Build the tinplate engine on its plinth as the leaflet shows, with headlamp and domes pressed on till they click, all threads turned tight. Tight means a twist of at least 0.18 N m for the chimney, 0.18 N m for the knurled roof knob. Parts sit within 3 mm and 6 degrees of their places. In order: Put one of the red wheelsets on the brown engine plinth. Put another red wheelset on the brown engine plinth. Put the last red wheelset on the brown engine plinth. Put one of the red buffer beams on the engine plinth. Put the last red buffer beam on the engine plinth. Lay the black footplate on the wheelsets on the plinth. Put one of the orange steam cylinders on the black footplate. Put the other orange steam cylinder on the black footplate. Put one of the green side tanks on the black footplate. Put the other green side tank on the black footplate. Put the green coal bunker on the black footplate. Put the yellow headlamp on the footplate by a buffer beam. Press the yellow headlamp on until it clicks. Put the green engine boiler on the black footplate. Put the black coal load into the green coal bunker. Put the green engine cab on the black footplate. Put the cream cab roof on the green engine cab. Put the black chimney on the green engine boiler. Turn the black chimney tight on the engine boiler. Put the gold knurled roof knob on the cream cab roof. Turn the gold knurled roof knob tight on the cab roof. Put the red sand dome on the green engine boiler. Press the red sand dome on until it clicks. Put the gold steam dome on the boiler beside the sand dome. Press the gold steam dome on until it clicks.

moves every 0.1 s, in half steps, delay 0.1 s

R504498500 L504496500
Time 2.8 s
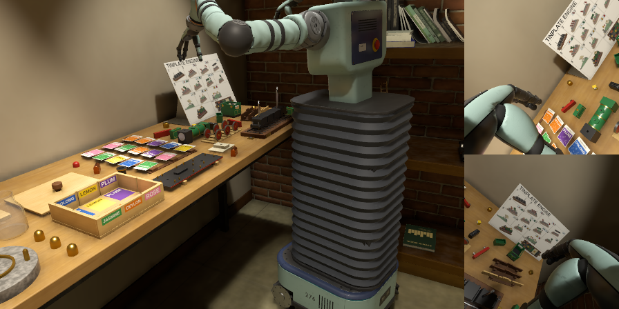C520 R548513648500600500428500569080t513490603i518589604m503590605e594462701 L460533589500600500572500431080t513510603i518411604m503411605e501513507

B500502501
B500508505
L501498497 B501517510
B501525515
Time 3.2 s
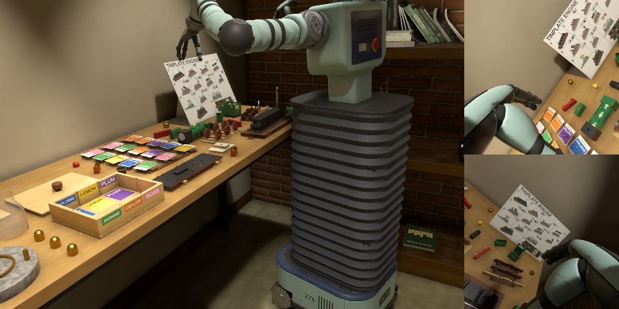C520 R547513647500600499427500568080t513490603i518589604m503590605e592462700 L459532587500600500573500432080t513510603i518411604m503411605e500513505

B501533519
B501540523
B502547527
R500496496 B502553531
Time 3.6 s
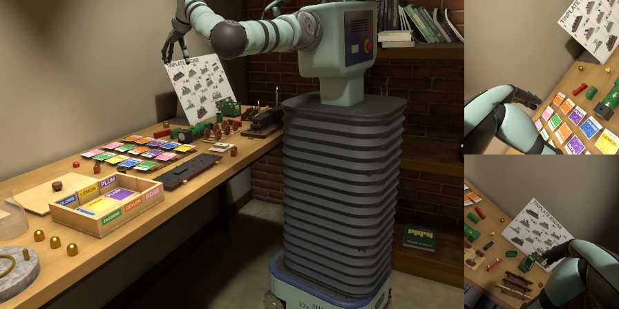C520 R533513632500600500423500563080t513490603i518589604m503590605e577462689 L449533566500600500577500436080t513510603i518411604m503411605e496513490

B501558534
B501562536
B501565538
B501568539
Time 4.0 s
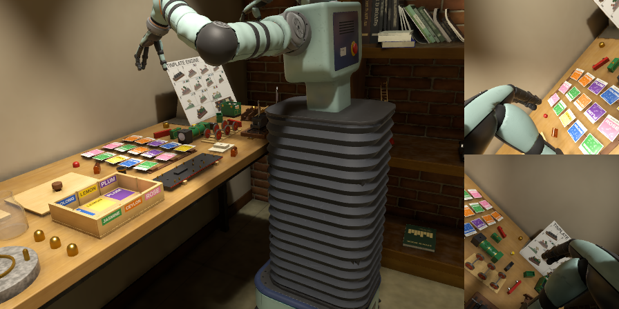C520 R512513606500600500416500555080t513490603i518589604m503590605e551462669 L435533532500600500583500445080t513510603i518411604m503411605e491513462

B501569540
B501568540
B501567539
L506494504 B501565538
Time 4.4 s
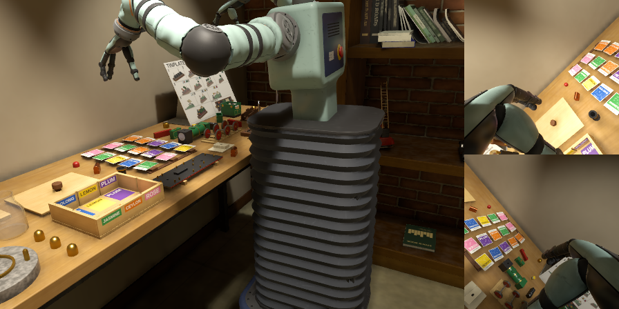C520 R491513572500600500410500544080t513490603i518589604m503590605e522462640 L424533489500600500590500456080t513510603i518411604m503411605e488513428

B501562536
B501558534
B501554531
B501548527
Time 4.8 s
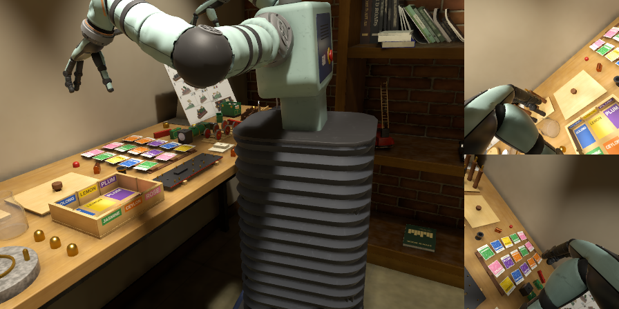C520 R476513541500600500406500534080t513490603i518589604m503590605e500462612 L419533451500600500594500465080t513510603i518411604m503411605e489513397

B501541524
B501533520
B501525515
B501518510
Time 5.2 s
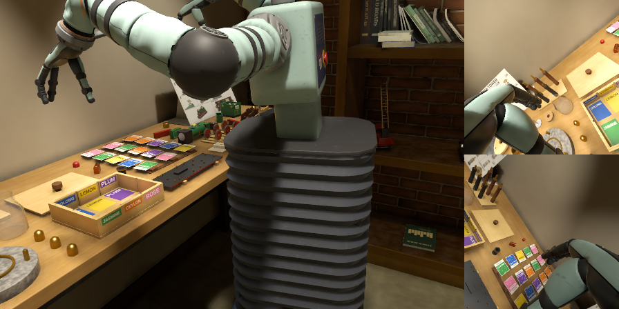C520 R469513521500600500404500528080t513490603i518589604m503590605e486462591 L417533427500600500596500472080t513510603i518411604m503411605e491513376

B501510505
hold
hold
hold
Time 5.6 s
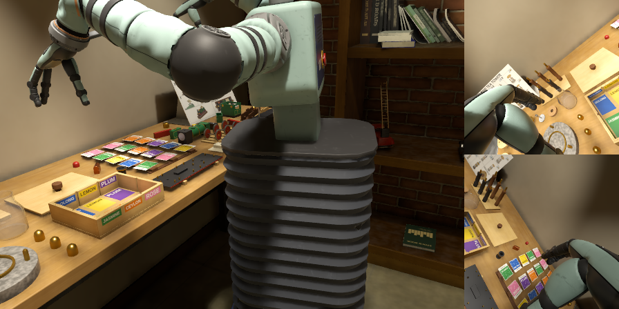C520 R467513517500600500404500527080t513490603i518589604m503590605e483462585 L417533422500600500596500473080t513510603i518411604m503411605e492512370

hold
hold
hold
hold
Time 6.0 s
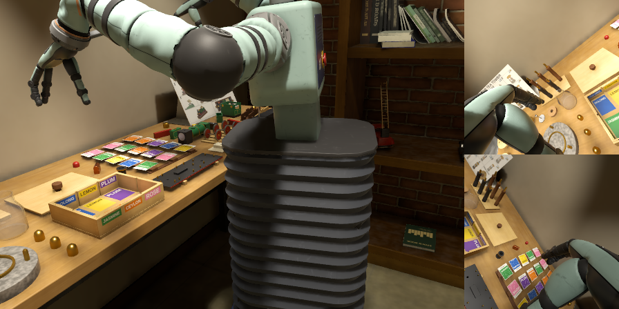C520 R467513517500600500404500527080t513490603i518589604m503590605e483462585 L417533423500600500596500473080t513510603i518411604m503411605e492513370

hold
hold
R505492502e512480498 L505490502e504488499
R504478500e536444495 L504476500e510464498
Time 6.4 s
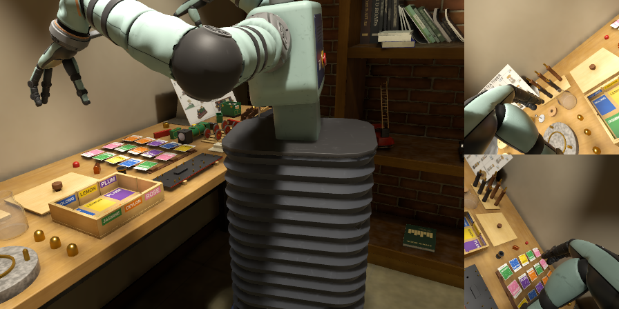C520 R467513517500600500404500527080t513490603i518589604m503590605e483462585 L417533423500600500596500473080t513510603i518411604m503411605e492513370

R506462500e549420494 L504460499e510442498
R506456500e545420494 L506456500e510436498
R503462503e534434494 L505464502e508442499
R500478504e524458495 L501480504e504464500
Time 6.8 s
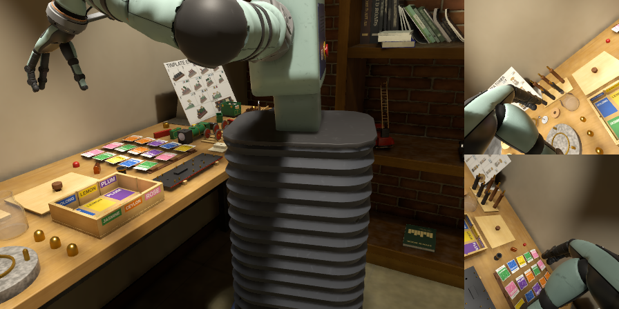C520 R468505517500600500404500527080t513490603i518589604m503590605e492447584 L418525422500600500596500473080t513510603i518411604m503411605e494502370

Re513482495 L497494503
R499500503
hold
R503496501
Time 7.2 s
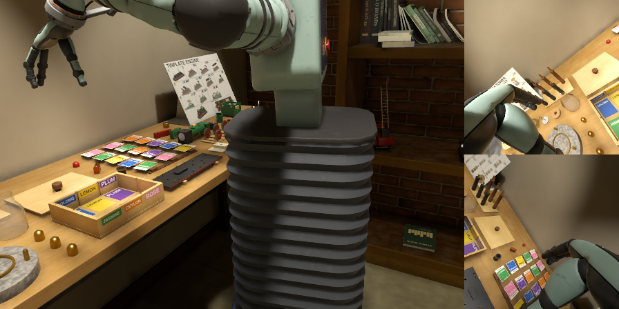C520 R467504517500600500404500527080t513490603i518589604m503590605e495441583 L417524423500600500596500473080t513510603i518411604m503411605e494497370

hold
R500498506t500505501i500495501m500495500
R490502514
R475506529i500495501m500495500
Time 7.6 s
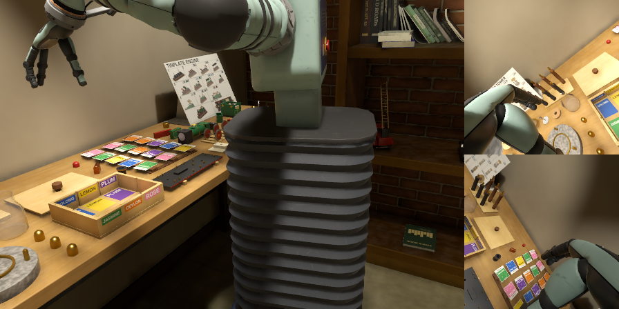C520 R467504518500600500404500527080t513492604i518586605m503587605e495442584 L417524423500600500596500473080t513510603i518411604m503411605e494497370

R457510544t500505501m500499500
R444514555t500510501i500494501m500498500
R438518562t500503500i500499500m500499500
R435518565t500498499
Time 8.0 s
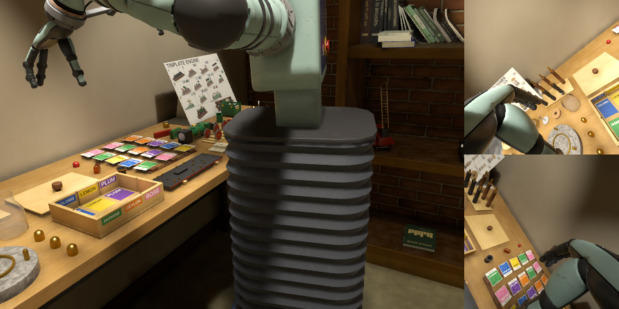C520 R456508527501600500404501527069t513500605i518580606m503584605e495446592 L417524423500600500596500473080t513510603i518411604m503411605e494497370

R434518563i500503499m500499500
R436518563
R439516559t500498500
R452512548
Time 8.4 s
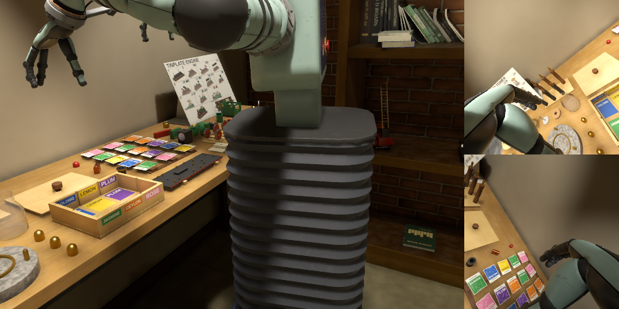C520 R441512541501600500404501527073t513497604i518583605m503583605e496453601 L417524423500600500596500473080t513510603i518411604m503411605e494498370

R470508533
R484502519
hold
R503498501 L504496500
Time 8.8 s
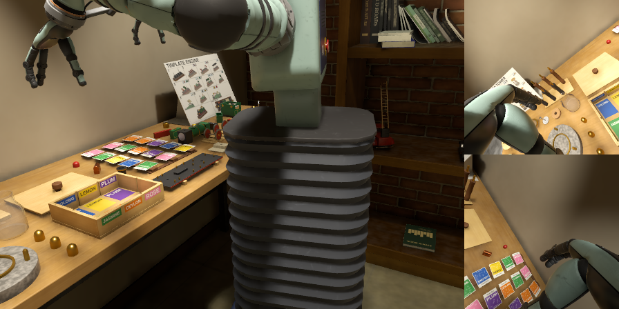C520 R434514547501600500404501527075t513496604i518583605m503583605e496457604 L417524423500600500596500473080t513510603i518411604m503411605e494498370

hold
hold
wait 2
R505494502
hold
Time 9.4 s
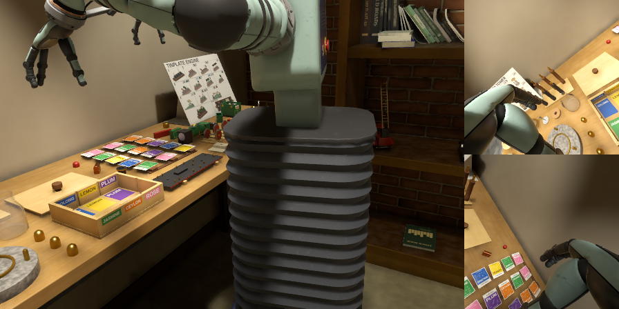C520 R434514547500600500404500527075t513496604i518583605m503583605e496457604 L417524423500600500596500473080t513510603i518411604m503411605e494498370

R505496502
hold
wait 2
R504500499497500499500
R507508489490502495500
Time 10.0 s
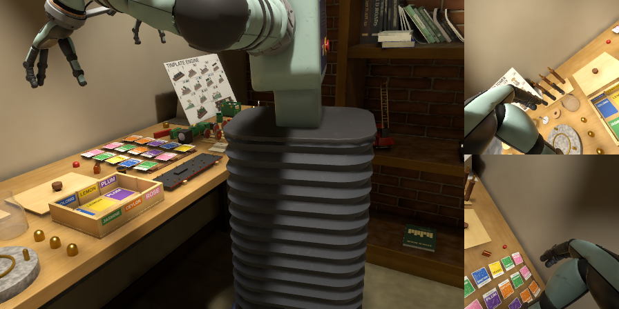C520 R434514547500600500404501527075t513496604i518583605m503583605e496457604 L417524423500600500596500473080t513510603i518411604m503411605e494498370

R512518476477502491500
R518526463466504485500
R523530453454508481500e487538516
R529530440443512474500e486548520
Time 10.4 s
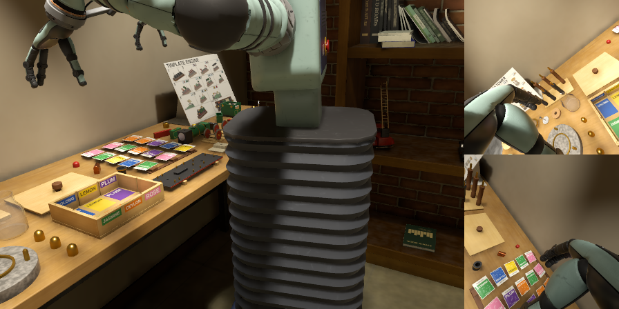C520 R437518541507599485405511528075t513496604i518583605m503583605e494462606 L417524423500600500596500473080t513510603i518411604m503411605e494498370

R536524431432516466500e486564525
R537514424420524460500e487578527
R535496424411530452500e492590531
R528474432403538443500e499600532
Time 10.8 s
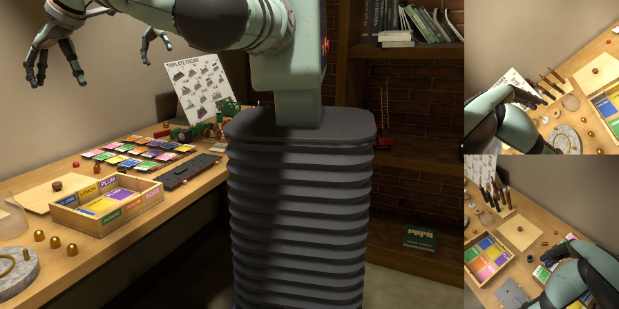C520 R444523525524575439415547525074t513496604i518583605m503583605e491474611 L417524423500600500596500473080t513510603i518411604m503411605e494498370

R514452448397546432500e508606531
R498436471392552423500e521612533
R476426505386556415500e533618530
R451426546383560405500
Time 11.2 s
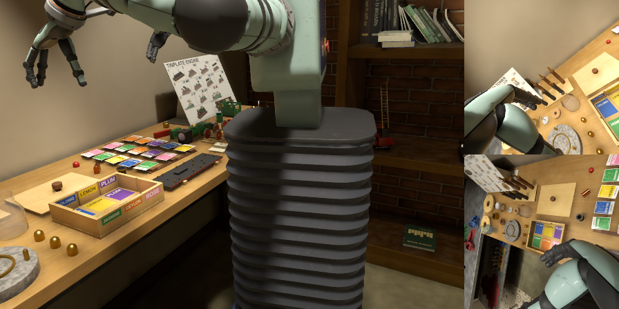C520 R446512511514500401455589494074t513496604i518583605m503583605e492496618 L417524423500600500596500473080t513510603i518411604m503411605e494498370

R432444590380562398500
R420470633377562395500
R422508671375562396500
R432550699375562396500
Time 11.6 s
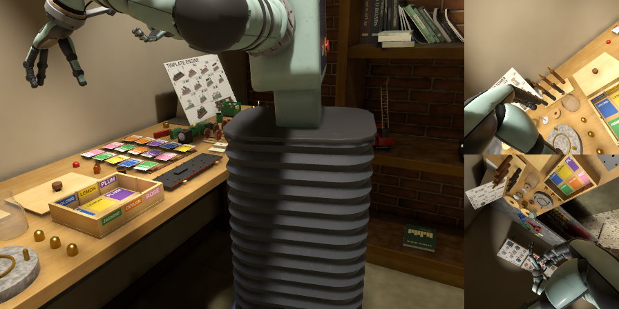C520 R430498530446439442503568426074t513496604i518583605m503583605e505520623 L417524423500600500596500473080t513510603i518411604m503411605e494498370

R455592714374564398500
R490626716375566406500
R528652708378568416500
R563666688385570422500
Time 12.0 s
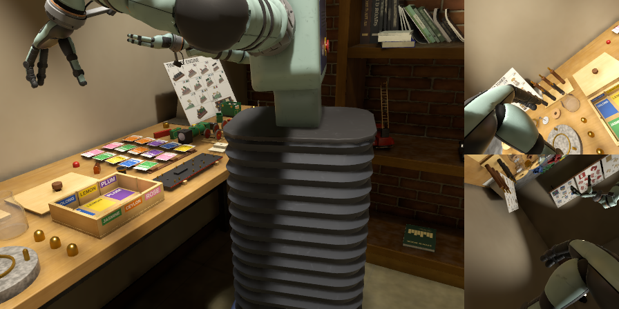C520 R418518578403488522480483404074t513496604i518583605m503583605e528538625 L417524423500600500596500473080t513510603i518411604m503411605e494498370

R595670665392570430500e617538477
R618660637401570437500e612528473
R634644612412570443500
R643624585425568449500
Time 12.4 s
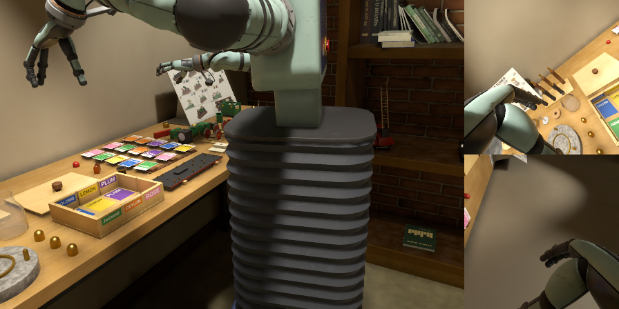C520 R437556615437565543422451461074t513496604i518583605m503583605e554545621 L418524423500600500596500473080t513510603i518411604m503411605e494498370

R641602562436562456500
R633580546445556463500e572490477
R619560532456550468500e561488479
R601544519466540472500e547486484
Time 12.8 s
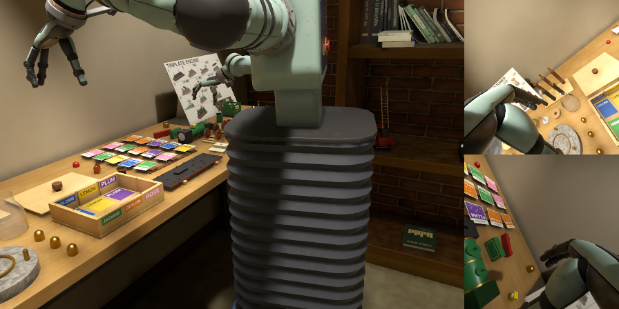C520 R469581629479596520406475522074t513496604i518583605m503583605e573544616 L418524423500600500596500473080t513510603i518411604m503411605e494498370

R580530513474532478500e536486488
R559518508481524484500e525488493
R536508504489514489500
R515502501496506495500
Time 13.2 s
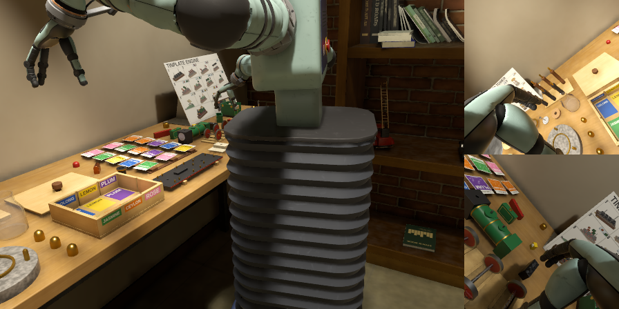C520 R487589631498600501412498547074t513496604i518583605m503583605e582541613 L418524423500600500596500473080t513510603i518411604m503411605e494497370

hold
R501498502
hold
R500498500
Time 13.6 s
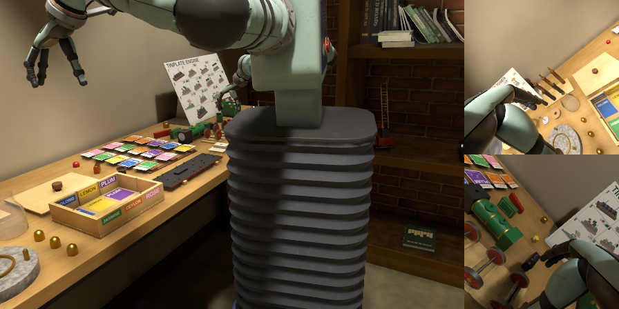C520 R489589632500600500413500550074t513496604i518583605m503583605e583540613 L418524423500600500596500473080t513510603i518411604m503411605e494498370

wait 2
R499498498
hold
R499498498
hold
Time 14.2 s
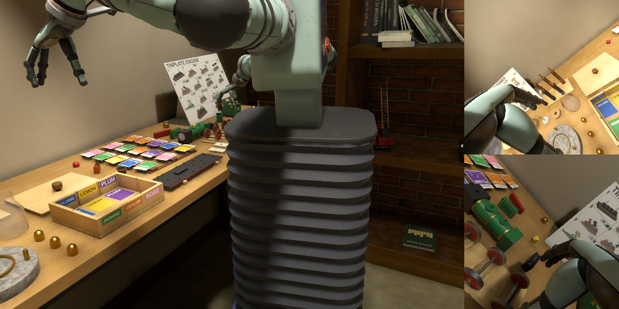C520 R489589631500600500413500550074t513496604i518583605m503583605e583540613 L418524423500600500596500473080t513510603i518411604m503411605e494498370

hold
R500508500
R500520500
R502526499
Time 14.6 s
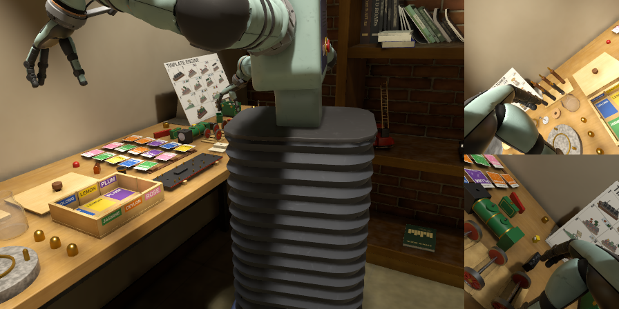C520 R489591631500600500413500550074t513496604i518583605m503583605e582541613 L418524423500600500596500473080t513510603i518411604m503411605e494498370

R503524501
R501514502
hold
hold
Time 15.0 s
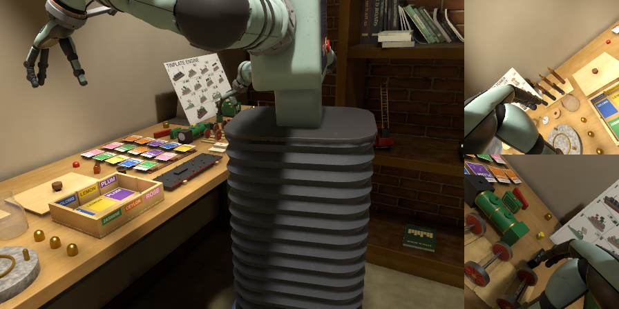C520 R489595631500600500413500550074t513496604i518583605m503583605e582544611 L418524423500600500596500473080t513510603i518411604m503411605e494498370

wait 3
R503496501
hold
hold
R500498500
hold
R500500500
R503510501
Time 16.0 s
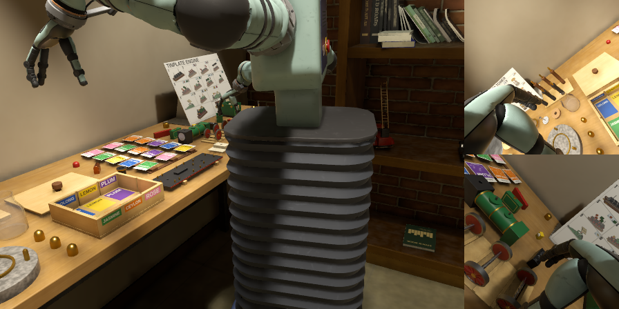C520 R489595632500600500413500550074t513496604i518583605m503583605e582544611 L418524423500600500596500473080t513510603i518411604m503411605e494498370

R505520502
R503534503
R503542501502500499500
R502536499
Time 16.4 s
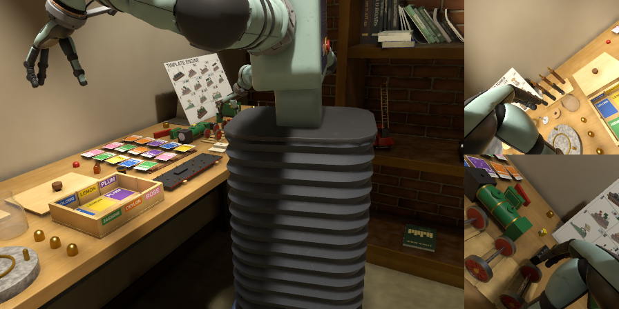C520 R489600632500600500413500550074t513496604i518583605m503583605e582546610 L418524423500600500596500473080t513510603i518411604m503411605e494498370

R502524499
R500510500
hold
hold
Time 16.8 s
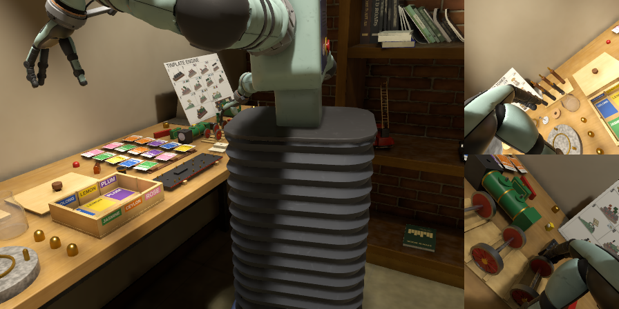C520 R490606632501600500413500550074t513496604i518583605m503583605e581549608 L418524423500600500596500473080t513510603i518411604m503411605e494498370

Rt500503500i500496500m500497500
Rt500509500i500491500m500492500
Rt500512500i500487500m500488500
Ri500494500m500492500
R502498499t500509500i500493500m500497500
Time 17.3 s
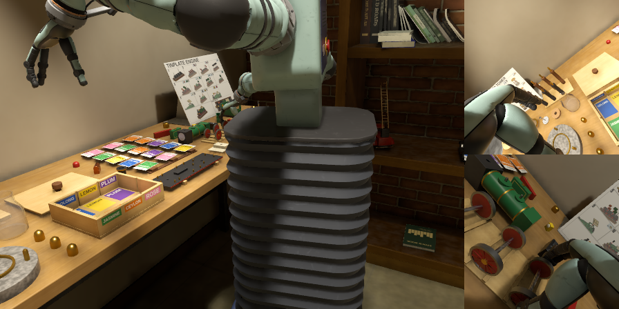C520 R489606632501600500413500550056t513504604i518573605m504574605e581549608 L418524423500600500596500473080t513510603i518411604m503411605e494498370

Rt501522498i500486499m500494499
Rt502535493i499478497m500490498
Rt502535493i499477497m500488498
R501496502t503537491i499474495m500486497
R501484502m500486498
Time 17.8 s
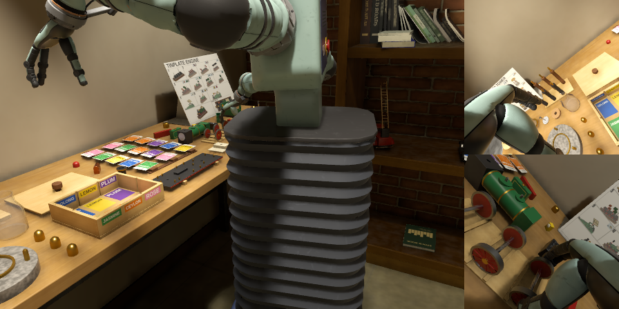C520 R490606632501600500413500550053t513507605i517572605m503573605e581549608 L418524423500600500596500473080t513510603i518411604m503411605e494498370

R500470500t503535492i500475496
R502452499t502533493i500477497m501488498
R502434499t502529495i500480498m501489499
R504416499t501526496i500482498m500491499
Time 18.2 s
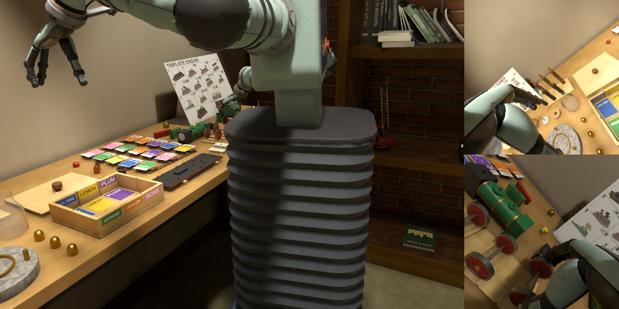C520 R490599632500600501413500550053t513507605i518572605m503572605e582546610 L418524423500600500596500473080t513510603i518411604m503411605e494498370

R508404499t501523497i500484499
R529406498t501522497m500492499
R553416493e555440494
R575432489t501524497i499483498m500491499
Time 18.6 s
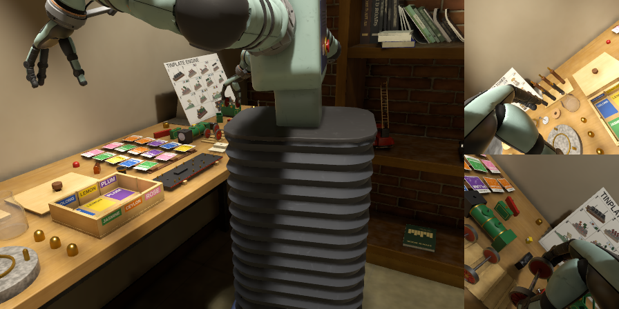C520 R494579632500600501413500550053t513506605i518572606m503573605e587534615 L417524423500600500596500473080t513510603i518411604m503411605e494498370

R591446485500502500500t502532494i499478497m500488498
R596456487t502534493i499476496e583466430
R594466488500502500500t502535492m500488498e573500410
R582504490e552542399
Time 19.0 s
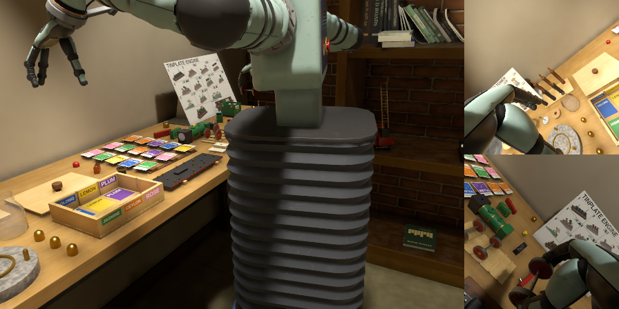C520 R513568629500600501414499550053t513506605i517572605m503572605e603524604 L418524423500600500596500473080t513510603i518411604m503411605e494497370

R564546493499502498500e531556407
R535574495t503533493i500477496e507556433
R511584500t502530494i500479497m501489498
R501566502t502528495i500481497m501490498
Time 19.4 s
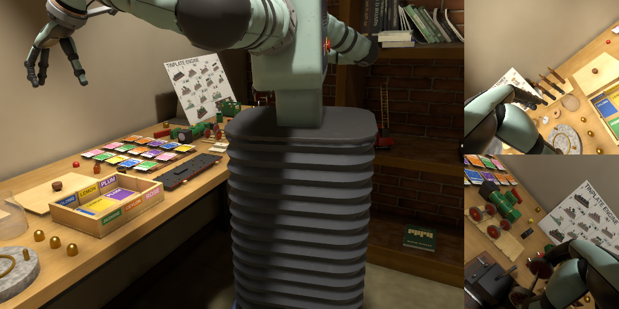C520 R524579627500600501414499551053t513506605i518572605m503572605e611535585 L418524423500600500596500473080t513510603i518411604m503411605e494497370

R500540500t502526496i499483498m500491499
R500518500t502525497i499484498m500492499
Rt502524497
Rt501523497i500485499
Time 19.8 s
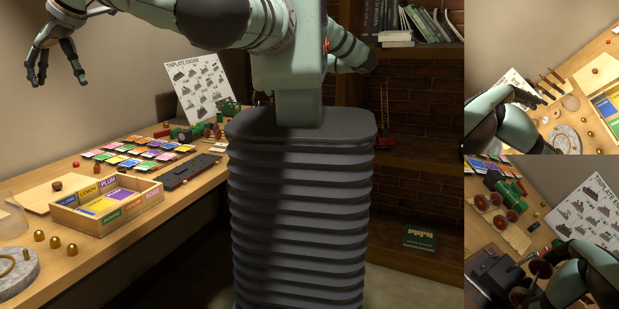C520 R524587627500600501414500551053t513506605i517572605m503572605e609540581 L418524423500600500596500473080t513510603i518411604m503411605e494497370

Rt502527496i500483498m500491499
Rt502533493i500479497m500489498
R498500501t502534493i499478496
R498502501500502500500
R498504501t502533493
R496506501498502501500t502532493i500479497
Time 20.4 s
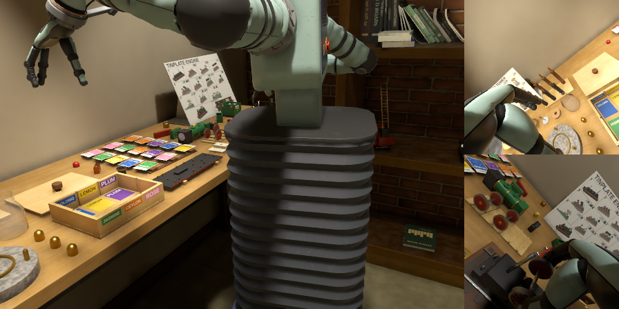C520 R524588627500600501414500552053t513506605i517571605m503572605e609541581 L418524423500600500596500473080t513510603i518411604m503411605e494497370

R496508501
R498508501t502529495i500481497m500490498
R500508500t502526496i499483498m500491499
R500508500t502524497i499484498m500492499
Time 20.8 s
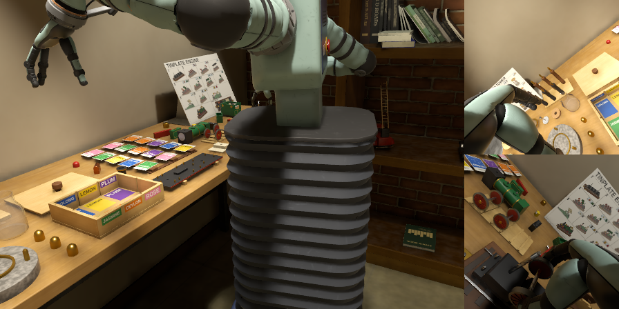C520 R524590627500600500415500552053t513506604i518571605m503572605e608542581 L418524423500600500596500473080t513510603i518411604m503411605e494497370

R500508500t501522497i499486499m500493499
R500508500t501521498i500486499
R498508501
R498508501t501523497i500485498
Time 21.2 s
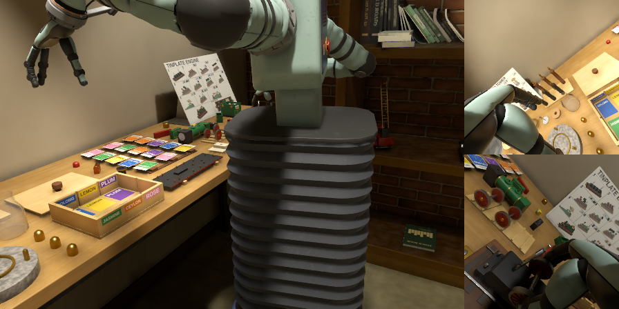C520 R524592627500600500415500552053t513506604i517572605m503572605e607543580 L418524423500600500596500473080t513510603i518411604m503411605e494497370

R501510502t502530494i500481497m501490498
R501510502t502533493i499478497m501489498
R500508500m500489498
R500508500t502532494i499479497
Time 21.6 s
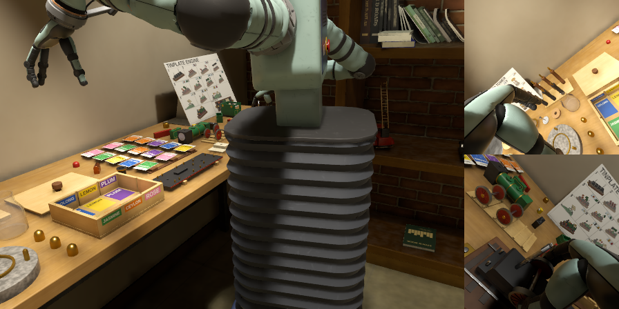C520 R524595627500600500415500553053t513506604i518571605m504572605e607545579 L418524423500600500596500473080t513510603i518411604m503411605e494497370

R500508500t502530494i500480497m500490498
R500508500t501528496i500482498m500491499
R500510500t502525496i500483498
R500510500t502523497i500484498m500492499
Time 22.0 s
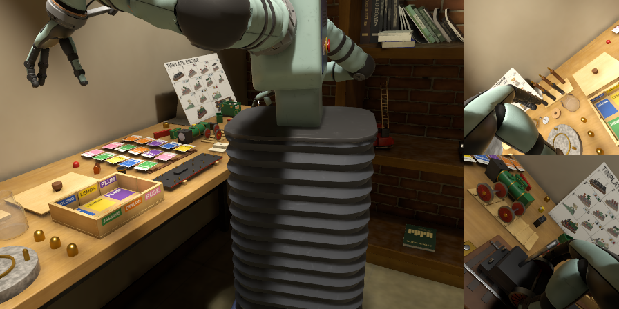C520 R524597627500600500415500552053t513506604i518572605m503572605e606546579 L418524423500600500596500473080t513510603i518411604m503411605e494497370

R498508501t502522497i500485498
R498508501i500485499
R500508500m501493499
R500508500
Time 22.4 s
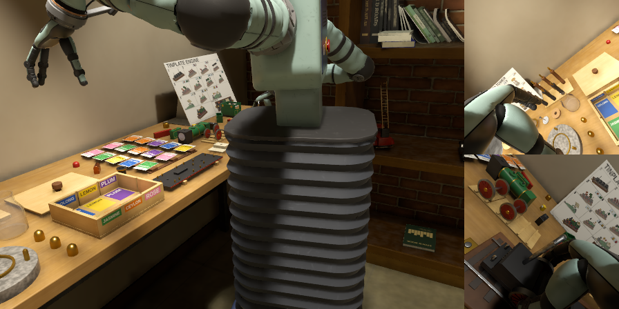C520 R524599627500600500415500553053t513506604i518572605m503572605e606547578 L418524423500600500596500473080t513510603i518411604m503411605e494497370

R500506500t502523497i499484498m500492499
R500504500t502525497i499483498m500491499e495510493
R498504501e495510493
R498504501
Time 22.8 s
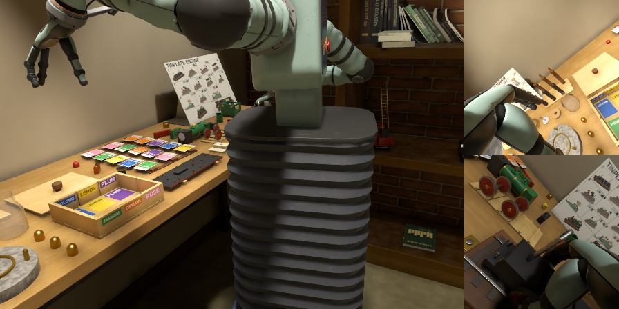C520 R524601627500600500415500552053t513506604i517572605m503572605e605548577 L418524423500600500596500473080t513510603i518411604m503411605e494498370

Rt502530495i500481497m500490498
Rt502531494i500480497
Rt503532494
hold
Rt502524497i500485499m500493499
Rt500508500i500495500m500497500
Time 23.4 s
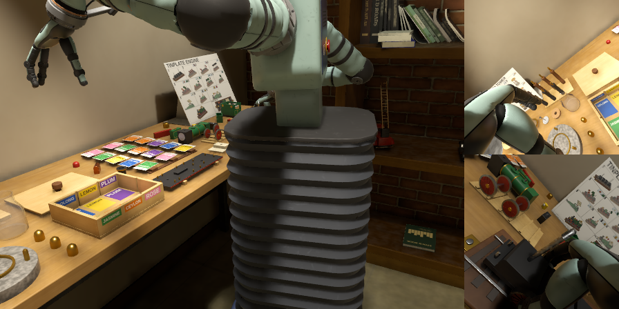C520 R524602627500600500415500553053t513506604i518572605m503572605e605549577 L418524423500600500596500473080t513510603i518411604m503411605e494497370

Rt500499500i500501500m500501500
Rt500499500i500501500m500501500
Rt500499500i500502500m500502500
Rt500498500i500502500m500502500
Rt500495500i500505500m500505500
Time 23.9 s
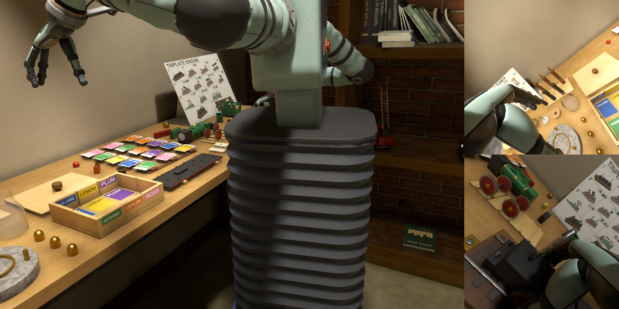C520 R524602627500600500415500553058t512503604i518574605m503574605e604549577 L418524423500600500596500473080t513510603i518411604m503411605e494497370

Rt500494500i500507500m500506500
Ri500505500
Rt500499500
R500496500
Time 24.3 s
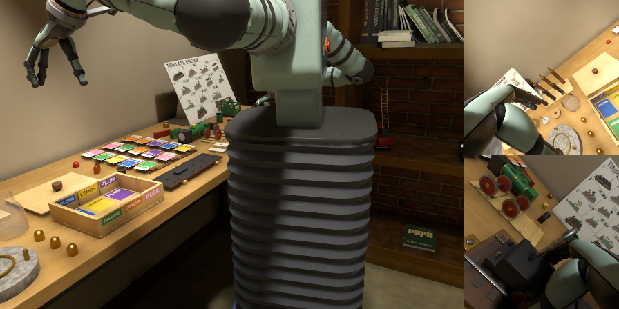C520 R524602627500600500415500553070t512497604i518580605m503580605e604549577 L418524423500600500596500473080t513510603i518411604m503411605e494497370

R500486500
R501474502t500498500i500502500m500502500
R500460500
R500448500
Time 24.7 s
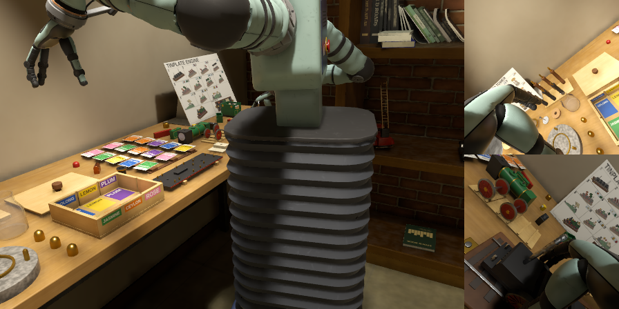C520 R524598627500600500415500553072t512497604i518582605m503581605e605548578 L418524423500600500596500473080t513510603i518411604m503411605e494497370

R501430502
R498416501
R481414496
R461420493
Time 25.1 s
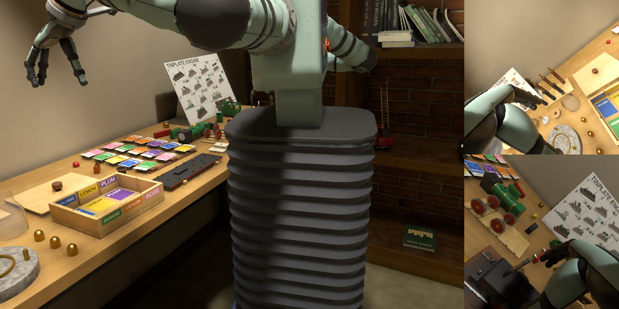C520 R523582627500600500415500553074t512496604i518582605m503582605e609540583 L418524423500600500596500473080t513510603i518411604m503411605e494497370

R436446488500498500500e465498567
R414474483e442522571
R403492481500498500500
R402500479
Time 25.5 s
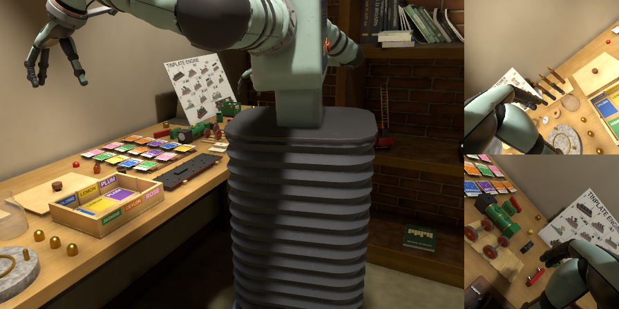C520 R508573624500600500415500552074t512496604i518582605m503582605e602538597 L418524423500600500596500473080t513510603i518411604m503411605e494498370

R405506481500498500500
R409514481
R423538484499498503500e427546515
R441562486499496503500e446556486
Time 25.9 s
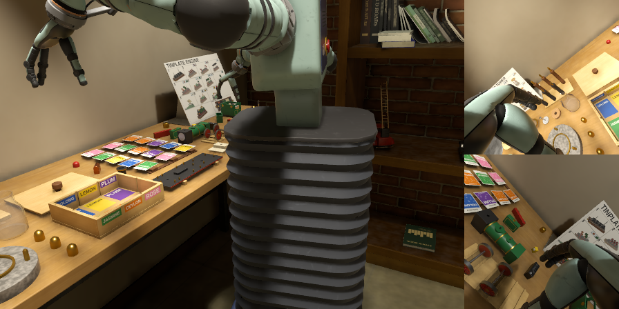C520 R486578619501600500414501551074t512496604i518582605m503582605e579547611 L417524423500600500596500473080t513510603i518411604m503411605e494497370

R466576489e472550472
R488578496
R499560498
R504538499
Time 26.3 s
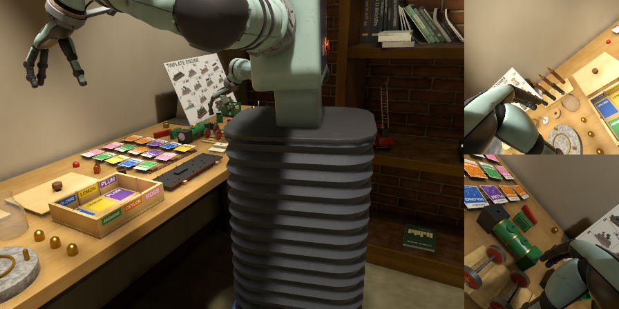C520 R481593618500600500413500550074t512496604i518582605m503582605e575554607 L417524423500600500596500473080t513510603i518411604m503411605e494498370

R504518500
R502504499
hold
hold
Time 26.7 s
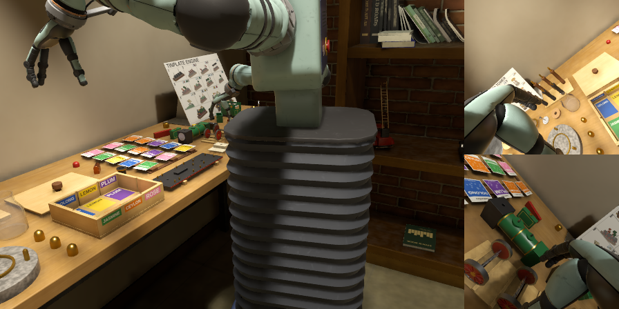C520 R481596618500600500413500550074t512496604i518582605m503582605e575556604 L418524423500600500596500473080t513510603i518411604m503411605e494498370

R503508501
R503522503
R503534501
R500538500
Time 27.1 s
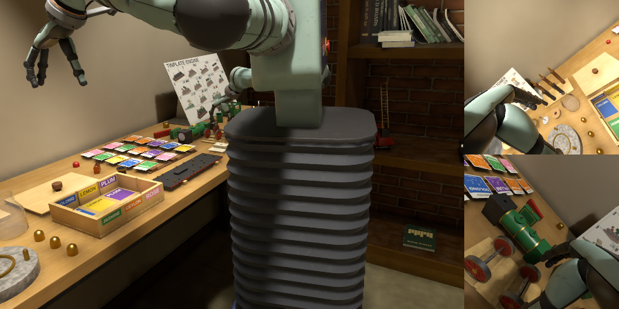C520 R481600618500600500413500550074t512496604i518582605m503582605e575557604 L418524423500600500596500473080t513510603i518411604m503411605e494498370

R501532502
R501522502
R502510499
hold
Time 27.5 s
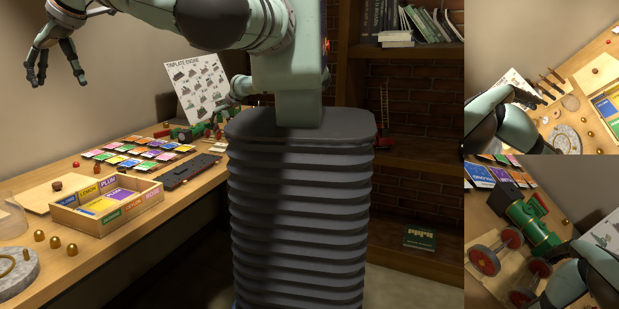C520 R481607618500600500413500550074t512496604i518582605m503582605e575559601 L418524423500600500596500473080t513510603i518411604m503411605e494498370

hold
Rt500503500i500497500m500497500
Rt500509500i500492500m500492500
Rt500512500i500488500m500488500
Rt500511500i500489500m500489500
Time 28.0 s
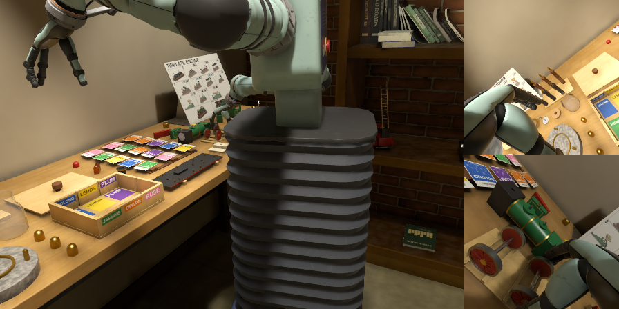C520 R481607618500600500413500550063t512501605i518577605m503577605e575559601 L418524423500600500596500473080t513510603i518411604m503411605e494498370

Rt501508500i500495500m500497500
Rt501522498i500488499m501495499
Rt502535493i499480497m501491498
Rt502536493i499478497m500489498
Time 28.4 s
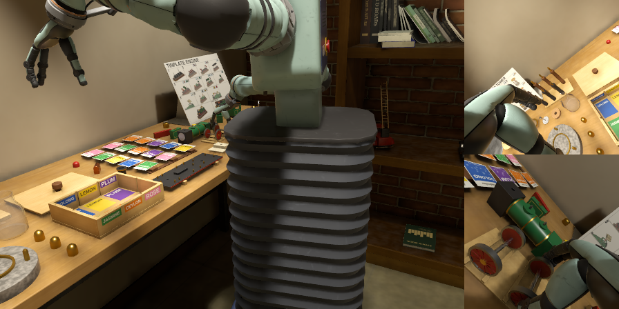C520 R481607618500600500413500550054t512506605i518572605m504573605e575559601 L418524423500600500596500473080t513510603i518411604m503411605e494498370

R500496500t503537491i499475496m500486497
R500484500
R501466502t503536492i500476496
R501448502t503533493i500478497m500487498
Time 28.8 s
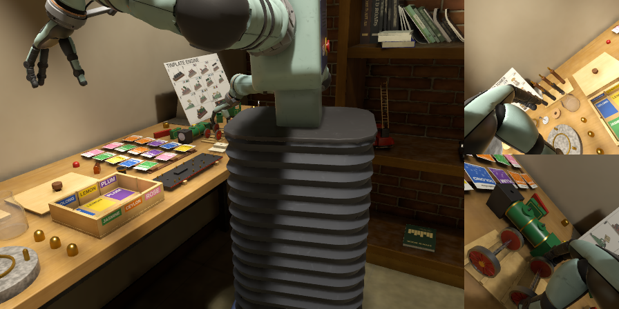C520 R481603618500600500413500550053t512507605i518572605m503572605e575558602 L418524423500600500596500473080t513510603i518411604m503411605e494498370

R503432501t503530494i499480497m500488498
R515416505t503527496i499482498m500490499
R530408512t502524497i499484499
R556422524500502500500t501523497i500485499m500491499
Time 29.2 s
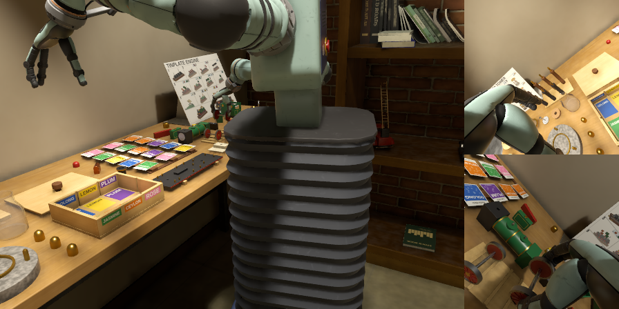C520 R483589619500600500413500550053t513506605i518572605m503572605e576554606 L417524423500600500596500473080t513510603i518411604m503411605e494498370

R580444536t501522497
R592454540t501526496i500483498m500490499
R595458541t502533493i499478497m501488498e582442469
R595458541500502500500t502535492i499477496m501487497e576446458
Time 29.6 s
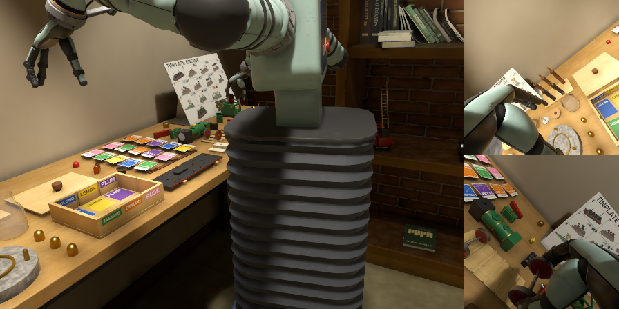C520 R500576626499600500414499550053t513506605i518572605m503572605e591540607 L418524423500600500596500473080t513510603i518411604m503411605e494498370

R593460542e568448455
R593460542501502497500t502534493m500487498e561454451
R593468542501502497500t502533493i500479497m500488498e545482444
R583502537t502530494i500481497m500489498e531510441
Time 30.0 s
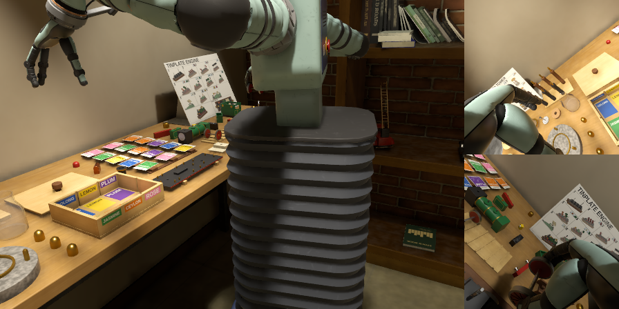C520 R520568635500600500414500551053t513506605i518572605m503572605e606530597 L418524423500600500596500473080t513510603i518411604m503411605e494497370

R567542530500502500500t501528495i500483498m500490498e514528448
R539572519t501526496i499484498m500491499e499544458
R514584508t501524497i499485499e486552469
R501568502t501523497i499486499m500492499e483544479
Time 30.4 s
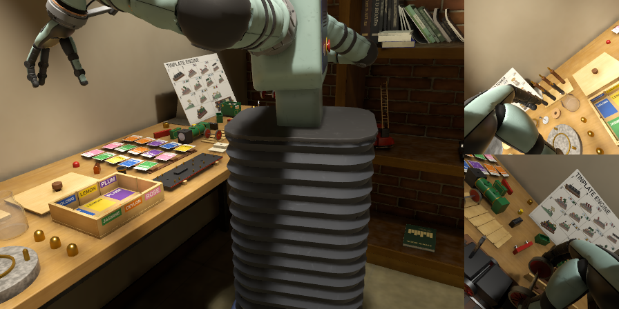C520 R532579640499600500414499552053t513506605i518572605m503572605e610535586 L418524423500600500596500473080t513510603i518411604m503411605e494497370

R498542501
R500520500t501526496i500483498m500490498
Rt502531494i500480497m500488498
Rt502533493i500479497
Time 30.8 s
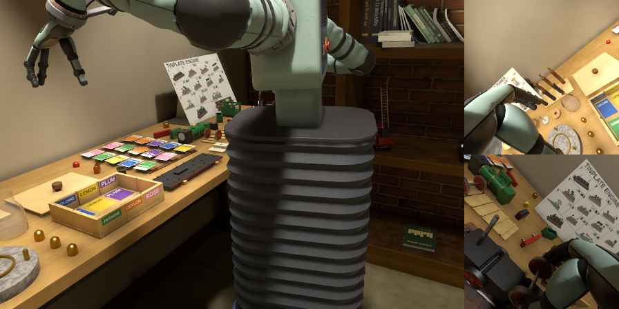C520 R532588640500600500414500552053t513506605i518572605m503572605e608542582 L418524423500600500596500473080t513510603i518411604m503411605e494497370

Ri499479497
Rt502532494i499480497
R498500501t502531494
R498502501t501529495i500482498m500489498
R498504501t501527495i500483498m501490498
R497506499t501525496i500484498
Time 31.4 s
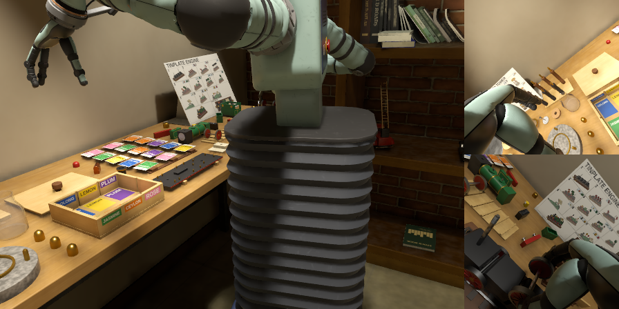C520 R532588640500600500415500552053t513506605i518572605m503572605e607542582 L418524423500600500596500473080t513510603i518411604m503411605e494497370

R499508498t501524497m500491499
R500508500i499485499
R500508500t502528495i499483498m500490498
R500508500t502530495i499482498
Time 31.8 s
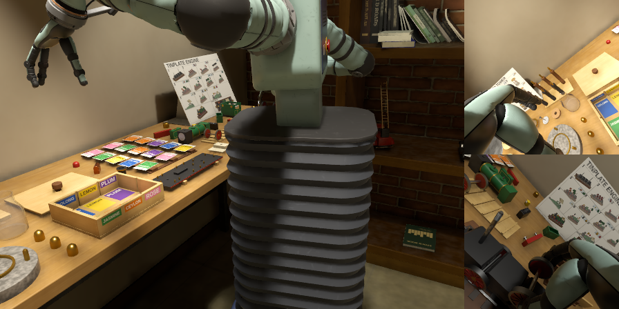C520 R532590640500600500415500552053t512506605i518571605m503572605e607543582 L418524423500600500596500473080t513510603i518411604m503411605e494497370

R500510500499500498500t502531494i499481497m500489498
R499510503
R499508503
R500508500
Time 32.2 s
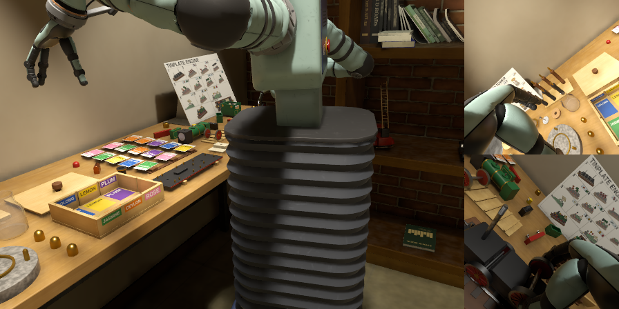C520 R532593640501600500414501552053t512506604i518571605m503572605e606544582 L418524423500600500596500473080t513510603i518411604m503411605e494497370

R500508500
R500508500t502527495i500483498m500490498
R500508500t502526496i500484498
R500508500t502524497i500485499m501491499
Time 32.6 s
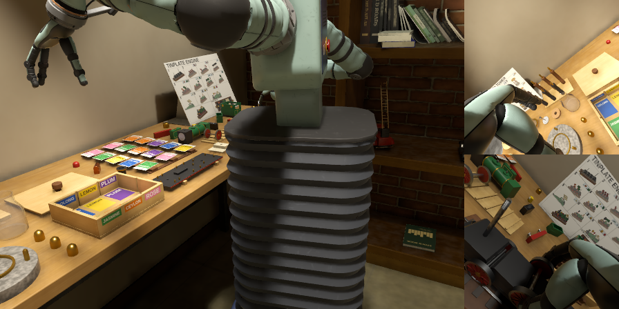C520 R532595640500600500414501552053t512506604i517572605m503572605e605546581 L418524423500600500596500473080t513510603i518411604m503411605e494497370

R500508500t502523497i500486499m501492499
R500508500t501522497
R498508501m500492499
R498508501
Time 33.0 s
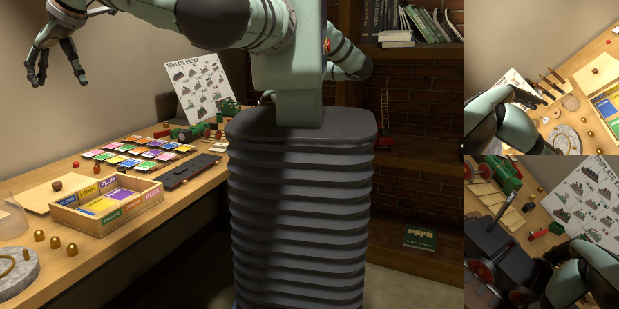C520 R532597640501600500414501552053t513506604i518572605m504572605e605547580 L418524423500600500596500473080t513510603i518411604m503411605e494497370

R500510500
R500510500t501524497i499485499m500491499
R500508500
R500506500
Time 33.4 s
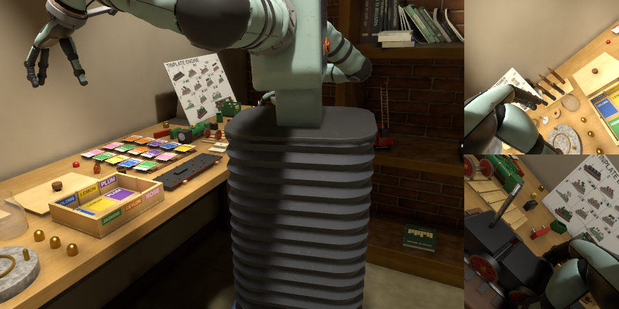C520 R532600640501600500415501552053t512506604i518572605m503572605e604548580 L418524423500600500596500473080t513510603i518411604m503411605e494497370

R500506500
R500504500t502525496i500484498
R500504500
R498504501
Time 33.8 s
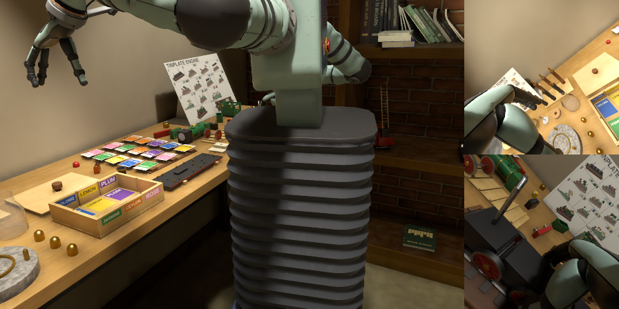C520 R532601640501600500414501552053t512506604i518572605m503572605e604549580 L418524423500600500596500473080t513510603i518411604m503411605e494497370

hold
Rt502527496
hold
Rt502525497
R498498501
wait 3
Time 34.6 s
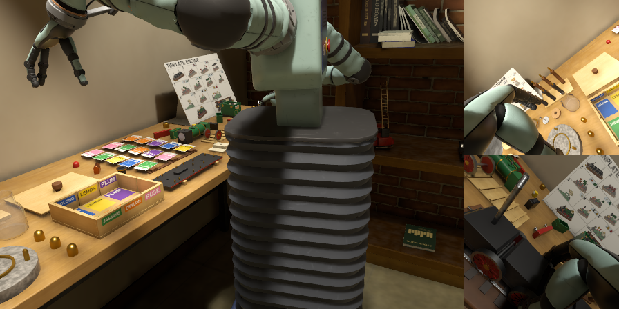C520 R531602640500600500415500552053t512505604i518571605m503572605e603549580 L418524423500600500596500473080t513510603i518411604m503411605e494497370

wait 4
Rt502524497i499486499m500492499
Rt501511500i500493500m500496500
Rt500499500i501500500m500500501
Ri500501500m500501500
Rt500499500i500502500m500502500
Rt500499500i500502500m500502499
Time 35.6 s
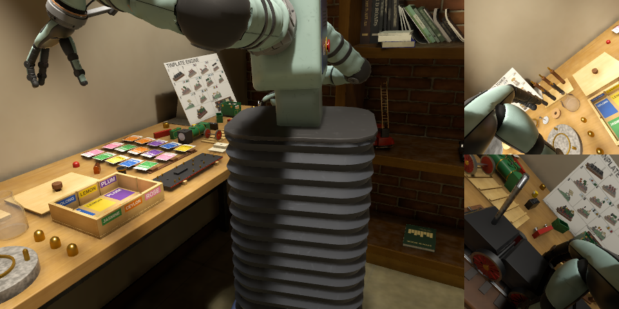C520 R531602640501600500415501552057t512503604i518572605m503573606e603549580 L418524423500600500596500473080t513510603i518411604m503411605e494497370

Rt500497500i500503500m500503500
Rt500494500i500507500m500507500
Rt501495500
Rt501498500
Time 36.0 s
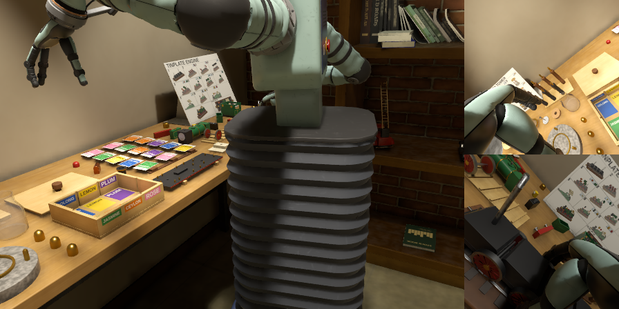C520 R531602640501600500414501552064t512500604i518577605m503577606e603549580 L418524423500600500596500473080t513510603i518411604m503411605e494497370

hold
R500490500
R502480499
R503466501t500498500i500502500m500502500
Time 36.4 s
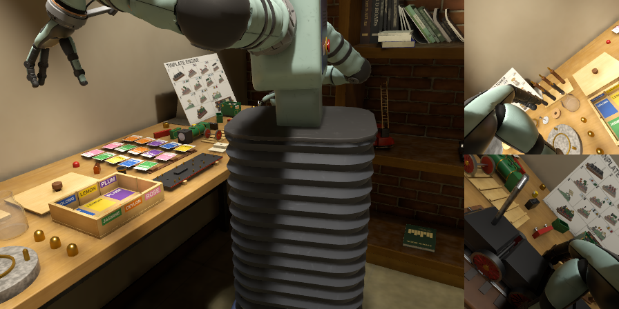C520 R531601640501600500414501552070t513498604i518580605m503581606e604549580 L418524423500600500596500473080t513510603i518411604m503411605e494497370

R500454500
R500436500
R498418501
R496408500e520452524
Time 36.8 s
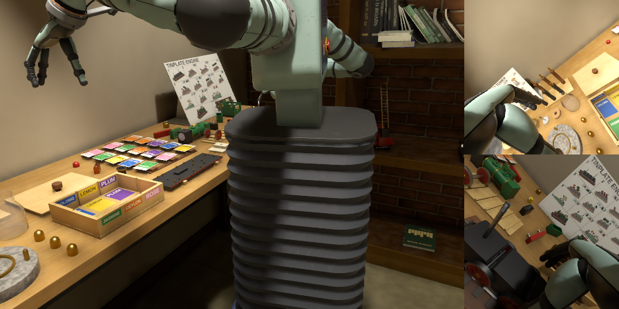C520 R532591640501600500415501552074t513496604i518582605m503582606e607543582 L418524423500600500596500473080t513510603i518411604m503411605e494497370

R492404495502498499500
R469418482506498498500
R442448464509500495500
R425482454512500491500
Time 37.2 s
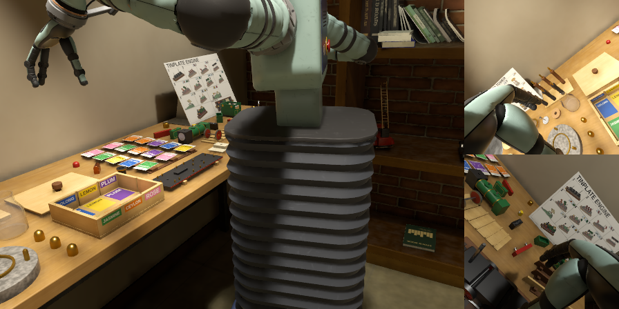C520 R528572638501600502414500551074t513496604i518582605m503583606e610532588 L418524423500600500596500473080t513510603i518411604m503411605e494497370

R416510448514498492500e451538544
R416524447514498492500e437554543
R418526448514498492500e425554544
R418526448514498492500e413558542
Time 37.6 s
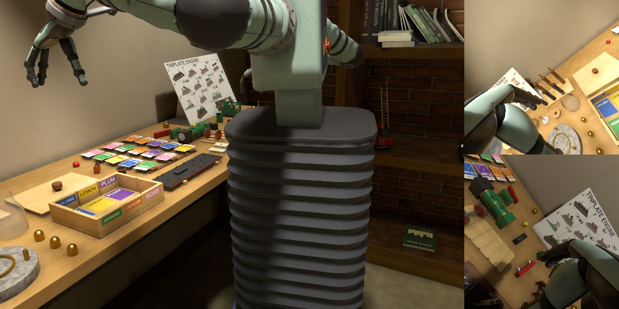C520 R511573627508599513414500551074t513496604i518582605m503583606e600539598 L418524423500600500596500473080t513510603i518411604m503411605e494497370

R418526448514500491500e400562536
R418526448514500491500e392568520
R416526448514498492500
R418530448514498492500
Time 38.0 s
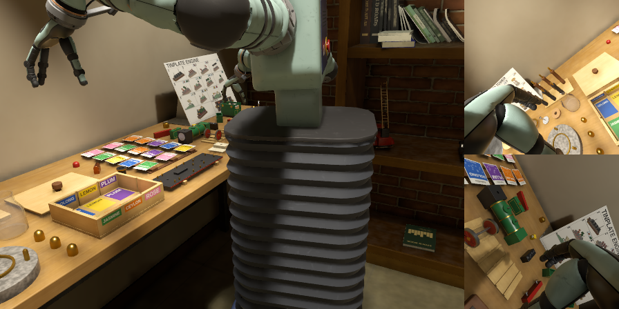C520 R494579616515596524414500551074t513496604i518582605m503583606e579553605 L418524423500600500596500473080t513510603i518411604m503411605e494497370

R420530447514498491500
R431540453511498494500
R447556462507498495500
R468556478505498496500
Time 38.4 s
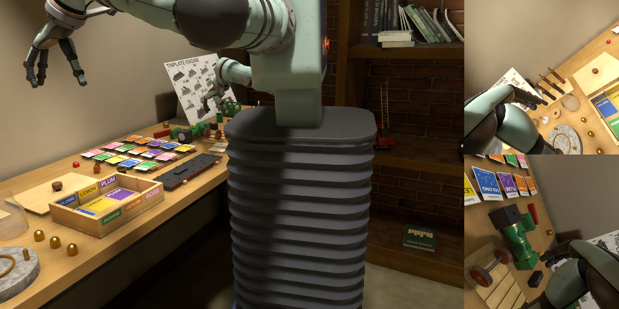C520 R476587606520592534414500550074t513496604i518582605m503583606e556566600 L417524423500600500596500473080t513510603i518411604m503411605e494497370

R488542492e491498505
R502524499
R505508502
hold
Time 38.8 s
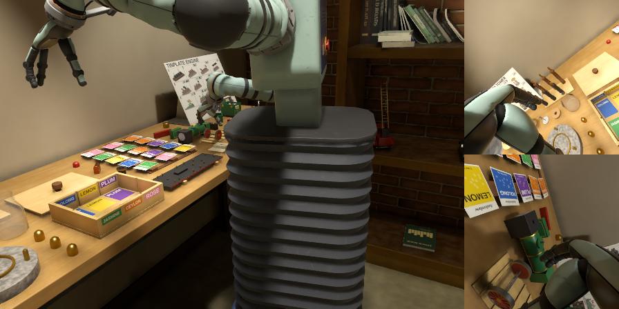C520 R472596602522590537413501550074t513496604i518582605m503583606e552567600 L417524423500600500596500473080t513510603i518411604m503411605e494497370

hold
R502500499
R504508500501500502500
R507520502
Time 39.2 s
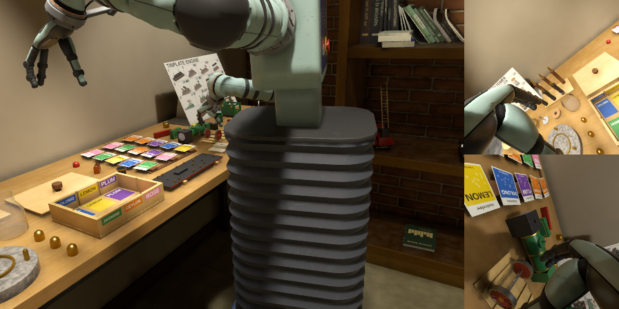C520 R472597602521591537413501550074t513496604i518582605m503583606e552567600 L417524423500600500596500473080t513510603i518411604m503411605e494497370

R505532502
R503540501
R503532501
R503520501
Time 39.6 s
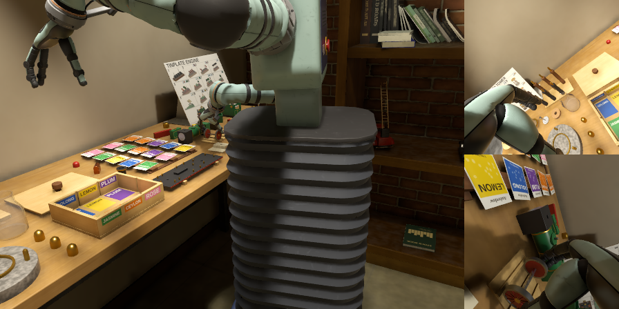C520 R473605603521590537413500550074t513496604i518582605m503583606e554566600 L418524423500600500596500473080t513510603i518411604m503411605e494497370

R503510501
hold
hold
Rt500504500i500497500m500498500
Rt500510500i500491500m500492500
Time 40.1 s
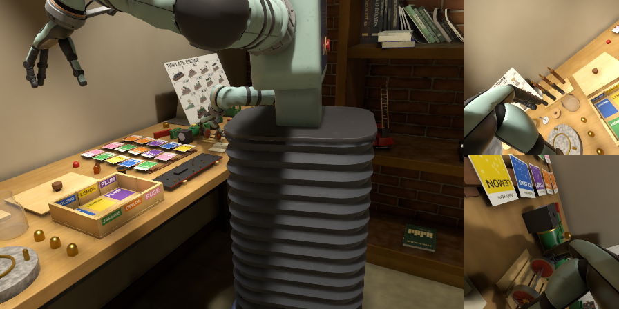C520 R473607603521591537413500550074t513496604i518582605m503582606e554566600 L417524423500600500596500473080t513510603i518411604m503411605e494497370

Rt500513500i500488500m500489500
Rt500511500i500490500m500489500
Rt500509500i500495500m500498499
Rt501522498i499488499m500496499
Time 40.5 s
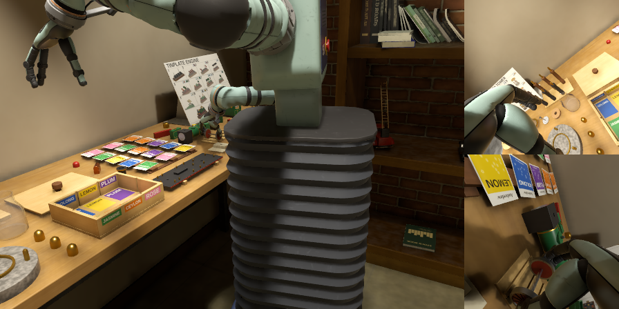C520 R473607603521591537413500550055t513505604i518573605m503573606e554566600 L417524423500600500596500473080t513510603i518411604m503411605e494497370

Rt502535493i499479497m501491498
Rt503536492i499477497m501489498
R500494500t503536491i499474496m500486498
R500482500m500486498
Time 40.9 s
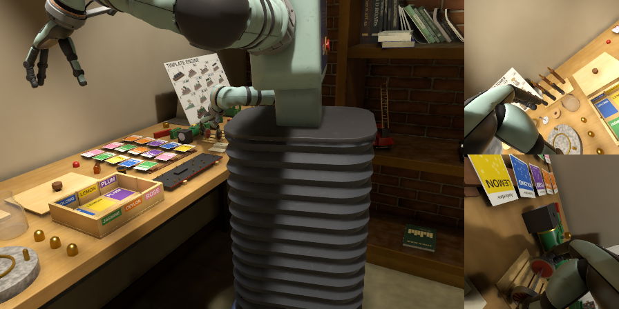C520 R473607603521591537413500550053t513508605i518573605m504574605e554566600 L417524423500600500596500473080t513510603i518411604m503411605e494497370

R503468501t503534491i499475496m500487498e500498504
R503448501t502532493i500478497m501489498e497498503
R503430501t502528495i500481498m501490499e494504496
R506412504t501524496i500483498m500491499e491508488
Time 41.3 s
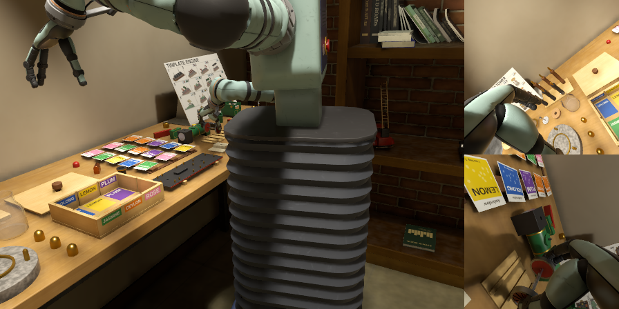C520 R473596603521591537413500549053t513507605i518573605m504573605e553566600 L417524423500600500596500473080t513510603i518411604m503411605e494497370

R514402510t501521497i499485499m500492499e491510486
R538414526t501519497i499486499m500493499
R563438547500502500500t501519498
R580462559t501520498
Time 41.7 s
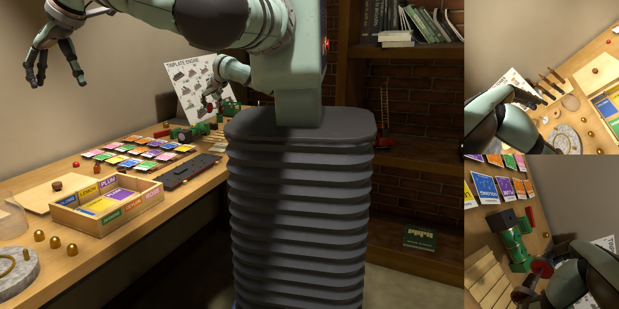C520 R478580607520591536413500549053t513507604i518573605m503573605e554567599 L417524423500600500596500473080t513510603i518411604m503411605e494497370

R589480565t502523497i500484499m500492499
R591486566t502526496i500483498
R589486567t502530495i499480498m500490499e613416517
R586484564502502499500t502532493i499479497e608414502
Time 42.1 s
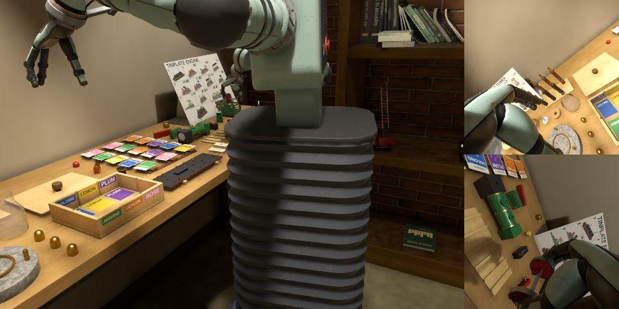C520 R497576621520591536413500550053t513507604i518572605m503573605e576555605 L418524423500600500596500473080t513510603i518411604m503411605e494497370

R585484562e599420484
R588486563t502530494
R589486565t502529495i500480498
R587486565t502527495i500482498m500491499
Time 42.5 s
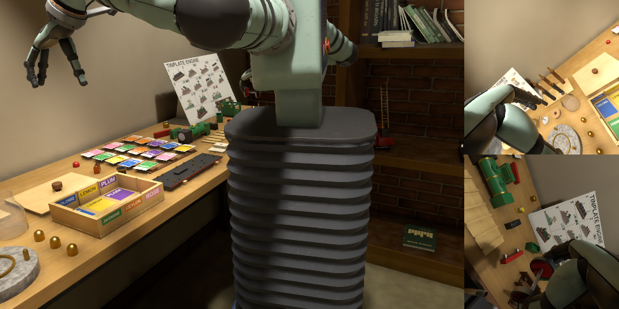C520 R516573635521591536414500550053t513507604i518572605m503573605e598536602 L418524423500600500596500473080t513510603i518411604m503411605e494497370

R586488564t502525496i500483498e552466446
R584498562502502499500t501523497i499485499m500492499e535508435
R578516558t501522497m500493499e517544432
R550552537t501521497e495566442
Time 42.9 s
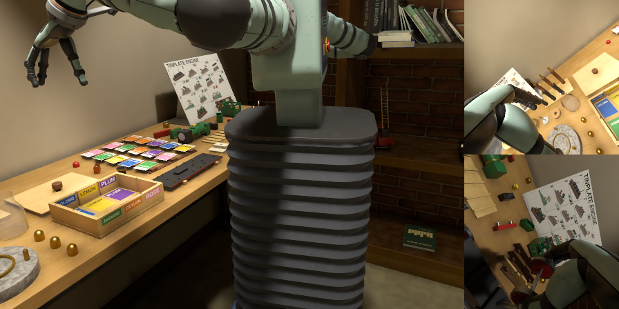C520 R535572649521591536414500551053t513507605i518573605m503573605e611529591 L418524423500600500596500473080t513510603i518411604m503411605e494497370

R520578514t501522497e482566458
R503570503t502524496i500483498m500492499
R498544501t502526496i500482498m500491499
R497520499
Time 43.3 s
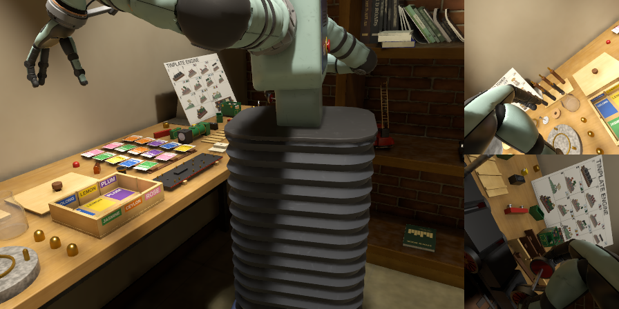C520 R540586652521591536414500551053t513507604i518573605m503573605e608541581 L418524423500600500596500473080t513510603i518411604m503411605e494497370

hold
hold
hold
R498498501
R499502503500502500500
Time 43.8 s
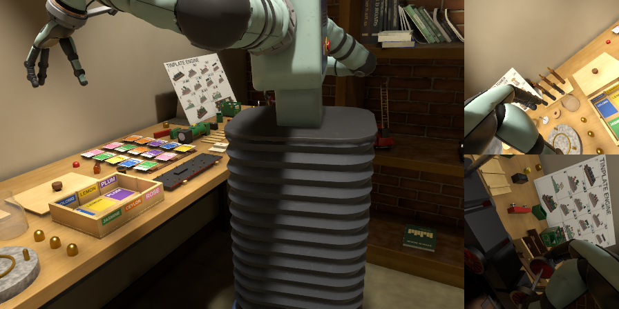C520 R540588652521591537414500551053t513507604i518573605m503573605e608543580 L418524423500600500596500473080t513510603i518411604m503411605e494497370

R499504503
R496504501498502501500
R496506501
R498508501
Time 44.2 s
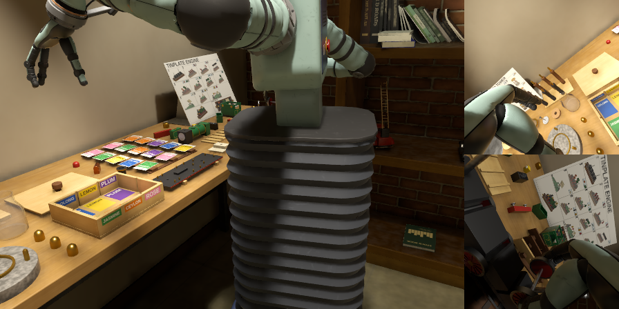C520 R539589652522591536415500552053t513507604i518573605m503573605e607544580 L418524423500600500596500473080t513510603i518411604m503411605e494497370

R498508501
R500508500
R500510500
R498510501
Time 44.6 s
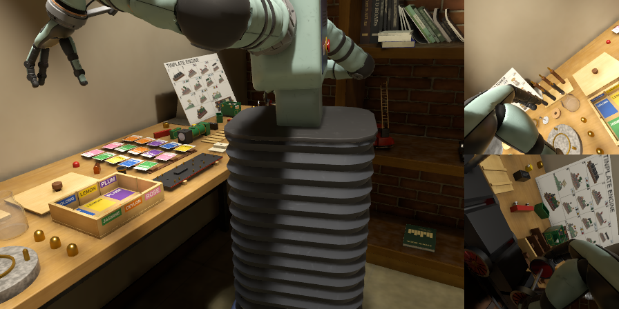C520 R539592652522591536415500552053t513507604i518573605m503573605e606545580 L418524423500600500596500473080t513510603i518411604m503411605e494497370

R498508501
R500508500
R500508500t501525496i499483498
R500508500
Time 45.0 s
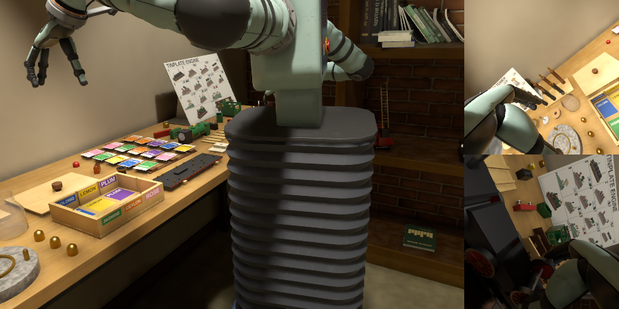C520 R539594652522591536415500552053t513507604i518573605m503573605e605546580 L418524423500600500596500473080t513510603i518411604m503411605e494497370

R500510500
R500510500
R500508500
R500508500
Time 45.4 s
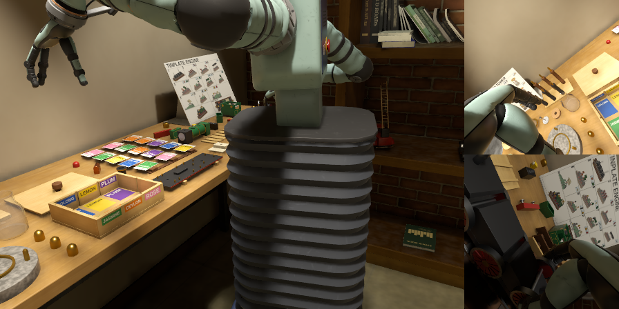C520 R539597652522591536415500552053t513507604i518573605m503573605e605547579 L418524423500600500596500473080t513510603i518411604m503411605e494497370

R501510502
R501510502
R501510502
R501510502
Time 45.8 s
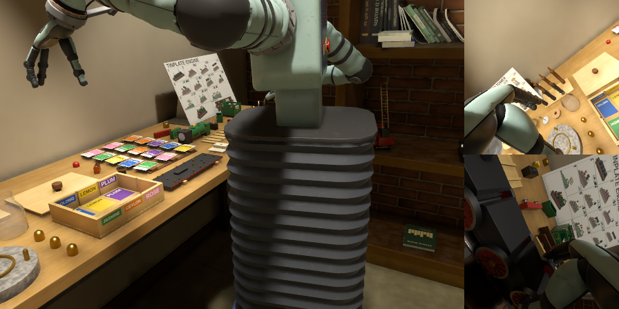C520 R539599652522591536415500552053t513507604i518572605m503573605e604548578 L418524423500600500596500473080t513510603i518411604m503411605e494497370

R501508502
R501508502
R501508502
R501508502
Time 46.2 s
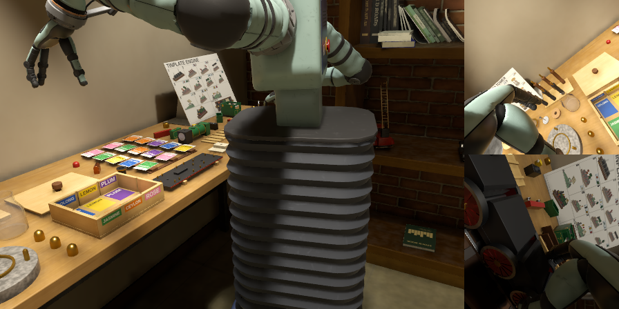C520 R539601652521591536415500552053t513507604i518573605m503573605e604549578 L418524423500600500596500473080t513510603i518411604m503411605e494497370

R501506502
R501504502
R501502502
hold
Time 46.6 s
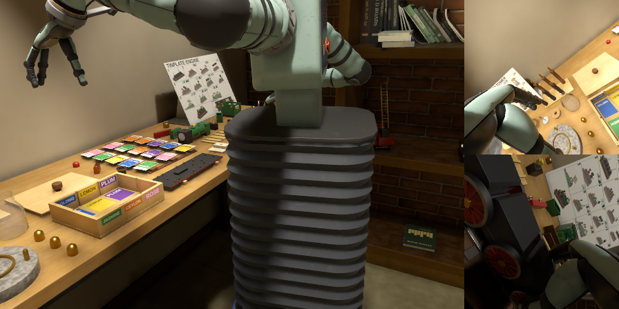C520 R539602652522591536415500552053t513507604i518573605m503573605e603550578 L418524423500600500596500473080t513510603i518411604m503411605e494497370

hold
Rt500512499i500492500m500496500
Rt501500500i500499500m500499500
Rt500499500i500501500m500501500
Rt500499500i500502500m500502500
Rt500499500i500502500m500503500
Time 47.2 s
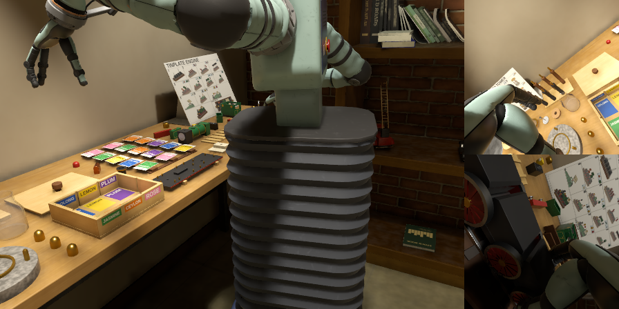C520 R539603652522591536415500552056t513505604i518574605m503574605e603550578 L418524423500600500596500473080t513510603i518411604m503411605e494497370

R500500500t500498500i500503500m500503500
Rt500492500i500507500m500508500
Rt500493500i500506500m500505500
Rt500496500i500503500m501502500
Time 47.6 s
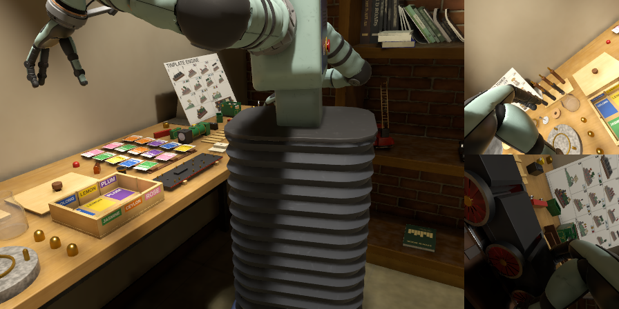C520 R539603652522591536415500552064t513501604i518578605m503579605e603550578 L418524423500600500596500473080t513510603i518411604m503411605e494497370

hold
R499492503
R498482501
R500472500
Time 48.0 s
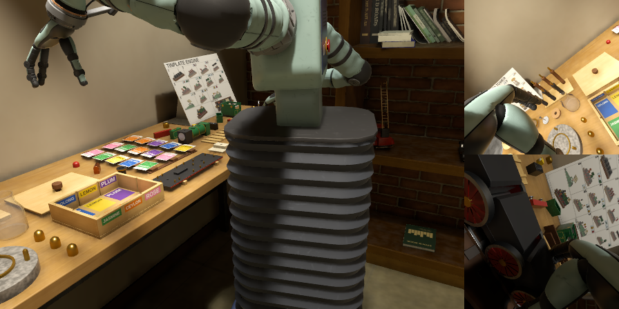C520 R539602652522591536415500552071t513497604i518581605m504581605e603550578 L418524423500600500596500473080t513510603i518411604m503411605e494497370

R500462500t500501500
R500460500
R500466500
R501478502
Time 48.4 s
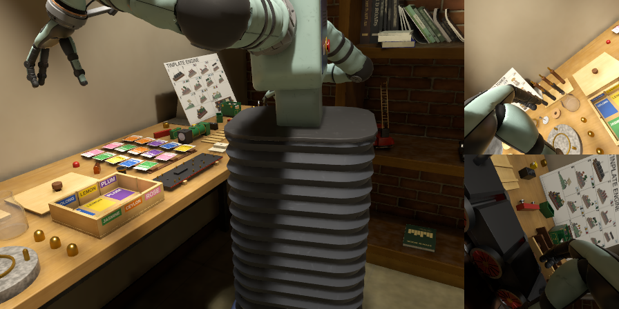C520 R539595652522591536415500552070t513498604i518581605m504581605e605547579 L418524423500600500596500473080t513510603i518411604m503411605e494497370

hold
R498496501
hold
hold
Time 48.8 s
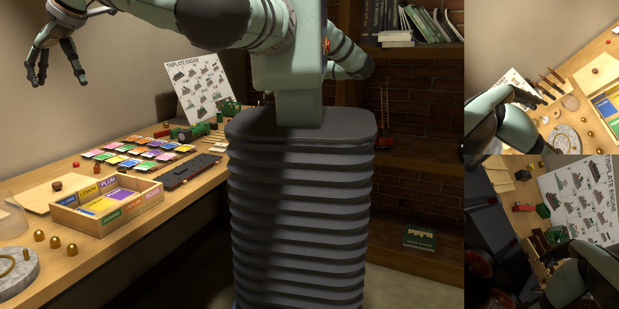C520 R539593652522591536415500552070t513498604i518581605m504581605e606545580 L418524423500600500596500473080t513510603i518411604m503411605e494497370

Rt500499500m500499500
Rt500498500i498502500m500488498
Rt500495500i497505500m500466484
Rt500493499i496507499m501461469
Rt500494499m502473464
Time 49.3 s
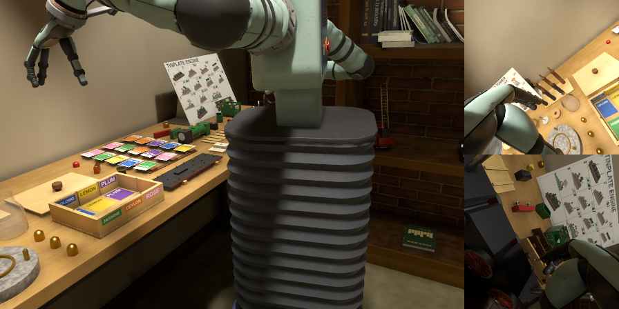C520 R539593652522591536415500552064t513494604i516586605m503556597e606545580 L418524423500600500596500473080t513510603i518411604m503411605e494497370

Ri498502499m501488476
hold
Rm500499494
hold
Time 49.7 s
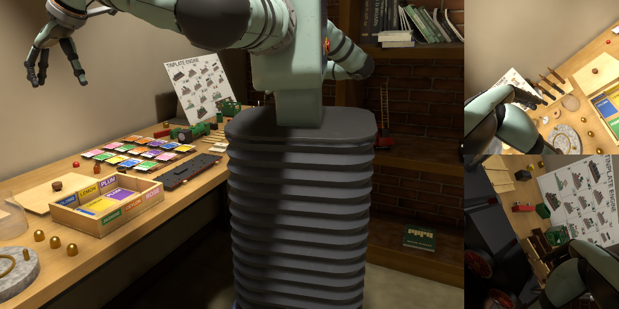C520 R539593652522591536415500552059t512490603i513587605m505537566e606545580 L418524423500600500596500473080t513510603i518411604m503411605e494497370

R498490501
R496478500
R475476497497492499500
R443482490496482500500
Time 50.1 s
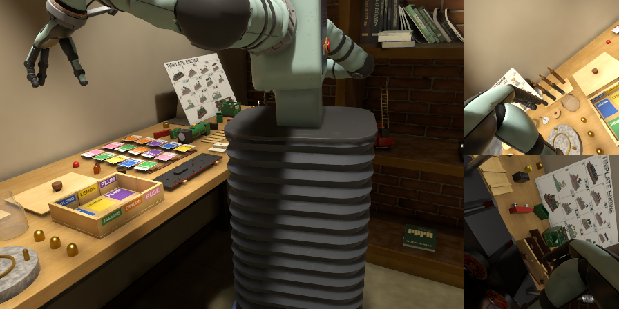C520 R538590652521591536414500552059t512490603i513587605m505537563e606545581 L418524423500600500596500473080t513510603i518411604m503411605e494497370

R418490482496476500500
R407498480493472498500e460512554
R400502480493470498500
R400504480494470500500
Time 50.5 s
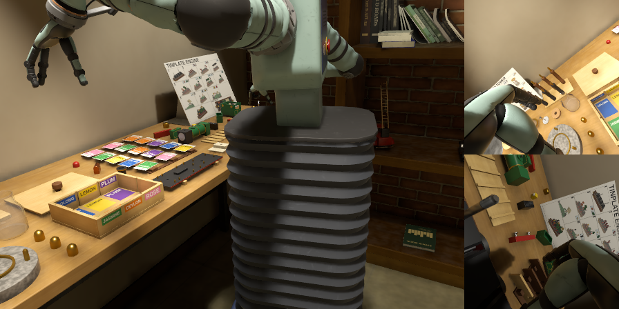C520 R519589648516592535406503535059t512490603i513587605m505537563e601545591 L418524423500600500596500473080t513510603i518411604m503411605e494497370

R402504477494470500500
R402502477492470501500
R402502479492470501500
R402504479492470501500
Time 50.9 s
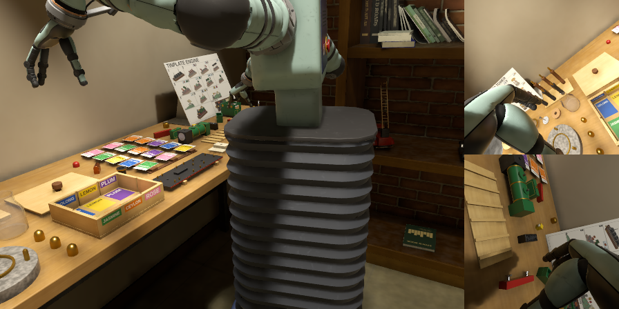C520 R497590643509594534401505512059t512490603i513587605m505537563e588547604 L418524423500600500596500473080t513510603i518411604m503411605e494497370

R400502478492468501500e422510542
R400502478492468501500
R402502479494470500500
R402502479494470500500
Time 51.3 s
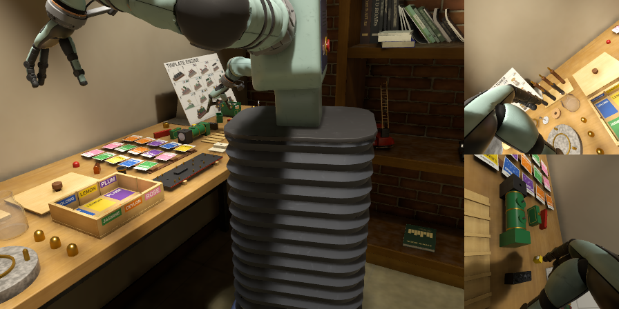C520 R475592638502595530401505489059t512490603i513587605m505537563e570549614 L418524423500600500596500473080t513510603i518411604m503411605e494497370

R402502477492470501500
R402502479492470501500e403510509
R402502477492470501500e397512500
R402502477494470502500
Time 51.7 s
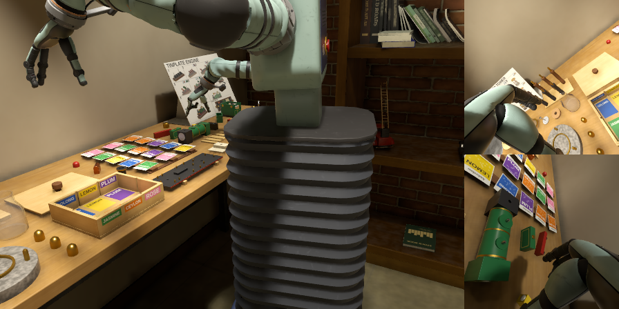C520 R453593634496597524406505467059t512490603i513587605m505537563e550550618 L417524423500600500596500473080t513510603i518411604m503411605e494497370

R402502479494470502500
R402502477492470501500
R404506479494472500500
R411512480494474502500
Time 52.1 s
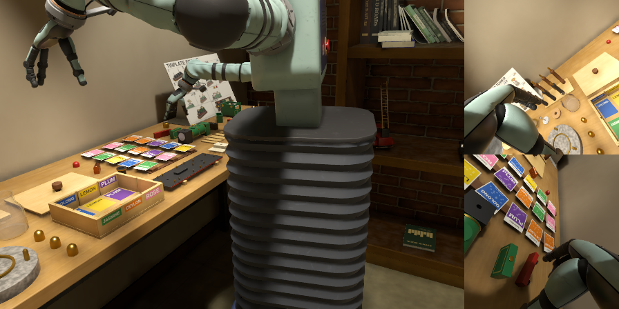C520 R431594629492598518416503446059t512490603i513587605m505537563e526549617 L417524423500600500596500473080t513510603i518411604m503411605e494497370

R433518482496480501500
R466524489498488501500
R492520497
R502508499
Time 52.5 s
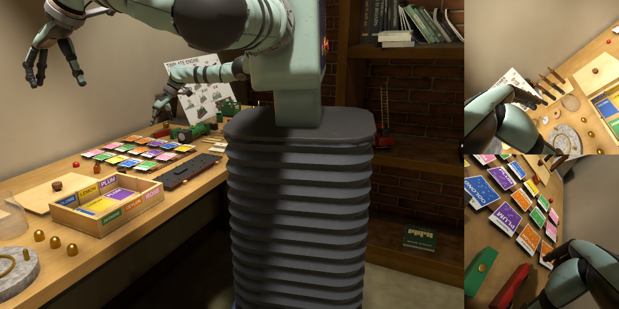C520 R419599626490599514424501435059t512490603i513587605m505537563e506546610 L417524423500600500596500473080t513510603i518411604m503411605e495498370

hold
hold
hold
R502508499
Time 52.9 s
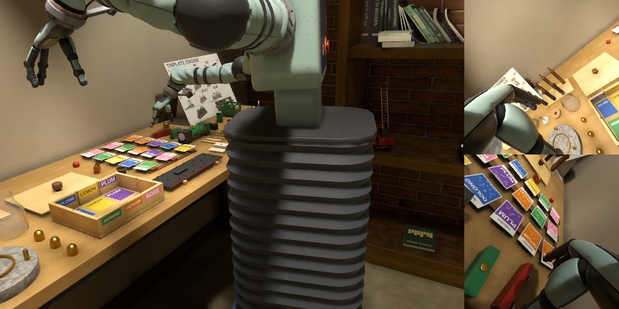C520 R419600626489598514424501436059t512490603i513587605m505537563e506546610 L418524423500600500596500473080t513510603i518411604m503411605e495498370

R503520497
R505532496
R506540498499500503500
R504534500
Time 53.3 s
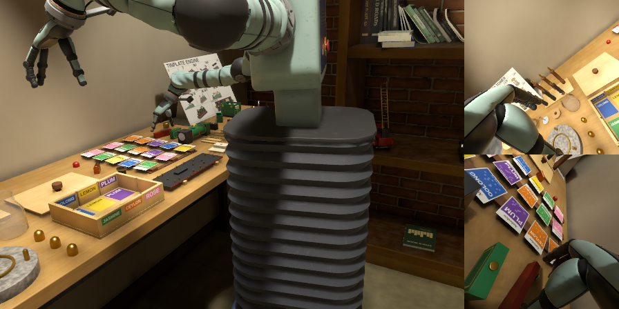C520 R419606625489598514424500436059t512490603i513587605m505537563e505547608 L417524423500600500596500473080t513510603i518411604m503411605e495498370

R502522499
R502510499
hold
Rt501502501
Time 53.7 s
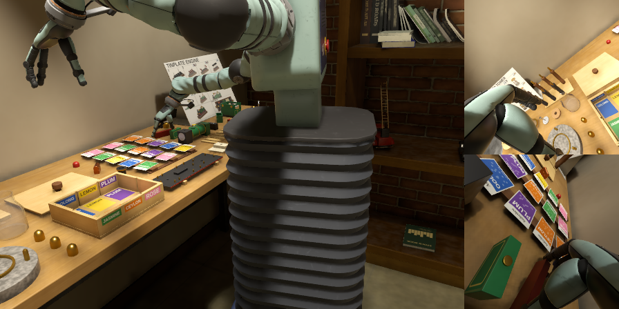C520 R419610625488598513424499435060t512489603i513587604m505537563e503548606 L417524423500600500596500473080t513510603i518411604m503411605e495498370

Rt501506502i500495502
Rt500519504i500482504m500500498
Rt501532504i501469503m500500497
Rt501536502i502466501
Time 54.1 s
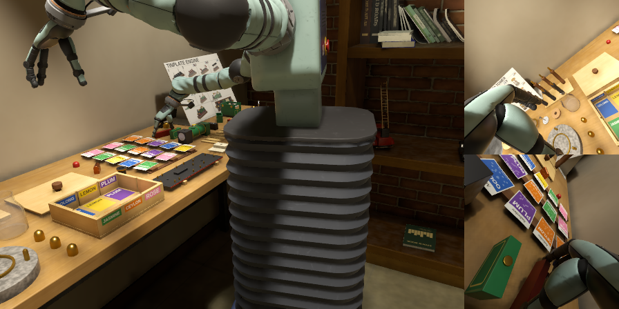C520 R419610625488598513424499435056t512491604i513584605m505537561e503548606 L417524423500600500596500473080t513510603i518411604m503411605e495498370

R503498501t501536502i502467500m500500497
R503486501t501537502i501467500
R503470501t501536502i501467500m500500497
R504450500500502500500
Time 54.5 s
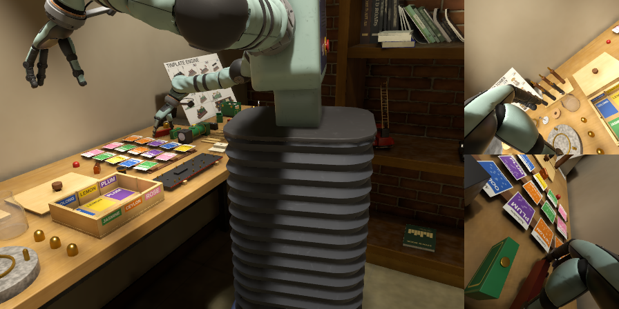C520 R419608625488598513424500435054t512493604i513582606m505537558e504548606 L417524423500600500596500473080t513510603i518411604m503411605e494498370

R513434499500506500500
R537426497500518500500m500500498
R561420492498528501500
R575420489498532501500
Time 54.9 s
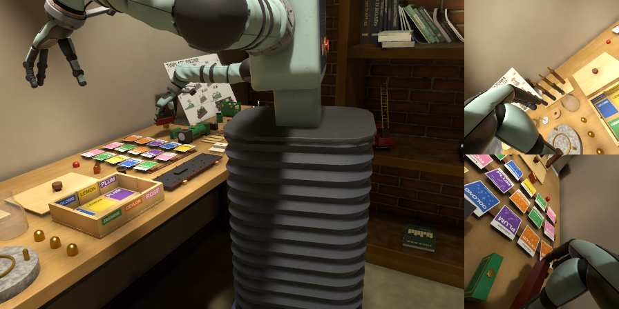C520 R425594625490598515418501443054t512493604i513582606m505537556e514548612 L417524423500600500596500473080t513510603i518411604m503411605e495498370

R577422488498534501500t502535501m500500498e592490534
R575422489497534499500e582482529
R575422489497534499500
R575422489497536499500
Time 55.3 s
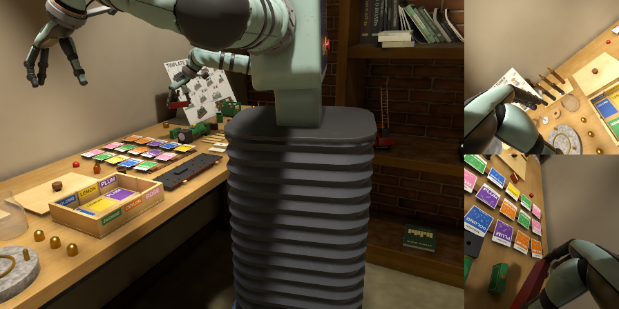C520 R443575622494598517405500469053t512494604i513582606m505537553e539544622 L418524423500600500596500473080t513510603i518411604m503411605e494497370

R573422489497534499500
R571424490499532498500e556454524
R567428492499532498500
R551446493500524500500
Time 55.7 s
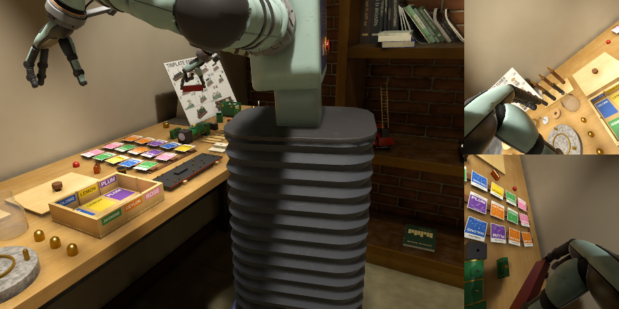C520 R457561620498598518400500491053t512494604i513582606m505537553e549537626 L418524423500600500596500473080t513510603i518411604m503411605e494497370

R531466497500514500500
R515482499497508499500
hold
hold
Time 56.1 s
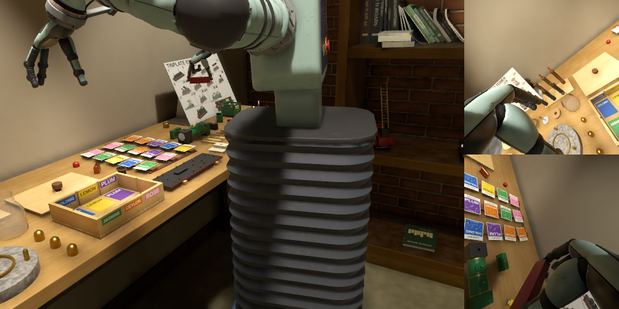C520 R462555619500598518400499501053t512494604i513582606m505537553e555531629 L418524423500600500596500473080t513510603i518411604m503411605e494497370

hold
B500500499
B500497493
B500491480
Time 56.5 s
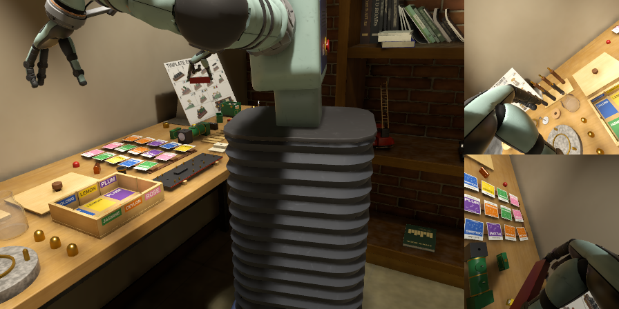C520 R463555619500598517400500502053t512494604i513582606m505537553e555530629 L417524423500600500596500473080t513510603i518411604m503411605e494498370

B500486466
B500481454
B500476443
B500472435
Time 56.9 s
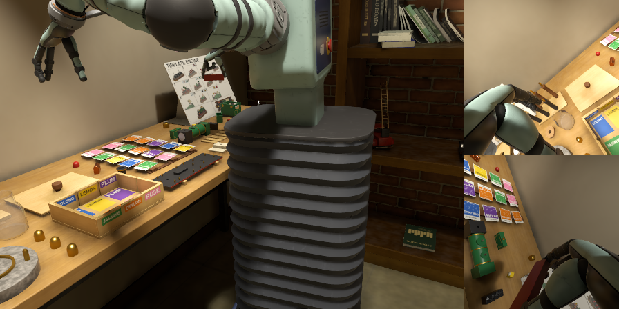C520 R479555633502598517401500513053t512494604i513582606m505537553e569530632 L411524444500600500593500462080t513510603i518411604m503411605e484497380

R505498502 B500471430
B500470427
B499470428
B499471432
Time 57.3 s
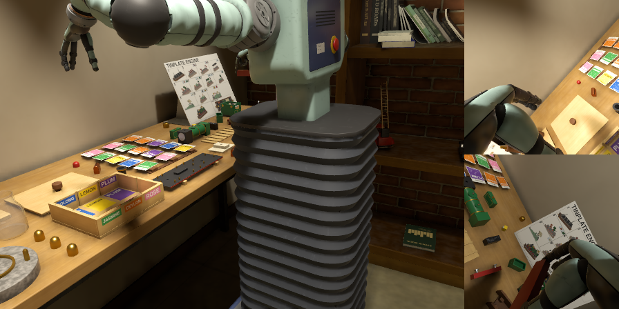C520 R513555655506598516406500534053t512494604i513582606m505537553e600530634 L406524484500600500582500443080t513510603i518411604m503411605e464498405

B500474439
B500479448
B500484460
B500489474
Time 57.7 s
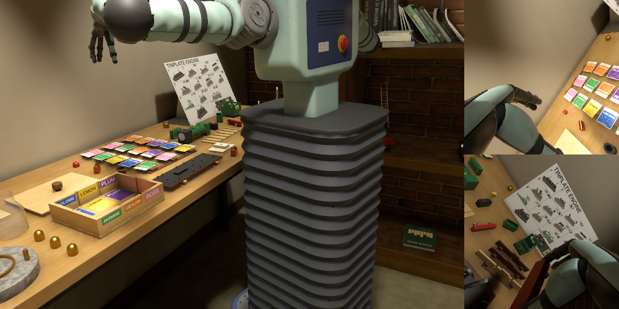C520 R547555667508599515414500551053t512494604i513582606m505537553e631530629 L410523520500600499570500429080t513510603i518411604m503411605e450497435

B500495488
hold
hold
hold
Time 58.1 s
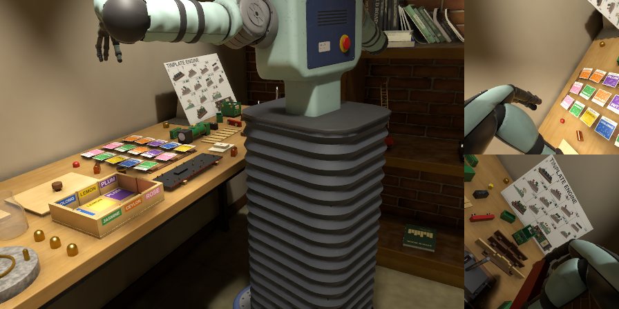C520 R551555668509598515415500553053t512494604i513582606m505537553e634530628 L410524523500600500569500427080t513510603i518411604m503411605e449498438

hold
hold
hold
hold
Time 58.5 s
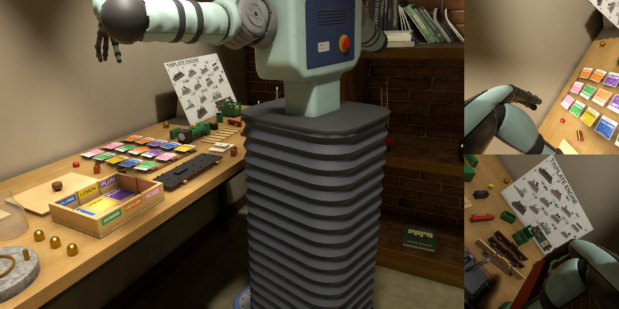C520 R550555668509598515415500553053t512494604i513582606m505537553e634530628 L410524523500600500569500427080t513510603i518411604m503411605e449498438

hold
R499508498
R500524500
R500548500
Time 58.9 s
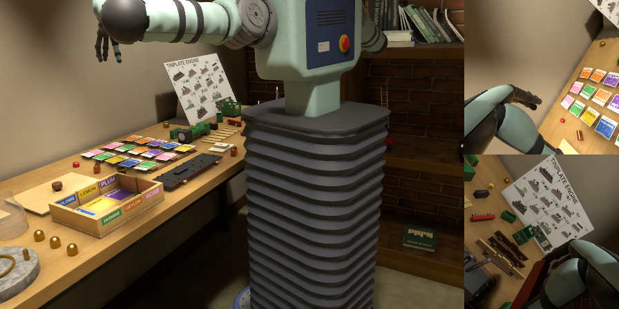C520 R550557668509598515415500553053t512494604i513582606m505537553e634531628 L410524523500600500569500427080t513510603i518411604m503411605e449498438

R499570503
R497584503500498500500
R497588503e485560467
R497584503
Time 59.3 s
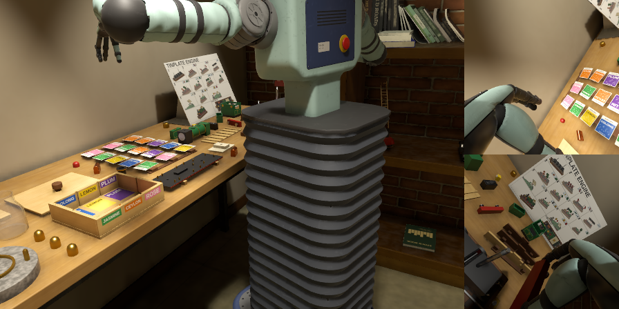C520 R549573669509599514415500552053t512494604i513582606m505537553e633540624 L410524523500600500569500427080t513510603i518411604m503411605e449498438

R496578501
R500556500
R502532499
R502514499
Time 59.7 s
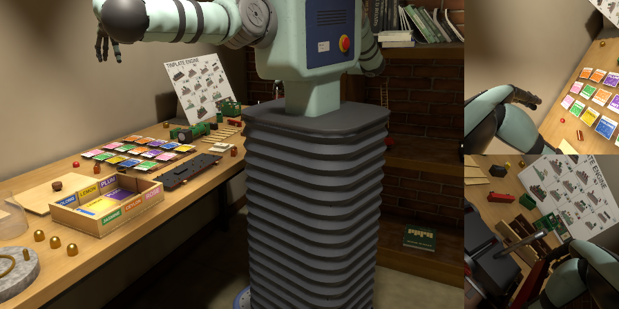C520 R549588669509599514415500552053t512494604i513582606m505537553e630550618 L410524523500600500569500427080t513510603i518411604m503411605e449497438

hold
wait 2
R499498498
R499500498502500499500
R501504497504500499500
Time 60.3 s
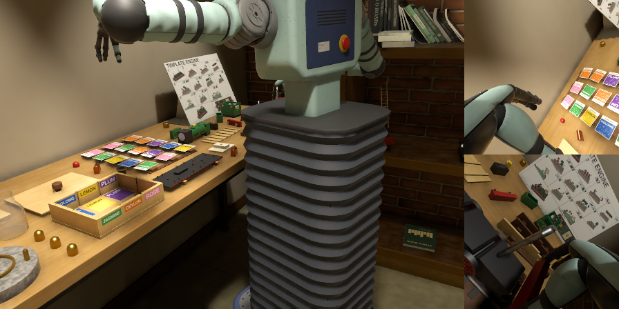C520 R549590669509598515415500552053t512494604i513582606m505537553e629551617 L410524523500600500569500427080t513510603i518411604m503411605e449497438

R501506497504500499500
R500506496504502499500
R501508497
R500508500
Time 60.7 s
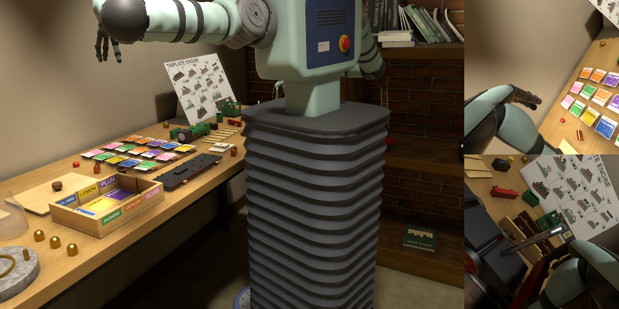C520 R548592669510598517415500553053t512494604i513582606m505537553e629552616 L410524523500600500569500427080t513510603i518411604m503411605e449497438

R500508500
R502508499
R502508499
R502508499
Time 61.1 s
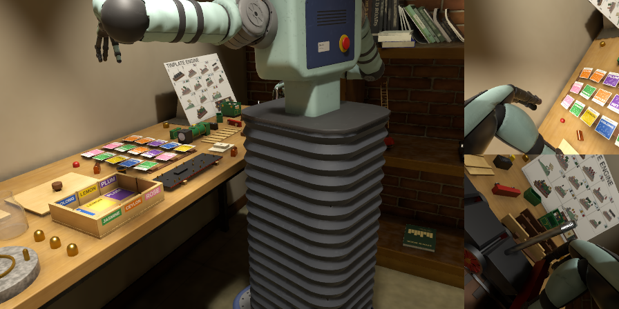C520 R548594669511598517415500553053t512494604i513582606m505537553e628553615 L410524523500600500569500427080t513510603i518411604m503411605e449497438

R502508499
R502508499
R502508499t503535501m500501499
R502508499
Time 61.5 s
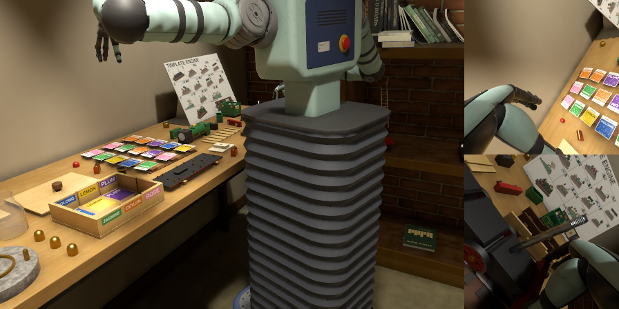C520 R548597669510598518415500553053t512494604i513582606m505537553e628554614 L410524523500600500569500427080t513510603i518411604m503411605e449497438

R502506499
R501504497
R501502497
R502502499
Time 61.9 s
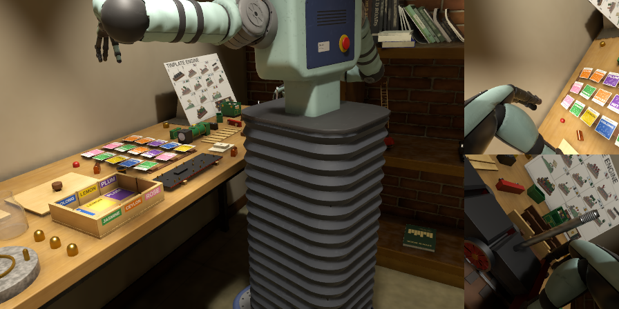C520 R548598669510598518415500553054t513494604i513582606m505538552e628555614 L410524523500600500569500427080t513510603i518411604m503411605e449497438

hold
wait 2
R502498499t501535501i502466500
hold
hold
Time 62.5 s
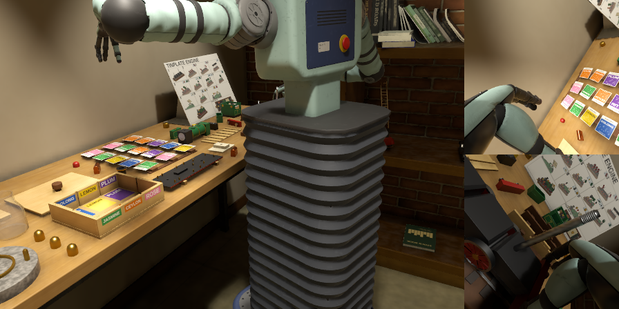C520 R548598669510598518415500553054t513494604i513582606m505538552e628555614 L410524523500600500569500427080t513510603i518411604m503411605e449497438

hold
R502498499
hold
hold
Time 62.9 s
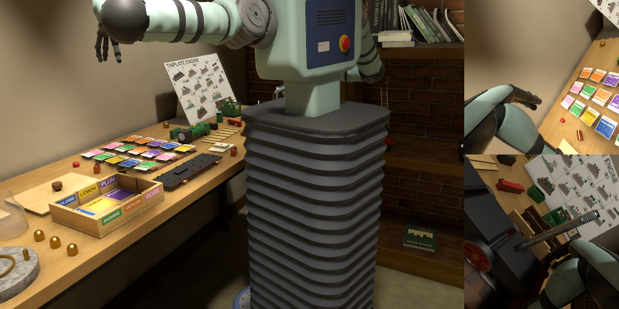C520 R548598669510598517415500553053t513494604i513582606m505538552e628555614 L410524523500600500569500427080t513510603i518411604m503411605e449497438

hold
Rt500524503i501476502
Rt500507501i500493501
Rt500499500i500501500
Ri500501500
Rt500499500i500501500
Rt501500500i501500500
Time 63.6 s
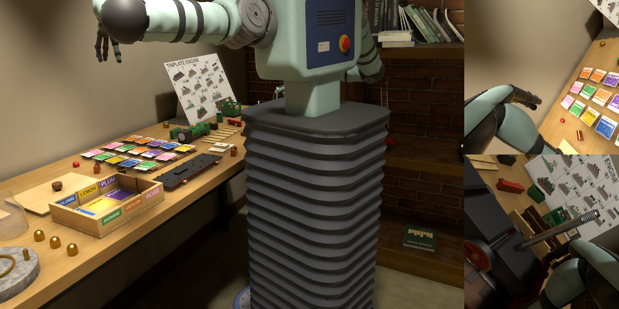C520 R548598669510598518415500553059t513490604i513586605m505538552e628555614 L410524523500600500569500427080t513510603i518411604m503411605e449497438

R502494499i501500500
R502484499
R502470499i499500500
R502446499
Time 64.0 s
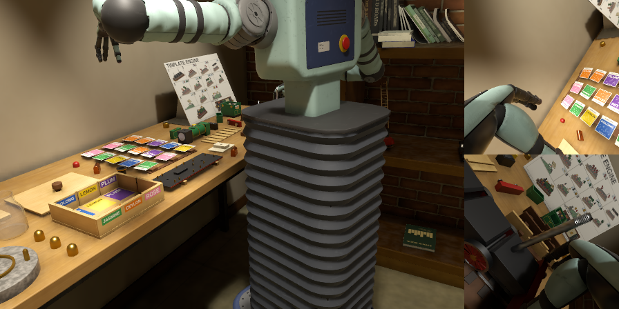C520 R548596669511598518415500553058t513490604i514585605m505538552e628554614 L410524523500600500569500427080t513510603i518411604m503411605e449497438

R500424500i499502499m500499502
R499406498t499500500i500502499m500500505
R492398497i500502499m500500505
R471404492498504501500i500504499m500500505
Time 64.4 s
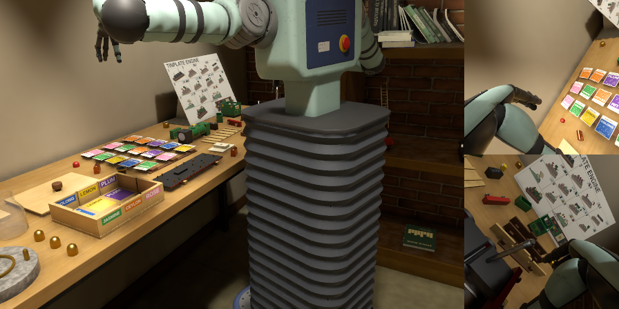C520 R548579668510598518415499553058t513490604i513584605m505537556e630548619 L410524523500600500569500427080t513510603i518411604m503411605e449497438

R446420486498508501500m500500504
R420454481498510501500m500499504
R402484477498512501500e401524538
R396498475499514503500e390534525
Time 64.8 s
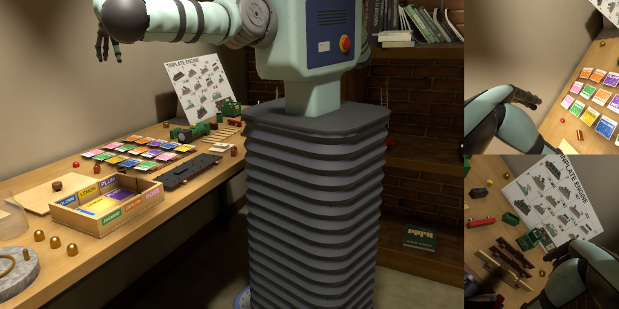C520 R534566665511598516419500558059t513490604i513588604m505537561e621543630 L410524523500600500569500427080t513510603i518411604m503411605e449497438

R396504473499514503500m500500501e389532517
R397508471499514503500
R399512472501514502500
R405524474501514502500
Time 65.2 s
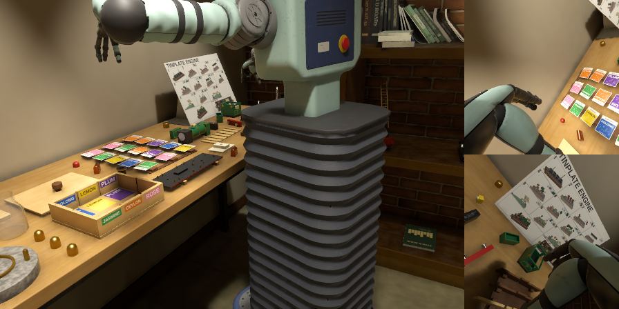C520 R511568659512598514426500567059t512490604i513588604m505537562e596549634 L410524523500600500569500427080t513510603i518411604m503411605e449498438

R416544476499512503500
R440570484499508503500
R467592491
R490600495
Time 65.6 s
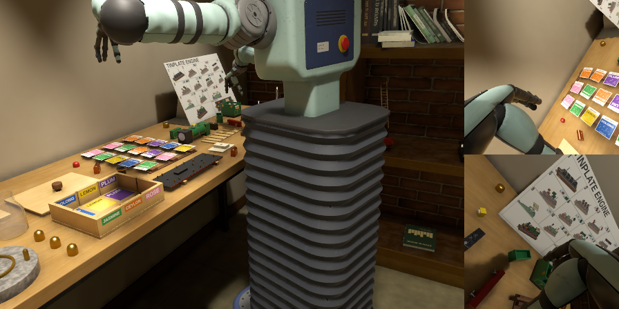C520 R494580655513598512431500573059t512490604i513588604m505537562e578554630 L410524523500600500569500427080t513510603i518411604m503411605e449498438

R502594499
R506570500
R506544500
R506520500
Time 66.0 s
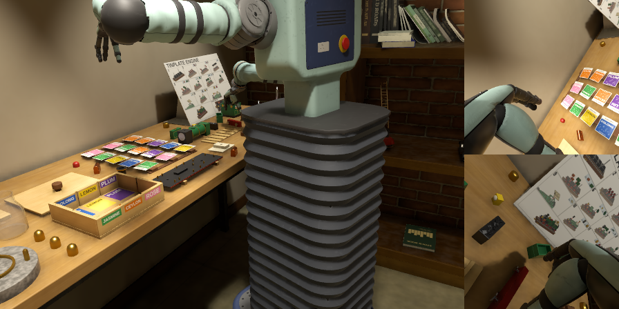C520 R493599655513598512431500572059t512490604i513588604m505537562e578558626 L410524523500600500569500427080t513510603i518411604m503411605e449498437

R504504500
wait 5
R504498500
hold
hold
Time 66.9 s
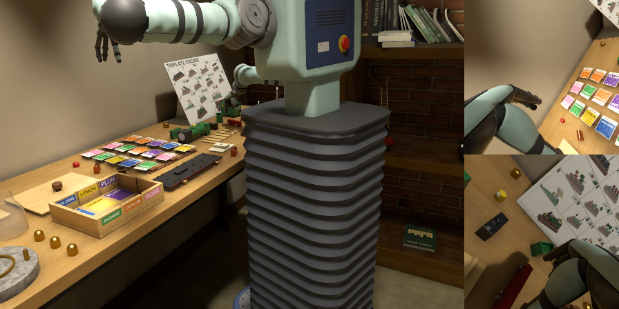C520 R494600655512598512431500572059t512490604i513588604m505537562e579558626 L410524523500600500569500427080t513510603i518411604m503411605e449498438

hold
R502508499500502500500e497496503
R502520499
R503530501
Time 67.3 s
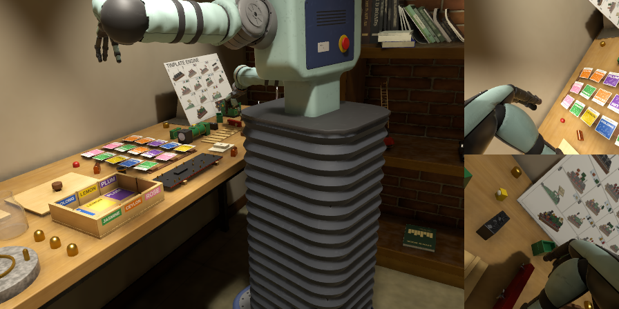C520 R494601655512598512432500573059t512490604i513588604m505537562e579558626 L410524523500600500569500427080t513510603i518411604m503411605e449498438

R502538499
R502532499
R502520499
R504508499
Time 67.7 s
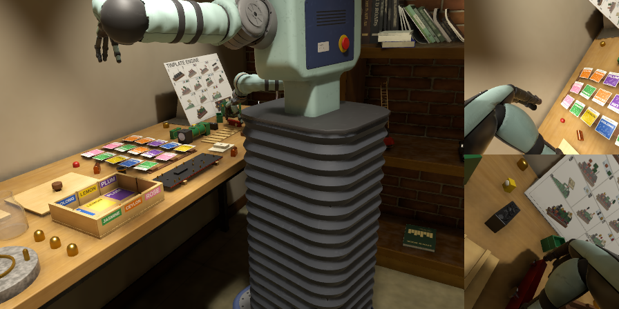C520 R493609655513598512432500573059t512490604i513588604m505537562e578559625 L410524523500600500569500427080t513510603i518411604m503411605e449498438

hold
R503498501
Rt500506501i500497501
Rt500508501i500495501
Rt500504501i500497501
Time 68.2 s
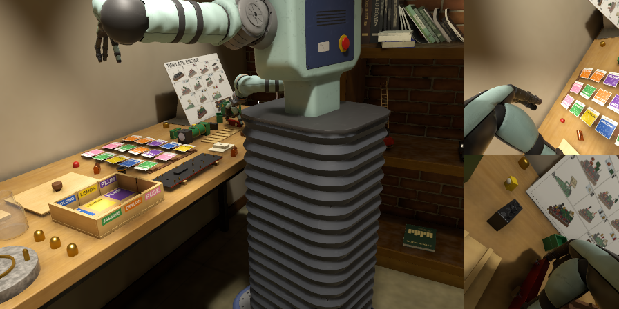C520 R494610655512598512432500573056t513493604i513587604m505537562e578559625 L410524523500600500569500427080t513510603i518411604m503411605e449498437

Rt500512503i500488503m500500499
Rt501525502i501475503m500500497
Rt501537500i501464502
R504496499m500500497
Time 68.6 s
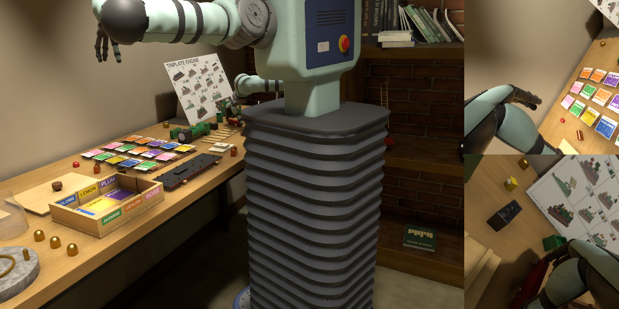C520 R493609655512598512432500573053t512495605i513585605m505537560e578559625 L410524523500600500569500427080t513510603i518411604m503411605e449498438

R502486499i502466501m500500497
R503470501
R502452499m500500497
R502436499
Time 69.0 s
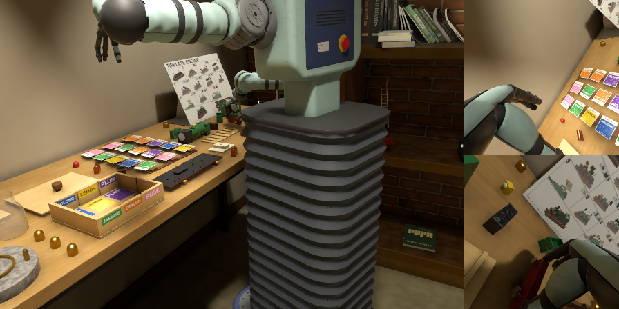C520 R494605655512598512432500573051t512496605i513585605m505537557e579559625 L410524523500600500569500427080t513510603i518411604m503411605e449498438

R504416499
R508402493t502534500m500500498e498482518
R517406472499496498500
R528418451499490498500
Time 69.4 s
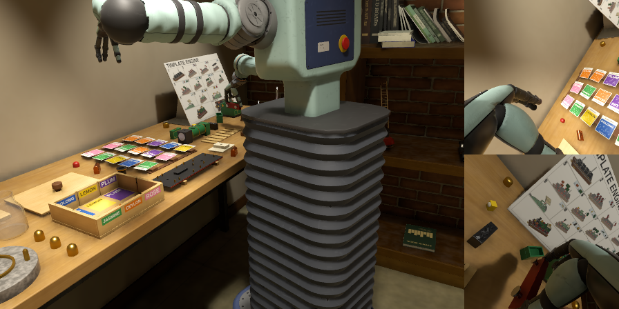C520 R494587653512599512431499573052t512496605i514584605m505537555e579557628 L410524523500600500569500427080t513510603i518411604m503411605e449498437

R540436431499486498500m500501498
R546452418499484498500
R548462413499484498500
R548464413497484499500t503535500e522520479
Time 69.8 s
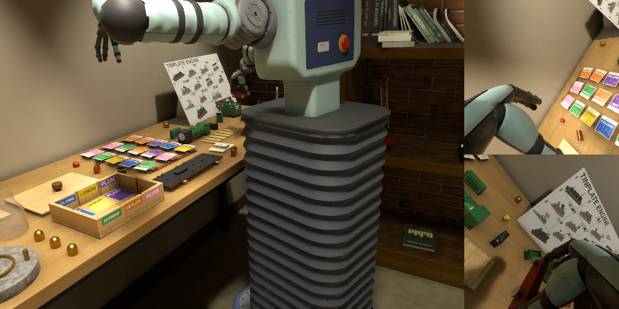C520 R503574638511598514424499565052t512496605i514584605m505538552e584559626 L410524523500600500569500427080t513510603i518411604m503411605e449498437

R550466412497484499500e517520477
R549474415499484498500e512524470
R541510427499486498500e527522470
R532550443499490498500e548512480
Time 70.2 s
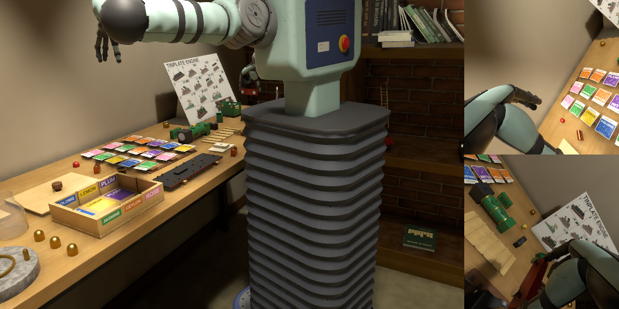C520 R513569619509598515416499555052t513496605i514584606m505538552e588564620 L410524523500600500569500427080t513510603i518411604m503411605e449498438

R518576468e553500493
R508584488
R504566499
R503542501
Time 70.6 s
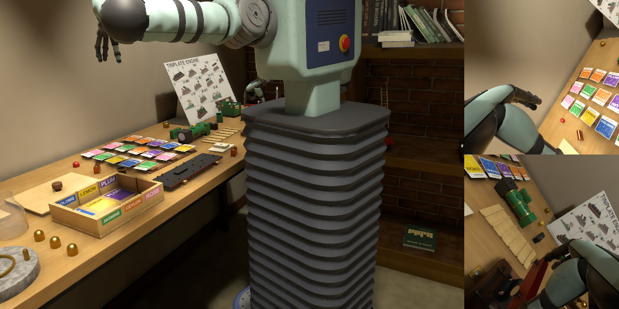C520 R516585613510598515415500552052t513496605i514584606m505538552e598564618 L410524523500600500569500427080t513510603i518411604m503411605e449497438

R503520501
hold
hold
hold
R502498499
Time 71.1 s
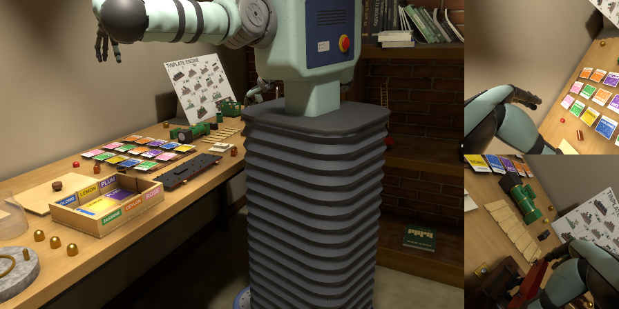C520 R516589614509598515415500552052t513496605i514584606m505538552e600564618 L410524523500600500569500427080t513510603i518411604m503411605e449497438

R502500499503498501500
R502504499504498500500
R502506499504498500500
R502506499504500499500
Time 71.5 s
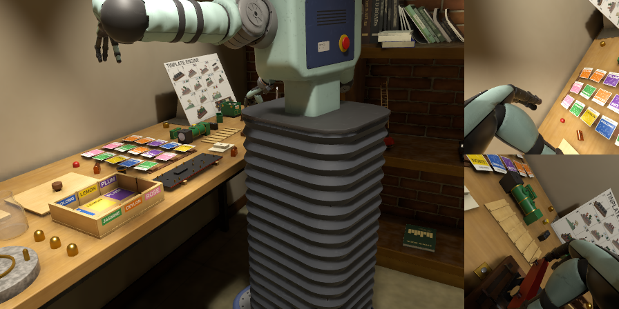C520 R516590614509598517414499551052t513496605i514584606m505538552e601564618 L410524523500600500569500427080t513510603i518411604m503411605e449497438

R503506501502500499500
R504508499
R504508499
R503508501
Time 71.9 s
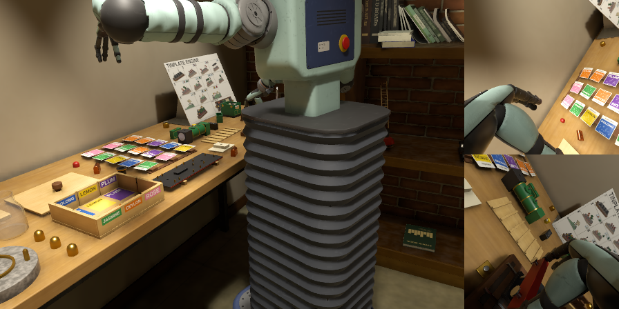C520 R516593613509598518414499551052t513496605i514584606m505538552e601564617 L410524523500600500569500427080t513510603i518411604m503411605e449497438

R503508501
R503508501
R502508499
R502508499
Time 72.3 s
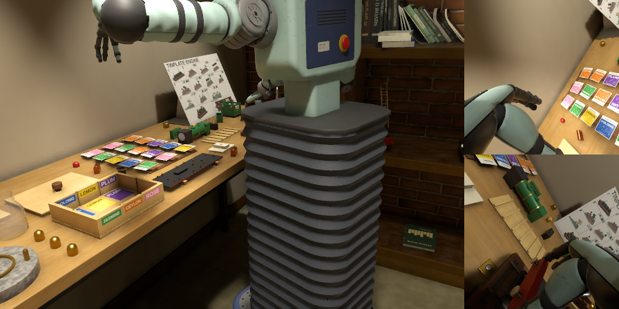C520 R516595614509598518414499551052t513496605i514584606m505538552e602564617 L410524523500600500569500427080t513510603i518411604m503411605e449497438

R504508499
R504508500
R503506501
R502502499
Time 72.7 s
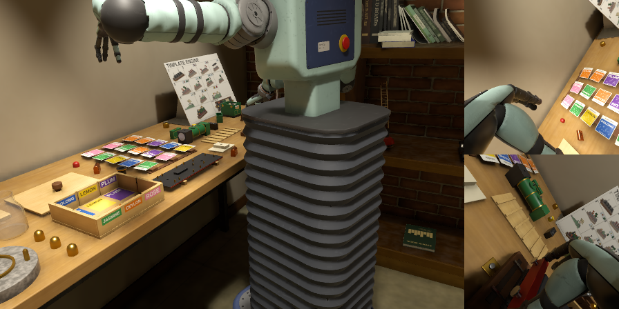C520 R516597614509598518414499551052t513496605i514584606m505538552e602564617 L410524523500600500569500427080t513510603i518411604m503411605e449497438

R502502499
hold
hold
R502500499t502527501i500475502
Rt501509502i500492502
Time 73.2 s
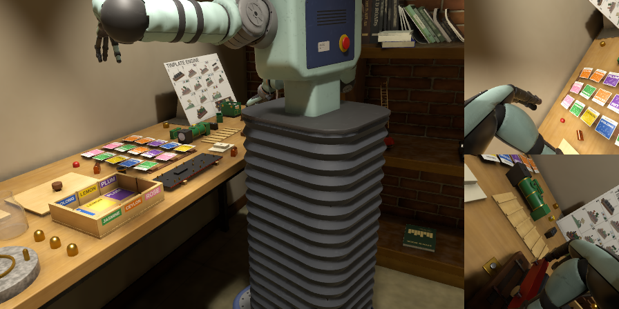C520 R516598614509598518414499551053t513496605i513584605m505538552e602564617 L410524523500600500569500427080t513510603i518411604m503411605e449497438

Rt500499500i501500500
Rt500499500i501500500
Rt501500500i501500500
Rt501500500i500501500
hold
Ri500501499
Ri500501500
hold
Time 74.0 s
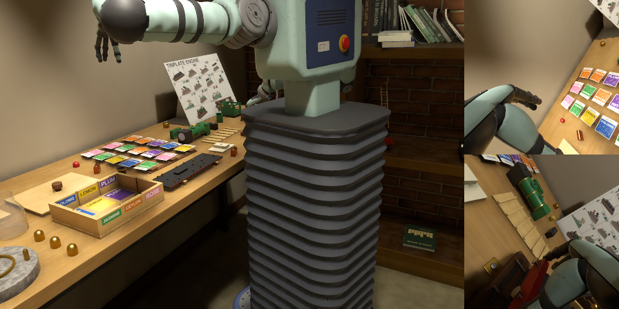C520 R516598614509598518414499551058t513491604i513587604m505538552e602564617 L410524523500600500569500427080t513510603i518411604m503411605e449497438

hold
Ri500499500
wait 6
R503496501 L504498500t500498501i500502501m500503500
R503484501 L508506499500504500500t500492501i500508501m500508500
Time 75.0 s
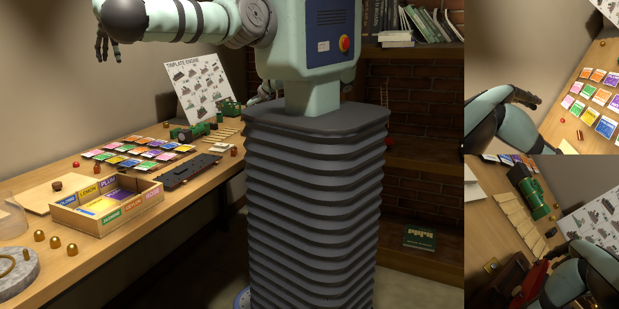C520 R516598614509598518414499551058t513492604i513587604m505538552e602564617 L410524523500600500569500427080t513510603i518411604m503411605e449497438

R502466499e494498507 L516516498500512500500t500489501i500511501m500512500
R504444499t500499500m500499504e487500505 L526534496500520500500t500494500i500505500m500505500
R505428502i500501500m500498506e484502504 L536552493500528500500t500496500i500504500m500505500
R514420520m500499507 L541562491500534500500t500496500m500502500
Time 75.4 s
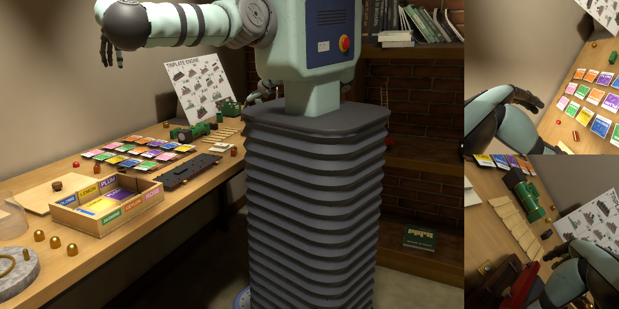C520 R516591614509598518414499551058t513492604i513587604m505537553e601564618 L413529522500600500562500422067t513501605i518421605m504420605e450502436

R529424542498500501500t500499500m500500505 L544566492500536500500t500488501i500508501m500505500
R545450567494500502500m500501504 L545566494500536500500t500497500i500501500m500501500
R555478584494500502500 L547566493500536500500t500502500
R561490592495500504500 L547566493500536500500
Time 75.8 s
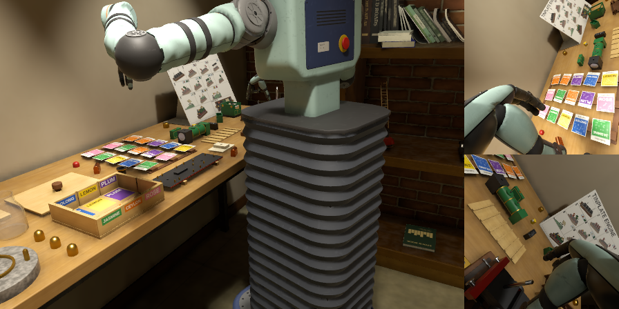C520 R521577622508598516414499551059t513490604i513588604m505536561e605559623 L422544521500600500539500408056t513493605i518426606m504424605e455516433

R561492592493500505500m500500501 L544566492500536500500e533562496
R560492591494500502500 L543568490500536500500
R558492591495502504500 L543568490500536500500
R558490591495502504500 L541568491499536498500
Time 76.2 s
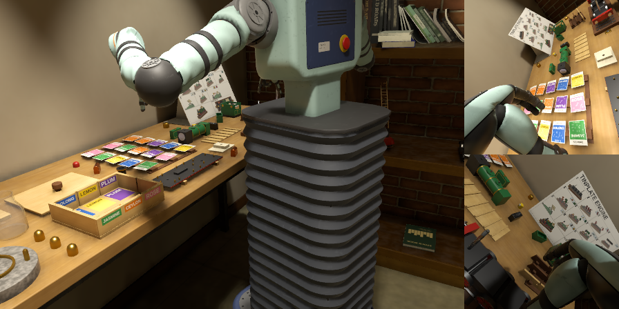C520 R534576642506599511414500551060t513490603i513588604m505537562e624544627 L431559519499600500513500401062t513498605i518423606m504423605e463530431

R558490591495500504500 L542568493499536498500
R558492591495500504500e535456495 L542566493500536500500
R558494591494500502500e525466497 L543566490500536500500
R558492591494500502500e515472501 L543568490500536500500
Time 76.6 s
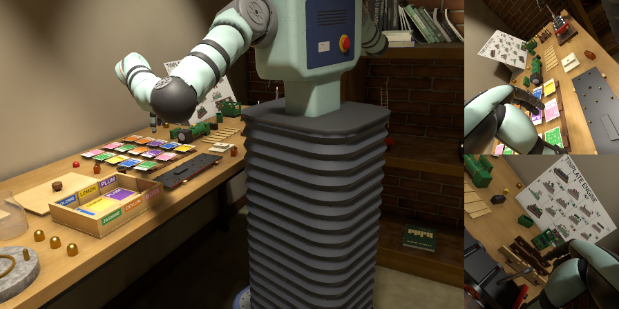C520 R546574663503600506414499551060t513490603i513588604m505537562e635532627 L441575517500600501485501401062t513498605i518423606m504423605e469538431

R558492591495500504500e508478503 L541568491500536500500
R556498586494502502500e500490504 L540562491500534500500
R551504577496502501500 L536558493498530501500
R532514550498500501500 L526542495498522501500
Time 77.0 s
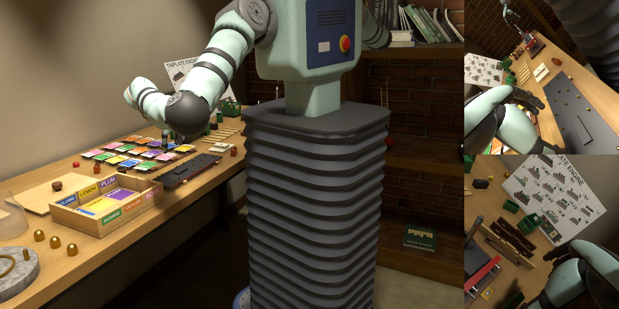C520 R559573682500600501414500551060t513490603i513588604m505537562e637527627 L450590515500600501459501409062t513498605i518423606m504423605e475545433

R514524520 L516524496500514500500
R503516503 L507510497499508498500
Le503506503
L501498497500500500500
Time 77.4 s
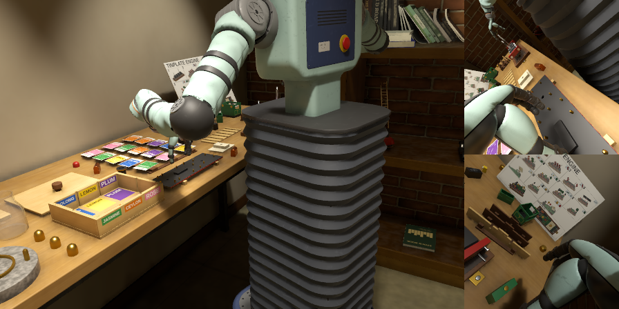C520 R563577690500600500414500551060t513490603i513588604m505537562e635529628 L454597515500600500448501415062t513498605i518423606m504423605e476548434

R499498498
hold
hold
hold
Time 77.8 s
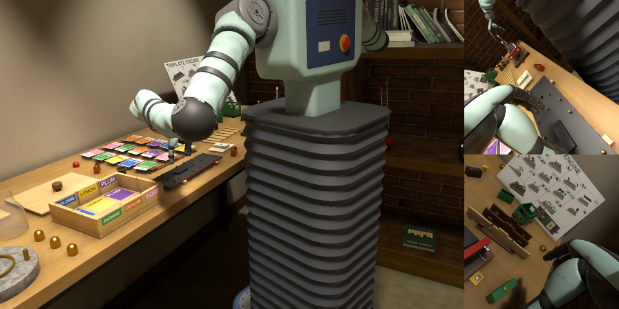C520 R563578689500600500414500551060t513490603i513588604m505537562e635529628 L454597515500600500448501415062t513498605i518423606m504423605e477548435

hold
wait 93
L498512501
L498526501
L498538501
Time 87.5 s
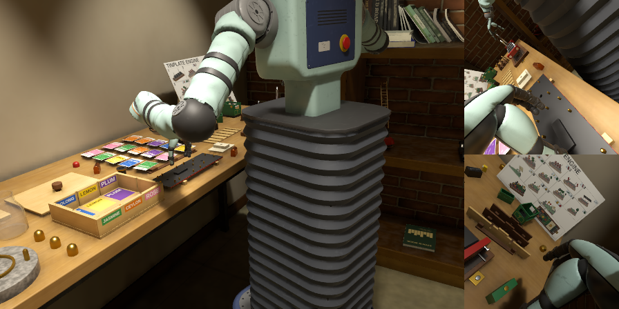C520 R563578689500600500414500551060t513490603i513588604m505537562e635529628 L454600515500600500448500415062t513498605i518423606m504423605e477549435

L498542501501498502500
L498536501
L500524500
L502510499
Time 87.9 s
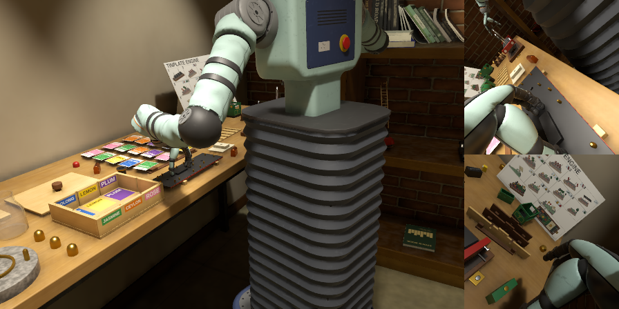C520 R563578689500600500414500551060t513490603i513588604m505537562e635529628 L453608515500600501449501414062t513498605i518423606m504424605e480553438

hold
L499508496
hold
Lt500499500
hold
Lm500498501
Lt500498500
hold
Lm500501501
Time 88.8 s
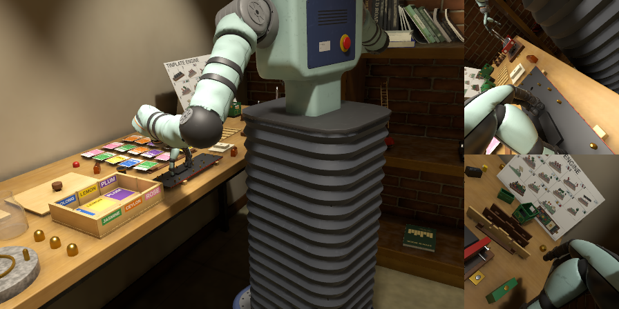C520 R563578689500600500414500551060t513490603i513588604m505537562e635529628 L453608515499600501449501414062t513499604i517423606m503424605e480554438

Lt500493500i500506500m500507501
Lt500487500i500511500m500512500
Li500511500m500512500
L498508494t500487500i500511500m500512500
Lt501488500i500512500m500512500
Lt501500500m500499500
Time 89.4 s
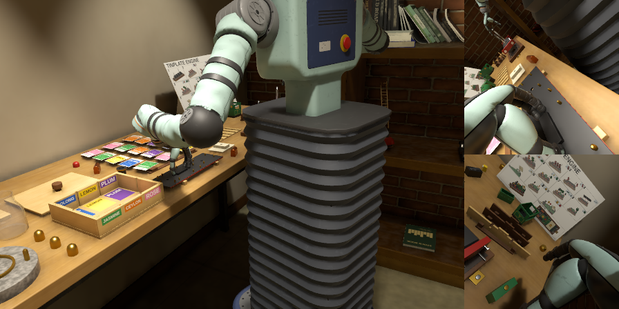C520 R563578690500600500414500551060t513490603i513588604m505537562e635529628 L454608516499600501449501414047t512492604i517430606m503434605e480554438

Li500512500
Lt501492499i500504499m500503499
Lt501481498i500509498m500508499
L498508494496500501500t502472495i500515496m500510498
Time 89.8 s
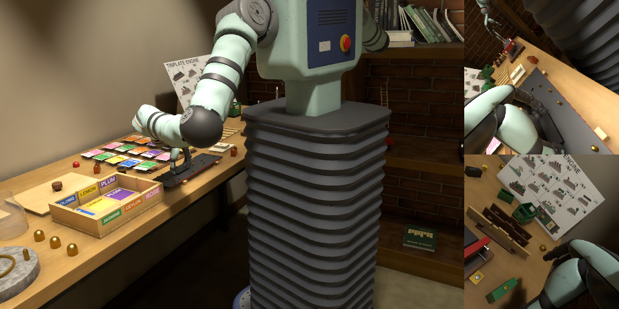C520 R563578690500600500414500551060t513490603i513588604m505537562e635529628 L454608516500600502449501414045t512492604i517435606m503434605e480554438

Lt502474495i500516496
Lt502474495i500517497m501511498
hold
hold
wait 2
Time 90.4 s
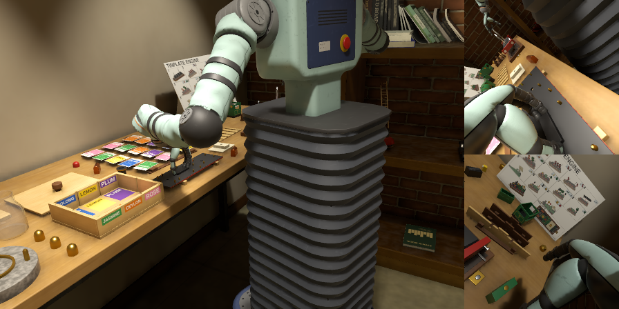C520 R563578690500600500414500551060t513490603i513588604m505537562e635529628 L454608516500600501449500414042t512490604i518435605m504435605e480553438

hold
L498504494
L498502494
L499498496
L499494496
L499490496
L501486497
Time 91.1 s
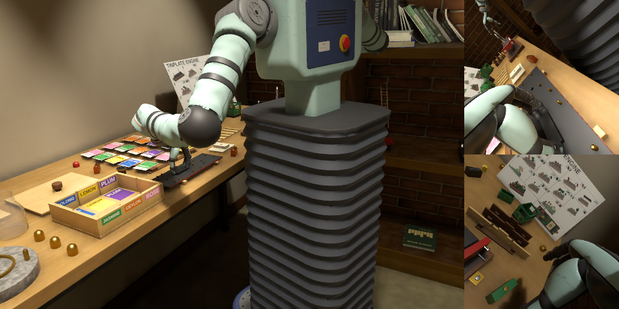C520 R563578689500600500414500551060t513490603i513588604m505537562e635529628 L453607515500600500449500414042t512490605i518435606m504435606e480553438

L502474499
L500466500e493490492
L499476498
hold
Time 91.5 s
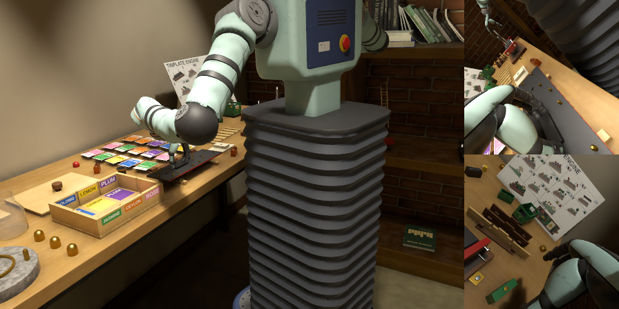C520 R563578689500600500414500551060t513490603i513588604m505537562e635529628 L453602515499600500449499414042t512490605i518435606m504435606e478551436

L502496499
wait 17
Lt503474495m500511497
hold
hold
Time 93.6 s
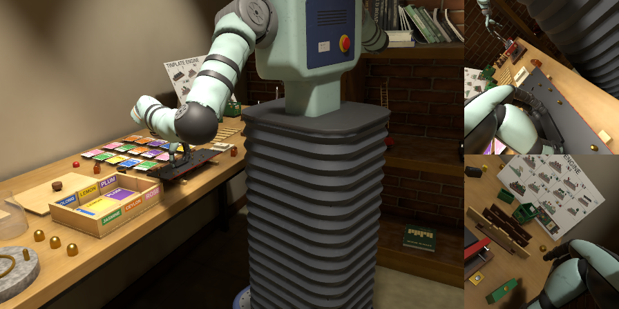C520 R563578689500600500414500551060t513490603i513588604m505537562e635530628 L453602515499600500449500414042t512490605i518435606m504435606e478551436

hold
hold
L499490498
L499480498
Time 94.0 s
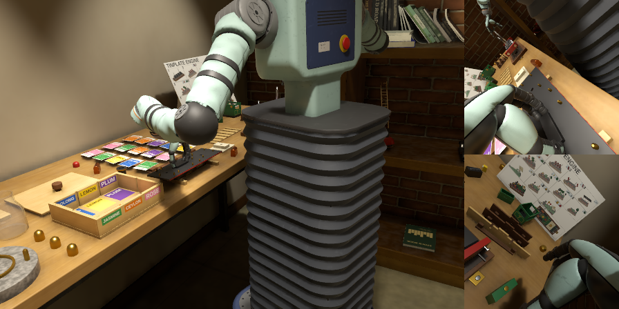C520 R563578689500600500414500551060t513490603i513588604m505537562e635530628 L453602515499600500449500414042t513490605i518436606m504435606e478551436

L503466501
L504454505
L510442515
L519438527
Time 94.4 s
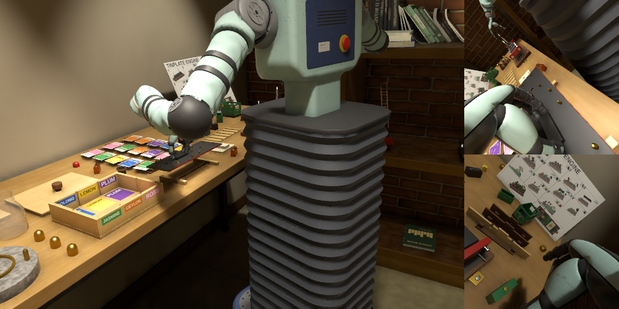C520 R563578689500600500414500551060t513490603i513588604m505537562e635530628 L454594516499600500449499414042t513490605i518436606m504435606e475547435

L526446541502500499500e470496516
L533456554e468510529
L538470560e466518539
L541478562e464524546
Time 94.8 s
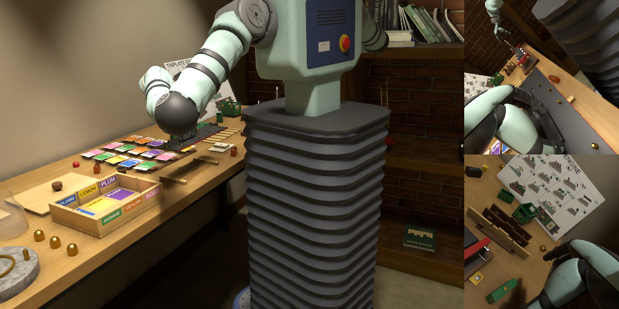C520 R563578689500600500414500551060t513490603i513588604m505537562e635529628 L460583526499600500449499414042t513490605i518436606m504435606e468546438

L541482563e467528553
L541482563e470530561
L541482563
L544484565
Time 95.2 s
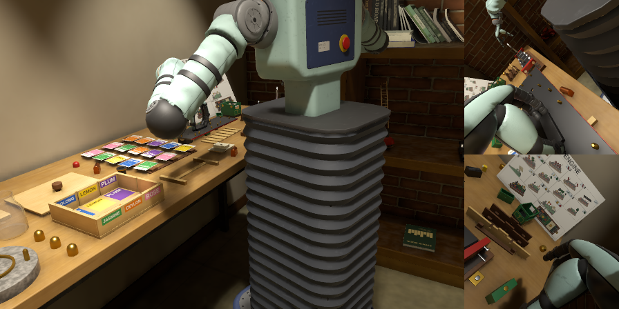C520 R563578690500600500414500551060t513490603i513588604m505537562e635529628 L469580540499600500449499414042t513490605i518436606m504435606e460551449

L544482565t501474494
L541482563e484530581
L541482563504500499500
L543482563
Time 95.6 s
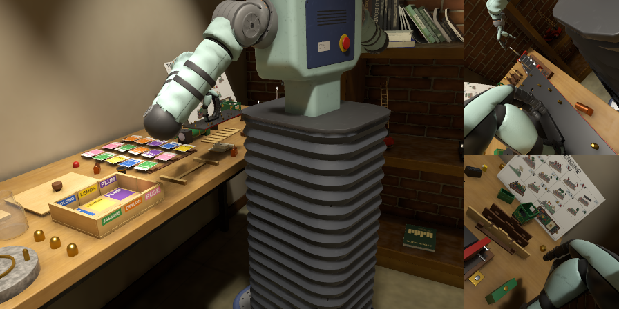C520 R563578690500600500414500551060t513490603i513588604m505537562e635529628 L478577555499600500449500414042t513490604i518435606m504435606e454557467

L542482561
L541482562e499516588
L541482563e506514590
L541482563e507508587
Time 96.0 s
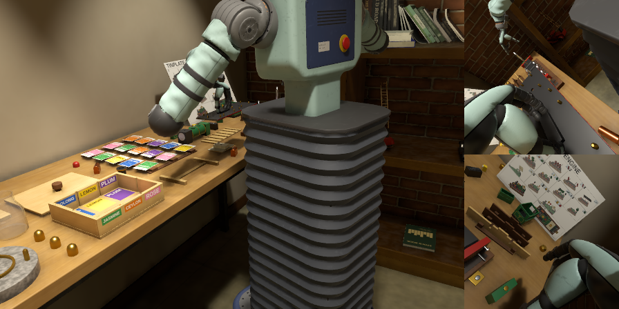C520 R563578690500600500414500551060t513490603i513588604m505537562e635529628 L487574570499600501449500414042t513490604i518435606m504435606e452561486

L541480562503500501500e510504584
L541482562e516500582
L542482561e519498578
L541482562t500474495e522494575
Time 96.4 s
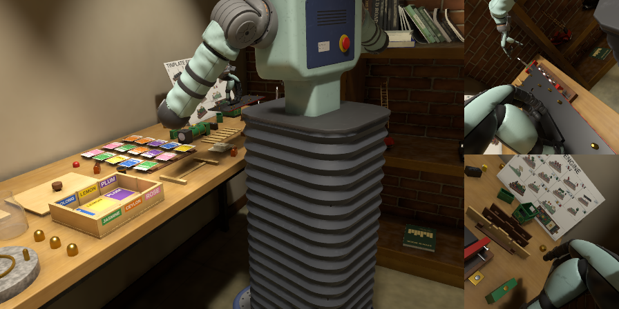C520 R563578690500600500414500551060t513490603i513588604m505537562e635529628 L498570586498600501449500414042t513490604i518435606m504435606e456561510

L541482562502498499500e523492572
L541482562e527490571
L541482562e530488568
L540482560e519474566
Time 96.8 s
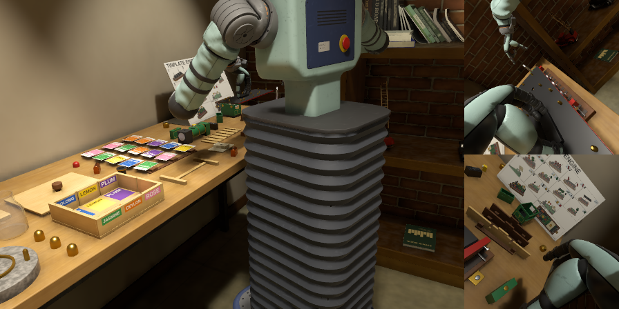C520 R563578690500600500414500551060t513490603i513588604m505537562e635529628 L505568598499600501449500414042t512490604i518436606m504435606e459559522

L540482560e501456566
L541482562e495444566
L541482562504500499500e498438567
L541482562e503434563
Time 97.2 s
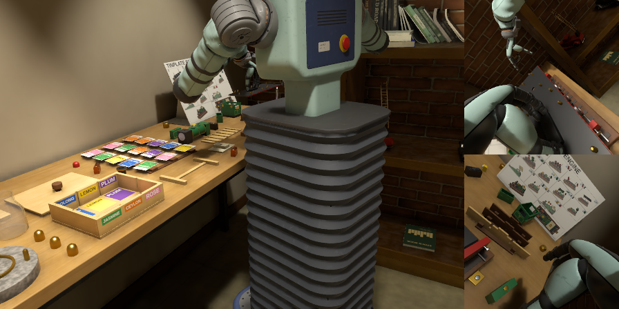C520 R563578690500600500414500551060t513490603i513588604m505537562e635529628 L516564614498600501449500414042t512490604i518436606m504435606e461547541

L541482562e516440560
L539480562
L538482560
L537486557t503473495e542466544
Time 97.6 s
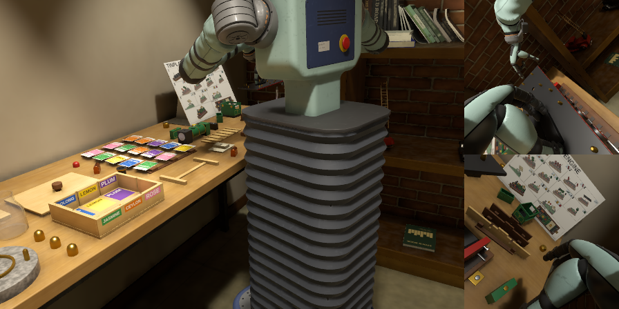C520 R563578690500600500414500551060t513490603i513588604m505537562e635529628 L523561627498600501449500414042t511490604i518436606m504435606e465538551

L525506538e526472529
L511526517e512494510
L501526504e504502500
L499516498
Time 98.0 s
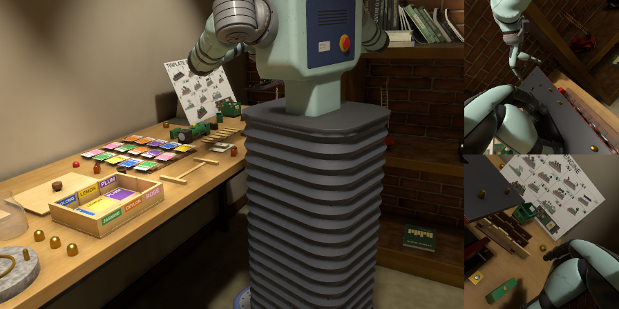C520 R563578690500600500414500551060t513490603i513588604m505537562e635529628 L528565635499600502449501414042t512490605i518436606m504435606e471533557

L499506496
hold
hold
L499496498
hold
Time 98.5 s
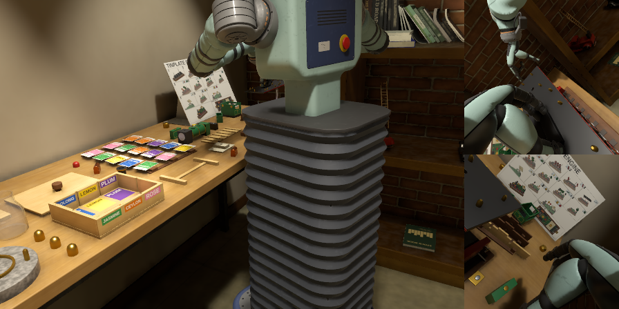C520 R563578690500600500414500551060t513490603i513588604m505537562e635529628 L528567635499600502449501414042t512490605i518436606m504435606e471533556

hold
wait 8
Lt504474494m500511496
hold
hold
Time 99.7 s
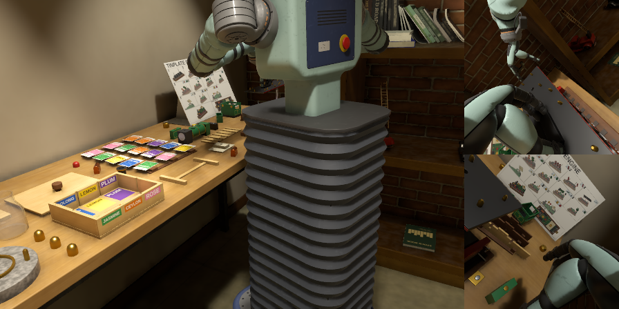C520 R563578690500600500414500551060t513490603i513588604m505537562e635529628 L528567635499600502449501414042t513491605i518436606m504435605e471533556

hold
Lt500473495
hold
hold
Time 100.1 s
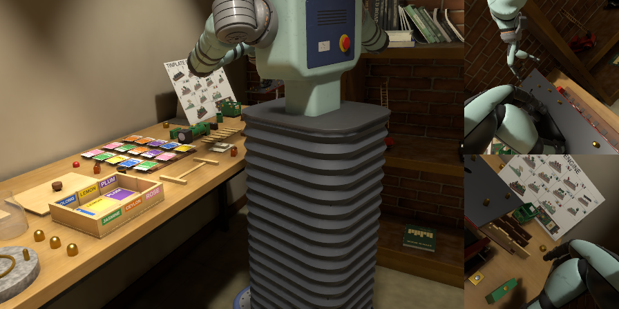C520 R563578690500600500414500551060t513490603i513588604m505537562e635529628 L528567635499600502449501414042t515491604i518436606m504436605e471533556

hold
hold
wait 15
Lt500473494
hold
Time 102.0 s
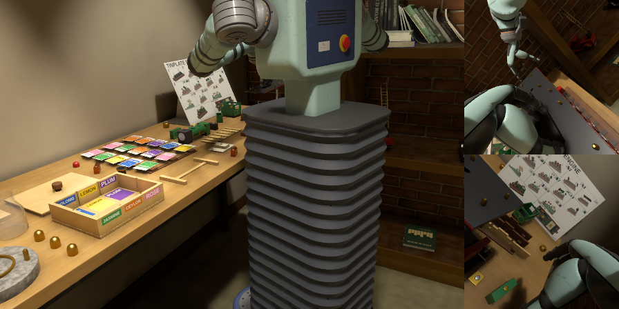C520 R563578690500600500414500551060t513490603i513588604m505537562e635529628 L528567635499600502449501414042t513491605i518436606m504436605e471533556

hold
hold
hold
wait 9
L500502496
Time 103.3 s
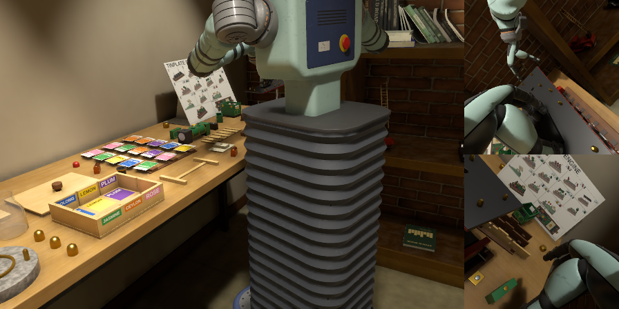C520 R563578690500600500414500551060t513490603i513588604m505537562e635529628 L528567635499600502449501414042t512491604i518436606m504435605e471533556

L500508496499500498500
L499510496499498496500
L499508496t503474495
L499504498499500498500
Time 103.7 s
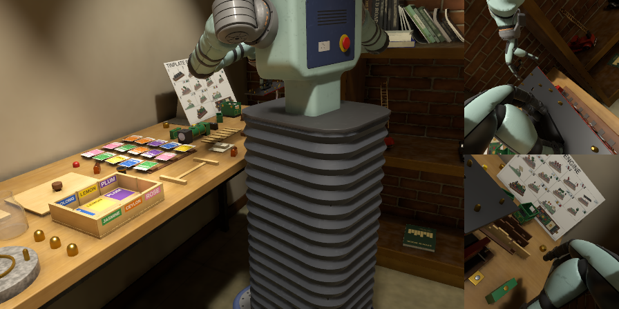C520 R563578690500600500414500551060t513490603i513588604m505537562e635529628 L528569634501600501450501413042t512491604i518436606m504435605e471535556

L501502497
hold
L500500496
hold
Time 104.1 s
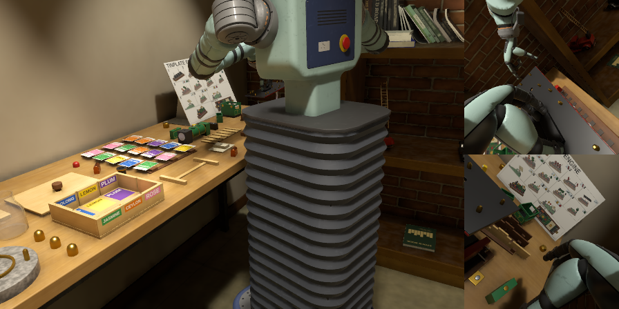C520 R563578690500600500414500551060t513490603i513588604m505537562e635529628 L528570634501600501450501413042t513491604i518436606m504436605e472535556

L499498498
Lt501486496i499511497m500508500
Lm500507501
Lt498511505i501493503m500497503
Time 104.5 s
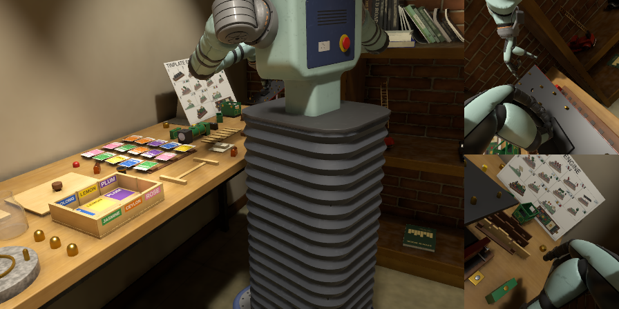C520 R563578690500600500414500551060t513490603i513588604m505537562e635529628 L528570635501600501450501413000t515464599i517454602m504448602e472535556

Lt498513505m500495502
Lm500496502
Li500497501
hold
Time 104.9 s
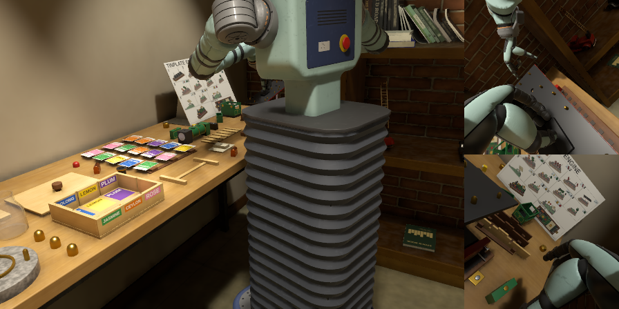C520 R563578690500600500414500551060t513490603i513588604m505537562e635529628 L528570635501600501450501413016t513475604i518446605m504445605e472535556

hold
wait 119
L498498494504500499500t500504500i500496500m500496500
L496498491507500497500t500510500i500490500m500490500
L494498485512500493500
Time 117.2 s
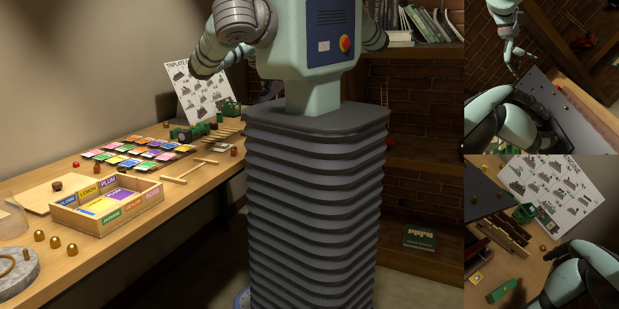C520 R563578690500600500414500551060t513490603i513588604m505537562e635529628 L528570634501600502450502413019t513477604i518445605m504445605e471536555

L494498483516502492500
L494498485512502493500
L496498489509500495500
Lt500506500i500494500m500494500
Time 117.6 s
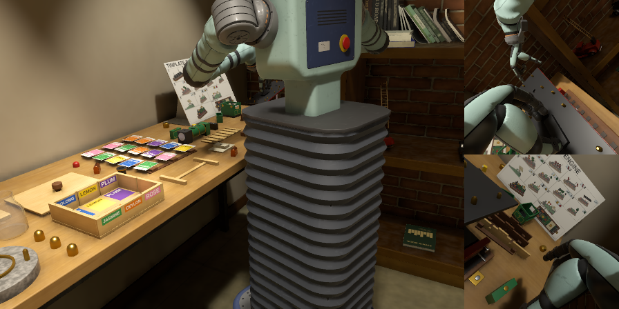C520 R563578690500600500414500551060t513490603i513588604m505537562e635529628 L527571632506599511450513415037t513485604i518436605m504436605e468541550

Lt500510500i500490500m500490500
Lt500509500i500491500
hold
hold
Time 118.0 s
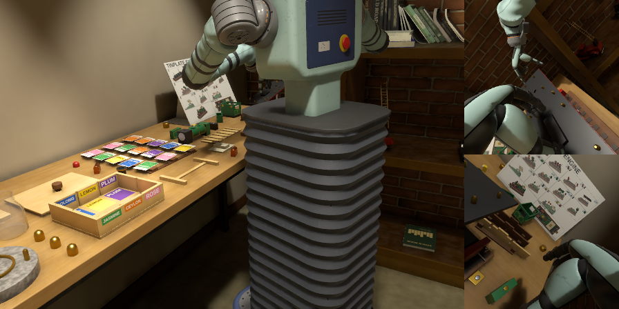C520 R563578690500600500414500551060t513490603i513588604m505537562e635529628 L527571632508599513450515415053t512494605i518427606m504427606e467542549

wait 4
L500496496
L500494494
hold
hold
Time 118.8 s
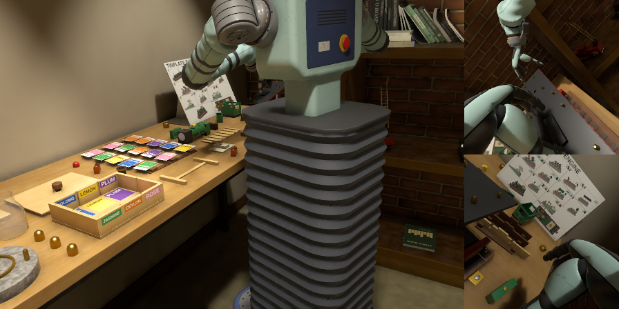C520 R563578690500600500414500551060t513490603i513588604m505537562e635529628 L527570632508599513450515415057t512496604i518426605m504426605e467542549

hold
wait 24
L499502498
L500508500
L502510499
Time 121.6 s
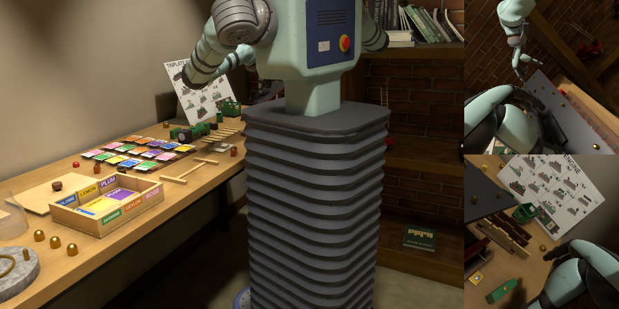C520 R563578690500600500414500551060t513490603i513588604m505537562e635529628 L527571632508599513450515415057t512496604i518426605m504426605e467542549

L502510499
L502508499
L499506498
hold
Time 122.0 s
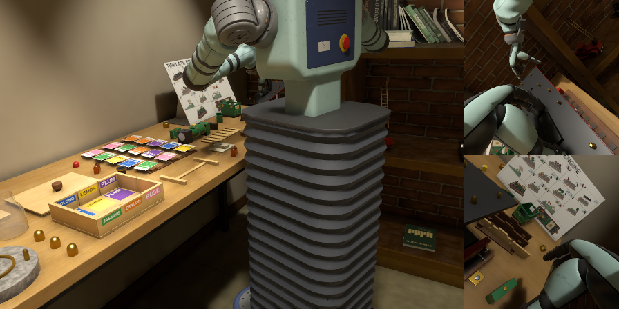C520 R563578690500600500414500551060t513490603i513588604m505537562e635529628 L527574632508599513450515415057t512496604i518426605m504426605e468543548

L499502498
L499504498
L499506498m499499500
hold
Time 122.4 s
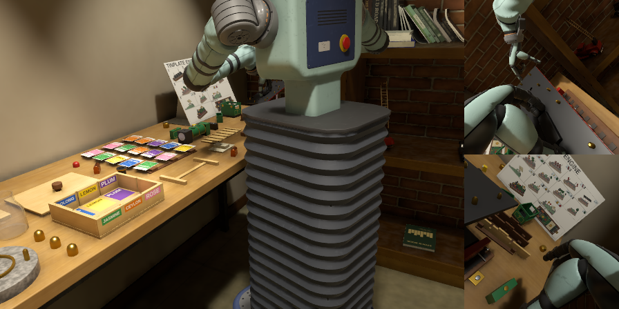C520 R563578689500600500414500551060t513490603i513588604m505537562e635529628 L527574632508599514450516415057t512496604i518425605m504426605e468543548

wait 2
Lt501501500
hold
L499506498498500501500
Lm500500501
Lt500496500i500504500m500504501
Lt500490500i500509500m500510501
Lt500487500i500512500m500512500
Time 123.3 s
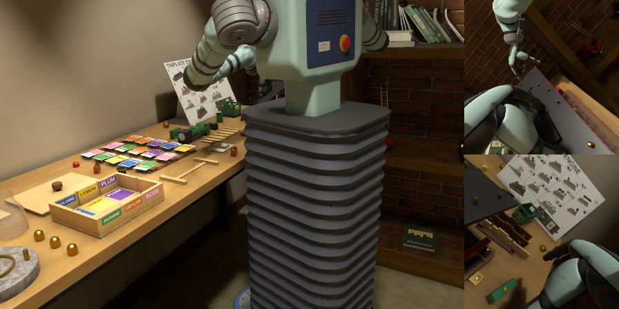C520 R563578689500600500414500551060t513490603i513588604m505537562e635529628 L527574632508599513450516415058t513496604i518425605m503425605e468543548

Lt500488500i500512500m500512500
Lt500496500i500499500m500512500
Lt501494500i500504500m500501500
Lt501484498i500510499m500504499
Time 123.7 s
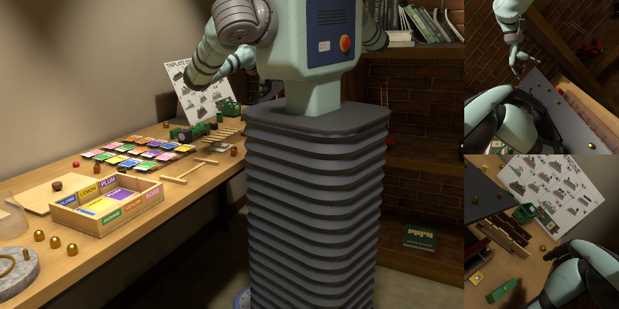C520 R563578690500600500414500551060t513490603i513588604m505537562e635529628 L527574632508599513450516415044t512489605i518432606m503433605e468543549

Lt502475495i500517497m500506498
Lm500508499
L499508498t502475494i499518496m500510498
hold
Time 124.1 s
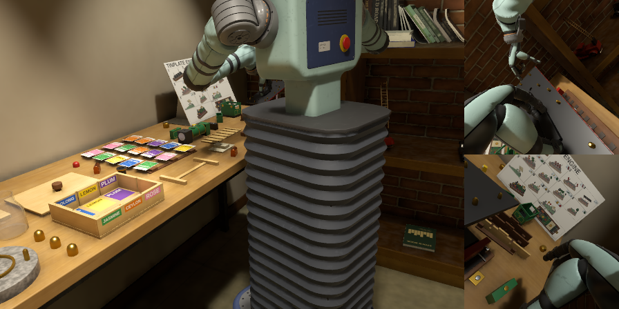C520 R563578689500600500414500551060t513490603i513588604m505537562e635529628 L527574632508599513450515415043t513488605i518433605m503432605e468543549

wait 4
L499504496
L499502496500500500500
L499500496
L499498496
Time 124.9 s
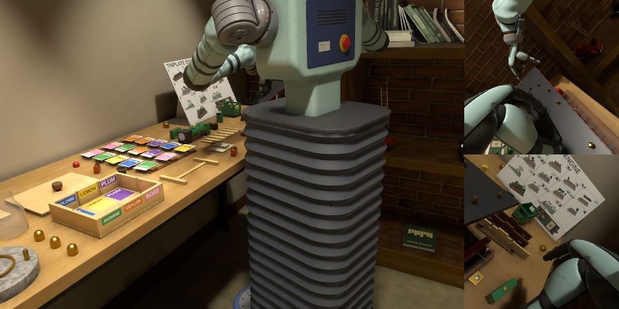C520 R563578690500600500414500551060t513490603i513588604m505537562e635529628 L527574632508599513450515415042t512488604i517433605m503432605e468543548

L499496496
L499494496
L499490496
L499490496
hold
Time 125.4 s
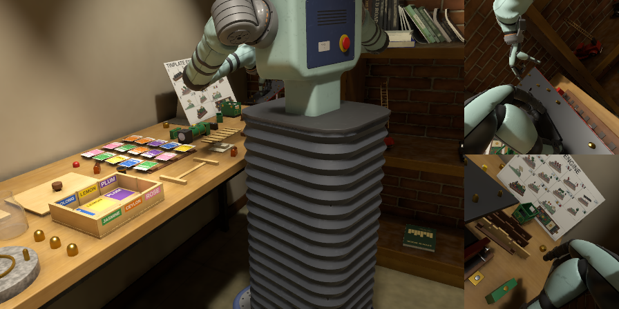C520 R563578690500600500414500551060t513490603i513588604m505537562e635529628 L527573632508599513450515415042t513488604i517433605m503433605e468543549

hold
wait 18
L501494497498500501500t501475494
L501492497496500501500
L500488500494502502500
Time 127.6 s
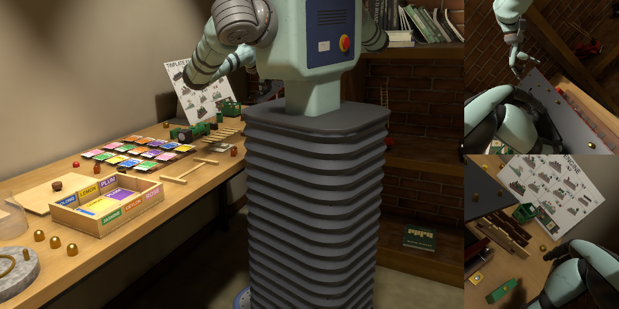C520 R563578690500600500414500551060t513490603i513588604m505537562e635529628 L527573632507599512450514415042t512488604i517433605m503433605e468542549

L501488502493502503500
L503486503491500504500
L505484502491500504500
L504486500493500503500
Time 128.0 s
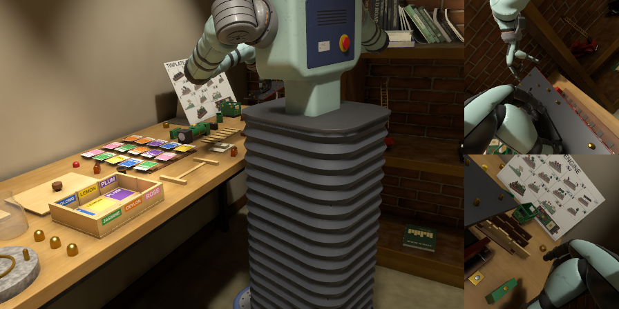C520 R563578690500600500414500551060t513490603i513588604m505537562e635529628 L528571633505600505449507414042t512488604i517433605m503433605e469539552

L502488499493500503500
L502488499494500502500
L502490499496500501500
hold
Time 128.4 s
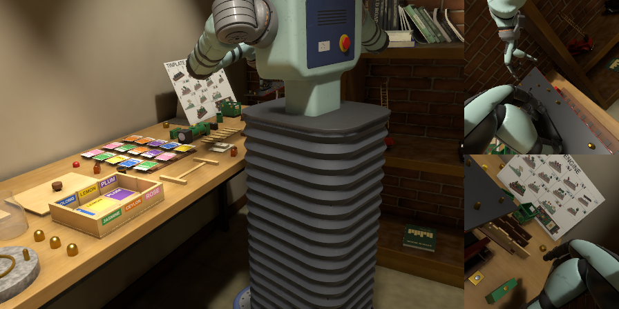C520 R563578690500600500414500551060t513490603i513588604m505537562e635529628 L528569633503600500449501414042t512488604i517433605m503433605e470535555

hold
hold
hold
hold
hold
L499496498
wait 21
L500496496499502503500
L500498496500502504500
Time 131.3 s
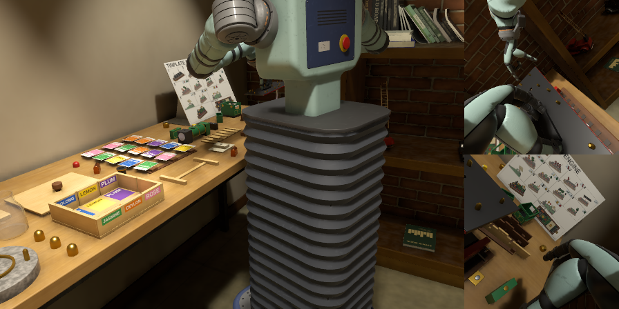C520 R563578690500600500414500551060t513490603i513588604m505537562e635529628 L528569634503600499449501414042t512488604i517433605m503433605e471534556

hold
hold
L501496497500500500500
hold
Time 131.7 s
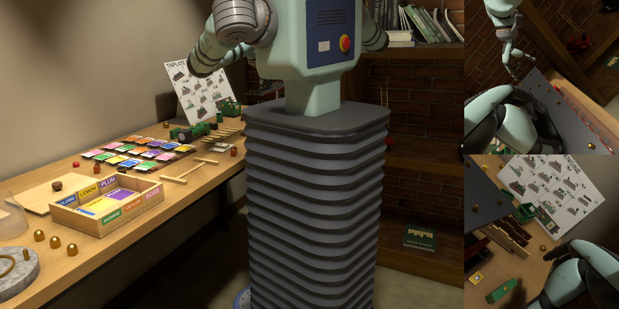C520 R563578690500600500414500551060t513490603i513588604m505537562e635529628 L528569634501600499448499415042t512488604i517433605m503433605e471534556

L499496496
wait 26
L501498497
hold
L501498497
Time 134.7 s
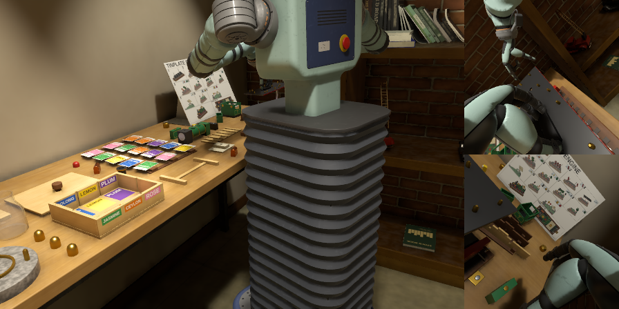C520 R563578690500600500414500551060t513490603i513588604m505537562e635529628 L528569634501600498448499415042t512488604i517433605m503433605e471534556

hold
L499498496
L499498496
hold
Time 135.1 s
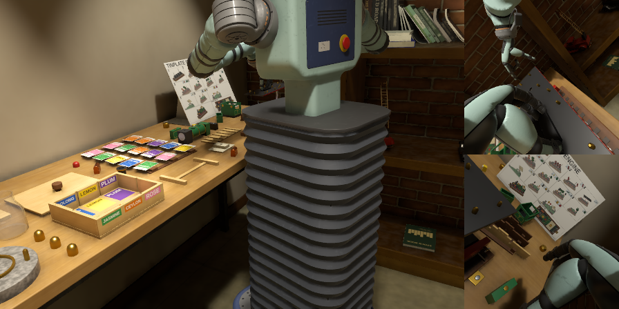C520 R563578690500600500414500551060t513490603i513588604m505537562e635529628 L528570634501600498448499415042t512488604i517433605m503433605e471534556

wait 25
L501498497
L501502497
L500506496
L500508496
L499508496
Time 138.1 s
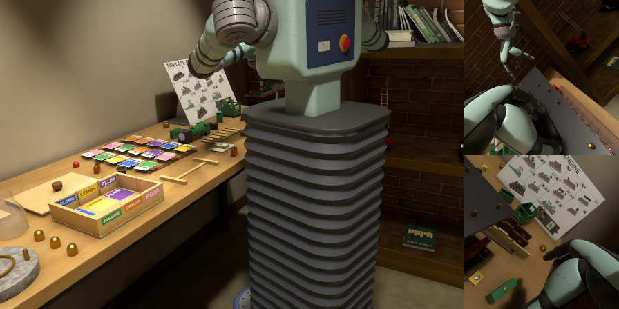C520 R563578690500600500414500551060t513490603i513588604m505537562e635529628 L528571634501600498448499415042t512488604i517433605m503433605e472535556

L499510496e499494503
L499510498e497490503
L499510498e498492505
L499506496
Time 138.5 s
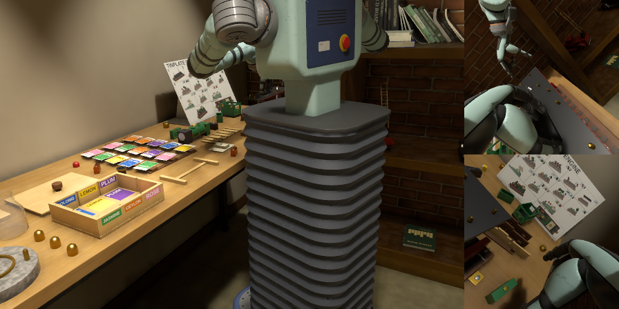C520 R563578690500600500414500551060t513490603i513588604m505537562e635529628 L528574634501600499448499415042t512488604i517433605m503433605e471534556

L500502496
hold
hold
hold
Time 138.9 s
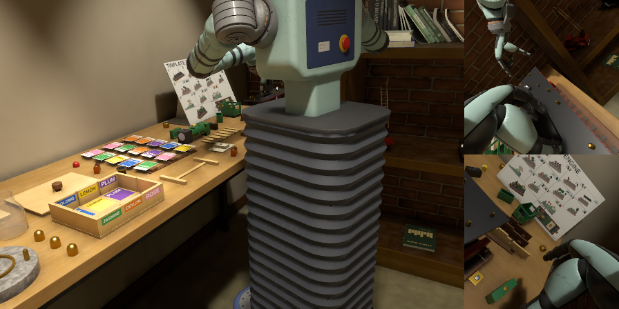C520 R563578690500600500414500551060t513490603i513588604m505537562e635529628 L528575634501600499448499415042t512488604i517433605m503433605e471534556

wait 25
L499498498
L499500498
L500500496
hold
L500498496
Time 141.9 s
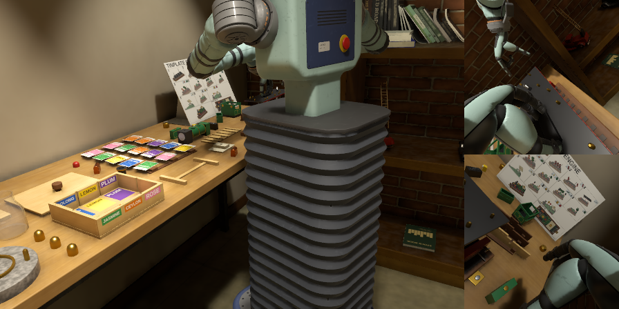C520 R563578690500600500414500551060t513490603i513588604m505537562e635529628 L528576634501600498448499415042t512488604i517433605m503433605e471534556

hold
L499498498
hold
hold
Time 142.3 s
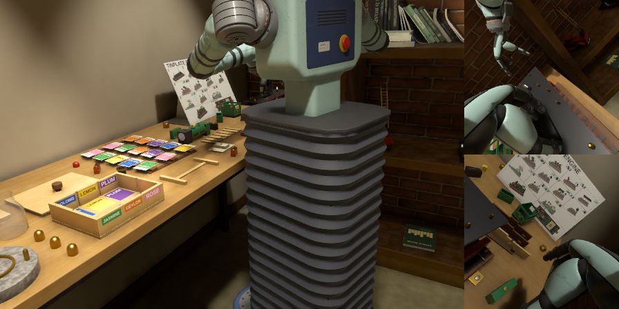C520 R563578690500600500414500551060t513490603i513588604m505537562e635529628 L528577634501600498448499415042t512488604i517433605m503433605e471535556

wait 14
Li500517497m501508499
hold
hold
hold
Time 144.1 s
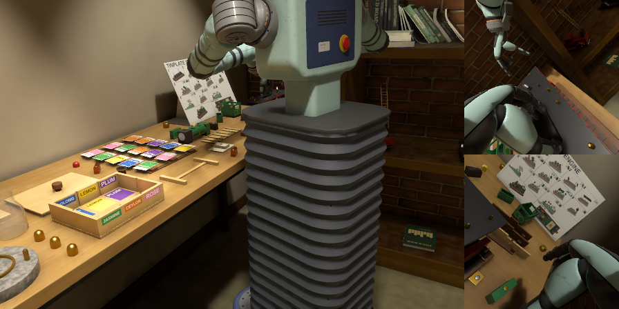C520 R563578690500600500414500551060t513490603i513588604m505537562e635529628 L528577634501600498448499415042t512488604i518433605m504432605e471535556

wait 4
L500496496500500500500
hold
hold
hold
L501504497
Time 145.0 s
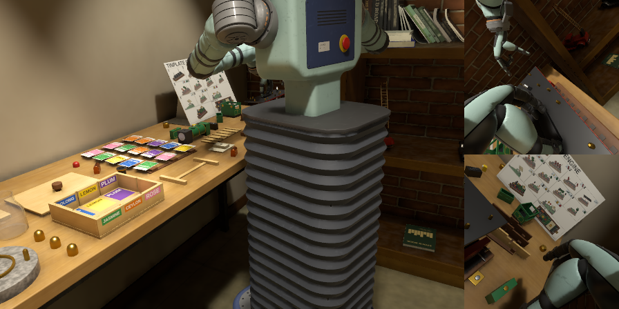C520 R563578690500600500414500551060t513490603i513588604m505537562e635529628 L528577634501600498448499415042t512488604i518433605m504432605e471535556

L501512497
L500522496
L500532496e504504499
L500538496e503498501
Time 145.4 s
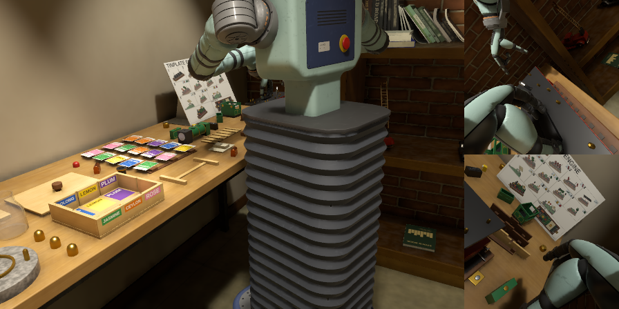C520 R563578690500600500414500551060t513490603i513588604m505537562e635529628 L528580634501600498448499415042t512488604i518433605m504432605e472536555

L499538496e504502500
L500534496e505500502
L500526496e504494505
L501518497e502490506
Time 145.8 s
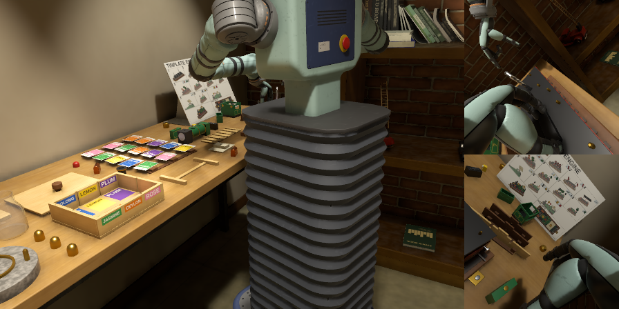C520 R563578690500600500414500551060t513490603i513588604m505537562e635529628 L528589633501600498448499415042t512488604i518433605m504432605e472536555

L499512498e502492506
L499506496e502492506
L500502496e501490504
Le503494503
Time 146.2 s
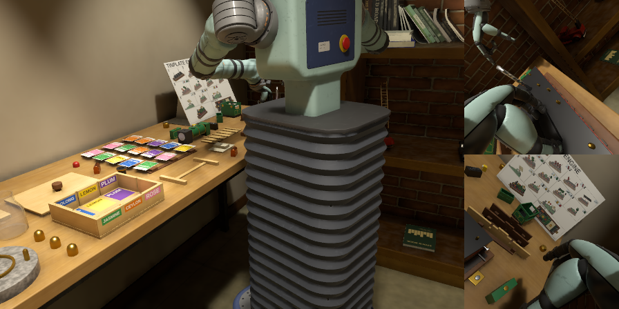C520 R563578690500600500414500551060t513490603i513588604m505537562e635529628 L528593633501600498448499415042t512488604i518433605m504432605e472535556

hold
Lt503475494m500509499
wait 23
Lt501486498i500510499m500505499
Lt500499500i500501500m500501500
Lt500501500i500499500m500499500
Lt500501500i500499500m500498500
Lt500501500i500498500m500497500
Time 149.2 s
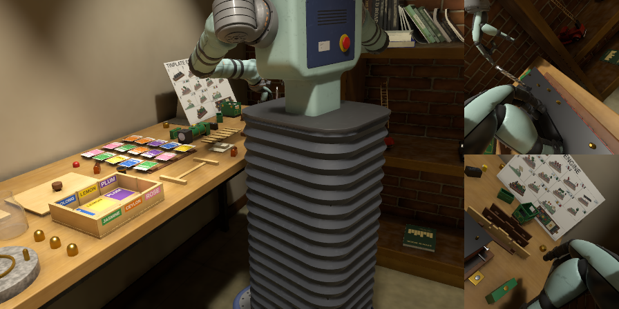C520 R563578690500600500414500551060t513490603i513588604m505537562e635529628 L528593633501600499448499415047t512490605i518431605m503431605e472534556

Lt500502500i500498500m500497500
Lt500508500i500492500m500492500
L499498498t500507500i500494500m500491500
Lt500504500i500497500m500492500
Lm500494500
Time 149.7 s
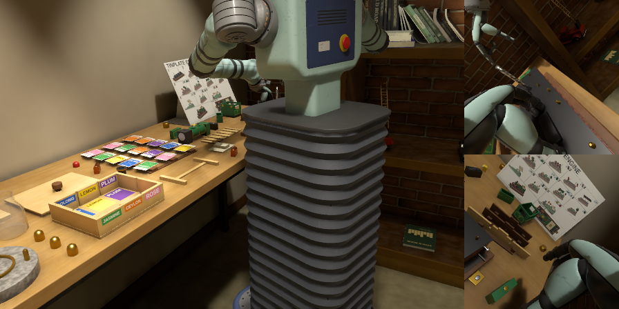C520 R563578690500600500414500551060t513490603i513588604m505537562e635529628 L528593633501600499448499415060t512496605i518424605m503424605e472534557

L501494497
L500484496
L500470496m500503500
L499454498m500505500
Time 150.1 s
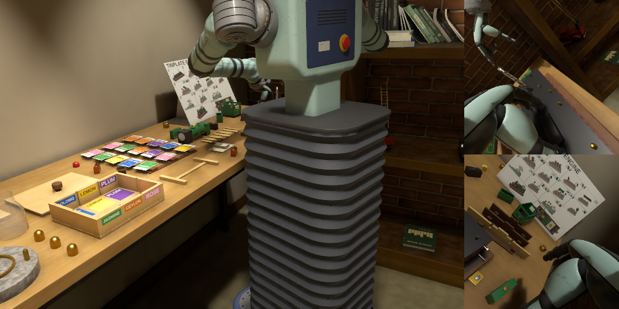C520 R563578690500600500414500551060t513490603i513588604m505537562e635529628 L528591633501600498448499415062t512497605i518425605m503420605e472533557

L499440498m500505500
L501432497
L500436496
L500454496
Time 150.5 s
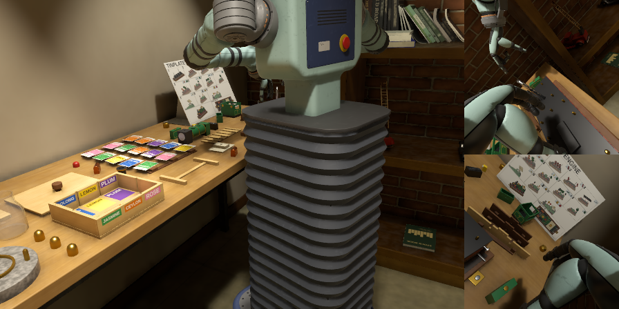C520 R563578690500600500414500551060t513490603i513588604m505537562e635529628 L528579633501600499448499415059t512497605i518425605m503425605e469527558

L501474497
L499488498
hold
hold
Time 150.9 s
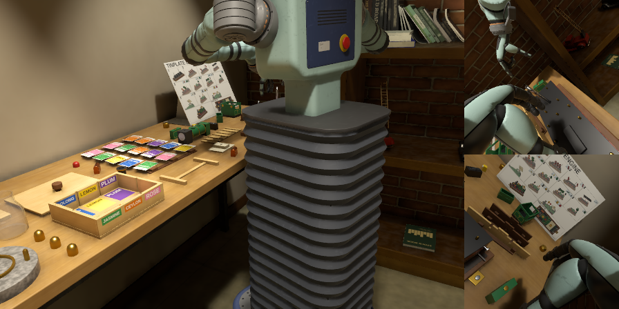C520 R563578690500600500414500551060t513490603i513588604m505537562e635529628 L528574633501600498448499415059t512497605i518425605m503425605e467524559

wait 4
Li499499500m500502500
Lt500504500i498495500m500515495
Lt500509500i497490500m501531481
Lt500512499i496489499m501533467
Lt501510498i497492498m501521465
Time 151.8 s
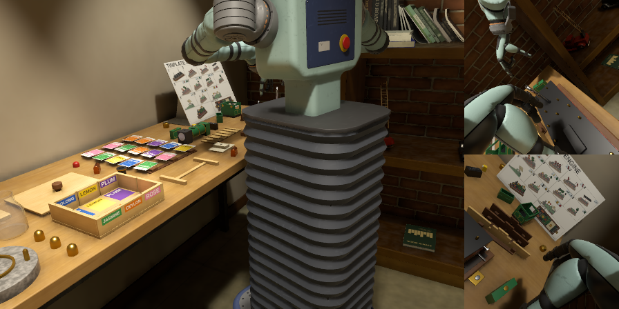C520 R563578690500600500414500551060t513490603i513588604m505537562e635529628 L528574633501600498448499415058t512503605i515416606m505449593e467524559

Lm500508478
Lm501502491
Lt500501500m500501496
hold
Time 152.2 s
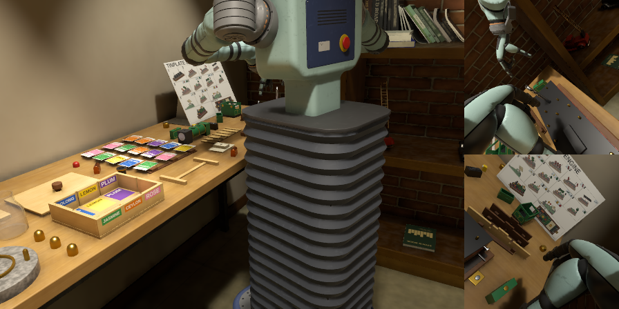C520 R563578690500600500414500551060t513490603i513588604m505537562e635529628 L528574633501600498448499415060t513511603i513412604m505463564e467524559

hold
hold
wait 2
L499482496t500498501i500502501
L496468489503498501500t500492501i500508501
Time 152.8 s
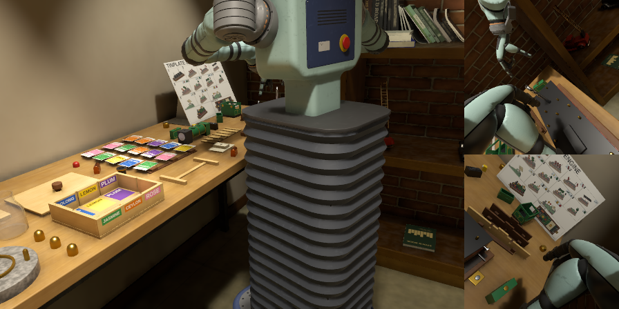C520 R563578690500600500414500551060t513490603i513588604m505537562e635529628 L528574633501600498448499415060t513511603i513412604m505464562e467524559

L487462464502494499500t500489501i500512501
L475468439500492500500t500488500i500512500
L463490420500492500500t500495500i500501500
L457514409498490501500t500492500i500507500m501500499
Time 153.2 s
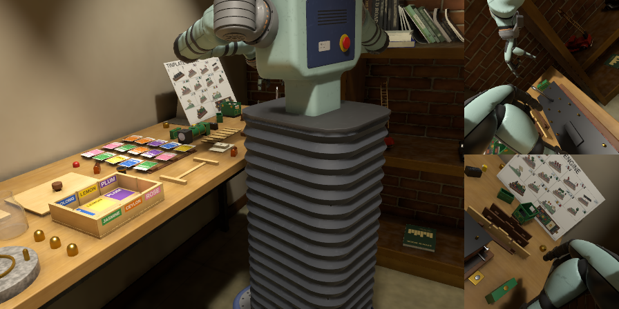C520 R563578690500600500414500551060t513490603i513588604m505537562e635529628 L524567625500600500452500412041t513498604i513426605m505464562e456521552

L457526405498488501500t500496500i500502500m501500500
L457530405498490501500t500496500i500503500
L457530405498490501500t500492500i500505500
L457530405498488501500t501484499i501514499m500500498
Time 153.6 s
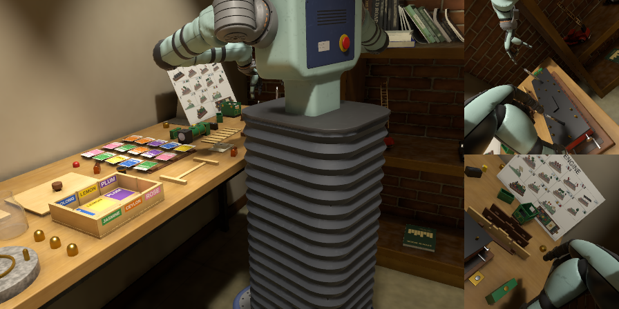C520 R563578690500600500414500551060t513490603i513588604m505537562e635529628 L516572607500600500458500409035t513494604i513428606m506464562e446525542

L457528405498488501500t500498500i500502500m499500500
L457528405498490501500t499506500i499495500
L457530403498490501500t499509500i499492500
L457530405500488500500m500500501
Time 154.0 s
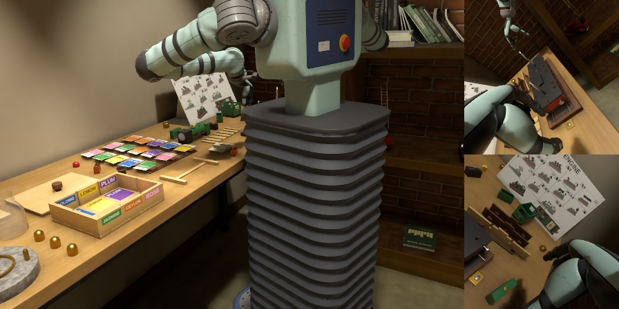C520 R563578690500600500414500551060t513490603i513588604m505537562e635529628 L506579587500600500466500406027t513488604i513433606m505464562e437531523

L457532405500488500500
L459534409498490501500
L467548425498492501500e494508410
L476560443498494501500e505514430
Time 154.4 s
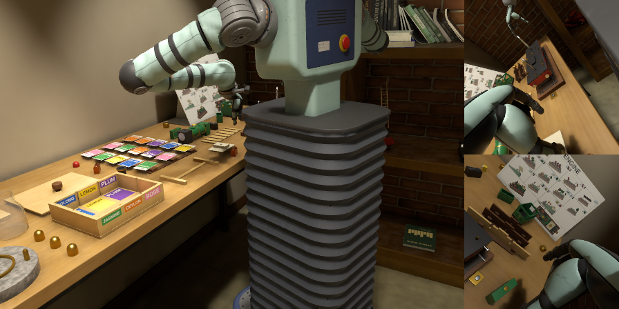C520 R563578690500600500414500551060t513490603i513588604m505537562e635529628 L497586567500600501475501403033t512492604i513429605m505464562e432534499

L485554467e509518456
L494538485500498500500e510514481
L499518496e504510494
Le502504499
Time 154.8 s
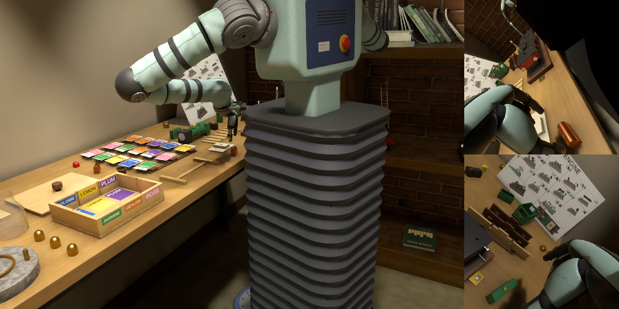C520 R563578689500600500414500551060t513490603i513588604m505537562e635529628 L494597559500600500478500403034t512493604i513429605m505464563e434538488

L501498497
hold
hold
hold
hold
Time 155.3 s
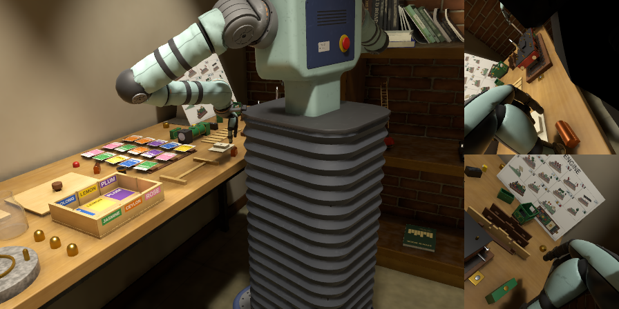C520 R563578690500600500414500551060t513490603i513588604m505537562e635529628 L494598559500600500478500403034t512493604i513429605m505464563e434538488

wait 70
L499500498
L499508498
L501520497
L502534499
L502542499
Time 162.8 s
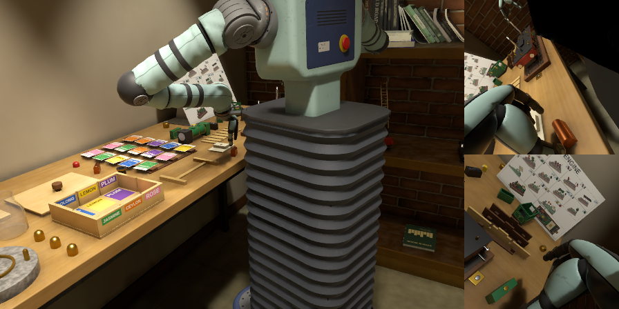C520 R563578690500600500414500551060t513490603i513588604m505537562e635529628 L494602559500600500478500403034t512493604i513429605m505464563e434540488

L501534497501498502500
L500522496
L499510498500500500500
L499502498
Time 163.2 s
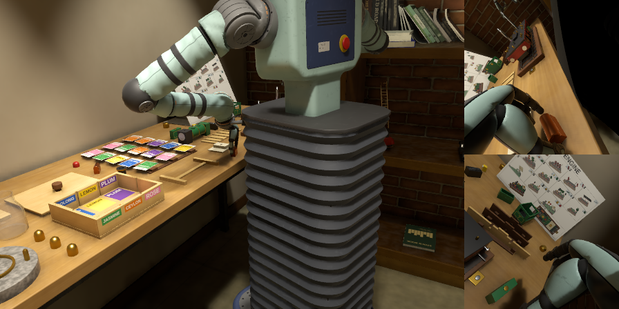C520 R563578690500600500414500551060t513490603i513588604m505537562e635529628 L494609559500600500479500402034t512493604i513429605m505464563e437544487

hold
Lt500496500i500503500
Lt500491500i500508500
Lt500487500i500512500
Lt500492500i500509500
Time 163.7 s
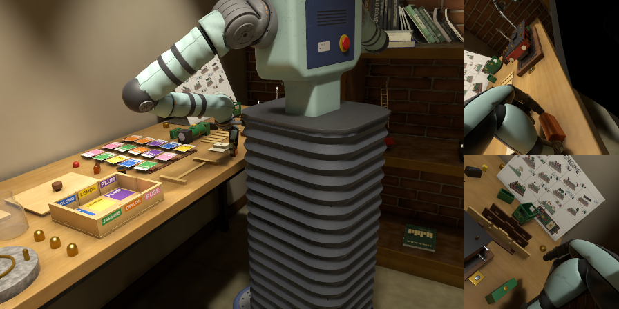C520 R563578690500600500414500551060t513490603i513588604m505537562e635529628 L494609559500600500478500402026t513487604i513434605m505464563e437544487

Lt501495499i501506499m500500499
Lt501488497i502512497m500500498
Lt502480495i503520494m500500497
Lt501480495
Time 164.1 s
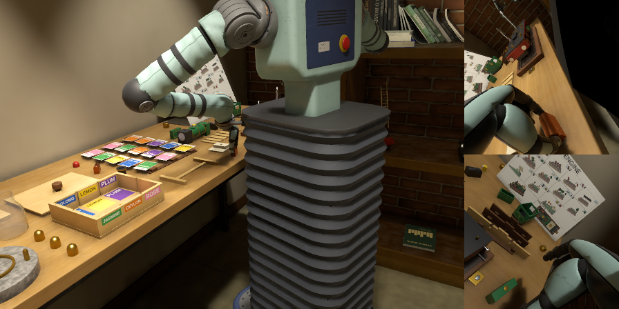C520 R563578690500600500414500551060t513490603i513588604m505537562e635529628 L494609559500600500478500402018t513482604i514439605m505464561e437544487

L501494497t502479494i502520494m500500497
L499484498
L499470498m500500497
L501452497e485474510
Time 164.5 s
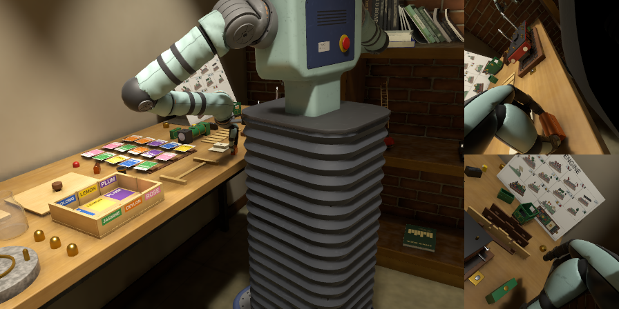C520 R563578690500600500414500551060t513490603i513588604m505537562e635529628 L494607559500600500478500402018t513482604i514439605m505464558e437544487

L503438501
L515434522500504500500m500500498
L529438547500508500500
L541448570500512500500
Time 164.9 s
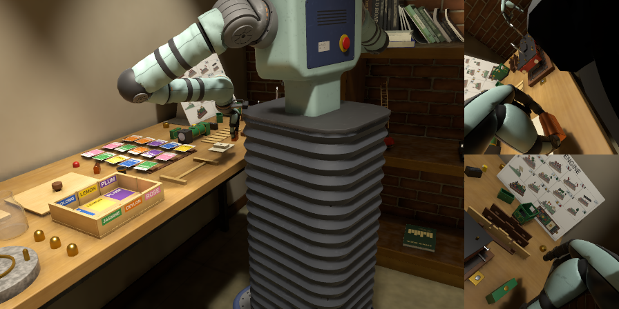C520 R563578689500600500414500551060t513490603i513588604m505537562e635529628 L496594563500600500476500403018t513482604i514439605m505464555e434538492

L548460580500514500500m500499498
L551466583500514500500
L551466583500514500500e526482608
L550466581502514499500e530474602
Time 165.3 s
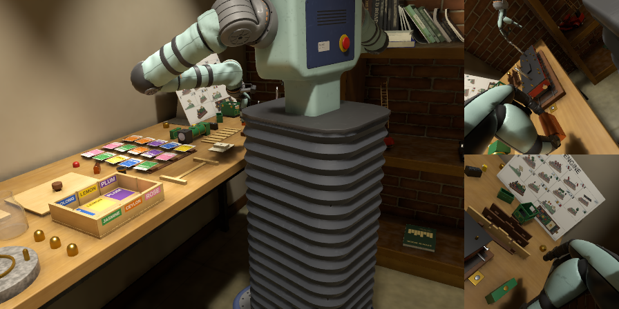C520 R563578690500600500414500551060t513490603i513588604m505537562e635529628 L506586581499600499467499406018t513482604i514439605m505463553e436537514

L550466581502514499500e537474593
L550466581502514499500e543474586
L551466583502514499500
L550466581502514499500
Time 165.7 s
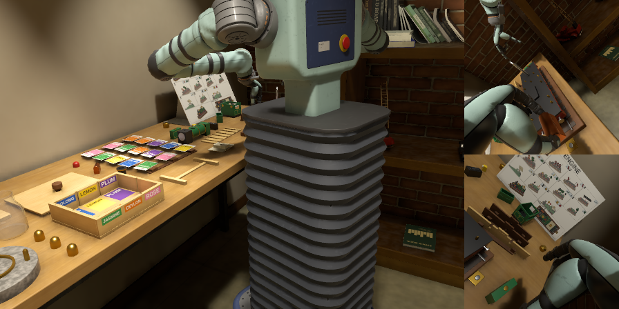C520 R563578690500600500414500551060t513490603i513588604m505537562e635529628 L517579600499600499457499410018t513482604i514439605m505463553e444531536

L547472578502512499500
L536506561502510499500
L523540538502506499500
L508546516
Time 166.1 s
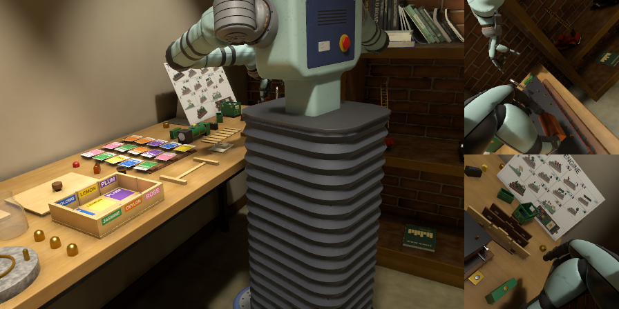C520 R563578690500600500414500551060t513490603i513588604m505537562e635529628 L527580616499600499449499414018t513482604i514439605m505463553e458528551

L499536503
L497520497502500499500
Lt504479494
hold
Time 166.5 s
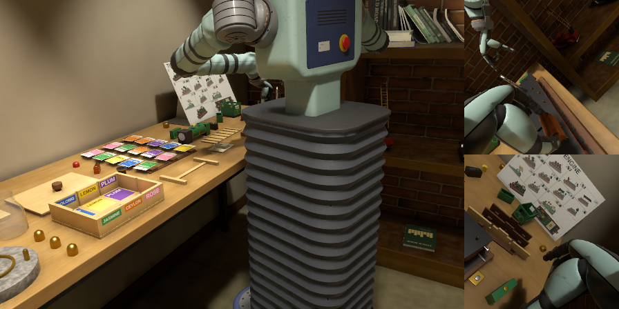C520 R563578690500600500414500551060t513490603i513588604m505537562e635529628 L527585617499600500448499414018t513482604i514439605m505463553e459532550

hold
hold
hold
hold
Lt501479494
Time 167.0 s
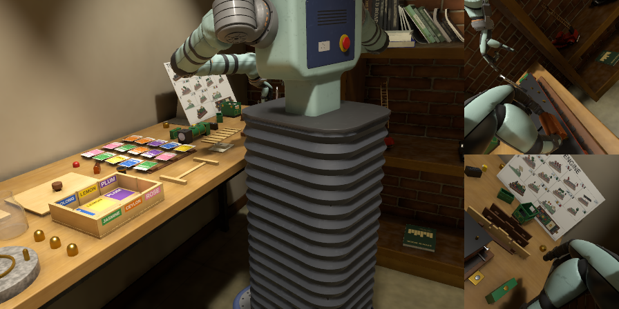C520 R563578690500600500414500551060t513490603i513588604m505537562e635529628 L527585617499600500448499414018t515482604i514439605m505463553e459532550

hold
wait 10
Lt500479494
hold
hold
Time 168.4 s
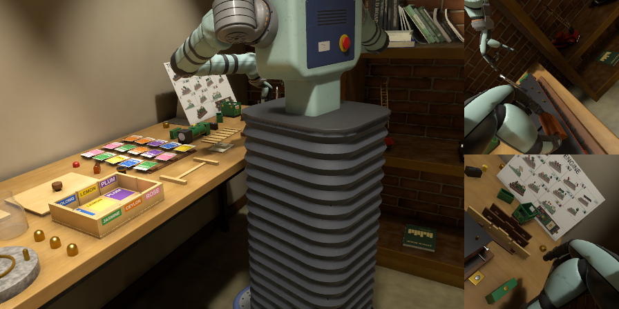C520 R563578690500600500414500551060t513490603i513588604m505537562e635529628 L527585617499600500448499414018t514482604i514439605m505463553e459532550

hold
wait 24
L501498497
L501502497503500501500
L500504496
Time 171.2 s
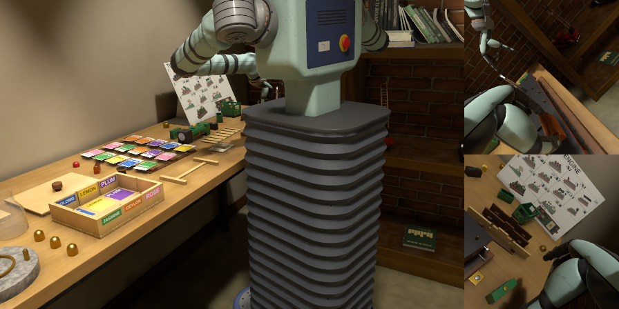C520 R563578690500600500414500551060t513490603i513588604m505537562e635529628 L527585617499600500448499414018t513482604i514439605m505463553e459532550

L499502496503500501500
L499504496503500501500
L500506496503500501500t503479494
L501506497503500501500
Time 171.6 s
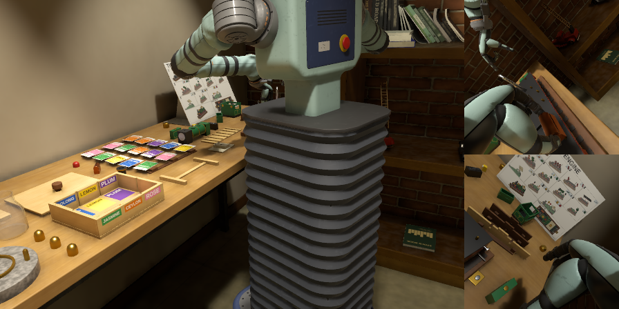C520 R563578690500600500414500551060t513490603i513588604m505537562e635529628 L527587617498600502448501414018t513482604i514439605m505463553e459533549

L499508498
L499508498
L501506497
L500504496
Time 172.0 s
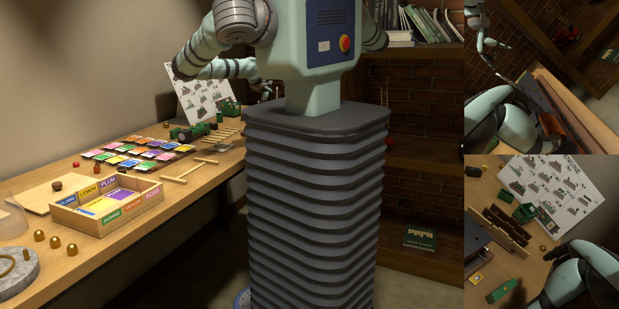C520 R563578690500600500414500551060t513490603i513588604m505537562e635529628 L527589617498600502448501414018t514482604i514439605m505463553e460535549

L500504496
L499502498
L501502497
hold
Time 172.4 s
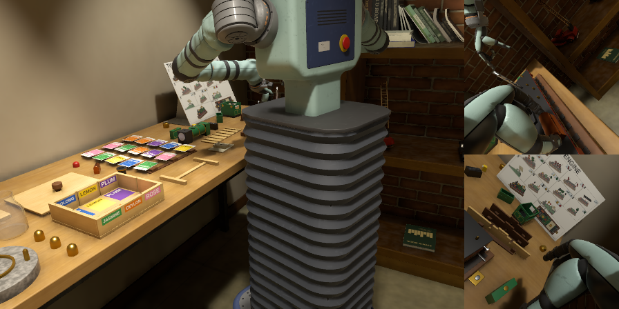C520 R563578690500600500414500551060t513490603i513588604m505537562e635529628 L527590617498600502448501414018t514482604i514439605m505463553e460535549

hold
hold
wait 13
L499496498
hold
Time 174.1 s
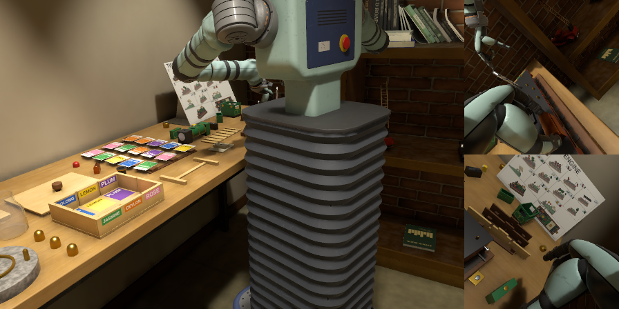C520 R563578690500600500414500551060t513490603i513588604m505537562e635529628 L527590617498600502448501414018t514482604i514439605m505463553e460535549

L501498497
hold
hold
hold
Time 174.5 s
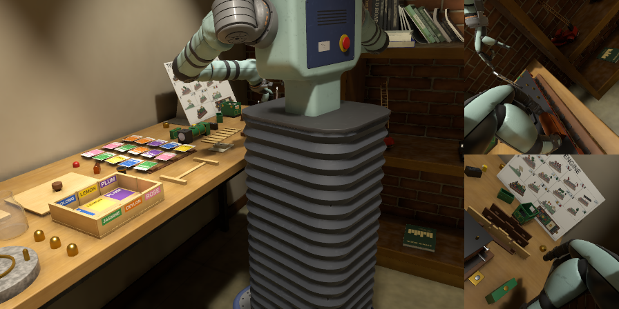C520 R563578690500600500414500551060t513490603i513588604m505537562e635529628 L527590617498600502448501414018t514482604i514439605m505463553e460535549

Lt500488498i501511498
Lt500499500i500501500
Lt500501500i500499500
Lt500501500i500499500
Lt500502500i500498500
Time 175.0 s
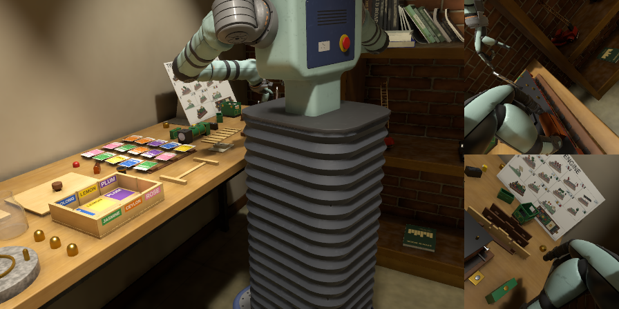C520 R563578690500600500414500551060t513490603i513588604m505537562e635529628 L527590617498600502448501414021t514484604i513437605m505463553e460535549

Lt500502500i500498500
Lt500507500i500493500m500501503
Li500495500m500501506
Lt500504500m500501506
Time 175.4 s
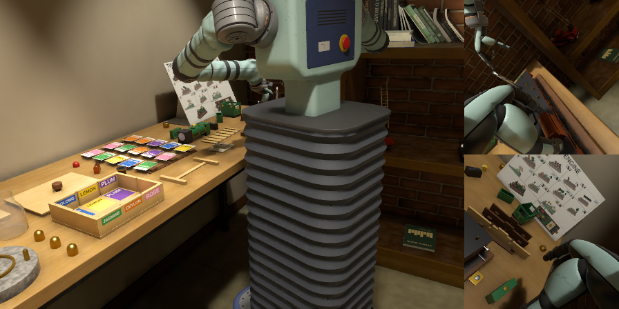C520 R563578690500600500414500551060t513490603i513588604m505537562e635529628 L527590617498600502448501414027t513488604i513433605m505463555e460536549

Lt499501500m500500505
L499492496i499500500m500500504
L499480496
L499462498t500502500i500498500
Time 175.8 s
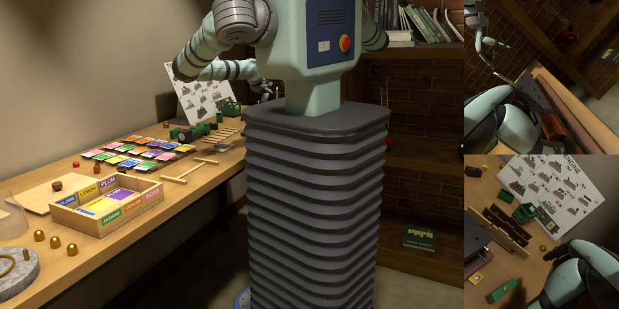C520 R563578690500600500414500551060t513490603i513588604m505537562e635529628 L527590617498600503448501414030t513490604i513431605m505464561e460535549

L499444498
L493428492500498500500i500498500
L477418485500496500500
L455432472500494500500
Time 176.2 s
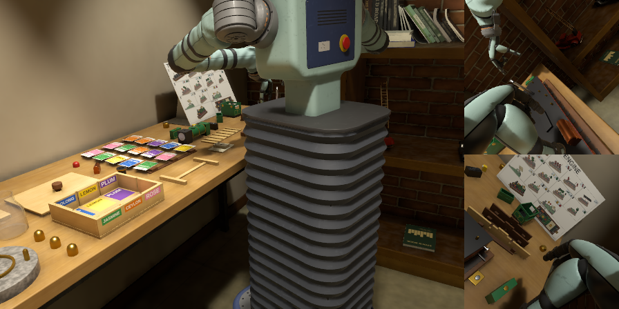C520 R563578690500600500414500551060t513490603i513588604m505537562e635529628 L526577616498600503449501414033t513492604i513429605m505464562e457529550

L428470457500490500500
L411500446500486500500
L406512444499486498500
L406516444497486499500
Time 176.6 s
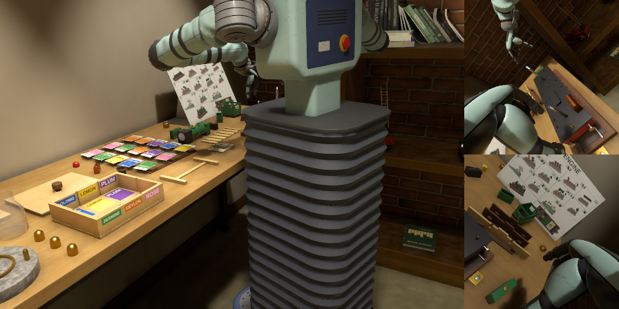C520 R563578690500600500414500551060t513490603i513588604m505537562e635529628 L510572607498600503457502410033t513492604i513429605m505464562e445524540

L407516446498486501500
L407514446498486501500
L406516444498486501500
L406516444498488501500
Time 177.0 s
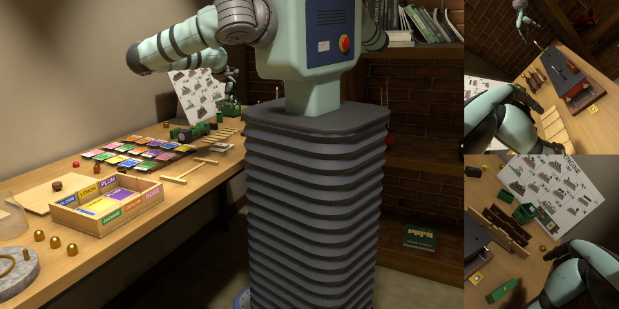C520 R563578690500600500414500551060t513490603i513588604m505537562e635529628 L487576594498600502468502405033t513492604i513429605m505464562e431524516

L406514444499488498500
L408514445499486498500
L408514445498486501500
L408514445498486501500
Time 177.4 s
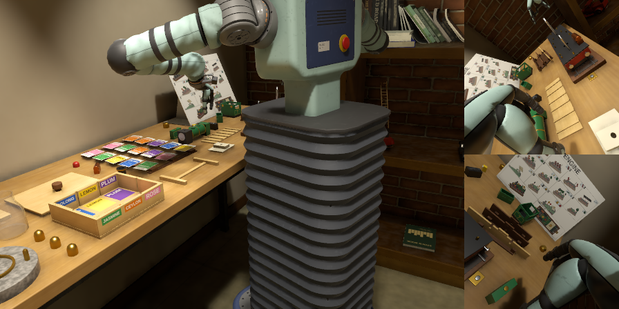C520 R563578690500600500414500551060t513490603i513588604m505537562e635529628 L469579583499600502476502403033t513492604i513429605m505464562e427521500

L408514445500486500500
L407514446500486500500
L407514446498486501500
L408514445498486501500
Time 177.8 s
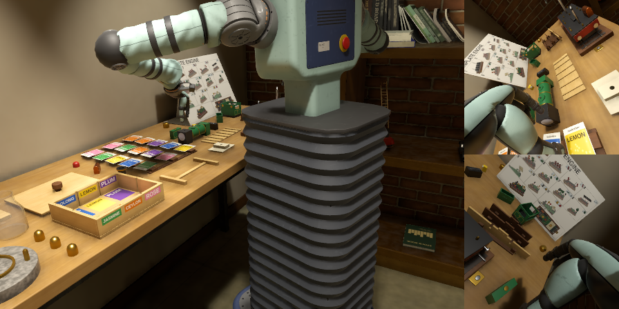C520 R563578690500600500414500551060t513490603i513588604m505537562e635529628 L449582572499600502486501401033t513492604i513429605m505464562e426515483

L408514445500486500500
L409512447500486500500
L409512447500488500500
L408514445500488500500
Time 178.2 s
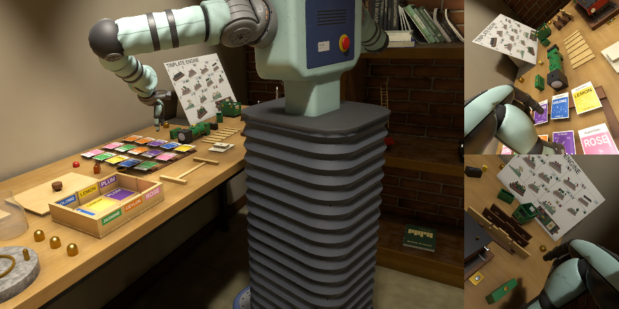C520 R563578689500600500414500551060t513490603i513588604m505537562e635529628 L429586560499600501496501400033t513492604i513429605m505464562e428509473

L407514446500486500500
L407512446498486501500
L408512445498486501500
L409512447500486500500
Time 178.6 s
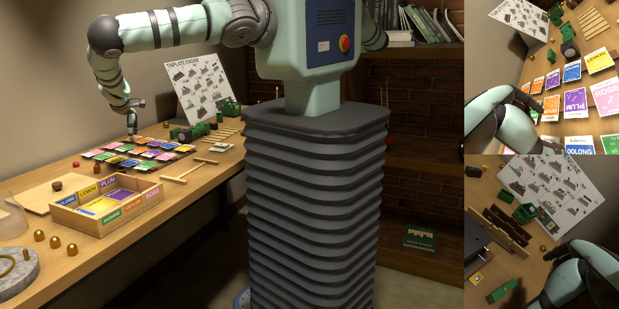C520 R563578689500600500414500551060t513490603i513588604m505537562e635529628 L408589548500600501507501400033t513492604i513429605m505464562e429507467

L409514447500486500500
L411516446500488500500
L417520450501488502500
L434526461499490503500
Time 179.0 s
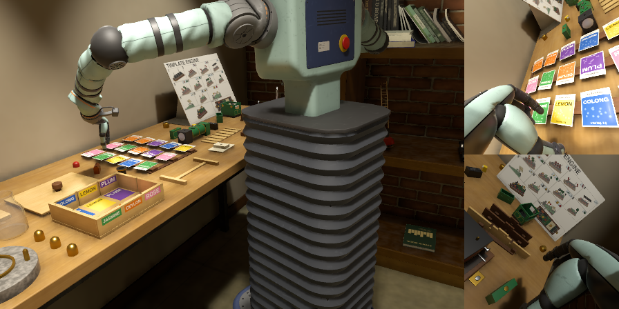C520 R563578689500600500414500551060t513490603i513588604m505537562e635529628 L388593537501600501517501401033t513492604i513429605m505464562e431512465

L464530479498494501500
L489524493e501516513
L499510498
hold
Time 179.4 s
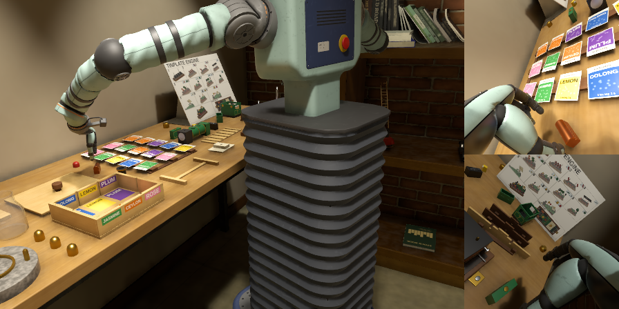C520 R563578689500600500414500551060t513490603i513588604m505537562e635529628 L381599532500600500520500402033t513492604i513429605m505464562e431519468

hold
hold
hold
L503498501
hold
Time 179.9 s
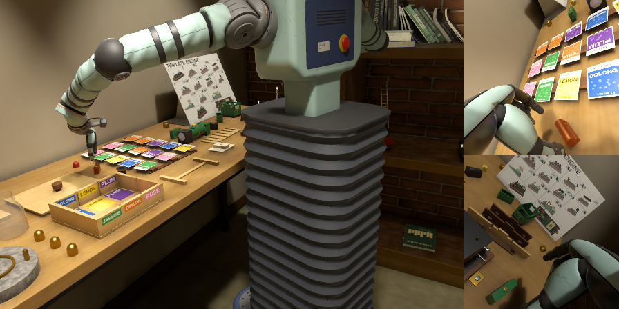C520 R563578689500600500414500551060t513490603i513588604m505537562e635529628 L381599533500600500520500402033t513492604i513429605m505464562e431519468

L503496501
hold
hold
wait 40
L501508497
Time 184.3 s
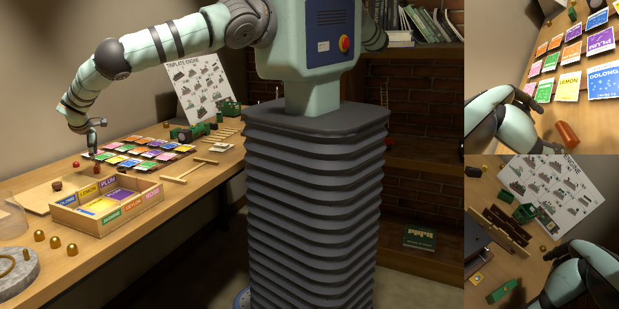C520 R563578689500600500414500551060t513490603i513588604m505537562e635529628 L381599533500600500520500402033t513492604i513429605m505464562e431519468

L501520497
L502532499
L502540499
L502534499
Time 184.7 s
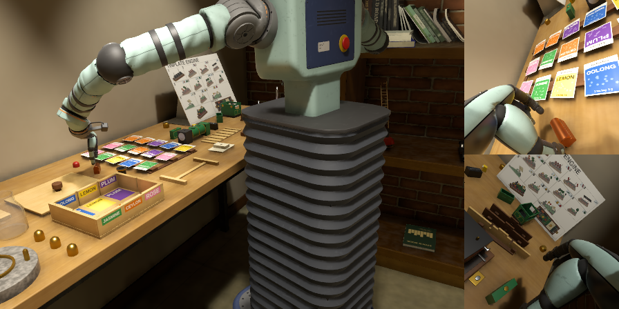C520 R563578689500600500414500551060t513490603i513588604m505537562e635529628 L381603533500600500520500402033t513492604i513429605m505464562e431523470

L502520499
L501508497
hold
hold
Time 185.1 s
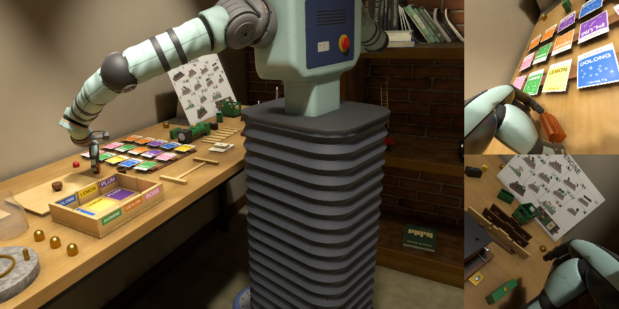C520 R563578689500600500414500551060t513490603i513588604m505537562e635529628 L381609533500600500520500402033t513492604i513429605m505464562e432527471

Lt500496500i500503500
L502498499t500491500i500509500
Lt500487500i500512500
Lt500495500i500506500
Lt500494499i500506499m500500499
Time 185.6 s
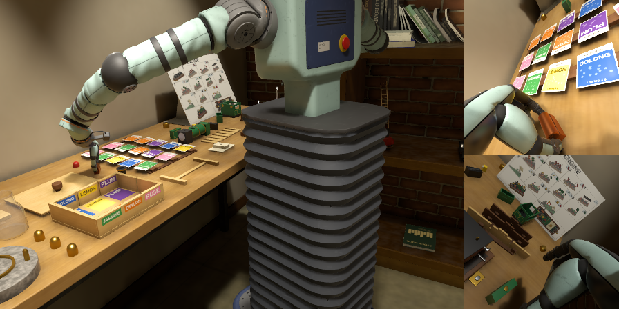C520 R563578689500600500414500551060t513490603i513588604m505537562e635529628 L381609533500600500520500402022t513485604i513437605m505464562e432527472

Lt501488497i502513497m500500498
Lt502479494i503520494m500500497
hold
L502494499t501479495i502521494m500500497
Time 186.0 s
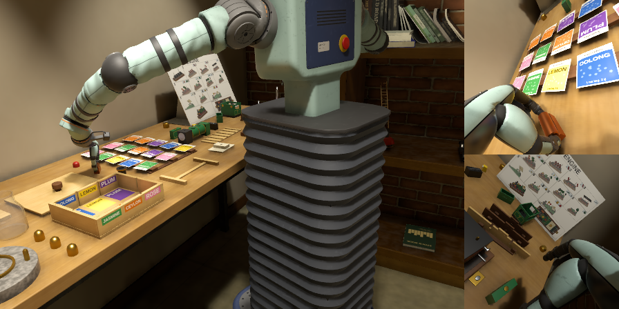C520 R563578689500600500414500551060t513490603i513588604m505537562e635529628 L381609533500600500520500402018t513482604i513439605m505464560e432527471

L502482499
L501466497m500500497
L499448498
L503430501e493446481
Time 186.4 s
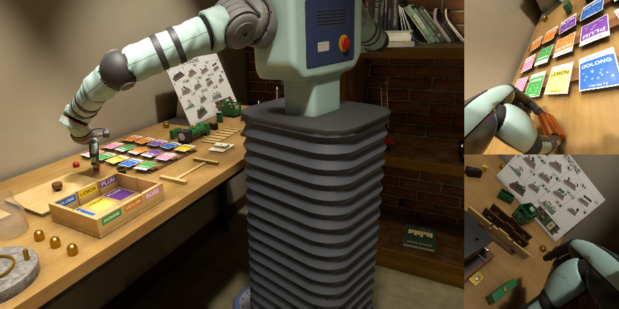C520 R563578689500600500414500551060t513490603i513588604m505537562e635529628 L381605533500600500520500402018t513482604i512439605m505464557e431522469

L517418511500502500500t502479494m500500498e494434479
L536416523500506500500e497434480
L560444539500510500500e495452493
L580476553501514497500m500499498
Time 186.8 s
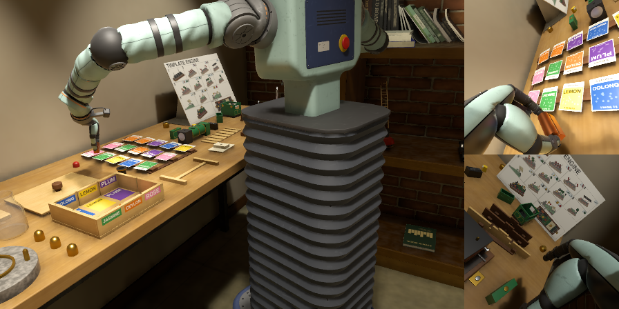C520 R563578689500600500414500551060t513490603i513588604m505537562e635529628 L386588537499600500518500402018t513482604i512439605m505464554e430509465

L589490560501514497500
L590492562500514500500
L592494561500516500500
L592494561501516497500
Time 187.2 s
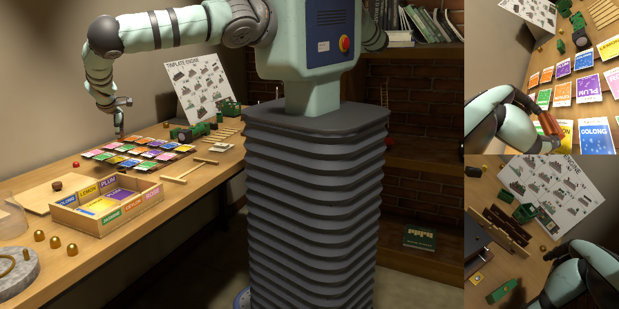C520 R563578689500600500414500551060t513490603i513588604m505537562e635529628 L403587548499600500509500400018t513482604i512439605m505463553e429506467

L592494561501514497500
L592494561500514500500e488506543
L591494560500516500500e490512547
L589494560502516499500e492522552
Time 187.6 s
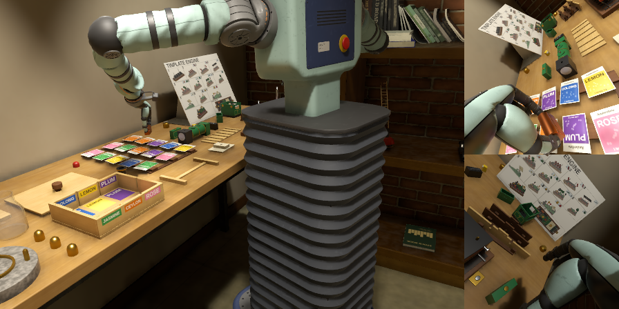C520 R563578689500600500414500551060t513490603i513588604m505537562e635529628 L423586562499600500497500400018t513482604i512439605m505463553e427507475

L589494560502514499500
L591494560500514500500
L589494560500514500500
L589494560502514499500
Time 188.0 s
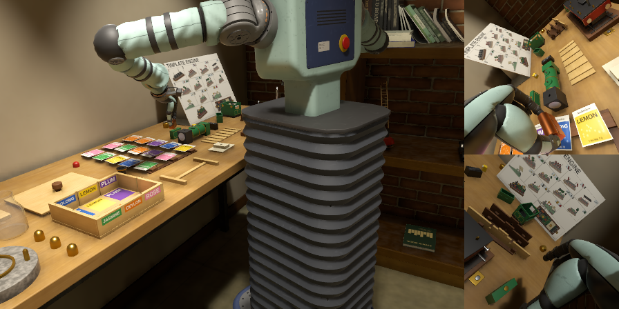C520 R563578690500600500414500551060t513490603i513588604m505537562e635529628 L442585576499600500486500401018t513482604i512439605m505463553e425513487

L590494558502514499500
L590494558500514500500
L589494560500514500500
L589494560500514500500
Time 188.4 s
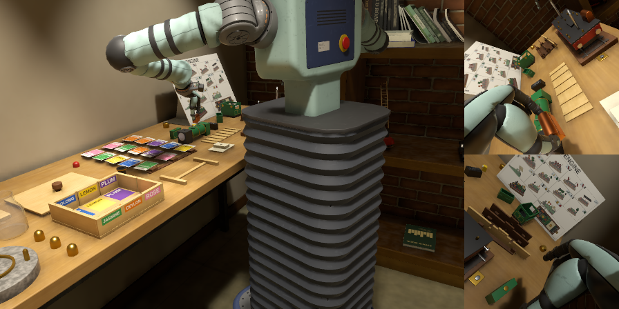C520 R563578690500600500414500551060t513490603i513588604m505537562e635529628 L462585590499600500475500403018t513482604i512439605m505463553e427520503

L588494558502516499500
L588494558502516499500
L588494558502514499500
L588494558502514499500
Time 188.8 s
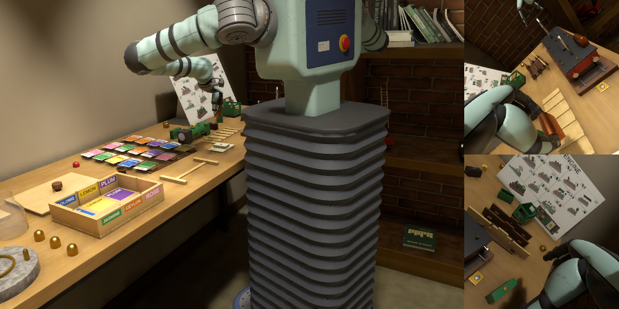C520 R563578690500600500414500551060t513490603i513588604m505537562e635529628 L482584604500600500464500407018t513482604i512439605m505463553e433524522

L588494557502514499500
L588494557502514499500
L585494555502514499500
L577494552502512499500
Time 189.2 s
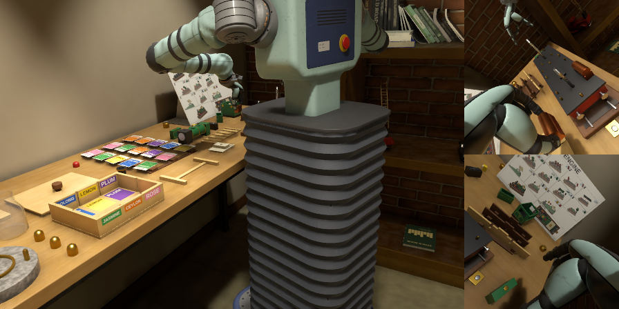C520 R563578690500600500414500551060t513490603i513588604m505537562e635529628 L501584617500600500454500411018t513482604i512439605m505463553e445526540

L551502534502508499500
L525508514
L508506503
L499500498
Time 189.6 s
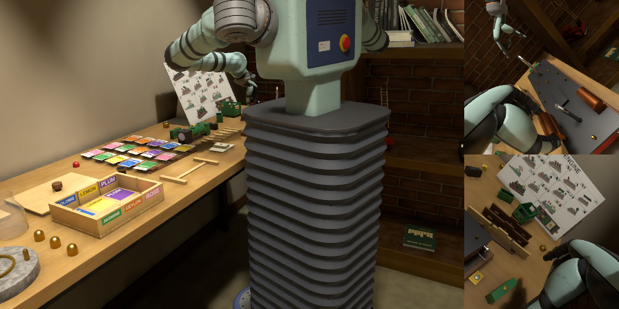C520 R563578690500600500414500551060t513490603i513588604m505537562e635529628 L513585626500600500449500414018t513482604i512439605m505463553e455527550

hold
hold
hold
hold
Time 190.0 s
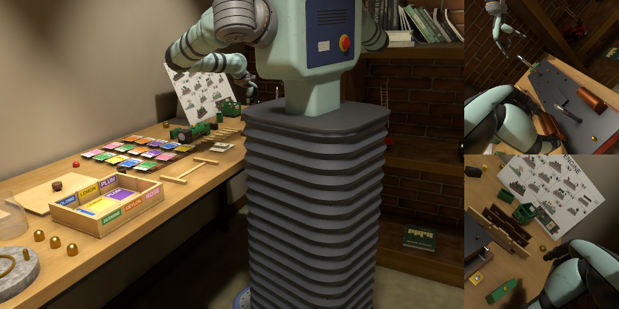C520 R563578690500600500414500551060t513490603i513588604m505537562e635529628 L513585626500600500449501414018t513482604i512439605m505463553e455527550

hold
hold
L499496496
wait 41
L499500496
L499502496498502501500
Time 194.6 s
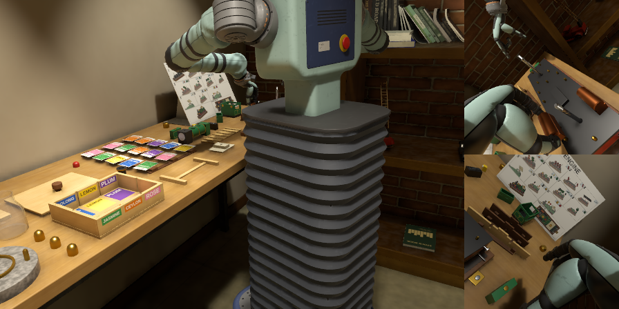C520 R563578690500600500414500551060t513490603i513588604m505537562e635529628 L513585626500600501449501414018t513482604i512439605m505463553e455527549

L499504496
L500504496498500501500
L500506496498500501500
L499508498
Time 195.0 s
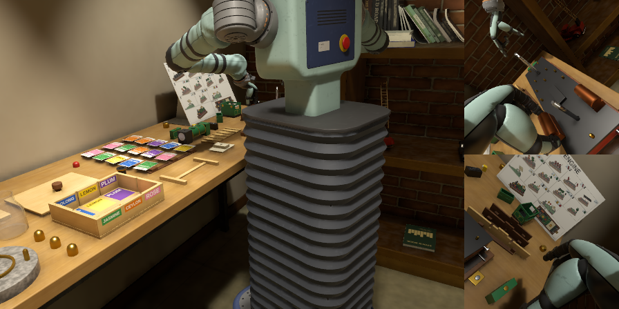C520 R563578690500600500414500551060t513490603i513588604m505537562e635529628 L513587625500600499448499414018t513482604i512439605m505463553e456528550

L501508497
L500508496
L499508496
L499506498
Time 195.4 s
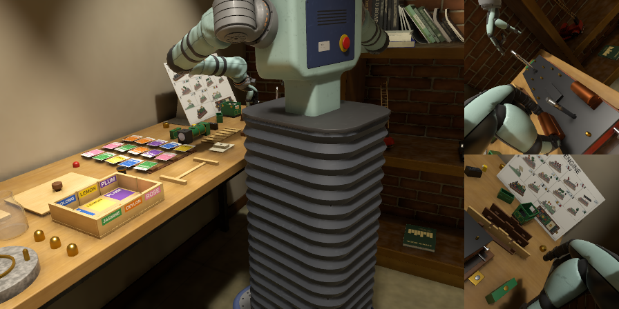C520 R563578690500600500414500551060t513490603i513588604m505537562e635529628 L513590625500600499448499414018t513482604i512439605m505463553e456529550

L499504498
L501502497
hold
hold
hold
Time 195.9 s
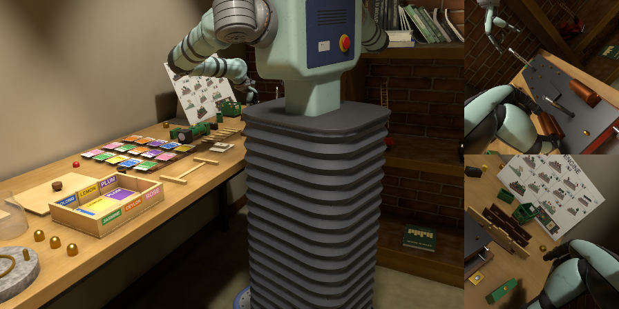C520 R563578690500600500414500551060t513490603i513588604m505537562e635529628 L513591626500600499448499414018t513482604i512439605m505463553e457530550

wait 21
Rm500500501
Ri501500500m500500510
Ri503501500m499511528
Rt500499500i504501500m498537539
Rm499549531
Rm500536514
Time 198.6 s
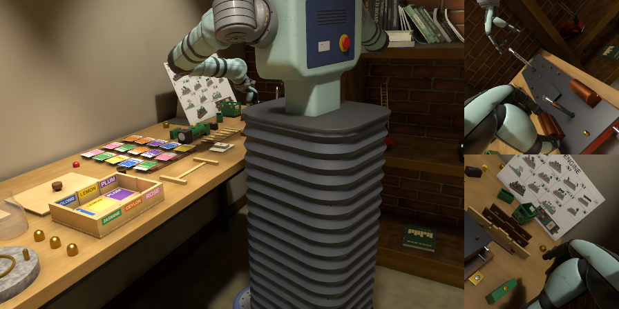C520 R563578690500600500414500551066t513490603i516589604m504547592e635529628 L513591626500600499448499414018t513482604i512439605m505463553e457530550

Rm500520501
Rm500510499
hold
Rm500503500 L499500496498500501500t500489498i501511498
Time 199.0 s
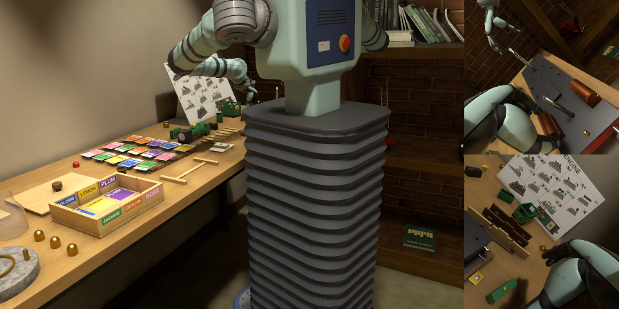C520 R563578690500600500414500551080t513489603i518589604m504587605e635529628 L513591626500600499448499414018t513482604i512439605m505463553e457530550

Lt500501500i500501500
Li500499500
Lt500501500i500499500
Lt500501500i500498500
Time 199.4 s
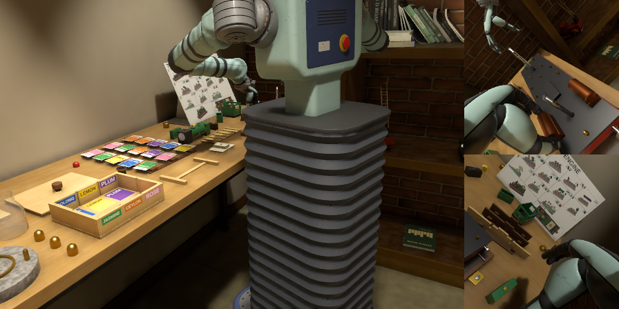C520 R563578690500600500414500551080t513489603i518589604m503590605e635529628 L513591625500600498448498414021t512484604i512438605m505463553e457530550

Lt500502500i500498500
Lt500508500i500493500m500501504
Lt501507500i501494500m500500505
L501496497i501497500m500500505
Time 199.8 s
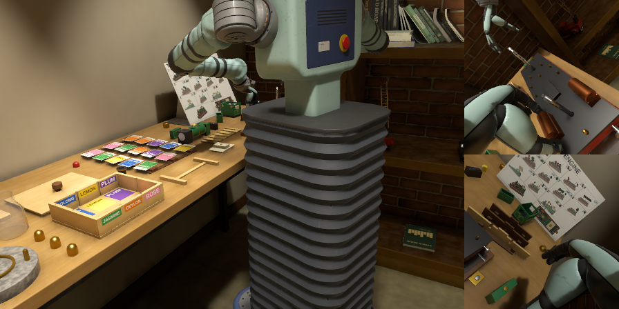C520 R563578690500600500414500551080t513489603i518589604m503590605e635529628 L513591625499600498448498414027t512488605i512432605m505463555e457530550

Lt500501500m500500505
R492498495t500505501i500491501m500494500 L499490498m500500505
R479500489500502500500t500511501i500486501m500489500 L499478498
R457502482500506500500t499515501i500486501m500488500 L499464496
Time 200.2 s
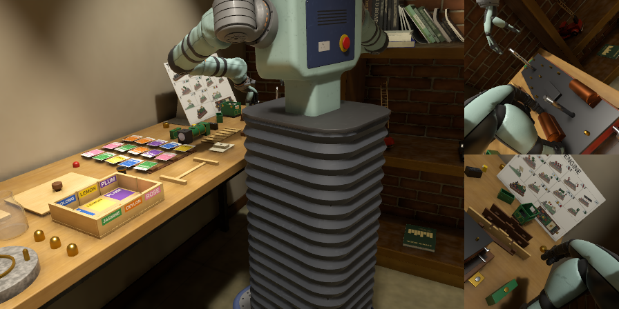C520 R562578689500600500414500552080t513492604i517583605m504586605e635529628 L513590626499600498448498414031t513491604i513431605m505463561e457530550

R430508473500508500500t499513500i500488500m500488500 L500450494
R411510469500508500500t500512500i500489500m500488500 L488452479e472466494
R401512465500510500500t500512500i500489500m500488500 L462466450
R398512464503510501500t500505500i500495500m500489500 L445480429502498499500
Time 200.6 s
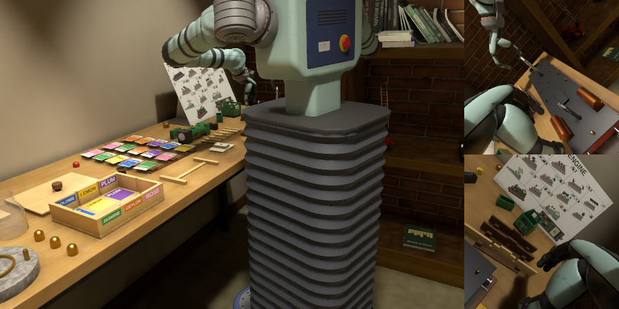C520 R546581684501600499418501557048t513509605i517567606m504571605e628534631 L511581623499600498448498414031t513491605i513431605m505463562e453524549

R398510462503510501500t500504500i500496500m500495500e424548509 L439490418
R398510464501510502500t500503500m500496500e417548506 L438494416499498498500
R401512465500510500500t500504500 L439494418497496499500
R401516465500510500500t500502500i500497500 L439496418
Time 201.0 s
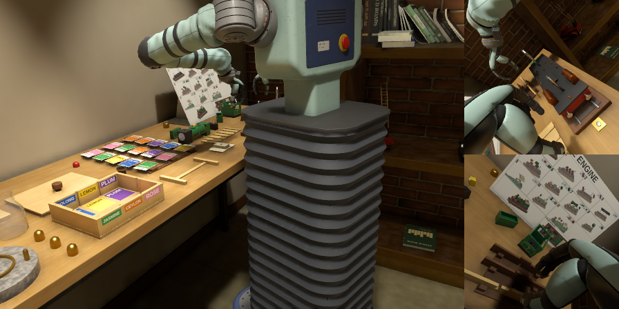C520 R523584677500600500422500563035t513514605i517562606m504562605e612543634 L497579606500600500450500413031t513491605i513431605m505463562e439522534

R401514465501510502500t501508499i500494499m500497499 L439496418498498501500
R403512464503510501500t500501500i500501500m500501500 L438496416
R407512465502510499500i500502500m500501500 L438496416500498500500
R423510472500508500500 L438496416499496498500
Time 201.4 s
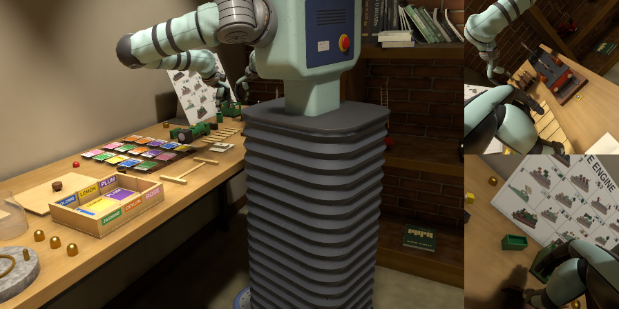C520 R501588669500600500428500569029t513519604i517560605m504561605e592550633 L484578588500600500452499412031t513491605i513431605m505463562e429518515

R447506479501506502500 L438496416
R472502489 L442494421498498501500
L446494426498498501500
R502498499 L456496440
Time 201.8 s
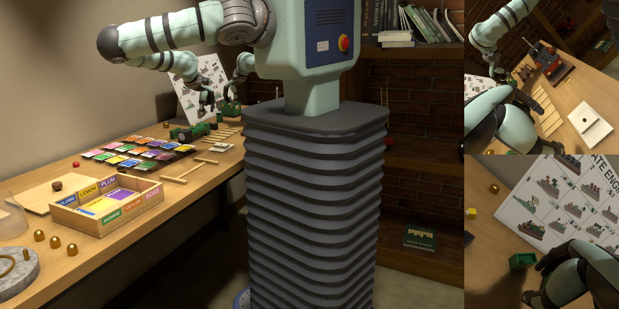C520 R491590666500600500430500572031t513517605i517561605m504562605e580553631 L471577571500600500454500411031t513491605i513431605m505463562e425512493

L469498458500498500500
L484498476
hold
L499498498
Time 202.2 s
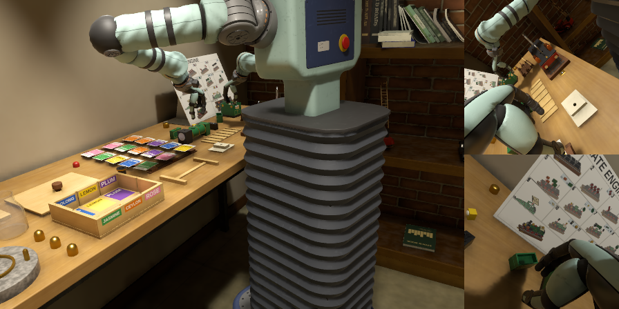C520 R491590666500600500430500572032t513517605i517561605m504562605e579553631 L465577563500600500455500411031t513491605i513431605m505463562e426507481

L502498499
hold
B500504504
B501515518
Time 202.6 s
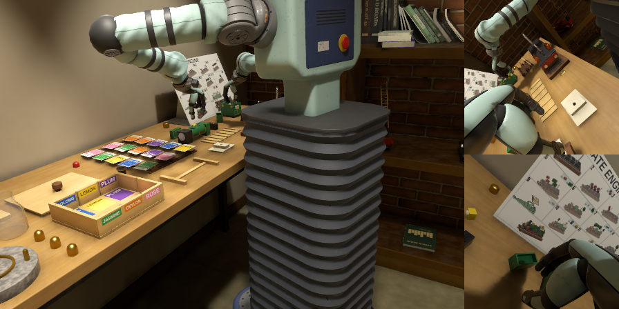C520 R491590666500600500430500571032t513517605i517561605m504562605e580553631 L464577563500600500455500411031t513491605i513431605m505463562e426506481

B501530535
B500543549
B500551558
B500553560
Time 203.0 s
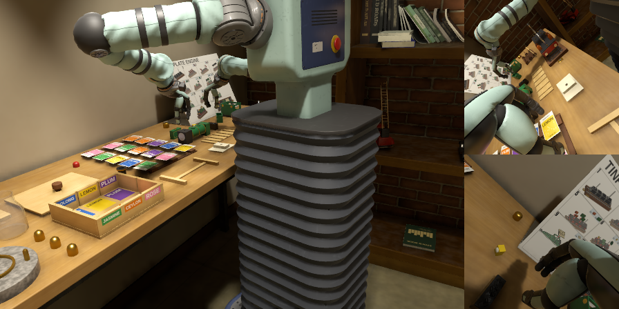C520 R465590648500600500422500563032t513517605i517561605m504562605e560553625 L451577543500600499466499406031t513491605i513431605m505463562e422506461

L503496497500500500500 B500548554
B500537543
B500523527
hold
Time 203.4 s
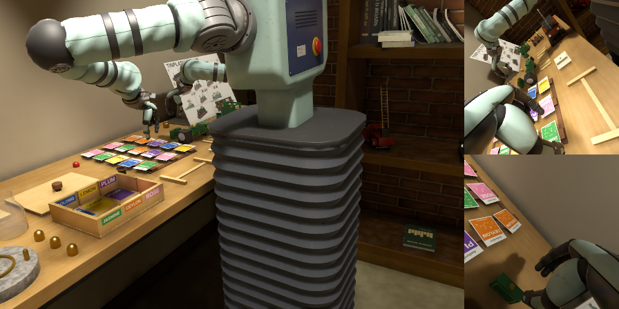C520 R432589618500600501413500550032t513517605i517561605m504562605e528553610 L435577512501600500480500402031t513491605i513431605m505463562e420507424

hold
hold
hold
hold
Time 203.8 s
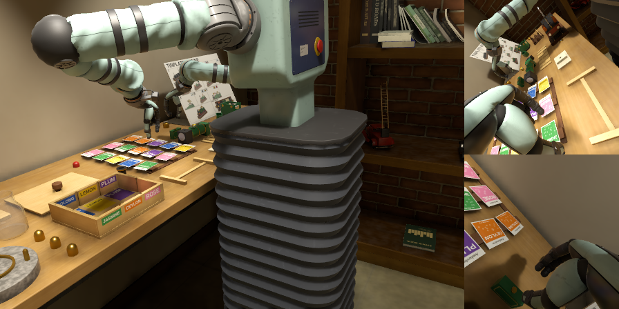C520 R433590620500600500413500550032t513517605i517561605m504562605e528553610 L436577514500600499481499402031t513491605i513431605m505463562e420507424

hold
hold
hold
hold
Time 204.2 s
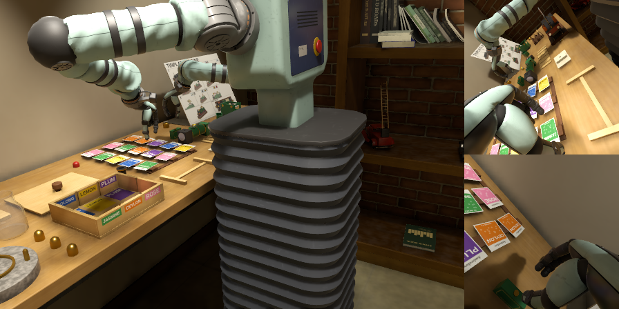C520 R433590618500600500413500550032t513517605i517561605m504562605e527553609 L435577512500600500481500402031t513491605i513431605m505463562e420506423

R504512505
R504526505
R503532503
R503530503
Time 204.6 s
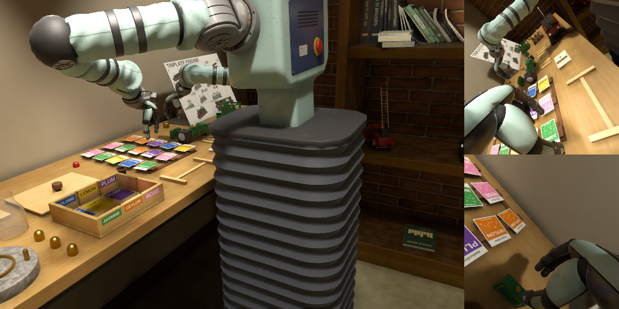C520 R433595620500600500413500550032t513517605i517561605m504562605e528554609 L435577513500600499481499402031t513491605i513431605m505463562e420506423

R505516502
hold
R502498499
hold
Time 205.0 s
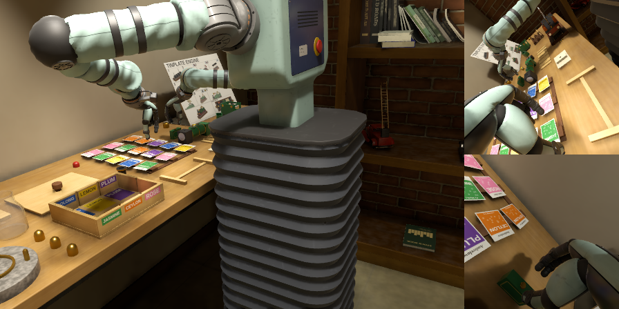C520 R434597620500600500413500550032t513517605i517561605m504562605e529554608 L435577513500600499481499402031t513491605i513431605m505463562e420506423

R502498499500502500500
R501506497
R500520496
R500532496
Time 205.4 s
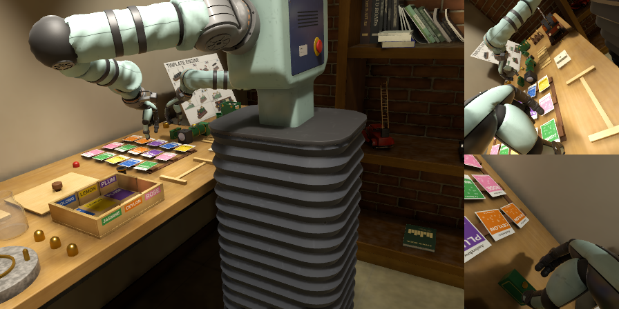C520 R433599620500600500414500551032t513517605i517561605m504562605e528555608 L435577513500600499481500402031t513491605i513431605m505463562e420506423

R501538497
R502534499
R502522499
R504510499
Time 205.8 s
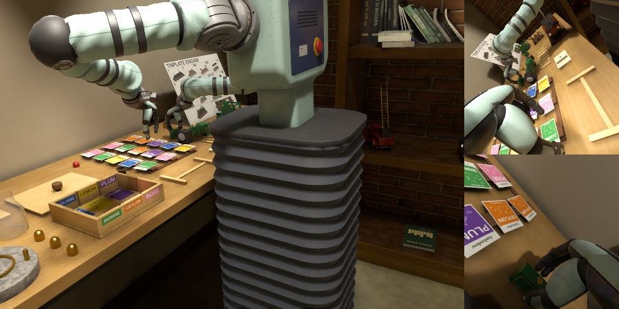C520 R433607619500600500414500551032t513517605i517561605m504562605e528556605 L435577513500600499481500402031t513491605i513431605m505463562e420506423

hold
hold
Rt500503500i500497500m500497500
Rt500505500i500495500m500495500
Rt500505500i500495500
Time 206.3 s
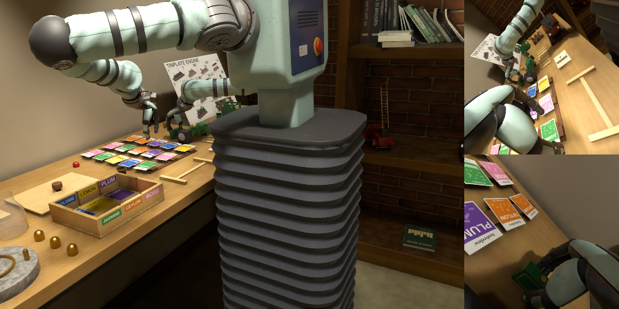C520 R433608619500600500414500551029t513518605i517560605m504560605e528557605 L435577513500600499481500402031t513491605i513431605m505463562e420506423

Rt500505500i500495500m500495500
Rt500504500i500495500m500495500
Rt500504500i500495500m500495500
Rt500504500i500494500m500495500
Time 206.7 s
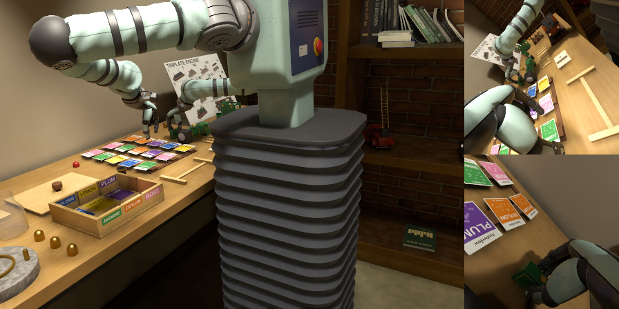C520 R433608619500600500414500551017t513524605i517553605m504554605e528557605 L435577513500600499481500402031t513491605i513431605m505463562e420506423

Ri500494500m500495500
Rt500505499i500497499m500499500
Rt501514495i500492496m500497498
Rt502523491i499487494m500495497
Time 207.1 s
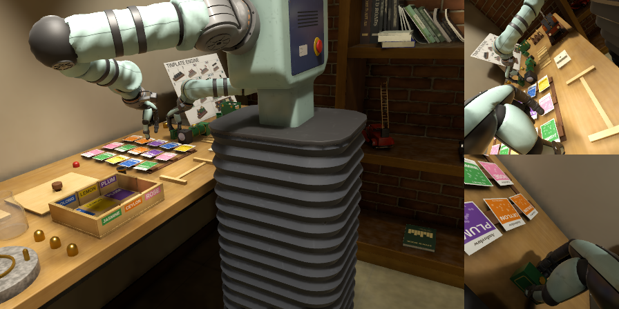C520 R433608619500600500414500551014t513525605i518551606m504551606e528557605 L435577513500600499481500402031t513491605i513431605m505463562e420506423

Rt503524490i499485493m500493496
R502494499i499484493m500492496
R502482499t502523491
R502468499
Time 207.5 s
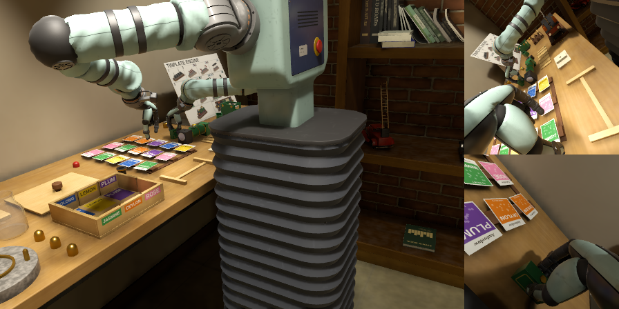C520 R433607619500600500414500551011t513527604i516551605m503551605e528557605 L435577513500600499481500402031t513491605i513431605m505463562e420506423

R502452499
R503436501
R514420503
R533414507
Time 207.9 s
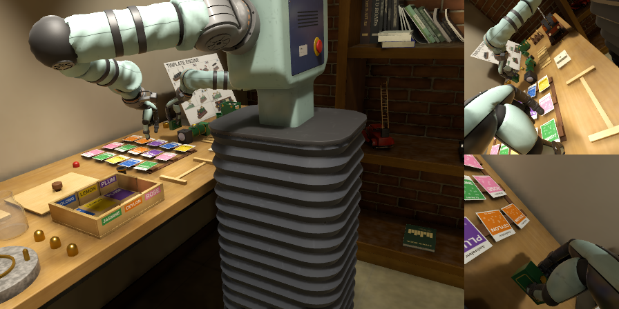C520 R434596620500600500414500551011t513527604i516551605m503551605e528555607 L435577513500600499481500402031t513491605i513431605m505463562e420506423

R561440515e553484531
R588472524
R601488530498502501500
R605492529
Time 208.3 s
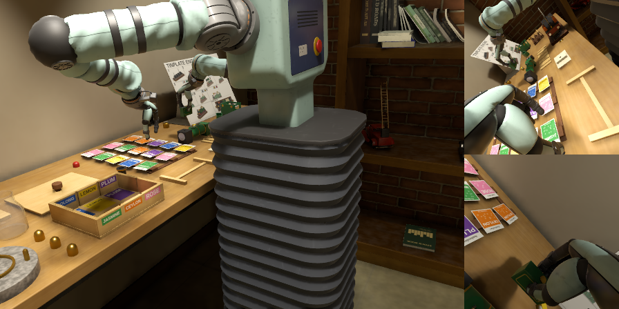C520 R448585624499600501414499551011t513527604i516551605m503551604e540552613 L435577513500600500481500402031t513491605i513431605m505463562e420506423

R605494529
R602496527
R602496527
R602494527
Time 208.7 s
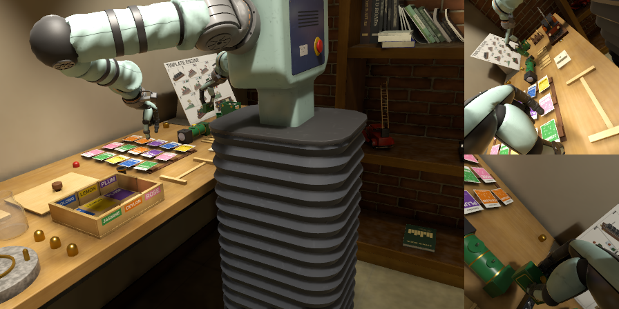C520 R471584630499600500414499551011t513527604i516551605m503551604e563548617 L435577513500600499481500402031t513491605i513431605m505463562e420506423

R602494527
R602494527
R603494529499502498500
R602494527e583446477
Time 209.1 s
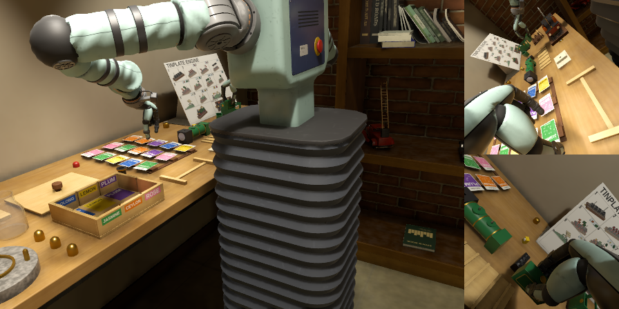C520 R493583636499600500414499551011t513527604i516551605m503551604e584538616 L435577513500600499481500402031t513491605i513431605m505463562e420506423

R602494526e579448470
R600494526t501523491i501484494m501493498e571448467
R598494527e560448467
R588496524e551458466
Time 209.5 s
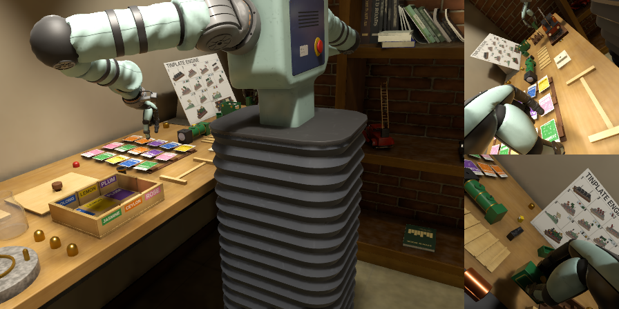C520 R515582643499600499414500552011t513527604i518550605m503551605e602526609 L435577513500600499481500402031t513491605i513431605m505463562e420507423

R560504516
R528510506i498485494m500491496
R509506501
R502500499
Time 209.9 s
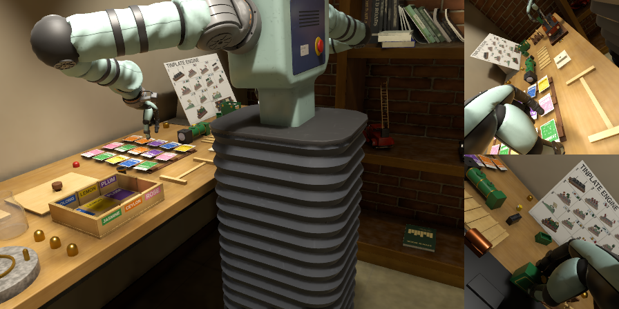C520 R526584646499600499414500552011t511527604i519550605m504552606e610521604 L436577513500600499481499402031t513491605i513431605m505463562e420506424

hold
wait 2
Rt504523491
R500496496
R498496494
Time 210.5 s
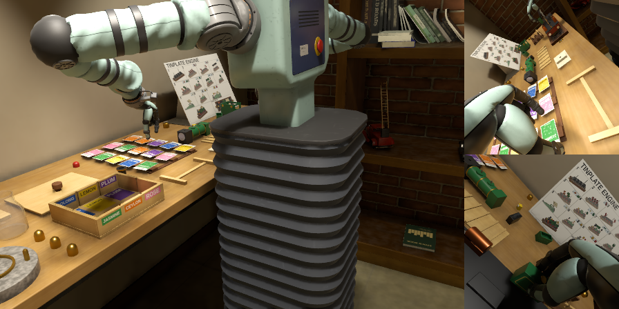C520 R526584646500600500415500552011t511527604i519550605m503552605e610521604 L436577513500600499481499402031t513491605i513431605m505463562e420506424

R499496496
hold
hold
R502498499502504499500
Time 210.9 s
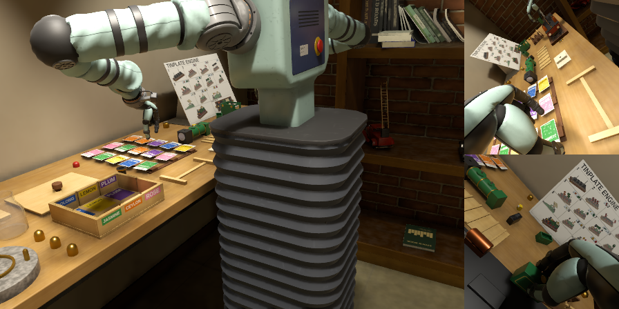C520 R525584645500600500415500552011t512527604i519550605m503552605e610521604 L435577513500600499481499402031t513491605i513431605m505463562e420506424

R500500500502510499500
R499500498503512501500
R499500498504510500500t504523491
hold
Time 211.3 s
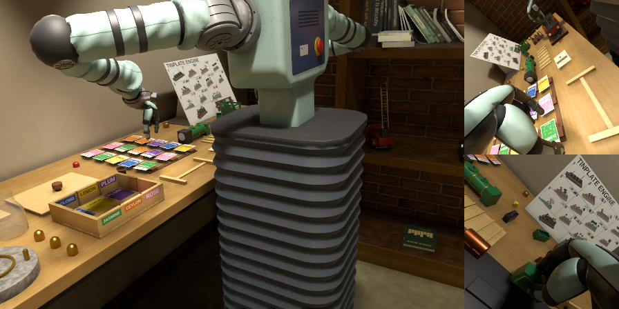C520 R525585646500600501418499558011t512527604i519550605m503552605e610524603 L435577513500600499481499402031t513491605i513431605m505463562e420506424

hold
hold
R501498497
R501502497
R501502497
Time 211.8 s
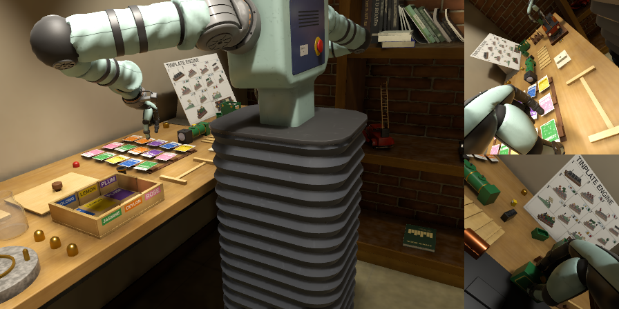C520 R525585646500600502419499559011t513527604i519550605m503552605e610525602 L435577513500600499481499402031t513491605i513431605m505463562e420506424

R502502499500498500500t505524490
R502504499
R501506497
R501506497
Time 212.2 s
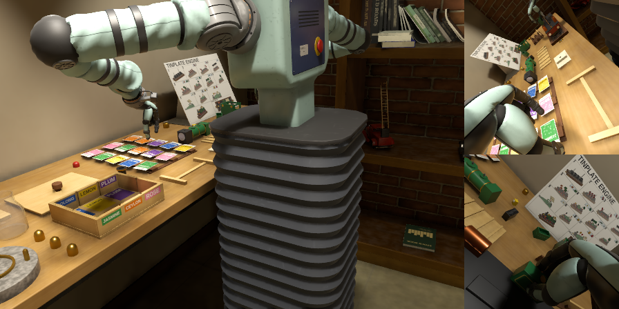C520 R525587646500600502419499558011t514527604i519550605m503551605e609526602 L435577513500600499481499402031t513491605i513431605m505463562e420506424

R501506497
R501506497
R502506499
R503506501
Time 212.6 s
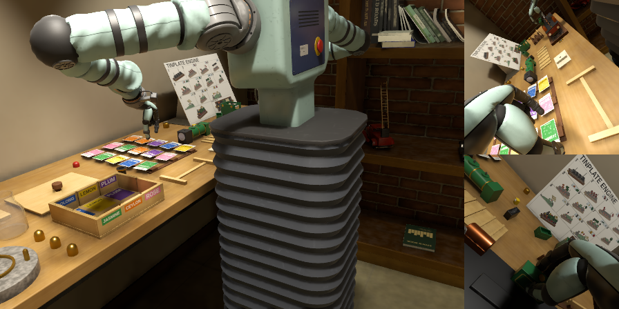C520 R525588645500600502418499558011t515527604i519550605m503551605e609527602 L435577513500600499481500402031t513491605i513431605m505463562e420506424

R502496499
Rt502523491i498484493
hold
hold
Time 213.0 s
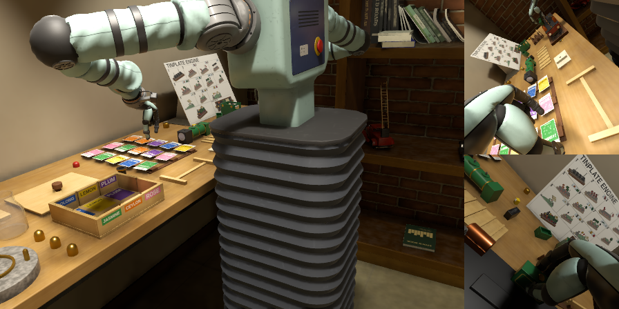C520 R525588645500600502418499558011t514527604i519550605m503551605e609527602 L435577513500600499481499402031t513491605i513431605m505463562e420506424

hold
hold
hold
R503494501
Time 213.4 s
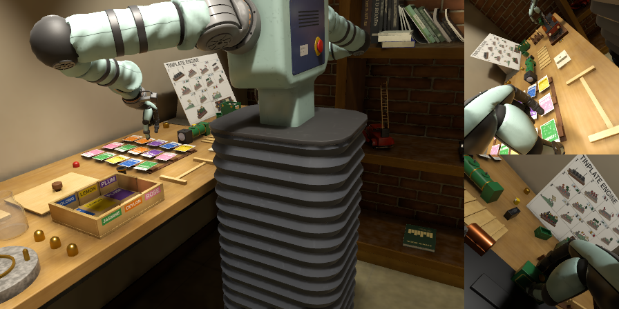C520 R525588645500600502418499558011t514527604i518550605m503551605e609527602 L435577513500600499481499402031t513491605i513431605m505463562e420506424

R503490501
R502492499496498501500
R502492499491494504500
R503494501488490507500
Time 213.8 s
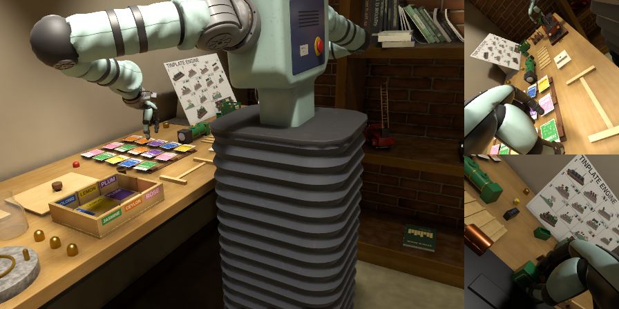C520 R525587646500600501418499557011t514527604i518550605m503551605e609525602 L436577513500600499481499402031t513491605i513431605m505463562e420506424

R501496504486490508500
R501496504488492507500t501524490
R503494501491494505500
hold
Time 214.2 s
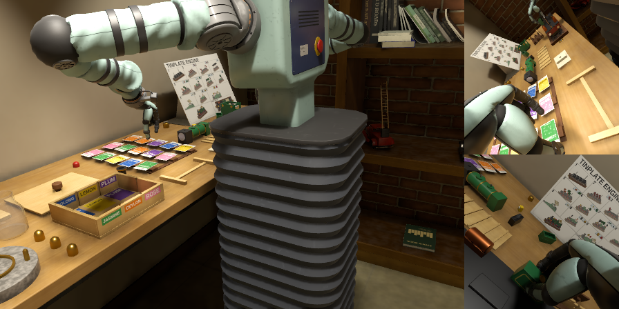C520 R525587646495599491414501552011t514527604i518550605m503551605e608520606 L435577513500600499481499402031t513491605i513431605m505463562e420506424

R502496499
hold
hold
hold
R499500496
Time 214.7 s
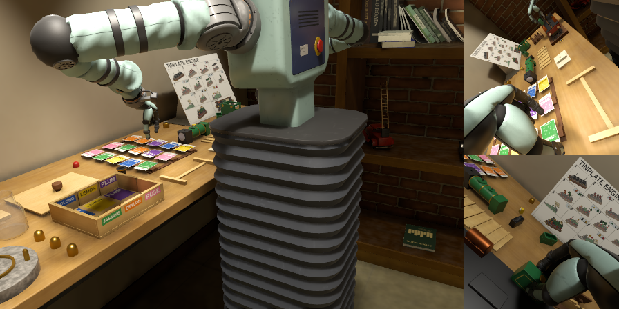C520 R526587646494599489414501551011t513527604i518550605m503551605e608519606 L435577513500600499481499402031t513491605i513431605m505463562e420506424

R499502496
R500504496500498500500
R501506497
R501504497
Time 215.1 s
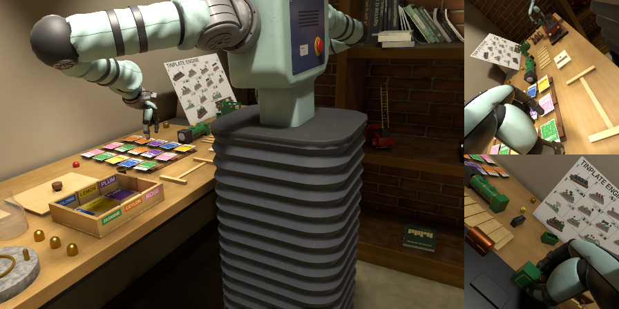C520 R525588646494599489413501550011t513527604i518550605m503551605e608520606 L435577513500600499481499402031t513491605i513431605m505463562e420506424

R501502497
R501502497
R501502497
hold
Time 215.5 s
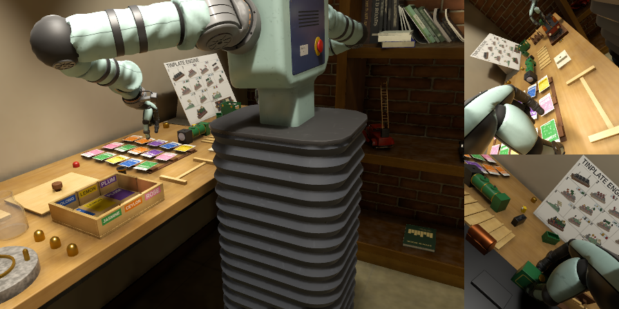C520 R525589646494599489413501550011t513527604i518550605m503551605e608521606 L435577513500600499481499402031t513491605i513431605m505463562e420506424

hold
Rt501518493i499488495m501494497
Rt500506498i500496498m500498499
Rt500499500i500501500m500501500
Rt500499500i500501500
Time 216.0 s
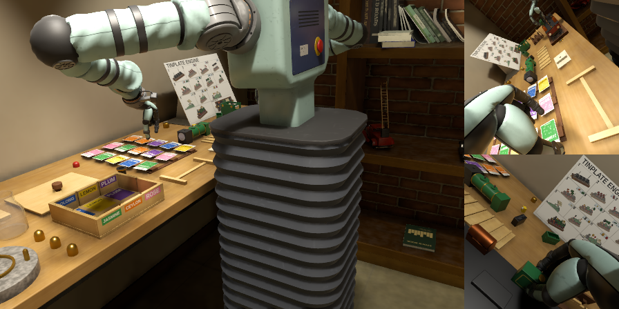C520 R525589646494599489413501550013t513526604i518551605m503551605e608521606 L435577513500600499481499402031t513491605i513431605m505463562e420506424

Rt500499500i500502500m500502500
Rt500498500i500502500m500502500
Rt500495500i500506500m500506500
Rt500494500i500507500m500506500
Rt500496500i500505500
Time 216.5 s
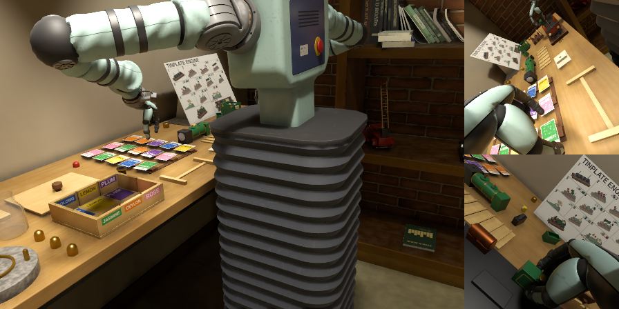C520 R525590646494599489413501550019t513523604i518555605m503555605e608521606 L435577513500600499481499402031t513491605i513431605m505463562e420506424

hold
R501494497
R501484497
R502470499t500498500i500502500m500502500
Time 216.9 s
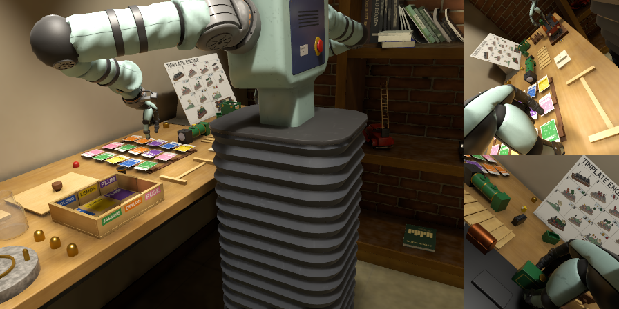C520 R525590646494599489413501550028t513519604i518559605m503559605e608521606 L435577513500600499481499402031t513491605i513431605m505463562e420506424

R502454499
R499442498
R499424496m500501500
R500406496
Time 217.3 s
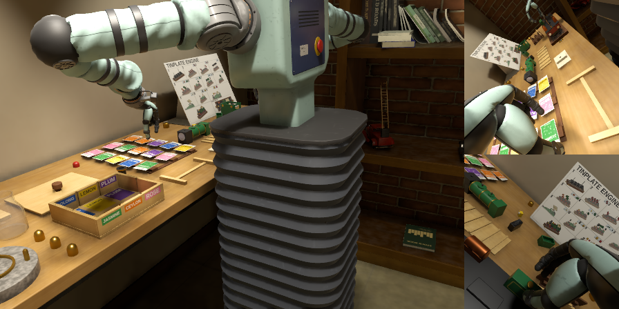C520 R525581646494599489413501550031t513517604i518561605m503561605e609515606 L435577513500600499481499402031t513491605i513431605m505463562e420506424

R501398497
R499394498e511478494
R499392498e508492493 Le500500500
R501394497e503496497 Le500502500
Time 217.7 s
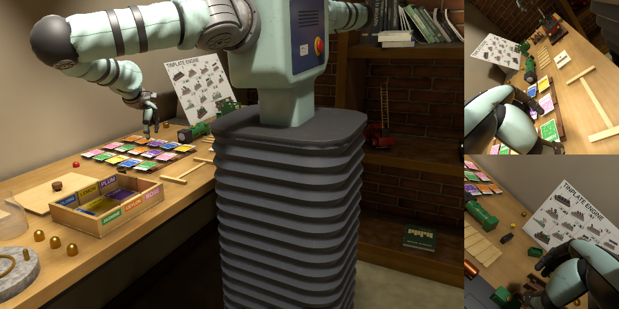C520 R525560646494599489413500550032t513517604i518561605m503562605e612506605 L435577513500600499481499402031t513491605i513431605m505463562e420506424

R502400499e496498501
R502406499e496486506 Le500498500
R501428497e494480507
R501454497e497486503
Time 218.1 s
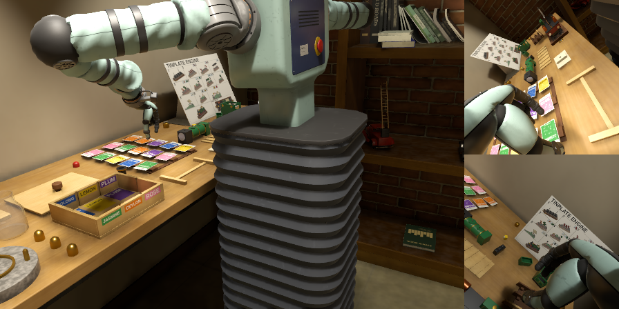C520 R525538646494599489413500550032t513517604i518561605m503562605e612504605 L435577513500600499481499402031t513491605i513431605m505463562e420506424

R502476499e497494503
hold
hold
hold
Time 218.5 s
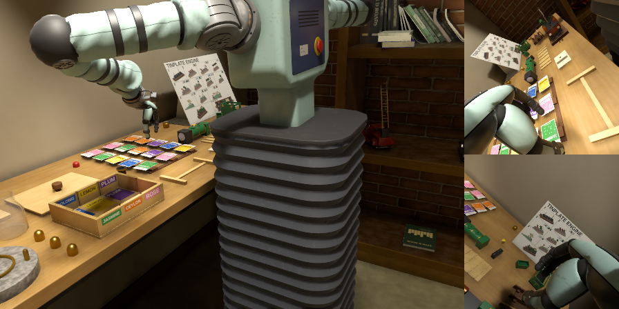C520 R525532646494599489413501550032t513517604i518561605m503562605e611502606 L435577513500600499481499402031t513491605i513431605m505463562e420506424

hold
hold
R503498501500504500500
R513502523500514500500e500512500
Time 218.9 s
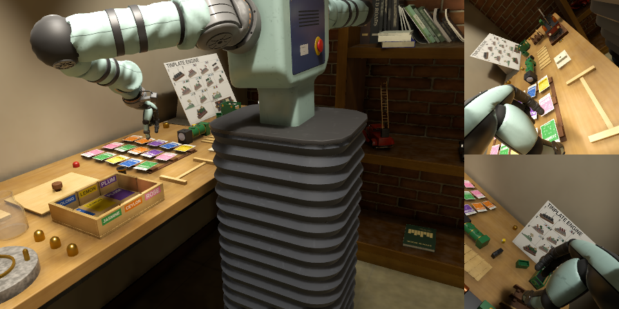C520 R525532646494599489413501550032t513517604i518561605m503562605e611502606 L435577513500600499481499402031t513491605i513431605m505463562e420506424

R533510558499532498500e497528503
R558524596499552498500e493548503 Le500502500
R584544624499574496500e487566505
R603572636494592496500e474584510
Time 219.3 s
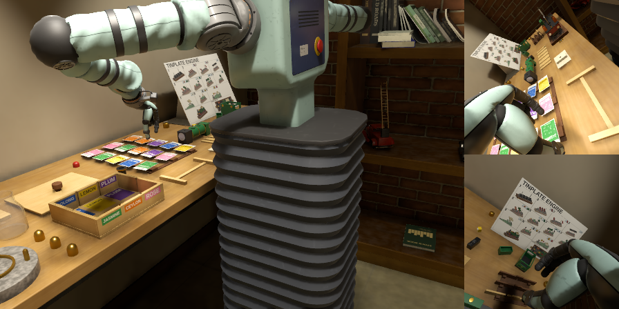C520 R534537662492599489432502574032t513517604i518561605m503562605e611508606 L435577513500600499481499402031t513491605i513431605m505463562e420506423

R612602631489604493500e458596514
R608634611484610487500e439602519
R590654579483608479500e421600522
R561658547485600472500e404590524
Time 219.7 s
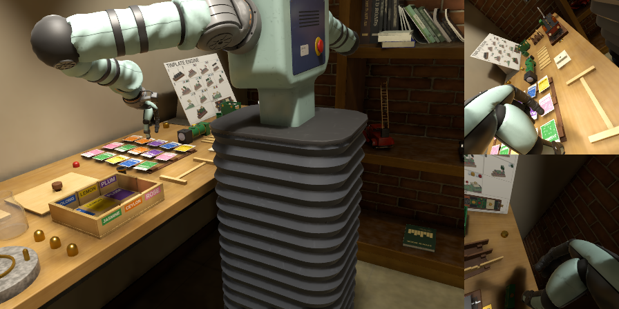C520 R557562689489598484503516599032t513517604i518561605m503562605e601527609 L436577513500600499481499402031t513491605i513431605m505463562e420507423

R529644519489588466500e395576523
R502616499495572459500e392560520
R486582490501554459500e399542517
R477552490505538464500e415526513
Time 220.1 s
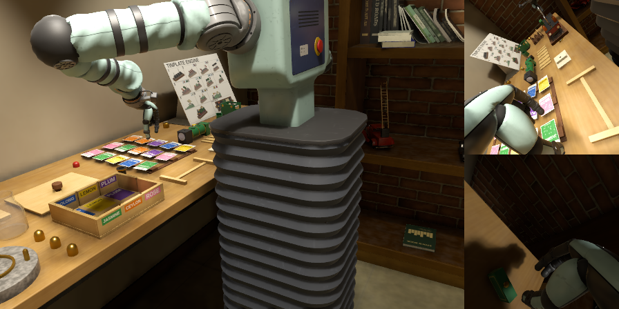C520 R563592693503598479563515576032t513517604i518561605m503562605e579544614 L435577513500600499481499402031t513491605i513431605m505463562e420507423

R477528490506524472500
R486510492504512483500
hold
hold
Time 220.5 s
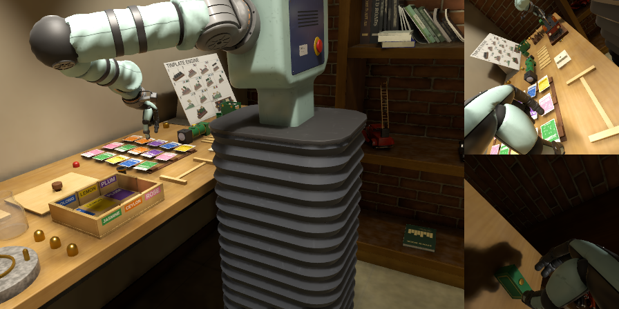C520 R559597691517597480575501566032t513517604i518561605m503562605e566548616 L435577513500600499481499402031t513491605i513431605m505463562e420506423

R499500498
R500508500502500499500
R501518502
R499530503
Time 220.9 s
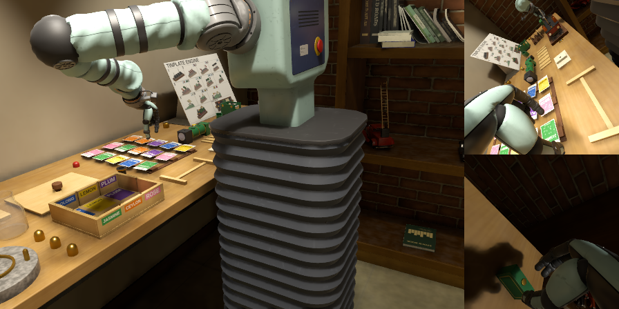C520 R559599692517597481575500566032t513517604i518561605m503562605e565548616 L436577513500600499481499402031t513491605i513431605m505463562e420506423

R500540500
R502534499
R499520498502500499500
R501508497
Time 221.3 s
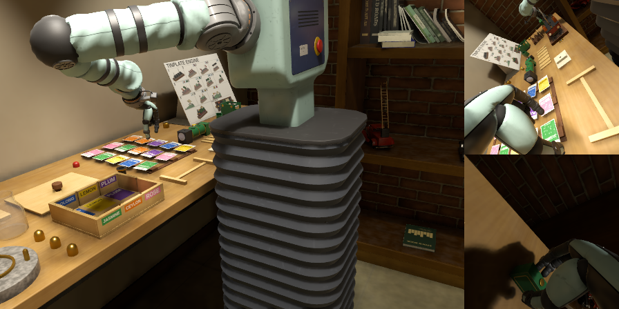C520 R559607692517597481575500566032t513517604i518561605m503562605e562548617 L435577513500600499481499402031t513491605i513431605m505463562e420506423

hold
hold
Rt500503500i500497500m500498500
Rt500505500i500495500m500496500
Ri500495500m500496500
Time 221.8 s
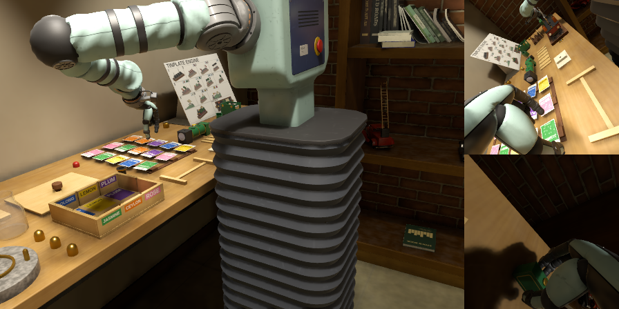C520 R559608692518597481575499566029t513518604i518560605m503561605e561548617 L435577513500600499481499402031t513491605i513431605m505463562e420506423

Rt500504500i500495500m500496500
Rt500504500i500495500m500496500
Rt500504500i500495500m500496500
Rt500504500i500495500m500496500
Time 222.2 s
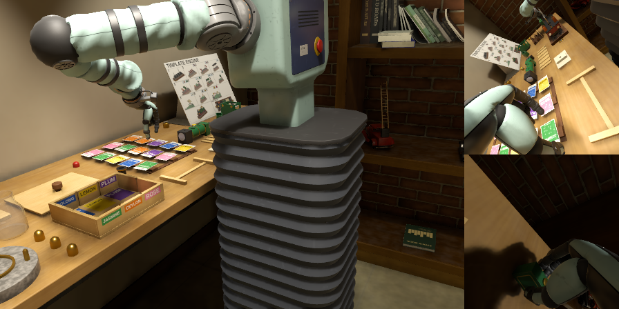C520 R559608692518597481575499566018t513524604i518554605m503555605e561548617 L435577513500600499481499402031t513491605i513431605m505463562e420506423

Rt500504500i500494500m500496500
Rt500499500i500499500m500496500
Rm500498500
Rt501511497i499492497m500498499
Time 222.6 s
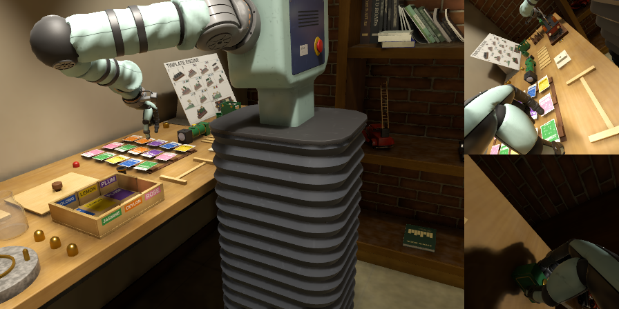C520 R559608692518597481575499566015t513524605i518551606m503551605e561548617 L435577513500600499481499402031t513491605i513431605m505463562e420506423

Rt502521493i499487495m500497498
R501494497t502527490i499483493m500494497
R501482497t502524490
R499466498m501493497
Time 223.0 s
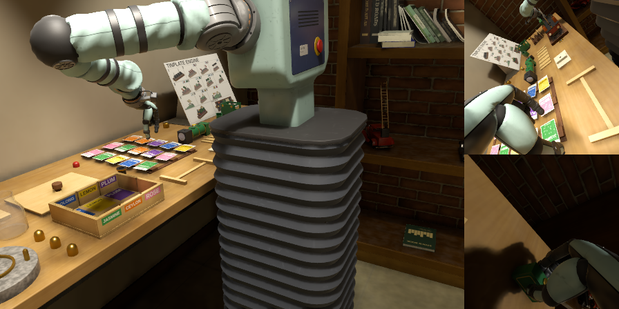C520 R559608692518597481575499566011t512527604i519550605m503552605e561548617 L435577513500600499481499402031t513491605i513431605m505463562e420506423

R501450497
R501432497t503523491
R501412497
R500400496500498500500
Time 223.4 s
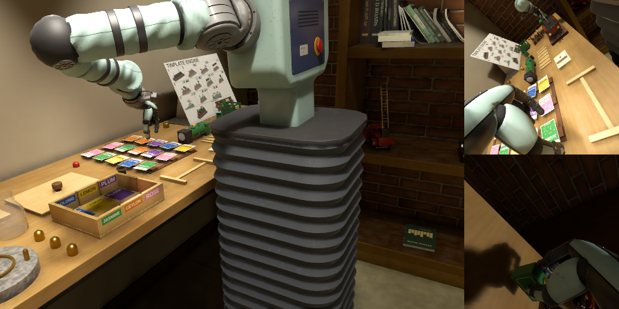C520 R559596692517597482575499566011t512527604i519550605m504552605e565548617 L436577513500600499481499402031t513491605i513431605m505463562e420506423

R494398485498488501500e520496497
R492406473497476499500
R489428466499468498500t504523491
R487450460499466498500
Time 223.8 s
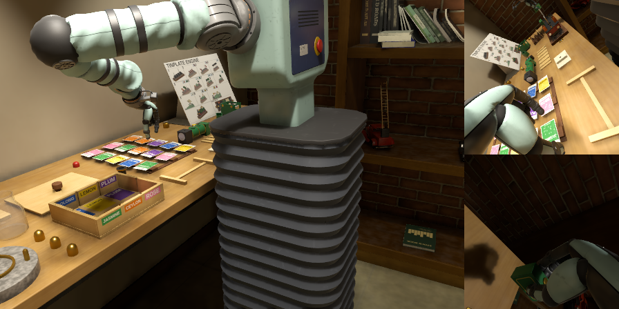C520 R558575689520597484566499575011t512527604i519550605m504552605e570548615 L435577513500600499481499402031t513491605i513431605m505463562e420506423

R486464458497464499500
R486472458498462501500
R486478458498462501500e543504477
R487482460498464501500
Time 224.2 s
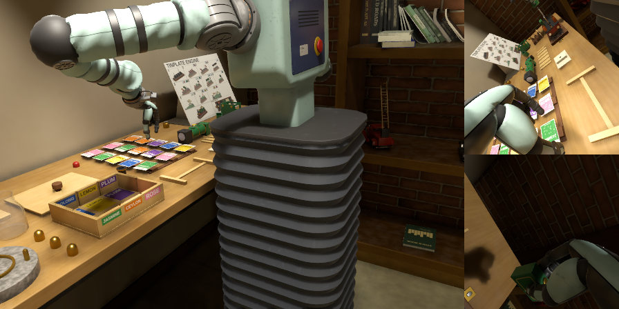C520 R555568680524597490543498590011t512527604i519550605m504552605e578551609 L435577513500600499481499402031t513491605i513431605m505463562e420506423

R487484460498464501500t505523491i497483493
R484486459498462501500
R486486458498462501500
R486484458498462501500
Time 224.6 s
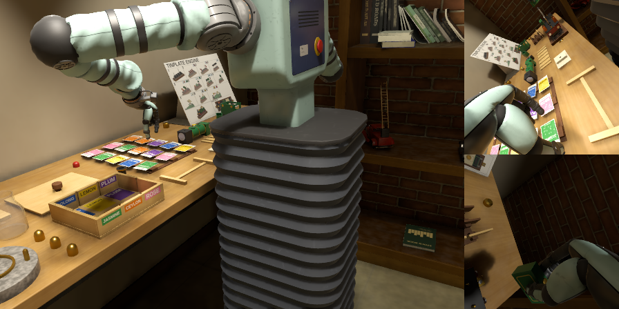C520 R552565672526597497516499599011t514527604i516550606m504551605e587551604 L435577513500600499481499402031t513491605i513431605m505463562e420507423

R487484460498462501500
R487484460498464501500
R486484458498464501500
R487486460500462500500
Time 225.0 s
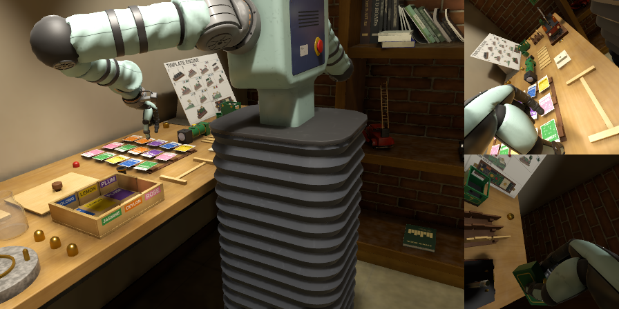C520 R549562664526597504488499599011t515527604i516551606m504550604e594550599 L435577513500600499481499402031t513491605i513431605m505463562e420507423

R487486460500462500500t501523490
R489484459498462501500
R488484457498462501500
R487484460498464501500
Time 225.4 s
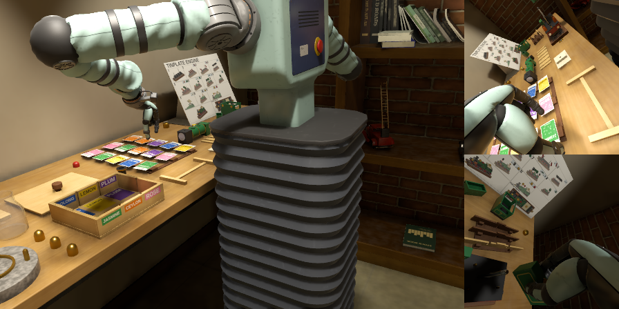C520 R546559655524596511460499592011t515527604i516551606m504550604e601548594 L435577513500600499481499402031t513491605i513431605m505463562e420507423

R487484460498464501500
R489486459498462501500t500523491i501481492
R489490459501462502500
R488496462501462502500
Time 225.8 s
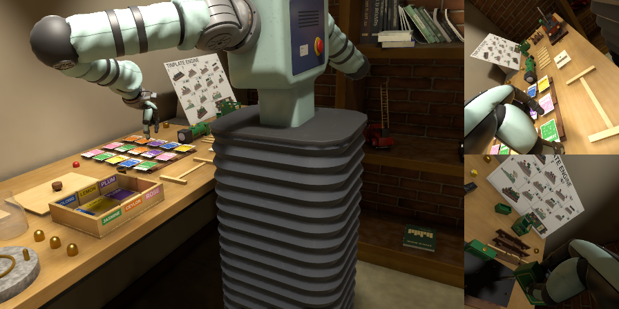C520 R543556647520596517436499577011t514527604i515551606m504550604e605547590 L435577513500600499481499402031t513491605i513431605m505463562e420507423

R488508462498464501500
R490524461498466501500
R492554469500472500500e487542443
R495582481500480500500e474556431
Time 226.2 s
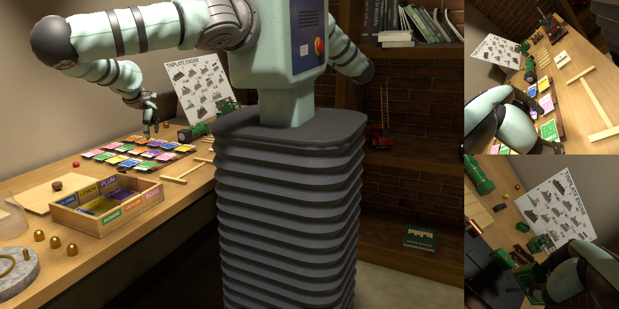C520 R540561639514597522418499557011t514527604i515550606m504550604e607550582 L436577513500600499481499402031t513491605i513431605m505463562e420507423

R496592491498490501500e469554430
R500590496t500523491m500495498e468544439
R501566497
R501540497
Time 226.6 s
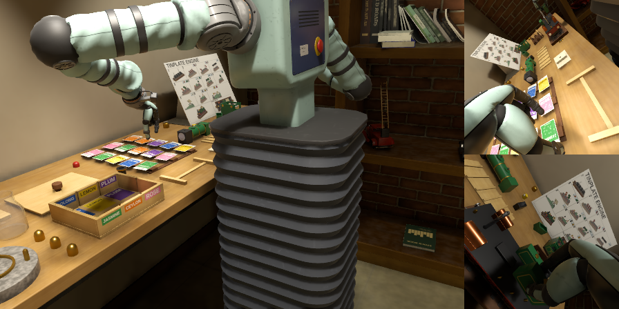C520 R539581637512597522414499552011t513526604i515550606m504550604e601561568 L435577513500600499481499402031t513491605i513431605m505463562e420507424

R502518499
hold
hold
hold
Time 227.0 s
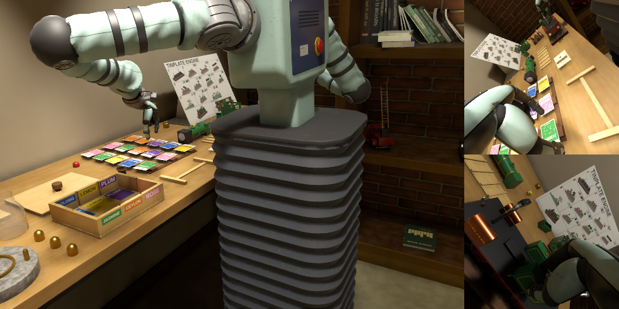C520 R539585637513597522414499552011t512526604i515550606m504551605e600563564 L435577513500600499481499402031t513491605i513431605m505463562e420507423

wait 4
R500498500
R500500500
R501502497501498502500
R500502496499498503500
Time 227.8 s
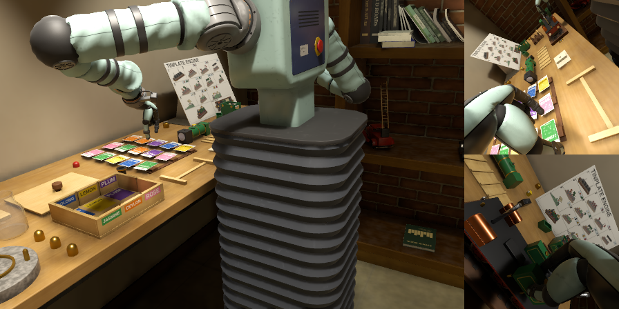C520 R539585637512597522414499551011t512526604i515550606m504551605e599563564 L435577513500600499481499402031t513491605i513431605m505463562e420507423

R500502496
R499504498499498503500
R499506498499498503500
R501508497
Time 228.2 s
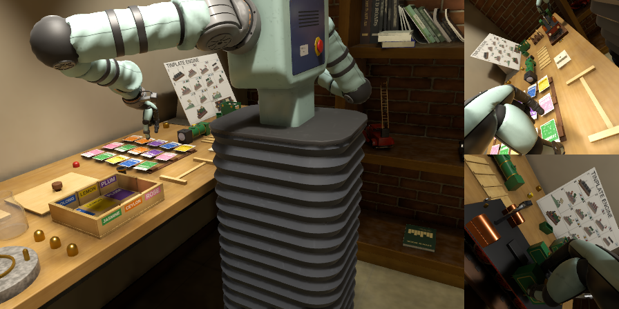C520 R539587637510597521413498550011t511526604i515550606m504551605e600563563 L435577513500600499481499402031t513491605i513431605m505463562e420507423

R501508497
R499508498
R500506500
R502504499
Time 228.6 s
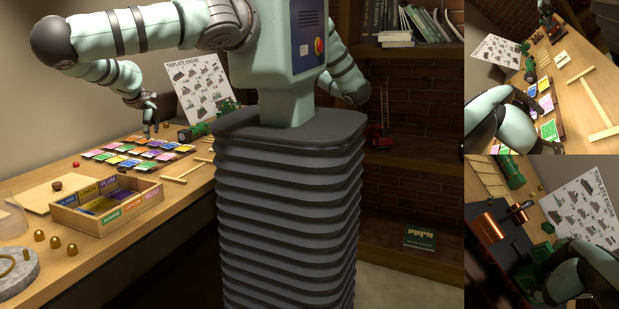C520 R539589636510597521413498550011t511526604i515550605m504551605e599564562 L435577513500600499481499402031t513491605i513431605m505463562e420507423

R502504499
R502504499
hold
hold
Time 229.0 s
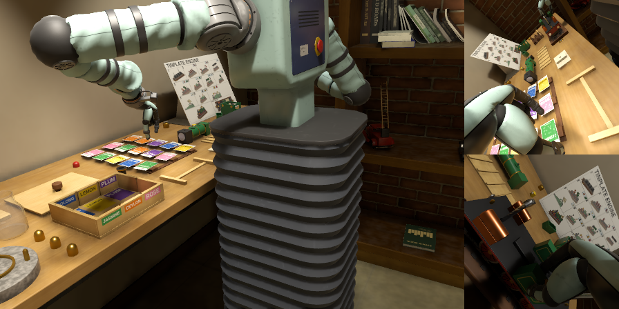C520 R539590636510597521413498550011t511526604i515550605m504551605e599564562 L435577513500600499481500402031t513491605i513431605m505463562e420507423

Rt501512497i502490497m500497499
Rt501500500i500499500m500499500
Rt500499500i499501500m500501500
Rt500499500i499502500m500502500
Rt500499500i499502500m500503500
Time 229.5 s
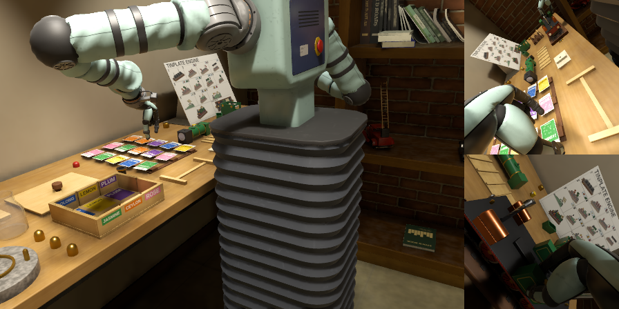C520 R539590636510597521413498550014t511524605i515551606m504551605e599564562 L435577513500600499481500402031t513491605i513431605m505463562e420507423

Rt500498500i500503500m500503500
Rt501493499i501508499m500507500
Rt501495499i502507499
Rt501497500i502505500
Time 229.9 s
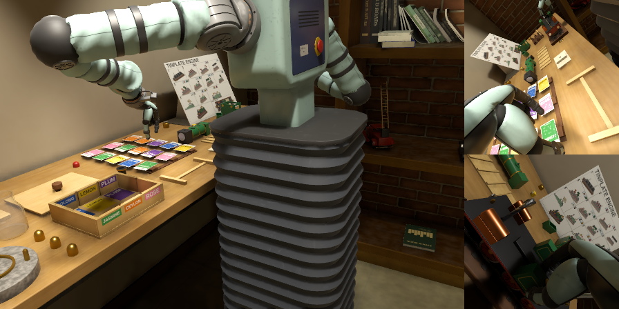C520 R539590636510597521413498550021t511522604i515555606m504556605e599564561 L436577513500600499481499402031t513491605i513431605m505463562e420507423

hold
R500490500i501500500
R500478500
R502464499t500495500i501505500m500506500
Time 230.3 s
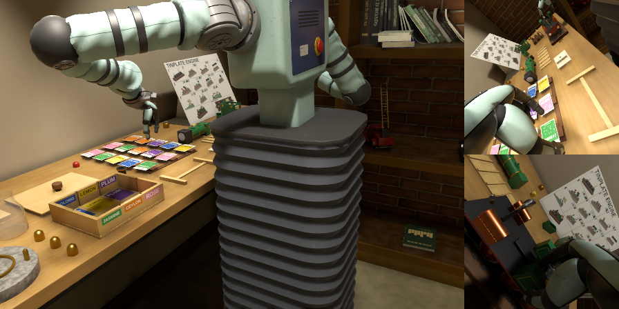C520 R539589636510597521413498550029t512518604i517560605m504560605e599564562 L435577513500600499481499402031t513491605i513431605m505463562e420507423

R502454499t500489500i501511500m500511500e512488519
R488452509499506503500t500484500i501516500m500515500e498496533
R464460522498514505500t501482500i500517500m500517500e473508553
R443476537496524506500i500512500e448520565
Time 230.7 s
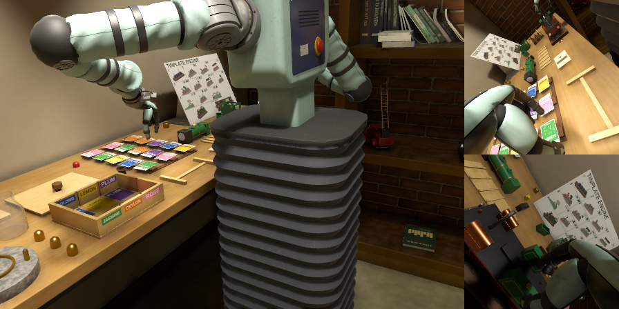C520 R538581637510597521414497552048t512509605i518570605m503570605e600562567 L436577513500600499481500402031t513491605i513431605m505463562e420506423

R428492547494530507500e424528565
R419500552496534506500t500498500e408530561
R417502553496536506500e398526554
R419502552497534508500e396520548
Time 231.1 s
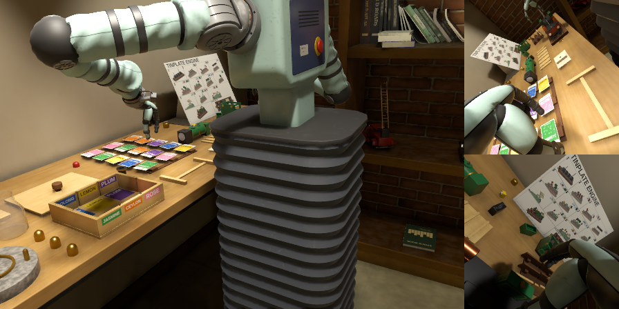C520 R523579647509598515428497569073t513496605i518582606m503582605e585567581 L435577513500600499481499402031t513491605i513431605m505463562e420507423

R419502552497534508500e396512542
R421502551497534508500
R419502550497534508500
R419504550497534508500
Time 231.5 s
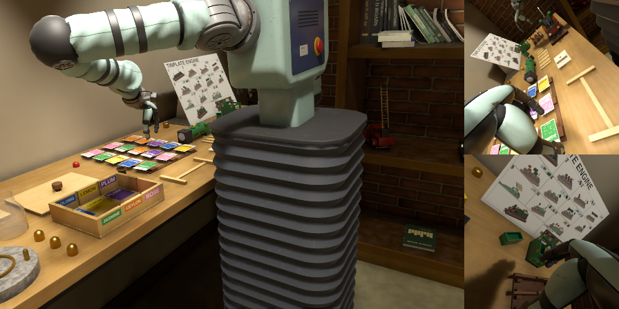C520 R505580659507599508448497586073t513497605i518582606m503582605e562570591 L435577513500600499481499402031t513491605i513431605m505463562e420506423

R419502552497536508500
R420510549497534508500
R422526549497532508500
R437544541498528507500
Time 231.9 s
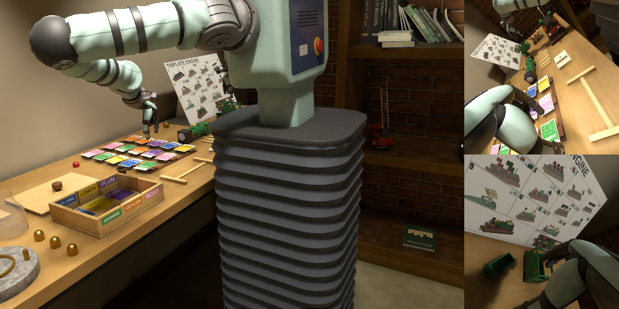C520 R487582670503600502473499596073t513497605i518582606m503582605e540566598 L435577513500600499481499402031t513491605i513431605m505463562e420506423

R459564526500518504500
R479566512500510504500
R493548503
R500528500
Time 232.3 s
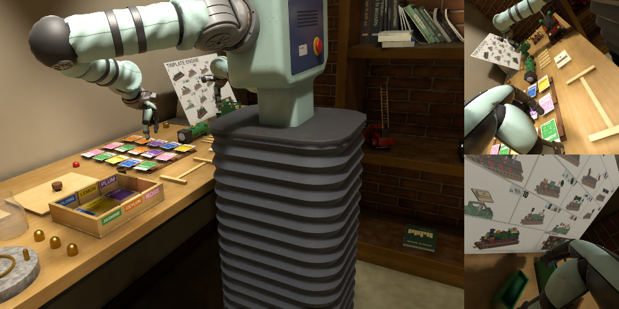C520 R476594677500600500488500599073t513497605i518582606m503582605e531561601 L435577513500600499481499402031t513491605i513431605m505463562e420506423

R502512499
hold
hold
hold
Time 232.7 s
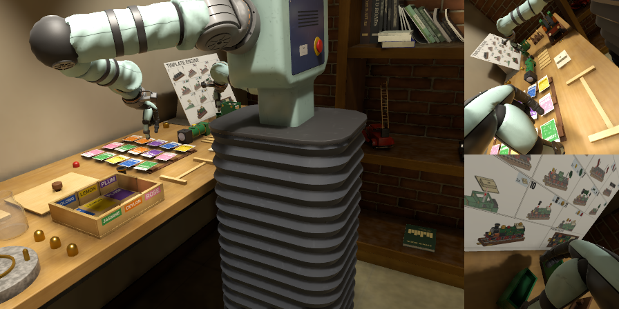C520 R476598677500600500488500599073t513497605i518582606m503582605e531561601 L435577513500600499481499402031t513491605i513431605m505463562e420506423

R502506499
R504518499e506498504
R504532499e507498506
R502538499
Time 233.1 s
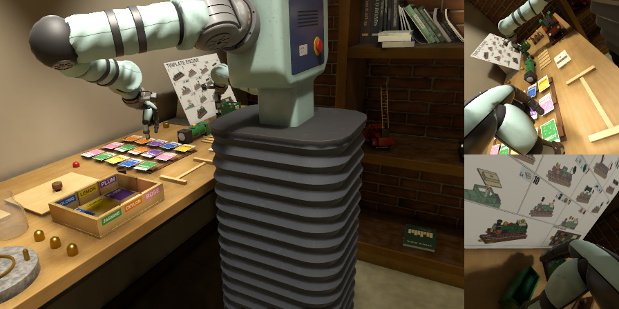C520 R476601677500600500488500599073t513497605i518582606m503582605e532561601 L435577513500600499481500402031t513491605i513431605m505463562e420506423

R502532499
R502520499
R502508499500500500500
hold
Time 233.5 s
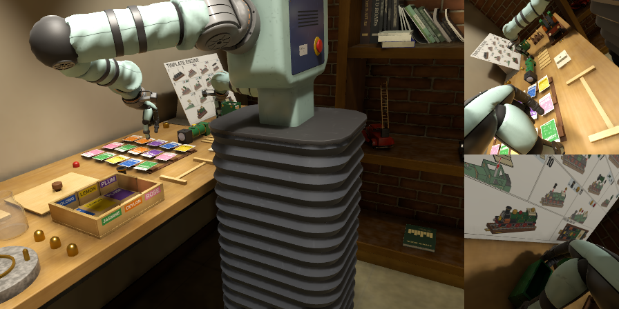C520 R476608677500600500488500599073t513497605i518582606m503582605e533561601 L435577513500600499481499402031t513491605i513431605m505463562e420506423

hold
Rt500502500i500498500m500497500
Rt500508500i500492500m500491500
Rt500511500i500489500m500488500
Rt500510500i500489500m500489500
Rt500503500i500496500m500495500
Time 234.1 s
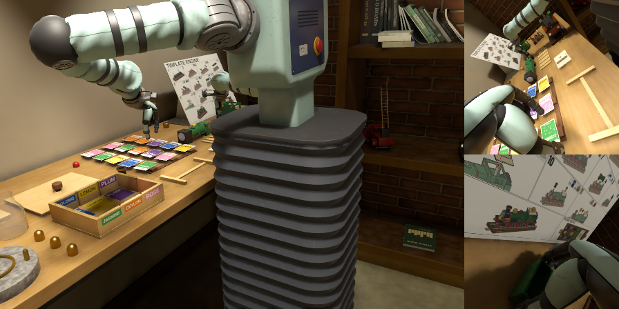C520 R476608677500600500488500599058t513503605i518574606m503574605e533561601 L435577513500600499481499402031t513491605i513431605m505463562e420506423

Rt500503500i500499500m500499500
Rt500513500i500495500m500498500
R501498497t501522498i500489499m500495499
R501496497t501523498i499487499m500493499
R502484499t501522497i499485498m500491498
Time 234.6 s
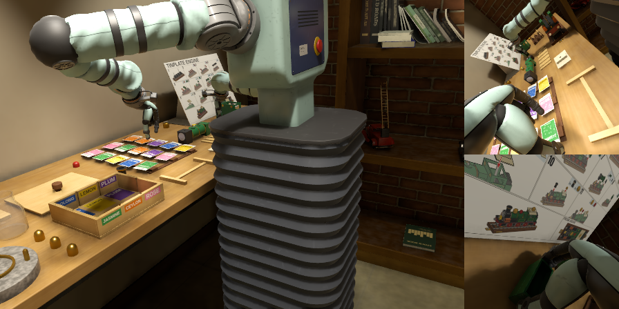C520 R476608677500600500488500599053t513506605i518572605m503572605e533561601 L435577513500600499481499402031t513491605i513431605m505463562e420506423

R502468499t501522497m500490498
R502448499
R501432497i500486499m500491499
R504414499
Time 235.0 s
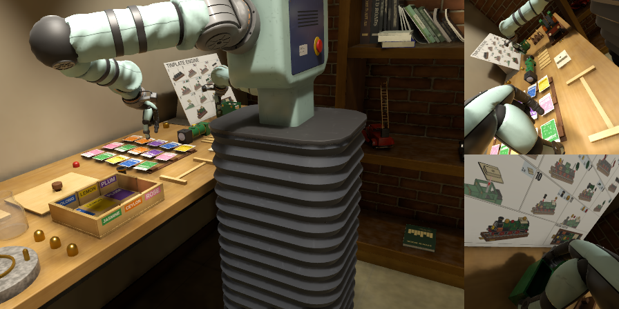C520 R476600677500600500488500599052t513506605i517571605m503571605e533561601 L435577513500600499481499402031t513491605i513431605m505463562e420506423

R512400498499496498500
R538408492499486498500
R567424490500476500500e546510504
R587444488500470500500e570514503
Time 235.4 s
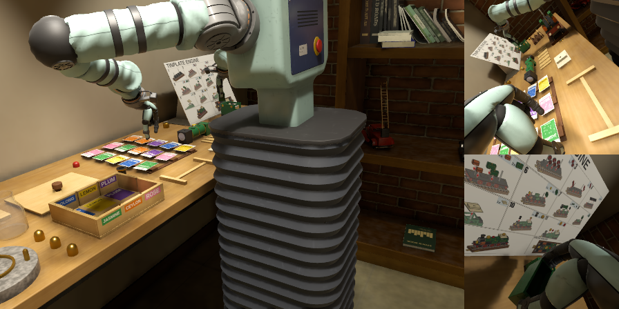C520 R481581676500600500481500598052t513506605i518571605m503571605e533561601 L435577513500600499481500402031t513491605i513431605m505463562e420506423

R599460486499464498500
R603468484499462498500
R603470484500462500500
R603470484498464501500
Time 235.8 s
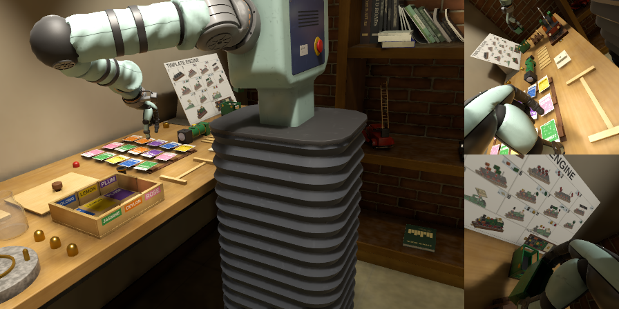C520 R502573673500600501456499590052t513506605i518571605m503571605e550564601 L436577513500600499481499402031t513491605i513431605m505463562e420506423

R605470484497462499500
R605468484499462498500
R605468484500462500500
R603470484498462501500e576476497
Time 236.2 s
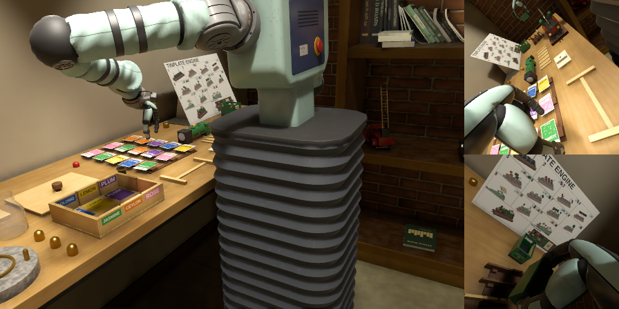C520 R525566670500600501432499574052t513506605i518571605m503571605e568563600 L435577513500600499481500402031t513491605i513431605m505463562e420506423

R601480485497464499500e566476494
R587514486497470499500e544492481
R567550490498476501500e518512469
R538576494500486500500e492528467
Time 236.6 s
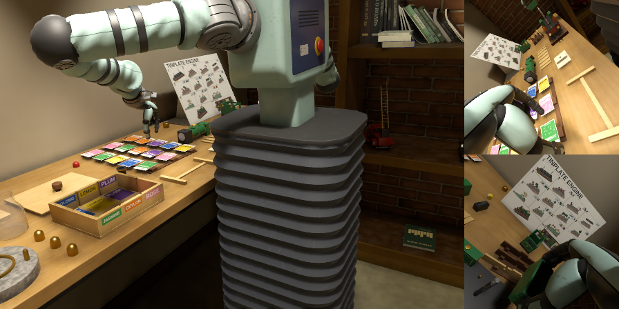C520 R545567667500600501416499555052t513506605i518571605m503571605e582560597 L436577513500600499481499402031t513491605i513431605m505463562e420506423

R514584497499496498500e473532468
R501566497e474526476
R499540498
R501518497t500523497m501491499
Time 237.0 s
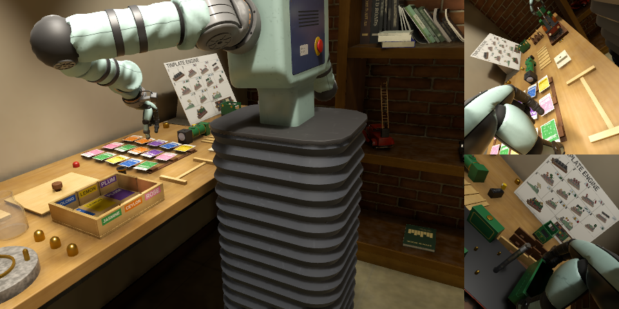C520 R548583667500600500414500551052t513506605i518571605m503571605e578565591 L435577513500600499481499402031t513491605i513431605m505463562e420506423

hold
hold
hold
hold
R501498497
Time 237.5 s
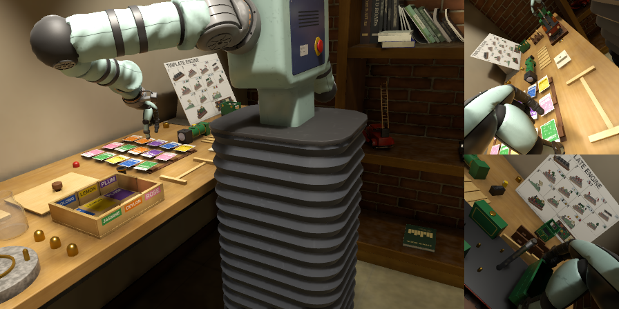C520 R548585666500600500414500551052t512506605i518571605m504572605e578566590 L435577513500600499481499402031t513491605i513431605m505463562e420507423

R501502497
R501504497
R499504498
R499506498
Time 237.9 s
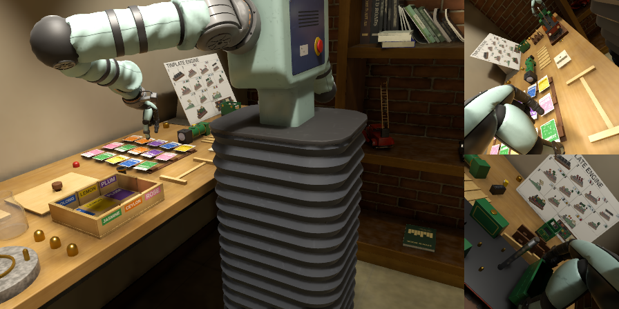C520 R548586666500600500414500551052t512506605i518571605m504572605e577567590 L435577513500600499481499402031t513491605i513431605m505463562e420507423

R501506497
R501506497503500501500
R501506497
R501506497
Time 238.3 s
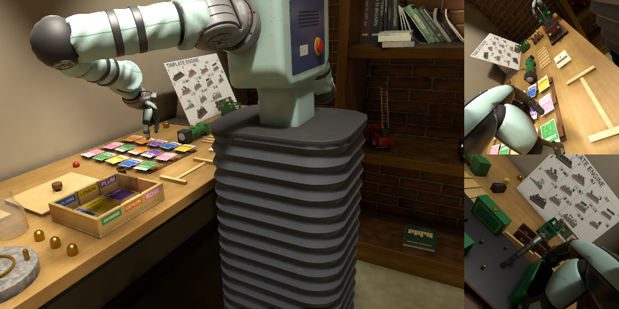C520 R547588666500600501414499551052t512506605i518571605m504572605e576567589 L435577513500600499481499402031t513491605i513431605m505463562e420507423

R501504497
R501502497
R502502499
hold
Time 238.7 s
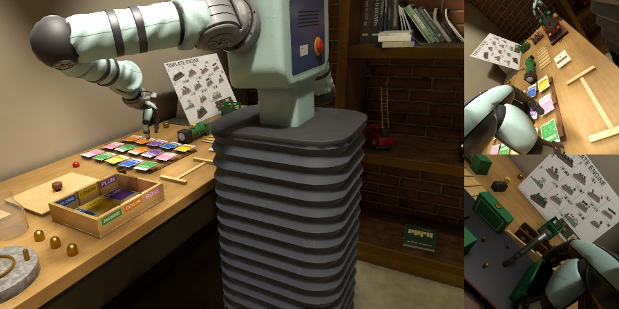C520 R547590666499600501414499551052t512506605i518571605m504572605e576568588 L435577513500600499481499402031t513491605i513431605m505463562e420507423

R501496497
Rt502522497
hold
hold
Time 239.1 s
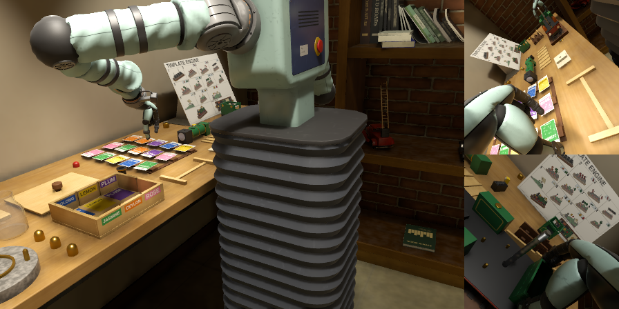C520 R547590666500600501414499551052t512506605i518571605m504572605e576568588 L435577513500600499481499402031t513491605i513431605m505463562e420507423

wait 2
Rt502517499i500489499m500493499
Rt501506500i500496500m500498500
Rt500499500i500501500m500501500
Rt500499500i500501500
Rt500499500i500502500m500502500
Rt500498500i500502500m500503500
Rt500495500i500506500m500506500
Rt500494500i500506500m500506500
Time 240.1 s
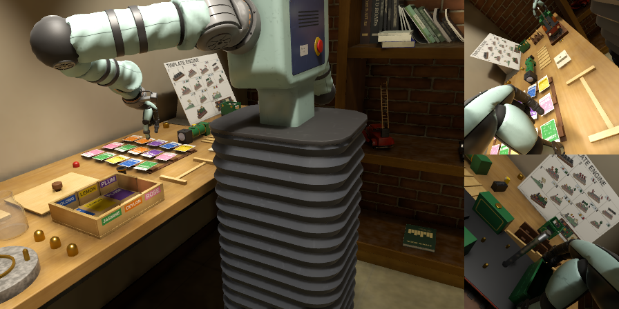C520 R547590666500600501414499551058t512503604i518574605m504574605e576568588 L435577513500600499481499402031t513491605i513431605m505463562e420507423

Rt500496500
hold
R502494499
R502484499
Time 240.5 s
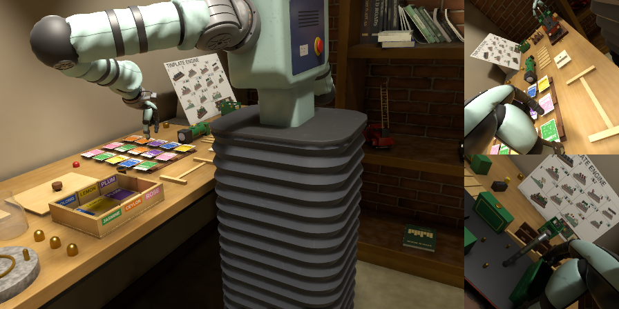C520 R547590666500600501414499551069t512498604i518580605m504580605e576568588 L435577513500600499481499402031t513491605i513431605m505463562e420507423

R501474497
R501468497
R501468497
R502480499
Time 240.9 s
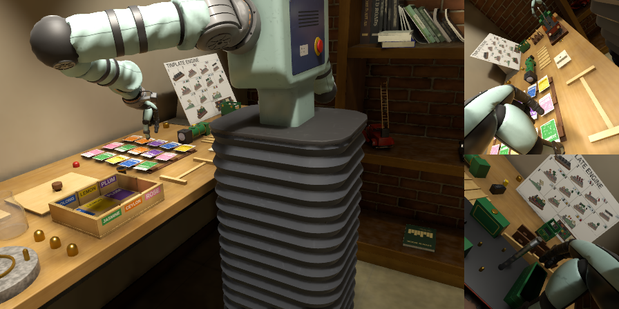C520 R547585666500600501414499551069t512498605i518580605m504580605e578567589 L435577513500600499481499402031t513491605i513431605m505463562e420507423

hold
R499496498
hold
R501496497
Ri499502500m500495499
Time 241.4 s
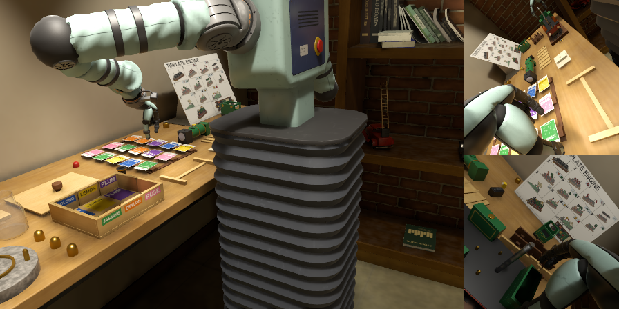C520 R547583666500600501414499551069t512498605i518580605m504580605e579566590 L435577513500600499481499402031t513491605i513431605m505463562e420507423

Rt500497500i497505500m500480493
Rt500494499i496507499m501462477
Rt500493499i496506499m501464464
Rt500494499i497504499m503479467
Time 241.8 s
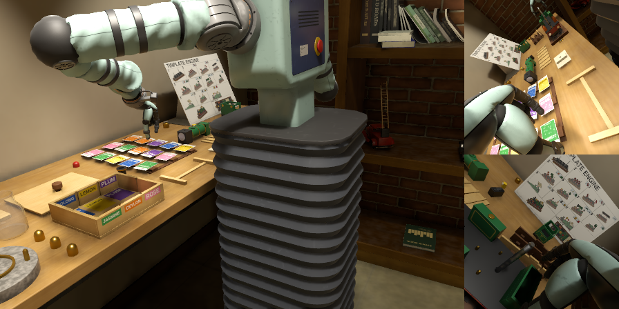C520 R547583666500600501414499551061t512494604i515586605m502549590e579566590 L435577513500600499481499402031t513491605i513431605m505463562e420507423

Ri499502499m501494483
Rm500498494
Rm500500496
R502494499t501503501i500493502
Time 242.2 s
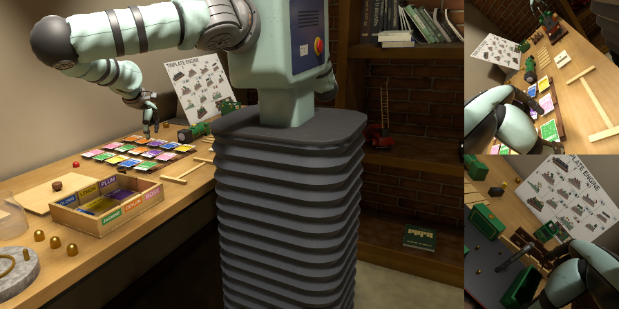C520 R547583666500600501414499551061t512489603i513589604m505536565e579566590 L435577513500600499481499402031t513491605i513431605m505463562e420507423

R502482499t501508502i500487502
R501466497t500511501i499484501
R499440496500498500500t500513501i500488500e517480521
R490420495t500510500i500490500e521470533
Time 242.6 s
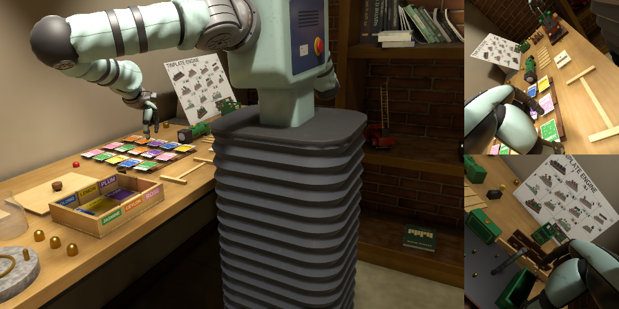C520 R547578666500600501414499551044t513499605i513574606m505537562e580565591 L435577513500600499481499402031t513491605i513431605m505463562e420507423

R465422492500490500500t500510500i500489500e516468537
R437440486500482500500t500510500i500495500e500472539
R416472483498478501500t500509500i500495500e477488530
R405502481498476501500t500508500i500497500e457504523
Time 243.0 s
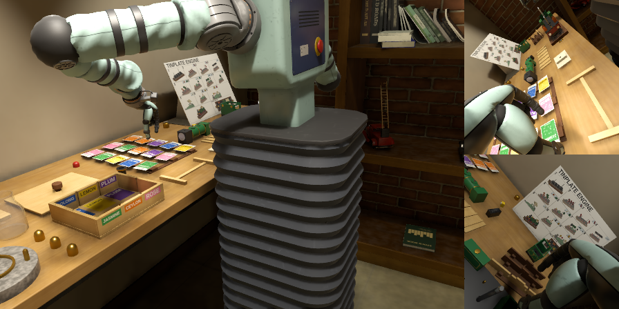C520 R537564664500600501410500543027t513511605i513564606m505537562e583559599 L436577513500600499481499402031t513491605i513431605m505463562e420507423

R402516479500476500500t500501499i500492499e446512516
R402518479500476500500t500500499i500498500e443512513
R402518479499474503500t500502500i500498500e438510513
R402520479499474503500t500510499i501493499m500500499e435510510
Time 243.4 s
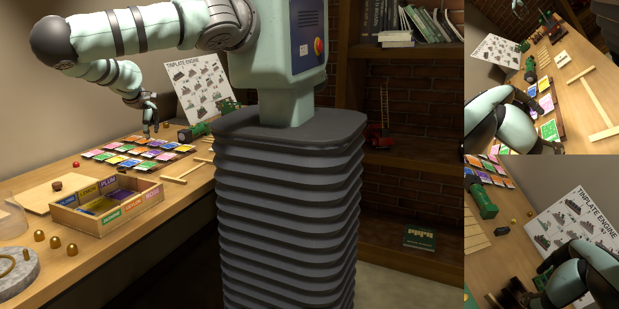C520 R515568660501600500403501526021t513515604i513559605m505537562e572560603 L435577513500600499481499402031t513491605i513431605m505463562e420507423

R402520479501474502500t500503500i500501500m500500501e433506508
R402520479501476502500m500500501e430504507
R402520479500476500500e428502508
R404520479500474500500e426498507
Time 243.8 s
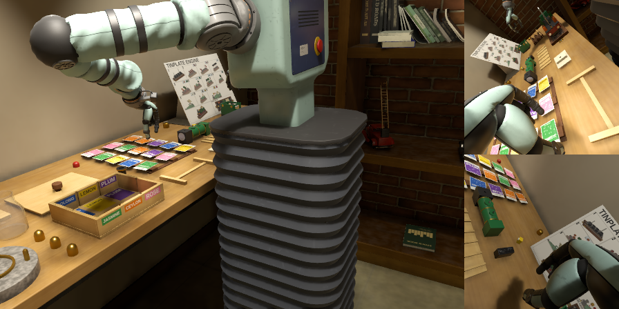C520 R493573656500600500400500506016t513519604i513560605m505537563e557561605 L435577513500600499481499402031t513491605i513431605m505463562e420506423

R404518479501474502500t500499500
R402518479501476502500
R405520481501476502500
R405522481501476502500
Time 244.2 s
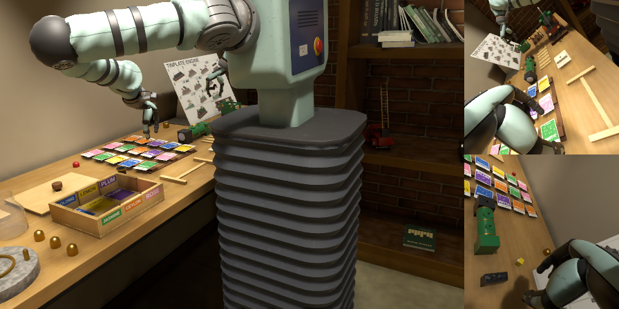C520 R472579652501600499401501487018t513518604i513560605m505537563e541559607 L435577513500600499481499402031t513491605i513431605m505463562e420506423

R409532481502478499500
R421548483502480499500
R442564488501486502500
R465572492501492502500
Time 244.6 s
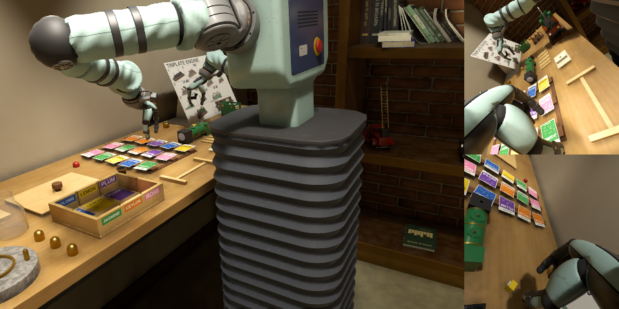C520 R453588648501600499404501471018t513518604i513561605m505537563e525554607 L435577513500600499481499402031t513491605i513431605m505463562e420506423

R485560495503496501500
R499538498
R504516499501500502500
R504504499
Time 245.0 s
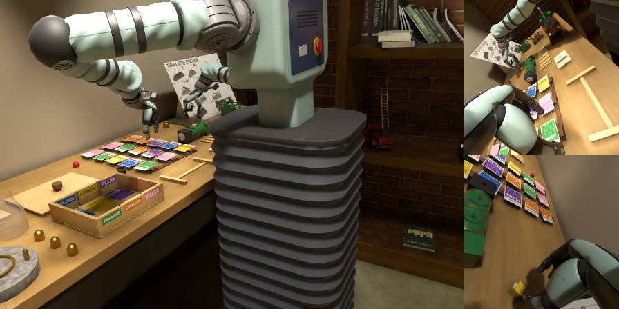C520 R449600647501600500405501468018t513518604i513561605m505537563e520553606 L435577513500600499481499402031t513491605i513431605m505463562e420506423

hold
hold
R502508499
R504520500
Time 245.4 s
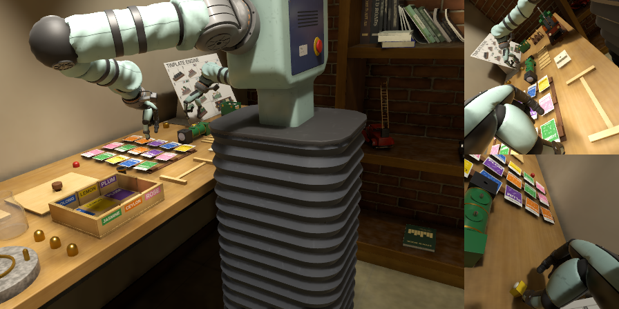C520 R449600647501600500405500468018t513518604i513561605m505537563e520553605 L435577513500600499481499402031t513491605i513431605m505463562e420506423

R504532500501502502500
R504540499
R502536499
R502522499
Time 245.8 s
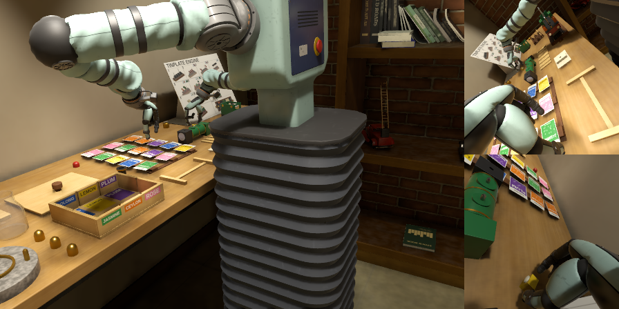C520 R450608648500600500405500468018t513518604i513561605m505537563e520553605 L435577513500600499481499402031t513491605i513431605m505463562e420506423

R502508499
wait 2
Rt500502500i500497500
Rt500505500i500495500
Ri500495500
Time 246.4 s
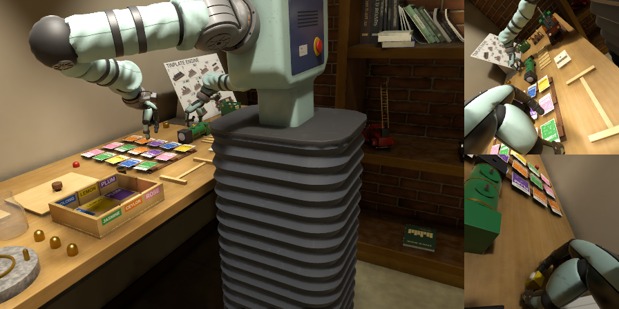C520 R450611648500600500405500469018t513518604i513560605m505537563e519552605 L435577513500600499481499402031t513491605i513431605m505463562e420506423

Rt500504500i500495500
Rt500504500i500495500
Ri500495500
Rt500503500i500494500
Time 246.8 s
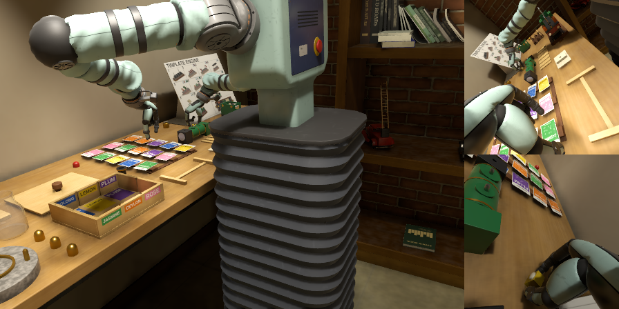C520 R449611648500600500405500469009t513523604i513554606m505537563e519552605 L435577513500600499481499402031t513491605i513431605m505463562e420506423

Rt500504500i501494500
Rt500503499i501495498m500500499
Rt501514496i502486494m500500497
Rt502523491i504478489
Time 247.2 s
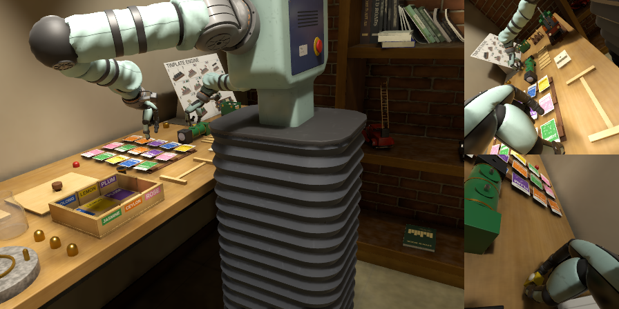C520 R449611648500600500405500469006t513525605i513550606m505537563e519552605 L435577513500600499481499402031t513491605i513431605m505463562e420506423

Rt503526489i505476488m500500497
R503494497t503527489m500500497
R503484497t503526489i505476488
R502468499m500500497
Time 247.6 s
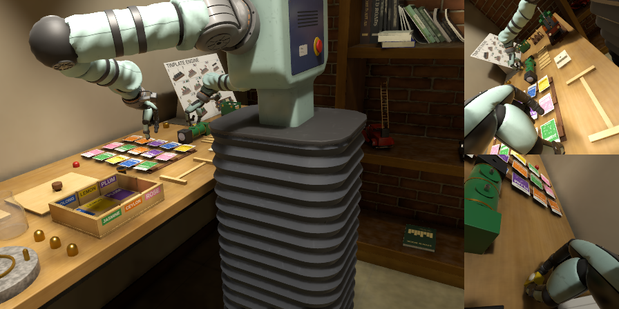C520 R450611648500600500405500468004t513526604i513549605m505537559e519552605 L435577513500600499481499402031t513491605i513431605m505463562e420506423

R502450499
R504434499500498500500
R511422494500492500500m500500498e505500502
R519418488500482500500e506498504
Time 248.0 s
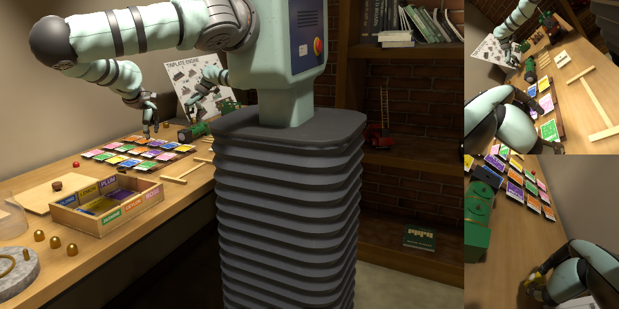C520 R450601648500600500405500468004t513527604i513549605m505537556e521553605 L435577513500600499481499402031t513491605i513431605m505463562e420506423

R530438484500472500500
R537464484498466501500m500500498
R539480483497464499500
R540488481497462499500
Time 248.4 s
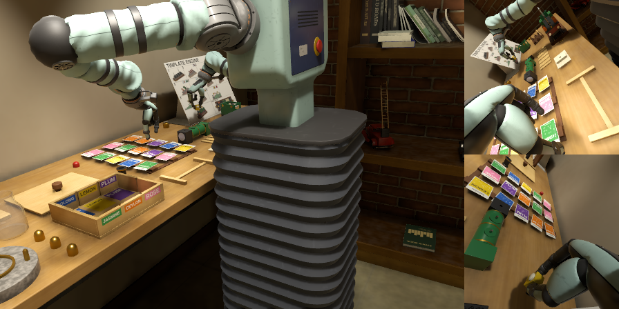C520 R455588645499600501413500451004t513527604i513549605m505537555e524554606 L435577513500600499481500402031t513491605i513431605m505463562e420506423

R539490479497462499500
R541490478500462500500
R542490480500462500500
R540490481497462499500
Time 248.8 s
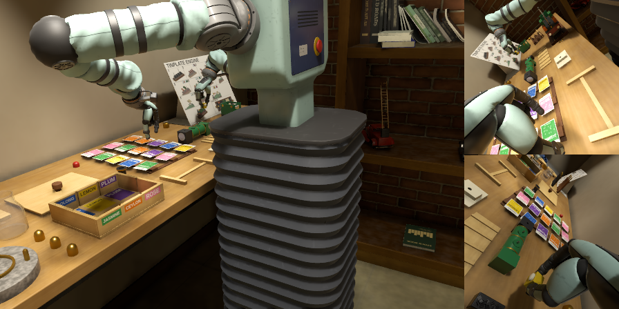C520 R464586640499600501430500429004t513527604i513549605m505537553e528554608 L435577513500600499481499402031t513491605i513431605m505463562e420506423

R540490481497462499500
R540490481500462500500
R539490479500462500500e533484526
R539490479497462499500e541472536
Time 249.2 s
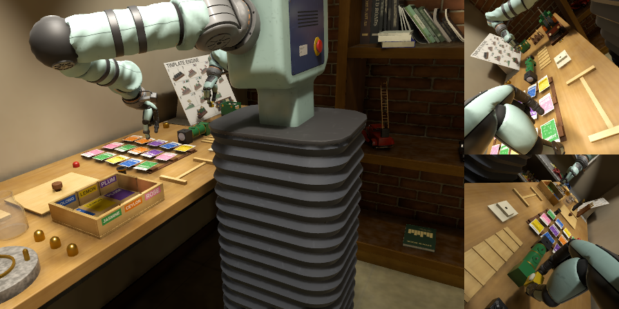C520 R473584636499600501456501410004t513527604i513549605m505537553e536552612 L435577513500600499481499402031t513491605i513431605m505463562e420506423

R540490481497462499500e541466536
R542490480497462499500e535470530
R542490480497462499500e531470527
R540490481497464499500e532466528
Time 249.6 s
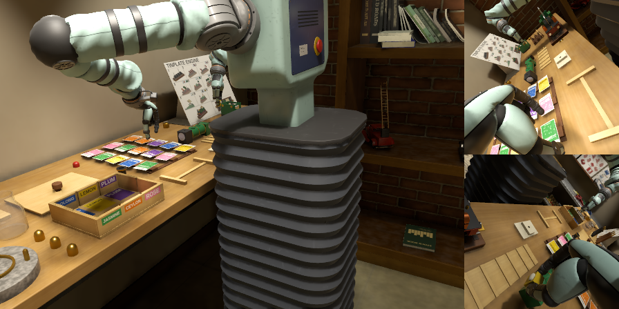C520 R480583632500600501480501402004t513527604i513549605m505537553e543548618 L435577513500600499481499402031t513491605i513431605m505463562e420506423

R540488481498464501500e530460529
R540490481498462501500e528460524
R539490479497462499500e522464519
R539490479497464499500e520462520
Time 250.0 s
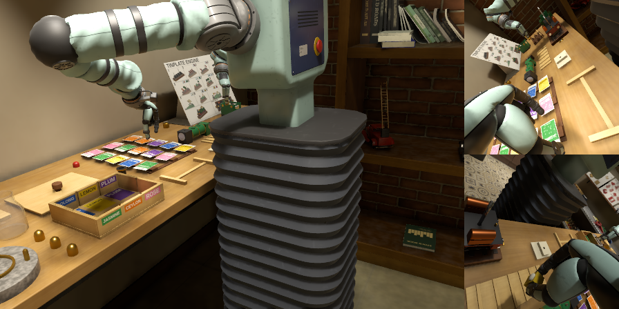C520 R488581628499600501508501400004t513527604i513549605m505537553e550540623 L435577513500600499481499402031t513491605i513431605m505463562e420506423

R540488481497464499500e522458519
R540488481500462500500e519462516
R540490481500462500500e518464514
R540490481497464499500e515466511
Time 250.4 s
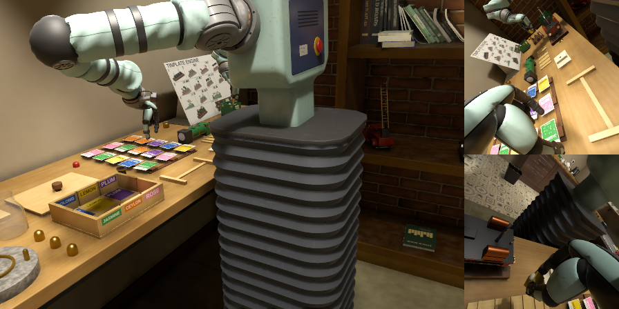C520 R497579624500600501536501407004t513527604i513549605m505537553e555532627 L435577513500600499481499402031t513491605i513431605m505463562e420506423

R540488481497464499500e515464511
R539488479500462500500e514466510
R539490479500462500500e512468508
R538490481499464498500e514464508
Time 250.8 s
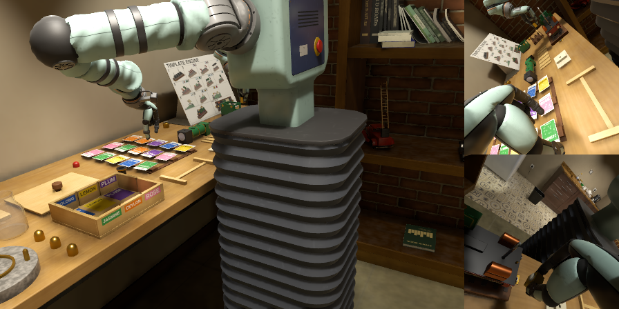C520 R505577619500600500560500420004t513527604i513549605m505537553e560524629 L435577513500600499481499402031t513491605i513431605m505463562e420507423

R540490481499464498500e511468507
R537496479497464499500e512478504
R530524484498472501500
R522548490500480500500
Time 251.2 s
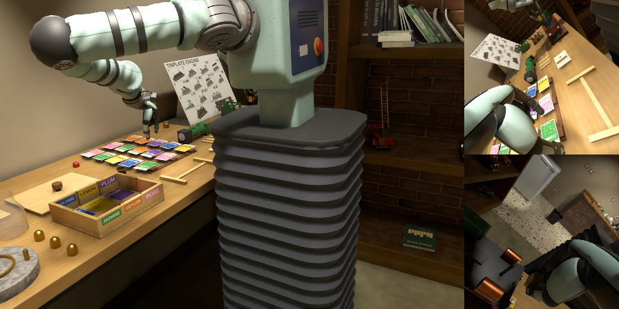C520 R513576615500600500580500440004t513527604i513549605m505537553e563518631 L435577513500600499481499402031t513491605i513431605m505463562e420507423

R512548493
R505536496500496500500
R501518497
hold
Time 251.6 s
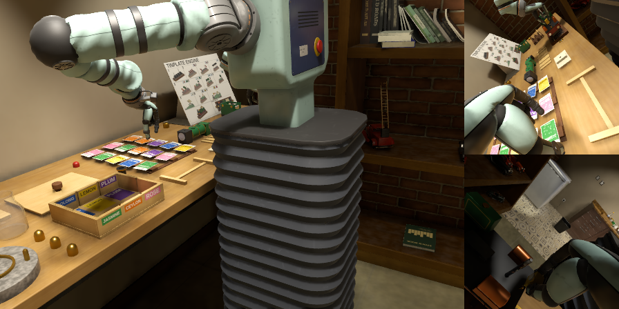C520 R516586614500600500586500448004t513527604i513549605m505537553e564525629 L435577513500600499481499402031t513491605i513431605m505463562e420507423

hold
hold
R502498499
R502500499500502500500t505526488m500501499
R502504499
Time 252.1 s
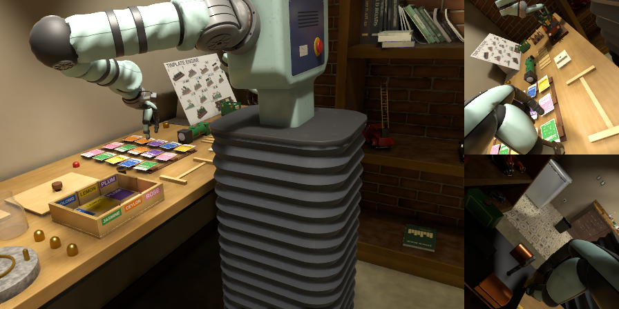C520 R516587614500600500586500448004t513527604i513549605m505537553e564525628 L435577513500600499481499402031t513491605i513431605m505463562e420507423

R503506497500502500500
R503506497t503525489
R502506499500502500500
R502508499
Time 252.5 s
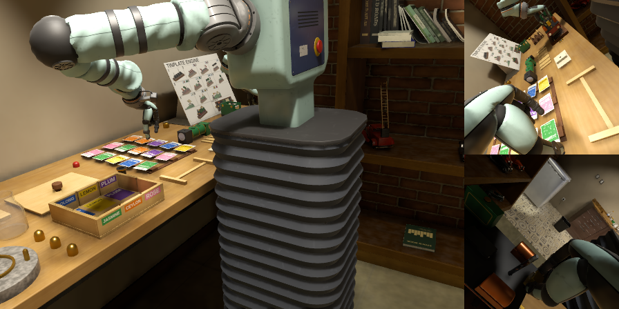C520 R516589614500600499585500447004t515527604i513549605m505538552e564527628 L435577513500600499481499402031t513491605i513431605m505463562e420507423

R501508497500502500500
R501508497
R502508499
R502496499
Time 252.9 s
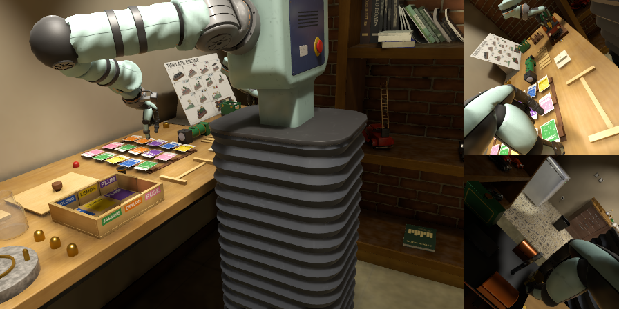C520 R517590614500600499584499446004t515527604i513549605m505538552e564528628 L435577513500600499481499402031t513491605i513431605m505463562e420507423

Rt500524490
hold
hold
R501498497
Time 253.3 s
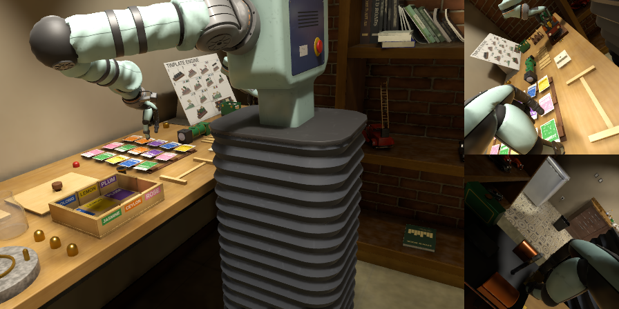C520 R517590614500600499584499446004t515527604i513549605m505538552e564528628 L435577513500600499481499402031t513491605i513431605m505463562e420507423

hold
hold
R499496498502498499500
R499494498504494499500
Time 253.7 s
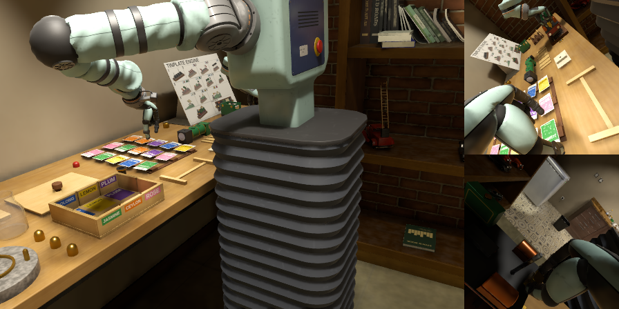C520 R517590614500600499584499446004t515527604i513549605m505538552e564528628 L435577513500600499481499402031t513491605i513431605m505463562e420507423

R499494496507490495500
R499496496509490495500
R500498496507492497500
R500498496504494499500
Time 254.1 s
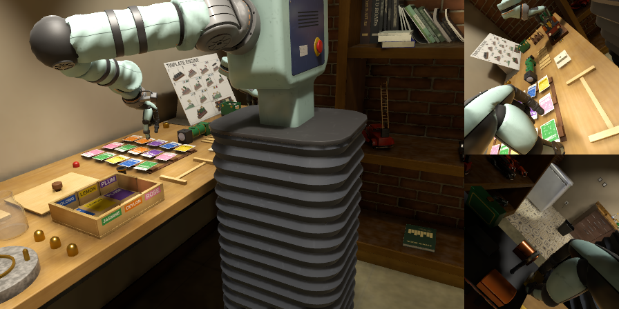C520 R516590614503600504587499451004t514527604i513549605m505538552e561527628 L435577513500600499481499402031t513491605i513431605m505463562e420507423

hold
R502496499500498500500
hold
hold
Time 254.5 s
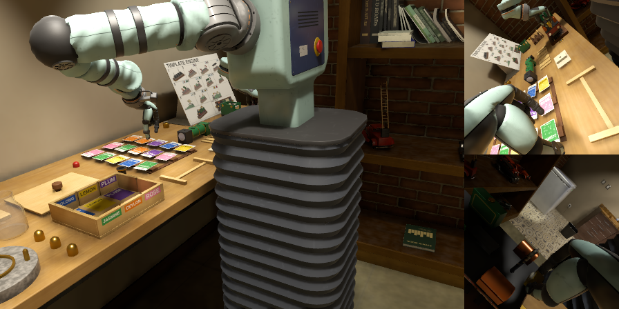C520 R516590613504600506589499454004t514527604i513549605m505538552e561527628 L435577513500600499481499402031t513491605i513431605m505463562e420507423

R501498497t500525489
R500500496
R500504496
R501506497
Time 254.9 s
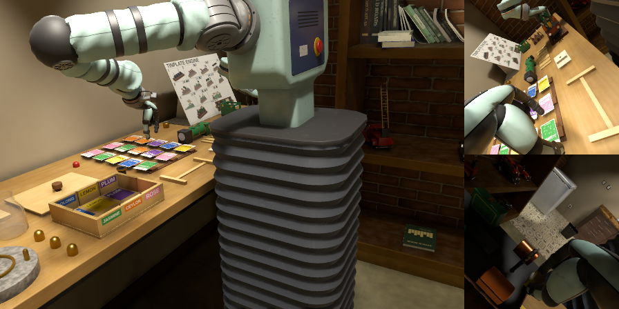C520 R516590613504600506589499454004t513527604i513549605m505538552e560527628 L435577513500600499481499402031t513491605i513431605m505463562e420507423

R501506497
R502508499
R503496501
hold
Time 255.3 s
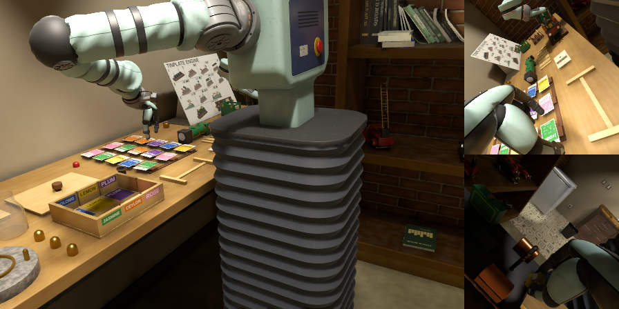C520 R516591613504600506589499454003t510528604i513549605m505538552e560528628 L435577513500600500481500402031t513491605i513431605m505463562e420507423

hold
Rt506524490
hold
hold
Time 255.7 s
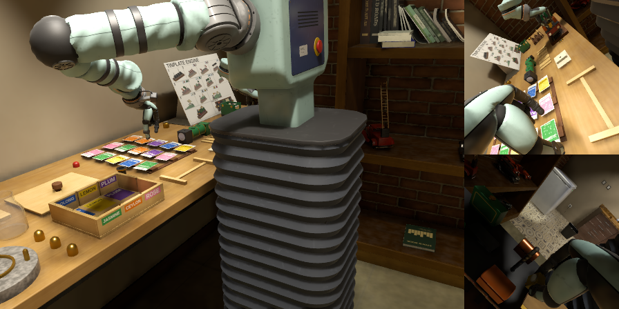C520 R516591613504600505589499454003t509528603i513549605m505538552e560528628 L435577513500600499481499402031t513491605i513431605m505463562e420507423

R499496498502500499500
R500494500
R500494500504500499500t507525489
R500496500506500500500
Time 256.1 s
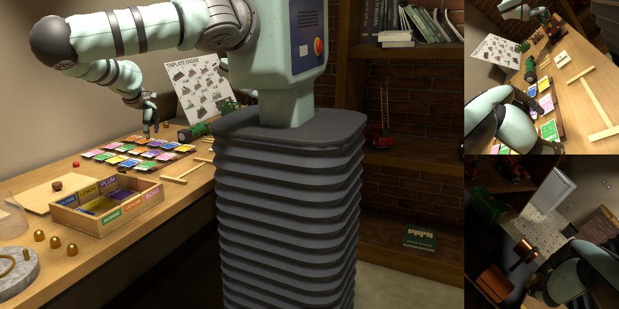C520 R516590613504600506589499454004t510527604i513549605m505538552e560527628 L435577513500600499481499402031t513491605i513431605m505463562e420507423

hold
hold
hold
R503500497
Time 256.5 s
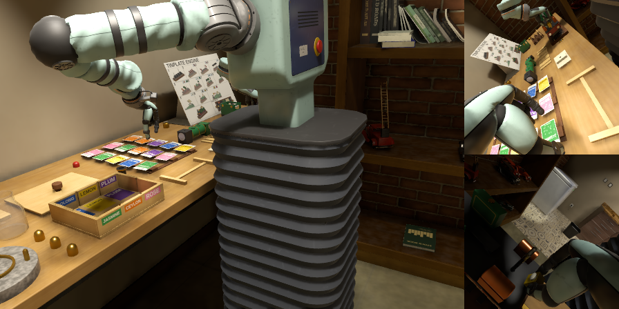C520 R516590613504600509589501454004t513527604i513549605m505538552e560527629 L435577513500600499481499402031t513491605i513431605m505463562e420507423

R502504495
R502506495
R501506497
R502504499
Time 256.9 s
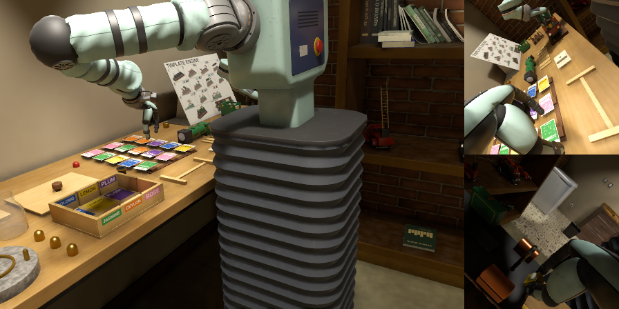C520 R516591613504600509589500454004t513527604i513549605m505538552e560528628 L435577513500600499481499402031t513491605i513431605m505463562e420507423

R502502499
R501502497
R501496497
hold
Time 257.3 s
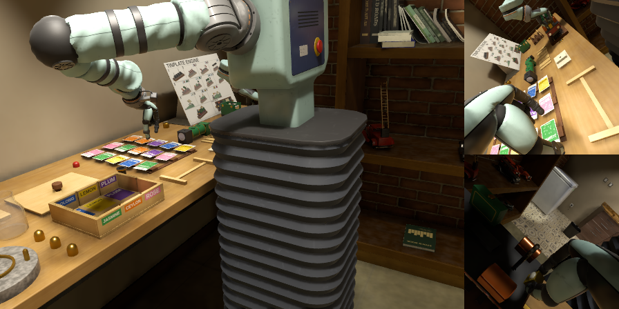C520 R516592613504600509589501454004t515527604i513549605m505538552e560529628 L435577513500600499481499402031t513491605i513431605m505463562e420507423

hold
hold
hold
hold
R499494498t501525489
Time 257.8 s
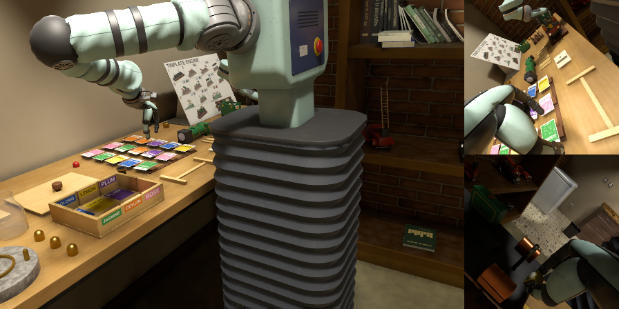C520 R516592613504600509589501454004t515527604i513549605m505538552e560528628 L435577513500600499481499402031t513491605i513431605m505463562e420507423

R499492498
R501488497
R501486497
R502488499495500504500
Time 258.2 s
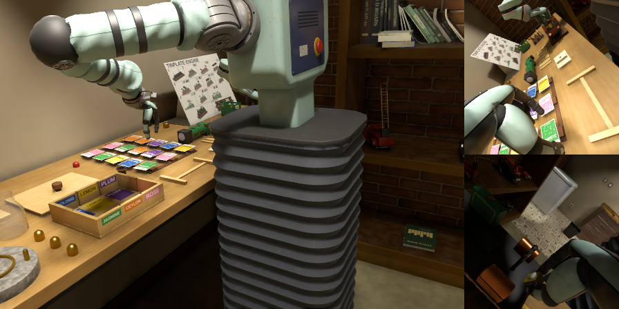C520 R516591613504600509589501454004t514527604i513549605m505538552e560527628 L435577513500600499481499402031t513491605i513431605m505463562e420507423

R503492501489500506500
R505496502485500506500
R506498504481498507500
R503498503485498506500
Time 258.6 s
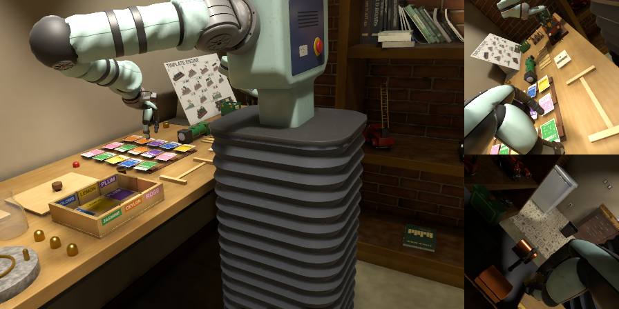C520 R516589613501600502589500454004t514527604i513549605m505538552e562527628 L435577513500600499481499402031t513491605i513431605m505463562e420507423

R503498501491500504500
hold
hold
R501496497
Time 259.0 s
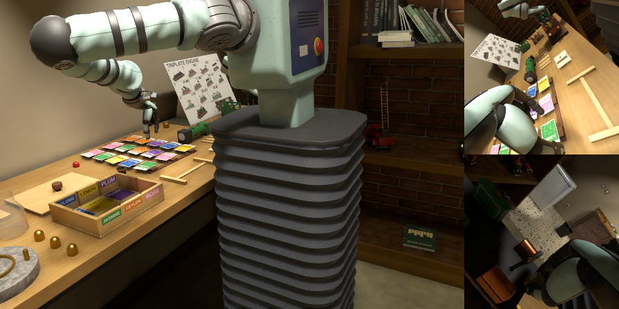C520 R516590613498600494589499454004t514527604i513549605m505538552e564527628 L435577513500600499481499402031t513491605i513431605m505463562e420507423

hold
hold
R501500497498500501500
R500504496
R500506496
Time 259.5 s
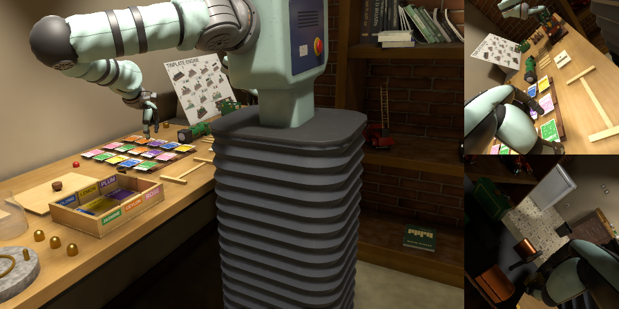C520 R516590613497600493589499454004t514527604i513549605m505538552e564528628 L435577513500600499481499402031t513491605i513431605m505463562e420507423

R501506497
R502504499
R504504499t501525489
R503504497
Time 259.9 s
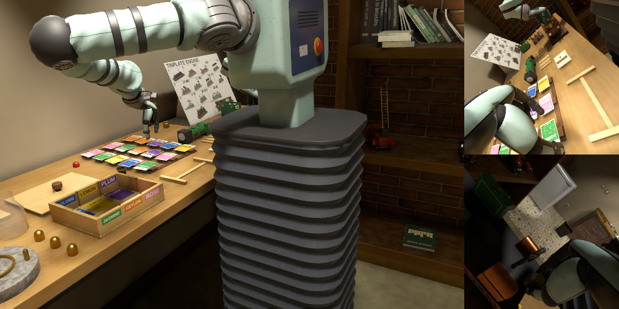C520 R516591613497600493589499454004t514527604i513549605m505538552e564528627 L435577513500600499481499402031t513491605i513431605m505463562e420507423

R501502497
R501496497
hold
hold
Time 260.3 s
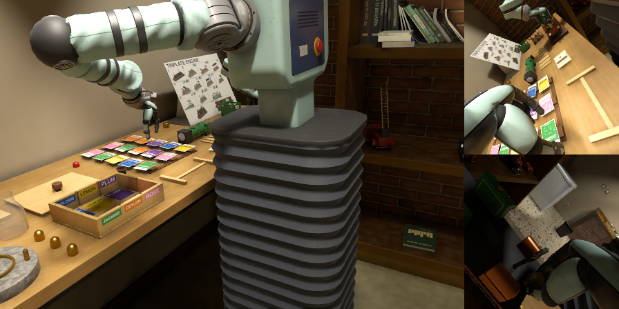C520 R516592613497600493589499454004t514527604i513549605m505538552e564529627 L435577513500600499481499402031t513491605i513431605m505463562e420507423

hold
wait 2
R500498496
hold
R502500495
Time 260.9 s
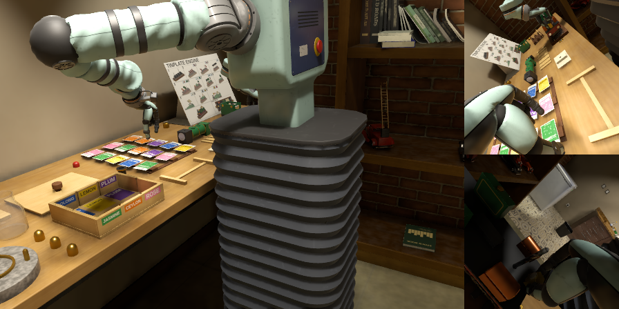C520 R516592613497600493589499454004t514527604i513549605m505538552e564529627 L435577513500600499481499402031t513491605i513431605m505463562e420507423

hold
R500502496
R500504496
hold
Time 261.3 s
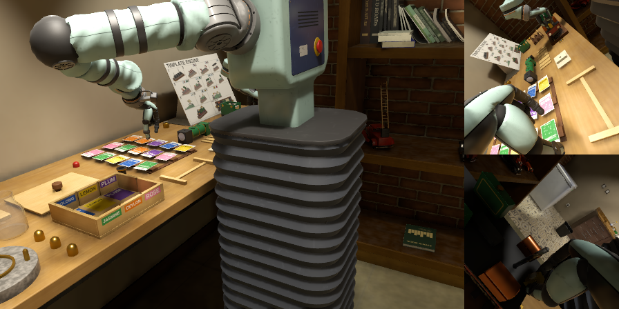C520 R516592613497600493589499454004t514527604i513549605m505538552e564529627 L435577513500600499481499402031t513491605i513431605m505463562e420507423

hold
R501504497
R503506497
R502506495
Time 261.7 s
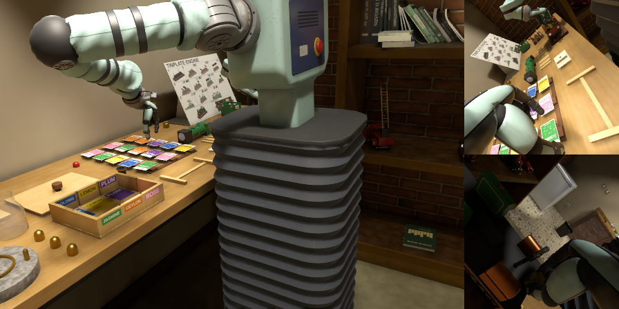C520 R516592613497600493589499454004t514527604i513549605m505538552e564529627 L435577513500600499481499402031t513491605i513431605m505463562e420507423

R500506496
R501508497
hold
Rt500525489
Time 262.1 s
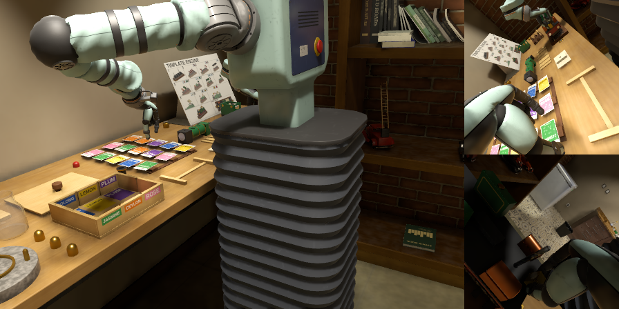C520 R516593613497600493589499454004t514527604i513549605m505538552e564529627 L435577513500600499481499402031t513491605i513431605m505463562e420507423

hold
hold
R501508497
R501510497
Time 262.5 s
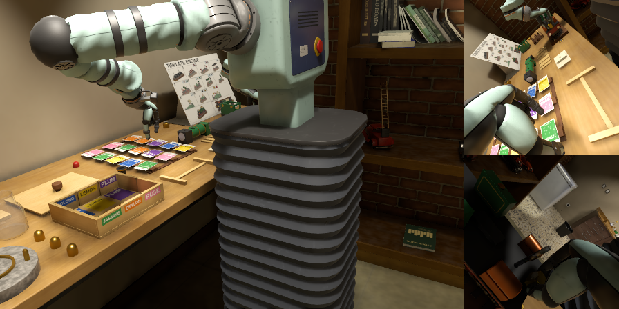C520 R516593613497600493589499454004t513527604i513549605m505538552e564530627 L435577513500600499481499402031t513491605i513431605m505463562e420507423

R500510496
R500512496t503525489i505475487
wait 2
R501512497
R501514497
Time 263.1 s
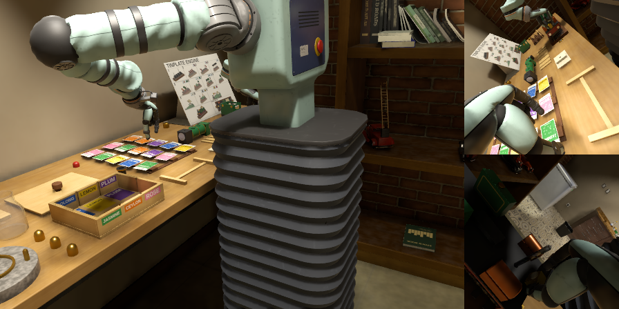C520 R516593613497600493589499454004t514526604i514548605m505538552e563530627 L435577513500600500481500402031t513491605i513431605m505463562e420507423

R501516497
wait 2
R501512497
R501506497
R501502497
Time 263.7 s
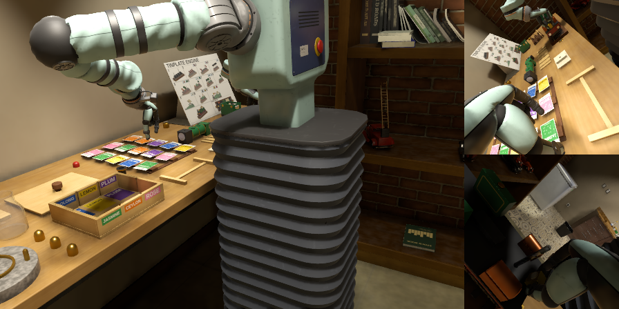C520 R516593613497600493589499454004t514526604i514548605m505538552e564530627 L435577513500600500481500402031t513491605i513431605m505463562e420507423

R501498497
R501494497
R501494497
hold
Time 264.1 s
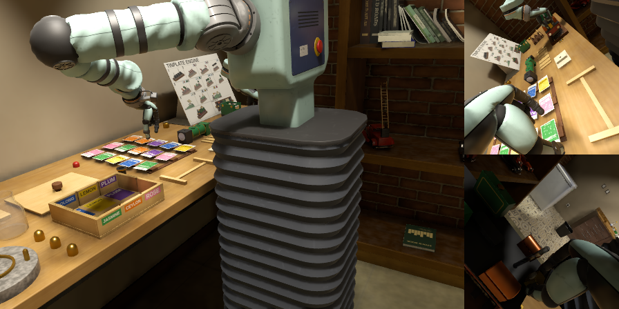C520 R516592613497600493589499454004t514526604i514548605m505538552e564529627 L435577513500600499481499402031t513491605i513431605m505463562e420507423

hold
R501492497
R501488497
R500482496
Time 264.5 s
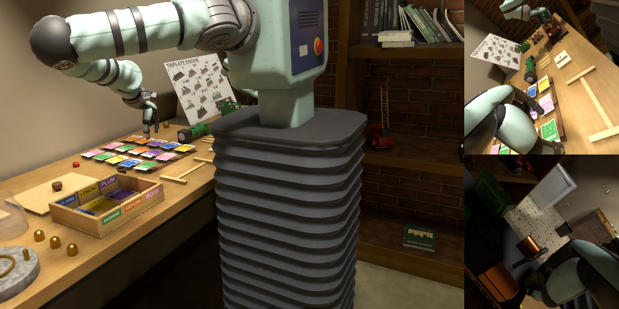C520 R516592613497600493589499454004t514526604i514548605m505538552e564529627 L435577513500600499481499402031t513491605i513431605m505463562e420507423

R500480496500502500500
R498484494500508500500
R494490489500518500500
R491492482500526500500
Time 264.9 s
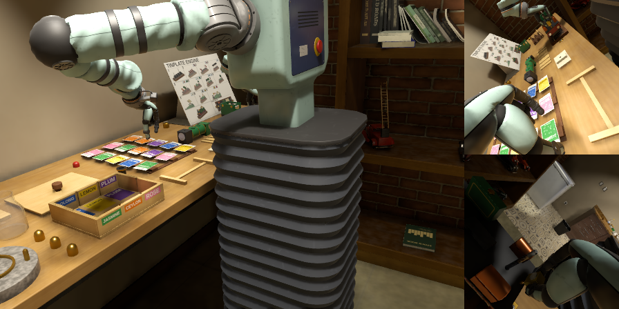C520 R515589612497600493587499450004t513526604i514548605m505538552e564526628 L435577513500600499481499402031t513491605i513431605m505463562e420507423

R489492476500532500500
R489492476500536500500
R490492478498538501500
R493494481498538501500
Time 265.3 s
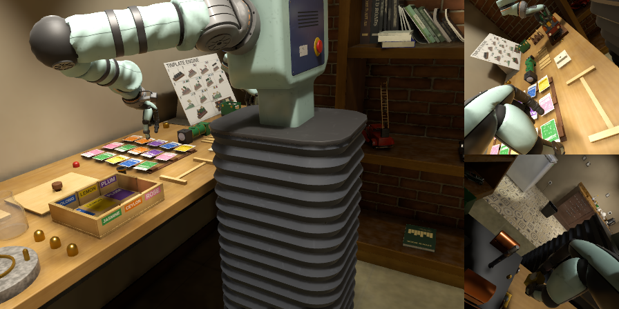C520 R513587607496600494572499430004t513526604i514548605m505538552e565526628 L435577513500600499481499402031t513491605i513431605m505463562e420507423

R494496485500536500500e519508493
R495496487500536500500
R496496489501536502500
R496498489501536502500
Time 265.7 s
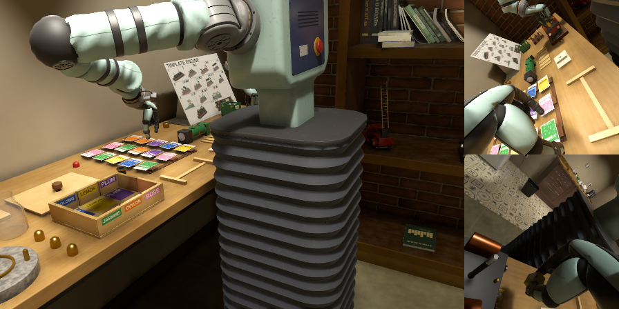C520 R511587604494600496549499413004t513526604i514548605m505538552e569527627 L435577513500600499481499402031t513491605i513431605m505463562e420507423

R496498489500538500500
R496498491498538501500
R496498491498536501500
R496498491500536500500
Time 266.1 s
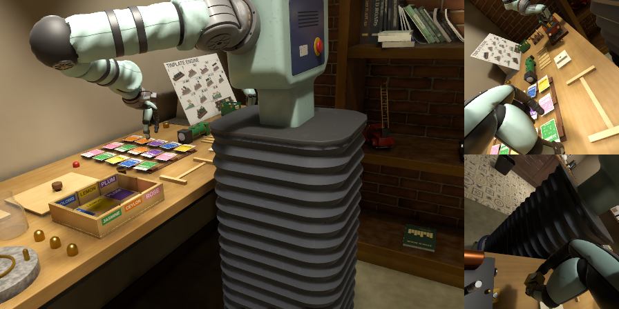C520 R510587602493600497523499403004t513526604i514548605m505538552e574527625 L435577513500600499481499402031t513491605i513431605m505463562e420507423

R496496491500536500500
R499496492501536502500
R500498494501536502500
R500498496500538500500
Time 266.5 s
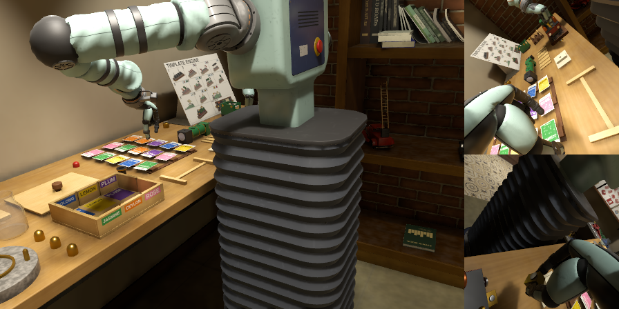C520 R509587601492600500495499400004t513526604i514548605m505538552e580526624 L435577513500600499481499402031t513491605i513431605m505463562e420507423

R501498497500538500500e529498487
R502498499500536500500
R502498499500532500500
R501496497501520502500
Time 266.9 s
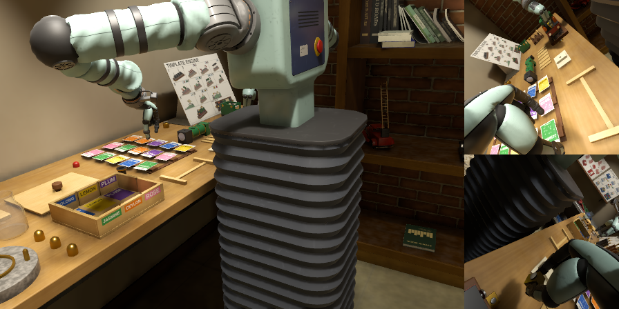C520 R509587601493600502468499405004t513526604i514548605m505538552e586525621 L435577513500600499481499402031t513491605i513431605m505463562e420507423

hold
hold
hold
R500498500500516500500
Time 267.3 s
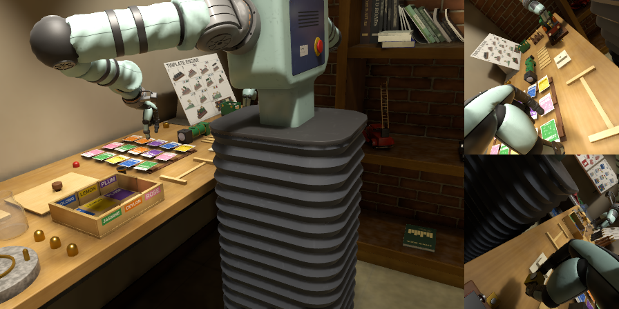C520 R509587601493600502462499407004t513526604i514548605m505538552e588524620 L435577513500600499481499402031t513491605i513431605m505463562e420507423

R500498500498532501500
R501498497498538501500
R501498497500538500500
R501498497501536502500
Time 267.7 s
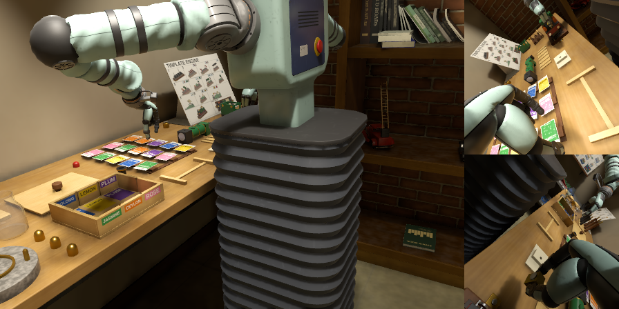C520 R509587601493600503442499419004t513526604i514548605m505538552e592523618 L435577513500600499481499402031t513491605i513431605m505463562e420507423

R500498500501536502500
R501498504500536500500
R505498507497536499500e520498486
R505498509497538499500
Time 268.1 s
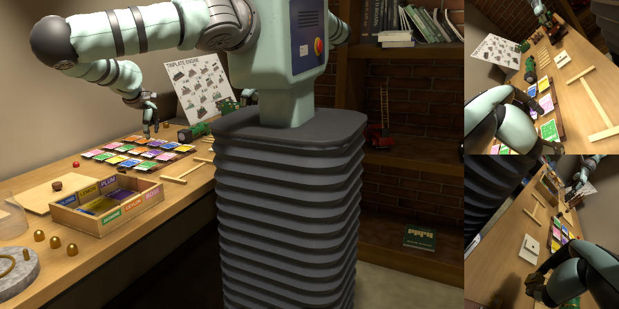C520 R509587602495600504422499438004t513526604i514548605m505538552e596520616 L435577513500600499481499402031t513491605i513431605m505463562e420507423

R507498508497538499500
R505496509497536499500
R505496509497536499500
R505498509497536499500
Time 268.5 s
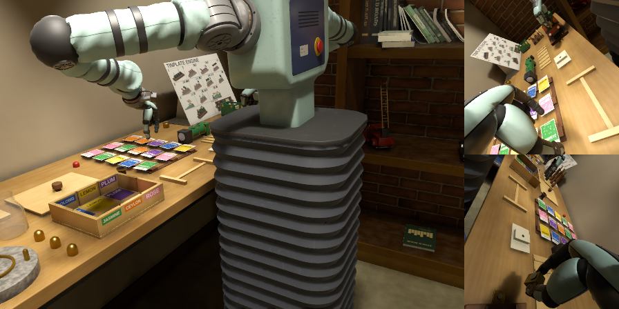C520 R510587604497600503407498462004t513526604i514548605m505538552e600520613 L435577513500600499481499402031t513491605i513431605m505463562e420507423

R506498511497536499500
R506498511497536499500e520526473
R506498511499536498500e518534469
R506498511499536498500e518538468
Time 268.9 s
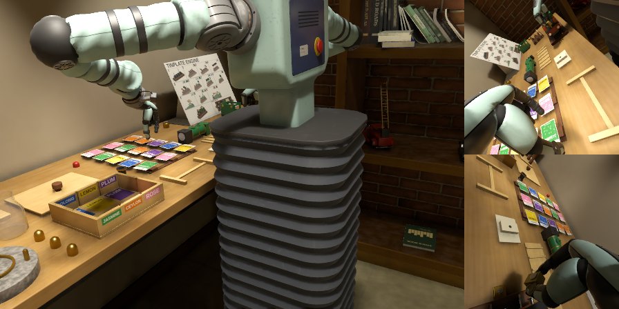C520 R511587607498600501401499489004t513526604i514548605m505538552e604523609 L435577513500600499481499402031t513491605i513431605m505463562e420507423

R509498512497538499500t504525490e516534468
R509498512498538501500e513532467
R509498514500536500500e511534466
R510498515500536500500
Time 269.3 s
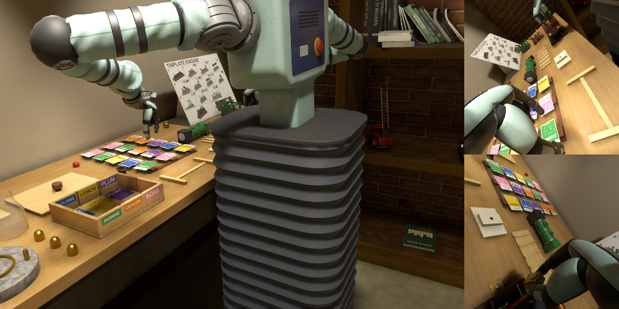C520 R513587610499600500402499518005t514526604i514548605m505538552e608530602 L435577513500600499481499402031t513491605i513431605m505463562e420507423

R510500515500536500500
R511500517500534500500
R513500517500532500500
R511500513502524499500
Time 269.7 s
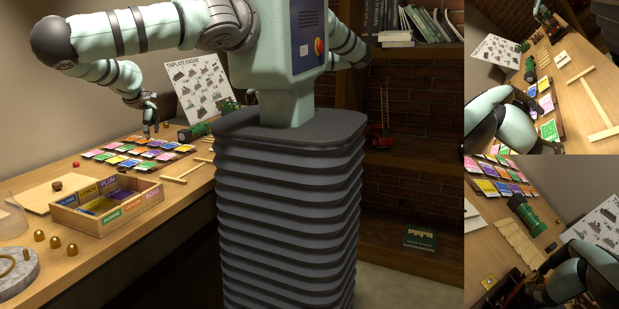C520 R515588614499600499410500543005t514526604i514548605m505538552e609538595 L435577513500600499481499402031t513491605i513431605m505463562e420507423

R507498508502514499500
R503496503500508500500
hold
hold
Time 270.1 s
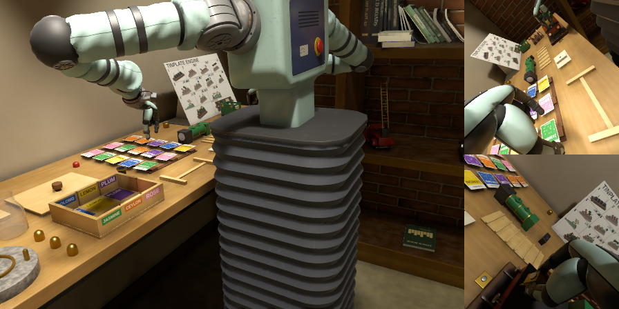C520 R516588615499600499415500552005t514526604i514548605m505538552e609541592 L435577513500600499481499402031t513491605i513431605m505463562e420507423

R501498497505498496500
R500500496511498494500
R498500494518500491500
R497500493524500489500
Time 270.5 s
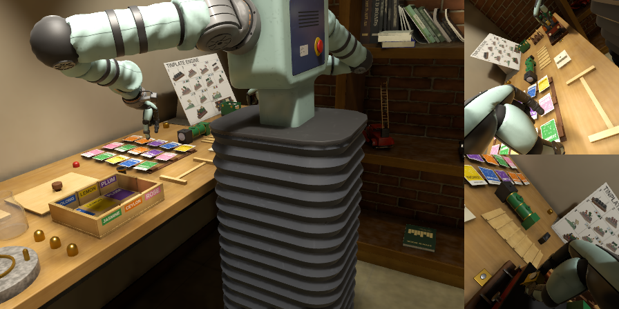C520 R516588615502600505414500551005t514526604i514548605m505538552e608542591 L435577513500600499481499402031t513491605i513431605m505463562e420507423

R498498494520500490500
R500498496514498492500
hold
hold
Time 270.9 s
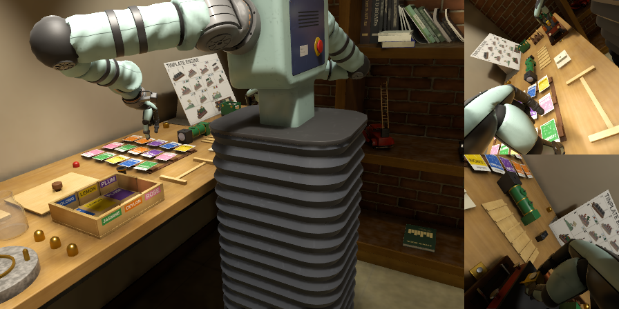C520 R516589615509598518414498551005t514526604i514548605m505538552e606547590 L435577513500600499481499402031t513491605i513431605m505463562e420507423

hold
R499498498500502500500
R499500498502502499500
R501502497504502499500
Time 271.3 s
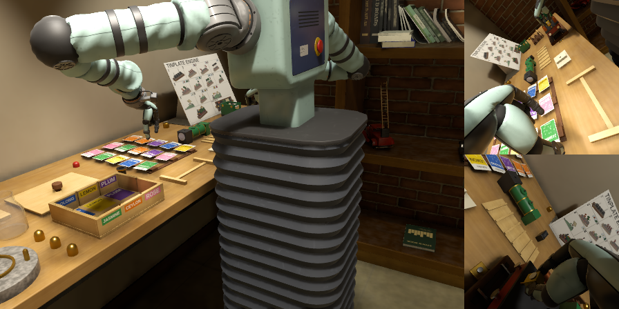C520 R515589614509598518414498551005t514526604i514548605m505538552e606547589 L435577513500600499481499402031t513491605i513431605m505463562e420507423

R501506497
R501508497502500499500
R502506499
R502506499
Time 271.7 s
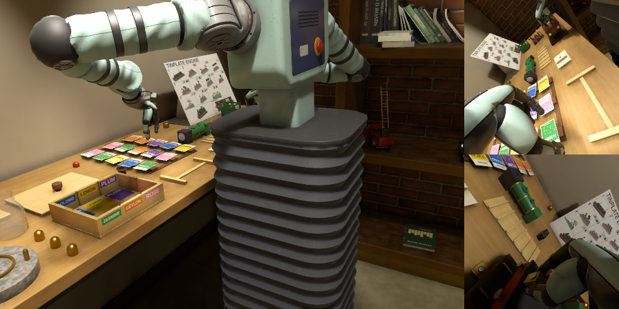C520 R516591614510597520414498552005t514526604i514548605m505538552e605549588 L435577513500600499481499402031t513491605i513431605m505463562e420507423

R502506499
R502504499
R502502499
hold
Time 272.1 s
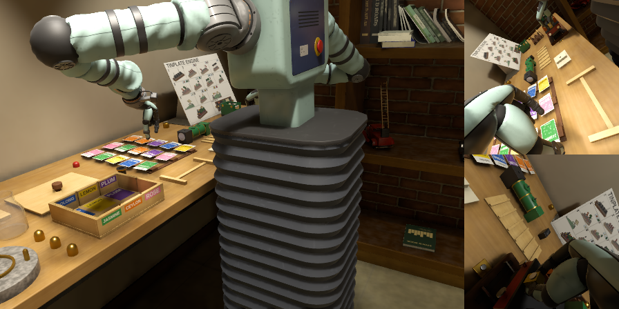C520 R516592615510597520414498552005t514526604i514548605m505538552e605549587 L435577513500600499481499402031t513491605i513431605m505463562e420507423

R501500497
hold
hold
R500500500
hold
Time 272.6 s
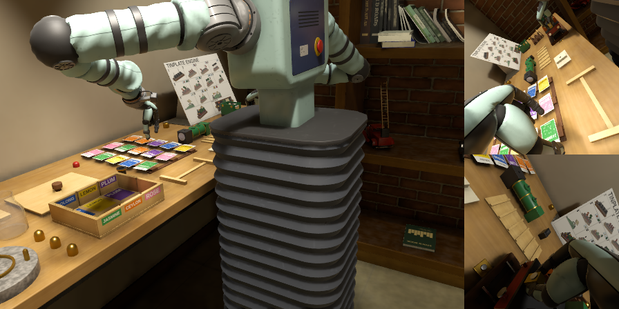C520 R516593614510597520414498552004t514526604i514548605m505538552e605549587 L435577513500600499481499402031t513491605i513431605m505463562e420507423

R502502499
R502504499
R502506499
hold
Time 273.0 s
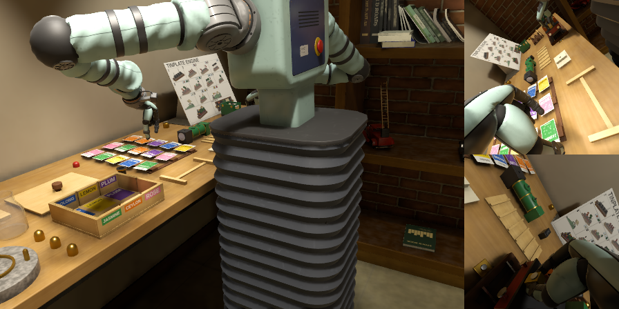C520 R516593614510597520414498552004t513526604i514548605m505538552e605549587 L435577513500600499481500402031t513491605i513431605m505463562e420507423

hold
R502506499
R502508499
R502508499
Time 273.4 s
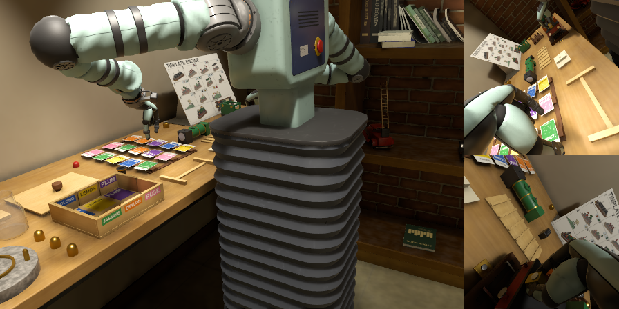C520 R516593614510597521414498552004t513526604i514548605m505538552e605549587 L435577513500600500481500402031t513491605i513431605m505463562e420507423

R502510499
R503512501
R503512501
Rt504525490
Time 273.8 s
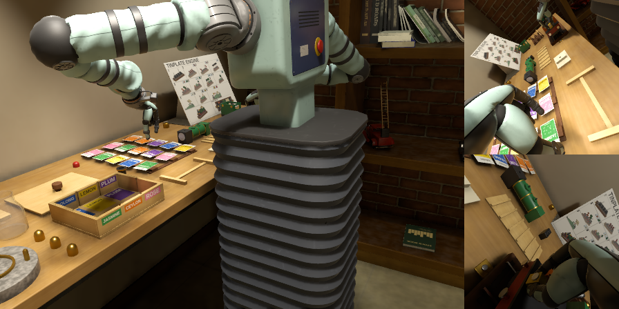C520 R516593614510597521414498552004t512526604i513548605m505538552e605550587 L436577513500600500481500402031t513491605i513431605m505463562e420507423

hold
hold
R503514501
hold
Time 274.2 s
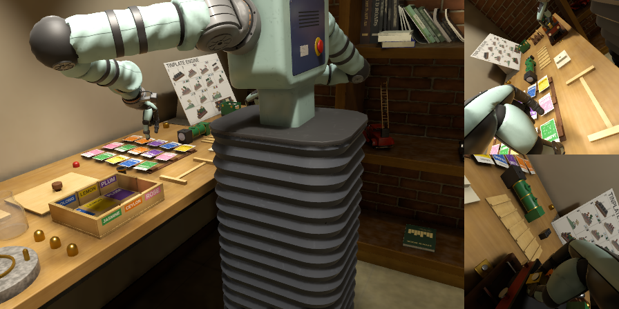C520 R516593614510597521414498552004t511526604i513548605m505538552e605550587 L436577513500600500481500402031t513491605i513431605m505463562e420507423

R503516501
R503518501
hold
hold
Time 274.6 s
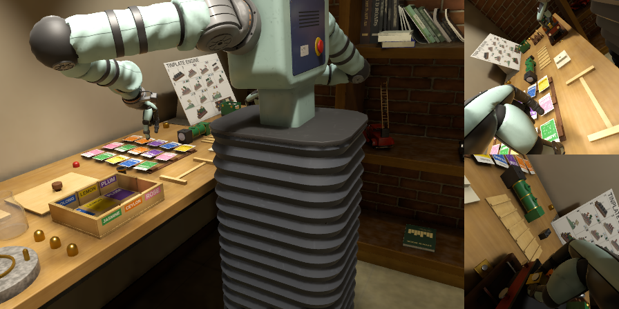C520 R516593614510597521415497552004t511526604i513548605m505538552e605550587 L436577512500600500481500402031t513491605i513431605m505463562e420507423

R503520501
hold
R503522501
R503524501
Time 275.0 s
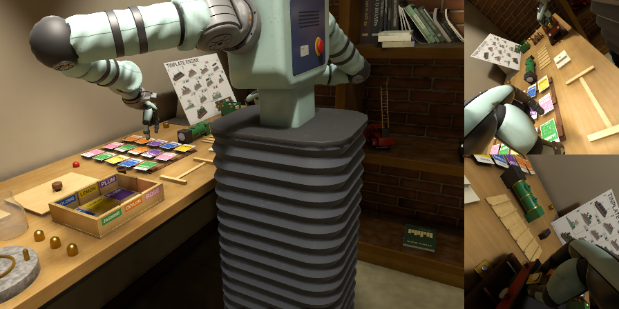C520 R516593614510597521415497552004t511526604i513548605m505538552e605550587 L436577512500600500481500402031t513491605i513431605m505463562e420507423

hold
hold
R503518503
R503512503
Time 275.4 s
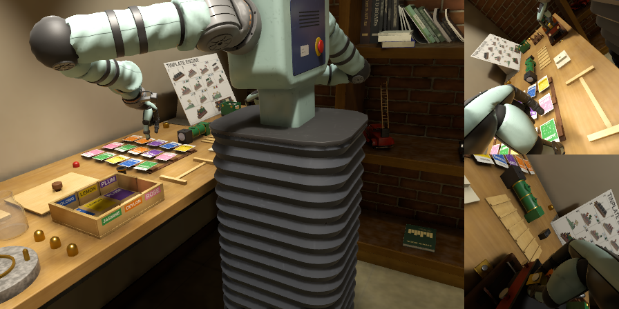C520 R515593614510597522415497552004t510526604i513548605m505538552e605550587 L436577512500600500481500402031t513491605i513431605m505463562e420507423

R503506501
R503500501
R503496501
R503494501
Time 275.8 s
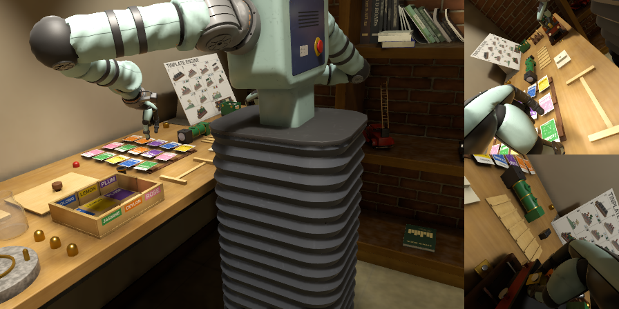C520 R515593614510597520415498552004t510526604i514548605m505538552e605550587 L435577513500600499481500402031t513491605i513431605m505463562e420507423

hold
hold
Rt502520493i503482492
Rt501507498i501493498
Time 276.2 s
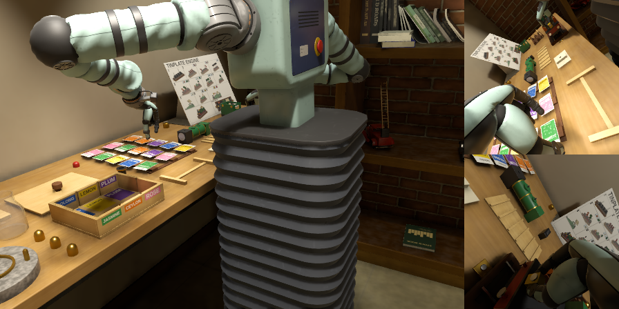C520 R516593614510597520414498552004t512526604i514548605m505538552e605549587 L435577513500600499481499402031t513491605i513431605m505463562e420507423

Rt500499500i500501500
hold
Rt500498500i499501500
Rt500498500i499502500
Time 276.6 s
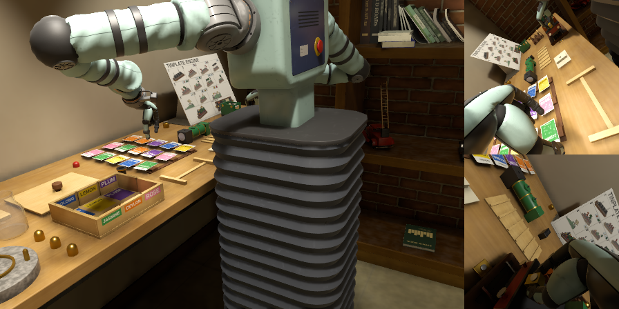C520 R516592614510597520414498552007t511524604i514550605m505538552e605549587 L435577513500600499481499402031t513491605i513431605m505463562e420507423

Rt501495500i500506500m500500501
Rt501496500i500507500m500497503
Rt501499500m500499503
Rm500499507
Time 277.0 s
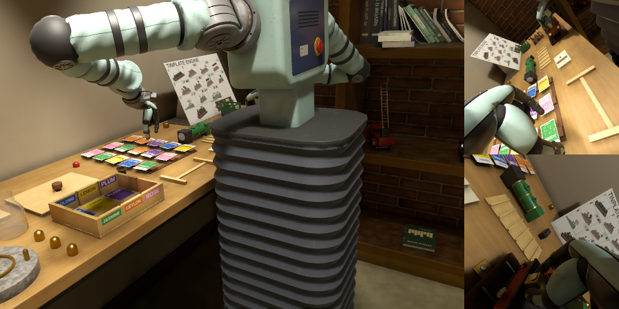C520 R516592614510597520414498552013t512520604i513555605m505537554e605549587 L435577513500600499481499402031t513491605i513431605m505463562e420507423

Rm500501506
R502496499497500503500m500500505
R502496499493500505500m500500502
R502494499489500506500m500500502
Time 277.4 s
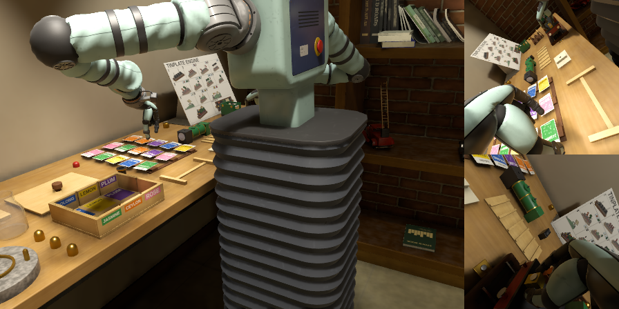C520 R516592614509598519415498552014t512521604i513558605m505537560e605549587 L435577513500600499481499402031t513491605i513431605m505463562e420507423

R502492499484500508500
R504492500480500510500
R504492500480500510500
R502494499486500508500
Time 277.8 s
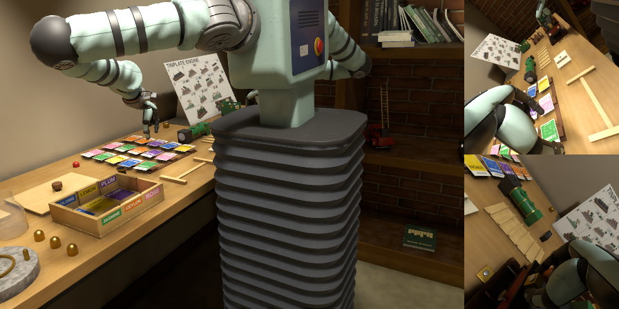C520 R516592614504600508415499552014t512521604i513558605m505537562e608545589 L435577513500600499481499402031t513491605i513431605m505463562e420507423

R502496499491498505500
hold
hold
hold
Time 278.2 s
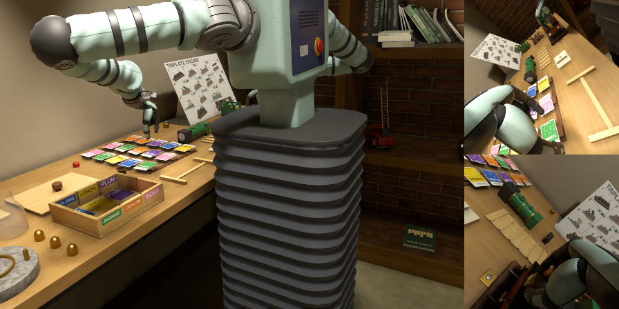C520 R516591614500600500414499551014t512521604i513558605m505537562e609542591 L435577513500600499481499402031t513491605i513431605m505463562e420507423

hold
R501498497499494498500
R503498497499490498500t501502500i500497500
R502496499502492499500t501504500i500495500
hold
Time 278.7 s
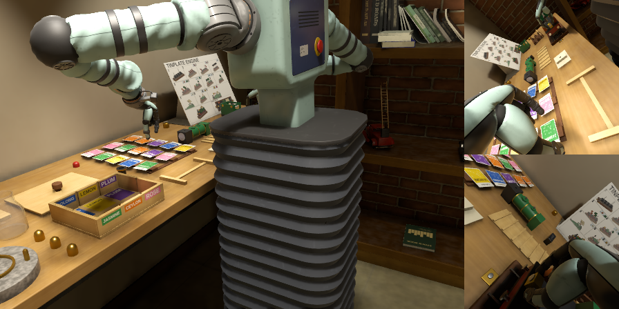C520 R516591614500600500412500548013t512521604i513557605m505537562e609540592 L435577513500600499481499402031t513491605i513431605m505463562e420507423

Rt500504500i500495500
Rt500503500i500495500
Rt500503500i500495500
Rt500499500i500498499
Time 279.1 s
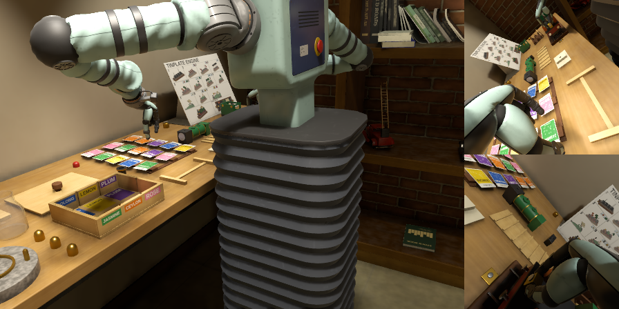C520 R516591614500600501412500547006t513525604i513552606m505537562e609540592 L435577513500600499481499402031t513491605i513431605m505463562e420507423

Rt501509497i502489496m500500499
Rt502519493i504480491m500500497
Rt503526489i505475488
Rm500500497
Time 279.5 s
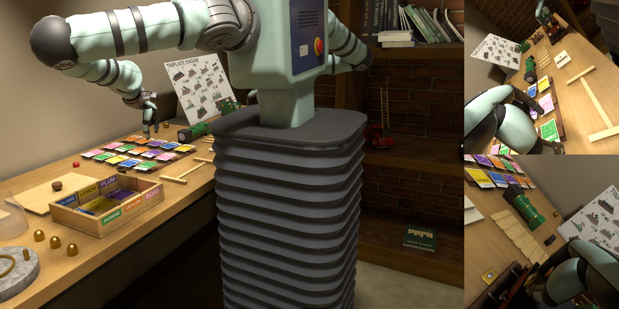C520 R516591614500600501412500547004t513527604i513550605m505537561e609540592 L435577513500600499481499402031t513491605i513431605m505463562e420507423

Rm500500497
hold
Rm500500497
hold
hold
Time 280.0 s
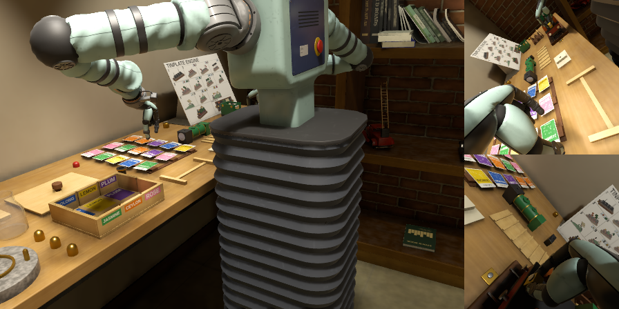C520 R516591614500600501412500547003t513527604i513550605m506537556e609540592 L435577513500600499481499402031t513491605i513431605m505463562e420507423

R502498499500506500500m500500498
R502500499500510500500
R501500497500508500500
R501502497m500501498
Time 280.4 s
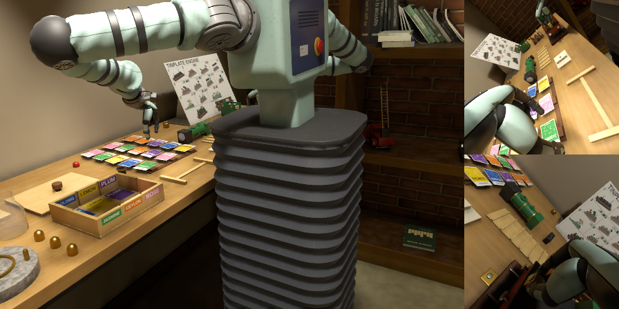C520 R516591614500600501414500551003t513528604i513550605m506537554e609541591 L435577513500600499481499402031t513491605i513431605m505463562e420507423

R502504499
R502504499
hold
hold
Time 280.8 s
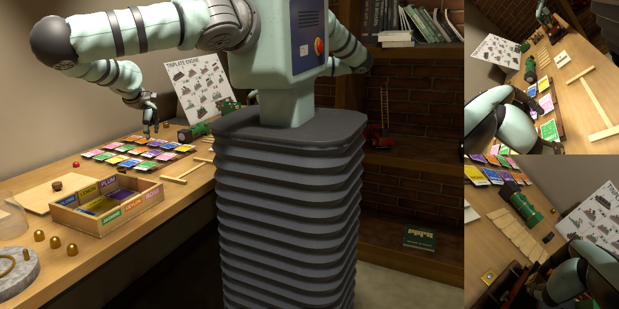C520 R516591614501600501414500551003t513528604i513550605m506538553e609542591 L435577513500600499481500402031t513491605i513431605m505463562e420507423

R502504499
R502506499
R502508499
R502508499
R502510499
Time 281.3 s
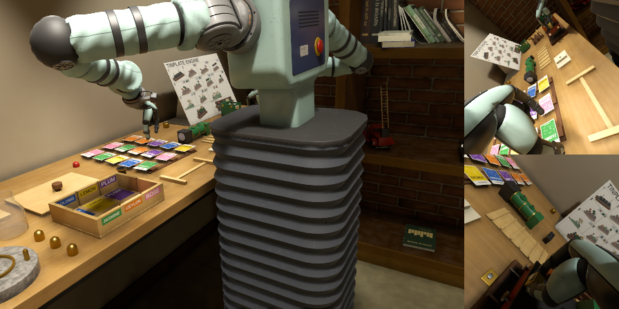C520 R516592614500600501414500551003t513528603i513550605m506538553e609542591 L435577513500600500481500402031t513491605i513431605m505463562e420507423

hold
hold
hold
R504506499
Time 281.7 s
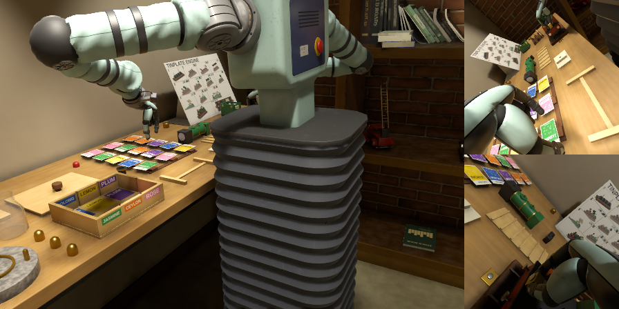C520 R516592614500600501414500551003t513528603i513550605m506538553e609542591 L436577513500600500481500402031t513491605i513431605m505463562e420507423

R504502499
R502498499
R502496499
R502494499
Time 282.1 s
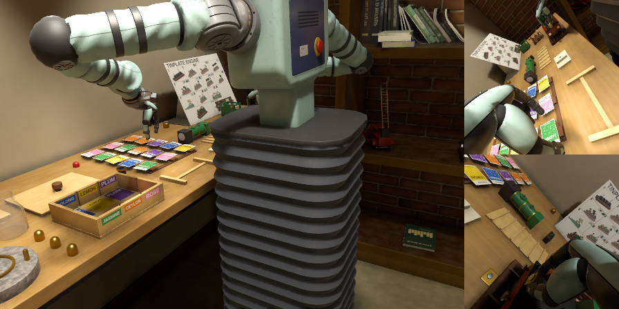C520 R516592614501600501414500551003t513528603i513550605m506538553e609542591 L435577513500600499481499402031t513491605i513431605m505463562e420507423

hold
R502494499
hold
hold
hold
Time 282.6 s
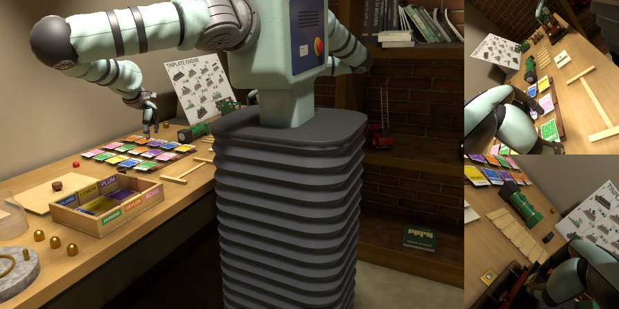C520 R516591614501600501414500551004t513527604i513551605m506538553e609542591 L435577513500600499481499402031t513491605i513431605m505463562e420507423

Rt501512496i502486495
Rt500501500i500499500
Rt500499500i500501500
Rt500499500i500501500
Rt500498499i500501499
R501496497t500498500i500502500
Rt500494500i500507499m500498503
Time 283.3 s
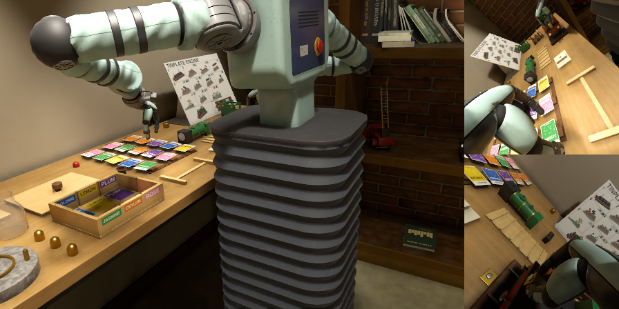C520 R516591614501600501414500551008t513525604i513553605m506538553e609542591 L435577513500600499481499402031t513491605i513431605m505463562e420507423

Rt500495501i500507500m500499503
Ri500504500m500499507
R502498499
R502494499m500500505
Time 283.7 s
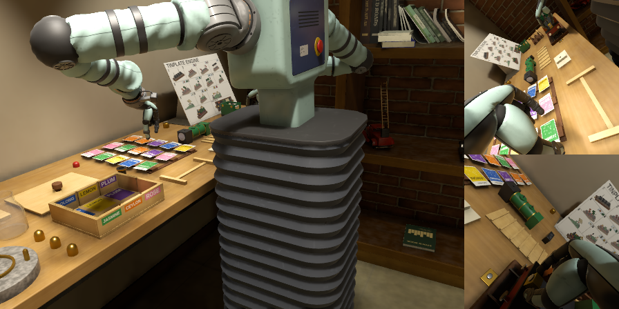C520 R516591614501600501414500551015t512520604i513559605m506536558e609542591 L435577513500600499481499402031t513491605i513431605m505463562e420507423

R502486499m500500503
R501476497
R501468497
R502466499
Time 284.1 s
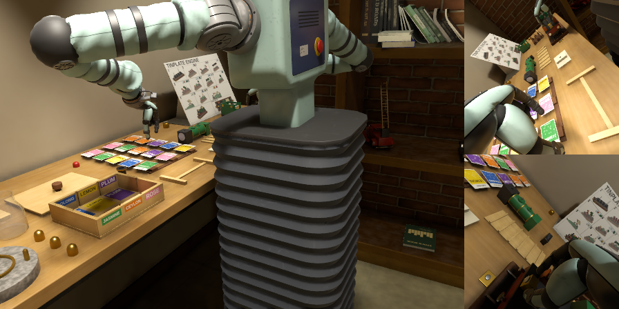C520 R516588614501600501414500551015t512520604i513559605m506536562e609540592 L435577513500600499481499402031t513491605i513431605m505463562e420507423

R500472500
R500484500
R502492499
hold
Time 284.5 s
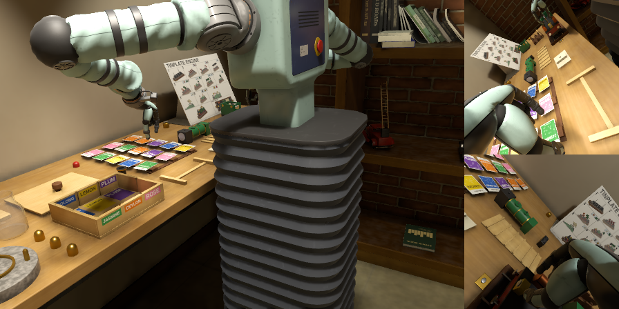C520 R516583614501600501414500551015t512520604i513559605m506536562e609537594 L435577513500600499481499402031t513491605i513431605m505463562e420507423

R501496497
hold
Rt500499500i500501500m499500501
Rt500493501i500509501m499501508
Rt500482501i502519501m498511528
Rt500475499i502524499m498537540
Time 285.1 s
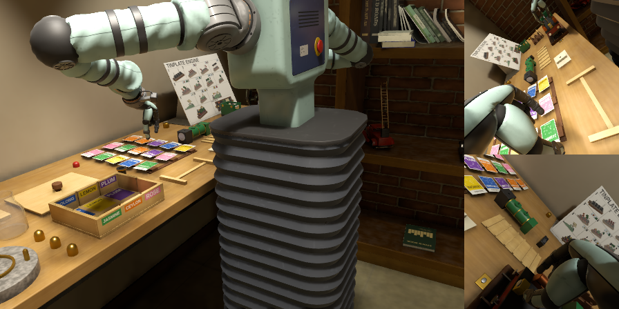C520 R516583614501600501414500551018t512518605i513562606m505536564e610537594 L435577513500600499481499402031t513491605i513431605m505463562e420507423

Rt501477498i503518499m498549533
Ri504512498m500537515
Rm501520501
Rm501510499
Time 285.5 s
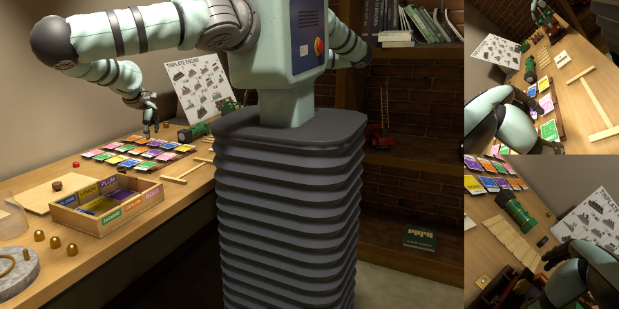C520 R516583614501600501414500551079t513491604i516587605m503580606e610537594 L435577513500600499481499402031t513491605i513431605m505463562e420507423

hold
Rm500503500
R493498498t499505501i500495501m500493500
R478500498t499510501i500489501m500488500
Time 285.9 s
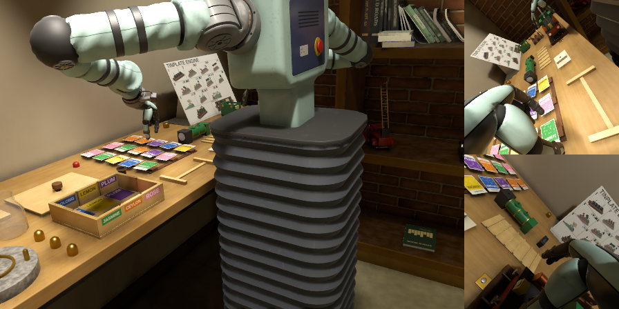C520 R516583614501600501414500551080t513490603i518589604m504589605e610537594 L435577513500600499481499402031t513491605i513431605m505463562e420507423

R454504498t500514501i500488501m500488500
R428508495t500506501i500496501m500501500
R408512494498502501500t500508501i500496501m500499500
R397512494t500501500i500499500m500497500
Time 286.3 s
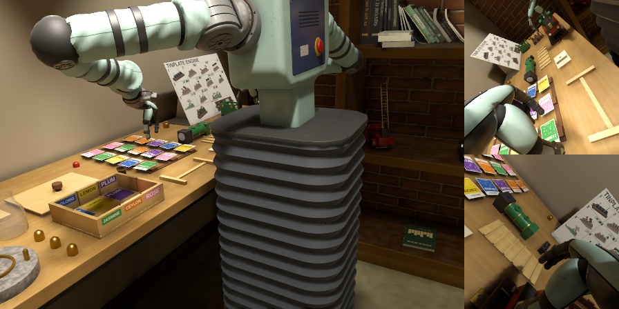C520 R506585613501600501414500551064t513502605i518578606m504578606e600544600 L436577513500600499481499402031t513491605i513431605m505463562e420507423

R395510493t500501499i500499499
R397510492501500502500t500500499i500500499m500495500
R397510492t500501500i500498500
R397512494501502502500t500507500i500496500
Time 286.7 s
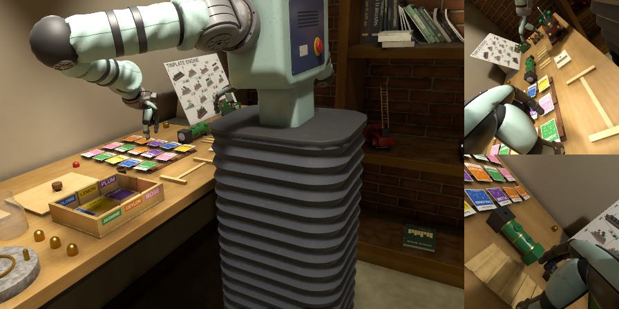C520 R483588612501600500415501552059t513504605i518576606m504575605e576556605 L435577513500600499481499402031t513491605i513431605m505463562e420507423

R399512493t501517499i499489500m500494499
R404510494t500500499i500501500m500499500
R419508494t500494500i500502500m500501500
R445506495
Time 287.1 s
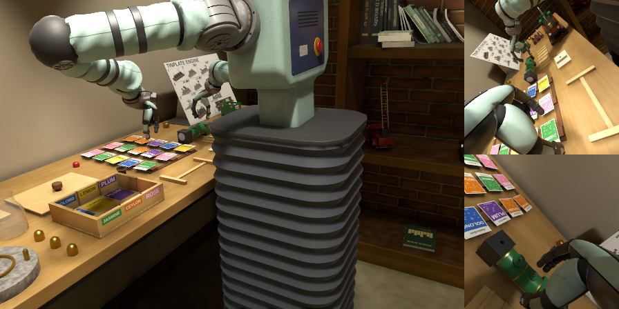C520 R460591611501600500415501553043t513514604i517569606m504571605e553562604 L435577513500600499481499402031t513491605i513431605m505463562e420507423

R473502497
hold
R503498501
R503498501
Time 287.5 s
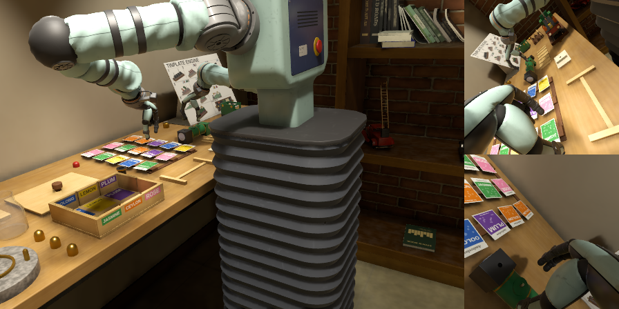C520 R452592610501600500415500553055t513505605i518573606m504573605e545563603 L435577513500600499481500402031t513491605i513431605m505463562e420507423

hold
hold
R502512499500502500500
R504530499
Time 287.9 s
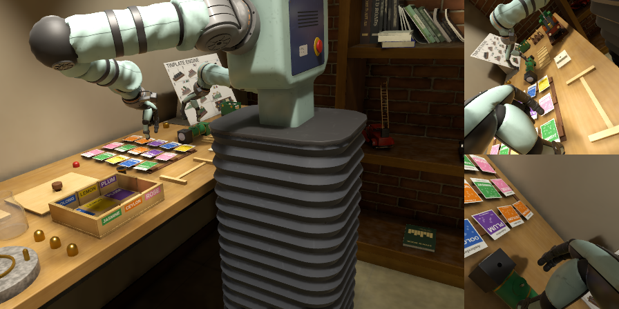C520 R452593610500600500415500553055t513505605i518573606m504573605e545563603 L435577513500600499481499402031t513491605i513431605m505463562e420507423

R504546499
R504554499
R502544499
R502528499
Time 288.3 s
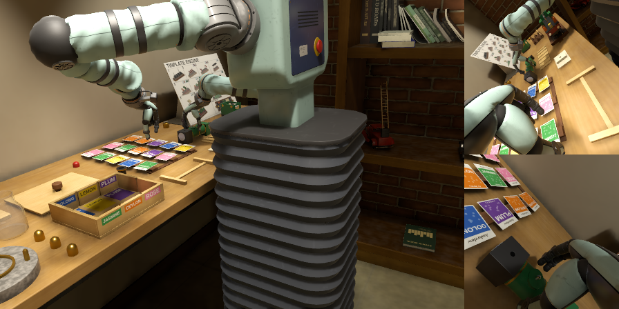C520 R453604610501600500416500554055t513505605i518573606m504573605e546564601 L435577513500600499481500402031t513491605i513431605m505463562e420507423

R502514499
hold
hold
Rt500502500i500499500m500497500
Rt500508500i500493500m500492500
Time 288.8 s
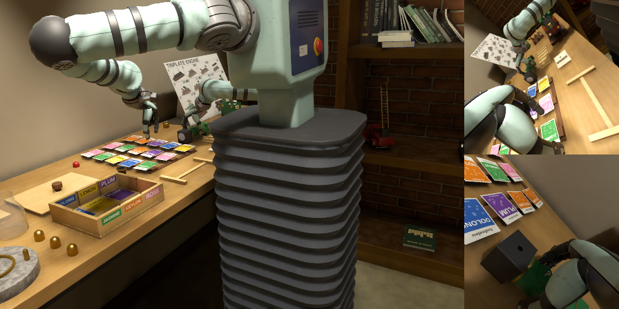C520 R452607610500600500416500554055t513505605i518573606m504573605e547565600 L435577513500600499481500402031t513491605i513431605m505463562e420507423

Rt500511500i500489500m500488500
Rt500511500i500489500m500489500
Rt500505500i500495500m500495500
Rt500504499i500496499m500498499
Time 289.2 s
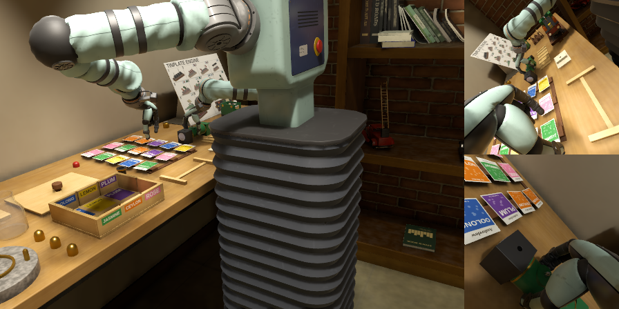C520 R452607610500600500416500554038t513513605i518564606m504563606e547565600 L435577513500600499481500402031t513491605i513431605m505463562e420507423

Rt501517496i500489497m500495498
Rt502529492i499482495m500490497
R502494499t503532490i499480494m500489497
R502482499t503533489i499478493m500487496
R502470499
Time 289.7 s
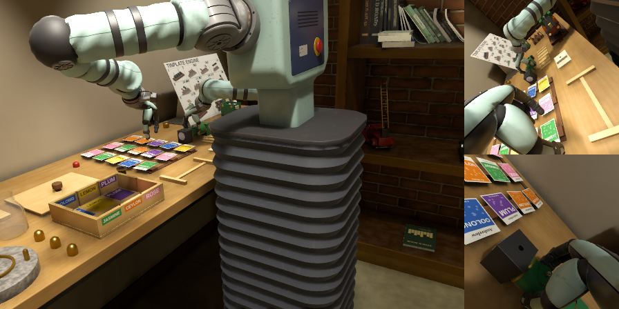C520 R452606610500600500416500554035t513515604i517562605m504563605e547565600 L435577513500600499481499402031t513491605i513431605m505463562e420507423

R502454499
R506438500t502532490i500478494
R526430507t502530490i500479494m500488496
R550430513t502529491i500480495m500489497
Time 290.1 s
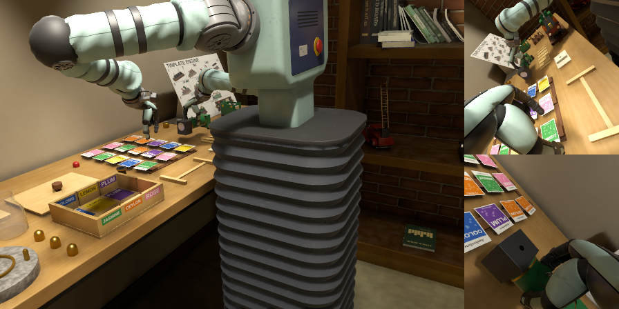C520 R454596610500600500416500554035t513515605i517562605m503562605e546564602 L435577513500600499481500402031t513491605i513431605m505463562e420507423

R574442519t501527492i500482495m500490497
R588454524500498500500t501525493i500483496
R593460525t501524494i500484496m501491498
R595462524
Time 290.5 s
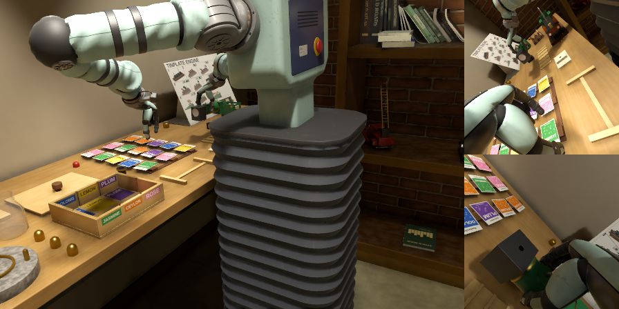C520 R472583616499600501415499553035t513514604i518562605m503563605e564559607 L435577513500600500481500402031t513491605i513431605m505463562e420507423

R595464526t501523494
R594462527i500485496
R593462525499498498500
R594462522t501525494i499484496m500490497
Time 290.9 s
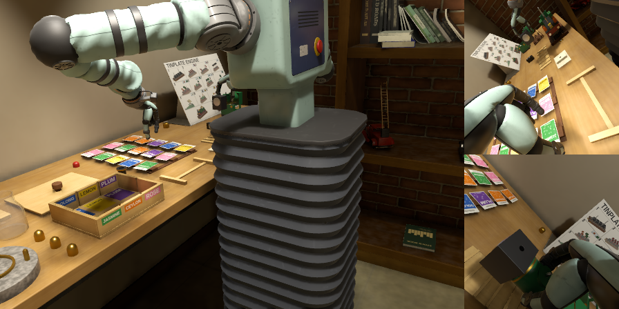C520 R490576621499600500415499553035t513514604i518562605m504563606e580551608 L435577513500600499481500402031t513491605i513431605m505463562e420507423

R595462524t502526493i499483496
R595462524t502527493
R595462524
R593464525e571464450
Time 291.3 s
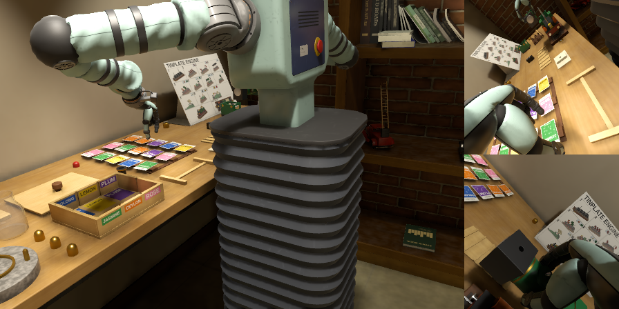C520 R510568626499600500415499552035t512514604i518562605m504563605e600539604 L436577513500600499481500402031t513491605i513431605m505463562e420507423

R581480523
R567498518t502526493
R540514508
R513522501
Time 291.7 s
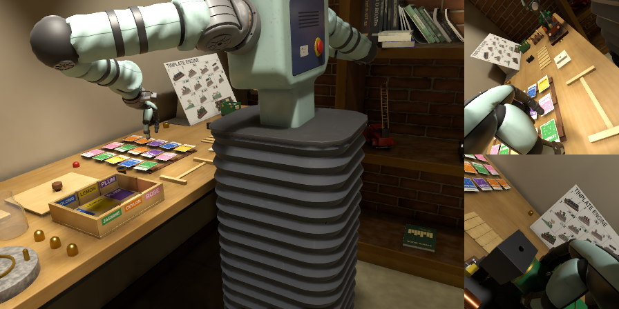C520 R526566631499600500415500552035t512514604i518562605m504563605e613534593 L436577513500600499481499402031t513491605i513431605m505463562e420507423

R502514499
R500502500502498499500
hold
R501496497500500500500t503525494i499484496
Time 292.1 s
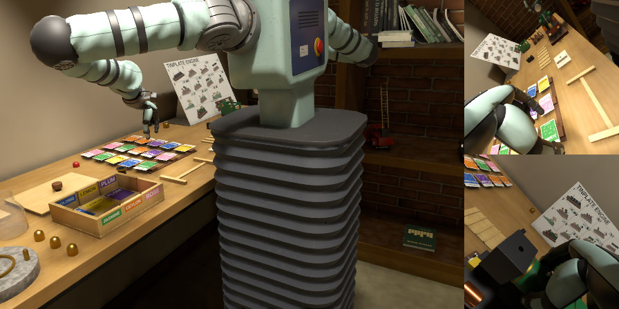C520 R526569631500600501414500551035t512514604i518562605m504563605e613536590 L435577513500600499481499402031t513491605i513431605m505463562e420507423

hold
R499502498502502499500
R497510499506502498500
R499510498506502498500
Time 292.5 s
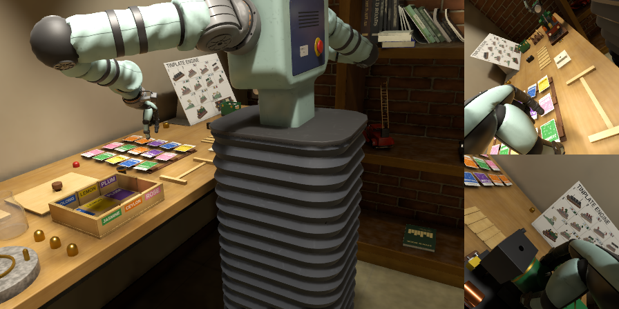C520 R526570631500600501415500552035t513514605i518562605m504562605e613536590 L436577513500600499481499402031t513491605i513431605m505463562e420507423

R499506498504500499500
R499504496502500499500
R501504497
hold
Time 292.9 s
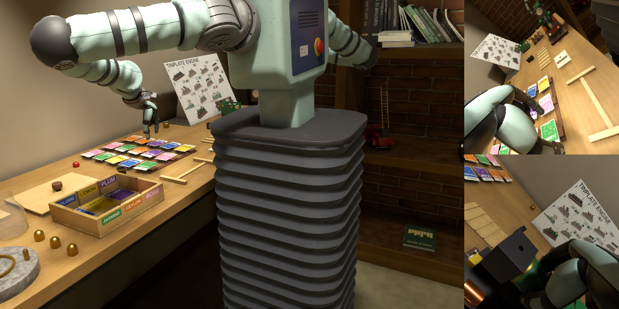C520 R526572631501600504415499553035t513514605i518562605m504562605e612538589 L435577513500600499481499402031t513491605i513431605m505463562e420507423

R501500497
hold
hold
hold
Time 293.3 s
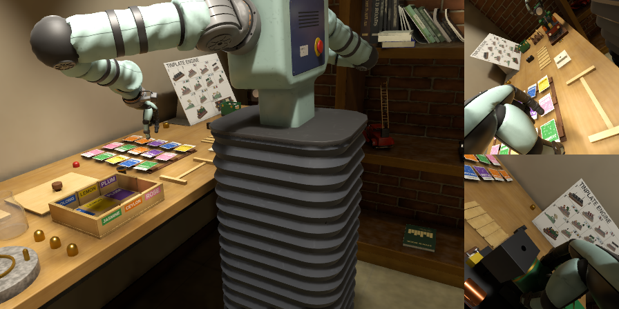C520 R526573631501600504415499553035t513514605i517562605m504562605e612539589 L436577513500600499481499402031t513491605i513431605m505463562e420507423

R499492498
R499488498
hold
R502494499
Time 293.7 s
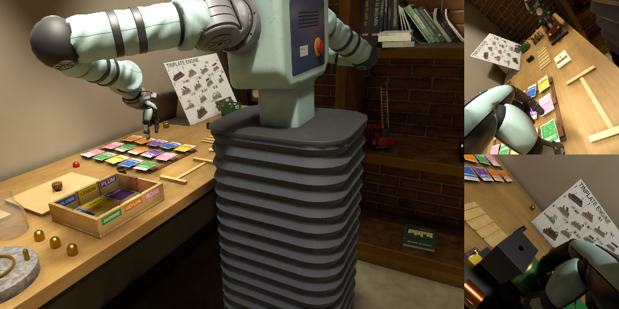C520 R526572631501600504415499553035t513514605i518562605m504562605e612538589 L435577513500600499481499402031t513491605i513431605m505463562e420507423

hold
R502498499
hold
R501498497
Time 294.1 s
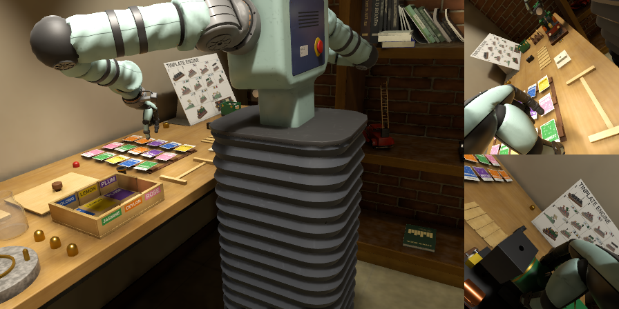C520 R526572631501600504415499553035t513514605i518562605m504562605e612538589 L435577513500600499481499402031t513491605i513431605m505463562e420507423

R501500497t501526493
R502502499
hold
hold
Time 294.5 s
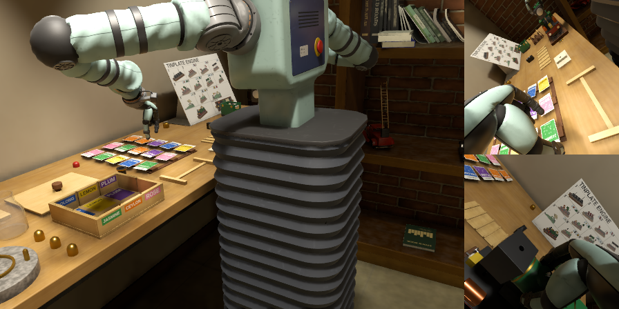C520 R526573631501600504415499553035t513514604i518562605m504562605e612539589 L435577513500600499481499402031t513491605i513431605m505463562e420507423

hold
R499496498
R499498496502496499500
R499500496
R501504497502496499500
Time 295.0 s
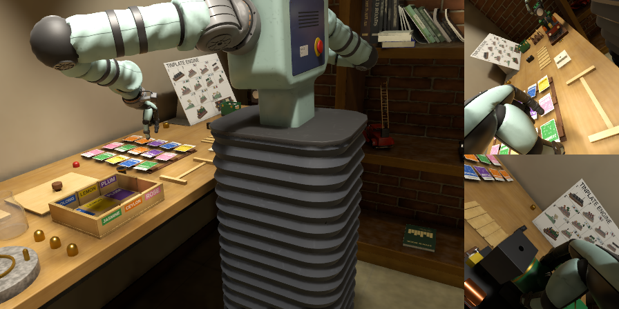C520 R526573631501600504414499552035t513514604i518562605m504562605e612539589 L435577513500600499481499402031t513491605i513431605m505463562e420507423

R501506497
R501506497
R502506499
R502508499
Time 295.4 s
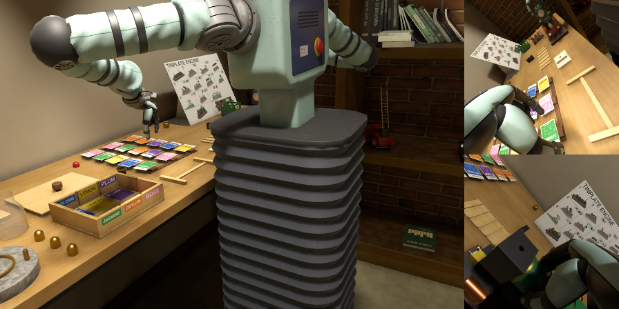C520 R526575631502600505413499550035t513514604i518562605m504562605e612540588 L435577513500600499481499402031t513491605i513431605m505463562e420507423

R501508497
R501506497e495514491
R501506497e495512491
R501506497
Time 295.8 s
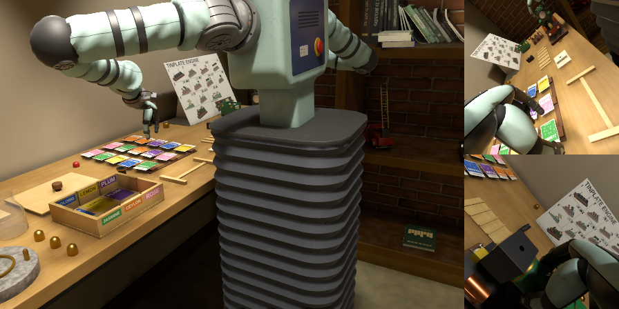C520 R526578631502600505413499550035t513514604i518562605m504562605e611542587 L435577513500600499481499402031t513491605i513431605m505463562e420507423

R501506497
R502508499
R502508499
R501506497
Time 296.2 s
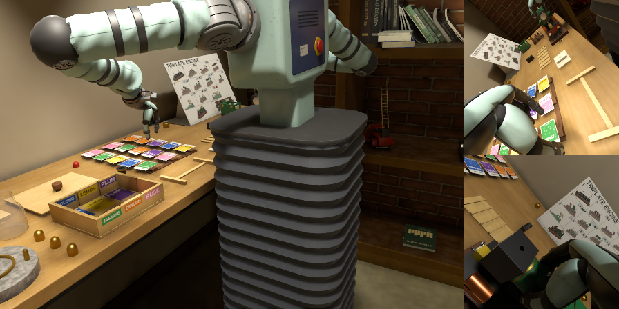C520 R526580631502600505414499550035t513514604i518562605m504562605e611543586 L435577513500600499481499402031t513491605i513431605m505463562e420507423

R501506497
R501506497
R501506497
R502506499
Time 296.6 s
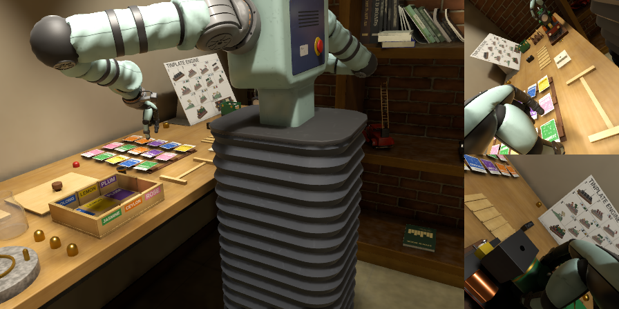C520 R526582631502600505413499550035t513514604i517562605m504562605e610544585 L435577513500600499481499402031t513491605i513431605m505463562e420507423

R502506499
R501504497
R501502497
R501500497
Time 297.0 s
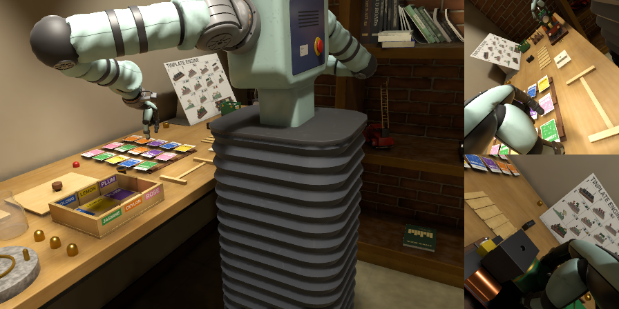C520 R526585631502600505413499550035t513514604i517562605m504562605e610545584 L435577513500600499481499402031t513491605i513431605m505463562e420507423

R499500498
hold
R502496499
hold
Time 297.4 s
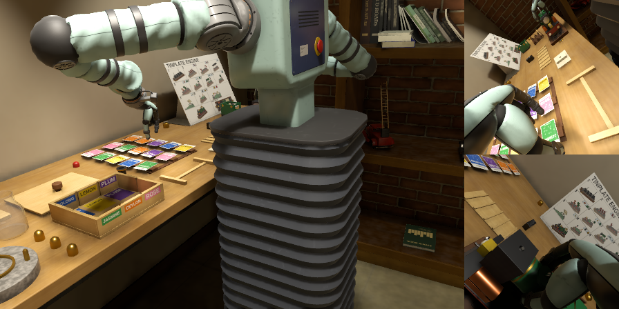C520 R526585631502600505413499550035t513514604i517562605m504562605e610546584 L435577513500600499481499402031t513491605i513431605m505463562e420507423

hold
R501498497
R501500497
R504504499498502501500
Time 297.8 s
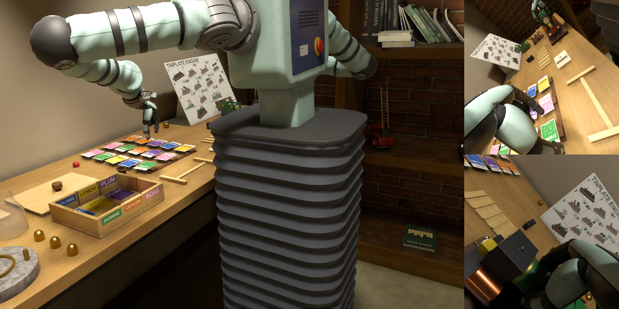C520 R526585631502600505413499550035t513514604i517562605m504562605e610546584 L435577513500600499481499402031t513491605i513431605m505463562e420507423

R502506499
R501506497
R501504497
R502502499
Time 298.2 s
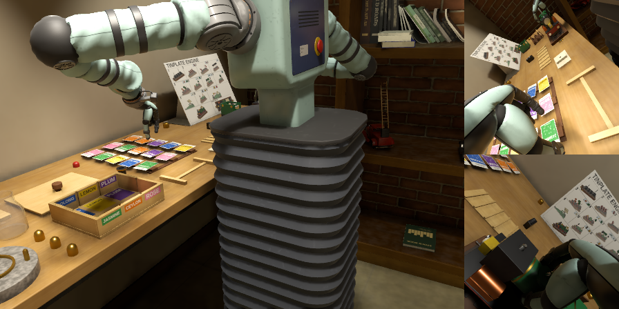C520 R526587631501600504414499551035t513514604i517562605m504562605e610547583 L435577513500600499481499402031t513491605i513431605m505463562e420507423

R502502499
hold
hold
R502496499
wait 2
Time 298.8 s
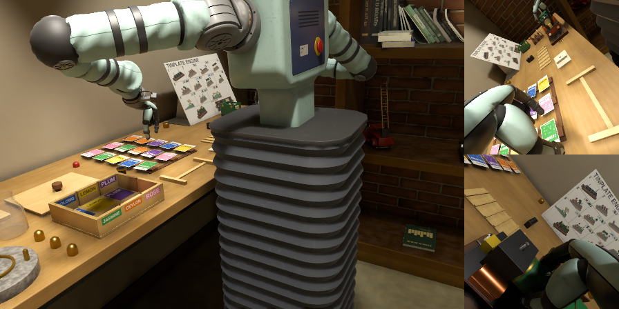C520 R526588631502600504414499551035t513514604i517562605m504562605e609547583 L435577513500600499481499402031t513491605i513431605m505463562e420507423

hold
Rt501516497i500490498m500494498
Rt500503500i500498500m500499500
Rt500499500i500501500m500501500
Rt500499500i500501500m500501500
R501498497t500498500i500502500m500502500
Rt500498500i500502500m500502500
Rt500494500i500507500m500507500
hold
Rt500497500
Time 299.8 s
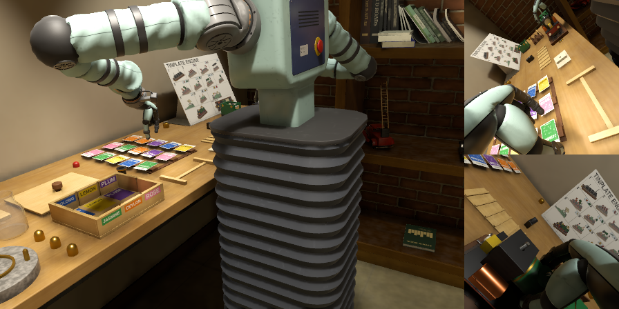C520 R526588631502600504414499551044t513510605i518567606m504567606e610547583 L435577513500600499481499402031t513491605i513431605m505463562e420507423

hold
R500492500
R500482500
R501470497
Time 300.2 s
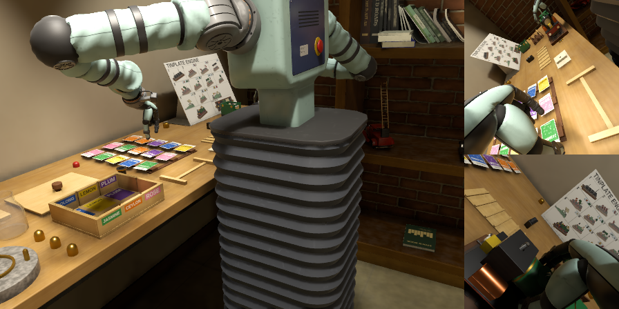C520 R526588631502600504414499551052t513507605i518571606m504571606e610547583 L435577513500600499481499402031t513491605i513431605m505463562e420507423

R501456497
R502446499t500496500i500505500m500505500
R502442499t500494500i500507500m500507500
R490444502
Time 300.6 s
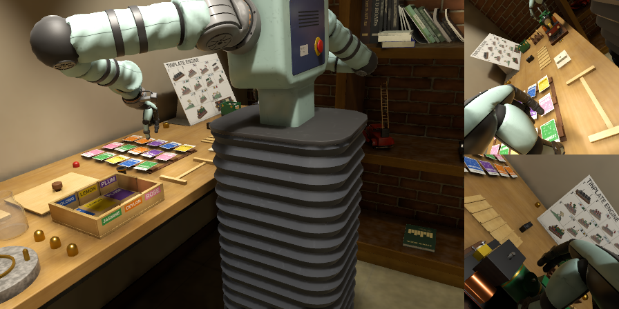C520 R526579631502600504414499551054t513506605i518572606m504573606e611542586 L435577513500600499481499402031t513491605i513431605m505463562e420507423

R462460508
R437484513498502501500e452510559
R419512518498504501500
R412532523498506501500
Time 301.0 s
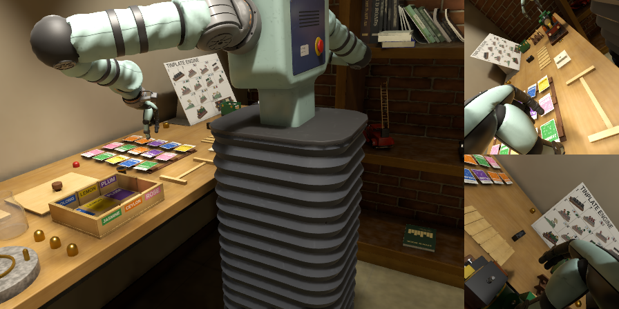C520 R518572633501600503414499551064t513501605i518578606m504578606e606539597 L436577513500600499481499402031t513491605i513431605m505463562e420507423

R410538521
R409538520499504503500e411548530
R409538520499504503500e408550518
R410538517499504503500e407544514
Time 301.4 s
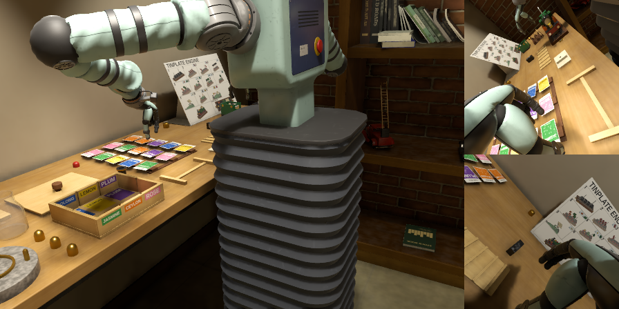C520 R498580638502600502416501555065t513501605i518578606m504578606e588547607 L435577513500600499481499402031t513491605i513431605m505463562e420507424

R410540517499504503500
R413542518499504503500
R419544518501504502500
R436544512501504502500
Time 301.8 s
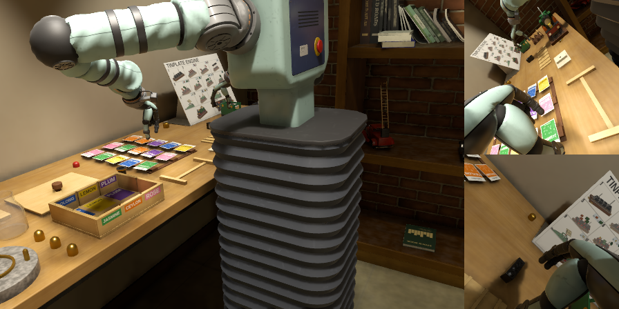C520 R479589642501600500418501557065t513501605i518578606m504578606e568555609 L435577513500600499481499402031t513491605i513431605m505463562e420507423

R465538505
R489526500
R501512497
hold
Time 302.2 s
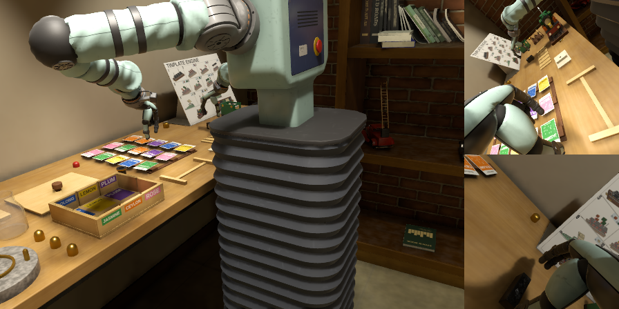C520 R469598644501600500419501559065t513501605i518578606m504578606e558558608 L435577513500600499481499402031t513491605i513431605m505463562e420507423

hold
hold
R500508500
R500520500
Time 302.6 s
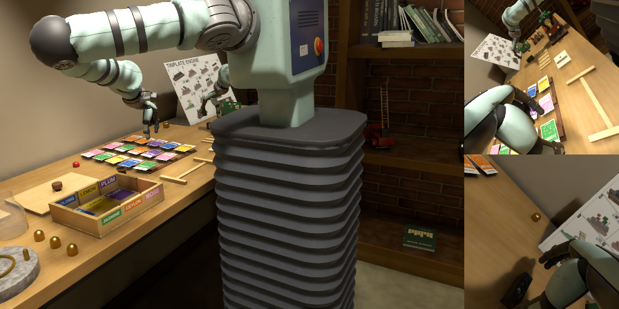C520 R470598644500600500419500559065t513501605i518578606m504578606e559559608 L435577513500600499481499402031t513491605i513431605m505463562e420507423

R502532499
R502540499
R502534499
R501522497
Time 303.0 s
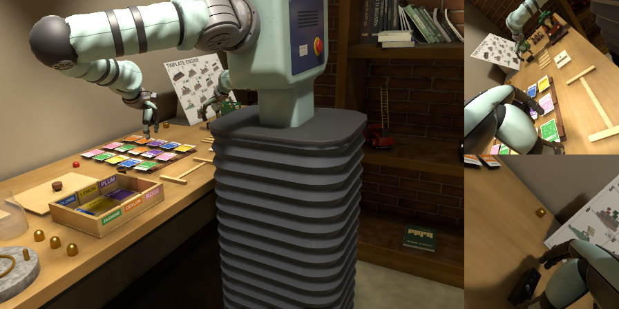C520 R469605644501600500419500559065t513501605i518578606m504578606e558560606 L435577513500600499481499402031t513491605i513431605m505463562e420507423

hold
R502500499
hold
Rt500505500i500496500m500495500
Rt500510500i500490500m500489500
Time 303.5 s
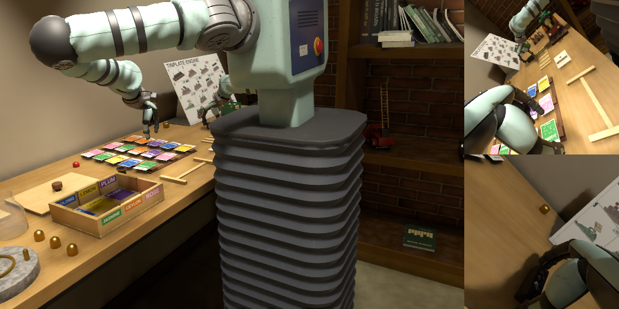C520 R469609644500600500419500559065t513501605i518578606m504578606e557561605 L435577513500600499481499402031t513491605i513431605m505463562e420507423

Rt500511500i500489500m500489500
Rt500510500i500490500
Rt500504500i500499500m500499500
Rt500511499i500496500m500497499
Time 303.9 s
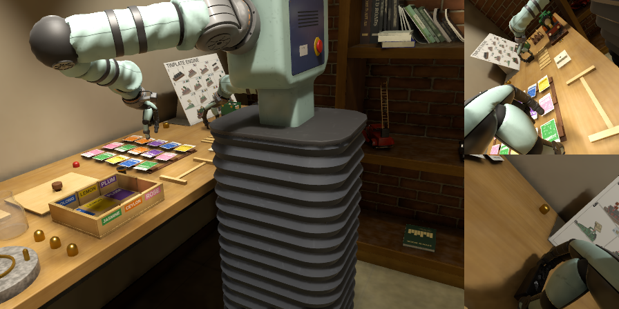C520 R469609644500600500419500559047t513509605i518568606m504568606e557561605 L435577513500600499481499402031t513491605i513431605m505463562e420507423

Rt501519497i500491499m500495498
Ri500490498m500494498
R502490499t501519497i499486498m500491498
R502476499m500490499
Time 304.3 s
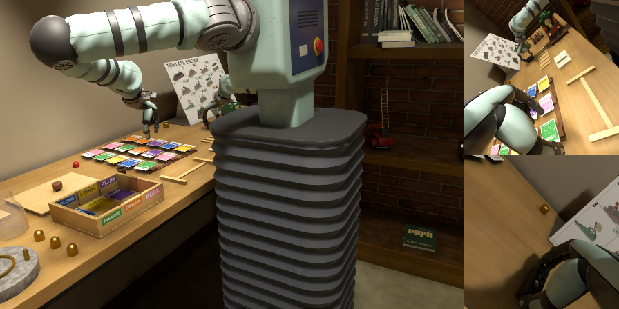C520 R469609644500600500419500559045t513511605i518569605m504569605e557561605 L435577513500600499481499402031t513491605i513431605m505463562e420507423

R502456499
R502438499t501520496i500487498
R516428503
R545426513498498501500
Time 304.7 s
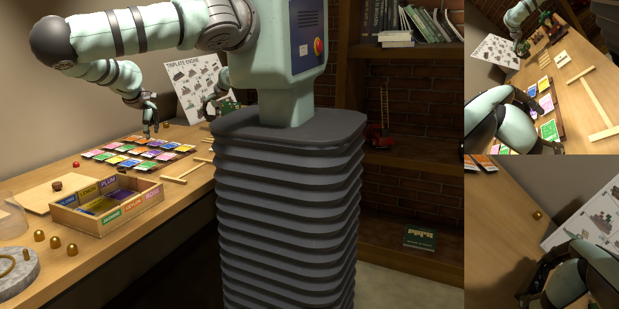C520 R470598644500600500419500559044t513511605i517568605m503568606e558559607 L435577513500600499481499402031t513491605i513431605m505463562e420507423

R574432519
R590440523500498500500
R595448526500496500500
R597452525
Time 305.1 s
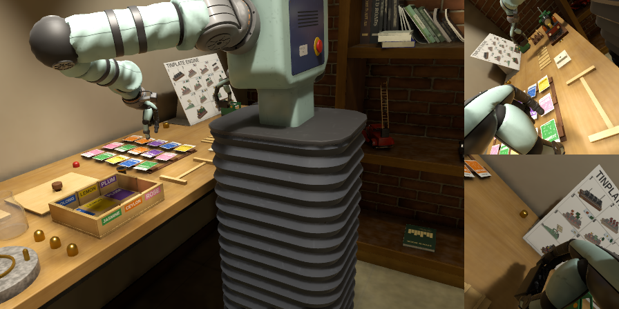C520 R486585649500600500418500557044t513510604i518567605m503568606e572552611 L435577513500600499481500402031t513491605i513431605m505463562e420507423

R595452526499498498500e577454494
R595450526499496498500e571456490
R597450525
R597450525500498500500
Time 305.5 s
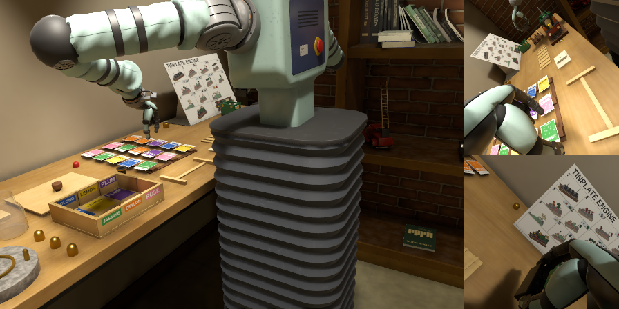C520 R507575655500600500417500555044t513510604i518567605m503568606e589542610 L435577513500600499481499402031t513491605i513431605m505463562e420506423

R596450528500498500500
R598450527499498498500
R598450527499498498500e544470475
R595450526499496498500e534478476
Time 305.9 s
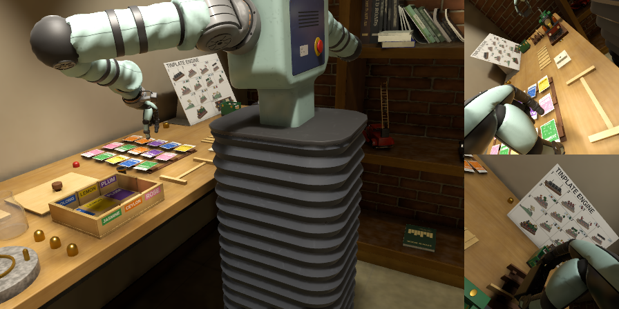C520 R527564661500600500416500554044t513510604i518567605m503568606e603532605 L436577513500600499481499402031t513491605i513431605m505463562e420507423

R591474525e529490474
R583512522
R560550516500498500500
R528578506
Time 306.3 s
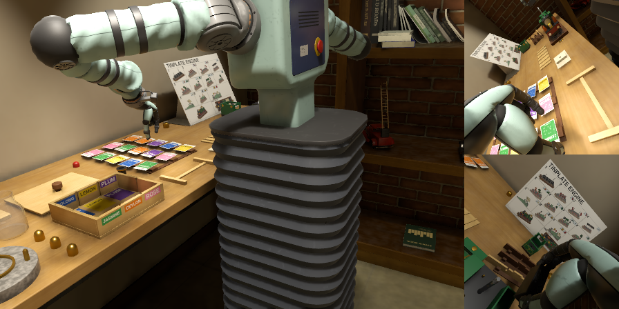C520 R546563666500600499415500552044t513510604i518567605m503568606e609531600 L436577513500600499481499402031t513491605i513431605m505463562e420507423

R506578500
R501556497
R501530497
hold
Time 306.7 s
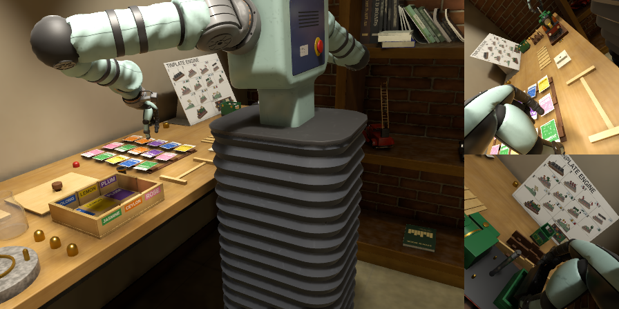C520 R548578667500600499414500551044t513510604i518567605m503568606e607539596 L436577513500600499481499402031t513491605i513431605m505463562e420507423

hold
hold
hold
R499498498502500499500
R499500496
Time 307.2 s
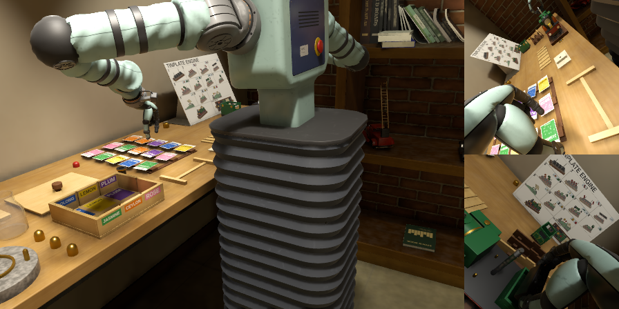C520 R548579667500600500414500552044t513510604i518567605m503568606e607540595 L436577513500600499481499402031t513491605i513431605m505463562e420507423

R500502496503500497500
R500504496505502496500
R499506496
R499506496502500499500
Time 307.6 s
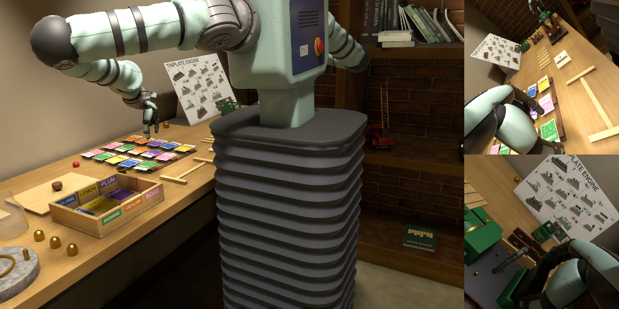C520 R547580666502600502415501552044t513510604i518567605m503568606e607541595 L436577513500600499481499402031t513491605i513431605m505463562e420507423

R501506497
R501508497
R501508497
R501506497
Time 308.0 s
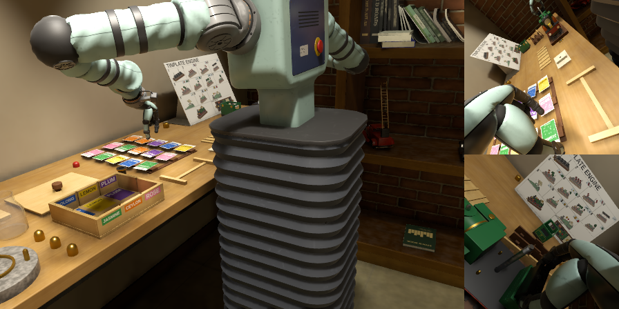C520 R547583666502600503415501552044t513510604i518567605m503568606e606542594 L436577513500600499481499402031t513491605i513431605m505463562e420507423

R501506497
R501506497
R501504497
R501502497
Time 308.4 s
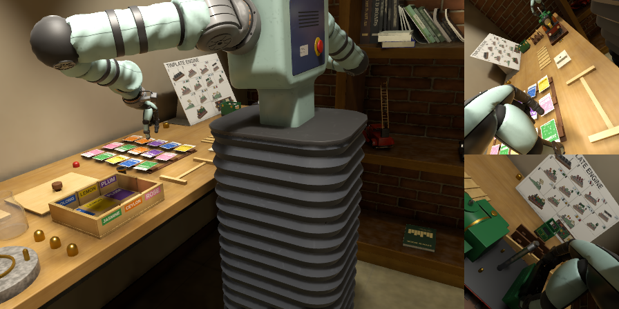C520 R547585666502600503415500552044t513510604i518567605m503568606e606544593 L436577513500600499481499402031t513491605i513431605m505463562e420507423

hold
R500502500
hold
R502502499
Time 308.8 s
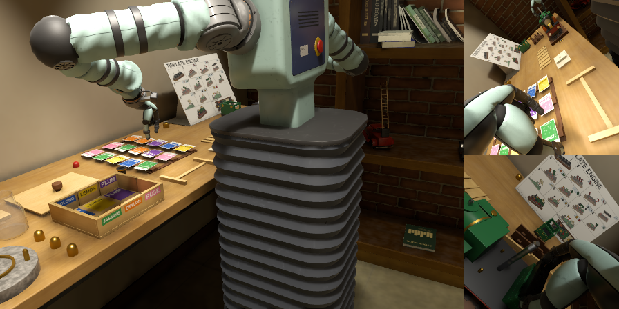C520 R547585666502600503415500552044t513510604i518567605m503567605e606544593 L436577513500600499481500402031t513491605i513431605m505463562e420507423

hold
Lt500501500i500499501m500500501
Lt500505501i501494501m500500510
Lt500512501i503488501m499491527
Lt500516499i504484499m498467539
Lt500514498i504487498m499450531
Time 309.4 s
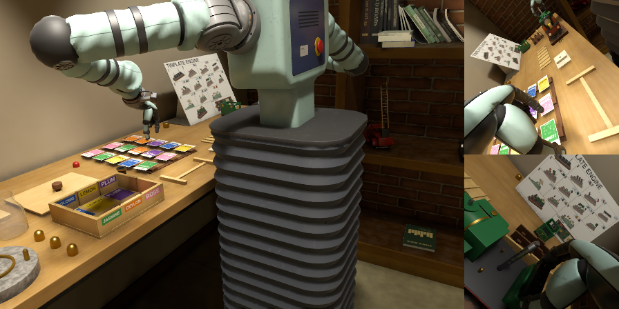C520 R547585666502600503415500552044t513510604i518567605m503567605e606544593 L435577513500600499481500402040t513496606i514424606m505463575e420507423

Lm500463515
Li501497499m500478501
Lm500490499
hold
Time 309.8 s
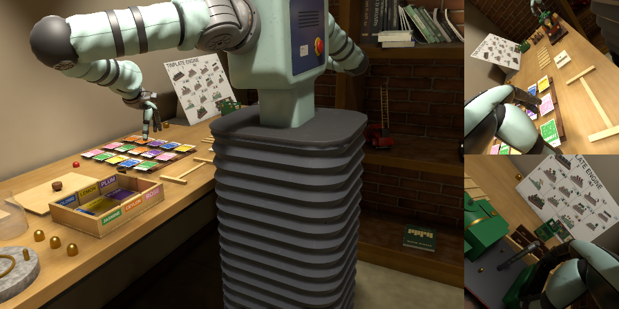C520 R547585666502600503415500552044t513510604i518567605m503567605e606544593 L435577513500600499481500402080t512510604i518412604m504417606e420507423

hold
hold
R500498500500500500500
hold
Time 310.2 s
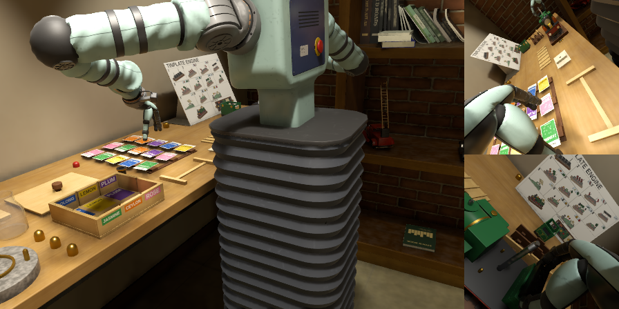C520 R547585666502600503415500552044t513510604i518567605m503567605e606544593 L435577513500600499481500402080t512510603i518412604m504411605e420507423

R502498499
hold
R499496498500500500500
hold
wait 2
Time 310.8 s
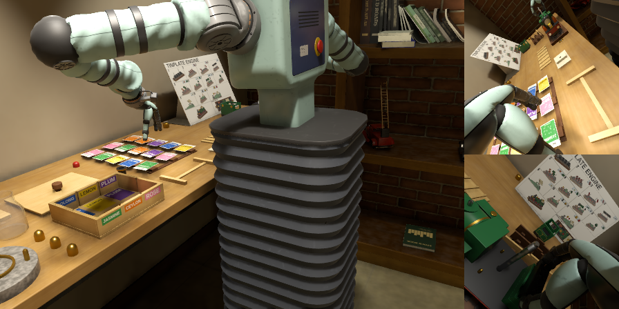C520 R547585666501600503415500552044t513510604i518567605m504567606e606544593 L436577513500600499481499402080t512510603i518412604m504411605e420507423

R502498499t500515498i500492499m500495499
Rt500504500i500498500m500498500
Rt500499500i500501500m500501500
Rt500499500i500501500m500501500
Rt500499500i500502500m500502500
Rt500498500i500503500m500503500
Rt500495500i500506500m500507500
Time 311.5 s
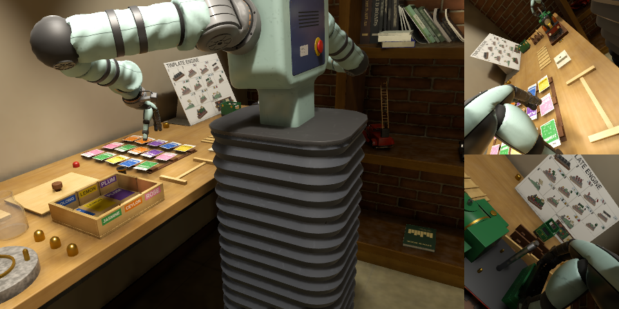C520 R547585666501600503415500552049t513507604i518569605m504569605e606544593 L436577513500600499481499402080t512510603i518412604m504411605e420507423

Rt500495500i500506500m500507500
hold
Rm500502500
R499492498 L497498499t500493501i500503501m500504500
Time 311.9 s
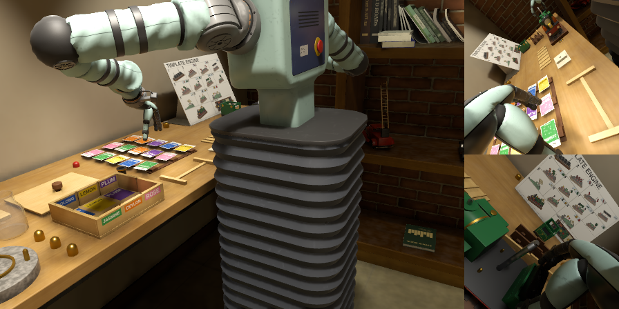C520 R547585666501600503415500552060t513503605i518575605m503576605e606544593 L436577513500600499481499402080t512510603i518412604m504411605e420507423

R500482496 L487500501500498500500i500505501m500505500
R500470496 L472502504500496500500i500505501m500505500
R501454497 L450506510500492500500i500502500m500504500
R502438495 L428510514500490500500i500499499
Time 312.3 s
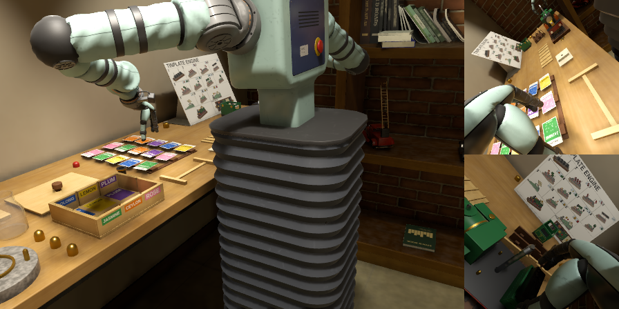C520 R547582666502600503415500552061t513502604i518576605m503576605e607542594 L432578514500600499482499402074t513504604i517418606m504415605e420507424

R506424487 L415512517501488502500i500497498
R512422474 L409512520501486502500
R524452446e535480463 L406512518501486502500
R537486422e540502431 L408512518501486502500
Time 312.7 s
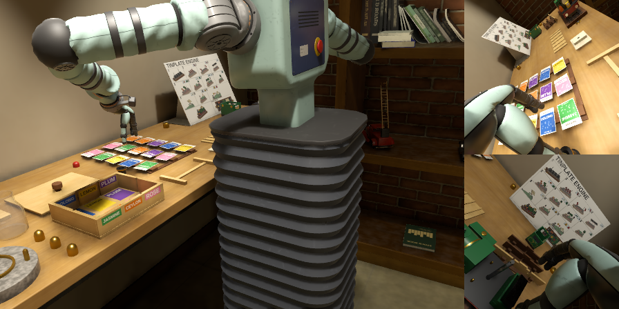C520 R548567663502600503415500552061t513502604i518576605m503576605e612533594 L415581518501600499491499400071t513503604i517421607m504418605e418508429

R543504411498500501500e539508417 L408514518501486502500
R544512408496500501500e534506410 L409514520501486502500
R544514408e528506404 L407514520501486502500
R543514411e522504400 L409514520501486504500
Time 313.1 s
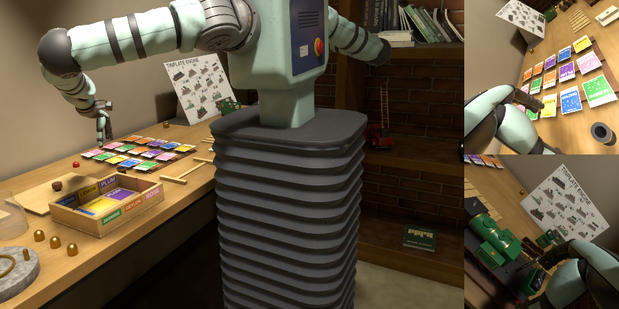C520 R557567646501600503415500552061t513502604i518576605m503576605e620534577 L394584523501600499501499400071t512503604i517421607m504418605e416513437

R543516411496500501500e512508397 L413514518501488504500
R541516412e494524393 L422510515501488502500
R540522419496498500500e480534396 L444506511
R534526432e468538411 L466502506499494503500
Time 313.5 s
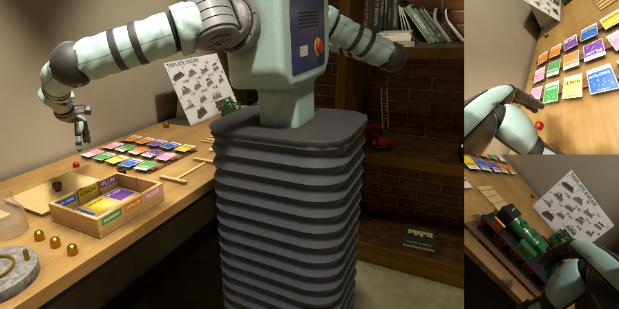C520 R566570627501600502415500552061t513502604i518576605m503576605e623537554 L375588527501600500510500401071t512503604i517421607m504418605e415519448

R520530458e472532444 L486502503
R508528482498500501500e482520475
Re492510490 L500496500501500502500
hold
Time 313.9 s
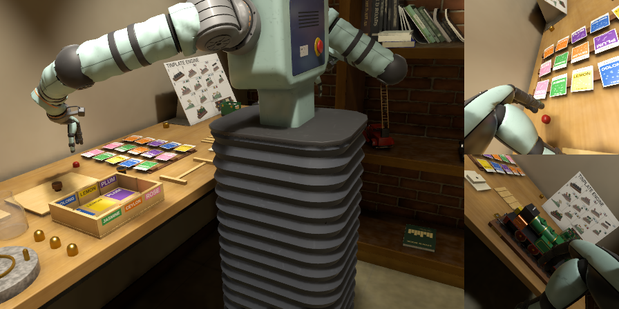C520 R571577617501600501415500552061t513502604i518576605m503576605e617544540 L371588528500600500513500401071t512503604i517421607m504418605e415521452

R502500499
hold
B500499499
B499492490
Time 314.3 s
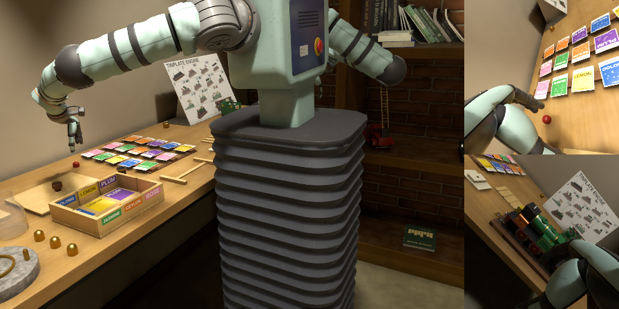C520 R571577617501600500415500552061t513502604i518576605m503576605e617545540 L371588528500600500513500401071t512503604i517421607m504418605e415521452

B498480475
B496468459
B495457446
B494450437
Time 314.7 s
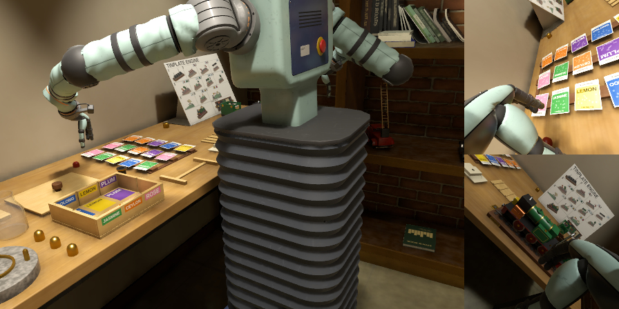C520 R583576618501600501418501558061t513502604i518576605m503576605e624545540 L377589544501600501506501400071t512503604i517421607m504418605e417521467

B493447433
B492448434
B493451438
B494458447
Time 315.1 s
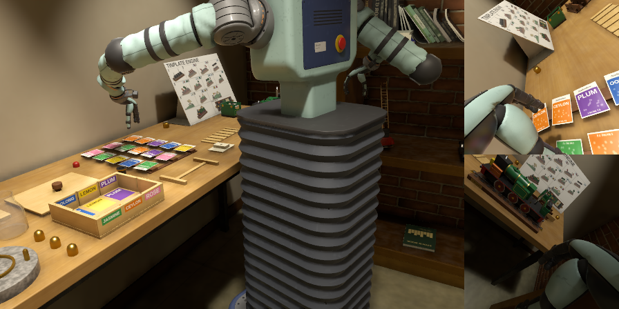C520 R621578625501600500431501573061t513502604i518576605m503576605e645544537 L405588592500600500486500401071t512503604i517421607m504418605e427521506

B496469461
B498482477
B501492489
B506491487
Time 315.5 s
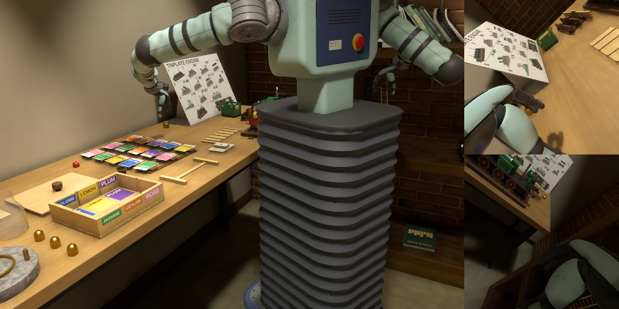C520 R645578623500600500441500581061t513502604i518576605m503576605e657544533 L426588617499600500474499403071t512503604i517421607m504418605e437521529

B512482473
R504502509 B518472457
B524463444
B527457436
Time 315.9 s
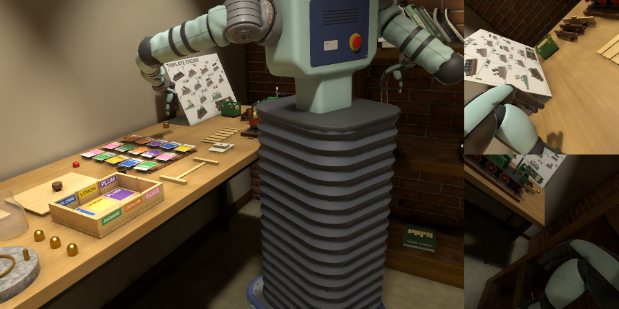C520 R653576621502600501448500585061t513502604i518576605m503576605e660545534 L434588633501600501466501406071t512503604i517421607m504418605e441521548

B528454433
B527456435
B524461441
B520468451
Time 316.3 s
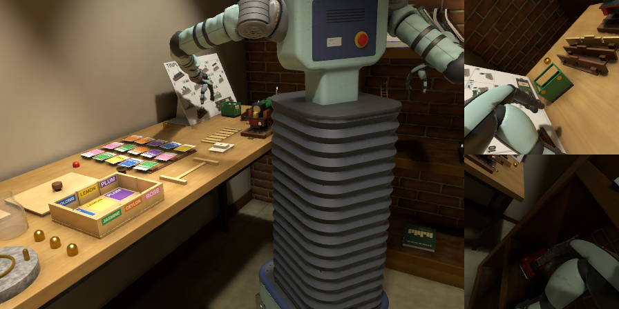C520 R680578625501600499465501594061t513502604i518576605m503576605e668544535 L468589680500600499448499414071t512503604i517421607m504418605e455521592

B515477465
B508488482
hold
hold
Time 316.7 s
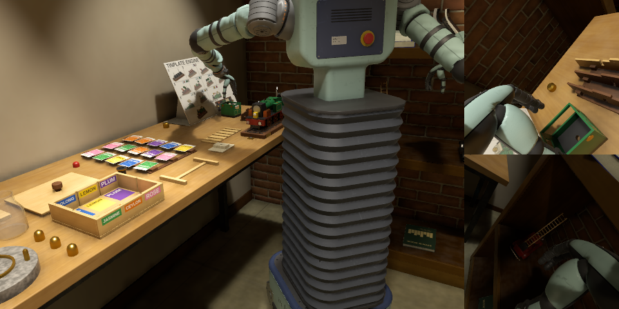C520 R695578622500600500476501597061t513502604i518576605m503576605e672544534 L490588700500600500439499421071t512503604i517421607m504418605e467521614

hold
hold
hold
L505498502
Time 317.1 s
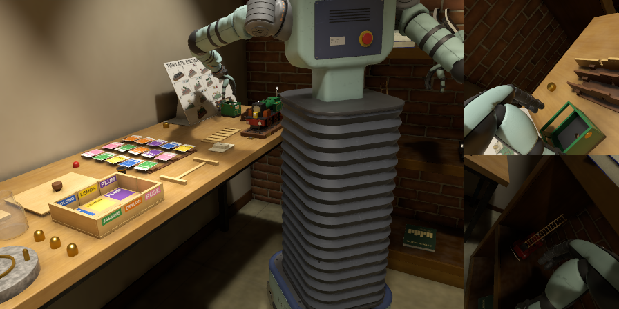C520 R693577621501600500476500597061t513502604i518576605m503576605e672545534 L488588699500600500439500421071t512503604i517421607m504418605e467521614

hold
hold
hold
L501496497
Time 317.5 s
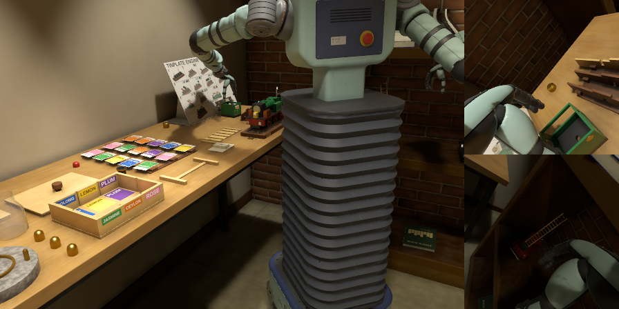C520 R694577622501600500476500597061t513502604i518576605m503576605e672545535 L489588699500600500439500421071t512503604i517421607m504418605e467521614

hold
L503496501500502500500
hold
hold
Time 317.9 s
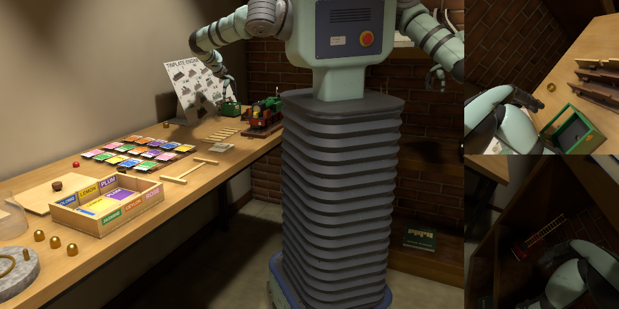C520 R693577622501600500476500597061t513502604i518576605m503576605e672545534 L489588699500600500439500421071t512503604i517421607m504418605e467521614

hold
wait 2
L502498499
hold
hold
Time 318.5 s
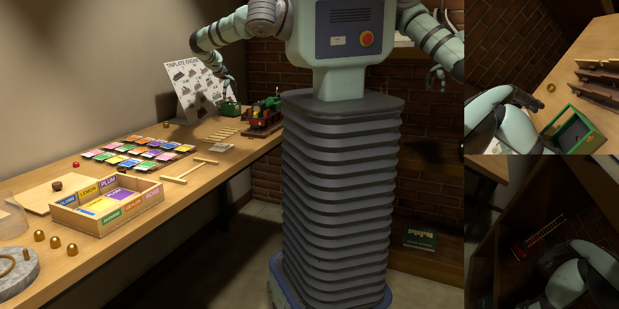C520 R694577622501600500476500597061t513502604i518576605m503576605e672545534 L490588699500600500438500421071t512503604i517421607m504418605e467521614

L501496497
hold
L499498498
L500508500
L502520499
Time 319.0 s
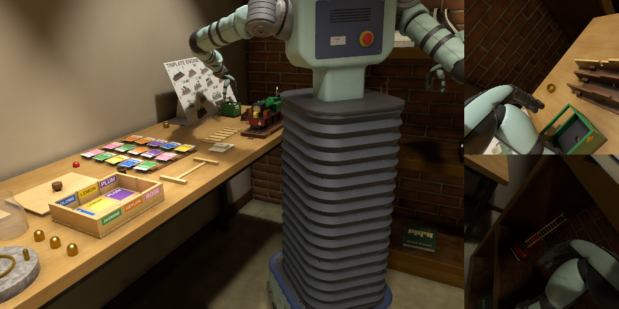C520 R694577622501600500476500597061t513502604i518576605m503576605e672545534 L490588699500600500438500421071t512503604i517421607m504418605e467521614

L502532499
L500538500502498499500
L499532498
L499520498
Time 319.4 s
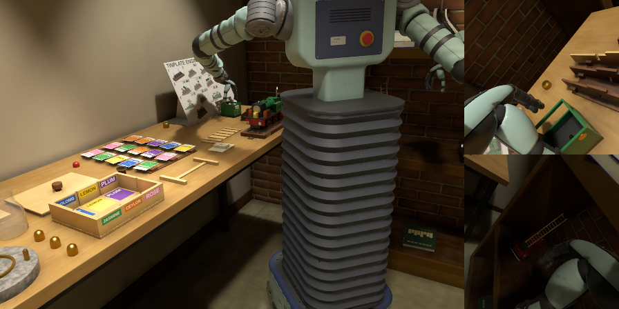C520 R694577622501600500476500597061t513502604i518576605m503576605e672545534 L490596700501600500439500421071t512503604i517421607m504418605e470526615

L499510498
L499502498
hold
Lt500496500i501495498m500503500
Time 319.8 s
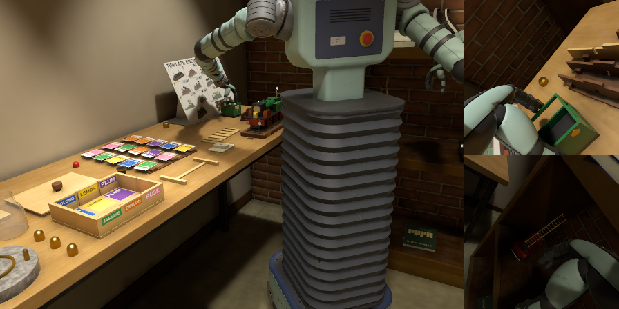C520 R694577622501600500476500597061t513502604i518576605m503576605e672545534 L490599700501600500439501421071t512503604i517421607m504418605e471528615

Lt500491500i501500498m500509500
Lt500487500i500504498m500512500
Lm500511500
Lt500499500i500508499m500501500
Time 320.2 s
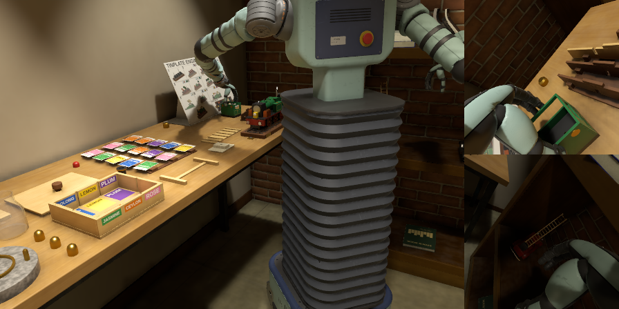C520 R694577622501600500476500597061t513502604i518576605m503576605e672545534 L490599700500600501439501421056t513494604i517424605m504427605e471528615

Lt500496500i500501500m500501500
Lt500487500i500505501m500504500
Lt501478498i500509501m500508499
L499494498t501477497i500512500m500509499
L500484500i500513499m500510498
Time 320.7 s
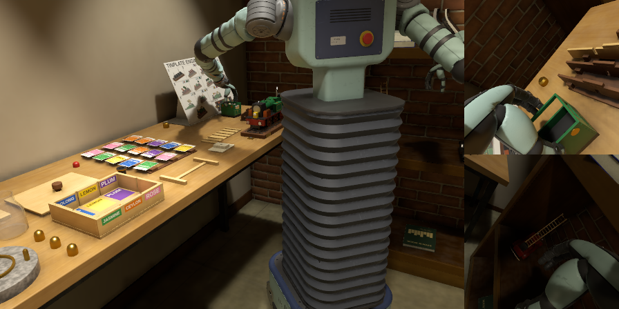C520 R694577622501600500476500597061t513502604i518576605m503576605e672545534 L490599700501600501439501421053t513492605i518426606m503426605e471528615

L500472500m500511498
L501456497
L503438497m500510499
L504420494e473446491
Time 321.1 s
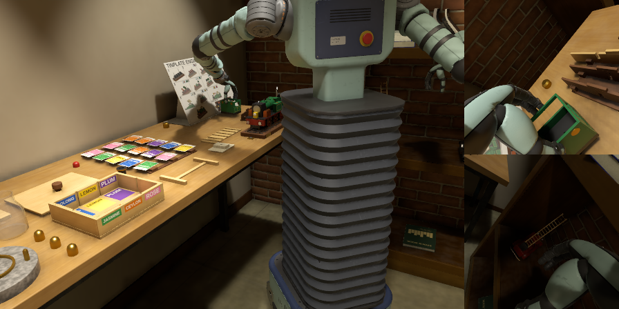C520 R693577622501600500476500597061t513502604i518576605m503576605e672545534 L490594700500600501439501421052t513492605i518427606m503427605e469525614

L513410489e470436490
L534420472498498501500
L553436454498496501500
L564446444499496498500
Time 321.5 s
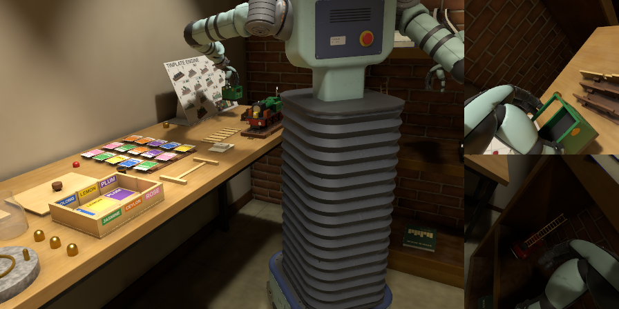C520 R693577622501600500476500597061t513502604i518576605m503576605e672545534 L493577697500600501440500420052t513492605i518427606m503427605e462512611

L571452439499496498500
L572456441499496498500
L572458441499496498500
L572458441497496499500
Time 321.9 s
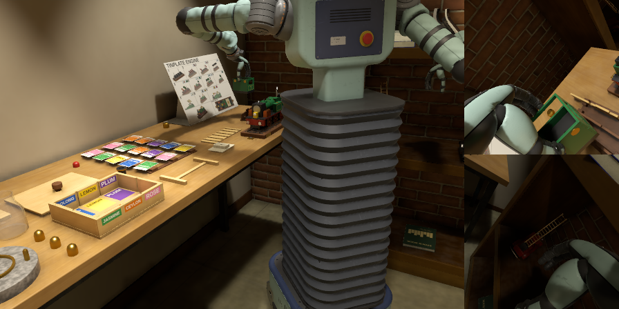C520 R694577621501600500476500597061t513502604i518576605m503576605e672545535 L508567684500600501443501418052t513492605i518427606m503427605e458501606

L572458441497496499500
L572458441499496498500
L573458440499496498500
L572458441500496500500
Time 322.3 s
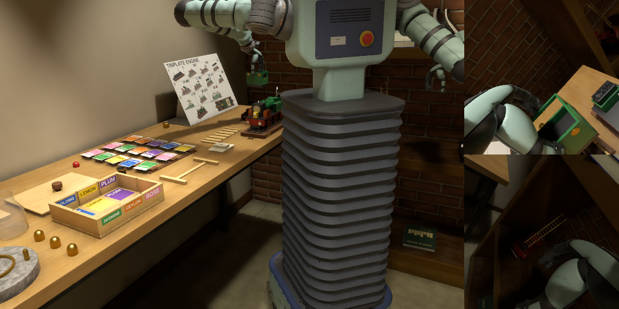C520 R694577622501600500476500597061t513502604i518576605m503576605e672545535 L523558672500600501446501416052t513492605i518427606m503427605e457494605

L568460442498496501500
L562476449497496499500
L549498460
L528514477500498500500
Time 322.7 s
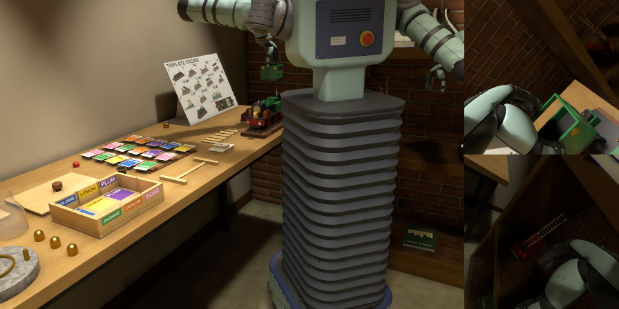C520 R694577621501600500476500597061t513502604i518576605m503576605e672545535 L540551658500600500449500414052t513492605i518427606m503427605e461492610

L507522491
L499514498
L497504499499502498500
L499498498
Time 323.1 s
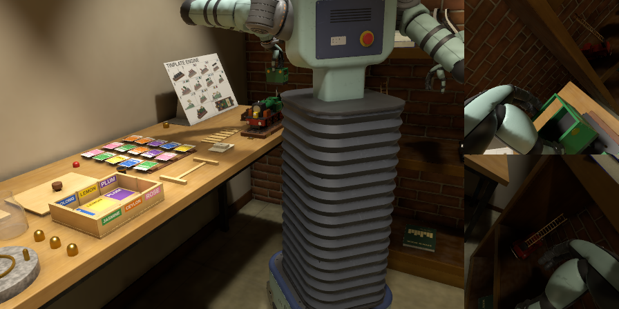C520 R694577622501600500476500597061t513502604i518576605m503576605e672545535 L542554657500600501450500414052t513492605i518427606m503427605e462494612

hold
L500498500
L498502501
L497506499
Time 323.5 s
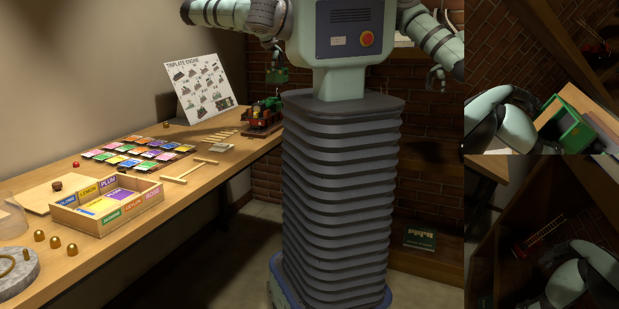C520 R694577621501600500476500597061t513502604i518576605m503576605e672545534 L542555657500600500449501414052t513492605i518427606m503427605e461494611

L497508499
L497508499500502500500
hold
hold
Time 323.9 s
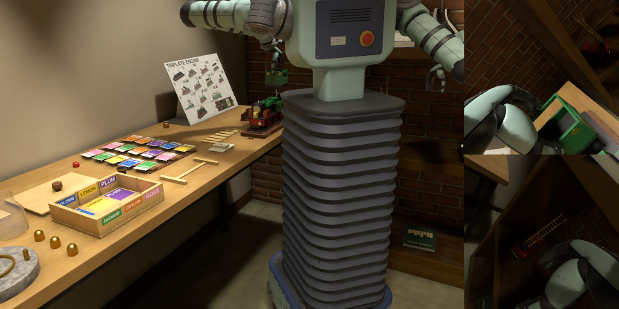C520 R694577621501600500476500597061t513502604i518576605m503576605e672545534 L542557657500600500448500414052t513492605i518427606m503427605e461496611

L500498500
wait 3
L501498497
hold
L501500497
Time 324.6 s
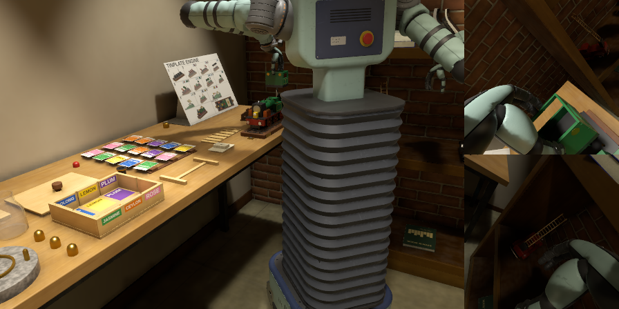C520 R694577621501600500476500597061t513502604i518576605m503576605e672545534 L542557656500600500448500414052t513492605i518427606m503427605e461496611

hold
L500500500t500478497i499512500m501510499
L498500501
hold
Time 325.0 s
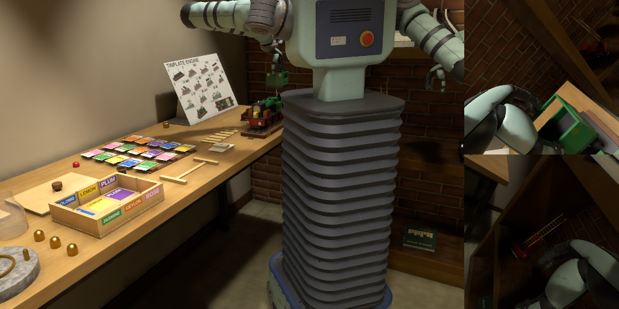C520 R694577621501600500476500597061t513502604i518576605m503576605e672545534 L542558656500600500448500414052t513492605i517427606m504427605e461497612

L499498498
hold
hold
L501496502
hold
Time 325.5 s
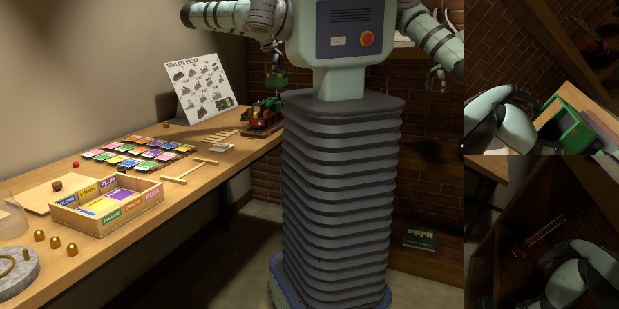C520 R694577621501600500476500597061t513502604i518576605m503576605e672545534 L542558656500600500448500414052t512492605i517427606m504427605e461497612

hold
L500498500
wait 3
L500498500
hold
L500500500
L500502500
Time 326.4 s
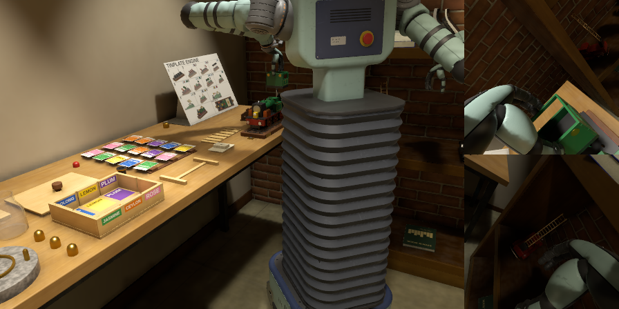C520 R694577621501600500476500597061t513502604i518576605m503576605e672545534 L542558657500600500448500414052t512492605i517427606m504427606e462497612

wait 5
L500498500
hold
hold
L498500501501500497500
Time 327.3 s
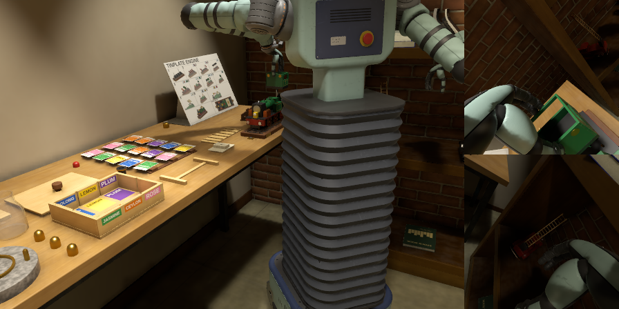C520 R694577621501600500476500597061t513502604i518576605m503576605e672545534 L542559657500600500448500414052t512492605i517427606m504427606e462498612

L497504499500498496500
L497510499500498496500
L497516499503498497500
L497522499
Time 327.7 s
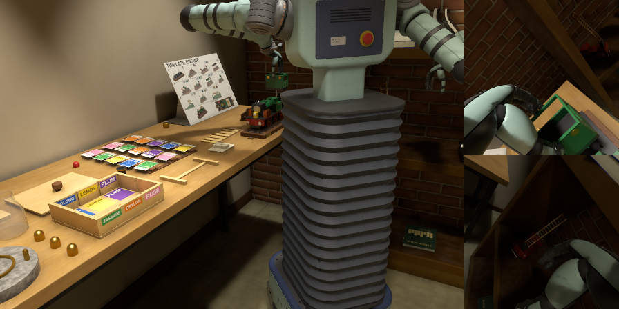C520 R694577621501600500476500597061t513502604i518576605m503576605e672545534 L542561657503600500449502414052t512492605i517427606m504427606e461499611

L497534499
L500538500t502478496i500512499
L500536500
L499536498
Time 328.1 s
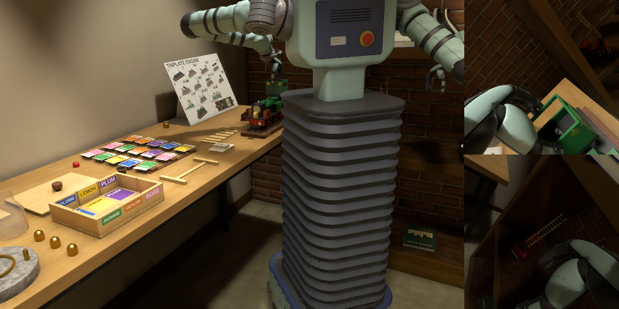C520 R694577622501600500476500597061t513502604i518576605m503576605e672545534 L542569657503600501449503414052t512492605i517427606m504427606e461507611

L499536498
L499532498
L499524498
L500510500
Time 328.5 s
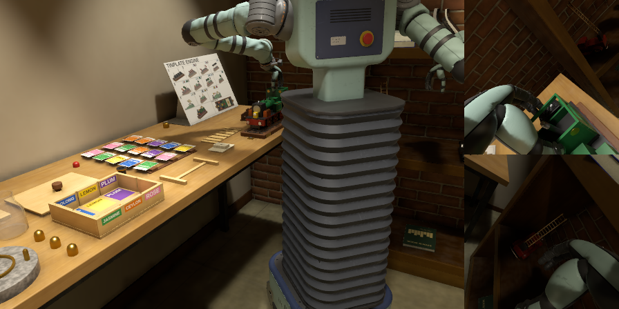C520 R694577621501600500476500597061t513502604i518576605m503576605e672545534 L542576657503600501449503414052t513492604i518427606m504427606e461512610

L500500500
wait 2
L499498498500502500500
L499500498503502501500
L497504499e501498502
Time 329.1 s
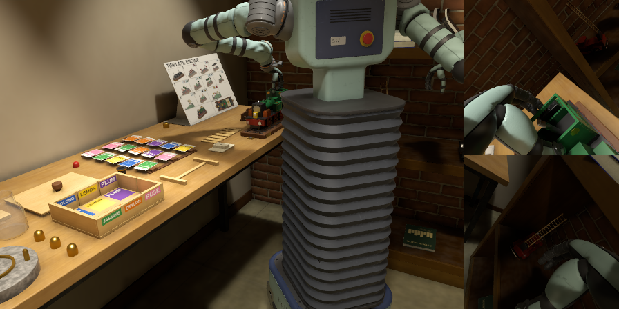C520 R694577621501600500476500597061t513502604i518576605m503576605e672545534 L542577657503600501449503414052t513492604i518427606m504427606e462513610

L499506498e503500503
L500506500
L500506500
L499506498
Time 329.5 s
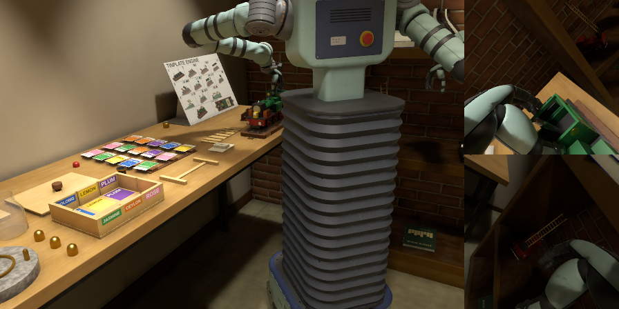C520 R694577621501600500476500597061t513502604i518576605m503576605e672544534 L542579657503600503449504414052t513492604i518427606m504427606e462514610

L499504498
L499502498
hold
hold
R493500503499498503500
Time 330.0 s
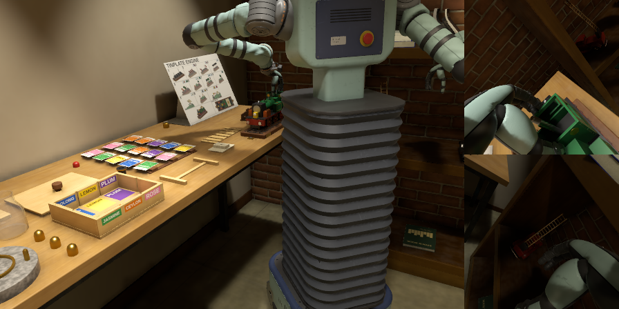C520 R694577621501600500476500597061t513502604i518576605m503576605e672545534 L542580657503600503449504414052t513492604i518427606m504427606e462515610

R463512514499494513500e501514513
R410528532496486529500e494538530
R351534548492474548500e491558550
R301528552489462560500e490570570
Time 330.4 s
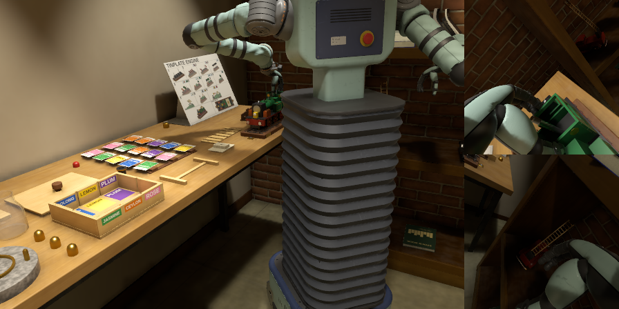C520 R684581625490599498471499596061t513502604i518576605m503576605e672548538 L542580656503600503449504414052t513492604i518427606m504427606e462515610

R270508542483450562500e486576587
R264482521482440558500e479572598
R283462497482434549500e476562599
R320454476486436537500e473550594
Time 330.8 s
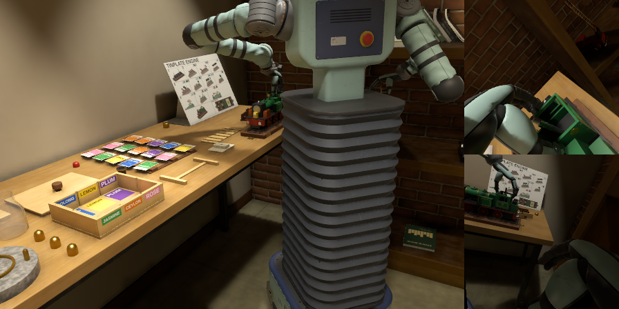C520 R635583633453585476441490580061t513502605i518576605m503576605e668564555 L542580657503600502449503414052t513492604i518427606m504427606e462515610

R366456468490446525500e476538578
R417466472495462515500e482524554
R461480483497480508500e491510527
R486490492
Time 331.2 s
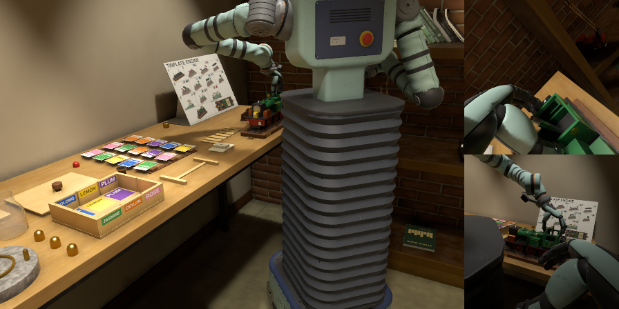C520 R605575626453573451417482553061t513502604i518576605m503576605e663573571 L541580657503600502449503414052t513492604i518427606m504427606e462515610

hold
R502498499501500502500
R502498499
R500498500500500500500
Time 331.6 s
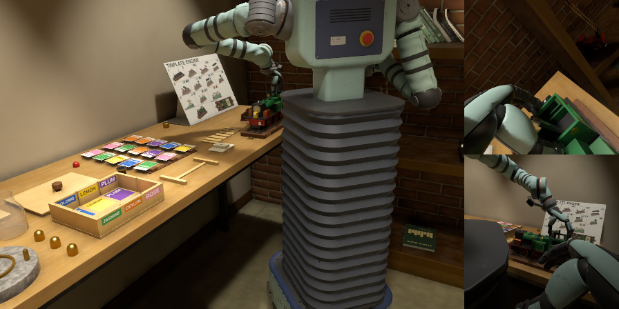C520 R604574625453572449416481550061t513502604i518576605m503576605e662573573 L541580657503600502449503414052t513492604i518427606m504427606e462515610

R494500507498500494500
R486506520496500484500
R477510541496500472500e501512577
R470510561498504460500e497512606
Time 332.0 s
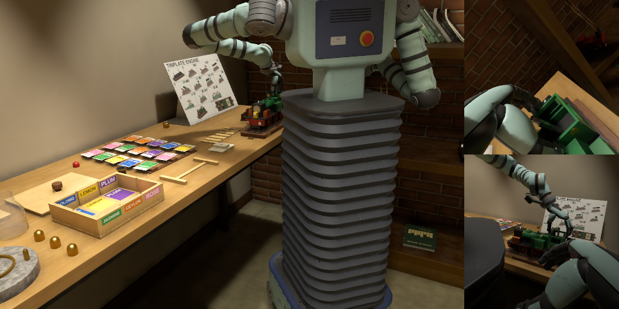C520 R602575628457573447415486550061t513502604i518576605m503576605e663574577 L541580657503600502449504414052t513492604i518427606m504427606e462515610

R466508579500514451500e497502627
R467500598507526446500e495490643
R471486614519538444500e489474652
R474468623530548448500e487458651
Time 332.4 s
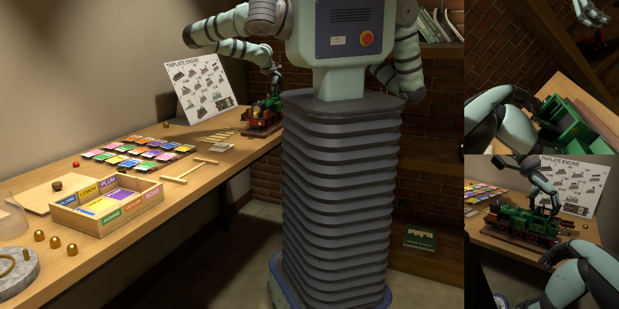C520 R596577645481584450421516558061t513502604i518576605m503576605e662574605 L541580657503600502449503414052t513492604i518427606m504427606e462515610

R477450626539554457500e484444639
R483436620544554468500e481436619
R489430605546548480500e482438594
R492434580541540489500e488448569
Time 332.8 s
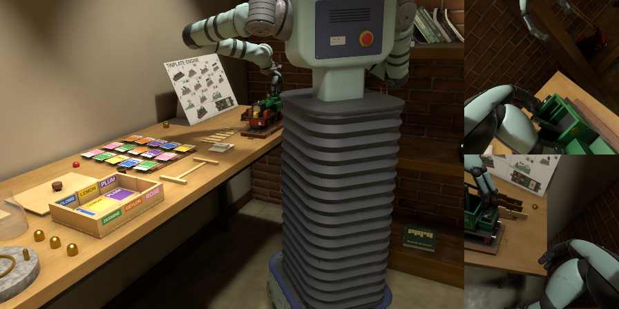C520 R591569673497597477456519588061t513502604i518576605m503576605e659562635 L541580657503600502449503414052t513492604i518427606m504427606e462515610

R496450553528528496500e492462546
R498472524516514498500e498480522
R500488506e500494506
hold
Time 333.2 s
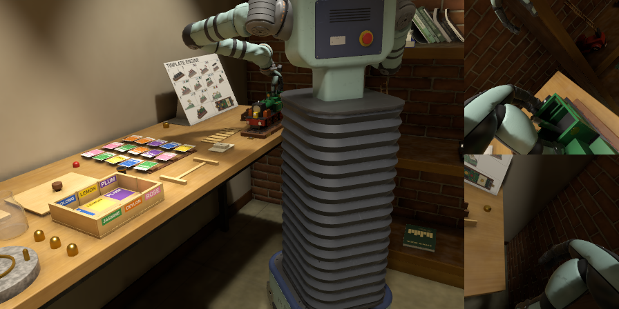C520 R590559687500600499476501597061t513502604i518576605m503576605e657553646 L541580657503600502449503414052t513492604i518427606m504427606e462515610

hold
hold
hold
L499498498
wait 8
Lt500489499i500506500m500505499
Lt499500500i500501500m500501500
Lt500501500i500499500m500499500
Lt500501500i500498500m500498500
Lt500501500i500498500m500498500
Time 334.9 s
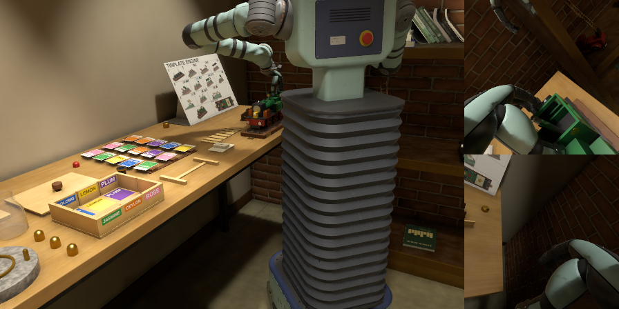C520 R590559687500600500476500597061t513502604i518576605m503576605e656553646 L541580657503600502449503414056t513494604i518425605m504425606e462515610

L501496497t500502500i500497500m500497500
Lt500510500i500493500m500493500
Lt500509500i500495500m500495500
Lt500505500i500498500m499498500
Li500501500
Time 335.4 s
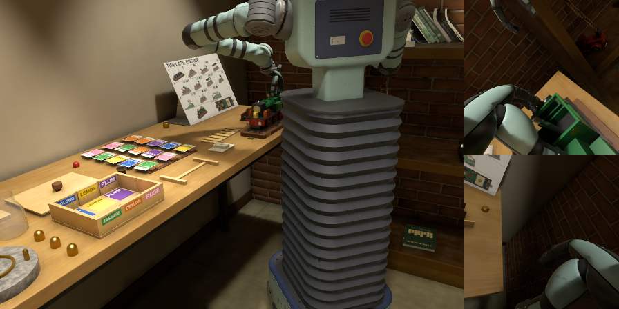C520 R590559687500600500476500597061t513502604i518576605m503576605e656553646 L541580657503600502449503414071t513503604i518419606m504419606e462515610

L501492497t499499500
L501480497
L499472498500496500500t500497501
L494474496500486500500t500493501i500503501m500502500
L491476493499476503500t500498500i500501500m500500499
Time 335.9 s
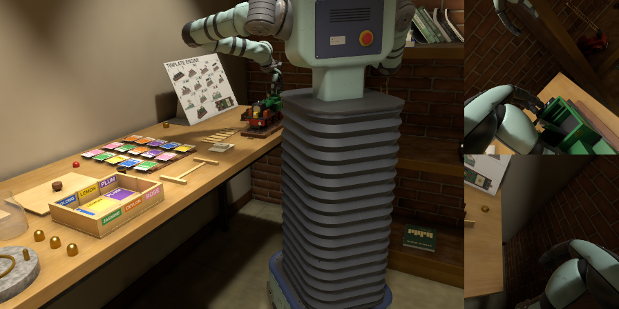C520 R590559687500600500476500597061t513502604i518576605m503576605e656553646 L541577656503600502450503414069t513502604i518420606m503419606e462513610

L486480492499468503500t500494500i500504500m500502499
L486480490498464501500t500489500i500507500m500504500
L486480490498462501500t500503499i500499499m500500501
L484480491498462501500m500499500
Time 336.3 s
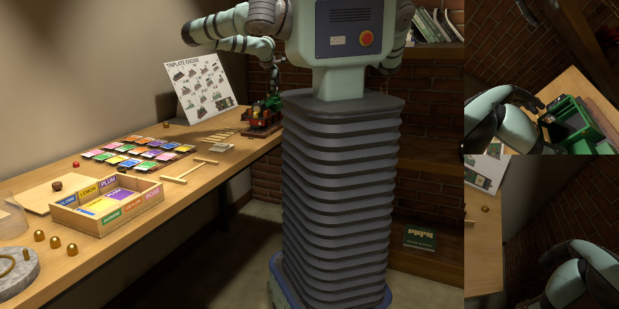C520 R590559687500600500476500597061t513502604i518576605m503576605e656553646 L538573655502600502470502405058t513494605i518425606m503422605e461512610

L486480490498464501500
L486480492499464503500t500504500i500498500
L486480492499464503500e511488517
L486482490499464503500e512484519
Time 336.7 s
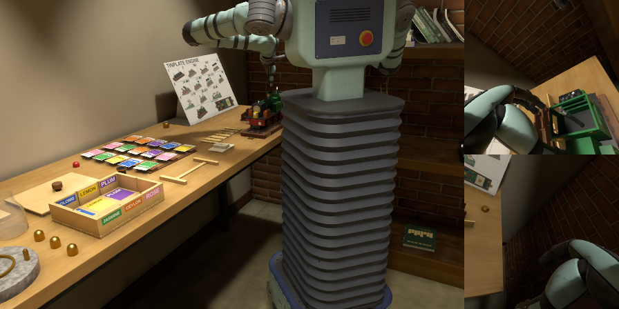C520 R590559687500600500476500597061t513502604i518576605m503576605e656553646 L535569653501600501498501400066t513500604i518421605m503421605e462512611

L486482490499466503500
L489484493498472501500
R501496497 L494488496500480500500
L496494495500488500500
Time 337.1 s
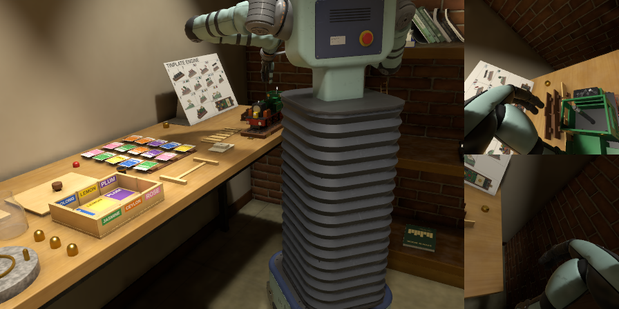C520 R590559687500600500476500597061t513502605i518576605m503576605e656553646 L532566652501600500523500403067t513501604i518421605m503421605e464509615

L499496496
hold
hold
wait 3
L500498496
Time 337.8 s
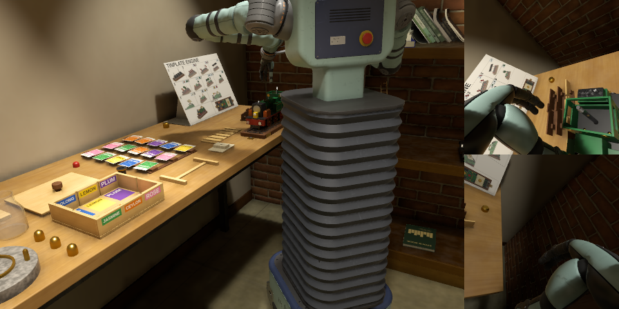C520 R590558687500600500476500597061t513502604i518576605m503576605e657553646 L531565652501600500528500404067t513501604i518421605m503421605e465508615

hold
hold
hold
Re488514492
Re465534475
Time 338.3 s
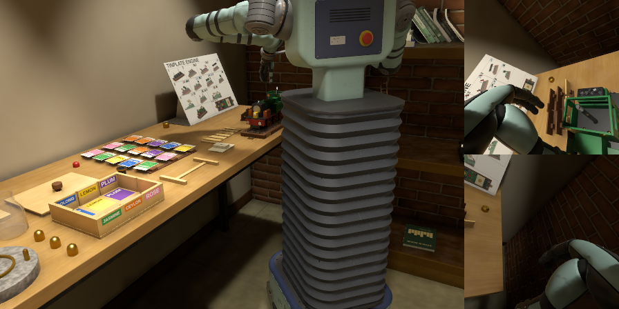C520 R590558687500600500476500597061t513502604i518576605m503576605e657553646 L531565651501600500528500404067t513501604i518421605m503421605e465508615

Re448546464
Re440546461
Re443538464
Re464520477
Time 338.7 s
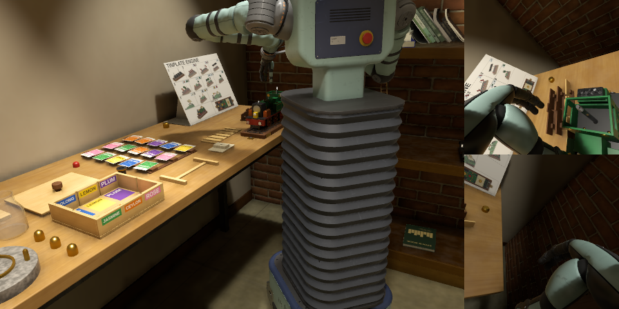C520 R590558687500600500476500597061t513502604i518576605m503576605e647562639 L531565651501600500528500404067t513501604i518421605m503421605e465508615

hold
hold
hold
B500500503
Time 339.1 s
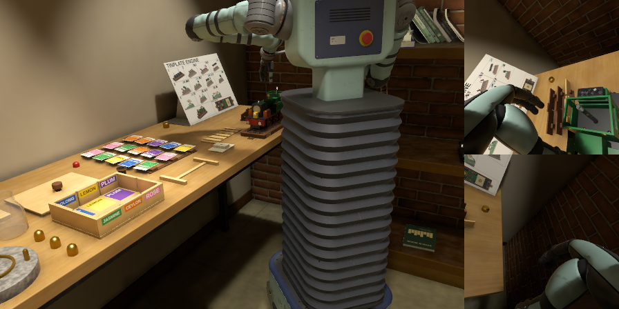C520 R590559687500600500476500597061t513502604i518576605m503576605e642565636 L531565651501600500528500404067t513501604i518421605m503421605e465508615

B499502511
B498503523
B497505534
B496506544
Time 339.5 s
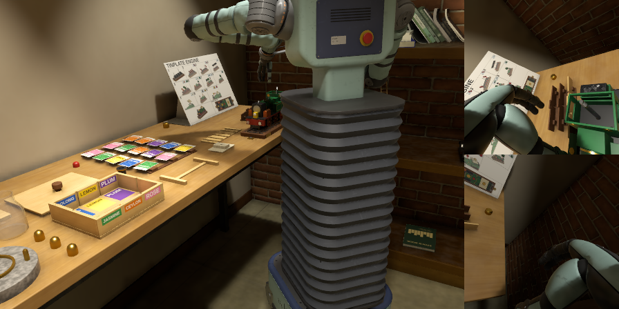C520 R586559687500600500473500596061t513502604i518576605m503576605e639565638 L528565649500600500532500405067t513501604i518421605m503421605e463508611

B496507553
B495508561
B494509568
B494510573
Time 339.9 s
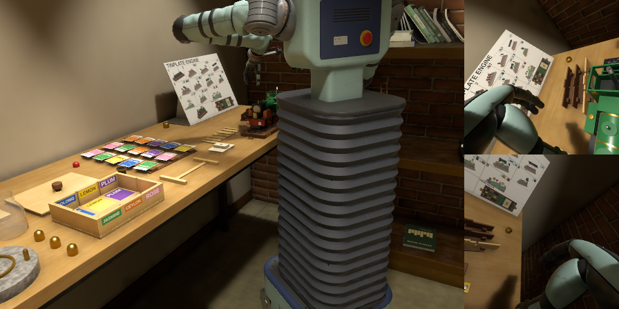C520 R565559683500600500458500591061t513502604i518576605m503576605e625565643 L513565637501600500546500411067t513501604i518421605m503421605e456508589

B494510576
B493510577
B493511577
L504496499 B494510575
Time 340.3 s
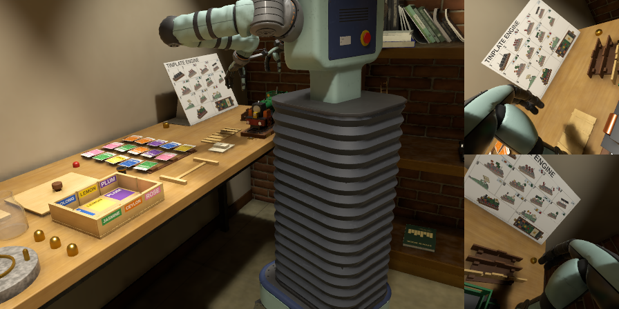C520 R536559672501600500438500579061t513502604i518576605m503576605e604565647 L496565616501600500565500424067t513501604i518421605m503421605e451508555

B494509570
L503496501498500501500 B494509565
B495508558
B496507549
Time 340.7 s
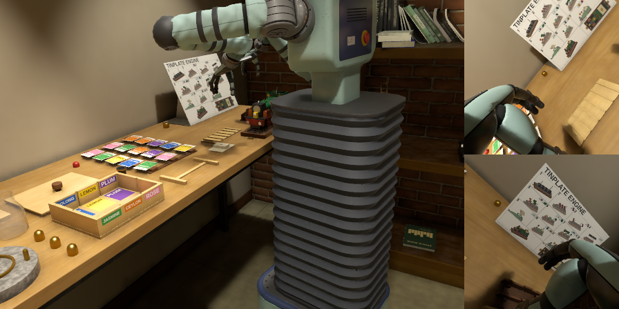C520 R512559656501600500423500564061t513502604i518576605m503576605e584565647 L485565592501600500580500440067t513501604i518421605m503421605e454508524

B497505539
L503498501 B498504529
B499502518
hold
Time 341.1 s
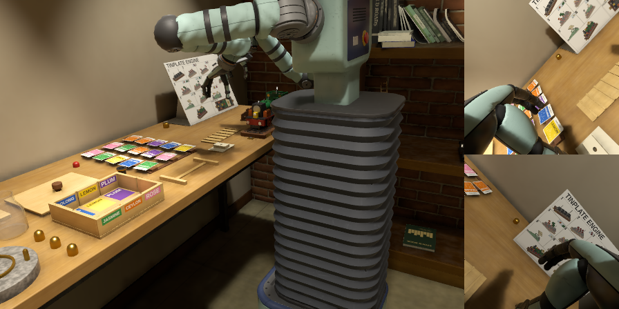C520 R499558644501600500416500554061t513502604i518576605m503576605e572565644 L481565578501600500587499450067t513501604i518421605m503421605e459508507

hold
hold
hold
hold
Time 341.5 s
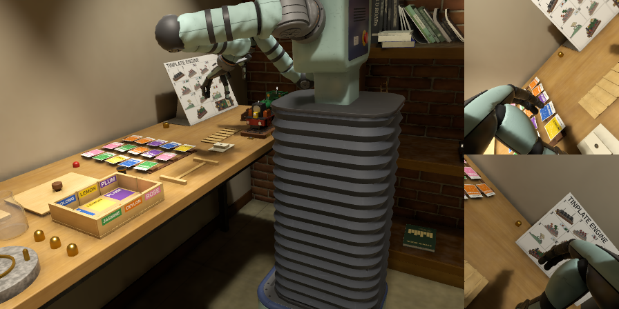C520 R498559644500600500415500552061t513502604i518576605m503576605e571565644 L481565577500600500587499452067t513501604i518421605m503421605e460508505

L501500497
L502510499
L504524500
L504546500
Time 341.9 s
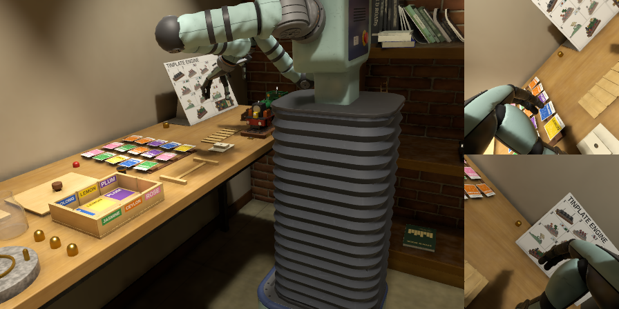C520 R498558644500600500415500553061t513502604i518576605m503576605e571565644 L481566577500600500587499451067t513501604i518421605m503421605e460509505

L504568499
L504584499
L504590499
L506586498e517554500
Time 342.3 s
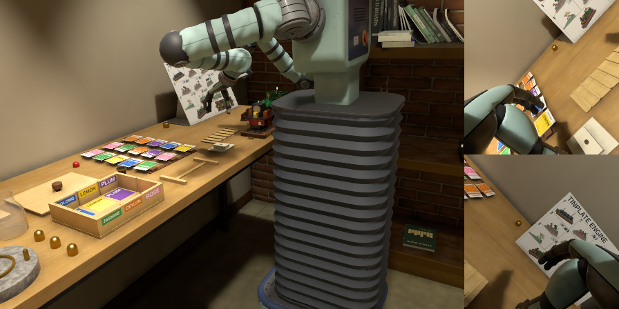C520 R498559644500600500415500553061t513502604i518576605m503576605e571565644 L482581577501600499587499452067t513501604i518421605m503421605e462520505

L506576500e514544503
L504556500e511532502
L502534499e509520501
L502512499e504508499
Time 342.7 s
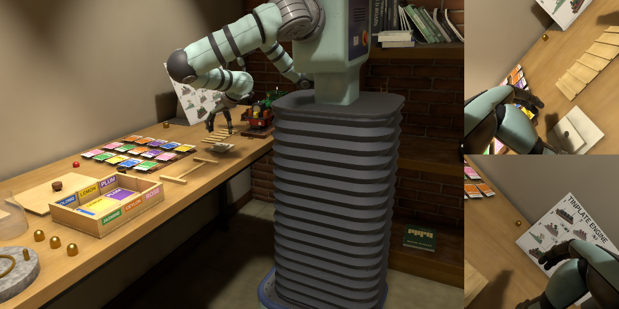C520 R498558644500600500415500553061t513502604i518576605m503576605e571565644 L482598577500600499587499451067t513501604i518421605m503421605e465531506

Le500502500
L502498499
hold
L502498499
L502508499501502502500
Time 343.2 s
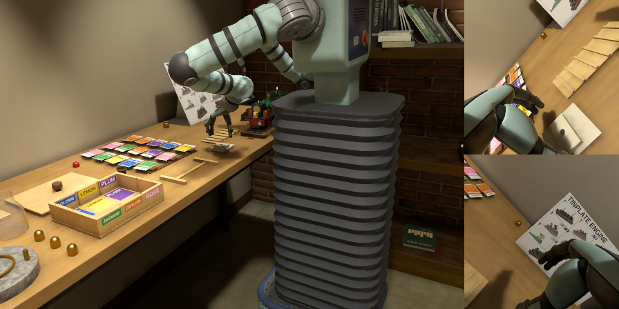C520 R498558644500600500415500553061t513502604i518576605m503576605e571565644 L482600577500600500587499451067t513501604i518421605m503421605e466531506

L503520501
L503532501
L502538499
L502532499
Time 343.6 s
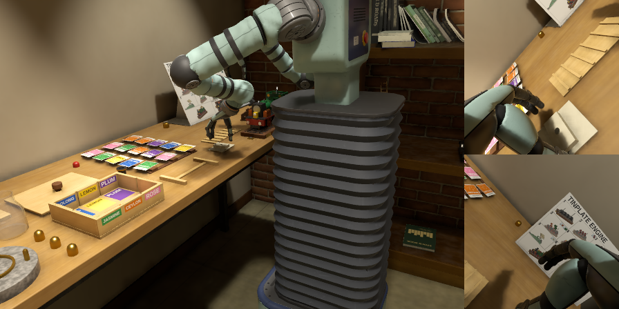C520 R498558644500600500415500553061t513502604i518576605m503576605e571565644 L482604577500600500587500451067t513501604i518421605m503421605e467534506

L502520499e504508505
L502508499e500500504
L500502500
hold
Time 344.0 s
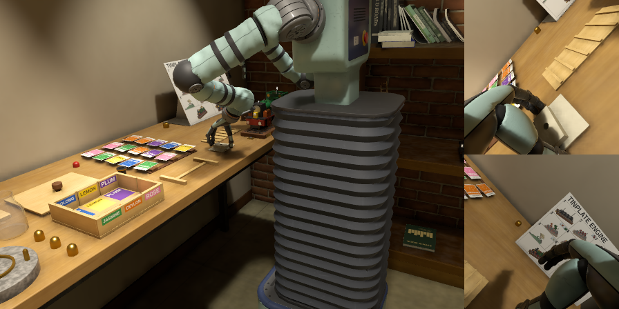C520 R498558644500600500415500553061t513502604i518576605m503576605e571565644 L482610577500600500587500451067t513501604i518421605m503421605e468536507

L502496499t500497500i500503500m500503500
Lt500491500i500509500m500509500
Lt500488500i500512500m500512500
Lt500488500i500511500m500511500
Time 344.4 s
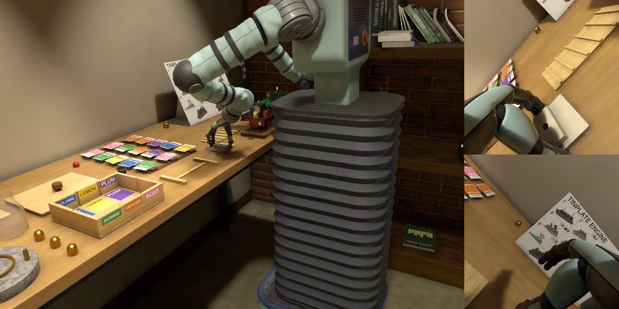C520 R498559644500600500415500553061t513502604i518576605m503576605e571565644 L482610577500600500587500451060t513498605i518425605m503424605e468536507

Lt500495500i500503500m500501500
Lt500487499i500505499m500503499
L502498499502500499500t501479497i499510499m500505499
Li499511499m500506499
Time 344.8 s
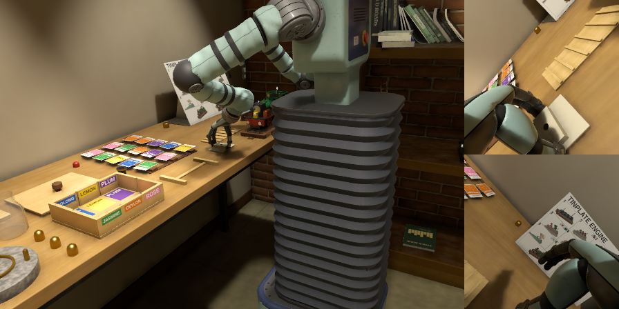C520 R498559644500600500415500553061t513502604i518576605m503576605e571565644 L482610577500600500587500451049t513492605i518431605m503429605e468536507

R503498501 L502496499t501479497i499514499m501510499
R505500513500496500500 L502484499i500515498
R507506529500490500500 L502466499
R512516555500484500500 L502446499m500510498
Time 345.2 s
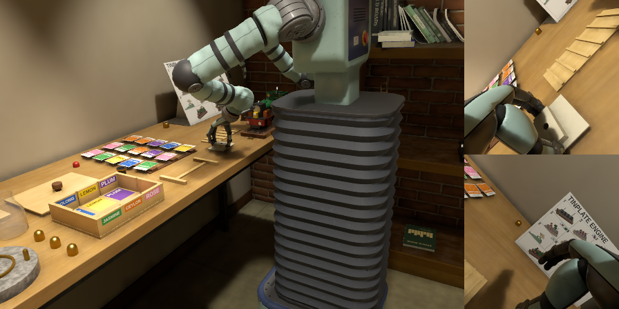C520 R499559646501600500414500551061t513502604i518576605m503576605e572564645 L482608577500600501587500451048t513491605i518432605m504429606e468536506

R519522578500476500500 L503430501e484464497
R521526590500472500500 L506412504498502501500e480452503
R522528597499472503500 L511400513498506501500e478446510
R522528597499470503500 L525412531500518500500e483454528
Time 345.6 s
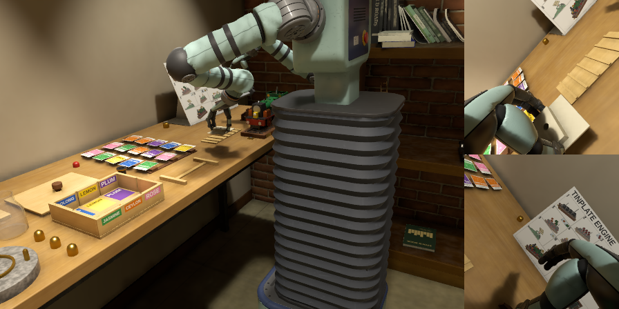C520 R502565663501600500406501534061t513502604i518576605m503576605e584561656 L483591578500600500586500450048t513491605i518432605m503429606e465528505

R522528597501470502500 L541430551500530500500e488464547
R520528597501470502500 L547452561500536500500e496478557
R520528597500470500500 L550470564500538500500e501486559
R520526593502472499500 L552478564500538500500
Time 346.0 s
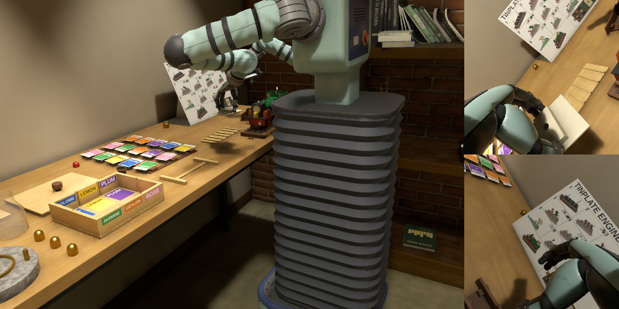C520 R506572685500600499401500511061t513502604i518576605m503576605e592557662 L491579590500600500573501431048t513491605i518432605m503429606e462521514

R519522583503474501500 L552478564500538500500
R514514559503482501500 L550478564502538499500
R509508535503488501500e485492506 L550476564502538499500
R506502515 L552476564502538499500
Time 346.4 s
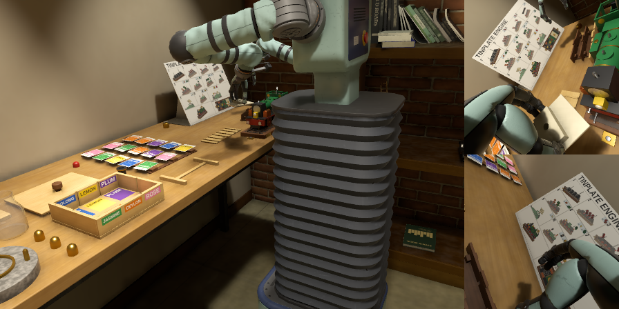C520 R509577702500600499400500494061t513502604i518576605m503576605e591552667 L504574606499600500547500412048t513491605i518432605m503429606e464518531

R503498501 L551478562501538497500
L549478563501540497500
L550478564502540499500
L550478564502538499500t502478497i499513498
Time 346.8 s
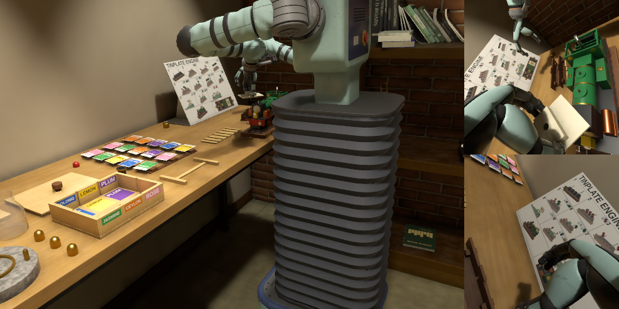C520 R510577703500600500400500493061t513502604i518576605m503576605e590552667 L515570621500600500519500402048t513491605i518432605m503429606e469515543

L550476564502538499500
L552476564502538499500
L549478563502538499500
L549478563502538499500
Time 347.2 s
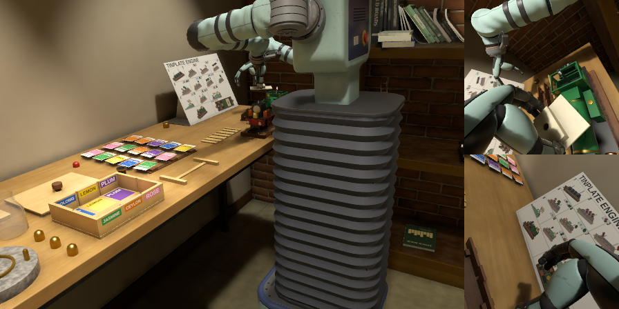C520 R510577703500600500400500493061t513502604i518576605m503576605e590552667 L524566634500600499494499400048t513491605i517432605m503429606e474512553

L550476564502538499500
L550476564502538499500
L549480563501538497500
L545492558501534497500e558500546
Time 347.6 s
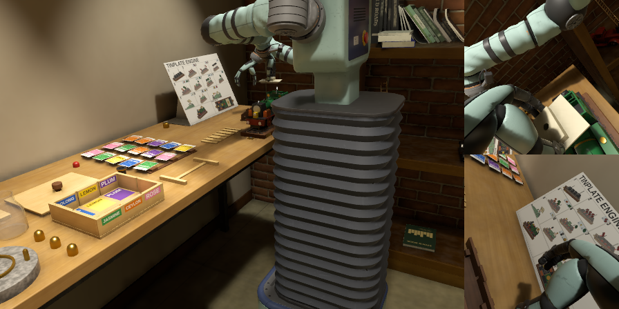C520 R510577703500600500400500493061t513502604i518576605m503576605e590552667 L535562648500600499465499406048t513491605i517432605m503429606e484509565

L537506548504528499500e557498543
L521518528504516500500e538496526
L505524509e518498513
L499518496e506500504
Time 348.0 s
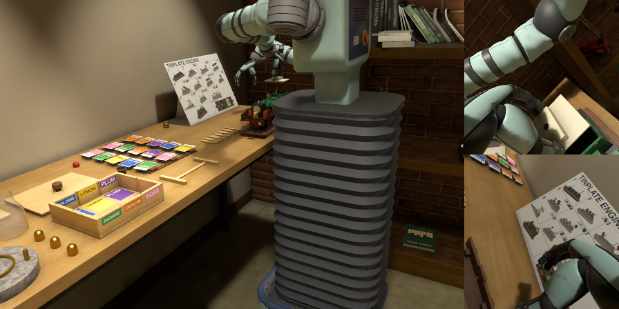C520 R510577703500600500400500493061t513502604i518576605m503576605e590552667 L542564657500600500449500414048t513491605i517432605m503429606e495509574

hold
L499498496500500500500
L501498497
hold
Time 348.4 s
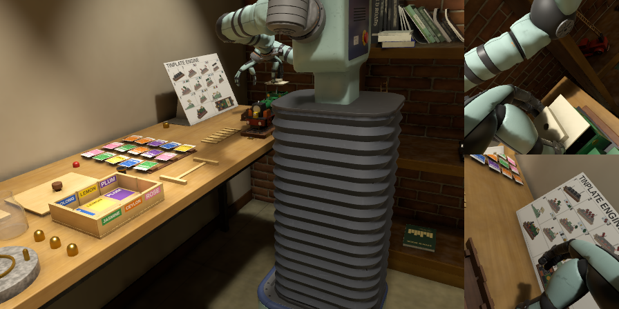C520 R510577702500600500400500493061t513502604i518576605m503576605e590552667 L542566657500600500449500414048t513491605i517432605m503429606e495508574

hold
hold
L498496494
R500494494
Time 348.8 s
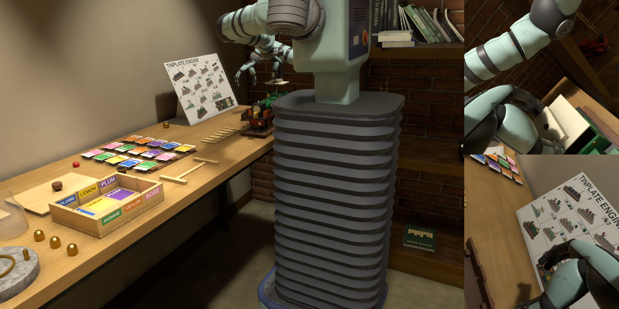C520 R510577703500600500400500493061t513502604i518576605m503576605e590552667 L542566657500600500449500414048t513491605i517432605m503429606e495508574

L500496494
R501496497 L500496496
hold
Lt500478497
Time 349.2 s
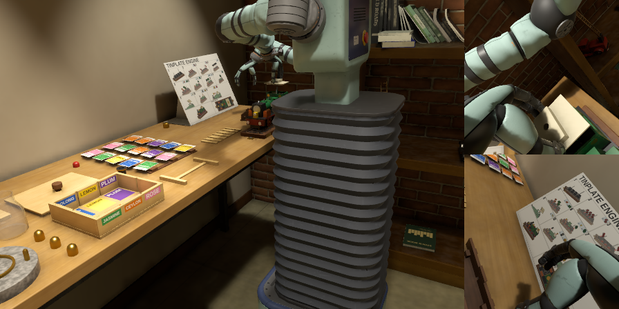C520 R510577702500600500400500493061t513502604i518576605m503576605e590552667 L542566657500600500449500414048t513491605i517432605m503429606e495508574

L501500497500502500500
L501506497e506502504
L502508499500502500500e508500505
L502508499e508500505
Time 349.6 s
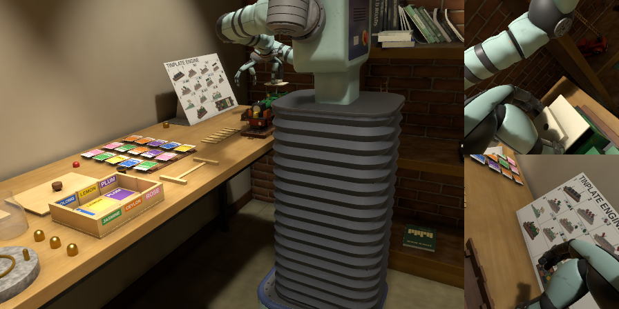C520 R510577702500600500400500493061t513502604i518576605m503576605e590552667 L542567657500600500448500414048t513491605i517432605m503429606e495508574

L501506497500502500500e506500504
L501504497e505504502
L501502497e504506500
L500504496e502506499
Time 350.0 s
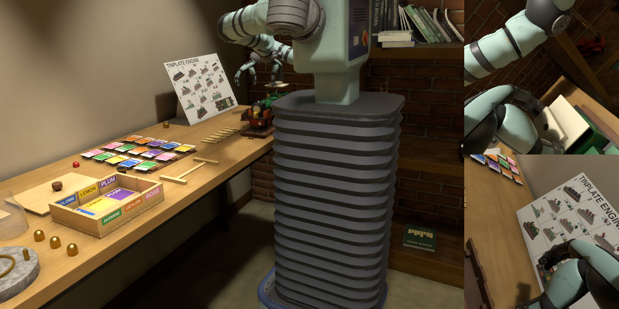C520 R510577702500600500400500493061t513502604i518576605m503576605e590553667 L542569657501600500448500415048t512491605i517432605m503429606e496508575

Le503506501
L501504497500500500500
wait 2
L500500496
L500496496
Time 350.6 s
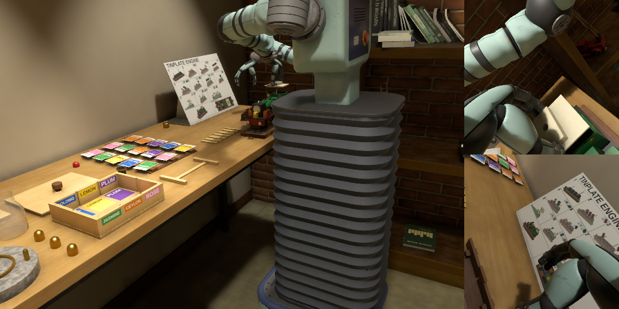C520 R510577702500600500400500493061t513502604i518576605m503576605e590552667 L542569657501600500448501415048t512491605i517432605m503429605e496508575

L503496497
L505496496
R500496496
L502498495
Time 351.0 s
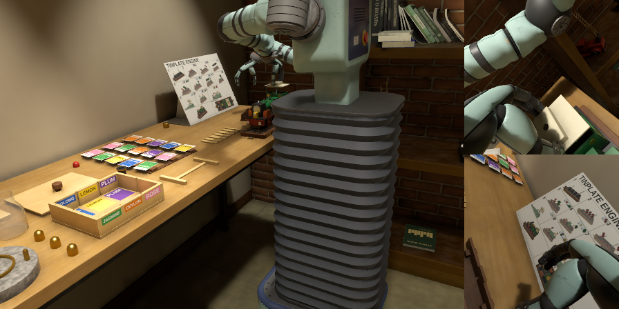C520 R510577702500600500400500493061t513502604i518576605m503576605e590552667 L542569657501600500448500415048t512491605i517432605m503429605e496508575

hold
L501500497
L501500497t502478497i500512499
L500500496
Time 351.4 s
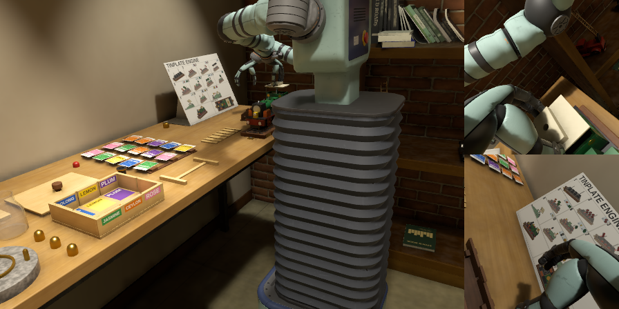C520 R510577702500600500400500493061t513502604i518576605m503576605e590552667 L542569657501600500448500415048t512491605i517432605m503429605e496508575

L500500496
hold
hold
hold
L499502498
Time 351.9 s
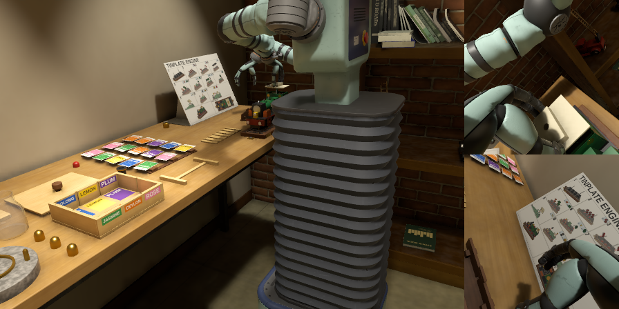C520 R510577702500600500400500493061t513502604i518576605m503576605e590552667 L542570657501600500448500415048t513491605i518432606m503429605e496509574

L499508498499498498500
L499514496
L499518496
hold
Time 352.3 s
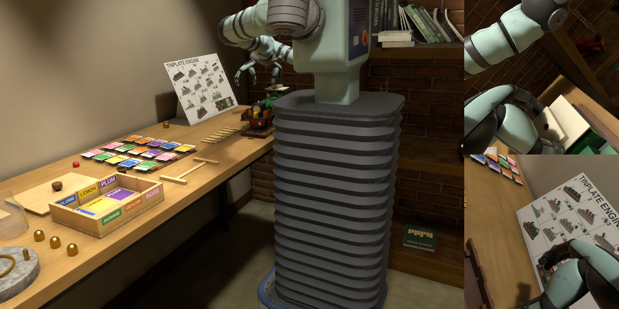C520 R510577702500600500400500493061t513502604i518576605m503576605e590552667 L542573657502600499448500414048t513491605i518432606m503429605e497511574

L501500497
hold
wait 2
L499500498
L499504498502502499500
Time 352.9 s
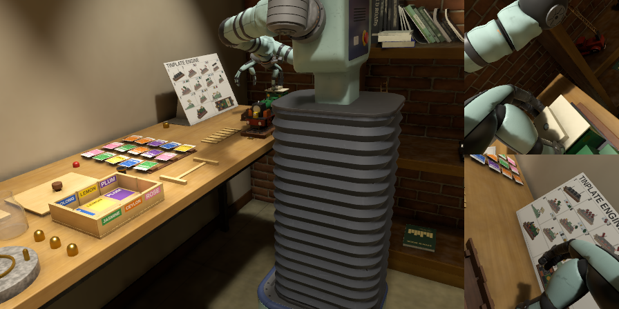C520 R510577702500600500400500493061t513502604i518576605m503576605e590552667 L542574657502600499448500414048t513491605i518432606m503429605e497512574

L499506496
L499508498500500500500
L499506498
L501504497
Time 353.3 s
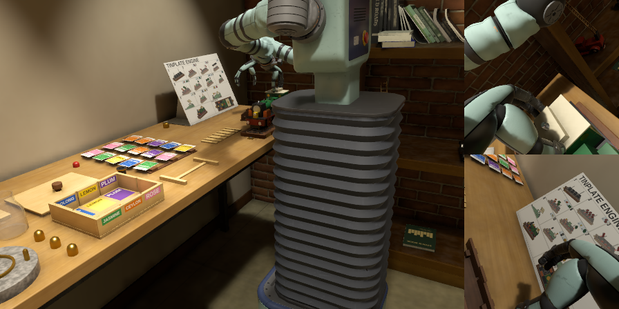C520 R510577702500600500400500493061t513502604i518576605m503576605e590552667 L542576657502600500448501415048t514491605i518432606m503430605e497513574

L501504497
L500504496
L501496497
hold
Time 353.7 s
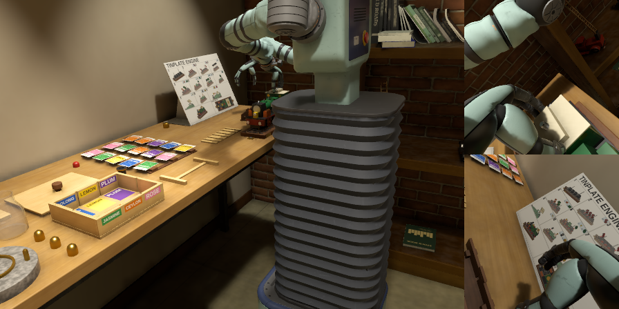C520 R510577702500600500400500493061t513502604i518576605m503576605e590552667 L542576657502600500448501415048t514491605i518432606m503429605e498514574

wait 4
L499498496t500481497i500510498m500508498
Lt500492499i500504499m500503499
Lt500501500i500499500m500499500
hold
Lt500502500i500499500m500498500
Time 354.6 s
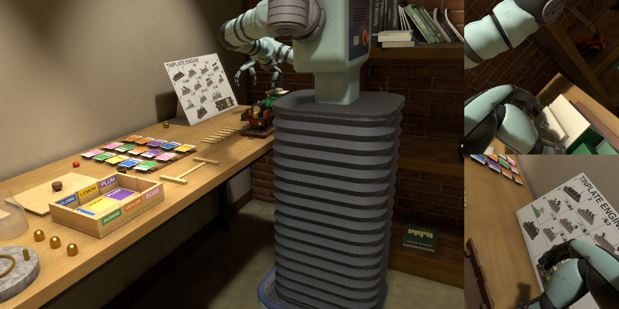C520 R510577702500600500400500493061t513502604i518576605m503576605e590552667 L542576657502600500448501415050t514493605i518430605m503429605e498514574

Lt500502500i500498500m500497500
Lt500505500i500495500m500495500
Lt499507500i500493500m500495500
Lt499505500
Lt499501500
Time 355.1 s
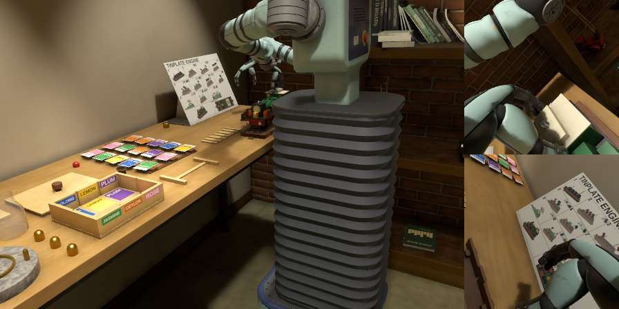C520 R509577702500600500400500493061t513502604i518576605m503576605e590552667 L541577657502600500448501415060t514497605i518425606m503424605e498514574

hold
L501486497
L501474497
L500456496
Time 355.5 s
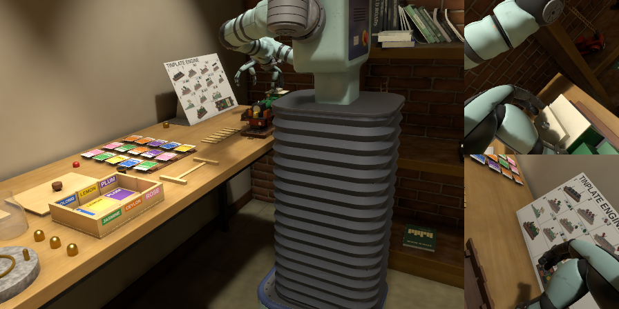C520 R510577702500600500400500493061t513502604i518576605m503576605e590552667 L542576657502600500448501415063t513499605i518423605m503423605e497513574

L500442496e493452505
L501448497e498450505
L503460497e499470503
L500476496e498488501
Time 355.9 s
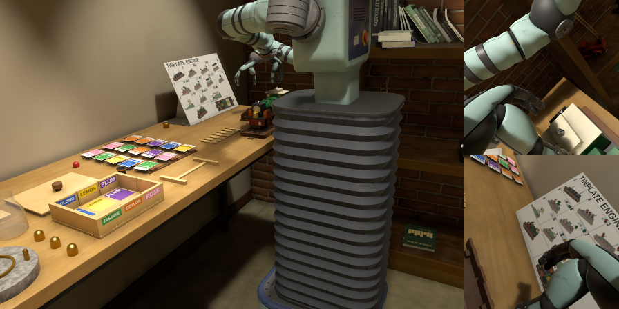C520 R509577702500600500400500493061t513502604i518576605m503576605e590552667 L542566657502600500448501415063t513499605i518423605m503423605e496504575

hold
hold
hold
hold
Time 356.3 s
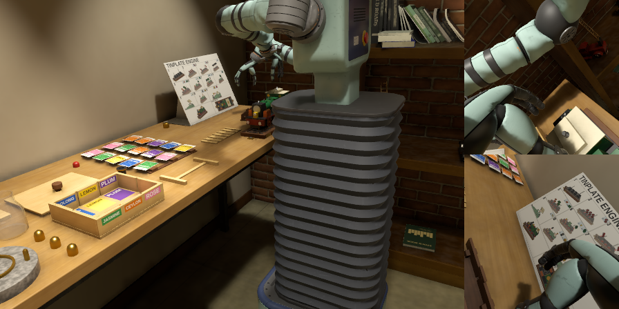C520 R509577702500600500400500493061t513502604i518576605m503576605e590553667 L541563657502600500448501415063t513499605i518423605m503423605e495503575

hold
L503496497
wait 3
Lt500501500i500499500
Lt500504500i500495500m501497500
Lt500508499i501493500m501493500
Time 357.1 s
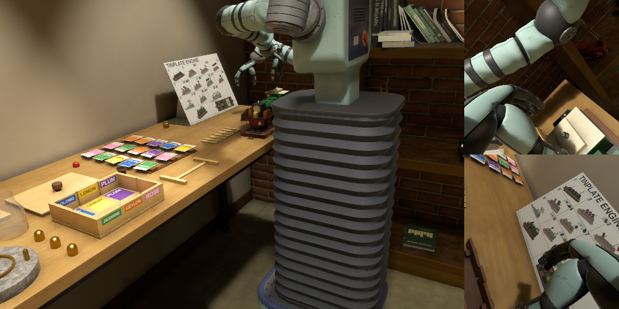C520 R510577702500600500400500493061t513502604i518576605m503576605e590553667 L542563657502600500448501415064t513499605i518422605m503423605e495503575

Lt500510499i502493500m502490500
Lt500508499i502494499m501491500
Li501496499m501494500
hold
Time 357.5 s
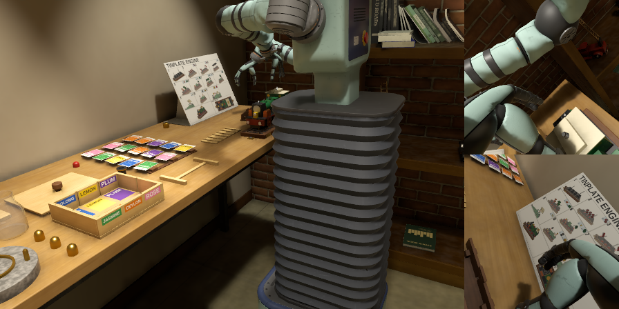C520 R510577702500600500400500493061t513502604i518576605m503576605e590553667 L542563657502600500448501415080t513510604i520413605m505412605e495503575

hold
hold
L493494498501498497500
L469480503505494490500e479522484
L429466504507486480500e453546462
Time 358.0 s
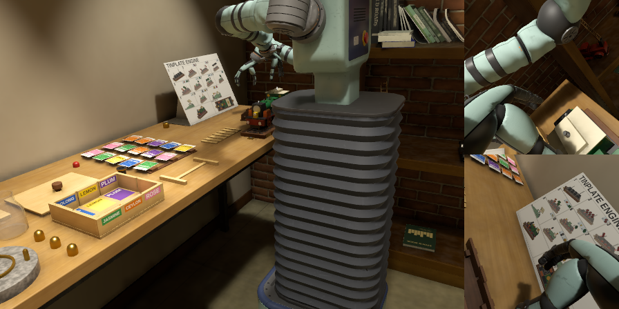C520 R510577702500600500400500493061t513502604i518576605m503576605e590553667 L540562658504600500449502414080t513510603i520411604m505410605e495503574

L373460497511476472500e433570438
L315470480515468471500e424586413
L269492451513462473500e428596390
L254518416510458481500e445598378
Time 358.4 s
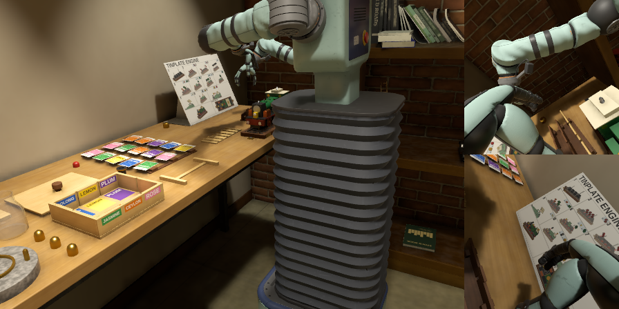C520 R509577702500600500400500493061t513502604i518576605m503576605e590552666 L509555656522597512469519407080t513510603i520411604m505410605e481516561

L267538387507458489500e462586378
L312544381502464495500e479566395
L374536405497474499500e491542426
L440518448498486501500
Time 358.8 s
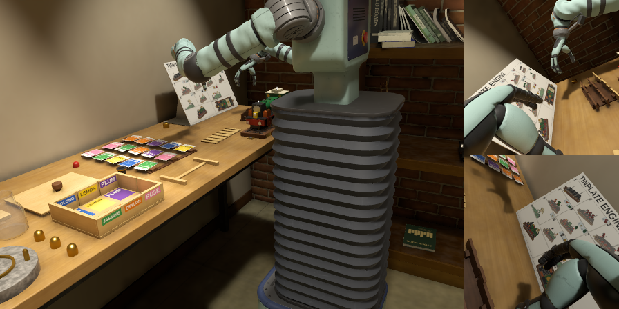C520 R509577702500600500400500493061t513502604i518576605m503576605e591552666 L464563634525594522497524403080t513510603i520411604m505410605e472534535

L483506483
L499500498
hold
L501496497
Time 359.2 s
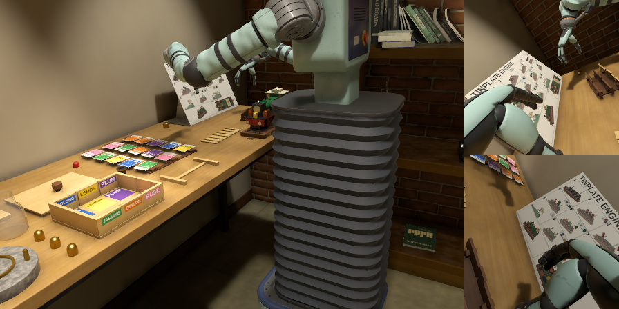C520 R510577702500600500400500493061t513502604i518576605m503576605e590552667 L459565630524594523501523403080t513510603i520411604m505410605e472537529

L494498489500498500500
L461510459499492498500e500512477
L407532403497482499500e500528438
L358554329494470502500e503538394
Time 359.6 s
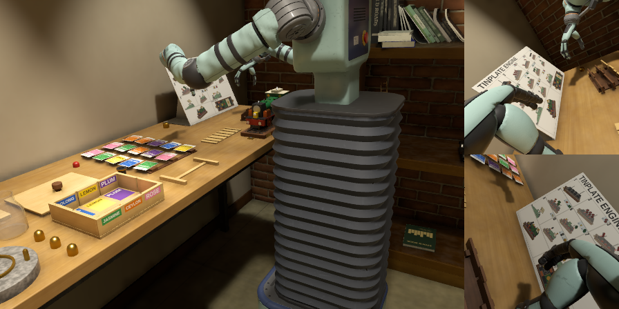C520 R510577702500600500400500493061t513502604i518576605m503576605e590552667 L453567624524594523506523403080t513510603i520411604m505410605e471538527

L332570256488460507500e514538358
L337570196481456512500e529528339
L367554167473458514500e539512338
L408530180468464517500e543494353
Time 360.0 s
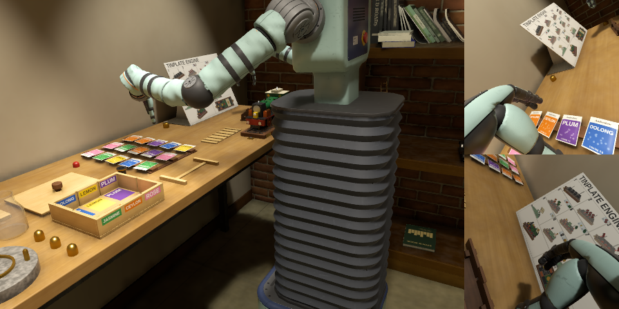C520 R509577702500600500400500493061t513502604i518576605m503576605e590552667 L418582568512598519533514407080t513510603i520411604m505410605e475545497

L448506233470474516500e540482384
L474490319476484511500e529480425
L491490414485492506500e513488467
L499496475
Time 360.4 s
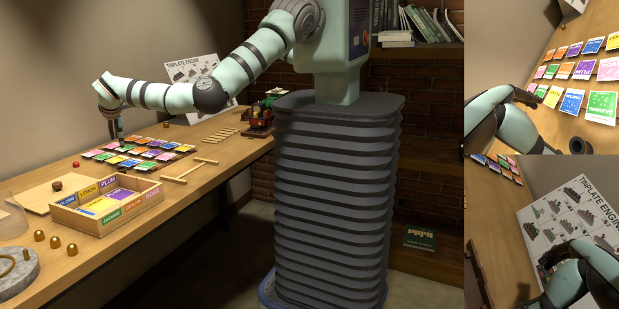C520 R510577702500600500400500493061t513502604i518576605m503576605e590552667 L407584517501600502548501412080t513511603i520411604m505410605e484543471

hold
hold
hold
hold
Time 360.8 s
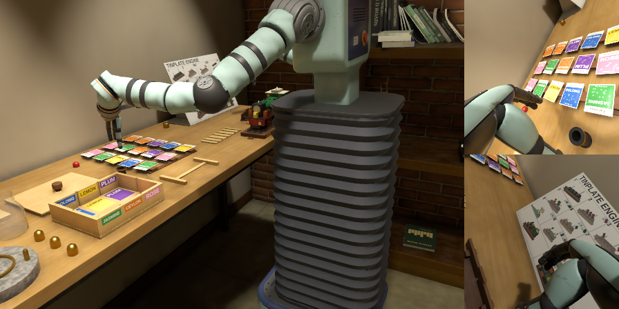C520 R509577702500600500400500493061t513502604i518576605m503576605e590552667 L407584516500600500548500413080t513511603i520411604m505410605e484543470

hold
L503496503
hold
hold
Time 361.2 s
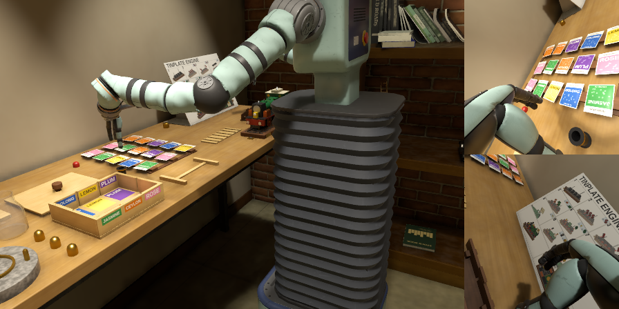C520 R509577702500600500400500493061t513502604i518576605m503576605e590552667 L407584517500600500548500413080t513511603i520411604m505410605e484543470

hold
L502506499t500493501i500503501m500503500
L503520501t500487501i500508501m500508500
L501540502t500485501i500512501m500512500
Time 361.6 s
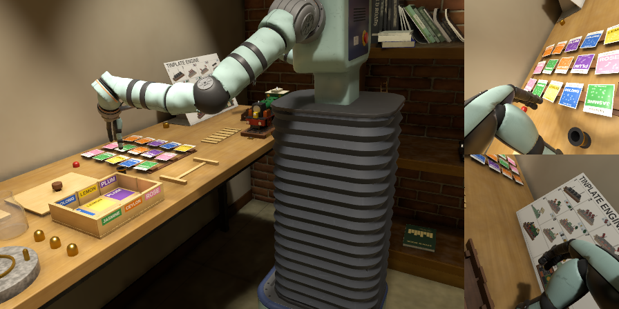C520 R509577702500600500400500493061t513502604i518576605m503576605e590552667 L407585517500600500548500413080t513507604i520413605m505412605e484543470

L501556502t500487500i500511500m500511500
L501564502t500488500i500510500m500512500
L503564501t500494500i500510500m500512500
L503558501t500495500i500499500m500501500
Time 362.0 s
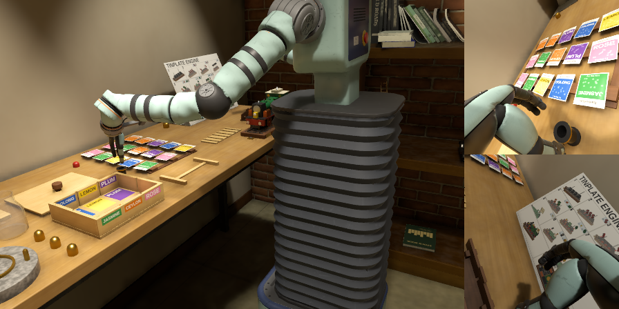C520 R509577702500600500400500493061t513502604i518576605m503576605e590552667 L407598517501600500548500412050t513490605i520428606m505427606e485547475

L503546501t500489499i500501499m500501499
L503532501t500498500i500504500m500505500
L502520499i500504500m500505500
L502508499i500505500m500505500
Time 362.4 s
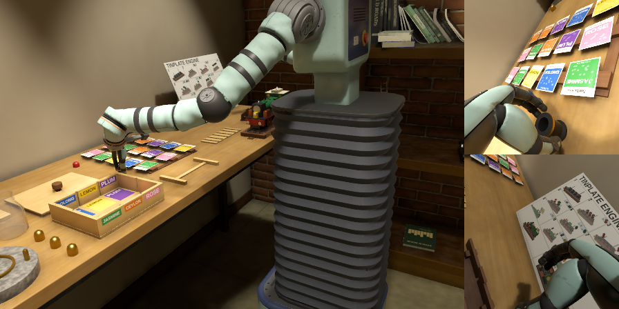C520 R509577702500600500400500493061t513502604i518576605m503576605e590552667 L407608517501600500548500412039t513484604i520432605m505432605e485551479

Lt500494499m500501499
Lt500501500m500501500
Lt500499500i500502500m500502500
Lt500497500i500505500m500504500
Lt500496500i500505500m500505500
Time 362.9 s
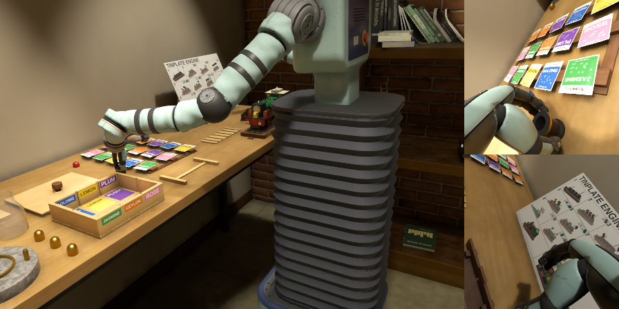C520 R509577702500600500400500493061t513502604i518576605m503576605e590552667 L407609517500600500548500413036t513484604i520435605m505435605e485551480

Lt500496500i500505500m500505500
Lt500497500i500505500m500504500
Lt500497500i500505500m500504500
Lt500497500i500505500m500504500
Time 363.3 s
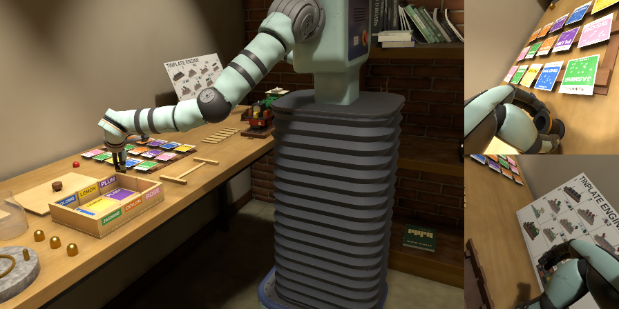C520 R509577702500600500400500493061t513502604i518576605m503576605e590552667 L407609517500600500548500413026t513480604i520442605m505441605e485551480

Lt500496500i500505500m500504500
Lt500499500i500501500m500504500
Lt500501500m500504500
Lm500502500
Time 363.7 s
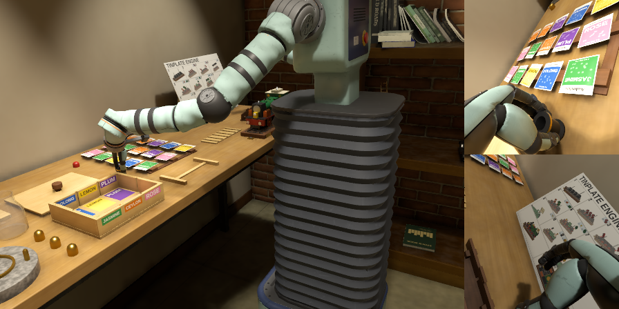C520 R509577702500600500400500493061t513502604i518576605m503576605e590552667 L407609517500600500548500413020t513479605i520445606m505446605e485551480

Lt500492498i499505499m500502499
Lt501485496i499508498m500504498
Lt501490498i499506499m500502499
L502494499t501489497i499506498m500503498
L502484499t501488497i499507498m500504498
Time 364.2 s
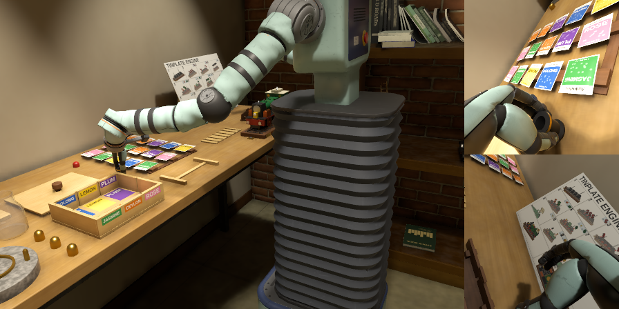C520 R509577702500600500400500493061t513502604i518576605m503576605e590552667 L407609517500600500548500413018t513477604i520446606m505447605e485551480

L502468499t502487497i499508498m500505498
L502450499
L505434502t502487496i498508497
L512420508t502486496i498509497m500506498
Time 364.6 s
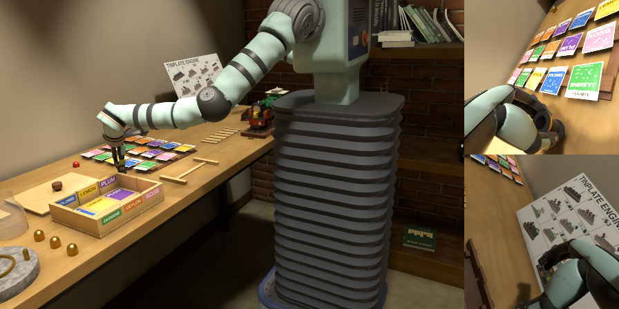C520 R509577702500600500400500493061t513502604i518576605m503576605e590552667 L407601517500600500548500413017t513476604i521446606m505447605e485548475

L525414520t502484495i498510497
L548436542t502482494i498511496m500507497
L568462560
L578478569
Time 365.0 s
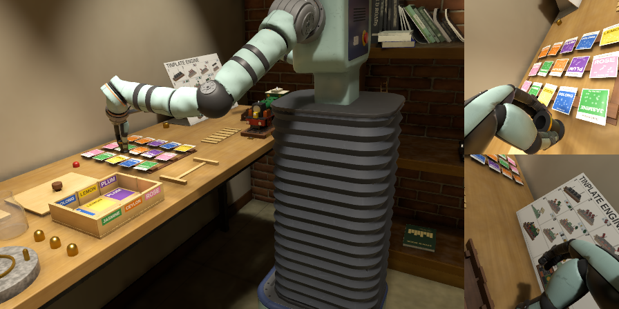C520 R509577702500600500400500493061t513502604i518576605m503576605e590552667 L412587522500600499549500413017t513476604i520446606m505447605e487545469

L580484570e521518494
L580486570e518520502
L578486571e512518508
L580486570e507518512
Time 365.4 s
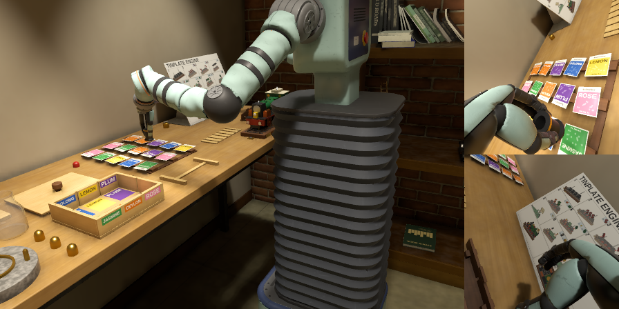C520 R509577702500600500400500493061t513502604i518576605m503576605e590552667 L429584538500600499549500413017t513476604i520447605m506447605e491548467

L580486570e505520519
L578486569e501520525
L578484569e499522532
L579484568
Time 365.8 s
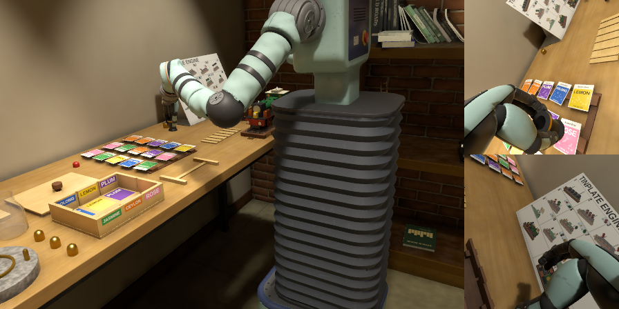C520 R509577702500600500400500493061t513502604i518576605m503576605e590552667 L446581553500600500549500413017t513476604i520447605m506447605e493552471

L578484571
L578486569
L578486569e500528562
L578484569e503530570
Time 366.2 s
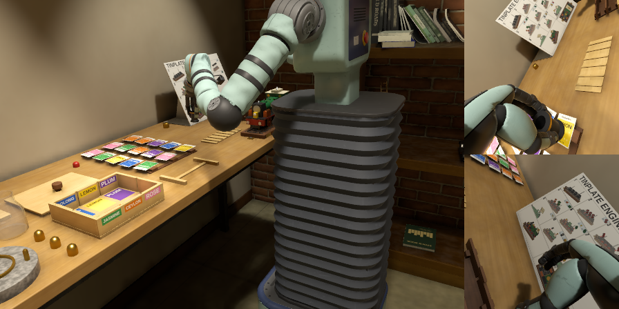C520 R509577702500600500400500493061t513502604i518576605m503576605e590552667 L463578569500600500549500413017t513476604i520447605m506447605e492557481

L579484568
L579484568
L577484567
L579484568
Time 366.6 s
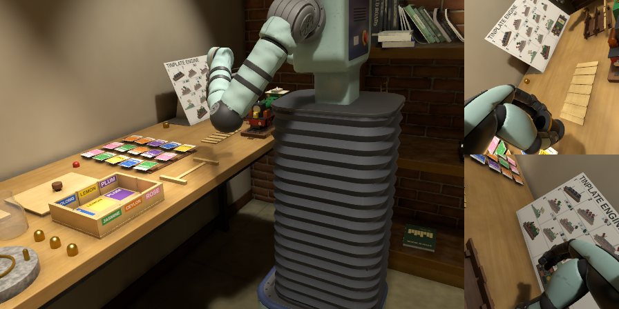C520 R509577702500600500400500493061t513502604i518576605m503576605e590552667 L480576584500600500549500413017t513476604i520447605m506447605e492563497

L579486568
L577486567
L577484567e520500587
L579484566e495480583
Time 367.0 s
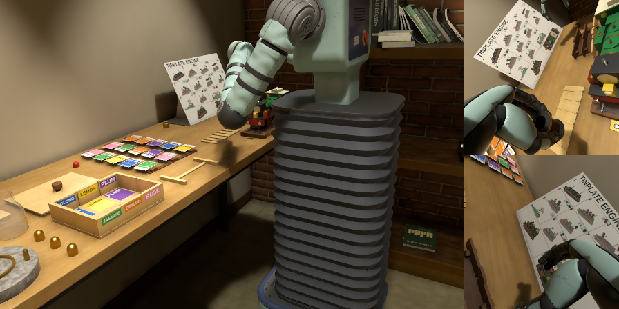C520 R509577702500600500400500493061t513502605i518576605m503576605e590552667 L497573600500600500549500413017t513476604i520447605m506447604e497566517

L576484565e476460582
L573486562e487460580
L566488556e514474572
L546496536502502499500
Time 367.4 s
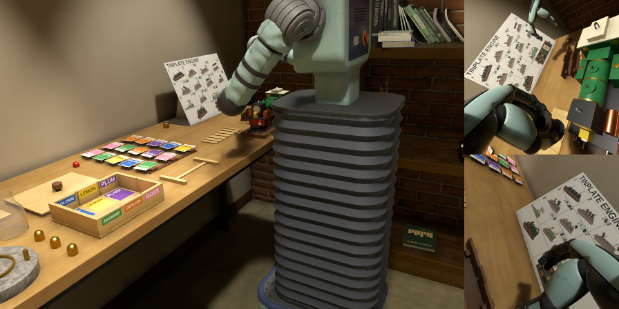C520 R509577702500600500400500493061t513502604i518576605m503576605e590552667 L515570617500600499549500413017t513476604i520447605m506447604e497559539

L523506517
hold
hold
L499498496
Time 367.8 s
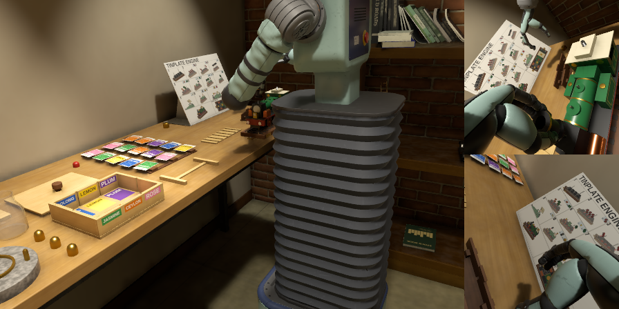C520 R510577702500600500400500493061t513502605i518576605m503576605e590552666 L520571621500600500548500412017t513476604i520447605m506447605e498559541

hold
hold
hold
L500498496
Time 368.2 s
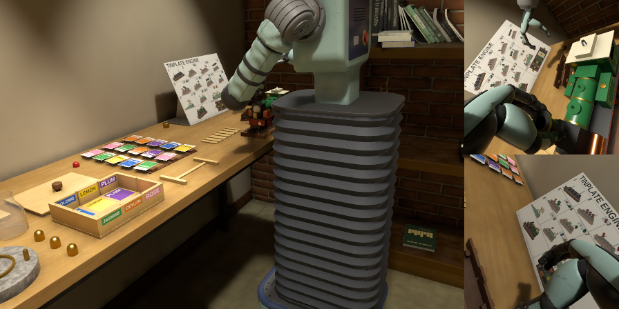C520 R510577702500600500400500493061t513502604i518576605m503576605e590552666 L520571621500600500548500412017t513476604i520447605m506447605e498559541

L498498494
hold
Lt503482494
hold
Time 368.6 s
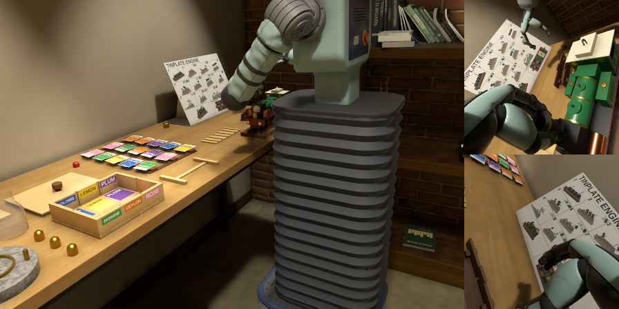C520 R509577702500600500400500493061t513502604i518576605m503576605e590552666 L519572621500600500548500412017t513476604i520447605m506447605e498559541

hold
hold
L501500497
L501504497
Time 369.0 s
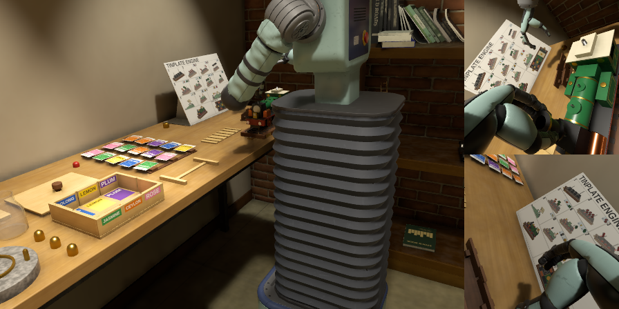C520 R510577702500600500400500493061t513502604i518576605m503576605e590552666 L520572621500600500548500412017t513476604i520447605m506447604e498559541

L501504497500498500500
L503506497
L503508497
L501508497
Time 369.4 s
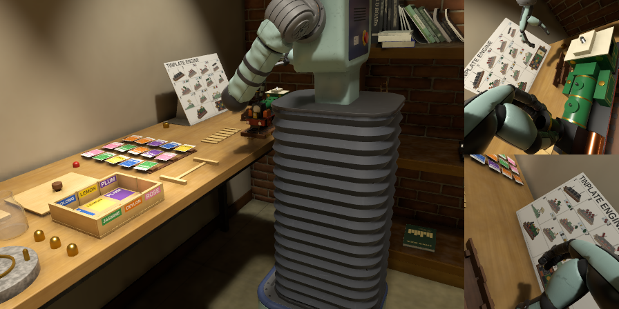C520 R510577702500600500400500493061t513502604i518576605m503576605e590552666 L520574621500600500549500413017t513476604i520447605m506447604e498559540

L499506498
L500506496
L500506496
L501504497
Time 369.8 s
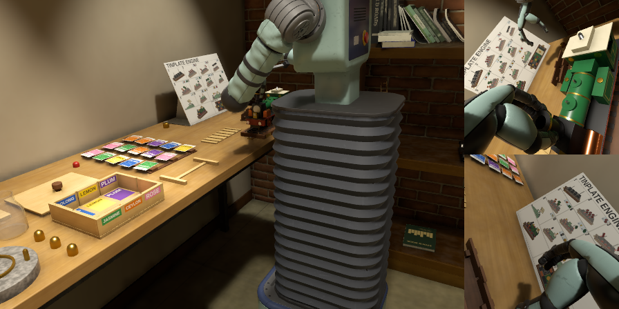C520 R510577702500600500400500493061t513502604i518576605m503576605e590552667 L520576621500600500549500413017t513476604i520447605m506447604e498560539

L501502497
L502502499
hold
hold
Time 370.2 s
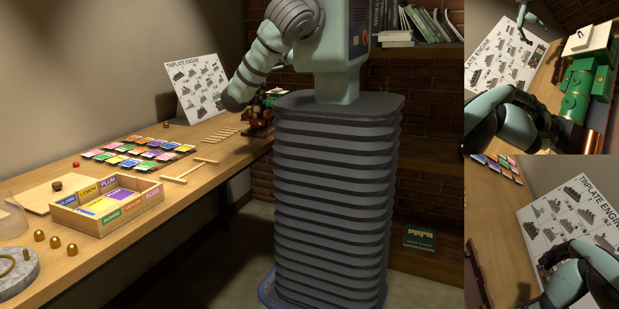C520 R509577702500600500400500493061t513502604i518576605m503576605e590552666 L520577621500600500549500413016t513477604i520447605m505447604e498560539

hold
L502500499500524500500t503480493
L502500499500550500500t503479493i499511497m499507498
L501500497500578500500
L501498497499600498500
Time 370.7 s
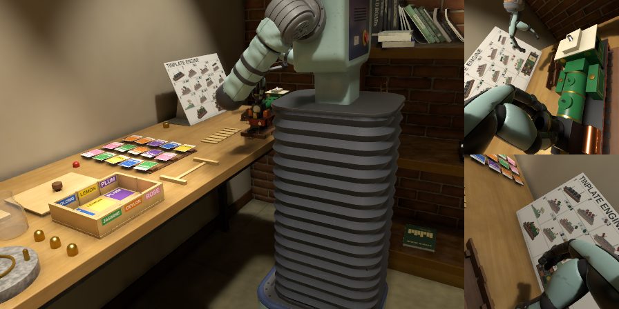C520 R510577702500600500400500493061t513502604i518576605m503576605e590552667 L520577621500600500532500405016t513476604i520447605m505447604e492557537

L501498497499608498500
L502498499499610498500e461454504
L502498499502610499500
L502498499501610497500e494466541
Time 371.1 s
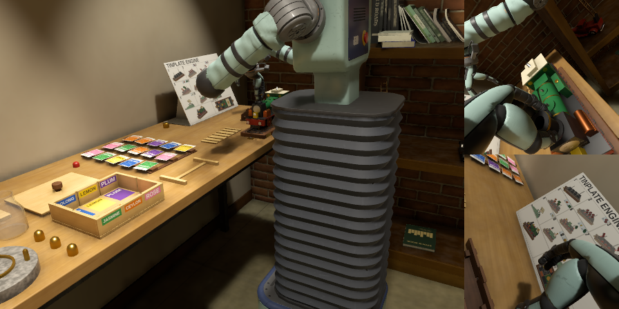C520 R509577702500600500400500493061t513502605i518576605m503576605e590552667 L520577621499600499456499410015t514476604i521448605m504447605e480545535

L502498499499610498500
L502498499499608498500
L502498499501590497500
L501498497502564499500
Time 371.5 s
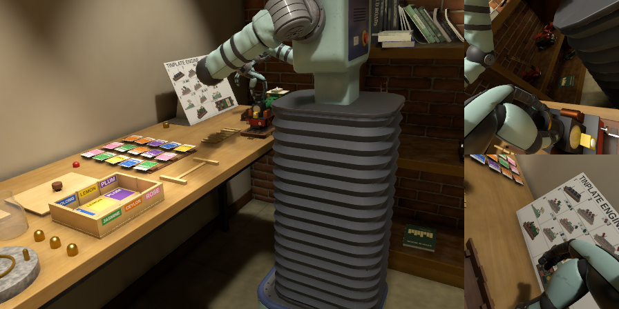C520 R510577702500600500400500493061t513502604i518576605m503576605e590553667 L520577621500600500404499471015t514476604i521448605m504448605e480537547

L501498497500536500500
Lt499480493i497511496m501507497
hold
hold
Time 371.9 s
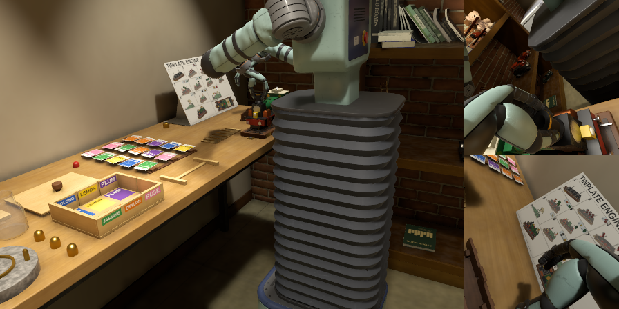C520 R510577702500600500400500493061t513502604i518576605m503576605e590553667 L520577621500600500400500501015t515476604i521447606m505448605e483534553

L501498497501478502500t500490497i499506498m500504498
L501498497501450502500t501500500i501500500m499500500
L501498497500422500500t501501500i500499500m499499500e481532443
L501500497500400500500t501501500i500498500m500499500
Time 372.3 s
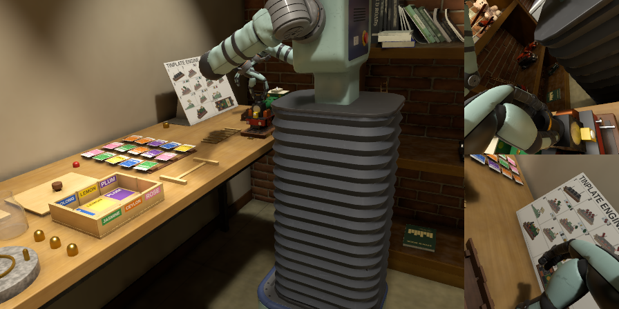C520 R509577702500600500400500493061t513502604i518576605m503576605e590553667 L520577621499600500401499484017t514477604i522447606m505447605e481536549

L501498497502392499500t501501500i499498500m500498500e485530437
L500496496502392499500t501502500i500498500m500497500
L503496497502392499500i500497500m500497500e509532467
L503498497503390501500
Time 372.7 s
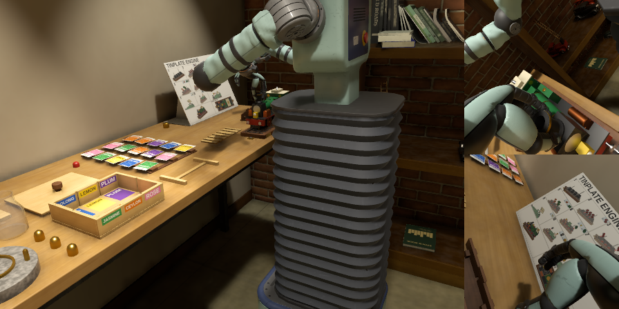C520 R509577702500600500400500493061t513502604i518576605m503576605e590552667 L520577621500600499442499418022t515479604i521444606m504445605e477542536

L501498497501390502500t499500500i499497500m500498500
L499498498501394502500t498497500i499504499m501502500e558550523
L500496500501412502500i499504499m501501500
L501496497501438502500t499491498i499506499m501504499
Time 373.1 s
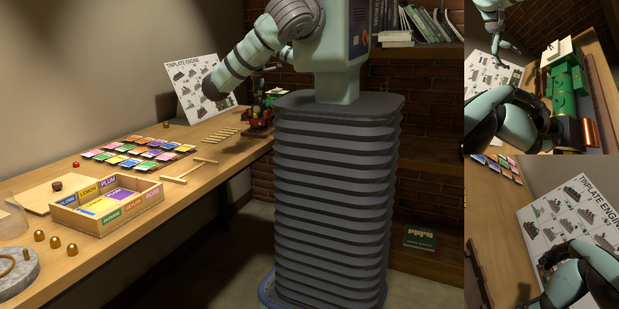C520 R510577702500600500400500493061t513502604i518576605m503576605e590552667 L520577621501600499519499402024t514480604i521442606m505443605e486551537

L501498497501488502500t500499500i500499500m500500501
L501498497501536502500t501491498i499502499m500503499
L499498496499574503500t502484495i499506498m500506497
L499498496499600503500t502479493i499509498m500510496
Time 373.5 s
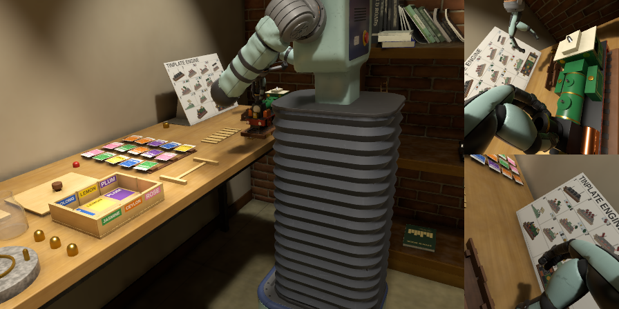C520 R510577702500600500400500493061t513502604i518576605m503576605e590552667 L520577621501600500532500405020t512478604i520446605m505444605e489553538

L499498498500610500500i499508498
L497498499499612498500i499508498m499509497
L497496499499610498500t499482494i499507498e481460522
L498496501502610499500t498484495i499506498m500507497
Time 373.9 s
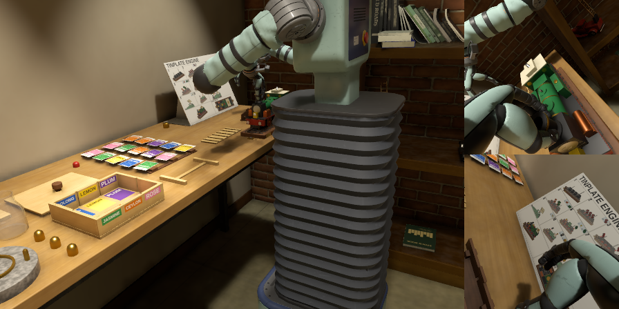C520 R509577702500600500400500493061t513502604i518576605m503576605e590552667 L520577620499600499456499410015t515475604i520448604m505446604e477541536

L498496501502612499500t497486496m500506498
L498496501499608498500t496487496i499504498m500505498
L501496502499590498500t496489497i499504499m500505499
L501496502500562500500t496492498i499503499m500503499
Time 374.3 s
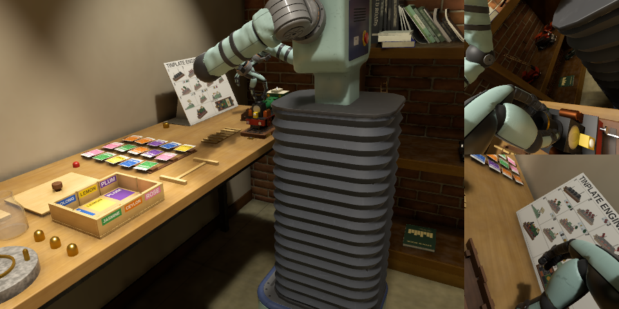C520 R510577702500600500400500493061t513502604i518576605m503576605e590553667 L520577620499600500404499471016t516475604i520447605m505446604e478535546

L503496501500512500500t499497500i500501500m500501500
L502496499500466500500t500501500i500501500m500500499
L500498500500428500500i500499500m500499500e480526448
L499498498500402500500t500501500i500498500m500498500
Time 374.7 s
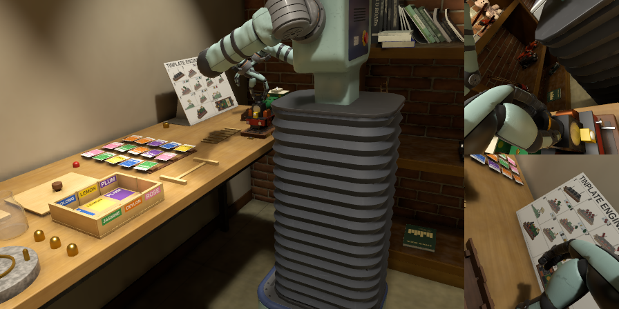C520 R510577702500600500400500493061t513502604i518576605m503576605e590553667 L520577621500600500401500483018t516477605i520446605m505445605e479533549

L500498496503392501500t500501499m500498500e478524438
L502498495502392499500
L503496497502392499500e506528470
L503496497500390500500i500499500
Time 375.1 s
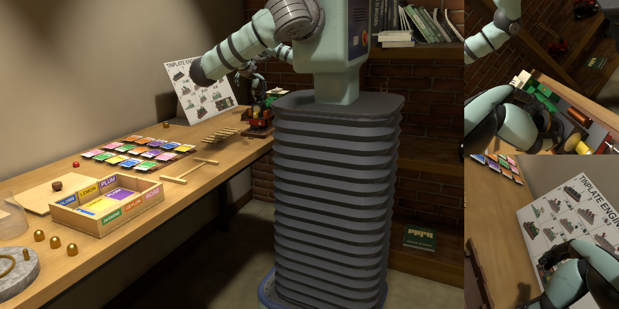C520 R509577702500600500400500493061t513502604i518576605m503576605e590553667 L520577621500600499442499419022t516479604i520444605m505443605e475539537

L502498499501390502500
L500498500501394502500t497499501i500502501m500501501e552550523
L499498498501412502500t497497501m500503501
L501496497501438504500i500502500
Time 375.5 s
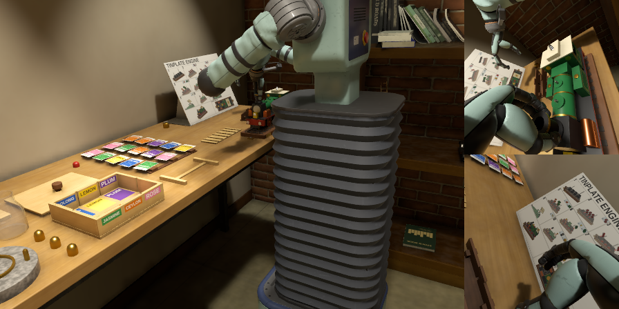C520 R510577702500600500400500493061t513502604i518576605m503576605e590552667 L520577621501600499520499402023t515479604i520444605m505443605e483547538

L501496497501488504500t500497499i499502499m500501499
L500498496499536503500t501493498i499503499m500502499
L499500496498574501500t502490497i499504499m500503498
L499500496498600501500t501489497i499505498m500505498
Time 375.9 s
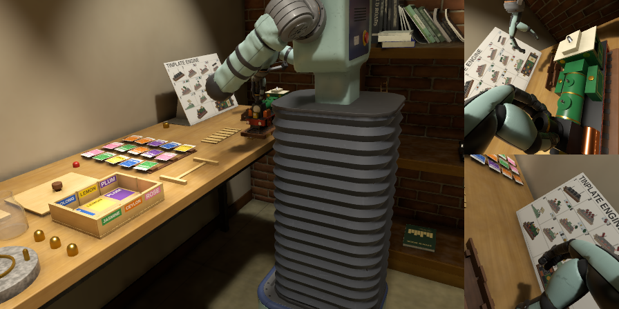C520 R510577702500600500400500493061t513502604i518576605m503576605e590552667 L520577621500600500532500405019t513478604i520446605m505445605e485549539

L499498496500610500500t500487496i499506498m500506497
L497496499500610500500t498486496i499508498m500507498
L497496499500610500500t498485496m500508498e484462521
L497496499499610498500
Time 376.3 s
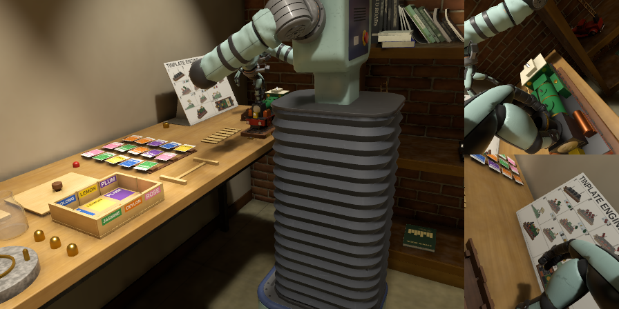C520 R509577702500600500400500493061t513502604i518576605m503576605e590552666 L520577620499600499456499410016t516475604i519448605m505446604e475538536

L498496501499612498500t497487496m499506498
L498496501501608497500t496490497i499505498m499505498
L498496501501590497500t495493498i500504499m500503499
L501496502500566500500t495495498i500503499m500502499
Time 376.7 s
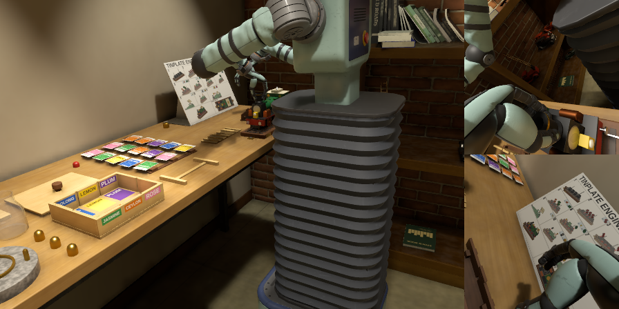C520 R510577702500600500400500493061t513502604i518576605m503576605e590553667 L520577620499600500404499471016t516475604i520448605m505446605e477532547

L501496502500536500500t494496499i500503499m500502499
L501496502500514500500t495496499i499502499
L502496499i499503499
Lt496494498i499505499m500503499
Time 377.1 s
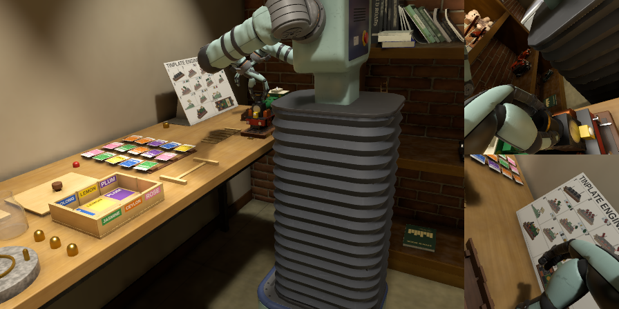C520 R509577702500600500400500493061t513502604i518576605m503576605e590553667 L520577621500600500400500501018t514477604i521446605m505445605e481530553

L501498497500500500500t497492498
hold
hold
hold
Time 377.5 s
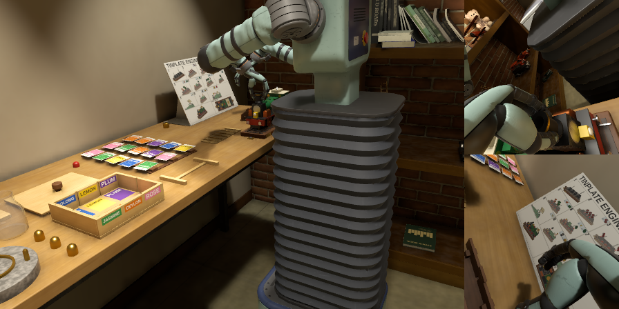C520 R510577702500600500400500493061t513502604i518576605m503576605e590553667 L520577620500600500400500501017t513476604i520447605m505446605e481530553

L502496499500480500500t498494499
L503496501500452500500t499497500i500502500m500501500
L500496500500424500500t501500500i500499500m500499500
L499498498500402500500t501501500i500498500
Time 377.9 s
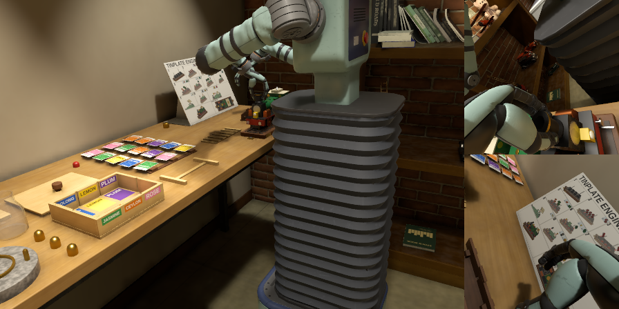C520 R510577702500600500400500493061t513502604i518576605m503576605e590553667 L520577621499600500401499483018t512477605i521447606m505445605e478531550

L501498497502392499500t501502500i499498500m500498500e473512440
L503498497502390499500t500502500i499498500m500497500
L503496497502392499500e500524472
L503498497502392499500
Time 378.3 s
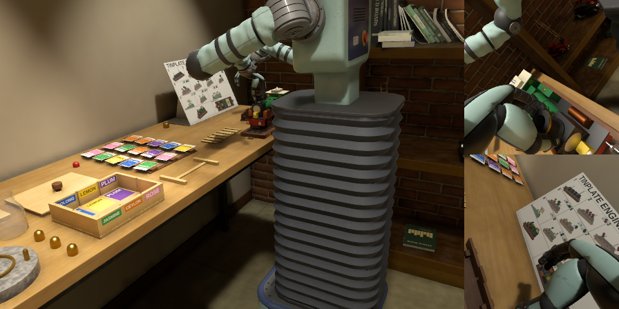C520 R509577702500600500400500493061t513502604i518576605m503576605e590553667 L520577621499600499442499418023t512480605i520444606m505443605e473533538

L501498497501390502500i500498500
L501498497501392502500t500496500i500503499m500503500
L502496499501410502500t501496499i500504499m500501500
L499496498501440504500t501489498i499507499m500504499
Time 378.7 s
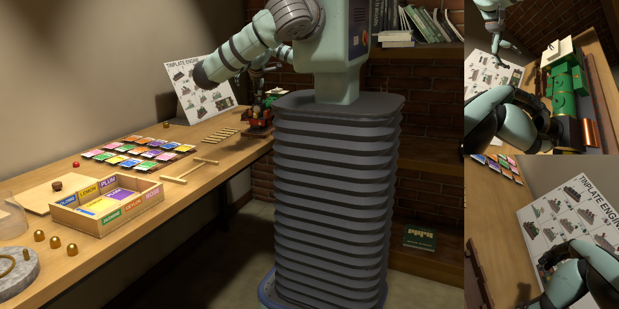C520 R510577702500600500400500493061t513502604i518576605m503576605e590553667 L520577621501600499520499402024t512479605i520443606m505442605e479542539

L499498498500488504500t502483495i499509498m500506498
L499498498499536503500t502478493i499510497m499509497
L499500496499576503500t503480493i499507497m499507497
L497500497498600501500t502482494i499506498
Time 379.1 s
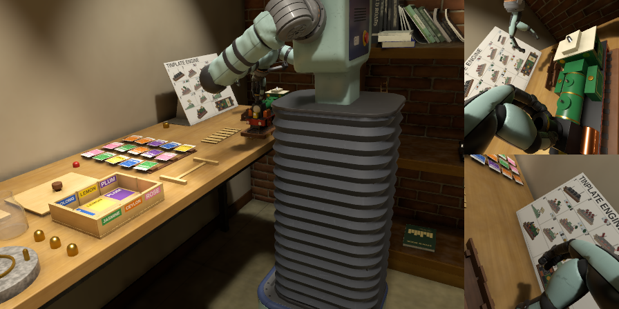C520 R510577702500600500400500493061t513502605i518576605m503576605e590552667 L520577621501600500532500405016t513476604i520449605m505445605e481543541

L497498499498610501500t500486495m501505498
L497498499500612500500t498487497i499506499e474456499
L497498499500612500500t497488497i499505499m501504499
L498498501500610500500t497489497m500503499
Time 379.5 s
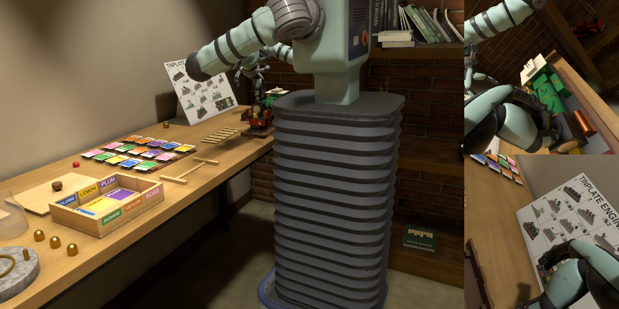C520 R509577702500600500400500493061t513502604i518576605m503576605e590553667 L520577620499600499447499415016t515475604i520448605m505446604e472531538

L498498501501612497500t497491498i499504499m500502500
L499498503501608497500t496494498i499502499m500501500
L501498502499590498500t496496499m500501500
L501496502500562500500t497497499i500501500m500501500
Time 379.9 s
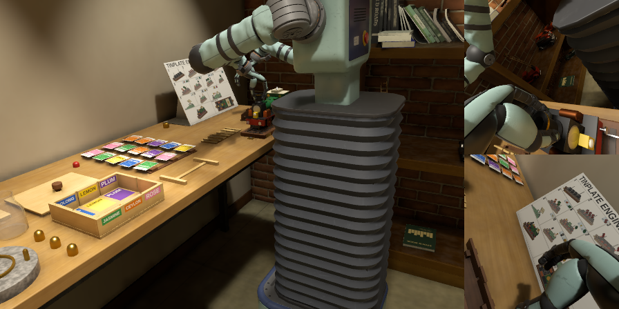C520 R510577702500600500400500493061t513502604i518576605m503576605e590553667 L520577620500600500404500470017t515475605i520447605m505445605e476529547

L503496501500514500500t499499500i500501500m500501500
L502498499500466500500t501500500i500501500m500499500
L501498497500428500500t501500500i499500500m500498500
L501498497500404500500t500501500i500499500m500497500e468512439
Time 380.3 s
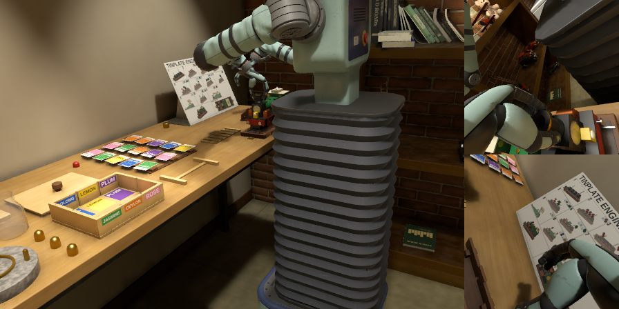C520 R510577703500600500400500493061t513502604i518576605m503576605e590553667 L520577621500600500402500482019t515478605i521446606m506445605e477528550

L500498496502394499500t500501500i500498500m500497500
L500498496502392499500t500502500e482504458
L503498497500390500500m500500499
L504496499500390500500i500498500m500501500
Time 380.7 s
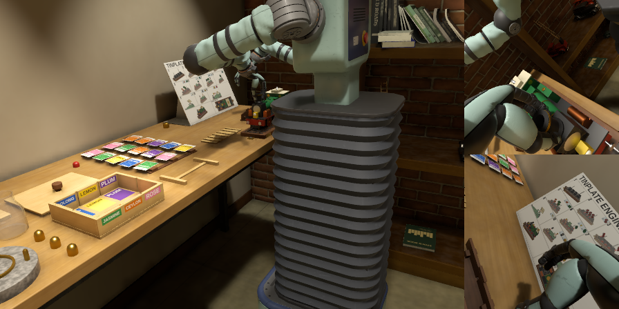C520 R509577702500600500400500493061t513502604i518576605m503576605e590553667 L519577621500600499442499419024t515479605i521444606m506441605e471529538

L502496499501390502500t499500499e530550512
L500498500501392504500t498495500i499503500m500501501
L499498498501410504500t498496499i499503499m499500500
L501496497501440504500t499491498i499506499m500503499
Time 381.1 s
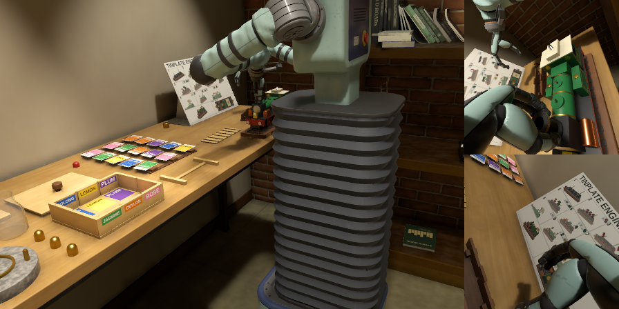C520 R510577702500600500400500493061t513502604i518576605m503576605e590553667 L520577621501600499520499402024t514479605i520443606m506442605e477538540

L499496498501488502500t501484495i499508497m500507497
L499498498499536503500t503479493i499510497m500509497
L499498496499576503500i499508497
L497498497498600501500t502480493i499508498
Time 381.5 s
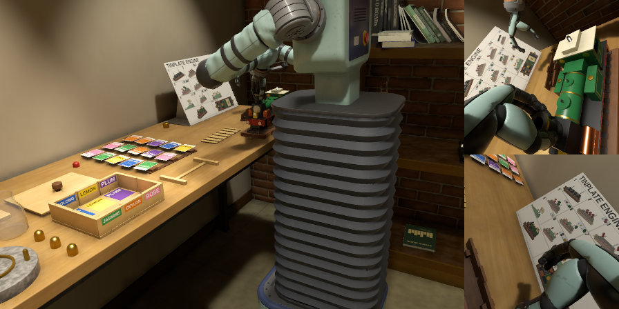C520 R510577702500600500400500493061t513502604i518576605m503576605e590553667 L520577621501600500532500405016t513476604i520448604m505445604e479540542

L497498499498610501500t500482494i499507498
L497498499500610500500t499483494
L498498501502610499500t499485495i499506498m500506498
L498496501502610499500t498487496i499505499m500505499e510484532
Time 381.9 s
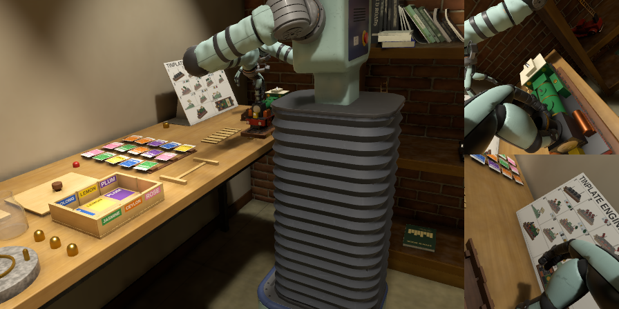C520 R509577702500600500400500493061t513502604i518576605m503576605e590553667 L520577620499600499456499410015t515474604i520448605m505445604e471529538

L499496503499612498500t498489497i499504499m500504499
L501498502499610498500t497490497m500503499
L501496502501590497500t496491498i499504499
L501496502499566498500t496492498i499503499m500502499
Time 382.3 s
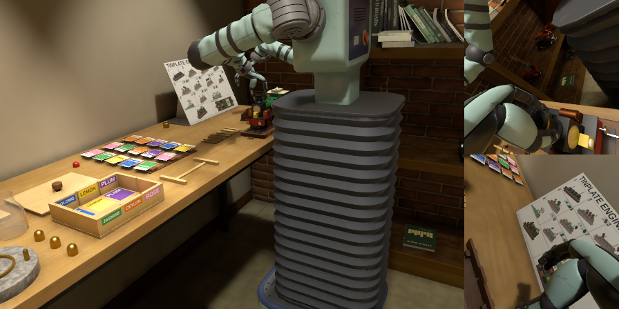C520 R510577702500600500400500493061t513502604i518576605m503576605e590552666 L520577620499600500404499471016t515475604i520447605m505445605e475526548

L503496501500538500500t495493498
Lt495494498m500502499
hold
Lt495493498
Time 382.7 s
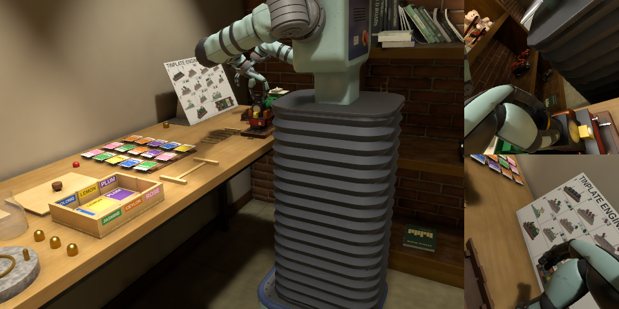C520 R509577702500600500400500493061t513502604i518576605m503576605e590552667 L520577620500600500400500501017t515475604i520446605m505445604e479525554

L501498497500500500500t496491497
hold
hold
Lm500503499
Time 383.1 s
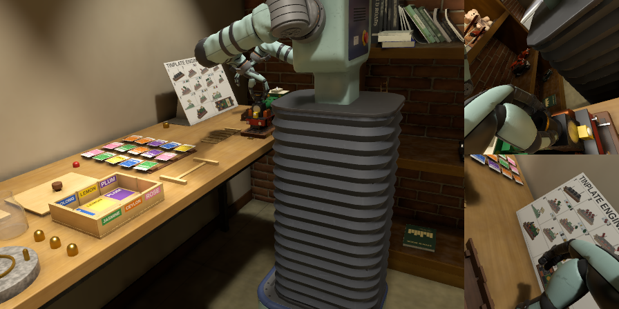C520 R510577702500600500400500493061t513502604i518576605m503576605e590552667 L519577620500600500400500500017t513475604i520446605m505444604e479525553

Lt498493498
L503496501500484500500t499497500i500501500m500501500
L503496503500460500500t500501500i500499500m500499500
L503496501502430499500t500501500
L502498499502406499500t500501500i500498500m500498500
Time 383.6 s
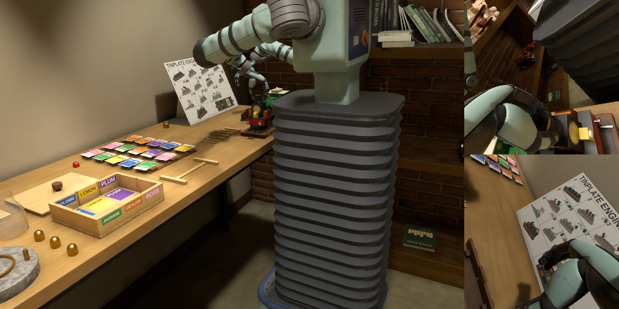C520 R510577702500600500400500493061t513502604i518576605m503576605e590552667 L520577620499600499401499485019t513476605i520445605m505444605e477526551

L501498497500394500500m500499500
L502498495500392500500e477490462
L504498494502392499500t501500499
L503496497502390499500
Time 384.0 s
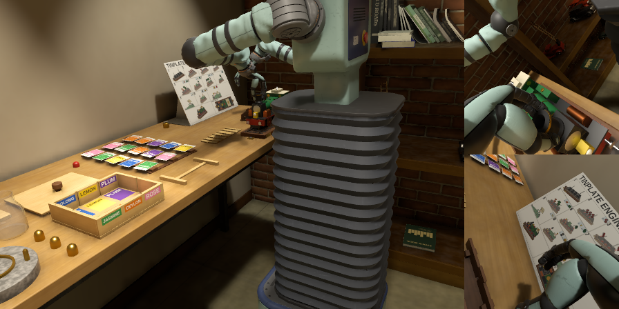C520 R509577702500600500400500493061t513502604i518576605m503576605e590552666 L520577621499600499439498421023t513478605i520443605m505442605e470524540

L502496499503390501500
L500496500501392502500t500499501i500502500m500500501
L500496500501408502500t500501501i500501500m500499501
L500498500501430504500t500494499i499504499m500503499
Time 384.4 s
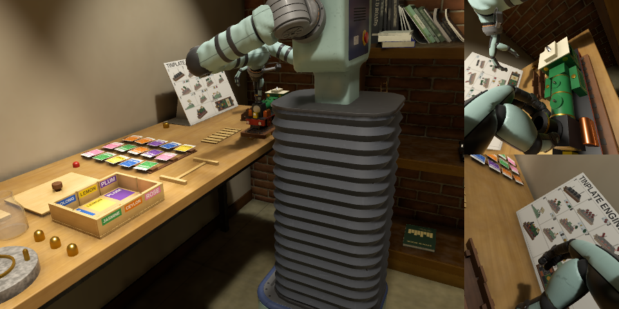C520 R510577702500600500400500493061t513502604i518576605m503576605e590552666 L520577620501600499516499401022t513478604i520444605m505442605e474532541

L499498498501476504500t501485496i499508498m500508498
L499498498499528503500t502478492i498511497m500511496
L499498496499568503500
L499498496499596503500t502480493
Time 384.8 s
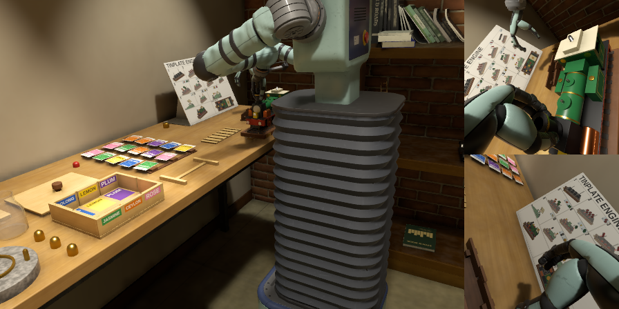C520 R510577702500600500400500493061t513502604i518576605m503576605e590552666 L520577621501600500534500406017t513477604i520447605m505446604e477534544

L499500498498610501500t501482494i499509497m500507497
L499498498500612500500t500485496i499508498m500506498
L497498499500610500500t499486496i499507498e490462512
L498498501500608500500t499487496i499506498m500505498
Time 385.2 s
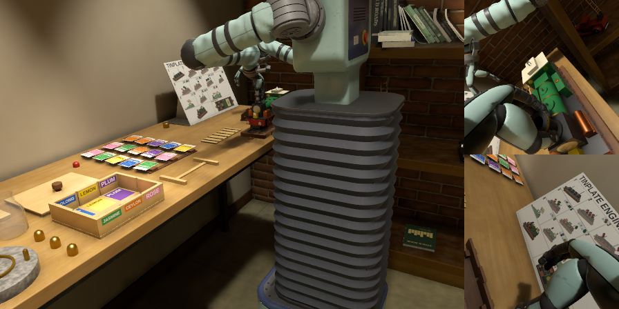C520 R509577702500600500400500493061t513502605i518576605m503576605e590552666 L520577620499600499459499409017t514476604i520447605m505446604e469523540

L498498501499610498500t499489497i499505498m500504499
L500496500499610498500t498490497m500503499
L500496500501594497500
L503496501501570497500t498491498
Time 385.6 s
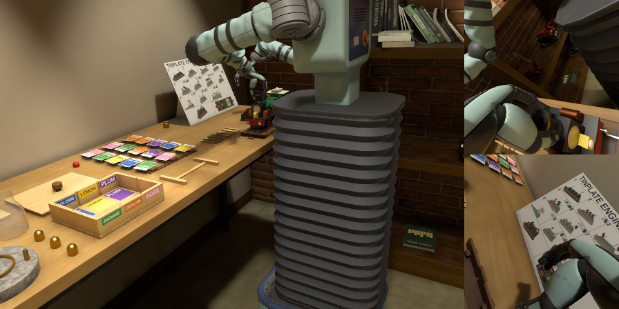C520 R510577702500600500400500493061t513502605i518576605m503576605e590553667 L520577620499600500406499467017t514476604i520446605m505445604e473523548

L502496499500524500500t499496499i499503499m500501499
L502496499500476500500t500501500i500501500m500499500
L501498497500434500500t500501500i500499500
L499498498498406501500t500501500i500498500m500498500
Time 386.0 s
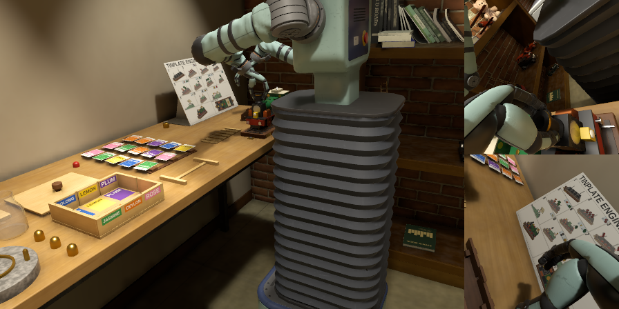C520 R510577702500600500400500493061t513502604i518576605m503576605e590553667 L520577621500600500401500485019t514477604i521445605m505445604e476523551

L501498497500396500500t501501500
L502498495503396501500e475476467
L504496494502396499500
L505496496502396499500
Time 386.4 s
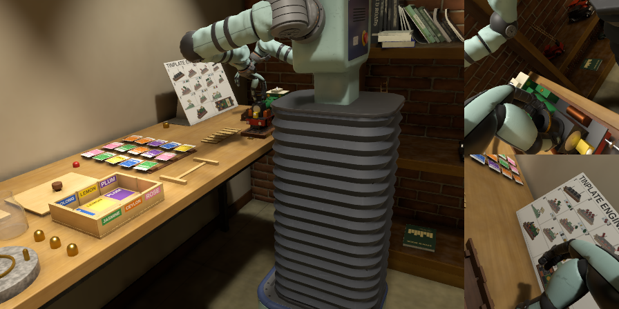C520 R509577702500600500400500493061t513502604i518576605m503576605e590553667 L519577621499600499437499422023t514479604i521443605m505444604e469519542

L502496499500394500500t499500500i500499500m500499501
L500496500503390501500t498499500i499500500m500498501
L500498500503402503500i499501500m500501501
L500496500501426504500t499494499i499503500m500502500
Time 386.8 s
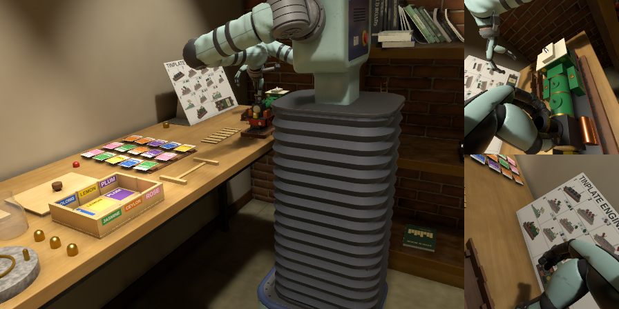C520 R510577702500600500400500493061t513502604i518576605m503576605e590553667 L520577621501600499513499401023t514479604i520443605m505443605e472526543

L499496498499468503500t501486497i499506499m500506498
L499498498499516503500t502479493i499509497m500508496
L497498497499560503500t502480493m500508497
L497498497499592503500t501480493i499508498m500508497
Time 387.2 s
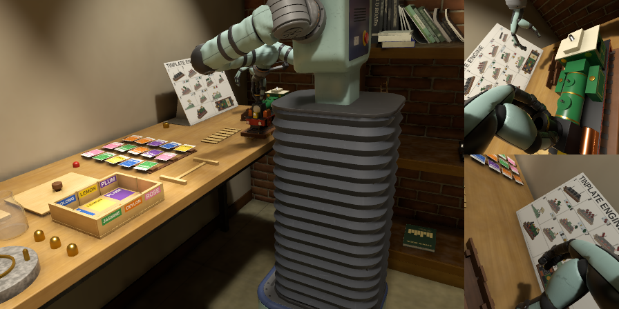C520 R510577702500600500400500493061t513502604i518576605m503576605e590553667 L520577621501600500537500407017t513476604i519447605m505445604e475530546

L497500499500606500500
L497498499500608500500
L497498499500606500500t500483495i499507498
L496498501500604500500t500485495i499506498m499507498
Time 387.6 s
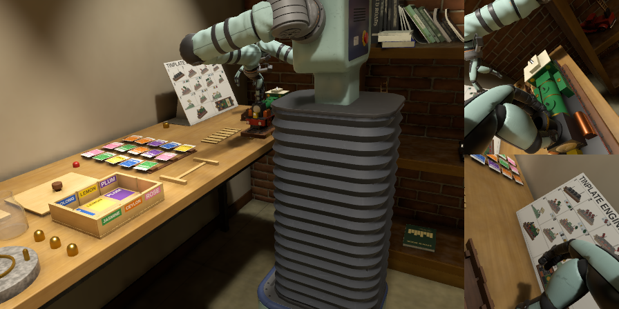C520 R509577702500600500400500493061t513502604i518576605m503576605e590553667 L520577620500600499464499407016t514475604i520447605m506445604e469520541

L497498503500606500500t499487496i499505498m499505498
L499498503501610497500t498488497m500504499
L501496502500602496500t496489497i500505499
L501496502501580497500
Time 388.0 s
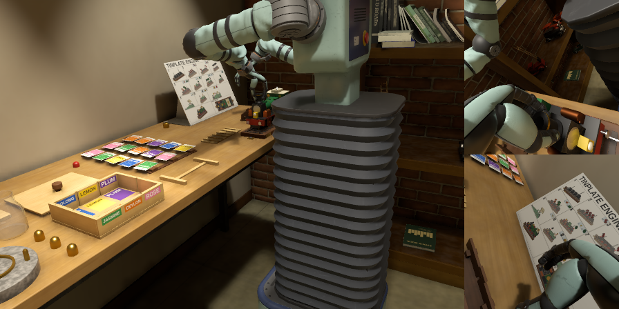C520 R510577702500600500400500493061t513502604i518576605m503576605e590553667 L520577620499600500408499460017t515475604i520446605m505446604e472519547

L503498501500554500500
L503498501500526500500t496490497i499505499m500504499
L503496501500508500500t496491498i499504499m500503499
Lt496492498
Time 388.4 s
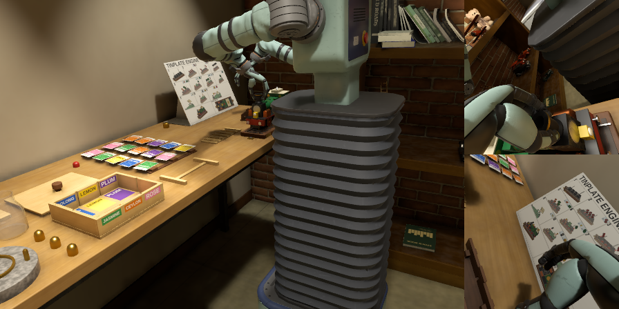C520 R509577702500600500400500493061t513502604i518576605m503576605e590553667 L519577620500600500400500500017t515475604i521446605m506445605e477521555

Li499503499
L502498499500500500500t496493498m500502499
hold
hold
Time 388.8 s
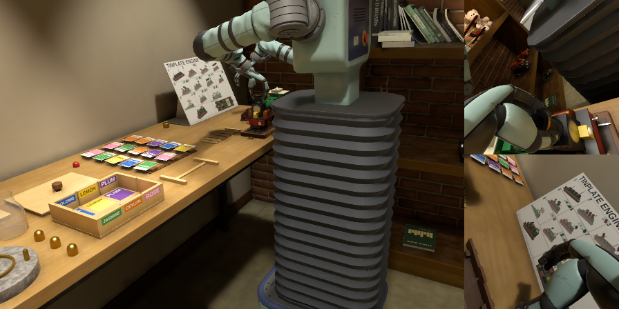C520 R509577702500600500400500493061t513502604i518576605m503576605e590553667 L519577620500600500400500500018t514476604i520446605m506445605e478521555

hold
L503496501502480499500t498495499i499502500
L503498501502452499500t500499500i500501500m500501500
L502498499500424500500t500501500i500499500m500499500
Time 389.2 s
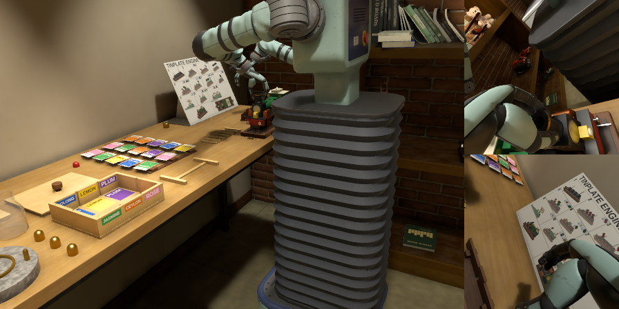C520 R510577702500600500400500493061t513502604i518576605m503576605e590553667 L519577620499600500400499494018t514476604i520446605m506444605e476521553

L502498499500404500500t500501500i500499500m500498500
L501498497500398500500t501502500i500498500m500497500
L502498495502402499500m500498500
L504498494502404499500m500499500e491510478
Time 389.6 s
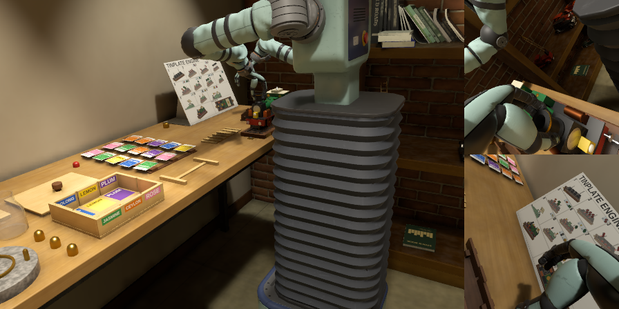C520 R509577702500600500400500493061t513502604i518576605m503576605e590553667 L519577621499600499426498433022t513478605i520444605m506443605e469516544

L505496496502400499500m500501500
L500496500503394501500t499501500i500499500
L498496501503390501500t499499500i499501500m500500501
L500496500501402502500t499498500m500501501
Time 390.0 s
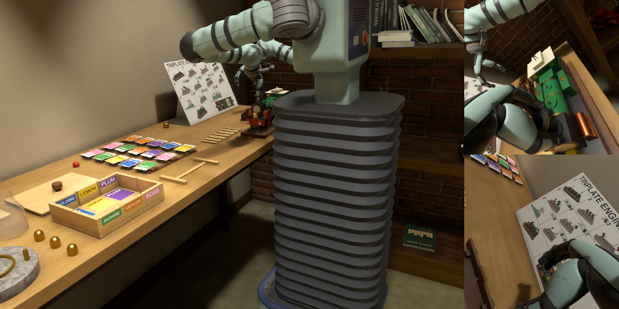C520 R510577702500600500400500493061t513502604i518576605m503576605e590553667 L520577620501600499492499400024t514479605i521443606m506442605e470521542

L502496499501426504500t500493498i499504499m499502499
L499498498501468504500t499497500i500503500m499503500
L499498498499518503500t500493498i500503499m500503499
L499498496499560503500t502485496i499506498m500506498
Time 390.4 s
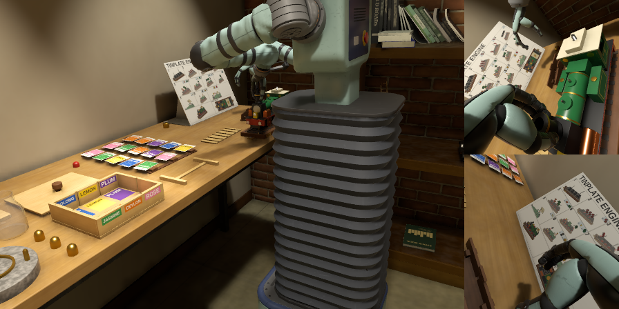C520 R510577702500600500400500493061t513502604i518576605m503576605e590553667 L520577621501600500543500410020t512478604i520446605m505444605e475527548

L499500496498590501500t502479492i499508497m500509496
L497500497498604501500t501482494
L497498499500606500500
L497498499502602499500t498485495
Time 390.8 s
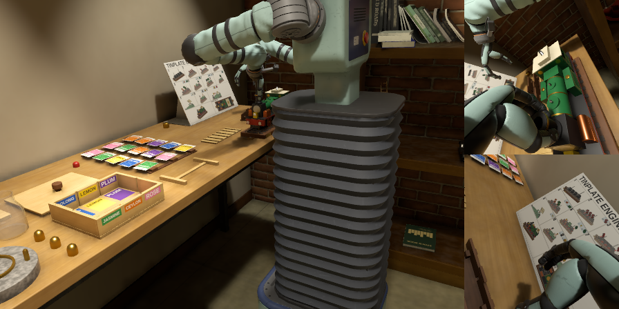C520 R509577702500600500400500493061t513502604i518576605m503576605e590552667 L520577620500600499484499401015t515474604i520447604m505445604e469520542

L496498501502600499500m500507498e502478516
L496496501500600500500t497487496i499505499m500506498
L499496503499606498500
L499496503501604497500t496488496
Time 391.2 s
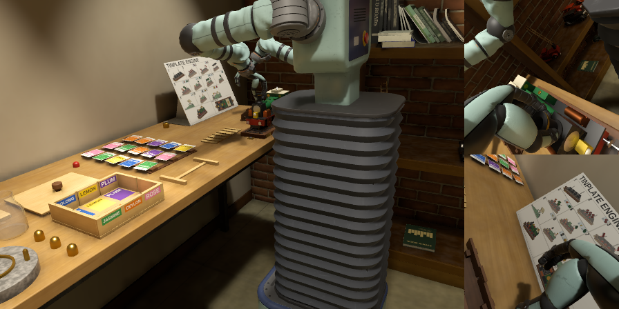C520 R510577702500600500400500493061t513502605i518576605m503576605e590553667 L520577620498600499421498439015t516474604i520447604m506445605e469515545

L501496502501586497500t495489497m500505499
L503496501499554498500t497493498i500503499m500504499
L503496501500504500500t499498500i500501500m500501500
L503496501500456500500t500501500i500499500m500499500
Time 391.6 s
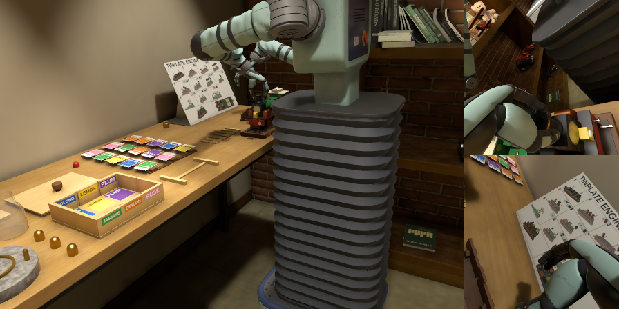C520 R509577702500600500400500493061t513502604i518576605m503576605e590553667 L520577620500600500400500495016t516475604i520447605m506445605e476520554

L500498500500420500500i500498500m500498500
L499498498501402502500t500501500i499498500m500498500
L501498497503402501500
L503496497502406499500
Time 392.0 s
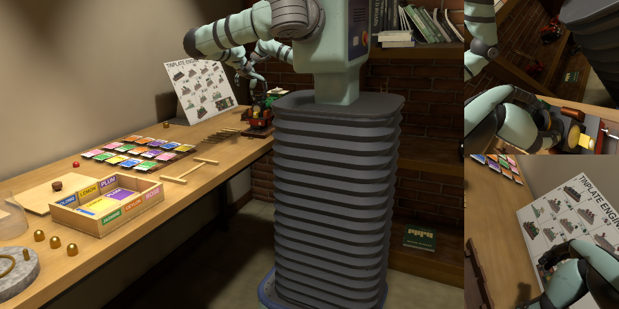C520 R509577702500600500400500493061t513502604i518576605m503576605e590553667 L519577621499600499416498446021t515478605i520444605m506443605e470516546

L504496494501406497500t500500499e493510481
L505498496502404499500
L499498498503396501500
L498496501503392501500t498501500i501500500
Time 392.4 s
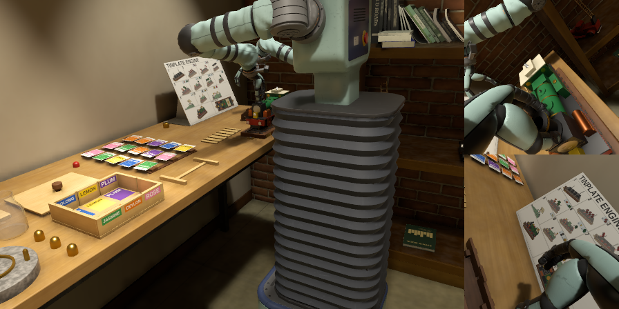C520 R510577702500600500400500493061t513502604i518576605m503576605e590553667 L520577620500600499472499404022t516478604i519444605m506443605e468516542

L500496500503404501500t497501501
L502496499501426502500t498495499i500502499m499503499
L499496498500468504500t499499500i500502500m500503500
L499498498500516504500t500498500i500501500m500501500
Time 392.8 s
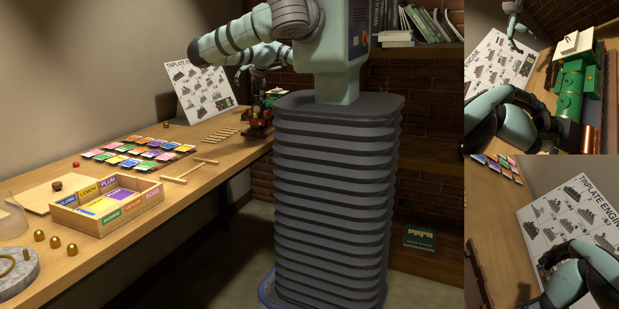C520 R510577702500600500400500493061t513502604i518576605m503576605e590553667 L520577621502600500540500409022t513478604i520444605m506443605e474525548

L499498496499560503500t501490498i499504500m500504499
L498500494498592501500t501481495i499507498m499507497
L499500496499604498500t501480493i499508497m499509496
L499498498499604498500t500482494i499509497m500510496
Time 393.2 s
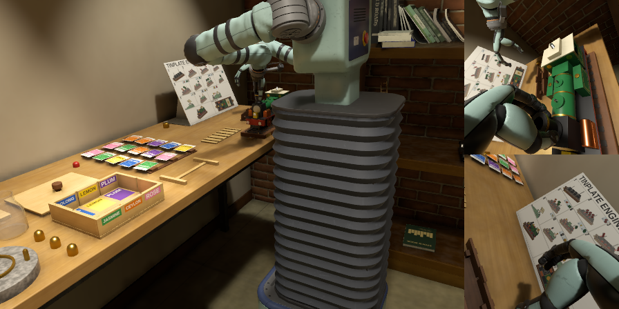C520 R510577702500600500400500493061t513502604i518576605m503576605e590553667 L520577620500600499504499400016t515475604i520447605m505445605e471522544

L497496499500600500500t499484495i499508498m500509497
L496496501502594499500t498485495
L497496503502592499500t498486495i499507498m500508497
L498496501499600498500t496487496i499505498m500506498
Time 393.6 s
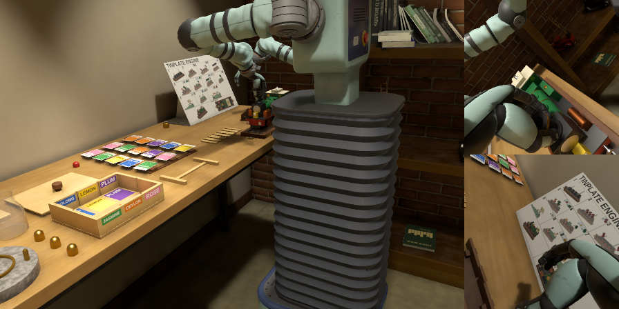C520 R510577702500600500400500493061t513502604i518576605m503576605e590553667 L520577620499600499435499424015t516475604i520448605m505446604e468511544

L498496501499606496500t495490497i499504499m500504499
L501496502500590496500t495491498m500504499
L503496501501564497500t495493498i499504499
L503496501500536500500
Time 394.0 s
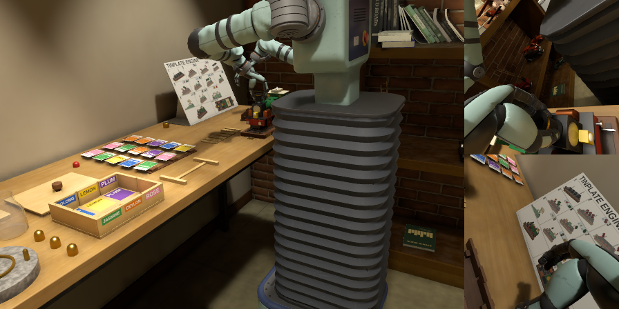C520 R509577702500600500400500493061t513502604i518576605m503576605e590553667 L520577620500600500401500486016t516475604i520447605m505445605e475518552

Lt494494498i499503499m500503499
Lt494495498
hold
L501498497
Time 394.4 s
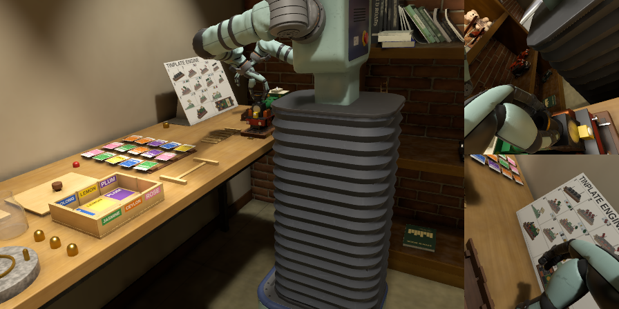C520 R510577702500600500400500493061t513502604i518576605m503576605e590553667 L520577620500600500400500501017t514476604i520447605m505445605e477519556

hold
hold
hold
L503496501502478499500t498495499i500502499
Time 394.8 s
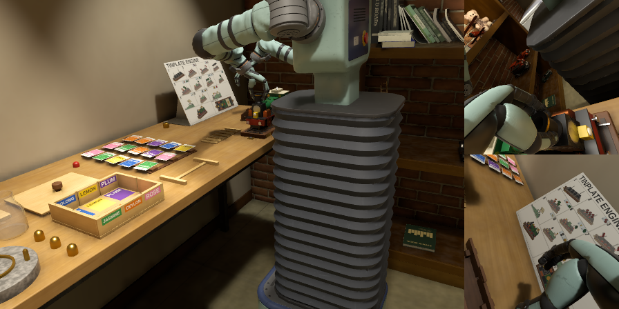C520 R510577702500600500400500493061t513502604i518576605m503576605e590553667 L520577620500600500400500501017t513476604i520447605m505445605e477519555

L503496503502450499500t499498500i500501500m500501500
L501496502500424500500t501500500i500499500m500499500
L500498500500404500500t500501500
L499498498500400500500i499499500m500498500
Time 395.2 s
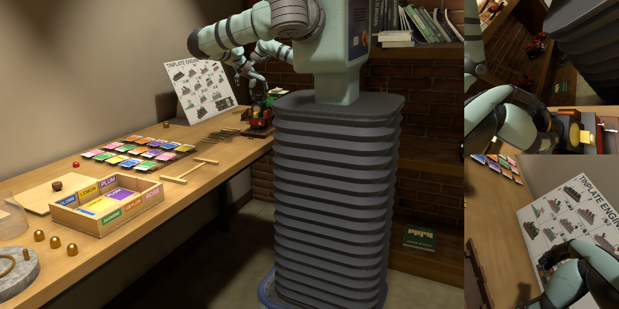C520 R509577702500600500400500493061t513502604i518576605m503576605e590553667 L520577621499600500406499467020t512477604i520445605m505445605e473518549

L502496495502408499500t500502500m500497500
L506496493502412499500i500499500m500498500e490502480
L504496494502408499500e501568474
L499496498502398499500t501500500i500499500
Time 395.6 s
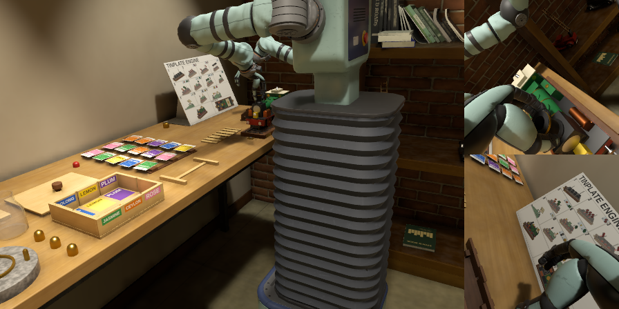C520 R510577702500600500400500493061t513502604i518576605m503576605e590553667 L520577620499600499450498413023t512479604i520444605m505442605e468511544

L498496501503392501500i500498500
L498496501503398501500t500496500i500503500m500504500
L500496500501418504500t500495499i500502499m500502499
L502496499501452504500t500499500i500501500m500501500
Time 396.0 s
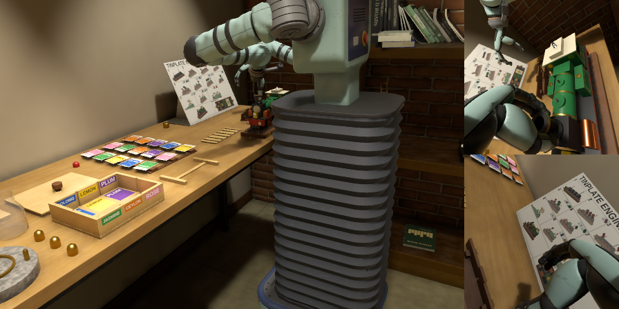C520 R509577702500600500400500493061t513502604i518576605m503576605e590553667 L520577621501600500524499403023t513479604i520443605m505443605e472524545

L501496497501502502500t501496499i500501500m500501500
L499498496499548503500t502488497i499505499m500505499
L499500496498584501500t502480494i499509498m499509497
L499498496498602501500t501479493i499509497m499510496
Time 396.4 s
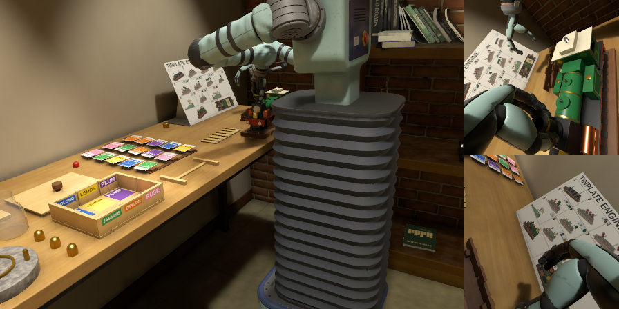C520 R510577702500600500400500493061t513502604i518576605m503576605e590553667 L520577621500600500528500404019t513477604i520446605m506445605e473525546

L499498496500604500500m500510496
L497498499499602498500t498484495i499507498m500510496
L496498501499598498500t498485495m500509496
L496496501502596499500t497487496i499505499m500508497
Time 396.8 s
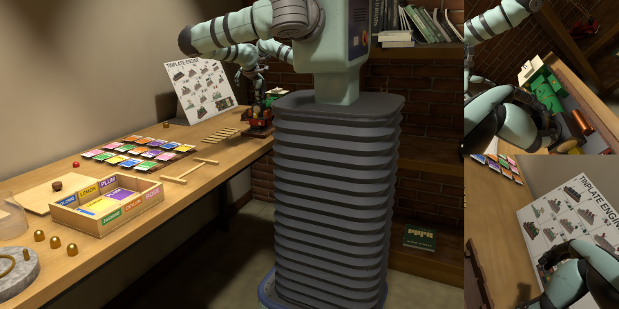C520 R509577702500600500400500493061t513502604i518576605m503576605e590553667 L520577620499600499453498412015t515474604i520448604m505445605e468514543

L496496501502600499500t496488496i499504499m500506498
L499496503501606497500t495490497i499504499
L501496502500594496500t494492498i499504499m500505499
L501496502499570498500t494493498i499503499
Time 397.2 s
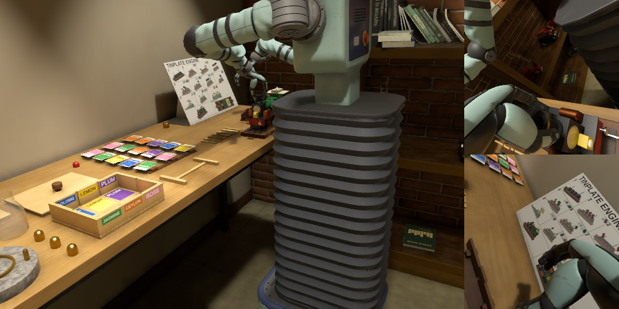C520 R510577702500600500400500493061t513502604i518576605m503576605e590553667 L520577620499600500405499467016t516475604i520447605m505445605e472518549

L503496501500522500500t498497499i500501499m500502499
L503496501500474500500t501500500i500501500m500500499
L502496499500434500500t501500500i500499500m500499500
L499498498500406500500t501500500i500498500m500498500
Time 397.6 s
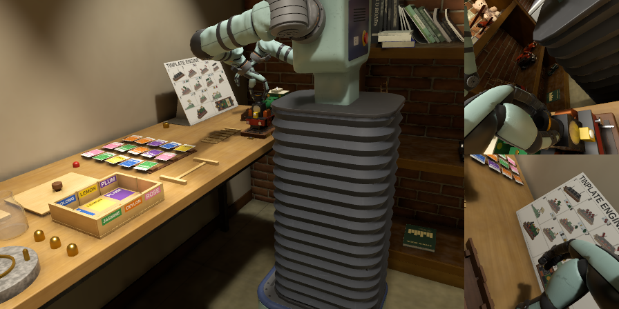C520 R510577702500600500400500493061t513502604i518576605m503576605e590553667 L520577621500600500401500486018t515477604i520446605m505445605e475519552

L499498498500398500500t501501499m500497500
L502496495502404499500i500499500m500498500
L506496493502408499500e488494481
L507498495500406500500e501562474
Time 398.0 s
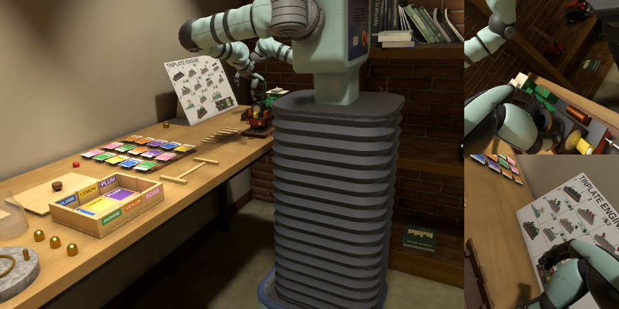C520 R509577702500600500400500493061t513502604i518576605m503576605e590553667 L519577621499600499435499424023t515478604i520443605m505443605e468510545

L500498500500398500500t499500500i500499500e515578488
L498496501503392501500
L500496500503396503500t497499501i500503500m500503500
L500496500503416503500t498497501m500504500
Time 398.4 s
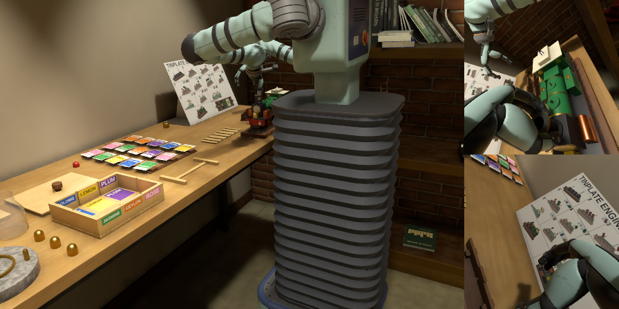C520 R509577702500600500400500493061t513502604i518576605m503576605e590552667 L520577620501600498505498400023t515479604i520443605m505442605e471523543

L500496500501448504500
L499498496499498503500t500495498i499502499m500502499
L499498496499544503500t502486496i499505499m500504498
L499498496499580503500t502483494i499506498m500507497
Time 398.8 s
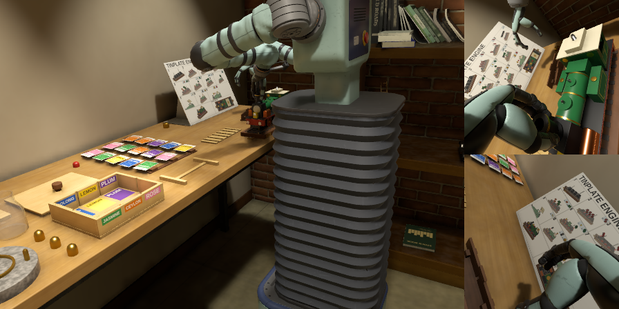C520 R510577702500600500400500493061t513502604i518576605m503576605e590552667 L520577621501600500540500408020t512478605i520446605m505445605e475527547

L499498496498600501500t502482494i499506498m500508497
L497498497499606498500t500485495
L497498499499604498500t499484495i499508498m499509497
L498496501502598499500t498485496
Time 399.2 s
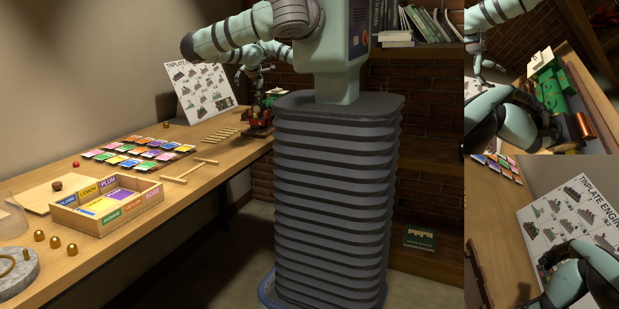C520 R509577702500600500400500493061t513502604i518576605m503576605e590552667 L520577620500600499472499404015t516474603i520447605m506445605e469519542

L496496501502594499500t497486495i499507498
L496496501500600500500t496486496i499505498m500506498
L498496501499606498500t495489497i499504499m500505499
L501496502500594496500t495491498m500504499
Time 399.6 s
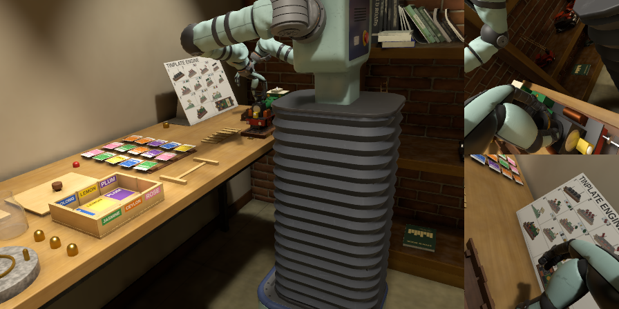C520 R510577702500600500400500493061t513502604i518576605m503576605e590552667 L520577620498600499415498448015t517475604i520448605m505446605e470516546

L501496502501574497500t494492498i499504499
L501496502500546500500t494494498i500503499m501503499
L503496501t494496498i500502499m501502499
L503496501500504500500t495497499i500502500
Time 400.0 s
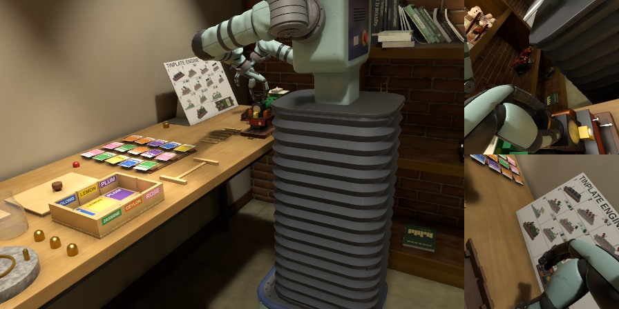C520 R509577702500600500400500493061t513502604i518576605m503576605e590552667 L520577620500600500400500499016t516475604i520446605m505446605e477520555

hold
L501498497500500500500t496492498i499504499m500503499
L501498497t497491497
Lt498490497i499505498m499505498
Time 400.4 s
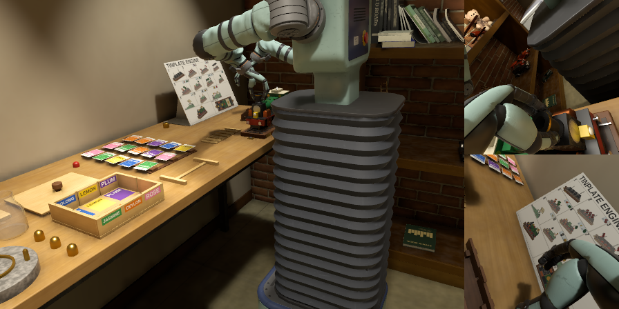C520 R509577702500600500400500493061t513502604i518576605m503576605e590552667 L520577620500600500400500500018t513477604i521446606m506445605e478520555

hold
hold
L502496499500480500500t499495499i499502499m500502499
L503496501500452500500t500501500i500500501m501500500
L502496499502424499500i500499500m500499500
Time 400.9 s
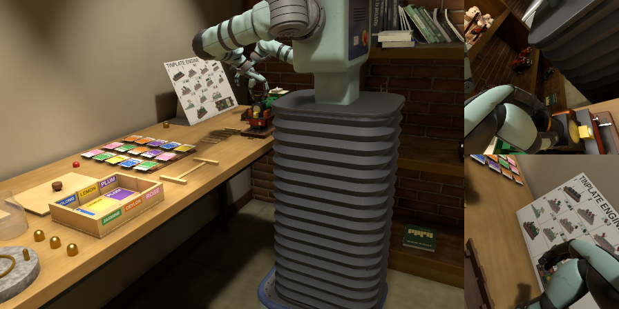C520 R510577702500600500400500493061t513502604i518576605m503576605e590552667 L520577620499600500400499494017t513476604i521447605m505445605e477519554

L499498498502402499500t500501500i500498500m500498500
L499498496500400500500t500501500i500498499m500497500
L502496495502406499500t500503500i500498500m500497500
L504496494502408499500i500498500m500497500e491498482
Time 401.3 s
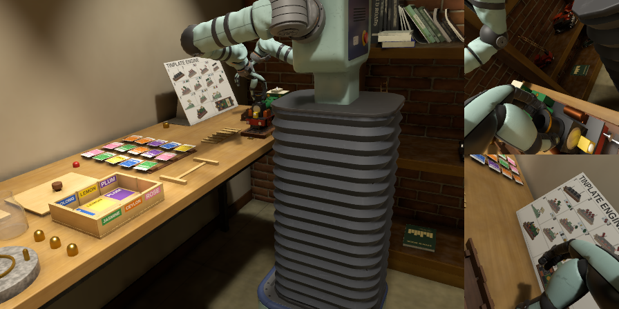C520 R509577702500600500400500493061t513502604i518576605m503576605e590553667 L519577621499600499425498434022t512478604i521444605m506444605e469514545

L505496496500406500500t501501500i500498500
L500498500502398499500i500498500e514562497
L498498501503392501500i499498500
L500496500503400501500t500501500
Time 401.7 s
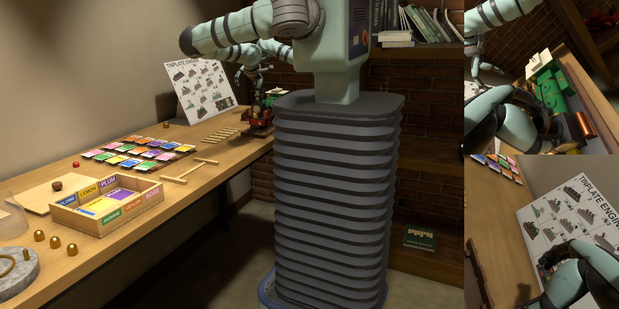C520 R510577702500600500400500493061t513502604i518576605m503576605e590552666 L520577620500600499488499401026t513480604i521442605m506441605e469518543

L502494499501420504500
L501496497500446504500
L499498496499476503500
L499498496501494502500
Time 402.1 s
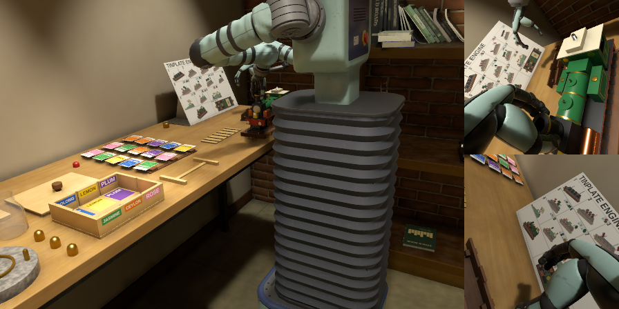C520 R510577702500600500400500493061t513502604i518576605m503576605e590552667 L520577621501600500546500411028t513481604i520440605m506441605e476526549

hold
Lt500495500i500504500m500504500
hold
Li500504500m500504500
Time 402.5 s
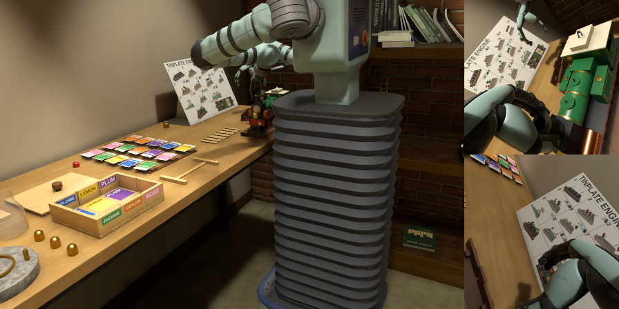C520 R509577702500600500400500493061t513502604i518576605m503576605e590552667 L520577621500600500549500413026t513480604i520441605m506441605e476526549

Lt500501500i500505500m500505500
hold
Li500505500m500499500
Lt500494499i500501499m500502499
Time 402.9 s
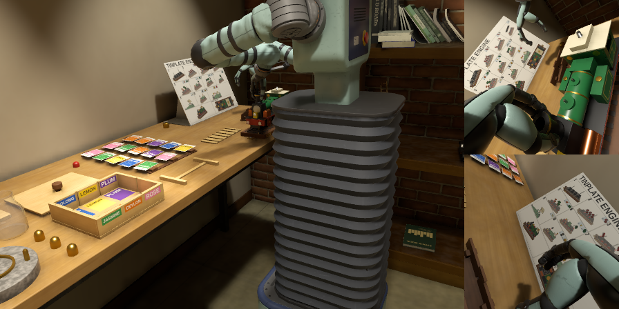C520 R510577702500600500400500493061t513502604i518576605m503576605e590552667 L520577621500600500548500413021t513480604i520446605m506446605e476526549

Lt501481495i499506498m499507497
Lt502476493i498509497m499510496
Lt502479493
Lt503479493i499511496m500510496
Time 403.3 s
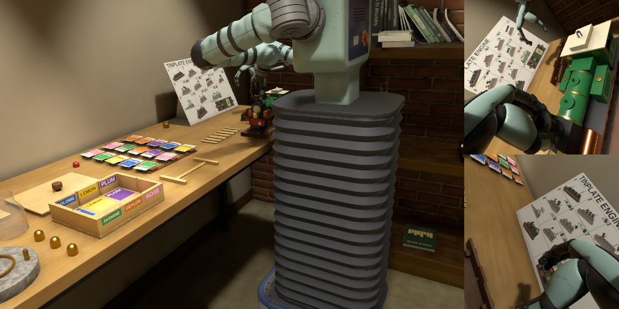C520 R510577702500600500400500493061t513502604i518576605m503576605e590553667 L520577621500600500548500413017t512477604i520447605m505447605e476526549

hold
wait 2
L501498497500512500500
L501498497500524500500
L501498497500538500500
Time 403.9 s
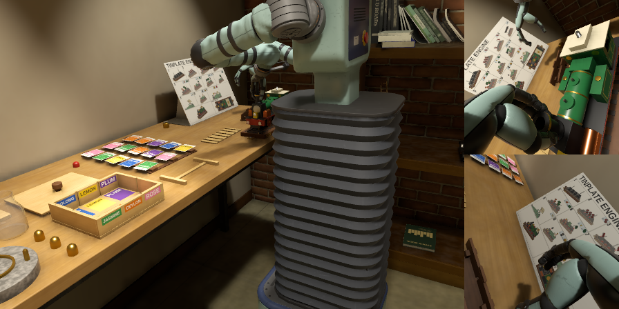C520 R509577702500600500400500493061t513502604i518576605m503576605e590552667 L520577621500600500545500411016t513477604i521448605m505447605e475526549

L501498497500550500500
L501498497500554500500t503477492m499510496
L501498497500554500500t503474490i497512496m499512495
L501498497500556500500t503472488i497514495m500513494
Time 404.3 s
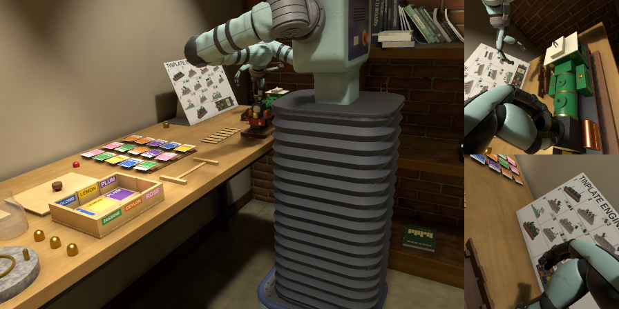C520 R509577702500600500400500493061t513502604i518576605m503576605e590552667 L520577621500600500513500401016t513477604i521448605m505448605e471523544

L501498497500556500500t503471487
L501498497499554498500i497515494m500514493
L501498497499554498500
L501498497500554500500
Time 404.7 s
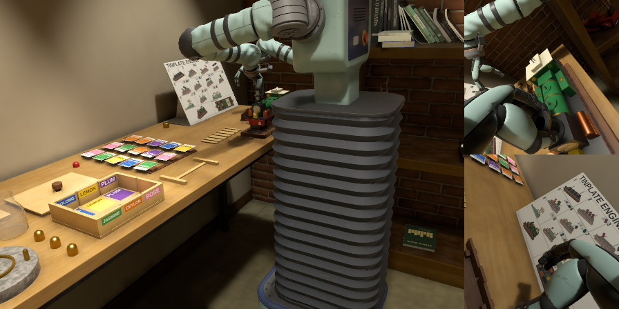C520 R509577702500600500400500493061t513502604i518576605m503576605e590552667 L520577621500600500471500404016t514476604i521448605m505447605e468517542

L501498497501554502500
L500498500500554500500
L500498500500556500500
L500498500500556500500
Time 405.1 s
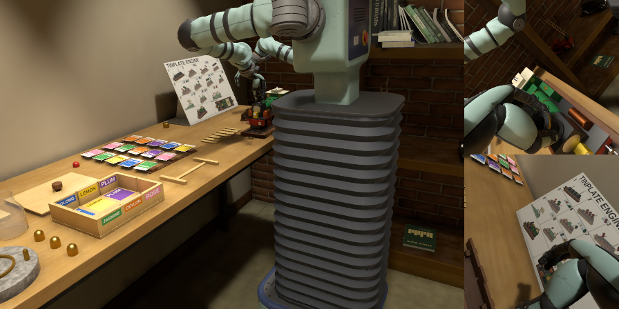C520 R510577702500600500400500493061t513502604i518576605m503576605e590552667 L520577621500600500435500424015t515476604i521448605m504448605e468511544

L502498499500556500500t499472488
L501496497500556500500
L501496497500556500500
L502498499500556500500
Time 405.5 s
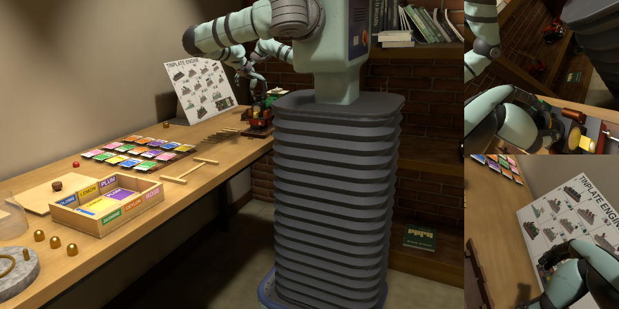C520 R509577702500600500400500493061t513502604i518576605m503576605e590552667 L520577621500600500410500457015t516475604i521448605m504448605e471517547

L502498499501552502500
L501496497501532502500
Lt498472488m501513494
hold
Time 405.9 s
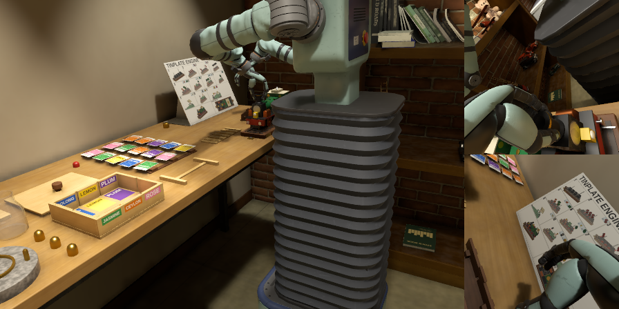C520 R510577702500600500400500493061t513502604i518576605m503576605e590552667 L520577621501600501400501490015t516475604i521448605m504448605e476519553

hold
Lt498478492i497512496m500510496
Lt499492498i499504499m500504499
Lt501500500i500499500m499500500
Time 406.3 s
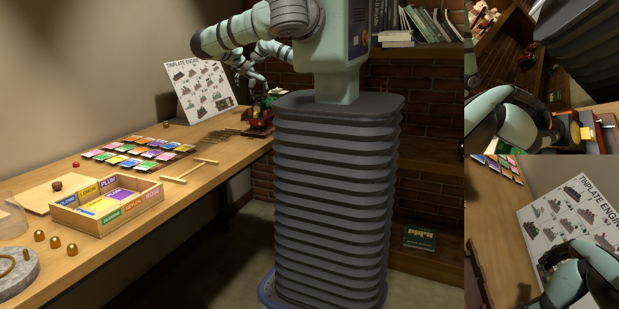C520 R509577702500600500400500493061t513502605i518576605m503576605e590552667 L520577621500600501400501491016t515476604i521447605m505448605e476519553

Lt501501500i500499500m500499500
Lt500501500i500498500m500498500
L501498497t500502500i500498500m500498500
L501498497t499504499i499495499m500494499
Lt498504500i499496500
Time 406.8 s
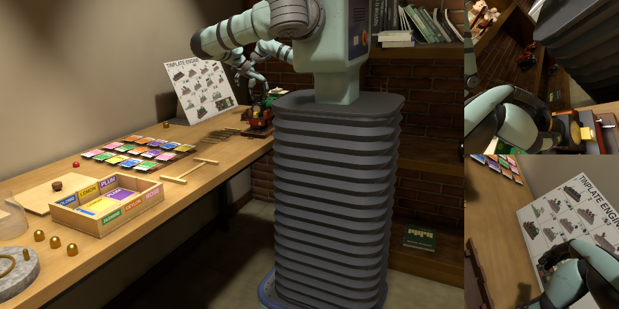C520 R510577702500600500400500493061t513502604i518576605m503576605e590552667 L520577621500600500400500491022t516479605i522444605m505445605e476519553

Lt498502500i499497500m500496500
Lt498500500
hold
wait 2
L501498497500478500500
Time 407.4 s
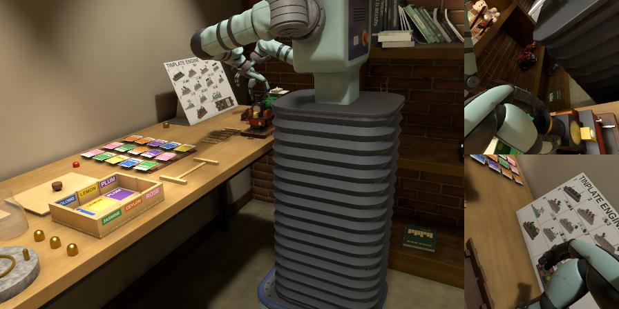C520 R510577702500600500400500493061t513502604i518576605m503576605e590553667 L520577621500600500400500491028t513481604i520440605m505440605e476519553

L501498497500452500500
L500498496500426500500e469474463
L499498496501408502500
L499496496501406502500
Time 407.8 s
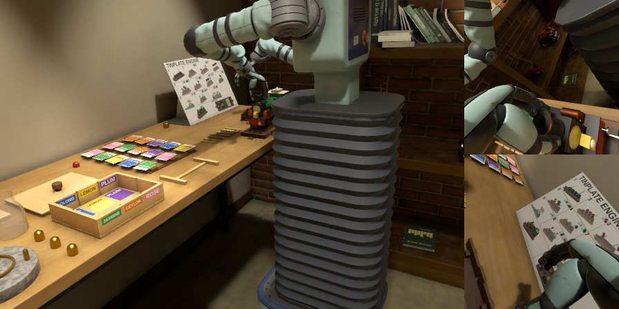C520 R509577702500600500400500493061t513502604i518576605m503576605e590552666 L520577621499600499413499450028t513481604i520440605m505440605e472516548

L502496495502410499500e488464490
L505498496501410497500e492526479
L503498497501402497500
L499496498503396501500
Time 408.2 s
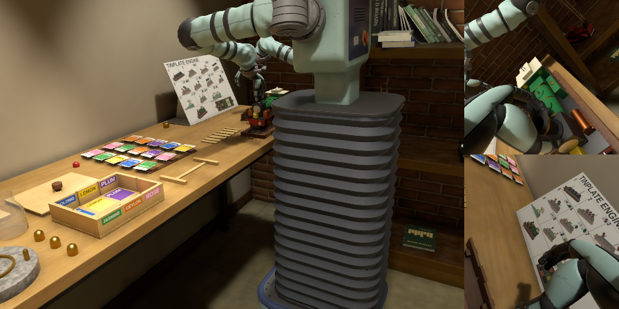C520 R510577702500600500400500493061t513502604i518576605m503576605e590553667 L520578620500600498466498406028t513481604i520440605m505440605e468511544

L500494500503394503500
L500494500503408501500
L502496499501430502500
L501498497500456504500
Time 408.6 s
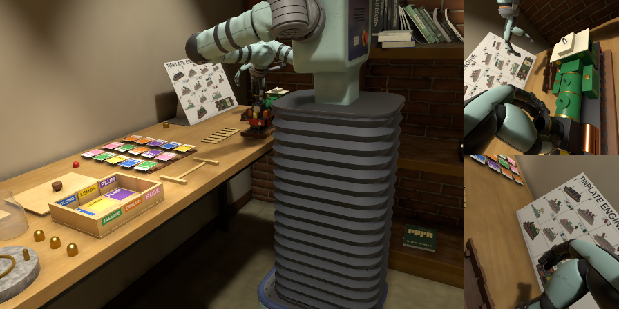C520 R510577702500600500400500493061t513502604i518576605m503576605e590553667 L520577621502600500536500407028t513481604i520440605m505440605e473522547

L499498496500480504500
L499498496
hold
Lt500495500i500505500m500505500
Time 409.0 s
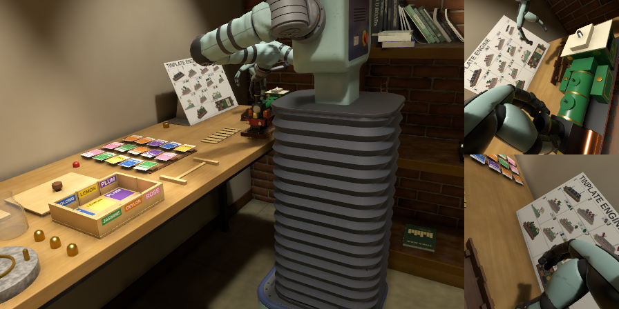C520 R509577702500600500400500493061t513502604i518576605m503576605e590553667 L520577621500600500549500413028t513481604i520440605m505440605e475523551

hold
Li500505500m501505500
Lt500501500i500505500m501505500
Lt500502500i500505500m500505500
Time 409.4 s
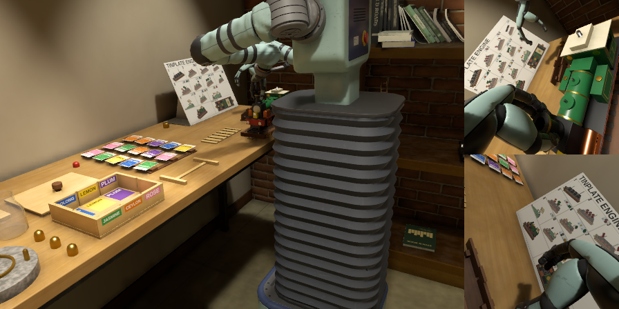C520 R510577702500600500400500493061t513502604i518576605m503576605e590553667 L520577621500600500549500413021t513479604i520446605m505445605e476523551

Li499505500m500501500
Lt500493499i499503499m500503499
Lt501481495i498508497m499508496
Lt502477493i498510496m499511495
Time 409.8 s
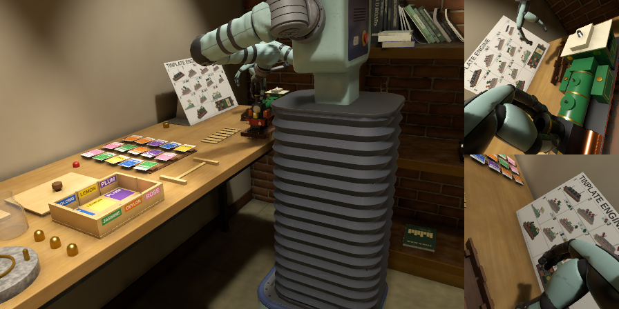C520 R509577702500600500400500493061t513502604i518576605m503576605e590553667 L520577621500600500549500413018t513479604i520449605m506447605e476523551

hold
Li498511496m500512495
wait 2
Lt501479493m499511495
hold
L500496496500504500500
L500496496500514500500
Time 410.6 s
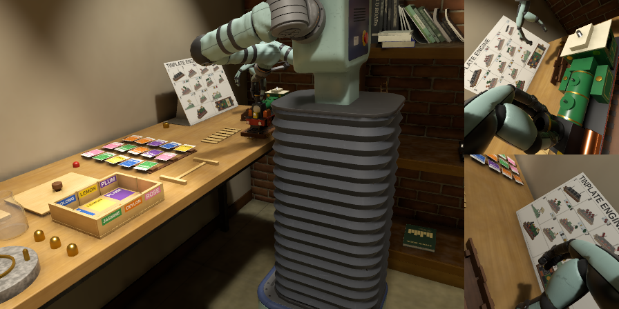C520 R510577702500600500400500493061t513502604i518576605m503576605e590553667 L520577621500600500549500413016t513477604i520449605m506448605e476523551

L500498496500526500500t501478493i498512496m499512495
L500498496500538500500t501475491i498513495m499513494
L500496496500550500500t501472489i498515494m499514493
L499496496499556498500t502471488m499515493
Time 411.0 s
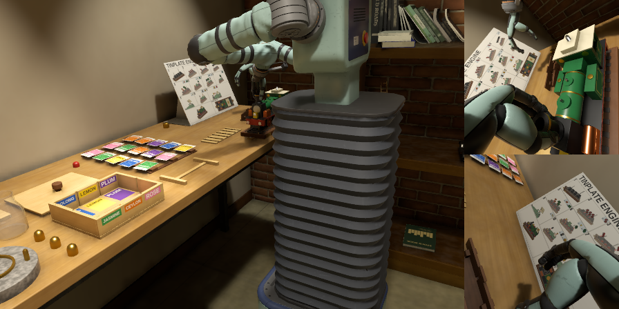C520 R510577702500600500400500493061t513502604i518576605m503576605e590553667 L520577621499600500532500405015t514477604i520449605m505448605e473522548

L499498496499556498500
L499498496500556500500e484470487
L499498496500554500500
L499498498500554500500
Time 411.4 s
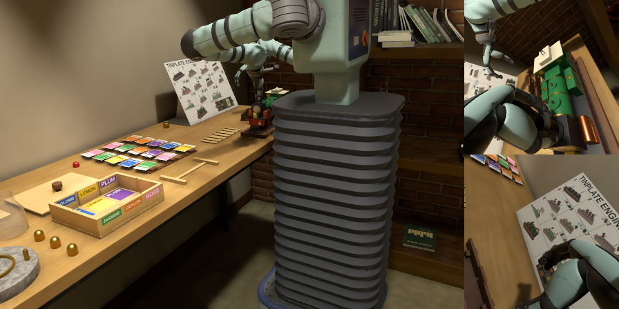C520 R510577702500600500400500493061t513502604i518576605m503576605e590553667 L520577621499600499490499400014t514476604i521450605m503448605e469517543

L499498496500556500500
L497496497501556497500
L496498500499556498500t500473488m502516492
L496498501500554500500
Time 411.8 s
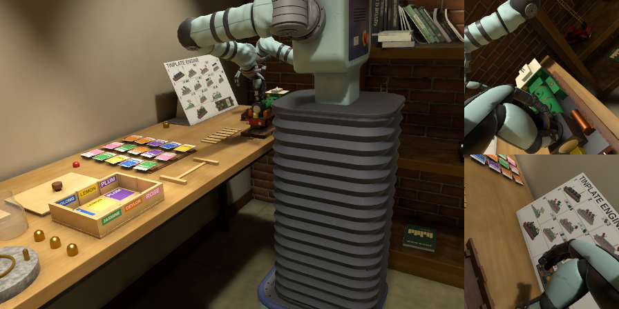C520 R510577702500600500400500493061t513502604i518576605m503576605e590553667 L520577620500600500446500416013t515475604i522451605m503448605e468508545

L498496501500554500500
L498496501500556500500
L498498501500556500500
L498496501502556499500
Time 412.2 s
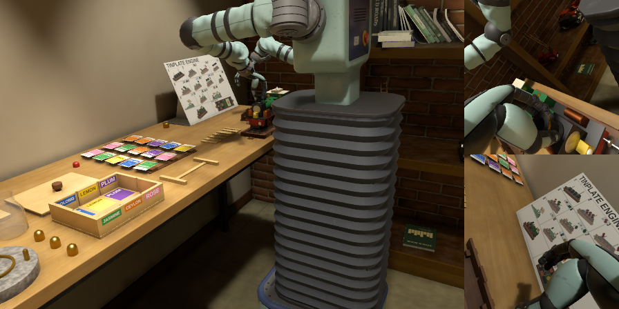C520 R510577702500600500400500493061t513502604i518576605m503576605e590553667 L520577620500600499420499440014t514476604i523451605m507447606e469511546

L498496501502556499500
L498496501500554500500
L499496503500550500500
L501496502500530500500
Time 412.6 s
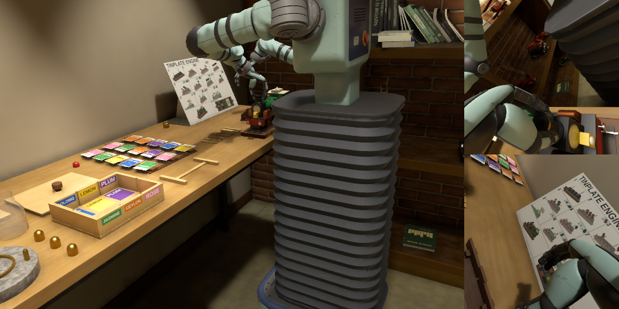C520 R510577702500600500400500493061t513502604i518576605m503576605e590553667 L520577620500600500402500478015t513476604i522451605m508447606e474517551

hold
hold
L501498497
hold
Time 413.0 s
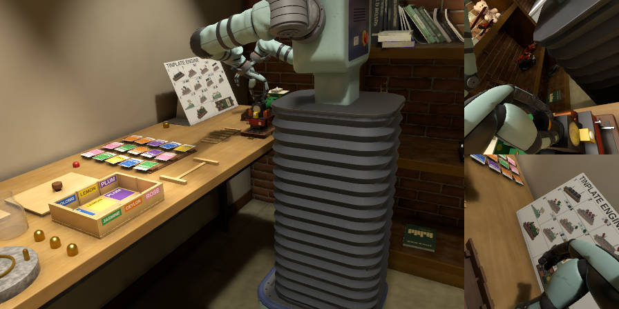C520 R509577702500600500400500493061t513502604i518576605m503576605e590553667 L520577620501600500400501491015t513476604i522451605m508447606e476518553

hold
hold
L501498497
Lt503472488
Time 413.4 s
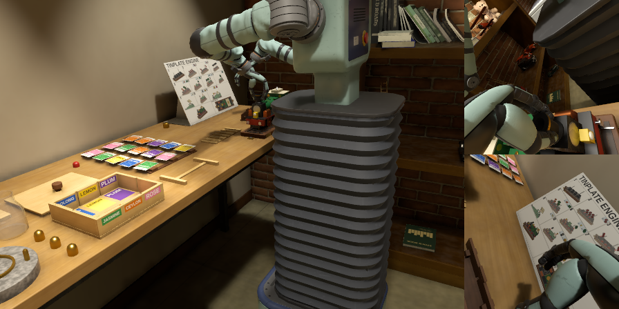C520 R510577702500600500400500493061t513502604i518576605m503576605e590553667 L520577620501600500400501491015t512476604i522451605m508447606e475518553

hold
hold
Lt505472488
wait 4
Lt502485496i497506498m498509496
Lt499500500i500501500m500501500
Lt500501500i500499500m500499500
Lt500501500i501499500m500498500
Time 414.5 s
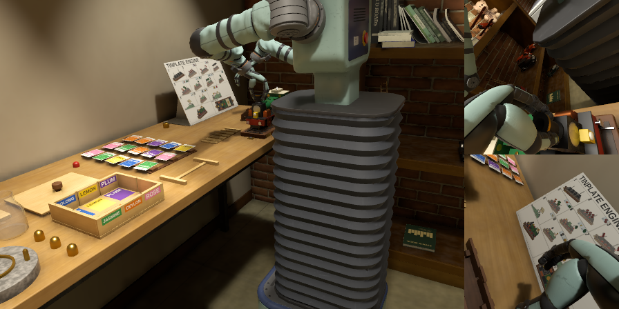C520 R510577702500600500400500493061t513502604i518576605m503576605e590553667 L520577620500600500400500491017t512478605i522450605m508446606e475518553

Lt500501500i500498500m500498500
Lt500502500i500497500m501497500
Lt501505499i500491499m500494499
L500496496t501504500i499492500m498496499
Lt501500500i498495500
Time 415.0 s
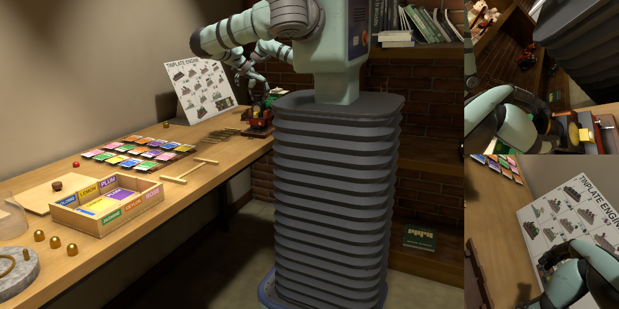C520 R509577702500600500400500493061t513502604i518576605m503576605e590553667 L520577620500600500400500491029t513483604i522442605m508440605e475518553

Lm498500500
Lt500498500
Lm499500500
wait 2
L500496500500478500500
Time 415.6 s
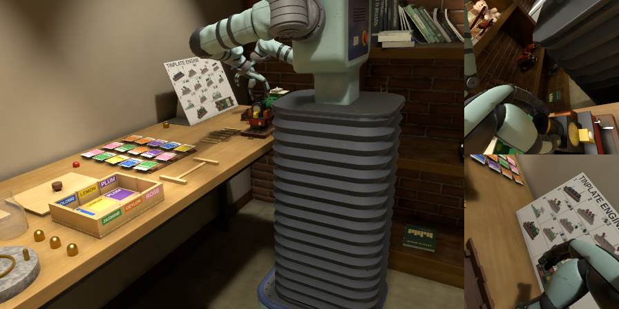C520 R510577702500600500400500493061t513502604i518576605m503576605e590553667 L520577620500600500400500491028t513481604i520441605m505440605e475518553

L499496503501452502500
L498498501501428502500
L499498498501408502500
L500496496500406500500
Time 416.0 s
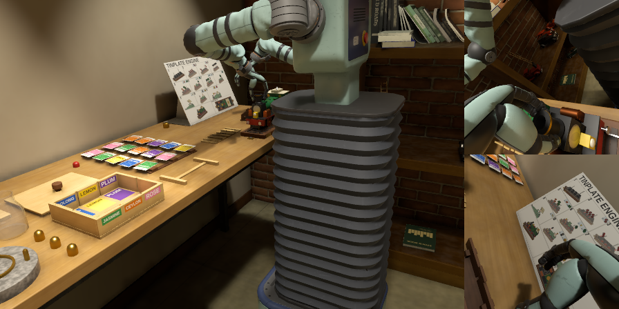C520 R509577702500600500400500493061t513502604i518576605m503576605e590553667 L519577621499600499413498451028t513481604i520441605m505440605e471516548

L502496495502414499500e488456490
L507498495502414499500e494530479
L505498496502404499500e502576476
L497496499503396501500
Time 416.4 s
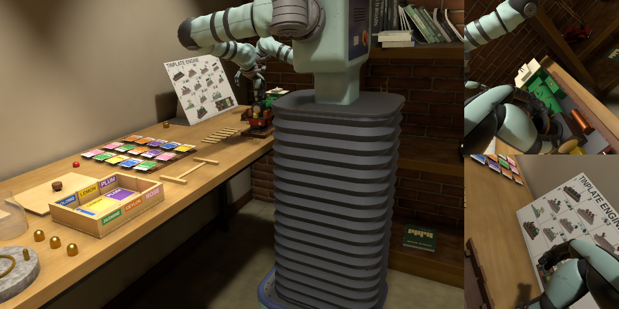C520 R510577702500600500400500493061t513502604i518576605m503576605e590553667 L520578620500600498464498407028t513481604i520441605m505440605e468511544

L498494501503394501500
L500494500503406501500
L500496500501426504500
L499498498501452504500
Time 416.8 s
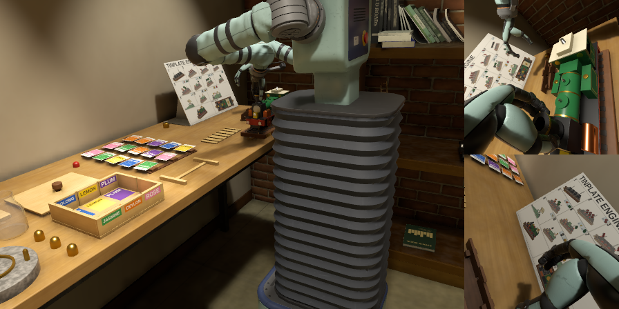C520 R510577702500600500400500493061t513502604i518576605m503576605e590553667 L520577621501600500535499406028t513481604i520441605m505440605e473523547

L500498496501478502500
hold
hold
Lt500496500i500504500m500505500
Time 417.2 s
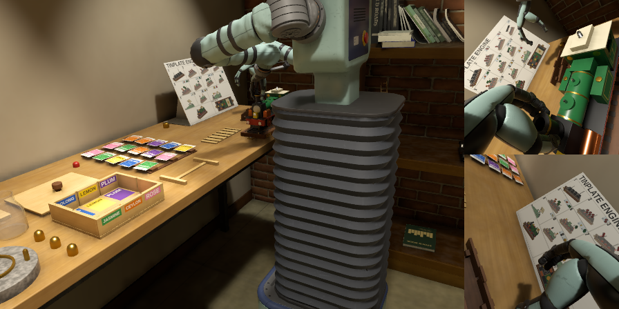C520 R509577702500600500400500493061t513502604i518576605m503576605e590553667 L520577621500600500549500413028t513481604i520441605m505440605e476525550

hold
Lt500496500i500504500m500505500
Lt500501500i500504500m500505500
Li500504500m500505500
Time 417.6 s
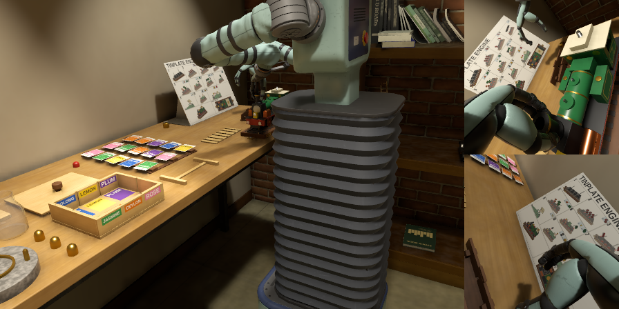C520 R510577702500600500400500493061t513502604i518576605m503576605e590553667 L520577621500600500549500413021t513478604i520445605m505445605e476525550

Li499505500m500499500
Lt500493499i499502499m500503498
Lt502481495i498507497m499508496
Lt502477493i498509497m499511496
L501496497t502480493i498510497
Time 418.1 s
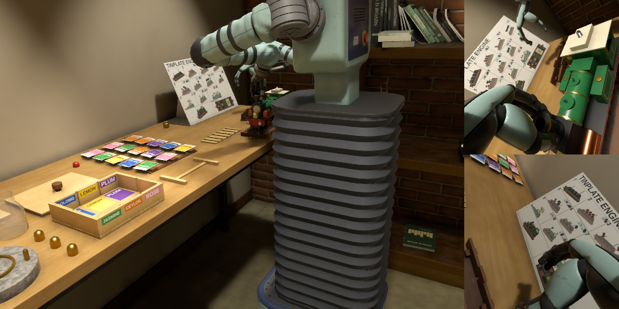C520 R509577702500600500400500493061t513502604i518576605m503576605e590553667 L520577621500600500549500413018t513477604i520447605m505447605e476525550

Lt502480493i499511496m500511496
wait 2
L501496497500512500500
L501496497500526500500
L501496497500538500500
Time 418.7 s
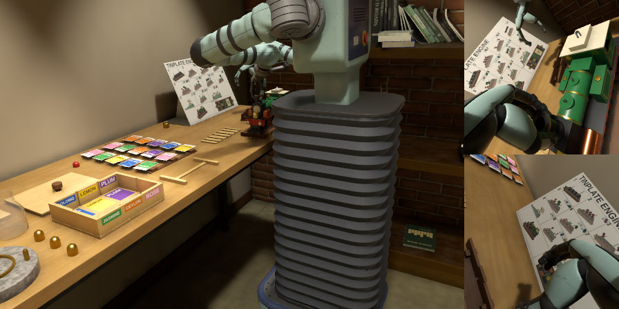C520 R509577702500600500400500493061t513502604i518576605m503576605e590553667 L520577621500600500545500411016t512477604i521448605m505447605e475525549

L501496497500548500500
L501496497500554500500
L499496498500556500500i498510497
L501498497500556500500t503477491i497511496m500512494
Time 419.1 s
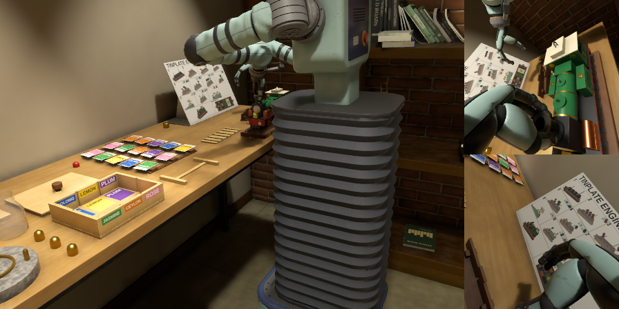C520 R509577702500600500400500493061t513502604i518576605m503576605e590553667 L520577621500600500513500401016t512477604i521448605m505447605e471522545

L501498497500554500500t503474490i497513496m500513494
L500498496499554498500t503471488i497514495m499514493
L500498496499556498500
L501498497500556500500
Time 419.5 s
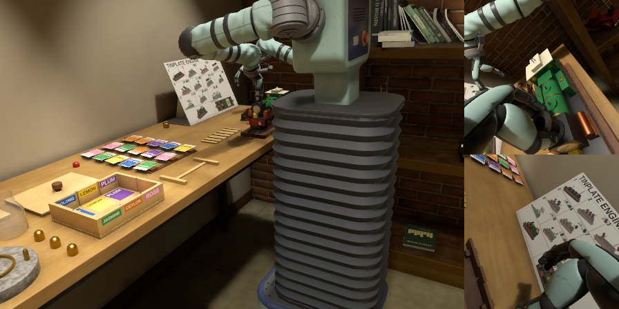C520 R509577702500600500400500493061t513502604i518576605m503576605e590553667 L520577621500600500471500404016t512477604i520448605m505447605e468516542

L499496498501554502500
L499496498500554500500
L499498498500554500500
L499498498500554500500
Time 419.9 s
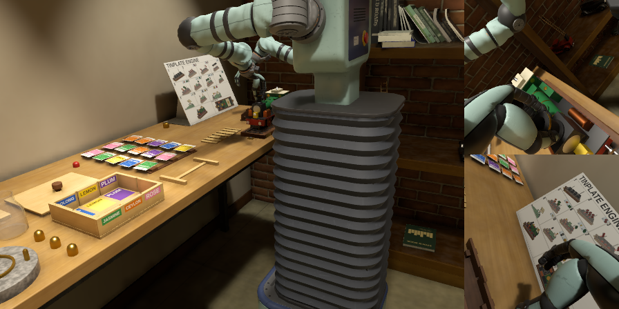C520 R510577702500600500400500493061t513502604i518576605m503576605e590553667 L520577621500600500435500424015t514476604i520448605m503448605e468510545

L499496498500556500500
L501496497500556500500
L501496497500556500500t499472488i498515494
L501496497500556500500
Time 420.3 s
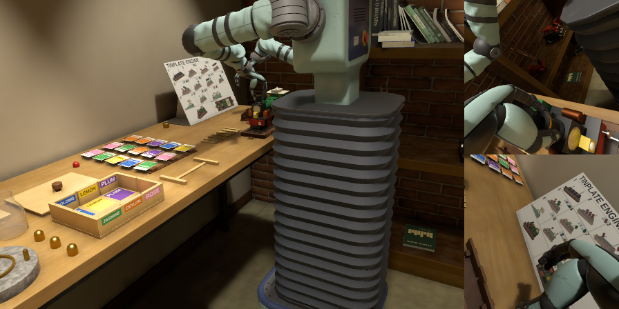C520 R510577702500600500400500493061t513502604i518576605m503576605e590553667 L520577621500600500410500457015t516476604i520447605m503449605e471516547

L501496497500552500500
L502496499499532503500
L502496499499512503500t498473488
hold
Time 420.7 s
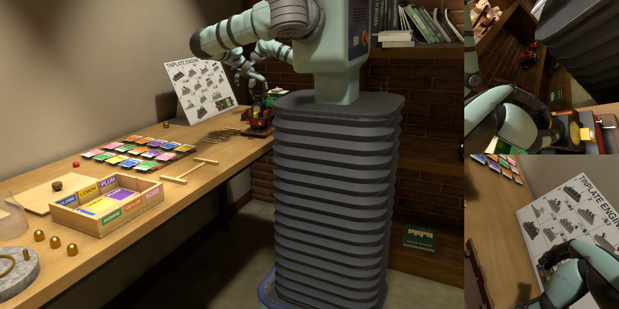C520 R509577702500600500400500493061t513502604i518576605m503576605e590553667 L520577621501600500401501490015t516475604i521448605m504449605e476519553

hold
L501498497500500500500
Lt497473488
hold
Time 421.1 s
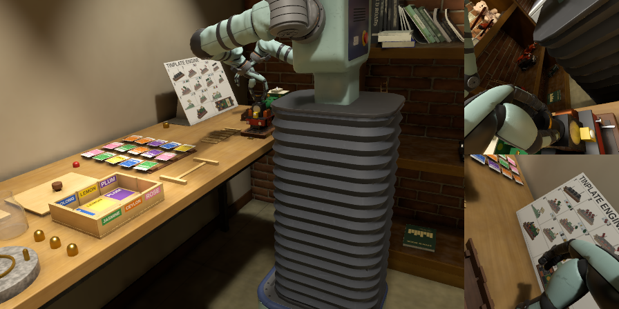C520 R509577702500600500400500493061t513502604i518576605m503576605e590553667 L520577621501600501400501491015t515475604i521448605m504449605e476519553

hold
Lt498476491i497512496m501511495
Lt498490497i499505498m501505498
Lt501500500i500499500m499500500
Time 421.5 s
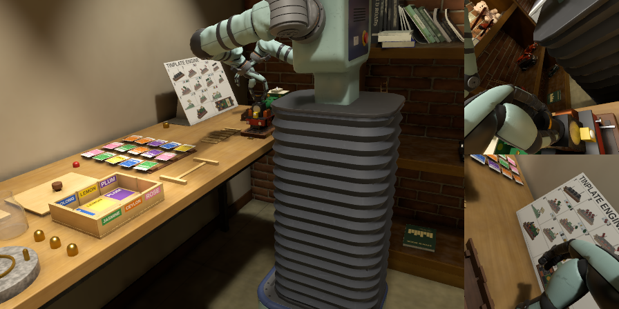C520 R510577702500600500400500493061t513502604i518576605m503576605e590553667 L520577621501600501400501491015t515476604i521447605m504448605e476519553

Lt500501500i500499500m499499500
Lt500501500i500499500m499498500
Lt499501500i500498500m500497500
Lt499503500i500496500m500495500
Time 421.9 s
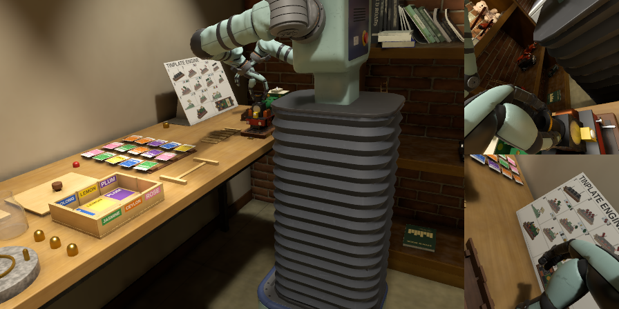C520 R510577702500600500400500493061t513502604i518576605m503576605e590553667 L520577621501600500400501491020t515478605i521445605m503447605e476519553

Lt498504500i499495500m501495500
Lt498503500m502496500
Lt499501500
Li499500500
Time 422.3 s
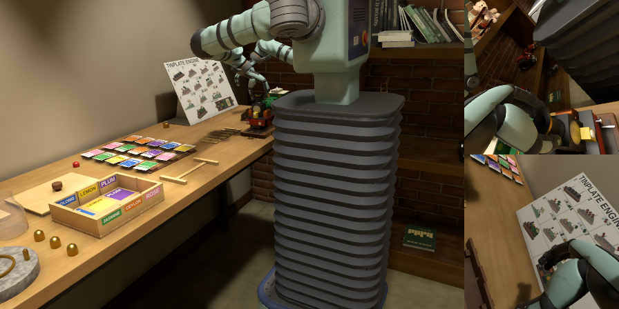C520 R510577702500600500400500493061t513502604i518576605m503576605e590553667 L520577621500600500400500491029t513482605i520440605m505441605e476519553

hold
Lt499499500
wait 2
L501496497500478500500
L501496497501452502500
L500498496501426502500
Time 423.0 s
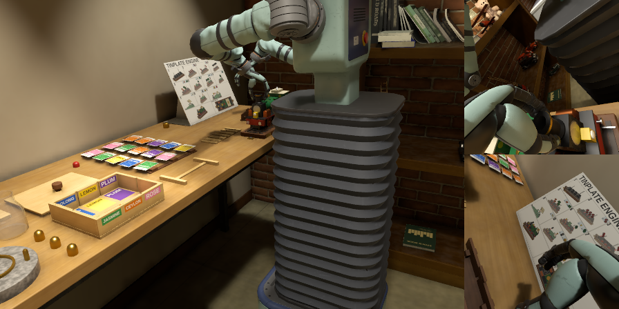C520 R510577702500600500400500493061t513502604i518576605m503576605e590553667 L520577621500600500401500485028t513481605i520440605m505441605e475519552

L499498496501408502500
L499496498500406500500
L503494497502412499500
L504496494502414499500e494508485
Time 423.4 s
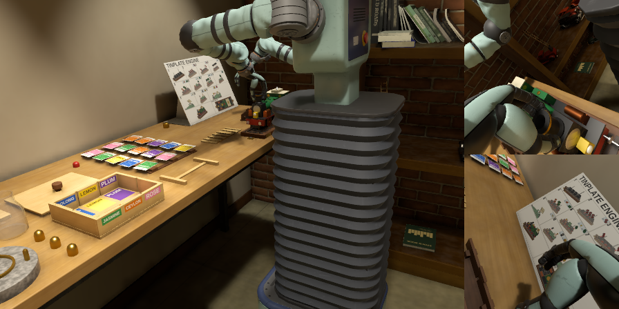C520 R509577702500600500400500493061t513502604i518576605m503576605e590553667 L519577621499600499429498429027t512481605i520441605m505441605e469510546

L503498497502406499500
L500496500502396499500
L500496500503394501500
L502496499503406501500
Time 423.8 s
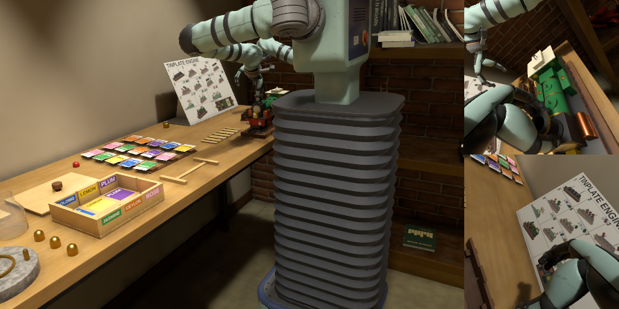C520 R510577702500600500400500493061t513502604i518576605m503576605e590552667 L520577621501600499492499400027t512481605i520441605m505441605e469516544

L502496499501426504500
L499496498501452504500
L499498496501478502500
L500498496
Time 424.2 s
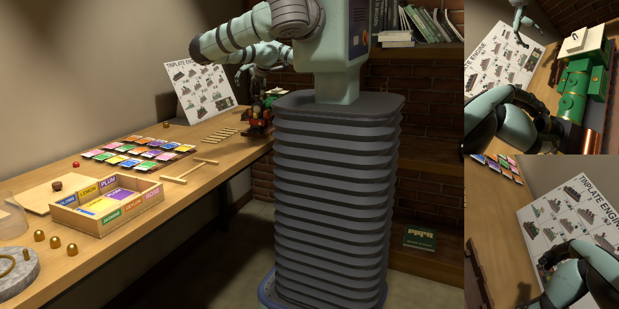C520 R510577702500600500400500493061t513502604i518576605m503576605e590552667 L520577621501600501546500411027t512481605i520441605m505441605e475523550

hold
Lt500495500i500505500m500505500
hold
Lt500495500i500505500m500505500
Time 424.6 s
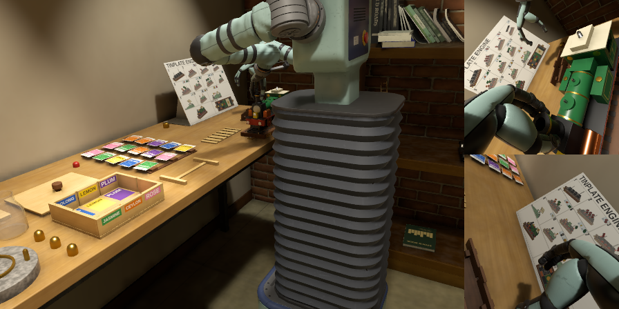C520 R509577702500600500400500493061t513502604i518576605m503576605e590552666 L520577621500600500549500413026t512480605i520442605m505442605e476523550

Lt500501500i500505500m500505500
Lt500501500i500505500m501500500
Li500506500
Lt501486497i499504499m500505498
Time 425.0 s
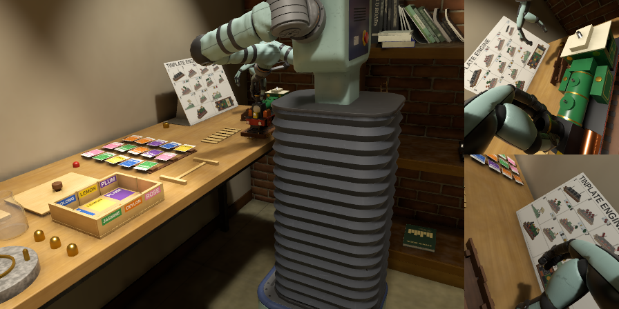C520 R510577702500600500400500493061t513502604i518576605m503576605e590552667 L520577621500600500549500413020t512480605i520447606m505446606e476523551

Lt502477493i499508497m499510496
Lt502483495i499505497m499507497
Lt501482494i499507497m499508497
Lt501480493i498509496m500510496
Lt501479493i498510497
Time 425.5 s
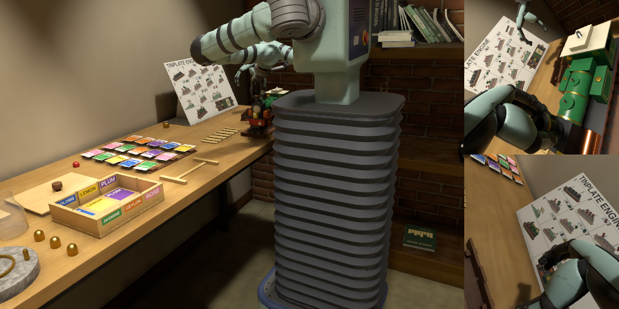C520 R510577702500600500400500493061t513502604i518576605m503576605e590552666 L520577621500600500549500413016t513476604i520448605m505447605e476523551

hold
L499496498500506500500m499510496
L499498498500518500500
L499498496500532500500t501477492i499510496m499510496
L499496496500544500500t502474490i498512495m499512495
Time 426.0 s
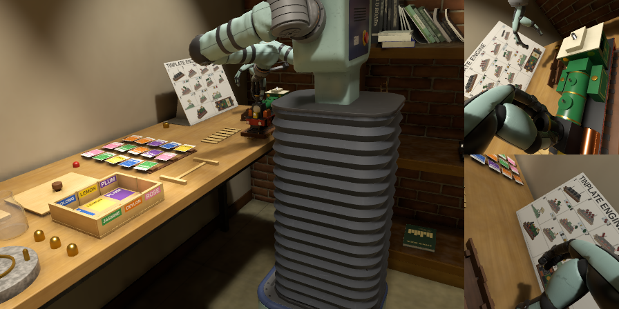C520 R510577702500600500400500493061t513502604i518576605m503576605e590552666 L520577621500600500540500408016t513477605i520449605m505447605e475523550

L499498496500552500500t502471488i498513495m499513494
L499498498500556500500t502470487i498514494m500514493
L499496498500548500500
L497496499500532500500
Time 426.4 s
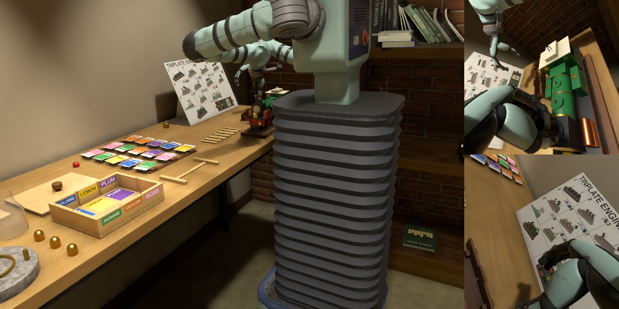C520 R510577702500600500400500493061t513502604i518576605m503576605e590552666 L520577621500600500503500400015t513476604i521449605m505447605e471520545

L499498498500522500500
L499496498500520500500
L499496498500520500500
L499496498502518499500e496484500
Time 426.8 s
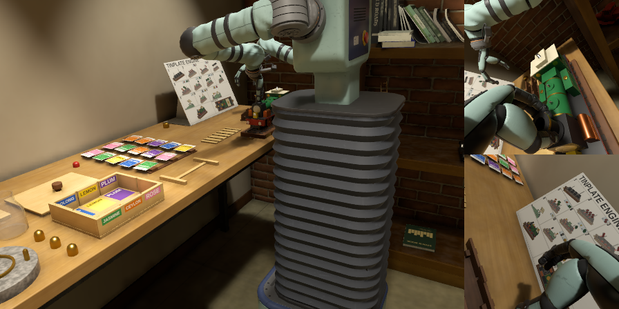C520 R510577702500600500400500493061t513502604i518576605m503576605e590552667 L520577621499600499486499401015t513476604i522450605m507447605e469517543

L499498498500526500500
L499498498500542500500
L499498498500552500500
L499498498500554500500
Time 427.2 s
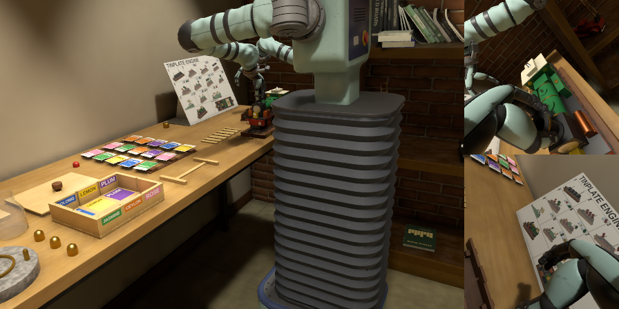C520 R510577702500600500400500493061t513502604i518576605m503576605e590552667 L520577620500600500461500408015t512476604i522450605m507447605e468512543

L497496499500556500500e502480512
L497496499500556500500
L498496501500554500500
L498496501500554500500
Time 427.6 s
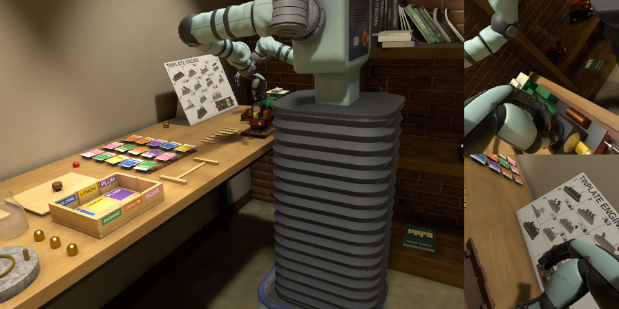C520 R510577702500600500400500493061t513502604i518576605m503576605e590553667 L520577620499600500427499431015t513476604i522450605m507447605e468508546

L500496500499556498500
L500496500501556497500
L500496500502556499500
L500496500500556500500
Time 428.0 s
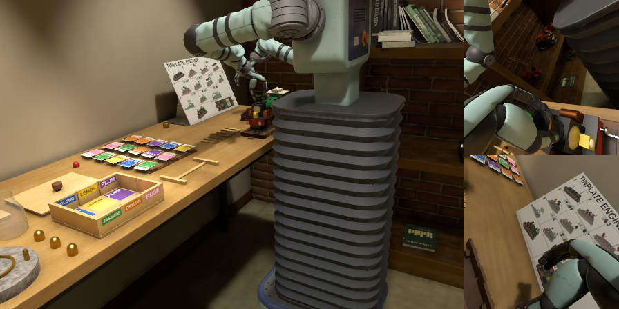C520 R509577702500600500400500493061t513502604i518576605m503576605e590553667 L520577620500600500404500472015t513476604i522449605m507447605e473517550

L500496500500544500500
hold
L502496499501506502500
hold
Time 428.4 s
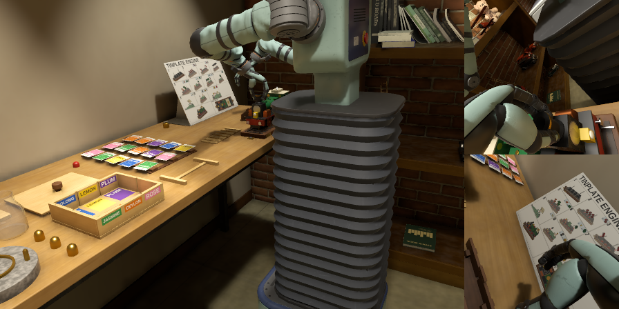C520 R510577702500600500400500493061t513502604i518576605m503576605e590553667 L520577620500600500400500491015t514476604i522449605m507447605e475518553

hold
L500496500500500500500t500485495i497507498m499508497
Lt500501500i500501500m500501500
Li500499500m500499500
Lt500501500i501499500m500498500
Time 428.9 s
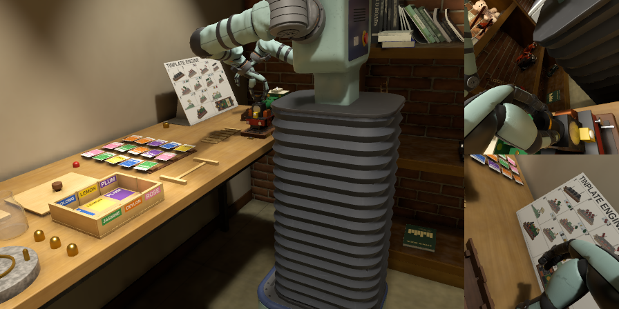C520 R510577702500600500400500493061t513502604i518576605m503576605e590553667 L520577620500600500400500491017t514477604i521448605m507446605e476518554

Lt500501500i500498500m500498500
Lt499502500i500498500m500497500
Lt499504500i500494500m500495500
Lt498503500i498494500m499497500
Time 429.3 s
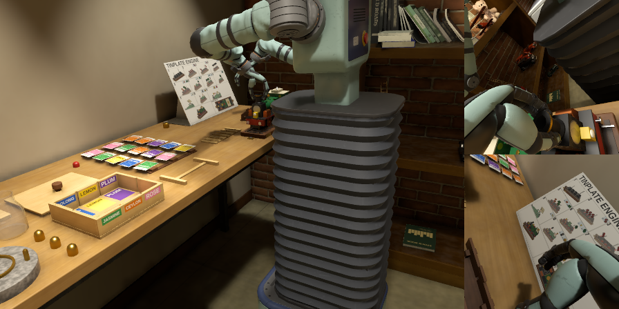C520 R509577702500600500400500493061t513502604i518576605m503576605e590553667 L520577621500600500400500491022t515479605i522445605m507444605e476518554

Lt499501500i498496500
Lt499500500
Lm499500500
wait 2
L501498497500478500500
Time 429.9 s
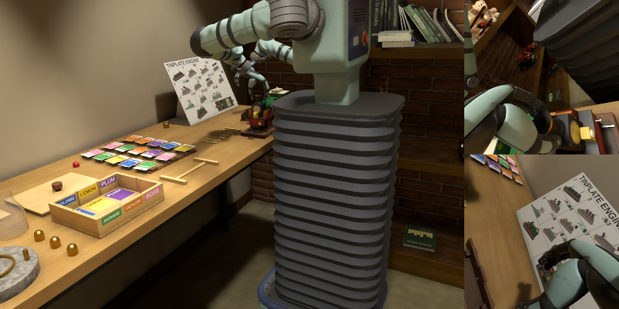C520 R510577702500600500400500493061t513502604i518576605m503576605e590553667 L520577621500600500400500491028t513482605i520440605m505441605e476518554

L501498497500452500500e479488474
L500498496501426502500
L500498496501408502500
L501496497502408499500
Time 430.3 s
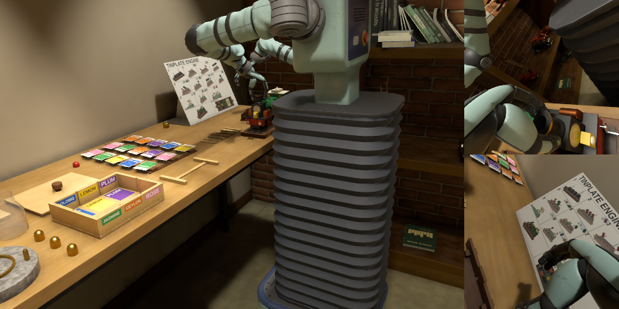C520 R509577702500600500400500493061t513502604i518576605m503576605e590552667 L520577621499600499409499459028t513482605i520440605m505441605e471514549

L502496495502416499500e489450493
L504498494499416498500e492522479
L503498497502408499500e499576475
L499496498503398501500
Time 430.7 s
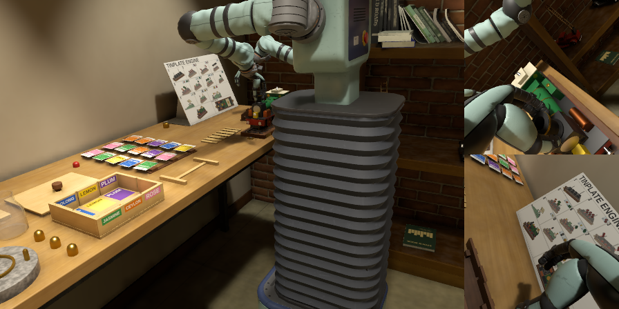C520 R510577702500600500400500493061t513502604i518576605m503576605e590553667 L520577620500600498454498411028t513482605i520440605m505441605e468508545

L500494500503392501500
L500494500503402501500
L502496499503424503500
L502498499501450504500
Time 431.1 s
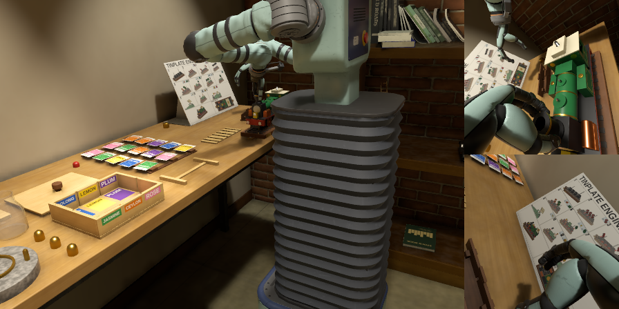C520 R509577702500600500400500493061t513502604i518576605m503576605e590553667 L520577621501600499528499404028t513482605i520440605m505441605e472521547

L501498497499478503500
hold
hold
L500498496t500494500i500506500m500505500
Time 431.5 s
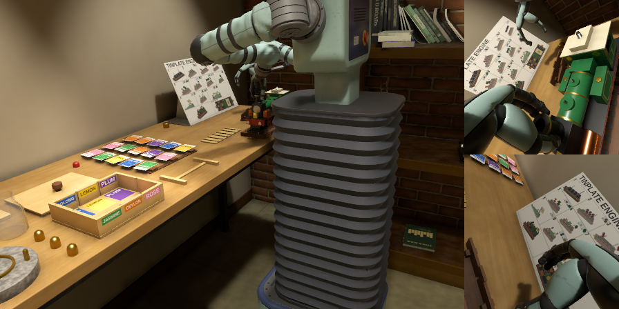C520 R510577702500600500400500493061t513502604i518576605m503576605e590553667 L520577621500600500548500412028t513482605i520440605m505441605e475523551

hold
Lt500494500i500506500m500505500
Lt500500499i500506500m500505500
Li500504500m500501500
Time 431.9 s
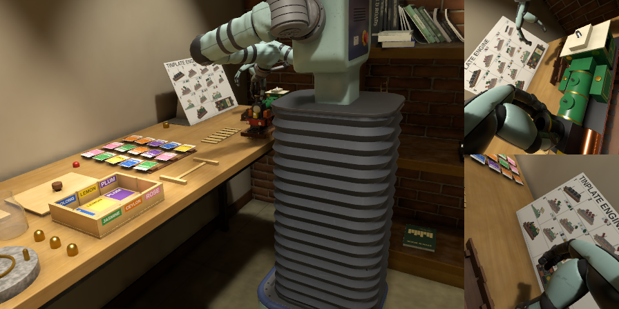C520 R510577702500600500400500493061t513502604i518576605m503576605e590553667 L520577621500600500548500412020t513478605i520445606m505445606e475523551

Lt501488497i499505498m500505498
Lt502476492i498509496m500510495
Lt503473491i498510496m500511495
Lt503477493i498509497m499509496
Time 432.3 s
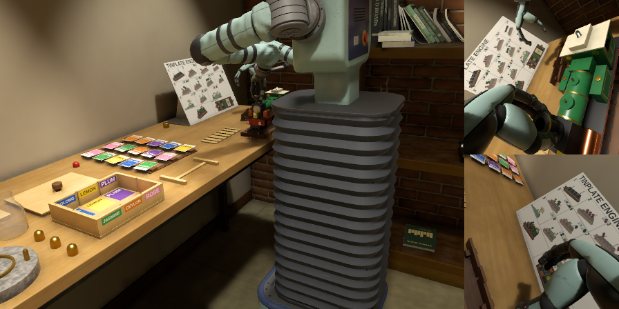C520 R510577702500600500400500493061t513502604i518576605m503576605e590553667 L520577621500600500548500412016t513476604i520448605m506446605e475523551

Lm499510496
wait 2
L499498498500510500500t503476490i498511496m500511495
L499498498500524500500t503473488i498513495m500513494
L499496498500538500500t504470486i497514494m500514493
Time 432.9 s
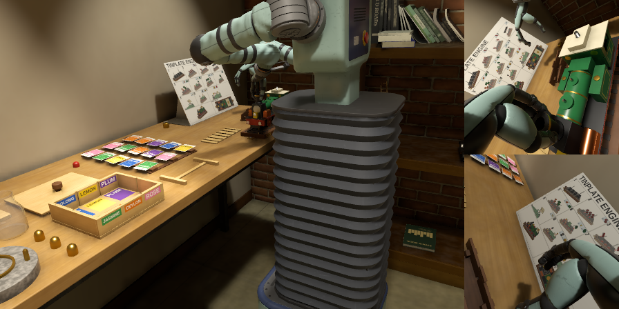C520 R510577702500600500400500493061t513502604i518576605m503576605e590552667 L520577621500600500545500411016t513476605i520448605m505446605e475523550

L499496498502550499500t503471487
L500496500502554499500t501471487
L500496500500556500500
L499498498500556500500
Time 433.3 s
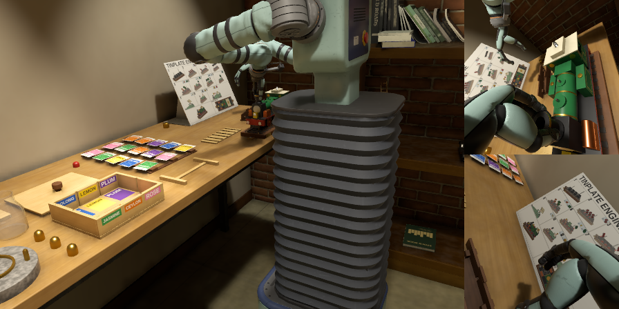C520 R509577702500600500400500493061t513502604i518576605m503576605e590553667 L520577621500600500513500401015t517475604i519448605m505447604e471521545

L499498498500556500500t497472487i499514495m500512495
L499498498499556498500
L499496498499556498500t495472488
L499496498500556500500
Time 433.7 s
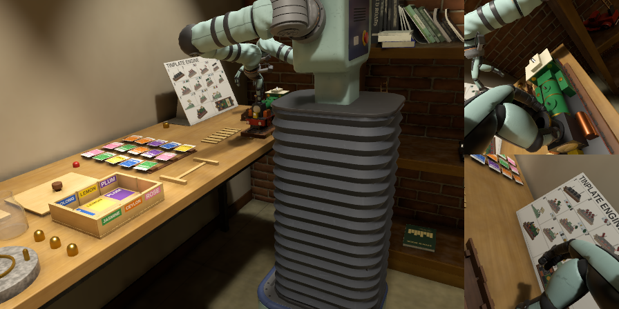C520 R510577702500600500400500493061t513502604i518576605m503576605e590552667 L520577621500600499471499404014t518474604i519448605m505448604e468514543

L499498498500556500500t494473488m500512494
L499496498502554499500
L498496501502554499500t492473488
L498496501500556500500
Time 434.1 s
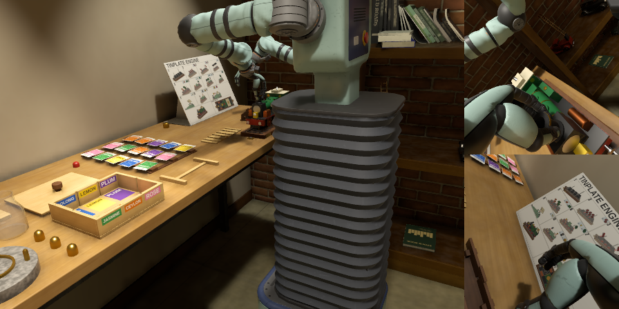C520 R510577702500600500400500493061t513502604i518576605m503576605e590553667 L520577620500600500435500424014t519474604i519448605m505448605e468508545

L500496500500558500500t490473488
L500496500500558500500
L500496500500554500500t488473487
L500496500500542500500
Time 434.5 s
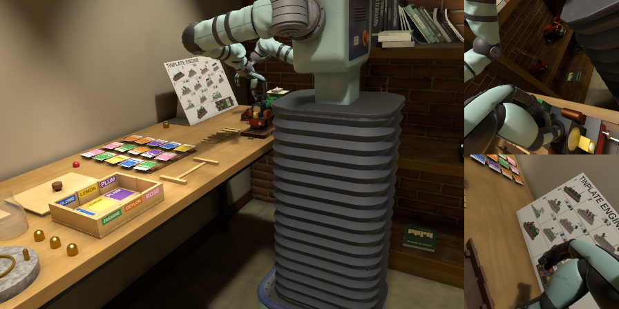C520 R510577702500600500400500493061t513502604i518576605m503576605e590552667 L520577620500600500410500456013t521474604i519447605m505448605e471515548

L500496500500528500500
L499496503500522500500t485475488i498512495m500513494
L498494505498520501500t497474488i498511495
L499494509498520501500
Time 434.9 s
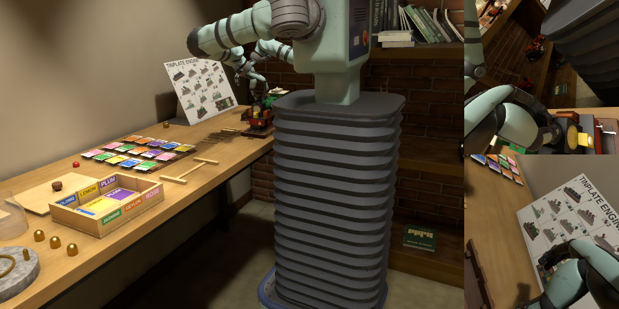C520 R510577702500600500400500493061t513502604i518576605m503576605e590552667 L520577619501600501402501481009t519471603i519451604m505446605e474518551

L499494509500518500500
L498494507501510502500t495478490
L500494506
Lt492480491i499513495m499514493
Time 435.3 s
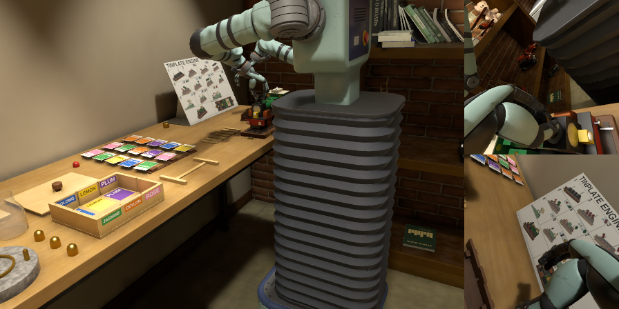C520 R509577702500600500400500493061t513502604i518576605m503576605e590552667 L520577620501600501400501491007t523468602i519450604m505447605e475518553

hold
L501498502500500500500
hold
Li497510496
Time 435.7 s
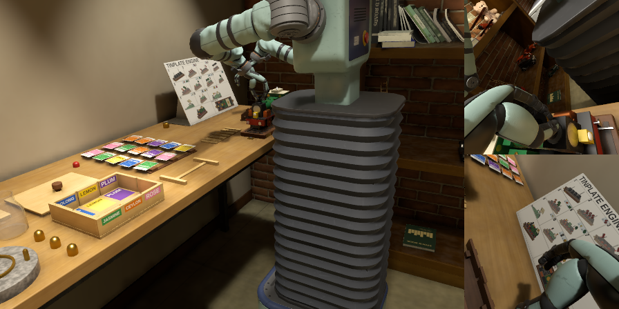C520 R509577702500600500400500493061t513502604i518576605m503576605e590552667 L520577619501600501400501491005t523468602i521452604m504447604e475519553

hold
Lt495483493i498508497m501512495
Lt497493498i499504499m501505498
Lt500501500i501500500m499500500
Li500499500m499499500
Lt499501500m499499500
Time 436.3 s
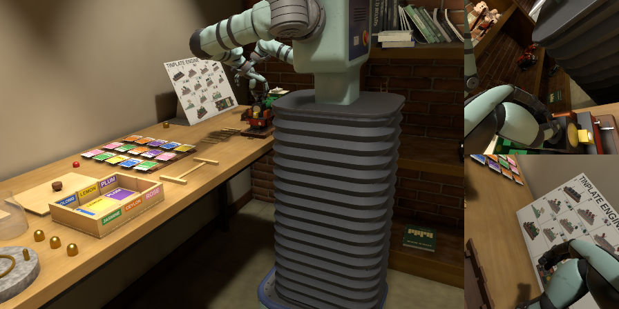C520 R510577702500600500400500493061t513502604i518576605m503576605e590552667 L520577620501600501400501491008t524469602i521451604m504446605e475519553

Lt498502500i500499500m500498500
Lt497505501i500496500m500496500
Lt492509501i500493500m501494500
Lt491511502i500491500m501496500
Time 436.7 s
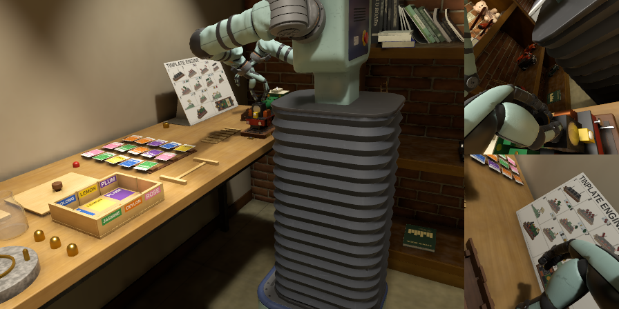C520 R510577702500600500400500493061t513502605i518576605m503576605e590553667 L520577620501600501400501491014t525472603i521448605m503444605e475518553

Lt489510501i499495500m502499500
Lt492505501
Lt497500500
hold
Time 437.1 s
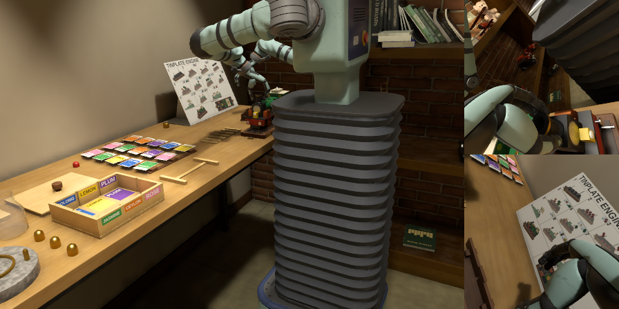C520 R510577702500600500400500493061t513502604i518576605m503576605e590553667 L520577620501600501400501491030t513483604i520440605m505440605e475518553

Li500500501
hold
L501498497500498500500t500499500
L501496497498482501500
L500494500498460501500
L498494501501434502500
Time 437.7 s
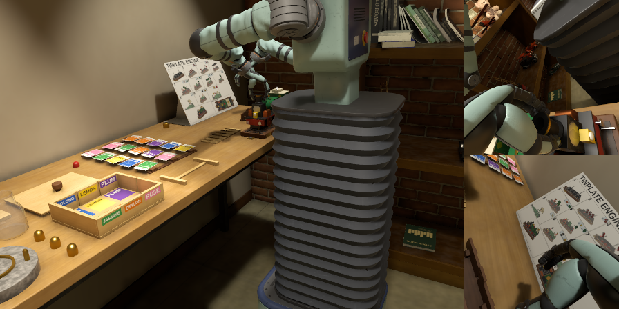C520 R510577702500600500400500493061t513502604i518576605m503576605e590553667 L520577620500600500401500485028t513481604i520440606m505440605e475518552

L499496498501410502500
L499498498501404502500
L500498496502410499500e486450490
L504496494501412497500e491520478
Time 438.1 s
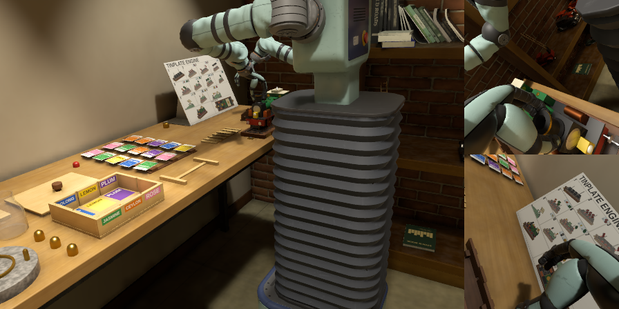C520 R509577702500600500400500493061t513502604i518576605m503576605e590553667 L519577621498600499433498426028t513481604i520440606m505441605e468507546

L505496496502404499500e501574474
L500496500503396501500
L498494501503394501500
L500496500503404503500
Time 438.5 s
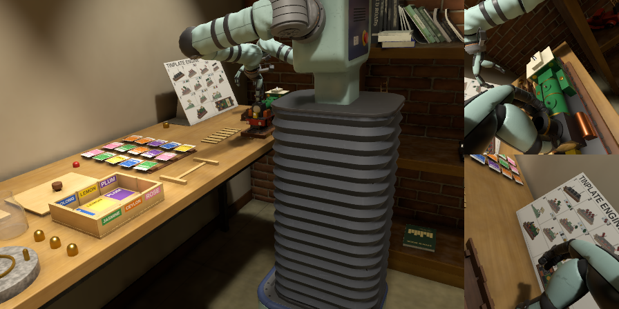C520 R510577702500600500400500493061t513502604i518576605m503576605e590553667 L520577620501600498490499400028t513481604i520440606m505441605e469518543

L502496499501424504500
L502496499501450504500
L500498496501476502500
L499498496
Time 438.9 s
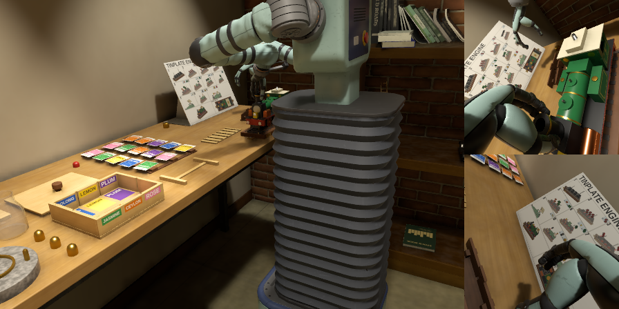C520 R510577702500600500400500493061t513502604i518576605m503576605e590553667 L520577621501600500546500411028t513481604i520440606m505441605e475525549

hold
Lt500496500i500506499m500504500
hold
Lt500496501i500506500m500504501
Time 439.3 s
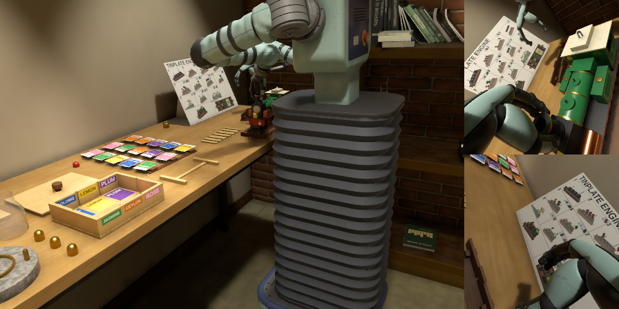C520 R509577702500600500400500493061t513502604i518576605m503576605e590553667 L520577621500600500548500413026t513480604i520441605m505441605e476525550

Lt500501500i500504500m500504500
Li500504500m500505500
Li499500500m500505500
Lt501487497i499504498m500503498
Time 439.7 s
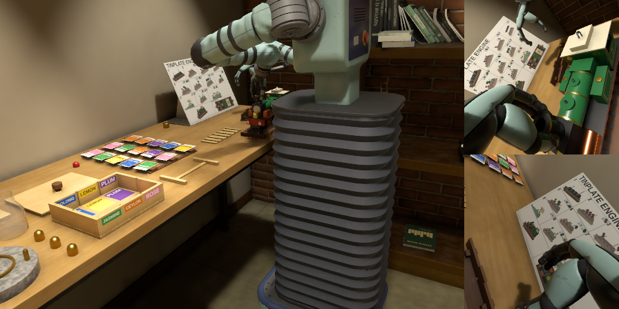C520 R510577702500600500400500493061t513502604i518576605m503576605e590553667 L520577621500600500548500412021t512480605i521447605m505446605e476525550

Lt503475493i498509497m499507496
Lt503473491i498511496m499509495
Lt503478493i498510497m499508496
Lt503477492i498512496m500510496
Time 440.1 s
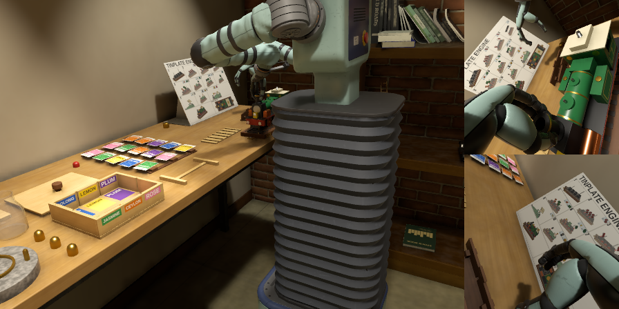C520 R510577702500600500400500493061t513502604i518576605m503576605e590553667 L520577621500600500548500412017t512477604i520448605m505447605e476526550

hold
Lt503475490i498513495m500510495
Lt504472489i498514495m500511495
Lt504470487i498515494m499512494
L501496497500504500500
L501496497500516500500
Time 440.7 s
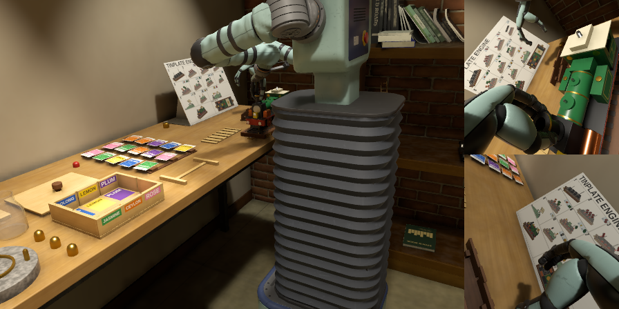C520 R510577702500600500400500493061t513502604i518576605m503576605e590553667 L520577621500600500548500412016t512476604i520448605m505448605e476526550

L499498498500530500500
L499496498500544500500
L499496498500552500500
L499496498500554500500t501472488
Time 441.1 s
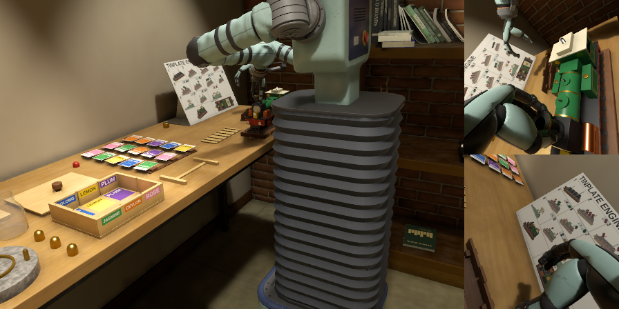C520 R509577702500600500400500493061t513502604i518576605m503576605e590553667 L520577621500600500524500403015t515476604i520448605m503448604e473524546

L502498499500556500500
L504498499500556500500t496473488
L503496497500556500500
L506496498500556500500t491474488
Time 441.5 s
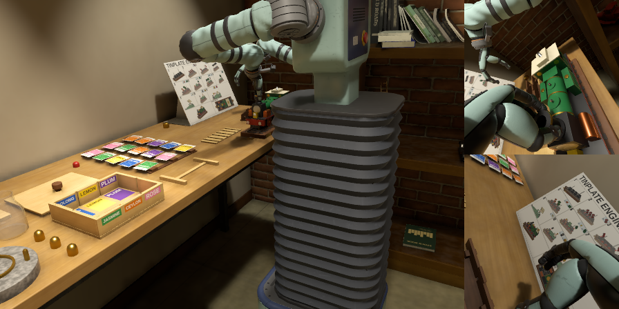C520 R509577702500600500400500493061t513502604i518576605m503576605e590553667 L519577621500600500483500401012t522474604i520447605m503450604e469519542

L506496498500550500500t488475489i497518493e495460508
L507496497500534500500t486475489m502508496
L507494497499524498500t484475489
L503496497500500500500
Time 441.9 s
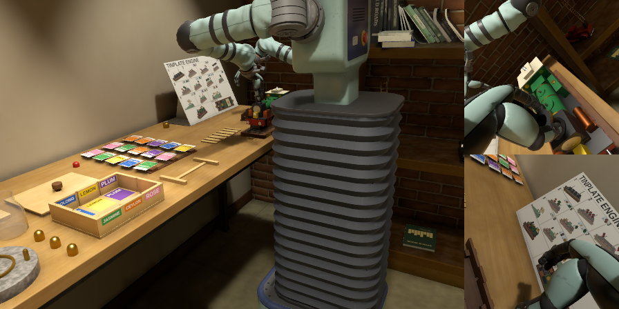C520 R509577702500600500400500493061t513502604i518576605m503576605e590553667 L519577621499600500454500411011t524473603i518446605m502452603e468512543

Lt482475489
hold
hold
hold
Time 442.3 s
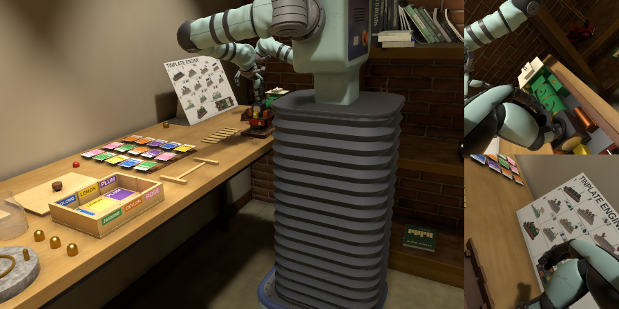C520 R510577702500600500400500493061t513502604i518576605m503576605e590553667 L519577621499600501456500410012t523474604i518446605m503452604e468512543

hold
Ri500501500
Rt500497500i501505500m500502500
Rt500492500i501509500m501507500
Rt500489499i502509500m502511500
Rt500491499i502508499m502511500
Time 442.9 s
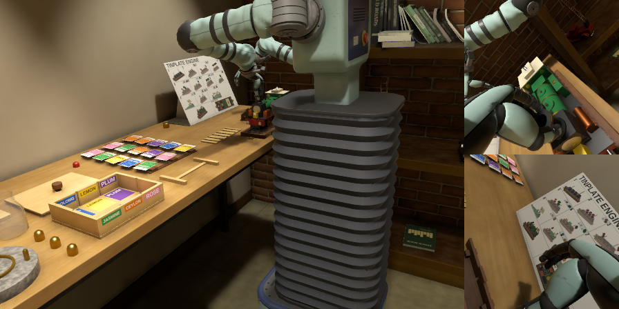C520 R509577702500600500400500493076t513495604i519585605m504583606e590553667 L519577621499600501456500410012t523474604i518446605m503452604e468512543

Ri501504499
Lt483474487i499518493
Rt500499500
Lt485474488i499517493
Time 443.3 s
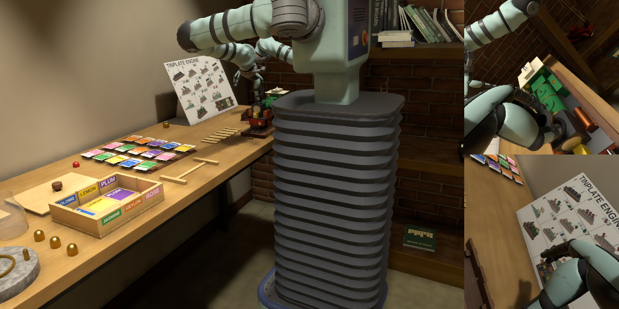C520 R509577702500600500400500493080t513490603i520589604m506590606e590553667 L519577621499600501456500410012t523474604i520446605m503452604e468512543

Lt493487496i499508497m501504498
Lt500501500i499500500m499500500
Li499499500m500499500
Lt499502500i499498500m500498500
Lt499502500i499498500m500498500
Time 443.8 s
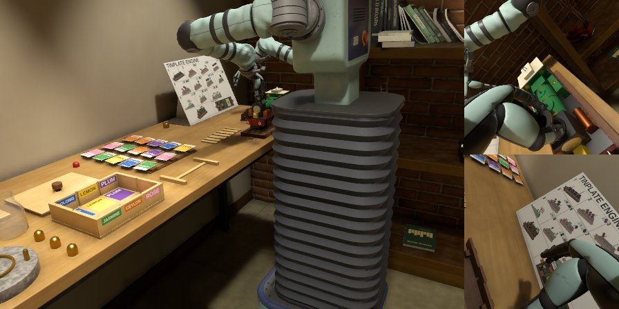C520 R510577702500600500400500493080t513489603i520589604m506590606e590553667 L519577621499600501456500410016t524476604i520445605m503450604e468512543

Lt499503500i499496500m500497500
Lt494508500i500492500m500488500
Lt492507501i500494500m502489501
Lt492505501
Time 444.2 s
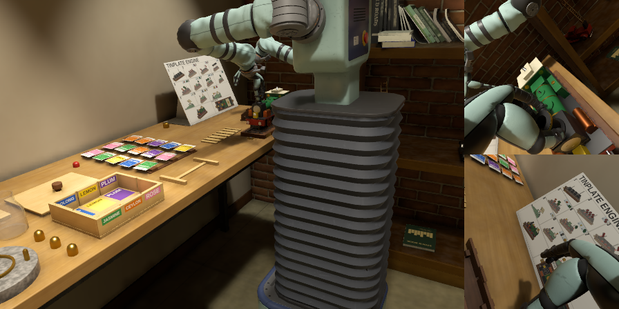C520 R510577702500600500400500493080t513489603i520589604m506590606e590553667 L519577621499600500456500410028t521481604i519439605m503442604e468512543

Rt500502501 Lt494502501m502497501
R503500501500504500500t500508502i500494501m500494500 L501488497i501500500
R505506509500508500500t500513501i500489501m500488500 L501476497t498500500
R510518520500516500500t500512500i500487500 L501460497
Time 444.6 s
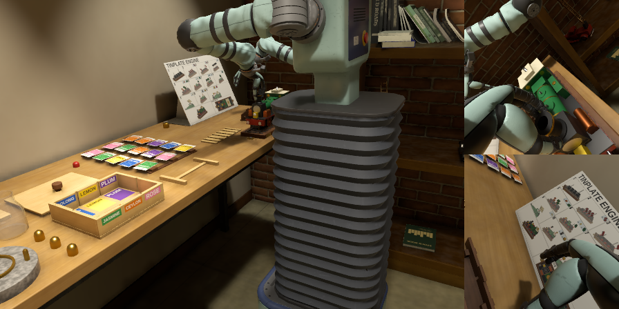C520 R510578703500600500400500495078t513494605i520585605m506586606e590553666 L519576621499600500456500410034t514484605i520437605m505437605e468511543

R512532532500526500500t500510500i500489500m500489500 L500448496
R516540541502532499500t500510500i500489500m500489500 L481454484500498500500
R518544547502534499500t500505500i500495500m500490500 L452474463500494500500
R518544547502536499500t500504500i500496500m500495500 L430494445500490500500
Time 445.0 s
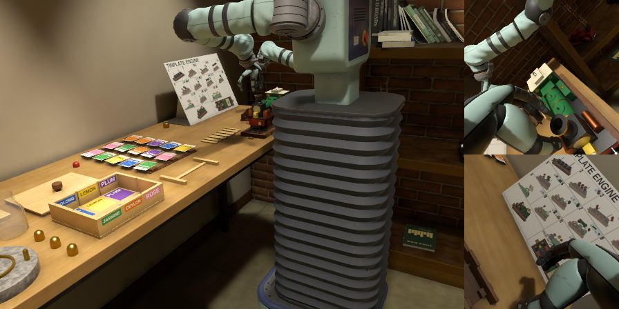C520 R513586711500600499401500515050t513508605i520570606m506571606e591554665 L516567619499600500457500410034t513484605i520437605m505437605e466504541

R518544547502538499500t500499500i500499500m500499500 L419508439499490498500
R517544545502536499500t500506500i500496500m500498499 L416516436499490498500
R516542543503534501500t500502500i500498500m500498500 L416518436498488501500
R515532535503528501500t500504500i500498500m500497500 L416516438498488501500
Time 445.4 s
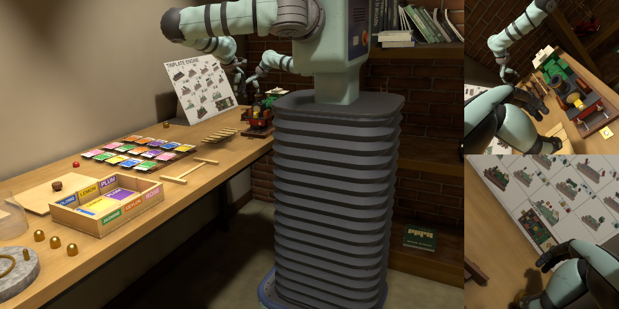C520 R516596722500600499409501541043t513511605i520567605m506567605e590556664 L498569606500600500464500407034t513484605i520437605m505437605e460503523

R511520524502518499500t500500499i500501500m500499500 L416516438500490500500
R507510512502510499500 L416516436500490500500
Rt500499500m500501500 L416516436498488501500
L418516437498488501500
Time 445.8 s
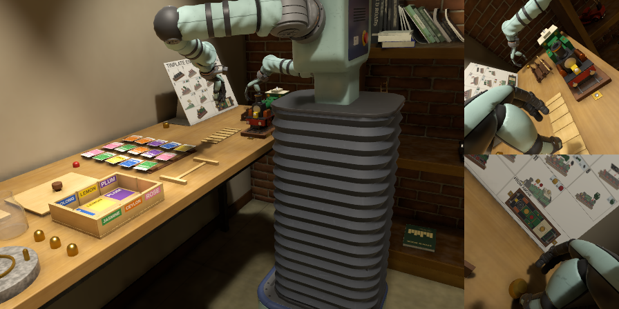C520 R518601727500600500414500552041t513512604i520567605m506566605e589556663 L479573592500600500472500404034t513484605i520437605m505437605e459503505

L422516440498490501500
L437510451500492500500
L456506470500494500500
L477502483
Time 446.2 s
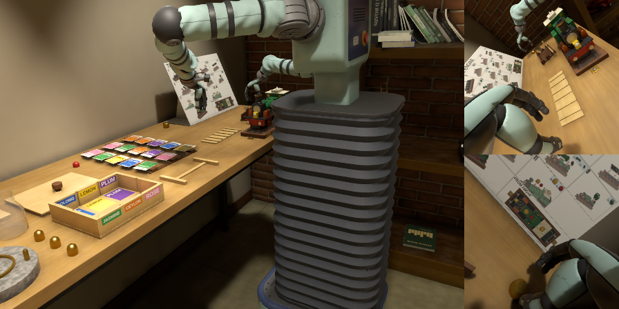C520 R518601727500600500414500552042t513512605i520567605m506567605e589556663 L464577581500600500479500402034t513484605i520437605m505437605e461503492

hold
L501498497
hold
hold
hold
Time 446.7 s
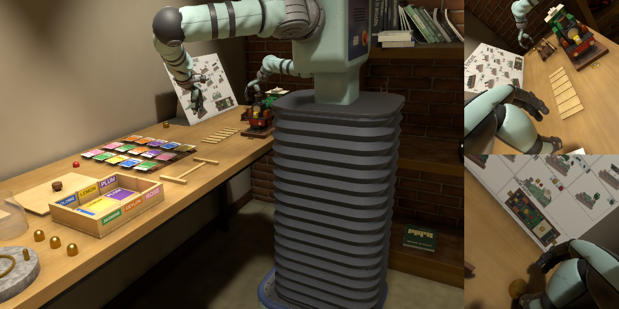C520 R518601727500600500414500552042t513512605i520567605m506567605e589556663 L462577579500600500480500402034t513484605i520437605m505437605e461503491

R501508497
R502520499
R502532499
R501540497500502500500
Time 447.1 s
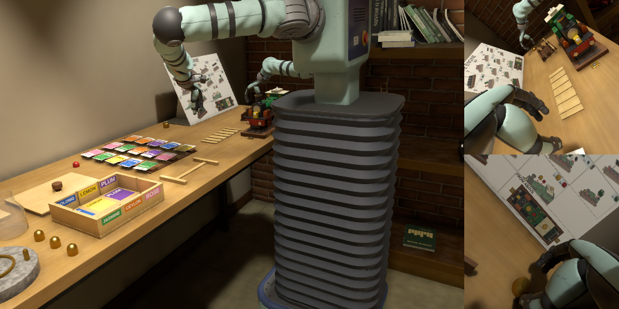C520 R518604727500600500414500552042t513512605i520567605m506567605e589556663 L462577579500600500480500402034t513484605i520437605m505437605e461503491

R501534497
R502520499500500500500
R504508499
R503500497
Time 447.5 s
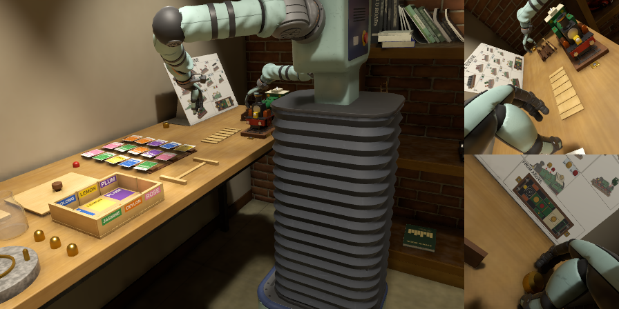C520 R518611727500600500415500552042t513512605i520567605m506567605e586556662 L462577579500600499480499402034t513484605i520437605m505437605e461503491

hold
Rt500503500i500497500m500497500
Rt500509500i500492500m500491500
Rt500512500i500488500m500488500
Rt500512500i500487500m500488500
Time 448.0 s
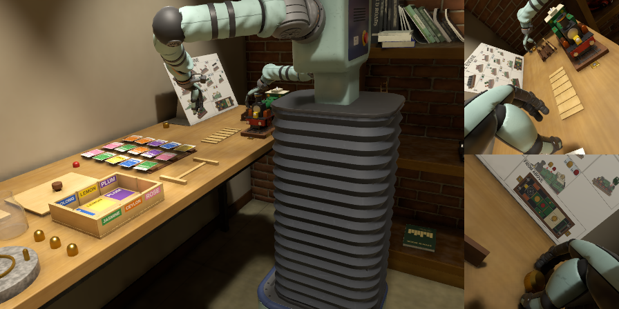C520 R518612727500600500415500552036t513515605i520564605m506563605e587556662 L462577579500600499480499402034t513484605i520437605m505437605e461503491

Rt500511500i500489500
Rt500500499i500499499m500499499
Rt501508497i499497498m500496498
Rt502516494i498494497m499493496
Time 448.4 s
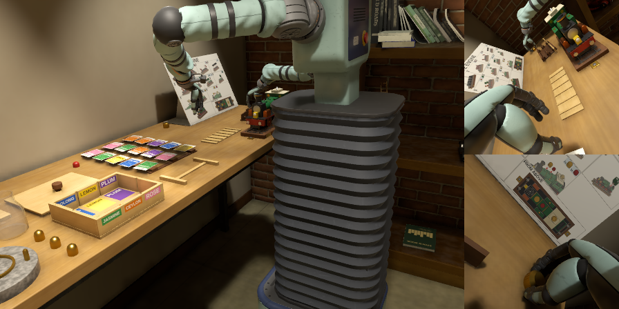C520 R518611727500600500415500552021t513521606i521555606m506555606e587556662 L462577579500600500480500402034t513484605i520437605m505437605e461503491

R502494499t502520493i498491497m499491496
R502482499t502518494
R501466497i499490497m500491497
R501446497
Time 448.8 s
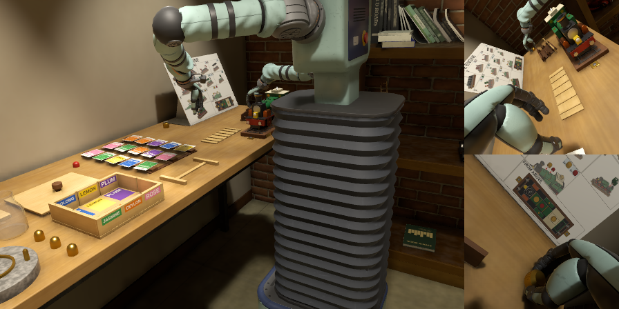C520 R518610727500600500415500552018t513524604i520555605m505554605e587556662 L462577579500600499480499402034t513484605i520437605m505437605e461503491

R498432494500498500500t501517495
R484428474500486500500
R466432451500474500500
R456444435498468501500e483502496
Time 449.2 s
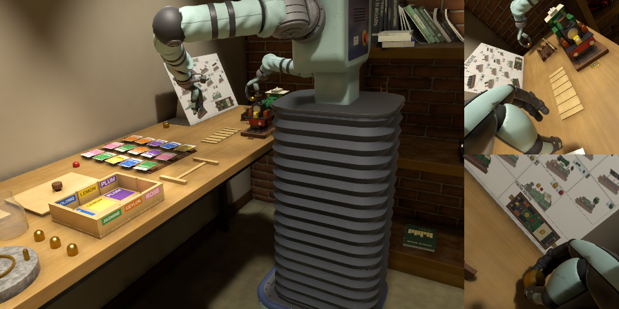C520 R516598724500600500412500548018t513523604i520555605m505554605e590556664 L462577579500600499480499402034t513484605i520437605m505437605e461503491

R451456429498464501500
R450460425500460500500
R449460423498460501500
R450460425498462501500
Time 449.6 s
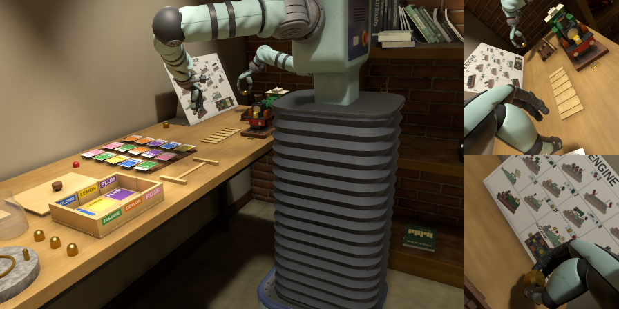C520 R506588710500600501403500524018t513523604i520555605m505554605e586556663 L462577579500600499480499402034t513484605i520437605m505437605e461503491

R450460425498462501500
R450462425498460501500
R448460426498460501500
R448460426498462501500
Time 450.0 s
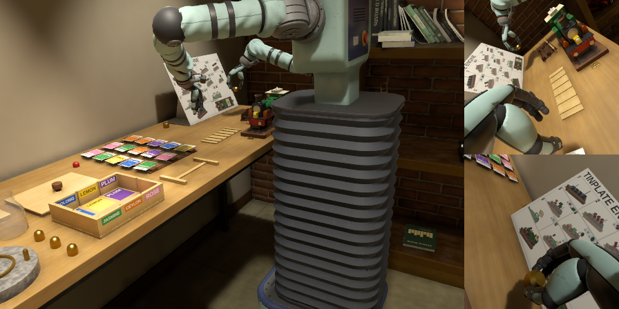C520 R495580694500600500400500495018t513523604i520555605m505554605e580554663 L462577579500600499480499402034t513484605i520437605m505437605e461503491

R449460423500460500500e443482492
R450460425500460500500
R450460425498462501500
R450460425498462501500
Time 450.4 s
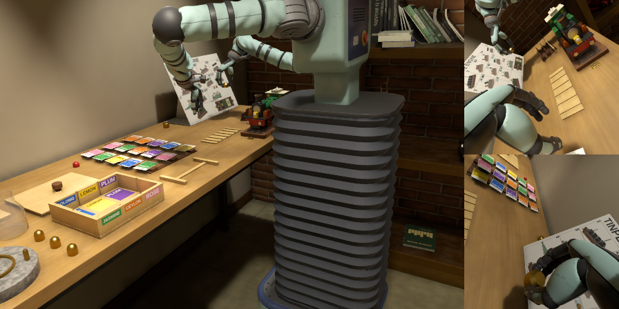C520 R484572678500600501406501466018t513523604i520555605m505554605e569550662 L462577579500600499480499402034t513484605i520437605m505437605e461503491

R453460426500462500500
R454462430500464500500
R459464437498468501500
R471472451498476501500
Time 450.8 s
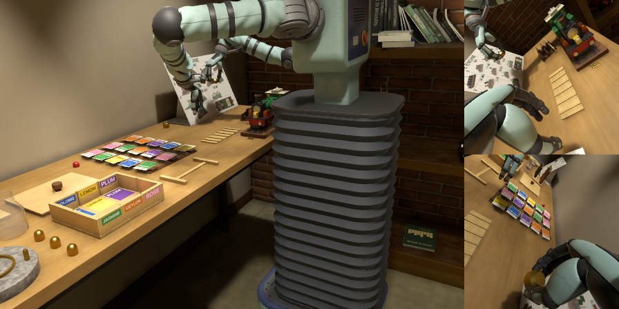C520 R473564662501600500419501441018t513523604i520555605m505554605e556543659 L462577579500600499480499402034t513484605i520437605m505437605e461503491

R482482468500484500500
R492488486500492500500
hold
hold
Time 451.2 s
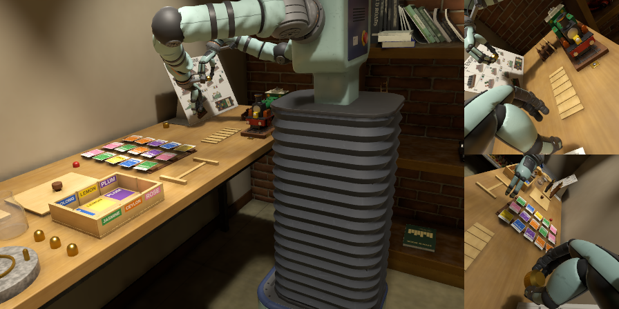C520 R468560654501600500428501431018t513523604i520555605m505554605e550539657 L462577579500600500480500402034t513484605i520437605m505437605e461503491

hold
hold
hold
R505498502
hold
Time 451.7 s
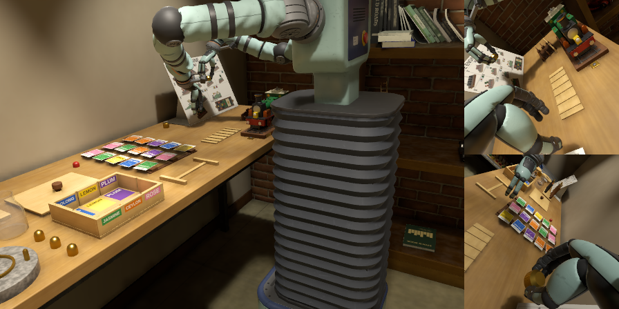C520 R468560654501600500428500431018t513523604i520555605m505554605e550539657 L462577579500600500480500402034t513484605i520437605m505437605e461503491

hold
hold
B500501497
B498505490
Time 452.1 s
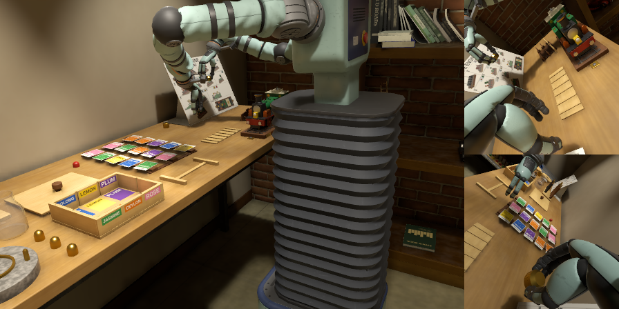C520 R468560655501600500428500431018t513523604i520555605m505554605e550539657 L462577579500600500480500402034t513484605i520437605m505437605e461503491

B496510479
B495514468
B494519457
B492524447
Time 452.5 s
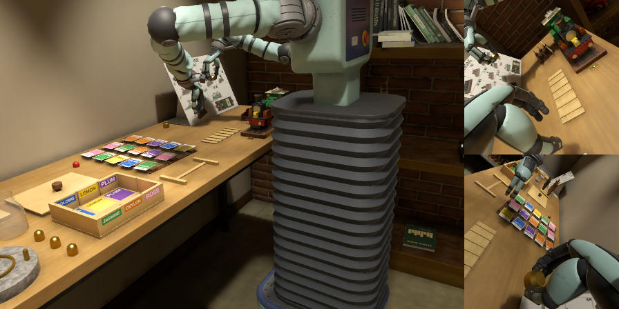C520 R474560657501600500424500435018t513523604i520555605m505554605e555539654 L463577582500600499474499403034t513484605i520437605m505437605e457503494

B491527440
B490530434
B490533428
B490534424
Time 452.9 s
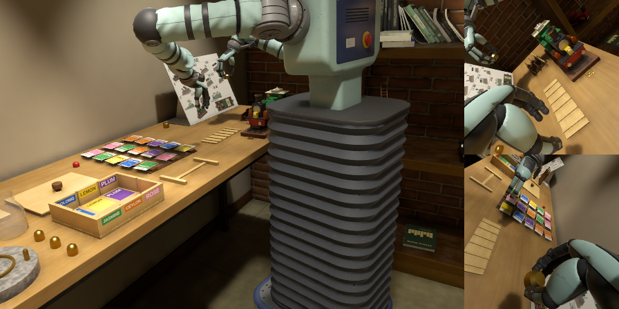C520 R490560662501600500413500450018t513523604i520555605m505554605e570539644 L466577590500600499457499410034t513484605i520437605m505437605e445503504

Rt500518494 B489535422
B489535422
B489534424
B490533428
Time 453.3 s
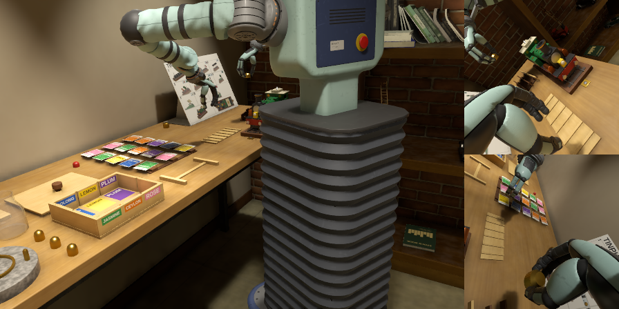C520 R516560663500600500403500475018t512523604i520555605m505554605e590539623 L474577600500600500435500424034t513484605i520437605m505437605e430503525

B491530433
B491527440
B492523448
B493519457
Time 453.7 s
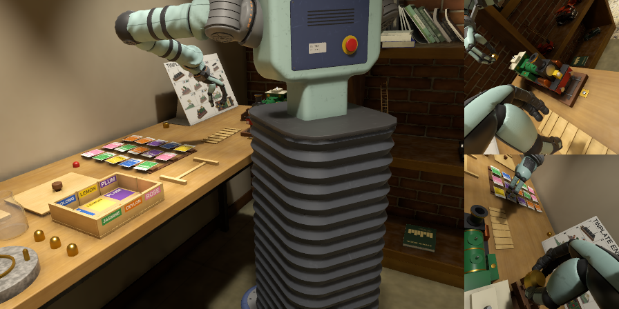C520 R533560660501600500400500492018t512523604i520555605m505554605e598539610 L480577605500600500422500437034t513484605i520437605m505437605e424503537

B495515467
B497510478
B498505489
hold
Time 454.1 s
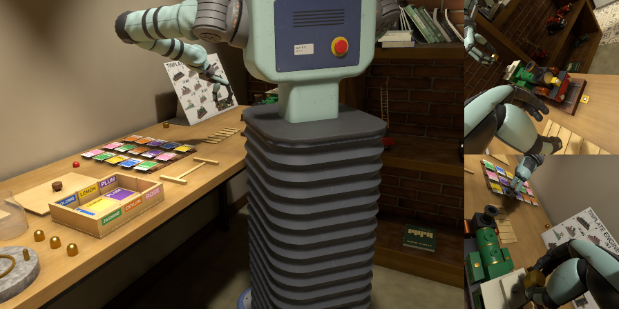C520 R542560656500600500400500503018t512523604i520555605m505554605e602539600 L484577608500600500416500445034t513484605i520437605m505437605e422503546

hold
hold
hold
Rt502518494m500491496
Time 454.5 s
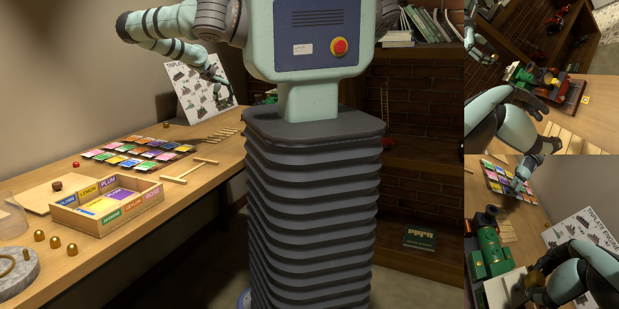C520 R543560656500600499400500503018t512523604i520555605m505554605e602539600 L485577608500600500416499446034t513484605i520437605m505437605e422503546

hold
hold
hold
R498510501
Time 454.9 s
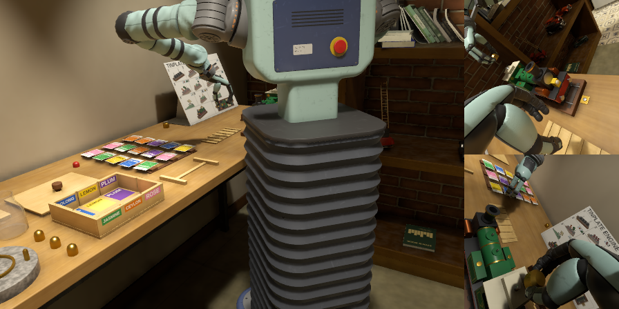C520 R543560656500600499400500503018t512523604i520555605m506554605e602539600 L485577608500600500416500446034t513484605i520437605m505437605e421503546

R495524504500498500500
R494530502
R496528501
R500516500503500501500
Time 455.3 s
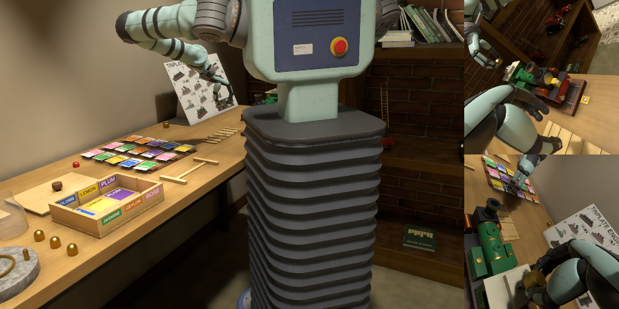C520 R542566657501600499400501502018t512523604i520555605m506554605e600540599 L485577608500600500416500446034t513484605i520437605m505437605e422503546

Rt503518494i498490497
hold
hold
R501498497
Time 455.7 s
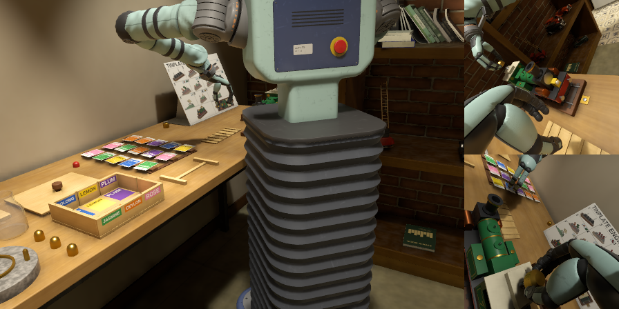C520 R542568658500600500400500502018t513523604i520555605m506554605e600541598 L485577608500600500416500446034t513484605i520437605m505437605e422503546

R500500496
R500502496
R503502497
R502502495
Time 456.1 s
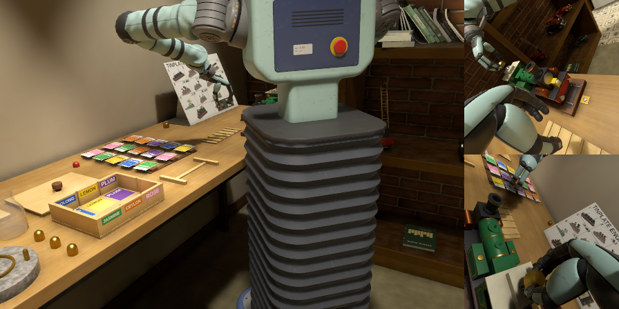C520 R542568657500600500400500502018t513523604i520555605m506554605e600541598 L485577608500600500416500446034t513484605i520437605m505437605e422503546

R500504496
R500506496
R501506497
R501506497
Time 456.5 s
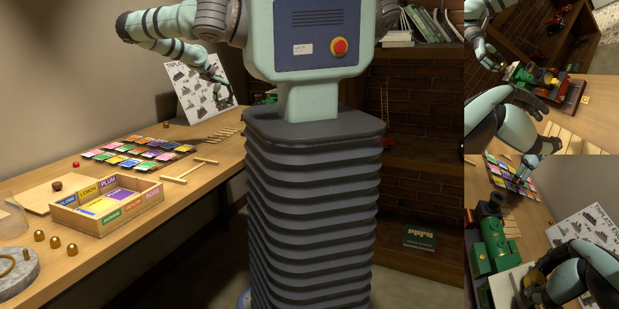C520 R542570657500600500400500502018t513523604i520555605m506554605e600542598 L485577608500600500416500446034t513484605i520437605m505437605e422503546

R503506497498500501500
R503506497
R501506497
R501504497
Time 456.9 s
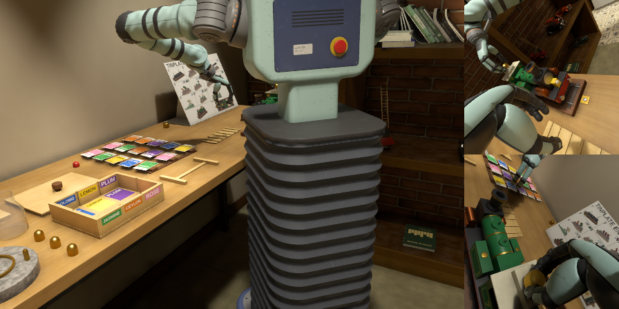C520 R542572657500600499400500502019t513523604i520555605m506554605e600543597 L485577608500600500416500446034t513484605i520437605m505437605e422503546

R501502497
R501496497
hold
hold
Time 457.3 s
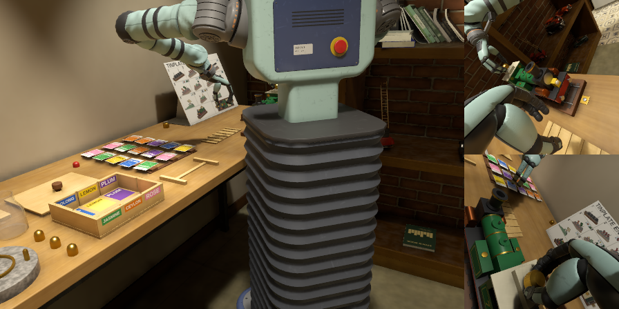C520 R542572657500600499400500502019t513523604i520554605m506554605e600543597 L485577608500600500416500446034t513484605i520437605m505437605e422503546

hold
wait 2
R503496497500522500500t501520494
R503496497500550500500t501521493i499489497m499491496
R503496497502578499500m499490496
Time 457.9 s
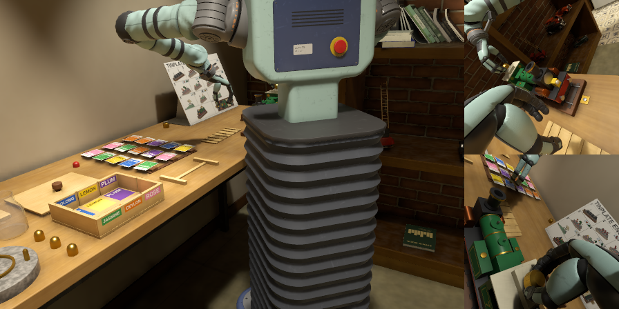C520 R542572657500600499401500514018t513523604i520554605m506554605e602546595 L485577608500600500416500446034t513484605i520437605m505437605e422503546

R503496497500598500500e512544463
R503496497500606500500
R501496497500610500500
R503496497502610499500
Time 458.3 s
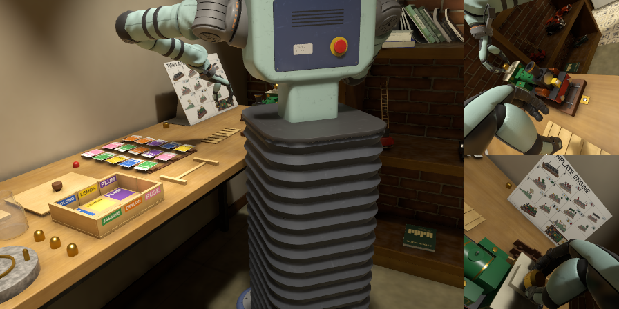C520 R542572657500600499428501570018t512524604i520554605m505554605e604553589 L485577608500600500416500446034t513484605i520437605m505437605e422503546

R502496495502610499500e452506492
R502496495500610500500e456482514
R503496497500608500500e452468525
R503494497501588497500t504519494i498488496e444470517
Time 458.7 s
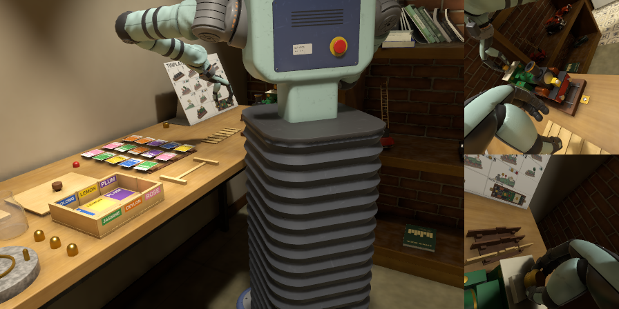C520 R542572657499600499504501600018t511524604i521555606m505555605e595555587 L485577608500600500416500446034t513484605i520437605m505437605e422503546

R503494497501564497500
R503494497499534498500
R503496497499512498500
hold
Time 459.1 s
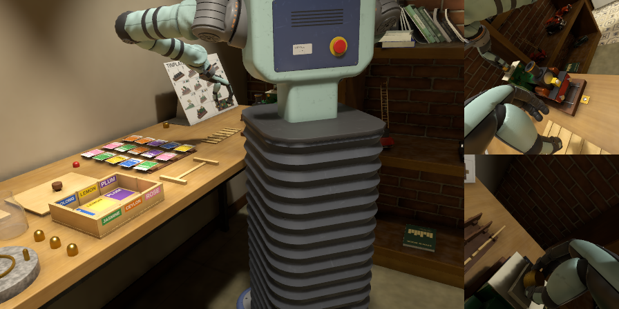C520 R542572657499600500551500586018t513523604i521554605m505554605e584551588 L485577608500600500416500446034t513484605i520437605m505437605e422503546

hold
R503496497500476500500t502516495i498491497m500493497
R503496497500448500500t500505499i499497499m500498499e562500517
R503496497500422500500t499499500i500501500m500501500
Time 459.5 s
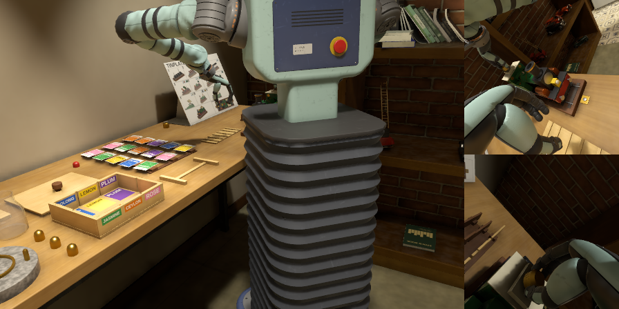C520 R542572657500600500546500589018t513523604i521555605m505554605e586551589 L485577608500600500416500446034t513484605i520437605m505437605e422503546

R503496497498400501500t499498500m500501500
R503496497498390501500t499498500i500501500m500501500
R501496497499388503500t500497500i500501500m500502500
R499496498499390503500t500496500i500503500m500504500
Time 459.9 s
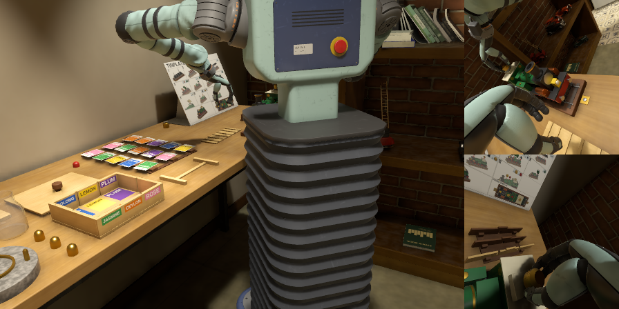C520 R542572657501600500479500598023t513522604i521558606m505556605e606549593 L485577608500600500416500446034t513484605i520437605m505437605e422503546

R501496497499390503500
R501496497499390503500i500502499m500502499
R500494500499392503500t500504500i499496499m500497500
R501494502499412503500m500498499
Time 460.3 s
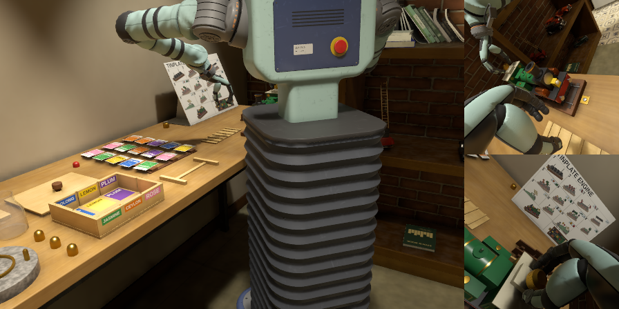C520 R542573656501600500413501550029t513518604i521560606m505560605e614542597 L485577608500600500416500446034t513484605i520437605m505437605e422503546

R500494500499440503500t501511498i499493499m500495499
R501494497499488503500t501516495i499492498m500492497
R501496497500536500500t502519493i499491497m500491497
R503496497500574500500t501517494i499492498m500493497e529526480
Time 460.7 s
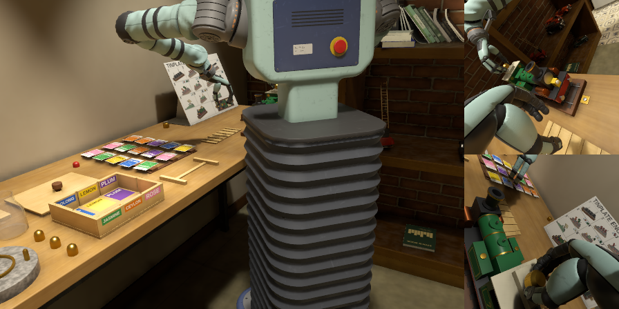C520 R542572657500600499400500510019t513524604i520555605m505556604e610537600 L485577608500600500416500446034t513484605i520437605m505437605e422503546

R501496497500600500500t501517495i499491498m500492498
R501496497500610500500t501515495i498492498
R501496497502610499500t502514496e484526485
R501496497502610499500t502510497i499494498m499494498
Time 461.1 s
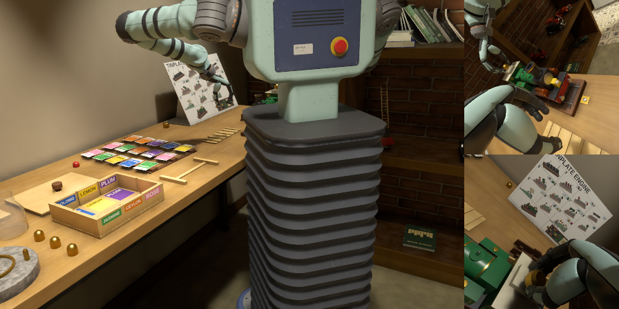C520 R542572656500600499429501570018t512525604i520555605m506557605e615542596 L485577608500600500416500446034t513484605i520437605m505437605e422503546

R502496499502610499500t501507498i499495499m499495498
R502496499502610499500t500506498i499496499m500496498
R503496497502608499500t500505499m500497499
R503496497501590497500i500497499
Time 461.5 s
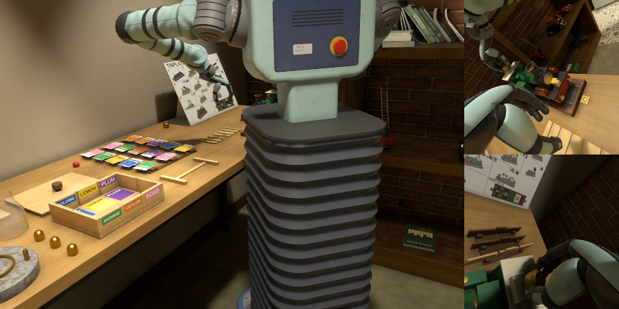C520 R542572657499600499503501600019t513524604i520555605m505556604e602548593 L485577608500600500416500446034t513484605i520437605m505437605e422503546

R503496497501560497500t500505499
R502496495501512497500t500502500i500499500m500499500
R505496496501464497500t501500500i499501500m500501500
R506496498500426500500t500499500i499501500m500501500
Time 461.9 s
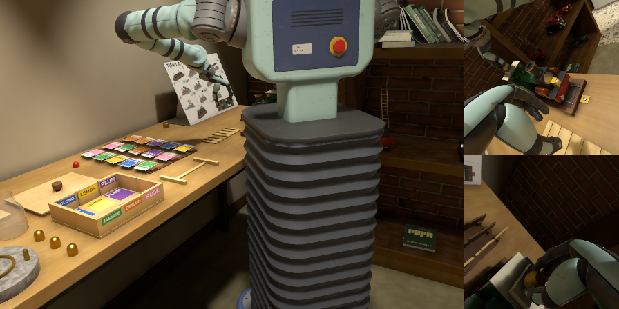C520 R541572657500600500540500591021t513523604i520556605m505557605e592550591 L485577608500600500416500446034t513484605i520437605m505437605e422503546

R504496499498402501500t499498500i500502500m500502500e603480523
R503498497498392501500i500502500m500502500
R503498497498388501500t500498500
R502496499499388503500
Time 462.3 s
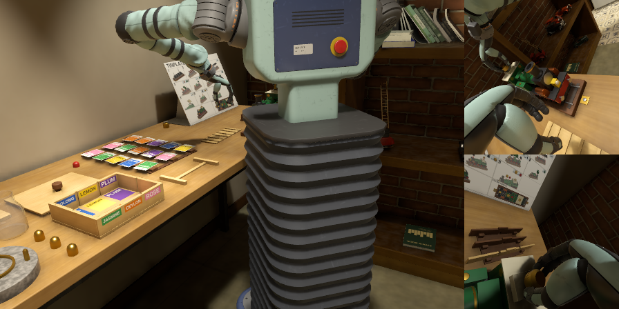C520 R542572656500600500479500598025t513521604i520559605m505559605e608547594 L485577608500600500416500446034t513484605i520437605m505437605e422503546

R502494499499390503500
R502494499499390503500t500499500
R502496499499392503500t499503500i500498500
R502496499500410504500i500499500m500499500
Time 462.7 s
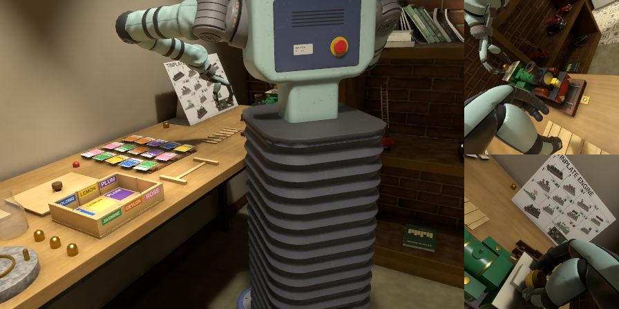C520 R542572656501600499414502550027t514520604i520559605m505560605e615540598 L485577608500600500416500446034t513484605i520437605m505437605e421503546

R500494500500440504500t500510498i500496499m500496499
R499494498501488502500t500501500i500499500m500499500
R501496497500536500500t500503499
R501496497499576498500t500511497i499496499m500497499e530522482
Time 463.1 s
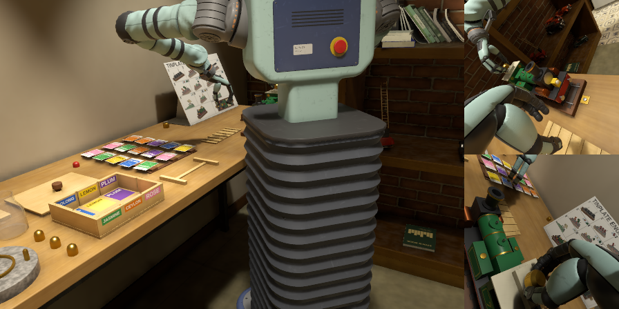C520 R542572657500600500400500510022t513522604i520557605m505558604e611536601 L485577608500600500416500446034t513484605i520437605m505437605e422503546

R501496497500600500500t502519494i499492498m500492498
R500496496500608500500t502519494i499490497m500491497
R499496498500608500500i499490497
R499496498503608501500t502515495e456526491
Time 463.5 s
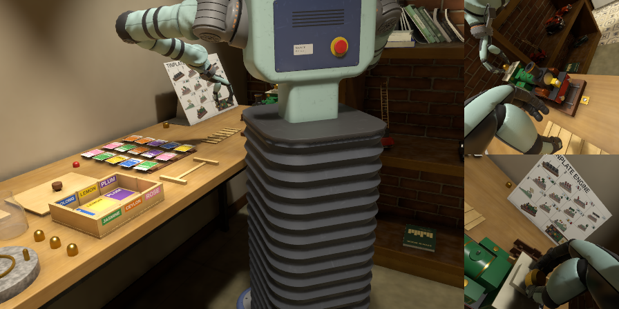C520 R542572656500600499429501570018t513526604i520556605m505557605e617540597 L485577608500600500416500446034t513484605i520437605m505437605e421503546

R500496500502610499500t502514496i499492498m499493498
R502496499500612500500t502512497i499493499m499494498
R502496499502608499500t501511497i499495499m500495498
R502496499501588497500t501509498i499496499m500497499
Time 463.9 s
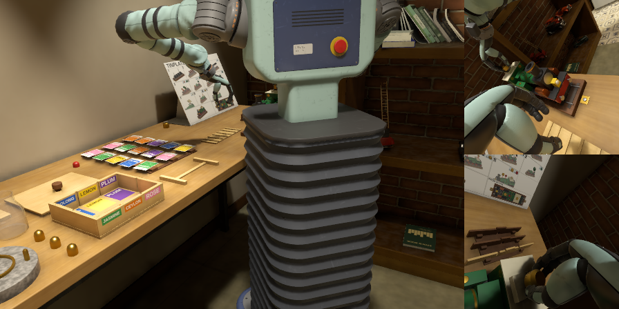C520 R542572657498600499514501599019t513524604i521555605m505556605e598547594 L485577608500600500416500446034t513484605i520437605m505437605e422503546

R503496497501564497500t501507498i499498499m500498499
R503496497499534498500t501506499m500499500
Rt501503499i499499500m500499500
Rm500499500
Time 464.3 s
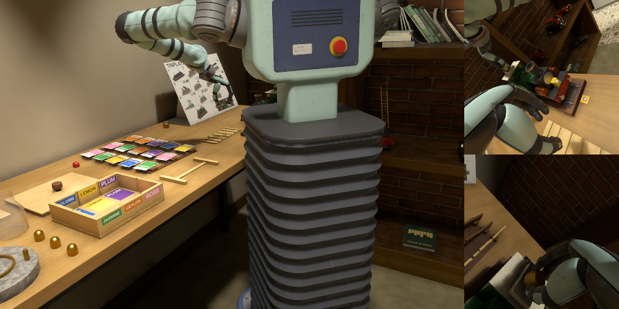C520 R541572657499600500551500586020t513524604i520556605m505557605e588548592 L485577608500600500416500446034t513484605i520437605m505437605e422503546

hold
R503498497499496498500t501503500i500499500
R503498497500478500500t500501500m500499500
R504496499500454500500t500499500i500501500m500501500e560494516
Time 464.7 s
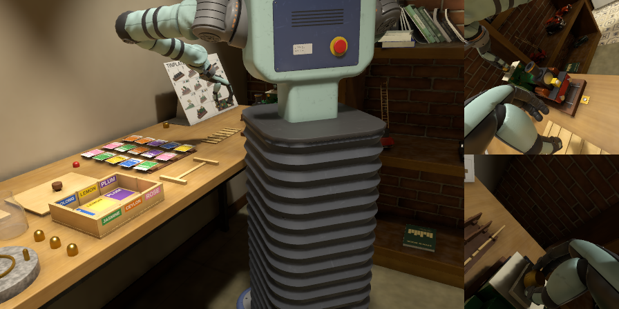C520 R542572657500600500550500586021t513523604i520557606m505557605e588548592 L485577608500600500416500446034t513484605i520437605m505437605e422503546

R504498499500424500500t499499500m500502500
R504498499498400501500t499498500i500502500m500503500
R503498497498390501500t499498500i500503500
R503496497499388503500m500501500
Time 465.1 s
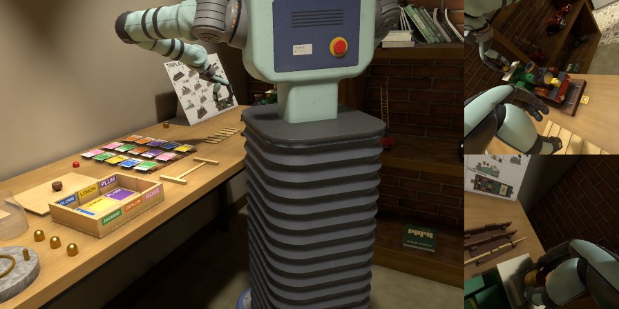C520 R542572657501600500500500600024t513521605i520558606m505559605e604546595 L485577608500600500416500446034t513484605i520437605m505437605e422503546

R503496497499388503500t500498500i500501500
R502496499499390503500
R500494500499390503500
R500494500499394503500t500503500i500496500m500497500
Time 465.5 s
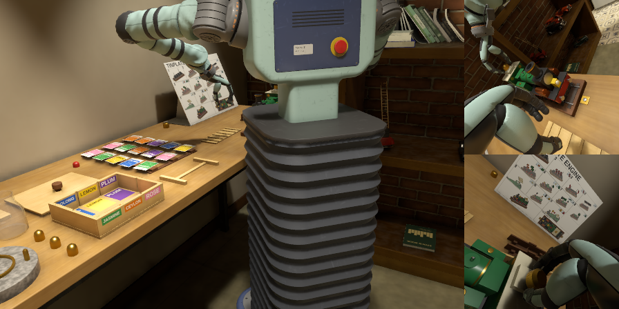C520 R542573656502600500425501567028t513519605i520560606m505560605e617539598 L485577608500600500416500446034t513484605i520437605m505437605e421503546

R500494500500412504500i500498500m500499500
R499496498500438504500t501510498i499495499m500496499
R500496496499488503500t500501500i500498500m500499500
R500496496500538500500t500507498i500495499m500496499
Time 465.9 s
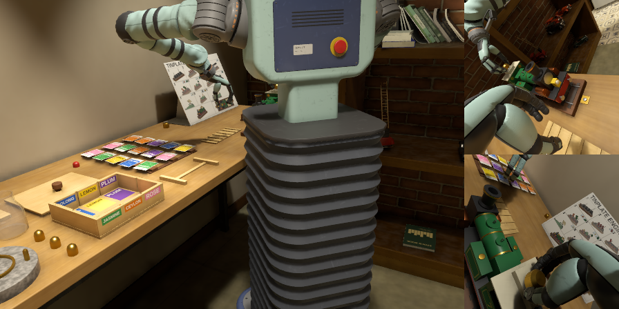C520 R542573657500600500400500508022t513523604i520557605m505558605e611535601 L485577608500600500416500446034t513484605i520437605m505437605e422503546

R503496497499576498500t501514496i499492498m500494498
R503496497500598500500t503518494i499491497m500493497e528518483
R500496496501608502500t503514496i499492498m500494498
R499496496501610502500t503512497
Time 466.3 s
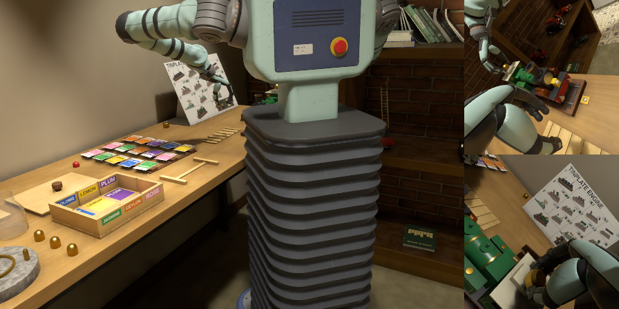C520 R542573657501600499416501554019t511525604i520556605m505557605e617537599 L485577608500600500416500446034t513484605i520437605m505437605e421503546

R499496498500610500500t504511497
R499496498502610499500t504509498i498493499m499495499
R499496498502612499500t503508498i498494498m499496499
R501496497502608499500t502507498i499495498m500498499
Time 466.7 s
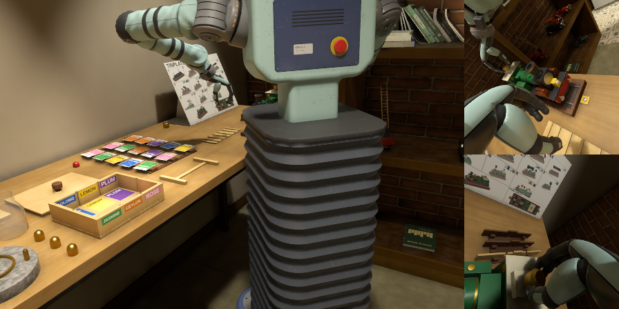C520 R542573657499600499483501598019t513524604i521556606m505556605e611542597 L485577608500600500416500446034t513484605i520437605m505437605e422503546

R501496497501588497500t501505499i499496499m500499500
R501494497501560497500t501504499i500497499
R501496497501512497500t501502500i500499500m500499500
R503496497501464497500t501500500i500501500m500500499
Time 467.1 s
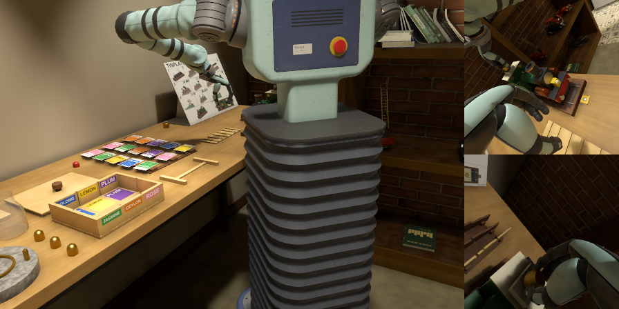C520 R542572657499600500546501589020t512523604i520556605m505556605e593546594 L485577608500600500416500446034t513484605i520437605m505437605e422503546

R503496497500426500500t501499500i500501500m500501500
R504496499500402500500t500498500i500502500m500502500
R504496499500392500500t500497500i500502500m500503500
R501498497498390501500
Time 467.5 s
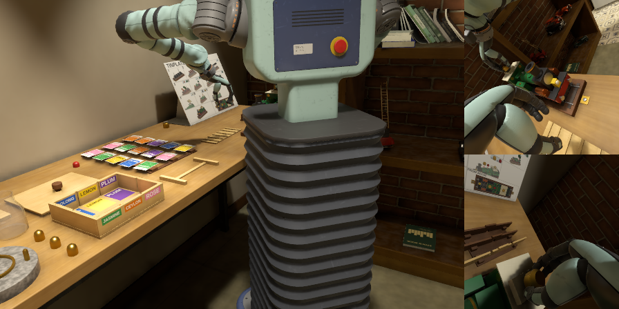C520 R542572657500600500500500600023t513522604i520558606m505558605e606543597 L485577608500600500416500446034t513484605i520437605m505437605e422503546

R501496497498390501500t500498500m500501500
R502496499499390503500
R503496501499388503500
R503494501499392503500t499503500i500496500m501498500
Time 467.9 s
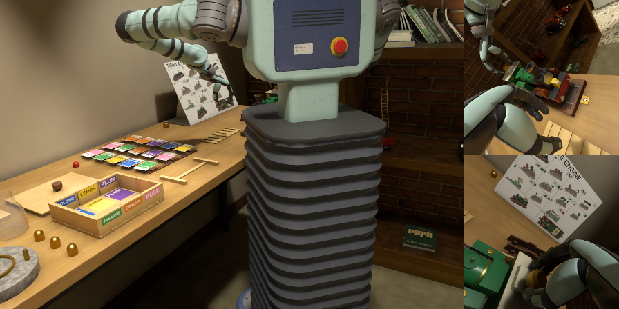C520 R542573656501600500426501567028t513519604i520560606m505560605e618537598 L485577608500600500416500446034t513484605i520437605m505437605e422503546

R500494500499412503500t500502500i500498500m501500500
R499494498499440503500t500509498i499495499m500496499
R499496496499488503500t501516496i499492498m500493498
R501496497500536500500t502521493i498489497m499490497
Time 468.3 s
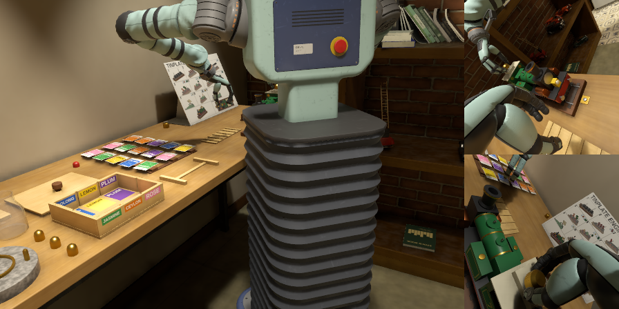C520 R542573657500600500400500508023t513522604i520557605m506558605e612533602 L485577608500600500416500446034t513484605i520437605m505437605e422503546

R503496497500576500500
R501496497500600500500e533516485
R501496497500608500500t501516495i499492498
R501496497501610502500t501513496m500493498
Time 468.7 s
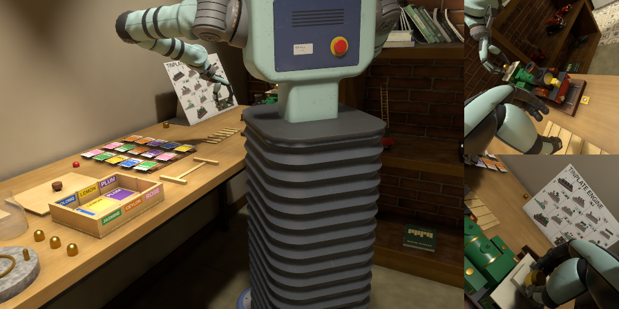C520 R542573656501600499416501554018t513525604i520556605m505557605e618535599 L485577608500600500416500446034t513484605i520437605m505437605e422503546

R501496497503610501500t501511497i499493498m500494498
R502496499502610499500t501509498i499495499m500495499
R502496499500612500500t500508498
R504496499501608497500t500507498i499496499m500496499
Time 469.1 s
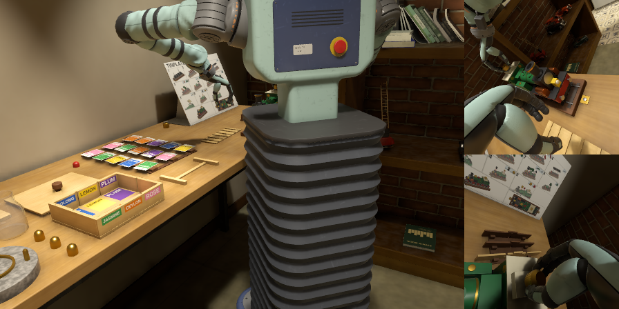C520 R542573657499600499493501600019t513524604i520556605m505557605e607541598 L485577608500600500416500446034t513484605i520437605m505437605e421503546

R503496497501588497500t500506498m501497499
R503496497501564497500t499505499i500497499
R505496496501536497500m500498499
Rm500497499
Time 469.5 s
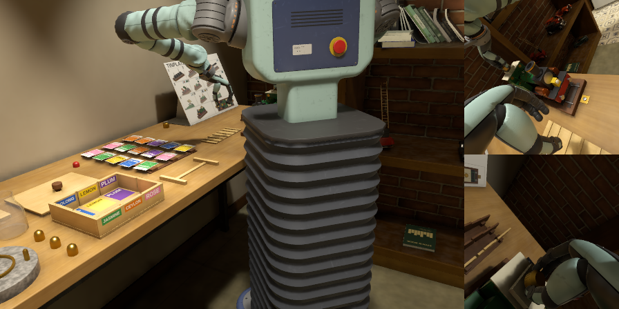C520 R542572657499600500547501588020t513523604i520556605m506557605e594543597 L485577608500600500416500446034t513484605i520437605m505437605e422503546

R503496497499502498500t500506498
hold
hold
R505496496500476500500t500505499m500497499
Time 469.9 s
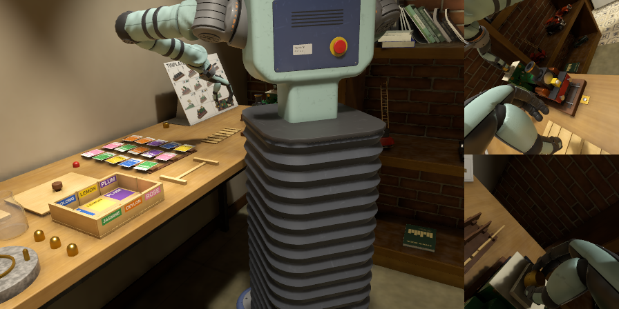C520 R542572657500600500552500586020t513524604i521556605m506557605e592543596 L485577608500600500416500446034t513484605i520437605m505437605e421503546

R505496496500450500500t500502500i500499500m500499500
R503496497500422500500t500499500i500501500m500501500
R504498499498400501500t499498500i500501500m500502500
R506498498498392501500t499498500i500502500m500502500
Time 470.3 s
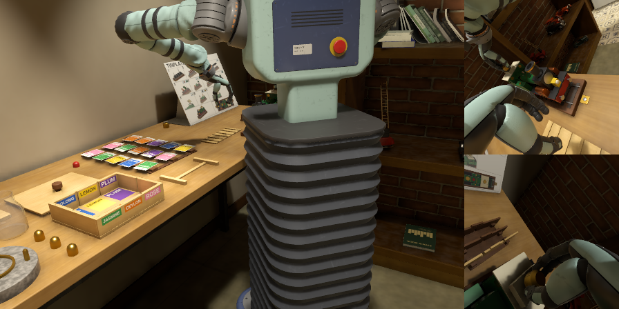C520 R541572657500600500519500598021t514523604i521557605m506558605e602542598 L485577608500600500416500446034t513484605i520437605m505437605e421503546

R504496499498390501500t499498500i500502500m500502500
R501496497499388503500m500501500
R502496499499388503500i500501500
R502496499501388502500t500498500
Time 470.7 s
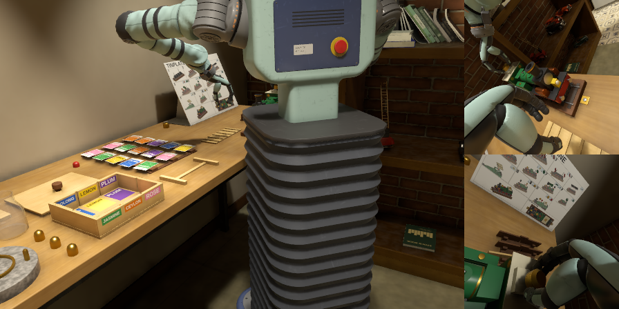C520 R542573656501600499441501581026t513521604i521559605m506560605e618537599 L485577608500600500416500446034t513484605i520437605m505437605e422503546

R502494499500394504500t500502500i499497500m500497500
R500494500500412504500i499498500m500499500
R499494498499438503500t501509498i499495499m500496499
R499496498500488500500t500501500i500498500m500498500
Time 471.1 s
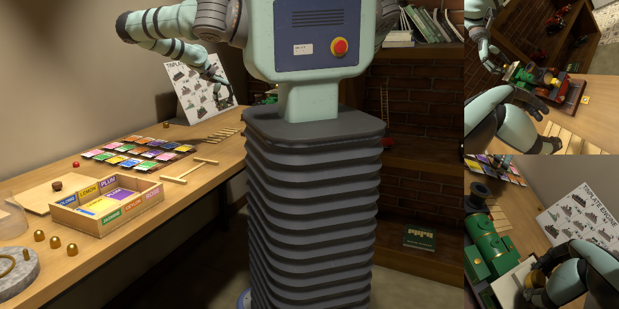C520 R542573657500600500402500517024t513521604i520558605m506559605e615533602 L485577608500600500416500446034t513484605i520437605m505437605e422503546

R501496497500536500500t500504499i500498499m500498499
R503496497500574500500t500512497i499494498m499495498
R501498497500600500500t502520494i499491498m499491497
R501498497501608502500t502518494i499491498e514512491
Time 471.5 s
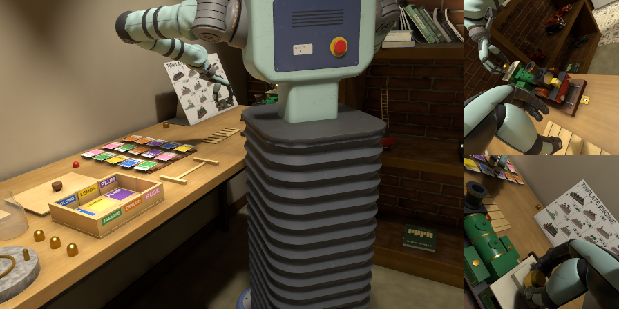C520 R542573656501600499411501545019t513525604i520556605m505557605e620533601 L485577608500600500416500446034t513484605i520437605m505437605e421503546

R501496497501610502500i499491498m500490497
R502498499500610500500t501514496m500491497
R502498499500610500500t501511497i499493498m500493498
R502496499502610499500t500509498i499495499m500495499
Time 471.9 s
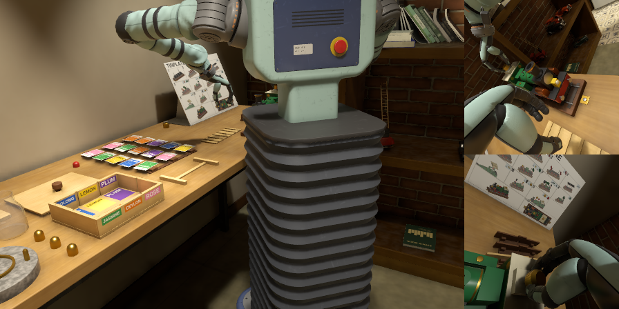C520 R542573656499600499463501593018t513525604i521555605m505557605e616536600 L485577608500600500416500446034t513484605i520437605m505437605e422503546

R502496499501608497500t500506498i499496499m500496499
R503498497501588497500t500505499i499497499m500497499
R503498497501560497500t500503499i499499499m500498499
R505498496499512498500t500501500i500499500m500499500
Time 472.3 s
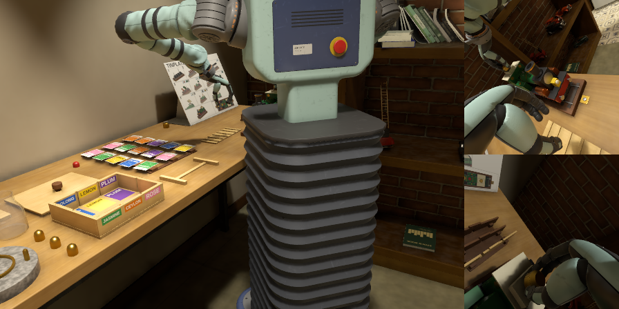C520 R542572657499600500538500593019t513523604i520555605m506557605e599540599 L485577608500600500416500446034t513484605i520437605m505437605e422503546

R505496496499464498500t501500500i500501500m500501500
R505496496500426500500t500499500i500501500m500501500
R503498497498400501500t499499500i500502500m500502500
R503498497498390501500t499498500i500502500m500503500
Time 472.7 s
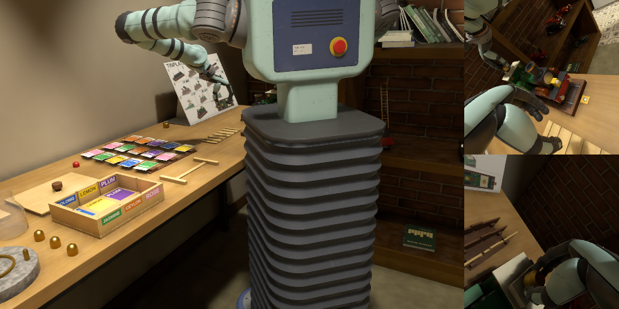C520 R542572657500600500520500598022t514522604i521557605m506558605e604540599 L485577608500600500416500446034t513484605i520437605m505437605e422503546

R501498497498388501500i500502500m500503500
R501498497499388503500t500498500
R502496499499388503500t500498500m500500499
R502496499499388503500m500499500
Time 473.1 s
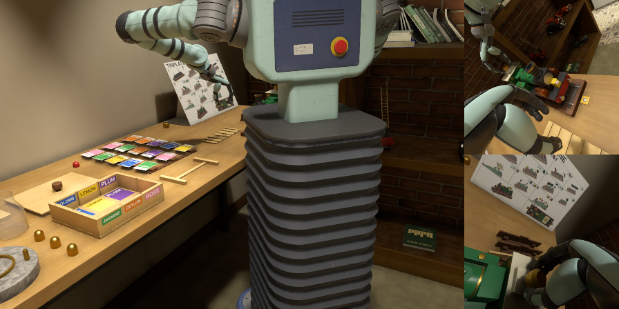C520 R542573656501600499441501581027t513520604i521559605m506561605e619535600 L485577608500600500416500446034t513484605i520437605m505437605e422503546

R503494501500392504500t500503500i499497500m500497500
R500494500500412504500i499496500m500496500
R499494498501440504500i500499500m500499500
R499494498501488502500t500509498i500496499m499496499
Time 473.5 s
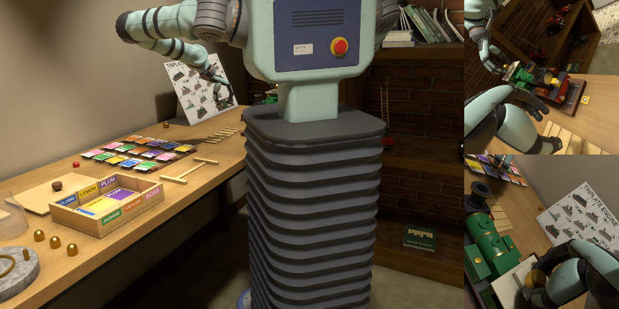C520 R542573657501600499402501517024t513521604i520558605m506558605e615531602 L485577608500600500416500446034t513484605i520437605m505437605e422503546

R501496497500536500500t501516496i499492498m499493498
R503496497500574500500t501514496i499494498m500495498
R500496496500598500500t502513496i499494498m500496498
R500496496500608500500m500495498
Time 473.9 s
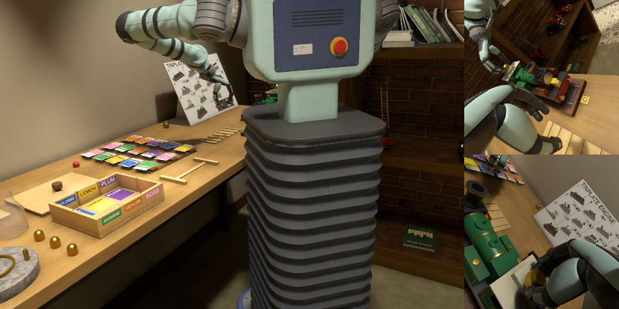C520 R542573657501600500407501536019t512524604i520556605m505556605e618531601 L485577608500600500416500446034t513484605i520437605m505437605e421503546

R499496496501610502500i499493498
R499496498501612502500t502511497
R499496498502612499500
R499496498502612499500
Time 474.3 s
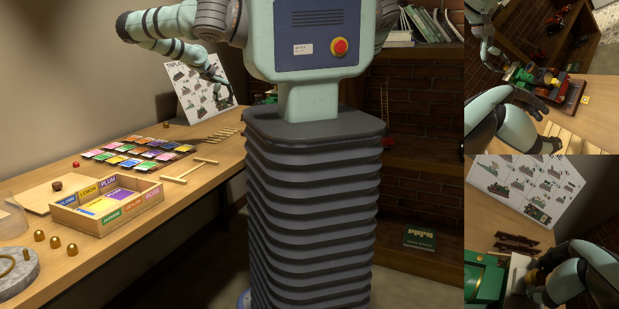C520 R542573656499600499463501593019t513525604i520557605m505556604e618533601 L485577608500600500416500446034t513484605i520437605m505437605e422503546

R500494500502608499500
R502494499501588497500
R501496497501564497500t502510497i499495499m500497499
R503496497501536497500
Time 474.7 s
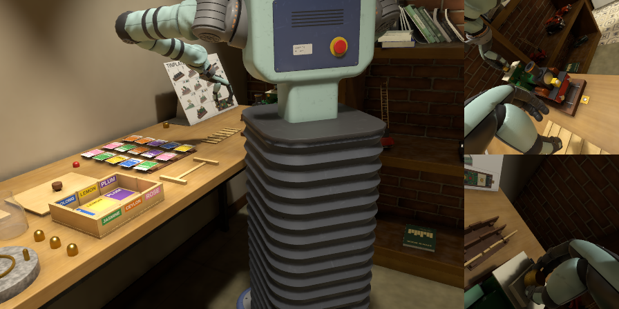C520 R542573657499600499537501593019t513524604i520556605m505556604e601537601 L485577608500600500416500446034t513484605i520437605m505437605e422503546

hold
R504494499t502509498
hold
R504496499500496500500t501507498i499496499m500498499
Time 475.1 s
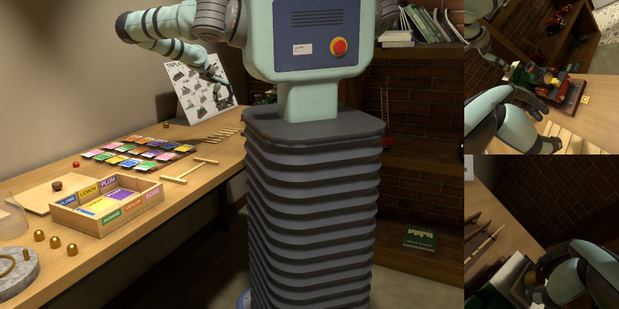C520 R542573656500600500551500586020t513524604i520556605m505556604e596538600 L485577608500600500416500446034t513484605i520437605m505437605e422503546

R504496499500478500500t500503499i500499500m500499500
R504496499500452500500t500500499i500501500m500501500
R503496497500424500500t500499500i500502500m500502500
R503496497501402502500t500499500i500502500m500503500
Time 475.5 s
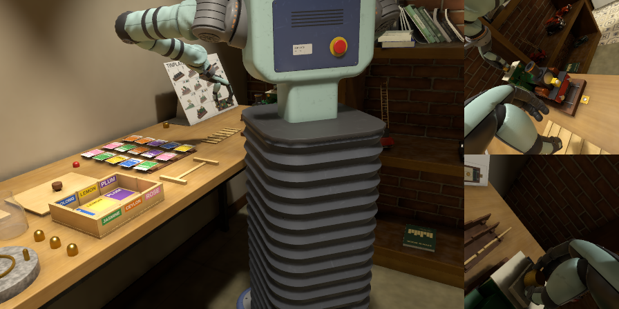C520 R542573657500600500535500594021t514523604i520557605m505556605e601537601 L485577608500600500416500446034t513484605i520437605m505437605e421503546

R503498497499390503500t500498500i500502500
R501498497498388501500i500501500
R501496497499388503500i500499500m500499500
R502496499499388503500t499498500i500499500m500500501
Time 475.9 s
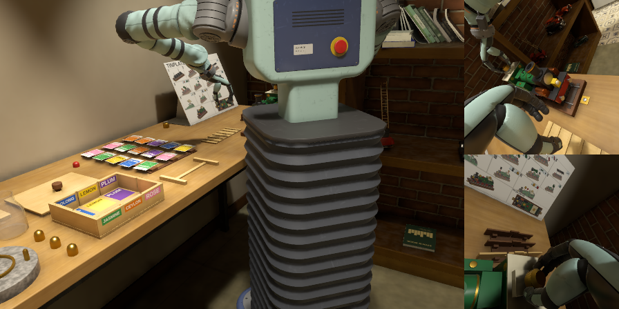C520 R542573656501600499459501591026t513521604i520560605m505559605e617533601 L485577608500600500416500446034t513484605i520437605m505437605e422503546

R502496499499390503500m500499500
R502496499500394504500t499501500i500498500m500498500
R500494500500412504500t500502500i500499500m500499500
R499496498501438502500t501509499i499496499m500496499
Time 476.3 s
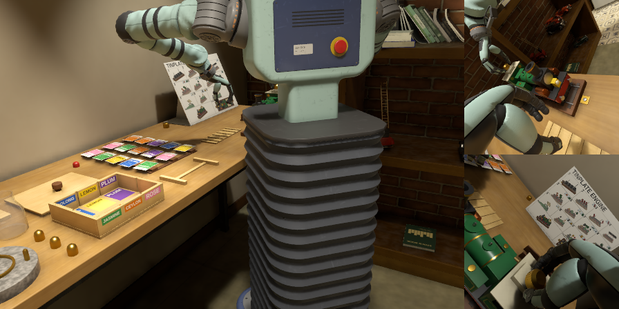C520 R542573657501600499405501532026t513520604i520559605m505559605e618530602 L485577608500600500416500446034t513484605i520437605m505437605e422503546

R500496496501488502500t501515496i499493498m500493497
R500496496500536500500t502520494i499490498m500490497
R503496497499576498500t502518494
R501496497500600500500t502518494i499491498m500490497
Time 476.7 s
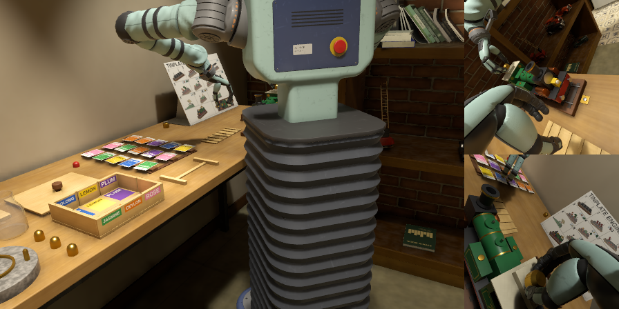C520 R542573657500600500402500520019t513524604i520556605m505557604e617529603 L485577608500600500416500446034t513484605i520437605m505437605e421503546

R501498497501608502500t502516495
R501498497501610502500t501514496i499493498m499492497e489514498
R501498497500610500500t501511497i499494498m499493498
R501496497502610499500t501508498i499496499m500495499
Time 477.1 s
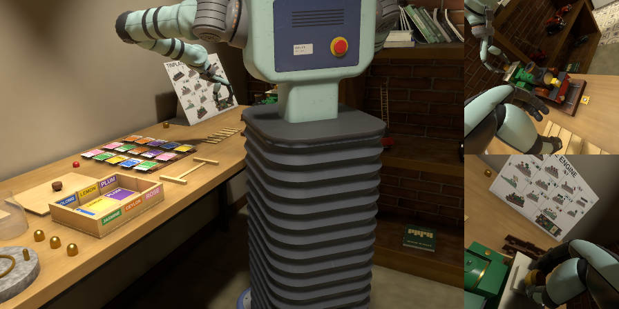C520 R542573657500600499445501583019t513525604i520556605m506557605e620530602 L485577608500600500416500446034t513484605i520437605m505437605e421503546

R501496497502610499500t501506498
R501496497501608497500t501506499m500496499
R501496497501590497500t500505499i499497499
R503496497501560497500t500504499i499498499m500497499
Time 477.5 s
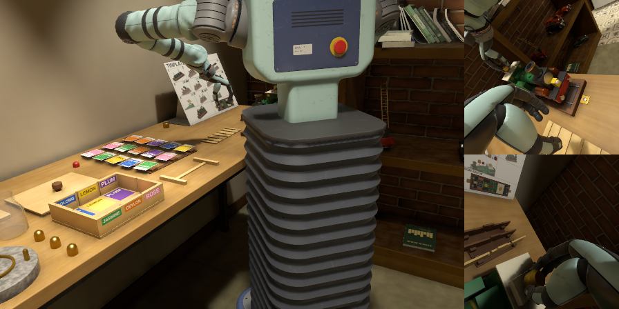C520 R542573657499600499523501597020t514524604i520556605m506557605e605534602 L485577608500600500416500446034t513484605i520437605m505437605e421503546

R503496497501512497500t500502500i500499500m500499500
R503496497501464497500t500500499i500501500m500501500
R505496496500426500500t500499500i500501500m500501500
R506498498498402501500t500498500i500502500m500502500
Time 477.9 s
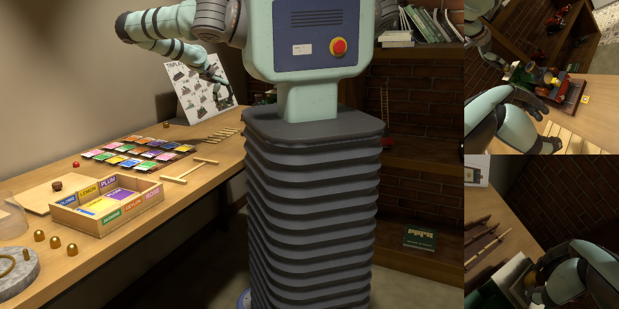C520 R542573657500600500535500594021t514523604i520557605m505557605e602535602 L485577608500600500416500446034t513484605i520437605m505437605e422503546

R504498499498390501500t500498500i500502500m500503500e581476499
R502498499501388502500t500498500m500502500
R501496497501388502500i500501500
R502496499499390503500
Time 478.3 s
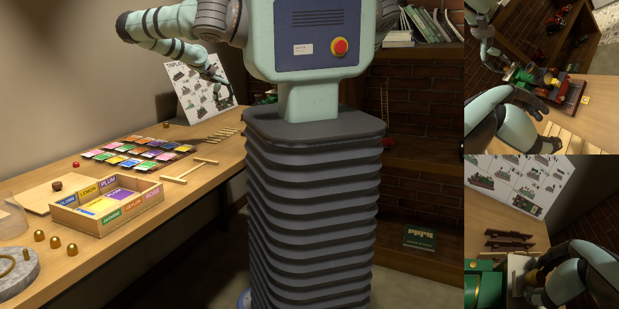C520 R542573656501600500459501591026t514521604i520559605m505560605e618531602 L485577608500600500416500446034t513484605i520437605m505437605e422503546

R503496501499390503500t499499500
R503494501499394503500t499502500i500498500m500497500
R500494500500412504500i500499500m500498499
R499496498500438504500t500509498i499496499m500495498
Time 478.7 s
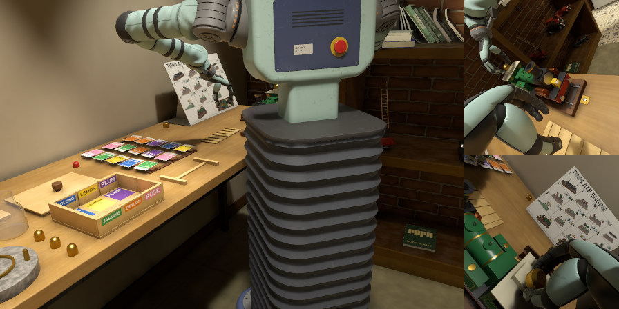C520 R542573657501600499405501532027t513520604i520560605m505560605e619528603 L485577608500600500416500446034t513484605i520437605m505437605e421503546

R499496496501488502500t500502500i500497500m500497500
R499496496500538500500t500506499i500497500m500497500
R501496497499576498500t501514496i500495499m500494498
R503496497499598498500t503520494i499492498m500492497
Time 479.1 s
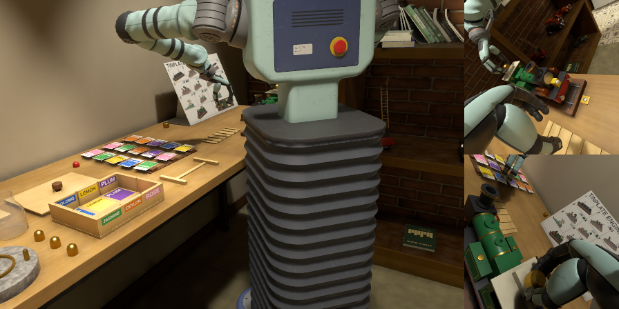C520 R542573657500600500402500520022t512522604i520556605m505557605e617528603 L485577608500600500416500446034t513484605i520437605m505437605e422503546

R500496496500606500500t503517495i499493498e513500495
R499496498503610501500i499492498m499491497
R499496498503610501500t502513496
R501496497502610499500t502511497i499494499m499493498
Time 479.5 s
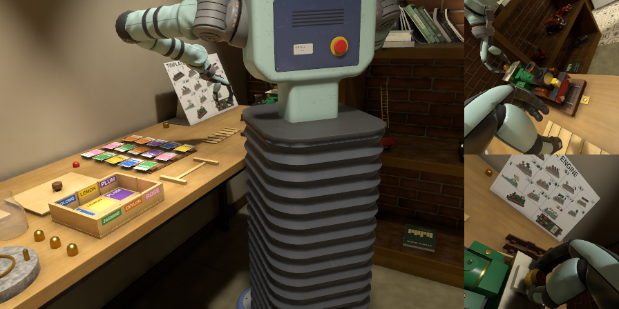C520 R542573656500600499444501583019t513525604i520556605m506557605e621527602 L485577608500600500416500446034t513484605i520437605m505437605e422503546

R502496499502612499500t501509498i499496499m500494498
R502496499502608499500t501507498i499496499m500495498
R501496497501588497500t501506499i499497499m500496499
R503496497499564498500t501505499i499498499m500497499e434502501
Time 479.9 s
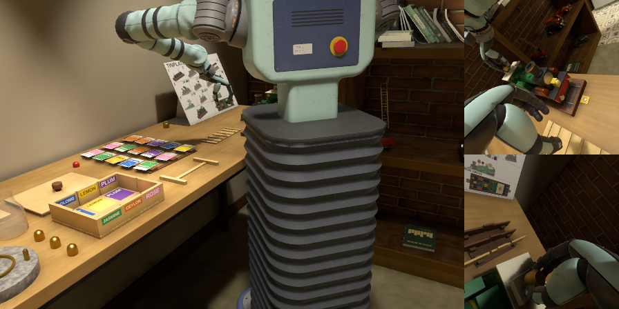C520 R542573657498600500523500597020t513524604i520556605m505556605e606531603 L485577608500600500416500446034t513484605i520437605m505437605e422503546

R503496497499536498500
Rt501504499i499499500m500498499
Rt500503499i500499500
Rt500504499i500498500
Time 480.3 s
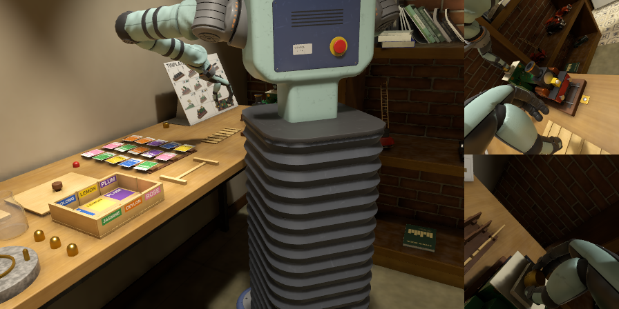C520 R542573657499600500552500586021t513523604i520556605m505557605e598532603 L485577608500600500416500446034t513484605i520437605m505437605e422503546

Rm500497499
Rt501506499i499497499m500496499
R504496499500488500500t500503500i500499500m500498500
R504496499500466500500t500499500i500501500m500501500
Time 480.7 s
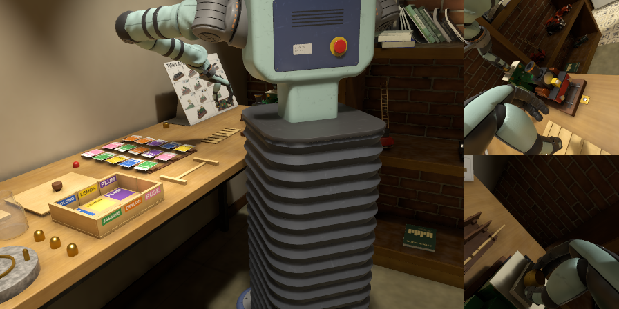C520 R542573657500600500550500586021t513523604i520557605m506557605e598532603 L485577608500600500416500446034t513484605i520437605m505437605e422503546

R503496497500438500500
R504498499500410500500t499498500i500502500m500502500
R504498499499394503500t500498500i500502500m500503500
R503498497499390503500t500498500i500502500
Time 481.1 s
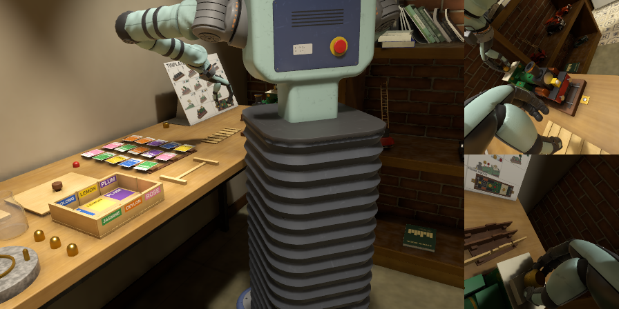C520 R542573657500600499489501599025t513521605i520559605m505559605e613530603 L485577608500600500416500446034t513484605i520437605m505437605e422503546

R501496497501390502500t500498500m500501500
R502496499501390502500
R502494499499390503500
R502494499499390503500
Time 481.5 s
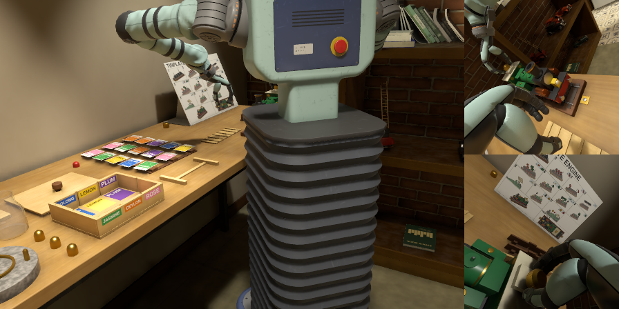C520 R542573656502600500425501567028t513519604i520560605m505560605e621527602 L485577608500600500416500446034t513484605i520437605m505437605e422503546

R500494500499402503500t500501500i500498500m500498500
R498496501499422503500t500506499i500497499m500497499
R499496498499462503500t500502500i500498500m500498500
R500496496501514502500t500503500i500498500m500498500
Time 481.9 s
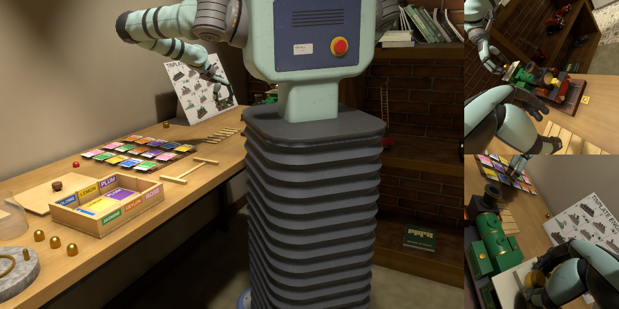C520 R542573657500600500400500508024t513522604i520558605m505558605e616526604 L485577608500600500416500446034t513484605i520437605m505437605e422503546

R501496497500558500500t500510497i499495499m500495498
R503496497500588500500t501518494i499491498m500491497
R502496495500604500500t502518494
R500496496501610502500i499491497m499491497
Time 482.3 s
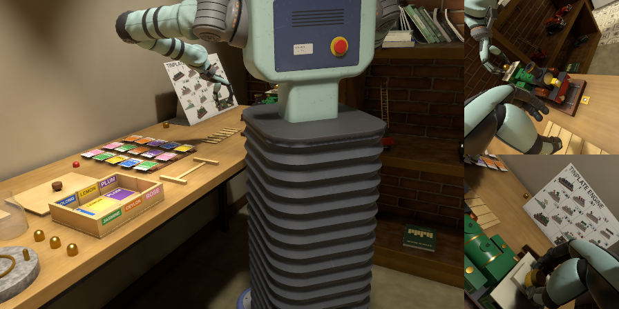C520 R542573657501600499421501562019t511525603i520557605m506557605e622524603 L485577608500600500416500446034t513484605i520437605m505437605e422503546

R499496496501610502500t503514496m499491497
R499496498502610499500t503512497i498492498m499492498
R499496498502612499500t503511497i499493498m500494498
R499494498502612499500t503510498i499494499m500495499
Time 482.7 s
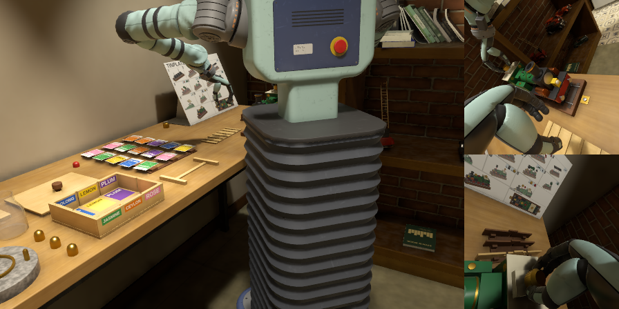C520 R542573657499600499483501598019t512525604i520556605m505555605e618526604 L485577608500600500416500446034t513484605i520437605m505437605e422503546

R501494497501598497500t502508498i499495499m500497499
R501496497501578497500t502507498i499496499
R501496497501538497500t501504499i500498499m500499499
R501494497501488497500t500501500i501500500m501500500
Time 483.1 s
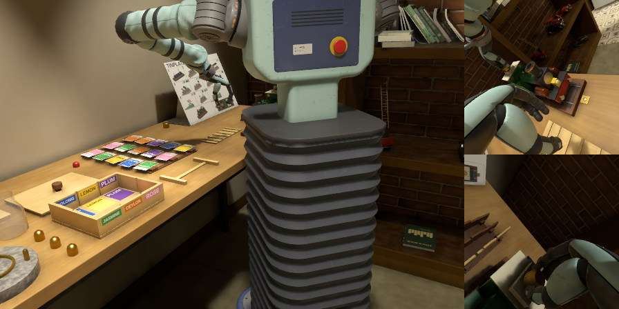C520 R542573657499600500546500589020t513524604i520556605m505556605e601529604 L485577608500600500416500446034t513484605i520437605m505437605e422503546

R504496499500444500500t500499500i500501500m500501500
R504496499500412500500t500498500i500501500m500501500
R501496497500394500500t500498500i500502500m500502500e582482497
R501498497498390501500t500498500i500502500m500502500
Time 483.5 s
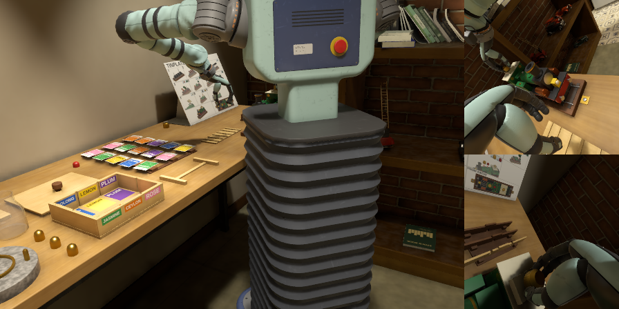C520 R542573656500600500500500600023t513522604i521558605m505558605e609528604 L485577608500600500416500446034t513484605i520437605m505437605e422503546

R501496497499388503500m500502500
R502496499499388503500i500499500
R504496500501390502500i500499500
R503496501499392503500t500499500
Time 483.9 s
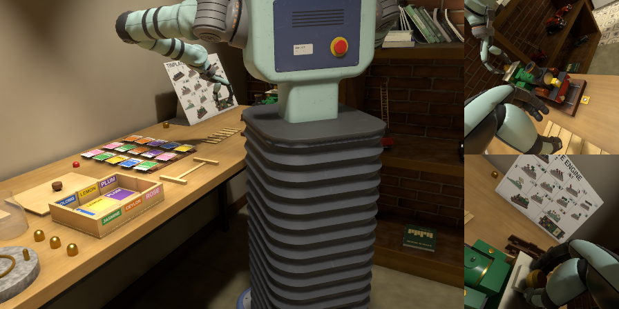C520 R542573656502600499425502566026t513520604i521559605m505560605e622524603 L485577608500600500416500446034t513484605i520437605m505437605e421503546

R500494500499402503500t500500501i499499500m500498500
R499494498500422504500t500505499i499498499m500497499
R499496498t500502500i500498500m500498500
R501496497500514500500t500504499i500499500
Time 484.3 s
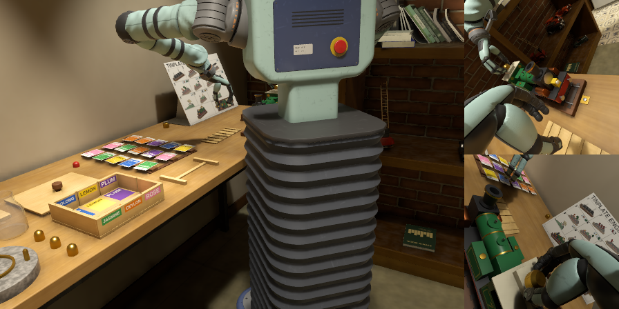C520 R542573657500600500400500508023t513522604i520558605m505558605e616525605 L485577608500600500416500446034t513484605i520437605m505437605e422503546

R503496497499558498500t501511498i499496500m500496499
R503498497500588500500t502519494i499492498m500492497
R500498496501604502500t503519493i499490497m500491496
R499496496501610502500t503516495i499489497m500491497
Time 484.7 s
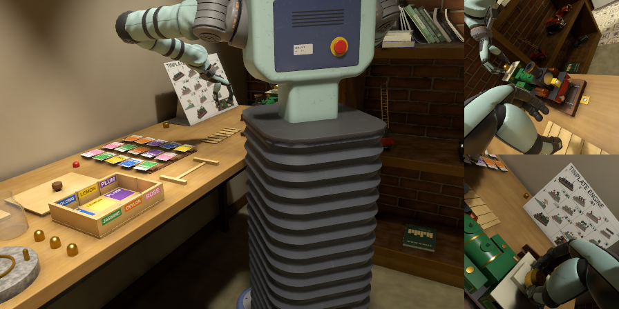C520 R542573657501600499416501554019t512526604i520557605m505557605e621523604 L485577608500600500416500446034t513484605i520437605m505437605e421503546

R499496496500610500500t503513496i498490497m500492497
R499496498502610499500t503512497i498491498m500493498
R499496498502610499500t502510497i499493498m500494498
R499496498502612499500t502509498i499494499m500495499
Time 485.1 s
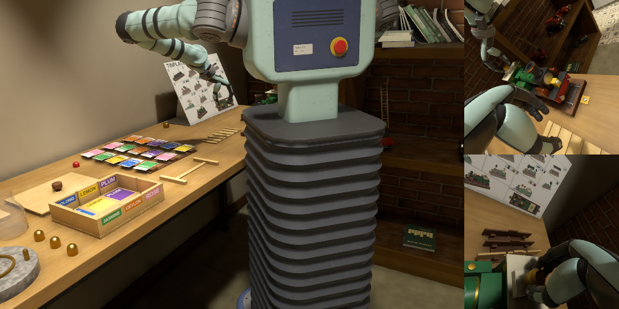C520 R542573656499600499483501599019t512525604i520557605m505556604e618523605 L485577608500600500416500446034t513484605i520437605m505437605e422503546

R501496497501600497500t502508498i499495499m500496499
R501496497501576497500t502507498m500497499
R502496499501548497500t502506498i499496499m500498499
R501496497501522497500t501505499i499497500
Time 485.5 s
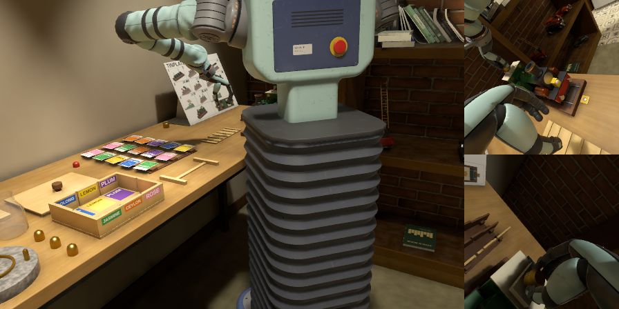C520 R542573657499600500547501588020t512524604i520557605m505556605e602525606 L485577608500600500416500446034t513484605i520437605m505437605e422503546

Ri499497499m500499500
Rt502506499m500498500
hold
R504496499500488500500t501503500i500498500m500499500
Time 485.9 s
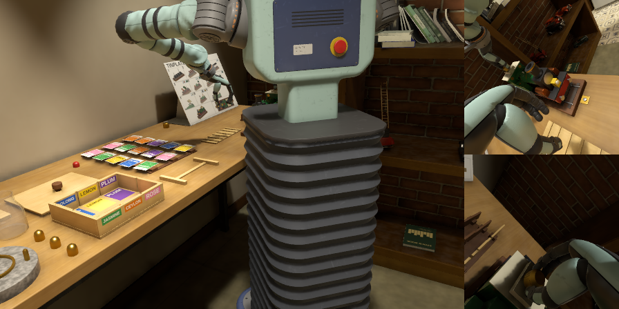C520 R542573656500600500552500586020t512524604i520557605m506556605e599525606 L485577608500600500416500446034t513484605i520437605m505437605e421503546

R504496499500466500500t499500500i500500501m500500499
R504496499500438500500t500499500i500501501m500501500
R504498499498410501500t500498500i500502500m500502500
R501498497498396501500t500498500i500502499m500503500
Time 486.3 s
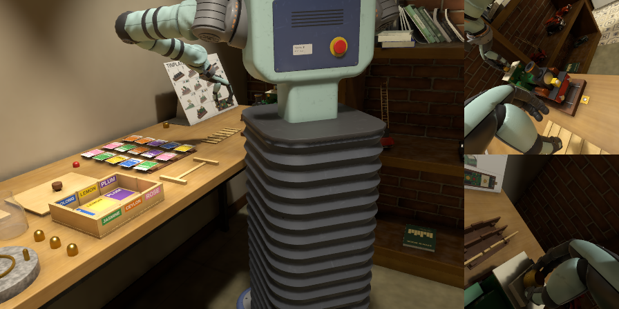C520 R542573657500600500519500598023t513522605i520558606m505558605e606525606 L485577608500600500416500446034t513484605i520437605m505437605e421503546

R501498497501390502500t500498500
R503498497501388502500m500501500
R504496499499390503500t500498500
R502496499499390503500
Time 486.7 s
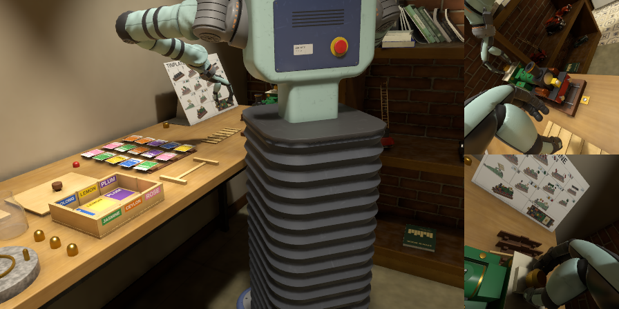C520 R542573656501600499433501574027t513520605i520560605m505560605e622523604 L485577608500600500416500446034t513484605i520437605m505437605e421503546

R501494502499390503500
R500494500499402503500t500503500i500496500m500496500
R499494498500424504500
Rt500501500i500501500m500499500
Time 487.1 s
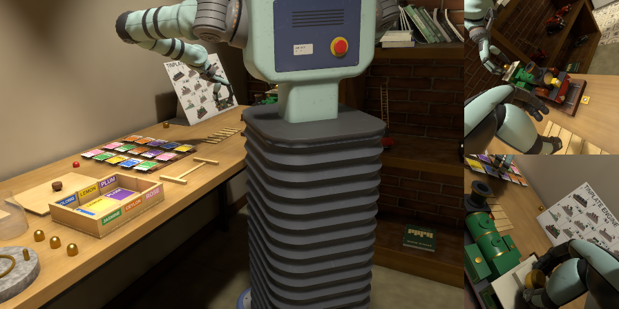C520 R542573657501600500401501517025t513521605i520558605m505559605e619523605 L485577608500600500416500446034t513484605i520437605m505437605e422503546

R501498497500514500500t501505499i500499500m500498499
R501498497499556498500t501512497i499496499m500496498
R503498497499586498500t502519494i499492498m500492497
R502496495500600500500
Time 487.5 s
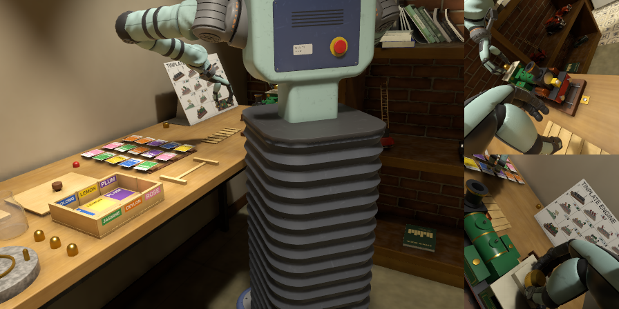C520 R542573657501600499407501536020t512524604i520557605m506557605e619523604 L485577608500600500416500446034t513484605i520437605m505437605e421503546

R500496496501606502500i499491498m499490497
R499496498503610501500t502514496
R499496498502610499500t502513496i499492498
R499496498502610499500t501512496i499493498m500493497
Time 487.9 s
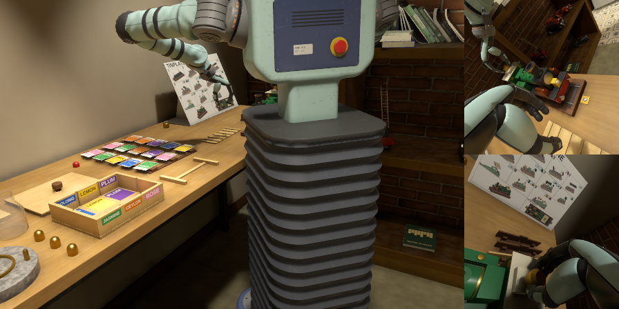C520 R542573656500600499461501592019t513525604i520557605m505556605e621520605 L485577608500600500416500446034t513484605i520437605m505437605e421503546

R501496497502612499500t501510497i499494498m501495498
R501494497502600499500t501509498i499495499
R501494497501578497500t501508498m500496499
R501494497501542497500t501505499i499497500m500498500
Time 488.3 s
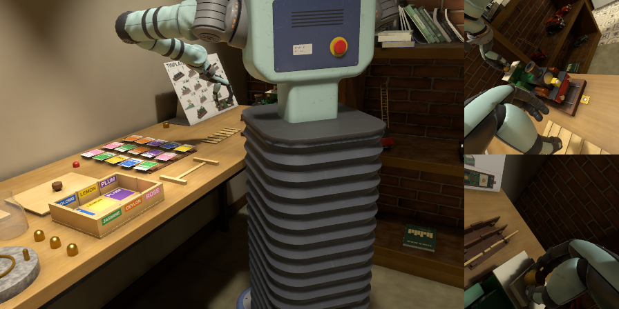C520 R542573657499600500536501593019t512524604i521557605m506556605e606523607 L485577608500600500416500446034t513484605i520437605m505437605e422503546

R503494497501492497500t501501500i500500499m499500500
R504496499500448500500t501500500i500501500m500501500e540494500
R504496499500414500500t500499500i500502500
R503498497500396500500t500498499i500502500m500502499
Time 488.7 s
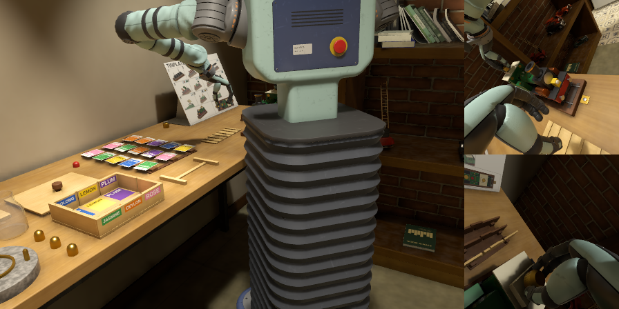C520 R542573657500600500521500598022t513523604i521558605m505558605e605523607 L485577608500600500416500446034t513484605i520437605m505437605e422503546

R503498497500390500500i500501500
R504498499498390501500
R502498499498388501500
R502496499499390503500
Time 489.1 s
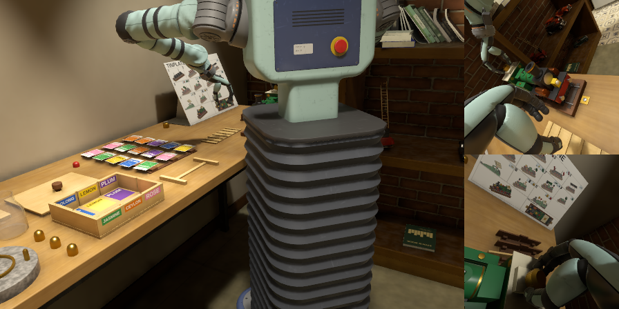C520 R542573656502600499442502582026t513521604i521559605m505560604e620521605 L485577608500600500416500446034t513484605i520437605m505437605e422503546

R503494501499392503500
R500494500500400504500t500502501i499496500m501497501
R499496496500420504500i499500500
R499498496499458503500t500499501i499500500m500499501
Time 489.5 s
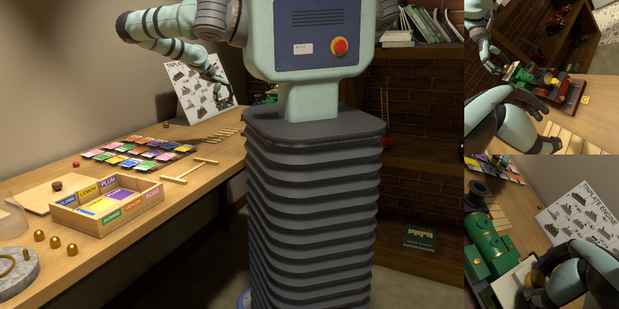C520 R542573657501600500402501519023t513522604i520558605m505558605e619521605 L485577608500600500416500446034t513484605i520437605m505437605e422503546

R499498498500508500500t500504499i500497499m500498499
R504498499499552498500t501513497i500492499m500495498
R503496497500584500500t501520494i499490498m500492497
R502496495500598500500t502518494m499492497
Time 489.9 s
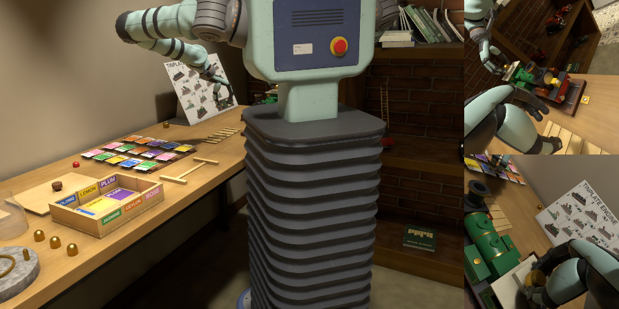C520 R542573657501600499406501534019t513524604i520556605m506557605e619521605 L485577608500600500416500446034t513484605i520437605m505437605e422503546

R500496496500602500500t502516495i499491498m499491497
R501496497503606501500t502511497i499492498m500493498
R501496497503610501500t502509498i499493498
R502496499502610499500t501507498i499494498m500495498
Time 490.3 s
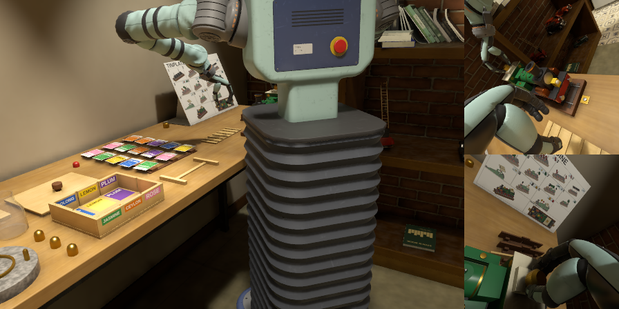C520 R542573656500600499457501590019t513525604i520556605m506558605e621518605 L485577608500600500416500446034t513484605i520437605m505437605e422503546

R502496499502610499500t501505499i499495499m499496499
R501496497501604497500t500504499i499496499e414506509
R503496497501584497500m500496499
R503496497501560497500t500504499
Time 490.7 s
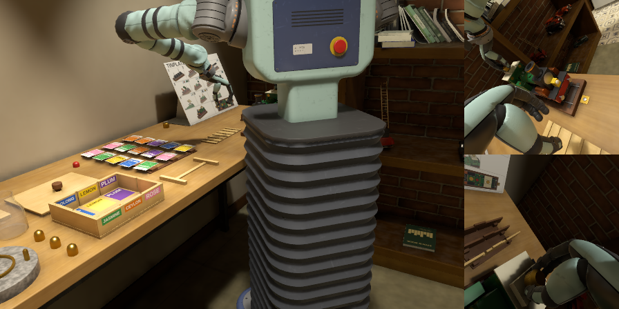C520 R542573657499600499534501594020t513524604i520556605m505557605e606520607 L485577608500600500416500446034t513484605i520437605m505437605e422503546

R503494497501530497500i499497499m500497499
hold
hold
Ri499496499
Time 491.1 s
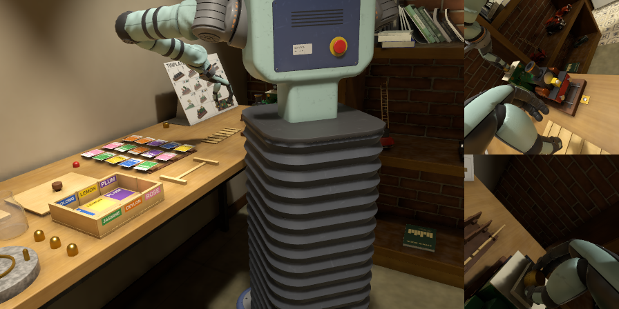C520 R542573657500600500551500586020t513523604i520556605m505557605e599520608 L485577608500600500416500446034t513484605i520437605m505437605e421503546

R503496497500494500500t500503499i500497499m500498499
R503496497500472500500t500501500i500499500m500499500
R503496497500446500500t500499500i500501500m500501500
R506496498500418500500t499498500i500502500m500502500e568492498
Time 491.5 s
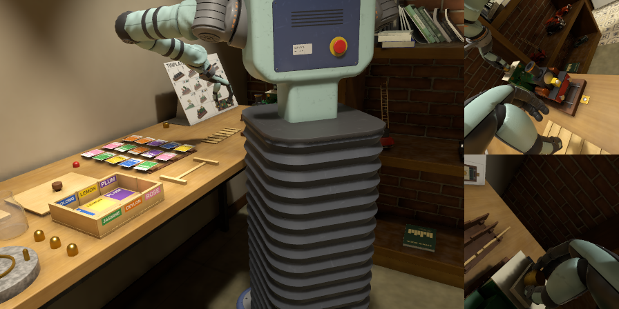C520 R542573657500600500538500592021t514523604i520557605m505557605e602520608 L485577608500600500416500446034t513484605i520437605m505437605e421503546

R504496499500398500500t499498500i500502500m500503500
R503498497498390501500t499498500i500502500m500502500
R503498497499390503500
R502498499499392503500t500499500
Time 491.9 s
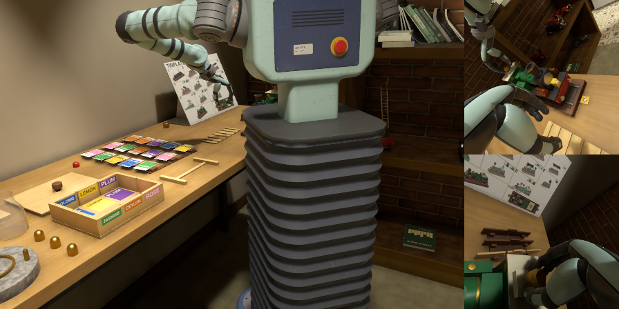C520 R542573656501600499465501594026t513521604i520559605m505560605e617518606 L485577608500600500416500446034t513484605i520437605m505437605e421503546

R503496501499394503500t500499500
R503494501501396502500t500499500
R500494500501400502500t499503500
R497496499500414504500t500504500i500498500m500498500
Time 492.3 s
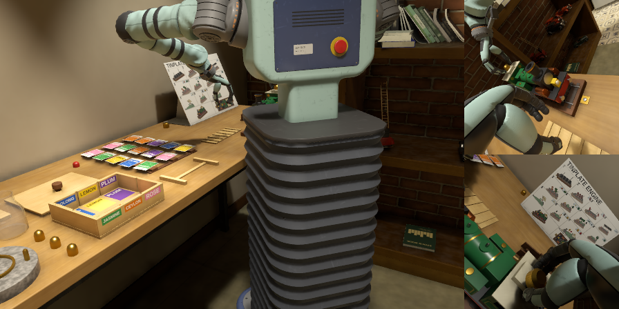C520 R542573657502600500409502540027t513520604i520560605m505560605e622518605 L485577608500600500416500446034t513484605i520437605m505437605e422503546

R499496496500440504500t500510498i499495499m500495499
R499496498501488502500t501517495i499491498m500491497
R499496498500536500500t502520493i499490497m500491496
R501496497499572498500m500493497
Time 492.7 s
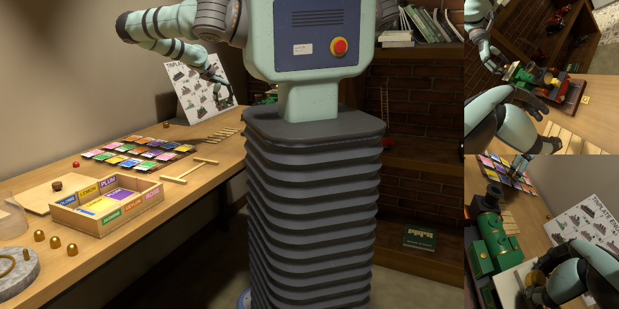C520 R542573657500600500401500514020t513524604i520556605m505556604e617521606 L485577608500600500416500446034t513484605i520437605m505437605e422503546

R501496497499592498500i499491498m500492498
R500496496500598500500t502518494
R499496496501598502500t502516495i498491498m499492498
R499496498501602502500t502515496i498492498
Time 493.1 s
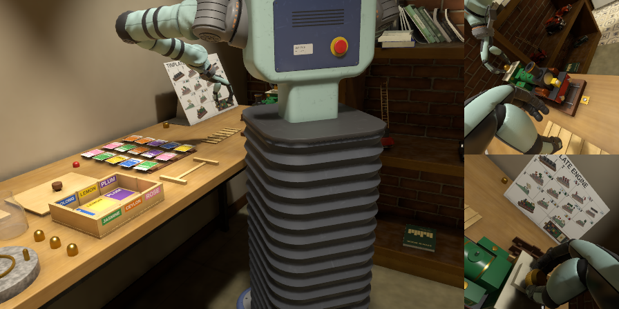C520 R542573656501600499432501573019t512525604i521556605m506557605e622515606 L485577608500600500416500446034t513484605i520437605m505437605e422503546

R501496497502608499500t503513496i499494498m499494498
R502496499502610499500t502511497i499495499m500496499
R502496499502610499500t501509498i499495499
R502496499501598497500t501508498m500497499
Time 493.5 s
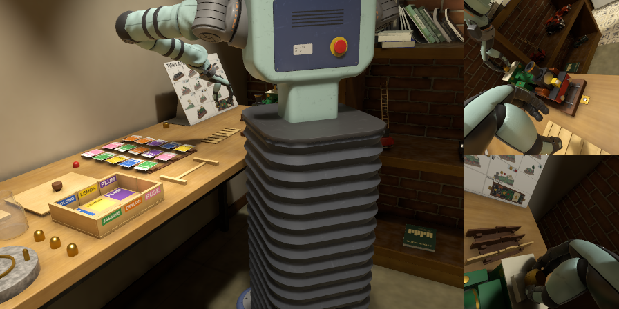C520 R542573656498600499506501600019t513524604i520557605m505556605e613516607 L485577608500600500416500446034t513484605i520437605m505437605e422503546

R502496499500574496500t501508498i499496499m500498499e427496504
R504496499499546498500t501507498i499497499
R505496496499520498500t501506498m500499499
hold
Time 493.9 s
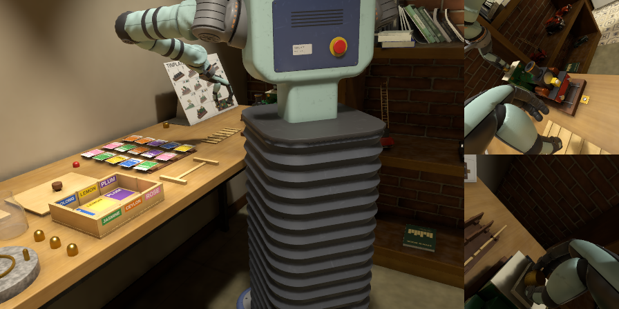C520 R542573657499600500551500586020t513523604i520556605m505557605e599516609 L485577608500600500416500446034t513484605i520437605m505437605e422503546

Rt501509497m500498499
Rt501512497i499495499m500496499
R504496499500486500500t500505499i500497500m500498500
R504496499500462500500t500499500i500499500m500501500
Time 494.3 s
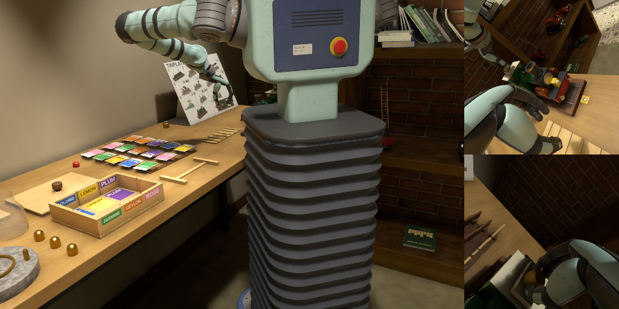C520 R542573656500600500550500586020t513524604i520557605m505556604e599516609 L485577608500600500416500446034t513484605i520437605m505437605e421503546

R504496499500434500500t500498500i500501500
R504498499498408501500t500498500i500502500m500503500
R503498497498394501500t500498500i500502500m500503500
R501498497499390503500t500497500i500502500m500503500e570490488
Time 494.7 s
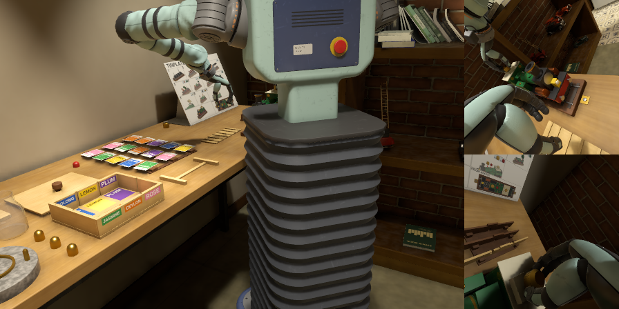C520 R542573657501600499497501600024t513522604i520559605m505558605e610517608 L485577608500600500416500446034t513484605i520437605m505437605e421503546

R501496497499392503500t500497500m500501500
R501496497499396503500m500501500
R502498499499400503500t500498500
R503496501501400502500
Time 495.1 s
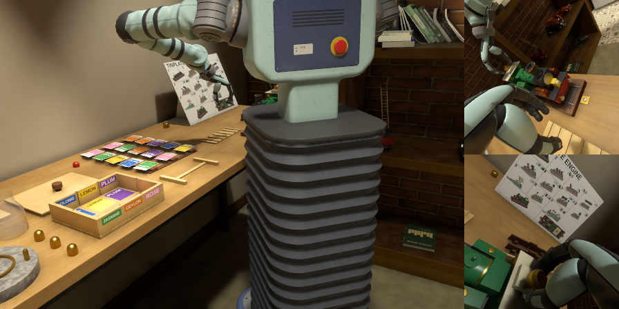C520 R542574656502600499426502567029t513519604i520560605m505560605e622514606 L485577608500600500416500446034t513484605i520437605m505437605e422503546

R501494502499406503500i500501500
R499494498500422504500m501501501
R499496496500442504500
R499496496499470503500
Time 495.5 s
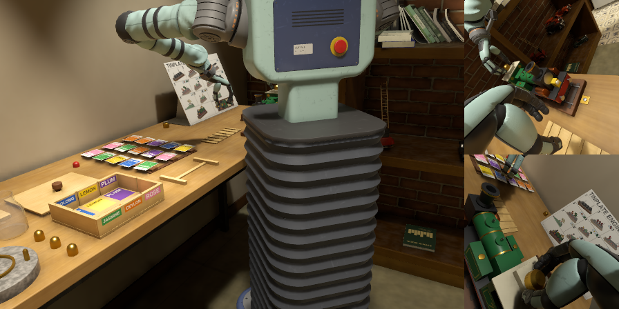C520 R542573657500600500400500510031t513518604i520561605m505561605e618519606 L485577608500600500416500446034t513484605i520437605m505437605e422503546

R500498496500492500500t499499500
hold
Rt500503501i500495500m500495500
Rt500509501i500490500m500490500
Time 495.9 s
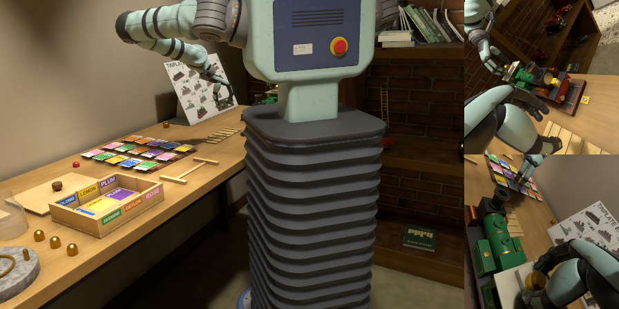C520 R542573656500600500400500502031t513517604i520561606m506562606e615520606 L485577608500600500416500446034t513484605i520437605m505437605e422503546

Rt500512500i500489500m500489500
Rt500505499i500497499m499497499
Rt501514495i499495497m499493496
Rt503525489i498490495m499489493
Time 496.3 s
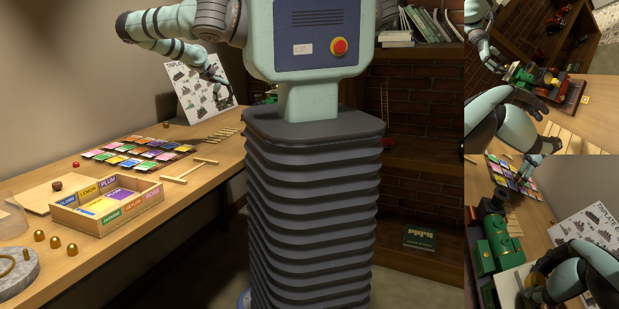C520 R542573656500600500400500502020t513522605i520554606m505556606e615520606 L485577608500600500416500446034t513484605i520437605m505437605e422503546

R502496499t502519492i498493497m500491495
Rt502520493i498490498m500488496
Rt501522492i498489497m499487495
Rt502525491i498487496m499485495
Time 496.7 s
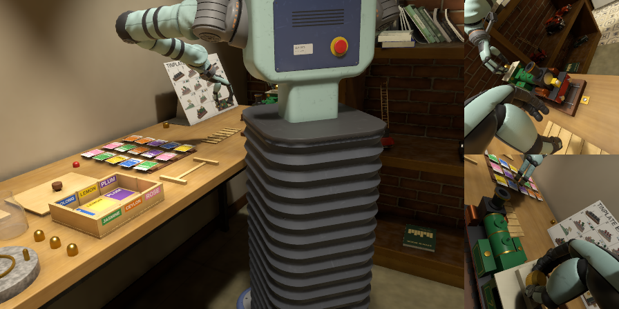C520 R542574656500600500400500502017t514524604i520554605m506556605e615520606 L485577608500600500416500446034t513484605i520437605m505437605e422503546

Rt502528488i498486495m499485493
R502494499500504500500
R502496499500514500500m499485493
R502496499500526500500
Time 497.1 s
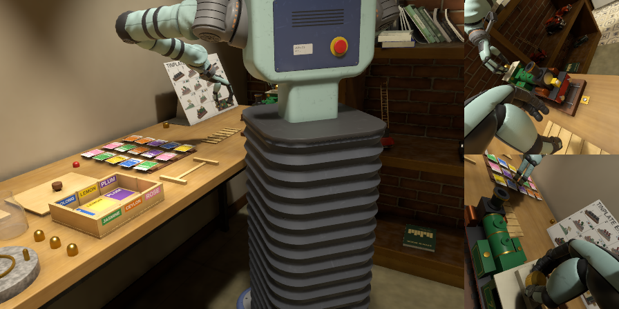C520 R542574656500600499400500504017t513524604i520553605m505555605e615520606 L485577608500600500416500446034t513484605i520437605m505437605e422503546

R502496499500542500500
R502496499500552500500
R502496499500554500500
R504496499500554500500
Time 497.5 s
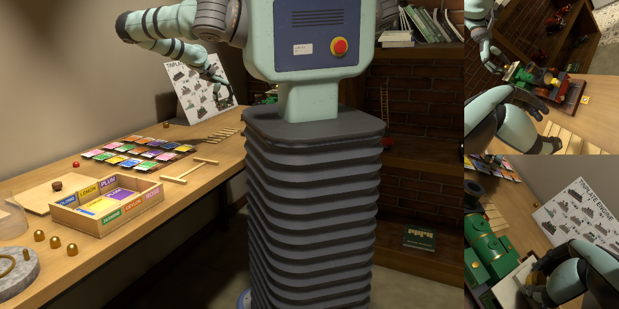C520 R542574656500600499407500536017t514525604i520553605m505555605e620518606 L485577608500600500416500446034t513484605i520437605m505437605e422503546

R504496499500556500500
R504496499500556500500
R504496499500556500500
R504496499502554499500
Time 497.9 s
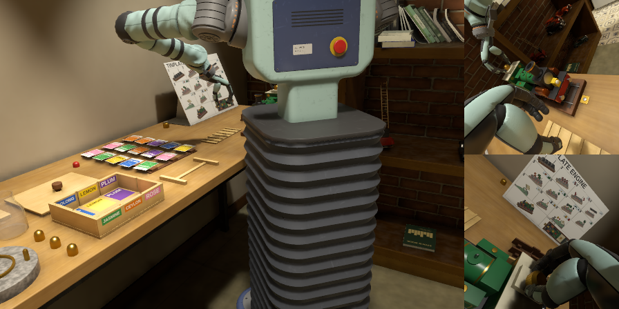C520 R541574656499600499429500571016t513525604i520553605m505555605e622513606 L485577608500600500416500446034t513484605i520437605m505437605e422503546

R504494499502554499500
R506494498500556500500
R506496498500556500500
R506496498500556500500e465498509
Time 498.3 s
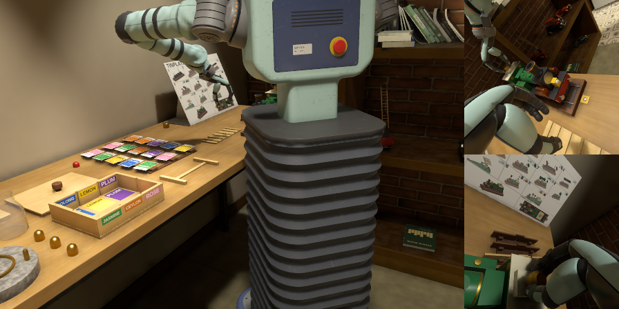C520 R541574657499600500464500593017t513525604i520553605m505555605e619513607 L485577608500600500416500446034t513484605i520437605m505437605e421503546

R506494498499556498500
R507494497499556498500
R507496497499556498500
R507496497499556498500
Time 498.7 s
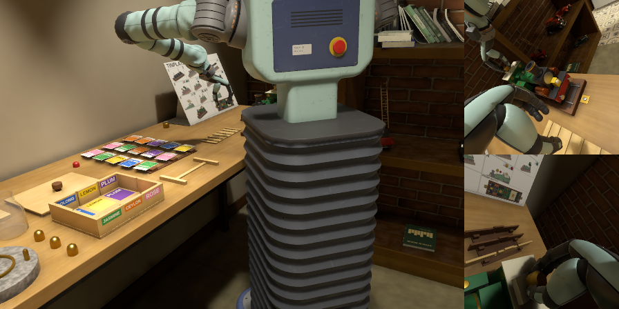C520 R541574657499600500505500600017t511525604i520552605m505556605e612513608 L484577608500600500416500446034t513484605i520437605m505437605e421503546

R507494497499556498500
R509494496499550498500
R509496495501528497500
hold
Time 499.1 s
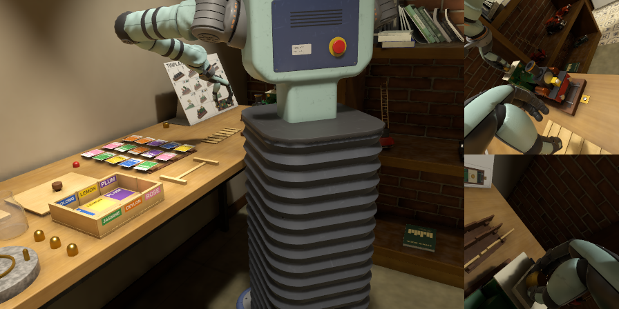C520 R541574657499600500541500591017t509525604i520552605m505557606e602514609 L484577608500600500416500446034t513484605i520437605m505437605e421503546

R511494494500502500500
R509494495498502501500
hold
Rt507528488m499482492
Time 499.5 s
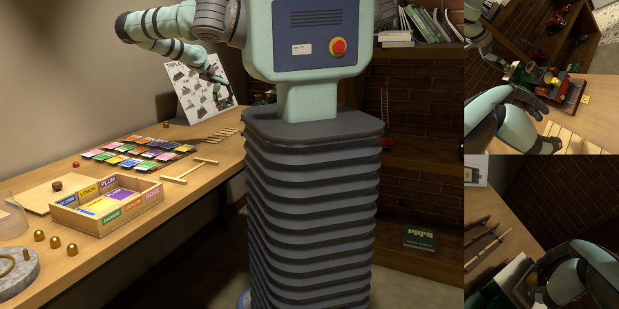C520 R541573657499600501542500591017t510525604i520552605m505557606e601514609 L485577608500600500416500446034t513484605i520437605m505437605e421503546

R505496496500500500500
hold
hold
R505496496
Rt506521492i498490496m500486494
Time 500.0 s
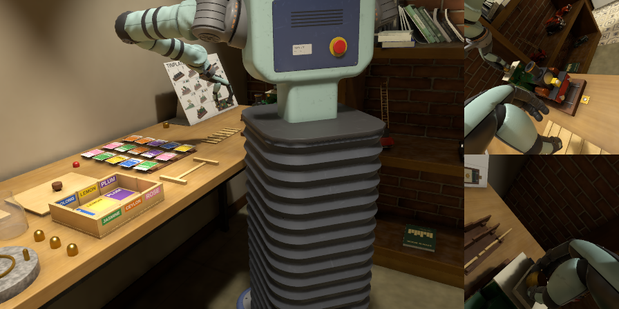C520 R541574657499600501542499591016t510525604i520552605m505557605e601514609 L485577608500600500416500446034t513484605i520437605m505437605e421503546

Rt502508498i499497499m500495498
Rt500499500i500501500m500501500
Rt500499500i500501500m499501500
Rt500499500i500502500m499502500
Rt500498500i500502500m500502500
Rt501494500i500506500m500505500
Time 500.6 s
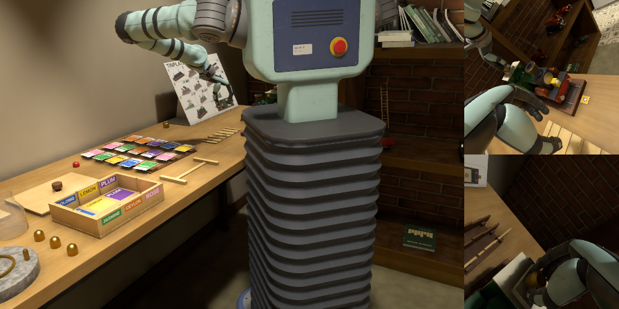C520 R541573657499600501542499591022t510522604i521555605m505559606e601514609 L485577608500600500416500446034t513484605i520437605m505437605e421503546

Rt502494500i499507500
Rt502496500i499506500m500501499
Rt502499500i500502500
hold
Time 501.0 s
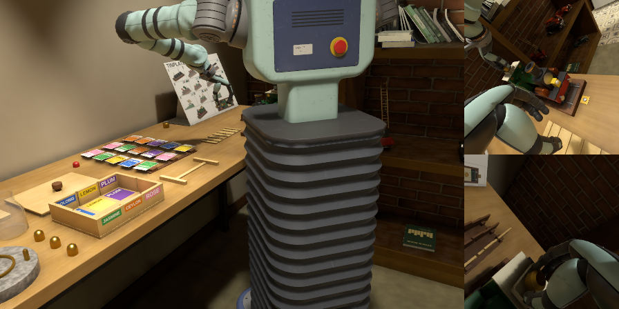C520 R541573657499600501542500591033t511517604i520562605m505563606e601514609 L485577608500600500416500446034t513484605i520437605m505437605e421503546

Ri500499500
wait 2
R505496496500478500500
R507496497500452500500
R506496498498428501500
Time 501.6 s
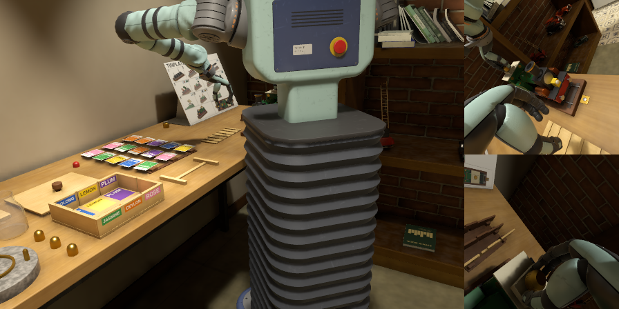C520 R541573657500600500531500595032t512517604i520561605m505562605e603514609 L485577608500600500416500446034t513484605i520437605m505437605e421503546

R504498499498408501500
R503498497500396500500e569494489
R503496497501394502500
R503496497499396503500
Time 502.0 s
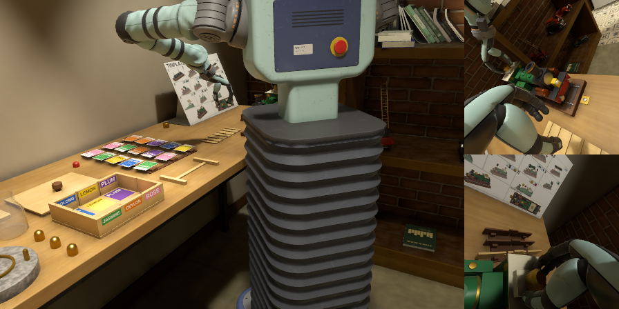C520 R542574656501600499454501589032t512517604i520561605m505562605e620513607 L485577608500600500416500446034t513484605i520437605m505437605e421503546

R502496499499400503500
R501496502501400502500
R501496502501402502500
R500494500499416503500
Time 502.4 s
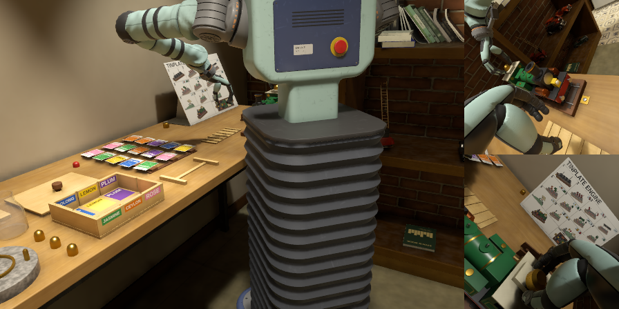C520 R542574657502600500409502542032t512517604i520561605m505562605e622513606 L485577608500600500416500446034t513484605i520437605m505437605e421503546

R499496496499434503500
R499496496499462503500
R501496497501486502500
hold
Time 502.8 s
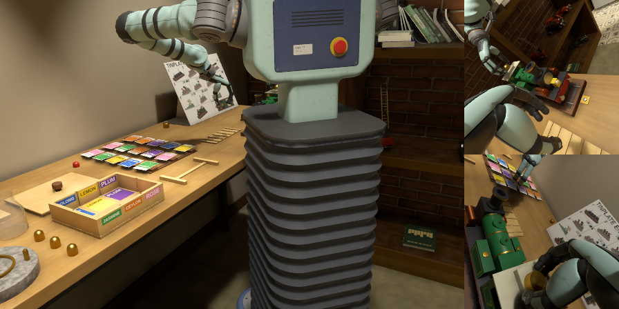C520 R542573657500600499400500502032t512517604i520561605m505562605e615519607 L485577608500600500416500446034t513484605i520437605m505437605e421503546

R503498497500500500500t500501500i500498500m501499500
Rt500507500i500493500m501494500
Rt500511500i500488500m500489500
Rt500511500i500494500m500489500
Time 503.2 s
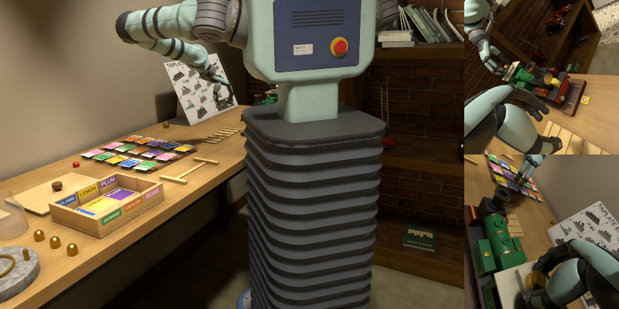C520 R542573656500600500400500501024t512521604i520557605m506559605e615519607 L485577608500600500416500446034t513484605i520437605m505437605e421503546

Rt500501500m500499500
Rt501513496i499494498m500495497
Rt503524490i498488495m499490494
Rt503529487i498485494m499486493
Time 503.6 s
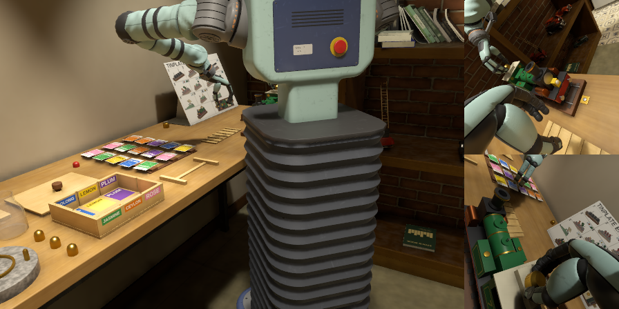C520 R542573656500600500400500502019t513523605i520554606m506556605e615519607 L485577608500600500416500446034t513484605i520437605m505437605e421503546

Rm499487494
Rt502528488i497484494m499485494
hold
Rm500485494
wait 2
R502496499500510500500
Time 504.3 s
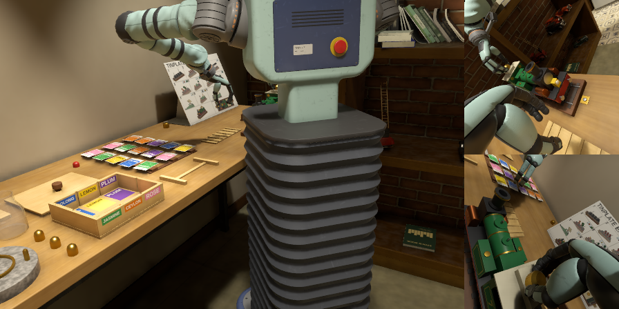C520 R542573656500600500400500502017t514524604i520553605m505555605e615519607 L485577608500600500416500446034t513484605i520437605m505437605e421503546

R502496499500522500500
R502496499500536500500
R502496499499548498500
R503496501500554500500
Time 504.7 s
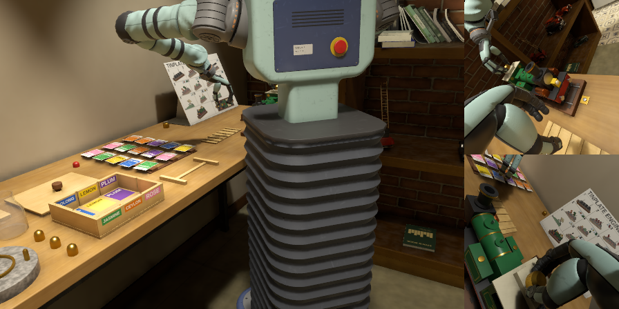C520 R542573656500600499402500522017t510525604i520552605m506556605e618518606 L485577608500600500416500446034t513484605i520437605m505437605e421503546

R503496501500556500500
R503496503500558500500t509528488i498487496m498484493
R505496502502558499500
R506496504502556499500t514528488i497490496m498482492
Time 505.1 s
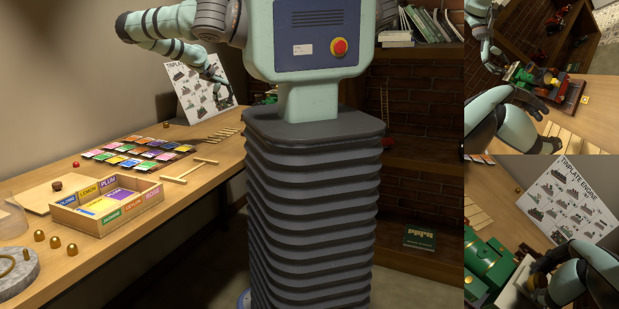C520 R541573656500600499419501559015t505525603i521549605m506557605e622512606 L485577608500600500416500446034t513484605i520437605m505437605e422503546

R506496504500556500500
R507496502500558500500
R508496503502558499500t516528488i497490496
R507496502502558499500
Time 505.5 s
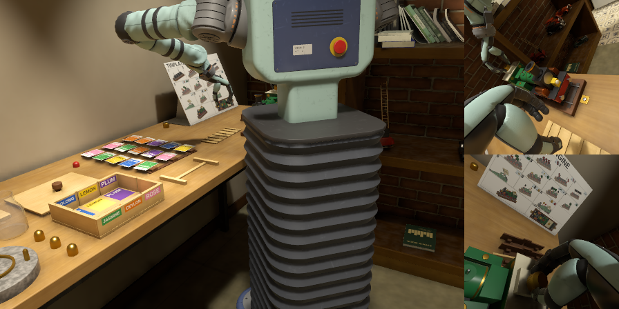C520 R541573656499600499450500587015t505526603i521550605m505557606e620511607 L485577608500600500416500446034t513484605i520437605m505437605e422503546

R509496501502558499500t517528487i497488495e469496508
R510496503502558499500
R509496501499558498500
R509496501499560498500t518528487m499481491
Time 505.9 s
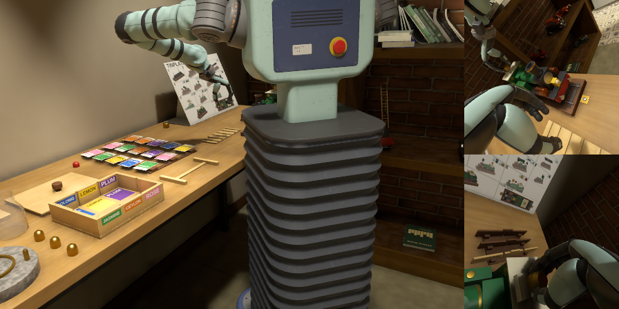C520 R541573656499600500489500599014t505527603i522549605m505557606e614511608 L484577608500600500416500446034t513484605i520437605m505437605e422503546

R509496501501558497500
R509496501502546499500t517528487i495487494
R511496500500532500500
R506496498500494500500t520528487
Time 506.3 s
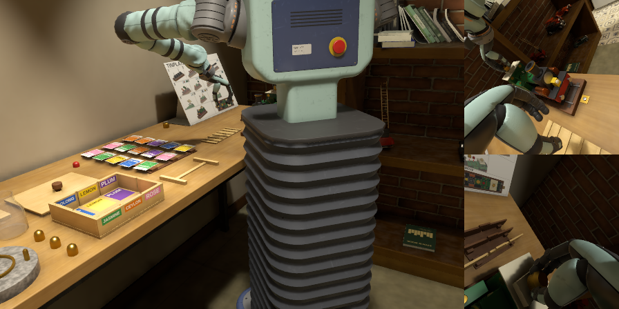C520 R540573656499600500524500597014t509527603i522548604m504558606e606511609 L484577608500600500416500446034t513484605i520437605m505437605e422503546

Rt501526488i496488495m500480492
Rt494514493
Rt493510495
Ri498488495
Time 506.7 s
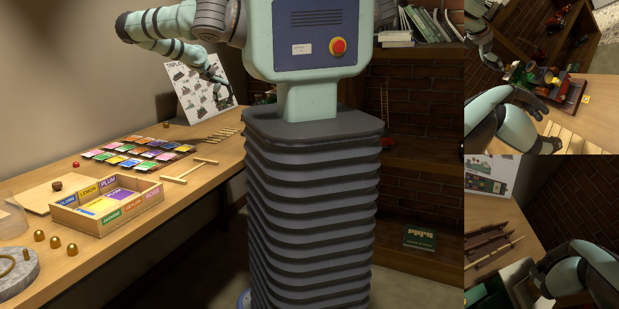C520 R540574657499600500518500598000t523543598i519547604m503554605e606511609 L485577609500600499416500446034t513484605i520437605m505437605e421503546

R504494494500500500500t494510495
R504494494m502483493
hold
Rt494511494i498488495
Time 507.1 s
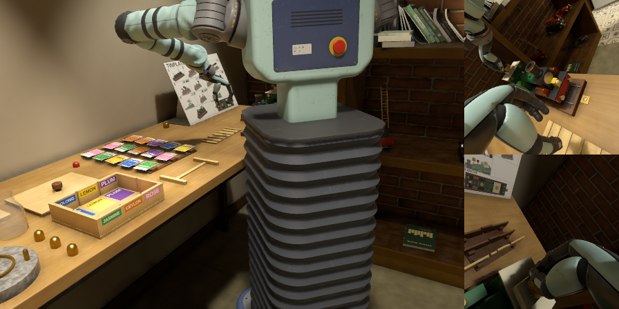C520 R540573658499600500518500598000t523543598i519547604m504554606e606511609 L485577608500600500416500446034t513484605i520437605m505437605e421503546

R502496495i498487495m500483492
Rt494512494
Rm500483492
Rt495512493
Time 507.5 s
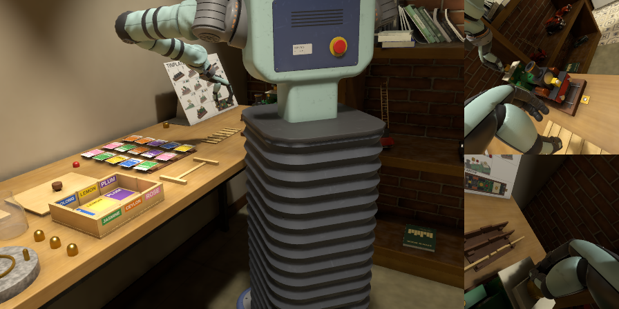C520 R540573658499600500518500598000t522542599i518546604m504553606e605511609 L485577608500600500416500446034t513484605i520437605m505437605e421503546

Rt496511493i498488495
Rt496506496i499492497m500486494
Rt493491501i501504500m500496497
R503496492t492477504i501515502m501506499
Rt491473505i502516502m501509500
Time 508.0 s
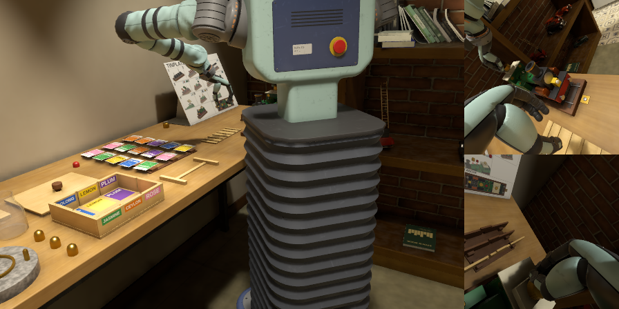C520 R540573658499600500518500598000t522541598i518548605m505554605e605511609 L485577608500600500416500446034t513484605i520437605m505437605e421503546

Rt490472505m501509500
Rt489475503i501505500m500504500
Rt496492501m500501500
Rt500502500i500500499
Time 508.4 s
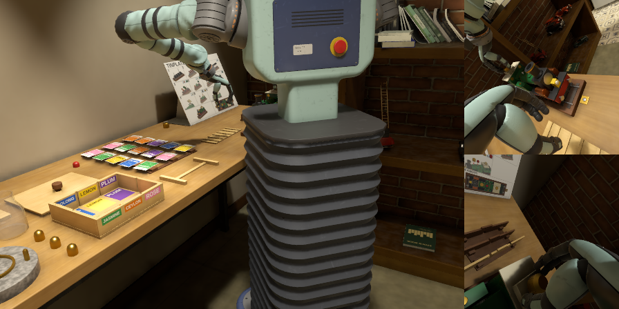C520 R540573657499600500518500598038t511511603i520563606m505562605e605511609 L485577608500600500416500446034t513484605i520437605m505437605e421503546

Rt502506500
hold
Rt501503501i500499500
hold
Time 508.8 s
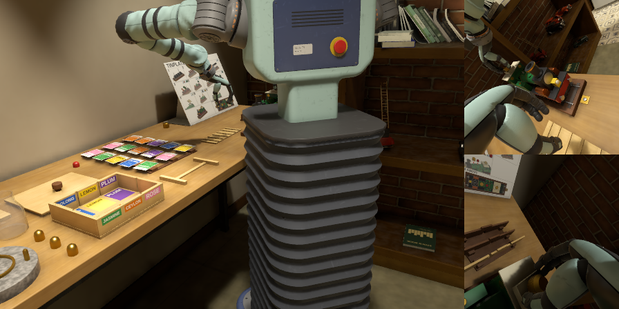C520 R540573658499600500518500598034t512515604i520562605m505562605e605512609 L485577608500600500416500446034t513484605i520437605m505437605e422503546

hold
hold
R506498493500482500500
R509498490500462500500
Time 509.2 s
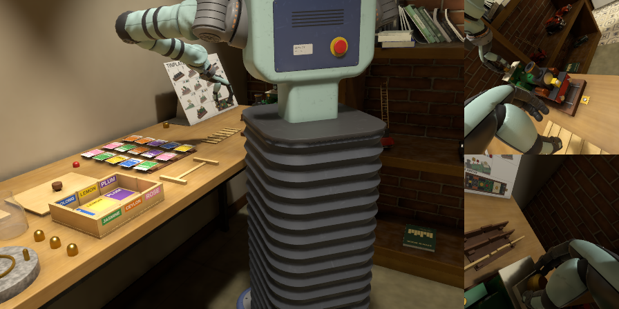C520 R540573657499600500517500599032t512517605i520561606m505562605e605512609 L485577608500600500416500446034t513484605i520437605m505437605e421503546

R510498492500454500500
R507496495500454500500
R505496496500454500500
R504498499501456502500
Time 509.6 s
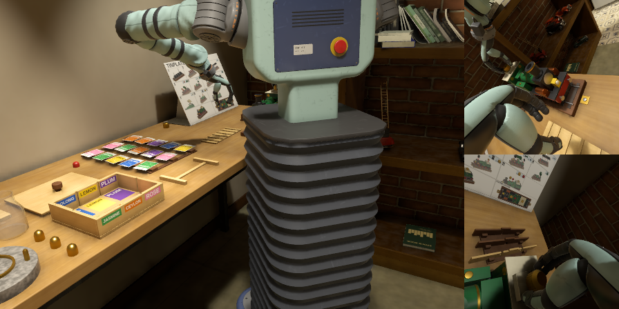C520 R541573656500600500483500598032t512517605i520561606m505562605e614512608 L485577608500600500416500446034t513484605i520437605m505437605e421503546

R501498497499456503500
R503496497498454501500
R504496499500454500500
R504496499500454500500
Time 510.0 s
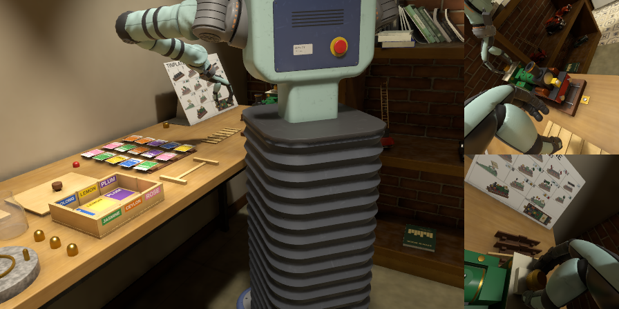C520 R542573656500600499450500587032t512517605i520561606m505562605e620511607 L485577608500600500416500446034t513484605i520437605m505437605e421503546

R504496499500456500500e508490499
R503496497501456502500
R503498497501454502500
R503498497500454500500
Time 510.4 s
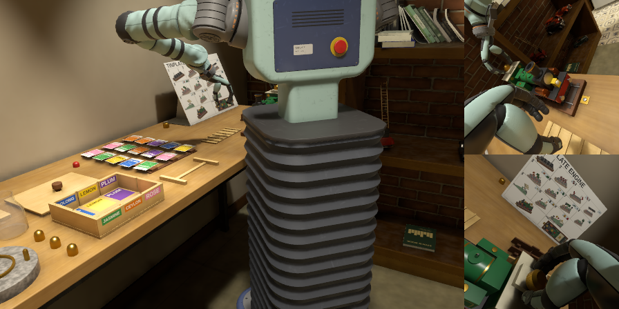C520 R542573656499600500424500565032t512517605i520561606m505562605e622510607 L485577608500600500416500446034t513484605i520437605m505437605e421503546

R503498497500454500500
R501496497500454500500
R501496497500454500500
R503498497500454500500
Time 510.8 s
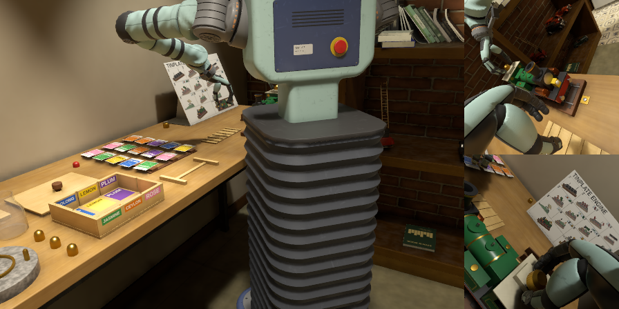C520 R542573656500600499406500535032t512517605i520561606m505562605e622513606 L485577608500600500416500446034t513484605i520437605m505437605e421503546

R503498497500454500500
R503498497500456500500
R501496497500472500500
hold
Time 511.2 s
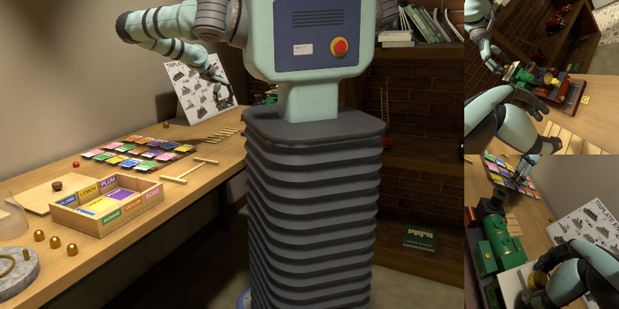C520 R543573656500600499400500502032t512517605i520561606m505562605e616518607 L485577608500600500416500446034t513484605i520437605m505437605e421503546

hold
Rt500503500i500497500m500497500
Rt500508500i500491500m500492500
Rt500512500i500488500m500495500
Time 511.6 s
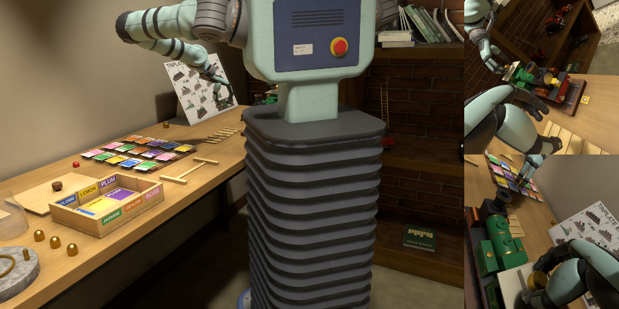C520 R543573656500600499400500502029t513518605i520560606m505561605e616518607 L485577608500600500416500446034t513484605i520437605m505437605e421503546

Rt501505499i500498499m500497499
Rt502512495i499496497m500493496
Rt503522490i498491495m499488494
Rt502523490i498488496m499487495
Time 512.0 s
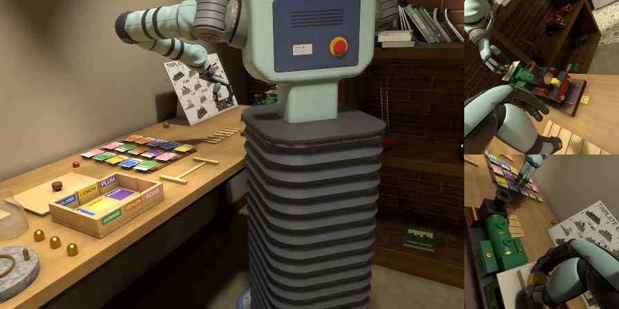C520 R542573656500600499400500502018t513526603i520555605m506559605e616518607 L485577608500600500416500446034t513484605i520437605m505437605e421503546

Rt502523490i498486495m499484494
Ri498486496
Rt501523490m500483494
hold
R504496499502502499500
R504496499502512499500t501525489i498488496m500482494
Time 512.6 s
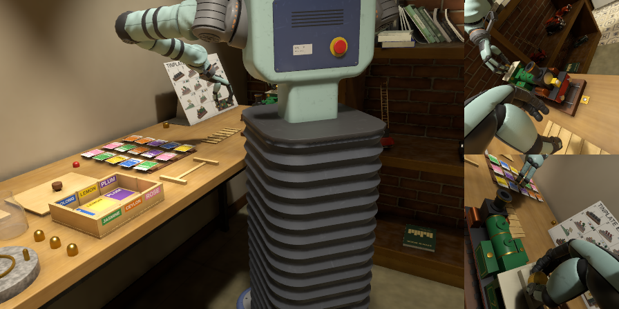C520 R542573655500600499400500502015t513528603i520552604m504558605e616518607 L485577608500600500416500446034t513484605i520437605m505437605e421503546

R504496500500524500500
R504496500500540500500
R505498502500550500500t503525489m500481492
R505498502500556500500
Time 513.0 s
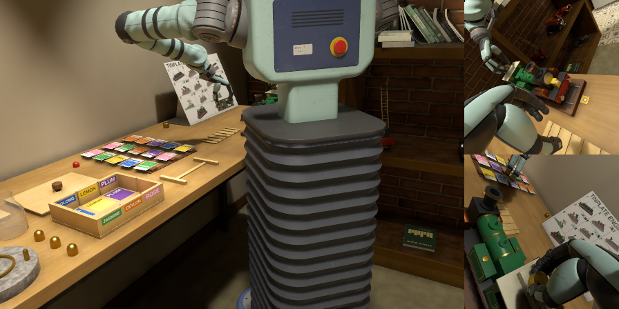C520 R542573655500600499402500519014t511528603i520551604m504559606e620516606 L485577608500600500416500446034t513484605i520437605m505437605e421503546

R506496504500554500500t507526489i498489496m500479491e508462505
R507496506500542500500
R508496505500528500500
R510496505500522500500t512527488i497493497
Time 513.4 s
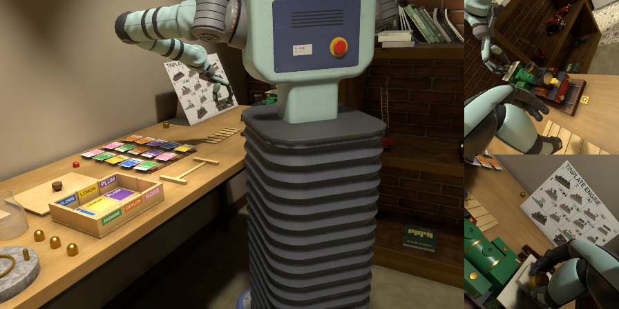C520 R542573655499600499415500552013t506528603i521547604m508559606e622510607 L484577608500600500416500446034t513484605i520437605m505437605e422503546

R508496505502522499500
R508496505501522497500
R504498500498492501500t514526488m495477490
hold
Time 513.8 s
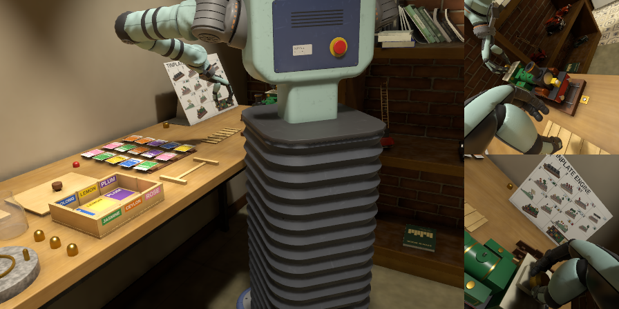C520 R541573654499600499423500564012t505529603i520547604m509560606e622508607 L485577608500600500416500446034t513484605i520437605m505437605e422503546

Rt516527488
hold
hold
R504498500500500500500t506522489i499494498m500476489
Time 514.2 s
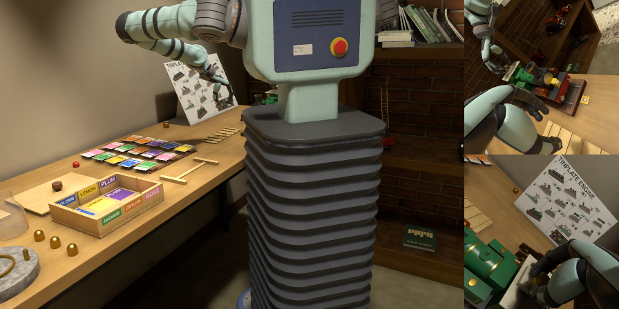C520 R541573654498600498418500557007t514533603i519545603m505559606e622509607 L485577608500600500416500446034t513484605i520437605m505437605e422503546

Rt497515492i498490496m500481493
Ri498488495
Ri498487495
Ri499486495m501484493
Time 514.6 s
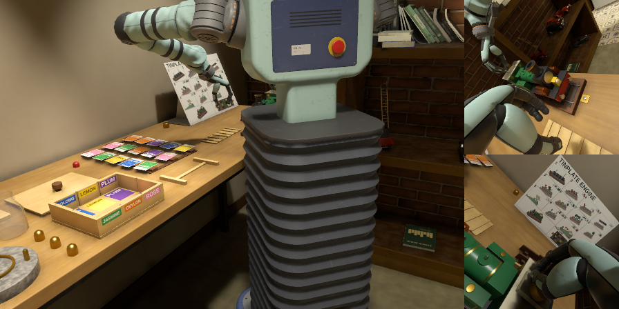C520 R540574655498600498418499557000t519543599i519549604m503553605e622509607 L484577608500600500416500446034t513484605i520437605m505437605e421503546

Rt498512493m501483492
R514498497
Rt497509494i497488495m500484492
Rt495496500i498497498m499492496
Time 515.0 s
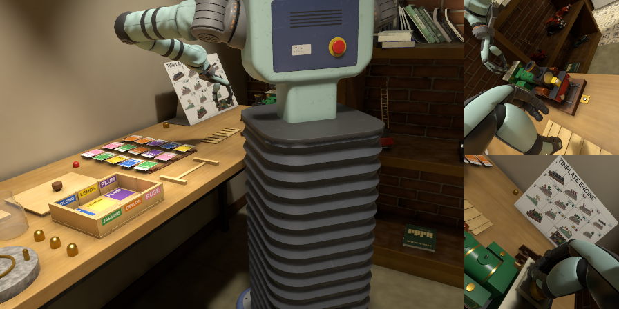C520 R540573655498600498418499557000t519544599i521548605m506554606e622509607 L484577608500600500416500446034t513484605i520437605m505437605e421503546

Rt494478504i499511501m500505499
Rt493469505i500516501m501511499
Rt493467505i501516501m501511499
R506498500t495476502i500509500m501508499
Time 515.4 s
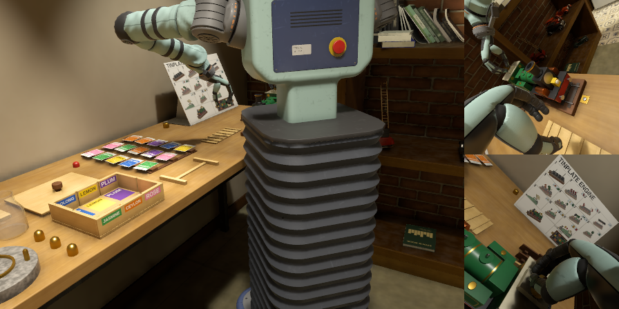C520 R541573654498600498418500557016t516530601i521557606m505560605e623509607 L485577608500600500416500446034t513484605i520437605m505437605e422503546

Rt499492501
Rt500500501m500500501
Rt500504501i499500500m499498501
Rt500504501i499499500
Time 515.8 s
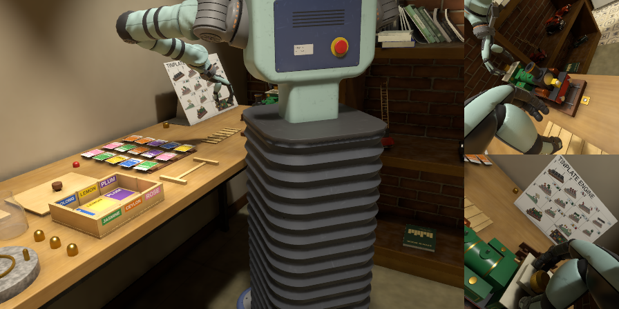C520 R542574655498600498418500557044t512510604i521566606m506568605e623509607 L485577608500600500416499446034t513484605i520437605m505437605e422503546

hold
Rm500499500
hold
R502498499500496500500
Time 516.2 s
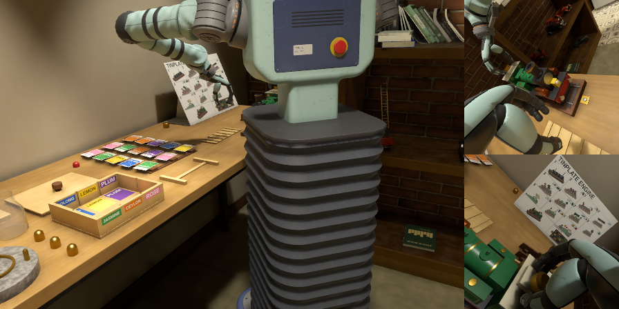C520 R541573654498600498418500557039t512513605i520565606m505566605e623509607 L485577608500600500416500446034t513484605i520437605m505437605e421503546

R503498501502484499500
R504498505502470499500
R504498505500464500500
R503496501500464500500
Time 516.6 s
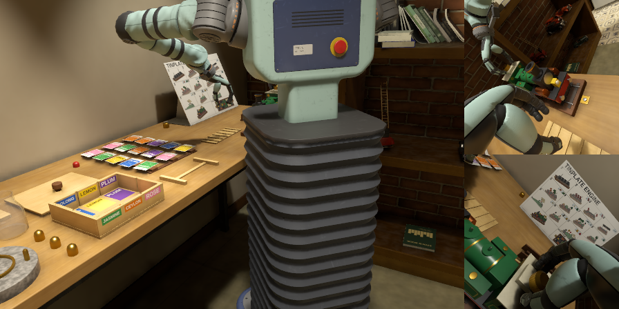C520 R542574655499600499412500547039t512514605i520565606m505565605e622510607 L485577608500600500416500446034t513484605i520437605m505437605e421503546

R501496502500464500500
R503498501500466500500
R500498500500468500500
R500496500500476500500
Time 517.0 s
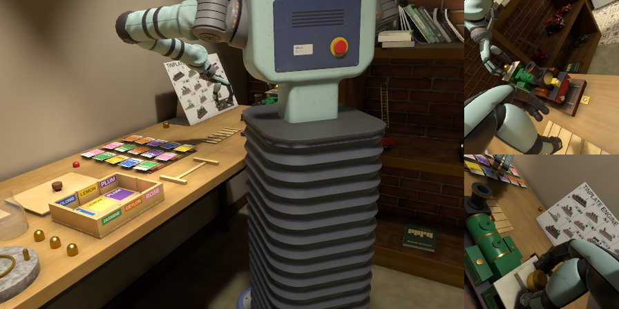C520 R542574656499600498402500521039t512514605i520565606m505565605e619515607 L485577608500600500416500446034t513484605i520437605m505437605e421503546

R501496497500488500500
hold
hold
hold
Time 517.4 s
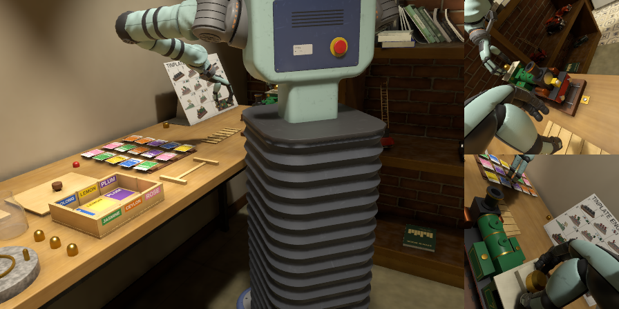C520 R542573656500600498401500510039t512514605i520565606m505565605e617517607 L485577608500600500416500446034t513484605i520437605m505437605e421503546

R500498500
R498498501t500503500i500497500m500497500
Rt500509500i500491500m500491500
Rt500512500i500487500m500488500
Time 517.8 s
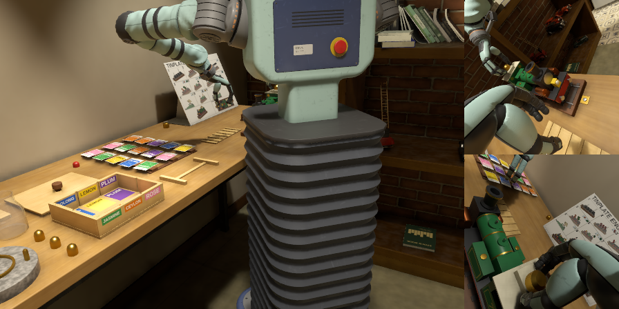C520 R542574657500600498401500510036t512515605i520563606m505563605e616517607 L485577608500600500416500446034t513484605i520437605m505437605e421503546

Rt500513500i500487500m500487500
Rt501508498i500496499m500497499
Rt502518493i499494497m500494496
Rt503528487i498489494m500489493
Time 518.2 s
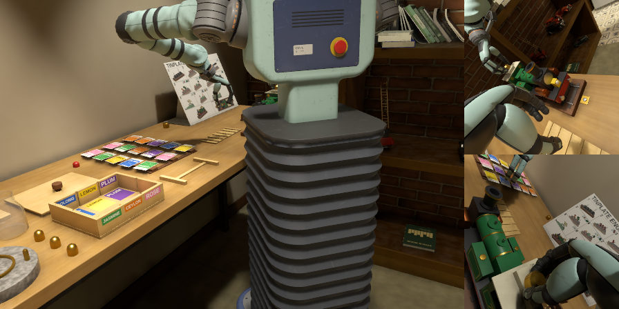C520 R542573657500600498401500510020t513522605i520554606m505555606e616517607 L485577608500600500416500446034t513484605i520437605m505437605e421503546

Rt503528488i498488495m499488494
Rt502529488i498486495m499485494
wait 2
Rt502529487
hold
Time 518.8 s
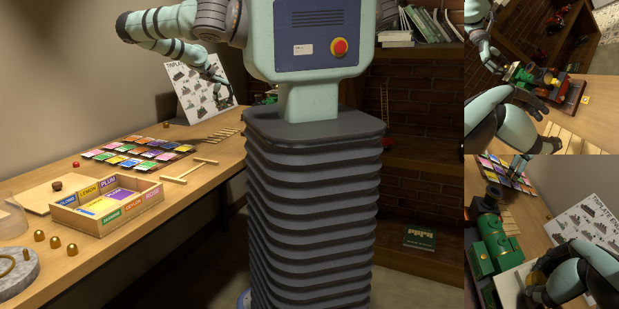C520 R542574657500600498401500510017t514524604i520553605m505555605e616517607 L485577608500600500416500446034t513484605i520437605m505437605e421503546

R499496498500504500500
R499496498500514500500
R500496500500524500500
R502496499500532500500
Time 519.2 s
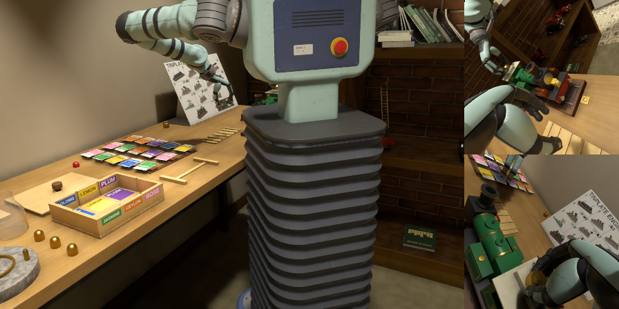C520 R542574657500600498402500517017t513524604i520553605m505555605e617516607 L485577608500600500416500446034t513484605i520437605m505437605e421503546

R502496499500536500500
R500496500500538500500e510470503
R503496501500538500500
R503496503500538500500
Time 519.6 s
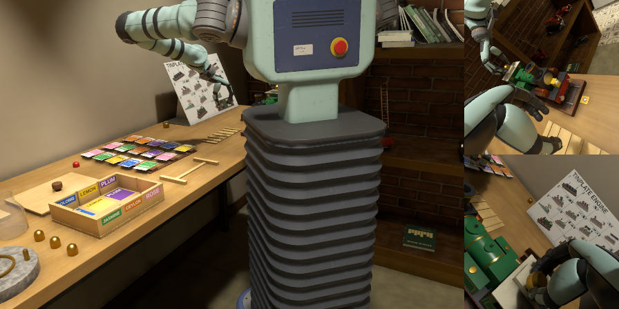C520 R541574656499600498411500546016t507524604i520551604m506556605e621510607 L485577608500600500416500446034t513484605i520437605m505437605e421504546

R503496503500538500500t511529488i498490497m499484493
R503496503500538500500
R505496502500538500500t514529487m498483492
R505496502500538500500
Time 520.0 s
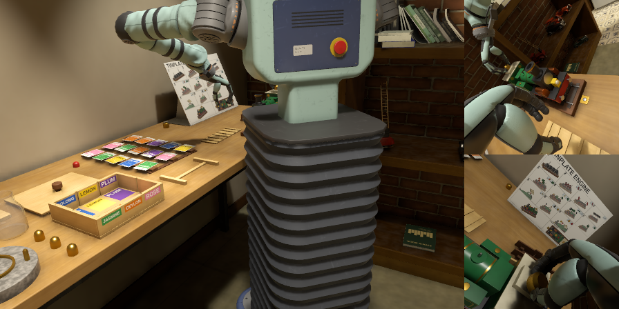C520 R541574656498600498424500565015t504525603i521549604m508556605e621507607 L485577608500600500416500446034t513484605i520437605m505437605e421503546

R506496504501540497500t516529487i497492496m497482492
R508496503501540497500
R508496505500534500500t519529487m497480491
R508496505500526500500
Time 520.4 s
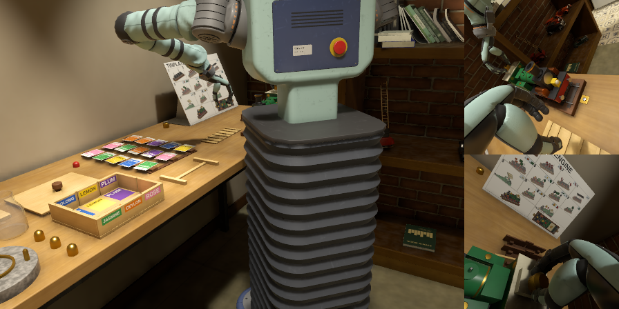C520 R541574656498600499444500583015t502526603i520548604m507558605e620506608 L484577608500600500416500446034t513484605i520437605m505437605e421503546

R508496505500520500500t522530487
R508496505502516499500
R504498499500496500500t524530486
Rt515528486m497479490
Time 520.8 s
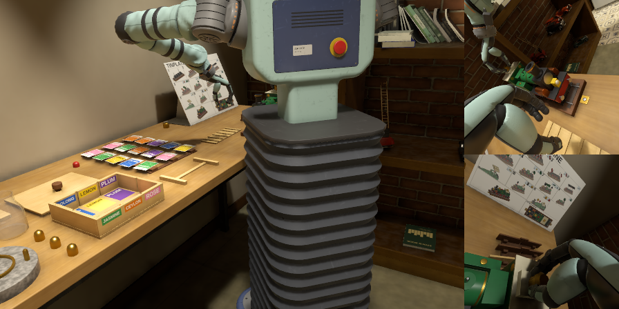C520 R540574656498600500452499588010t516530603i520547603m507558605e619506608 L485577608500600500416500446034t513484605i520437605m505437605e422503546

Rt495515492i499492497m498482493
Rt492508497
hold
Rt493509496i498490496m500486494
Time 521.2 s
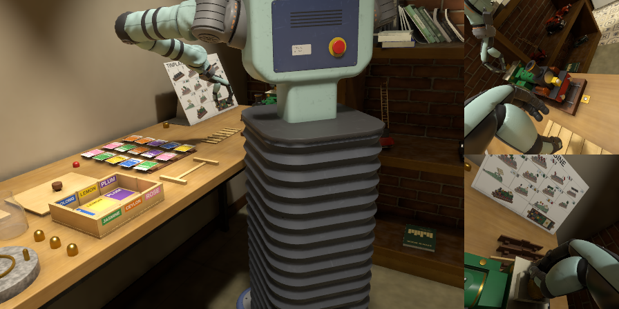C520 R540574657497600499449499586000t524544598i519548604m505553605e619506608 L484577608500600499416500446034t513484605i520437605m505437605e421503546

R504496494500500500500t493509496i498489496
Rm500484493
hold
R506496493t493510495i499488496
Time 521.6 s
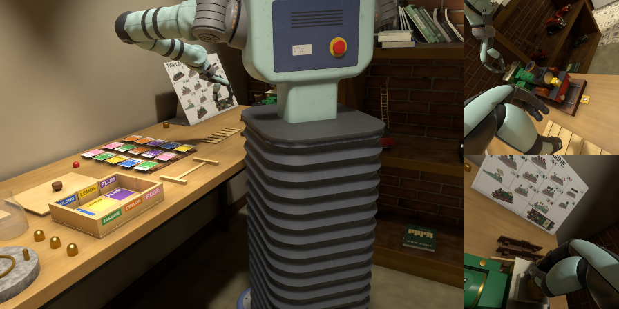C520 R540573657497600499449499586000t523544598i519548604m506553605e619506608 L485577608500600500416500446034t513484605i520437605m505437605e421503546

Rt494509496i499489496
Rt494498500i500497498m499493496
Rt491480505i501510501m499506500
Rt490468505i501519501m500514500
Rt489465505m500514500
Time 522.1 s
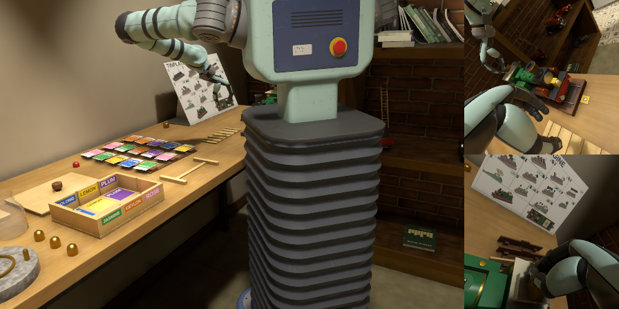C520 R539573656497600499449499586001t522541599i519553605m506556605e619506608 L485577608500600500416500446034t513484605i520437605m505437605e421503546

Rt489468502m499510500
Rt495488501m499503500
Rt500499501
R500496500t501505501
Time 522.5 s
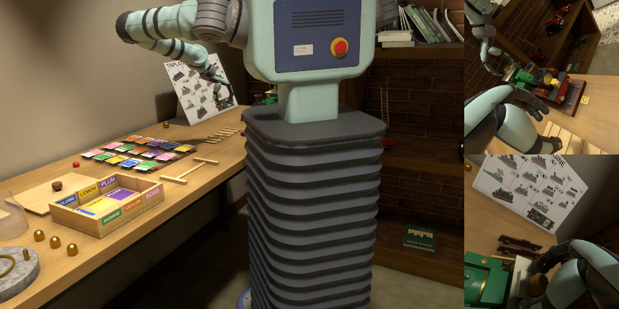C520 R540573656497600499449499586047t511508604i520567605m505567605e619506608 L485577608500600500416499446034t513484605i520437605m505437605e421503546

R503482497
R508466493
R515450488501494497500t501501500
R520436484499488498500
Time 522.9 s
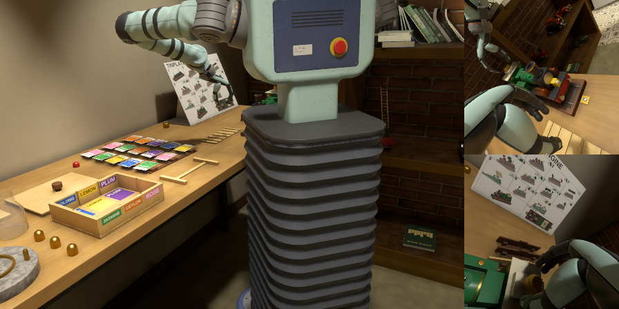C520 R541569655498600499449499586043t512512605i520567605m505567605e620504608 L485577608500600500416500446034t513484605i520437605m505437605e421503546

R530420478499480498500
R539408472501472497500
R542406469501470497500
R538412471499474498500
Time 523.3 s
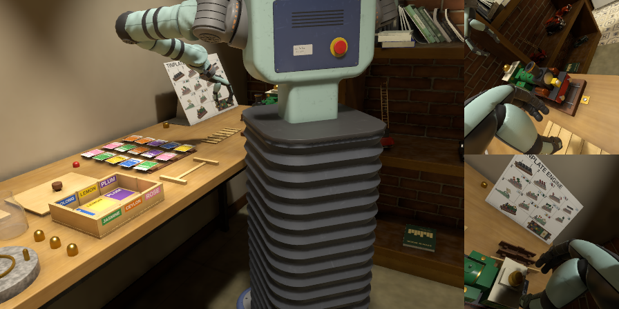C520 R548551651499600500435499576042t513512605i520567605m505567605e629494605 L485577608500600500416500446034t513484605i520437605m505437605e421503546

R528436479499480498500
R517460487499486498500
R507478495
R501492497
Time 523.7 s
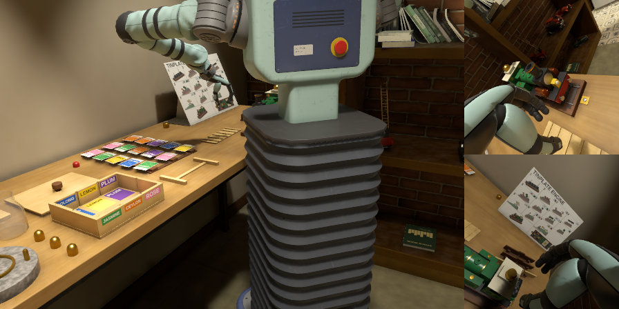C520 R553540647500600501426500567042t513512605i520567605m505567605e637487600 L485577608500600500416500446034t513484605i520437605m505437605e421503546

hold
hold
L501496497
L501494504502500499500
L500490517506498498500e499518498
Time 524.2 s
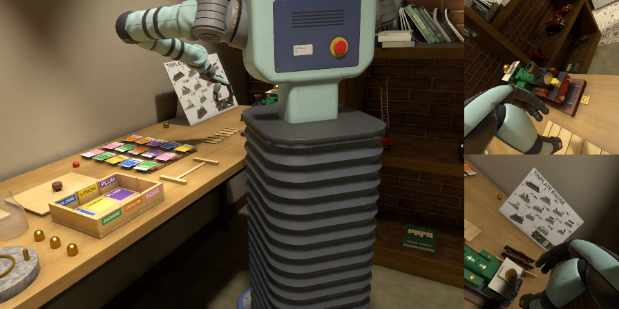C520 R553539647501600500426500567042t513512605i520567605m505567605e637486600 L485577608500600500416500446034t513484605i520437605m505437605e421503546

L495482532509494496500e500536496
L485476546513488495500e498546488
L470470556516484492500e497554482
L450468560516478492500e499566475
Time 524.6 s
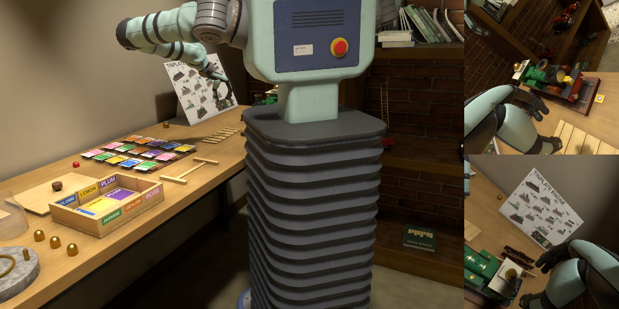C520 R553539647501600500426500567042t513512605i520567605m505567605e637486600 L484574615502600506419505442034t513484605i520437605m505437605e421509545

L425470556516472492500e498566467
L402476546514466492500e498564460
L384482531511462494500e498562456
L380490516509462495500e500556455
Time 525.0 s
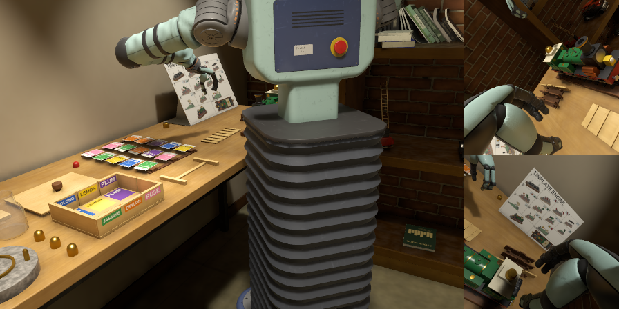C520 R553540647501600500426500567042t513512605i520567605m505567605e637487600 L468568628506598517432517428034t513484605i520437605m505437605e420523538

L387498500506466498500e501546459
L407502491502472499500e502534467
L438502489502482499500e503522480
L472500494e503510492
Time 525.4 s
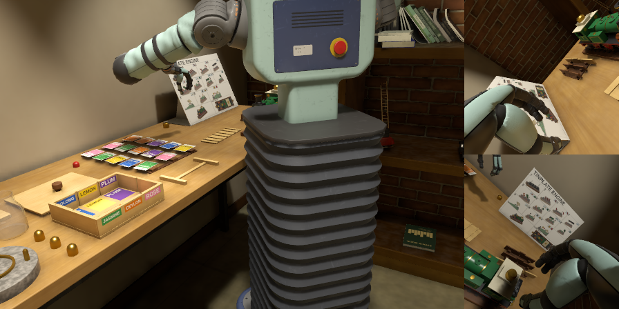C520 R553539647501600500426500567042t513512605i520567605m505567605e637487600 L444567629505597522453522415034t513484605i520437605m505437605e420533529

L493498498501496502500e503504501
hold
L504496499500500500500
hold
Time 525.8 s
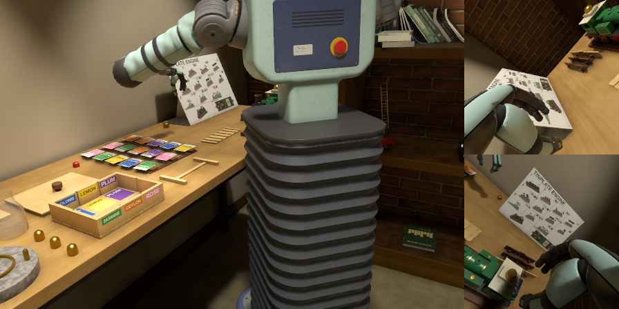C520 R553540647501600500426500567042t513512605i520567605m505567605e637487600 L440568629504597522456522413034t513484605i520437605m505437605e421534527

L497498497500498500500
L476500492500494500500e502508493
L442504482499484498500e503518480
L403512464497472497500e504526464
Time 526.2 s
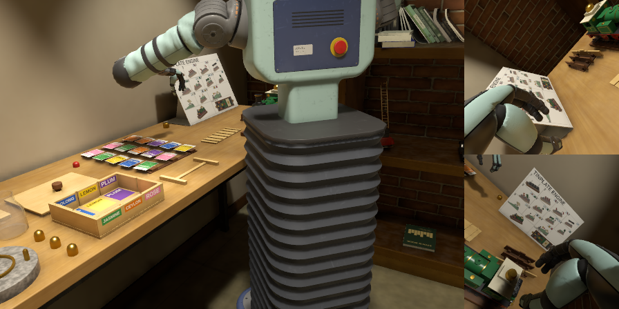C520 R553539647501600500426500567042t513512605i520567605m505567605e637486600 L438568628504597522458522412034t513484605i520437605m505437605e421535526

L367522442494462496500e504532449
L336532411492454497500e505534434
L316540375490446497500e507534422
L312544338486442497500e510530415
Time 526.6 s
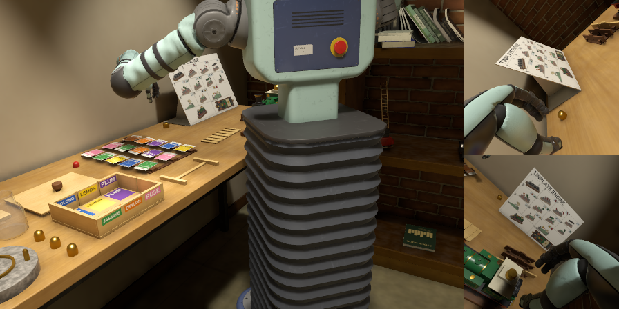C520 R553540647501600500426500567042t513512605i520567605m505567605e637487600 L409573616502598519484520403034t513484605i520437605m505437605e421541515

L322546309481442496500e513522411
L345542296481444496500e515516415
L377532301482448498500e516510423
L412522324485458499500e514506437
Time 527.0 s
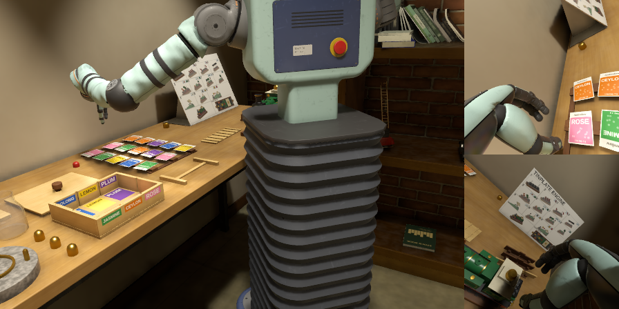C520 R553539647501600500426500567042t513512605i520567605m505567605e637487600 L371583576500600509526509404034t513484605i520437605m505437605e424546496

L443512368487470501500e510500453
L472504425492482501500e505498474
L491498471e501498491
hold
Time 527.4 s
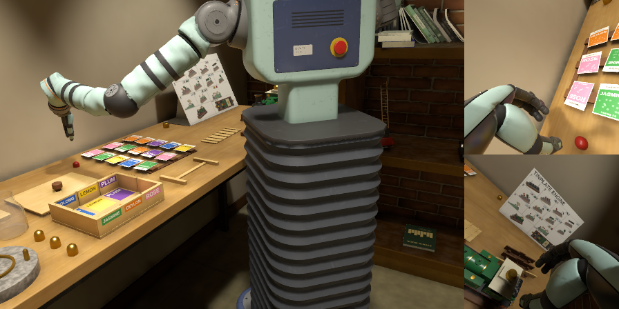C520 R553539647501600500426500567042t513512605i520567605m505567605e637487600 L357587548500600501547501412034t513484605i520437605m505437605e426546485

hold
L502496499498500501500
L502498499t500501500i500499500m500499500
L504508499
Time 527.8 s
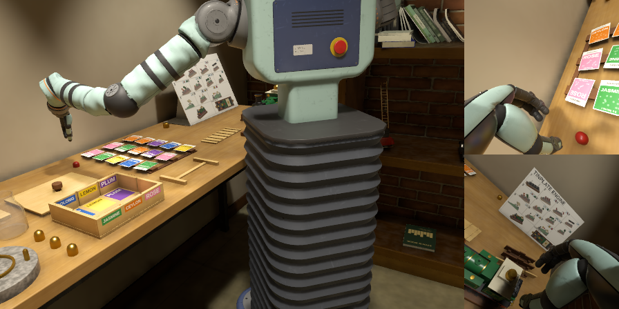C520 R553539647501600500426500567042t513512605i520567605m505567605e637487600 L357587547500600500548500412034t513484605i520437605m505437605e426546485

L504520499
L503538501
L503554503
L505564502500498500500
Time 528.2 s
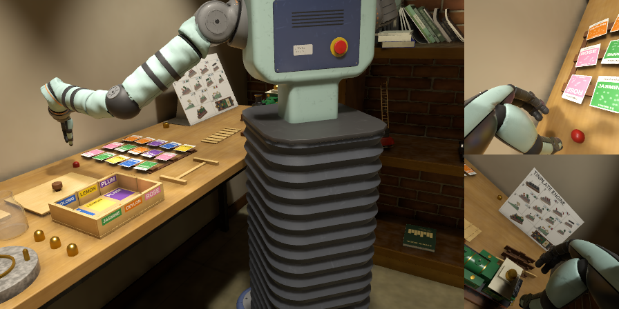C520 R553539647501600500426500567042t513512605i520567605m505567605e637487600 L357592547500600500548500412036t513485605i520436605m505436605e427548486

L505564502
L504558499
L502544499
L502530499
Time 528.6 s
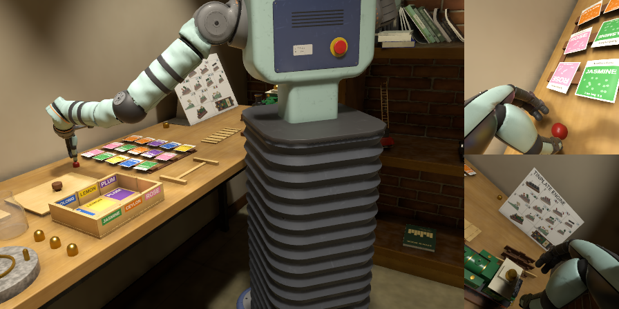C520 R553539647501600500426500567042t513512605i520567605m505567605e637487600 L358607548501600500549500413036t513485605i520436605m505436605e430552491

L502518499
hold
L504498499498500501500
Lt500496500i500504500m500503500
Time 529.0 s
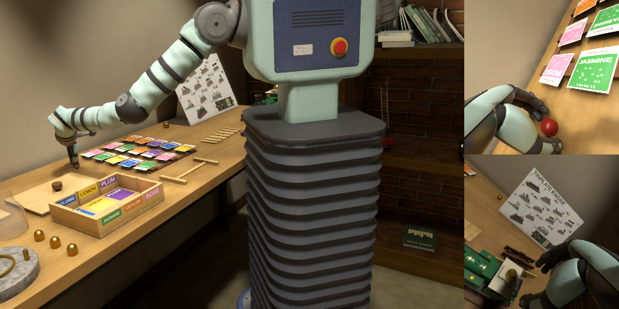C520 R553539647501600500426500567042t513512605i520567605m505567605e637486600 L357612548500600500549500413036t513485605i520436605m505437605e430553494

Lt500494500i500505500m501505500
Li500505500
Lt500495500i500506500m500505500
Lt500495500i500506500m500505500
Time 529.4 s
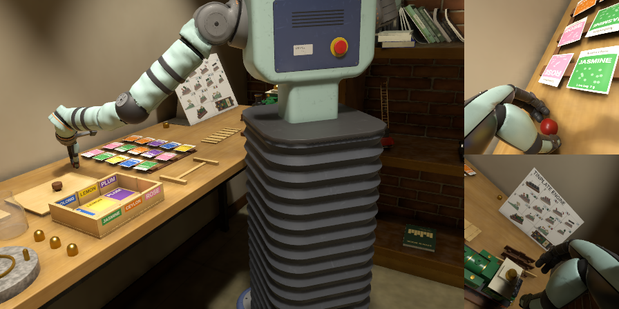C520 R553539647501600500426500567042t513512605i520567605m505567605e637487600 L358612548500600499549499413028t513481605i520439605m506441605e430553494

Lt500495500i500506500m500505500
L501500497t500495500i499506500m500505500
Lt499495500i499507500m500505500
Lt499500500i499507500m500500499
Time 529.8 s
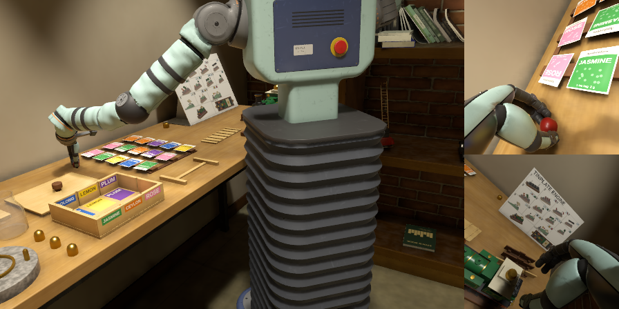C520 R553539647501600500426500567042t513512605i520567605m505567605e637486600 L358612548500600500549500413018t513476605i521444606m506446606e430553494

Lt500498499i500505499m500502499
Lt501491497i499505498m500504498
Lt502484495i499507497m499507498
L503496497t502481494i498509497m499509497
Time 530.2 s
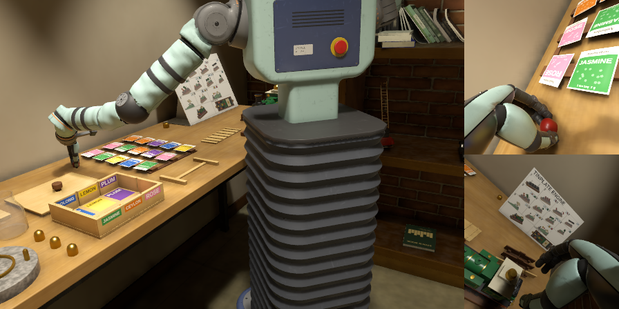C520 R553539647501600500426500567042t513512605i520567605m505567605e637487600 L358612548500600500549500413016t513476605i521447606m506447605e430553494

L503484497i498510497
L501466497t501484495
L501446497
L504428500
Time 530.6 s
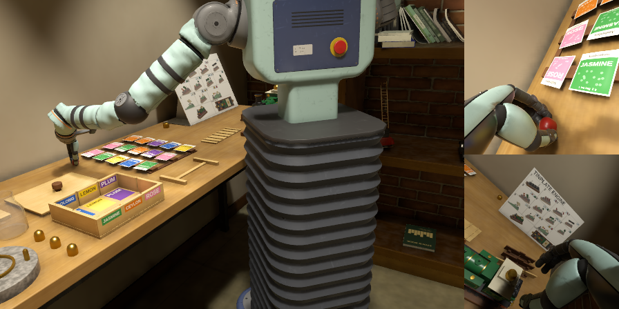C520 R553539647501600500426500567042t513512605i520567605m505567605e637486600 L357607548500600499549499413013t513474604i520448606m505448605e429552491

L517416506
L536414516e501490468
L563436532
L585464543
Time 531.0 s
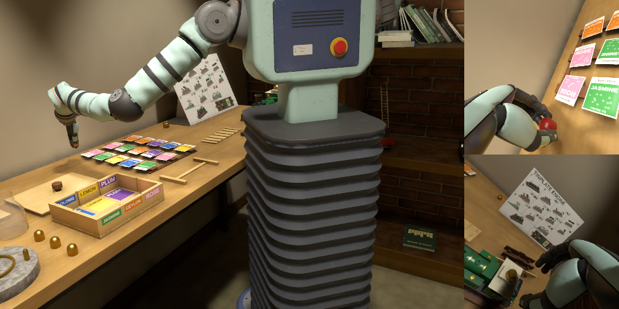C520 R553539647501600500426500567042t513512605i520567605m505567605e637487600 L361592550500600499549499413013t513474604i520448606m505448605e429550485

L595478547
L598482549
L598482549e520522501
L598484549e519524510
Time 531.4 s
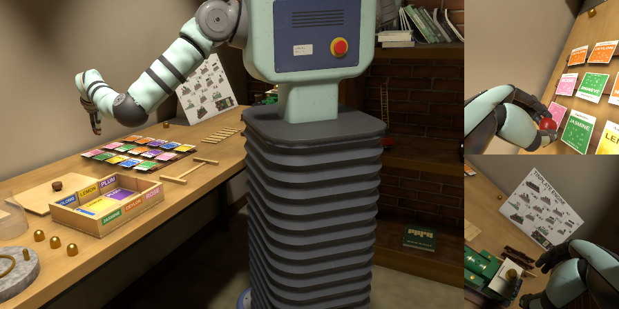C520 R553539647501600500426500567042t513512605i520567605m505567605e637487600 L380586560499600499549499413013t513474604i520448606m505448605e433552480

L598484549e515522516
L598482549e512520521
L596482549e511520530
L585484545
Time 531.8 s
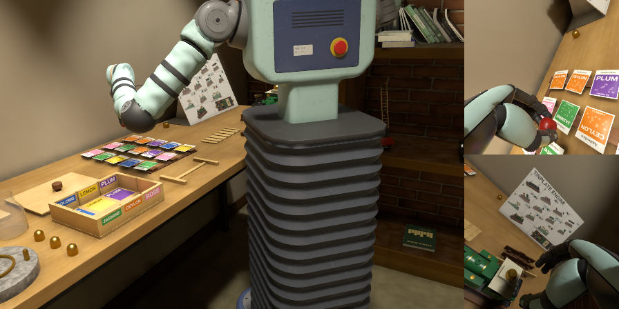C520 R553539647501600500426500567042t513512605i520567605m505567605e637487600 L401583571500600499549499413013t513474604i520448606m505448605e436557483

L552488525
hold
hold
L506496500
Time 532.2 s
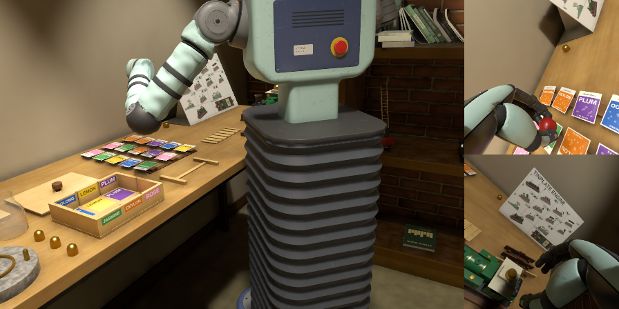C520 R553540647501600500426500567042t513512605i520567605m505567605e637487600 L413581577500600499549499413013t513474604i520448606m505448605e438559488

L539492519502500499500
L576488537502502499500
L592484546
L596482549e524526564
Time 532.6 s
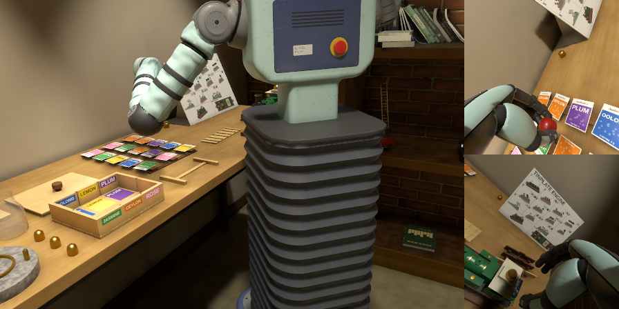C520 R553539647501600500426500567042t513512605i520567605m505567605e637487600 L421580581500600500548500412013t513474604i520448606m505448605e439561491

L595482547
L597480547
L595482547
L595482547
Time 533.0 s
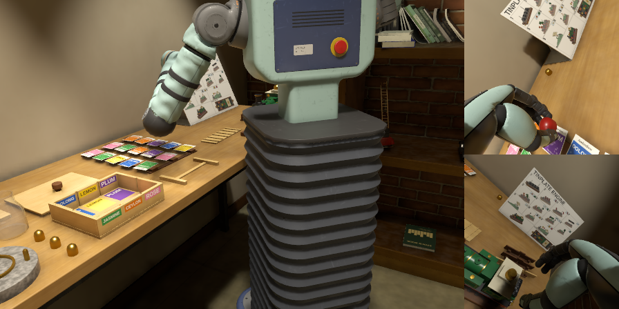C520 R553539647501600500426500567042t513512605i520567605m505567605e637486600 L442577592500600500548500412013t513474604i520448606m505448605e445567506

L595482547
L595482547
L595482547
L594482545
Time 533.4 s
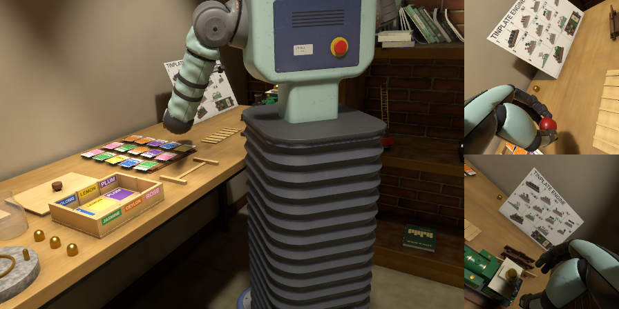C520 R553539647501600500426500567042t513512605i520567605m505567605e637486600 L463574603500600500548500412013t513474604i520448606m505448605e456570523

L594482545e560494567
L594482545e534480568
L594482545e514468572
L592482546e509458576
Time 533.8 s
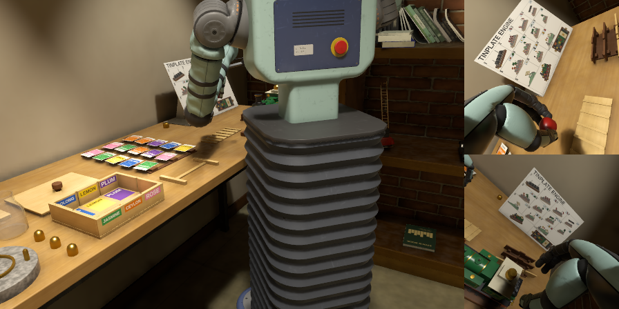C520 R554539647501600500426500567042t513512605i520567605m505567605e637486600 L484571614500600500548500412013t513474604i520448606m505448605e469569538

L592482546t500484495e511450575
L592482546e512442577
L592482546e515434578
L592482546e521426578
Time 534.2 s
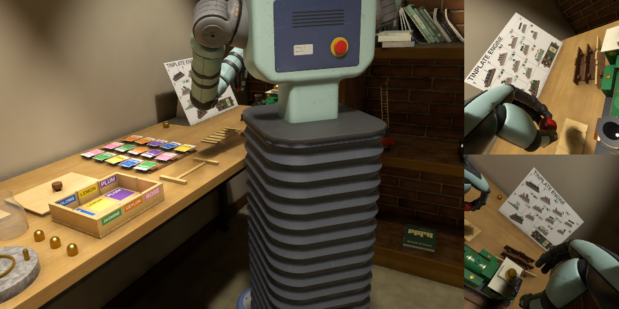C520 R554539647501600500426500567042t513512605i520567605m505567605e637486600 L505567625499600500548500412013t513474604i520448606m505448605e472558555

L592482546e530420572
L587488544e545430558
L566516533e544458530
L542544520e530484512
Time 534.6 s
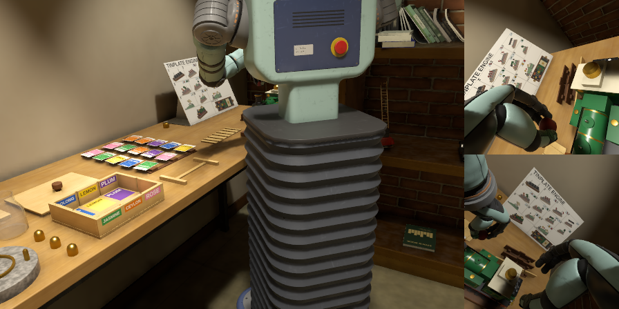C520 R554540647501600500426500567042t513512605i520567605m505567605e637486600 L525565636499600499548500412013t512474604i520448606m505448605e481542570

L520548507e513500501
L504536500e501506497
L497518497
hold
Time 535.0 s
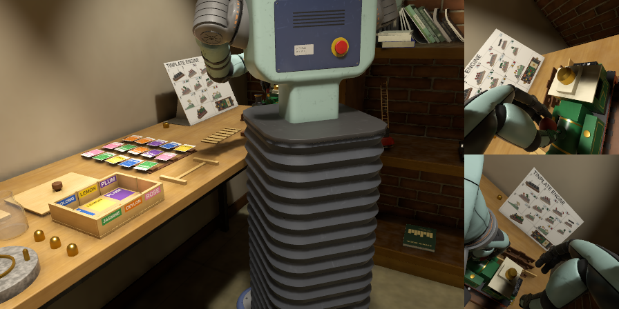C520 R554539647500600500426500567042t513512605i520567605m505567605e637486600 L531574639500600500548500412013t512474604i520448606m505448605e485541571

hold
hold
L499498498502500499500
L497502497
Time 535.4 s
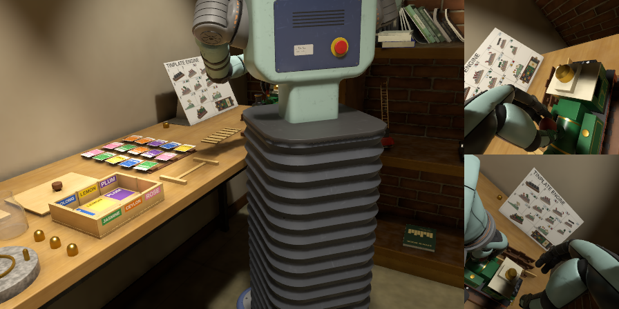C520 R554539647500600500426500567042t513512605i520567605m505567605e637486600 L531575639500600500548500412013t512474604i520448606m505448605e484541571

L497504497502500499500
L499504496504498499500
L499504496
L499506496502500499500
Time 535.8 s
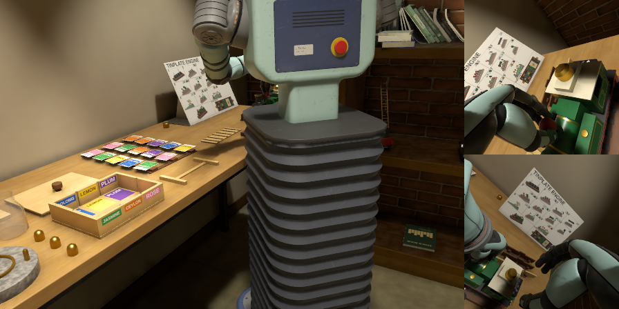C520 R554539647501600500426500567042t513512605i520567605m505567605e637486600 L531577639501600502549501413013t512474604i520448606m505448605e484542570

L499508496
L499508496
L497506497
L499506498
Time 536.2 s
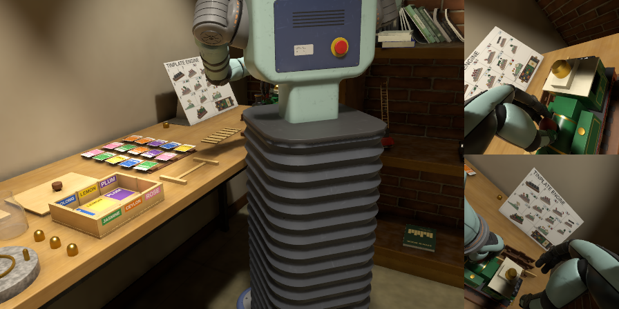C520 R554539647500600500426500567042t513512605i520567605m505567605e637486600 L531579639501600502549502413013t512474604i520448606m505448605e484543570

L499504498
L497502497
L497502497
hold
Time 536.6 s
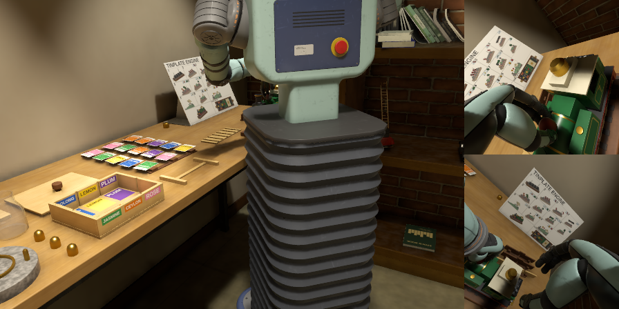C520 R554539647500600500426500567042t513512605i520567605m505567605e637486600 L531580639501600503549502413013t512474604i520448606m505448605e484543570

hold
L497498499
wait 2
L499498496t502483495i498509497
L499496498
hold
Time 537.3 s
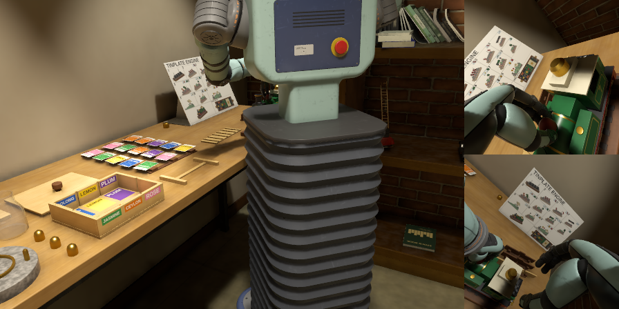C520 R554539647500600500426500567042t513512605i520567605m505567605e637486600 L531580639501600503549502413013t512474605i520448606m505448605e484543570

hold
L497498497
Lt502488497i499507498m500505498
Lt500497499i500502499m500502499
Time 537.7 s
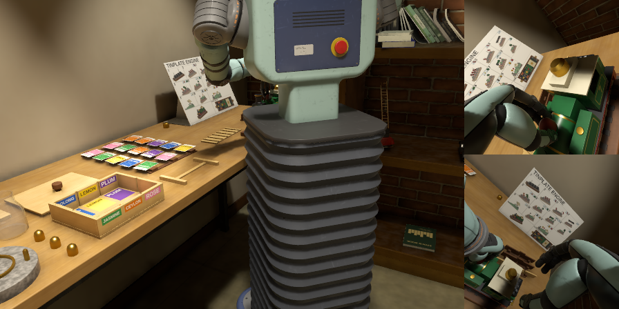C520 R554539647500600500426500567042t513512605i520567605m505567605e637486600 L531580639501600503549502413013t512474605i520448606m505448605e484543570

Lt500501500i500499500m500499500
Lt500501500i500499500m500498500
Lt500501500i499498500m500498500
Lt500502500i499497500m500497500
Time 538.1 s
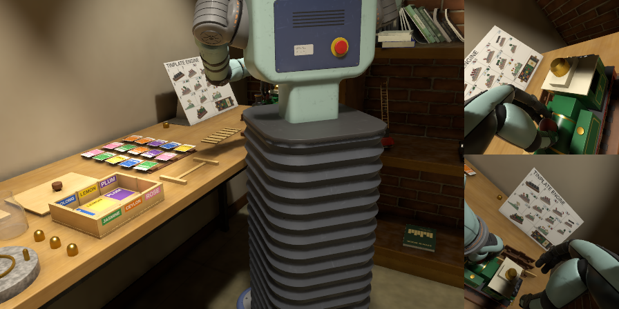C520 R554539647500600500426500567042t513512605i520567605m505567605e637486600 L531580639501600503549502413017t512476605i520447606m505446605e484543570

Lt500506500i500493500m500494500
Lt500508499i500492500m500493500
Lt500506500
Lt500502500m501497500
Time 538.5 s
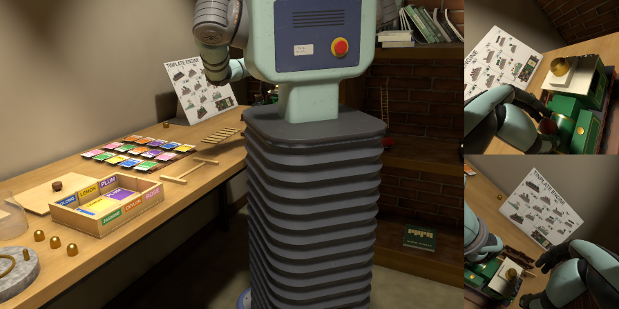C520 R554539647500600500426500567042t513512605i520567605m505567605e637486600 L531580639501600502549502413030t512483605i520439606m505440605e484543570

hold
hold
L499494498
L499482498
L499472496
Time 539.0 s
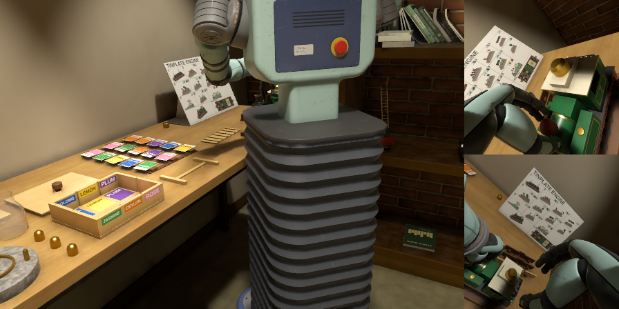C520 R554539647500600500426500567042t513512605i520567605m505567605e637486600 L531579639501600502549502413033t512483605i520437606m506438605e484543570

L499470496498500501500
L499476498496500501500
L499486498496500501500
hold
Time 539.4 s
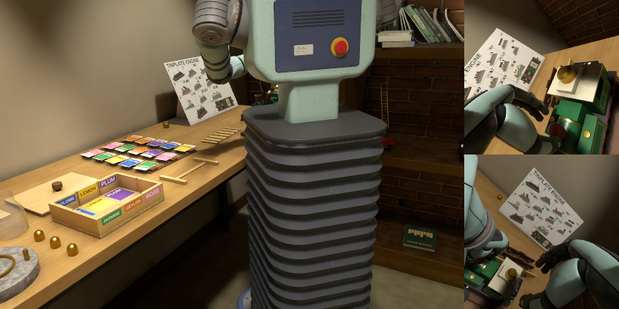C520 R554539647500600500426500567042t513512605i520567605m505567605e637486600 L531575639500600501549500413033t512483605i520437606m506438605e485542570

L497496497
Lt500495500i500505500m500504500
Lt500493500i500506500m500505500
Lt500493500i500506500m500505500
Lt500494500i500507500m500505500
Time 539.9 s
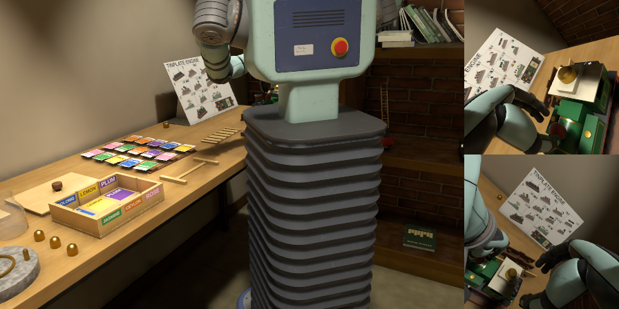C520 R554539647500600500426500567042t513512605i520567605m505567605e637486600 L531574639500600500549500413026t512480605i520441606m506441605e485542571

Lt500495500i500506500m500505500
Lt500494500i500507500m500505500
Lt500494500i500507500m500505500
Lt500494500i500507500m500505500
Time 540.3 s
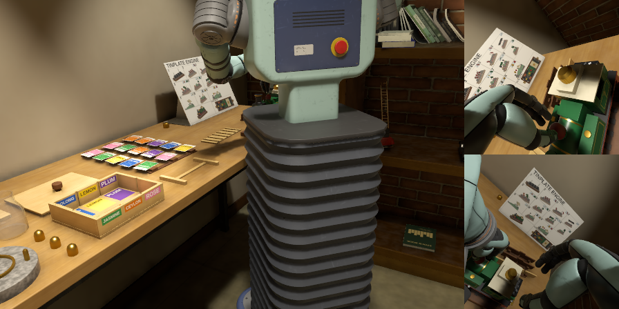C520 R554539647500600500426500567042t513512605i520567605m505567605e637486600 L531574639500600500549500413012t513473605i520449606m506447605e485542571

Lt500494500i500507500m500505500
Lt500494499i500506499m500506500
Lm500506500
Lm500501499
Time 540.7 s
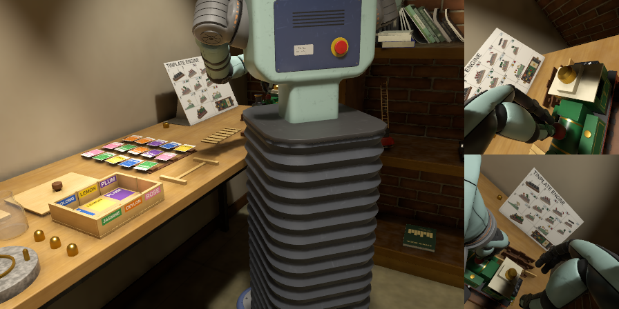C520 R554539647500600500426500567042t513512605i520567605m505567605e637486600 L531574639500600500549500413000t513466605i520457606m506453606e485542571

Lt501491497i499505498m499503498
hold
Lt501496499i499502499m500501500
hold
L499500496
L499504496m500501499
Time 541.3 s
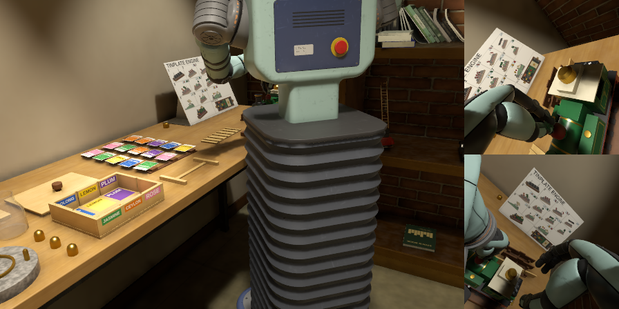C520 R554539647500600500426500567042t513512605i520567605m505567605e637486600 L531574639500600500549500413000t512464604i520458605m505456605e485542571

L497506497
L497506497
L499506496i500503499
L499496498t501493498i499505499m500502499
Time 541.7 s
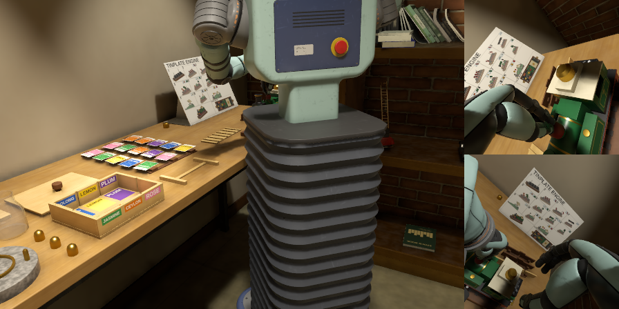C520 R554539647500600500426500567042t513512605i520567605m505567605e637486600 L531576639500600500549500413000t512464604i520458605m505456605e485542570

hold
L497498499
hold
hold
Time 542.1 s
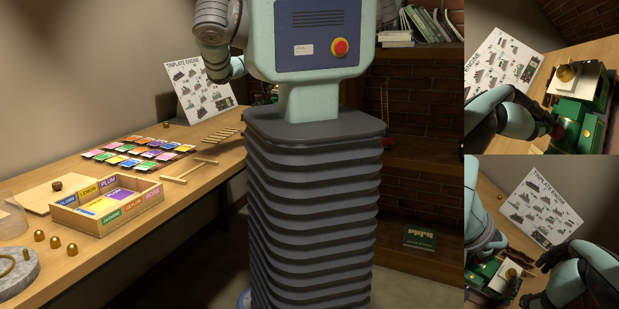C520 R554540647500600500426500567042t513512605i520567605m505567605e637487600 L531576639500600500549500413000t512463604i520458605m506456605e485542570

hold
hold
Lt501497499i499503499m500501500
hold
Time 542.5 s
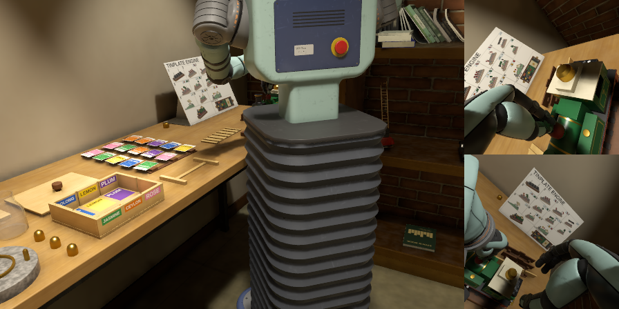C520 R554539647500600500426500567042t513512605i520567605m505567605e637486600 L531576639500600500549500413000t512463604i520458606m506455605e485542570

hold
L499500496
L499502496t501494498i499504499m499503499
L499504498
L499506498
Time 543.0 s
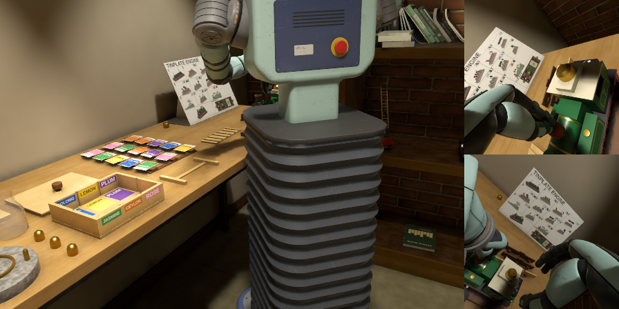C520 R554539647500600500426500567042t513512605i520567605m505567605e637486600 L531576639500600500549500413000t512463604i520459605m505455605e485542570

L499510496
L497512497
L497512499
L497512499
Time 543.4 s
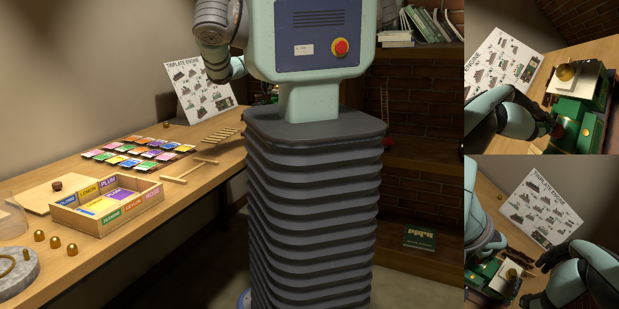C520 R554539647500600500426500567042t513512605i520567605m505567605e637487600 L531576639500600501549500413000t512463604i520460605m505456605e485542570

hold
L497514499
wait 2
L497510497
L497504497
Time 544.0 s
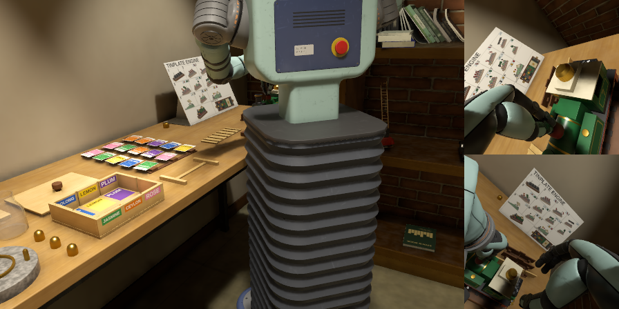C520 R554539647500600500426500567042t513512605i520567605m505567605e637487600 L531576639500600501549500413000t512463604i520460605m505456605e485542570

L497496499
L497488497
L499478496
L499474496i499502499
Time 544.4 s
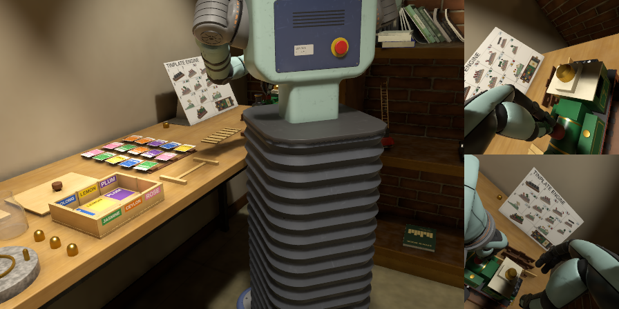C520 R554540648500600500426500567042t513512605i520567605m505567605e637487600 L531575639500600500549500413000t512463604i520460605m505456605e485542570

L499482496t502493498
L499492496t502492497m500503499
Lt502491497i499502499
Lm500503498
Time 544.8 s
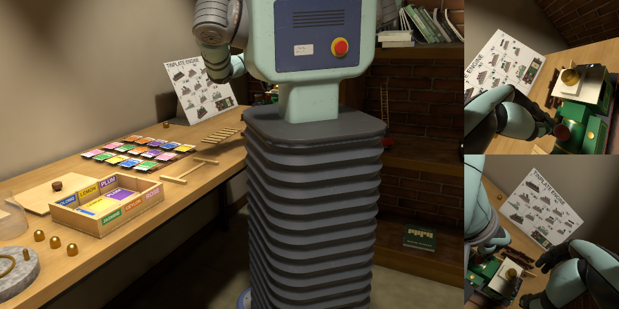C520 R554539647500600500426500567042t513512605i520567605m505567605e637486600 L531572639500600500549500413000t512463604i520460605m505457605e485542571

Lt502491497
Lt502497499i500499500m500501500
hold
Lt501497499m500501500
Lt501497499i501499500m500500499
hold
Lm500501499
Lt501496498
hold
Li500499500
R497494497 L494496496t501497499i501498501m501500500
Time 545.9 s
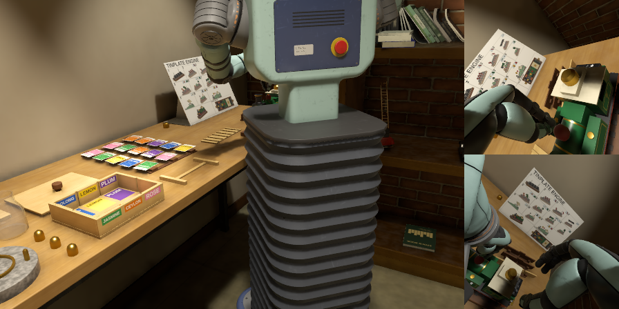C520 R554539647500600500426500567042t513512605i520567605m505567605e637486600 L531572639500600500549500413000t511464604i520460605m505456605e485542571

R497488497 L481494496t500507501i502490502m501493501
R495478498 L461492498t500519501i503480502m500485501
R492466501 L435488497t500525500i501477501m500481500e447502495
R488460502 L413484497i500482500m500484500
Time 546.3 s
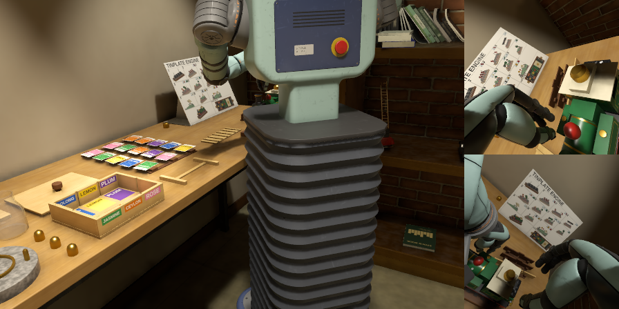C520 R553537648500600500426500567042t513512605i520567605m505567605e637485600 L525571639500600500548500413015t512475605i522448607m506446606e482543570

R489468500500498500500 L400482495t501510499i499489498
R493480498 L398482496t501503500i498495498
R499490498 L398482496
L399482498e428486478
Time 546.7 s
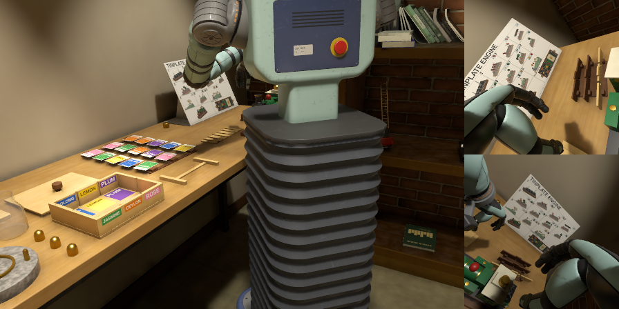C520 R552531648500600500425500566042t513512605i520567605m505567605e635483600 L503568639501600500548500412042t512488604i521434605m506434605e466544566

L399482498499500503500
L398482496
R499498496 L398484496
L398482496
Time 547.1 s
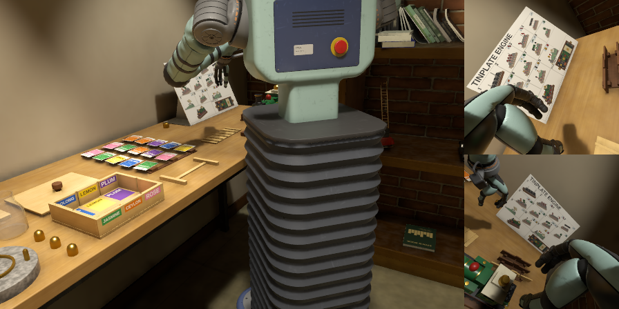C520 R552531648500600500425500566042t513512605i520567605m505567605e635483600 L481565638500600500548500412042t512488604i520433605m506433605e451541560

L399482498500500500500
L399482498
L398482496
L402482496
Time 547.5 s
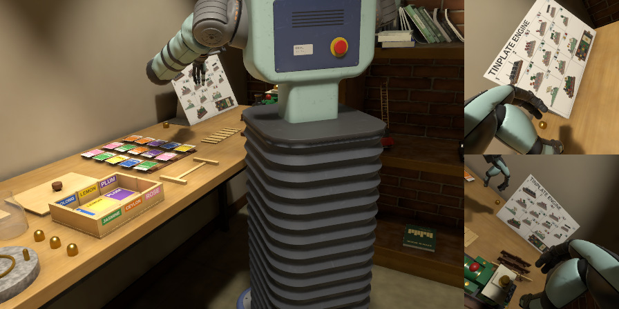C520 R552531648500600500425500566042t513512605i520567605m505567605e635483600 L458561638500600500548500412042t512488604i520433605m506433605e439538553

L407484497
L418484497
L441488497
L467492498
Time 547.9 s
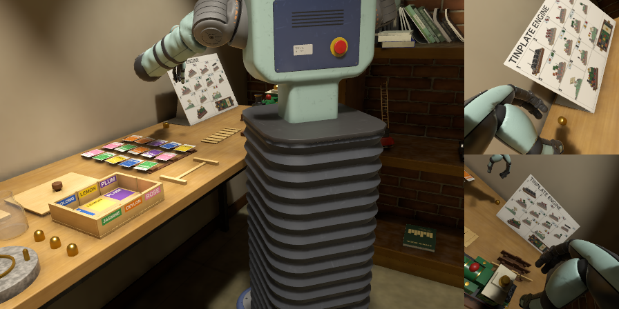C520 R551531648500600500425500566042t513512605i520567605m505567605e635483600 L439559638500600500548500412042t512488604i520433605m506433605e431533548

L489494498
hold
hold
hold
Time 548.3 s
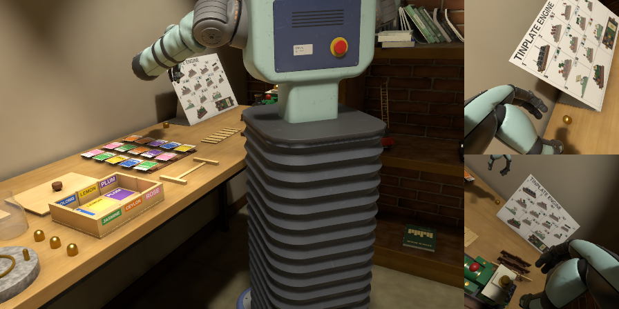C520 R552531648500600500425500566042t513512605i520567605m505567605e635483600 L436558638500600500548500412042t512488604i520433605m506433605e430532547

hold
hold
L504496499
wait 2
L501498497
R499504498e498514505 L501504497e499504503
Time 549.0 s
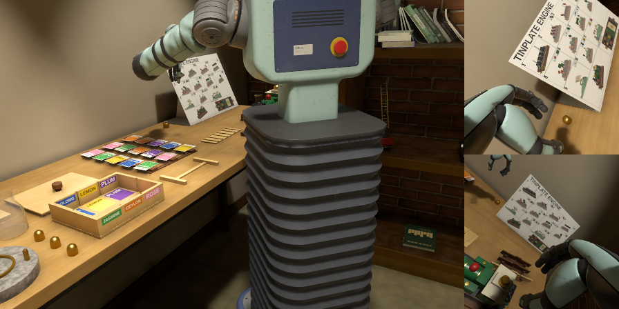C520 R552531648500600500425500566042t513512605i520567605m505567605e635483600 L436558638500600500548500412042t512488604i520433605m506433605e430532547

R500518500e499536509 L501518497e498520505
R500534500e502556510 L499534498e498540507
R500546500e502564512 L500546500498500501500e498552507
R502554499498500501500e502568512 L500554500e498556507
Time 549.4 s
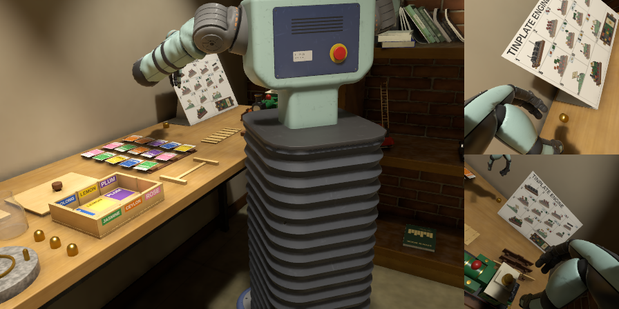C520 R551537648501600500425500566042t513512605i520567605m505567605e636490601 L436565638500600500548500412042t512488604i520433605m506433605e429537547

R501548497e502564512 L502548499e498554505
R501538497e502554510 L501538497e495548504
R500536496e500552511 L500536496e495546504
R501534497e501550513 L500534496e496546506
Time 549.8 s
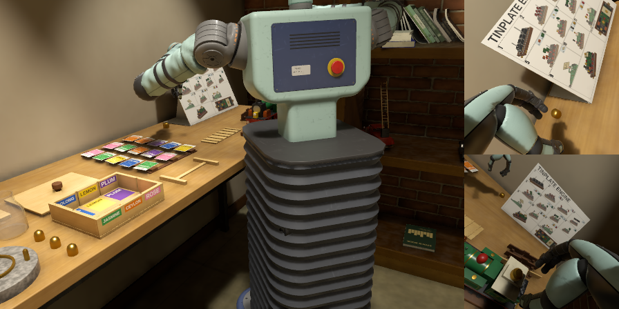C520 R551548649500600499425501566042t513512605i520567605m505567605e637503604 L436576638499600499548499412042t512488604i520433605m506433605e428549548

R501536497e501550513 L501534497e494544507
R501536497e501552513 L502536499e492544507
R501530497e502552512 L501530497e490544508
R500518496502500499500e502544512 L501516497502500499500e488536509
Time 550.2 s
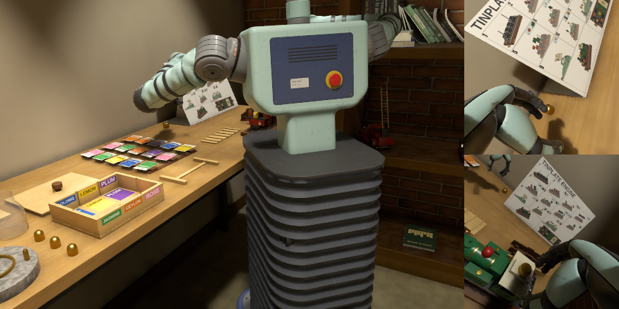C520 R551557648500600499425501566042t513512605i520567605m505567605e638514606 L436585638499600499548499412042t512488604i520433605m506433605e427559548

Re502524506 L501502497
R502494495
R502494495
L502500495
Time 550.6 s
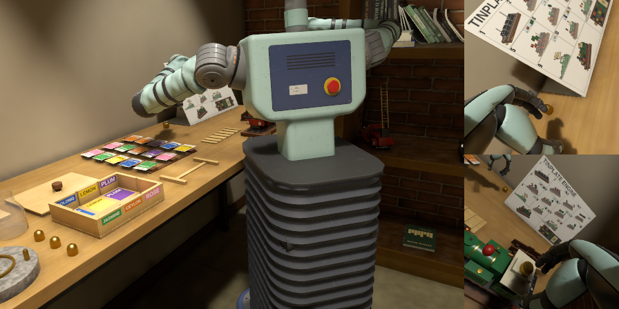C520 R552558648500600500425500566042t513512605i520567605m505567605e639519607 L436585638500600500548500412042t512488604i520433605m506433605e425563549

hold
hold
L492502507
L485506516
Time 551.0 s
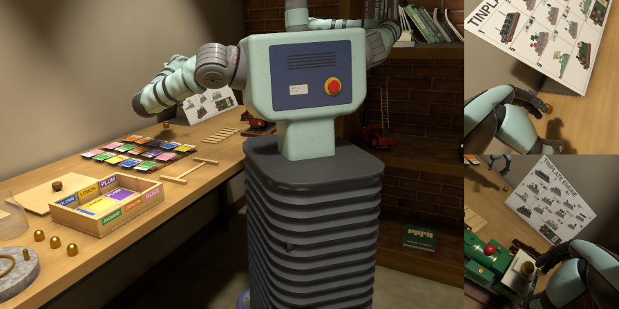C520 R552559648500600500425500566042t513512605i520567605m505567605e638519607 L436586638500600500548500412042t512488604i520433605m506433605e425563549

L470514533
L455522549
L445526559
L441528565
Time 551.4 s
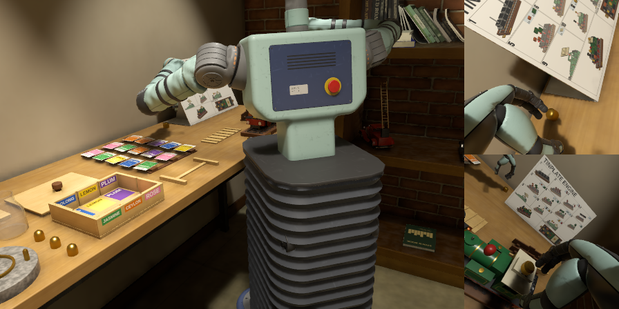C520 R552558648500600500425500566042t513512605i520567605m505567605e638519607 L428590647500600499548499412042t512488604i520433605m506433605e427562553

L444532562
L453534552
L471532530
L487526511
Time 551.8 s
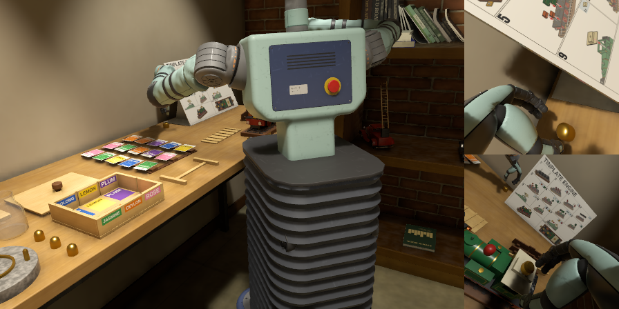C520 R551559648501600500425500566042t513512605i520567605m505567605e638519607 L417598659501600499548499412042t512488604i520433605m506433605e434558564

L496514500
L501504497
hold
hold
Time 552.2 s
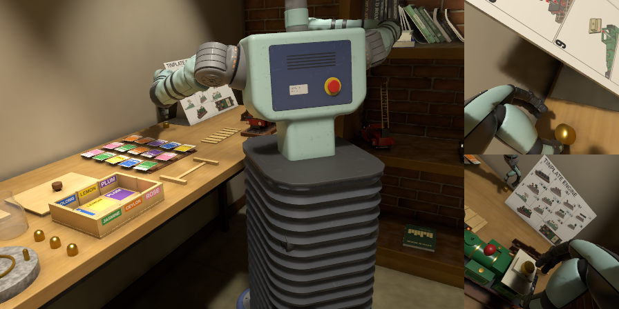C520 R552558648500600500425500566042t513512605i520567605m505567605e638519607 L416601660500600500548500412042t512488604i520433605m506433605e436559566

L502508495
L502520495
L502530495
L502538495
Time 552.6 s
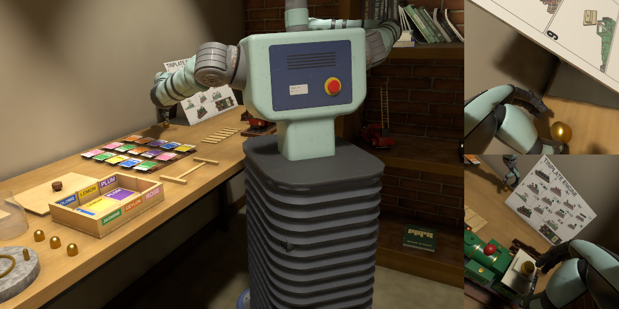C520 R552559648500600500425500566042t513512605i520567605m505567605e638519607 L416604660500600500548500412042t512488604i520433605m506433605e437560566

L501532497
L501520497
L503508497
hold
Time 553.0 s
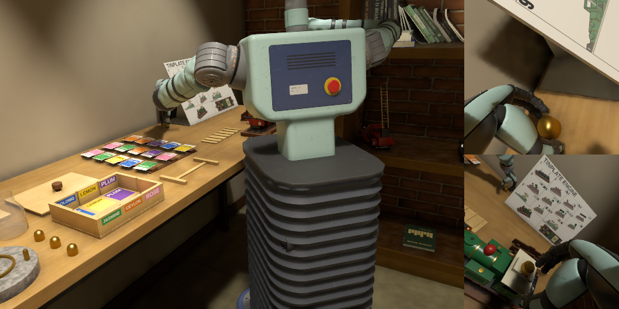C520 R552559648500600500425500566042t513512605i520567605m505567605e638519607 L416611660500600500548500412042t512488604i520433605m506433605e438562566

hold
Lt500496500i500503500m500503500
Lt500490500i500508500m500509500
Lt500487500i500512500m500512500
Lt500488500i500512500m500513500
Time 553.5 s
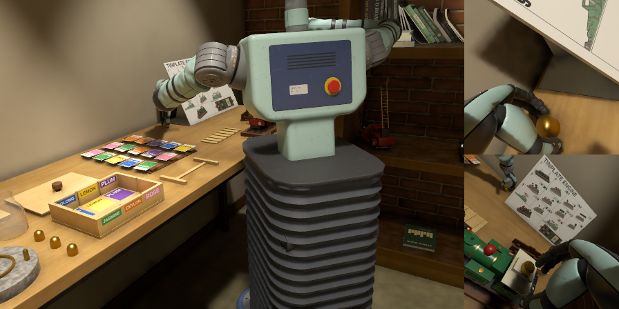C520 R552559648500600500425500566042t513512605i520567605m505567605e638519607 L416611660500600500548500412031t512482605i520438605m506439606e438562566

Lt500490500i500511500m500506500
Lt500497499i499499500m499502499
Lt501488496i499501499m499505497
Lt502481493i498505497m499508495
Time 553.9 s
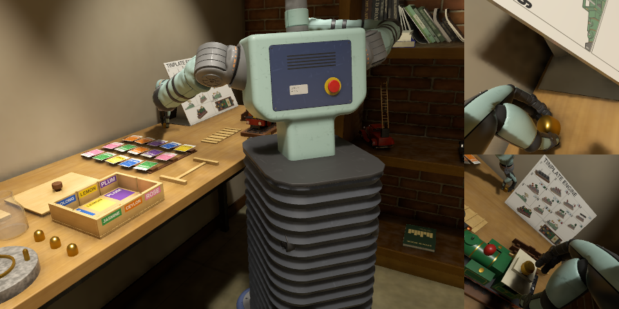C520 R552559648500600500425500566042t513512605i520567605m505567605e638519607 L416611660500600500548500412023t512479605i520444606m505443606e438562566

L501494497i499507498m500509496
L501482497t502482494i499510497m500512496
L501466497
L501446497
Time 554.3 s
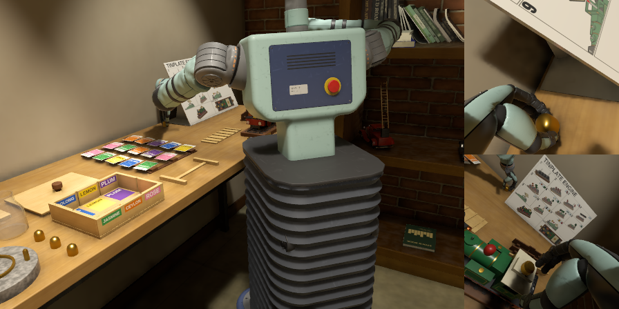C520 R551559648500600500425500566042t513512605i520567605m505567605e638520607 L416609660500600500548500412020t513476604i520443605m505444605e438562566

L504430494
L516418485
L533416475
L558444456
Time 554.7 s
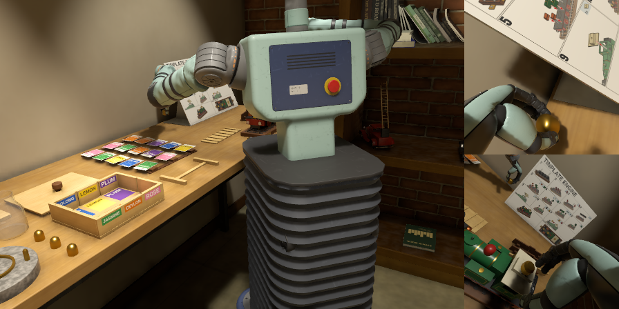C520 R552559648500600500425500566042t513512605i520567605m505567605e638519607 L418594658500600500548500412020t513477604i520444605m505444606e434559564

L578474440e477524462
L587490435e481526462
L590496434
L590494434
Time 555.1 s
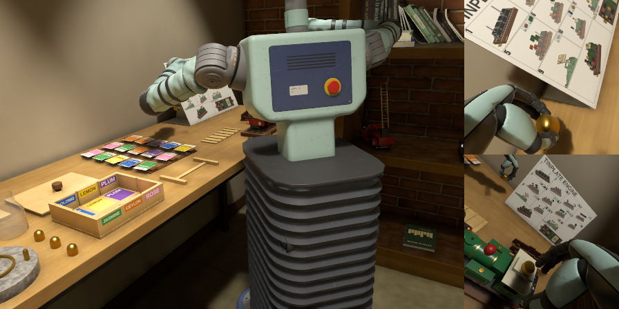C520 R552559648500600500425500566042t513512605i520567605m505567605e638520607 L435589646499600501548501412020t513477604i520444605m505445606e429563556

L590494434
L590496434
L590498434t500482494
L590496434
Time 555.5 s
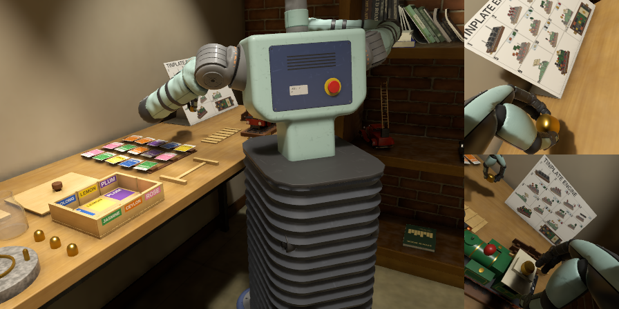C520 R552559648500600500425500566042t513512605i520567605m505567605e638520607 L454588632499600501548501412020t513477604i520444605m505445606e429568551

L590496434
L588494434
L589494436e518502525
L589494436e504468539
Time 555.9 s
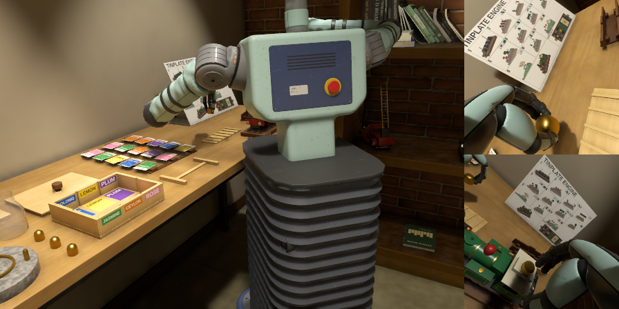C520 R552559648500600500425500566042t513512605i520567605m505567605e638520607 L474587618499600501548501412020t512477604i520444605m505444606e432572551

L582496441e493432550
L559496454e494428547
L537496469e498446535
L518496485e501472519
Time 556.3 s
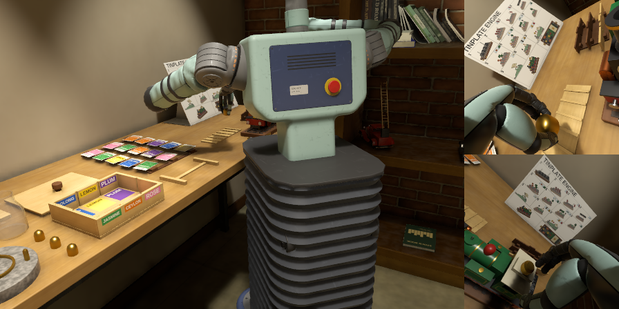C520 R552559648500600500425500566042t513512605i520567605m505567605e638520607 L489587607499600501548501412020t512477604i520444605m505444606e432561560

L506496493e500492506
hold
hold
R499494498
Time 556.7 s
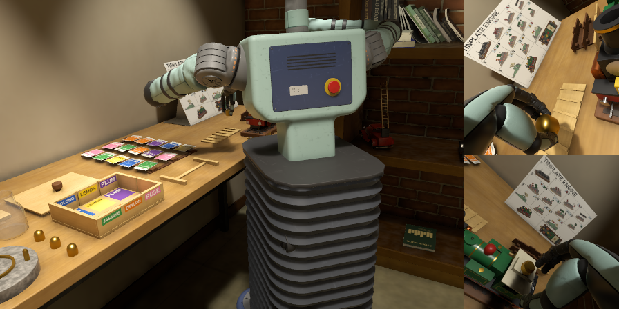C520 R552559648500600500425500566042t513512605i520567605m505567605e638520607 L490587606500600500548500412020t512477604i520444605m505444606e432557563

R500486496e497496499 L501486497e495462504
R500470496e497484497 L501470497e489418506
R500456496503500501500e495470493 L501456497502500499500t503481494e494402500
R502448495e495462491 L500448496e497404497
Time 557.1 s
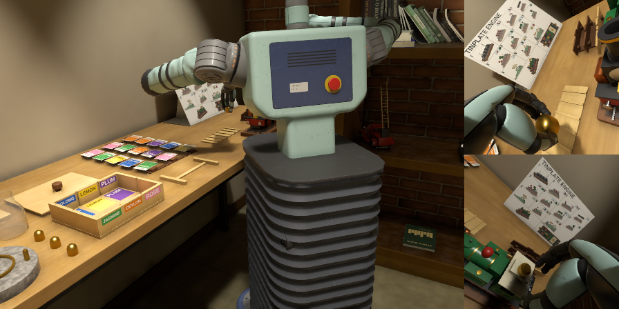C520 R552554648500600500425500566042t513512605i520567605m505567605e638518606 L490583606500600500548500412020t512477604i520444605m505444606e431548564

R500448496e493462494 L500448496e500418494
R499458498e492468495 L501456497e503436492
R500460500e492466495 L500458500e503442490
R500460500e493466494 L499458498e503444490
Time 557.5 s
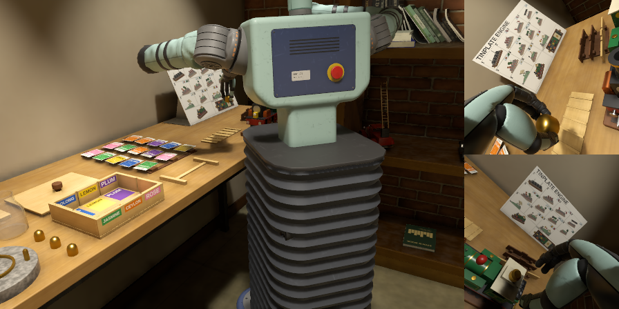C520 R552544648500600501425499566042t513512605i520567605m505567605e637509604 L490572606500600501548501412020t512477604i520444605m505445606e430529563

R499462498e493466494 L499462498e503448490
R499460498e493466494 L501460497e503448492
R501460497e492466497 L501458497e504448494
R499466498e492472497 L499464498e504452494
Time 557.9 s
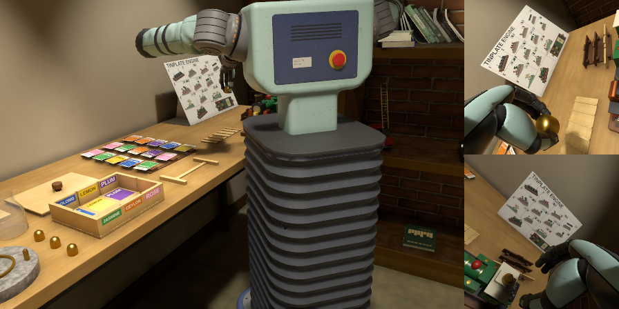C520 R552535648500600501425499566042t513512605i520567605m505567605e637501603 L490564606500600501548501412020t512477604i520444605m505445606e431516561

R499472498e492476497 L499472498e504458494
R500482500e495480498 L499482498e504466494
R500494500498500501500e496494500 Le504484499
Re496502501
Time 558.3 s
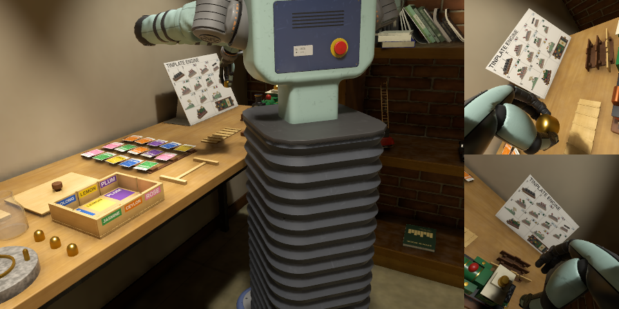C520 R552531648500600501425500566042t513512605i520567605m505567605e636495602 L490559606500600500548500412020t512477604i520444605m505445606e432507559

hold
hold
hold
L512498504500500500500
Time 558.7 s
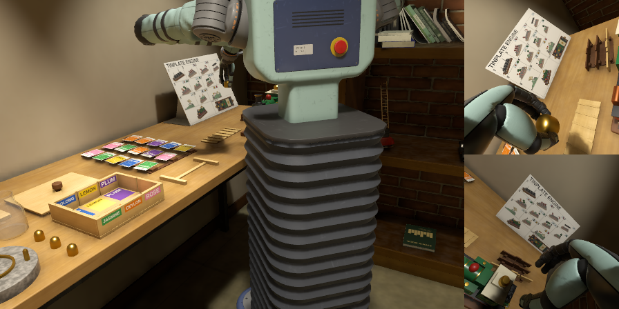C520 R552531648500600500425500566042t513512605i520567605m505567605e636495602 L490560606500600500548500412020t512477604i520444605m505445606e432506559

L527502515
L547506529
L567510541
L579512549500500500500
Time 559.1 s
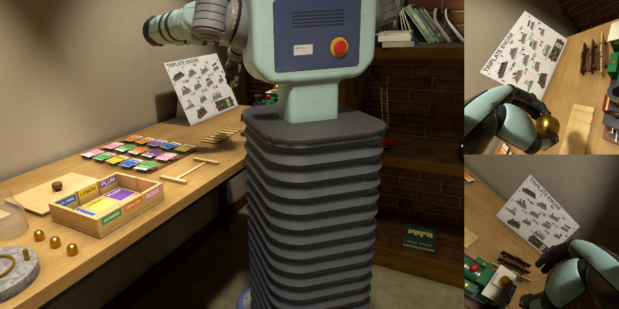C520 R551531648500600500425500566042t513512605i520567605m505567605e636495602 L498561611500600500548500412020t513477604i520444605m505445606e437508564

L584514553
R500496496 L586514553
L583516550
L570524544
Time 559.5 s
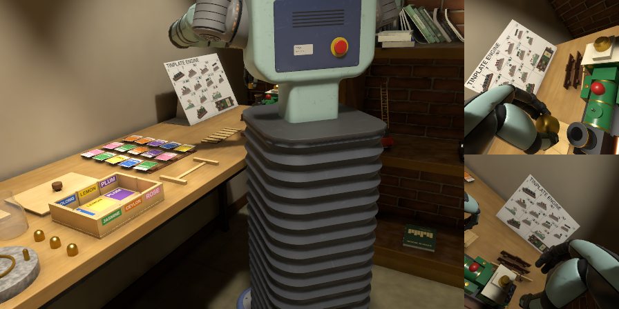C520 R552531648500600500425500566042t513512605i520567605m505567605e636495602 L516565624500600499549499413020t513477604i520444605m505445606e455511576

L556532534
L531534518
L508530503
L499516496
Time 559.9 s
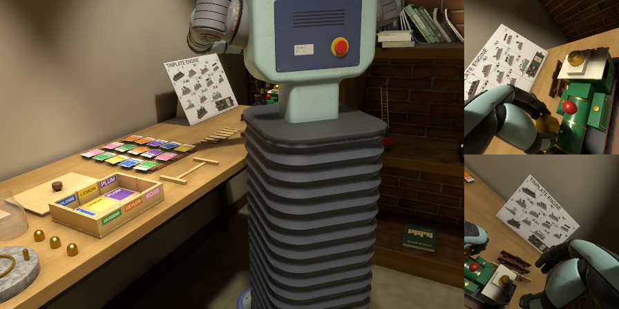C520 R552531648500600500425500566042t513512605i520567605m505567605e636495602 L526573630499600499548499413020t513477604i520444605m505445606e469517579

hold
hold
hold
hold
hold
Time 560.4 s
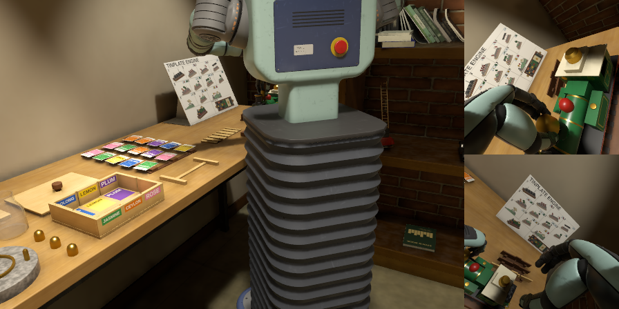C520 R552531648500600500425500566042t513512605i520567605m505567605e636495602 L526574630500600500548500412020t513477604i520444605m505445606e470518579

L497496497
L495496498
hold
hold
hold
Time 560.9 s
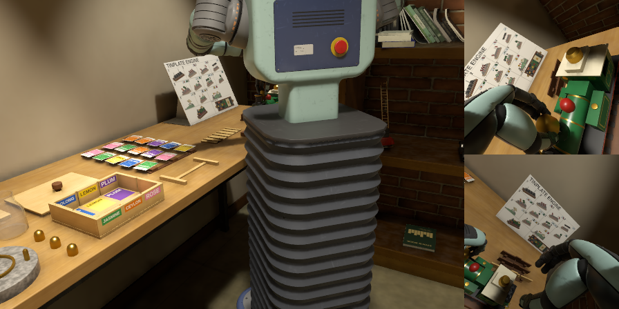C520 R552531648500600500425500566042t513512605i520567605m505567605e636495602 L525574630500600500548500412020t513477604i520444605m505445606e469518579

hold
L499500496
L499502496
L499502496501500497500
L499504498
L499506498501500497500
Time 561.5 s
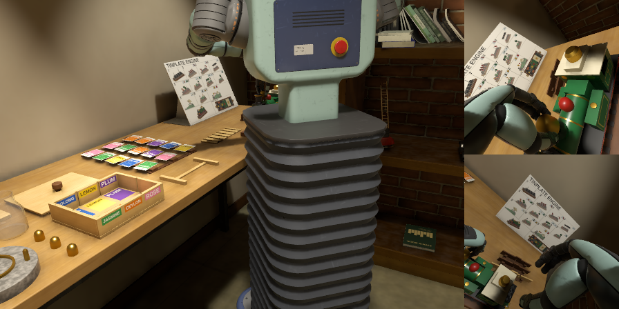C520 R552531648500600500425500566042t513512605i520567605m505567605e636495602 L526575630501600500548500412020t513477604i520444605m505445606e469519579

L499506496
L497506497
L497506499
L499506498
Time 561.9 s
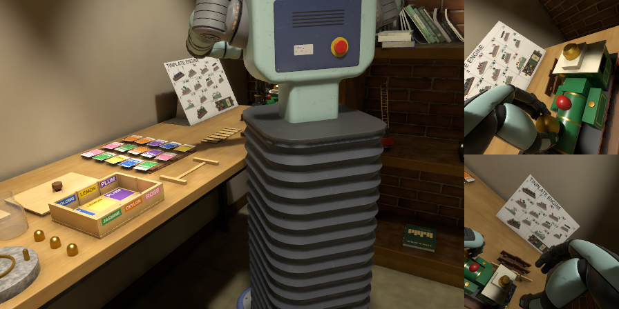C520 R552531648500600500425500566042t513512605i520567605m505567605e636495602 L526577630502600500548500412020t513477604i520444605m505445606e469520578

L499506496
L499506496
L499506496
L499504496t501482494i498509498m500511495
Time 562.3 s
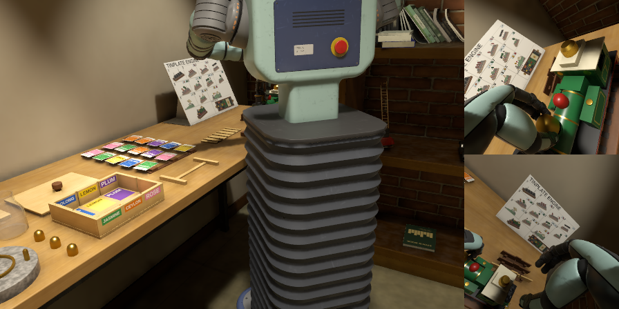C520 R552531648500600500425500566042t513512605i520567605m505567605e636495602 L526579630502600500548500412020t513477604i520444605m505445606e469522578

hold
hold
L499502498t501478493i498511497m499512495
L499504498t502473489i498513496m499515493
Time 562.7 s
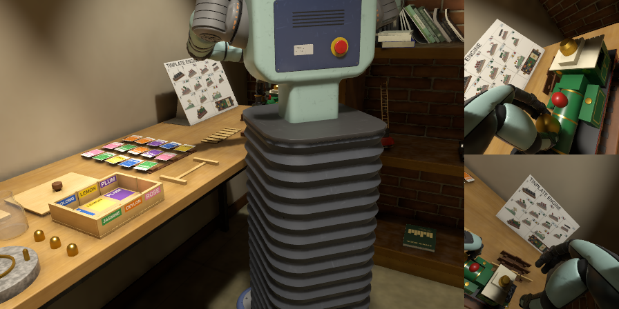C520 R552531648500600500425500566042t513512605i520567605m505567605e636495602 L526580630502600501548500412020t513477604i520444605m506445605e469522578

L499504496t503472489
L499506496i498513496m499515493
L499508498
L499510496
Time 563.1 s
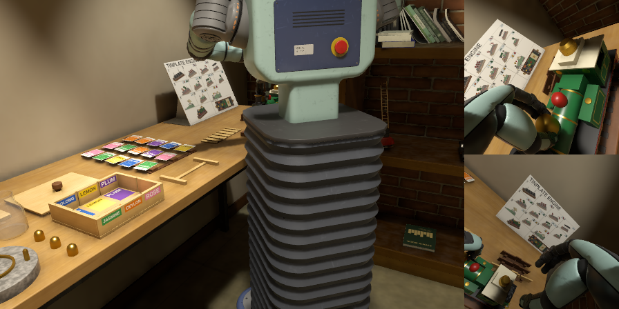C520 R552531648500600500425500566042t513512605i520567605m505567605e636495602 L526580630502600501548500412019t512477604i520445605m506445605e469522578

L497510497
L497512497499500498500
L499512496
L499514496
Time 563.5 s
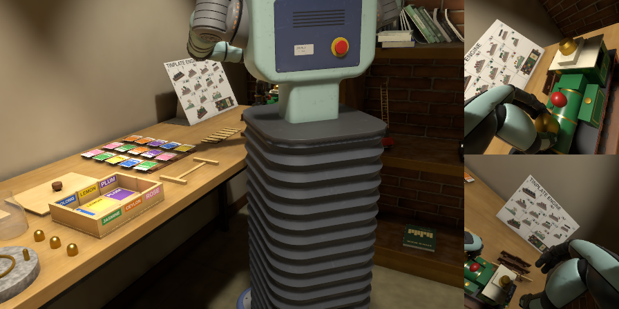C520 R552531648500600500425500566042t513512605i520567605m505567605e636495602 L526580630502600501548500412018t511476604i520445605m505446604e469523578

hold
L499514496t505472488m499513495
hold
L499514496
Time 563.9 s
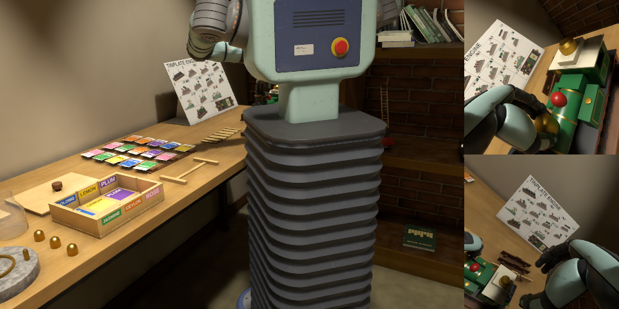C520 R552531648500600500425500566042t513512605i520567605m505567605e636495602 L526581630502600501548500412018t511476604i520445605m505447604e469523577

hold
hold
L499516496
hold
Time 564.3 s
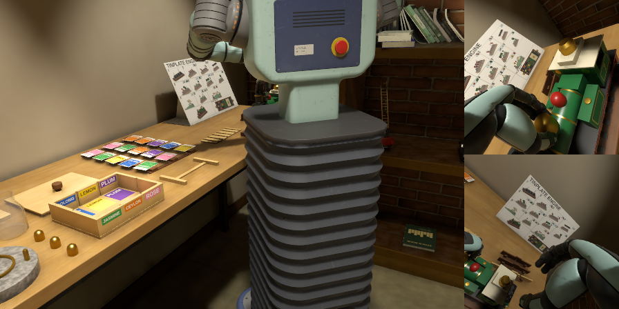C520 R552531648500600500425500566042t513512605i520567605m505567605e636495602 L526581630502600501548500412018t511477604i520445605m504447603e469523577

L499518496
hold
L499518496
hold
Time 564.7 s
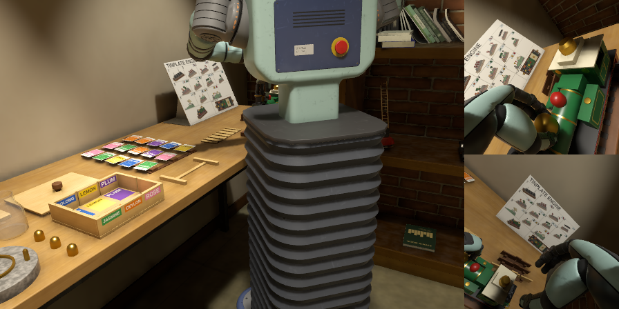C520 R552531648500600500425500566042t513512605i520567605m505567605e636495602 L526581630502600502548500412018t511477604i519445605m504447603e469523577

hold
L499514496
L499508496
L499504496
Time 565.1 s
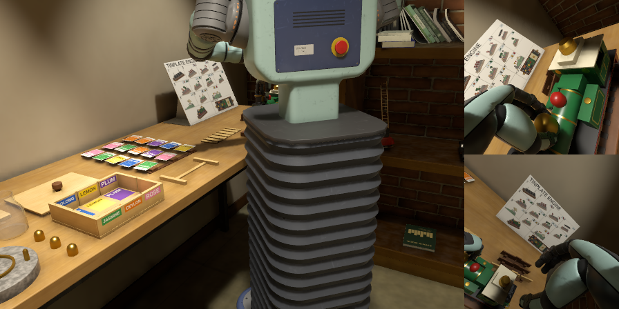C520 R552531648500600500425500566042t513512605i520567605m505567605e636495602 L526581630502600501548500412018t511477604i519445605m504447603e469523577

L499500496
L499498496
L499498496
L499498496
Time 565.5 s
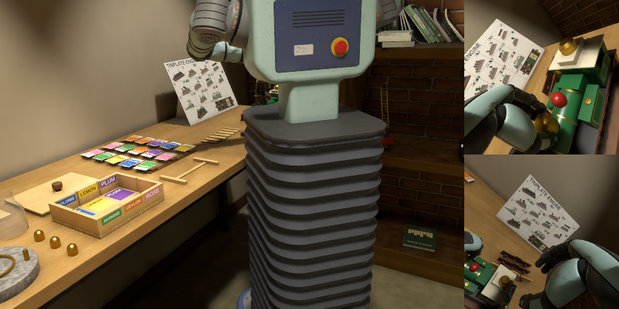C520 R552531648500600500425500566042t513512605i520567605m505567605e636495602 L526580630502600501548500412018t512476604i520445605m504447604e469523578

hold
hold
Lt501485496i499507498m500507498
Lt499500500i500501500m500501500
Lt500501500i500499500m500499500
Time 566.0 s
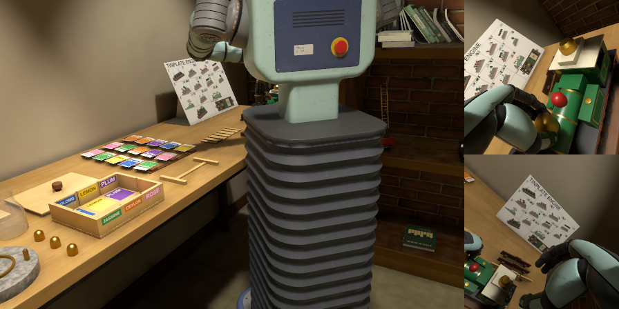C520 R552531648500600500425500566042t513512605i520567605m505567605e636495602 L526580630502600501548500412018t512476604i520444605m504447604e469522578

Lt500501500i500498500m500498500
Lt500501500i500498500m500498500
Lt500502500i500497500m500497500
Lt500509500i500492500m500491500
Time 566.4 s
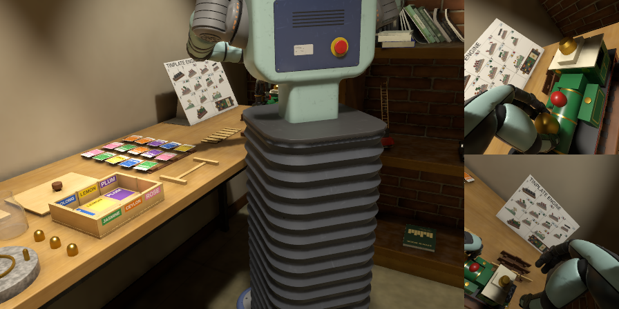C520 R552531648500600500425500566042t513512605i520567605m505567605e636495602 L526581630502600501548499412023t512479604i520442605m504444605e469523577

Lt501507500i500494500m501492500
Li500496500
hold
hold
hold
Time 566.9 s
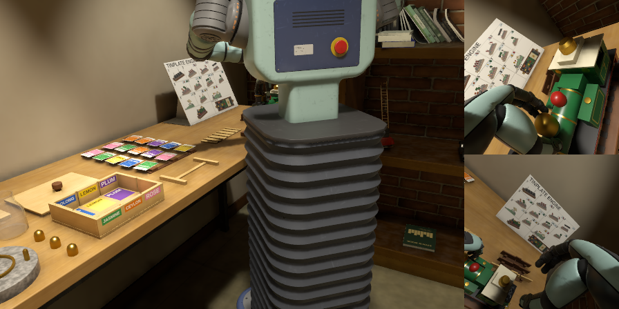C520 R552531648500600500425500566042t513512605i520567605m505567605e636495602 L526581630502600501548499412038t513486604i520435606m505436605e469523577

L499492496m501499501
L499484496
L499476498
L499468498
L499468498
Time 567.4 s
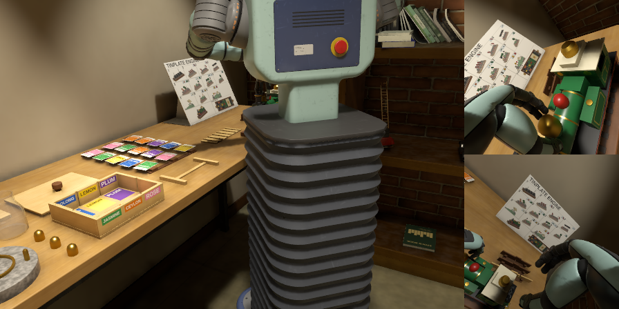C520 R552531648500600500425500566042t513512605i520567605m505567605e636495602 L526578630502600501548499412039t513486604i520435606m506435606e469521578

L499476498500500504500
L499484498
hold
hold
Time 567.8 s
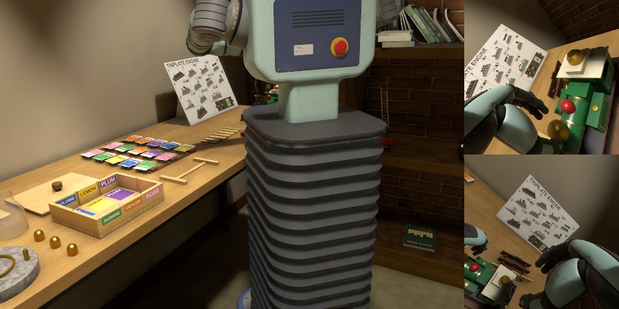C520 R552531648500600500425500566042t513512605i520567605m505567605e636495602 L526573630500600500548500412039t513486604i520435606m506435606e469518579

Lt500497501i500503500m500504500
Lt500495501i500505500m500506500
Lt500495500i500505500m500506500
Lt500494500i500506500m500506500
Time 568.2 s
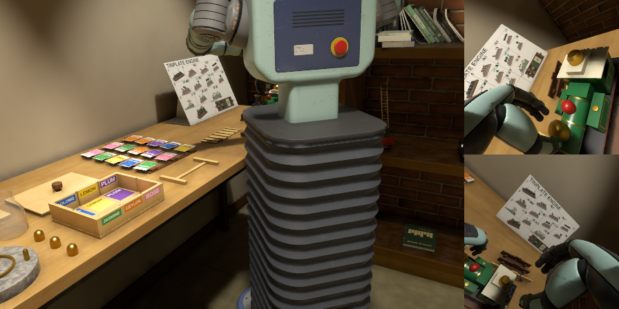C520 R552531648500600500425500566042t513512605i520567605m505567605e636495602 L526573630500600500548500412032t513483605i520439606m506439606e469518579

Lt500494500i500506500m500506500
Lt500495500i500506500m500506500
Lt500495500i500506500m500506500
Lt500495500i500506500m500506500
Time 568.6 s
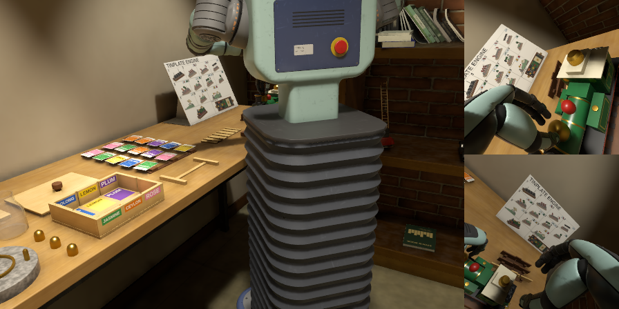C520 R552531648500600500425500566042t513512605i520567605m505567605e636495602 L526573630500600500548500412018t513477605i520446606m506446606e469518579

Lt500494500i500506500m500506500
Lt499494500i500506500m500506500
Lt499494499i500506499m500506499
Lt500494499i500506499m500506499
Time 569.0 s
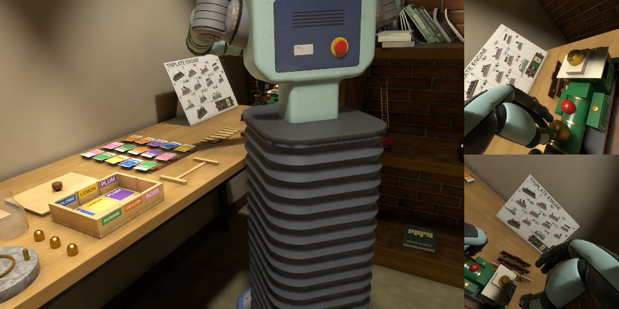C520 R552531648500600500425500566042t513512605i520567605m505567605e636495602 L526573630500600500548500412005t513471605i520453606m506454606e469518579

Lt500494500
hold
Lt500498499m499502499
Lt501489495i498506498m499506497
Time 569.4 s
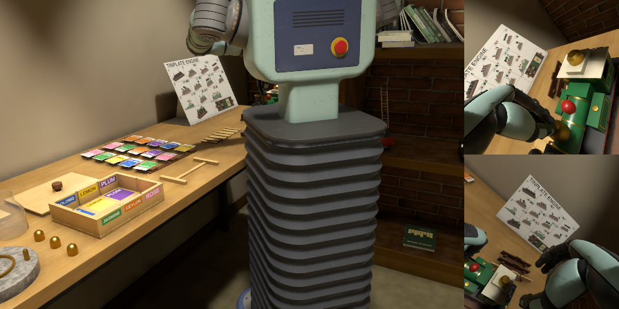C520 R552531648500600500425500566042t513512605i520567605m505567605e636495602 L526573630500600500548500412000t513466605i520457605m505458605e469518579

Lt500495498i499503499m499503499
hold
L497500497498500501500
L497504497m500502499
L499504498
L499506498
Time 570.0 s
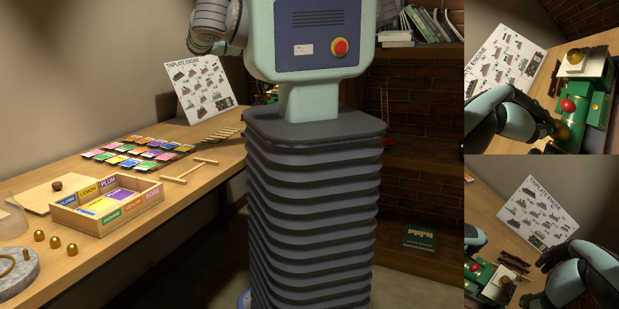C520 R552531648500600500425500566042t513512605i520567605m505567605e636495602 L526574630500600499548499412000t512465604i520458605m505459605e469519579

L499508496t501493497i499503499m500504498
L499496498t501493498
hold
L497498499t501493498i499504499m500503499
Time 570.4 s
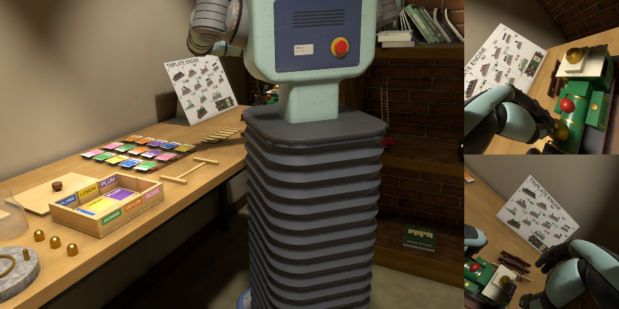C520 R552531648500600500425500566042t513512605i520567605m505567605e636495602 L526574630500600500548500412000t513465604i520458605m505459605e469519579

Lt501492497m499504498
Lt501494498m499504499
hold
Lm500502499
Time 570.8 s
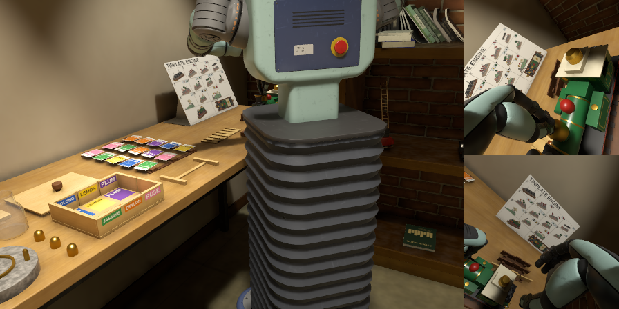C520 R552531648500600500425500566042t513512605i520567605m505567605e636495602 L526574630500600499548499412000t513465604i520459605m505459605e469519579

L499500496
L499504496t501493498m500502498
Lm500504498
L497506497
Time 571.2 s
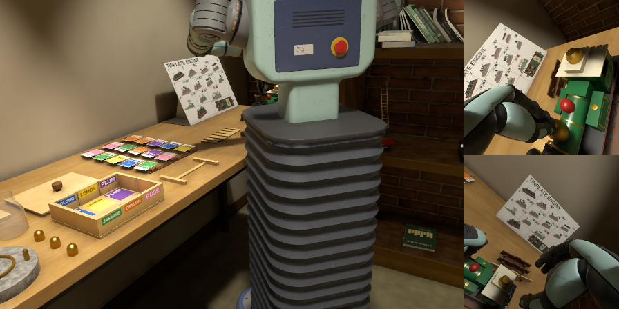C520 R552531648500600500425500566042t513512605i520567605m505567605e636495602 L526574630500600500548500412000t513465604i520459605m505459605e469519579

L497510497
L499512496
hold
L497514499
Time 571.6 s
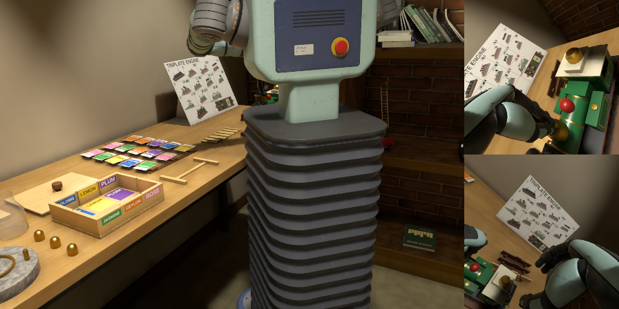C520 R552531648500600500425500566042t513512605i520567605m505567605e636495602 L526574630500600500548500412000t513465605i520459605m506460605e469519579

hold
L499514496
hold
hold
L497510497
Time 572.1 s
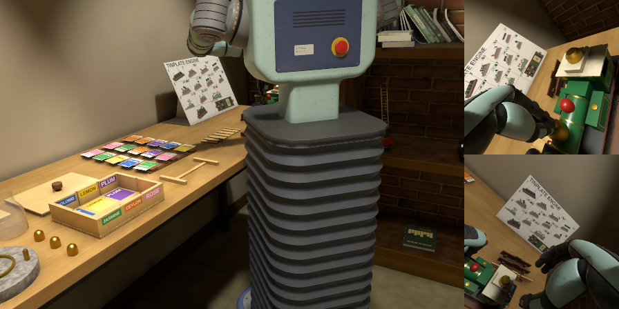C520 R552531648500600500425500566042t513512605i520567605m505567605e636495602 L526574630500600500548500412000t513465605i519459605m506460605e469519579

L497504497
L499496496
L499488496
L499478496t500496499i500501500m499500500
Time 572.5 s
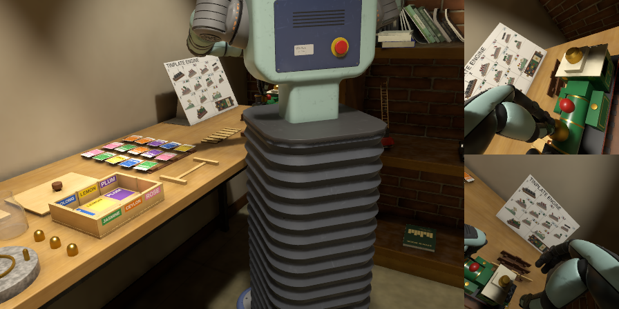C520 R552531648500600500425500566042t513512605i520567605m505567605e636495602 L526574630500600499548499412000t513465605i520459605m506460605e469519579

L499474496m499500499
L499482496t500495498i500502499
Lt500494498
L499496498t501492497i499503499m500503499
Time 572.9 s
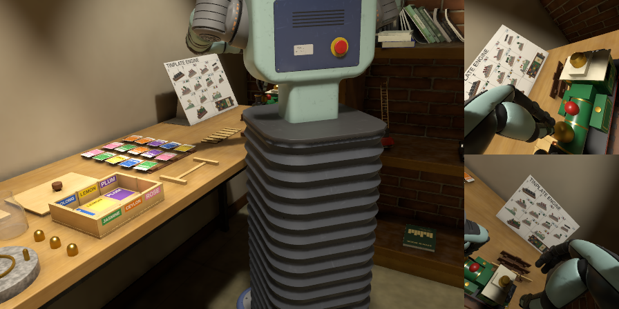C520 R552531648500600500425500566042t513512605i520567605m505567605e636495602 L525570630500600499548499412000t513465605i520460605m505459605e469517579

Lt501489496i499503499m500504498
hold
Lt501496499i500501500m500501500
Lt500498500
Lt500498499i500500499m499500500
Lt500498499m500500499
hold
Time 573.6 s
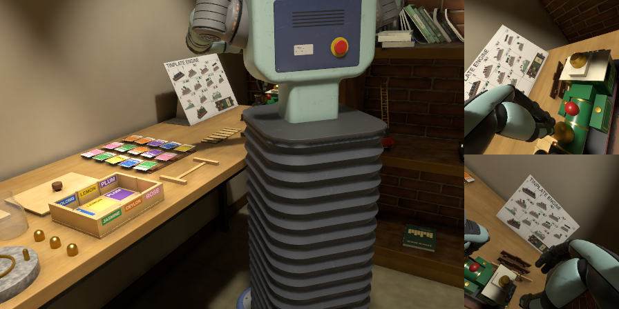C520 R552531648500600500425500566042t513512605i520567605m505567605e636495602 L526570630500600499548499412000t512466605i520460605m505459605e469517579

Lt500496499m500501500
Lt501495498
Lm500502499
Lt501496499m500501499
Lm500501499
L499496496
L496484495t500504500i502491502m501493501
L489472493t500522502i503475504m501478503
L464468479t500535500i503463502m501464501
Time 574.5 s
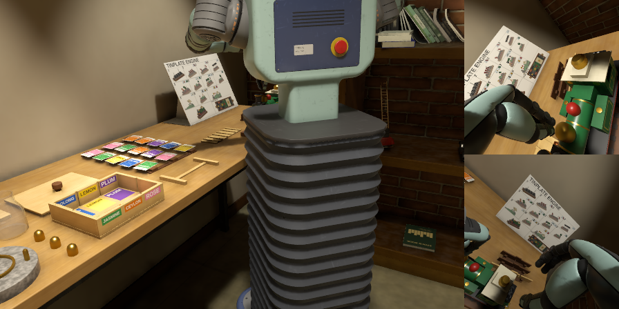C520 R552531648500600500425500566042t513512605i520567605m505567605e636495602 L525568630500600500548500412000t512467605i521457606m505455605e468516579

L435468465t500532499i502467499m500472499
L416474455t500519498i499481498m499481498
L406480450i497488497
L404480449i498491497
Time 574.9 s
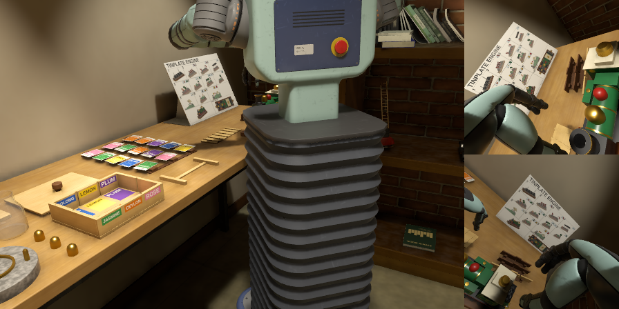C520 R552531648500600500425500566042t513512605i520567605m505567605e636495602 L511563623500600500548500412065t512501605i522425608m506422606e455512575

L405480448i499492498
L408482449i500494498
L408482449i500495498
L406482450i500496498
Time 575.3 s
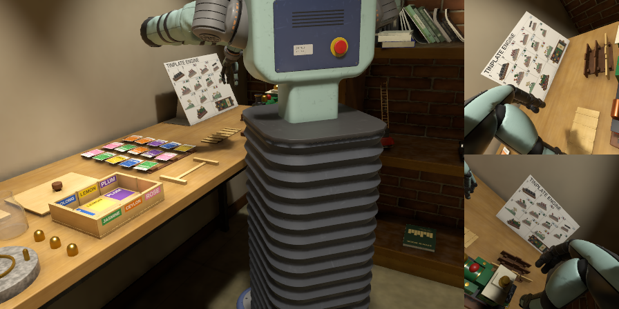C520 R552531648500600500425500566042t513512605i520567605m505567605e636495602 L491559612501600500548500412070t512502604i520420607m505419606e435508563

L406482450i500496498
L405482448
L405482448i501496498
L411482452i501496498
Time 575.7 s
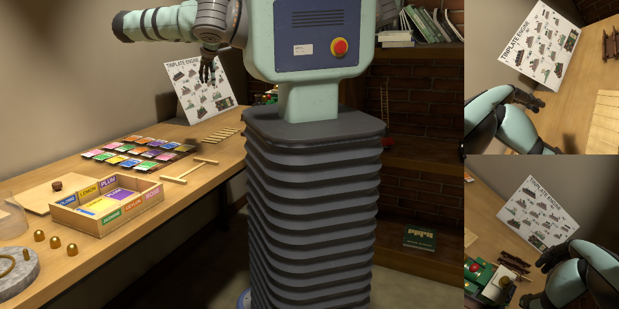C520 R551531648500600500425500566042t513512605i520567605m505567605e636495602 L470556601500600500548500412070t512503605i520420607m505419606e420503543

L419482456
L438486466
L462490478
L483494489i500497498
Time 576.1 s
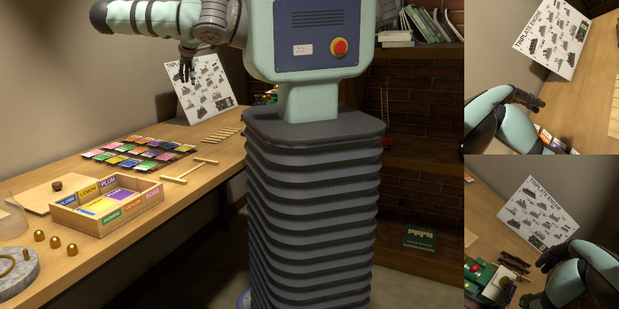C520 R551531648500600500425500566042t513512605i520567605m505567605e636495602 L454553593500600500548500412070t512503604i520420607m505419606e412495522

Li500497498
Li500497498
Li500496498
Li500496498
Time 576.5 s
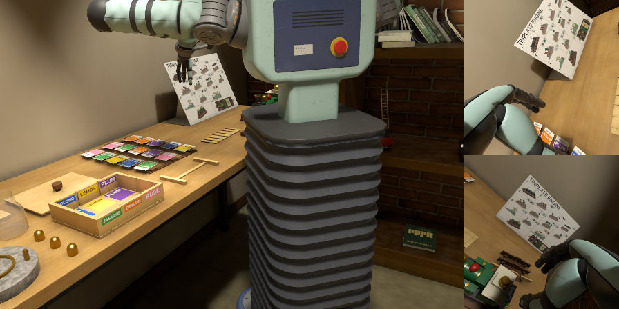C520 R551531648500600500425500566042t513512605i520567605m505567605e636495602 L453553592500600499548499412070t512503605i520420607m505419606e412494519

hold
hold
L503498497
hold
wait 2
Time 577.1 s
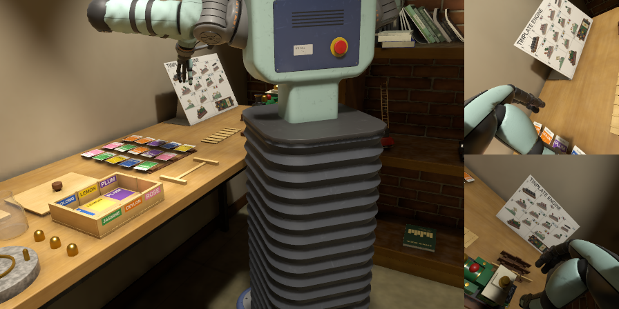C520 R551531648500600500425500566042t513512605i520567605m505567605e636495602 L453553592500600499548499412070t512503605i520420607m505419606e412494519

hold
hold
hold
hold
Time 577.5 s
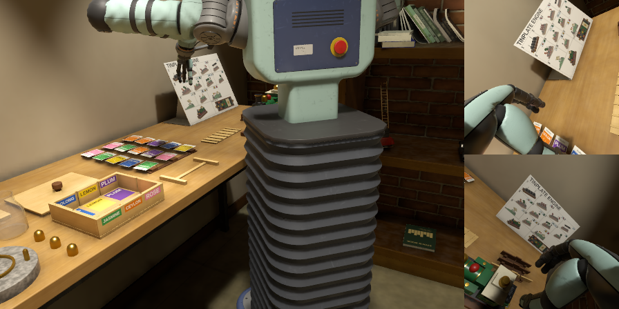C520 R551531648500600500425500566042t513512605i520567605m505567605e636495602 L453553592500600499548499412070t512503605i520420607m505419606e412494519

hold
hold
hold
hold
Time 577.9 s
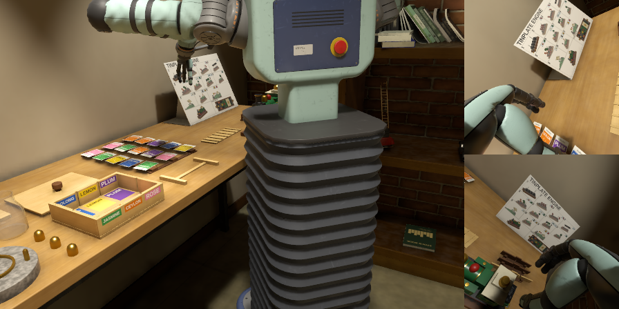C520 R551531648500600500425500566042t513512605i520567605m505567605e636495602 L453553592500600499548499412070t512503605i520420607m505419606e412494519

done
